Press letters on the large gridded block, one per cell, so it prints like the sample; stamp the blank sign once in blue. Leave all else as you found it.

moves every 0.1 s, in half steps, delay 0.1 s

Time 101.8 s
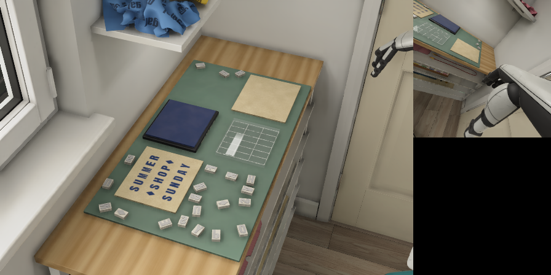C541 R646738583500600500422500562136t521485675i530648677m506649678r482650673l460647646e676632472

hold
Ri499500500m500498500
Ri497500500m500473498r500485502l500497502
Ri494500500m501437479r501441491l502469509
Ri493500499m502424446r502417458l509424494
Rm503447440r503432425l510415454
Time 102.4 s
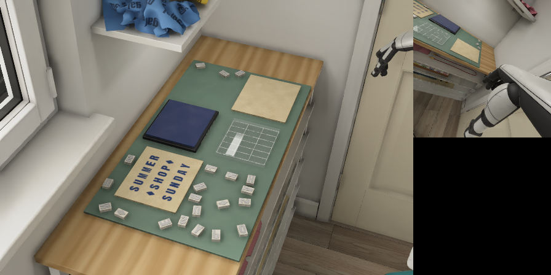C541 R646738583500600500422500562125t521485675i526648677m506614673r482624674l461637651e676632472

Rm502479459r502471436l506448436
Rm501496485r501495468l501487452
Rm500499491l500502483
Ri500501500m500500493r501500497l501502492
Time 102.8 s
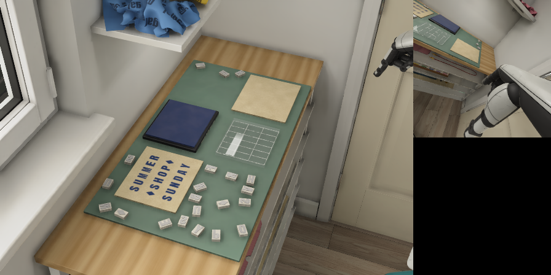C541 R646738583500600500422500562097t521484675i522643678m509562612r485557597l469554593e676632472

R490498493t500506501i500496500
R474496481t500511501i500490500
R451492465499500502500t500514501i500488500
R429490451t500513500i500489500
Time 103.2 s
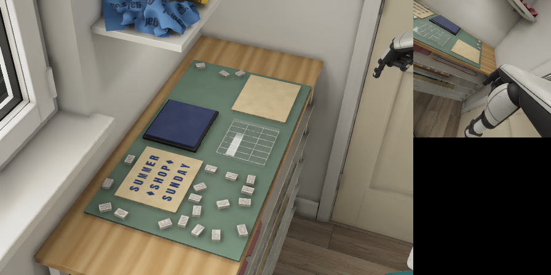C541 R644738581500600500422501562087t521491676i522637678m509562605r486557594l470556585e676632470

R417490440498500503500t500512500i500488500
R412488437t500512500i500488500
R411488436498498503500t500513500i500489500
R411488436497498505500t500512500i500489500
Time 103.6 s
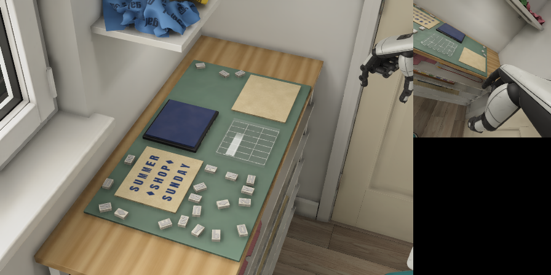C541 R627735569499600498422500562063t522507677i522621678m509562605r486557594l470556585e678632460

R409488438t500510500i500488500
R409488438497500505500t500510500i500488500
R411486436t500510500i500488500
R411486436498500506500t500510500i500495500
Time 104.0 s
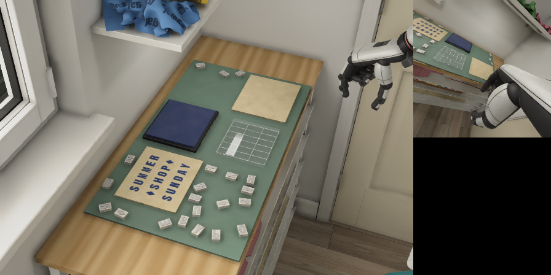C541 R607733556498600497421500562041t522522677i522606678m509562605r486557594l470556585e684633456

R411488439498500506500t500510500i499494500
R413488440497500505500t500499500l500500499
R426490449497498505500t500498500i500495500m500500498r499501498l500500498
R448494463t500504500i500499500m500500501r499500500l501500500
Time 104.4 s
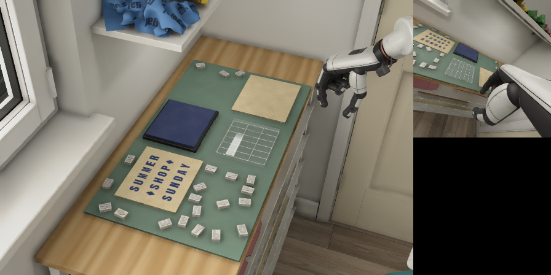C541 R587730542496600496422499562027t522532677i521598678m509562605r486557594l470556585e688633459

R468494479498500503500t500504499i500498499m500500499r500500499l501500500
R488496492m500500499r500500499l500500499
Rt499500500i499500500m500500501r500500501l500500501
Rt500501500i500499500m500500501r500501500l500500499
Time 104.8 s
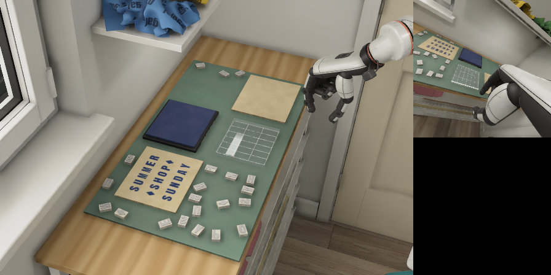C541 R579729537495600495421499562023t522534676i522596678m509562604r486557593l470556584e687633461

Ri500499500m500500499r500500499
Rt500501500m500500497r500500497
R502500501r500500498l501500499
R502510501l501500499e500510500
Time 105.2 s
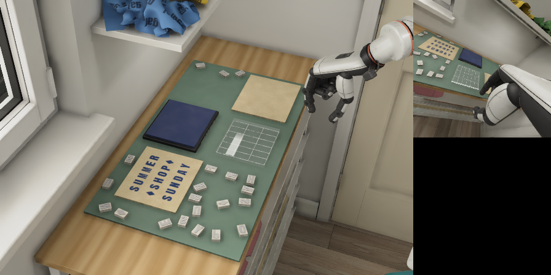C541 R579730537494600495421498562022t521534676i522595678m509561603r486557592l470556583e687633461

R502524501t500501500i500502500m500500503r500500503l500500502e500526500
R501540498i499502500e500538500
R500550500l500500502e499540502
R500548500e499542502
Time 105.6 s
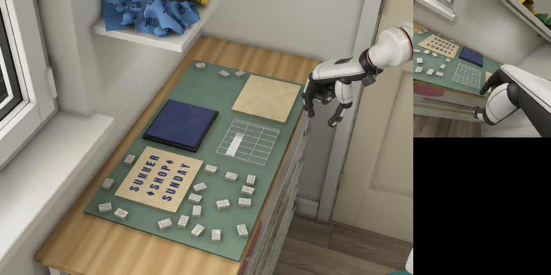C541 R579735537494600495421498562022t522535676i522597678m509561604r486557593l469555584e687637461

R502546501e500542500
R502538501e501542498
R502538501e501540498
R500538500e500540500
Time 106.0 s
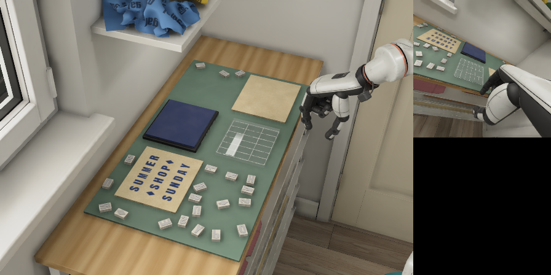C541 R579745537494600495421499562022t522535676i521597678m509561605r486557594l470556585e687647461

R500534500e501540498
R500522500e505538496
hold
R503500499
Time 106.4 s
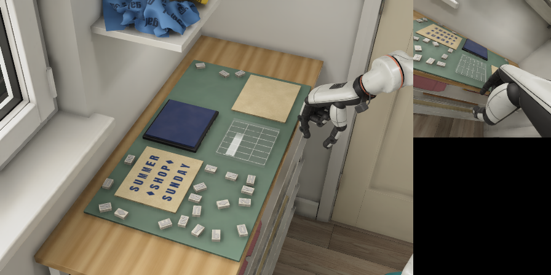C541 R579753537494600495421498562022t522535676i521597678m509561605r486557594l470556585e687655461

hold
hold
hold
R500500500 B502500502
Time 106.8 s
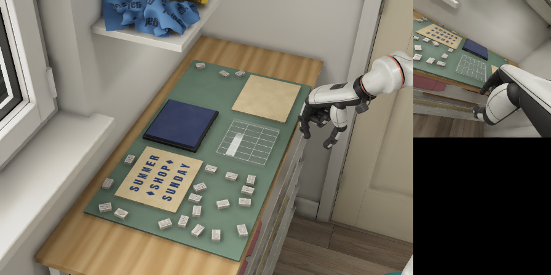C541 R579753537494600495421498562022t522535676i521597678m509561605r486557594l470556585e687656461

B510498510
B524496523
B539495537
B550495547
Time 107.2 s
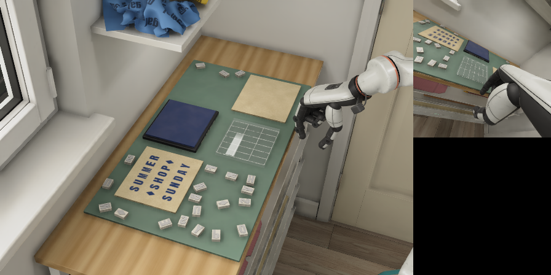C541 R574752536494600495419498559022t522535676i521597678m509561605r486557594l470556585e684656464

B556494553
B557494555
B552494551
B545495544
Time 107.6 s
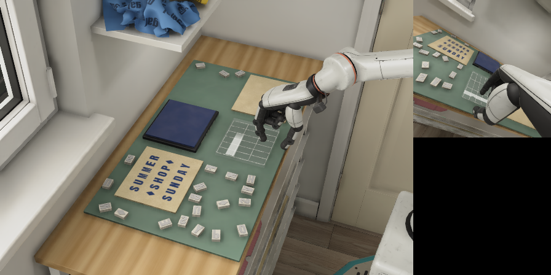C541 R546753534495600494411498546022t522535676i521597678m509561605r486557594l470556585e666656480

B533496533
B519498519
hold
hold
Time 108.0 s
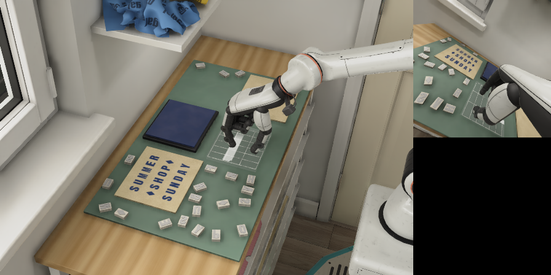C541 R527753529496600493407499536022t522535676i521597678m509561605r486557594l470556585e653656488

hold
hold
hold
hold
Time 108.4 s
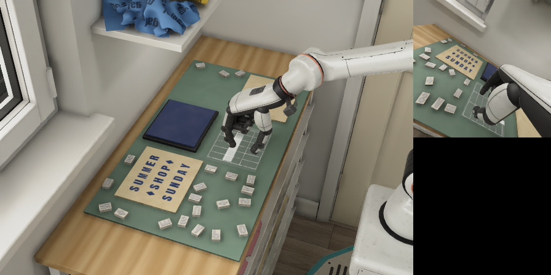C541 R528753529496600493407498536022t522535676i521597678m509561605r486557594l470556585e654656488

R501500484500496500500
R503504463500492500500
R503506437500490500500
R504508418500486500500
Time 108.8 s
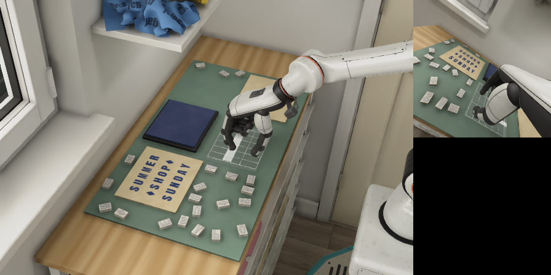C541 R528753525496600493406499534022t522535676i521597678m509561605r486557594l470556585e655656488

R504510407500482500500
R504510404500482500500
R505510405498482499500
R504510411497482501500
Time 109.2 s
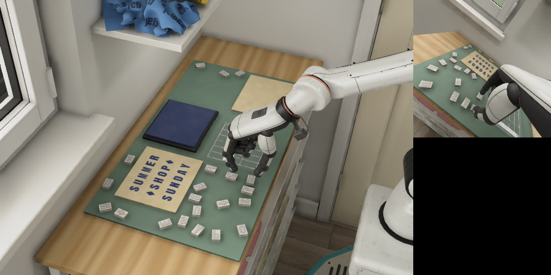C541 R529755506497600495403498522022t522535676i521597678m509561605r486557594l470556585e660657490

R502512432497486501500
R503512456496492499500
R502506479
R500500493497498501500
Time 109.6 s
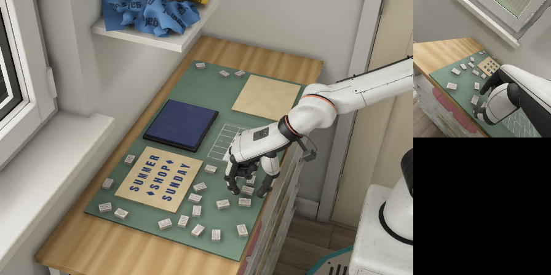C541 R529758491498600494401499513022t521535676i521597678m509561605r486557594l470556585e661657493

hold
hold
R493506503
R488512504498502499500
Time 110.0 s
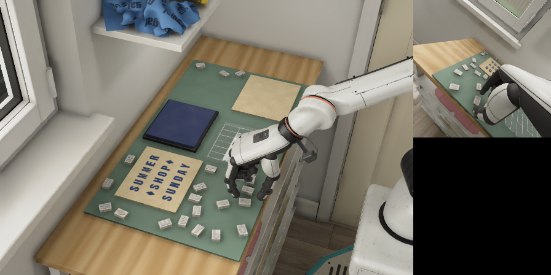C541 R529758490498600493401499512022t521535676i521597678m509561605r486557594l470556585e660657493

R491518503
R496522502
R502522501
R502516501
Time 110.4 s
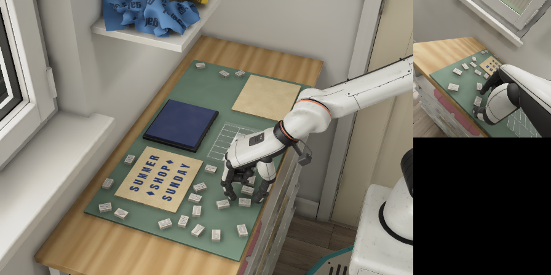C541 R527762491499600492401500513022t521535676i521597678m509561605r486557594l470556585e656656493

R502508501
Rt500502500i500498500
Rt500506499i501494499m500500497r500500497l501500497
Rt500509499i501491498m500500495r500500496l501501496
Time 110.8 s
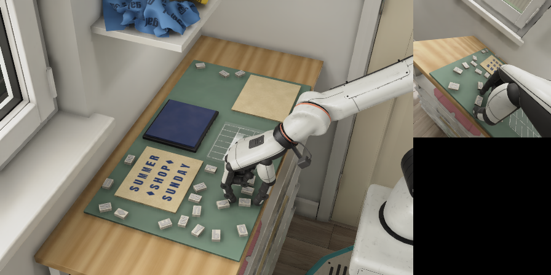C541 R527763491498600492401499513023t521535676i521597678m509561605r486557594l470556584e655656493

Rt500508499r500500496
R500508500501500503500t500499501i499505501m500500503r500500503l500500503
Rm500500503r500500503l500500503
Rm500500503r500500503
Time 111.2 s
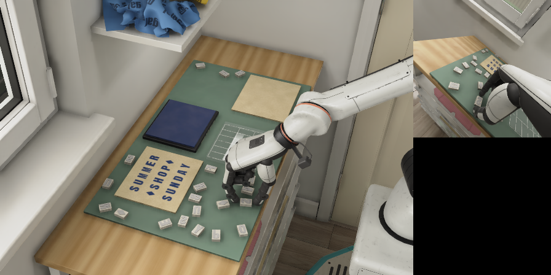C541 R527763491498600492401499513020t521536676i522594677m509561603r486557592l470556583e656656493

R502508501501500503500m499501502l500499501
Ri500501500
hold
R500500500500500500500
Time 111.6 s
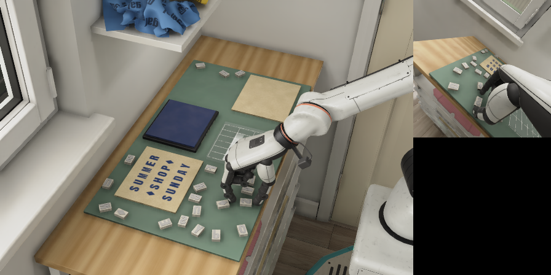C541 R527763491498600493401499513023t522535677i522597678m509562605r486557594l469555585e656656493

hold
hold
Rt500501500
hold
Rt500505500i500497500
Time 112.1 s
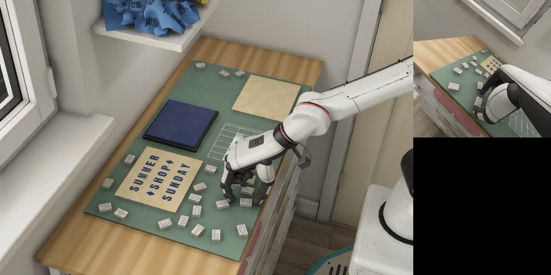C541 R527763491498600493401499513023t521535677i522597678m509562605r486557594l469555585e656656493

Rt500506500i500496500
Rt500507499i500496500
Rt500507499i500495500
Ri500495500
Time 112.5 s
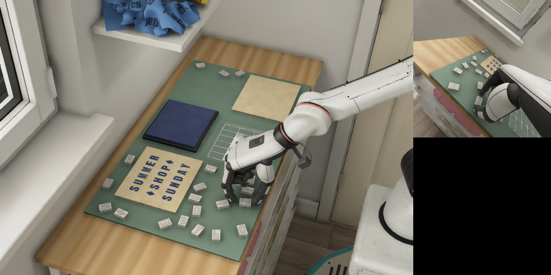C541 R527763491498600493401499513016t522540677i522594678m509562605r486557594l469555585e656656493

Rt500504500i500495500
Rt500503500i500495500
Rt500502499i500497499
Rt500506498i500493498m500500497r500501497l501501497
Rt501510497i501490497m500500495r500500496l501501496
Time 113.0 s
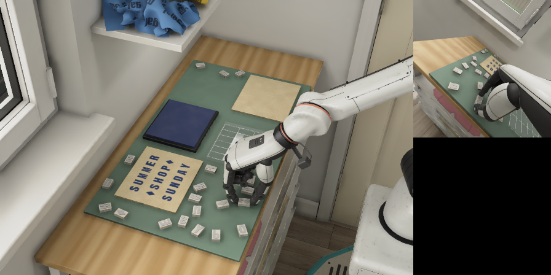C541 R527763491498600493401499513012t522543676i522590678m509562605r486557593l469555585e656656493

Rr500500496
Rt501511497i502490497m500500495r500500496l501501496
Ri501490497m500500496r500500496
Rm500500496r500501496l501501497
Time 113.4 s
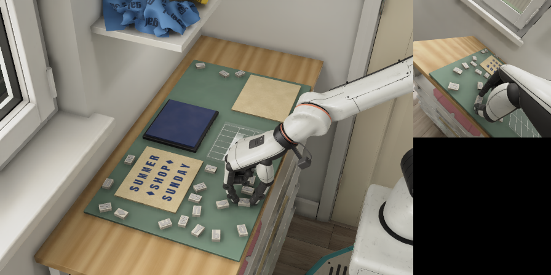C541 R527763491498600493401499513010t522544676i522589678m509563599r486557588l470557579e656656493

Rm500500496r499501496l500501497
hold
Rm500500496r499501496l500501497
Rm500500496l500501497
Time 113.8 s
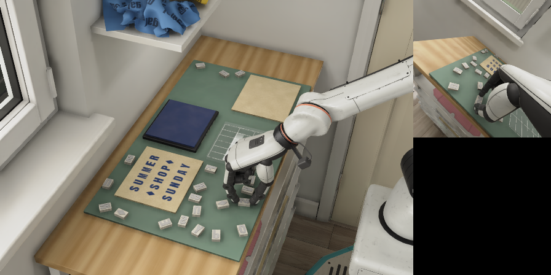C541 R527763491498600493401499513010t522544676i522589678m509563594r486558584l470558576e656656493

R502496501
R502494501m500501497r500502498l500501498
R501490503
R499482504
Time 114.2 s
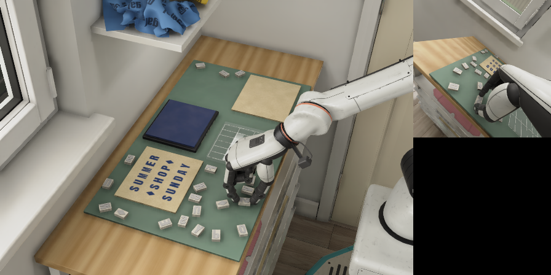C541 R527762491498600493401499513011t522544676i522589678m509563590r486560580l469559573e656656493

R499468512
R500462529500502500500
R496470567500508500500
R493484601500510500500
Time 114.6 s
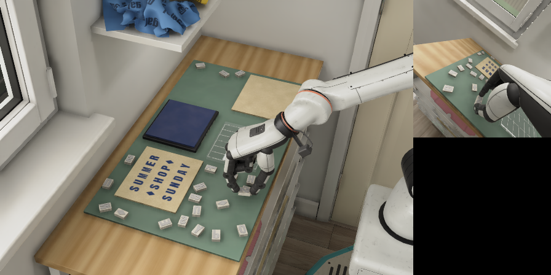C541 R527756495497600493401498514011t522544676i522589678m509564589r486560580l469560572e659657492

R492494617500512500500
R491498622501512498500
R493500623501512498500
R493500623503512499500
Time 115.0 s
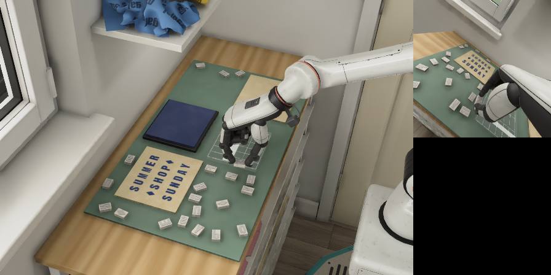C541 R525755520497600492403499523011t522544676i522589678m509564589r486560580l469560572e653656489

R493498623504514501500
R493498620503514499500
R494500618503512499500
R495502609503510499500
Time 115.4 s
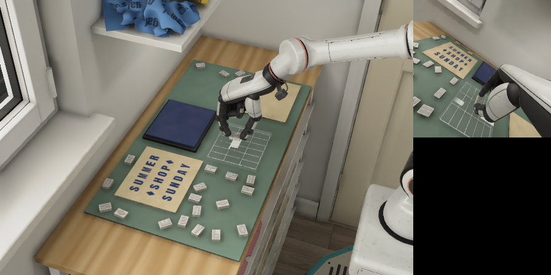C541 R523754547497600492405500532011t522544676i522589678m509564589r486560580l469560572e642655493

R497504584503510502500
R498504554
R499502523t500510497r500501499
R501500506503502499500
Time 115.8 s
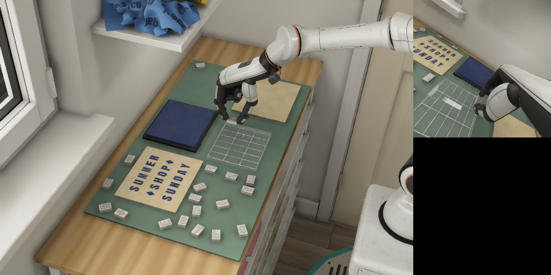C541 R523755563496600493407499536011t522544676i522589678m509564589r486560580l469560572e634655499

hold
hold
R500500500
hold
R501504498
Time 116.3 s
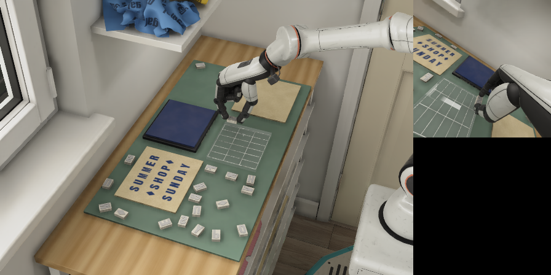C541 R523755563496600494407499537011t521544676i522589678m509564589r486561579l469560572e633655499

R499508497
R499514497
R499516497
R501514498
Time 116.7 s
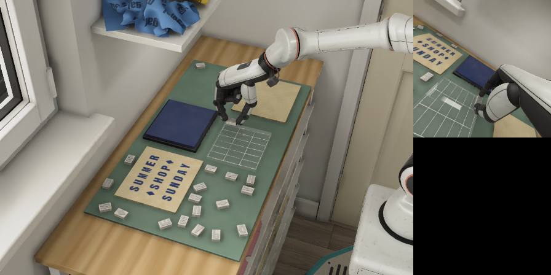C541 R522757562496600494407499537011t521544676i522589678m509564589r486561579l469560572e633655499

R500508500
R502504501
hold
hold
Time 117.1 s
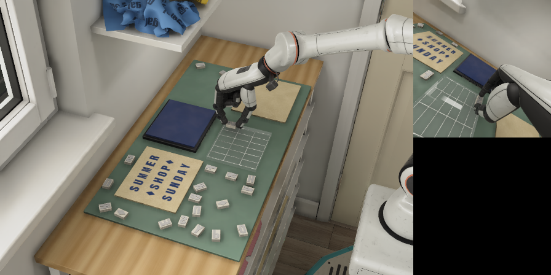C541 R522760562496600494407499537011t521544676i522589678m509564589r486561579l469560572e632655500

hold
hold
hold
R501496498
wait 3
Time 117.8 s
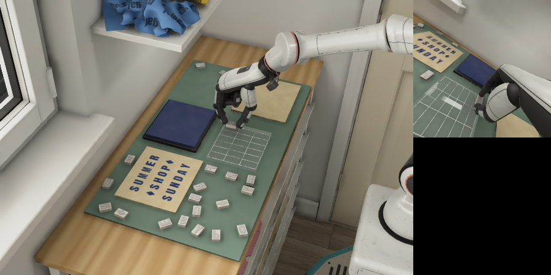C541 R522759562496600494407499537011t521544676i522589678m509564589r486561579l469560572e632655500

Rt500507499i501493499
R502498501t500502500i500498500
Rt500499500i500501500
Rt500498499i500501499
Ri500502499
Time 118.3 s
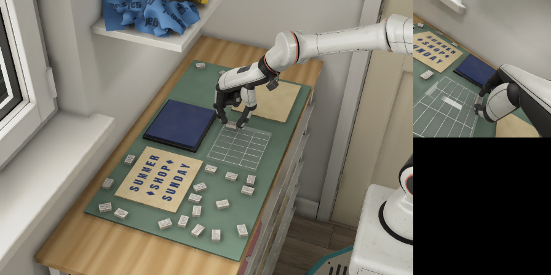C541 R522759562496600494407499537013t521542676i522590678m509564589r486561579l469560572e632655500

Rt500498500i500502500
Rt501495500i500506500m500500503r500499502l500499502
Rt501495501m500496506r500495505l501496504
Rm500500507r500497509l500498506
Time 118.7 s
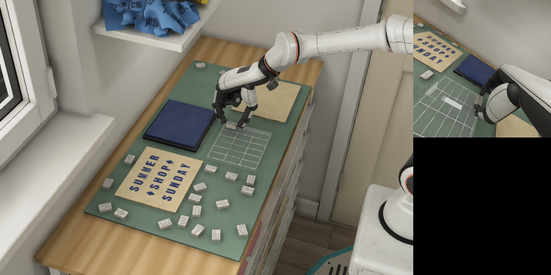C541 R522759562496600494407499537019t521538676i522595678m509563591r486560581l469559573e632655500

Rm500500505r500499505l501497505
Rm500500503r500500503l501499507
Rm500499508r500500503l501499506
R501494498m500500508l500501504
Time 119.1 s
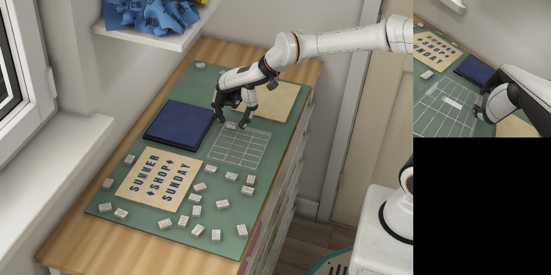C541 R522759562496600494407499537022t521536676i522597678m509561598r486557588l469555581e632655500

R503484499r500500503l501500502
R502476504r500500503
R501472517500504500500r500500503
R499476538500508500500
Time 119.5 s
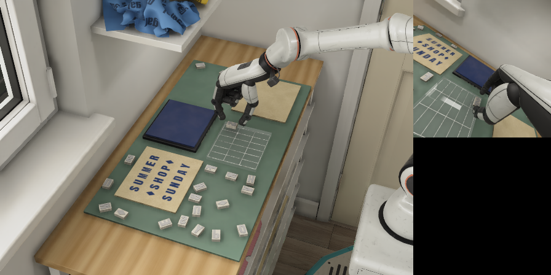C541 R522756563496600494407499537022t522536676i522597678m509562605r486557592l470555584e633655499

R500484569500512500500
R500494598500516500500
R500500613500520500500
R499502617500520500500
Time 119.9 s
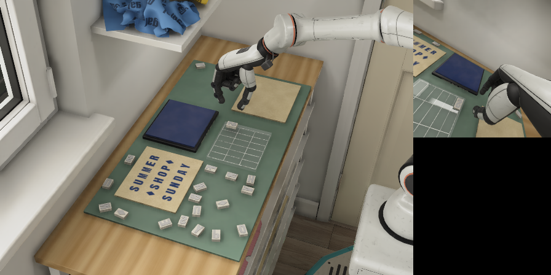C541 R522753580495600494412499547022t522536676i522597678m509562605r486557593l470555585e629656504

R499502617502520501500
R499502614503520502500
R499502614504522501500
R499502614504522501500
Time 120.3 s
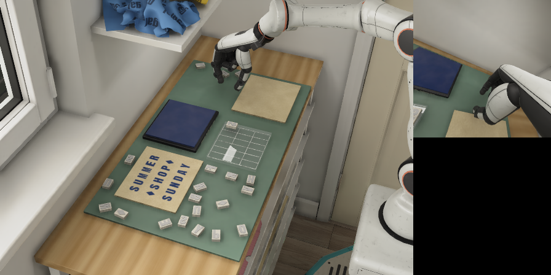C541 R522754606494600494420499559022t522536676i522597678m509562605r486557593l470555585e620660516

R498504612504520501500
R499510600503518502500
R499520567503512502500
R501522534504508501500
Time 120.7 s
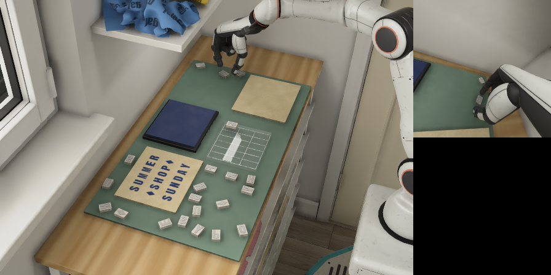C541 R522756629494600495429499570022t522536676i522597678m509562605r486557593l470555585e613667530

R501512513
hold
hold
hold
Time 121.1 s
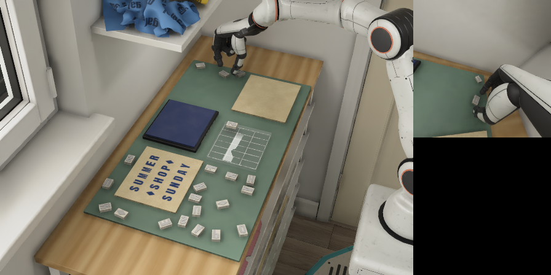C541 R522759632494600496430498572022t522536676i522597678m509562605r486557593l470555585e611669532

R499498497500500500500
hold
R496502502
R489506505
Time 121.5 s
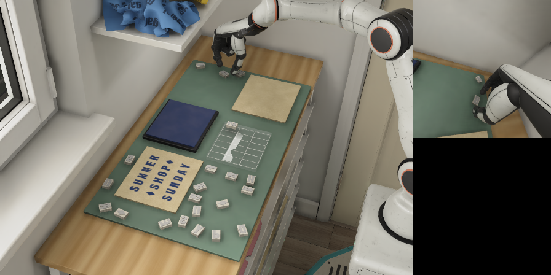C541 R521759632494600496430498572022t522536676i522597678m509562605r486557593l470555585e611669532

R491514503
R496520499
R501522498501500503500
R501516498
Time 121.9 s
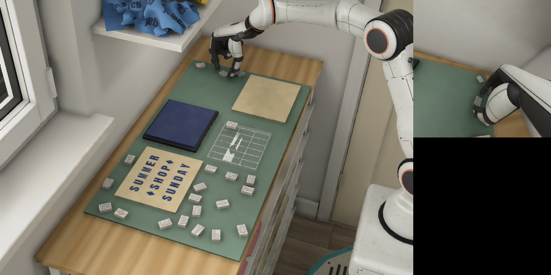C541 R519763632494600496430498572022t522536676i522597678m509562605r486557593l470555585e610670534

R503510499
Rt499500500
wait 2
Rt499502500i499498500
Rt499503500i499497500
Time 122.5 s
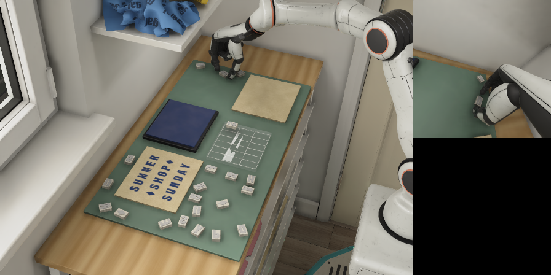C541 R519764632493600496430498572022t522536676i522597678m509562605r486557593l470555585e609671534

Ri500497500
Rt499504500i500496500
Ri500496500
Ri500496500
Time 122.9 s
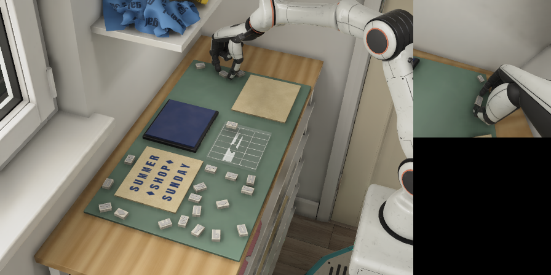C541 R520764632493600496430498572019t522537677i521594678m509562605r486557593l470555585e609671534

Rt499505500i500496500
Ri500496500
Rt499506500i500496500
Rt499507499i500495500
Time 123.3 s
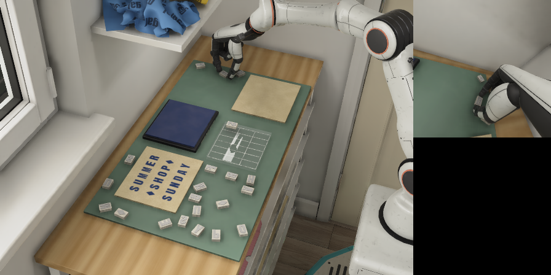C541 R520763632493600496430498572016t522538677i522589678m509562605r486557593l470555585e609671534

Rt500508499i501495500
Ri500499500
Rt500506499i501497499
Rt500510498i501493498m500500497r500500498l500501498
Rt500515497i501489497m500499495r500500496l501500496
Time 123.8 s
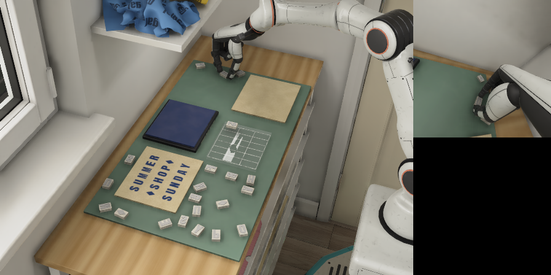C541 R520763632493600496430498572014t522538677i522586678m509562605r486557593l470555585e609671534

Rt500515496i501490497r500500496l501501496
Rt500511498i501496499m500500495r500500496l501501496
Rm500500495r500500496l500500496
Rr499501497l500501497
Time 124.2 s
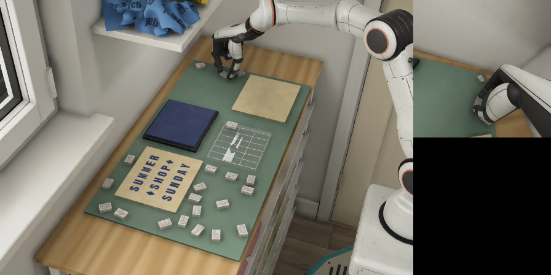C541 R520763632493600496430498572013t522539677i522584678m509562600r486557588l470556580e609671534

Rm500501498r499502498
hold
hold
R500502500
R500494500
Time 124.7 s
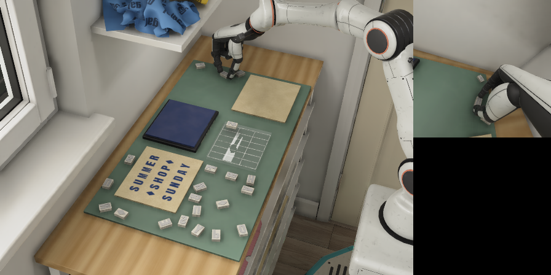C541 R520763632493600496431498572013t522539677i523585678m509563596r486558585l470557577e609671534

R500488500
R501480498t501508498i500493498
R503466495502502501500
R504456491500506500500
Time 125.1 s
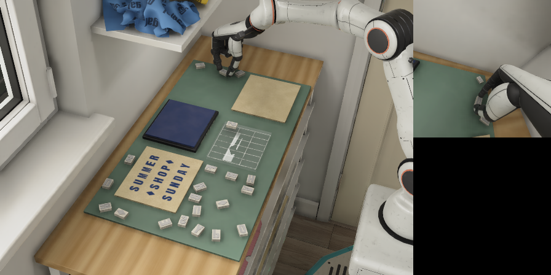C541 R519761632493600496431498572012t521541677i522586678m509563596r486558585l470557577e610670534

R506462473500520500500t500506499i501495499
R510476456500534500500t499496501i499505501m500499504r500500503l500499503
R509486458501532498500t499500501i500501502m499499510r500499509l500498508
R504492479t499502501
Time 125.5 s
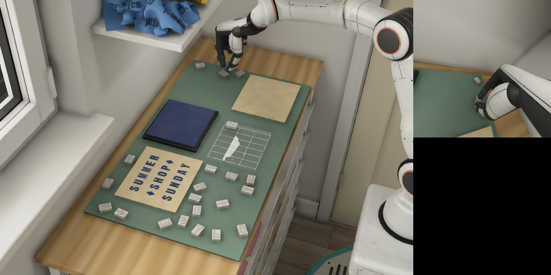C541 R521754626492600498444497583003t522547676i523581677m509562598r486558587l469557579e613666527

Ri500496500
R501500498498500499500t500505500i500494500
Rt500505500
Rt500505500i501495500
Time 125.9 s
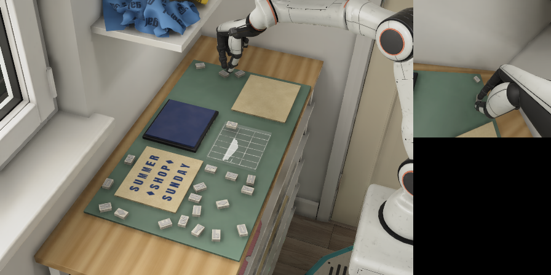C541 R521753625492600498448498585000t521552677i523577679m508562605r486557594l469555585e613664524

Rt500498500i499506499
Rt500491500i499513499
Rt500485500i498520501
Rt500485500i499517500
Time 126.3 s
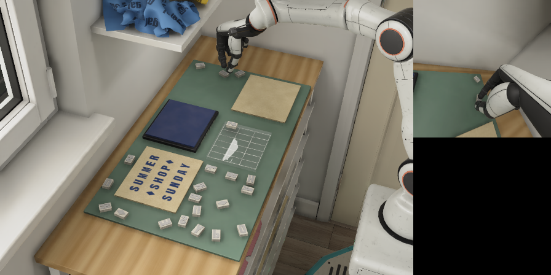C541 R521754625492600498447498585003t521548677i523584678m509562606r486557594l469555585e613664524

Ri499510500
hold
hold
hold
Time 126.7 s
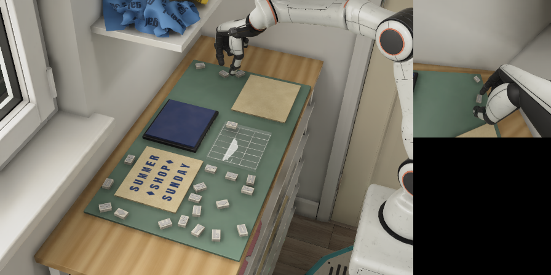C541 R521754625492600498447498585022t521536677i522597678m509562606r486557594l469555585e613664524

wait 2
R502506511500488500500
R502516526500474500500
R503522531500470500500
R501520527501474503500
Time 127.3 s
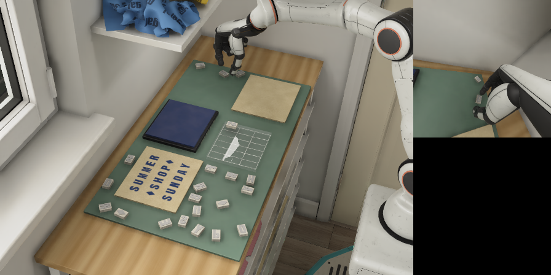C541 R521755627493600497440498580022t521536677i522597678m509562606r486557594l469555585e612666527

R502512516501484503500
hold
hold
hold
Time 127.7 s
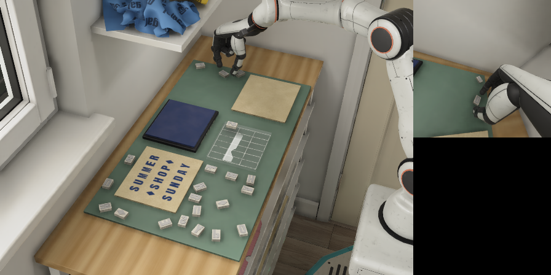C541 R521759631493600496430498571022t521536677i522597678m509562606r486558594l469555585e611669532

R496504507502504501500
R491510511502506501500
R492518504500504500500
R497520501
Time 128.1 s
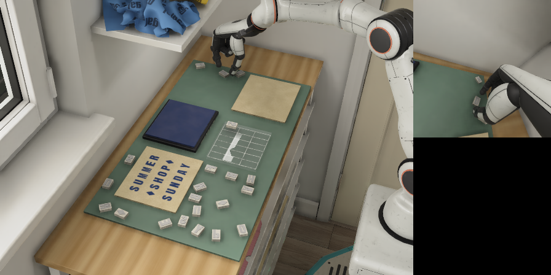C541 R520760632493600497432497573022t521536677i522597678m509562606r486558594l469555585e610670533

R503520499
R503516499
R501508498
hold
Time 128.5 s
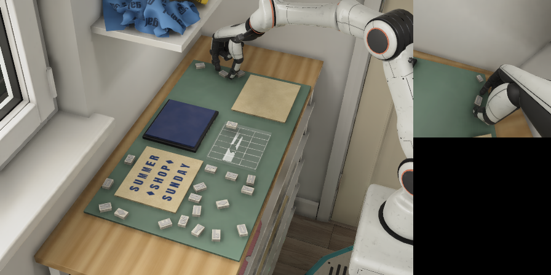C541 R520763633493600497432497573022t522536677i522597678m509562606r486557594l469555585e610670534

hold
Rt500506500i501495500
hold
Ri500494500
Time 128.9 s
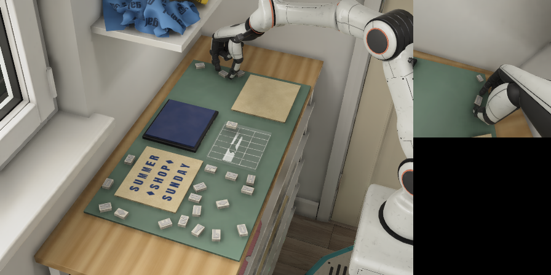C541 R520763633493600497432498573020t522537677i522595678m509562606r486557594l469555585e609671534

Rt500506500i500495500
Rt500506500i500495500
Rt500507500i500494500
Rt500508499i500494500
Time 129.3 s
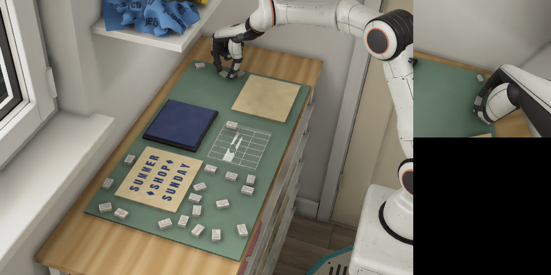C541 R520763633493600496432498573015t521538678i523588678m509562606r486557594l469555585e609671534

Rt500510499i500494500
Rt500508498i500496499
Rt501512497i501493497m500500497r500500497l501500498
Rt501516496i501489496m500499495r500500496l501501496
Rt501515496i501492497m500500495r500500496
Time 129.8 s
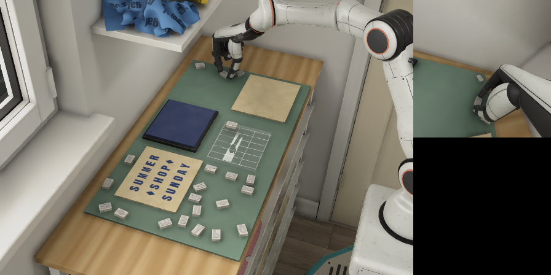C541 R520763633493600496432498573013t521538678i523584678m509562605r486558593l469555585e609671534

Rt500512498i500495499m500500495r500500496l501501496
R500510500m500500496r500500496l500501497
Rm500500496r500501496l500501497
hold
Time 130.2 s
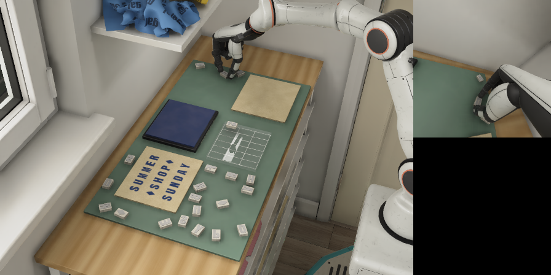C541 R520763632493600496432498573013t521538678i522584678m509562599r486558588l470557579e609671534

hold
R500504500
R500496500
R500490500
R501482498
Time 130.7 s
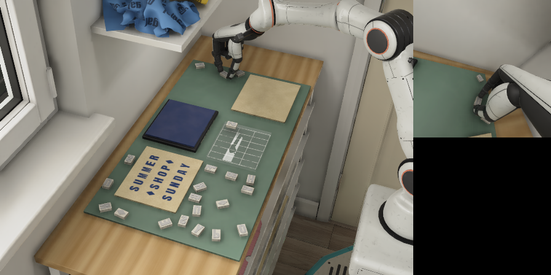C541 R520763633493600496432498573012t521540678i522585679m509562597r486558585l469557578e609670534

R503466495502502501500i501492497
R504456491500506500500t501506499i501495499
R506460473500520500500t501504499i501496499m500500499l501500499
R509476458500532500500t499498501i499504502m500500509r500499508l501498507
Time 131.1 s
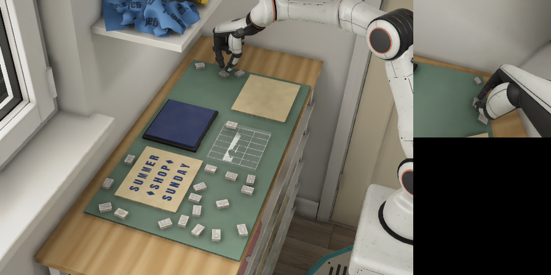C541 R520757632493600497434497575000t522550676i523578676m509562596r486558585l469557578e611669532

R506488466500524500500t499501501i499501502
hold
Rt500505500i501495500m500500502
Rt500505500i501495500
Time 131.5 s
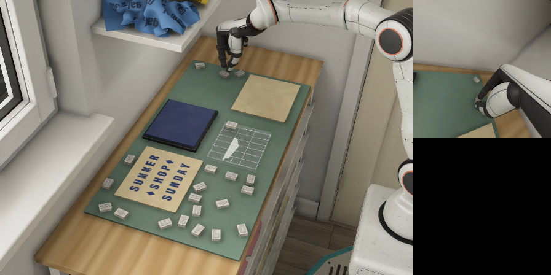C541 R521754626492600498446497584000t521552676i523579679m509562605r486557593l470555584e613665525

Rt500505500
Rt500497500i499506499
Rt500490500i498515501
Rt500485500i498517500
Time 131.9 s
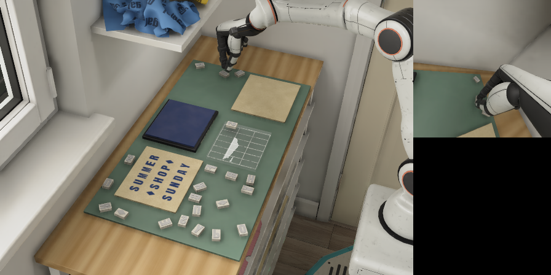C541 R521754626492600498446498584000t521556677i523576679m509562605r486557593l470555584e613665525

Rt500484500i499516499
Rt500489500
hold
hold
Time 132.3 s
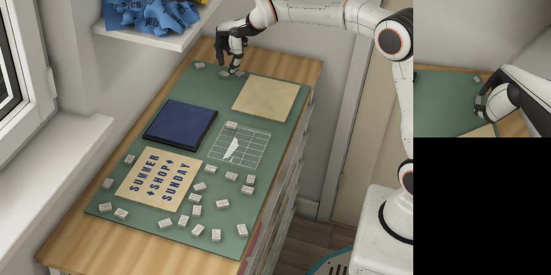C541 R521754626492600498446498584019t521538677i522595678m509562605r486557593l470555584e613665525

hold
hold
hold
R502506508500490500500
R502514518500480500500
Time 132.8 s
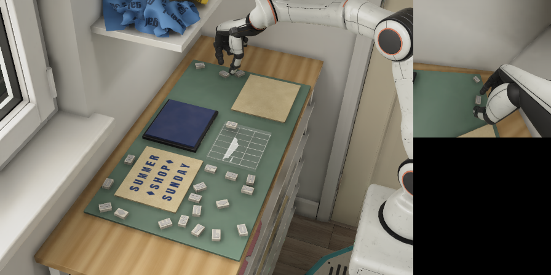C541 R521754626492600498445498584022t521536677i522597678m509562605r486557593l470555584e613665525

R502520523500476500500
R502520518500478500500
R502512511499488502500
R501502503501496503500
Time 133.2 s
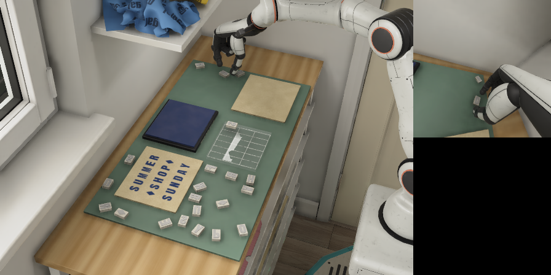C541 R521759631494600496432498574022t521536677i522597678m509562605r486557593l470555585e611668531

hold
hold
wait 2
R502498497
hold
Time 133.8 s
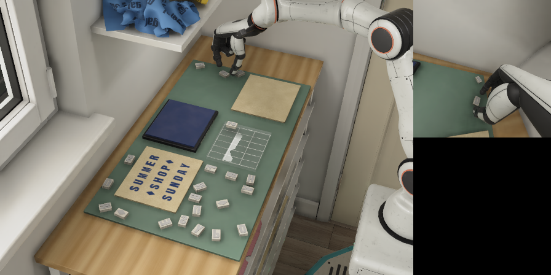C541 R521759631493600497432497573022t521536677i522597678m509562605r486557593l470555585e611669532

R502498497
hold
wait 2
R497502505498494499500
R493508510498488499500
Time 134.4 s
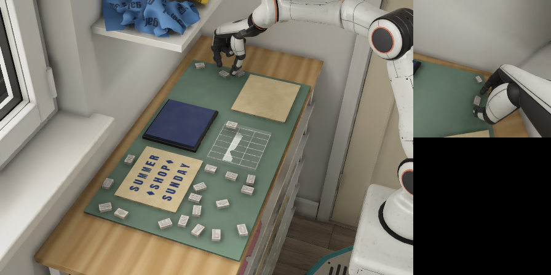C541 R521759631493600497432497573022t521536677i522597678m509562605r486557593l470555585e611668532

R496516507
R500520500
R501520498
R501514498
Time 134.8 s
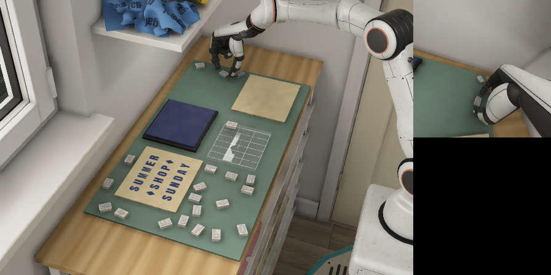C541 R520762632494600495428499569022t521536677i522597678m509562605r486557593l470555585e610671535

R501508498
hold
hold
Rt500506500i499497500
hold
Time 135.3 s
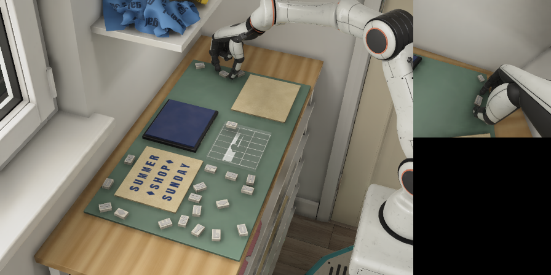C541 R520764632494600495428499570022t521536677i522597678m509562605r486557593l470555585e609671535

Rt500506500i500497500
R501508498502498501500t500507499i500496500
hold
R500508500502500501500t500507499i500496500
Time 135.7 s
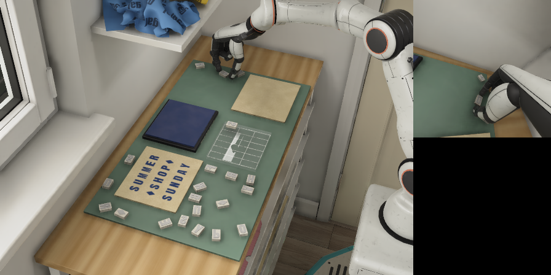C541 R520763632494600495428499569018t521538677i522593678m509562605r486557593l470555585e610671535

Ri500496500
Ri500496500
Rt500507499i500496500
Ri500495500
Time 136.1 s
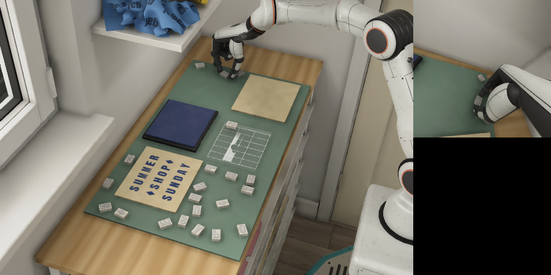C541 R520763632494600495428499569016t522538677i522589678m509562605r486557593l470555585e610671535

Rt500508499
Ri500501500
Rt500506499i500497499
Rt500511498i501492498m500500497r500500497l500501497
Rt501515497i502488497m500499495r500500496l501500496
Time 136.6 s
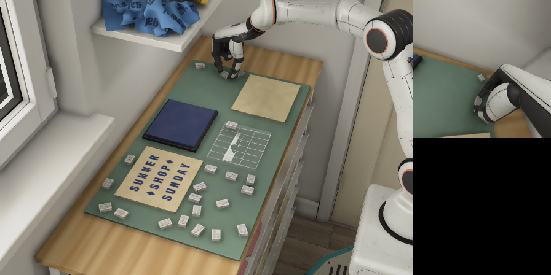C541 R520763632494600495428499569015t522538677i522586678m509562605r486557593l470555585e610671535

Rt501515496i502490497r500500496l501501496
Ri501492498m500500495r500500496l501501496
Rt500511498i500496499m500500495r500500496
Rm500500496r500501496l500501497
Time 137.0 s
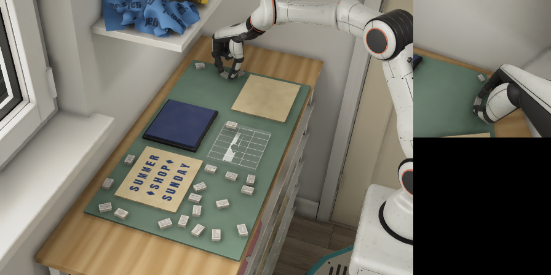C541 R520763632494600495428499569013t522538677i523583678m509561600r486557588l470557580e610671535

Rm500501497
hold
hold
R498504499t500506499i500498499m500499500
R498498499t500500499i500499500m500499501
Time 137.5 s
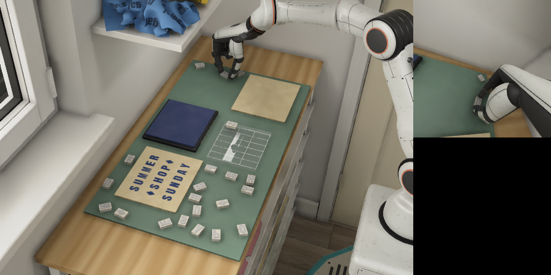C541 R520763632494600495428499569014t521538677i522584678m509563595r486558585l470558577e610671535

R500498500t500499500i500501500
R501498498t501498500i500502500
R502502497t500498500
R502508497t500497500i499503500
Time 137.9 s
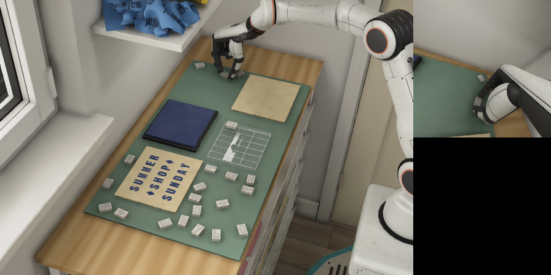C541 R520763632494600496428498569016t521536677i522585678m509562596r486558585l470558577e610671535

R501510498t500492500i499511500m500500503r500500503l500499502
Rt500493500i499511500r500498504
Rt500493500m500500503r500498504l500499502
Rm499500503r500499504l500500502
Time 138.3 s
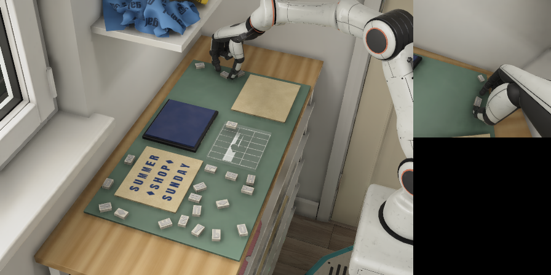C541 R520764633494600496428498569023t522535676i522596678m509562599r487557588l469557579e609671535

Rt500501501i500497500m499500506r499501505l501499506
Rt500503501i500495500
Rt500503501
R502508497t500505500i500495500r500500501l500500501
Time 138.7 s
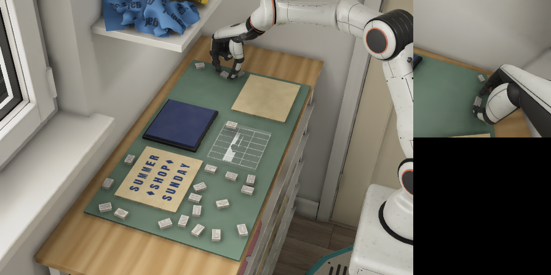C541 R520763632494600496428499569020t522536677i522594678m509562605r486557593l470556584e609671535

Rt500505500i500495500
Rt500505500i500495500
Rt500506500i500494500
Rt500507500i500494500
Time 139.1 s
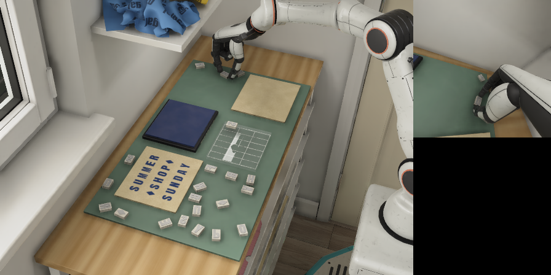C541 R520763632494600495428499569015t521538677i522588678m509562605r486557594l470556585e610671535

Rt500508499i500497500
Rt500506499i500497499
Rt500510497i501493497m500500497r500500497l500500498
Rt501514496i502489496m500500495r500500496l501501496
Rt501515496r500500496
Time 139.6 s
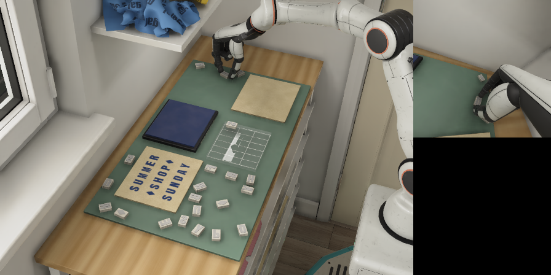C541 R520763632494600495428499569014t521539678i522585678m509562605r486557593l470556584e610671535

Rm500500495r500500496l501501496
Rm500500496r500500496l501501497
Rm500500496r500501496l501501497
Rm500500496r500501496l500501497
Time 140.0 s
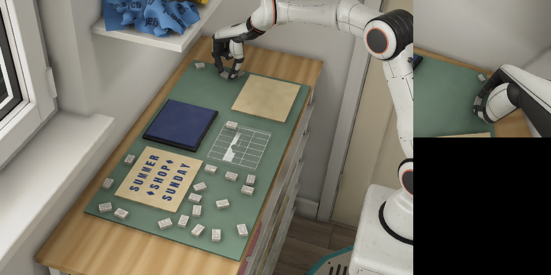C541 R520763632494600495428499569013t521539677i523584678m509563598r486557588l470557579e610671535

hold
Rm500500496r500501496l500501497
Rm500500496r500501496l500501497
R500502500
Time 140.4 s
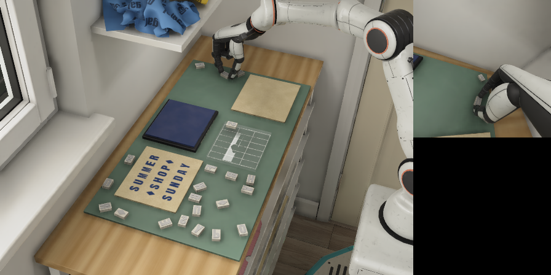C541 R520763632494600495428499569013t521539677i523584678m509563594r486558583l470558575e610671535

R500494500m500501497r499502498l500501498
R500488500t501511498i501494499
R501480498t501509498i500495499m500500501r499501501l501499501
R502468497t501508498m500499504r500500503l501498503
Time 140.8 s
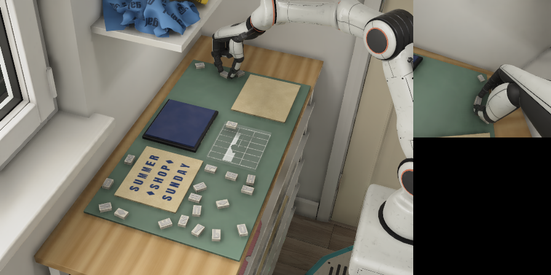C541 R520763632494600495428499569013t521540677i523586678m509564590r486560580l469560572e610671535

R503458492500506500500t501507499i501492498m500499504r500499504l501498504
R505462474500520500500
R508472455500534500500m500500502
R511480447500540500500
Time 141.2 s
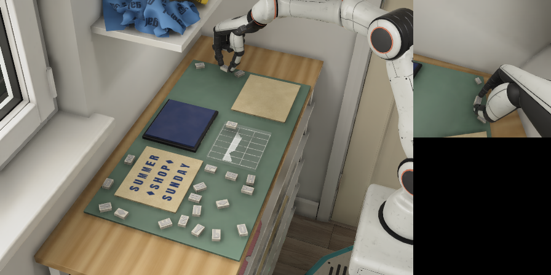C541 R521756630493600496433498574012t522541677i522587679m509562594r486559584l469557576e612668531

R510488449501540498500
R510496449499540497500
R509500446499540497500
R510500444499544497500
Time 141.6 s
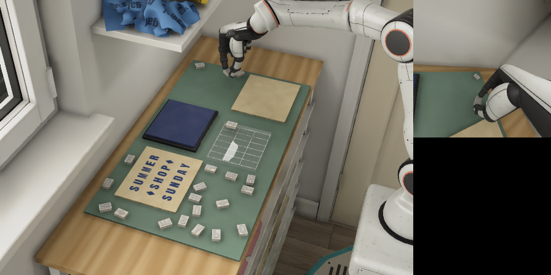C541 R522753619492600498458498591012t522541677i522586679m509562595r486559584l469557577e615662519

R511500436499550497500
R514500428499556497500
R515502423499560497500
R514502425499562497500
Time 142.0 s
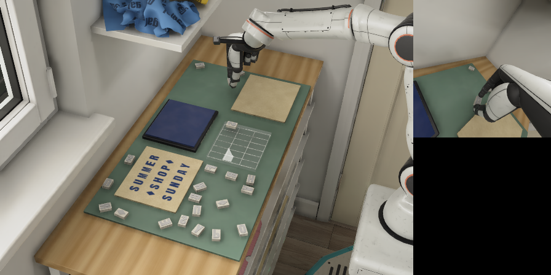C541 R525753606491600501494498600012t522541677i522586679m509562595r486559584l469557577e616660511

R513502422499562497500
R513502422498562496500
R515504423497562498500
R513504422497562498500
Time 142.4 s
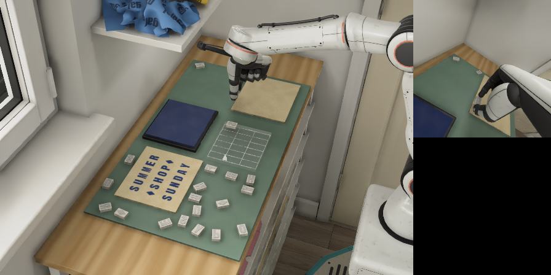C541 R527753590493600506540498592012t522541677i522586679m509562595r486559584l469557577e612660508

R512504424497560498500
R513504422495562497500
R514504425495562497500
R515502423497562498500
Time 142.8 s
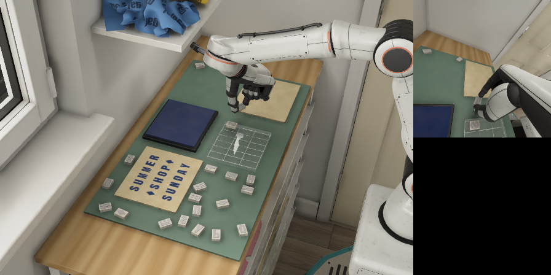C541 R530753573495600508577498564012t522541677i522586679m509562595r486559584l469557577e604663507

R513504422497562498500
R515504423496562499500
R515504423496562499500
R514502425496560499500
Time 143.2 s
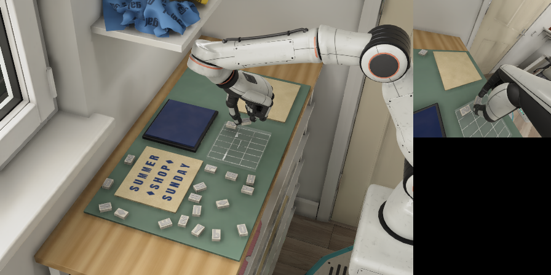C541 R533754557499600509597499523012t522541677i522586679m509562595r486559584l469557577e598666507

R513502427496560499500
R513502430496558499500
R512504446496546499500
R509506461496532499500
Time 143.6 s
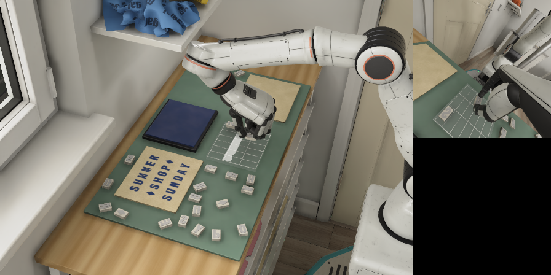C541 R535754541503600509598499479012t522541677i522586679m509562595r486559584l469557577e596667507

R506504480496518499500
R504502493
hold
hold
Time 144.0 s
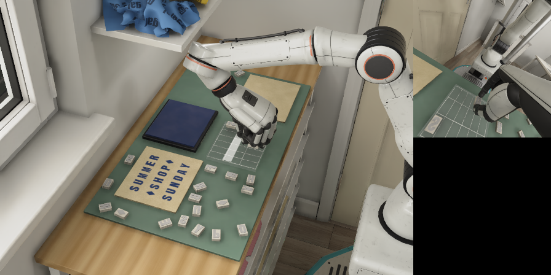C541 R536755536504600507593498464012t522541677i522586679m509562595r486559584l469557577e596667507

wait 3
R502498501
hold
hold
R504502501502500501500
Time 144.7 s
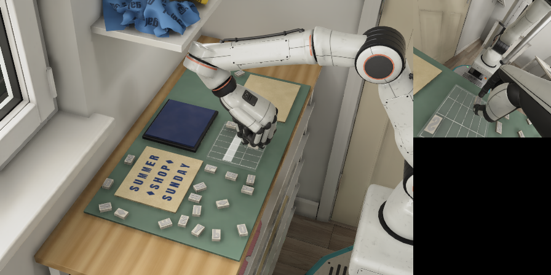C541 R536755536504600506593498464012t522541677i522586679m509562595r486559584l469557577e596667507

R506508502
R504512501502500501500
R503514499
R503512499
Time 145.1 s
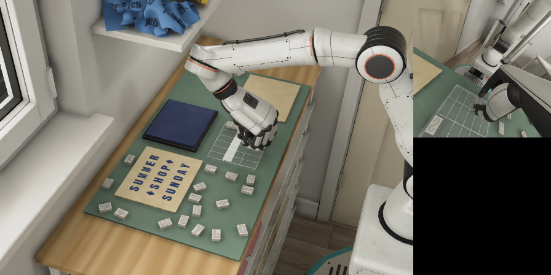C541 R537758536504600507593499463012t522541677i522586679m509562595r486559584l469557577e597667507

R502508501
R502502501
hold
hold
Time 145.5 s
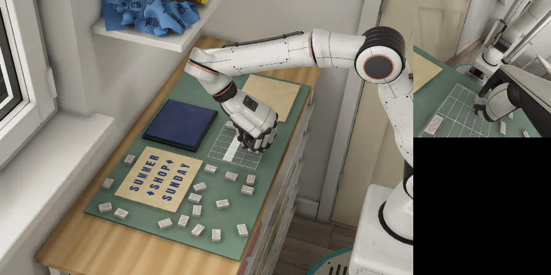C541 R537759536504600507593499464012t522541677i522586679m509562595r486559584l469557577e596667507

Rt500503499i500496499
Rt500501500i500501500
Rt500499500
Rt500498500i500502500
Rt500498500i499502500
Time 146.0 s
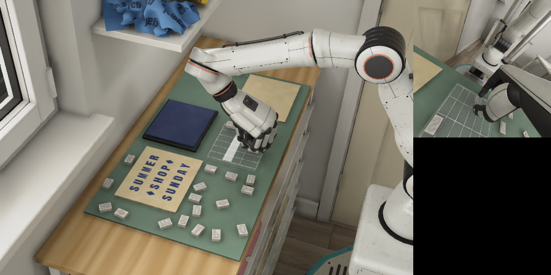C541 R537759536504600507593499464014t522539677i522588679m509563595r486559584l469557577e596667507

R503498499t500497500i499503500
Rt500493500i499510500m500500503r500500503l500499502
Rt500496499r500499506l500500504
Rt500499499i500506499m500500503r500499507l500500504
Rm500500503r500498504
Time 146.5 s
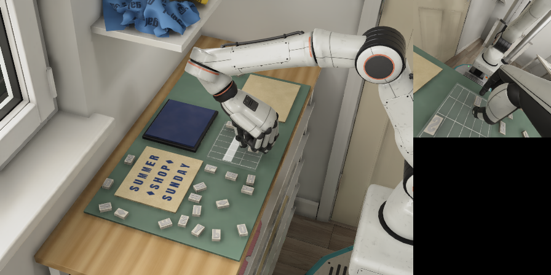C541 R537759536504600507593499464024t521534677i522596679m509563598r486558587l469557579e596667507

Rt500501500m500500503r500500503l500500502
Rt500501500m499500503r500500502l501500502
R502494501m499500503
R502488501m500500503l501499501
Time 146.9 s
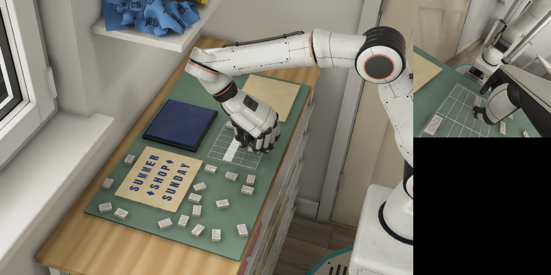C541 R537759536504600507593499464024t522535676i522598678m509562601r486557593l469557582e596667507

R501480496m500500503l500499501
R497470491500496500500l500499501
R485470471500482500500m500500502l501499501
R471480442500468500500
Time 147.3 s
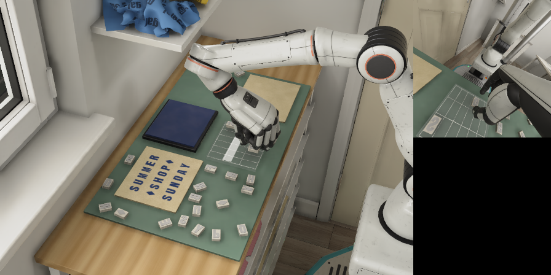C541 R536755535504600507594499465023t522535676i522598678m509562604r486557593l469556584e597667507

R458490419500458500500
R452498413500452500500
R453502411500450500500
R453502411500452500500
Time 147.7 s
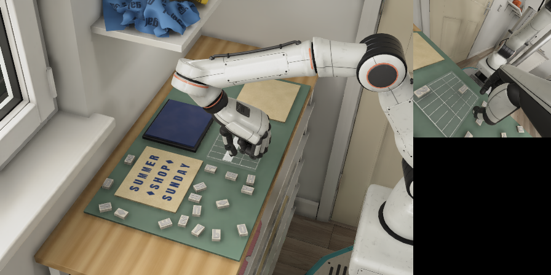C541 R527753520502600508600499494023t522535676i522598678m509562605r486557594l470555584e594668499

R453500411499452502500
R454500414499452502500
R453500411499450502500
R452502413499452502500
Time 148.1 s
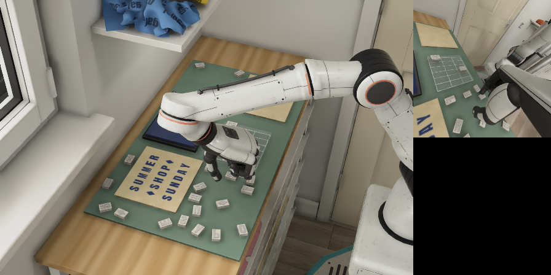C541 R516753500499600508595498531023t522535676i522598678m509562605r486557594l470555584e588671489

R452500413499452502500
R453500416499452502500
R453502416499452502500
R455504420499454502500
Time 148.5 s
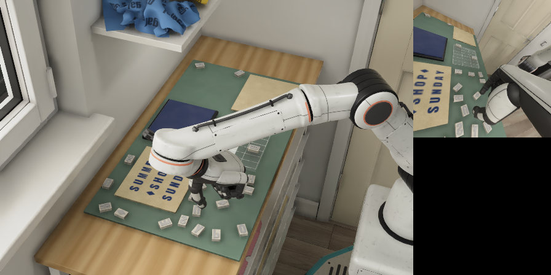C541 R505754481497600507577498564023t522535676i522598678m509562605r486557594l470555584e584676478

R464510435498462503500
R477520458498476503500
R488518482498488503500
R498508496
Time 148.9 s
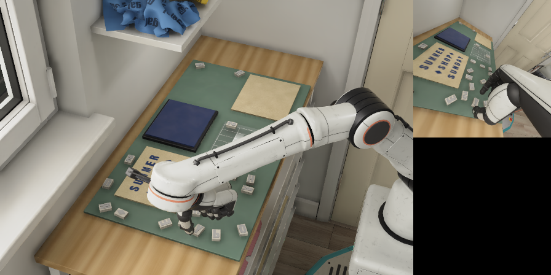C541 R497757466496600506557497582023t522535676i522598678m509562605r486557594l470555584e581681470

hold
hold
R501498503
R503500507
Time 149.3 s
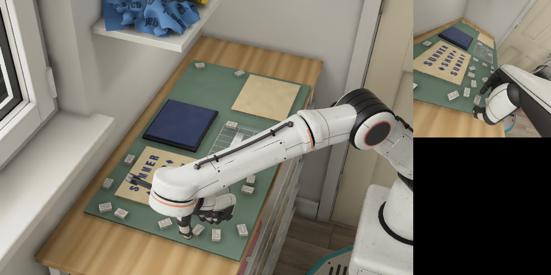C541 R496758465495600505555499583023t522535676i522598678m509562605r486557594l470555584e581681469

R509504516503500499500
R511512517
R507518507
R503520502
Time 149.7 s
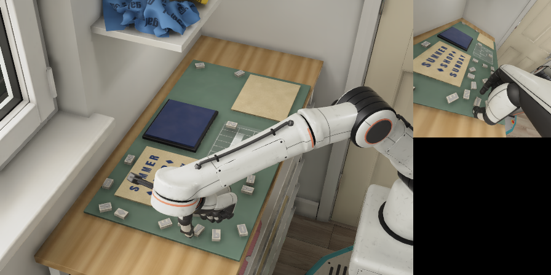C541 R497760468495600506555498583023t522535676i522598678m509562605r486557594l470555584e582680470

R502518501
R502512501
hold
hold
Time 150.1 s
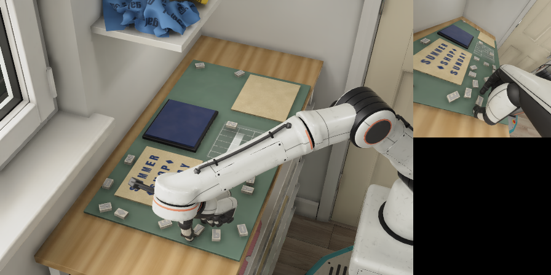C541 R497763468495600506555498583023t522536676i522598678m509562605r486557594l470555584e582681470

Rt500503500i500496500
hold
hold
R503504502t500503500i500496500
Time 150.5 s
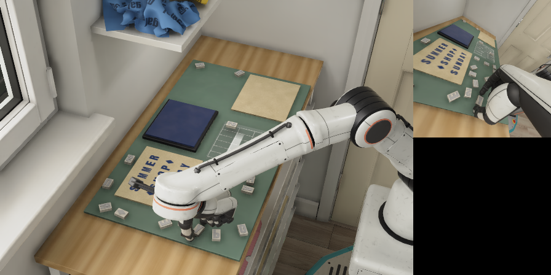C541 R497763468495600505555498583020t522537676i522595678m509562605r486557594l470555584e582680470

Rt500503500i499496500
Rt500504500i500496500
Ri500496500
Rt500505500i500495500
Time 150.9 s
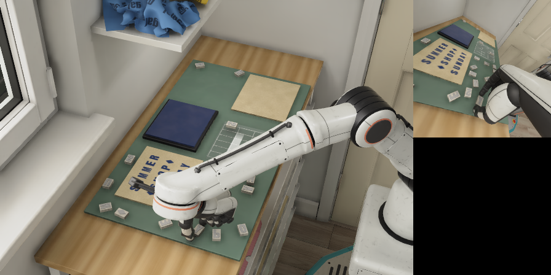C541 R497763468494600505555499583017t521538677i522591678m509562605r486557594l470555584e582680470

Rt500505500i500495500
Rt500505500i500495500
Rt500502500i500499500
Rt501506499i501496499m500500499r500500499
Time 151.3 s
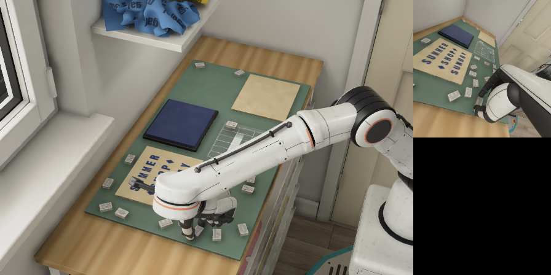C541 R497763468494600505555499583014t521539677i522587679m509562606r486557594l470555584e582680470

Rt501510497i501492497m500499495r500500496l500501497
Rt501513497i501489497l501500496
Ri501490497m500500495r500500496l501501496
Rt501513497m500500495r500500496l501501496
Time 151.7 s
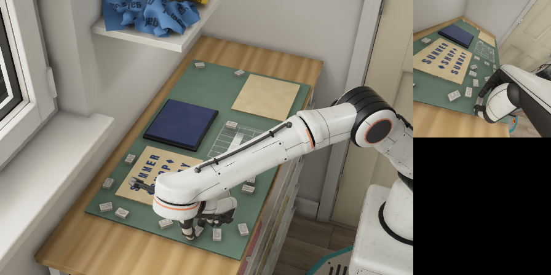C541 R497763467494600505555499583012t521540677i522585678m509561601r486557590l470556581e582680470

Rr500500496
Rm500500496r500501496l500501497
Rm500500496r500501496l500501497
hold
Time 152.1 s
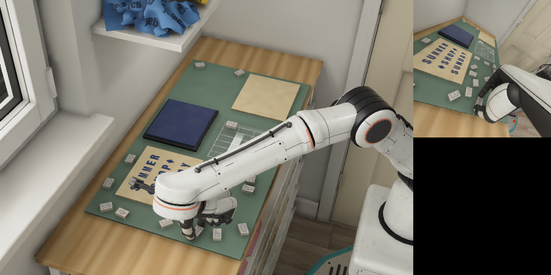C541 R497763468494600505555499583012t521540677i522585678m509562596r486557585l470557577e582680470

Rm500500496r499501496l500501497
R503502502
R503496502m500501497r499502498l500501498
R502490501
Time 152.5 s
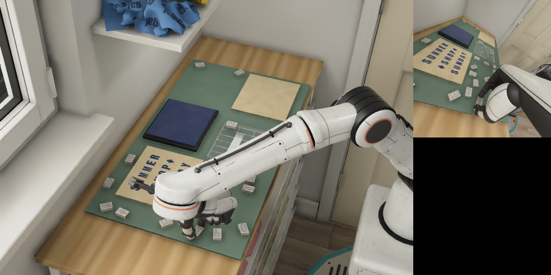C541 R498763468495600506555498583012t521540677i522586678m509562592r486558581l469559573e582680470

R502486501m500502498r500502499
R504476501
R503462502500498500500
R511456517500486500500
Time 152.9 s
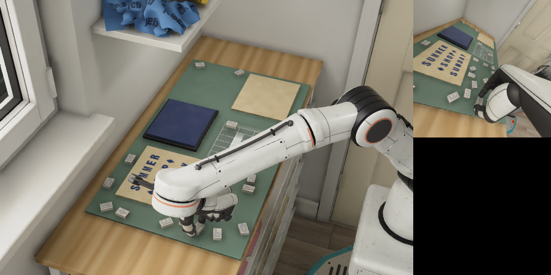C541 R498759468495600506555498583013t521541677i522586678m510564589r486560580l469559573e582680470

R526462541500466500500
R538472559500452500500
R542484566500444500500
R545496570502438501500
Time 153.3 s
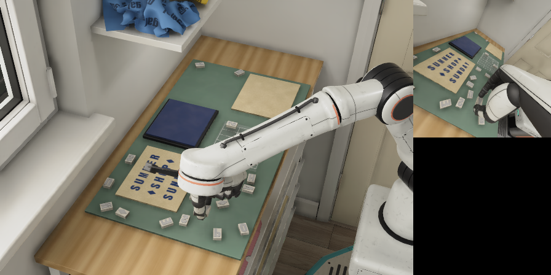C541 R503753477494600504530498595013t521541677i522586678m510564589r486560580l469559572e594670476

R545500570502440501500
R545500570502440501500
R543500572502438501500
R545500573502438501500
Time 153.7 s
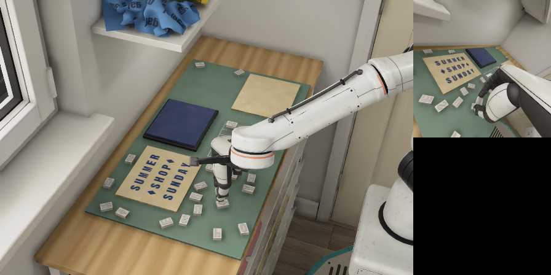C541 R512753492493600500483498599013t521541677i522586678m510564589r486560580l469559572e618658487

R546500571500440500500
R545500570499440502500
R542500571501442503500
R539500564502446501500
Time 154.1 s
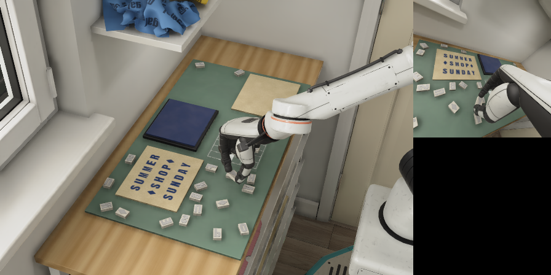C541 R521754507494600496441500580013t521541677i522586678m510564589r486560580l469559572e644655494

R532500553502454501500
R525500545501464503500
R524500540501470503500
R522500536502472501500
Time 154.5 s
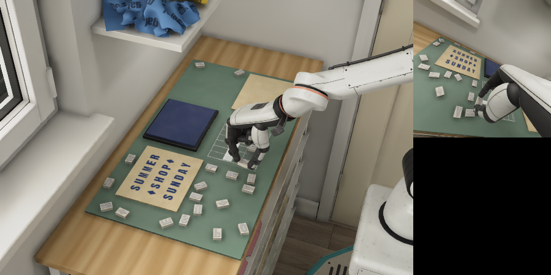C541 R528754517495600494418499557013t521541677i522586678m510564589r486560580l469559572e657656491

R518500534502472501500
R516506530500474500500
R513504523500480500500
R507502512
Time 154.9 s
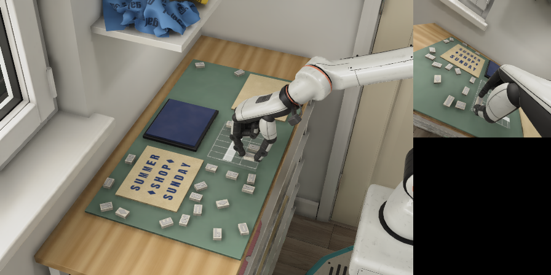C541 R532755524496600493408499539013t521541677i522586678m510564589r486560580l469559572e659657487

R502500504
hold
hold
hold
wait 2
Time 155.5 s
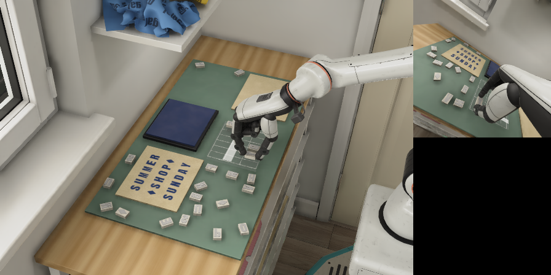C541 R532755525496600493407499537013t521541677i522586678m510564589r486560580l469559572e659657486

hold
R499504502
R498510503498498499500
R498516503
R499518502500500500500
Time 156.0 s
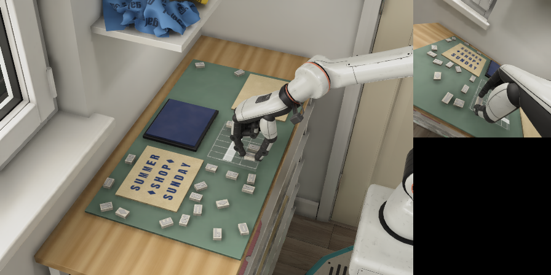C541 R532756525497600493407499536013t521541677i522586678m510564589r486560580l469559572e657657487

R500514500
R500508500
hold
R503500499
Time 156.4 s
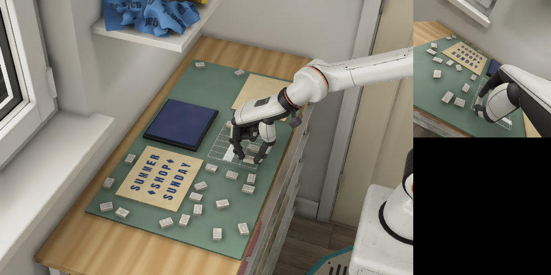C541 R532759525496600493407499536013t521541677i522586678m510564589r486560580l469559572e656656487

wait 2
Rt501509498i501493498
Rt500503499i500498499
Rt500499500i500501500
Ri500501500
Rt500498500i500501500
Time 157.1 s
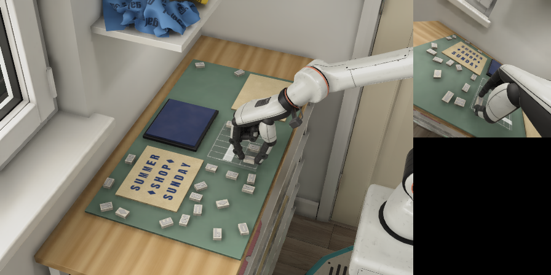C541 R532759525496600493407499536015t521539677i522587678m510564589r486560580l469559572e656656487

Rt500498500i499502500
Rt500495500i499507500m500499502r500499502l500499502
Rt500495500i499509500m499501505r500498506l501497504
Rt500498500m499499507r500499505l501497507
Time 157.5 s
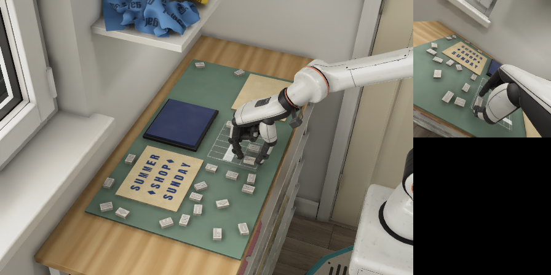C541 R532759525496600493407499536021t521536677i521592678m510564591r486559581l469558574e656656487

Rt500501500i500503500m500498511r500498509l501499505
Rl500500503
R500498500m500501505r500499506l500500502
R500494500m499500503l500500502
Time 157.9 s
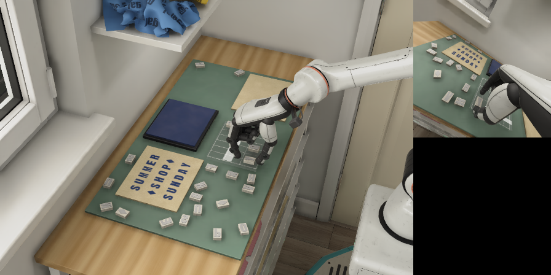C541 R532759525496600493407499536023t521535677i521598678m509562602r486557591l469556580e656656487

R502486501m499500503r500500502l501500502
R501480498l501500502
R499474490500504500500l501500502
R497474479500510500500m500500501l500500502
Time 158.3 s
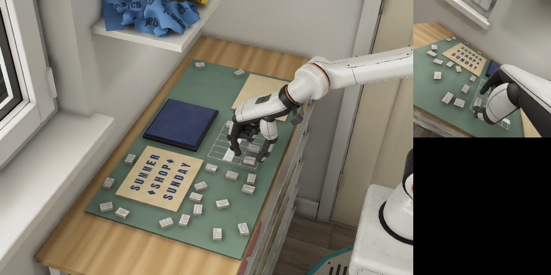C541 R532756525496600493407499537023t521536677i521598678m509562604r486557594l470556583e657657487

R496484466500518500500
R497494455500522500500
R495498449500524500500
R493498445500526500500
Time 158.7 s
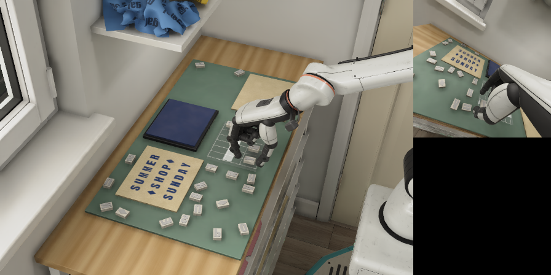C541 R531753517495600494413499549023t521536677i521598678m509561605r486557594l469556584e662657489

R492500440500528500500
R492500432498532499500
R491502427498536499500
R489502416500540500500
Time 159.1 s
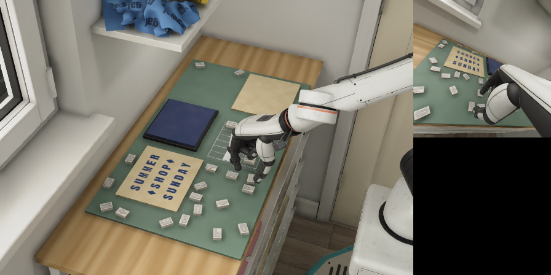C541 R529753502494600495427499568023t521536677i521598678m509561605r486557594l469556584e660657495

R487504407501544498500
R488506403499546497500
R489508404497546498500
R489508409497544498500
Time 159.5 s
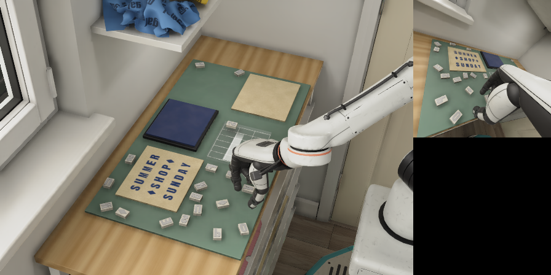C541 R526753483492600499454497589023t521536677i521598678m509561605r486557594l469556584e644655495

R490512417498540496500
R493520438498528496500
R497526465497516498500
R499518487
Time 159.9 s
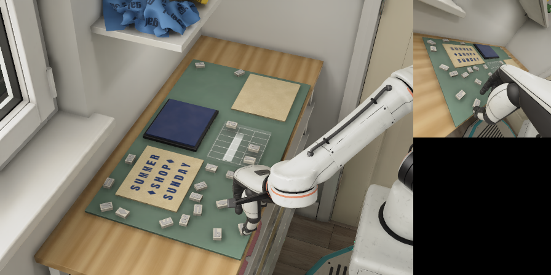C541 R524757467492600502478496597023t521536677i521598678m509561605r486557594l469556584e626656485

R501506498497502498500
hold
hold
hold
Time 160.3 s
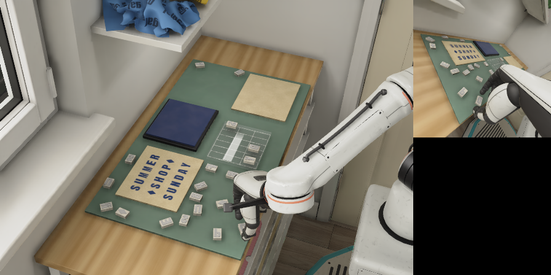C541 R524758465493600501480498598023t521536677i521598678m509561605r486557594l469556584e623657483

hold
hold
R501498503
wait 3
R504504512
R506510521
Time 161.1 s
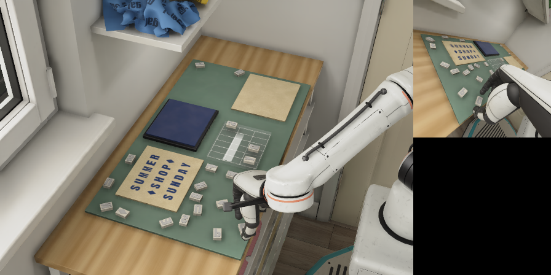C541 R524758466493600501480498598023t521536677i521598678m509561605r486557594l469556584e623657483

R503516517
R501522506
R502522501
R502516501
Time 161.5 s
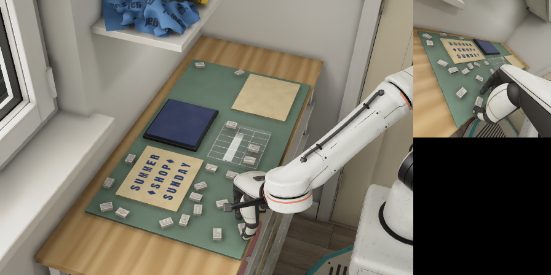C541 R524763468493600500480498598023t521536677i521598678m509561605r486557594l469556584e623657484

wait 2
Rt501502500i500496500
Rt501504500i500494500
hold
Rt500505500i500492499
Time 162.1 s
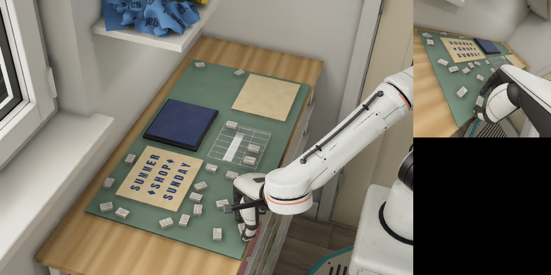C541 R524763468493600500480499598022t521536677i521597679m509561605r486557594l469556584e623657484

Rt500506500i500492499
Ri500494500
Rt501506500i501495500
Rt501507499i501495500
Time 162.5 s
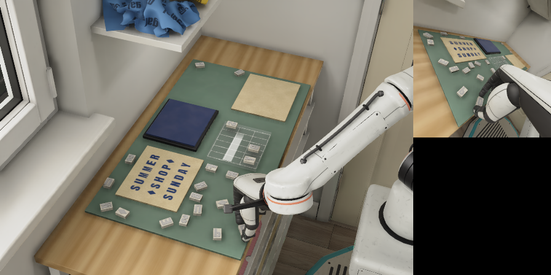C541 R524763468493600499480499598016t521538677i522589678m509562605r486557594l469556584e623657484

Rt501508499i500499500
Rt501507499i500496499
Rt501511497i501492497m500500496r500501496l501500497
R501508506t502515496i502488496r500500496l501501496
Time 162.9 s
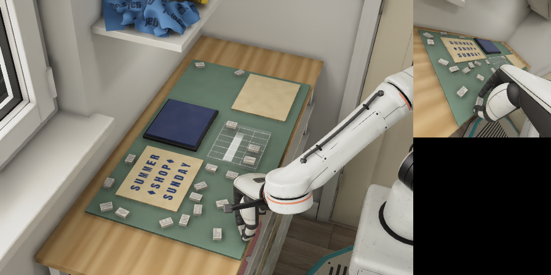C541 R524763468493600499480499598014t521539678i522586678m509562605r486557594l469556584e623657484

Ri501490497m500500495r500500496
Rm500500495r500500496l501501497
Rr500500496l501501497
Rm500500496r500501496l500501497
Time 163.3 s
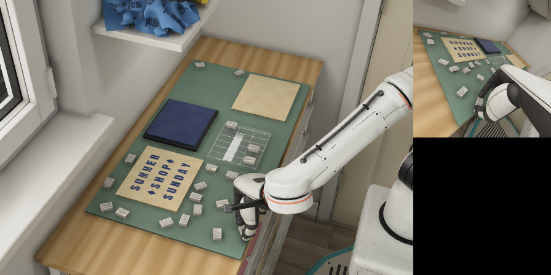C541 R524763468493600499480499598013t521539677i522584678m509562599r486557588l470557579e623657484

Rm500500496r500501496l500501497
hold
Rm500500496r499501496l500501497
R502506504
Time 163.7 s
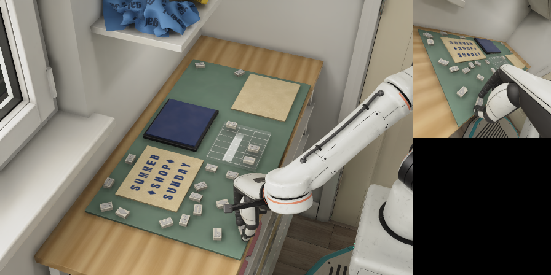C541 R524763468493600499480499598013t521539677i522584678m509563594r486558583l470558575e623657484

R502500504m500500496r499501497l500501497
R501494503
R499488502502500501500t501512497i501493498m500501498r500502499
R500482500
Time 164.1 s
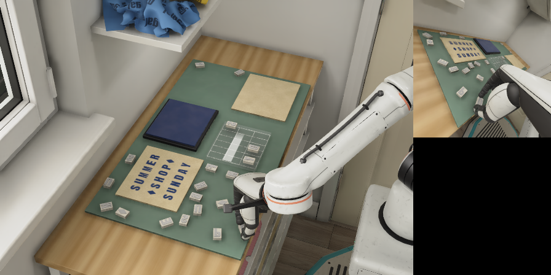C541 R524763468493600500480499598012t521540677i522585678m509563590r486559580l469560572e623657484

R501468503t500510498m500501501r500501501l501499501
R501458510500496500500
R500458543497484501500
R499466578496470499500
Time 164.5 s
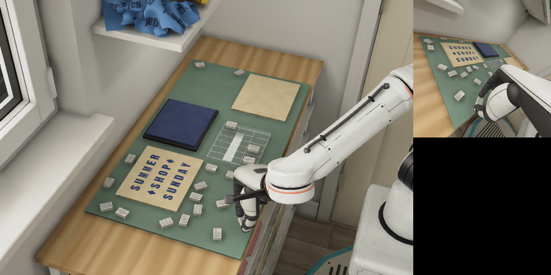C541 R524756470493600500477499597012t521541677i522586678m509564591r486560581l469559573e626656485

R500480601494462498500
R500492608494460498500
R500500613494458498500
R500500613495458497500
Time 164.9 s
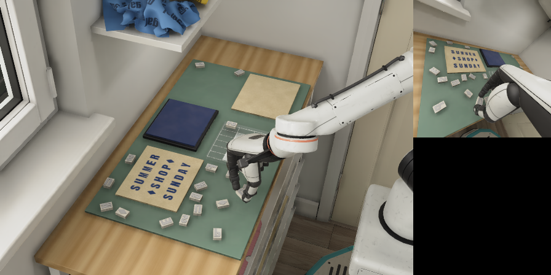C541 R524752491496600492450505587012t521541677i522586678m509564591r486560581l469559573e641655494

R500500605497462498500
R499500603497462498500
R499502595497464498500
R499502588498470499500
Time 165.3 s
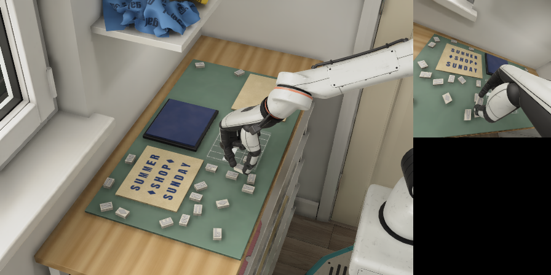C541 R524753513503599487427511567012t521541677i522586678m509564591r486560581l469559573e648655493

R500500584498472499500i502490497l500500501
R498498583498470499500
R498502583499470497500
R499504571501474498500
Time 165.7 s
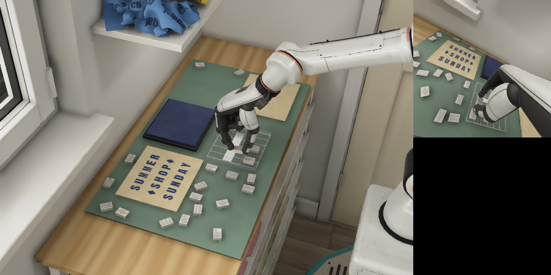C541 R524753531509599486414514548012t521541677i523586678m509564591r486560581l469559574e643655492

R500504555501480498500
R501502534501486498500
hold
R502500501
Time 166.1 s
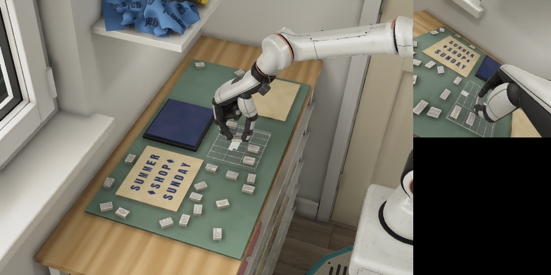C541 R524754541512598487408516536012t521541677i523586678m509564591r486560581l469559574e636655496

hold
hold
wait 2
R501498498
hold
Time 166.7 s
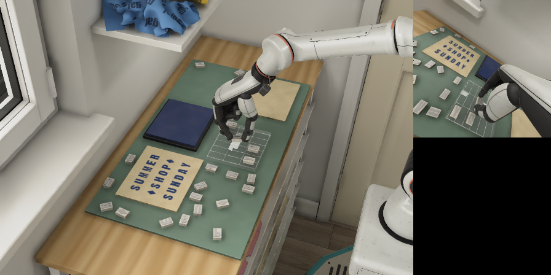C541 R524754541512598487408516536012t521541677i523586678m509564591r486560581l469559574e636655496

hold
hold
R503504499498500499500
R503510499
R502516501
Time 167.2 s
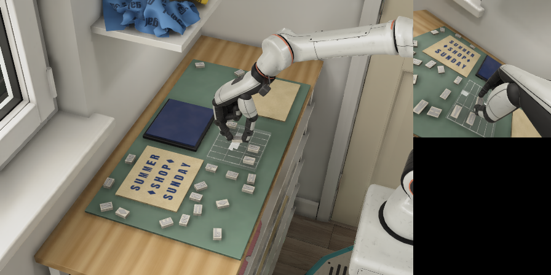C541 R524755541513598487408517536012t521541677i523586678m509564591r486560581l469559574e636655496

R502518501
R502514501
R500506500
R501502498
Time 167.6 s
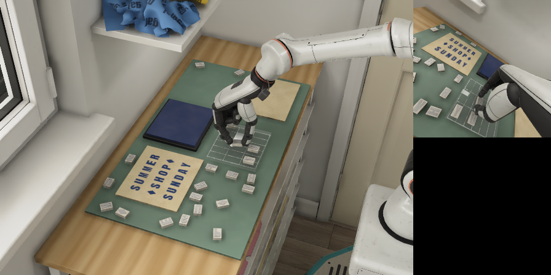C541 R524758541513598487408517536012t521541677i523586678m509564591r486560581l469559574e634655496

hold
hold
R502498501
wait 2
Rt501505499i500495499
Rt500499500i500499500
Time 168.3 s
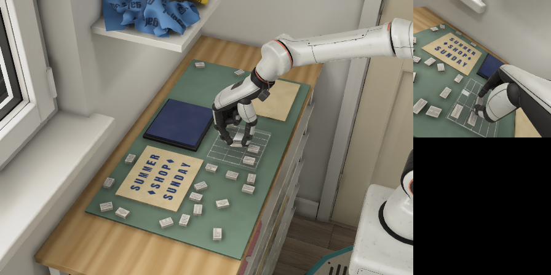C541 R524758541513598487408517536012t521541677i523586678m509564591r486560581l469559574e634655496

R501496498i500501500
R499494497t500498500i500501500
R498488499t500498500i500502500
R498480499t500497500i500503500
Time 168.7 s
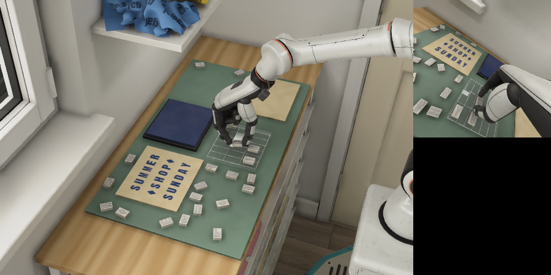C541 R524758541513598487408517536015t521539677i522588679m509564591r486560581l469559574e635655496

R497474486500496500500t500495500i499509500m500500503r500498503l500499502
R495476468501490503500t501497500m500496506r500498506l501496505
R490486438501480506500t501499500m500497507r500499505l501497505
R488494413502472508500m500500504r500500503l501500503
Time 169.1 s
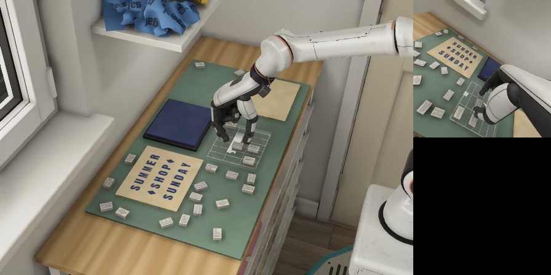C541 R523753537512598487407516533023t521535677i522596679m509563594r486558584l469557576e636655495

R486500397502466511500t500501500m500500503r500500503l501500502
R487502393501464510500m500500503l501500502
R485504392499462512500m500500503r500500503l500500502
R484504394497462512500m500500503r500500503l500500503
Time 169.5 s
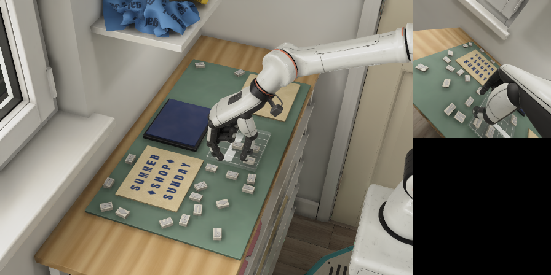C541 R519753516509599493401509510022t521535677i522598679m509561600r486558589l470556580e641655493

R486506395495464511500m499500503r500500503
R486510405495468511500m499500503l501500502
R490518431496476509500m500501503r500499502l501500502
R497524462497488505500
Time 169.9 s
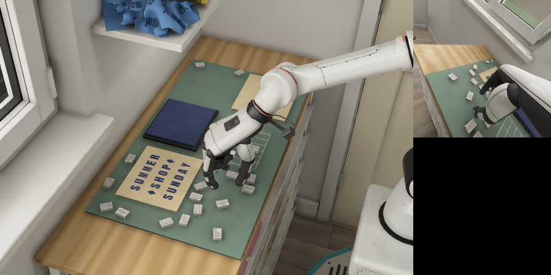C541 R515755494503600494402502482022t521535677i522598679m509561603r486558592l469556583e641655493

R500518486496496502500
R499506497
hold
hold
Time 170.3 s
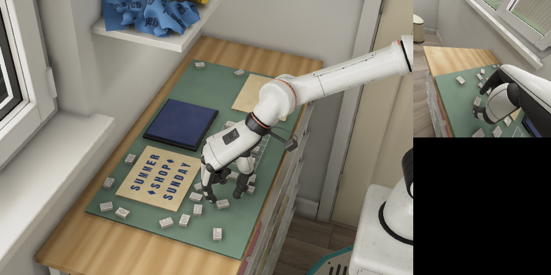C541 R514758489501600493403499477023t521535677i522598679m509562605r486557594l470555585e640655494

R498506503
R493512503499498502500
R494518501
R499522502
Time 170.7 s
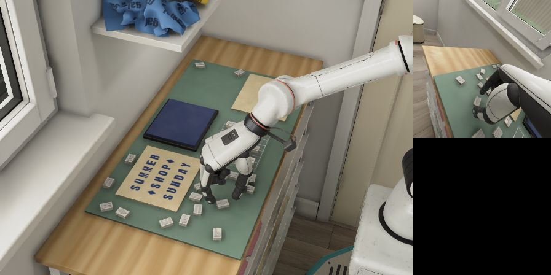C541 R513760489501600492403499476023t521535677i522598679m509562605r486557594l470555585e638655494

R502522501500500500500
R502516501
hold
hold
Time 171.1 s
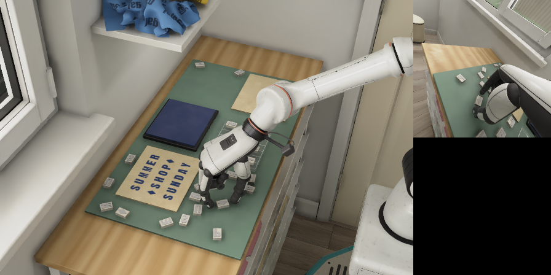C541 R513763489501600492403499476023t521535677i522598679m509562605r486557594l470555585e636655494

hold
Rt500505500i500493499
hold
Ri500494500
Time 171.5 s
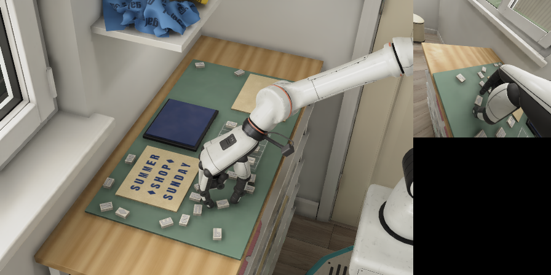C541 R513763489501600493403499476022t522536677i522597678m509562605r486557594l470555585e636655494

Rt499506500i500496500
Ri500495500
Rt499507500i500494500
Rt499508499i500495500
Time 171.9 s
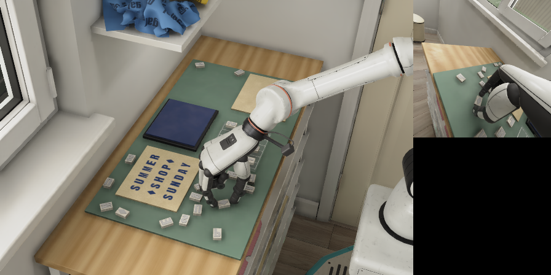C541 R513763489502600493403500476016t522537677i522589678m509562605r486557594l470555585e636655494

Rt499509499i500494500
Rt500507498i501497499
Rt500512497i501493497m500500498r500500498l500500498
Rt501516496i502490496m500499495r500500496l501500496
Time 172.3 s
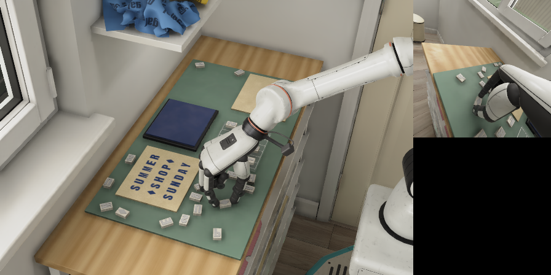C541 R513763489502600493403500476014t522538678i522585679m509562605r486557594l470555585e636655494

Rt500517496i501490497r500500496
Rm500500495r500500496l501501496
Rm500500495r500500496l501501496
Rr500500496
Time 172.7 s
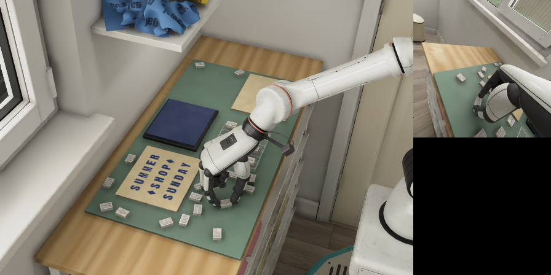C541 R513763489502600493403500476013t522538677i522584678m509561600r486557589l470556581e636655494

Rm500500496r500501496l500501497
Rm500500496r499501496l500501497
hold
Rt501517496m500500496r499501497l500501497
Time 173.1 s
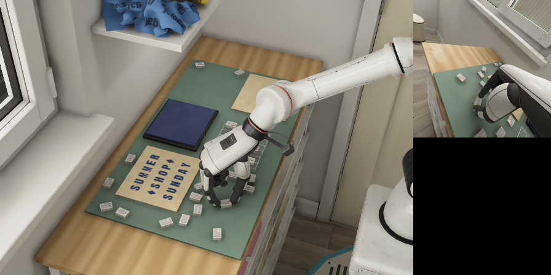C541 R513763489502600493403500476013t522538677i522584678m510562594r486558584l470557576e636655494

R500506500
R498496499m500501497r500502498l500501498
R498490499
R501484498t501514497m499502499r500502499
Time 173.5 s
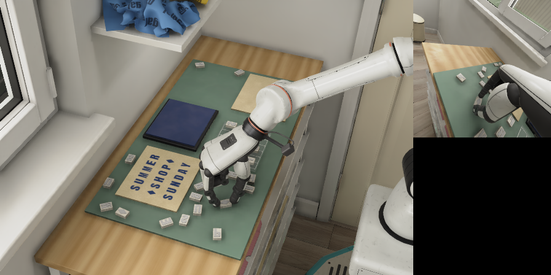C541 R513763489502600493403500476012t522540677i522585678m510562590r486559581l469559573e636655494

R502472501
R501458506500502500500
R505456529499512497500
R510464569501530491500
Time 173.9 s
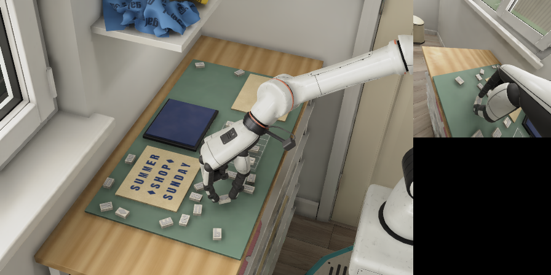C541 R513757489501600492403499476012t522541677i522586678m509564589r486560580l469559573e639655494

R512480597502542487500
R512494609502546487500
R514502613502548487500
R515504611500548486500
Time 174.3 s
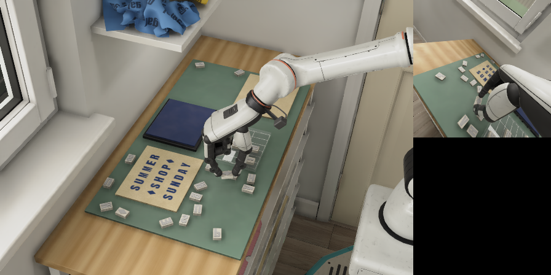C541 R516752508506599491400506504012t522541677i522586678m509564589r486560580l469559573e641655493

R512506597501540488500
R510508572501528491500
R507506543502518494500
R503504517
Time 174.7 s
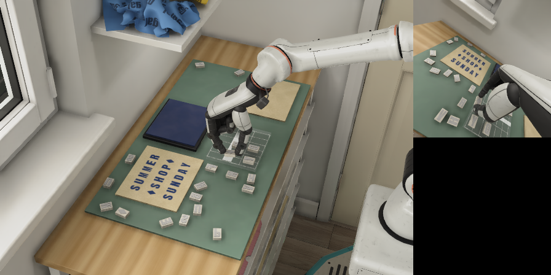C541 R519754528511598486407515533012t522541677i522586678m509564589r486560580l469559573e637655495

R501500503504502498500
hold
hold
hold
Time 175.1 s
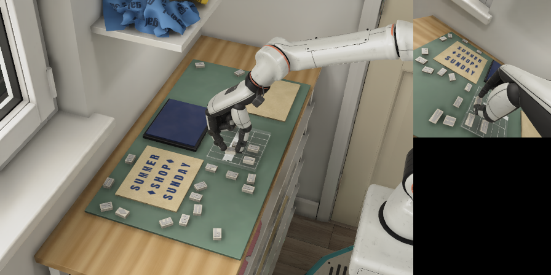C541 R519754530512598487408516536012t522541677i522586678m509564589r486560580l469559573e636655495

R505504503
R507512504501500498500
R505516503
R503516502
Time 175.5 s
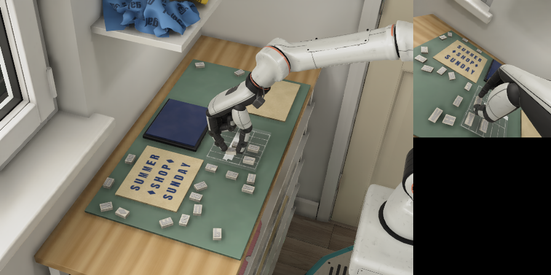C541 R520755530513598488408516536012t522541677i522586678m509564589r486560580l469559573e636655495

R502514501
R502510501
hold
hold
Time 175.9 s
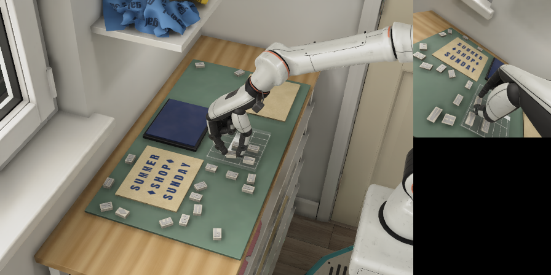C541 R520759530513598488408517536012t522541677i522586678m509564589r486560580l469559573e635655496

Rt501512497
hold
Rt500509498i501491497
Rt500503499i500497499
R501498498t500499500i500501500
Rt500499500i500501500
Rt500499500i500502500
Rt500498500i499502500
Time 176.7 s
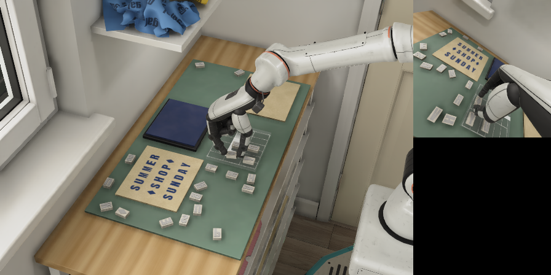C541 R520758530513598488408517536015t522539677i522587679m509564589r486560580l469559573e635655496

Rt500495500i499507500m500499502r500499502l500499502
Rt500494500i499509500m500501505r500498506l501498505
Rt500498500m500500507r500499505l500498504
Rm500499505r500498509l501498507
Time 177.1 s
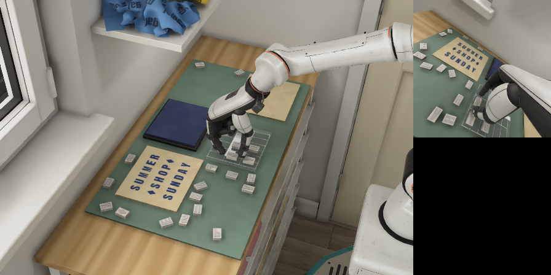C541 R520758530513598488408517536023t522535677i521594678m509564592r486559583l469558575e635655496

Rm500498510
Rr500499506l501499506
Rm500500507l501500503
R502498501i501500499r500500502
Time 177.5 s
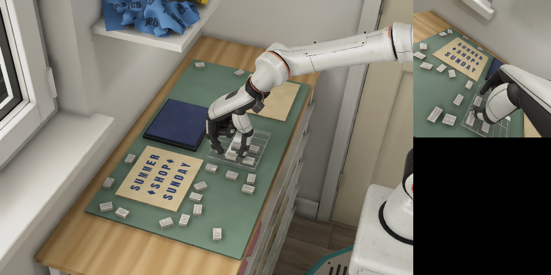C541 R520758530513598488408517536023t522535677i521598678m509562603r486557592l470555582e635655495

R500494500498500499500l500500501
R500486500t500501500
R499480497499500502500i499500500
R504476486501500506500
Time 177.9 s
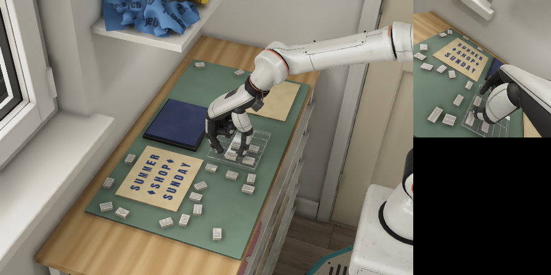C541 R520757530513598487408517536023t522535677i522597678m509562605r486557594l470555585e635655496

R508476469503500509500
R515490441506502516500
R518506418509502523500
R518522430507500519500
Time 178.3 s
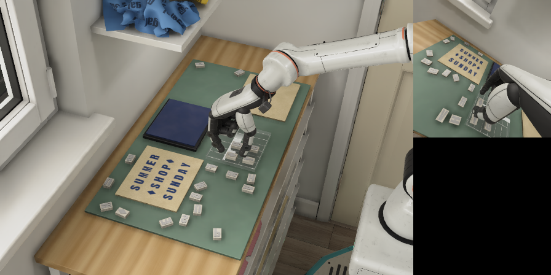C541 R521753523506599490408510537023t522536677i521598678m509562605r486557594l469555585e643655492

R509528461502498511500
R503520485499500504500
R502506497
hold
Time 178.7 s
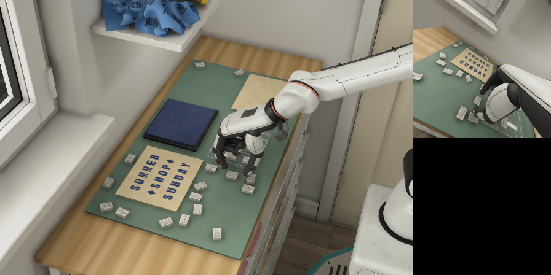C541 R522758513496600494407499537022t522536677i521598678m509562605r486557594l469555585e652655491

hold
hold
hold
R501500503
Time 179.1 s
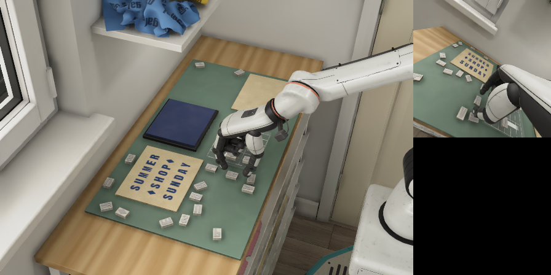C541 R522758513496600493407499537022t522536677i521598678m509562605r486557594l469555585e652655491

hold
hold
hold
R494504506502498501500t500503499i500496500
R488512511t500505499i500498500m500500499r500500499l501500499
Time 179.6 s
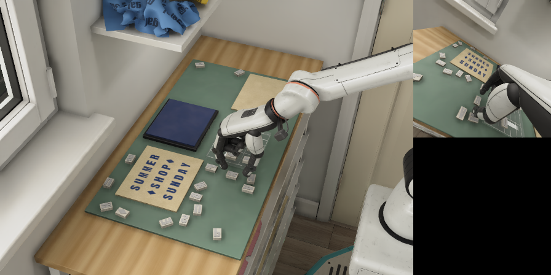C541 R522758513496600493407499537022t522536677i521597678m509562605r486557594l469555585e651655491

R490518508t500502500i500499500m499500500r499500500l501500500
R498520503i500499500
R502520501t500503499i501495499m500500499r500500499l500500499
R502518501t500501500i500501500m500500501r501500500l500500501
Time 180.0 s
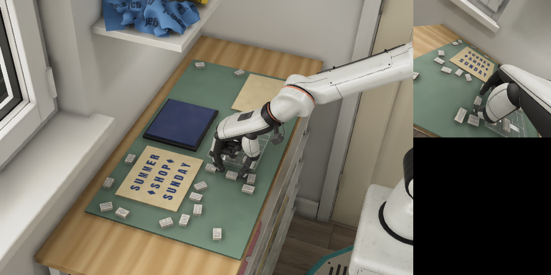C541 R520762515496600494407499536018t522539677i522595678m508562605r485557594l470555584e648655492

Rt500504499i500497499m500500499r500500499l500500499
Rt500508499i500494499m500500496r500500496l501501497
Rt501510498i501491498
Rm500500495r500500496l501501496
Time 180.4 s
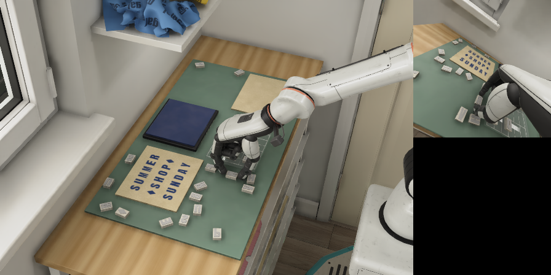C541 R521763515496600494407499537013t522541676i522590677m509562602r486557591l470556582e647655492

Rt500497501i499505502m500500503r500500503l500500503
Rt500499500m500500505r500500505l500499504
Rt500504499i499500500m500500503r500501502l500499502
Rt500508498i500493498m500500497r500501497l500501497
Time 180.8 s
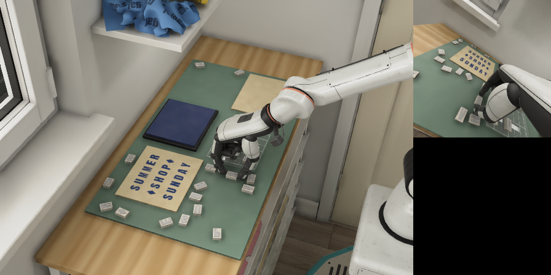C541 R520763515496600494407499537016t522540676i522593678m509562604r486557593l470556584e647655492

Rt500509498m500500495r500500496l501501496
Rt500509499i500495499m500500495r500500496l501501496
Rm500500496r500500496l501501497
Rm500500496r500501496l500501497
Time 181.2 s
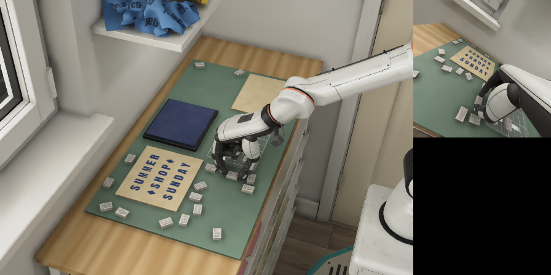C541 R521763515496600494407499537012t522541676i522588677m509562598r486557588l470557579e647655492

Rt501510498i501496499m500500496r500501496l500501497
Rm500500496r499501496l500501497
Rt500508498i500497499r499501498
R499502502t500502500i500499500m500500501r500500501l500500501
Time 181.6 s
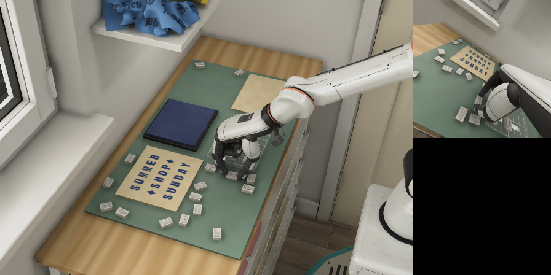C541 R521763515496600493407499537012t522542676i522588677m509562593r486558583l469558575e647655492

R499498502t500499500i500501500m500500503r501499503
R502496501t500498500i500501500
Rt500498500i500502500r500500501
R503504499t500497500i500502500
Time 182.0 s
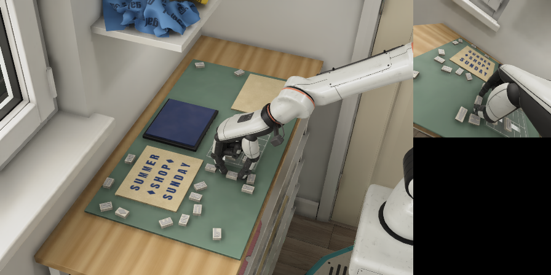C541 R521763515496600494407499537014t522540677i522590677m509562595r487557586l469558577e647655492

R502510501t500497500i499503500m500500503r500500503l501498503
Ri499503500l501498504
R502508501m500500503r500500503
Rt500497500m500500503r499500502l500500502
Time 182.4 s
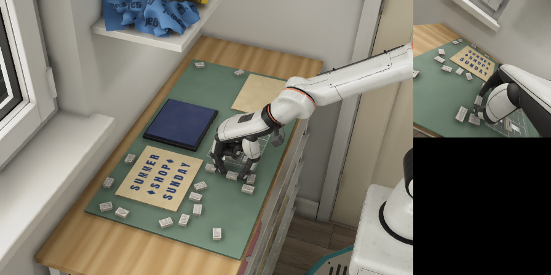C541 R521763515496600494407499537017t522539676i522594677m509562598r487557588l470556580e647655492

Rt500497501
Rt500500501i500500501m499500506r499500504l500499504
Rt500502501i500498501r500500504
Rt500504500i500497500
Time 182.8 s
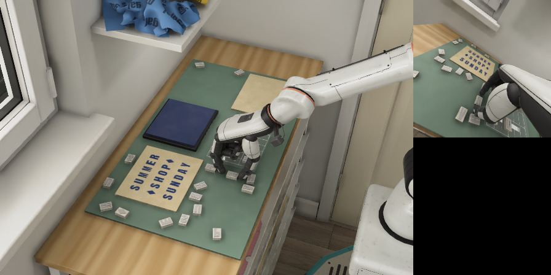C541 R521763515496600494407499537018t522539676i522595678m509561603r486557592l470555583e647655492

Rt500504500i500494500
Rt500505500i500495500
Ri500495500
Rt500506500i501494500
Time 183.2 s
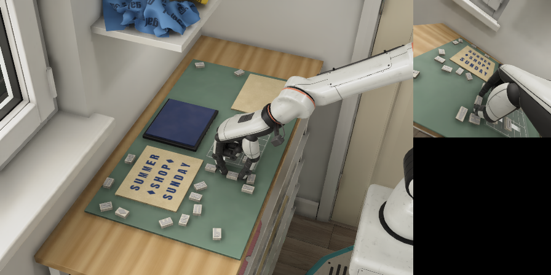C541 R521763515496600494407499537014t521540677i522590678m509561605r486557594l470555585e647655492

Rt500502500i500498500
Rt500506498i500495498m500500499r500500499l501500499
Rt501511497i501492497m500500496r500500496l501501496
Rt501514497i501490497m500500495
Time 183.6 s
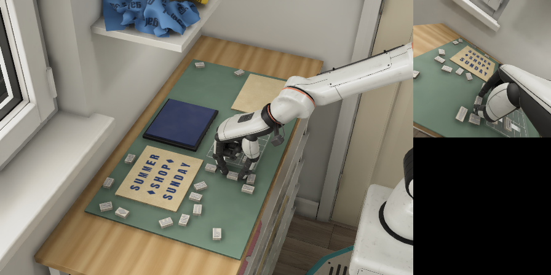C541 R521763515496600493407499537013t521540677i522587678m509562605r486557593l470555584e647655492

Rt501514497m500500495r500500496l501501496
Rm500500495r500500496l501501496
Rm500500496r500500496
Rm500500496r500501496l500501497
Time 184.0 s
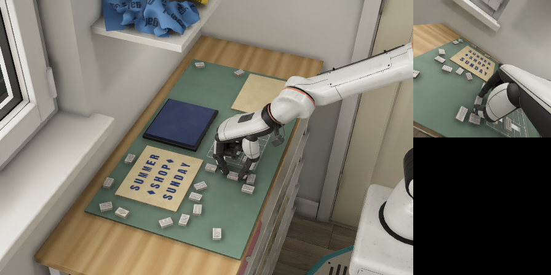C541 R521763515496600493407499537012t521541677i522586678m509562598r486557587l470557578e647655492

Rm500500496r500501496l500501497
hold
Rm500500496r499501496l500501497
R500502500
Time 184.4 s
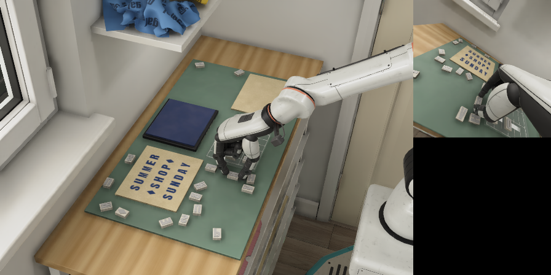C541 R521763515496600493407499537012t521541677i522586678m509562594r486558583l470558575e647655492

R500496500m500501496r499502498l500501498
R499488502
R502482501t501509498i501493498m500501499r500502500
R502472501m500500502r500501501l501499501
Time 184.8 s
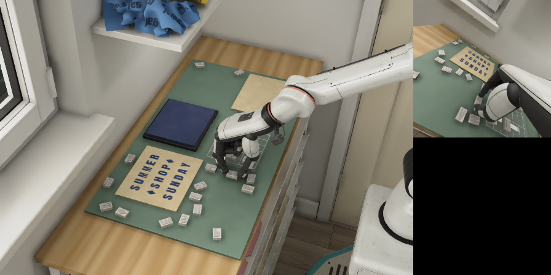C541 R521762515496600494407498537012t521542677i522587678m509563589r486560580l469559573e648655492

R497462505
R480460530497500493500
R464466558496500485500
R453484574493500481500
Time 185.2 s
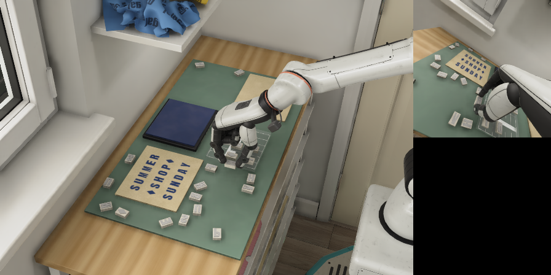C541 R518754519499600493407502537012t521542677i522588678m509563591r486560581l469558574e648655492

R453498574492500483500
R462506561494500487500
R475508541498500492500
R490504519
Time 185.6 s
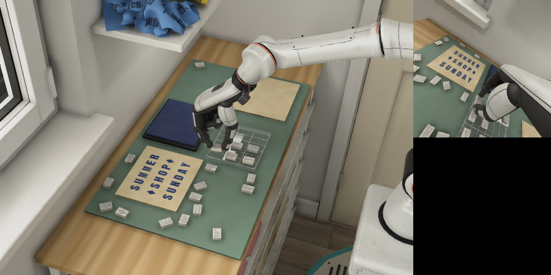C541 R509754533512598487408515536012t521542677i522588678m509563591r486560581l469558574e629655498

R498500506
hold
hold
hold
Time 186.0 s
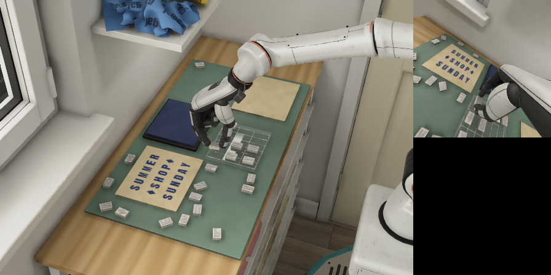C541 R509754534512599488408516536012t521542677i522588678m509563591r486560581l469558574e626656499

hold
R503498499
R503496499
hold
hold
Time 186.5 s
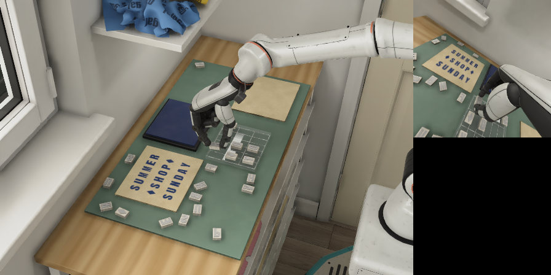C541 R509754534512599488408516536012t521542677i522588678m509563591r486560581l469558574e626656499

hold
R503506499498502499500
R503512499498504496500
R502516501
R502516501
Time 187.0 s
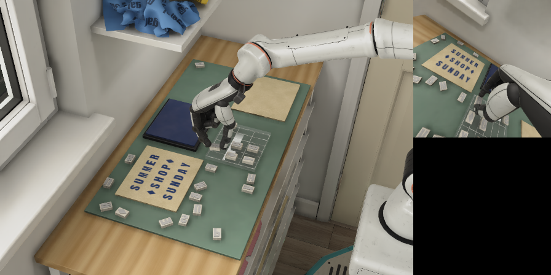C541 R509756534513598487409517537012t521542677i522588678m509563591r486560581l469558574e625656499

R503512499
R502508501
hold
hold
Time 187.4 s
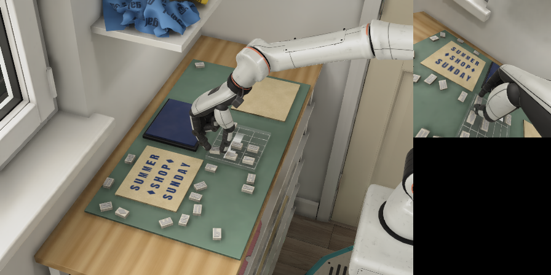C541 R509758534513598487409517538012t521542677i522588678m509563591r486560581l469558574e624656500

hold
Rt500504499i500496499
Rt500501500i500499500
Rt500499500i500501500
Rt500498500i500501500
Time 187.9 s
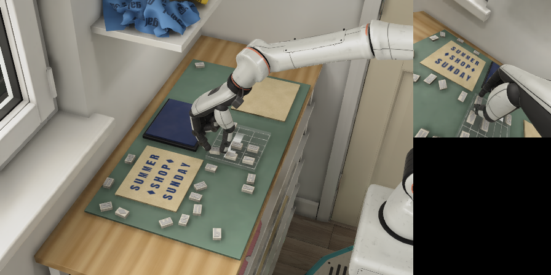C541 R509759534513598487409517538013t521541677i522589679m509563591r486560581l469558574e624656500

Rt500498500i500502500
Rt500497500i499503500
Rt500494500i499508500m500500503r500498504l500498503
Rt500496500m500502506r500497505l500498505
Rm500499509r500497506l500499504
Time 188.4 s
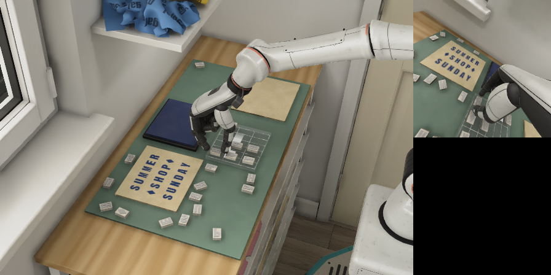C541 R509759534513598487409517538019t521537677i521593678m509563592r486560583l469558575e624656500

Rm500500506r500497505
Rr500498504l501500502
Rm499500503r500500503l501500502
R503496499m499500503r500501502l500500502
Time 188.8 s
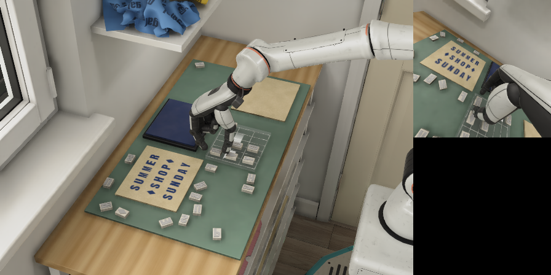C541 R509759534513598487409517538024t521535677i521598679m509563600r486555590l469556579e624656500

Rr500501502l500500502
R500490500m500500502r500501502l500500502
R499482502r500501502l501500502
R499476494m500499502l501500502
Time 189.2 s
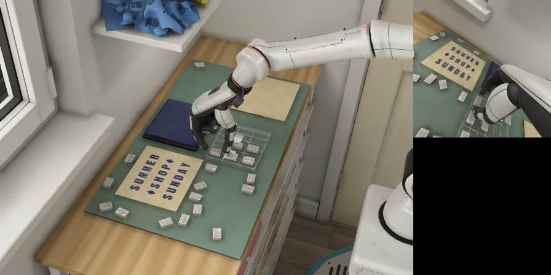C541 R509758534513598487409518538024t521535677i521598679m509563603r486557593l469556582e624656499

R498476482501498503500
R495480456501492506500l500499502
R489488426503488507500m500500501
R485496406503484509500
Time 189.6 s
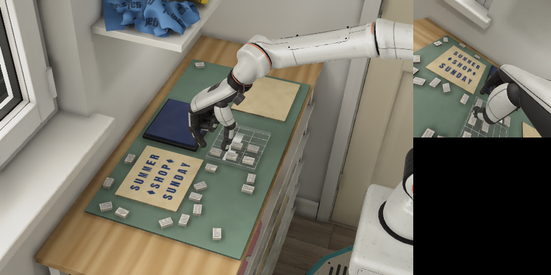C541 R508753530512599487408515535023t521535677i521598679m509562605r486557594l470556584e627656498

R485500396502484511500
R484502394501484513500
R484504394501482513500
R484504394501482513500
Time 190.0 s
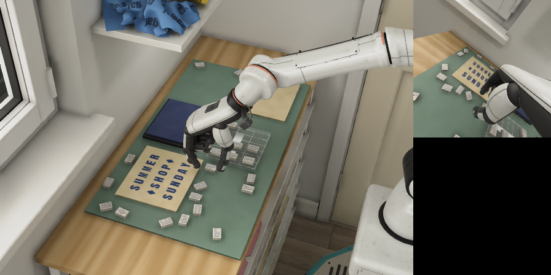C541 R504753508506600492403508525023t521535677i521598679m509561605r486557594l469555585e631655495

R485508399499484512500
R488514417499488509500
R493524450498492506500
R497522476
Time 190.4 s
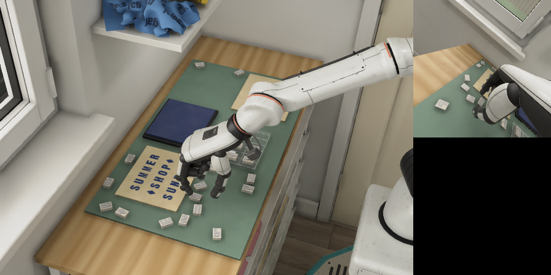C541 R500755487499600494401500513023t521535677i521598679m509561605r486557594l469555585e631655493

R500510493496498502500
hold
hold
hold
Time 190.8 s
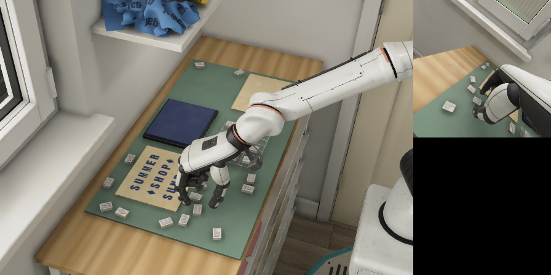C541 R499758484498600493401498511023t521535677i521598679m509561605r486557594l469555585e630655493

hold
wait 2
R501498503
hold
hold
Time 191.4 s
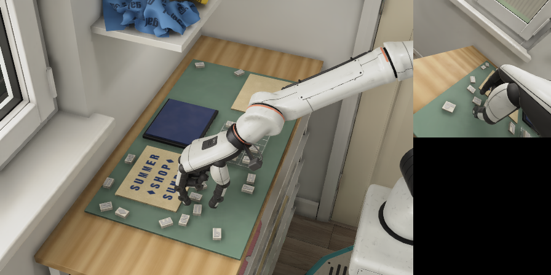C541 R499758484497600493401498511023t521535677i521598679m509561605r486557594l469555585e630655493

hold
R496504502t500506500i500493500
R492512502
R494518501501500498500t500506500i500493500
R499522502t500503499i500496499m500500499r500500499l501500499
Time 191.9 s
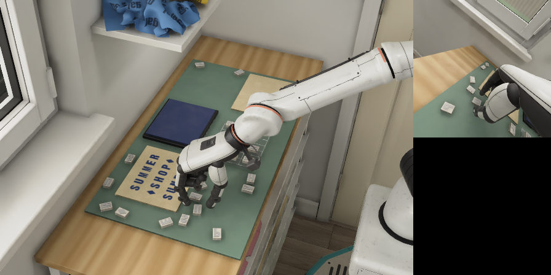C541 R498759484497600493401498511016t521539677i521593679m509561605r486557594l469555585e628655493

R502516501i500498499m500501500r499500500l501500500
R502508501t500501500r500500501
Rm500500501r500500501
hold
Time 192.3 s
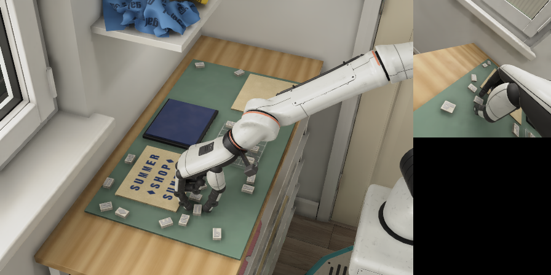C541 R497763484498600493401499511012t521543676i522590678m509562605r486557594l470555585e626656493

hold
hold
R502500501
R502502501m499500500
R502498501
Ri501500500
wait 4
Rt500502500
Rt500505500i500497500
Rt500505500m499500500
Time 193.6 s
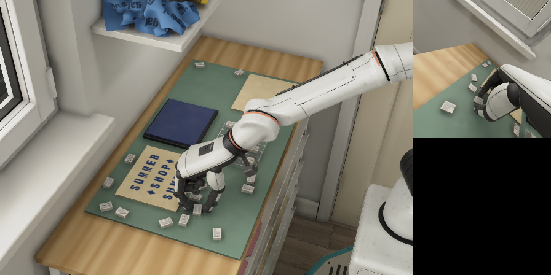C541 R497763484498600493401499511011t521543677i523590678m508562606r486557594l470555585e626656493

Rt500505500i501496500
Rt500505500i501496500
Rt500505500i500496500
Rt500503499i499498499m500500499r500500499l500500499
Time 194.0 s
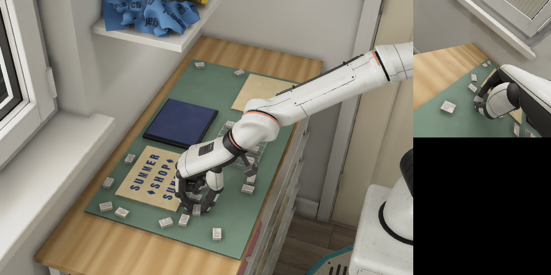C541 R497763484498600493401499511004t522549677i524586678m508562606r486557594l470555585e626656493

Rt500505498i499496498m501500496r500500496l500500497
Rm501499495l501500496
Rt500507498i500495499m501500495r500500496l501501496
Rm501500495r500500496l501501496
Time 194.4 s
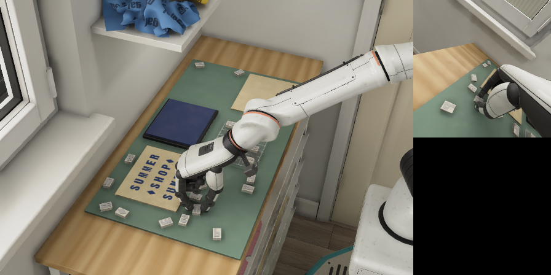C541 R497763484498600493401499511003t521549677i523585678m508562603r486557591l470555582e626656493

Rm500500496r500500496
Rm500500496r500501496l500501497
Ri501494499m500500496l500501497
hold
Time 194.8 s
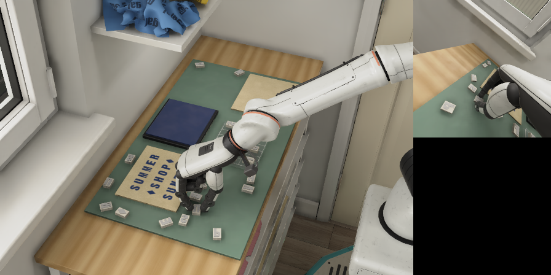C541 R497763484498600493401499511002t521550677i522585678m509562597r486557586l470557578e626656493

Ri501495499m500501497r499502498l500501499
R502498501t500505499m500500499
R504496501i500496499r500501500
R511496498m500500502l501499501
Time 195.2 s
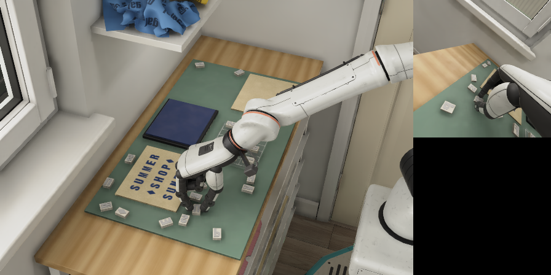C541 R497763484498600493401499511003t521550677i523585679m509563594r486559584l469558576e626656493

R518498495m500500502r500500501l501499502
R522498493t501504499r500500501
R522498493m500500502r500500501
R515498496
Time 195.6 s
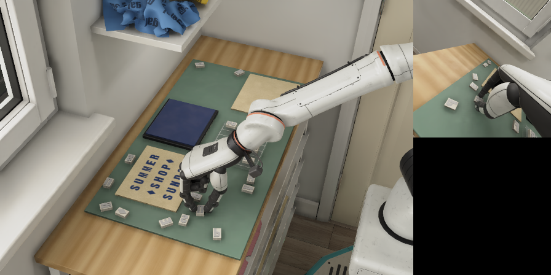C541 R500763483498600493401499511003t521550677i522586679m509563596r486559585l470557577e629655493

Rr500499501l500500501
hold
hold
Rt500502499i500498499
Rt500501500i500499500
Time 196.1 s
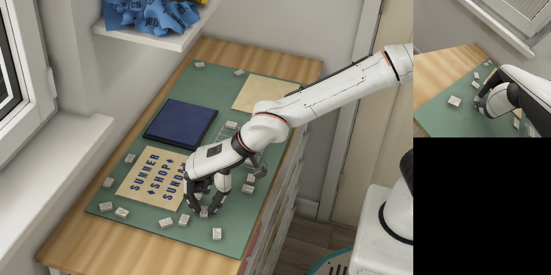C541 R502763482498600493401499511003t521550677i522586679m509563597r486558586l469557578e631655493

Rt500499500i500501500
Rt500499500i500502500
Rt500498500i500502500
Rt500497500i499503500
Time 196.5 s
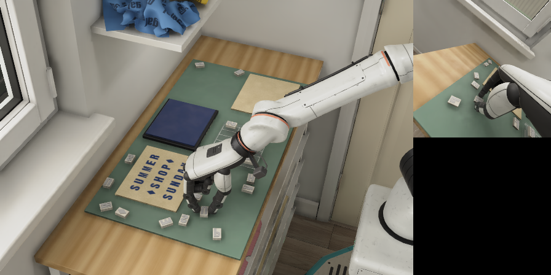C541 R502763482498600493401499511005t521548677i522587679m509563597r486558586l469557578e631655493

Rt500492500i499507500m500499502r500500502l500499502
Rt500488500i499510500m500499505r500500503l501499503
Rt501491500m500499505r500498504l501498504
Ri500504500m499500503r500499504l501499503
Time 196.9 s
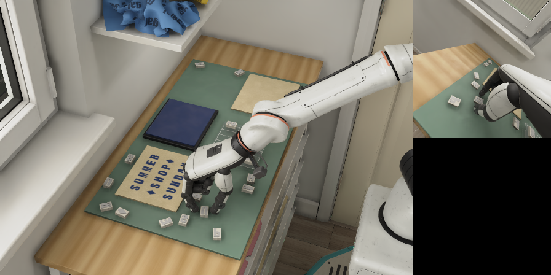C541 R502763482498600493401499511016t521540677i522594679m510562600r486558588l469556580e631655493

Rm499500503l500500503
Rr500500503
Rm500500502
hold
R502496501
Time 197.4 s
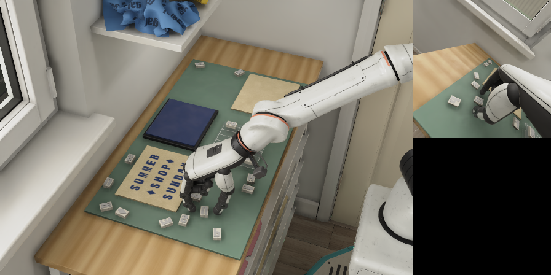C541 R502763482498600493401499511022t521536677i522598679m509561605r486557594l469556584e631655493

R502490501
R502482501499498502500
R500470500499490502500
R502468501500482500500
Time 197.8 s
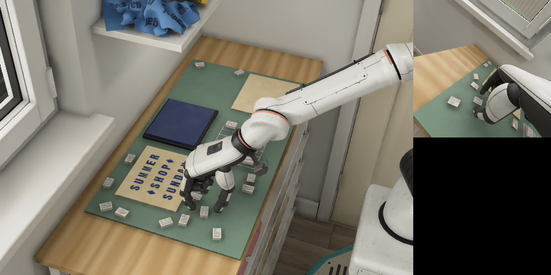C541 R502760482498600493400498509023t521536677i522598679m509562605r486557594l469556584e632655493

R502480501501474498500
R501492503500468500500
R501498503500464500500
R501498503498460499500
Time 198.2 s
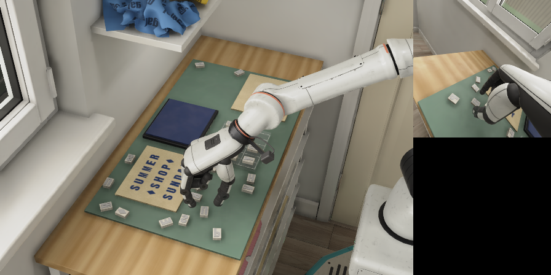C541 R502757482499600494401499488023t521536677i522598679m509562605r486557594l469556584e632655494

R501498503498458499500
R499498504497454501500
R501500503497450501500
R499502504497442501500
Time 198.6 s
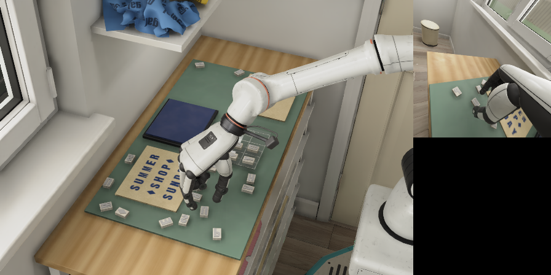C541 R502756483502600493410499456023t521536677i522598679m509562605r486557594l469556584e626656495

R499504504500432500500
R499504504500428500500
R502504504499430497500
R502504504499432497500
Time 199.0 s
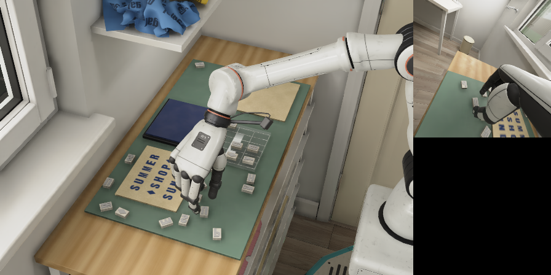C541 R502757483504600495443498418023t521536677i522598679m509562605r486557594l469556584e612659498

R502504504499434497500
R502506504499448497500
R501508503501464496500
R501506503501480496500
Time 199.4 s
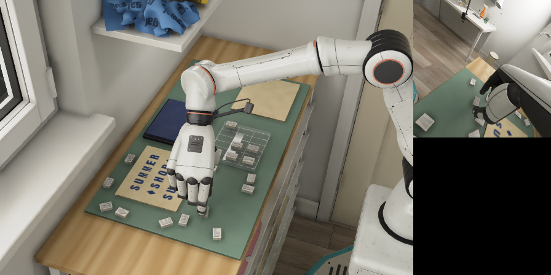C541 R502758484506600497483498401023t521536677i522598679m509562605r486557594l469556584e598666501

hold
R503498502
hold
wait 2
R502504494500498500500
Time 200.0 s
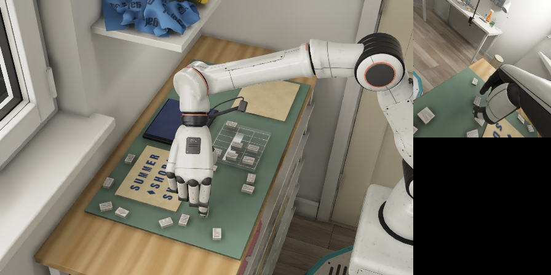C541 R502759484508600498488499401023t521536677i522598679m509562605r486557594l469556584e594668501

R501510488500494500500
R500516493
R501520498
R503520499
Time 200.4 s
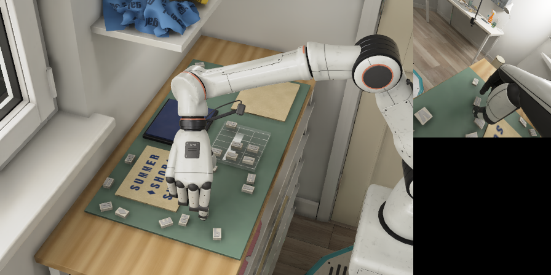C541 R501761482508600498491499400023t521536677i522598679m509562605r486557594l469556584e592669501

R503516499
R502510501
hold
Ri499499499
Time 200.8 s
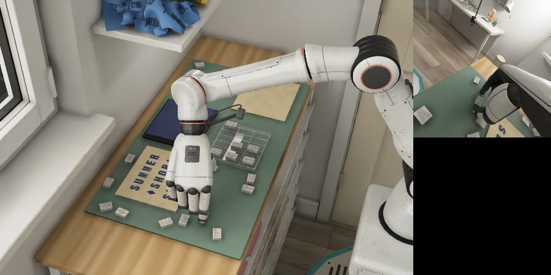C541 R501763482508600499491499400022t522536677i521598678m509562605r486557594l469556584e592669501

Rt499500500
Rt499503500i499495500
Rt499505500i500496500
Ri500495500
Rt499506500i500493500
Rt499506500i500494500
Rt500507499i501493499
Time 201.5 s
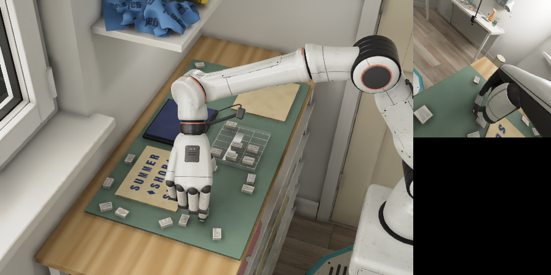C541 R501763483508600499491500400019t522537677i521594679m509562605r486557594l469556584e592669501

Rt499509499i501491499
Rt499508499
Rt499504499i499500500
Rt500508498i501497499m500500499r499501499
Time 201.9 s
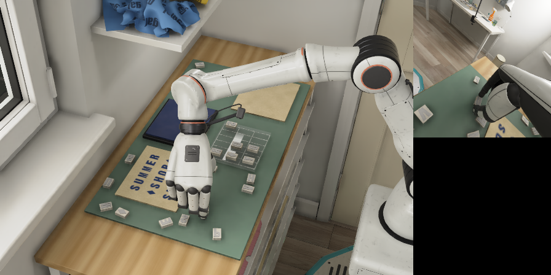C541 R501763483508600499491500400014t522539678i522586678m509562605r486557594l469556584e592669501

Rt500512497i501493498m500500496r500500496l501501496
Rt500515496i501490497m500500495r500500496
Rm500500495r500500496l501501496
Rt500516496m500500495r500500496l501501497
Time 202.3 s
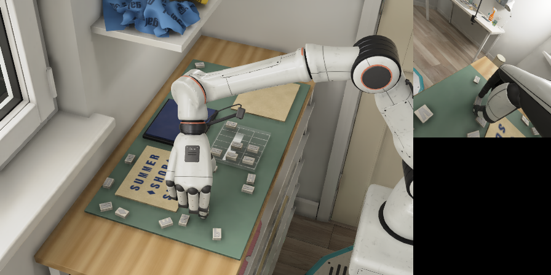C541 R501763483508600499491500400013t522539677i522585678m509562601r486557590l470557581e592669501

Rm500500496r500500496l501501497
Rm500500496r500501496l500501497
Rm500500496r500501496l500500497
Rm500500496r500501496l500501497
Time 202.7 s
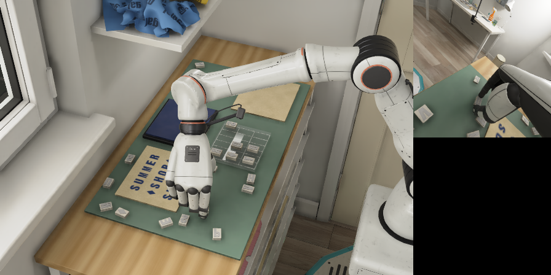C541 R501763483508600499491500400013t522539677i522584678m509562596r486557585l470558577e592669501

Rm500500496r499501496l500501497
R502508497m500501496r499501497l500501497
R502500497
R502492497m500501498r500502499
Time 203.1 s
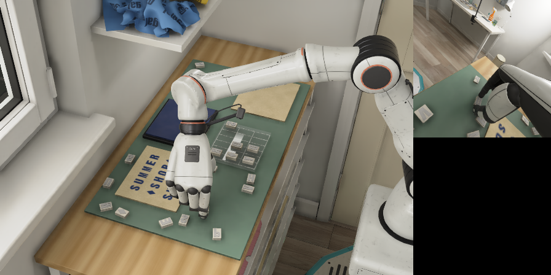C541 R501763483508600499491500400013t522539677i522585678m509563590r486558580l469559573e592669501

R504486498
R503480499i502489497r500502499
R503468502t502512498r499502499
R504458508500506500500
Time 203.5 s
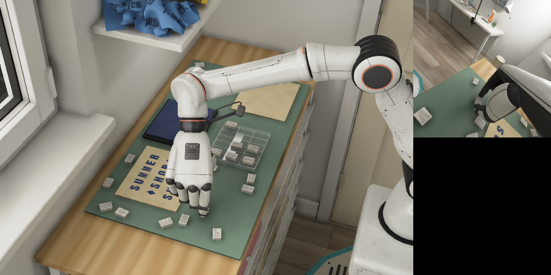C541 R501760482508600498491499400012t521542676i522587678m509564589r486560580l469559572e592669501

R510460533500524500500
R515468560499542502500
R520480578497554501500
R521492584500558500500
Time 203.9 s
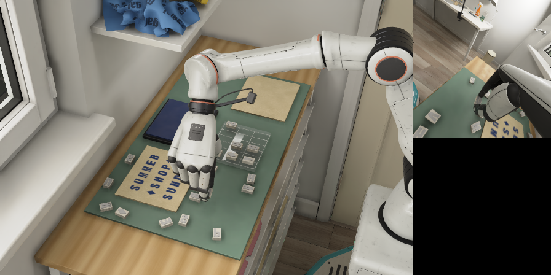C541 R503753491507600496469498405012t522542677i522587678m509564589r485561579l469559572e600665502

R523500585500560500500
R524500583502560501500
R524500583502558501500
R521500584502558501500
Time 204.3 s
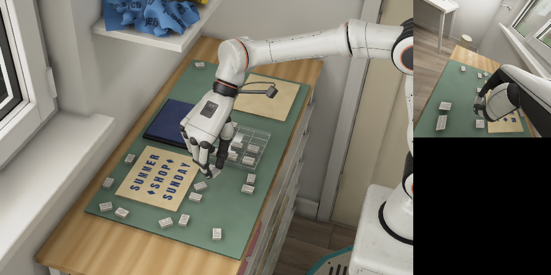C541 R508753509505600493430498428012t522542677i522587678m509564589r485561579l469559572e614659504

R521502584503558502500
R523502585504560501500
R522500582503560499500
R522500582503560499500
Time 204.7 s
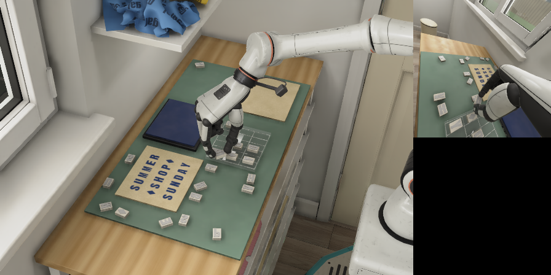C541 R512753527501600491406498466012t522542677i522587678m509564589r485561579l469559572e625656502

R522500579504558501500
R521500581504558501500
R521500581504558501500
R518502574504554501500
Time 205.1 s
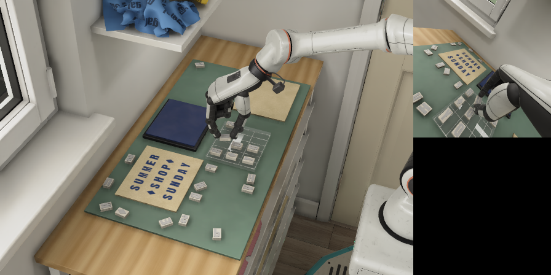C541 R517754545498600491401498510012t522542677i522587678m509564589r485561579l469559572e632655499

R514504555503542499500
R510506535503526499500
R504504519506512499500
R501500506
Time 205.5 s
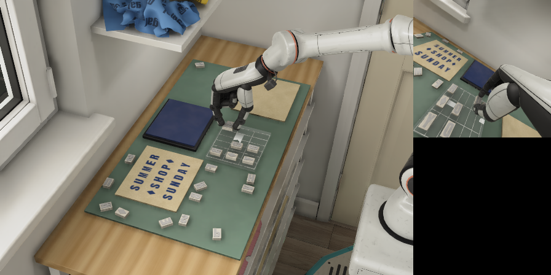C541 R519755556495600492407498537012t522542677i522587678m509564589r485561579l469559572e634655497

R500498500503500499500
hold
hold
hold
R501500498
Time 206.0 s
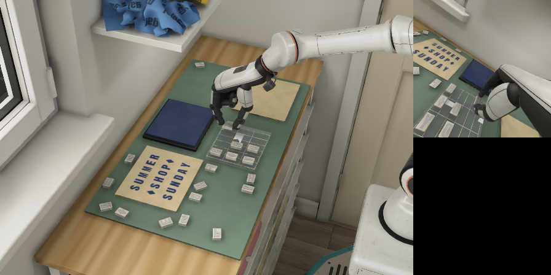C541 R519755556496600494407498537012t522542677i522587678m509564589r485561579l469559572e634655497

hold
R501500498
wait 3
R504504505499502497500
R503510509498502496500
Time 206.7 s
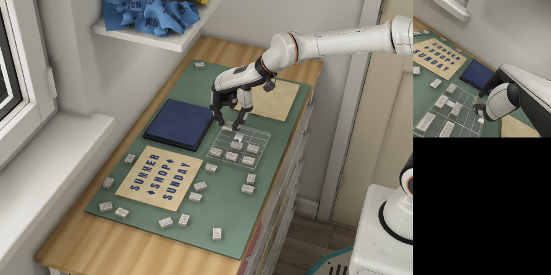C541 R519755556496600494407498537012t522542677i522587678m509564589r485561579l469559572e635655497

R503514507
R502516501
R503514499
R500508500
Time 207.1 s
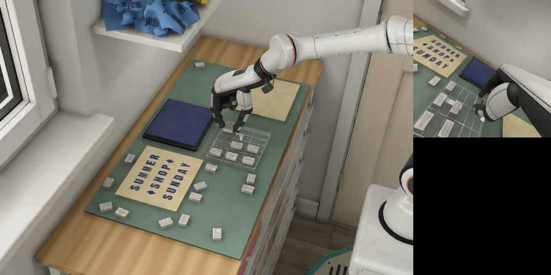C541 R520759557497600493407500538012t522542677i522587678m509564589r485561579l469559572e633655499

hold
hold
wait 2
Rt502508498i501490497
Rt500503499i500497499
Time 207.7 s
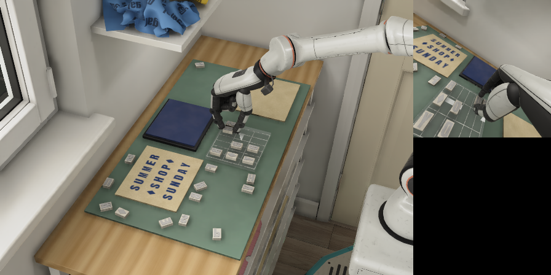C541 R519759557497600493407500538012t522542677i522587678m509564589r485561579l469559572e632655499

Rt500499500i500501500
Ri500502500
Rt500499500i500502500
Rt500498500i500502500
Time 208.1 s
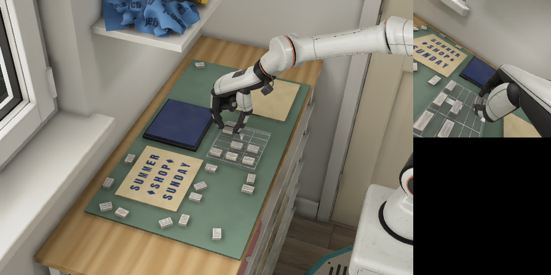C541 R519759557497600493407500538014t522540677i522589678m509564589r485561579l469559572e632655499

Rt500495500i500506500m500499502r500499502l500499502
Rt499494500i499508500m500500503
Rt499497500i499506500m500498510r500497508l501497507
Rm500499506r500498506l501498505
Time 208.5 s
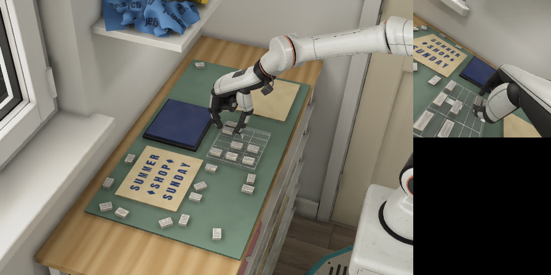C541 R519759557497600493407500538022t522536677i522595678m509563591r486560581l469558574e632655499

Rm500497507r501496506l502497505
Rm499498505r500498505l501498504
Rm499499505
Rr500500503l501500502
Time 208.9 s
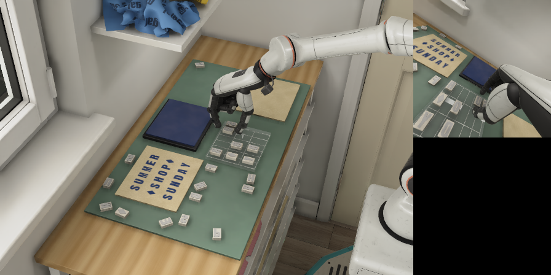C541 R519759557497600493407500538022t521535677i521598678m509560601r486556590l470554581e632655499

R501494498m500501502r500501502l501501502
R501486498m500501502r500501502
R502480501m500501502r500501502
R499474512500504500500m500501502l500501501
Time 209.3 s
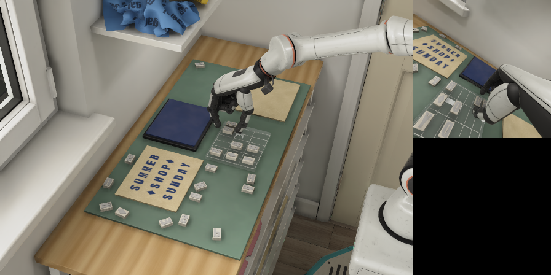C541 R519758557497600493407500538023t521535677i521598678m509560603r486557593l470555583e633655499

R495474526500508500500m500501502
R489482557500518500500
R481492586500528500500m500501501
R479498601502534501500
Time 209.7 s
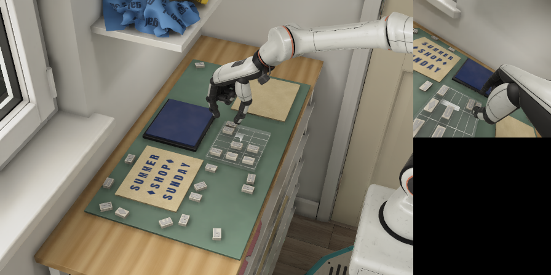C541 R518753564497600493411500545023t521535677i521598678m509561605r486557594l470556584e631655500

R476500604502534501500
R477500607502536501500
R477502607504536501500
R478502605504536501500
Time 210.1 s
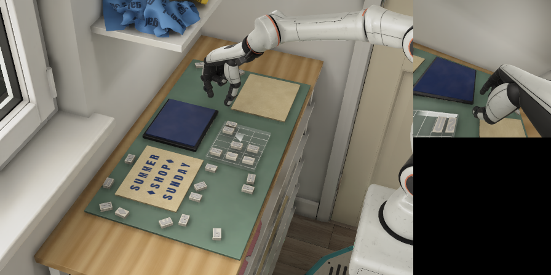C541 R513753586495600493425501566023t521535677i521598678m509562605r486557594l470556584e621658509

R477502607504536501500
R477500607504536501500
R478500605504536501500
R477500607504536501500
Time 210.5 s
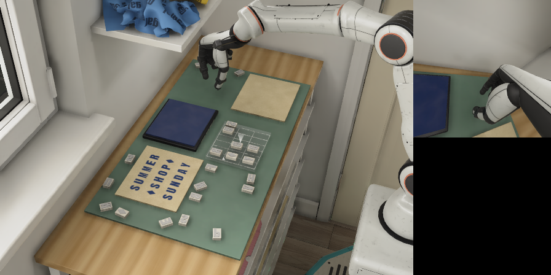C541 R508754609494600496445500583023t521535677i521598678m509562605r486557594l470556584e609664520

R476502604506536502500
R478504603506534502500
R480508595504532501500
R485518569504522501500
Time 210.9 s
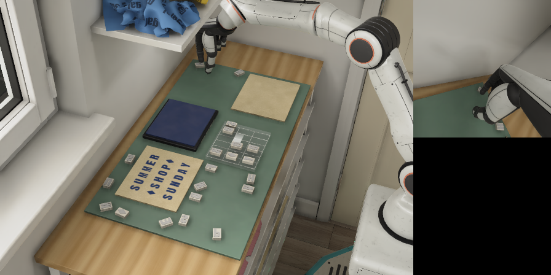C541 R503755633493600498469499595023t521535677i521598678m509562605r486557594l470556584e597676533

R490522537504512501500
R496514514503506502500
hold
hold
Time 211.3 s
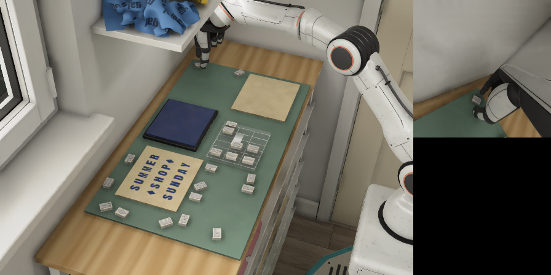C541 R500759643493600500480498598023t521535677i521598678m509562605r486557594l470556584e591685540

hold
hold
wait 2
R501496498
hold
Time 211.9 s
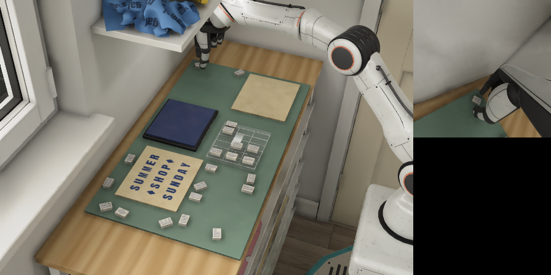C541 R500759643492600501480498598023t521535677i521598678m509562605r486557594l470556584e591685539

hold
hold
R498504506t500507500i500493500
R496510514
R498518511498500499500t500506499i500493499
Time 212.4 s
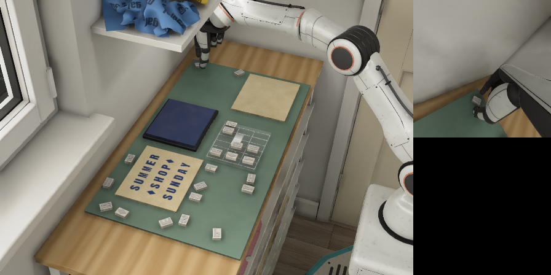C541 R500759644492600501480497598021t521537677i521597679m509562605r486557594l470556584e591685540

R501518503t500503499m500500499r500500499l500500499
R501514498m499500500r499500500l500499500
R501506498
Rm500500501l500500501
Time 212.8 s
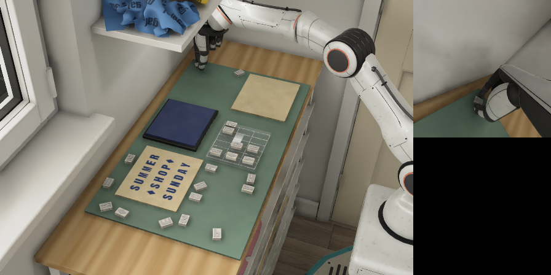C541 R500763645493600500480499598011t521543676i522590678m509562605r486557593l470555584e590688541

hold
R501498498m499500500l501500500
Ri501500500l501500500
hold
R501500498
R501502498
R501498498t500499501
Rm499500500
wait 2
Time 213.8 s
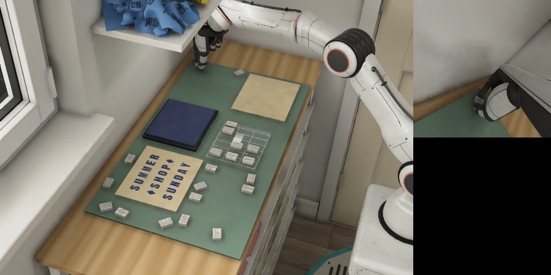C541 R499764645493600500480498598010t521544677i523590678m507562606r485557594l470555585e590688541

Rt500498500i501500500m499500500
hold
Rt500503500
Rt500505500i501498500m499500500
hold
Rt500506500
Rt500506500i500498501m499500500
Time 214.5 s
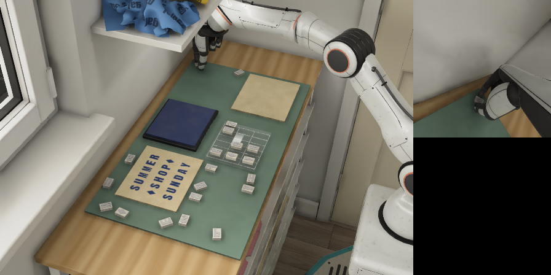C541 R499764645493600500480499598007t521546677i525588678m506562606r485557594l470555585e590688541

Rt500507499i500498500
R502500501t500507499i501496500
Rt500504499i500498499
Rt500507498i499495498m501500497r500500497l500501498
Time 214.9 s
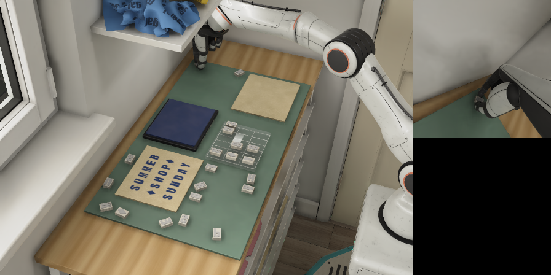C541 R499763645493600500480499598003t521550677i526587679m505562606r485557594l470555585e590688541

Rt501507498m502499495r501500496l501500496
Ri499495499r501500496l501501496
Ri499496499m501500495r500500496l501501496
Ri499495499m501500495r500500496l501501497
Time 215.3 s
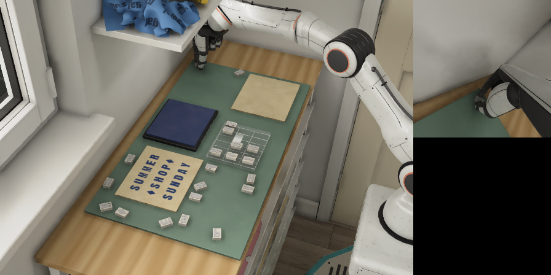C541 R499763645493600500480499598002t521550677i525586678m507561601r486557590l470556581e590688541

Rm501500496r500500496l500501497
Rm501500496r500501496l500501497
Ri501495499m500500497
Rt500507498i499495499m501501497r499502498
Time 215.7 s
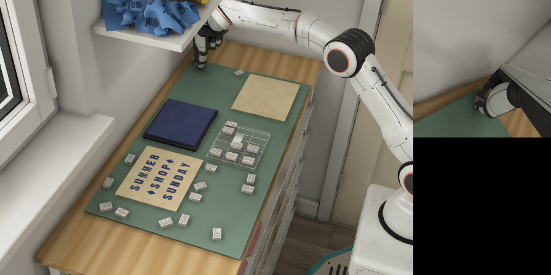C541 R499763645493600500480499598002t521550677i524586678m509561595r486558585l470558576e590688541

hold
R503496499t500506498i499496498m500501500
R504494498t500505499i500496499m500500501r500501500
R508494491500504500500m500500502r500500501l501500501
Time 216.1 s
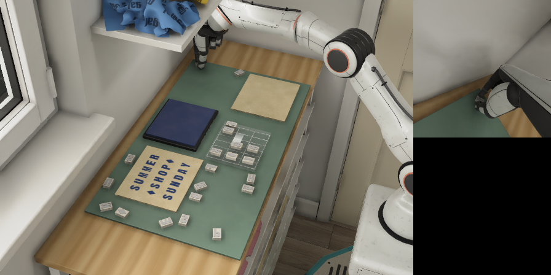C541 R500763645493600500480498598002t520551677i522586678m509562594r486559584l469558576e590688541

R511496483502510501500t500504499i500496499m500500502l501499501
R515498474500520500500m500500502r500500502l501499502
R518498469500530500500m500500502
R519496467501538498500i501496499
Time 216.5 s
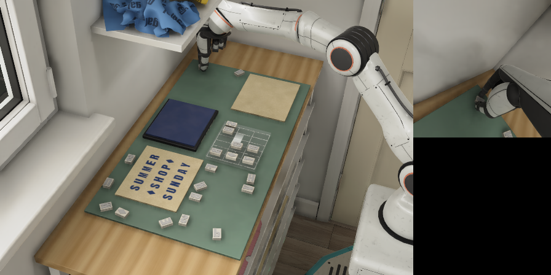C541 R502763641492600501491498600002t520551677i522587678m509562596r486559586l470557577e591685539

R518498469499540497500
R515498474499536497500m500500501r500500501
R512498482499528497500l500500501
R507498490498516499500
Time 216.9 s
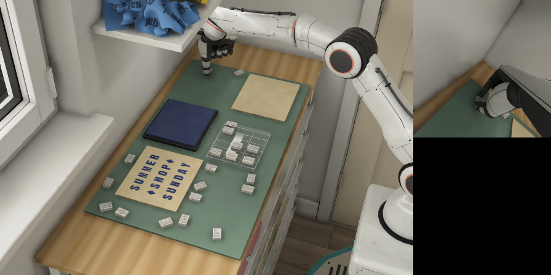C541 R506763635493600504519498598002t520551677i522587678m510562597r486559587l470557578e589684535

hold
hold
hold
R501498498501500498500
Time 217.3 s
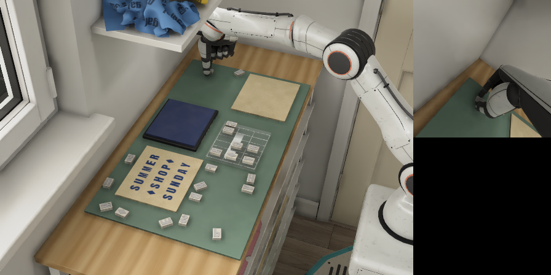C541 R506763635493600503523498597002t520551677i522587678m510562597r486559587l469557579e588684535

Rt500502499i500498499
Rt500499500i500499500
Ri500501500
Rt500499500i500502500
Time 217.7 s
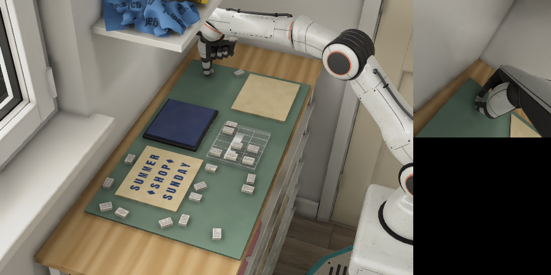C541 R506763635494600504523498597004t520549677i522587678m510562597r486559587l469557579e587685535

Rt500498500i500503500
Rt500497500i499503500
Rt501490500i499508500m500500503r500499503l500499502
Rt501488500i499509500m500499505r500500503l500500502
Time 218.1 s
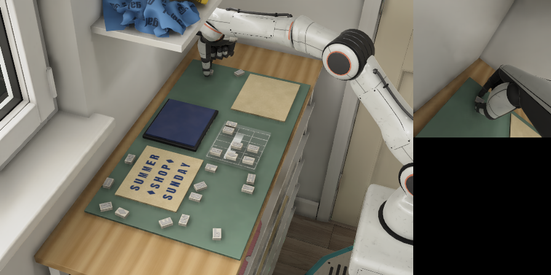C541 R506763635494600504523498597008t519547677i522590678m510562598r486559587l469557579e587685535

Rt501490500i499506500m499499505r500500503l500500502
Rm499500503r500500503l501500502
Rt501499500m499501503l500500502
Ri500499500r500499502l500500502
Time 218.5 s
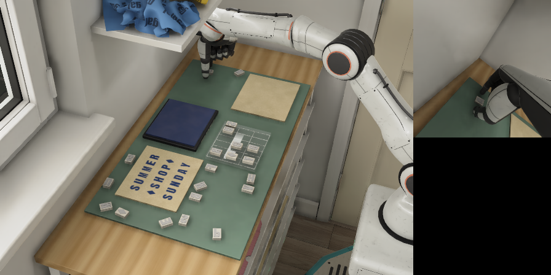C541 R506763635494600504523498597023t520536677i521598678m509561603r486558591l469556582e587685535

R501494498r500499502l500499502
R501488498m500500501l501499501
R502480497499496502500l501499501
R504472498500490500500
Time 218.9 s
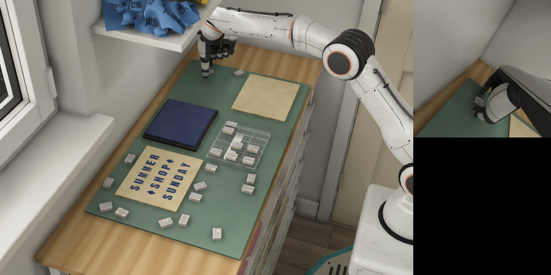C541 R506761635494600504523498597022t521536677i522598678m509562605r486557594l470556584e587685534

R506470499500474500500
R504480501500454500500
R506490502500442500500
R506498499501436503500
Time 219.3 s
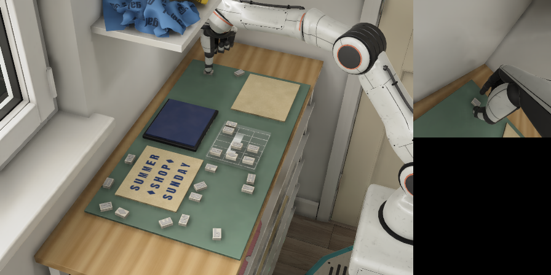C541 R506757635494600502497498600022t521536677i522598678m509562605r486557594l470555585e593679533

R507500497501436503500
R506498499501444503500
R504498501501448503500
R506500502499450502500
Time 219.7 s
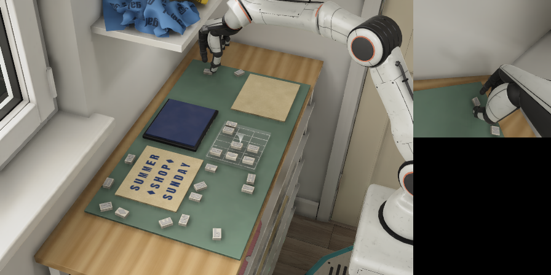C541 R507757634494600499454498589022t521536677i522598678m509562605r486557594l470555585e600675533

R506498502498452503500
R503498499499450504500
R504500498501450503500
R506502499499448502500
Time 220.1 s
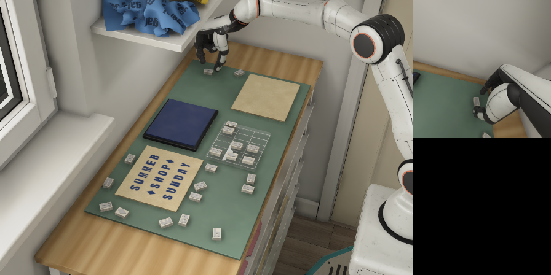C541 R508758634495600497424498565022t521536677i522598678m509562605r486557594l470555585e603676538

R504500501498444503500
R503502499498446503500
R504504498499458502500
R504504498497474501500
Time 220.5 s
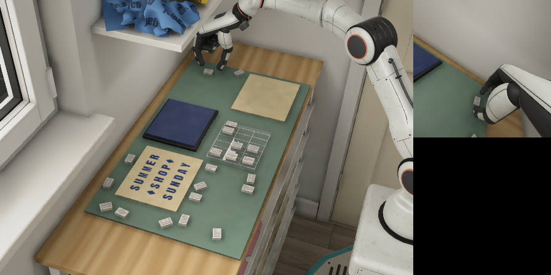C541 R508758634496600495405498531022t521536677i522598678m509562605r486557594l470555585e603682546

R503502499497490501500
hold
R499498497499500502500
hold
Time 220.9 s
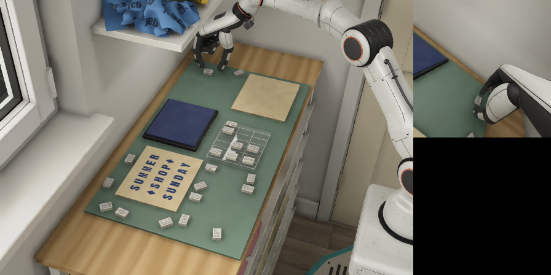C541 R509759634496600494403498524022t521536677i522598678m509562605r486557594l470555585e602686549

R501498498
R499500502
R491506506498502499500
R490512508
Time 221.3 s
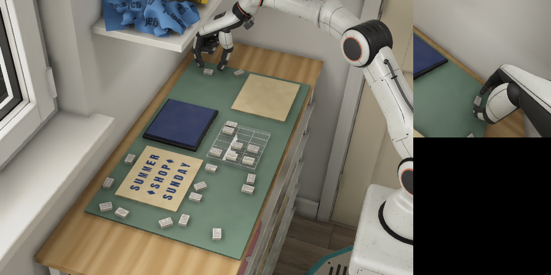C541 R508759635496600494403498524022t521536677i522598678m509562605r486557594l470555585e602686550

R493520503
R500520500
R501518498
R501512498
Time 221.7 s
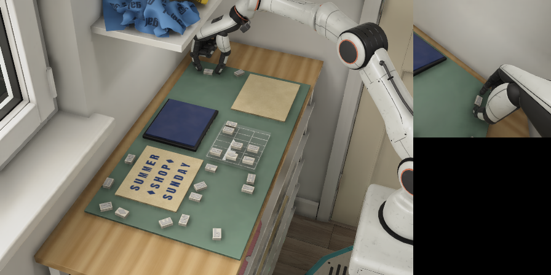C541 R507764636496600493403498525022t521536677i522598678m509562605r486557594l470555585e600689551

hold
hold
Rt500505500i500494500
hold
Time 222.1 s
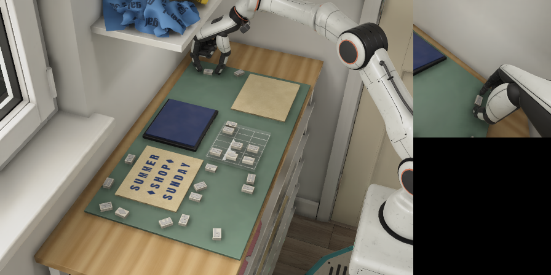C541 R507764636497600493403499525022t521536677i522597678m509562605r486557594l470555585e600689552

Ri500493500
Rt500507500i500493500
Ri500493499
Rt500508499i501493499
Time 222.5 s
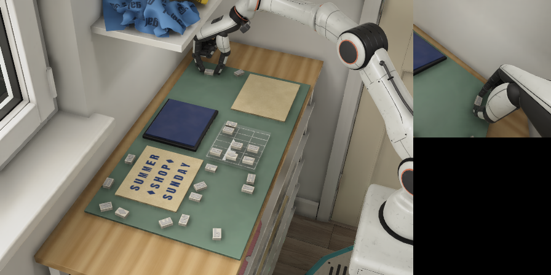C541 R507763636497600493403499525016t521538678i522588679m509562605r486557594l470555585e600689552

Rt500510499i501494500
Rt500508498i500497499
Rt501512497i501493498m500500497r500501497l500501497
Rt501517496i501490496m500500495r500500496l501501496
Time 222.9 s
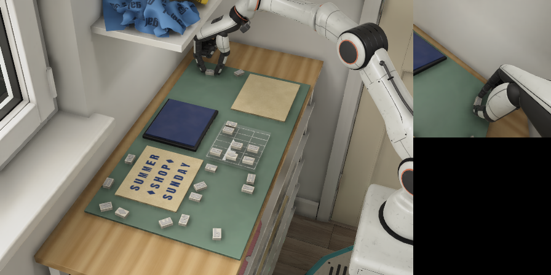C541 R507763636497600493403499525014t521538678i522585678m509562605r486557594l470555584e600689552

Rr500500496
Rm500500495r499500496l501501496
Rt501514497i501495499m500500496r499500496
Rt501512497i501496499m500500496r500501496l500501497
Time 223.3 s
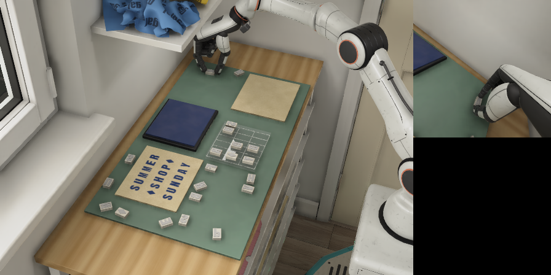C541 R507763636497600493403499525013t521538678i522583678m509562599r486557588l470557579e600689552

Rm500500496r500501497l500501497
hold
Rt501512498m500500499r500501499l501500500
R498506499t500507499i500497499r500501500l500500501
R498502499t500501500i500499500m500500501r500500501
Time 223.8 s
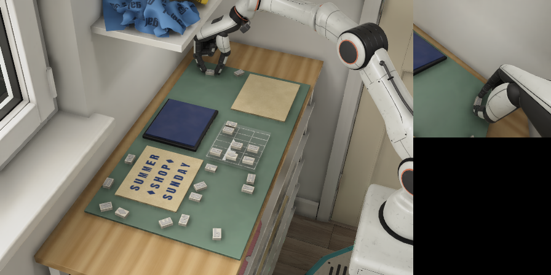C541 R507763636497600493403499525014t521538677i523584678m509562595r486558585l470558576e600689552

R498498499t500499500i500501500
R501498498t500498500i500502500
R503500499t500498500i500503500
R503506499t500497500
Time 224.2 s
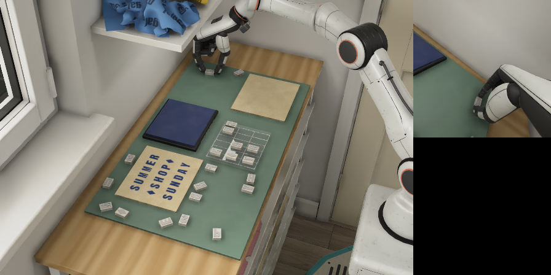C541 R507763636497600493403499524016t521537677i523586678m509563596r486558585l469558577e600689551

R501510498t500492500i499510500m500500503r500499503l500499502
Rt500493499i499510500
Rm500501505r499501505l500500502
R504508498t500493500i499503500m500500503r499501504l500500502
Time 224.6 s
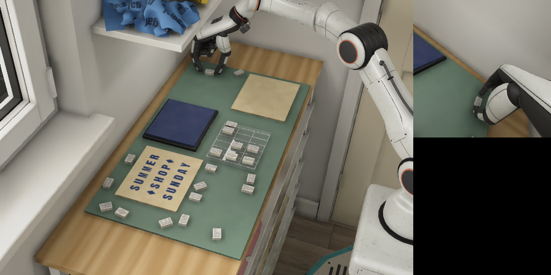C541 R507764636497600493403498525023t521535676i522596678m509563599r486557588l469557579e600689552

R504508498m500500503r500500503l500500502
Rt500501501i499496500m500499505r500499503l501498505
hold
Ri500495500
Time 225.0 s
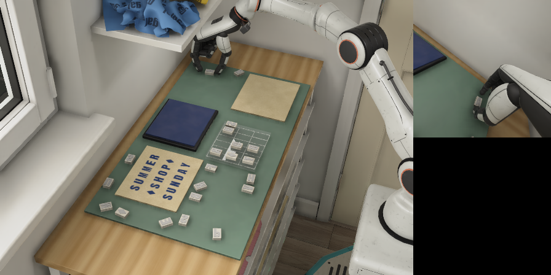C541 R507764636496600493403498524022t521536676i521596678m509562604r486557593l469556583e600689551

Rt500503501i501494500
Ri501494500
Rt499503501i500494500
Rt500505500i500494500
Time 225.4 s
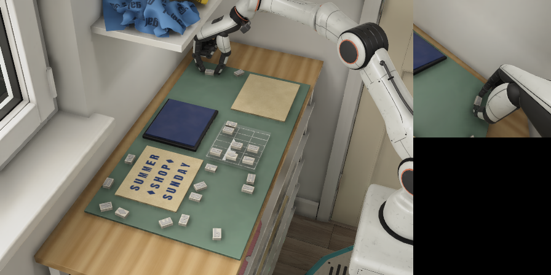C541 R507764636497600493403499525016t522538677i522588678m509562606r486557594l469555585e600689551

Rt499506500i500494500
R501510498501500503500t500503499i500497499
Rt500508498i501494498m500500498r500500499l501500499
Rt501512497i502491497m500499495r500500496l501501496
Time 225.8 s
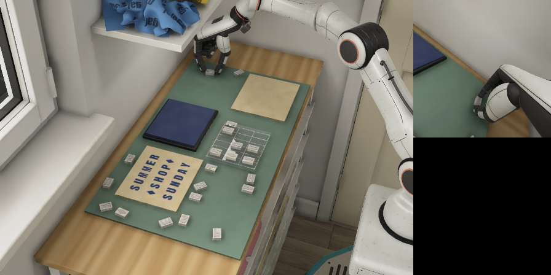C541 R507763636497600493403498525014t522538677i522585679m509562606r486557594l470555585e600689551

Rt501514497i502489497
R498510499m500500495r500500496l501501496
Rt500514497m500500495r500500496l501501497
Rt500513497i501491497r500501496l501501497
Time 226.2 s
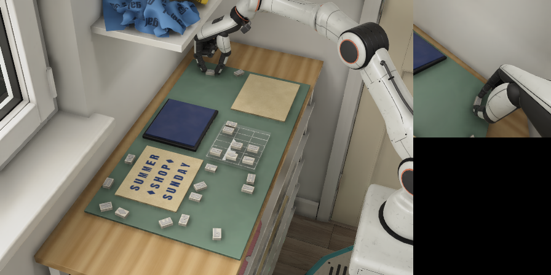C541 R507764636497600493403498525013t522538677i523584678m509562600r486557589l470557580e600689551

Rt500509498i500495498m500500496r500501496l500501497
hold
Rm500501498r500502498
hold
R499506497
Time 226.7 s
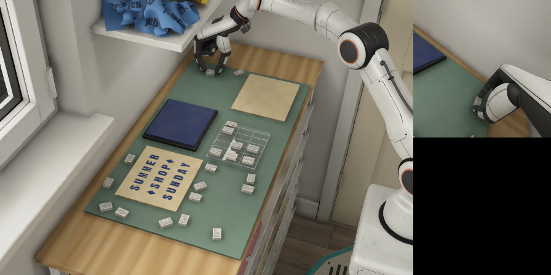C541 R507764636497600493403498525013t522538677i522584678m510562595r486559584l470558576e600689551

R499500497m500500501r500500501l500499501
R499492497
R501486498
R502472497
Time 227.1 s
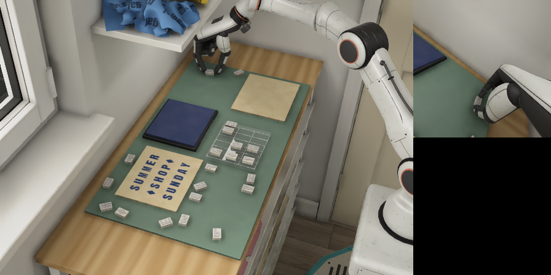C541 R507763636496600493403498525013t522539677i522585678m510563595r486559585l469557577e600689551

R504458493
R507452476502502501500
R517460442501502503500
R524474413501502503500
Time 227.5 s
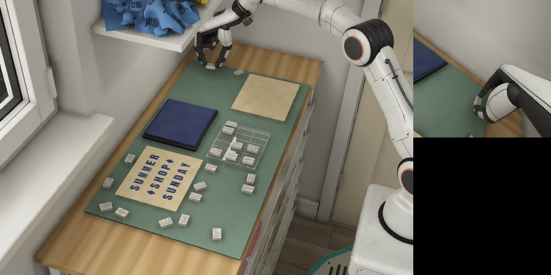C541 R508755632495600494403497526013t521539677i522585678m510563596r486559585l469557577e602685548

R529486399502504504500
R529494392501504506500
R530500386499504504500
R531502384501504503500
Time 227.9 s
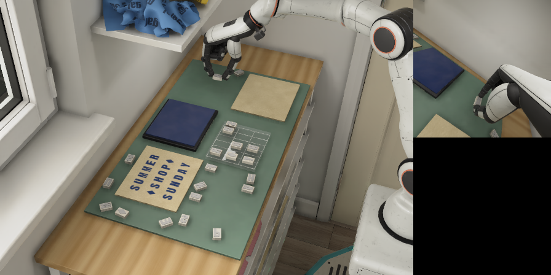C541 R514752610490599496404492528013t521539677i522585678m510563596r486559585l469557577e612668530

R533502381501502503500
R533500381498502503500
R533500385498504503500
R531502384501502503500
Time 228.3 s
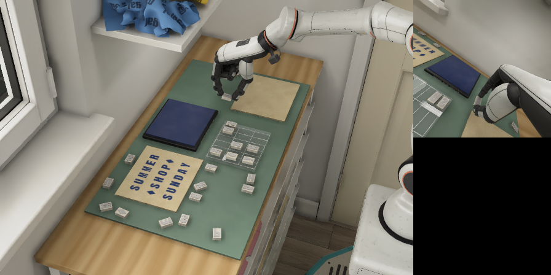C541 R520753585487599497406488531013t521539677i522585678m510563596r486559585l469557577e625658511

R532502382501502503500
R530502386498502503500
R530500386498502503500
R530500386501504503500
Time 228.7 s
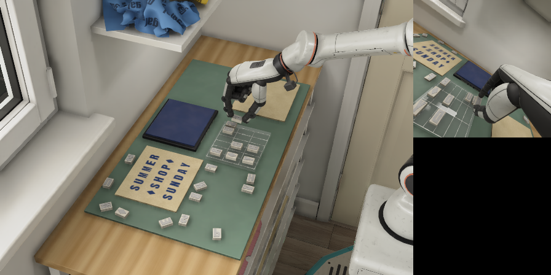C541 R527753559483599499407484534013t521539677i522585678m510563596r486559585l469557577e640655493

R531502388501504503500
R530502393499502504500
R523502419
R514504442497500501500
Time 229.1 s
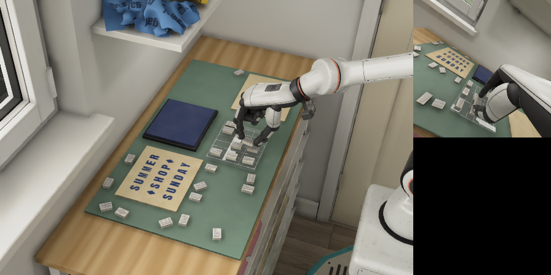C541 R533753536479598501409480536013t521539677i522585678m510563596r486559585l469557577e660658482

R506504473
R501500491498500499500
hold
hold
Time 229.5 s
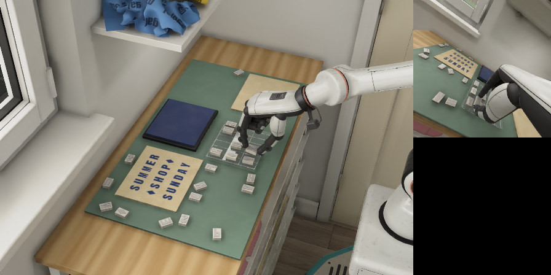C541 R534754530479598501409480537013t521539677i522585678m510563596r486559585l469557577e667660481

R502506504499498497500
R503512507498498496500
R501516506
R501516503
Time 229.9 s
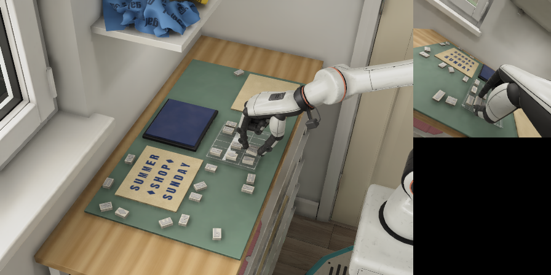C541 R534756531481598500409482536013t521539677i522585678m510563596r486559585l469557577e665659481

R502514501
R502508501
hold
R499500502
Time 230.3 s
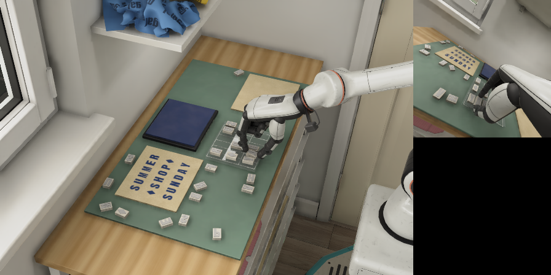C541 R535758531481598500409482536013t521539677i522585678m510563596r486559585l469557577e663659482

hold
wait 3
R502500501
R501500503
hold
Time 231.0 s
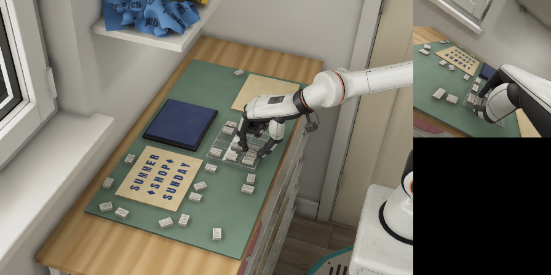C541 R534758531481598500409482536013t521539677i522585678m510563596r486559585l469557577e663659482

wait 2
Rt501504499i501497499
Rt500501500i500499500
Rt500499500i500501500
Rt500498500i500501500
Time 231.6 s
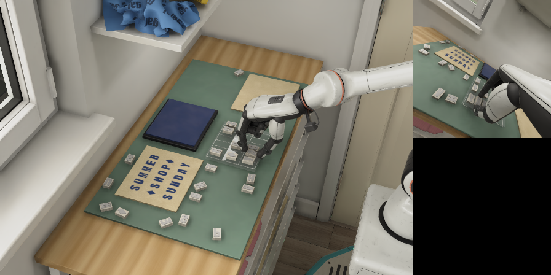C541 R534758531481598500409482536014t522539677i522586678m510563596r486559585l469557577e663658482

Rt500498500i500502500
Rt500497500i499503500
Rt500495500i499510500m500500503r500500503l500500502
Rt500497500m500498505l500500504
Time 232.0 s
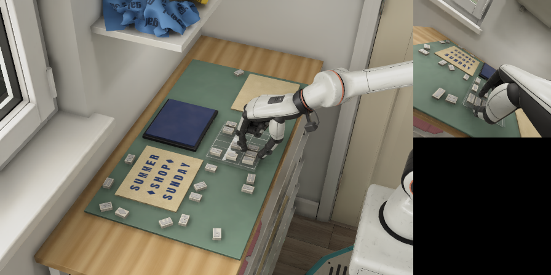C541 R534758531481598500409482536017t521536677i522588678m510563596r486559585l469557577e663658482

Rt500501500m499499507
Rm499499505r499500503
Rl501500502
R503498499m500501503r500500503
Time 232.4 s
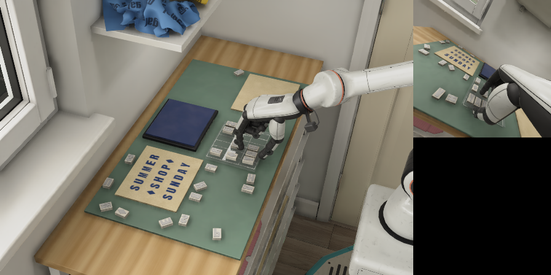C541 R534758531481598500409482536023t521535677i522597678m509561603r486559589l469557581e663658482

R504492498r500500503l501500502
R504484498r500499502l500499502
R498476499499500494500r500499502
R492474502496500485500l501499501
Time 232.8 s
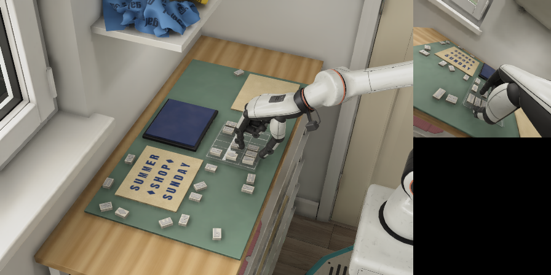C541 R535757531481598500409482536022t521536677i522597678m509562605r486558592l470556584e665659481

R484480506490500472500r500499501
R475490510483500457500
R471498512482500452500
R475502510483500457500
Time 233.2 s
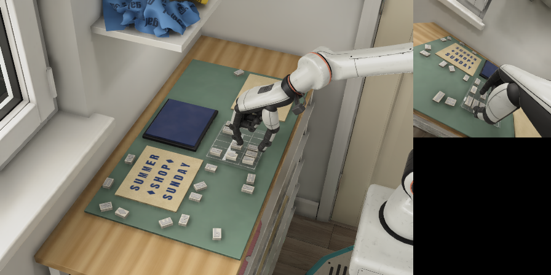C541 R533753531500600492407503537022t521536677i522597678m509562605r486557594l470555585e654656487

R484504506488500471500
R493502503496500485500
hold
hold
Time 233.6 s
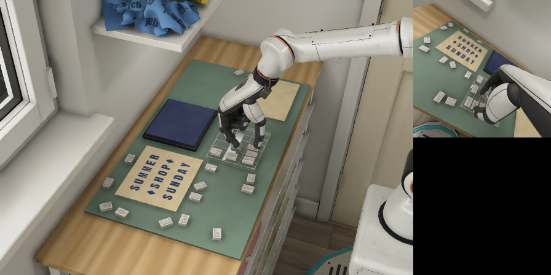C541 R530753532524596483411528536022t521536677i522597678m509562605r486557594l470555585e637655495

hold
R502508501499500502500
R501518503
R501520503
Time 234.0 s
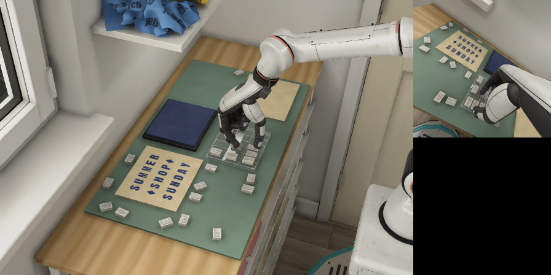C541 R530754532523596483411528536022t521536677i522597678m509562605r486557594l470555585e637655495

R501518503499500502500
R501510503
hold
hold
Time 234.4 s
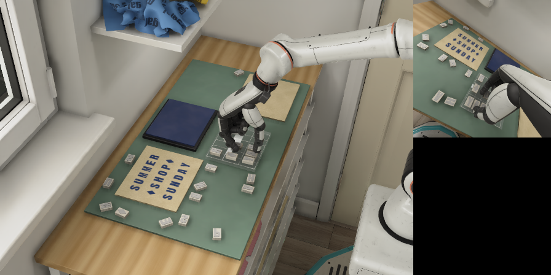C541 R530758533523596483411528535022t521536677i522597678m509562605r486557594l470555585e636655495

R504498505
R505498511
R504498508501500498500
hold
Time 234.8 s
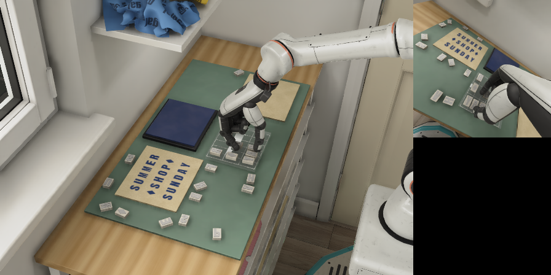C541 R530758534523596483411528535022t521536677i522597678m509562605r486557594l470555585e636655495

R502498501
R502498501
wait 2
R501496498
R501492498
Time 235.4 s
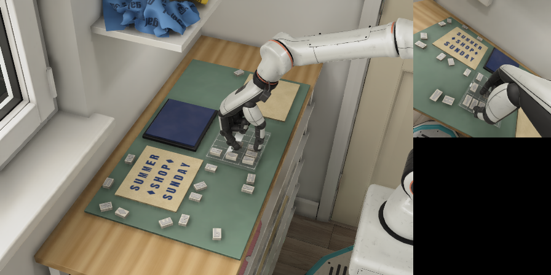C541 R530757534523596483411528536022t521536677i522597678m509562605r486557594l470555585e636655495

R501486496
R502480487501500506500
R508478474503496509500
R515486448505492518500
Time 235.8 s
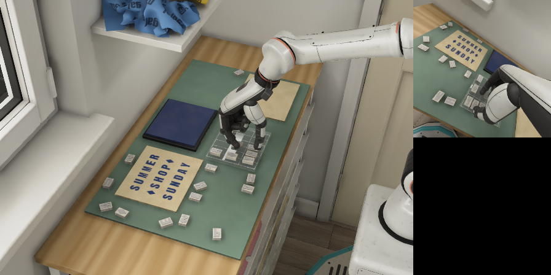C541 R530754532521596484410525535022t521536677i522597678m509562605r486557594l470555585e638655494

R519496424508488524500
R523504415509486530500
R524512417508486532500
R517522442505490522500
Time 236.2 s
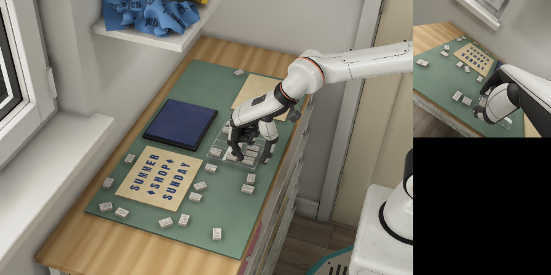C541 R533754517503600492404506528022t521536677i522597678m509562605r486557594l470555585e656656488

R508526469501496510500
R502518489
R502506497497500501500
hold
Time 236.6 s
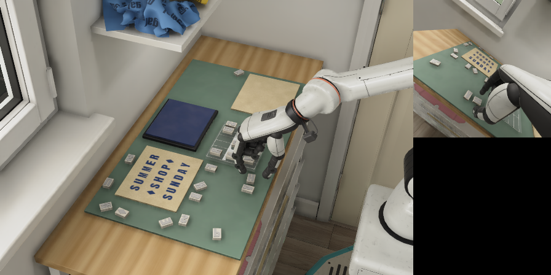C541 R535758510496600494403498525022t521536677i522597678m509562605r486557594l470555585e664658488

hold
R491506506500498500500t500503500i500496500
R484514509t500506500i500494500
R487520506i500494500
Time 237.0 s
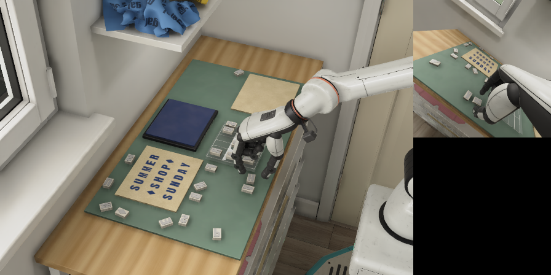C541 R533759511496600493403498524020t522537677i522595678m509562605r486557594l470555585e663658488

R496520502500500500500t500501500i500498500
R500516500t500502499i500497499m500500498r500500499l500500499
R502508501t500502500i500499500m499500500r500500501l500500501
R502502501i500497500m500500499r500500499l500500499
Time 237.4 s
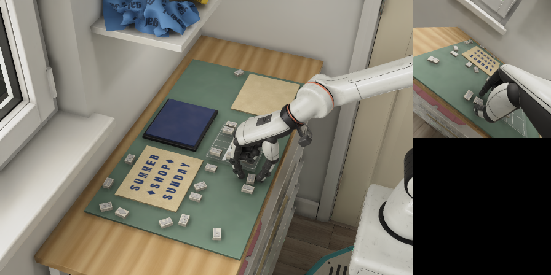C541 R532763511497600493403498524013t522542676i522590678m509562604r486557593l470555584e659657489

Ri500498500m500500499r500500498l500500498
Ri499500500m500500501r500500501l501500500
Rr500500501
Rt499503500i500497500l500500501
Rt500505500i501494500
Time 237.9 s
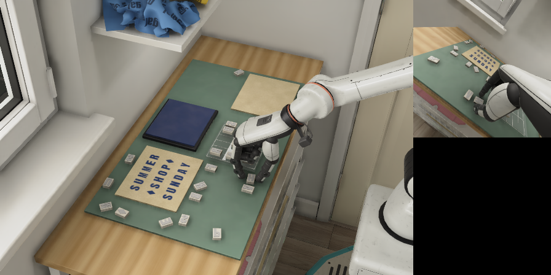C541 R532763511496600493403498524012t522543677i522590678m509562605r486557594l470555585e659657489

Rt500506500i501494500
R499502502t499507500i500494500
Rt499501500i500497500
Rt500505498i501496498m500500499r500500499l501500499
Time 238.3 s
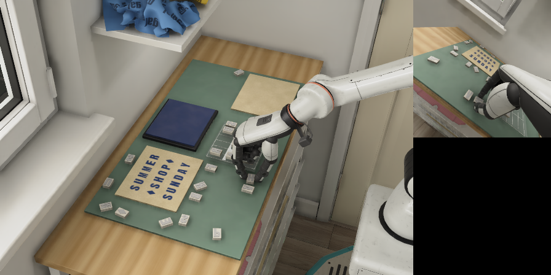C541 R532763511496600493403498524005t522546678i522583679m509562605r486557594l469555584e659657489

Rt500507497i501495498m500500495r500500496l501501496
Rr500500496
Rt500508498i500495499m500500495r500500496l501501496
Rm500500496r500500496l501501497
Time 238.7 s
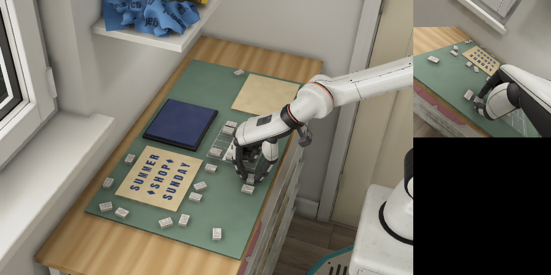C541 R532763511497600493403498524004t522546677i523583678m509562601r486557590l470556581e659657489

Rm500500496r500501496l500501497
Rm500500496r500501496l500501497
Rm500500496l500501497
Rr499502498
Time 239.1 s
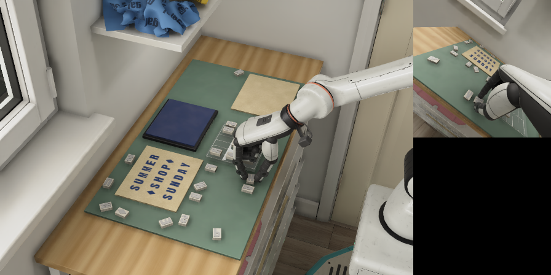C541 R532763511496600493403498524004t522546677i522582678m509563596r486558585l470558577e659657489

R500498500t500507499
R500496500t500506499i501496499l500500501
R493496500m500500501r500500501
R483498501l501499502
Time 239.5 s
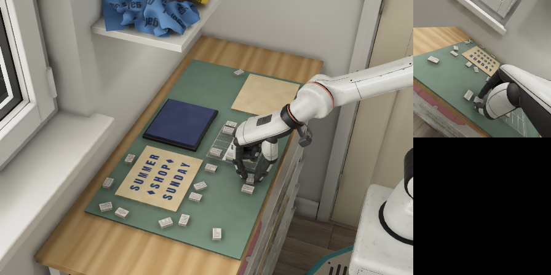C541 R532763511496600493403498524004t521547677i523583679m509563594r486559584l469558576e659657489

R474500500m500500502r500500502
R468498501i500496499
R471498500m500500502r500500501l501500501
R479498498
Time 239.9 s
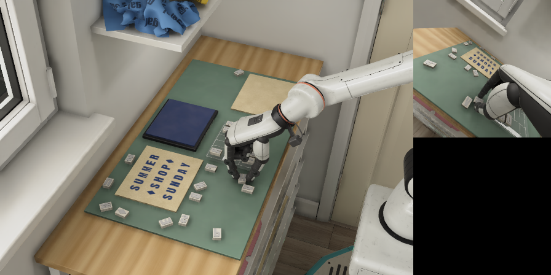C541 R526763511497600493403498524004t521547677i523583679m509563596r486559586l470557577e654656490

R491500499t501505499
Rr500500501
hold
hold
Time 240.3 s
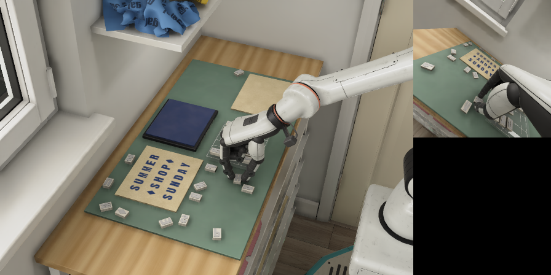C541 R524763511497600493403498524004t522547677i522583679m509563597r486559587l470557578e651655491

Rt500502499i500498499
R502498501t499500500i500499500
Rt500499500i500501500
Rt500498500i500502500
Ri500503500
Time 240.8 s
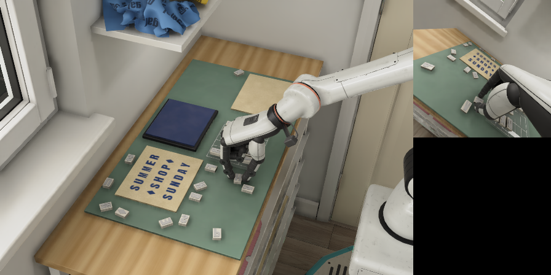C541 R524763511496600493403498524006t521546677i522584679m509563597r486559587l470557578e651655491

Rt500497500i499503500
Rt500493500i499509500m500500503r500499502l500499502
Rt500490500i499512500r500498504
Rt500493500m500500503r500498504l500499502
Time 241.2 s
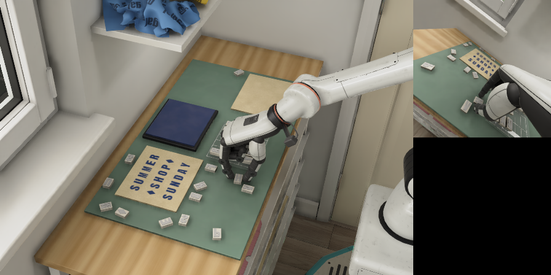C541 R524763511496600493403498524012t521542677i522588679m509563598r486558587l470557579e651655491

Ri499504499m500500503r500500503l500500502
Ri500501499r500500503l500500502
Rm499500503l501500502
Rl501500502
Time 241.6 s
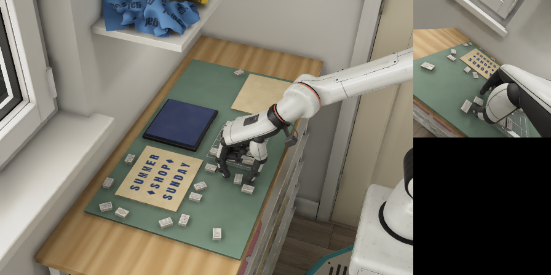C541 R524763511496600493403498524023t521535677i521597678m509563603r486557593l469556582e651655491

Rm500499502l501500502
R500496500l500499502
R502490501
R502478501
R502466501500498500500
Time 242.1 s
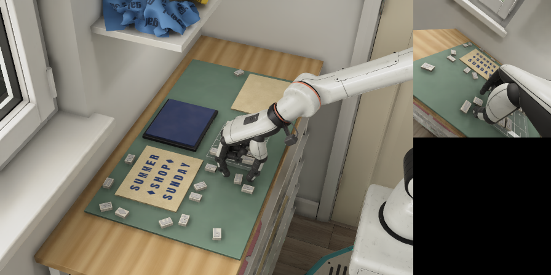C541 R524761511496600493403498524023t521535677i522598678m509562605r486557593l470555585e652655491

R502464501500490500500
R502472501498478499500
R501480503498468499500
R499486502500462500500
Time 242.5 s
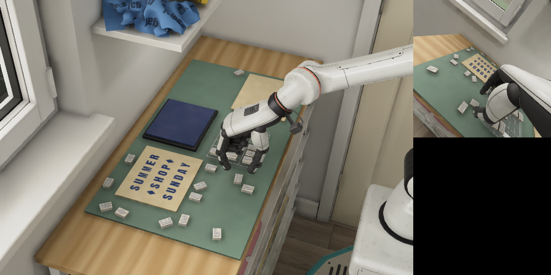C541 R524755511497600493401498513023t521535677i522598678m509562605r486557593l469555585e653656490

R499490502500458500500
R501494503498454499500
R501498503498450499500
R501502503497444501500
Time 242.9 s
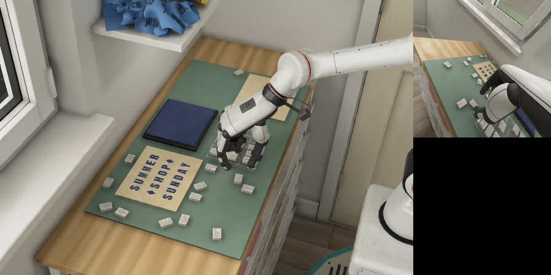C541 R524753512500600493402499480023t521535677i522598678m509562605r486557593l469555585e648655491

R501504503497440501500
R501504503498440499500
R501504503499438497500
R502504504499436497500
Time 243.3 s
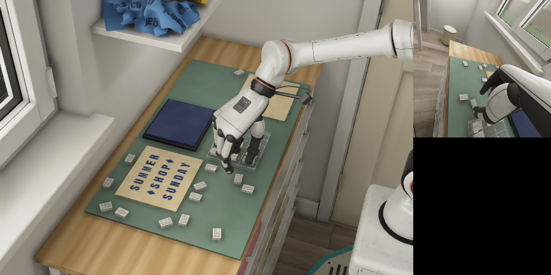C541 R524753512503600494421498439023t521535677i522598678m509562605r486557593l469555585e635655496

R502506504499438497500
R502508504499440497500
R502510501498444496500
R502514501498454496500
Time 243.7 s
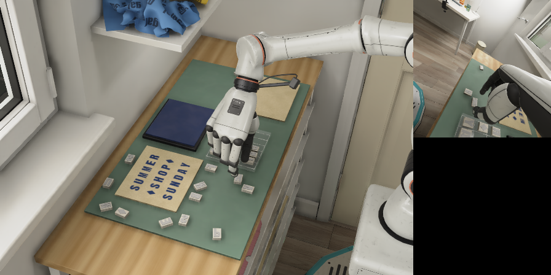C541 R525754512505600496457498410023t521535677i522598678m509562605r486557593l469555585e621657503

R502524501499470497500
R503522499499484497500
R503510499
hold
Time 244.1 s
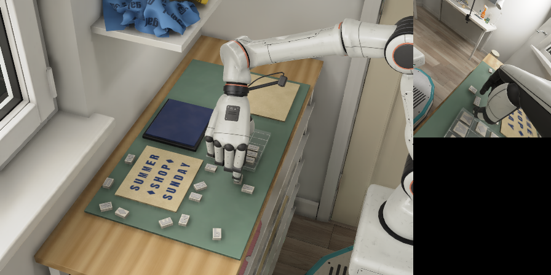C541 R525759512507600496476498403023t521535677i522598678m509562605r486557593l469555585e611660507

hold
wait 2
R501504496502498501500t500502499i499498500
R498508492502496501500t501505499i500498500l501500499
R498516492t501508498i501495499m500500497r500501497l501501497
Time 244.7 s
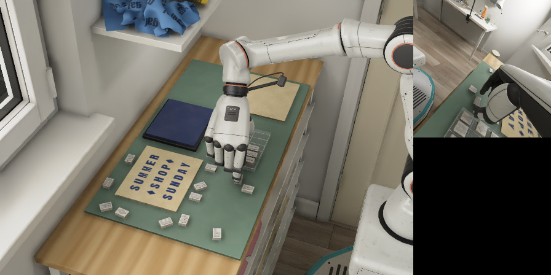C541 R525759512507600497477498403022t521536677i522597678m509562605r486557593l469555585e611661507

R501522498t500499500i500499500m499500500r500501500l501500500
R503520499t500502500i500496500m500500499r499500500l500501500
R502514501t500505499i500494499m500500496r499501497l500501497
R502508501t500499500i499500500m500500501r500500501l500500501
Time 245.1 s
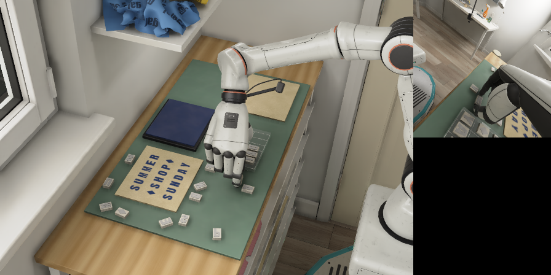C541 R524763511507600497478499403017t522539676i522595678m509561604r486557593l470556584e609661507

Rt499497501i499503501
Rt499495501i499505501l500500502
Ri499505501l500500501
Rt499494502i499506501
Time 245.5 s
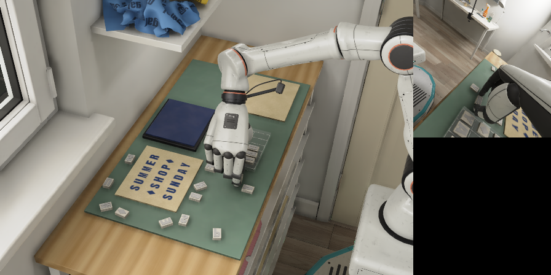C541 R524763511507600497478499403015t522540676i522592677m509561605r486557594l470556584e609661507

R503506499497500501500i499506501
Rt498493502i499506501
Ri499501500
Ri500498500
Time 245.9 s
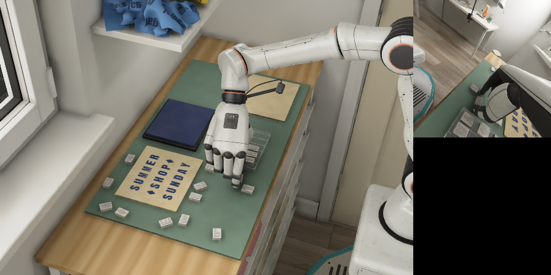C541 R524763511507600497478499403019t522539677i521598678m509562605r486557594l469556585e609661507

Rt498493501
hold
Rt499500500i500496499
Rt499504500i500493500
Ri500494500
Rt499504500i500495500
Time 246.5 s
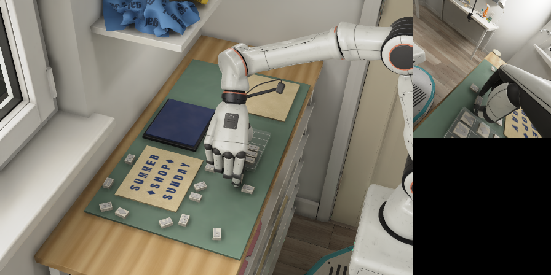C541 R524763511507600497477499403015t522540677i522592679m509561605r486557594l469556585e609661507

Rt500505500i501492500
Rt500505500
Rt499503499i500496499
Rt500508498i501493497m500500498r500500498l501500498
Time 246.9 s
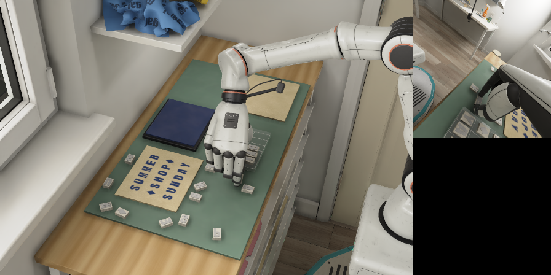C541 R524763511507600497477499403013t522541678i522589680m509561605r486557594l469556585e609661507

Rt500512496i501489496m500500495r500500496l501501496
Rt500513497r500500496
Rt500513497i501489497m500500495r500500496l501501496
Rm500500496r500500496l501501497
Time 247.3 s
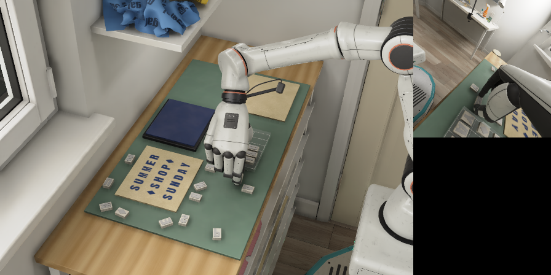C541 R524763512507600497478499403011t522541677i522587678m509562601r486557590l470557581e609661507

Rm500500496r500500496l501501497
Rm500500496r500501496l500501497
Rm500500496r500501496l500500497
Rm500500496r499501496l500501497
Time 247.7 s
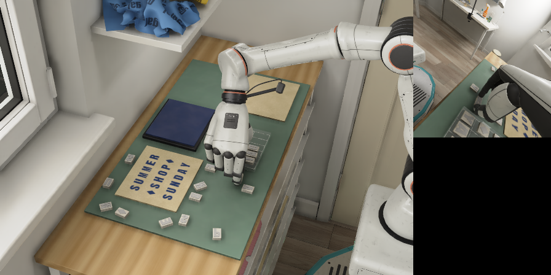C541 R524763512507600497478499403012t522541677i522587678m509562595r486558585l470558577e609661507

Rm500500496r499501496l500501497
hold
R501502498m500501497r500502498l500501498
R501494498
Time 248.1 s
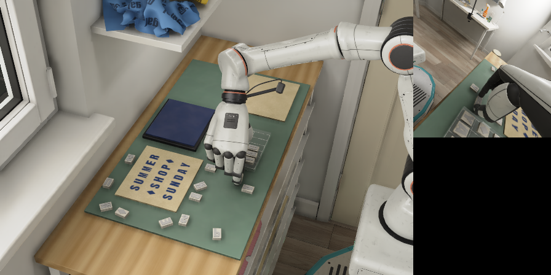C541 R524763512507600497478499403012t522541677i522587678m509562591r486559581l469559573e609661507

R501488498
R503480499t501513497i502489497m500501499r499502499
R502468501497502501500
R502456504497508501500
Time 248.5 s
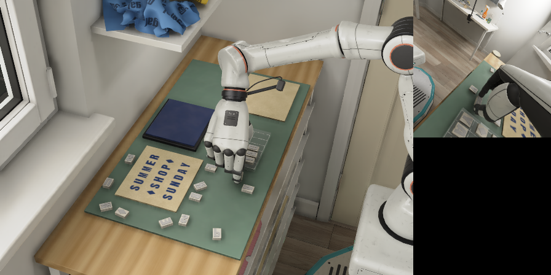C541 R524760511507600496477498403012t521542677i522587678m509564589r486561579l469560572e610661507

R505458522500530500500
R507468540500554500500
R508484549500568500500
R509496552500572500500
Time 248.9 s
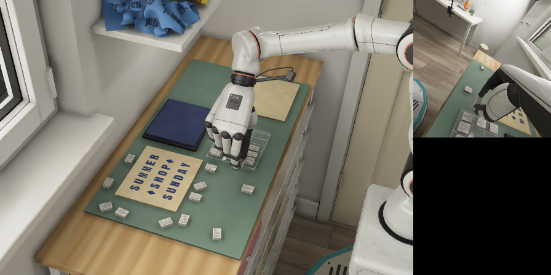C541 R525753517506600494451497413012t521542677i522587678m509564589r485561579l469560572e617658505

R509502552502572501500
R509502552503572502500
R507502550503572502500
R507502550503572502500
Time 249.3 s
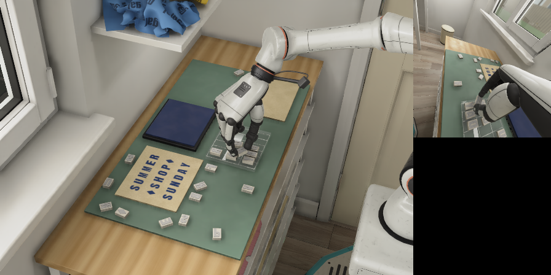C541 R526753528503600491413498451012t521542677i522587678m509564589r485561579l469560572e630655500

R507502550503572502500
R508502549503570502500
R509502544503564502500
R507502540504558501500
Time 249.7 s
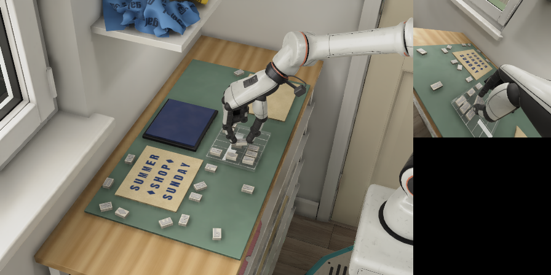C541 R527754539498600491400498502012t521542677i522587678m509564589r485561579l469560572e640655493

R504502534504550501500
R502506526504538501500
R503506517503524499500
R503504507503510499500
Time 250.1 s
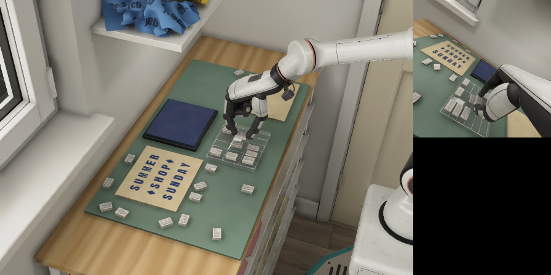C541 R528755546495600493407498536012t521542677i522587678m509564589r485561579l469560572e645655490

R501500503
hold
Rt502513497
R500502500
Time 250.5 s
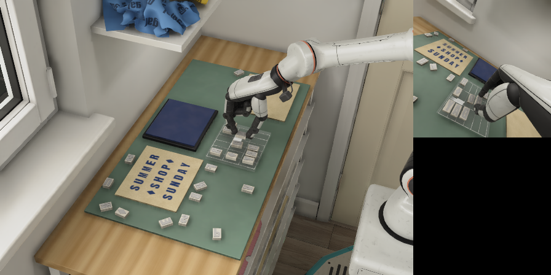C541 R528755546495600494408498538012t522542677i522587678m509564589r485561579l469560572e645655490

R499508504501500498500
R499514504
R499516502
R500516500
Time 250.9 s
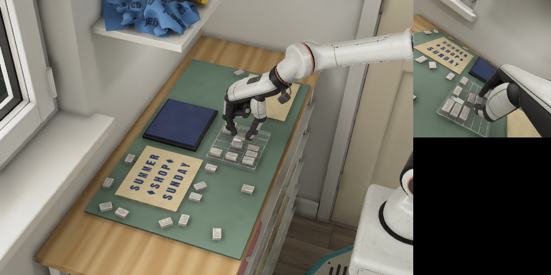C541 R528757547496600495407498538012t522542677i522587678m509564589r485561579l469560572e644655491

R502510501
R502504501500500500500
hold
R500500500
hold
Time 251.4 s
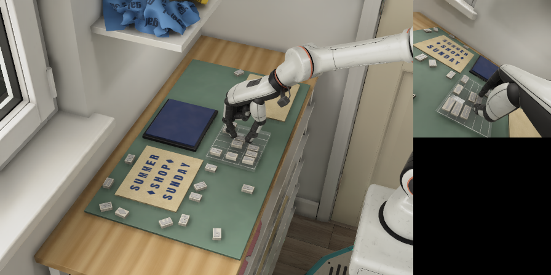C541 R528759547496600495407498538012t522542677i522587678m509564589r485561579l469560572e643655492

hold
Rt501506499i501494499
Rt500501500i500499500
Rt500499500i500501500
Rt500498500i500501500
Rt500498500i500502500
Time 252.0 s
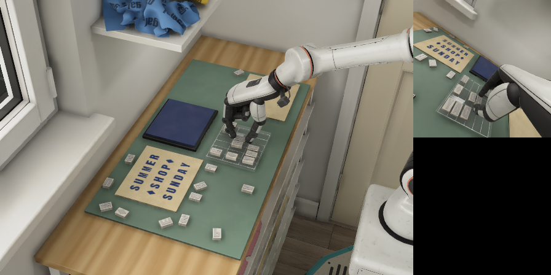C541 R528759547496600495407498538014t522541677i522589679m509564589r485561579l469560572e643655492

Rt500498500i499503500
Rt500494499i499508499m500498506r500498505l501497503
Rt500496499m500499506l500498504
Rm499499511r500497509l501497508
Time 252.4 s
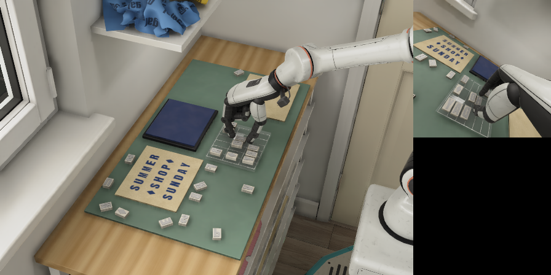C541 R528759547496600495407498538019t522538677i522593679m509563590r485560580l469559573e643655492

Rm499500507r500499506l501499505
R503498499t499500500m500501505r500500505
R503496499i500499500m500500503r500500503l501500502
R501490498m500500503r500500503l500500502
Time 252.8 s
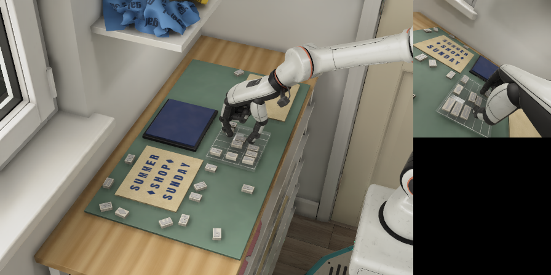C541 R528759547496600495407498538023t522535676i521598678m509562600r486558589l469556580e643655492

R500482500m500500503r500500503l500500502
R499476494500502500500m500500503r500499502l500500502
R494472487500508500500r500499502l501500502
R489476473500516500500m500500502
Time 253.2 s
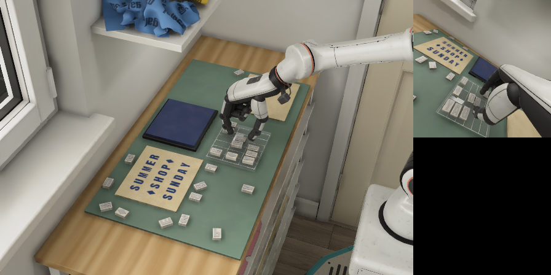C541 R528756546496600495408498538023t521535676i522598678m509562604r486558593l469556583e645655491

R484488463500520500500l501499501
R478496457500524500500
R477498456500524500500
R477498456500526500500
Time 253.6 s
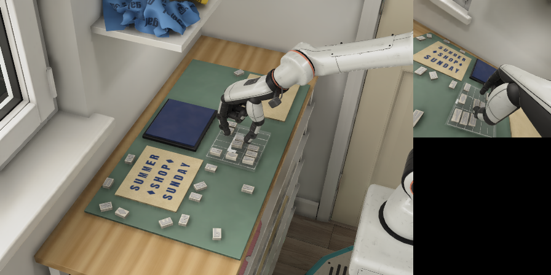C541 R524753539495600496414498551023t521535676i522598678m509562605r486557594l470555584e648655490

R476500453498528499500
R475500447500530500500
R472500445500532500500
R463500432499538502500
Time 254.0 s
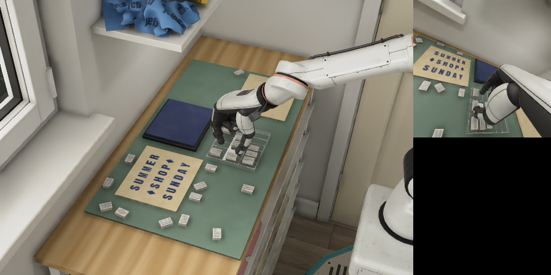C541 R518753529495600497427498568023t521535676i522598678m509562605r486557594l470555584e646655492

R458502419499546502500
R455502412500550500500
R453502409500550500500
R453504409498550499500
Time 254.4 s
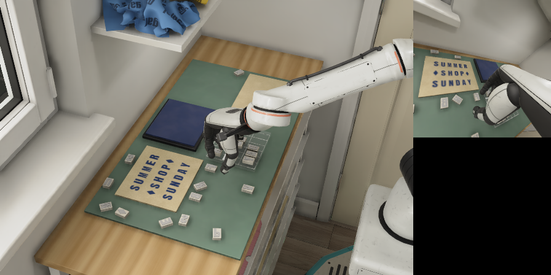C541 R509753512493600500454497589023t521535676i522598678m509562605r486557594l470555584e631655493

R453504409497552498500
R453504411497550498500
R455504412498550499500
R455508412498550499500
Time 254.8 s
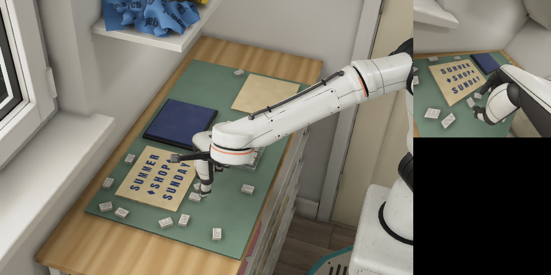C541 R499753492493600503491496600023t521535676i522598678m509562605r486557594l470555584e608661484

R458512419498546499500
R469520441496532499500
R484526466496518499500
R493518488496508499500
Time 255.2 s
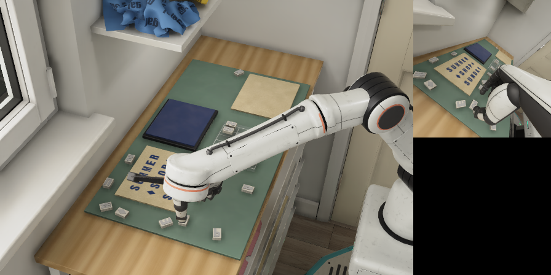C541 R490756475494600506524496597023t521535676i522598678m509562605r486557594l470555584e587675473

R499506497
R502498501497500501500
hold
R502498504
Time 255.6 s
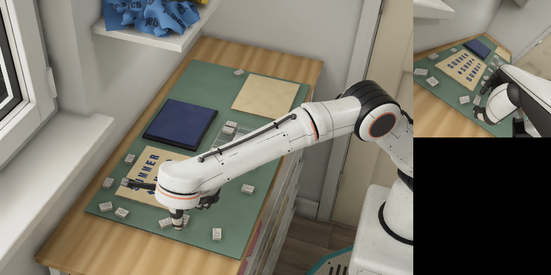C541 R489758473494600505528497596023t521535676i522598678m509562605r486557594l470555584e584678472

R505502511
R507508519
R506516516
R503522507
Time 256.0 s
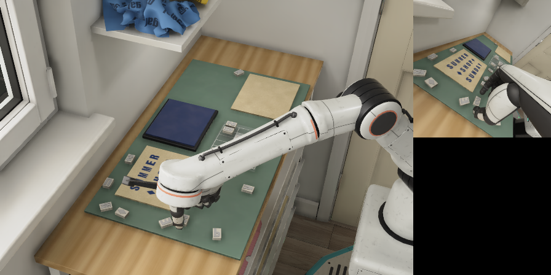C541 R489759475494600505528497596023t521535676i522598678m509562605r486557594l470555584e585677473

R503520499
R503514499
R503508499
R503506502
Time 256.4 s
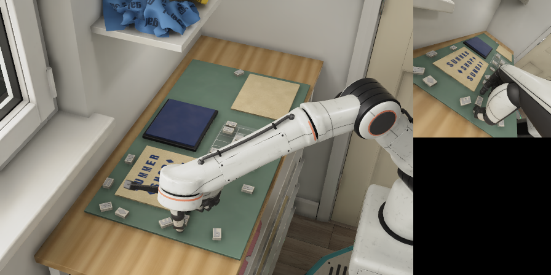C541 R489763476494600504528498596023t521536676i522598678m509562605r486557594l470555584e584677473

hold
Rt501499501
Rt500501500i500497499
Rt501505500i501493499m500500497r500500497l500501498
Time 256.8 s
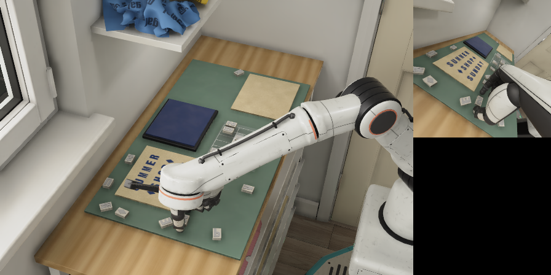C541 R489763476494600504528498596022t521536676i522598678m509562605r486557594l470555584e585677473

Rt501509498i501490498m500499495r500500496l501500496
Rt501510498i501491498r500500496l501501496
Rt501511498i501493499m500500495r500500496l501501496
Rm500500495r500500496l501501496
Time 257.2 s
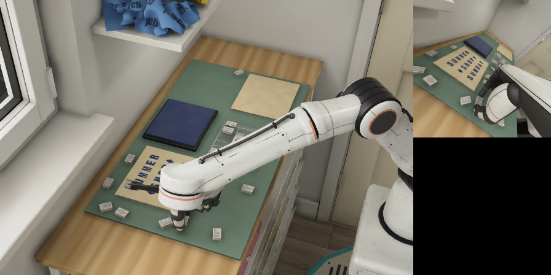C541 R489764475494600503528498596013t522540675i523588676m509561600r486557590l470556580e585677473

Ri500498500m500500496r500501496
Rt500504499i499501500m500500496r500501496l500501497
Rt500505499i499500500m500501497
Rm500501499r500502498l500501500
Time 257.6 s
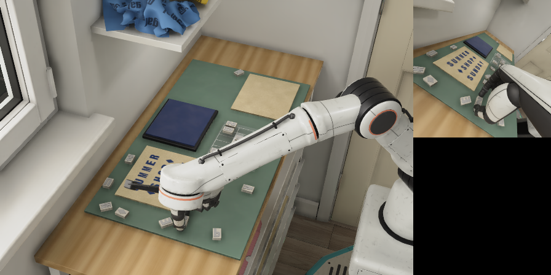C541 R489764475494600504528498596013t522540676i523588677m509561594r486557585l470557576e585677473

Rt500505500m500501501r500502500l500500501
hold
Rm500500502r499500501
Rt500506499i500498500
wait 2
Ri500497500
Rl501500501
Rt500507499
Ri500497499
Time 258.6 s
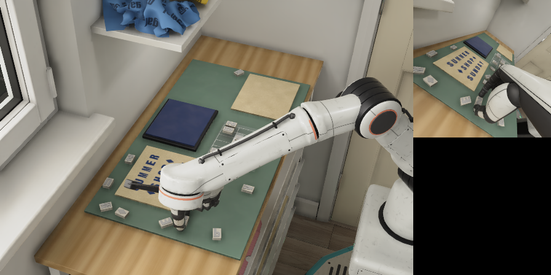C541 R489763475494600504528498596013t521540676i522587677m510562596r485559585l469558577e585677473

Rt500508499
hold
Rt500506499
R502502504t500502500i500499500
R503498502t500499500i500501500
R503496502t500498500
Rt500498500i500502500
R503504499t500497500i500503500
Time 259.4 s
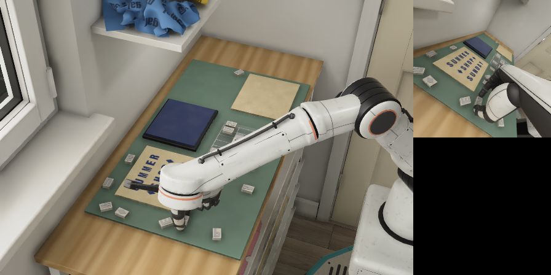C541 R489763476494600504528498596014t521539677i522588677m510562596r485559585l469558577e584677473

R501510498t500496499i499507500m500500502r500499502l500499501
Rt500496500i499507501m500500503r500500503l501498503
R502508501m499501505r500500503l501498504
Rt501495501i500503500m499500503r500500503l501499504
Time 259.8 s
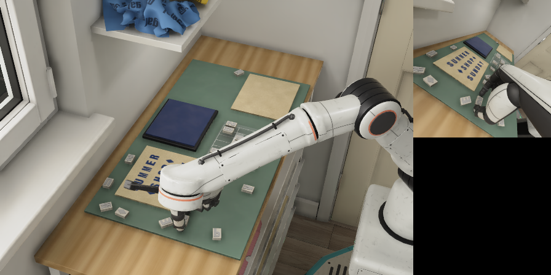C541 R489764475494600504528498596018t521539676i522594678m510562598r486558587l469556579e584677473

Rt501494501i500503500m499500503r500500503
Rt500498501i499499500m500499505r500499505l500500503
Rt500501501i499497500
hold
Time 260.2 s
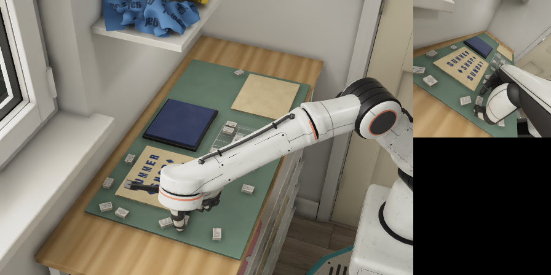C541 R489764475494600504528498596019t521539676i522596678m509562603r486558592l470555583e584677473

Rt500502501i500495500
Rt500503500i500496500l501500500
Rt500503500i500495500
Rt500504500i500495500
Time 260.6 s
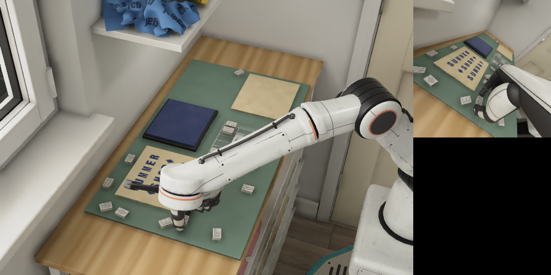C541 R489763475493600504528498596014t521541676i521592678m509561605r486557594l469555585e584677473

Ri500495500
Rt501505500i501494500
Rt501503499i501497499
Rt501507498i501493498m500500498r500500498l500500498
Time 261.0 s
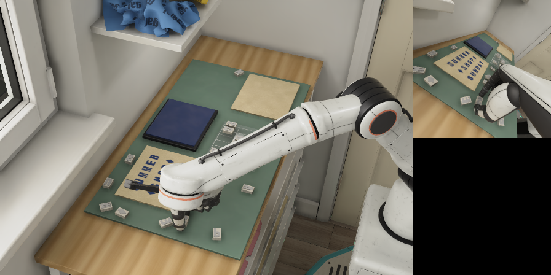C541 R489763475493600504528498596013t521541677i522589679m509561605r486557594l470555585e584677473

Rt501511497i501490497m500499495r500500496l501500496
Rt501513497i501490497r500500496
Ri501490497m500500495r500500496l501501496
Rm500500495r500500496l501501496
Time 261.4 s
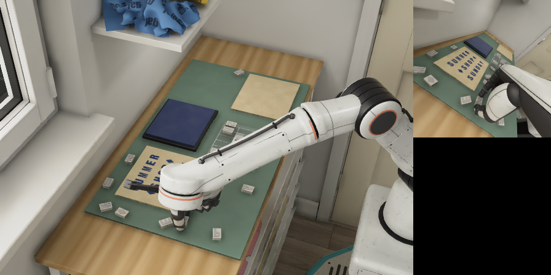C541 R489763475493600503528498596011t521541676i522587678m509561601r486557590l470555581e584677473

Rr500501496
Rm500500496r500501496l500501497
Rm500500496r500501496l500501497
hold
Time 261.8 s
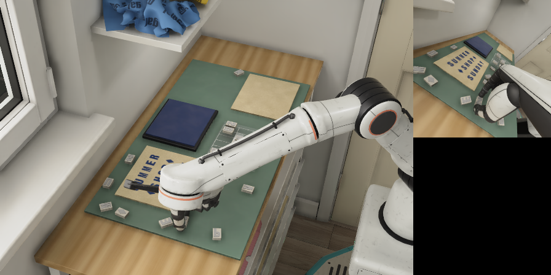C541 R489763475493600503528499596011t521541677i522587678m509561596r486558585l470557577e584677473

Rm500500496r500501496l500501497
R502502504
R502496504m500501497r499502498l500501498
R503490502
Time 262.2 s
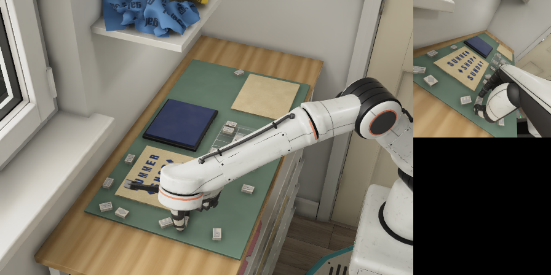C541 R489763475494600503528498596011t521541677i522587678m510562591r486559581l469558573e584677473

R502482501t501513497m500502498r499502499l500501499
R503466502500498500500
R508454510502494501500
R523454542503478499500
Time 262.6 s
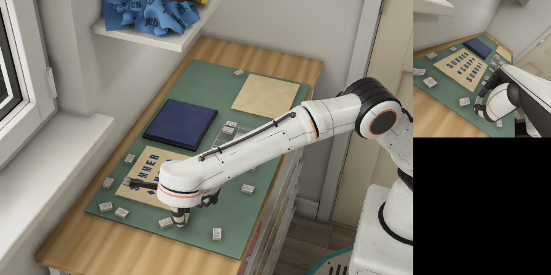C541 R489760475494600504527498596012t521542676i522587678m510564589r485561580l469559572e585677473

R541466573506462499500
R551480589507454500500
R554492593506450502500
R555500594506448502500
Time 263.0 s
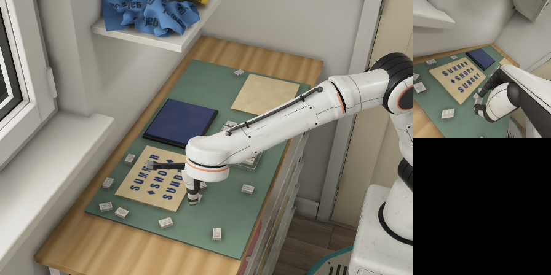C541 R496752489493600506503494600012t521543676i522587678m510564589r485561580l469559572e601664481

R557500598508448503500
R557500598508448503500
R557500598508448503500
R557500598507448504500
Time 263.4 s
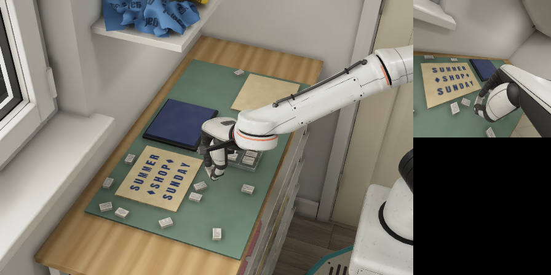C541 R508753510490599506463490593012t521543676i522587678m510564589r485561580l469559572e627656492

R555500594507450504500
R550500581506458506500
R537500563504466505500
R531500554503472502500
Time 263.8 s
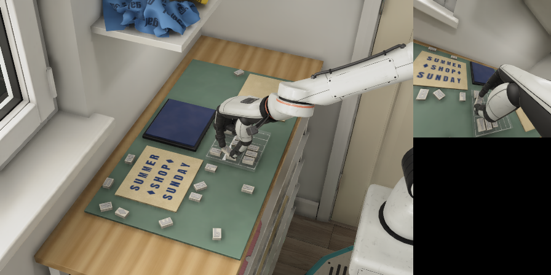C541 R519753529485599505432486572012t521543676i522587678m510564589r485561580l469559572e649655492

R527500547503478502500
R522498539502482504500
R518498534502484504500
R515496529503486502500
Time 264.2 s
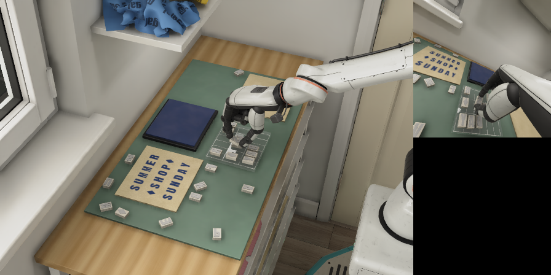C541 R524754539483598503420484558012t521543676i522587678m510564589r485561580l469559572e655656488

R514498526502488501500
R513502523500488500500
R513502523502488501500
R513500523501488503500
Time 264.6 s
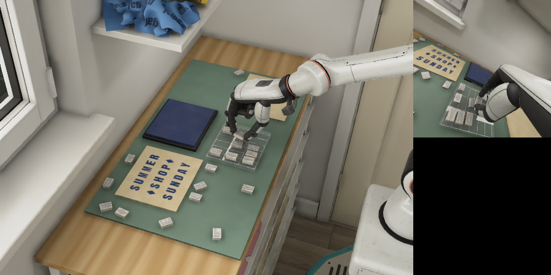C541 R527753545481598502415483550012t521543676i522587678m510564589r485561580l469559572e654656486

R515500524501488503500
R514504526502486501500
R514504526502486501500
R508500517499490502500
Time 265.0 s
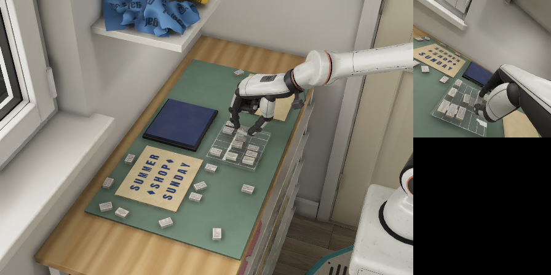C541 R530754550480598501411481541012t521543676i522587678m510564589r485561580l469559572e652656485

R503500507500496500500
hold
hold
R499504502
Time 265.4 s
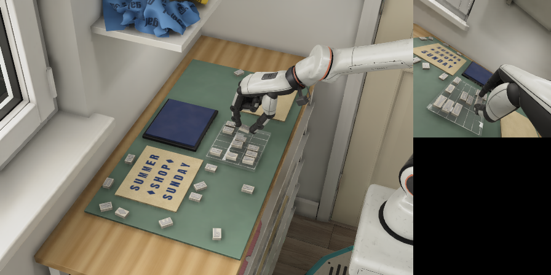C541 R531754552479598500409481537012t521543676i522587678m510564589r485561580l469559572e650656485

R499510502498498499500
R499514502
R501516503
R502514501
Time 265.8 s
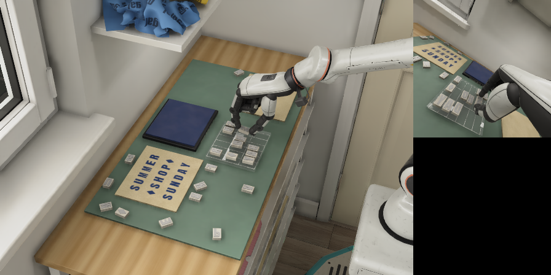C541 R531756552480598499409482536012t521543676i522587678m510564589r485561580l469559572e649655487

R501508498
hold
R500500500
hold
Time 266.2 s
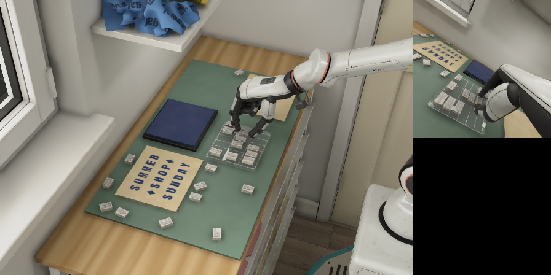C541 R531758552480598499409482536012t521543676i522587678m510564589r485561580l469559572e648655487

hold
Rt501509498i501492498
Rt500503499i500497499
Rt500499500i500501500
Rt500499500i500501500
Rt500498500i500502500
Rt500498500i500502500
Rt500495500i499506500m500499502r500499502l500499502
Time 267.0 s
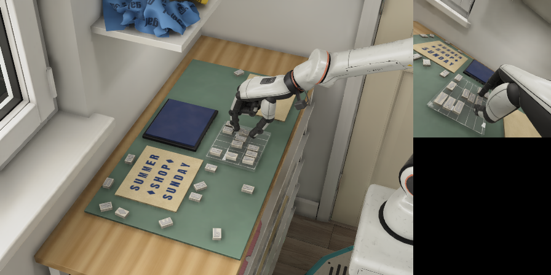C541 R531758552480598499409482536015t521540677i522590678m510564589r485561580l469559572e648655487

Ri499507500m500500503r500498506
Ri500505500m499498510r500498505l501497507
Rm499499506r500498509l501499504
Rt500498500m499499510l501498507
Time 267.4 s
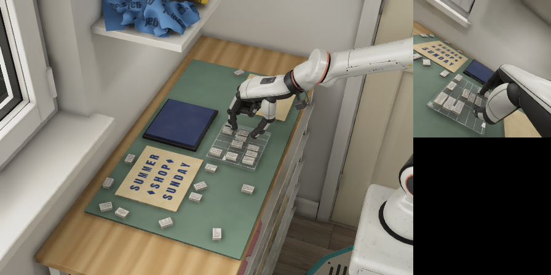C541 R531758552480598499409482536022t521537676i521597678m509562596r486558585l469557577e648655487

Rt501498500m500500507r500499506l501499506
Rm500500507l501499505
R503498499r500500502
R503494499l501500501
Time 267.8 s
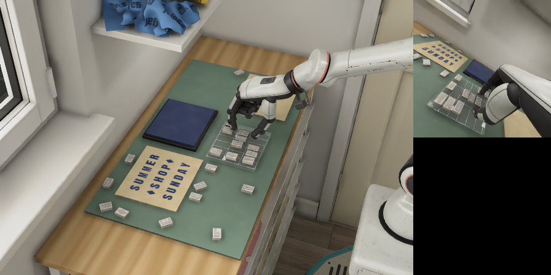C541 R531758552480598499409482536023t522535676i522598678m509561604r486557593l469556584e648655487

R503486499r500500501
R502480497t500501500
R499478487498492499500
R494478472498482499500
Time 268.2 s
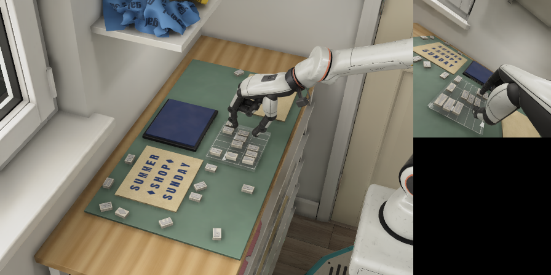C541 R531755551480598499408482536023t522535676i522598678m509561605r486557594l470556584e649655486

R485486450499466497500
R479494426499450494500
R475498414499442494500
R475502411498442496500
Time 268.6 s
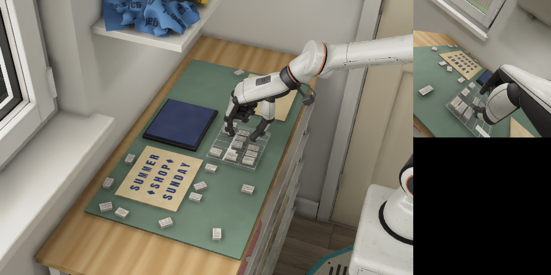C541 R528753539484599494401485508022t522536676i522598678m509561605r486557594l470556584e648655487

R474502409498440496500
R474502406498440496500
R474500406498440496500
R473502407499440494500
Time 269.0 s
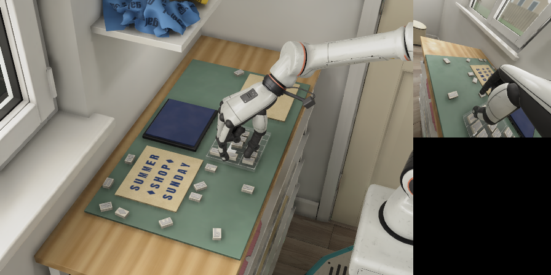C541 R523753519492599489407489465022t522536676i522598678m509561605r486557594l470556584e641655493

R473502407501440496500
R474502406501440496500
R476502405499440497500
R475502404499440497500
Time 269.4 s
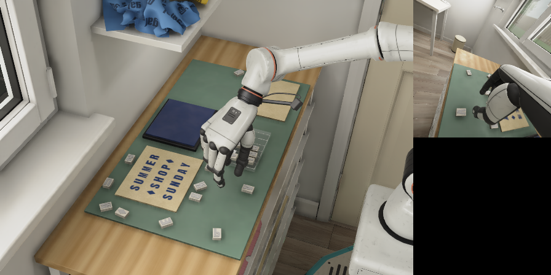C541 R517754498501600490432493427022t522536676i522598678m509561605r486557594l470556584e628656498

R475502404499440497500
R475502407502442497500
R475504407504442498500
R478508414501446498500
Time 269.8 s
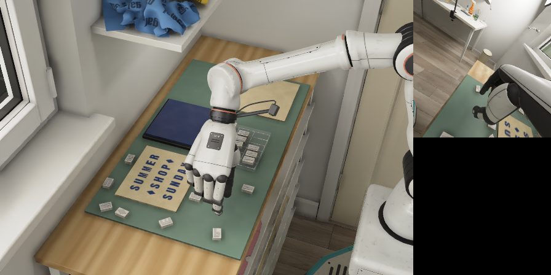C541 R512754478507600495471497404022t522536676i522598678m509561605r486557594l470556584e612659499

R486518438500462500500
R493524464500478500500
R498516484
R501506498497498501500
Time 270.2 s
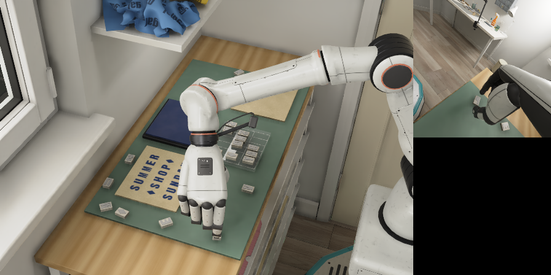C541 R508759466508600499496499400022t522536676i522598678m509561605r486557594l470556584e599665496

hold
hold
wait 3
R503496502
hold
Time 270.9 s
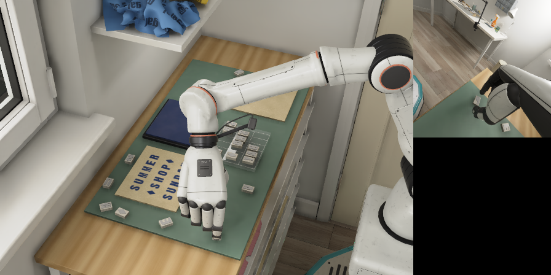C541 R509759466508600498496498400022t522536676i522598678m509561605r486557594l470556584e598665496

hold
hold
R503502492
R502508487
R501516491
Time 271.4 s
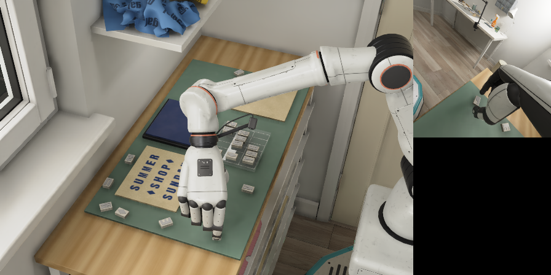C541 R509759466508600497496498400022t522536676i522598678m509561605r486557594l470556584e598665495

R501520498
R504520501
R503516502
R502508501
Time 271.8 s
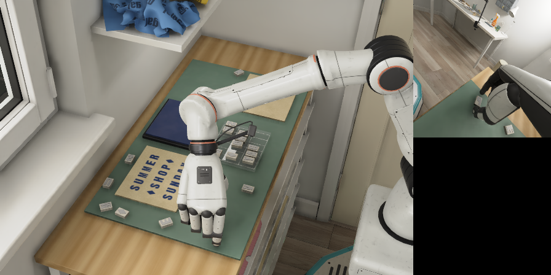C541 R509763465508600498496498400022t522536676i522598678m509561605r486557594l470556584e597666495

hold
Rt499499501
hold
Rt499501501i500496500
Rt499504500i500494500
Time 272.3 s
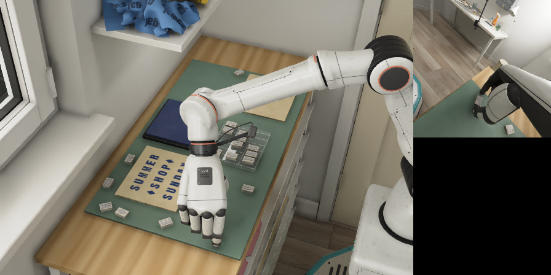C541 R508763465508600498496499400022t522536677i522598678m509561605r486557594l470556584e597666495

Rt499505500i500494500
Rt499506500i500494500
Ri500494500
Rt499507499i500493499
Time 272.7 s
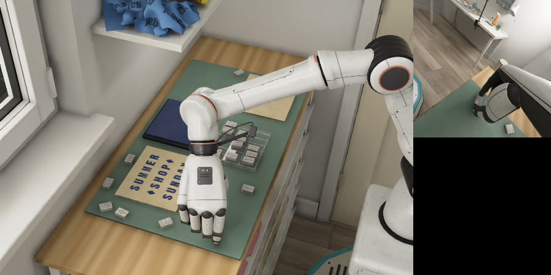C541 R508763465508600499496499400016t522538677i522590679m509561605r486557594l470556584e597665495

Rt499508499i500493499
Rt499504499i500498500
Rt499508498i501496499r500500499
Rt499512497i501491497m500500496r500500496l500501497
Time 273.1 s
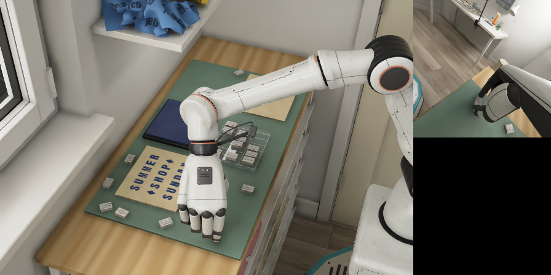C541 R508763465508600499496499400014t522538678i522586679m509561605r486557594l470556584e597665495

Rt500515496i502489496l501500496
Rm500500495r500500496l501501496
Rm500500495r500500496l501501496
Rr500501496
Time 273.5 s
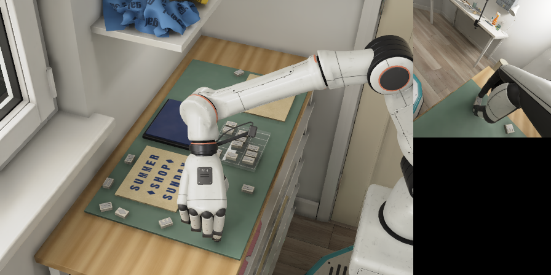C541 R508763465508600499496499400013t523539677i523584677m509562600r486557589l470556580e597666495

Rm500500496r500501496l500501497
Rt500515497m500500496r500501496l500501497
hold
Rm500500496r500501496l500501497
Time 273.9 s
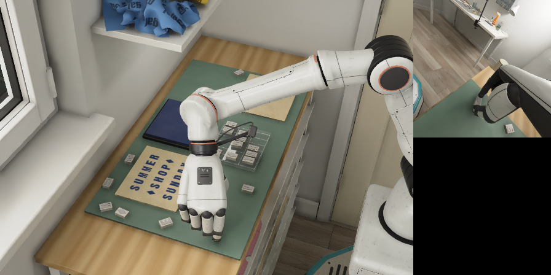C541 R508763465508600499496499400013t523539677i523584677m509562595r486558584l470558576e597666495

R504502498
R503494499m500501496r499502497l500501498
R503488499
R502482501
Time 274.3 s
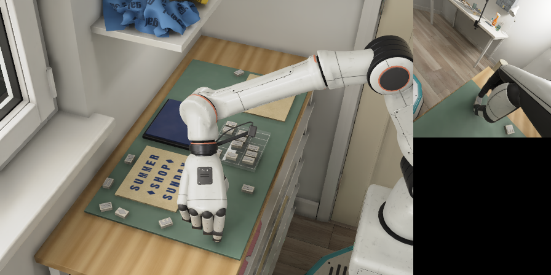C541 R509763465508600498496498400012t522541677i523585678m509563590r486559580l469559573e597666495

R502470501
R504458508499506502500
R508456532502524501500
R512464558503542499500
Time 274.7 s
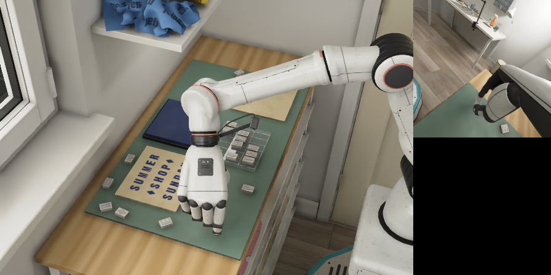C541 R509756466507600497492498400012t522541677i523586678m509563589r485560580l469559573e600664495

R516480573504554498500
R516494578506560499500
R515500579506562499500t502512497i501490497r500501500
R516500580507560497500
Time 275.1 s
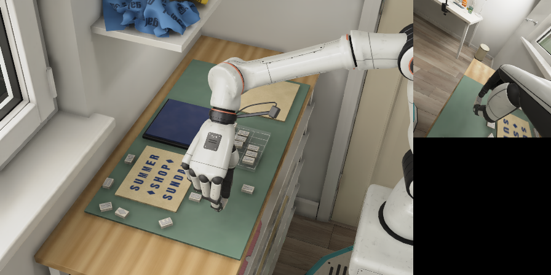C541 R512753482508600497452502412012t522541677i523586678m509563589r485560580l469559573e614659498

R516500580507560497500
R515500579507562497500
R515500579507562497500
R515500579505560496500
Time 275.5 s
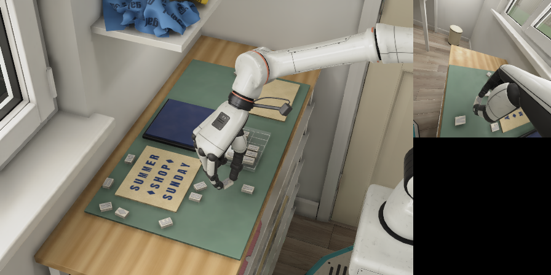C541 R515753499510599496417506444012t523541677i522586678m509563589r486560580l469559573e626656497

R515498579505558496500
R515500582506560494500
R516500580504560493500
R515500579504560493500
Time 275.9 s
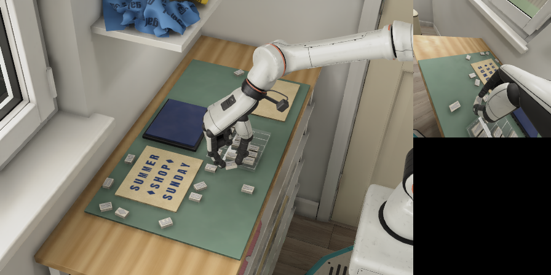C541 R518753516511599492401510486012t523541677i522586678m509563589r486560580l469559573e634655496

R513502578503558495500
R512502573503554495500
R511502560503542495500
R508504539505528496500
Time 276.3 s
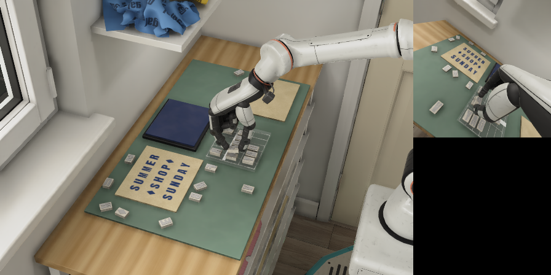C541 R521754532511599487405514528012t523541677i522586678m509563589r486560580l469559573e637655495

R504504519504514498500
hold
hold
hold
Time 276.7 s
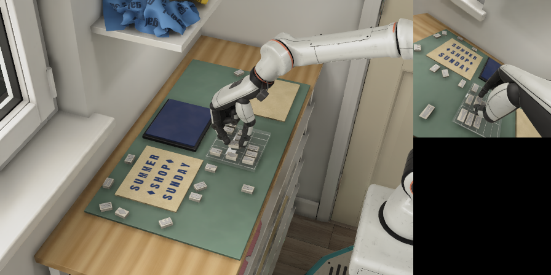C541 R522754536511599487408515537012t523541677i522586678m509563589r486560580l469559573e637655495

hold
hold
R501500498
hold
hold
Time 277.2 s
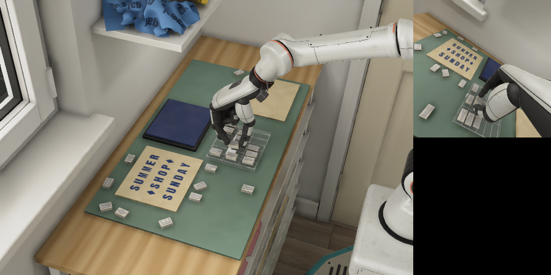C541 R522754536511599488408515537012t523541677i522586678m509563589r486560580l469559573e637655495

hold
R501504503498500499500
R501510506
R502516504499502497500
R502516501
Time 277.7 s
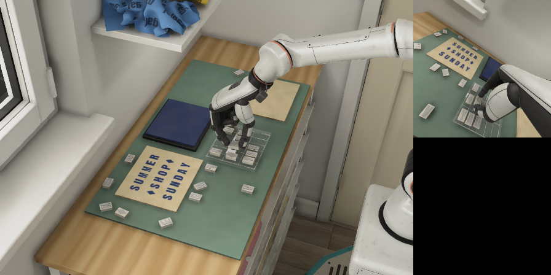C541 R522756536512598487408516537012t523541677i522586678m509563589r486560580l469559573e636655496

R501512498500500500500
R503508499
hold
hold
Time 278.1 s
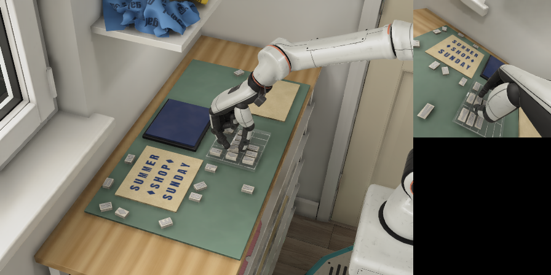C541 R522758536513598487409517537012t523541677i522586678m509563589r486560580l469559573e635655496

R500498500
hold
Rt501509498i501493498
R502498501t500503499i500497499
Rt500499500i500501500
Rt500499500i500501500
Rt500498500i500502500
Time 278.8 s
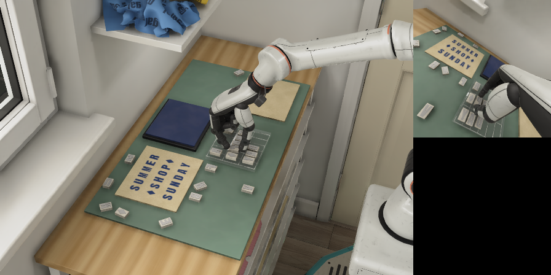C541 R522759536513598487409517537014t522539677i522587678m509563589r486560580l469559573e635655496

Rt500498500i500502500
Rt500495500i500507500m500499502r500499502l500499502
Ri499508500m500497505r500498506l500500504
Rt499498500m500499510r500499505l501497507
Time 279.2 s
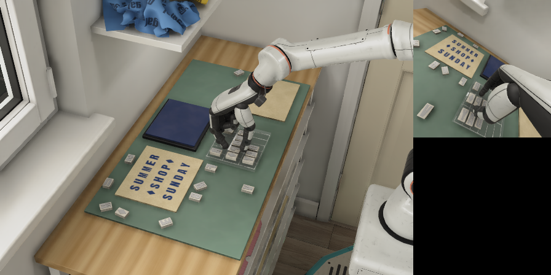C541 R522759536512598487409517537022t522535677i522594678m509562592r486559583l469559575e635655496

Rt499501500m500500507r500498509l501499504
Ri500501500m500500504l501497505
R502496501m500500503r500499506l501498504
R502494501m500500503l501498504
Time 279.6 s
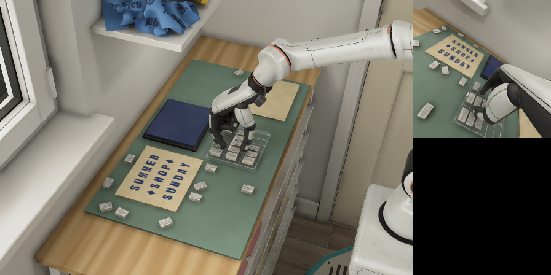C541 R522758536513598487409517537022t521535677i522597678m509561599r486557591l469556581e635655496

R500486500m500500503r500500502l501500503
R499480497m499500503
R495476489502504501500m499500503
R485476476501508503500m500501503
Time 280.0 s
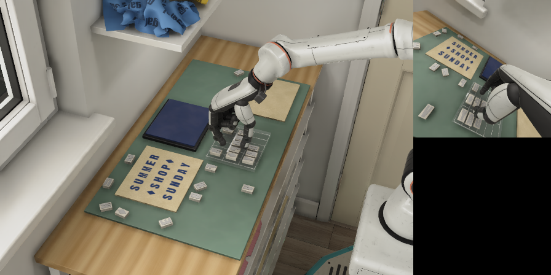C541 R521755536512598487409516538022t521536677i522598678m509560603r486557594l470555584e635655496

R469482449502518504500
R453492426504526505500
R448500415503528507500
R448502415503528507500
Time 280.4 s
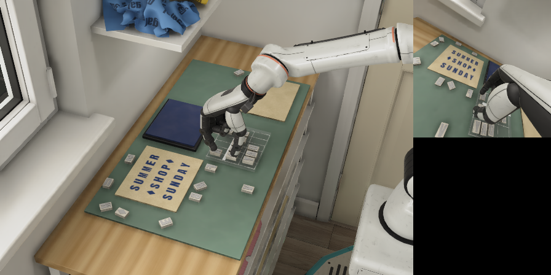C541 R513753524507599488415513552022t521536677i522598678m509561605r486557594l470555585e636655495

R446502411503530507500
R443502409504530508500
R443502409506532506500
R443500409506532506500
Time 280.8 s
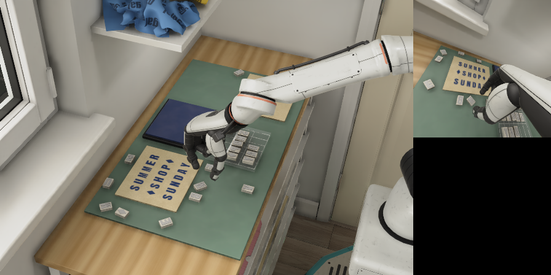C541 R500753504500600491429507570022t521536677i522598678m509561605r486557594l470555585e628655494

R441502408506530506500
R444502408504530505500
R444506410504530505500
R446508414505530503500
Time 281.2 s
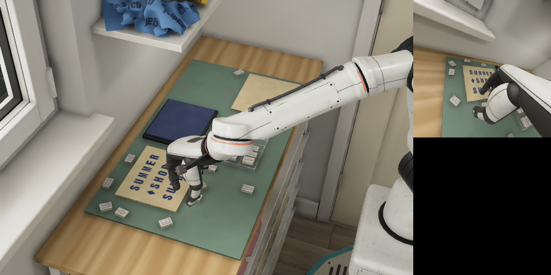C541 R487754484495600496447500585022t521536677i522598678m509561605r486557594l470555585e611660487

R462516439503522502500
R477524463501512503500
R492518487499504502500
hold
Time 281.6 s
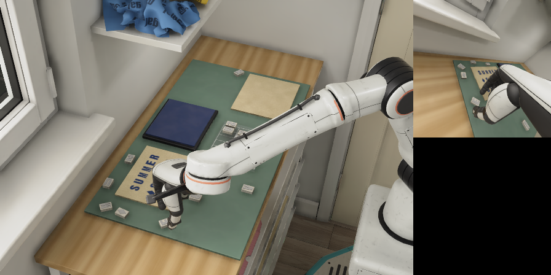C541 R479758472493600500460497592022t521536677i522598678m509561605r486557594l470555585e597667478

hold
hold
R502498501
hold
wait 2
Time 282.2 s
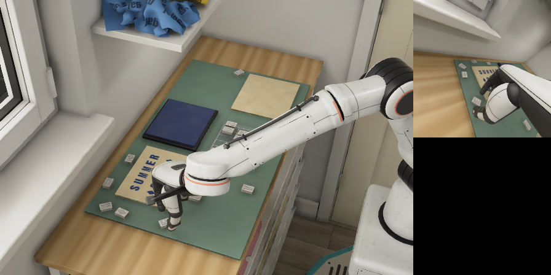C541 R479758472493600500460497592022t521536677i522598678m509561605r486557594l470555585e596668478

R503496502
hold
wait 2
R498506506t500506500i500496500
R497514512i500495500
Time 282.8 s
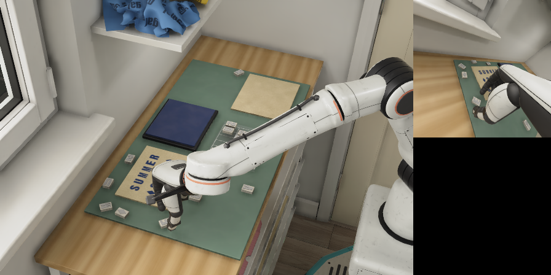C541 R479758473493600500460497592022t521536677i522598678m509561605r486557594l470555585e596668478

R499520509t500506500i500495500
R501520503t500501500i500498500
R502516501t500502499i500498499m500500499r500500499l500500499
R502508501t500501500i500498500m500500501r500501500l500501500
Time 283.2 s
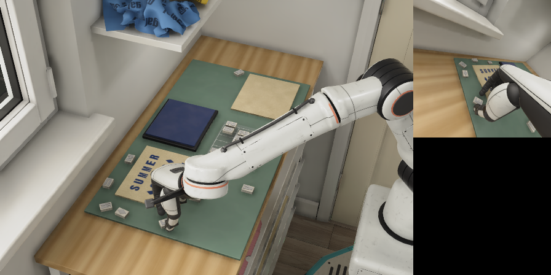C541 R478763474493600500460497592014t522542677i522593678m509561605r486557594l470555585e595668478

Rt500502500m499500500r500500499l500500499
Rt500502500m500500498r500500498l500500499
Ri499498499r500500497l500500498
Rt500500499i499499500m500501501r500500501l500500501
Rt500503500i500498500
Rt500505500i500496500
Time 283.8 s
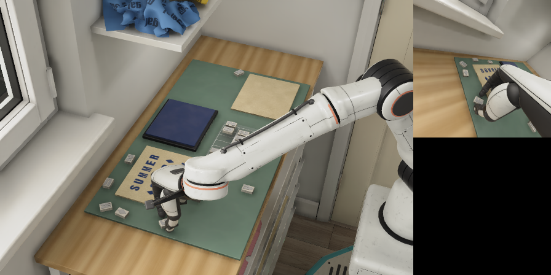C541 R478763474493600499460498592011t521543677i522590678m509562603r486557592l469556583e595669478

Rt500504500i500495500
Rt500506499i500496500
Rt500506499i501496500
Rt500506500i501495500
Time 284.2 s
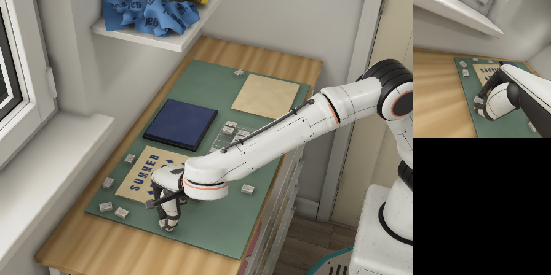C541 R478763474493600499460498592007t521545677i522586678m509562605r486557594l469555584e595669478

Rt500501500i500499500
Rt500504499i500497499m500500499r500500499l501500499
Rt500506498i500496498m500499495r500500496l501501496
Rt501508498i501494498
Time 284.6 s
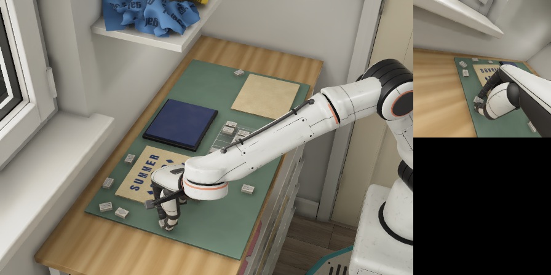C541 R478763474493600499460498592005t521546677i522583678m509562605r486557593l470556584e595669478

Ri501495499m500500495r500500496l501501496
Rm500500496r500500496l500501497
Rm500500496r500500496l500501497
Rt500507498m500500496r500501496l500501497
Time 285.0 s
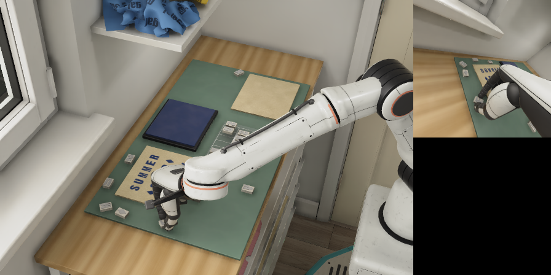C541 R478763474493600499460498592004t522547677i523583678m509562598r486557587l470557579e595669478

hold
Rm500501497r499502498l500500498
R502498501t500506499i500496499l500500499
R503496502t500505499m499500500l501500500
R512496503500496500500i500497499m500499501r500500501l501500501
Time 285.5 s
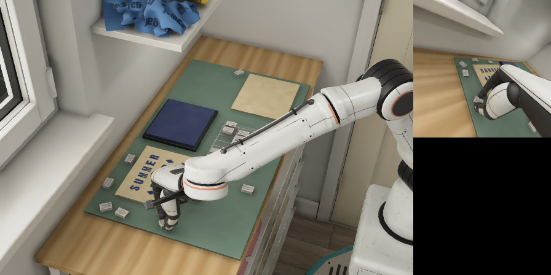C541 R478763474493600500460497592004t521547677i522583678m509563594r486559584l469558576e595669478

R521496504500492500500m500499502l501499502
R530496505500482500500r500500502
R534496506500470500500m500500502
R538496508500462500500
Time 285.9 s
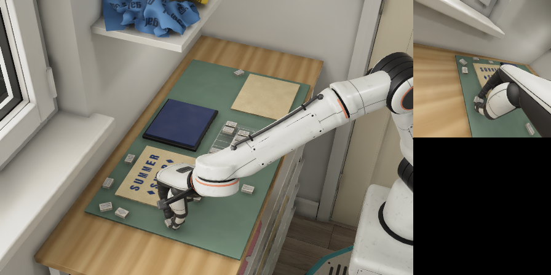C541 R483763475493600499451497587004t521547677i522584678m509562596r486559586l470557577e599666479

R536498507499460502500t501504499l500500501
R529498507499464502500m500500501r500500501
R521496504500472500500
R511498502500486500500
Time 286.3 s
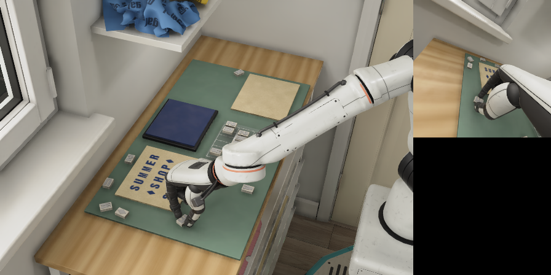C541 R489763476493600497428497570004t521547677i522584678m509562597r486559587l469557578e612660485

R503498502
hold
hold
Rt500503499i500497499
R502496501t500501500i500499500
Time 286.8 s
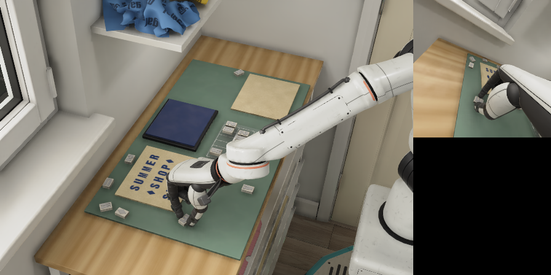C541 R490763476493600497426497567004t522547677i522584678m509562598r486559587l469557578e614659486

R502490501t500499500i500501500
R503482499t500499500i500501500
R503472499500508500500t500498500i500502500
R501466498500518500500t500497500i499503500
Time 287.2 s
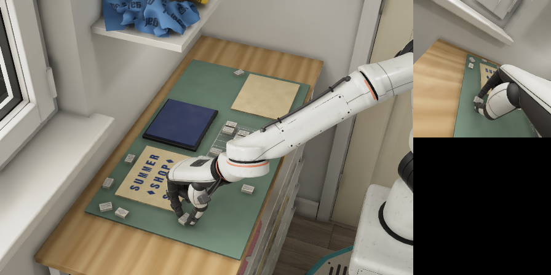C541 R490761476493600497426497567006t521546677i522585678m509562598r486559587l469557578e615659486

R498474499500540500500t500495500i499506500m500500501r500500501l500500501
R499488497500560500500t500490500i499511500m500500503r500500503l500500502
R501500496501572498500m500499505r500498504l501498504
R499502497501576498500t500495500m499499505r500498504l501498504
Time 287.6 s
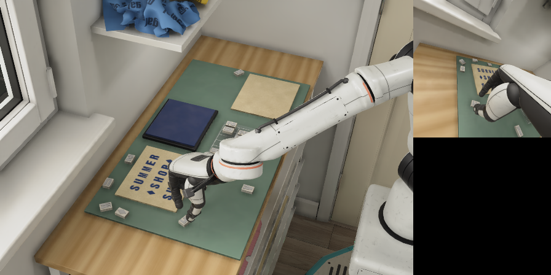C541 R490756475492600498447497585015t521540677i522591678m509562599r486559588l469557580e610661483

R498504496501574498500m499500503r500500503l501499503
R498504496501574498500m500500502r500500503
R498504496499574497500l501500501
R498504496499574497500m500500501
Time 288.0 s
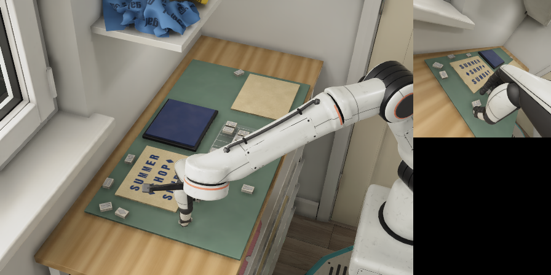C541 R489756475492600503502497600023t521535677i521597678m509562604r486557593l470555584e593670475

R499504497501570498500
R499504497501564498500
R498506499498554499500
R498510499498540499500
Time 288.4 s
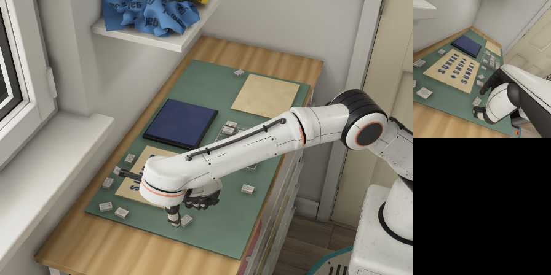C541 R489757474495600507552496585023t521535677i521597679m509562605r486557594l470555584e577685471

R502506501498522499500
R502502501498508499500
hold
hold
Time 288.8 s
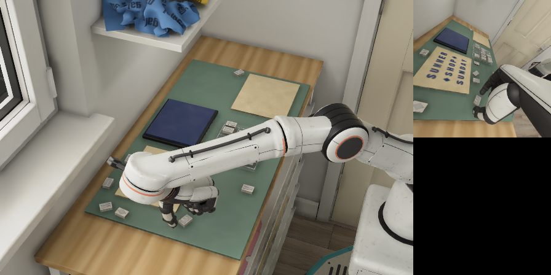C541 R488758473497600507567497574023t521535677i521597679m509562605r486557594l470555584e571692471

R512504508
R518512512
R513518509
R505522503502502501500
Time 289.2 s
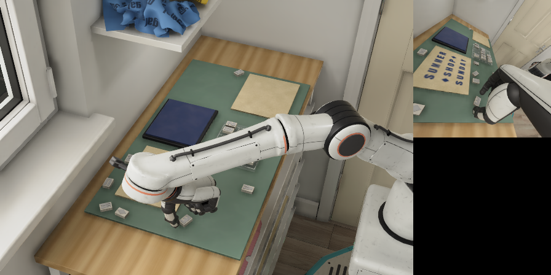C541 R490760475497600507567497574023t521535677i521597679m509562605r486557594l470555584e572690472

R502520501
R503514499
R503508502
R503508502
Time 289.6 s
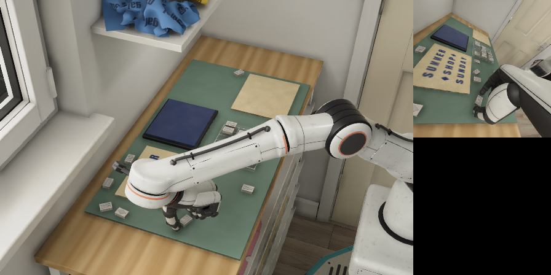C541 R490763475496600508568497573022t521536677i521597679m509562605r486557594l470555584e572690472

hold
Rt501499500
Rt501503500i500495500
Rt500505500i500493500
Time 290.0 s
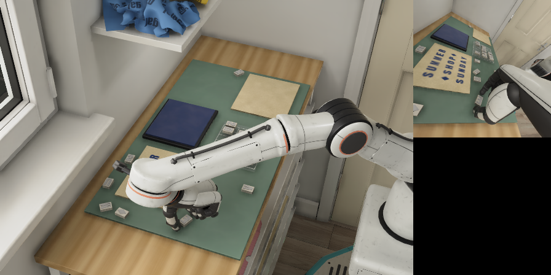C541 R490763475496600507568498573021t521536677i521597679m509562605r486557594l470555584e573690472

Ri500493499
Rt500505500i500493500
R505508503t500506500i500494500
Rt500507500i500494500
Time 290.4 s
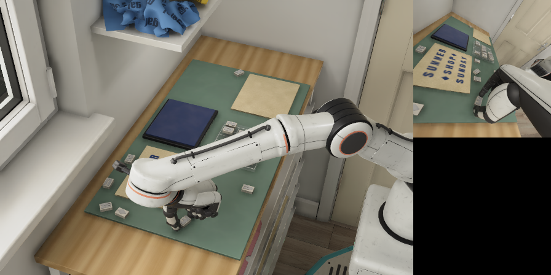C541 R490763475496600507568498573016t521538677i522588679m509562605r486557594l470555584e573690472

Rt500508499i500498499
Rt501506499i501496499
Rt501510497i501492498m500500498r500501498l500501499
Rt501514496i502488497m500499495r500500496l501500496
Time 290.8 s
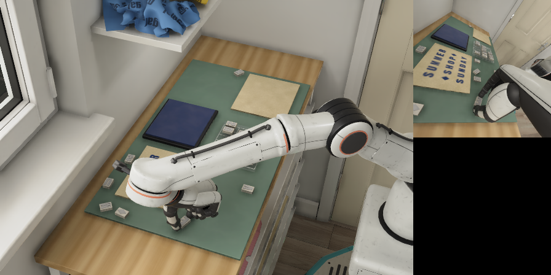C541 R490763475496600507568498573014t521538678i522586678m509562605r486557594l470555584e573689472

Rt501516496r500500496l501501496
Rm500500495r500500496l501501496
Rt501512498i501494498m500500495r500500496l501501496
Rt501510498i500495499r500500496l500501497
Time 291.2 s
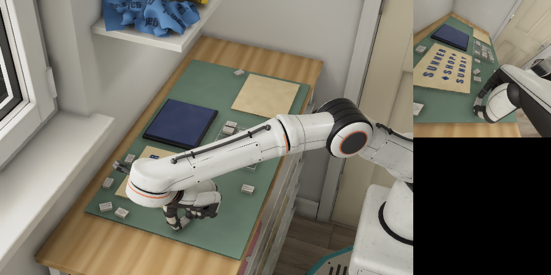C541 R490763475496600507568498573013t521538677i523583678m509562599r486557589l470556579e573689472

Rm500501497r499501497l500501498
hold
hold
R505502503
R505496503
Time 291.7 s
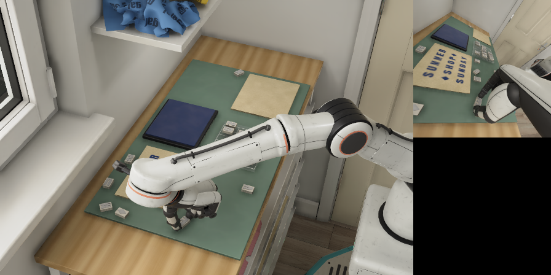C541 R490763475496600507568498573014t521538677i522584678m509563595r486558585l470557577e573690472

R503490502
R503482502
R502466504500498500500
R506456509499494502500
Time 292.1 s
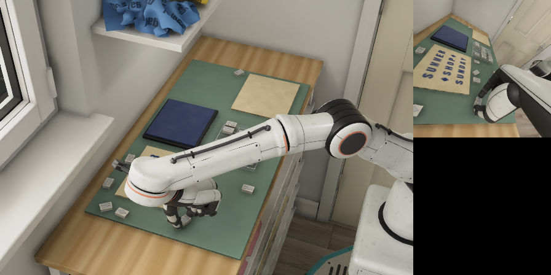C541 R490761475497600508568496573013t521540677i522585679m509563595r486558585l470557577e572690472

R512460529499478502500
R517472547497462501500
R521480559496454502500
R523488566496448502500
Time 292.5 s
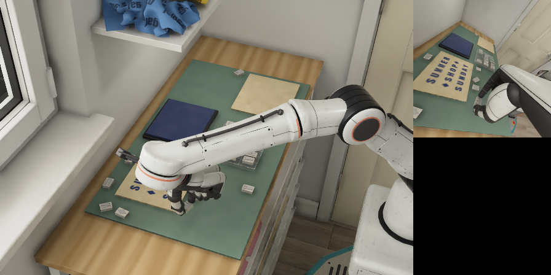C541 R492754480495600505555498583013t521540677i522585679m509563595r486558585l470557577e580680475

R526494570496442502500
R527498575495440504500
R527498578495436504500
R527498578496436502500
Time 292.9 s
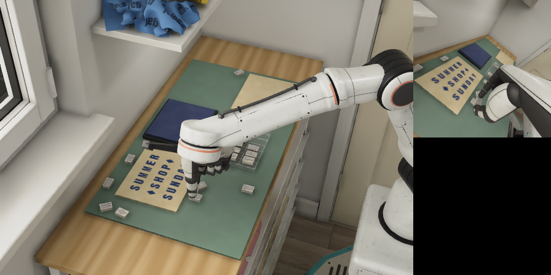C541 R496753495493600498515503599013t521540677i522585679m509563595r486558585l470557577e600665484

R527498578496436499500
R526500580496438499500
R525498579496438499500
R524498576496438499500
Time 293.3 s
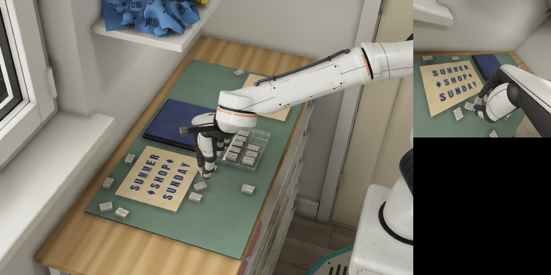C541 R502753511497599491467508594013t521540677i522585679m509563595r486558585l470557577e619657492

R522498572496442499500
R521500567497448501500i501493497m500500501r500501500l500500501
R518500560498454499500
R517498554498458499500
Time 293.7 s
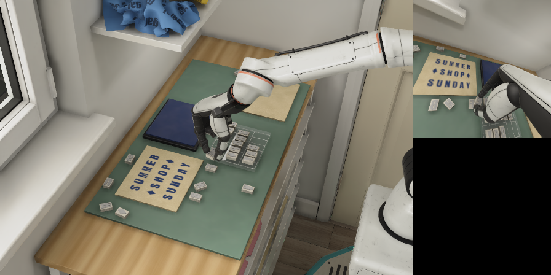C541 R507754526504599486430512571013t521540677i522585679m509563596r486558585l469557577e629655496

R515500550498460499500
R512500547500464500500
R511502541500468500500
R510502528498478499500
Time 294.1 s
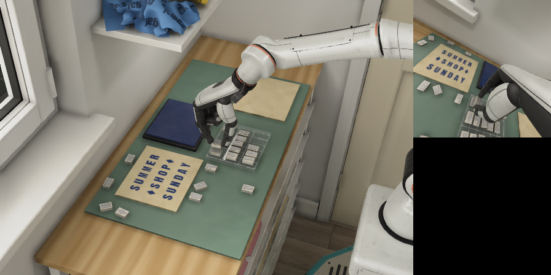C541 R510754537509599487412514546013t521540677i522585678m509563596r486559585l469558577e628656498

R506502513498490499500
hold
hold
hold
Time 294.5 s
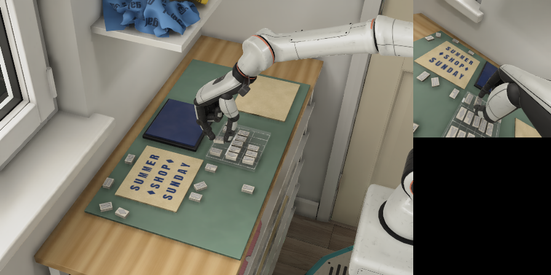C541 R511754541511599487408515537013t521540677i522585678m509563596r486559585l469558577e626656500

hold
R501500498
hold
R503500499
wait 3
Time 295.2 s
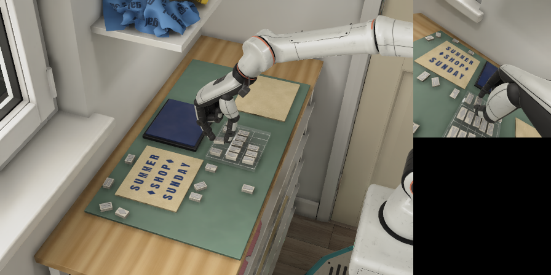C541 R511755541511599487408515537013t521540677i522585678m509563596r486559585l469558577e627656500

R498502499
R497506498498500499500
R498512499
R502516501
R503514499
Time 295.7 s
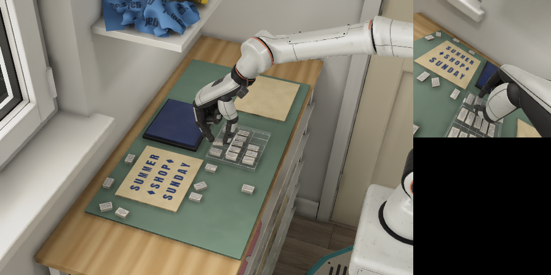C541 R511756540512598487408516537013t521540677i522585678m509563596r486559585l469558577e625656500

R503508499
hold
hold
hold
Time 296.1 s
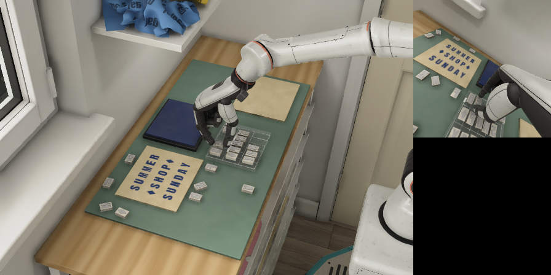C541 R511759540512598487408516537013t521540677i522585678m509563596r486559585l469558577e625656500

Rt500504499i500496499
Rt500501500i500499500
Rt500499500i500501500
Rt500498500i500502500
Rt500498500i500502500
Rt500497500i499503500
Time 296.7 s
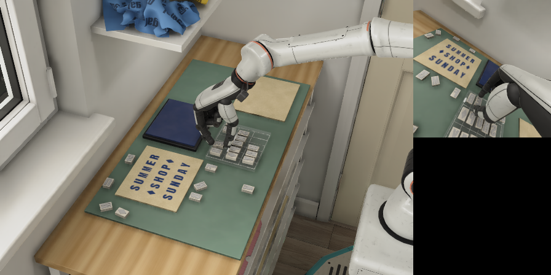C541 R511759540512598487408516537015t521538677i522587678m509563596r486559585l469558577e625656500

Rt500494500i499510500m500500503r500500503l500500502
Rt500497500m500498505r500498504l501498504
Rt501501500m500498505r500499506l501498504
Rm499499505r500499504l501498504
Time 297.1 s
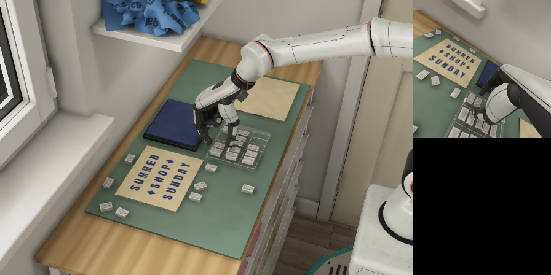C541 R511759540512598487408516537024t521533677i521595678m509562599r486558588l469557580e625656500

Rt500502500r500500503l500500503
Rm500501503r500500502
Rl501500501
R502496501m500501501r500500501
R502490501
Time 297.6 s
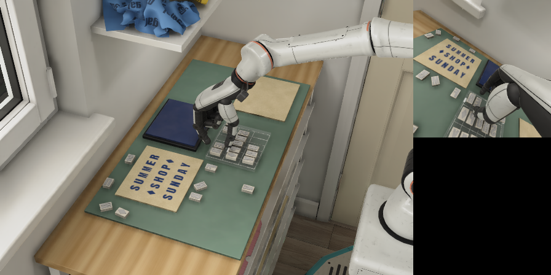C541 R511759540512598487408516537022t521535677i521598678m509561605r486557593l469555584e625656500

R500482500
R499476494502504501500
R498476482502510504500
R494480465502520504500
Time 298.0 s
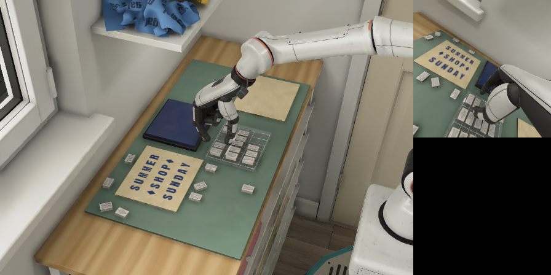C541 R511756540512598487409516538023t521535677i521598678m509562605r486557594l470555584e626656500

R492490451504528505500
R489498440506532506500
R489500437506534506500
R487500436506536506500
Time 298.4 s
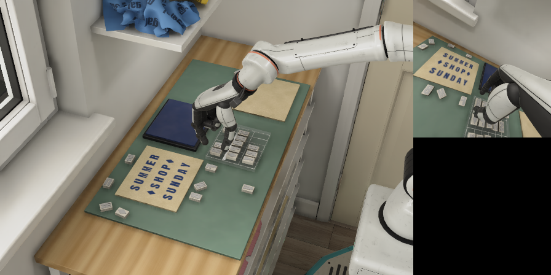C541 R508753530505599488417511555023t521536677i521598678m509562605r486557594l470555584e631655496

R486502433506538506500
R486504431506540506500
R484508427507542507500
R483510424508542506500
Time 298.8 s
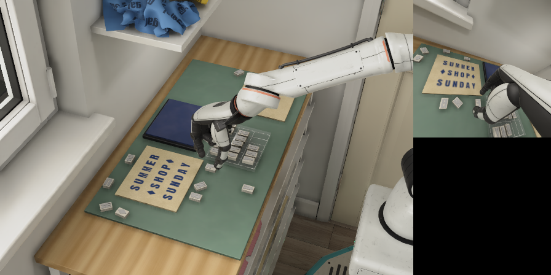C541 R505754516497600493436504577023t521536677i521598678m509562605r486557594l470555584e630655494

R487518441507532504500
R492524466503520502500
R497520486
hold
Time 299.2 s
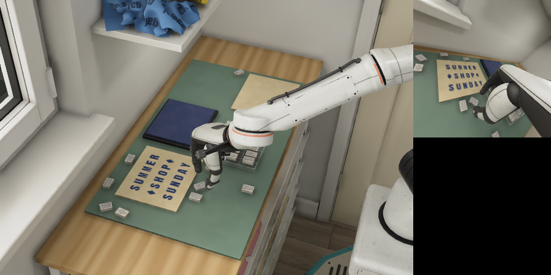C541 R501758504492600500456497590023t521536677i521598678m509562605r486557594l470555584e621657491

R502498501498500499500
R502498501
hold
hold
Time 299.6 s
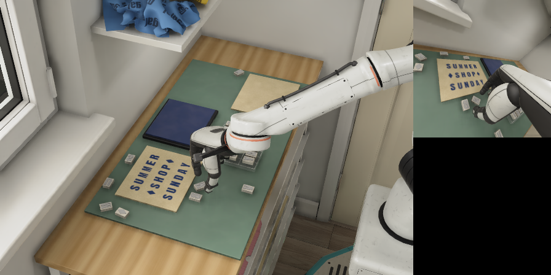C541 R501758503493600499457497590023t521536677i521598678m509562605r486557594l470555584e620657490

hold
hold
R502498504
hold
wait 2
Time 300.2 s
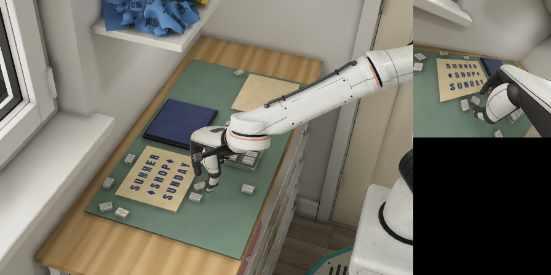C541 R501758504493600499457498590023t521536677i521598678m509562605r486557594l470555584e620657490

R498504506t500507500i500494500
R495510511
R497518508i500494500
R501520503t500503499i500496499m500500499r500500499l500501499
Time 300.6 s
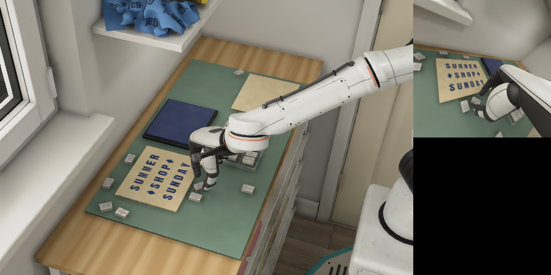C541 R500760505493600499457498590014t521542677i522593679m509562605r486557594l470555584e619657490

R502516501t500501500i500498500m500500501r500500501l500501500
R502508501i500499500m500500501r500500501
Rl500500501
hold
Rt500499500
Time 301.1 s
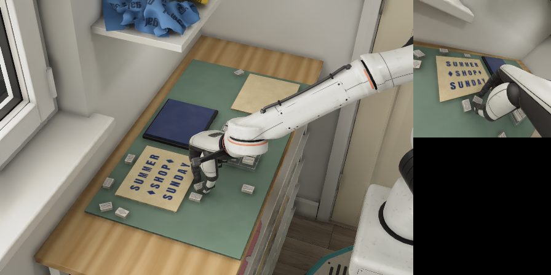C541 R500763505493600499457498590011t522543677i522590678m509562606r486557594l469556585e618658490

hold
Rt500503500i500496500
Rt500505500i501494500r500500499
Rt500505500i501494500
Rt500507500i501494500
R501502503t500507499i500494500
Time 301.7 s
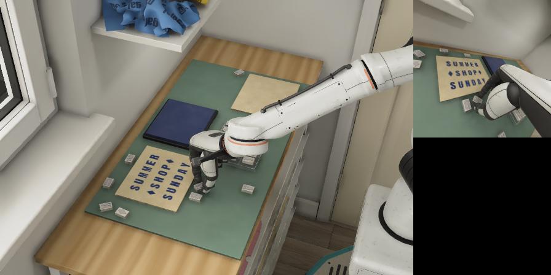C541 R500763505493600499457498590006t522545677i523584679m509562606r486557594l469556585e618658490

Rt500504499i500498499
Rt500507498i500495498m500500498r500500499l501500499
Rt501509497i501494497m500499495r500500496l501500496
Rr500500496
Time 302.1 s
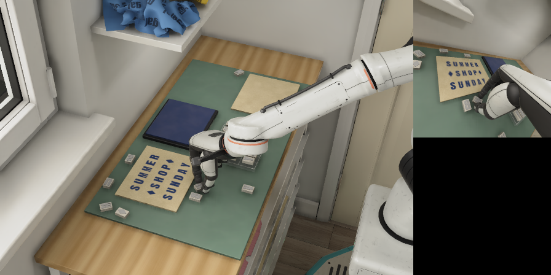C541 R500763505493600499457498590005t521546678i522582678m509562605r486557593l470556584e618658490

R502502504502500501500m500500495r500500496l501500496
Rm500500495r500500496l501501496
Rt500509498i501495499r500500496
Rm500500496r500501497l500501497
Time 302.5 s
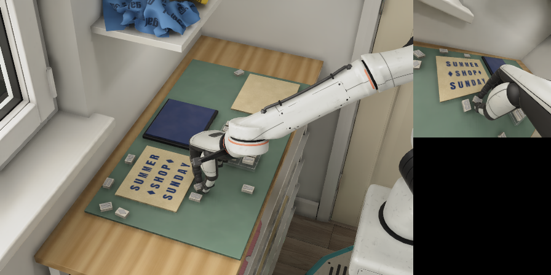C541 R500763505493600499457498590004t522546677i523582678m509562598r486557587l470557579e618658490

hold
Rm500501497r499502498l500501498
R502500501
R502498501t500508498r499502499
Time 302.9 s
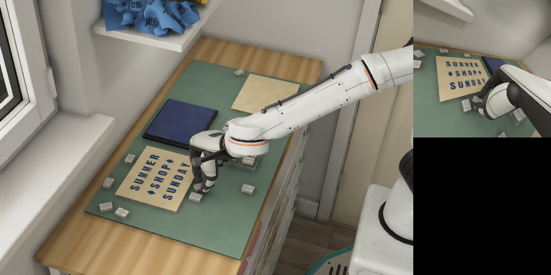C541 R500763505493600499457497590004t522546677i523582678m509562594r486558584l470558576e618658490

R502496501t500507499i500495499m500500501l500500501
R507494504t500506499r500500501
R511496505m500500502l501499502
R513498506r500500501
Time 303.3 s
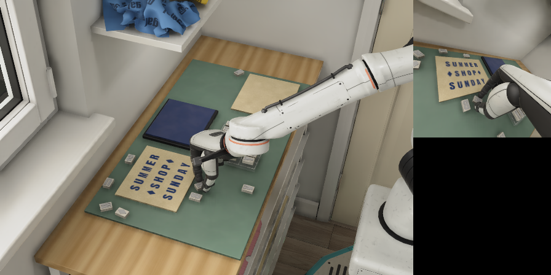C541 R501763505493600500457497590004t521548677i522583679m509563595r486559585l469558576e618657490

R513498506m500500502r500500501
R509498504i501495498r500500501
Rt501505498
Rt501505499m500500501r500500501l501500501
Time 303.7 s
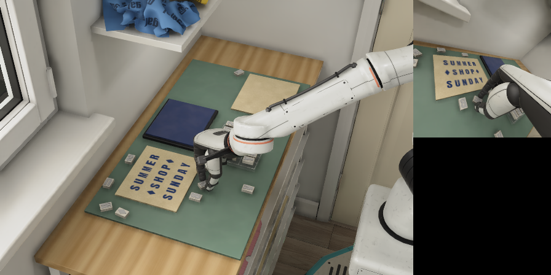C541 R503763506492600500457497590004t521548677i522583679m509563597r486558586l470557578e620657491

hold
Rt500504499i500496499
R502498501t500501500i500499500l500500499
R502496501t500500499i500501500r500500499
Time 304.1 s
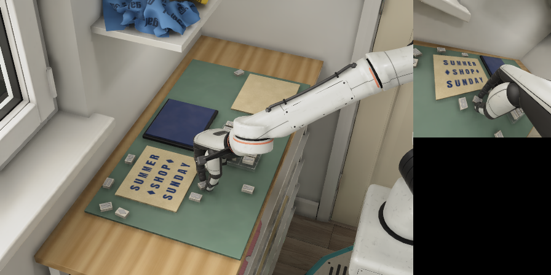C541 R503763506493600500457497590004t521547677i522583678m509563598r486558587l470557578e620657491

R502490501t500499500i500501500
R502484501500498500500t500498500i500502500m500500499
R502476501500492500500t500497500i500503500
R502470501500482500500t500495500i499506500m500500501r500500501l500500501
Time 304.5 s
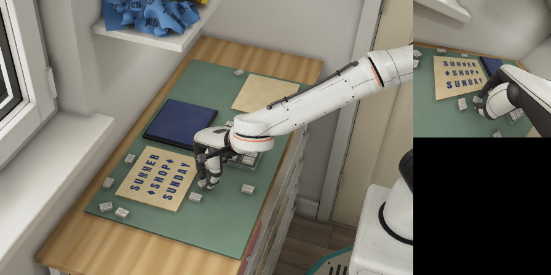C541 R503761506493600500456497590007t521545677i523585679m509563597r486558586l469557578e621657491

R503476502500462500500t500491500i499511500m500500503r500500503l501499503
R502486504499446502500i499510500r500501504l501498504
R504494505497440501500m499500503r500500503l501498504
R503498502498440499500t501498499m499500503r499500503l500500503
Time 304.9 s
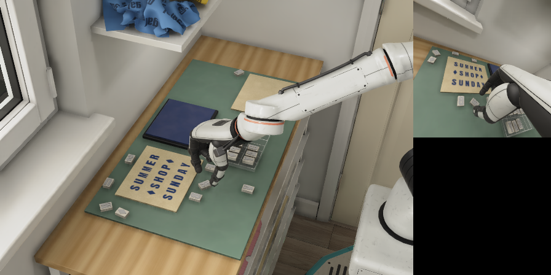C541 R503757506494600497430498572021t521536677i522596678m509563600r486559589l470555581e629655493

R503500502499446502500m499500503l500500502
R503500502499454502500m500500503r500499502l500500502
R502500504499460502500r500499502
R501500503499464502500m500499502
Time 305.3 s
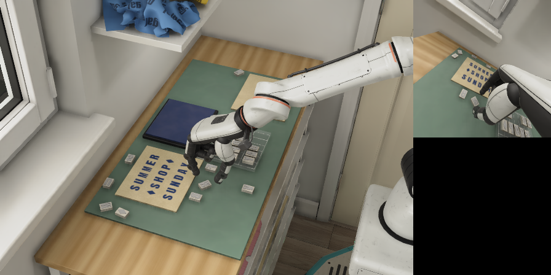C541 R504757506496600495408499540023t522535676i522598679m509562604r486558592l469555584e634655494

R501498503499468502500
R502500501499468502500m500500501
R502500501497468501500
R502500501497466501500
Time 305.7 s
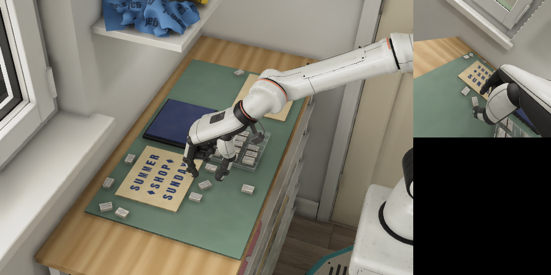C541 R504757506497600494401498515023t522535676i522598679m509562605r486557593l469555585e634655494

R502500501497464501500
R502502501497460501500
R502502501498456499500
R502502501498452499500
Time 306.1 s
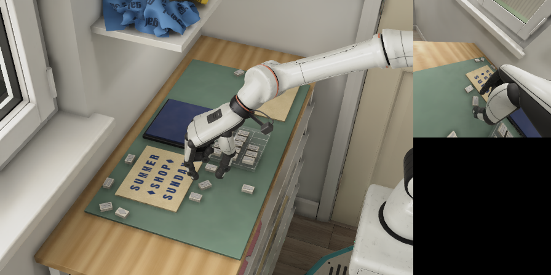C541 R504757507499600493401498486023t522535676i522598679m509562605r486557593l469555585e630655496

R500502500497458501500
R500504500497466501500
R502504501498480499500
R502502501498494499500
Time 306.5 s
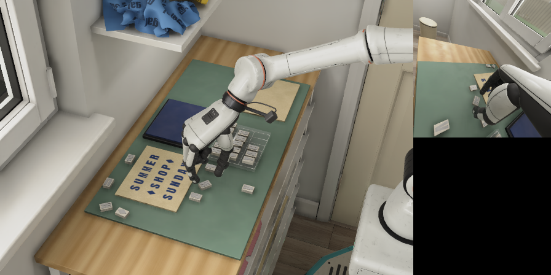C541 R503758507501600493409498458023t522535676i522598679m509562605r486557593l469555585e623656499

hold
hold
R498504496500494500500
R493512493500490500500
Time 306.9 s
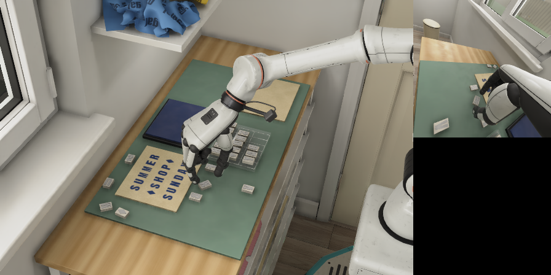C541 R503758507501600492410498457023t522535676i522598679m509562605r486557593l469555585e622657500

R494520494
R500522500
R502520501
R503514499
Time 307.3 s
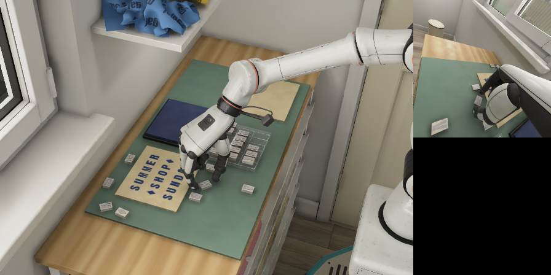C541 R502763506502600493412498453023t522535676i522598679m509562605r486557593l469555585e618658501

R503508499
Rt500501501
hold
Ri500499499
Rt500502500i500495499
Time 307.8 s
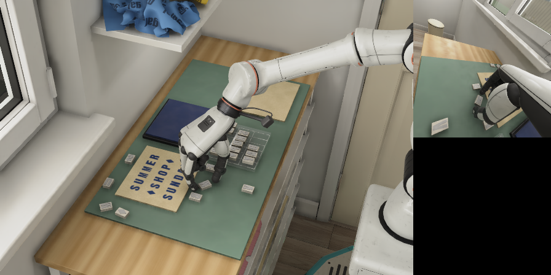C541 R502763506502600493412499453023t522536677i522598679m509562605r486557593l469555585e618658501

Rt500505500i500494500
Ri500496500
Rt500506500i500496500
Rt500507500i500495500
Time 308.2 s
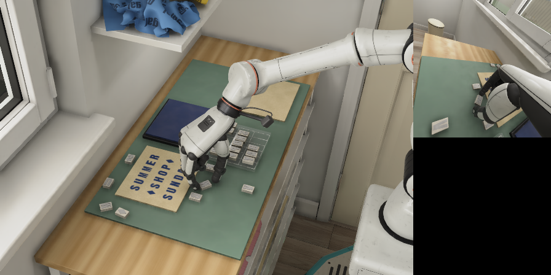C541 R502763506503600493412499453019t522537677i522593678m509562605r486557593l469555585e618658501

Rt500507499
Rt500508499i500495500
Rt500509499i500495500
Ri500495500
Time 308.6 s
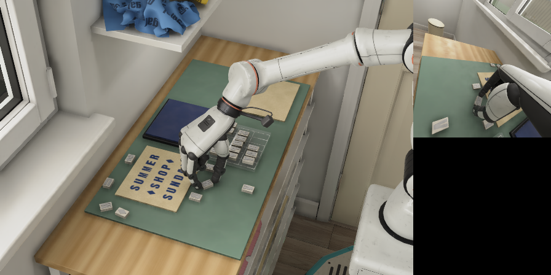C541 R503763506503600493412499453016t522538678i522588678m509562605r486557593l469555585e618658501

Rt500505499i500498500
Rt500510497i501495498m500500499r500500499l501501499
Rt500514497i501491497m500499495r500500496l501501496
Rt501517496i502490496
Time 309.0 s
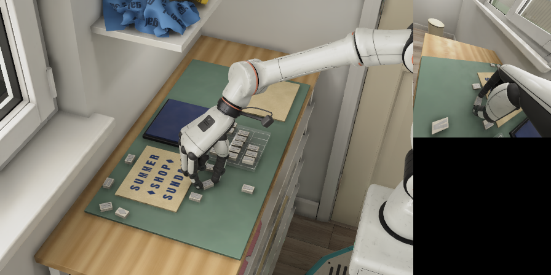C541 R503763506503600493412499453014t522538678i522585678m509562605r486557593l469555584e618658501

Rm500500495r500500496l501501496
Ri501491497m500500495r500500496l501501496
Ri501492498r500501496
Rm500500496r500501496l500501497
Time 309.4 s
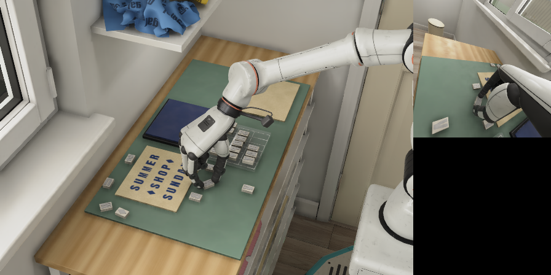C541 R503763506503600493412499453013t522538677i523583677m509562599r486557588l470557579e618658501

Rm500500496r500501496l500501497
hold
Rt501513497i501495498m500500496r500501497l500501497
R498502499t500512498i500496499m500501498r499502499l500500499
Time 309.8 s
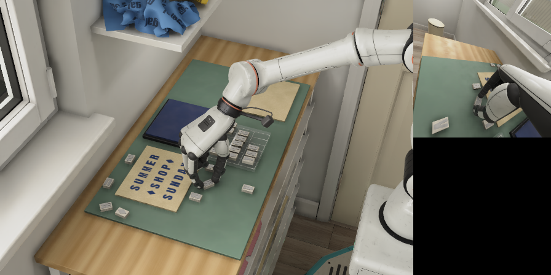C541 R503763506503600493412499453013t522538677i523584678m509562594r486558583l469558575e618658501

R498494499t501512498m500501501r500501501l501500501
R501486498
R503480499t501509498i501493498m500500503r500499502l501499502
R502470501
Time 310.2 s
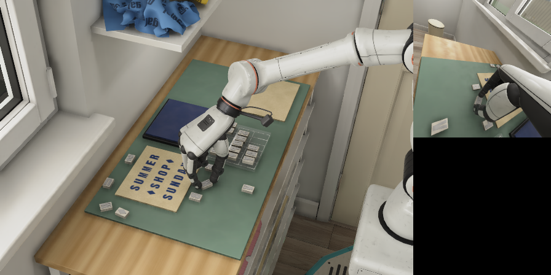C541 R502762506502600493412499453012t522542677i522587679m509563593r486560583l470558575e618658501

R502460508500504500500
R508460534502520497500
R517466562502538494500
R522482579501550491500
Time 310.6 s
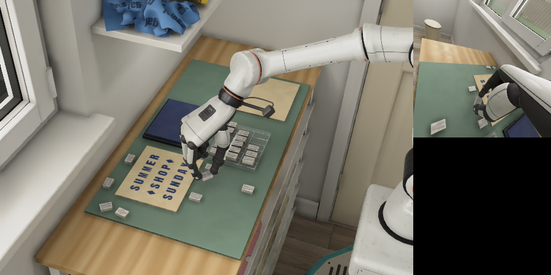C541 R503755509502600493409499459012t522542677i522587679m509563595r486559584l470557576e622657500

R523494585502552489500
R522502589503554488500
R522502589503554488500t500507498i501491497m500500501r500500501l501500501
R522504589502554489500
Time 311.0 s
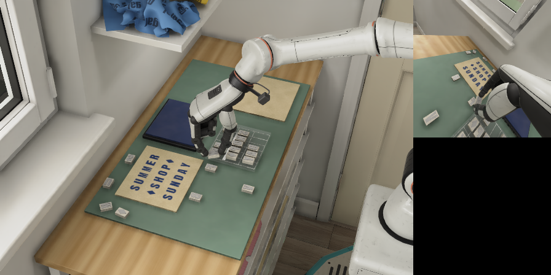C541 R508753526507599491400507497012t522542677i522587679m509563595r486559584l470557576e627656499

R521504584502550489500
R516506563501538491500
R511506541502524494500
R506504521502512497500
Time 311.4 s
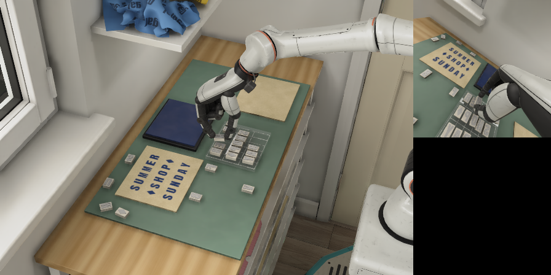C541 R512754543510599487406514532012t521541677i522586678m510562596r486559585l470557577e626656500

hold
hold
R503498499503500499500
hold
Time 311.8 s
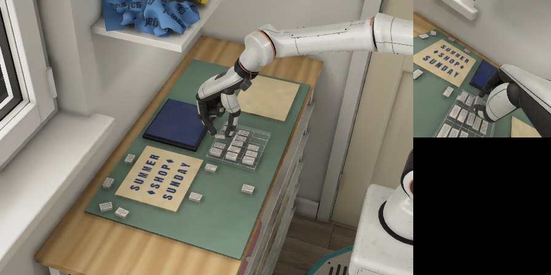C541 R513754546511599487408515537012t521541677i522586678m510562596r486559585l470557577e626656501

hold
hold
hold
R501500498
hold
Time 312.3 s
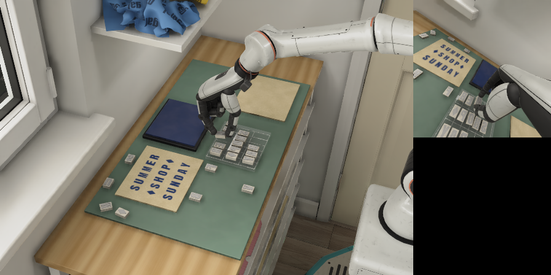C541 R513754546511599488409515537012t521541677i522586678m510562596r486559585l470557577e626656501

hold
hold
R503504499499500497500
R506508502
R504514501
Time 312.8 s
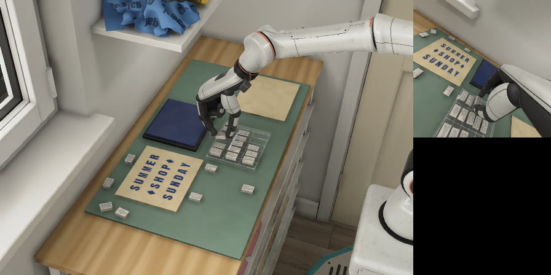C541 R513755546512598488409516537012t521541677i522586678m510562596r486559585l470557577e626656501

R503516499
R503512499
R502506501
R502502501
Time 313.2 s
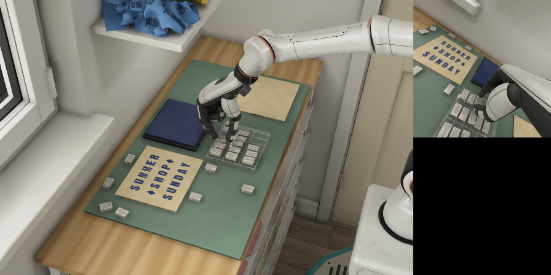C541 R514758546513598487409516537012t521541677i522586678m510562596r486559585l470557577e625656501

hold
hold
Rt501506499i501494499
Rt500502500i500498500
Rt500499500i500501500
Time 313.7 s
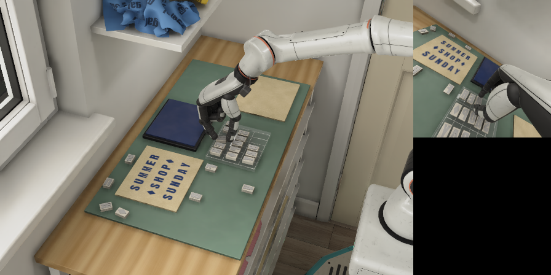C541 R513759546513598487409516537012t521541677i522587678m510562596r486559585l470557577e625656501

Rt500499500
Rt500498500i500502500
Rt500498500i499502500
Rt500495500i499507500m500500501r500500501l500500501
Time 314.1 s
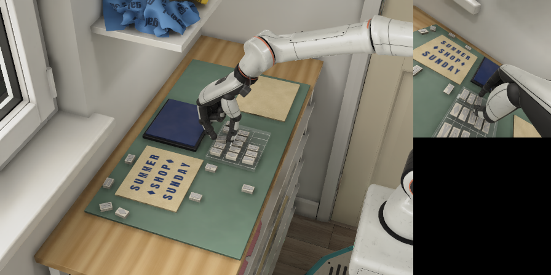C541 R513759546513598487409516537015t521539677i522588678m510563596r486559585l470557577e625656501

Ri499508500m500500503r500498504l500498503
Rt500498500r500498505l500499505
Ri500503500m499500503r500498504l501499505
Rm499500503r500500503
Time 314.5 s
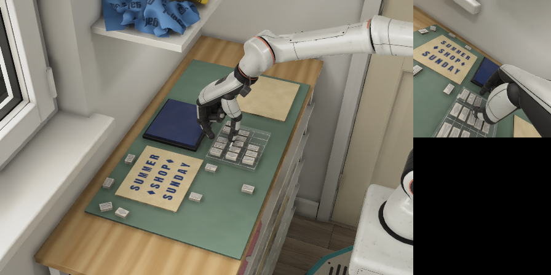C541 R513759546513598487409516537023t521535677i521596678m510563599r486557590l469556581e625656501

Rm499500503r500500503l500500502
Rt500501500m500500503
Rt500501499m500500503l500500501
Rm500500503
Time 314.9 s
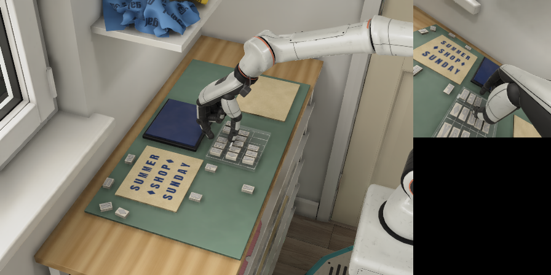C541 R513759546513598487409516537023t521535677i522597678m509562602r486556593l469556584e625656501

R502496501
R502494501m500500502
R500486500
R498480499500498500500
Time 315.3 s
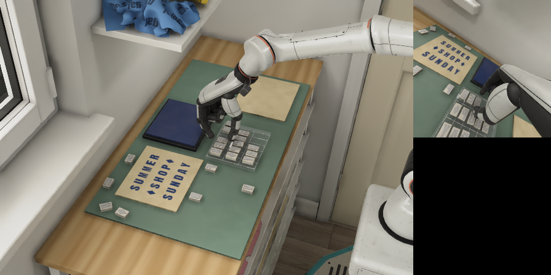C541 R514758546513598487409516537022t521536676i522597678m509562605r486557593l469555584e625656501

R487482487500490500500
R475488469502482501500
R457494450505468503500
R440496434507458504500
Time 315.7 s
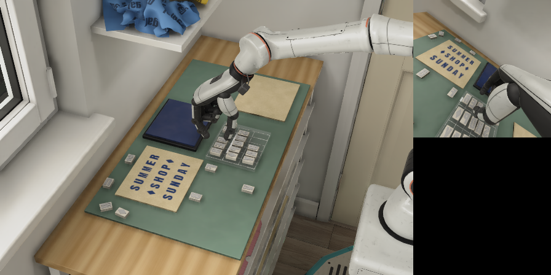C541 R509755542513599490405516528022t521536676i522597678m509562606r486557593l469555584e624656501

R433498424507452504500
R430498420507450507500
R429498419506448509500
R430500420503450509500
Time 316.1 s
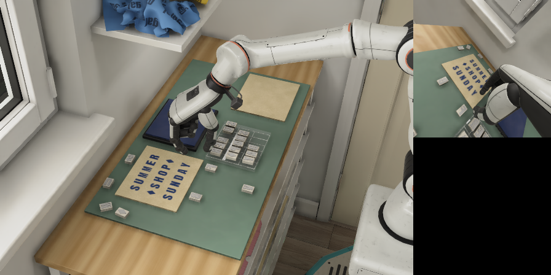C541 R494755526512599501401512492022t521536676i522597678m509562606r486557593l469555584e615659502

R432500421502450511500
R432498421501450510500
R431496423501450510500
R431498423499450512500
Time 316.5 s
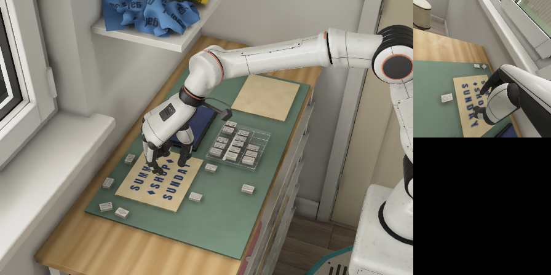C541 R478755509505600508411508455022t521536676i522597678m509562606r486557593l469555584e603663502

R433498424499450512500
R434498425498450511500
R433502427497452512500
R438506435495456511500
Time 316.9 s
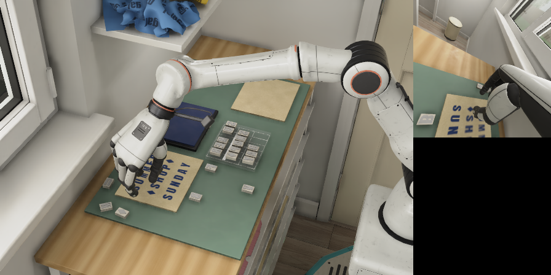C541 R462755492495599509434503425022t521536676i522597678m509562606r486557593l469555584e587672501

R455516451497468508500
R476524475497482505500
R492516490
hold
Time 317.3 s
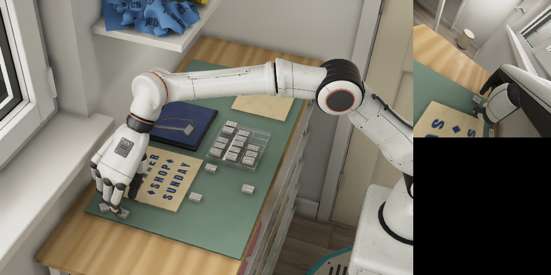C541 R453759483489599506451500413022t521536676i522597678m509562606r486557593l469555584e575683500

R502496501499500502500
hold
R502498501
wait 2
R503496502
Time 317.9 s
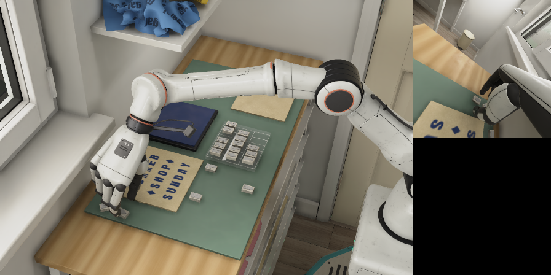C541 R453759483488599505451499413022t521536676i522597678m509562606r486557593l469555584e574684500

R502496504
hold
hold
hold
R498502492499500502500t500502500i500496499
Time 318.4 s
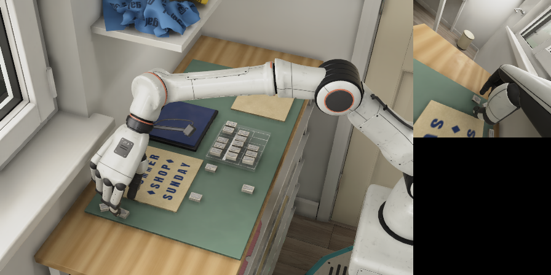C541 R453759483488599505451499413022t521536676i522597678m509562606r486557593l469555584e574684500

R497510483t500504500i500493499
R499518487499500502500i500494500
R499520497t500503500
R501514503t500503500i500498500
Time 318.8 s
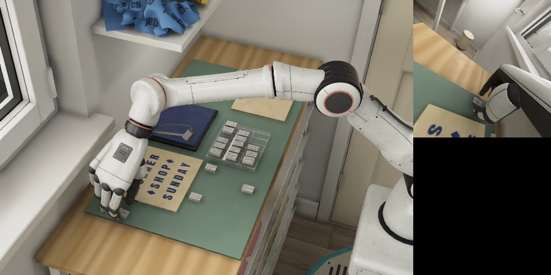C541 R452761480488599505451498413016t521539676i522592678m509562606r486557593l469555584e574684499

R502506501
Rt500501500i500497499m500500498r500501499l501500499
R502502501m500500497r500501498l501500498
R502502501m500500497
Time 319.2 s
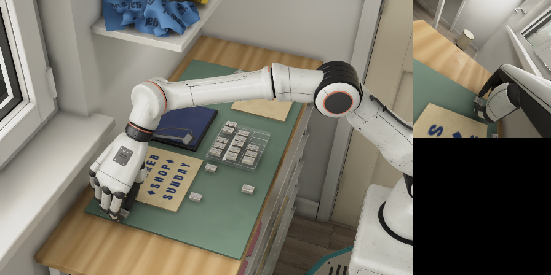C541 R452763481487599505451498413013t521541676i522589678m509562604r486557593l470555584e574685499

Rm500500498r500500498l500501498
Rt500502500i500498500
Rt500504499i500497499m500500496r499501497l500501497
Ri500497499m500500495r500500496l500501497
Rt500504499i500497500r500500496l500501497
Rm500500496r500501496l500501497
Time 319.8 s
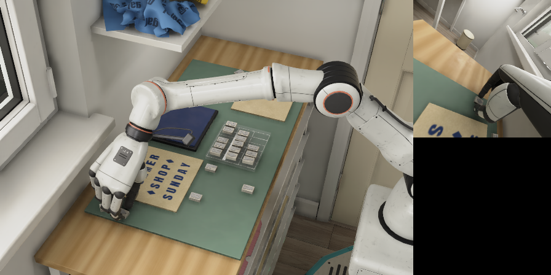C541 R452763481487599505451498413010t521542676i522584676m509563599r486558588l469557580e574685499

Rm500500496l501501497
Rt500504500i500499500r499501498
Rt501504500i501499500m499500498r499501498
Ri501498500l500500499
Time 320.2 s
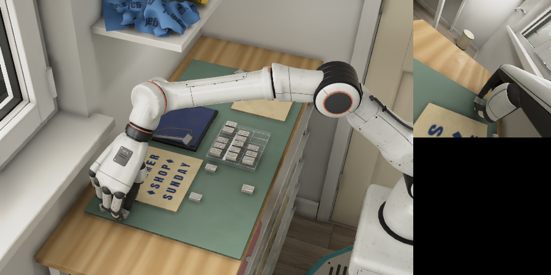C541 R451763481487599505451498413008t521543676i523583677m509563594r486558584l470558576e574685499

Rt501505499r500501499
Ri499498500
Rm501500500
Rt500504499i500498499
Rt500505499i500497499
hold
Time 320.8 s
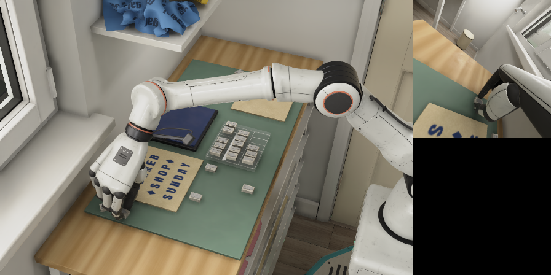C541 R451763481487599505451498413005t521545676i523581677m510563593r486559583l469558575e574685499

hold
R502498501t500504500i500498500
R504496501i500499500m499500501r500500501l501499501
R514496497498504499500t500503500
R523496494498508499500t501504499i501497499m500500502r500500502l501499502
R534496492500512500500t501503499m500500502
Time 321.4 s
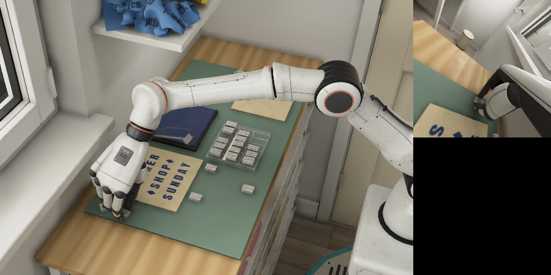C541 R452763480488599504450498413005t521546677i523582678m509563594r486559584l469558576e575684499

R543498490502516501500m500500502r500500502
R548496489500522500500i500497500m500500502
R545496489500526500500l500500501
R544498488500528500500i500497499
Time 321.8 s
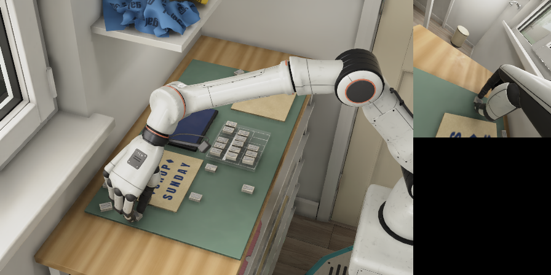C541 R461763478488599506439498420004t521546676i523582678m509562596r486559586l470557578e585674497

R544498488500532500500t500502500
R544498488500536500500
R542498487500538500500r500499501
R538498489501538498500
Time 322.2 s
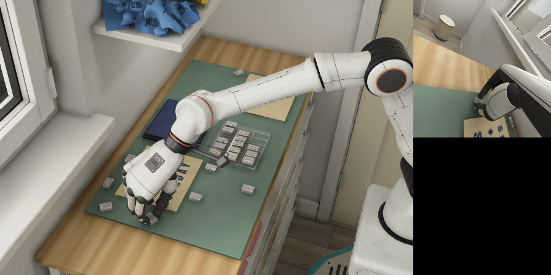C541 R470763475490599508422497438005t521546677i523581678m509563597r486559586l469557578e597665494

R537498491503536499500
R534498492503534499500
R530498491500532500500
R526498493500532500500
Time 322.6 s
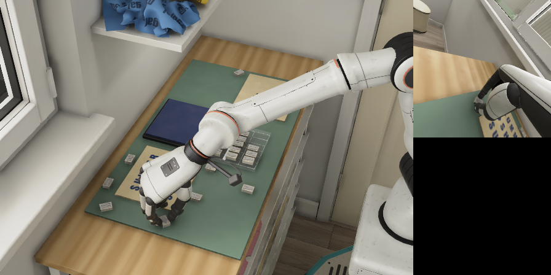C541 R478763473493599511407497462005t521546677i523581678m509563597r486558587l469557578e608661491

R526498493503532499500
R528500494503534499500
R525498495501534498500
R528500494501538498500
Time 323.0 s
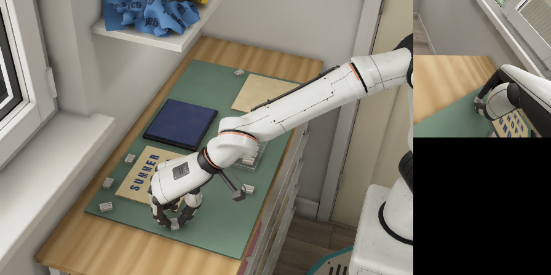C541 R484763472495599512401497486004t521546677i523581678m509563597r486558587l469557578e613659489

R530500494503544499500
R533498493503548499500
R535498494501554498500
R531498497501552498500
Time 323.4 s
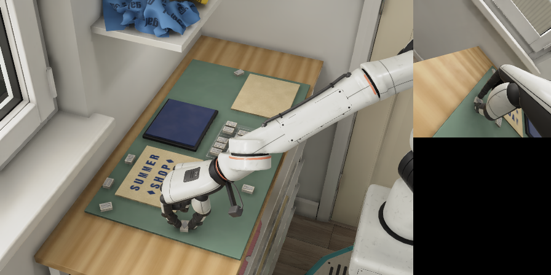C541 R490763470499599512402497518004t520546677i523582678m509563597r486558587l469557578e616658487

R524498497504542498500
R518500498504528498500
R510498499501514498500
hold
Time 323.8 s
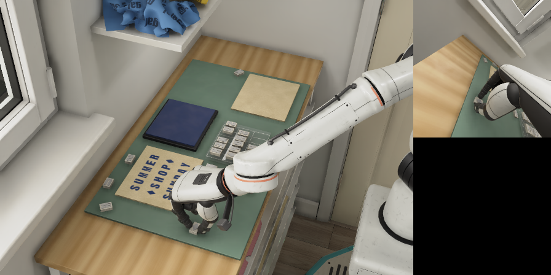C541 R496763469503599512412497547004t521546677i523581678m509563597r486558587l469557578e615659484

R501500503501500498500
hold
Ri500499500
R502498501t500501500i500501500
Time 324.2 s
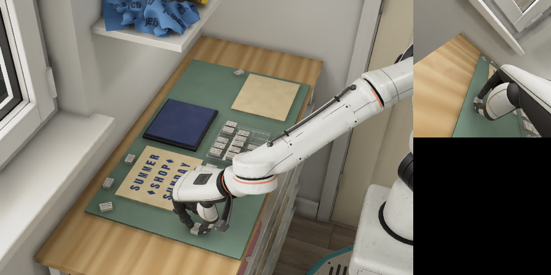C541 R496763469504599513413497549004t521546677i523580677m509563597r486558587l469557578e614659483

Rt500499500
Rt500498500i500502500
Rt500498500i499503500
Rt500497500i499504500
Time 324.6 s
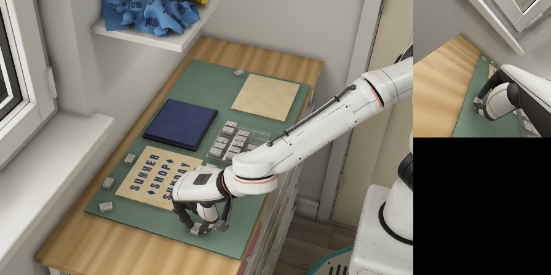C541 R496763469504599513413497549006t521545677i523581677m509563597r486558587l469557578e614659483

Rt501493500i499510501m500500503r500500502l500499502
Rt501492500i499513501m500499505r500500503l501498503
Rm500499505r500499504l501498504
Ri499506500m499500503r500500503l501500502
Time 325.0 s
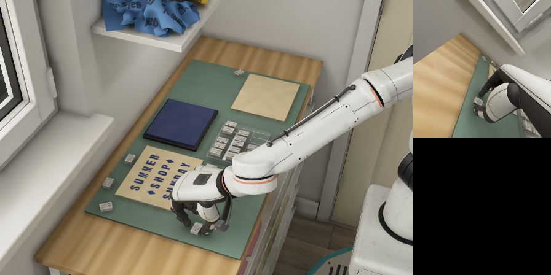C541 R496763469504599513413497549017t521538677i522591678m509562600r486558589l469556580e614659483

Rm499500503r500500503l500500502
Rl500500502
Rr500500502
hold
R502496501
R502490501
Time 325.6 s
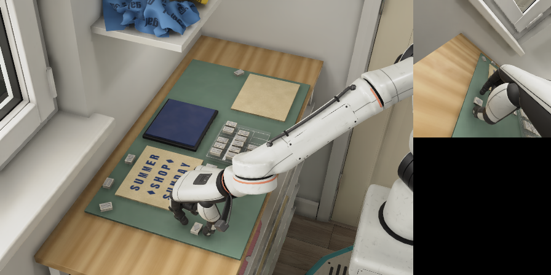C541 R496763469504599513413497549023t521535677i521597678m509562605r486558594l469555584e614659483

R502480501500496500500
R503472502498488499500
R502472504497474501500
R503482507493456503500
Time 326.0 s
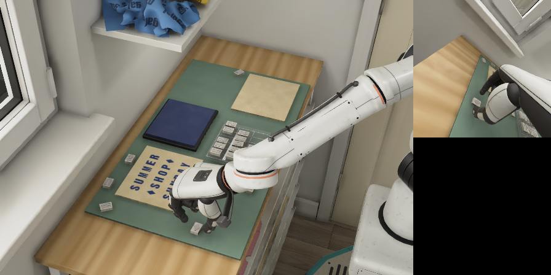C541 R496759469504599513411498545023t521535677i521597678m509562605r486558594l469555584e616658484

R504492508492446502500
R504496508492450502500
R504498505492454502500
R504498505494460501500
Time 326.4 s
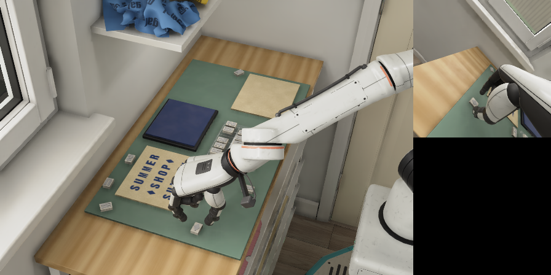C541 R496757469499600509401498511023t521535677i521597678m509562605r486558594l469555584e624656489

R503498507494466501500
R501498506493468500500
R501500506494468498500
R501500506494468498500r499500500
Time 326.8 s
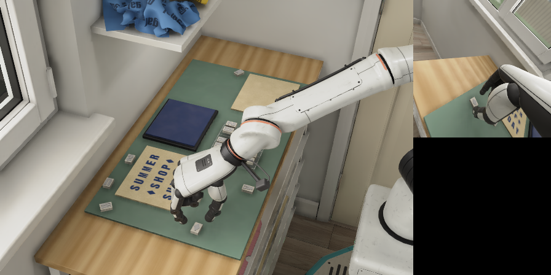C541 R496757470498600505401498483023t521535677i521597678m509562605r486558594l469555584e626656491

R501500506494468498500i501500500
R501498506494466498500
R499500504494460498500
R499502504492456497500i499500500
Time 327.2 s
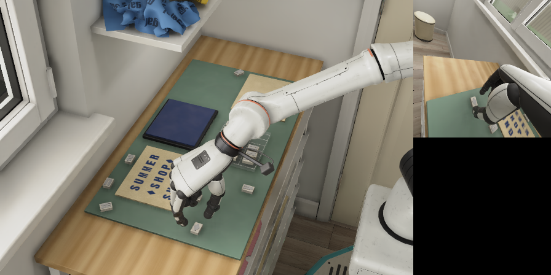C541 R496757471498600501409499459023t521535677i522597678m509562605r485557594l469555584e623656493

R501500506493452496500
R501500506494444494500
R498502506493442493500
R498506506493454493500
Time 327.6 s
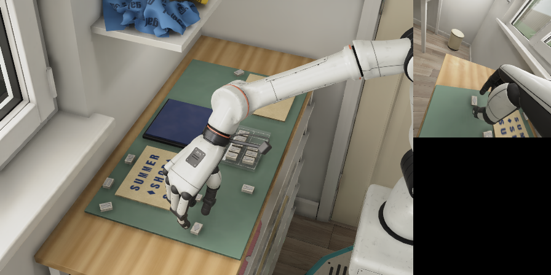C541 R496758471501600498430499428023t521535677i522597678m509562605r485557594l469555584e613659495

R501506506496468495500
R503502502498484496500
hold
hold
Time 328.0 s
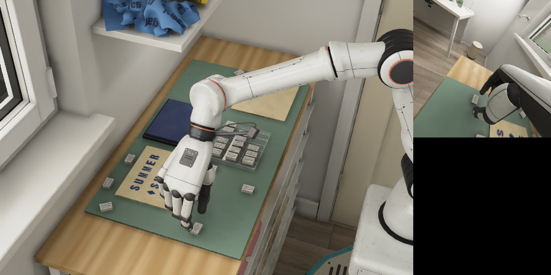C541 R496759472504600495451498413023t521535677i522597678m509562605r485557594l469555584e603663497

hold
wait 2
R503500499
hold
hold
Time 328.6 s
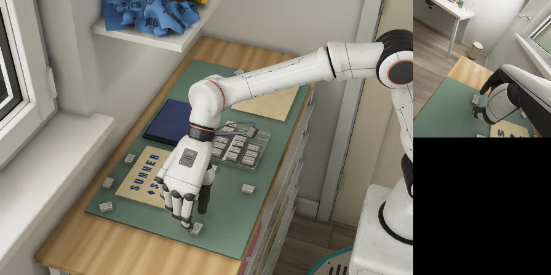C541 R496759471505600495451498413023t521535677i522597678m509562605r485557594l469555584e603663497

hold
R504500493500490500500
R507506486498482499500
R505514489
R502520497
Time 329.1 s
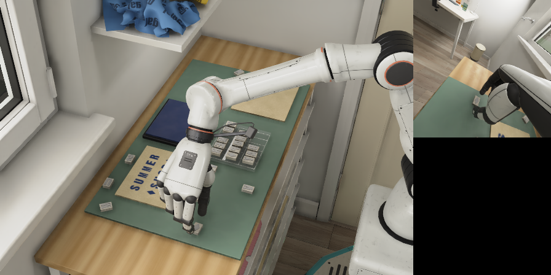C541 R497760470506600495457498410023t521535677i522597678m509562605r485557594l469555584e601664497

R502520501
R503516502500500500500
R503508502
hold
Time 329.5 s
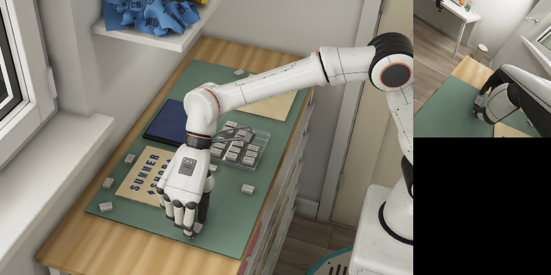C541 R497763469506600495458498409022t522536677i522597678m509562605r485557594l469555584e599665497

hold
Rt500505500i500495500
hold
Rt500505500i500495500
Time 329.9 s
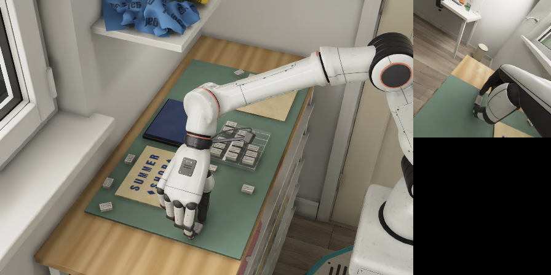C541 R497763469506600496458499409020t522537677i522595678m509562605r485557594l469555584e599665497

Rt500506500i500495500
Rt500506500i500494500
Rt500507500i500494500
Rt500508499i500494500
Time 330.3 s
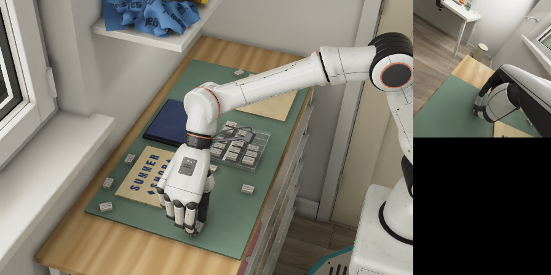C541 R497763470507600496458499409015t522538678i522588678m509562605r485557594l469555584e599665497

Rt499510499i500494500
Rt500508498i500496499
Rt500512497i501493497m500500497r500500497l501501498
Rt501516496i502489496m500500495r500500496l501501496
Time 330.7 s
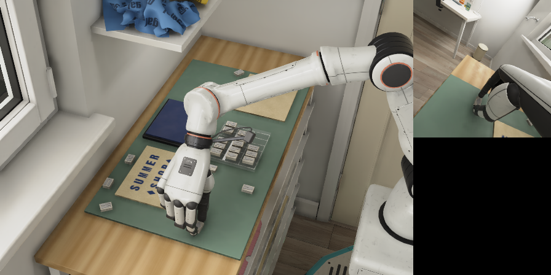C541 R497763470507600496458499409014t522538678i522585679m509562605r485557594l469555584e599665497

Rt501517496r500500496
Rm500500495r500500496l501501496
Rt501517496m500500496r500501496l501501497
Rm500500496r500501496l501501497
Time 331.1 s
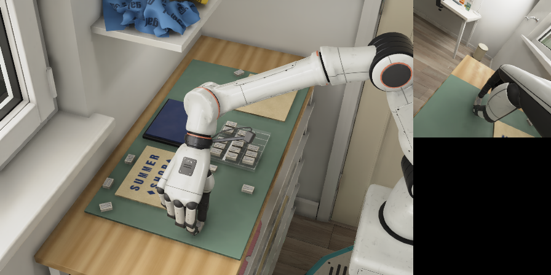C541 R497763470507600496458499409013t522539678i523584678m509562599r486557588l470557579e599665497

Rm500500496r500501496l500501497
Rm500500496r500501496l500501497
Rm500500496r500501496l500501497
Rm500500496r500501496l500501497
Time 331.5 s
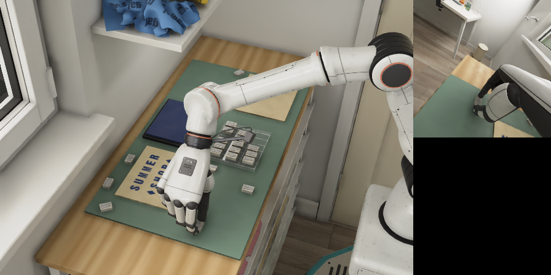C541 R497763470507600496458499409013t522539678i523584678m509563594r486559583l469558575e599665497

R501504498
R501498498m500501497r499502498
R501490498
R501484498t501511497i500494498m500501500r500501501l501500501
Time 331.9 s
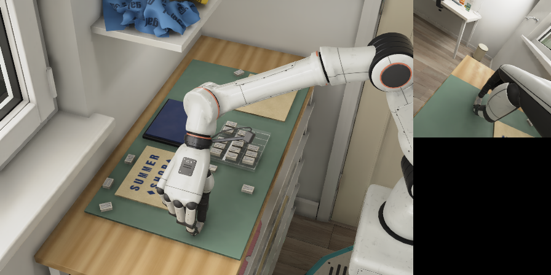C541 R497763469507600496458499409012t521541677i523585678m509563590r486560580l469559573e599665497

R502472501t501509498m500499503r500499503l501499502
R502460504i501492498m500499505r500499504l501499503
R511456524499510502500
R526462558496528502500
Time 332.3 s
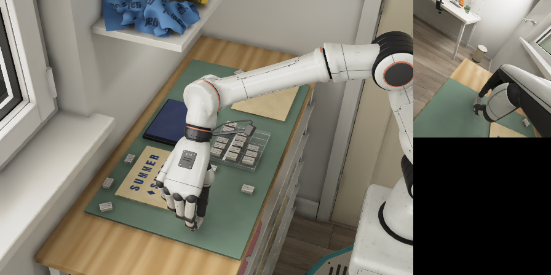C541 R496757470506600495457498410011t522542677i522587679m509562593r486559583l469558575e600664497

R539472586493542503500m500500502r500500501l501499501
R541486597495546504500
R543498598498546503500
R543502598498548503500
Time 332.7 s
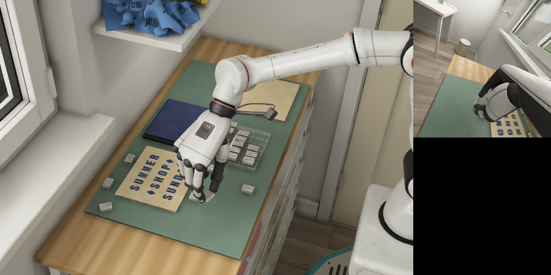C541 R504752488501599490432493427011t522542677i522587679m509562595r486559585l470557577e616658499

R543502598498548503500
R543500598498548503500
R542500600501548503500
R542502595501546503500
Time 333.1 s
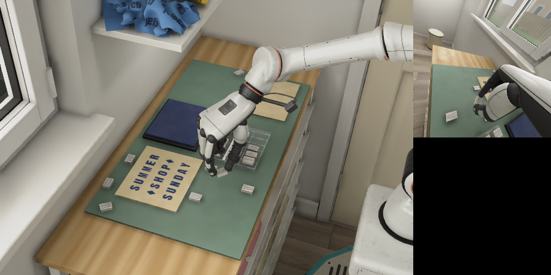C541 R513752509494599487410489457011t522542677i522587679m509562595r486559585l470557577e631655497

R543502598502548504500
R543502598502548504500
R541500597502548504500
R541502597502548504500
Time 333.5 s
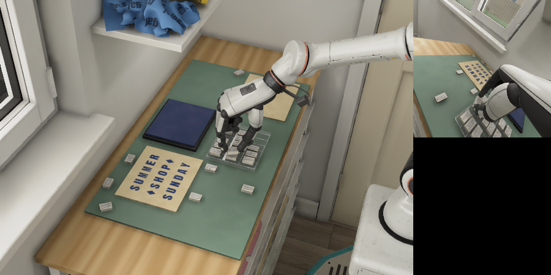C541 R522753531486599490401485492011t522542677i522587679m509562595r486559585l470557577e641655493

R541502594504548505500
R540502591505548503500
R533502577505540503500
R523504559504528501500
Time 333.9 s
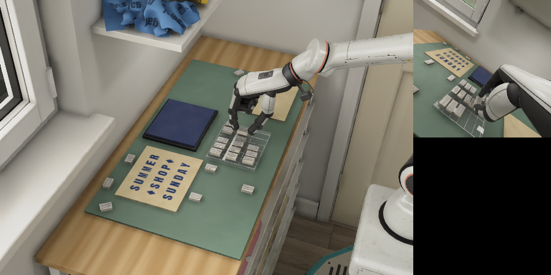C541 R530753551480598496406481527011t522542677i522587679m509562595r486559585l470557577e647655488

R514506533503516499500
R504502515503508499500
hold
hold
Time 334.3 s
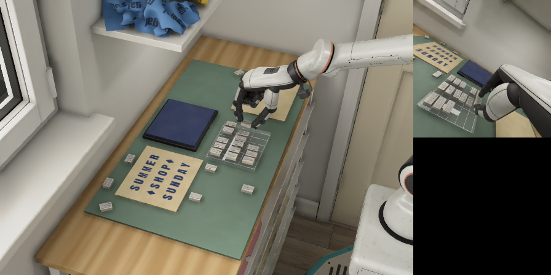C541 R533754558479598499409481537011t522542677i522587679m509562595r486559585l470557577e648655486

R500500500
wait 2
R498502499
hold
R500500500
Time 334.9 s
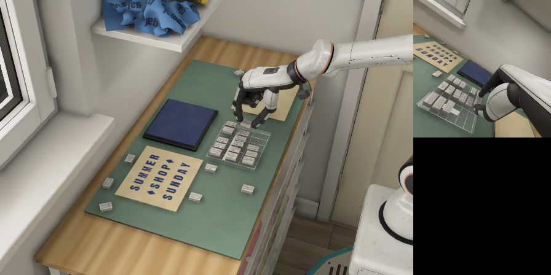C541 R533754558479598500409481537011t522542677i522587679m509562595r486559585l470557577e648655487

hold
hold
R505504503t500507499i501490497r500500501l500500501
R508510506499500497500
R505516503
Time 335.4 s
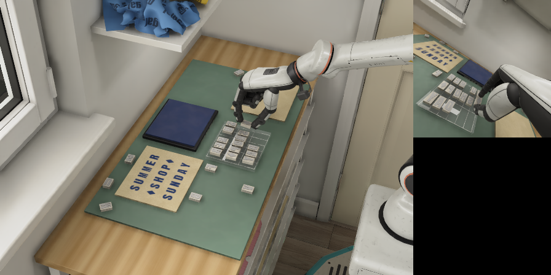C541 R533755558480598500409481537012t521541677i522586678m509562595r486559585l469557577e648655487

R502516501
R500514500t501509498l501500500
R502508501
hold
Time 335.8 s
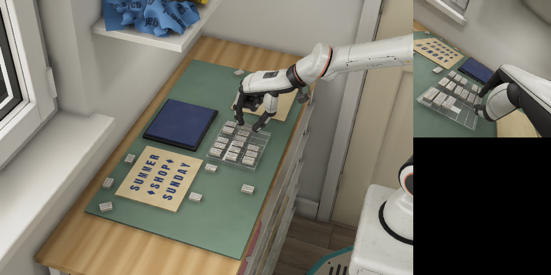C541 R533758558481598500409482537012t521541677i522586678m509562595r486559586l469557578e646655488

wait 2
Rt501504499i501496499
Rt500499500i500499500
Ri500501500
Rt500499500i500502500
Rt500498500i499502500
Rt500497500i499503500
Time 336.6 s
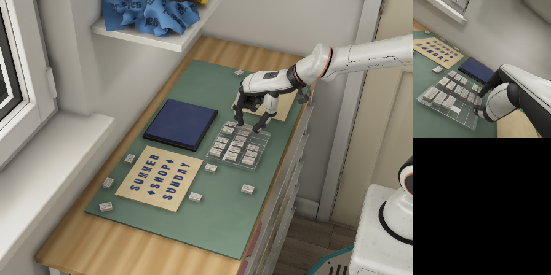C541 R534758558481598500409482537015t521539678i522588679m509562596r486559586l470557578e646655488

Rt500493499i499509499m500500503r500500503l500500502
Rm500498505
Ri500506500m500498506l500499502
Rt500499500m500499505r500500503l500500502
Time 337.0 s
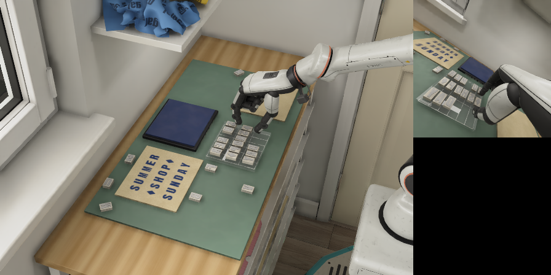C541 R534758558481598500409482537024t521533677i521595678m509562599r486559588l469557579e646655488

Rt500501500l500500502
R501498498t500502500m499501502r500500503l501500502
R503492499m499501502r500499502l501500502
R503484499t500502500l501500502
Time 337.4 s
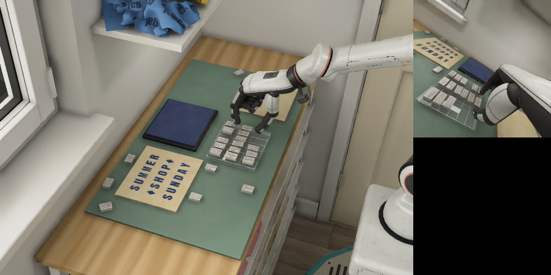C541 R534758558481598500409482537025t521533677i522598678m509561603r486559591l469557582e646655488

R494478494500502500500t500502500r500499502l500499502
R482476483500504500500
R471482476498508499500r500499501
R462490467498512499500
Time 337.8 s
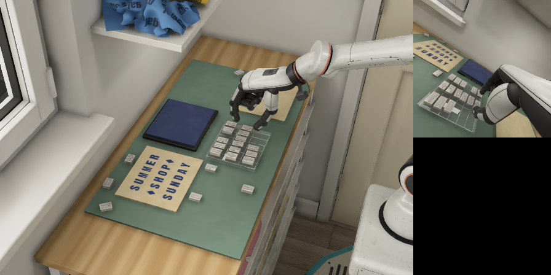C541 R532754557481598500409482538023t521535677i522598678m509561605r486558593l469556584e648655487

R458498465498512499500
R458498465497512501500l501500500
R457498467496512499500
R459498468496512499500
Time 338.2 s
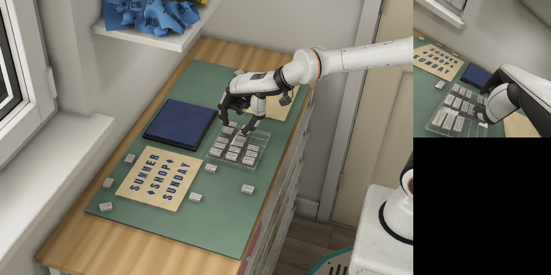C541 R523753550482598500413484547022t521536677i522598678m509561605r486557594l469556584e648655489

R459500468497512501500
R460498466497510501500
R458500465497512501500
R451498462496514502500
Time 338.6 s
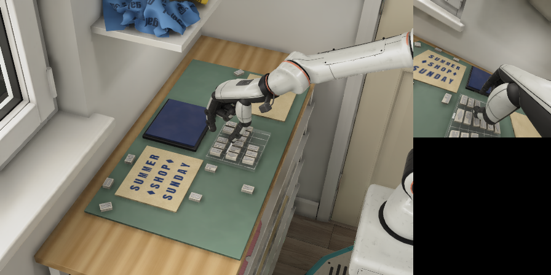C541 R514753542483599499417486554022t521536677i522598678m509561605r486557594l470556584e643655492

R447500457496516502500
R437500451496518499500
R421500438496522499500
R410502429494524501500
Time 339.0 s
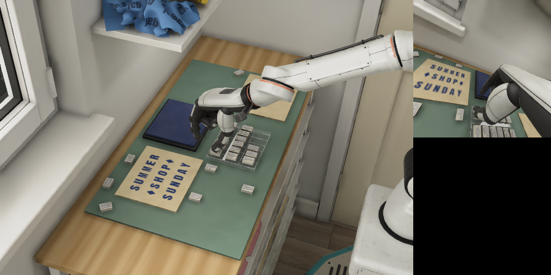C541 R502753533483598499424488564022t521536677i522598678m509561605r486557594l470556584e634655495

R409500428493524503500
R409500428492526502500
R412500430493526500500
R412502430493524503500
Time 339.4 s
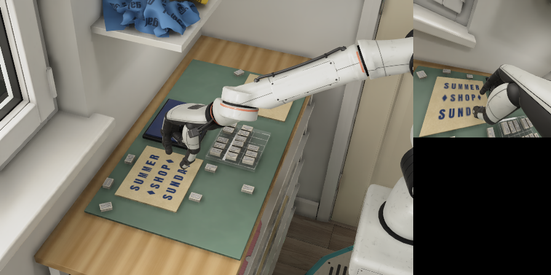C541 R481754517483598497438491578022t521536677i522598678m509561605r486557594l470556584e615658494

R412500430495524504500
R410500429493524503500
R410500429493524503500
R418502436495522504500
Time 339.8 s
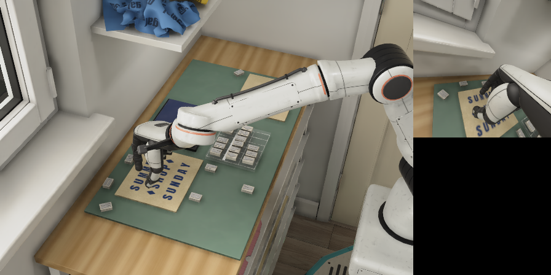C541 R461754501481598497455494589022t521536677i522598678m509561605r486557594l470556584e593668488

R426502441495520504500
R439504450495516504500
R457516464495512504500
R474522481497506505500
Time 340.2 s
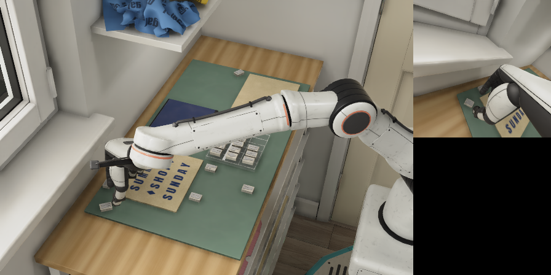C541 R445756488480598497470497595022t521536677i522598678m509561605r486557594l470556584e574685480

R490510493498502503500
R498498499
hold
hold
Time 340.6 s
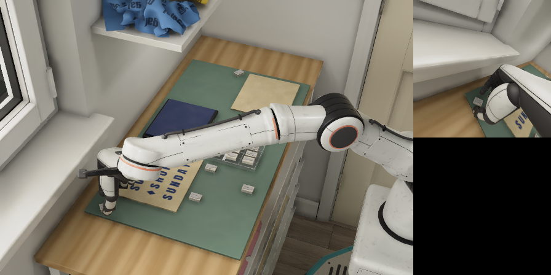C541 R441759485478598496473498596022t521536677i522598678m509561605r486557594l470556584e570691478

hold
hold
R503494502
hold
hold
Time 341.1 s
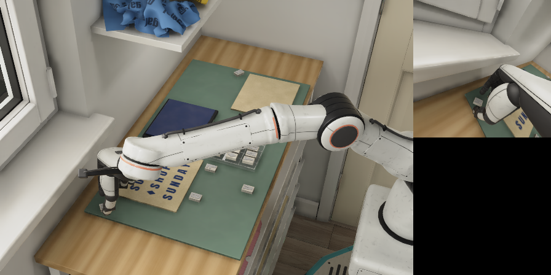C541 R441759485478598496473498596022t521536677i522598678m509561605r486557594l470556584e570690478

hold
R502504508502500501500t500504500i500495500
R501510513t500505500
R501518510i500494500
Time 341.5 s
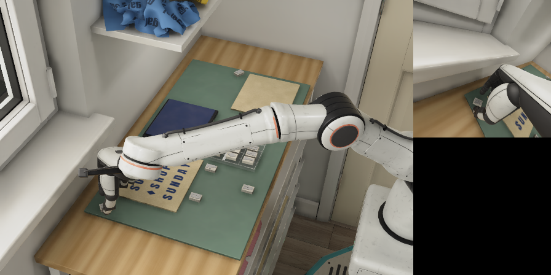C541 R441759486478597496473497596021t521536677i522597678m509561605r486557594l470556584e570690479

R502520504t500504500i500496500
R502516501t500501500i500497499m500501500r500500499
R502506501t500501500m500501501r499500500
Ri499497500m500501500r500500499
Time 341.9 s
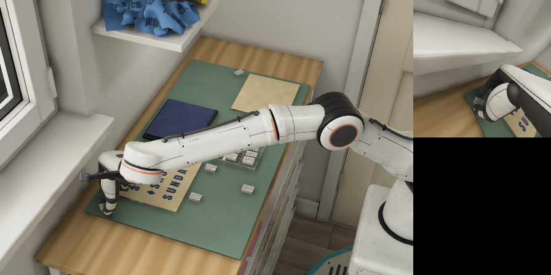C541 R441763487478597496473497596013t521542677i522591678m509562605r486557594l470556584e570690479

Ri499498500m500500498r500500498l500500499
Rm500500497l500500498
Rt500501500i500501500m500500501r500500501l500500501
Rt500502500i501498500m499500502
Rt500505500i501496500
hold
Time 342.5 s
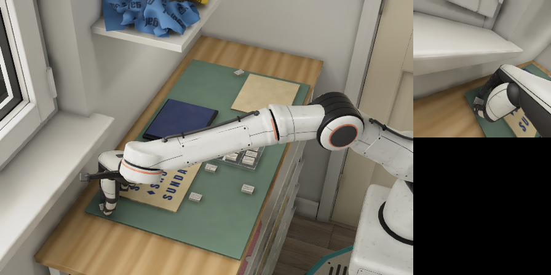C541 R441763487478597496473498596011t521542677i523588678m508562605r486557594l469555585e570690479

Rt500506500i500496500
Rt500507499i500496500
Rt500507499
Rt500507499i501496500
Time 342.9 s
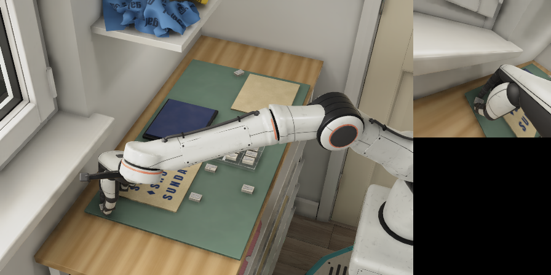C541 R441763487478597496473498596005t521545677i523583678m508562605r486557594l469555585e570690479

Rt500504499i500498499l501500499
Rt501507498i501496498m500500496r500501496l501501497
Ri500496498m501500495r500500496l501500496
Rt501508498i500496499r500500496l501500496
Rm501500496r500500496l500500496
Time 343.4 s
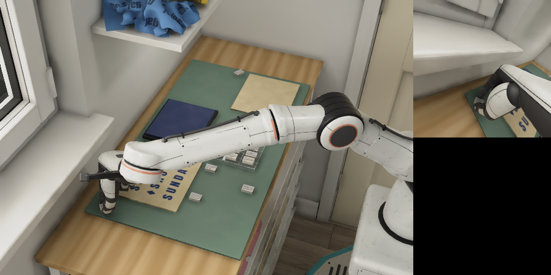C541 R441763487478597496473498596004t521546677i523581677m509562601r486557590l470556581e570691479

Rm500500496r500500496
Rm500500496r500501496l500501497
Rm500500496l500501497
hold
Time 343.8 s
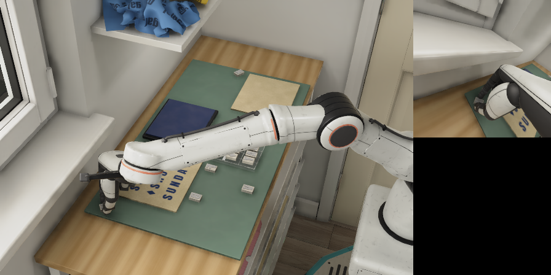C541 R441763487478597496473497596004t521546677i523581678m509563596r486558585l470557577e570691479

Rm500500497r499502498l500501499
R503502502
R503498502t500507498i500497499m500500499
R504496501t500506499m500500501r500500501l501500501
R509496497500502500500m500500502
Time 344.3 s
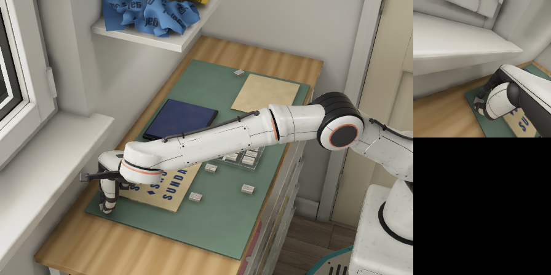C541 R441763487478597496473497596004t521547677i523581678m509563593r486559583l469558575e570690479

R518496491500508500500t500505499i500497499m500499502r500499502l501499502
R525496483500520500500m500499502
R530498477500530500500t500504499
R531502475500536500500m500500502r500500501
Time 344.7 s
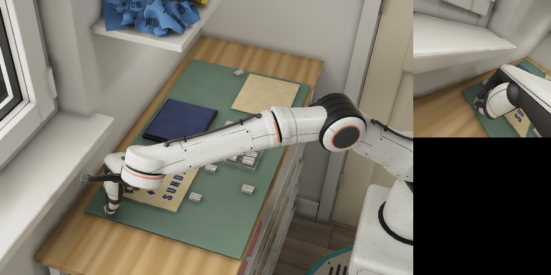C541 R444763484477597499483497598000t521550676i523581677m509562596r486558586l470557577e571690477

R530500477500540500500t500501500l500500501
R524500482499536497500i500498500
R518502488499528497500
R512502493499516497500
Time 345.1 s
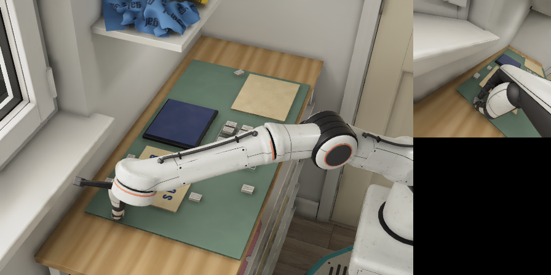C541 R449762480477597505510497600000t521550676i523580678m509562597r486559586l469557578e567698472

Ri500498500
Rt500502500
R502502501500500500500
Rr500500501
hold
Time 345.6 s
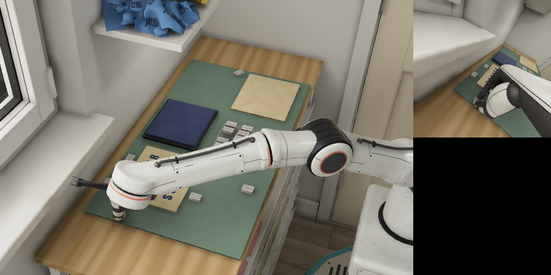C541 R450762480478597506514497599000t521551677i523579678m509562597r486559586l469557578e565702471

R502498501
hold
Rt500503499i501497499
Ri501496499
Ri500497499
Ri500498500m500500501l501500501
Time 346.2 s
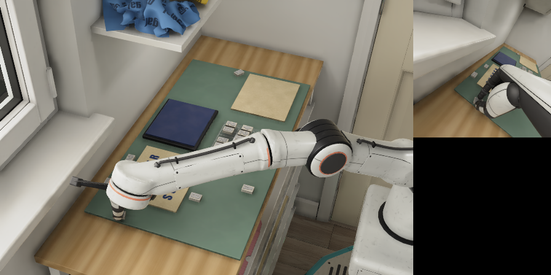C541 R450762480478597506514497599000t521552676i523578678m509562597r486559587l469557578e564703471

R504500501t500496500i499505500m500500503r500499502l501500502
Rt500488500i499513500r500498504l501498504
R503494499t500484500i499518500m499501505r500498505l501498504
R502484501500498500500i499515500m499500503r500500503l500499503
R503472502500490500500i499507500m500500503r500500503l500500502
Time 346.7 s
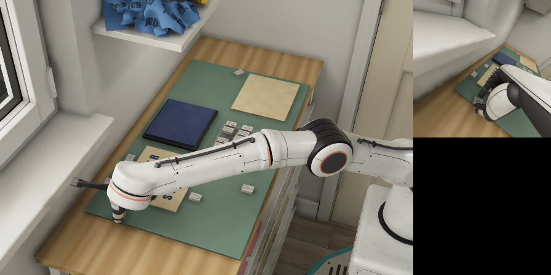C541 R450762480478597506514497599013t521541676i522590678m509562601r486557591l470555582e565702471

R504470505498478499500m500499502
R504478505499460497500r500500501
R502490504501446496500m500500501
R504496501499438494500
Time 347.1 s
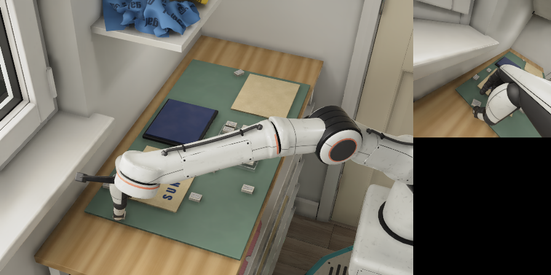C541 R450758480479598502497497600022t521535676i522597678m509562605r486557594l470555584e570692473

R505498503502430494500
R505498503503426495500
R504498501503426495500
R503498502502428497500
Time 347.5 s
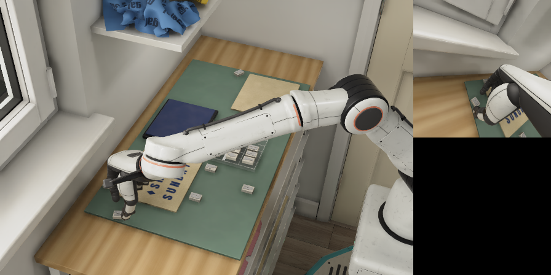C541 R451758480486599495448497585023t521535676i522597678m509562605r486557594l470555584e582678480

R503500502502428497500
R504500501504432498500
R503498499503440499500
R502498501503448499500
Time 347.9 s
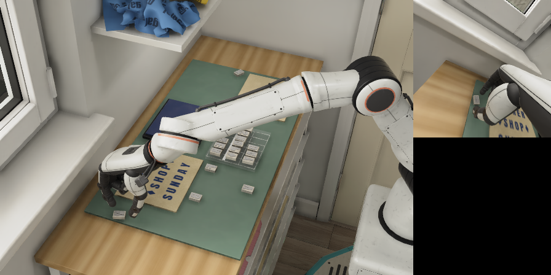C541 R452759479494600493411499546023t521535676i522597678m509562605r486557594l470555584e588672486

R502502504502458501500
R501502503502470501500
R502500501499486502500
hold
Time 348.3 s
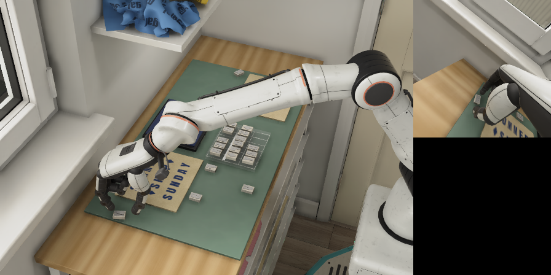C541 R452759480497600494401498516023t521535676i522597678m509562605r486557594l470555584e588671490

hold
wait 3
R503498499
R503500499
hold
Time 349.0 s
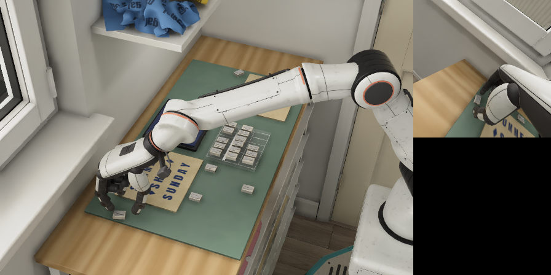C541 R452759480497600493401498514023t521535676i522597678m509562605r486557594l470555584e588671490

hold
hold
R493498503500488500500t500499500
R484500506500480500500t500503500i500497500m500500499r500500499l500501499
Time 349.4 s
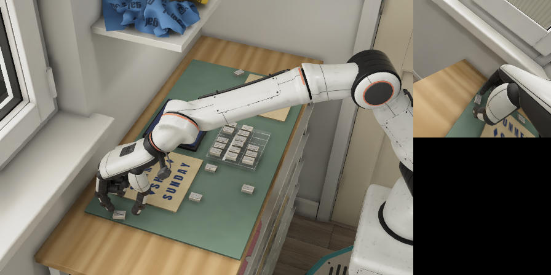C541 R452760479497600493401498513023t521535676i522597678m509562605r486557594l470555584e588671490

R487510506498484499500t500501500i500499500m500500501r499500500l500501500
R496518502t500502500i500498500m500500501
R502520501t500505499i500494499m500500498r500501498l501500498
R503514502t500500501i500499500m499500500r501500500l501500500
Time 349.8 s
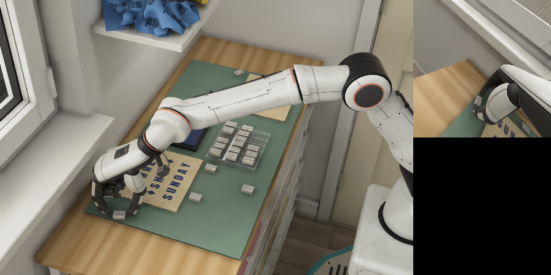C541 R450763480499600492400499504020t522537676i522596678m509562605r485557594l469556584e585674491

R503506502t500504500i500496499m500500499r500500499l501500499
Rt499498501i499503501m500500502r500500501l500500502
hold
Rt499497500r500500501
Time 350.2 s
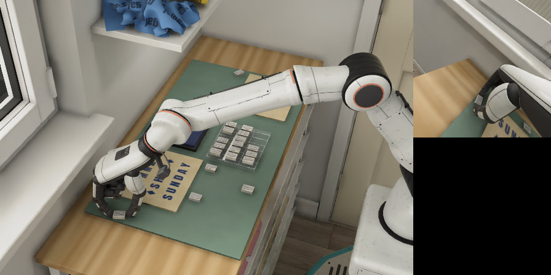C541 R450764480498600492400499504017t522539676i522595678m509561605r486557593l470556584e584674492

Rt499501501i500496500
Rt499504500i500493499
hold
Rt500506500i501494500
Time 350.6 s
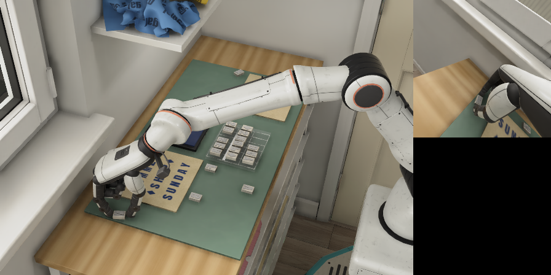C541 R450763480499600492400499504015t522540677i522591678m509561605r486557594l470556585e584674492

R502506501
Rt500506500i500501500
Rt500505499i500497499l501500499
Rt500509497i501493498m500500497r500500497l501500497
Rt500513496i501488497m500499495r500500496l501500496
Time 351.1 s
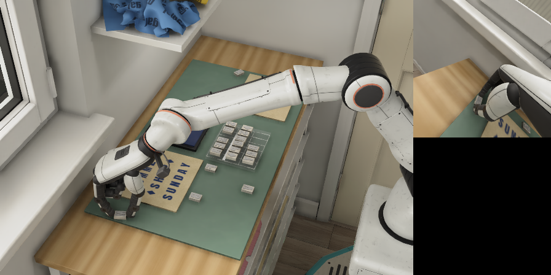C541 R450763480499600492400499504013t522541678i522588678m509562606r486557594l470556584e584674492

Rr500500496
Rm500500495r500500496l501501496
Rt500509498i500496499m500500495r500500496
Rr500501496l500501497
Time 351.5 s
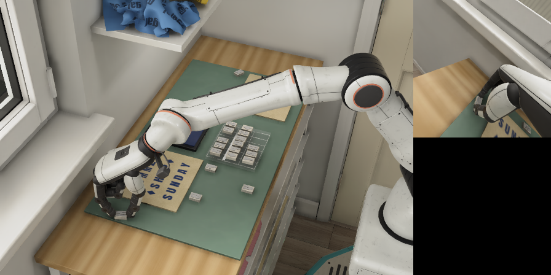C541 R450764480499600492400499504011t522541677i522586678m509562599r486557588l470557579e584674492

Rm500501497l500501498
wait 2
R502500501
R502494501
R502488501
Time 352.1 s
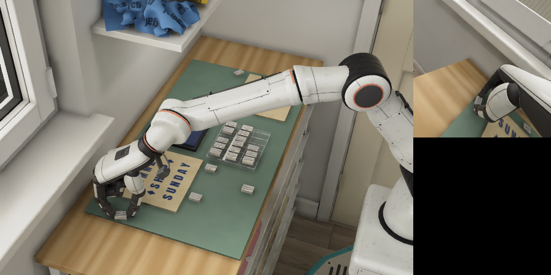C541 R450763480499600492400499504012t522541677i522586678m509563596r486558585l470558577e584674492

R503482502
R511472502
R524462504
R548458518501502498500
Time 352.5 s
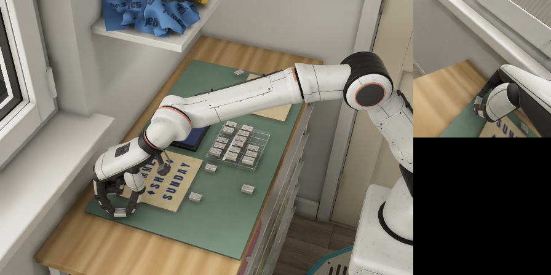C541 R450760480498600492400499504012t521542677i522587678m509563596r486558585l470558577e586673492

R571462535501504498500
R577474558501508496500
R573490575500510493500
R571500585498512492500
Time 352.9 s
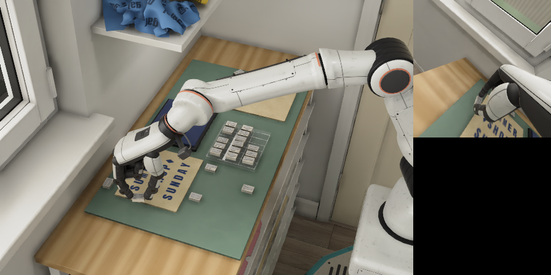C541 R463753487499600493400499508011t521542677i522588678m509563596r486558585l470558577e598665494

R570500587498512492500
R570500587501510491500
R571500588501510491500
R570500587498512492500
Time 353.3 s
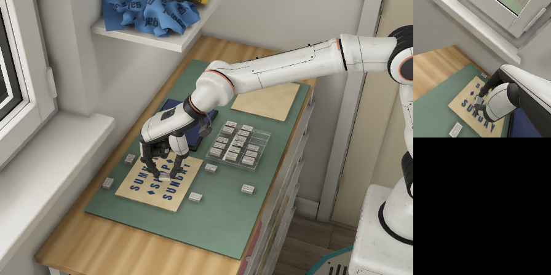C541 R478753505502600492401504516011t521542677i522588678m509563596r486558585l470558577e609660497

R568500589498512492500
R568502589501512491500
R570502587501512491500
R570502587500512493500
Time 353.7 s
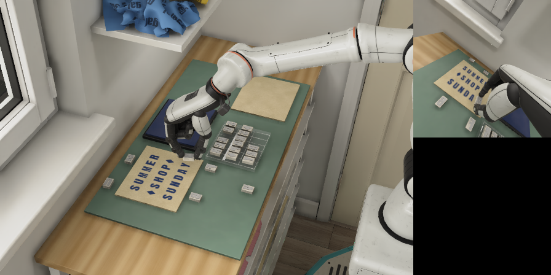C541 R493753524506599490403509525011t521542677i522588678m509563596r486558585l470558577e618658500

R568502586500512493500
R566502585498510492500
R561500579498510492500t502507498i501494498r499501500l500499501
R547502563502508494500
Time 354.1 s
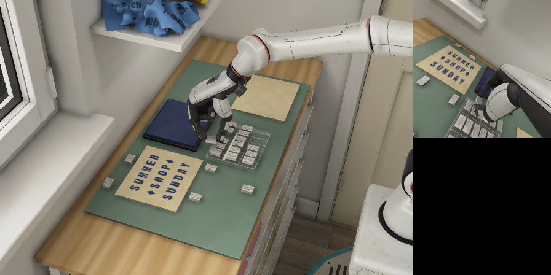C541 R508754542510599488406513533011t521542677i522588678m509563596r486558585l470558577e624656501

R531504540501504496500
R516504520
hold
R502500501
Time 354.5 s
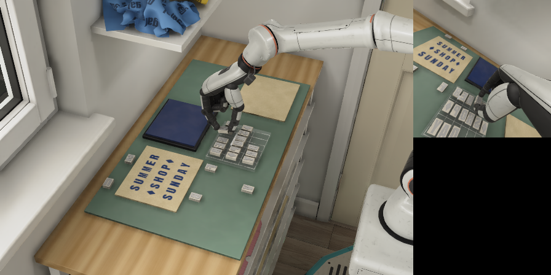C541 R516754552512598487408516536011t522542676i522588678m509563596r486558585l469557578e626656502

R503498499501502498500
hold
R500498500
R500500500
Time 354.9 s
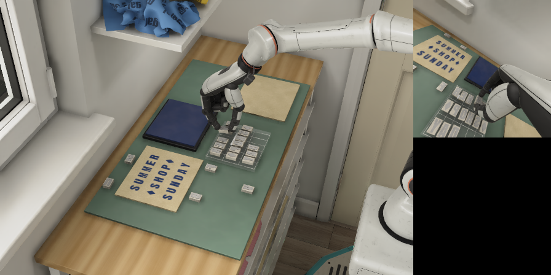C541 R516754552512598487409516537011t522542676i522588678m509563596r486558585l469557578e626656502

R501504498500498500500
R503508499
R503514499
R503516499
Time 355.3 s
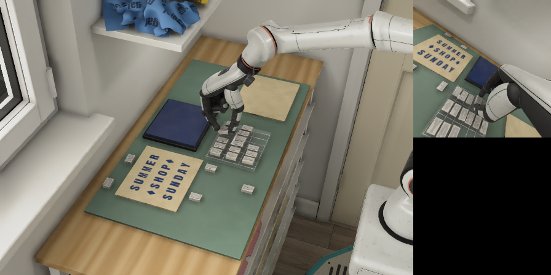C541 R516756552513598487408517536011t522542676i522588678m509563596r486558585l469557578e625656502

R503512499t500506499i501493498
R503506499
R500502500
hold
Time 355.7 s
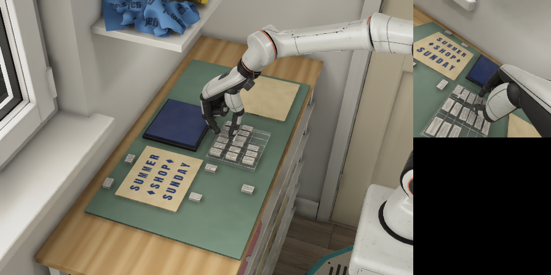C541 R516758552513598487408517536012t522542677i522587678m509563596r486558585l469557578e625656502

hold
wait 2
Rt500506499i501495499
R503498499t500502500i500498500
Rt500499500i500501500
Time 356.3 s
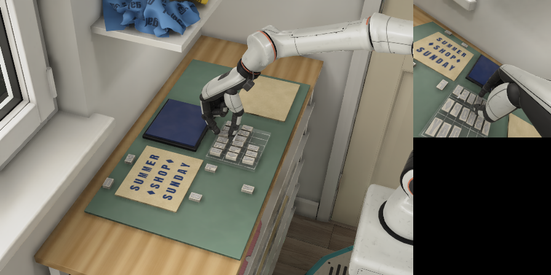C541 R516759552513598487408516536012t522542677i522587678m509563596r486558585l469557578e624656503

Rt500498500
Rt500498500i499502500
Rt500498500i499503500
Rt500495500i499507500m500500502r500500501l500500501
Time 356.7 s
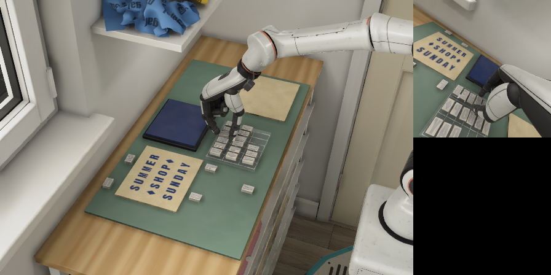C541 R516759552513598487408516536015t522540677i522589678m509563596r486558585l469557578e625656503

Rt500496500i500507500m500500503r500500503l500500502
Rr500498504l500500502
Rm499500503r500498504l501500502
R502496501m499500503r500500503l501500502
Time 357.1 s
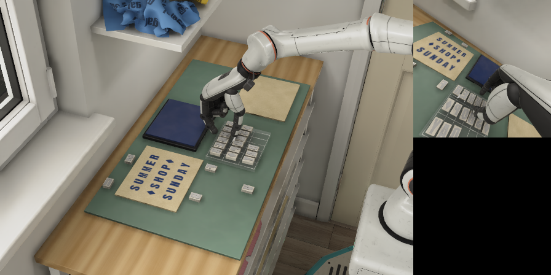C541 R516759552513598487408516536022t522535677i522596678m509563598r486557588l469557580e625656503

R500492500m500500503r500500503l501500502
R497486501m500500503r500500503l500500502
R491476496500506500500m500500503r500500503l500500502
R481472492499516502500m500500503l500499502
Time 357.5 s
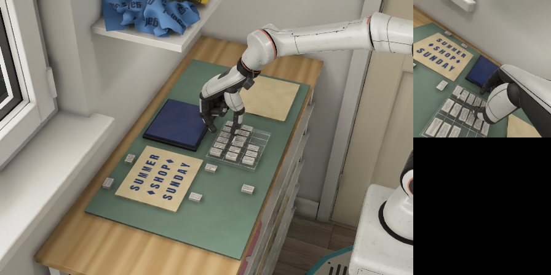C541 R515757552512598487408516536023t522535677i522597678m509562602r486556592l469557582e625656502

R464478486499530504500l501499501
R447488479500540507500m500500502l501499501
R440496475500544507500
R440500475502544508500
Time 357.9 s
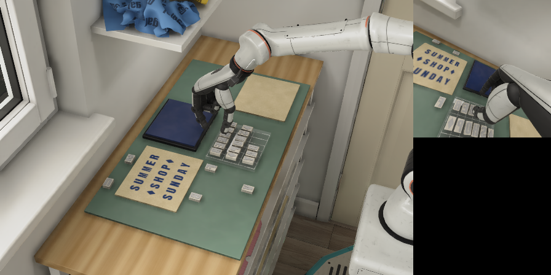C541 R507753549507599484417514555023t522535677i522597678m509562605r486557594l470556584e623657502

R440502475503544507500
R437500472502546508500
R432502472502550508500
R429502470504552508500
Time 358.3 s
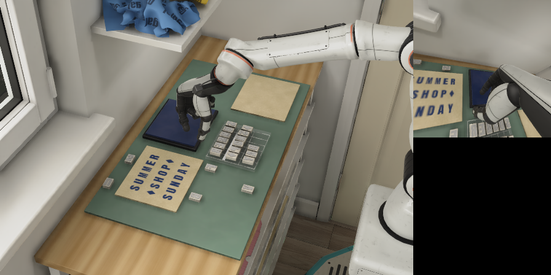C541 R493753543496599485440510579023t522535677i522597678m509562605r486557594l470555584e615659501

R422502465504556508500
R417502462504560508500
R419504463507558507500
R424504466508554506500
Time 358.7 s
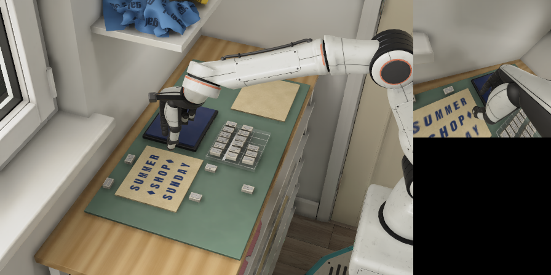C541 R475754537486599491478505597023t522535677i522597678m509562605r486557594l470555584e597666498

R437504472505546503500
R449506479503536502500
R457506481503530502500
R462508482503528502500
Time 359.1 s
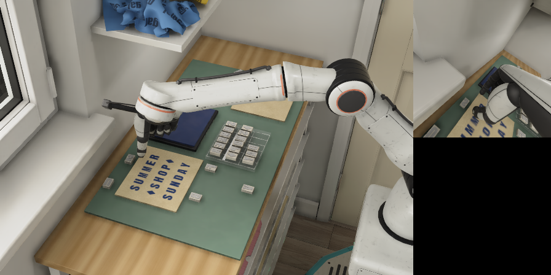C541 R460754531481598503514500599023t522535677i522597678m509562605r486557594l470555584e576682494

R467518485502522501500
R478528490502516501500
R491520496
R498504499499502502500
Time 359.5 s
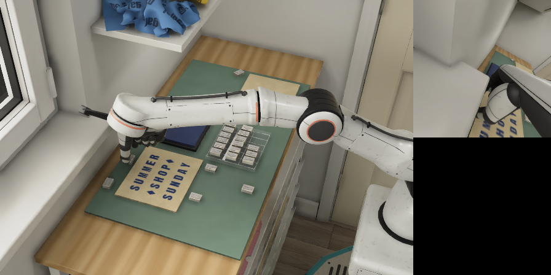C541 R453758528481598509531497595023t522535677i522597678m509562605r486557594l470555584e563699491

hold
hold
R505506511
R508512517
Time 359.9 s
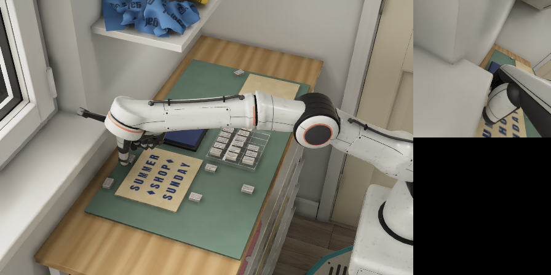C541 R452759528481598509532498595023t522535677i522597678m509562605r486557594l470555584e562700491

R508518513
R505520503
R502520501
R502516501
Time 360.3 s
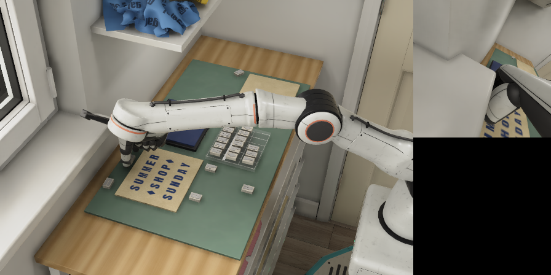C541 R453763530481598508532498595023t522535677i522597678m509562605r486557594l470555584e563698492

R503514502501500498500
hold
hold
Rt499503500i499497500
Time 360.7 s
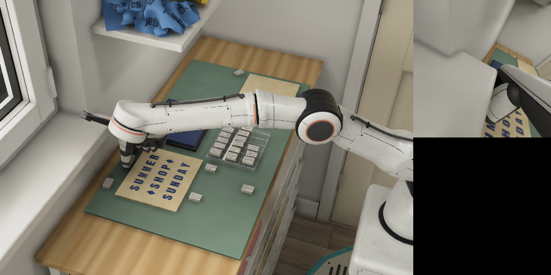C541 R453763530480598508532499595022t522536677i522597678m509562605r486557594l470555584e563698492

Rt500505500i500495500
Ri500494500
Rt500505500i500494500
Rt499506500i500494500
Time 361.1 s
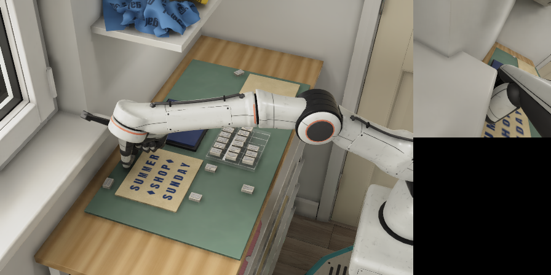C541 R453763529480598508532499595018t522537677i522592678m509562605r486557594l470555584e563698492

Ri500494500
Rt500507500i501494500
Rt500508499i501494500
Rt500505498i500497499
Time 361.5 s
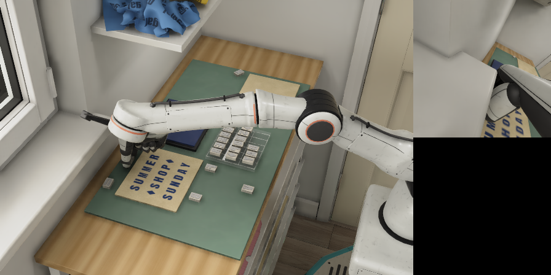C541 R453763529480598507532499595014t522538678i522586679m509562605r486557594l470555584e563698492

Rt500510498i500494498m500500498r500501498l500500499
Rt500511497i501494497m500500496r500500496l500501497
Rm500499495r500500496l501501496
Ri501495499m500500495r500500496l501501496
Rm500500495r500501496l500501497
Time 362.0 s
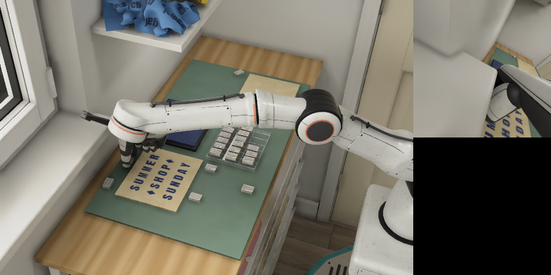C541 R453763529480598507532499595013t522538677i523584678m509562602r486557591l470556581e563698492

hold
hold
R504508505t500508499i500496499r500501499l501500499
R504502505t500503500i500499500r500501500l501500500
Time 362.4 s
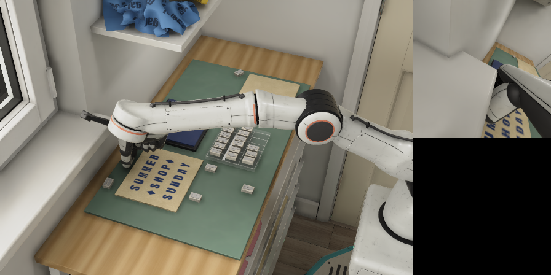C541 R453763529480598507532499595013t522538677i523584678m509562597r486558587l469557578e563698492

R504500505t500499500i500501500m500500501r500500501l500500501
R503502502i500502500l500500501
R502506501t500499500i500502500
R503512499t500498500i500503500
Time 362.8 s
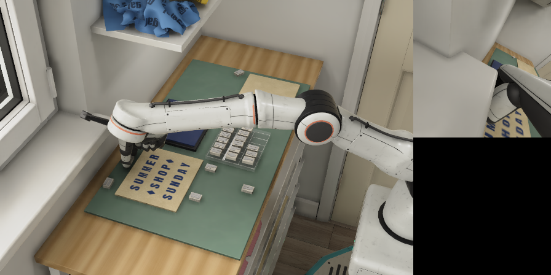C541 R453763530481598508532498595016t522536677i523585678m509562598r486558588l469557579e563699492

Rt500494500i499507500m500500501r500500501
R503512502t500492500i499512500m500500503r500500503l500499502
Rt499491500l501498504
R503512499i499505500m499500503r500500503
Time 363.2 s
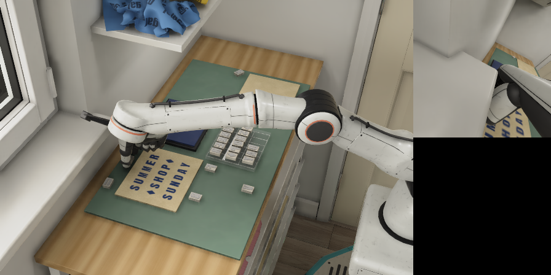C541 R453763530481598508532498595022t522535676i522594678m509562600r486558590l469557580e563699492

Rt500501501i500495500m499500505r500499504l501499503
Rt500503501
Rt500503501i500493500
Rt499504500i500493499
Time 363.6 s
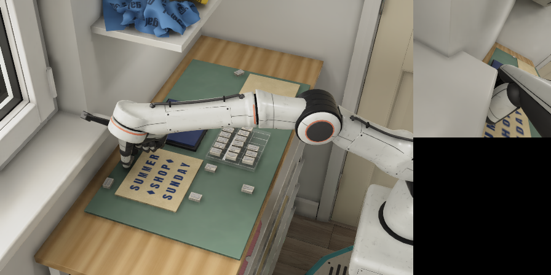C541 R453763529481598508532499595019t522537676i522592679m509562605r486557594l470555584e563699492

Rt499504500i500493499
Rt499504500i500494500
Rt499505500i500496500
Rt500503499i500498499m500500499r500501499
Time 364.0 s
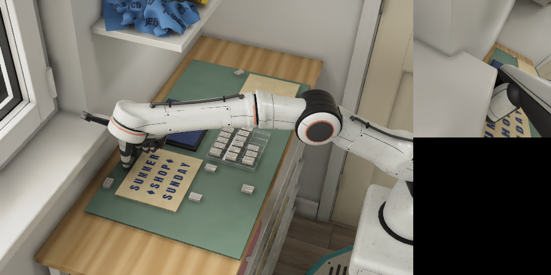C541 R453763529480598508532499595014t522538677i522586679m509562606r486557594l470555584e563699492

Rt500507498i501495497m500500496r499501497l500501498
Rt500508498i501494498m500499495r500500496l501500496
Rt500507499i501497499m500500495r500500496l501501496
Rm500500495r500500496l501501496
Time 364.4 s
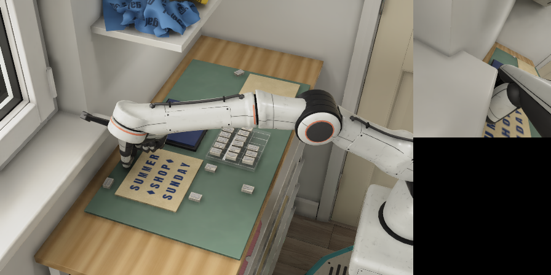C541 R453763529480598508532499595013t522538676i523584677m509562602r486557591l470556581e563699492

Ri500497499m500500496r500501496l500501497
Ri500496499m500500497
hold
hold
R504504505
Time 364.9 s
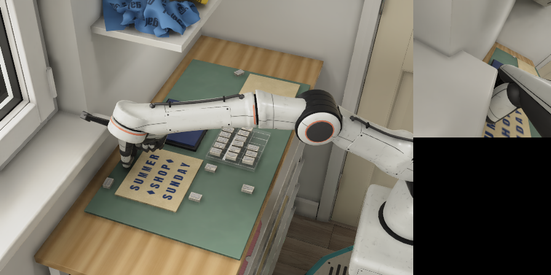C541 R453763529480598508532499595014t522538677i523585678m509563597r486558586l470557578e563699492

R504496505
R503490502t500509498r499501499
R503482502
R506468502500502500500
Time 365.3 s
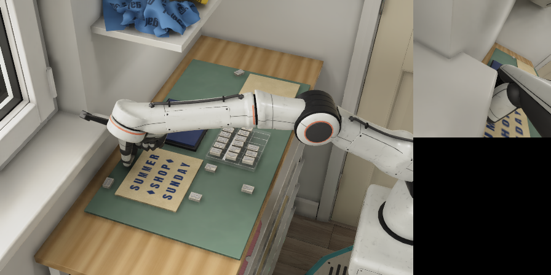C541 R453762530481598508532498595013t522540676i522585678m509563597r486558586l470557578e563699492

R518460505499508502500t501506499i501494499m500500499r500501499l500501499
R550466512499524502500t500505499i500495499m500500497r500501498l500501498
R579478519496540502500
R595488522494548501500t501506499
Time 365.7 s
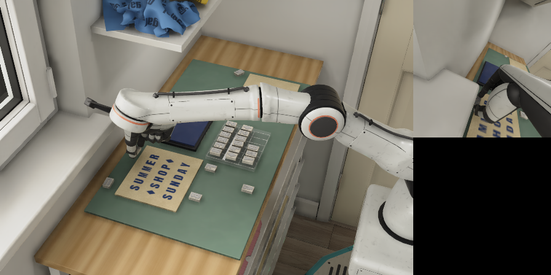C541 R460756531481598510543499590013t522540676i522585678m509563595r486559584l469558576e565695492

R603494525494550501500i501494498m500500499r500501498l501500499
R606498525494552501500m500500499
R603498525494552501500r500500499
R602500524496552499500i501495499m500499500r500500501l500500501
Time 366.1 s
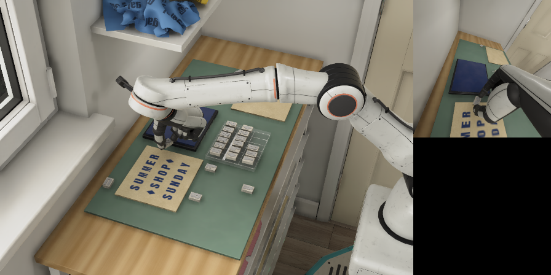C541 R481754536482597513573505568013t522540677i522585678m509563594r486560583l470558575e574684496

R603500525497552501500t500507499m500499501
R604500524496552502500m500499502r500500502
R603498525496552502500l501499501
R602500524497552501500
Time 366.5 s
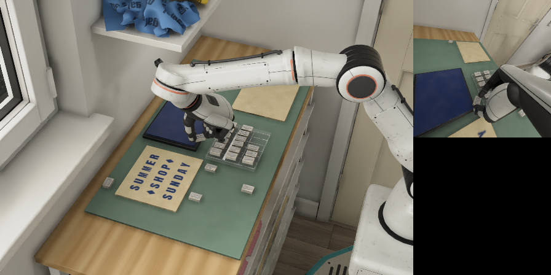C541 R503754541484597518593509535012t522540677i523586678m509562595r486559584l469558576e585674500

R602500524497552501500
R602500524498552503500
R602498524498552503500
R600498523499552502500
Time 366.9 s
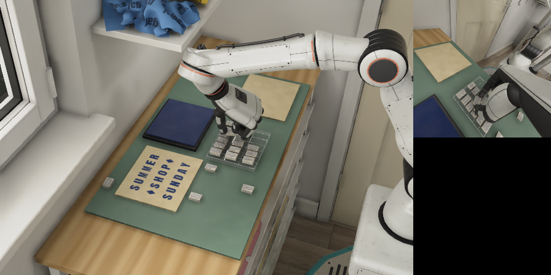C541 R525754547488597522599513498012t522540677i523586678m509562595r486559585l470557577e596667503

R594500521499548502500
R573502517499536502500
R550504512500526500500
R526502505498514499500
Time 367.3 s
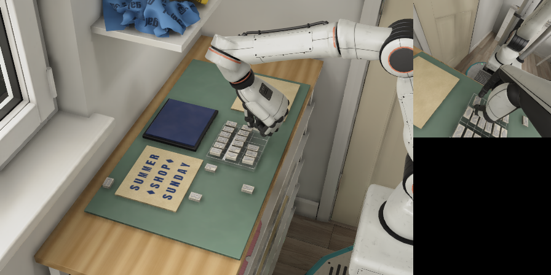C541 R543754551492596525593516467012t522540677i523586678m509562595r486559585l470557577e608661505

hold
hold
R500500500501500498500
Rt501506499i500494498
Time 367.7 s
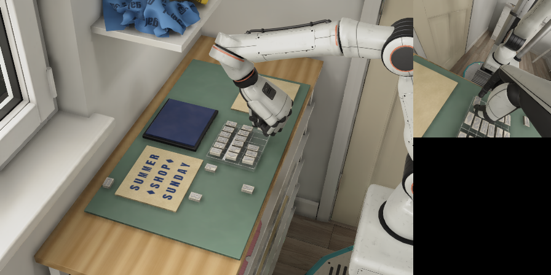C541 R545755551494597525592515463012t522540677i523586678m509562595r486559585l470557577e609661506

R502500501
R499504502502500501500
R495510504
R498516503
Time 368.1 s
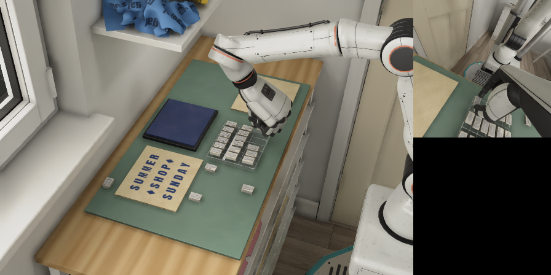C541 R544756552494596526592516463012t522540677i522585678m509562595r486559585l470557577e609661506

R502516501
R503512499
R501506498
hold
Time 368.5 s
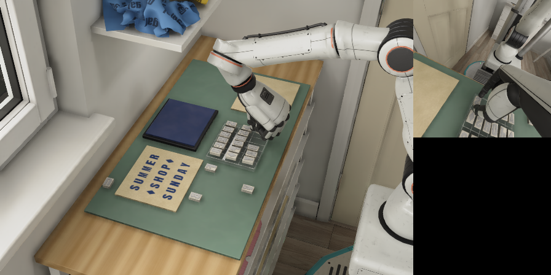C541 R544759552494596526592516463012t522540677i522585678m509562595r486559585l470557577e607662506

R502500501
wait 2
Rt501504499i501496499
Rt500501500i500499500
Rt500499500i500501500
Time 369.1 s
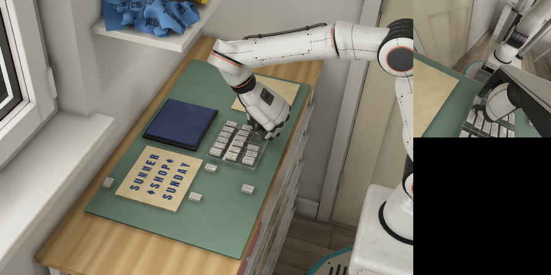C541 R544759552494596526592516463012t522540677i522586678m509562595r486559585l470557577e607662506

Rt500498500
Rt500498500i499502500
Rt500497500i499503500
Rt500493500i499508500m500500501r500499501l500500501
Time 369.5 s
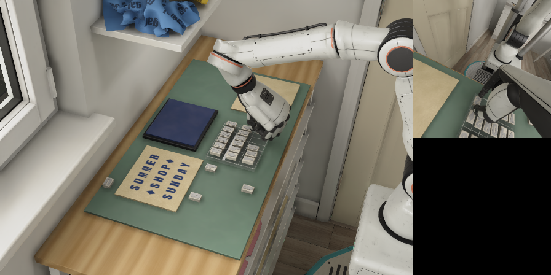C541 R544759552494596526592516463014t522539677i522587678m509562596r486559585l470557577e607662506

Rt500491500i500512500m500499504r500500503l500498503
Rt500490500i500510500m500500507r499501504l501498504
R500498500t499490501i500503500m500500507r499501504l501498504
R500498500t499491501m500500503r500500503l501500503
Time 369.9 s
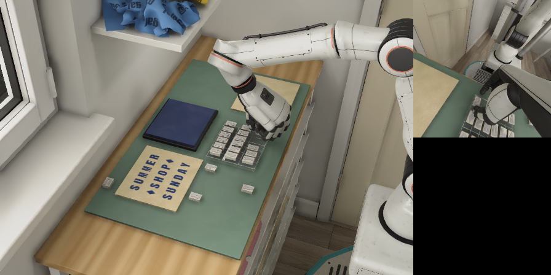C541 R544759552494596526592516463025t522534676i522599678m509561601r486559589l470555581e607662506

R503494499t500501500m499500503r500499502l500500502
R504486501t500505500r500499502l500501502
R502480516500494500500t500506500r500499502
R497480534498486499500t500504500
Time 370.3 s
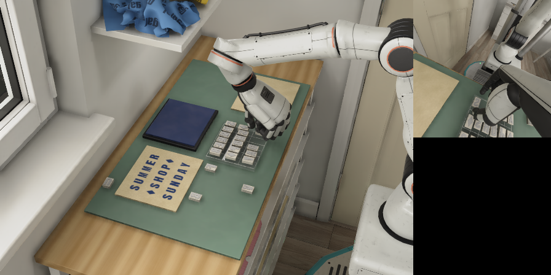C541 R544757552493596526592516464026t522533677i522598678m509561605r486559592l470555584e608662506

R492486567495476497500r500499502
R486492597493466496500
R485498610494460494500r500499501
R484498612497458493500
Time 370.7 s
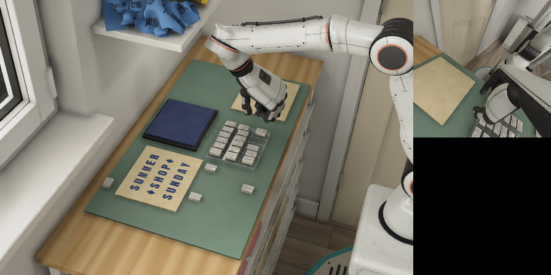C541 R542755569491598519598512484023t522535677i522598678m509561605r486557594l470556584e605664510

R483498613497458493500
R483498616497458493500
R483500613499458494500
R481498615500458493500
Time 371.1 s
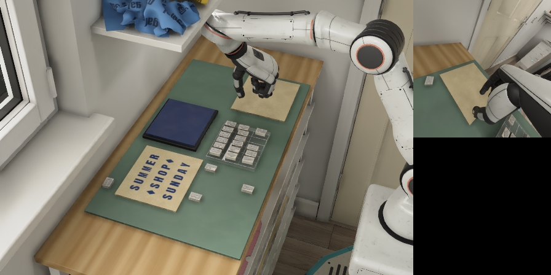C541 R538755593492599512599507514023t522535677i522598678m509561605r486557594l470556584e598670519

R481498615500458493500
R481498612502458494500
R482500610503458495500
R483504602503462495500
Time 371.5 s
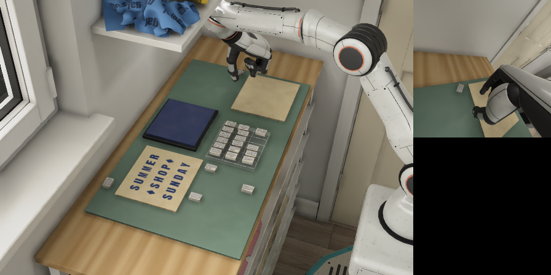C541 R534755617495600507590502545023t522535677i522598678m509561605r486557594l470556584e592678529

R486514575503472495500
R491522542504484498500
R495516518504492501500
hold
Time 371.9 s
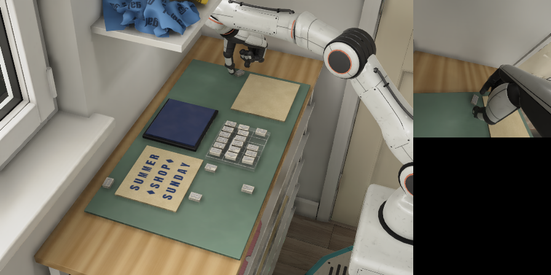C541 R532759631498600506580498560023t522535677i522598678m509561605r486557594l470556584e588685536

hold
hold
hold
hold
R499498497
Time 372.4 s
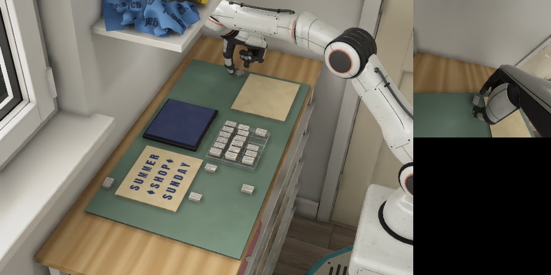C541 R532759632497600507580498560023t522535677i522598678m509561605r486557594l470556584e589684536

hold
hold
hold
R507504504t500502500i500498500
R511510509500498500500t500506499i500494499m500501498r500500498l501500499
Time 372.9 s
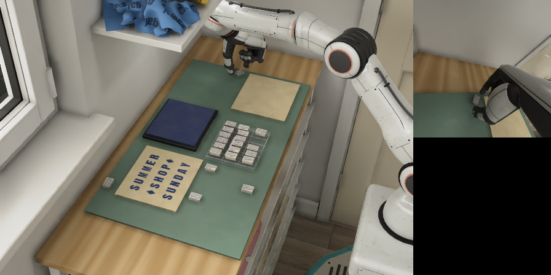C541 R532759632497600507580498560023t522535677i522598678m509561605r486557594l470556584e589684536

R508516506t500502500i500498500m500501500r500500499l501500500
R504520501t500505499i500495499m500500499r500500498l500500499
R503518499t499498500i499501500m500500502r500500501l500500501
R503514499
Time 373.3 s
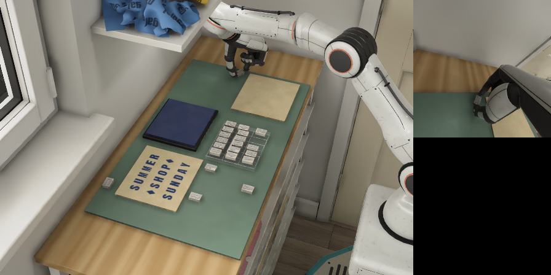C541 R533763633497600507579498561016t522540676i522594678m509562604r486557592l470556583e589685537

R501508498t500497501
R501508498t500497501
Rt500496501
hold
Rt500499501i500498500
Rt500502501i500496500
hold
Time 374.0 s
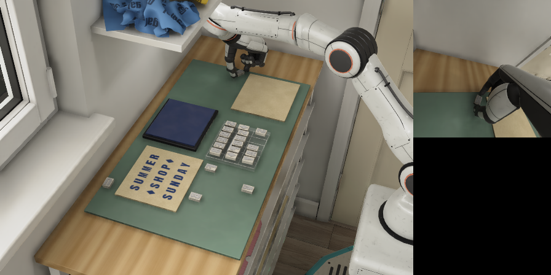C541 R533764633496600507579499561017t521540676i522595678m509562605r486557594l470555584e589685537

Rt500504500i500495500
Rt500504500i500496500
Rt500504500i500495500
Rt500501500i499500500
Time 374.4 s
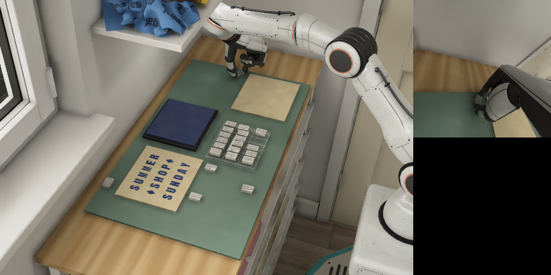C541 R532763633496600507579499561012t521542677i522590678m509562605r486557594l470555584e589685537

Rt501504499i500496499m500500499r500500499
Rt501509498i501492498m500500496r500500496l500501497
Rt502512497i502489497m500499495l501501496
Rt501512497m500500495r500500496
Rt501513497i501490497m500500495r500500496l501501496
Rm500500496r500500496
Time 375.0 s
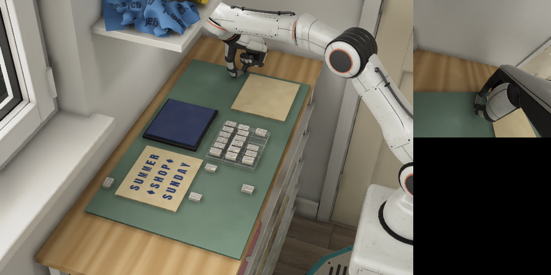C541 R532763633496600507579499561011t521543677i522588678m509562601r486557590l470556581e589685537

Rm500500496r500501496l500501497
Rm500500496r500501496l500501497
Rm500500496r500501496l500501497
Rm500500496r500501496l500501497
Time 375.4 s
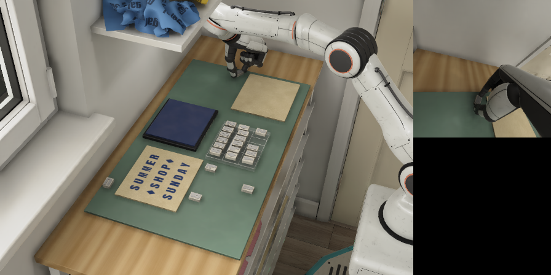C541 R532763633496600507579499561011t521542677i522588678m509562595r486558585l470558576e589685537

Rm500501496l500501497
R506502499r499502498
R506496499m500502498
R504490501
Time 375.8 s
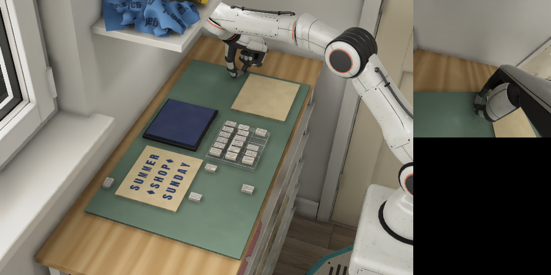C541 R532763633496600507579499561011t521543677i522588678m509563590r486559581l469559573e589685537

R503480499501500498500t501509498i501494499r500501500
R504466493m500499502r500501501l501499501
R511458483
R530458455499500502500
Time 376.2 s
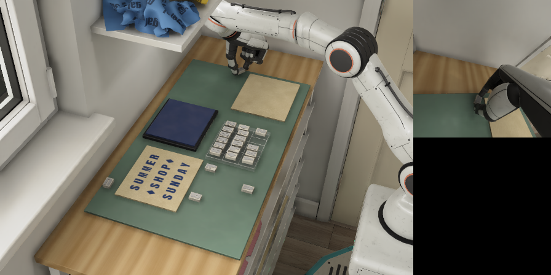C541 R533760633497600507579498561011t521544677i522589678m509564590r486560580l469559573e590684536

R550470425
R561478408498500503500
R563486401
R565492402496500502500t501507498i501491497m500500502r500499501l500500501
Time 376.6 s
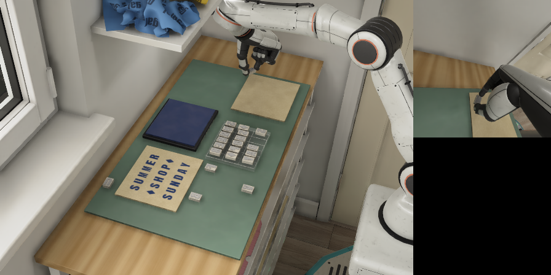C541 R542753619495600507579500561011t521544677i522590679m509563591r486560581l469558573e601670525

R566494400
R566494400494502501500
R563494398494504501500
R557494396494508501500
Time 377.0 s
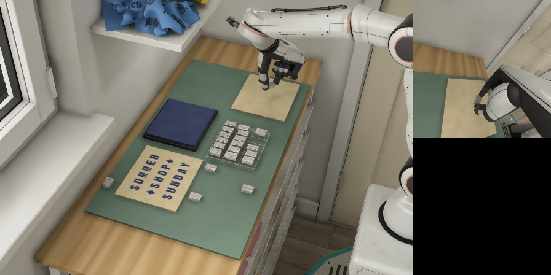C541 R556751597492600505579503561011t521543677i522589678m509563592r486560582l469558574e618659510

R545496393493516503500
R519500392493530503500
R493502395493542503500
R466506406495552504500
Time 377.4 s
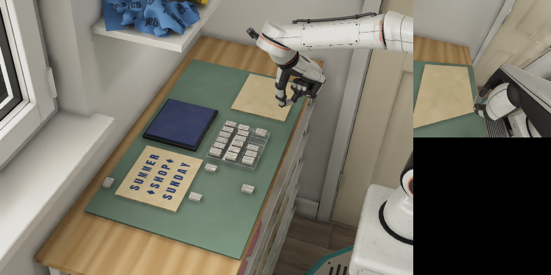C541 R564751574489599505586507550011t521543677i522589678m509563593r486560582l469558574e630655499

R449508418494560506500
R439508426494562506500
R435508431494562506500
R435508431497560505500
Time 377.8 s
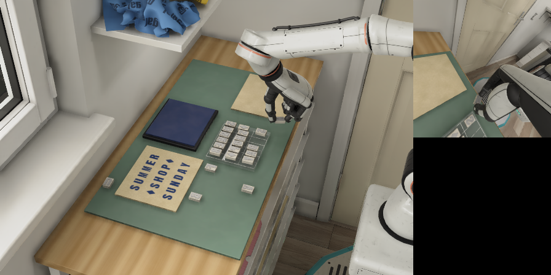C541 R555752556488599509599511510011t521543677i522589678m509563593r486560582l469558574e621657501

R438508437497556505500
R452508449497544505500
R467508466497532505500
R485504483497516505500
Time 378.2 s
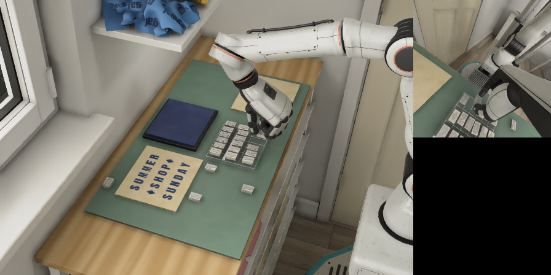C541 R542754542490599513594513469011t521543677i522589678m509563593r486560582l469558574e610661504

hold
hold
hold
R500500500
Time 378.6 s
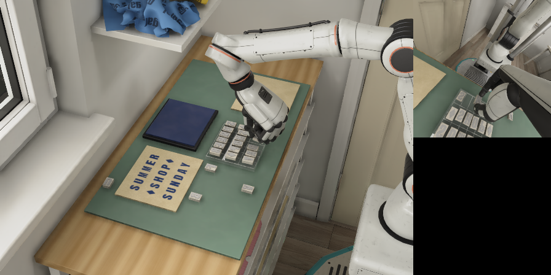C541 R540754540490599513592515463011t521543677i522589678m509563593r486560582l469558574e609661505

hold
hold
R501500503
Rt500509498i501493499
hold
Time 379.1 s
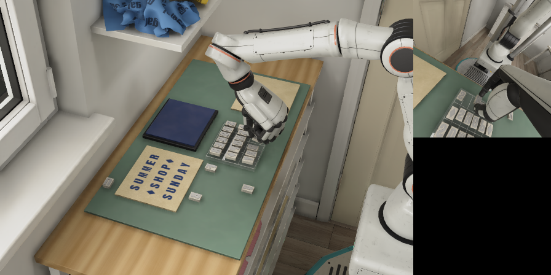C541 R540755541489599513592515463011t521543677i522589678m509563593r486560582l469558574e608661505

R501498498
hold
R500500500502500501500
R496504502503498502500
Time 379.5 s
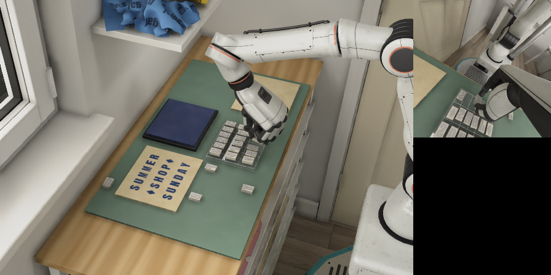C541 R540755540489599513592515463010t521544676i522590679m509563593r486560582l469558574e608661505

R496510502
R499514502
R502514501501500503500
R502510501
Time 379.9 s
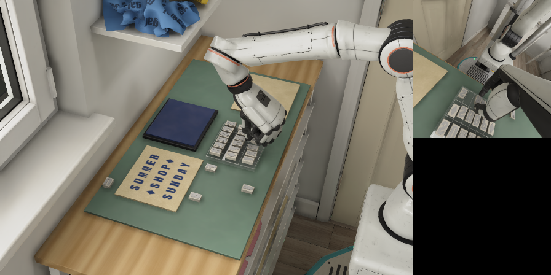C541 R539757541488598514592516464010t521544676i522590679m509563593r486560582l469558574e608662505

R502504501
hold
Rt500506499
Rt501505499m500500502r500500501l501499502
hold
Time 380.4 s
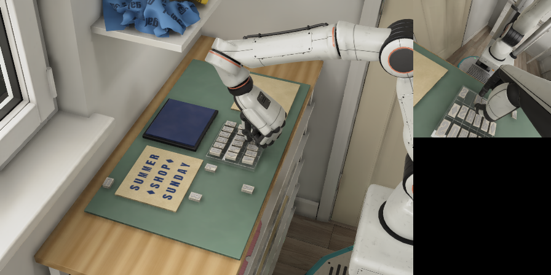C541 R539759541487598514592517464011t521544676i522590679m509563593r486560582l469558574e608661505

Ri501493498m500500502r500500502
hold
R504496501
hold
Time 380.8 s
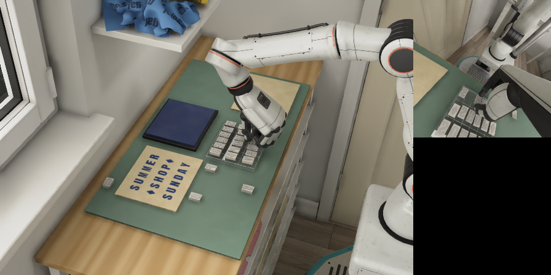C541 R539759541487598514592517464011t521543677i522589678m509563595r486559584l469557576e608661505

hold
hold
Rt500505499i500495499m500500501l500500501
Rt500502500i500498500
Rt500499500i500501500m500500499l500500499
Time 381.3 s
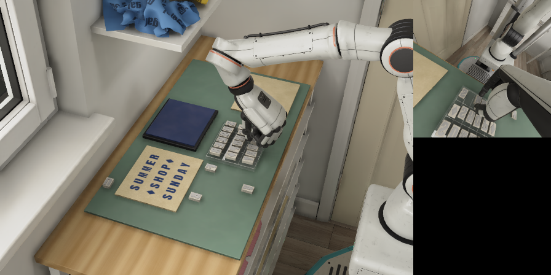C541 R539758541487598514592517464011t521543677i522589678m510563595r486559585l469557577e608661505

Rt500499500i500501500m500500499l500500499
Rt500498500i500502500
Rt500498500i500502500
Rt501495500i500505500m500500502r500499501l501500502
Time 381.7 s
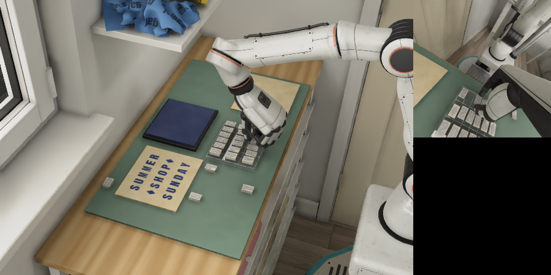C541 R539758541487598514592517464014t521542677i522591679m510563594r486559585l469557576e608661505

Rt501494500i500506500m500500503r500498504
Rr500498507l500500504
Ri499502499m499500503r500499506l500500504
Rm499500503r500500503l500500502
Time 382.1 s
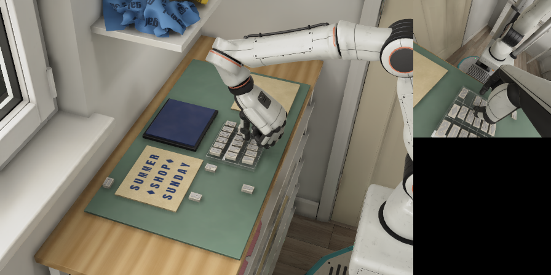C541 R539758541487598514592517464023t521536677i522597679m510563597r486557589l469557579e608661505

Rm499500503r500500502l500500502
R503498499m500500503r500500502l500500502
R503492499m500500503
R502486497500498500500m500500503l501499501
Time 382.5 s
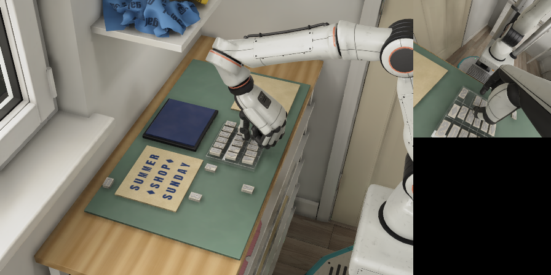C541 R539758541487598514592517464023t521535677i521598678m509562601r486557593l469557582e608661505

R493482493502492497500m500500503l501499501
R476482489506482494500m500500503
R453488481512466493500l501499501
R434492473518450495500
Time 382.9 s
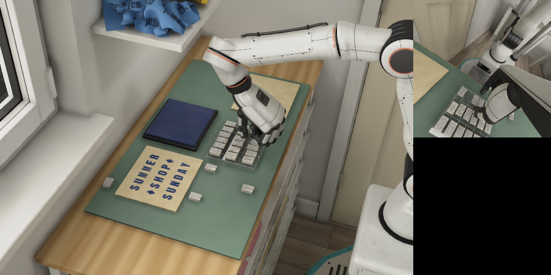C541 R537755540488598515594516471023t521535677i521598678m509562604r486557594l470556584e607662504

R423498468522444495500
R423500468524442497500
R423502468523440498500
R424500466522440503500
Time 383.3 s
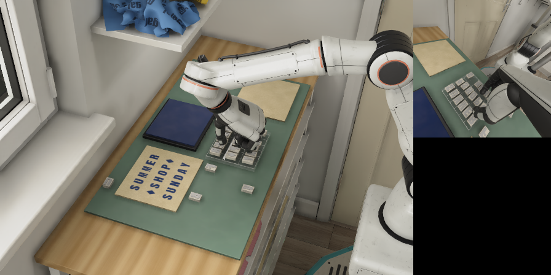C541 R520754534485596524598513512023t521535677i521598678m509562605r486557594l470555584e598665498

R424500469522440507500
R423500468521440509500
R418500468518444509500
R412500466517446511500
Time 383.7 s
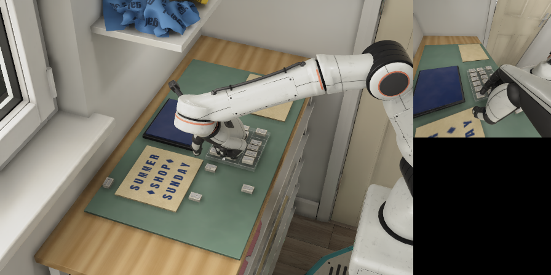C541 R502755527471591529583509556023t521535677i521598678m509562605r486557594l470555584e596667491

R405500466513450509500
R401500465510458507500
R396498465508464506500
R395498464508470503500
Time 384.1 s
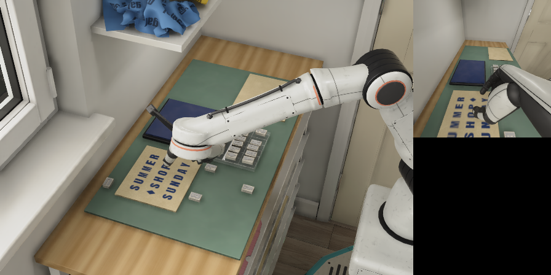C541 R481755519457587525557504582023t521535677i521598678m509562605r486557594l470555584e591670486

R393498463506474502500
R391500461504476501500
R396504465503478502500
R402508466505480503500
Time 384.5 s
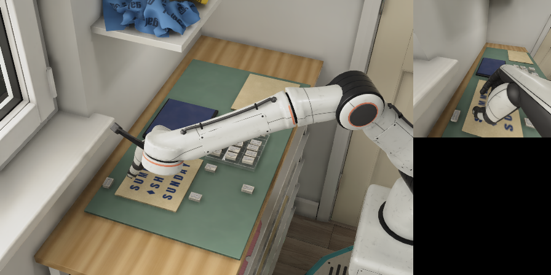C541 R457755511454586521540499592023t521535677i521598678m509562605r486557594l470555584e577681482

R429516477503486502500
R458522487501490503500
R482514498
hold
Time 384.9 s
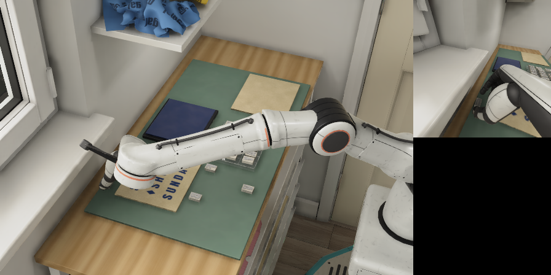C541 R441759505453586518530497595023t521535677i521598678m509562605r486557594l470555584e567695479

hold
hold
hold
hold
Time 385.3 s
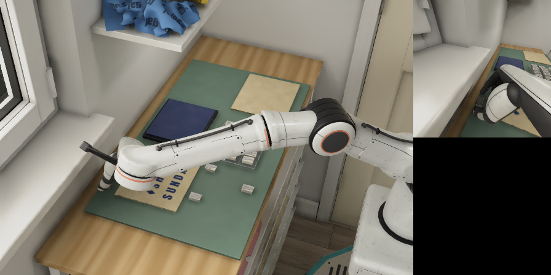C541 R440760505451586517529497596023t521535677i521598678m509562605r486557594l470555584e567695479

R502496501
hold
R502496501
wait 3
R506502509502498501500t500504499i500496500
R507506514t500503499i500499500m500500499r500500499l500500499
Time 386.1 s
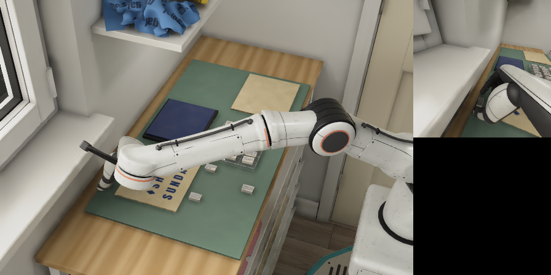C541 R440759505451586517529497596023t521535677i521598678m509562605r486557594l470555584e567695479

R507514512t500503500i500499500m500500501r499500500l500500501
R502520504t499500500i500499500m500500501l500500501
R502516501t499500500m500500499r500500499l500500499
R502506501i500501500m499500500r501500500l501500500
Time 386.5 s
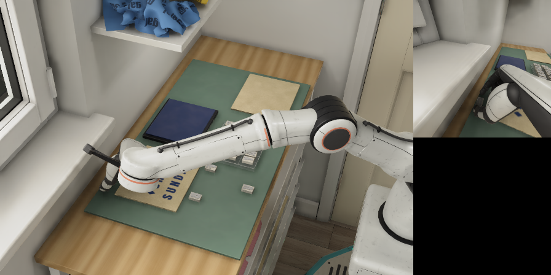C541 R440763507451585517528497596019t521538676i522597678m509562605r485557594l470555585e568694480

Rt500501500i500499500m500500499r500500499l500500499
Rm500500498r500500498l500500499
Rt500501500r500501497l500501498
Rt500501500m500500498
Rt500503500i500498500l501500499
Rt500505499i500496499m500500496r500500497l501500497
Rt500505499i500496499m500500495r500500496l501501497
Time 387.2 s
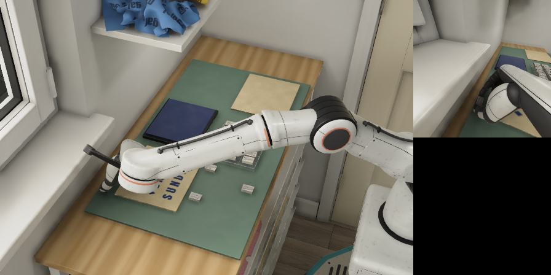C541 R440763507451585517528497596018t522539676i522595678m509562602r486558591l470556582e567694480

Rt500505499i500497499r499500496l500501497
Rm500500496r499501496l500501497
Ri500499500m500501496l500501497
Rr500501497
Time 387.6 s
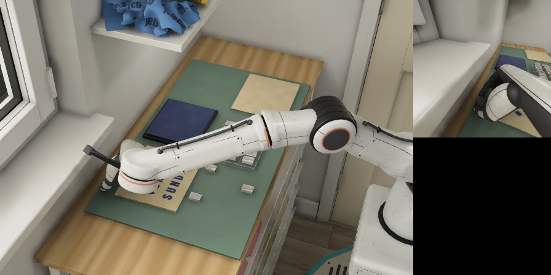C541 R440764507451585517528497596012t522543676i522591677m509562597r486558586l470557578e567694480

Ri500499500r500501498
Rt500503500
Ri500499500r500501499
hold
Rt499503499i500498500
hold
Rt499503499
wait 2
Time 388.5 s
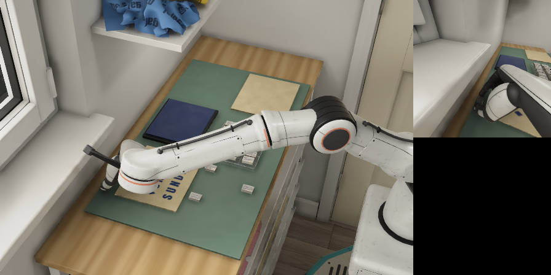C541 R440764507451585517528497596010t522544676i522590678m509563593r486559583l469558576e567694480

hold
Ri500498500
hold
hold
Rt500504499i500497499
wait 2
R503498502t499503500i500498500
R503496502i500499500m500500501r500500501
R502496494t499502500l501499501
R499496483t500503500m500500502r500500502
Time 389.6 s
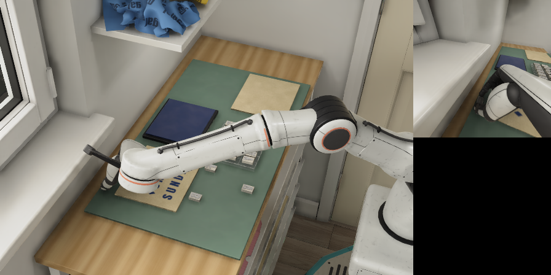C541 R440763507451585517528497596010t522545676i522590678m509563594r486559584l469558576e568694480

R499496468t500502500i500497500l501499501
R498496463m500500502l500500501
R498498460i500496499r499500501
R498500460t500502500i500496499m500500502l500500501
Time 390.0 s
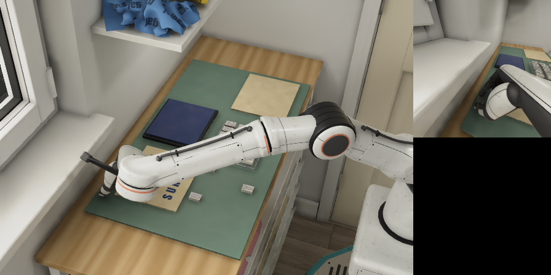C541 R440763500451585517528497596008t522546676i522589678m509562596r486559585l469557577e567696477

R496500459t500503499i500497499
R496500459r500499501
R499500458
R501498462500496500500t499500500
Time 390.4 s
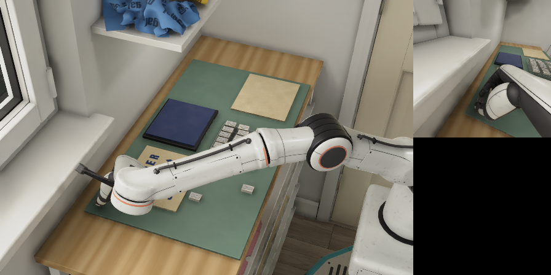C541 R438763491451585518528497596006t522548676i522589678m510562597r486558586l469557578e565701473

R509498479500486500500
R518498495497476501500l501500501
R524498507497470501500t499501500
R525498509500462500500
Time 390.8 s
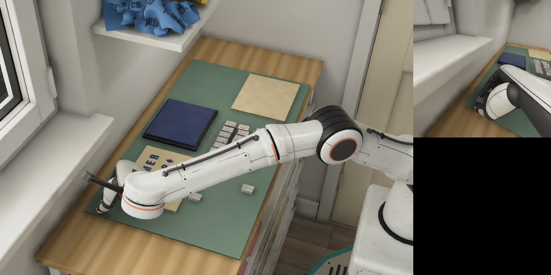C541 R440763487449585511516497599007t522547676i522588677m510562597r486558587l469557579e569695473

R524500511500454500500i500499500
R523500513498456499500
R519500510498464499500m499500501
R513500506500476500500
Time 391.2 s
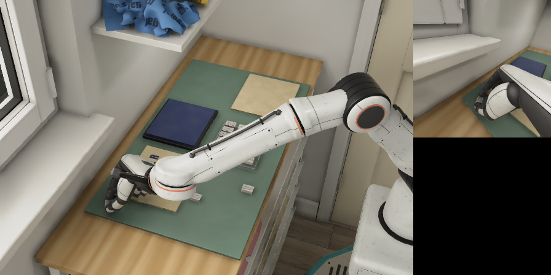C541 R444763487448585495485497599007t522547676i522588678m510562597r486558587l469557579e581678479

hold
hold
hold
Rt500501500i500499500
R505498503t500499500i500501500
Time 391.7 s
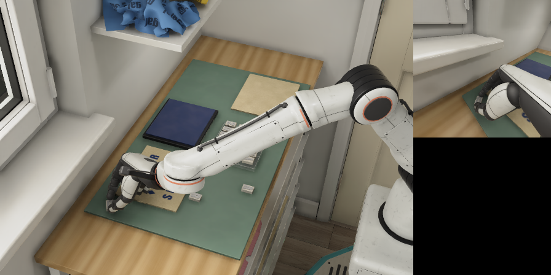C541 R445763487448585491478497597006t522547676i522588678m509562598r486558587l469557579e585675482

hold
Rt500498500i500502500
Rt500497500i500503500
Rt499495500i499505500
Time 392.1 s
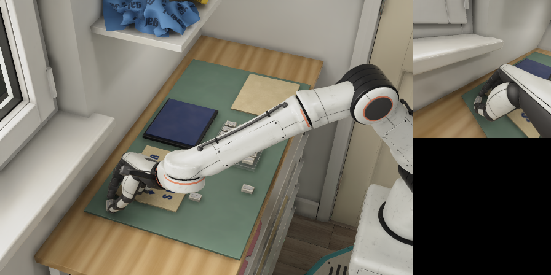C541 R445763488449585491478497597009t523545676i523589678m509562598r486558587l469557579e585675482

Rt499490500i499508500m500500503r500500503l500500502
Rt499492500i499505500m500499505l501499503
Ri499503500m500499505r500500503l501498504
Rt500499500m500500503r500500503l500500502
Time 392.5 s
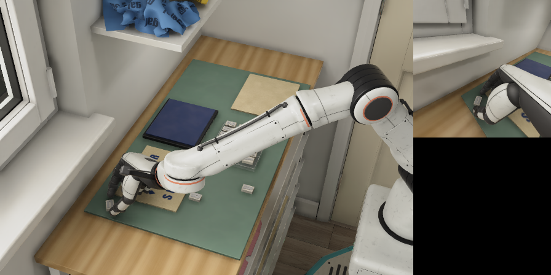C541 R445763488449585491478497597021t522536676i522596678m509562602r486558590l470556581e585675482

R502492501m500501502r500500503l500500502
R502486501m500501502
R502476501500500493500r500499502
R500466500503500485500m500500501l501500501
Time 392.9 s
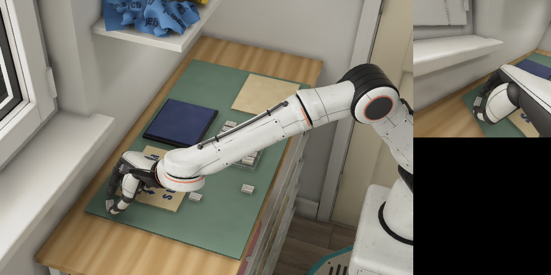C541 R445762488449586491478497597023t522536676i521597678m509562605r486558593l469556584e585674482

R497470498505502477500
R494486494507502468500
R493498493508500462500
R494500494507500464500
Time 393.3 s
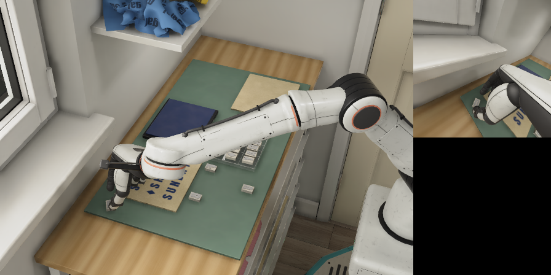C541 R445757487468594496478497598022t522536676i521597678m509562605r486557594l470556585e580679480

R494504494507500468500
R496506495506500473500
R498508496504500479500
R501502498502500489500
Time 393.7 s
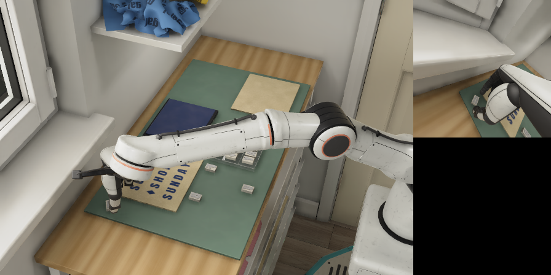C541 R445759486490599500478498598022t522536676i521597678m509562605r486557594l470556585e567696477

R502500501
R502498501500500500500
hold
hold
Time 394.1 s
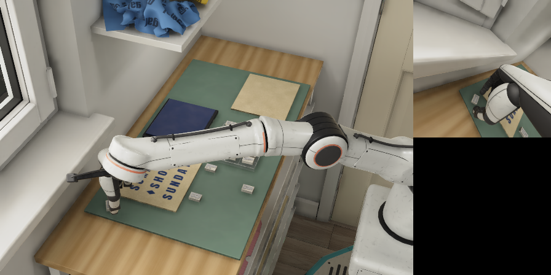C541 R445759486493600501478498598022t522536676i521597678m509562605r486557594l470556585e563702476

R494500508500504500500
R487506516502508501500
R489518512
R498522503
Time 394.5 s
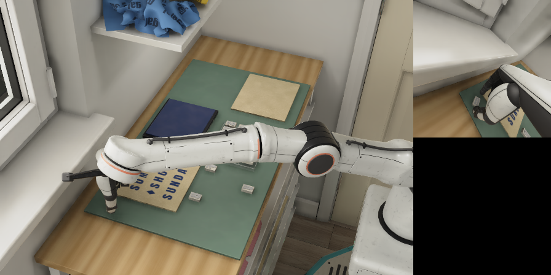C541 R443761488493600502481497598022t522536676i521597678m509562605r486557594l470556585e560708476

R503518502499500502500
R503514502
R503510502
hold
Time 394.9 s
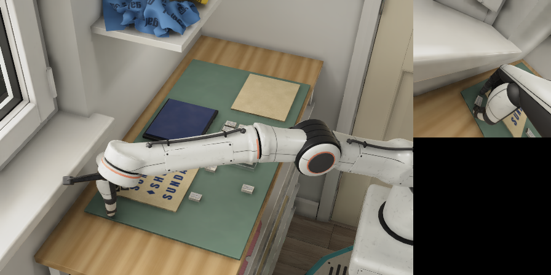C541 R443764488492600501481498598022t522536676i521597678m509562605r486557594l470556585e561707476

hold
Rt500503500i500496500
hold
Rt500504500
Ri500496500
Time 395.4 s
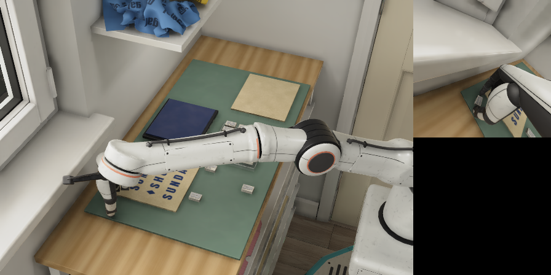C541 R443764488492600500481498598020t522537676i522595678m509562605r486557594l470556585e561707476

Rt500504500
Rt500504500i500496500
Rt500505500i500496500
Rt500505500i500496500
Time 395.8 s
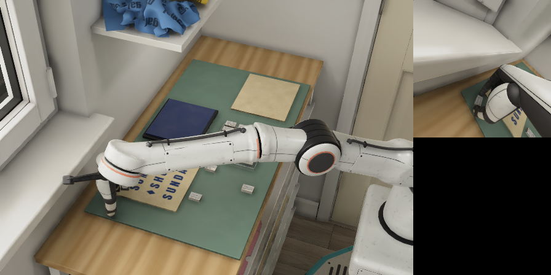C541 R443764488492600500481499598017t522537677i522591678m509562605r486557594l470556585e561707476

Rt500506500i500496500
Rt499507499i500496500
Rt499508499i500495500
Rt500506499i500498500
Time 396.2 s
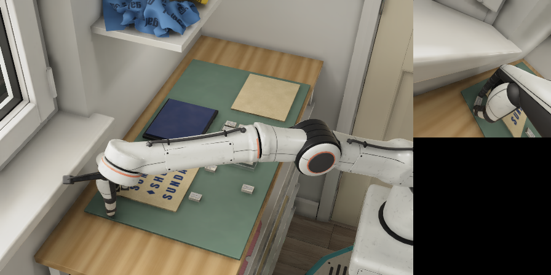C541 R443763488492600500481499598014t522538677i522587678m509562605r486557594l470556585e561707476

R502510504t500510498i501495498m500500498r500500498l500500498
Rt501514497i502491497m500499495r500500496l501500496
Rt501515496i502490496r500500496
Rt501516496i501490497m500500495r500500496l501501496
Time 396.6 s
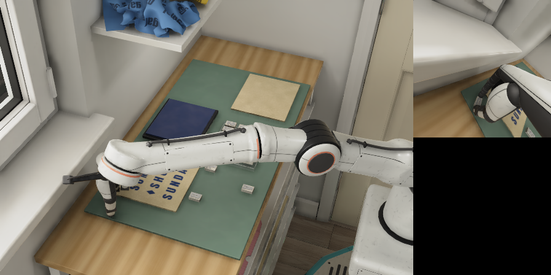C541 R443763487492600500481499598013t521539677i523585678m509562602r486557591l470556582e560707476

Rm500500495r500500496l501501496
Rt501512498i501495499r500501496
Rt501510498i501496499m500500496r500501496l500501497
hold
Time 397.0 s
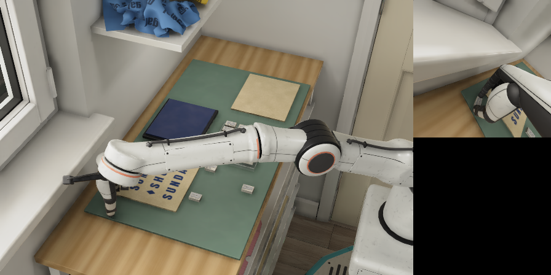C541 R443763487492600500481499598013t522539677i523585678m509562597r486557586l470557578e561707476

Rm500501499r499502499
R502506504t500505499i500498499r500501500l500500501
R502502504t500501500i500499500m500500501r500499501
R502498504t500499500i500501500m500499501r500499501
Rt500498500i500502500
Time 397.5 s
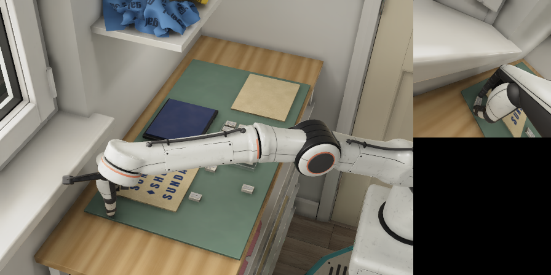C541 R443763488493600500481499598014t522538677i523585678m509562595r486558585l469558577e560708476

R502502501t500498500i500502500
R503508499t500497500i500503500
R503510499t500493500i499510500m500500503r500500503l501500502
Rt500493499r500501505l501498504
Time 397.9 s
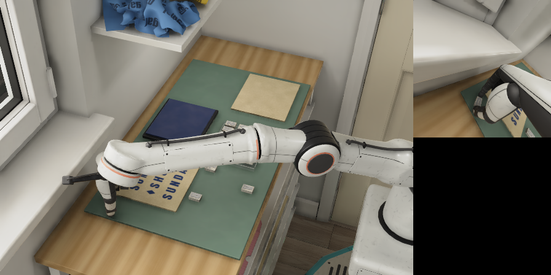C541 R443763488492600501481498598016t522537677i523587678m509562596r486557585l469557577e560708476

Rm500500503r500500506l501498505
Rm499500503r500500503
R503508499t500494501i499501500m499500503r500500503l500500503
Rt500501501i499497500m500500506
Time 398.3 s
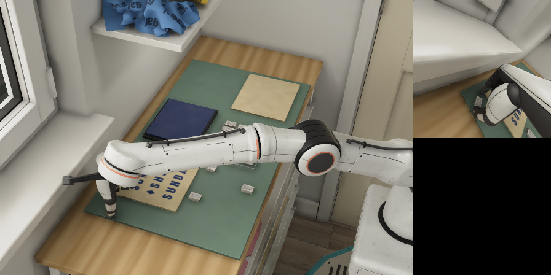C541 R443764488492600501481498598022t521535675i522596678m509561600r486557591l470555582e560708476

Rl500500502
Rt500501501i500496500m500501503
Rt500502501i500495500
Rt500502501i500495500
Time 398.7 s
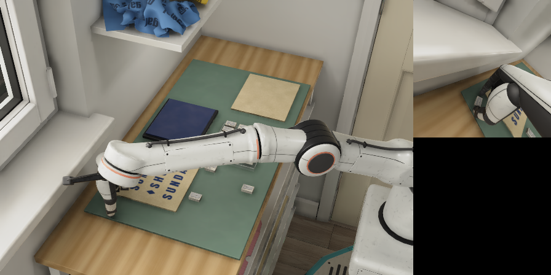C541 R443764488492600500481498598019t521537676i521594678m509561605r486558593l470555585e560707476

Rt500503501i500495500
Rt500504500i500495500
Rt500505500i500495500
Rt500506500i501495500
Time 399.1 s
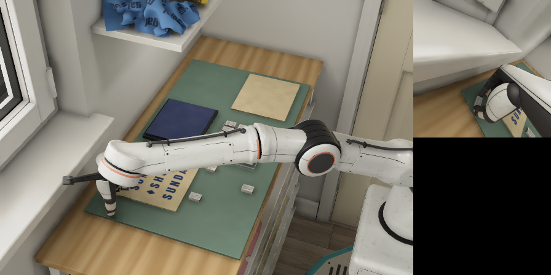C541 R443764487492600500481498598015t521539677i522588678m509562605r486558593l470555585e560707476

Rt500503499i500497499
Rt501508498i501494498m500500498r500500498l501500498
Rt501512497i502490497m500499495r500500496l501501496
Rt501513497i502490497
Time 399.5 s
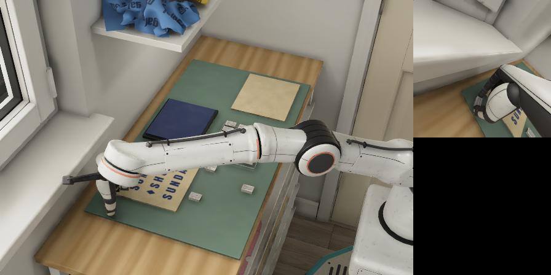C541 R443764487492600500481499598013t521539677i522585678m509562604r486558592l470555584e560708476

Rt501514497i501490497m500500495r500500496l501501496
Rm500500495r499500496l501501497
Rr499500496l501501497
Rm500500496r500501496l500501497
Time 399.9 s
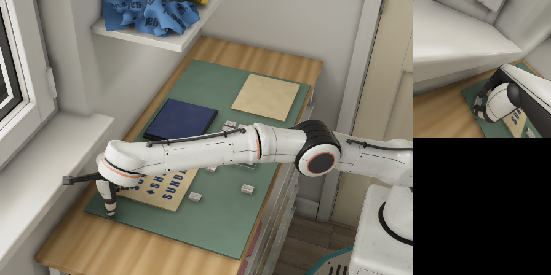C541 R443764487492600500481499598012t521539677i522584678m509562598r486558587l470557579e560708476

Rm500500496r500501496l500501497
hold
R502506504m500500496r500501496l500501497
R502500504
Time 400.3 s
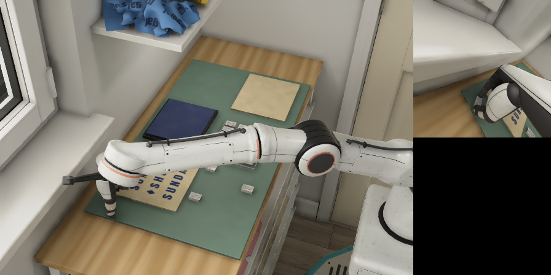C541 R443764487492600500481499598013t521539677i522584678m509562593r486558583l470558575e560708476

R502492504m500501497r499502498l500501498
R503486502t501509498i501495498m500502498r499502499
R506474502i501495499m500501501r499501502l501499502
R512460501500502500500m500500504r500500503l501498503
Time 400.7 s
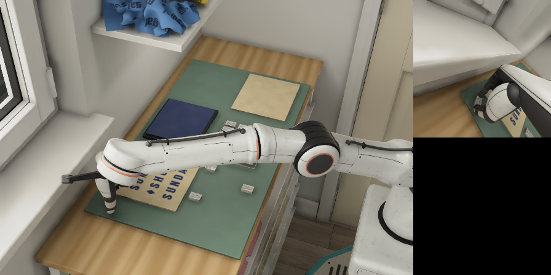C541 R443762488493600501481498598013t521540677i522586678m509564590r486560580l469559573e560708476

R524458504500504500500
R542472509500506500500t501506499i501492498m500499503r500499502l501499502
R553482514498506499500
R556486513498508499500
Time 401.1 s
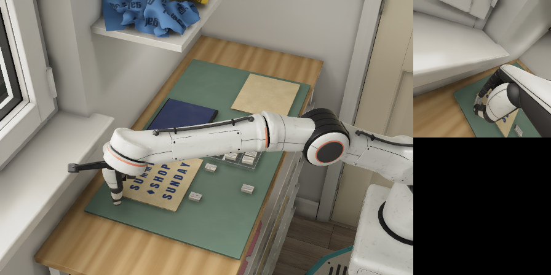C541 R449755489493600501485498599012t522541677i522587679m510562594r486559584l469557576e564700477

R565488514498510499500
R581490515498512499500
R597490521498514499500m500500502r500500501l500500501
R608492521497516498500
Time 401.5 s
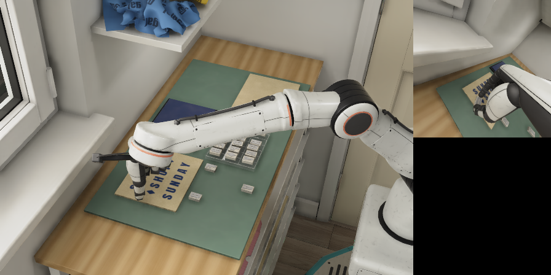C541 R464753492492600500492500600012t522541677i522586679m510562595r486559584l470557577e576683480

R616494524497516498500
R618494525497516498500
R618494525497518498500
R618494525498518496500
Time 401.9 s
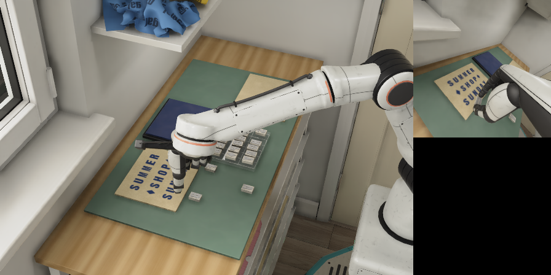C541 R489752497491600498504503600012t522541677i522586679m510562596r486559585l469557577e596667484

R618494525496520495500
R617494530496526495500
R613496536497532498500
R601498547497544498500
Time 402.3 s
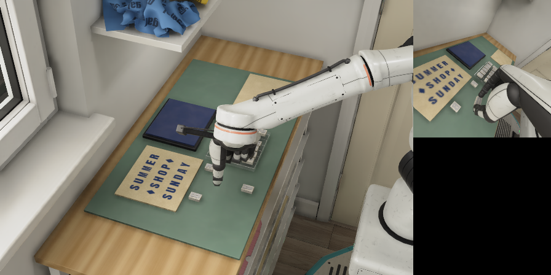C541 R514751502490599496521506598012t522541677i522586679m510562596r486559585l469557577e615658489

R585498556495556497500
R563502561495564497500
R543504565497570498500
R529504565498572499500
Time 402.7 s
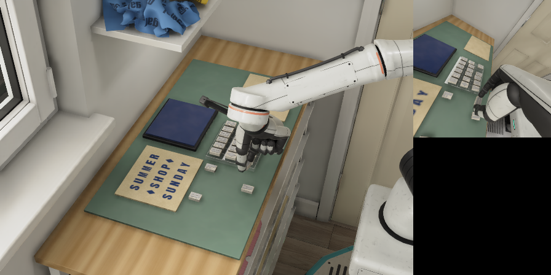C541 R531751514487599497559510580012t522541677i522586679m510562596r486559585l469557577e623656492

R523504563498572499500
R522506565498574499500
R520506564497572501500
R520504564499572502500
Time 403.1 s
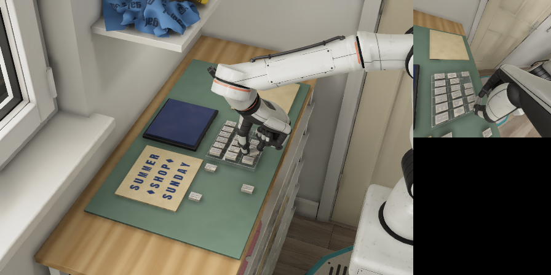C541 R536752528487599503592511537012t522541677i522586679m510562596r486559585l469557577e616658496

R522504565501572503500
R521504562501568503500
R520504557501562503500
R516506544501550503500
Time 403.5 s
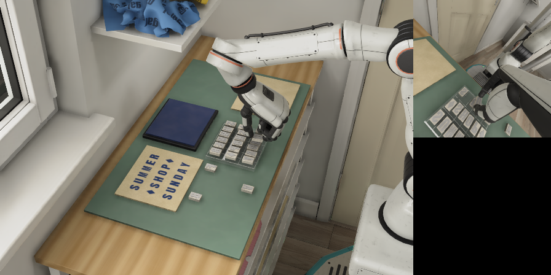C541 R540753542488599510598514484012t522541677i522586679m510562596r486559585l469557577e610660503

R511506531501534503500
R507504514502516501500
hold
hold
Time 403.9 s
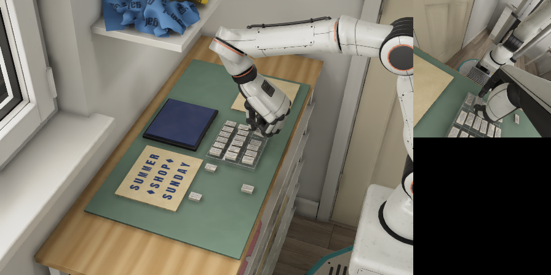C541 R543755548489599513592515463012t522541677i522586679m510562596r486559585l469557577e609661507

hold
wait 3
R501500498
hold
hold
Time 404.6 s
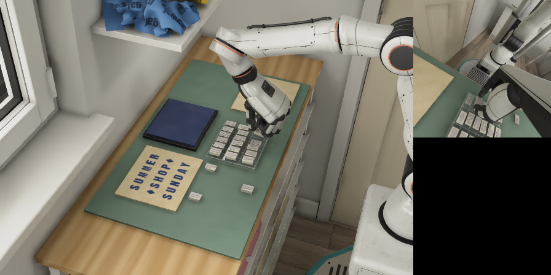C541 R542755548489599513592515464012t522541677i522586679m510562596r486559585l469557577e609661507

hold
R500502500499502502500
R499506502
R502512501499500502500
R502516501
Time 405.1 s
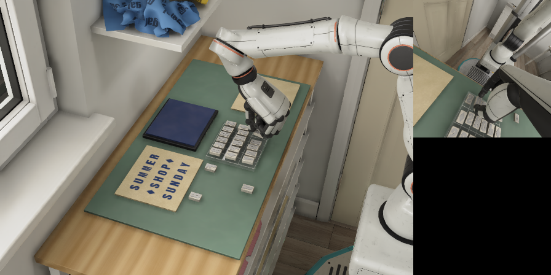C541 R542756548489599513592515463012t522541677i522586679m510562596r486559585l469557577e609661507

R502512501
R501506498
hold
hold
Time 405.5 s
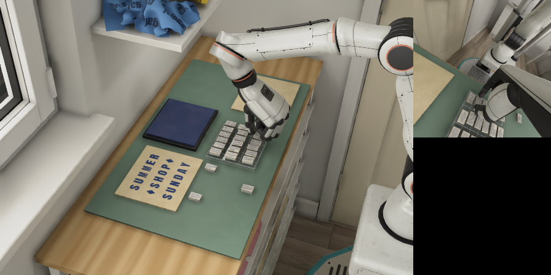C541 R542758548488599512592515463012t522541677i522586679m510562596r486559585l469557577e608662507

R502498501
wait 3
Rt500503500i500496499
Rt501500500i500499500
Rt500499500i500501500
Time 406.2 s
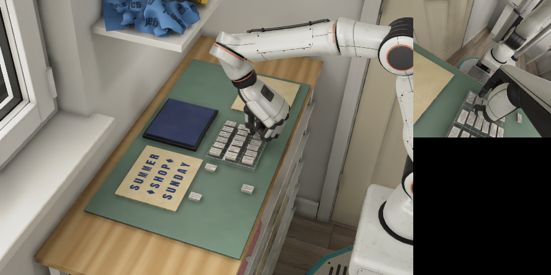C541 R542759548488599512592516463013t522540677i522586679m510562596r486559585l469557577e608662507

Rt500499500i500502500
Rt500498500i500502500
Rt500497500i500503500
Rt499493500i499510500m500500503r500500503l500500502
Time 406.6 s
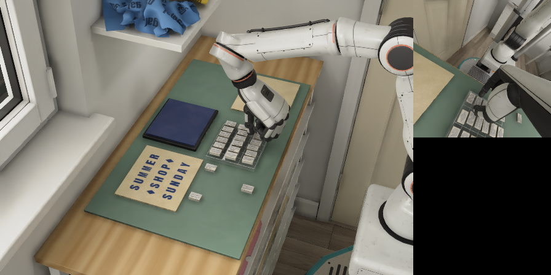C541 R542759548488599512592516463016t522538677i522589679m510562596r486559585l469557577e608662507

Rt499496499i499509499m500499505
Rt500500499m499498505l500500504
Rt500502500i500501500m499500503r500500503
R503494499m499500503
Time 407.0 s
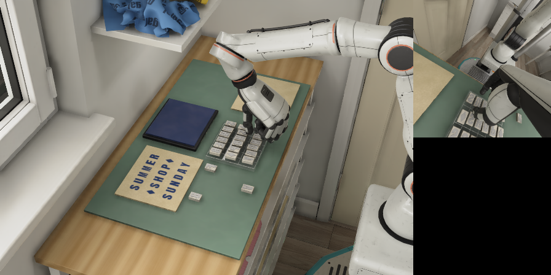C541 R542759548488599512592516463023t521534676i522598678m509561602r486559588l469557581e608662507

R504488498m500501503r500500503l501500502
R506480499502496501500
R504472501502488501500r500499502l501499501
R506474502500472500500l501499501
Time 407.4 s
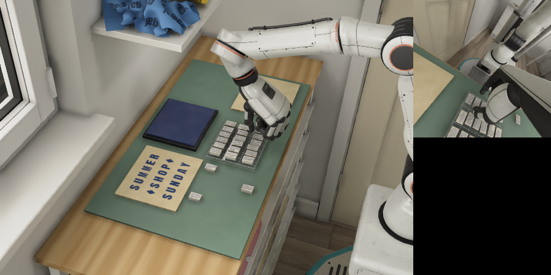C541 R542756547487598513592516465023t521535677i522598679m509561605r486559592l469557583e609661506

R507484504500452500500r500499502
R508492506500436500500
R509496504500430500500r500499501
R510498507502430501500
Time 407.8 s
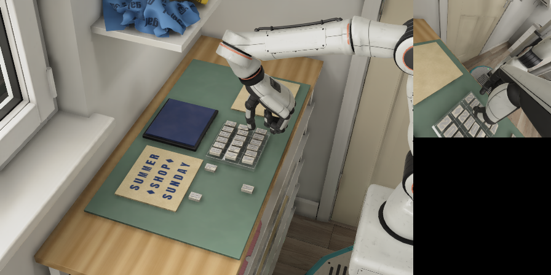C541 R543752548483598506599517503023t521535677i522598678m509561605r486558594l470556584e615659503

R508498506502430501500
R508498506502430501500
R507498507502428501500
R507498507502430501500
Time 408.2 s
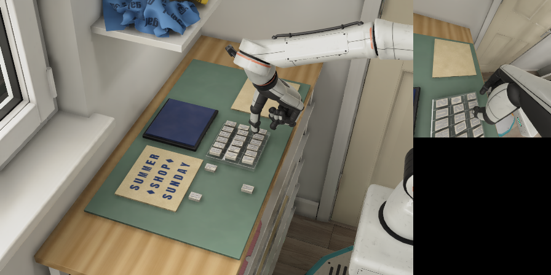C541 R545753549482598496582518554023t521535677i522598678m509561605r486557594l470556584e625656498

R507496504500430500500
R507496504500430500500
R506498506502430501500
R506498506501430503500
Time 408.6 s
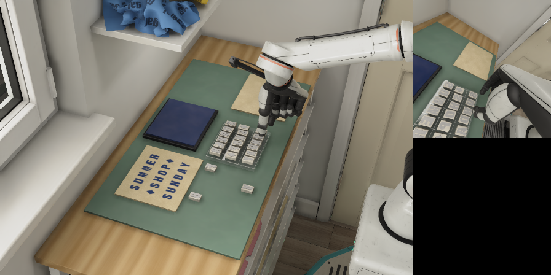C541 R546752549487598486542518589023t521535677i522598678m509561605r486557594l470556584e638655494

R506498506501430503500
R506498506501430503500
R507498504499432502500
R505498503499434502500
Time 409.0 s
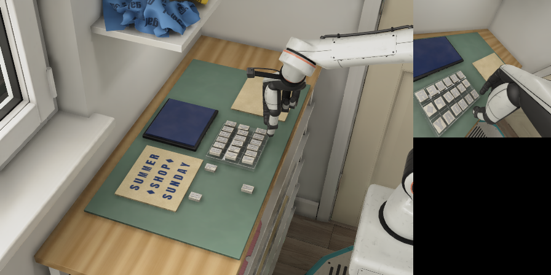C541 R548752550495598481490519598023t521535677i522598678m509561605r486557594l470556584e649655490

R504498505501436503500
R504498505501440503500
R502498504499442502500
R503498502499444502500
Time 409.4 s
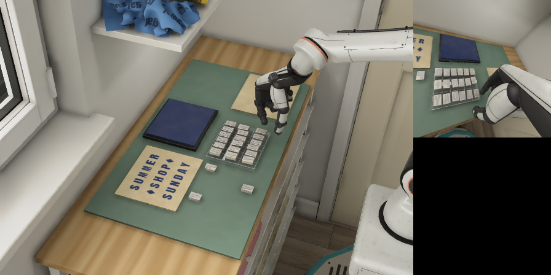C541 R549752551505598480446519582023t521535677i522598678m509561605r486557594l470556584e652656486

R503498502499444502500
R503498502499446502500
R502500501499450502500
R502502501497460501500
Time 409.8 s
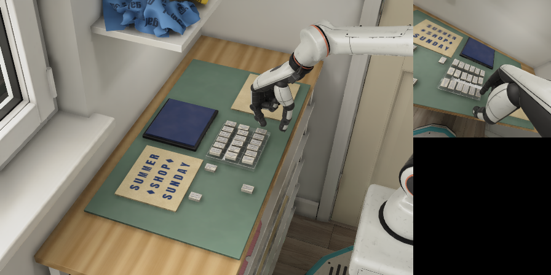C541 R550752551513598484417520552023t521535677i522598678m509561605r486557594l470556584e650656486

R502504501497474501500
R502502501499488502500
hold
hold
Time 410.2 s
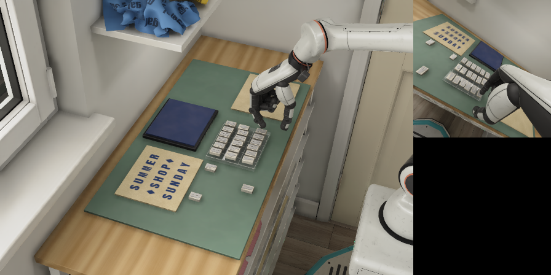C541 R550753552515598486409519536023t521535677i522598678m509561605r486557594l470556584e647655487

R500500500
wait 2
R491498503499500497500
R480500508
R467500514498500496500
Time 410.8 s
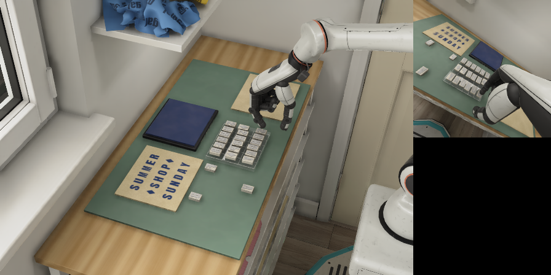C541 R549752552516598486409520537023t521535677i522598678m509561605r486557594l470556584e646655488

R460500517496500495500
R456500519497500493500
R455500518499500494500
R456500516498498496500
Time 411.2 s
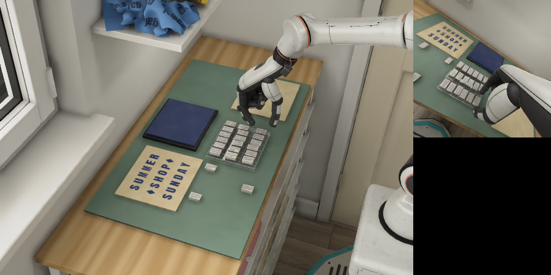C541 R541753555520597484410525536023t521535677i522598678m509561605r486557594l470556584e638655495

R458504516498500496500
R471512512499500497500
R487520506
R499516502m500500501
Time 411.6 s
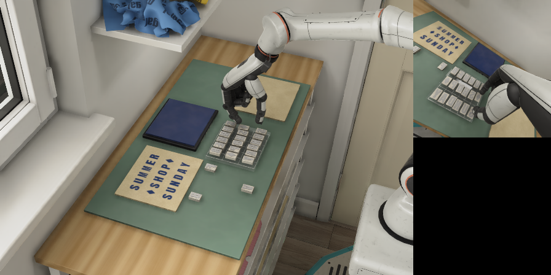C541 R533754559524595482411529535023t521535677i522598678m509561605r486557594l470556584e628656502

hold
R506500499
R509500497i499501500
R512500496
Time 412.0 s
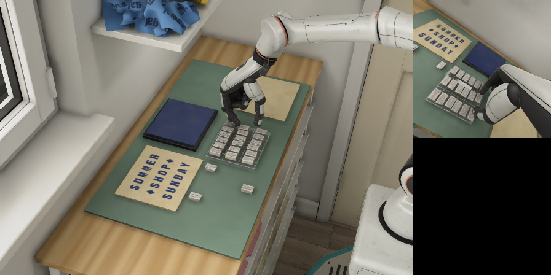C541 R532756559524596483411528535022t521535677i522597678m509561605r486557594l470556584e628656503

R512500496i499499499
hold
Ri500496499
hold
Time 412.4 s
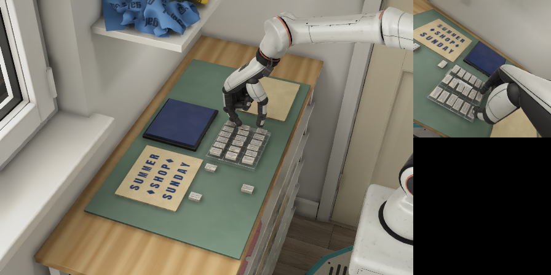C541 R534756558523596483411528535024t521535677i521600678m509562606r486557594l470556584e629656502

R504500498
Ri500495500
Ri500495499
R504500498i500494499
R504496498
R501488498
R494482501501500503500i500498500
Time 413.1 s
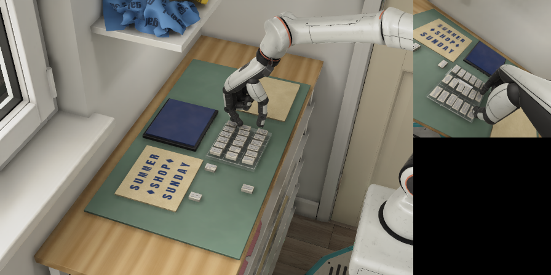C541 R534756558523596483411528535022t521535677i521596678m509561605r486557594l470556584e630656501

R487480506503500507500i500502501
R482486509503500509500
R479496510505500511500
R486502507503500509500
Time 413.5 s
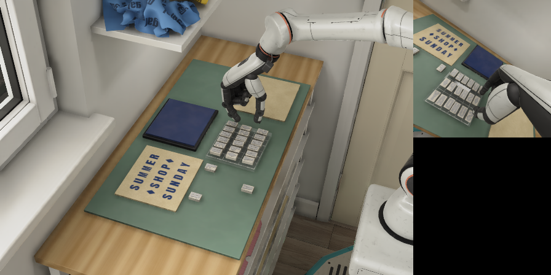C541 R531753559519597484410524536022t521535677i521597678m509561605r486557594l470556584e630656501

hold
R502498501
hold
hold
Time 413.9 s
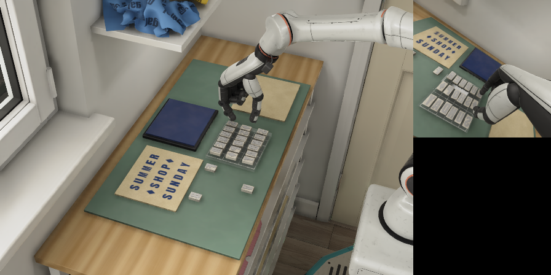C541 R529753560516598486409520536022t521535677i521597678m509561605r486557594l470556584e630656501

R502504501500502500500
R503514502500504500500
R503524502500504500500
R502528501
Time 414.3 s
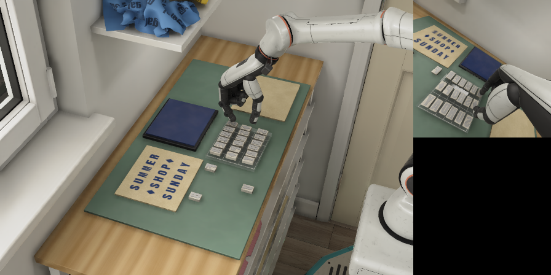C541 R529755561515598485410520538022t521535677i521597678m509561605r486557594l470556584e630656501

R503522499i500501500
hold
Ri499505501
Ri499506501
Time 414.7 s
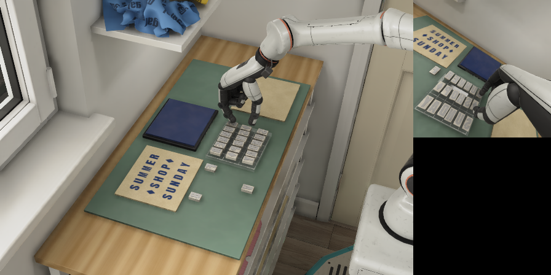C541 R529756561513598486409518538021t521535677i522593677m509561606r486557594l470556584e630655501

Ri499507501
R505502496i498508502
R503482495i498508502
R494478479i498507502
R484486458i500501500
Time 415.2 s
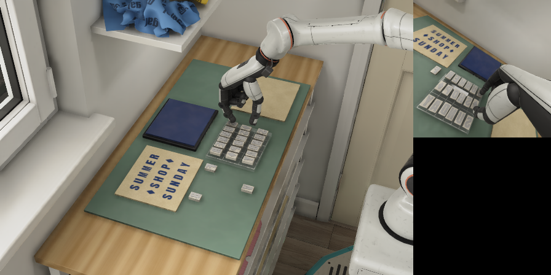C541 R529755561514598485410519538024t521535677i521599679m509562606r486557594l470556584e630656501

R487502462i501497499
R494512484i501496499
R500520500
R502530501
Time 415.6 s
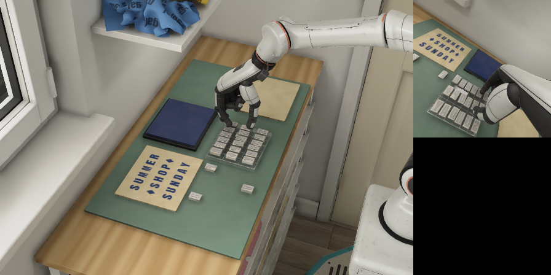C541 R527755554515598486410520538023t521535677i522598678m509562606r486557594l470556584e631655500

R503526499
hold
hold
R508498496i498505502
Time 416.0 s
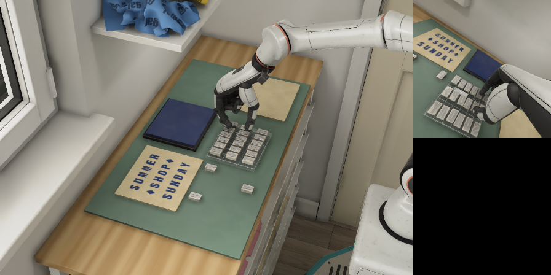C541 R526756555513598486409517538021t521535677i522593677m509561606r486557594l470556584e630655500

R507480493i498506502
R494480477i499504501
R484488463i500500499
R487504472i500498499
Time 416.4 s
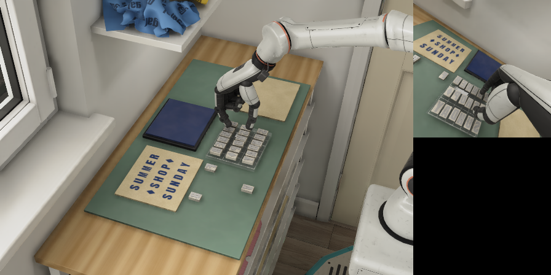C541 R526754552515598485410519538023t521535677i521599679m509561606r486557594l470556584e631655499

R497512491
R501524498
R503530499
R503526499
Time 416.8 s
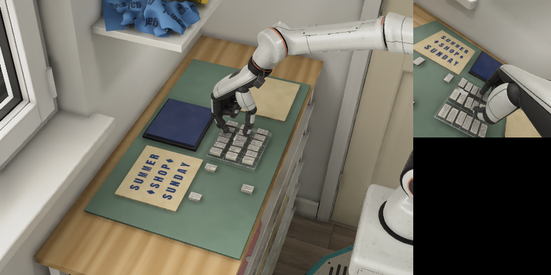C541 R524756549515598486410519538022t521535677i521596677m509562606r486557594l470556584e631655499

R507524497
Ri500505502
Ri500507503
R508518496i499508503
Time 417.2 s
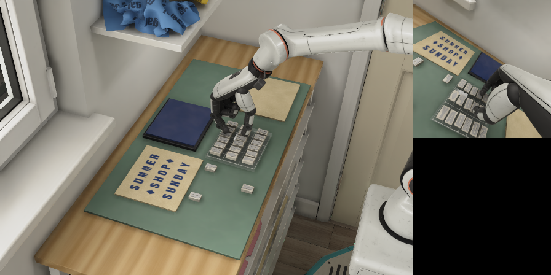C541 R523756549513598486409517538020t521535677i522593676m509561606r486557594l470556584e631655499

R508500496
R506482492i499509502
R495480475i499507501
R487488462i500500499
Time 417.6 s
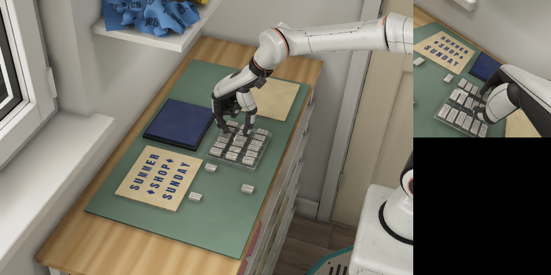C541 R524755549514598486410519538024t521535677i521599679m509562606r486557594l470556584e632655499

R491504470i500497499
R498514489i500496499
R500524500
R501532503
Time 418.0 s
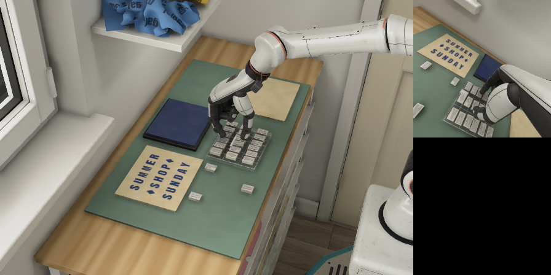C541 R522755543515598486410520538023t521535677i522599678m509562606r486557594l470556584e632655498

R504528501
Ri499504501
Ri499506502
Ri499507502
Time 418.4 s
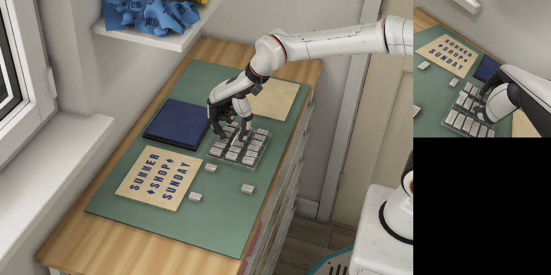C541 R521756544513598486409517538020t521535677i522592677m509561606r486557594l470556584e631655498

R509520497i498508502
R509500497i498509502
R507480493i498510502
R495480478
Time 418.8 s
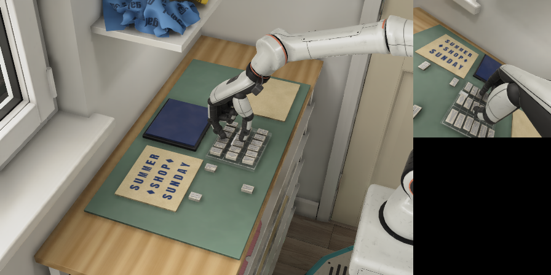C541 R521756543513598486409518538022t521535677i522596678m509561606r486557594l470556584e632655498

R485488461i500499500
R488504471i501496500
R497512491i501496499
R502526501i500497499
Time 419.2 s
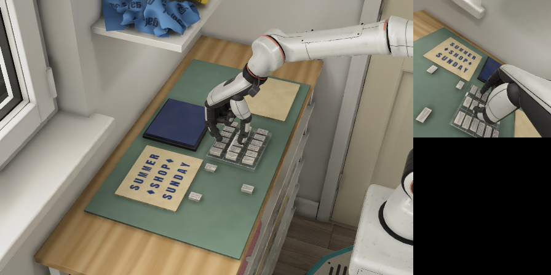C541 R519754537515598486410520538024t521535677i521600679m509561606r486557594l470556584e632655497

R502532501
R506528499
hold
R509524497i499505502
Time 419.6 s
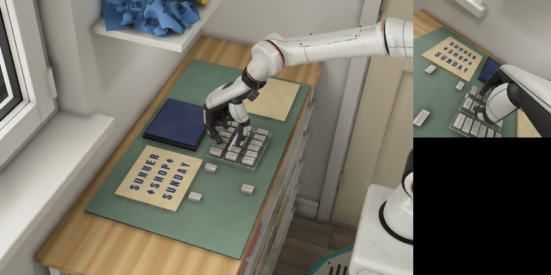C541 R518756538513598486409517538021t521535677i522593677m509561606r486557594l470556584e631655498

Ri499506502
R509520497
R509500497i498508503
R507480493i498508503
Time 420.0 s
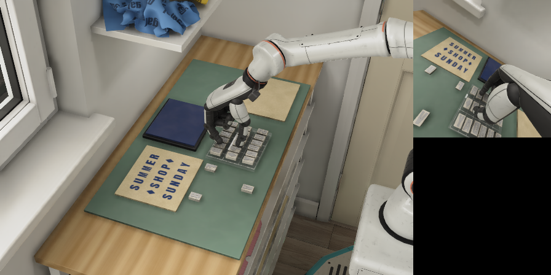C541 R519756538513598486409517538021t521535677i522594677m509561606r486557594l470556584e632655497

R492480476i499506502
R482490459i500499499
R487504470i501497499
R497512491i500497499
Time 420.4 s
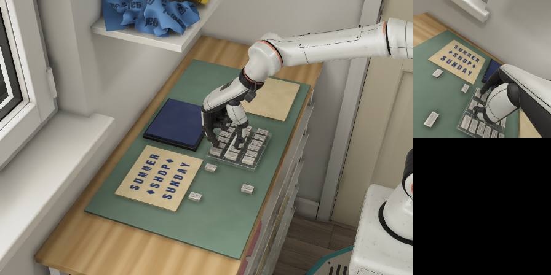C541 R517754532515598486410520538024t521535677i521600679m509561606r486557594l470556584e632655497

R500524500i500498499
R502534501
R504530501
hold
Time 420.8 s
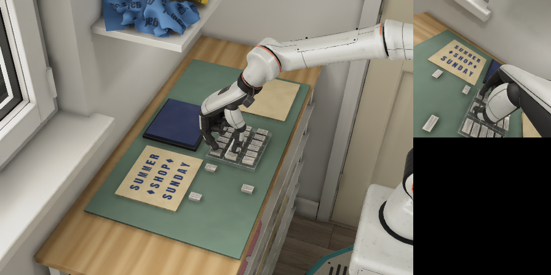C541 R515756532513598486409518538021t521535677i522593677m509561606r486557594l470556584e630655497

Ri499506502
hold
R511520495i499508503
R511500495i499509503
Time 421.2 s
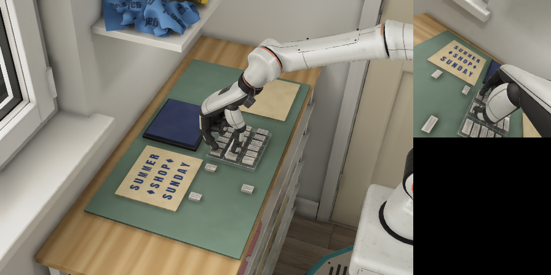C541 R515756532512598486409517538020t521535677i522593677m509561606r486557594l470556584e631655497

R516480494i498509503
R547480480i499507501
R576488469i500500499
R562502476i500496499
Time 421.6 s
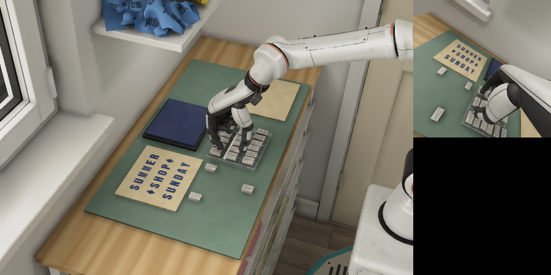C541 R522754529515598486410519538025t521535677i521602679m509562606r486557594l470556584e636655495

R522512493i500496499
R502528501
R499536502
R504530501
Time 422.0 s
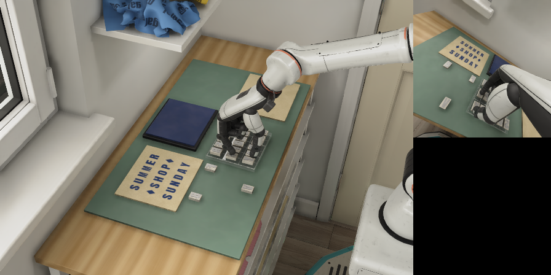C541 R527756527514598486409518538022t521535677i522595677m509561606r486557594l470556584e642655493

hold
Ri499506502
Ri499507502
R509522497
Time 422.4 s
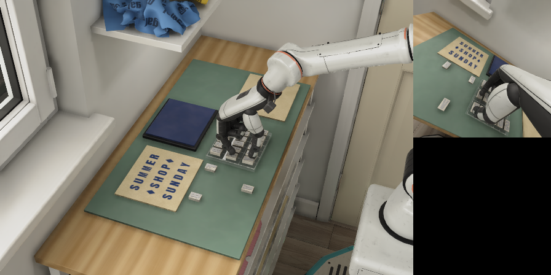C541 R526756527512598486409517538020t521535677i522593677m509561606r486557594l470556584e642655493

R509500497i498509503
R510480499
R512480522i498507502
R515490543i500499500
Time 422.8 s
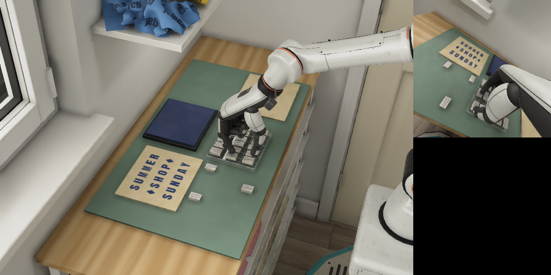C541 R528754527514598486409519538024t521535677i521601679m509561606r486557594l470556584e643655492

R511504534i501496499
R504512512
R501524503
R500532500i500499499
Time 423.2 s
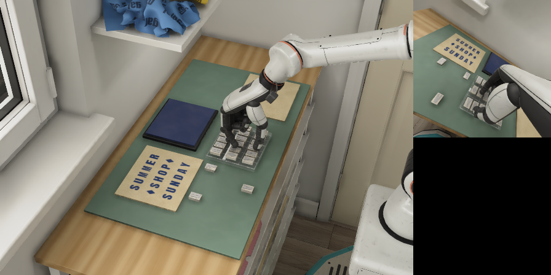C541 R530755533515598485410520538023t521535677i522598679m509561606r486557594l470556584e642655493

R504530498
Ri499504501
Ri499506502
Ri498507502
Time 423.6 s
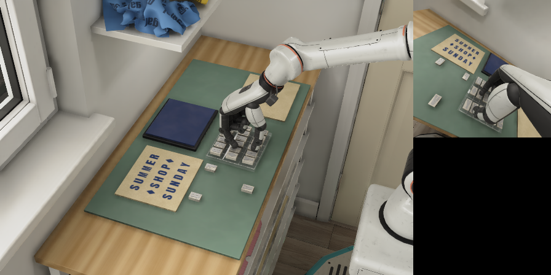C541 R529756534512598486409517538020t521535677i522593676m509561606r486557594l470556584e641655493

R509520494i498508502
R508500496
R510480499i498509503
R513480523
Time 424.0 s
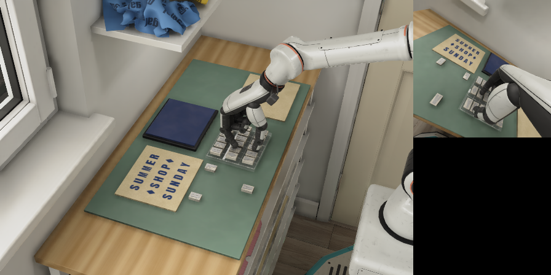C541 R530755533514598486409518538023t521535677i521598678m509562606r486557594l470556584e642655493

R518488541i500499500
R515504532i501496499
R506512513i501496499
R500526500
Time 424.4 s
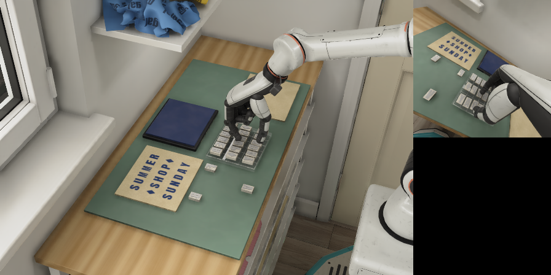C541 R533754539515598485410520538023t521535677i521599679m509562606r486557594l470556584e642655493

R500534500
R504530498
Ri499504501
Ri499506502
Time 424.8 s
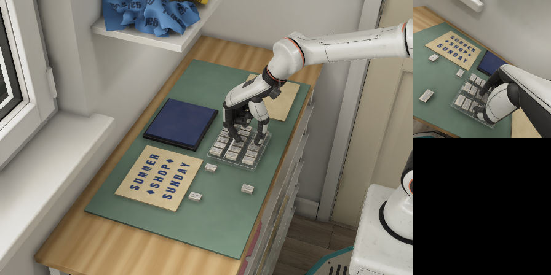C541 R531756540513598486409517538020t521535677i522592677m509561606r486557594l470556584e641654493

Ri499507502
R509522494i498508502
R509502494i498509502
R510482499i498510502
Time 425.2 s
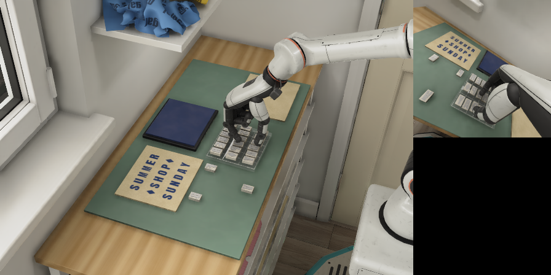C541 R532756540513598486409517538021t521535677i522594677m509561606r486557594l470556584e641655493

R512480518
R516488534i500500499
R513504528i501496499
R506514509
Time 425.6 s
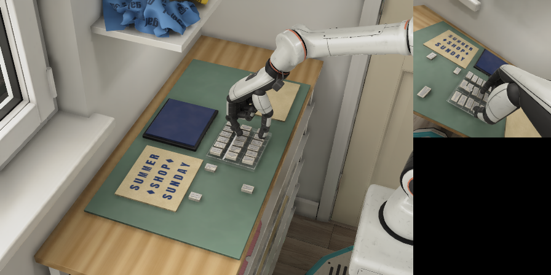C541 R534753544515598485410519538024t521535677i521601678m509562606r486557594l470556584e641655493

R502526501i500497500
R501532498
R504528498
Ri499503501
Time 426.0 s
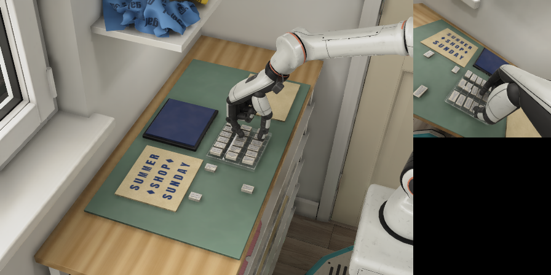C541 R534756545513598486409518538021t521535677i522594677m509561606r486557594l470556584e640655493

R508526496i499505502
Ri499506502
R511520495i499507502
R511500495i498509502
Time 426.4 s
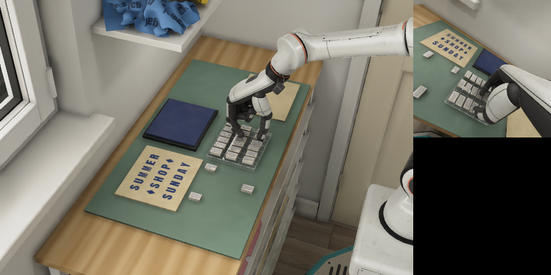C541 R534756545512598486409517538020t521535677i522593677m509561606r486557594l470556584e640655493

R510482499i498509502
R513480520
R517488540i500499500
R513504530i501496499
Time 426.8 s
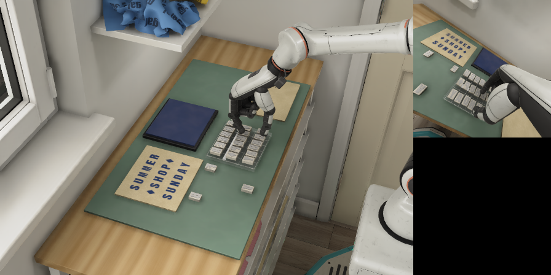C541 R536753548515598486410519538025t521535677i521602679m509562606r486557594l470556584e641655493

R505514511
R500524500
R500532500
R504528498
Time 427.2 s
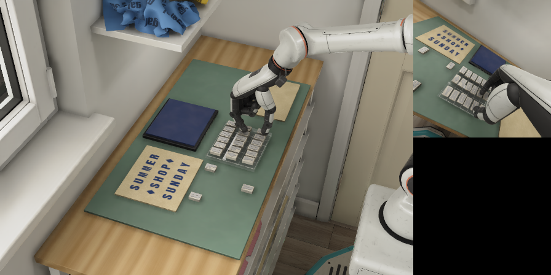C541 R537756551514598486410519538022t521535677i522595677m509561606r486557594l470556584e639655494

Ri499504501
R508524496i498505502
Ri498506502
R508520496i498507502
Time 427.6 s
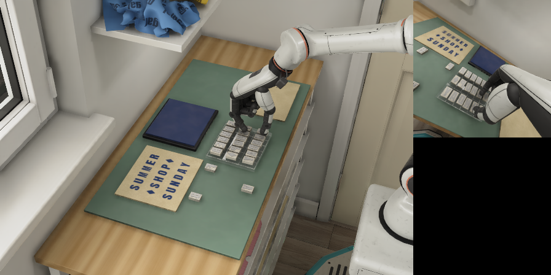C541 R536756551512598486409517538020t521535677i522593677m509561606r486557594l470556584e639655494

R508500496i498509502
R510480499i498509502
R510480521i498507502
R512490539i500499500
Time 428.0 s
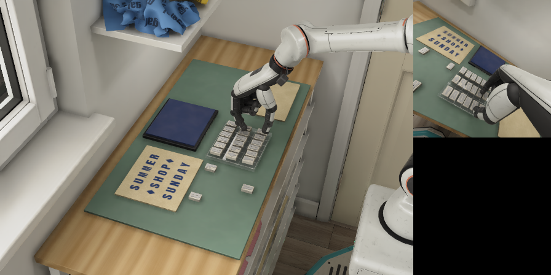C541 R537754551514598486409519538024t521535677i521601679m509562606r486557594l470556584e640655493

R509504530i501496499
R503512509
R502524501
R500534500
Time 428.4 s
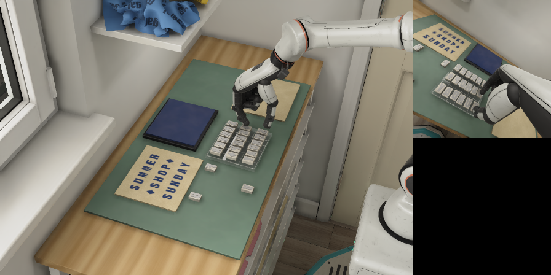C541 R539755556515598485410520538023t521535677i521598678m509561606r486557594l470556584e638655495

R504528498
R508526496
Ri499505502
Ri499506502
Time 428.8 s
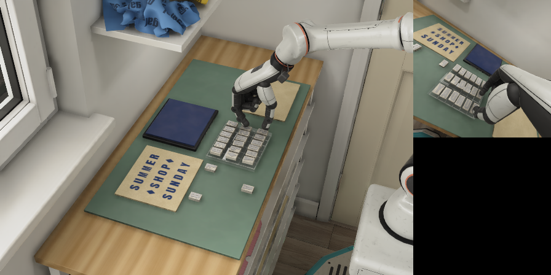C541 R538756557513598486409517538020t521535677i522593677m509561606r486557594l470556584e638655495

R508520496i498507502
R508500496i498508502
R514480493i498509502
R548480482
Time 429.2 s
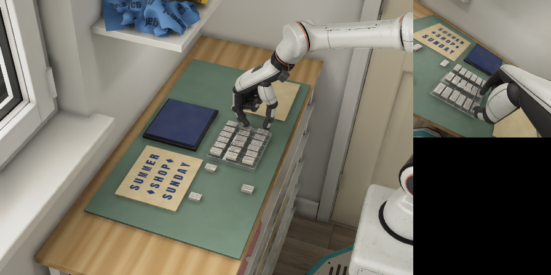C541 R539755556514598486409518538023t521535677i521598678m509561606r486557594l470556584e638655495

R578488473i500500499
R560504478i501496499
R523514491
R503526499i500498500
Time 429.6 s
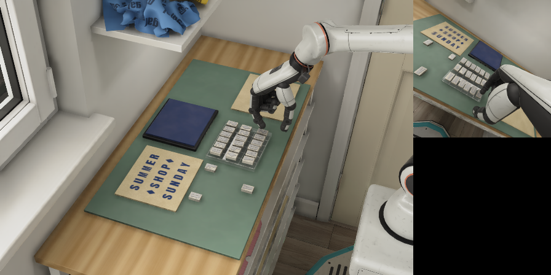C541 R551754552514598486410519538023t521535677i521599678m509562606r486557594l470556584e647655487

R500532500
R503528499
hold
Ri499505502
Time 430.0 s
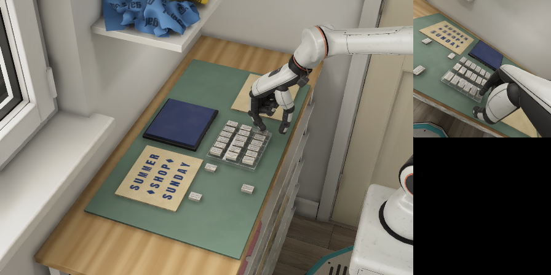C541 R549756552513598486409517538020t521535677i522593677m509561606r486557594l470556584e646655488

R508524496i498507502
R508520496
R508500496i498508503
R504482493i498509503
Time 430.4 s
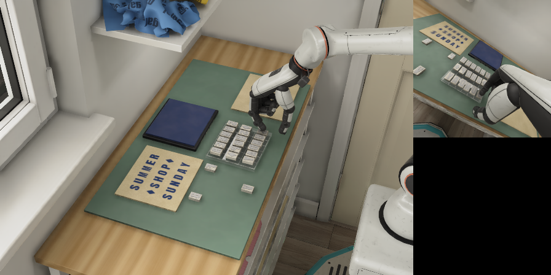C541 R550756552513598486409517538021t521535677i522594677m509561606r486557594l470556584e647655488

R492480476
R482488459i500500499
R485504468i501497499
R495514489i501496499
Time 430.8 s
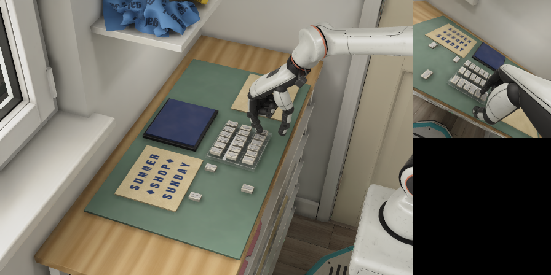C541 R548753546515598486410520538024t521535677i521600679m509562606r486557594l470556584e649655487

R500526500i500498499
R502532501
R504528501
R508526498
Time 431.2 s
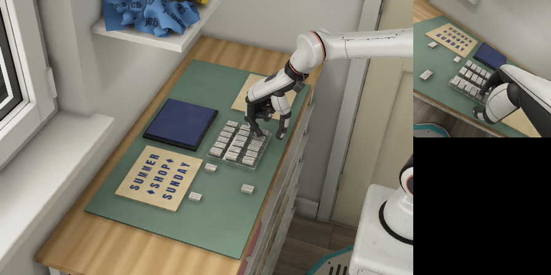C541 R547756546513598486409518538021t521535677i522593677m509561606r486557594l470556584e648655487

R509524497i499506502
hold
R509520497i498508503
R509500497
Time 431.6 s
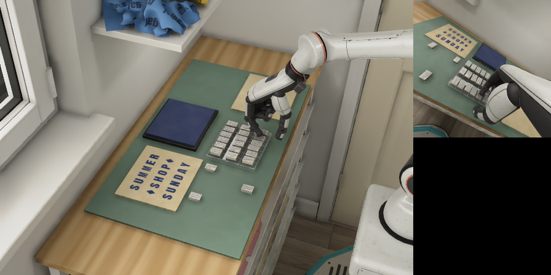C541 R547756546512598486409517538020t521535677i522593677m509561606r486557594l470556584e648655487

R507482493i498509503
R494482477i498507501
R486488460i500500499
R489502469i501496499
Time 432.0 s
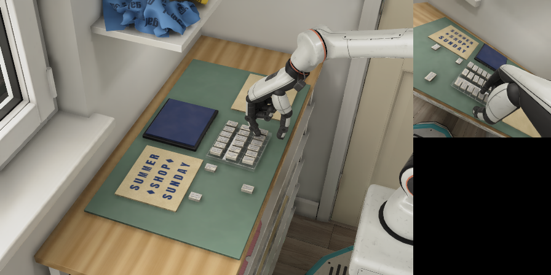C541 R546753542515598485410519538025t521535677i520602679m509562606r486557594l470556584e650656486

R497512491i501496499
R500526500
R502534501
R503528499
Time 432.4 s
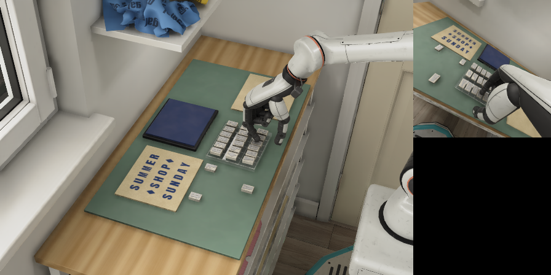C541 R545756540514598486410519538022t521535677i522595677m509561606r486557594l470556584e650655487

R507526497
Ri499505502
Ri498507502
R508520496i498508502
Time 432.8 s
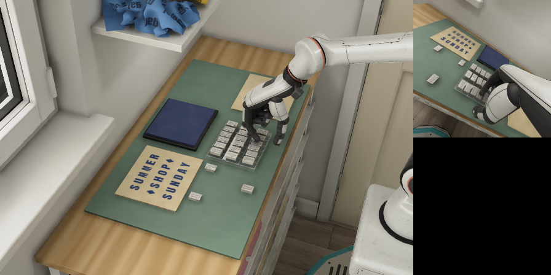C541 R544756540512598486409517538020t521535677i522592677m509561606r486557594l470556584e650655487

R508500496
R507480493i498509503
R494480479i499507502
R483490467i500500499
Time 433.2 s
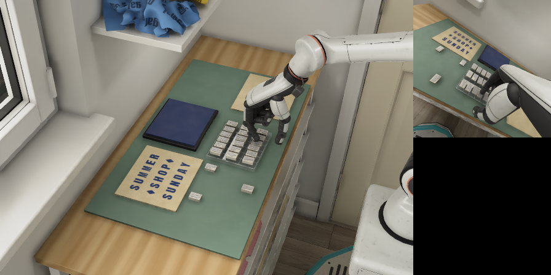C541 R545754539514598486410519538024t521535677i520601679m509562606r486557594l470556584e651656486

R486504474i501496499
R494512491
R500526500i500498500
R502534501
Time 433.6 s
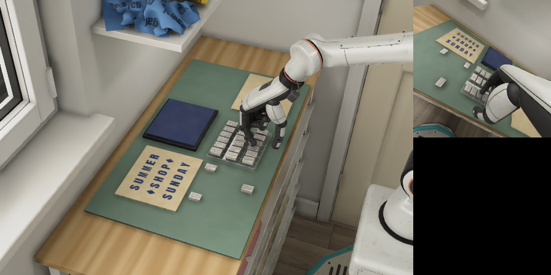C541 R542755535515598486410520538023t521535677i521598679m509561606r486557594l470556584e651656487

R506528499
hold
Ri499505501
Ri499506501
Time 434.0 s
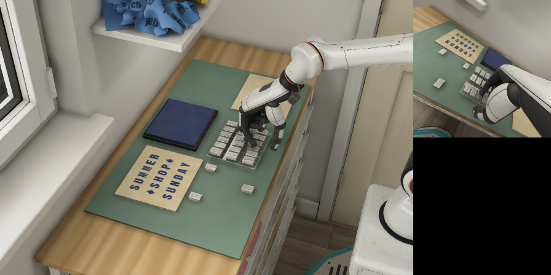C541 R542756535512598486409517538021t521535677i522593677m509561606r486557594l470556584e651655487

R509520497
R509500497i499507502
R507482493i499507502
R495480475
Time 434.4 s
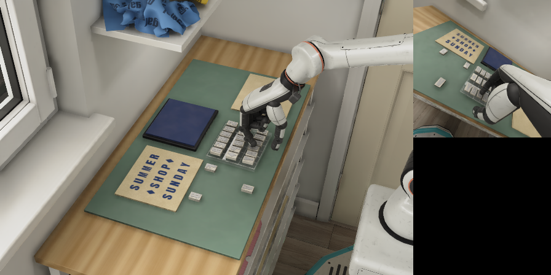C541 R543755535514598486409518538023t521535677i521598678m509562606r486557594l470556584e652656487

R489488459i500499500
R492504468i500497500
R498514489
R500524500
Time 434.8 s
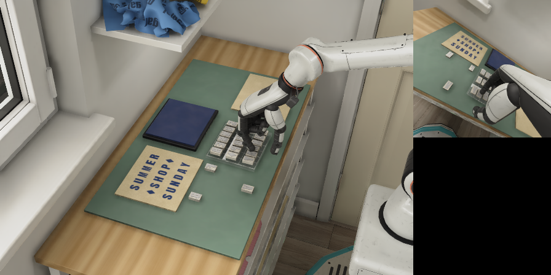C541 R541754528515598486410520538023t521535677i521599679m509561606r486557594l470556584e653656487

R502532501i500499499
R504528501
R507526497
Ri499505502
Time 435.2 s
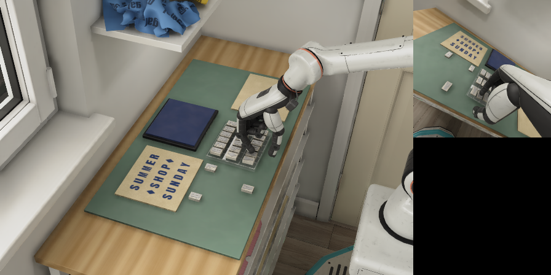C541 R540756529513598486409517538020t521535677i522593676m509561606r486557594l470556584e652656488

Ri499506502
R509520497i498507502
R509500497i498508502
R507480493i498509503
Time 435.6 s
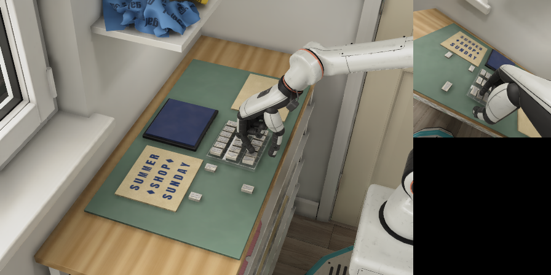C541 R540756529513598486409517538021t521535677i522594677m509561606r486557594l470556584e653656487

R493480478
R483488465i500499500
R489504473i501496499
R497512491
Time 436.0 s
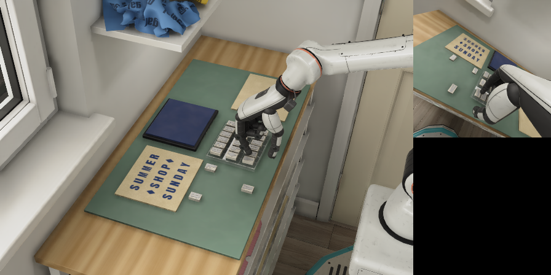C541 R538753523515598486410520538024t521535677i521600679m509562606r486557594l470556584e654656488

R500526500i500498499
R501534503
R504528501
hold
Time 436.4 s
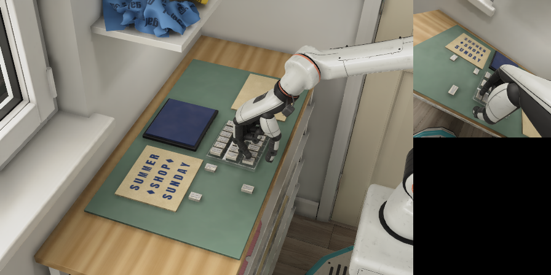C541 R537756523513598486409518538021t521535677i522593677m509561606r486557594l470556584e652656489

R509524497i499505502
Ri499506502
R508522498i499507502
R506512499498500496500i498508502
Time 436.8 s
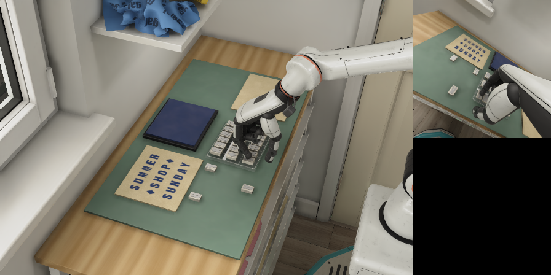C541 R537756523512598486409517538020t521535677i522593677m509561606r486557594l470556584e653656489

R499500502501500498500i498509503
R492488512504500501500i498510503
R482478527508500503500i498510502
R467484553519498508500i500501500
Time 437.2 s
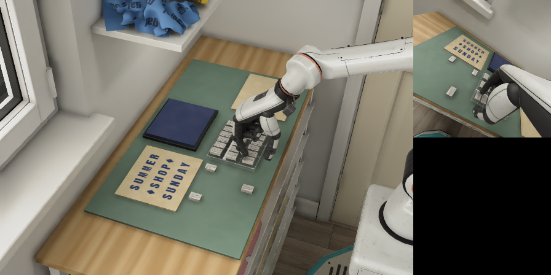C541 R536754525511599488409515539025t521535677i521602680m509562606r486557594l470556584e653656488

R456496574528498512500i501496499
R459502566526498512500i501495499
R471502548518500509500i500496499
R485500526510500507500i500498499
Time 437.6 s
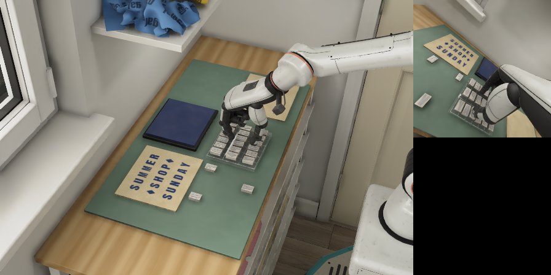C541 R527754539504600505408502539023t521535677i522599679m509561606r486557594l470556584e648655490

hold
R502498501503500502500
hold
hold
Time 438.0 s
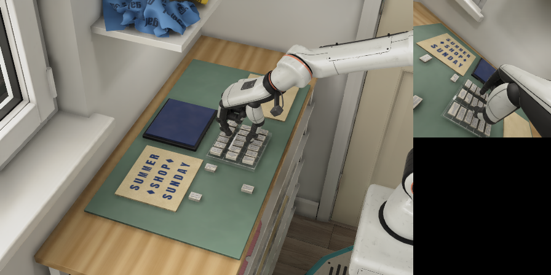C541 R526754542502600508408499539023t521535677i522597678m509561606r486557594l470556584e647655491

hold
hold
R501500503
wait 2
R502500501
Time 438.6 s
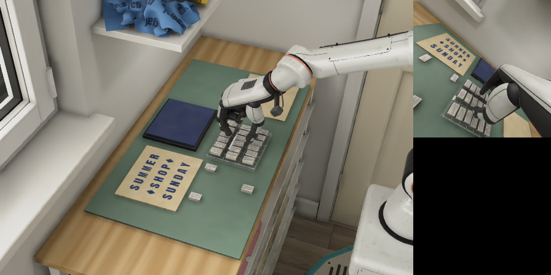C541 R526754542502600508408499539023t521535677i522597678m509561606r486557594l470556584e647655491

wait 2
Rt500499500i500503501m500500501
Rt500488502i500515503m499501512
Rt500470503i503531503m497519547
Rt500462500i509541499m496557566
Rt500464496i509532496m499580552
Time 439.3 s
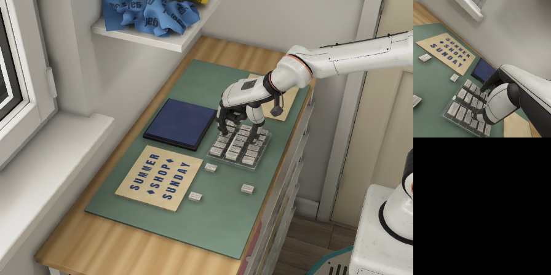C541 R526754542502600508408499539047t521521679i522615681m508563626r486557594l470556584e647655491

Rt500478495i508518495m503565521
Rt500489497i504507498m504530502
Rm502511500
Rm500504500
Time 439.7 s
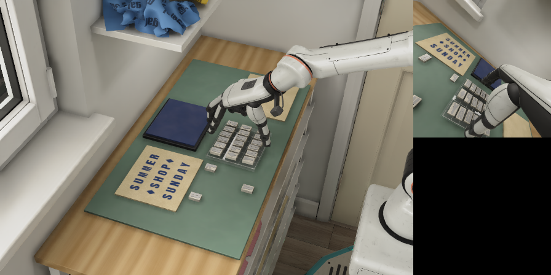C541 R526754542502600508408499539136t521486675i533644678m509645678r486557594l470556584e647655491

hold
Rt500494498i497509496m497508499
hold
hold
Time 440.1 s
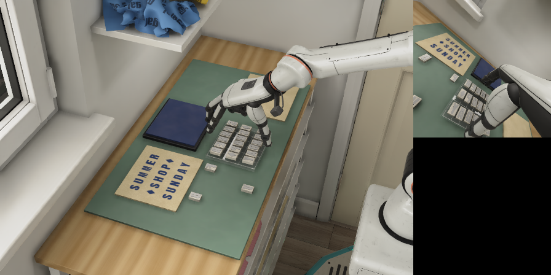C541 R526754542502600508408499539136t521483675i533650677m508651678r486557594l470556584e647655491

hold
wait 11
Rt499497499i501507497m500505499
hold
hold
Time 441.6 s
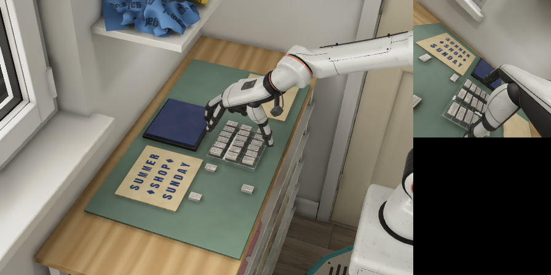C541 R526754542502600508408499539136t521477673i530652675m506658677r486557594l470556584e647655491

Ri500506497
Ri500506497
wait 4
R501512498
R504526498
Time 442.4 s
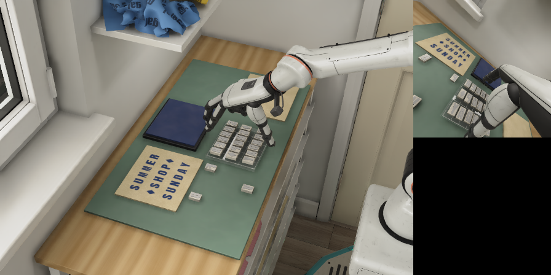C541 R526754542502600508408499539136t520475672i531654675m506661676r486557594l470556584e647655491

R504536498i501507497
R502536501
R500528500
R500520500
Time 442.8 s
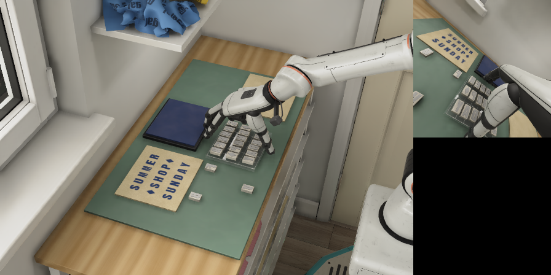C541 R526762542503600508408499539136t520475672i531659673m506661676r486557594l470556584e645655492

R500508500
hold
hold
Rt501511504i502486505m503485501
R502504501t501517505i502481506m503480502
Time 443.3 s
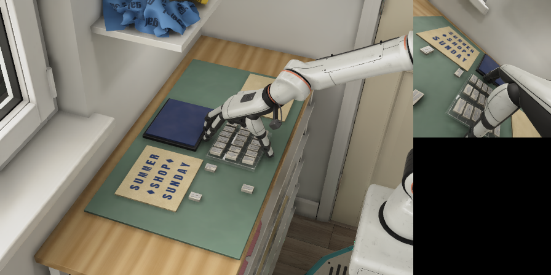C541 R526764542502600508408499539136t520475672i531660672m506661676r486557594l470556584e643655492

R502508501t501518504i502482504m502480501
R504512501500502500500t500504501i501501500m500487500
R504512501t501512503i500499500m500498500
Rt501525506i499493503m500492502r500501496l500500497
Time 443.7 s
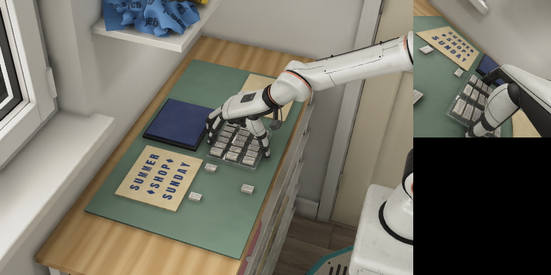C541 R526764542501600508408498539136t521483674i534645678m509644677r486557594l470556584e643655492

Rt502537506i499485504m499486502r500500496l501500496
Rt502539506i499483504m499482501r500500496l501501496
R502512501r500500496l501501496
Rr500500496
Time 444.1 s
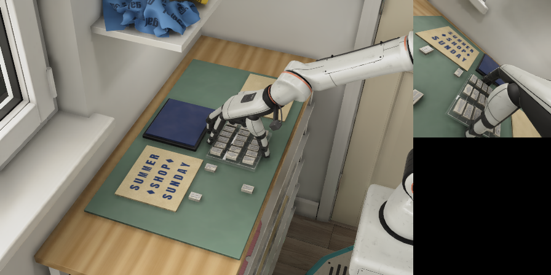C541 R526764542502600508408498539136t520486675i533646678m509644678r486557590l470556580e643655492

Rm500484501r500501496l500501497
Rr500501496l500501497
hold
R500498500500500500500t503539506r499501496l500501497
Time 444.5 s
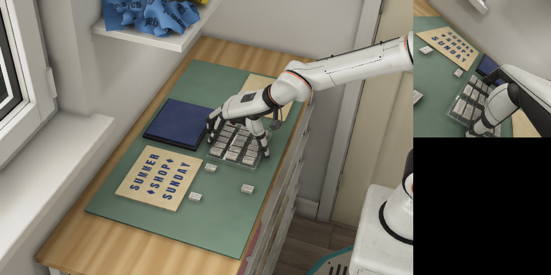C541 R526764542501600508408498539136t520485675i533645678m509643678r486558585l470558576e643655492

R503486499498500499500
R506474499494498501500
R507462500485498504500r500502498l500501499
R507460500478498507500
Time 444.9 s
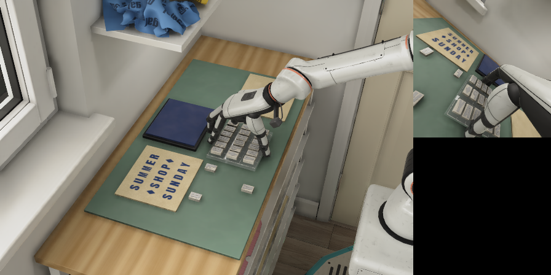C541 R526762541501600506408499539136t522485675i533645678m509643678r486558581l469559573e645655492

R506460499475496510500
R506460499472496510500
R508462498465496513500
R510464499456494516500
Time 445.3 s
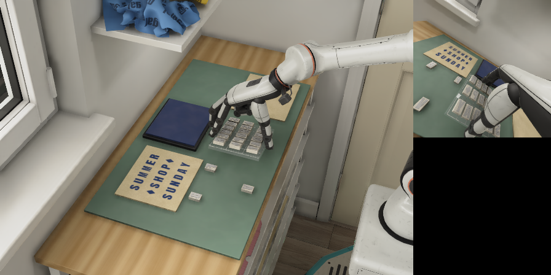C541 R527754540495599488407500537136t522485675i533644678m509643678r486560580l469560573e646655490

R513464499447492518500
R511466498439492520500
R511470498436492520500
R511478498435492519500
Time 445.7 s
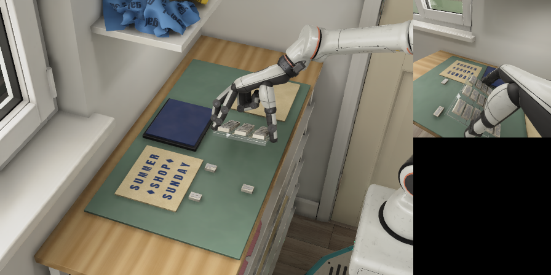C541 R529746537484586452405500532136t521485675i533644678m509643678r486560580l469560573e640655494

R511484495430492519500
R510492492430492516500
R508502491432490515500
R509512489433490514500
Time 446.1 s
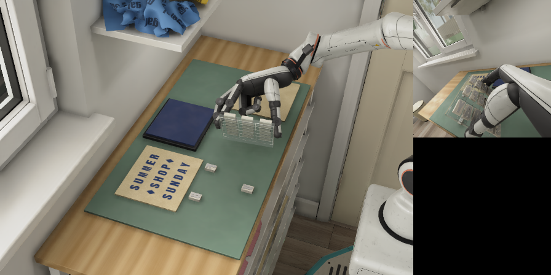C541 R530741534477550417404499526136t520485675i533644678m509643678r486560580l469560573e628657510

R508522491443494510500
R506530492462496506500
R502528494479496503500
R502514497
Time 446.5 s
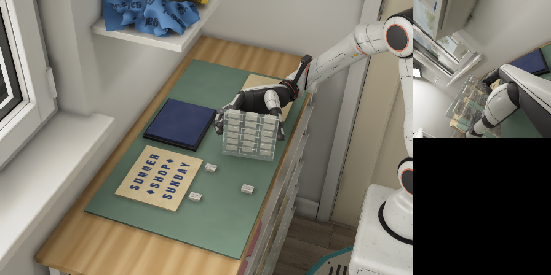C541 R532743532478512403402500522136t519485675i533644678m509643678r486560580l469560573e617665528

hold
R501496498500500500500
R501496498
R501498498498500499500t505540506r499501499
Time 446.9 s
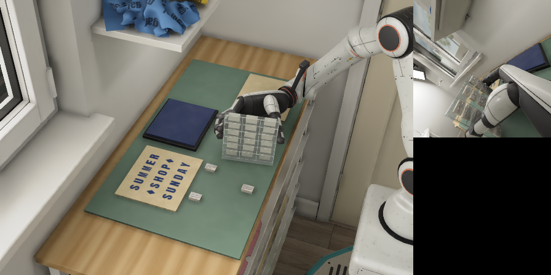C541 R532745531479509403402500521136t519485675i533644678m509643678r486560580l469560573e615667531

R500500500496502499500
R499502502496502499500
R500502500496502499500
R501502498
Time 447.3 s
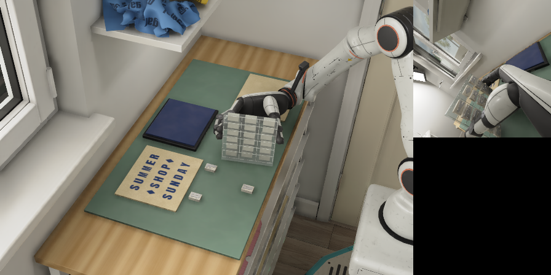C541 R531746532478506403402501522136t520485675i533644678m509643678r485561579l469560572e615667531

hold
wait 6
R500500500
hold
hold
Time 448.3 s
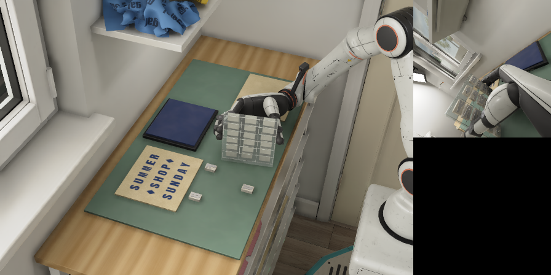C541 R531746531478505403402501522136t521484675i533644678m509643678r485561579l469560572e614668532

R501498498
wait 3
Rt503536506i499488503m499487500
Rt501516504i499494502m500494500
Rt500499500i500501500m501500500
Rm500501500
Rt501500500i500502499m500502500
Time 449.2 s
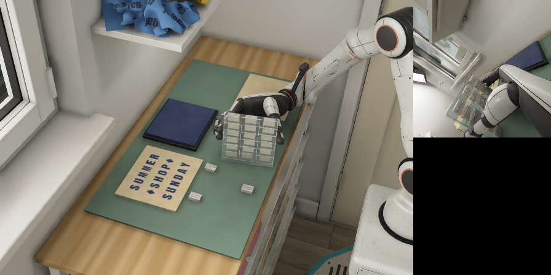C541 R531746531478505403402501522136t521482675i533644678m509643678r485561579l469560572e614668532

Rt501500500m500502500
Rt500499500m500503501r501500500l499500500
Rm500502500
Ri501504499
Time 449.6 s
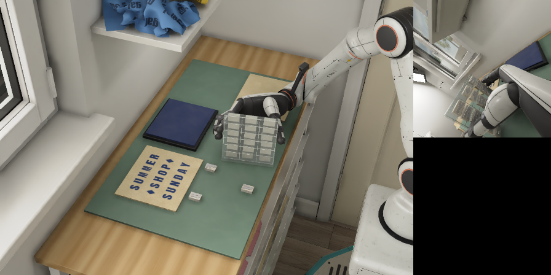C541 R531746531478505403403501522136t521480674i533643679m509646678r486561579l468560572e614667532

Rt501502501
Ri501505498r499500500l501500500
Ri500501499
hold
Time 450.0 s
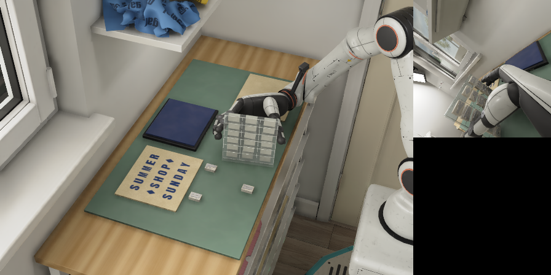C541 R531746531478505403402502522136t521480674i534646678m509647678r486561579l468560572e614667532

hold
R501498498
Rt501502501i500505498
Ri500506498
Rt501503501
Ri500506498
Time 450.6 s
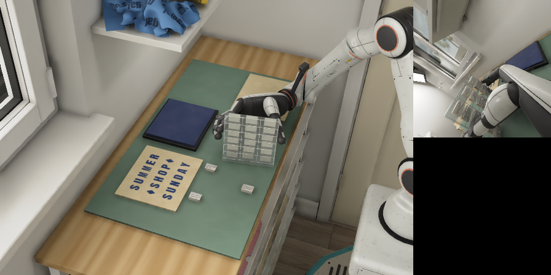C541 R531746531478505403402501522136t521479674i533644679m509647678r486560579l468560572e614667532

Rt501490496i498506498m497513498
Rt499481492i498506498
Rt498482492i498506498m497511498
Rt499497498i500507497m499507499
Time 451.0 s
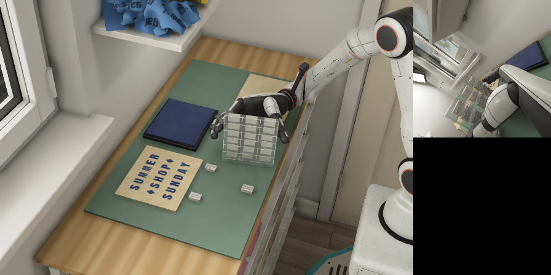C541 R531746531478505403402502522136t521468669i531650677m506659677r486560579l468560572e614667532

Rt501503501i500507497
Rt501507503
Rt501506503
Ri500506498
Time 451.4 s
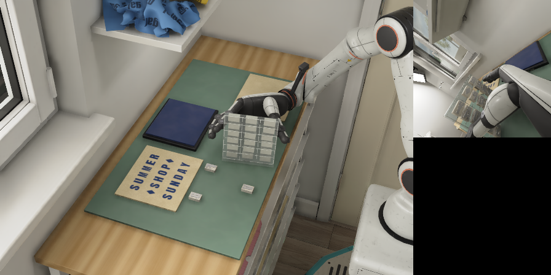C541 R531746531478505403402502522136t522472670i531653675m506664676r486560579l468560572e614667532

hold
Rt500501500i501507497
Ri501506497
hold
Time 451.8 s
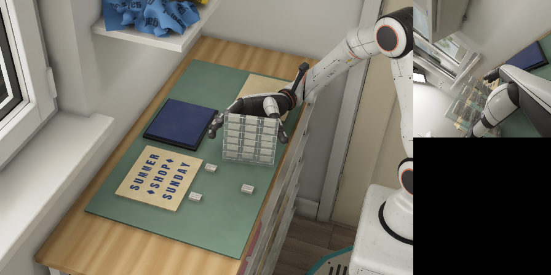C541 R531746531478505403402502522136t522473671i531661672m506664676r486560579l468560572e614667532

hold
R507498519502500501500i500504498
R511494541504500501500
R514478555521498497500
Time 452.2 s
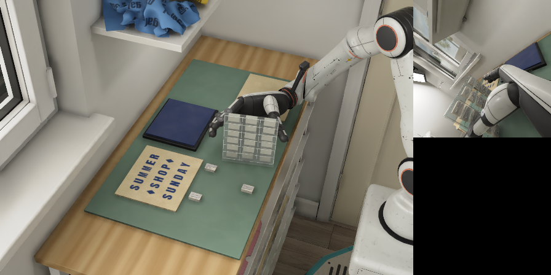C541 R532746534478506403402501522136t522474671i531660672m506664676r486560579l468560572e614668532

R515460558540498490500
R514444548555498489500
R511436531565498488500
R504430508568498488500
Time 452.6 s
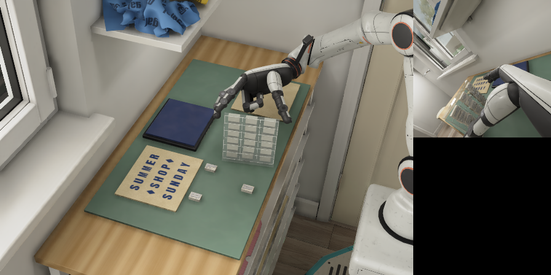C541 R535739546481538409402501521136t522474671i531661672m506664676r486560579l468560572e621663526

R501428488568498488500
R497430469568496488500i500502499
R493436457567498486500
R489442445565498488500
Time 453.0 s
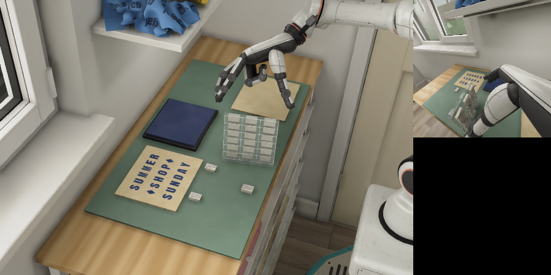C541 R535726545489579439402501520136t522474671i531661672m506664676r486560579l468560572e633655503

R489450437565498488500
R490464436559498491500
R490476438550498493500
R491488441546498492500
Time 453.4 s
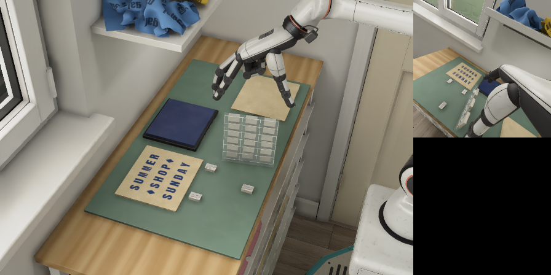C541 R533718534498598481402501519136t522474671i531661672m506664676r486560579l468560572e651656485

R490498443546498492500
R492506447543500493500
R492510447542498494500
R491516448543498493500
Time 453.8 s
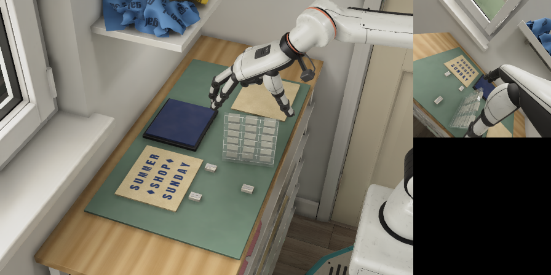C541 R531718523504599516402501519136t522474671i531661672m506664676r486560579l468560572e662658487

R492522451542498492500
R490530453543498493500
R491540456547498490500
R493548457553500489500
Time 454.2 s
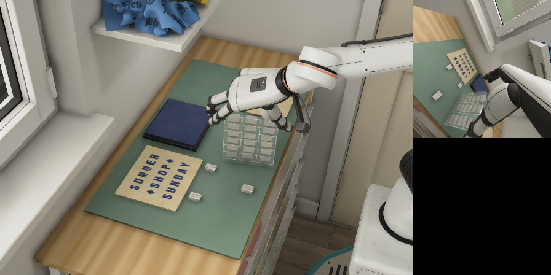C541 R529723514509587548402500518136t522474671i531661672m506664676r486560579l468560572e660657496

R493558464557500490500
R494570472561498488500
R497576483565498485500
R501576496565500488500
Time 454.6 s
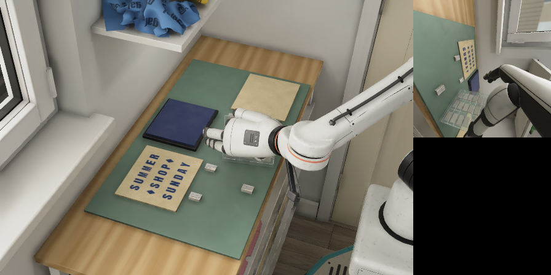C541 R528734508514558580402500517136t522474671i531661672m506664676r486560579l468560572e643655495

R504572512564500487500
R507566529564500487500
R508554534553500489500
R507540529539500492500
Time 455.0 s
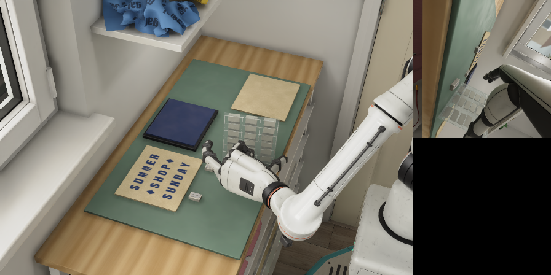C541 R528747511516514598401500517136t522474671i531661672m506664676r486560579l468560572e618658481

R506520521523502494500
R503508509
R502500504501500498500
hold
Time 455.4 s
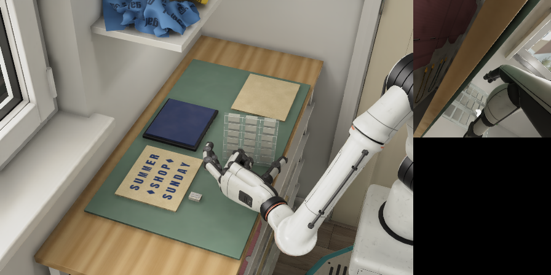C541 R529750514517499599401500517136t522474671i531661672m506664676r486560579l468560572e607663476

hold
R503498509
R506498523
R510498535
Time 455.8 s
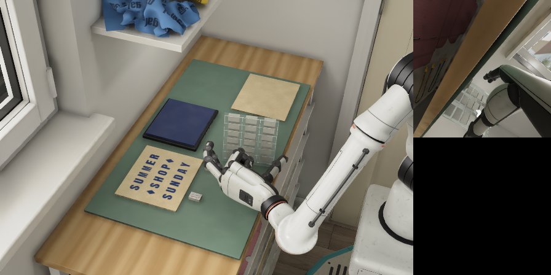C541 R529750516517499599401501517136t522474671i531661672m506664676r486560579l468560572e608663476

R512498544
R508498542
R508498534
R506498521499498502500
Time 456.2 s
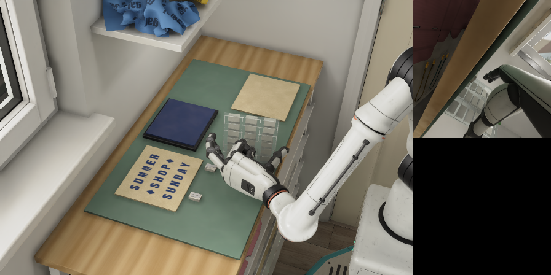C541 R531749524517499599401501517136t522474671i531661672m506664676r486560579l468560572e610661480

R503500509
hold
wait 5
Rt500510504i502488505m503485502r500497510l502496509
hold
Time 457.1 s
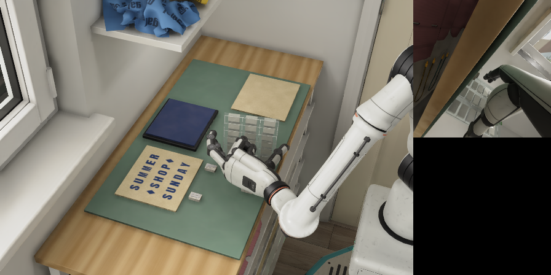C541 R531750526516500599401500516136t522474671i531661672m506664676r486560579l468560572e611661481

hold
Rt499507502i501499500m501494500r500499506l501499505
Rt499505501i501500500m500491500
Rm500488500
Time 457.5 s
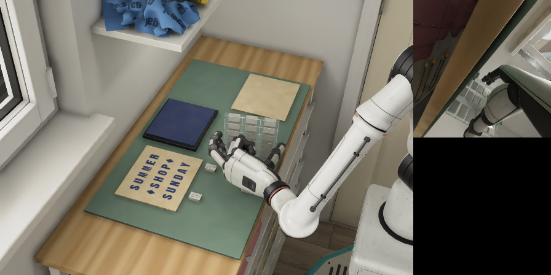C541 R531749526516500599401500516136t522483674i533648677m509649678r486557590l470555582e611661481

Rt500507503i500499501m500500501
Rt500519506i500493502m500496501r500501498l500501498
Rt500531507i500487503m500489501r500500496l501500496
R501498503t500538507i499482505m500481501r500500496l501501496
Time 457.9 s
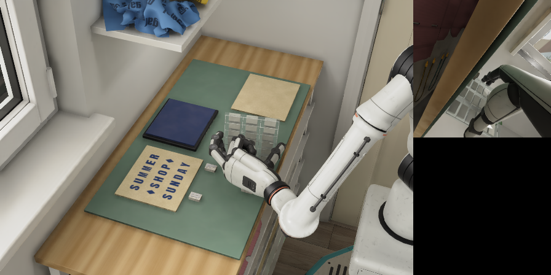C541 R532750526516500599401500516136t522484675i533647677m509646678r486557593l470555584e611661481

Rt500536506r500500496l501501496
Rr500501496l501501496
Rr500501496
Rr500501496l500501497
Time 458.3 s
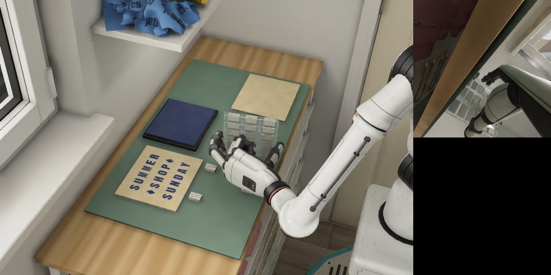C541 R531749526516500599401500516136t522487676i534648677m509646678r486557587l470556579e611661481

Rr500501496l500501497
hold
R502496501i499481505r500501497l500501497
R499478504497500501500
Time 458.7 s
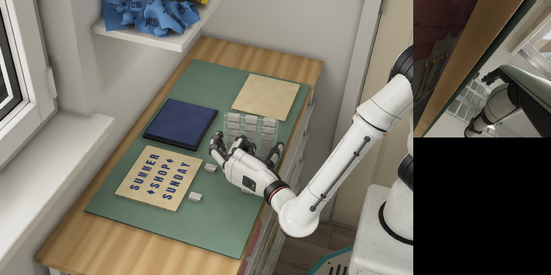C541 R531749526516500599401500516136t522487676i534647677m509646678r486558583l470558575e611661481

R492456509492502502500t499534506r499502498l500501498
R470448528471504507500
R447450547450506510500
R438464557439508512500t498537506i498484504m500484500r500502499l500501500
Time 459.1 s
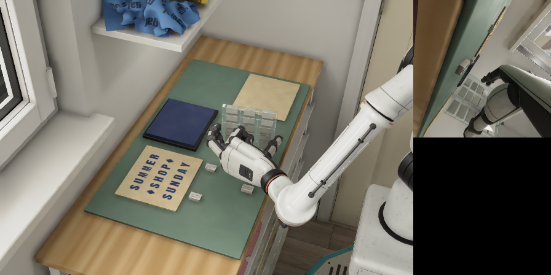C541 R528743529518510598402500518136t523484675i534646678m509644678r486560580l469559572e618658485

R434478560437506516500
R434490564435506519500
R435496565436506520500
R439502563441504521500
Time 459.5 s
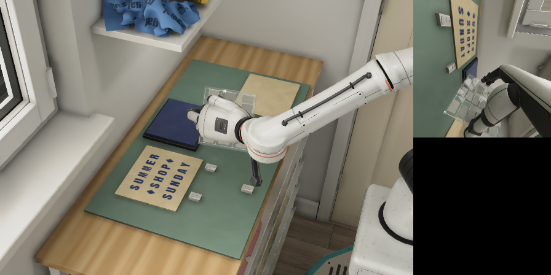C541 R514742541522555581403501525136t522485676i534646678m509644678r486561579l469560572e626656492

R443506561445504521500
R449508555451504520500
R453510553455504521500
R457512551458504520500
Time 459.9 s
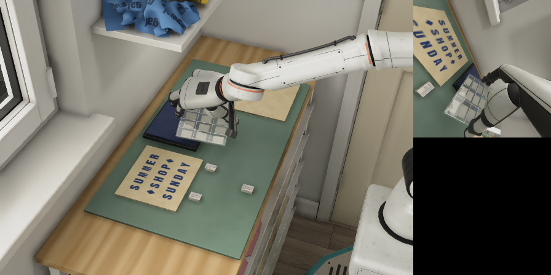C541 R502746552517585550405501530136t522485676i534646678m509645678r486561579l469560572e621657497

R461514548460506517500
R461514548462506518500
R462514547463504519500
R467514543467504517500
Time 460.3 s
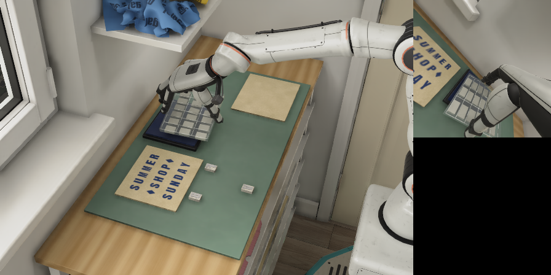C541 R492750561507598521406500534136t521485676i534646678m509645678r486561579l469560572e613659504

R475514531475504512500
R486508517484504509500
Rt501536506
hold
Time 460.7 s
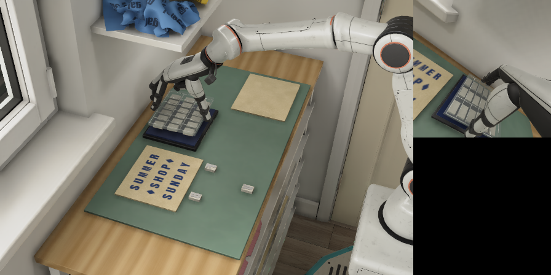C541 R485754567499600501407499537136t521485676i534646678m509645678r486561579l469560572e607663511

hold
hold
hold
R499502497498500503500
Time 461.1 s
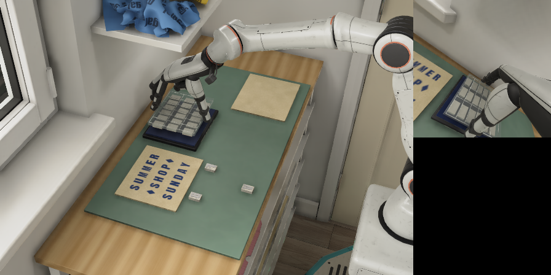C541 R485754567498600501407498538136t521485675i534646678m509645678r486561579l469560572e607663511

R499508497494500506500
R501510498495500504500t502536506
R503508499
R501506498
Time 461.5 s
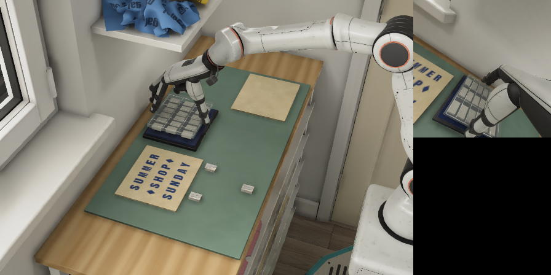C541 R485756567496600498407497538136t521485675i534646678m509645678r486561579l469560572e607663512

R501506498
hold
R503498499
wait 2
R503500499t502540506i498481504m500481500
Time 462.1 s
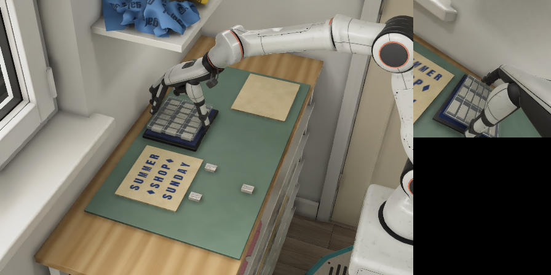C541 R485757567495600498407496538136t521485675i533646678m509644678r486561579l469560572e607663512

R502506501498500499500t502541506
R500512500
R503518499498500496500t502542506
R503524499499500494500
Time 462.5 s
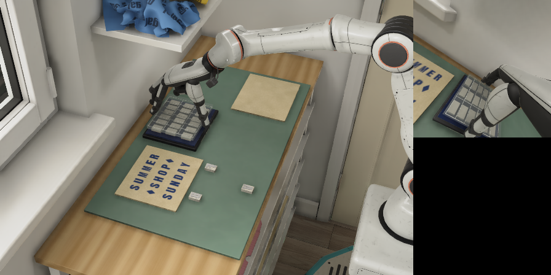C541 R484757567495600498407496538136t522484675i533645678m509643678r486561579l469560572e606663512

R503530499
R503534499t500545506i499483504
R503540499
R503542499
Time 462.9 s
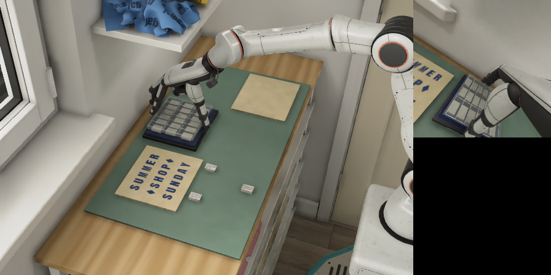C541 R484758567495600498407496538136t522483675i533644678m509643678r486561579l469560572e606663512

R504544498
hold
R504546498
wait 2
R504534498t501544507m500484501
R504520498t501543507i499484504
R504504498t501542507
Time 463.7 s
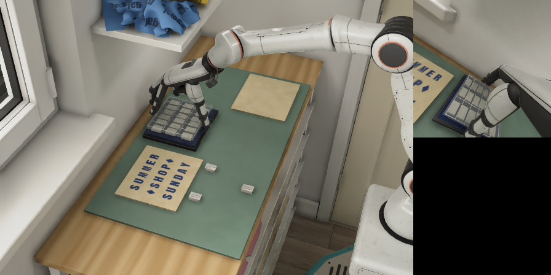C541 R484758567495600498407496538136t521483675i533644678m509643678r486561579l469560572e606664512

R504488501
R509474504t500539506i499484504
R521464509
R549470523
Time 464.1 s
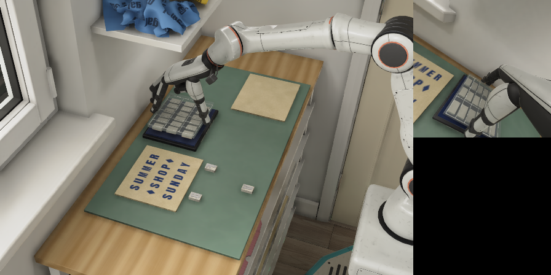C541 R486755567497600497407498538136t521485675i533646678m509645678r486561579l469560572e607663512

R578486537t500537506
R593494547
R597496550
R597496550
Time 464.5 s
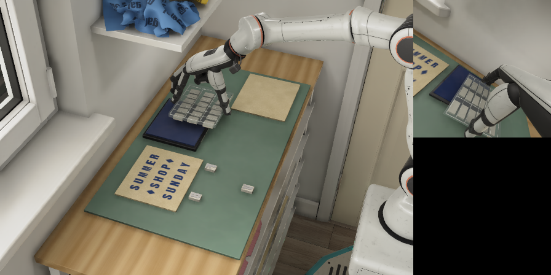C541 R502752575497600497407498538136t521485675i533646678m509645678r486561579l469560572e616660510

R598496551
R597496550500500500500
R598496548
R599496549
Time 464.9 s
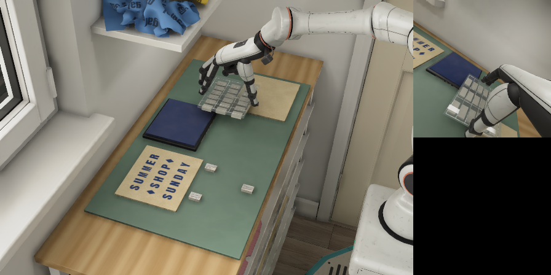C541 R523752586496600497407497538136t521485675i533646678m509645678r486561579l469560572e625657508

R599498549
R592500546
R587502546
R566506534
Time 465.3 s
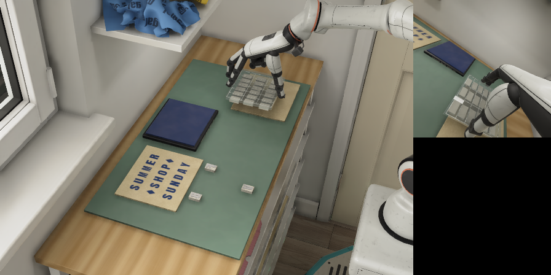C541 R544753596495600497407497538136t521485675i533646678m509645678r486561579l469560572e631656507

R544510520t502536506i499483504m500483500
R521506509
R506500502499500497500
hold
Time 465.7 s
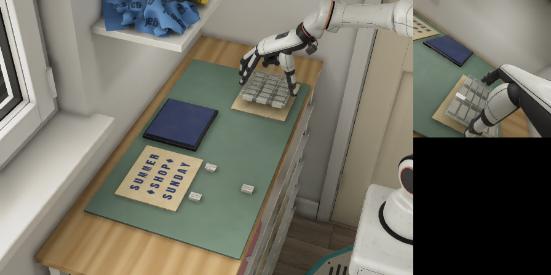C541 R552755600496600497407497538136t522485676i533646678m509645678r486561579l469560572e632656508

hold
hold
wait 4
R499504502502500501500
R497512505504500501500
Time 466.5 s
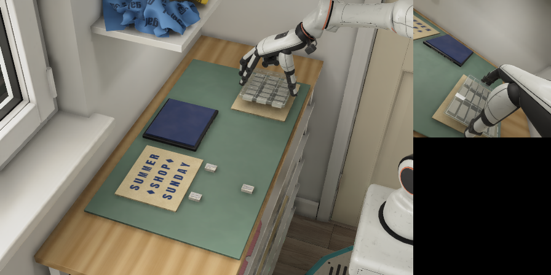C541 R552755600497600496407498538136t522485676i533646678m509645678r486561579l469560572e632656508

R496516502504500501500
R498514499
R501512498
R500508500
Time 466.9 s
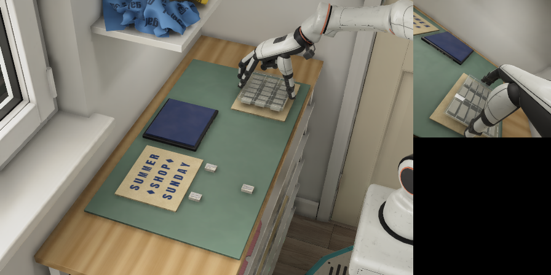C541 R551759601496600499407497538136t522485676i533646678m509645678r486561579l469560572e631657509

Rt500536506i499482504
R501496498
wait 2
R501500498t500540506i499480505m500481501
R501504498t500541506m500480501
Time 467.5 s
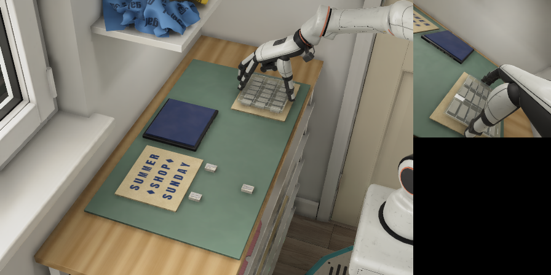C541 R551760601496600499407497538136t522485676i534646678m509645678r486561579l469560572e631657510

R500510500499500497500
R500516500i499479505m500480500
R500522500
R501528498498500496500
R501532498t501544506i499482504m499482500
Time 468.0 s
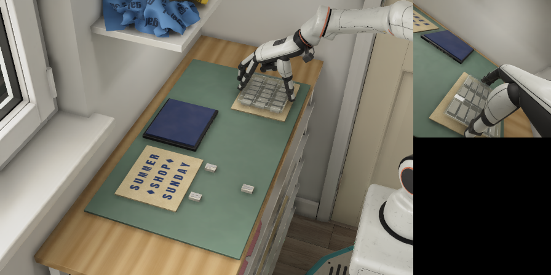C541 R551760601496600499407497538136t522484675i534645678m509644678r486561579l469560572e631657510

R501536498
R501538498
R504540498
hold
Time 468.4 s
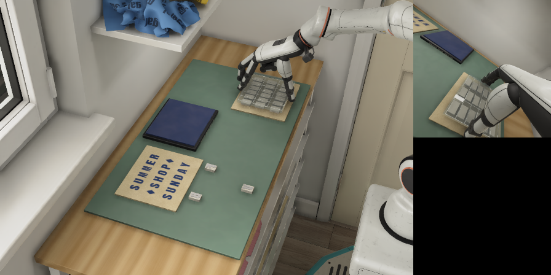C541 R551760601496600499408496538136t521483675i534645678m509643678r486561579l469560572e631657511

R502542497
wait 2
R504528498t501543506i499483504
R504514498
R502500497t500541506i499484504m500484501
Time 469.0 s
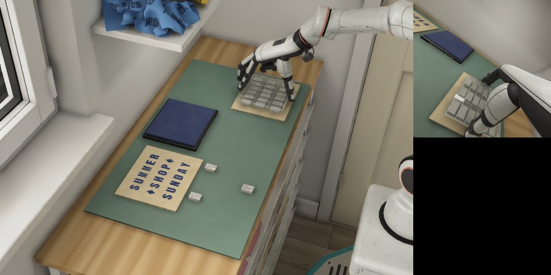C541 R551760601496600499407497538136t522484675i534645678m509643678r486561579l469560572e631657511

R502484497
R501474498t501539506
R500466500
R501474498
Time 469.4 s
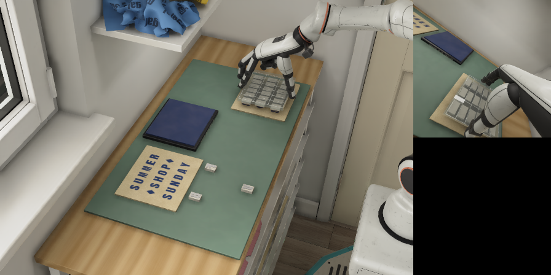C541 R551757601498600498407499538136t521485675i534645678m509644678r486561579l469560572e631657510

R503484499
R501492498
R500494500
hold
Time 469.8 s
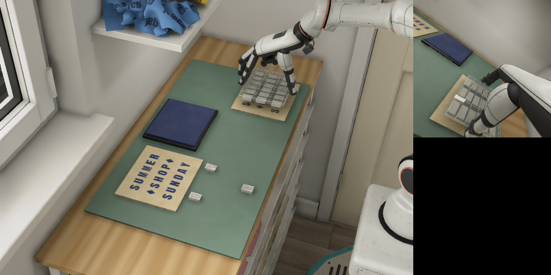C541 R551755601498600498407499538136t521485675i534645678m509644678r486561579l469560572e632656509

hold
R497486483508498498500
R493474464518496495500
R485468435532496492500
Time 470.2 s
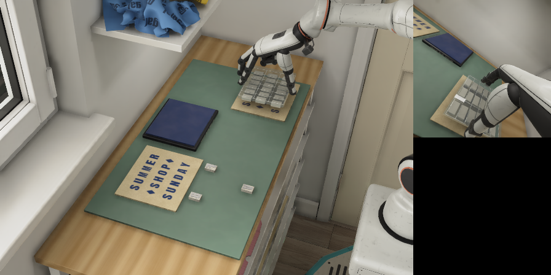C541 R550753599499600502407499537136t521485675i534645678m509644678r486561579l469560572e632656507

R480470417541496489500
R481476423537496488500
R487480443527496492500
R489486455522496493500
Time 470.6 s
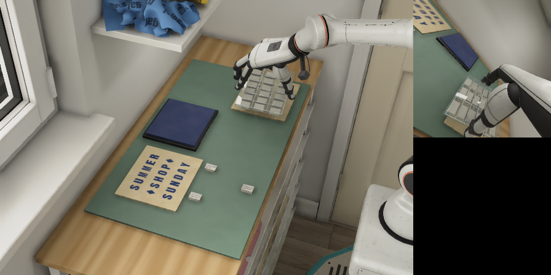C541 R547748585507596528406497534136t521484675i534645678m509644678r486561579l469560572e643655491

R488488456522496493500
R487490455520496492500
R488488453520496492500
R490490457522496493500
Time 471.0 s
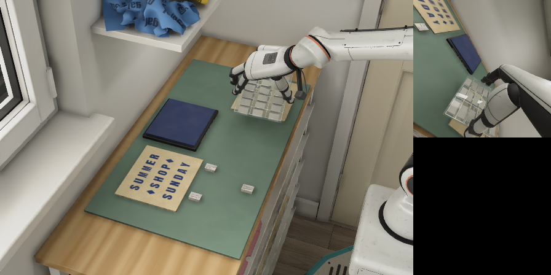C541 R544745577511589544405497530136t522484675i534645678m509644678r486561579l469560572e650656486

R490490457521496494500
R490490457521498494500
R487492451525498490500
R484494444531496489500
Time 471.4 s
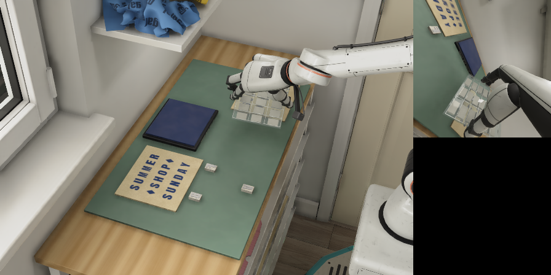C541 R542743568514580558404497528136t522484675i534645678m509644678r486561579l469560572e656656486

R483494438533496490500
R482494433535496490500
R480498425539494488500
R478500418546494485500
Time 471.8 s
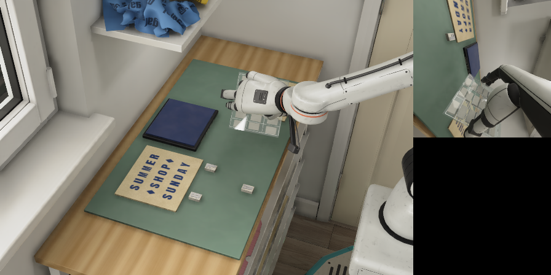C541 R538741554517561578403497524136t522484675i534645678m509644678r486561579l469560572e655656492

R476506412550494485500
R476512410553494485500
R478520411553496485500
R480528422547498488500
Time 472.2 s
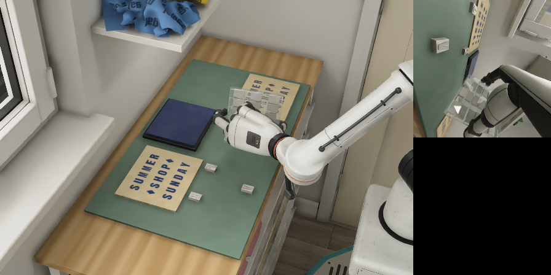C541 R533741536516526595402497518136t523484675i534645678m510644678r486561579l469560572e637655493

R488536449531498489500
R495534478517500492500
R501520496
hold
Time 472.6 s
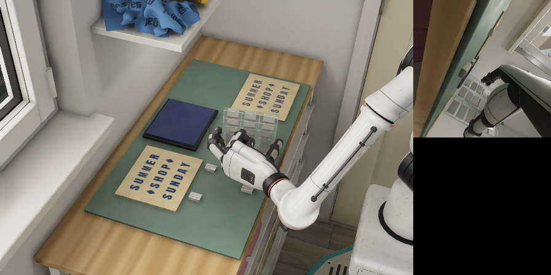C541 R530746526515505599401499515136t523484675i534645678m510644678r486561579l469560572e616659483

R505498503501500498500
R503498502
hold
hold
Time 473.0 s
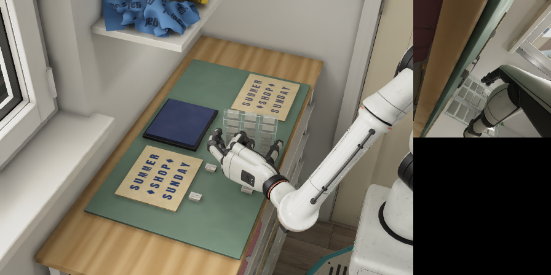C541 R530747526515504599401499515136t523484675i534645678m510644678r486561579l469560572e614659483

hold
R502498504
R504498505t498539506i499485504m499485500
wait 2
R502498501500502500500
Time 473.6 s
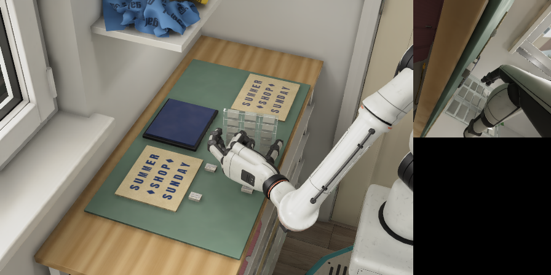C541 R530747526516504599401500516136t523485676i534646678m510644678r486561579l469560572e615659483

R501506503
R499514502499502502500
R499512502
R502506501
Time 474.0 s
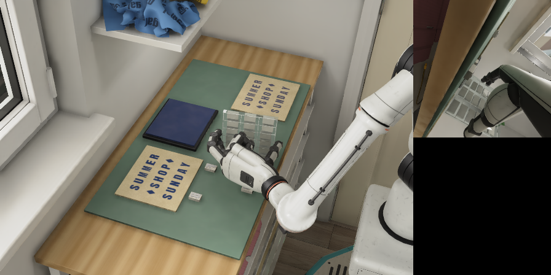C541 R530749526517505598401499517136t523486676i534646678m510645678r486561579l469560572e613660482

hold
hold
R502500501
Rt501536506i499483504m500482501
hold
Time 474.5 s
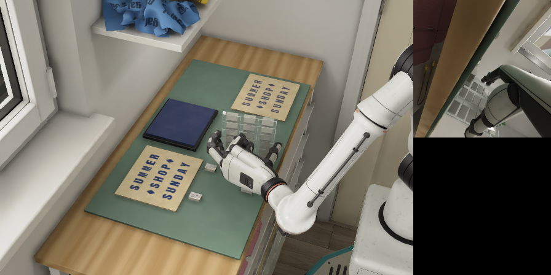C541 R530750526517505598401499517136t520486676i534646678m509645678r486561579l469560572e612660482

hold
hold
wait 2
R501498503
Rt503537506
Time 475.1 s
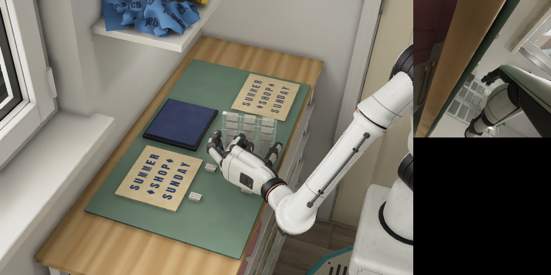C541 R530750526517505598401499517136t520486676i534646678m509645678r486561579l469560572e612660482

R502498501
hold
R502498501
hold
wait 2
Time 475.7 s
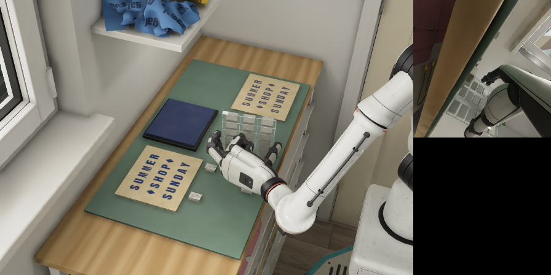C541 R530749526517505598401499517136t521486676i534646678m509645678r486561579l469560572e612660482

Rt502530506i499485504m499485501
Rt501512503i500494502m500494501
Rt500499500i500499500m501500500
Ri500501500m500501500
Rt500499500i500502499m500502500
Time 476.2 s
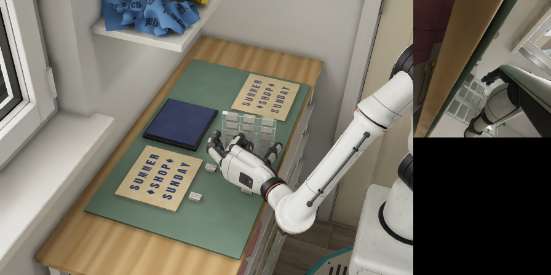C541 R530749526517505598401499517136t521483675i534647678m510646678r486561579l469560572e612660482

Rt500501500
hold
hold
Rt500503501i500503499
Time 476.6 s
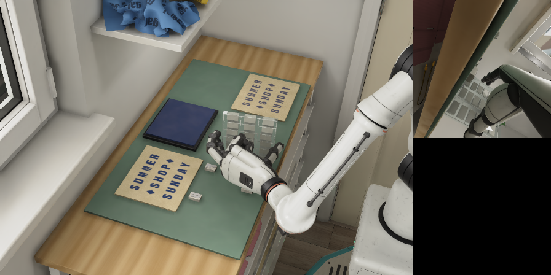C541 R530749526517505598401499517136t521481674i534646678m510648678r486561579l469560572e612660482

Rt500504502i500504499
hold
Rt500504501
Ri500499500
R501500503
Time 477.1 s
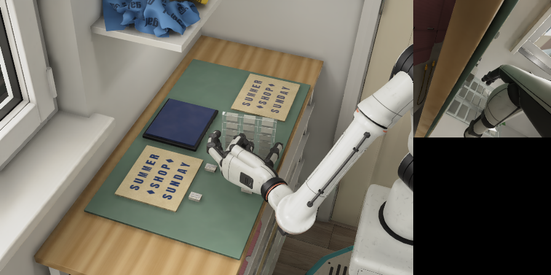C541 R530749526517505598401499517136t521484675i534650677m510648678r486561579l469560572e612660482

hold
Rt500501501
Rt499490497i501507497m496512498
Rt498482493i502505498m492514497
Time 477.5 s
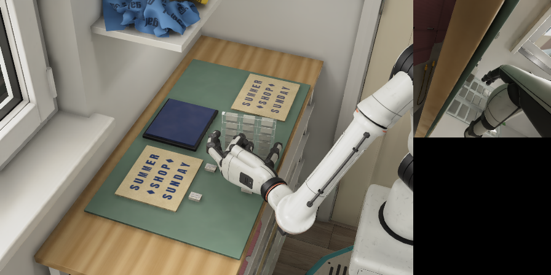C541 R530749526517505598401499517136t521485675i534649677m510648678r486561579l469560572e612660482

Rt498482493i501508497m495514497
Rt500493497i499511496m500507499
Rt501503501i497509496m502502500
Rt501503502i497504498
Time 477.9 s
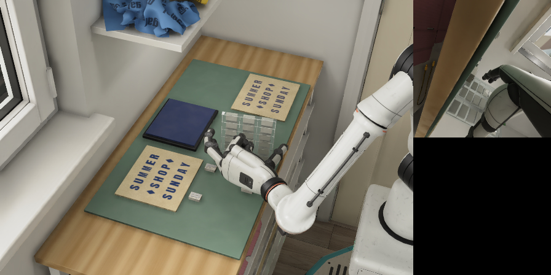C541 R530750526517505598401499517136t520470669i535660673m504665675r486561579l469560572e612660482

Rt501505502
Ri499502499m501499501
hold
hold
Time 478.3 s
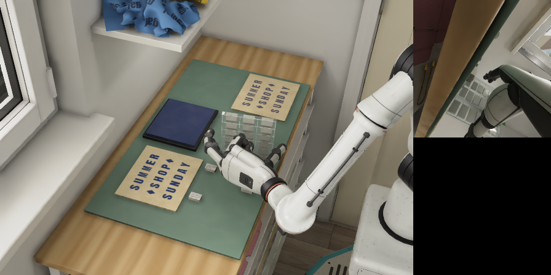C541 R530750527517505598401499517136t521473671i532662672m505664676r486561579l469560572e612660482

R498498477
R495494453494500501500
R489474437476500503500
R490452436455500506500
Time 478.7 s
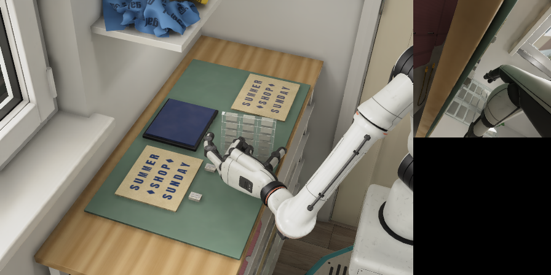C541 R529749521517506598401499517136t521474671i532663671m506664676r486561579l469560572e612660480

R493436450440500511500
R495426468432500512500
R498422492427502512500
R502418511429502513500
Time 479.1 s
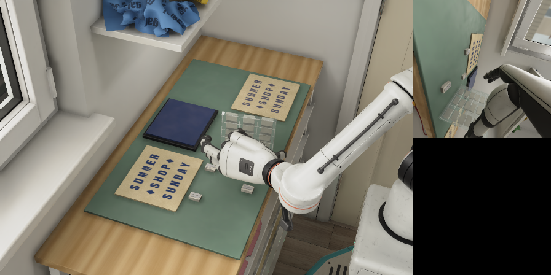C541 R527739510515545588402500517136t521474671i532663671m506664676r486561579l469560572e632655489

R506426530435500512500
R508436542441500513500
R511446545446502512500
R511460548452502511500
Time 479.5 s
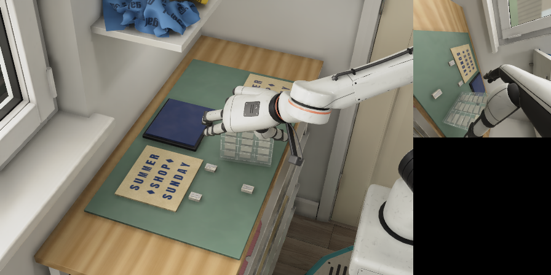C541 R527726513511583555402501518136t521474671i532663671m506664676r486561579l469560572e654656497

R510468550453502510500
R510474550456502509500
R510480550457502510500
R511486553457502510500
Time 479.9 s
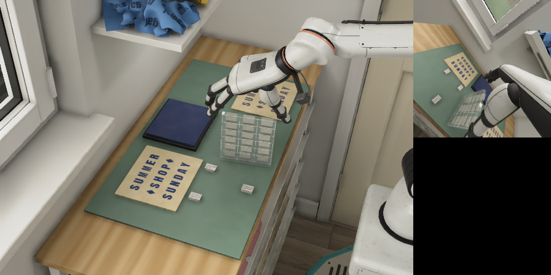C541 R529719521505597523402501519136t521474671i532663671m506664676r486561579l469560572e662657490

R511492553456502509500
R511502555456502509500
R512510558453502510500
R511520560448502509500
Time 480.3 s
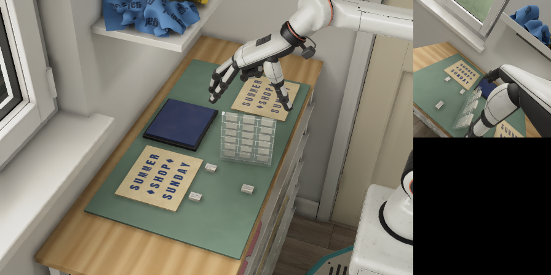C541 R531718532498599489402500520136t521474671i532663671m506664676r486561579l469560572e655656485

R511534563442502512500
R511548563435502512500
R512560554430500511500
R510570543429500513500
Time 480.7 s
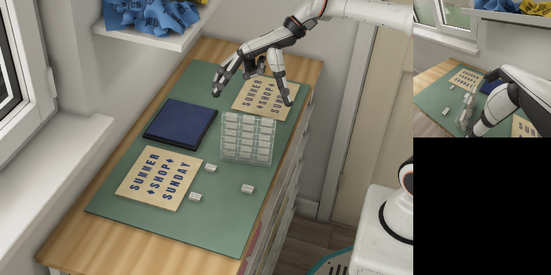C541 R533723543489585449402500521136t521474671i532663671m506664676r486561579l469560572e639655495

R508576524429502513500
R504578505429502513500
R499574483429502513500
R495562471437502511500
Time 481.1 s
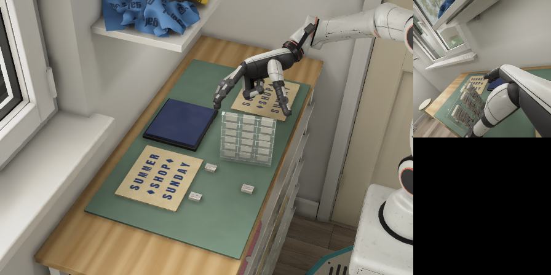C541 R534737547481546413402500522136t521474671i532663671m506664676r486561579l469560572e624660520

R496546473451502508500
R499528480468500505500
R501514488
hold
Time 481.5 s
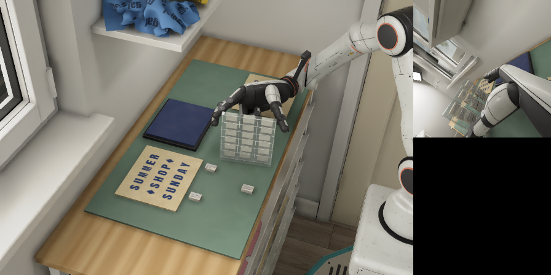C541 R533745542477509403403500523136t521474671i532663671m506664676r486561579l469560572e615669535

hold
R501498498
hold
R499498497500500500500
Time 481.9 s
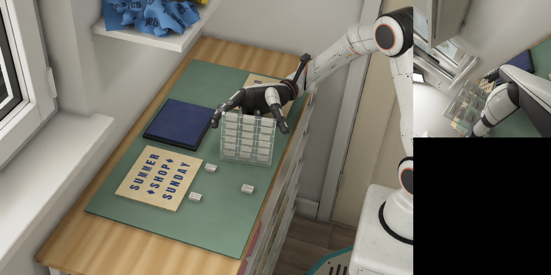C541 R533746541478508403403501523136t521474671i532663671m506664676r486561579l469560572e615669536

R499498494
hold
R502498497
hold
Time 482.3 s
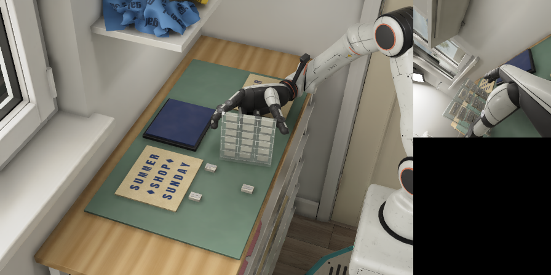C541 R533746541478508403403501523136t521474671i532663671m506664676r486561579l469560572e615669535

hold
R499500487
R495500475
R493500464
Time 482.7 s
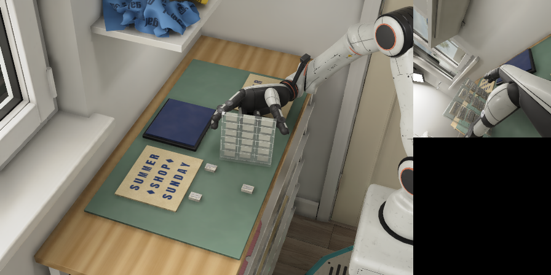C541 R533746540478508403403501523136t521474671i532663671m506664676r486561579l469560572e615669535

R492502458
R492502461
R495502468
R498502484
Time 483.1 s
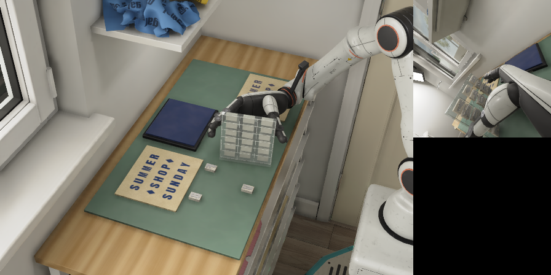C541 R531746532478508403403501522136t521474671i532663671m506664676r486561579l469560572e615667531

R501500496
hold
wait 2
R501498498
Rt501510504i502486506m503485501r500496514l502496512
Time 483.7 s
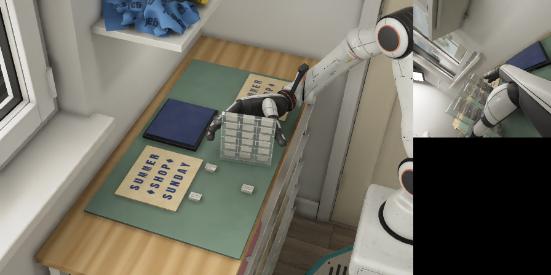C541 R530746530478508403403501523136t521474671i532663671m506664676r486561579l469560572e614667530

hold
hold
hold
Rt500504501i500498501l500500501
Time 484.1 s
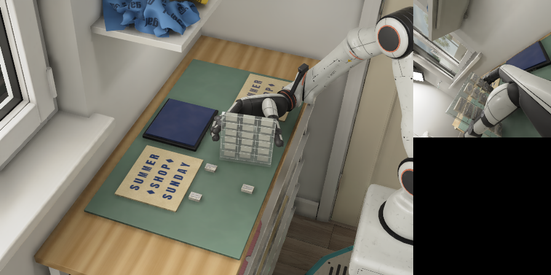C541 R530746530478508403403501523136t522482674i533650676m509649677r486557593l470556584e614667530

Ri500497501
R502498501t500505502
hold
Rt500505502i501496502
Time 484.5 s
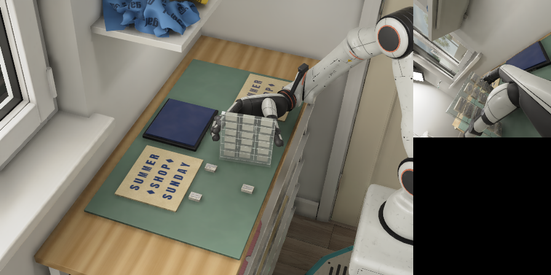C541 R530746530478508403403501523136t521482674i533651676m509649677r486557593l470556585e614667530

Rt500505502
hold
Ri500494502
Ri500496502m500496501
Rt500504502i500498501m500490501
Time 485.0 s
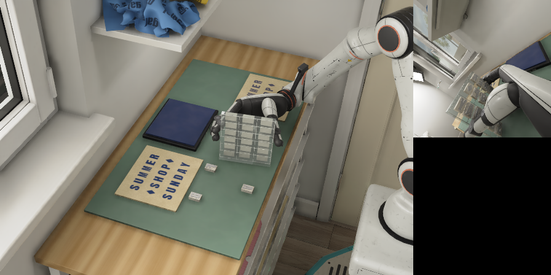C541 R530746530478508403403501523136t521483675i534651676m509649677r486557593l470556585e614667530

Rm500487500
Rt500515504i499492503m500495501r500500499l500500499
Rt500528506i499487504m500490501r500500496l501500496
Rt500539507i499483505m500485502
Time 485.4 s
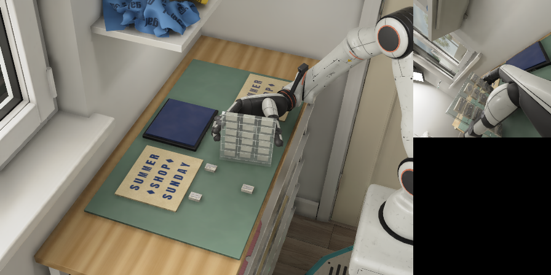C541 R530746530478508403403501523136t521482675i534649677m509645678r486557593l470556584e614667530

Ri499482505m500483501r500500496l501501496
Rt500535506i499481505r500500496l501501496
Rr500501496
Rr500501496l500501497
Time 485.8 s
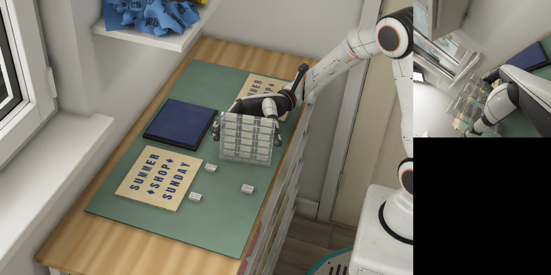C541 R530746530478508403403501523136t521486676i534650677m509646678r486557588l470557579e614667530

Rr500501496l500501497
hold
Rr499501496l500501497
R503496499
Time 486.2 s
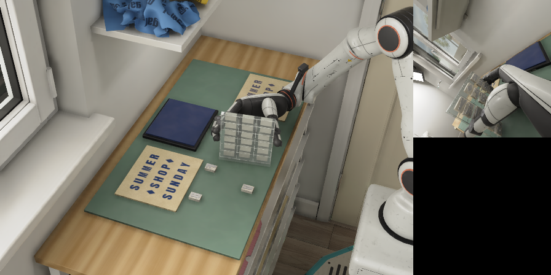C541 R530746530478508403403501523136t521486676i534650677m509646678r486558583l470558575e614667530

R503480499503500499500
R502462501510500499500r500502499l500501499
R503454507529502495500
R504460512550504490500t504535506r500502499
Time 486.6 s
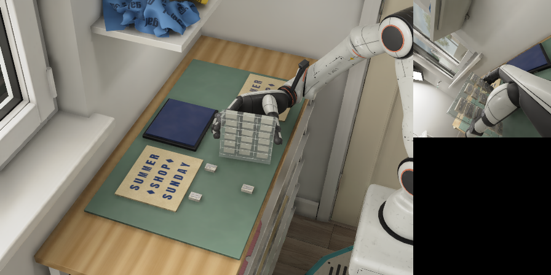C541 R530743530478511403403501523136t519486675i534649677m508646678r486559580l469559573e617665527

R503472514561506488500
R499488512565506485500
R499502512564508483500
R499508512564508483500
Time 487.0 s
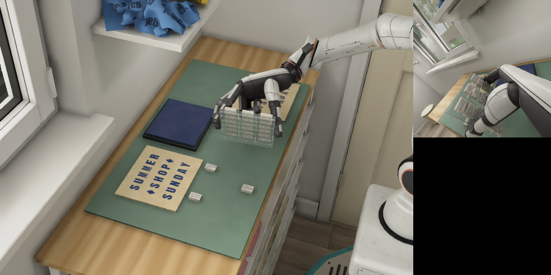C541 R530740534478552417403500526136t520486675i533649677m508646678r486561580l469560572e629657509

R498514511564506483500
R496520509567506482500
R497528508565506481500
R497532508563506482500
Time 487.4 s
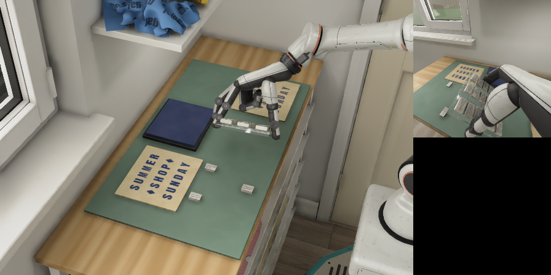C541 R530746538485586452405501531136t520486676i534649677m509646678r486561580l469560572e640655494

R497530508553506485500
R498528506542504487500
R498528506538502487500
R497530505533502490500
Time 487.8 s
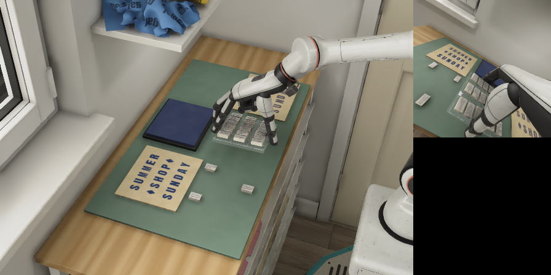C541 R530754542496599489407500536136t521486676i534649677m509646678r486561580l469560572e647655489

R496528502526502493500
R500518500515500496500
hold
hold
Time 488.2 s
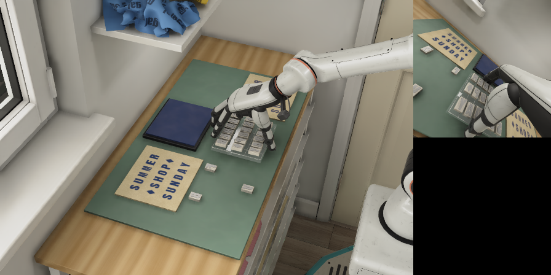C541 R530760544502600508407499537136t522486676i534650677m509646678r486561580l469560572e647655490

hold
hold
hold
R502498501
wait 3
R500506500t500537506i499479506m499481501
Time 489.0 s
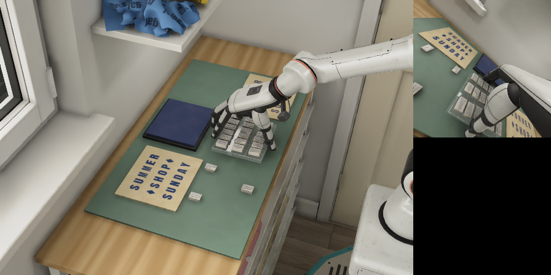C541 R530760544502600508407499536136t522486676i534650677m509646678r486561580l469560572e647655490

R499512502502502501500t500539506m499480501
R500514500i499478506
R500508500t500541506
R502506501
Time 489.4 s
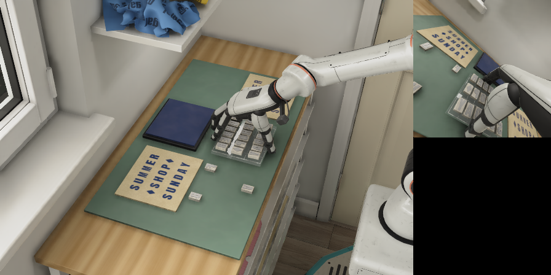C541 R530763544502600508407499537136t522484675i534649677m508645678r486561580l469560572e646655491

R502506501
hold
hold
Rt496500499i501509496m500510499
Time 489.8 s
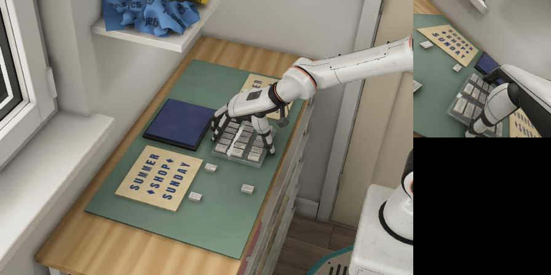C541 R530764544501600509407498537136t521484675i534648677m508645678r486561580l469560572e646655491

Rt495489495i502508497m500515497
Rt495484493i502509496m501516497
R500504500t500486494i501507497m500510498
Rt501499500i498502499m499500501
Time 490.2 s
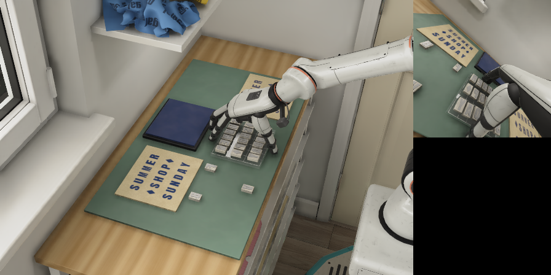C541 R530764544502600509407498537136t517475671i535657674m509659676r486561580l469560572e645655491

Rt501508504i497502499m498496502
Ri497501500m498495502
Rt499505501m497495501
Rt499502501m497493501
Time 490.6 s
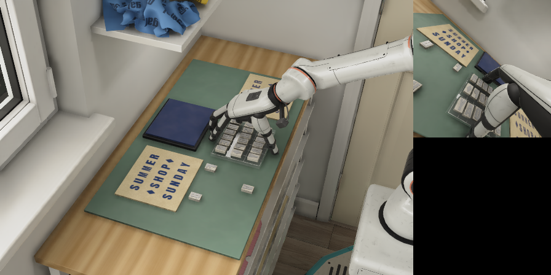C541 R530764544502600509407498537136t518477672i532656674m507659677r486561580l469560572e645655491

Rm497492501
hold
Rt502501500m501496500
R502498501t503501501m503500500
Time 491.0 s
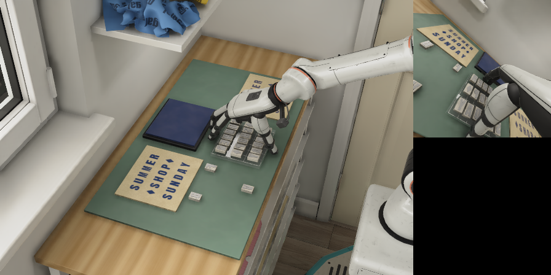C541 R529764544501600509407498537136t517479673i532657673m504653678r486561580l469560572e645655491

R503478499t505501501m505503500
R503452499m506506500
R506418499498500499500t499499500i499500500m501504500
R511400498t496499499m497501499
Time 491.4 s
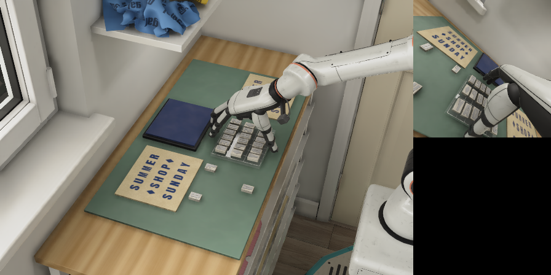C541 R530760544502600509407498537136t521480674i532657673m509656678r486561580l469560572e648655490

R509430497
Rm498499500
R500500500499498497500
hold
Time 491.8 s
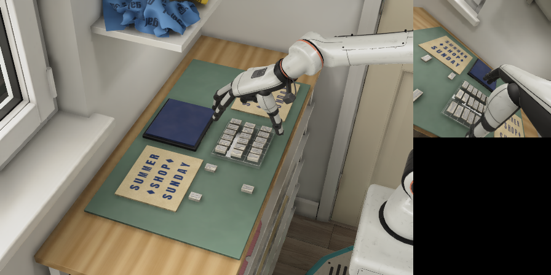C541 R531746544502600508407499537136t517479673i531657673m506657677r486561580l469560572e653656487

R502498501500500500500
R502500501
hold
R503494499
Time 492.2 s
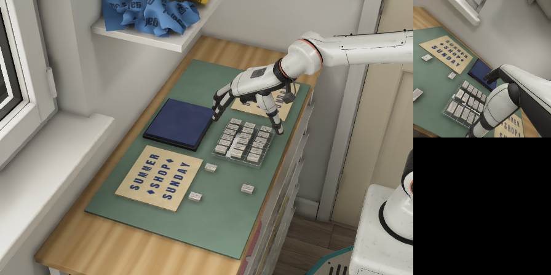C541 R531746544502600508407499537136t517479673i531657673m506657677r486561580l469560572e653656487

R512476496
R522454493
R532430488
R536424485
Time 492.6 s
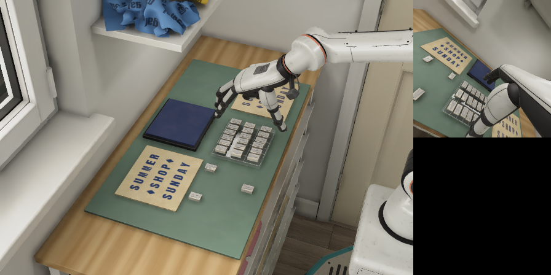C541 R534741543502600508407499537136t517479673i531657673m506657677r486561580l469560572e657657486

R532432488
R523454491
R511480495
R503494499
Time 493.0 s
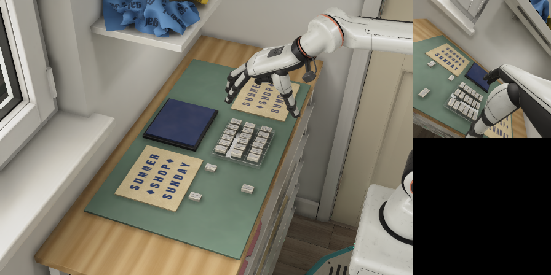C541 R540727540502600508407498537136t517479673i531657673m506657677r486561580l469560572e665659481

hold
hold
hold
hold
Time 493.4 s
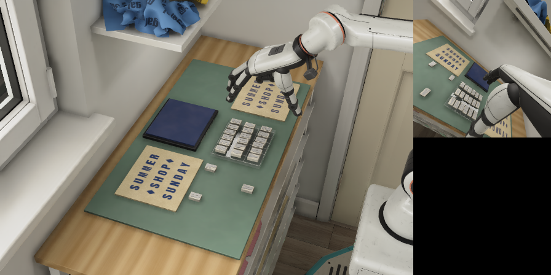C541 R540726540502600508407499537136t517479673i531657673m506657677r486561580l469560572e665659481

hold
hold
hold
hold
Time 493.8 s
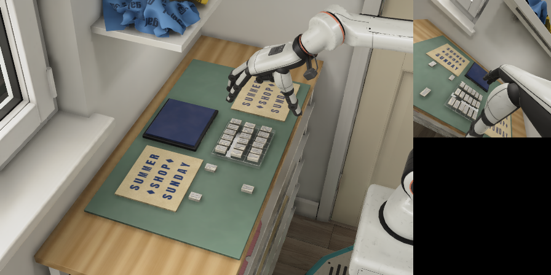C541 R540726540502600508407499537136t517479673i531657673m506657677r486561580l469560572e665659482

hold
hold
hold
hold
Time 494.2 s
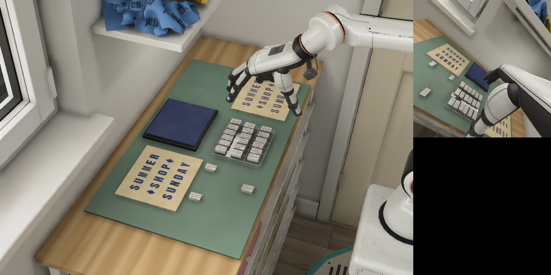C541 R540726540502600508407499537136t517479673i531657673m506657677r486561580l469560572e665659482

done
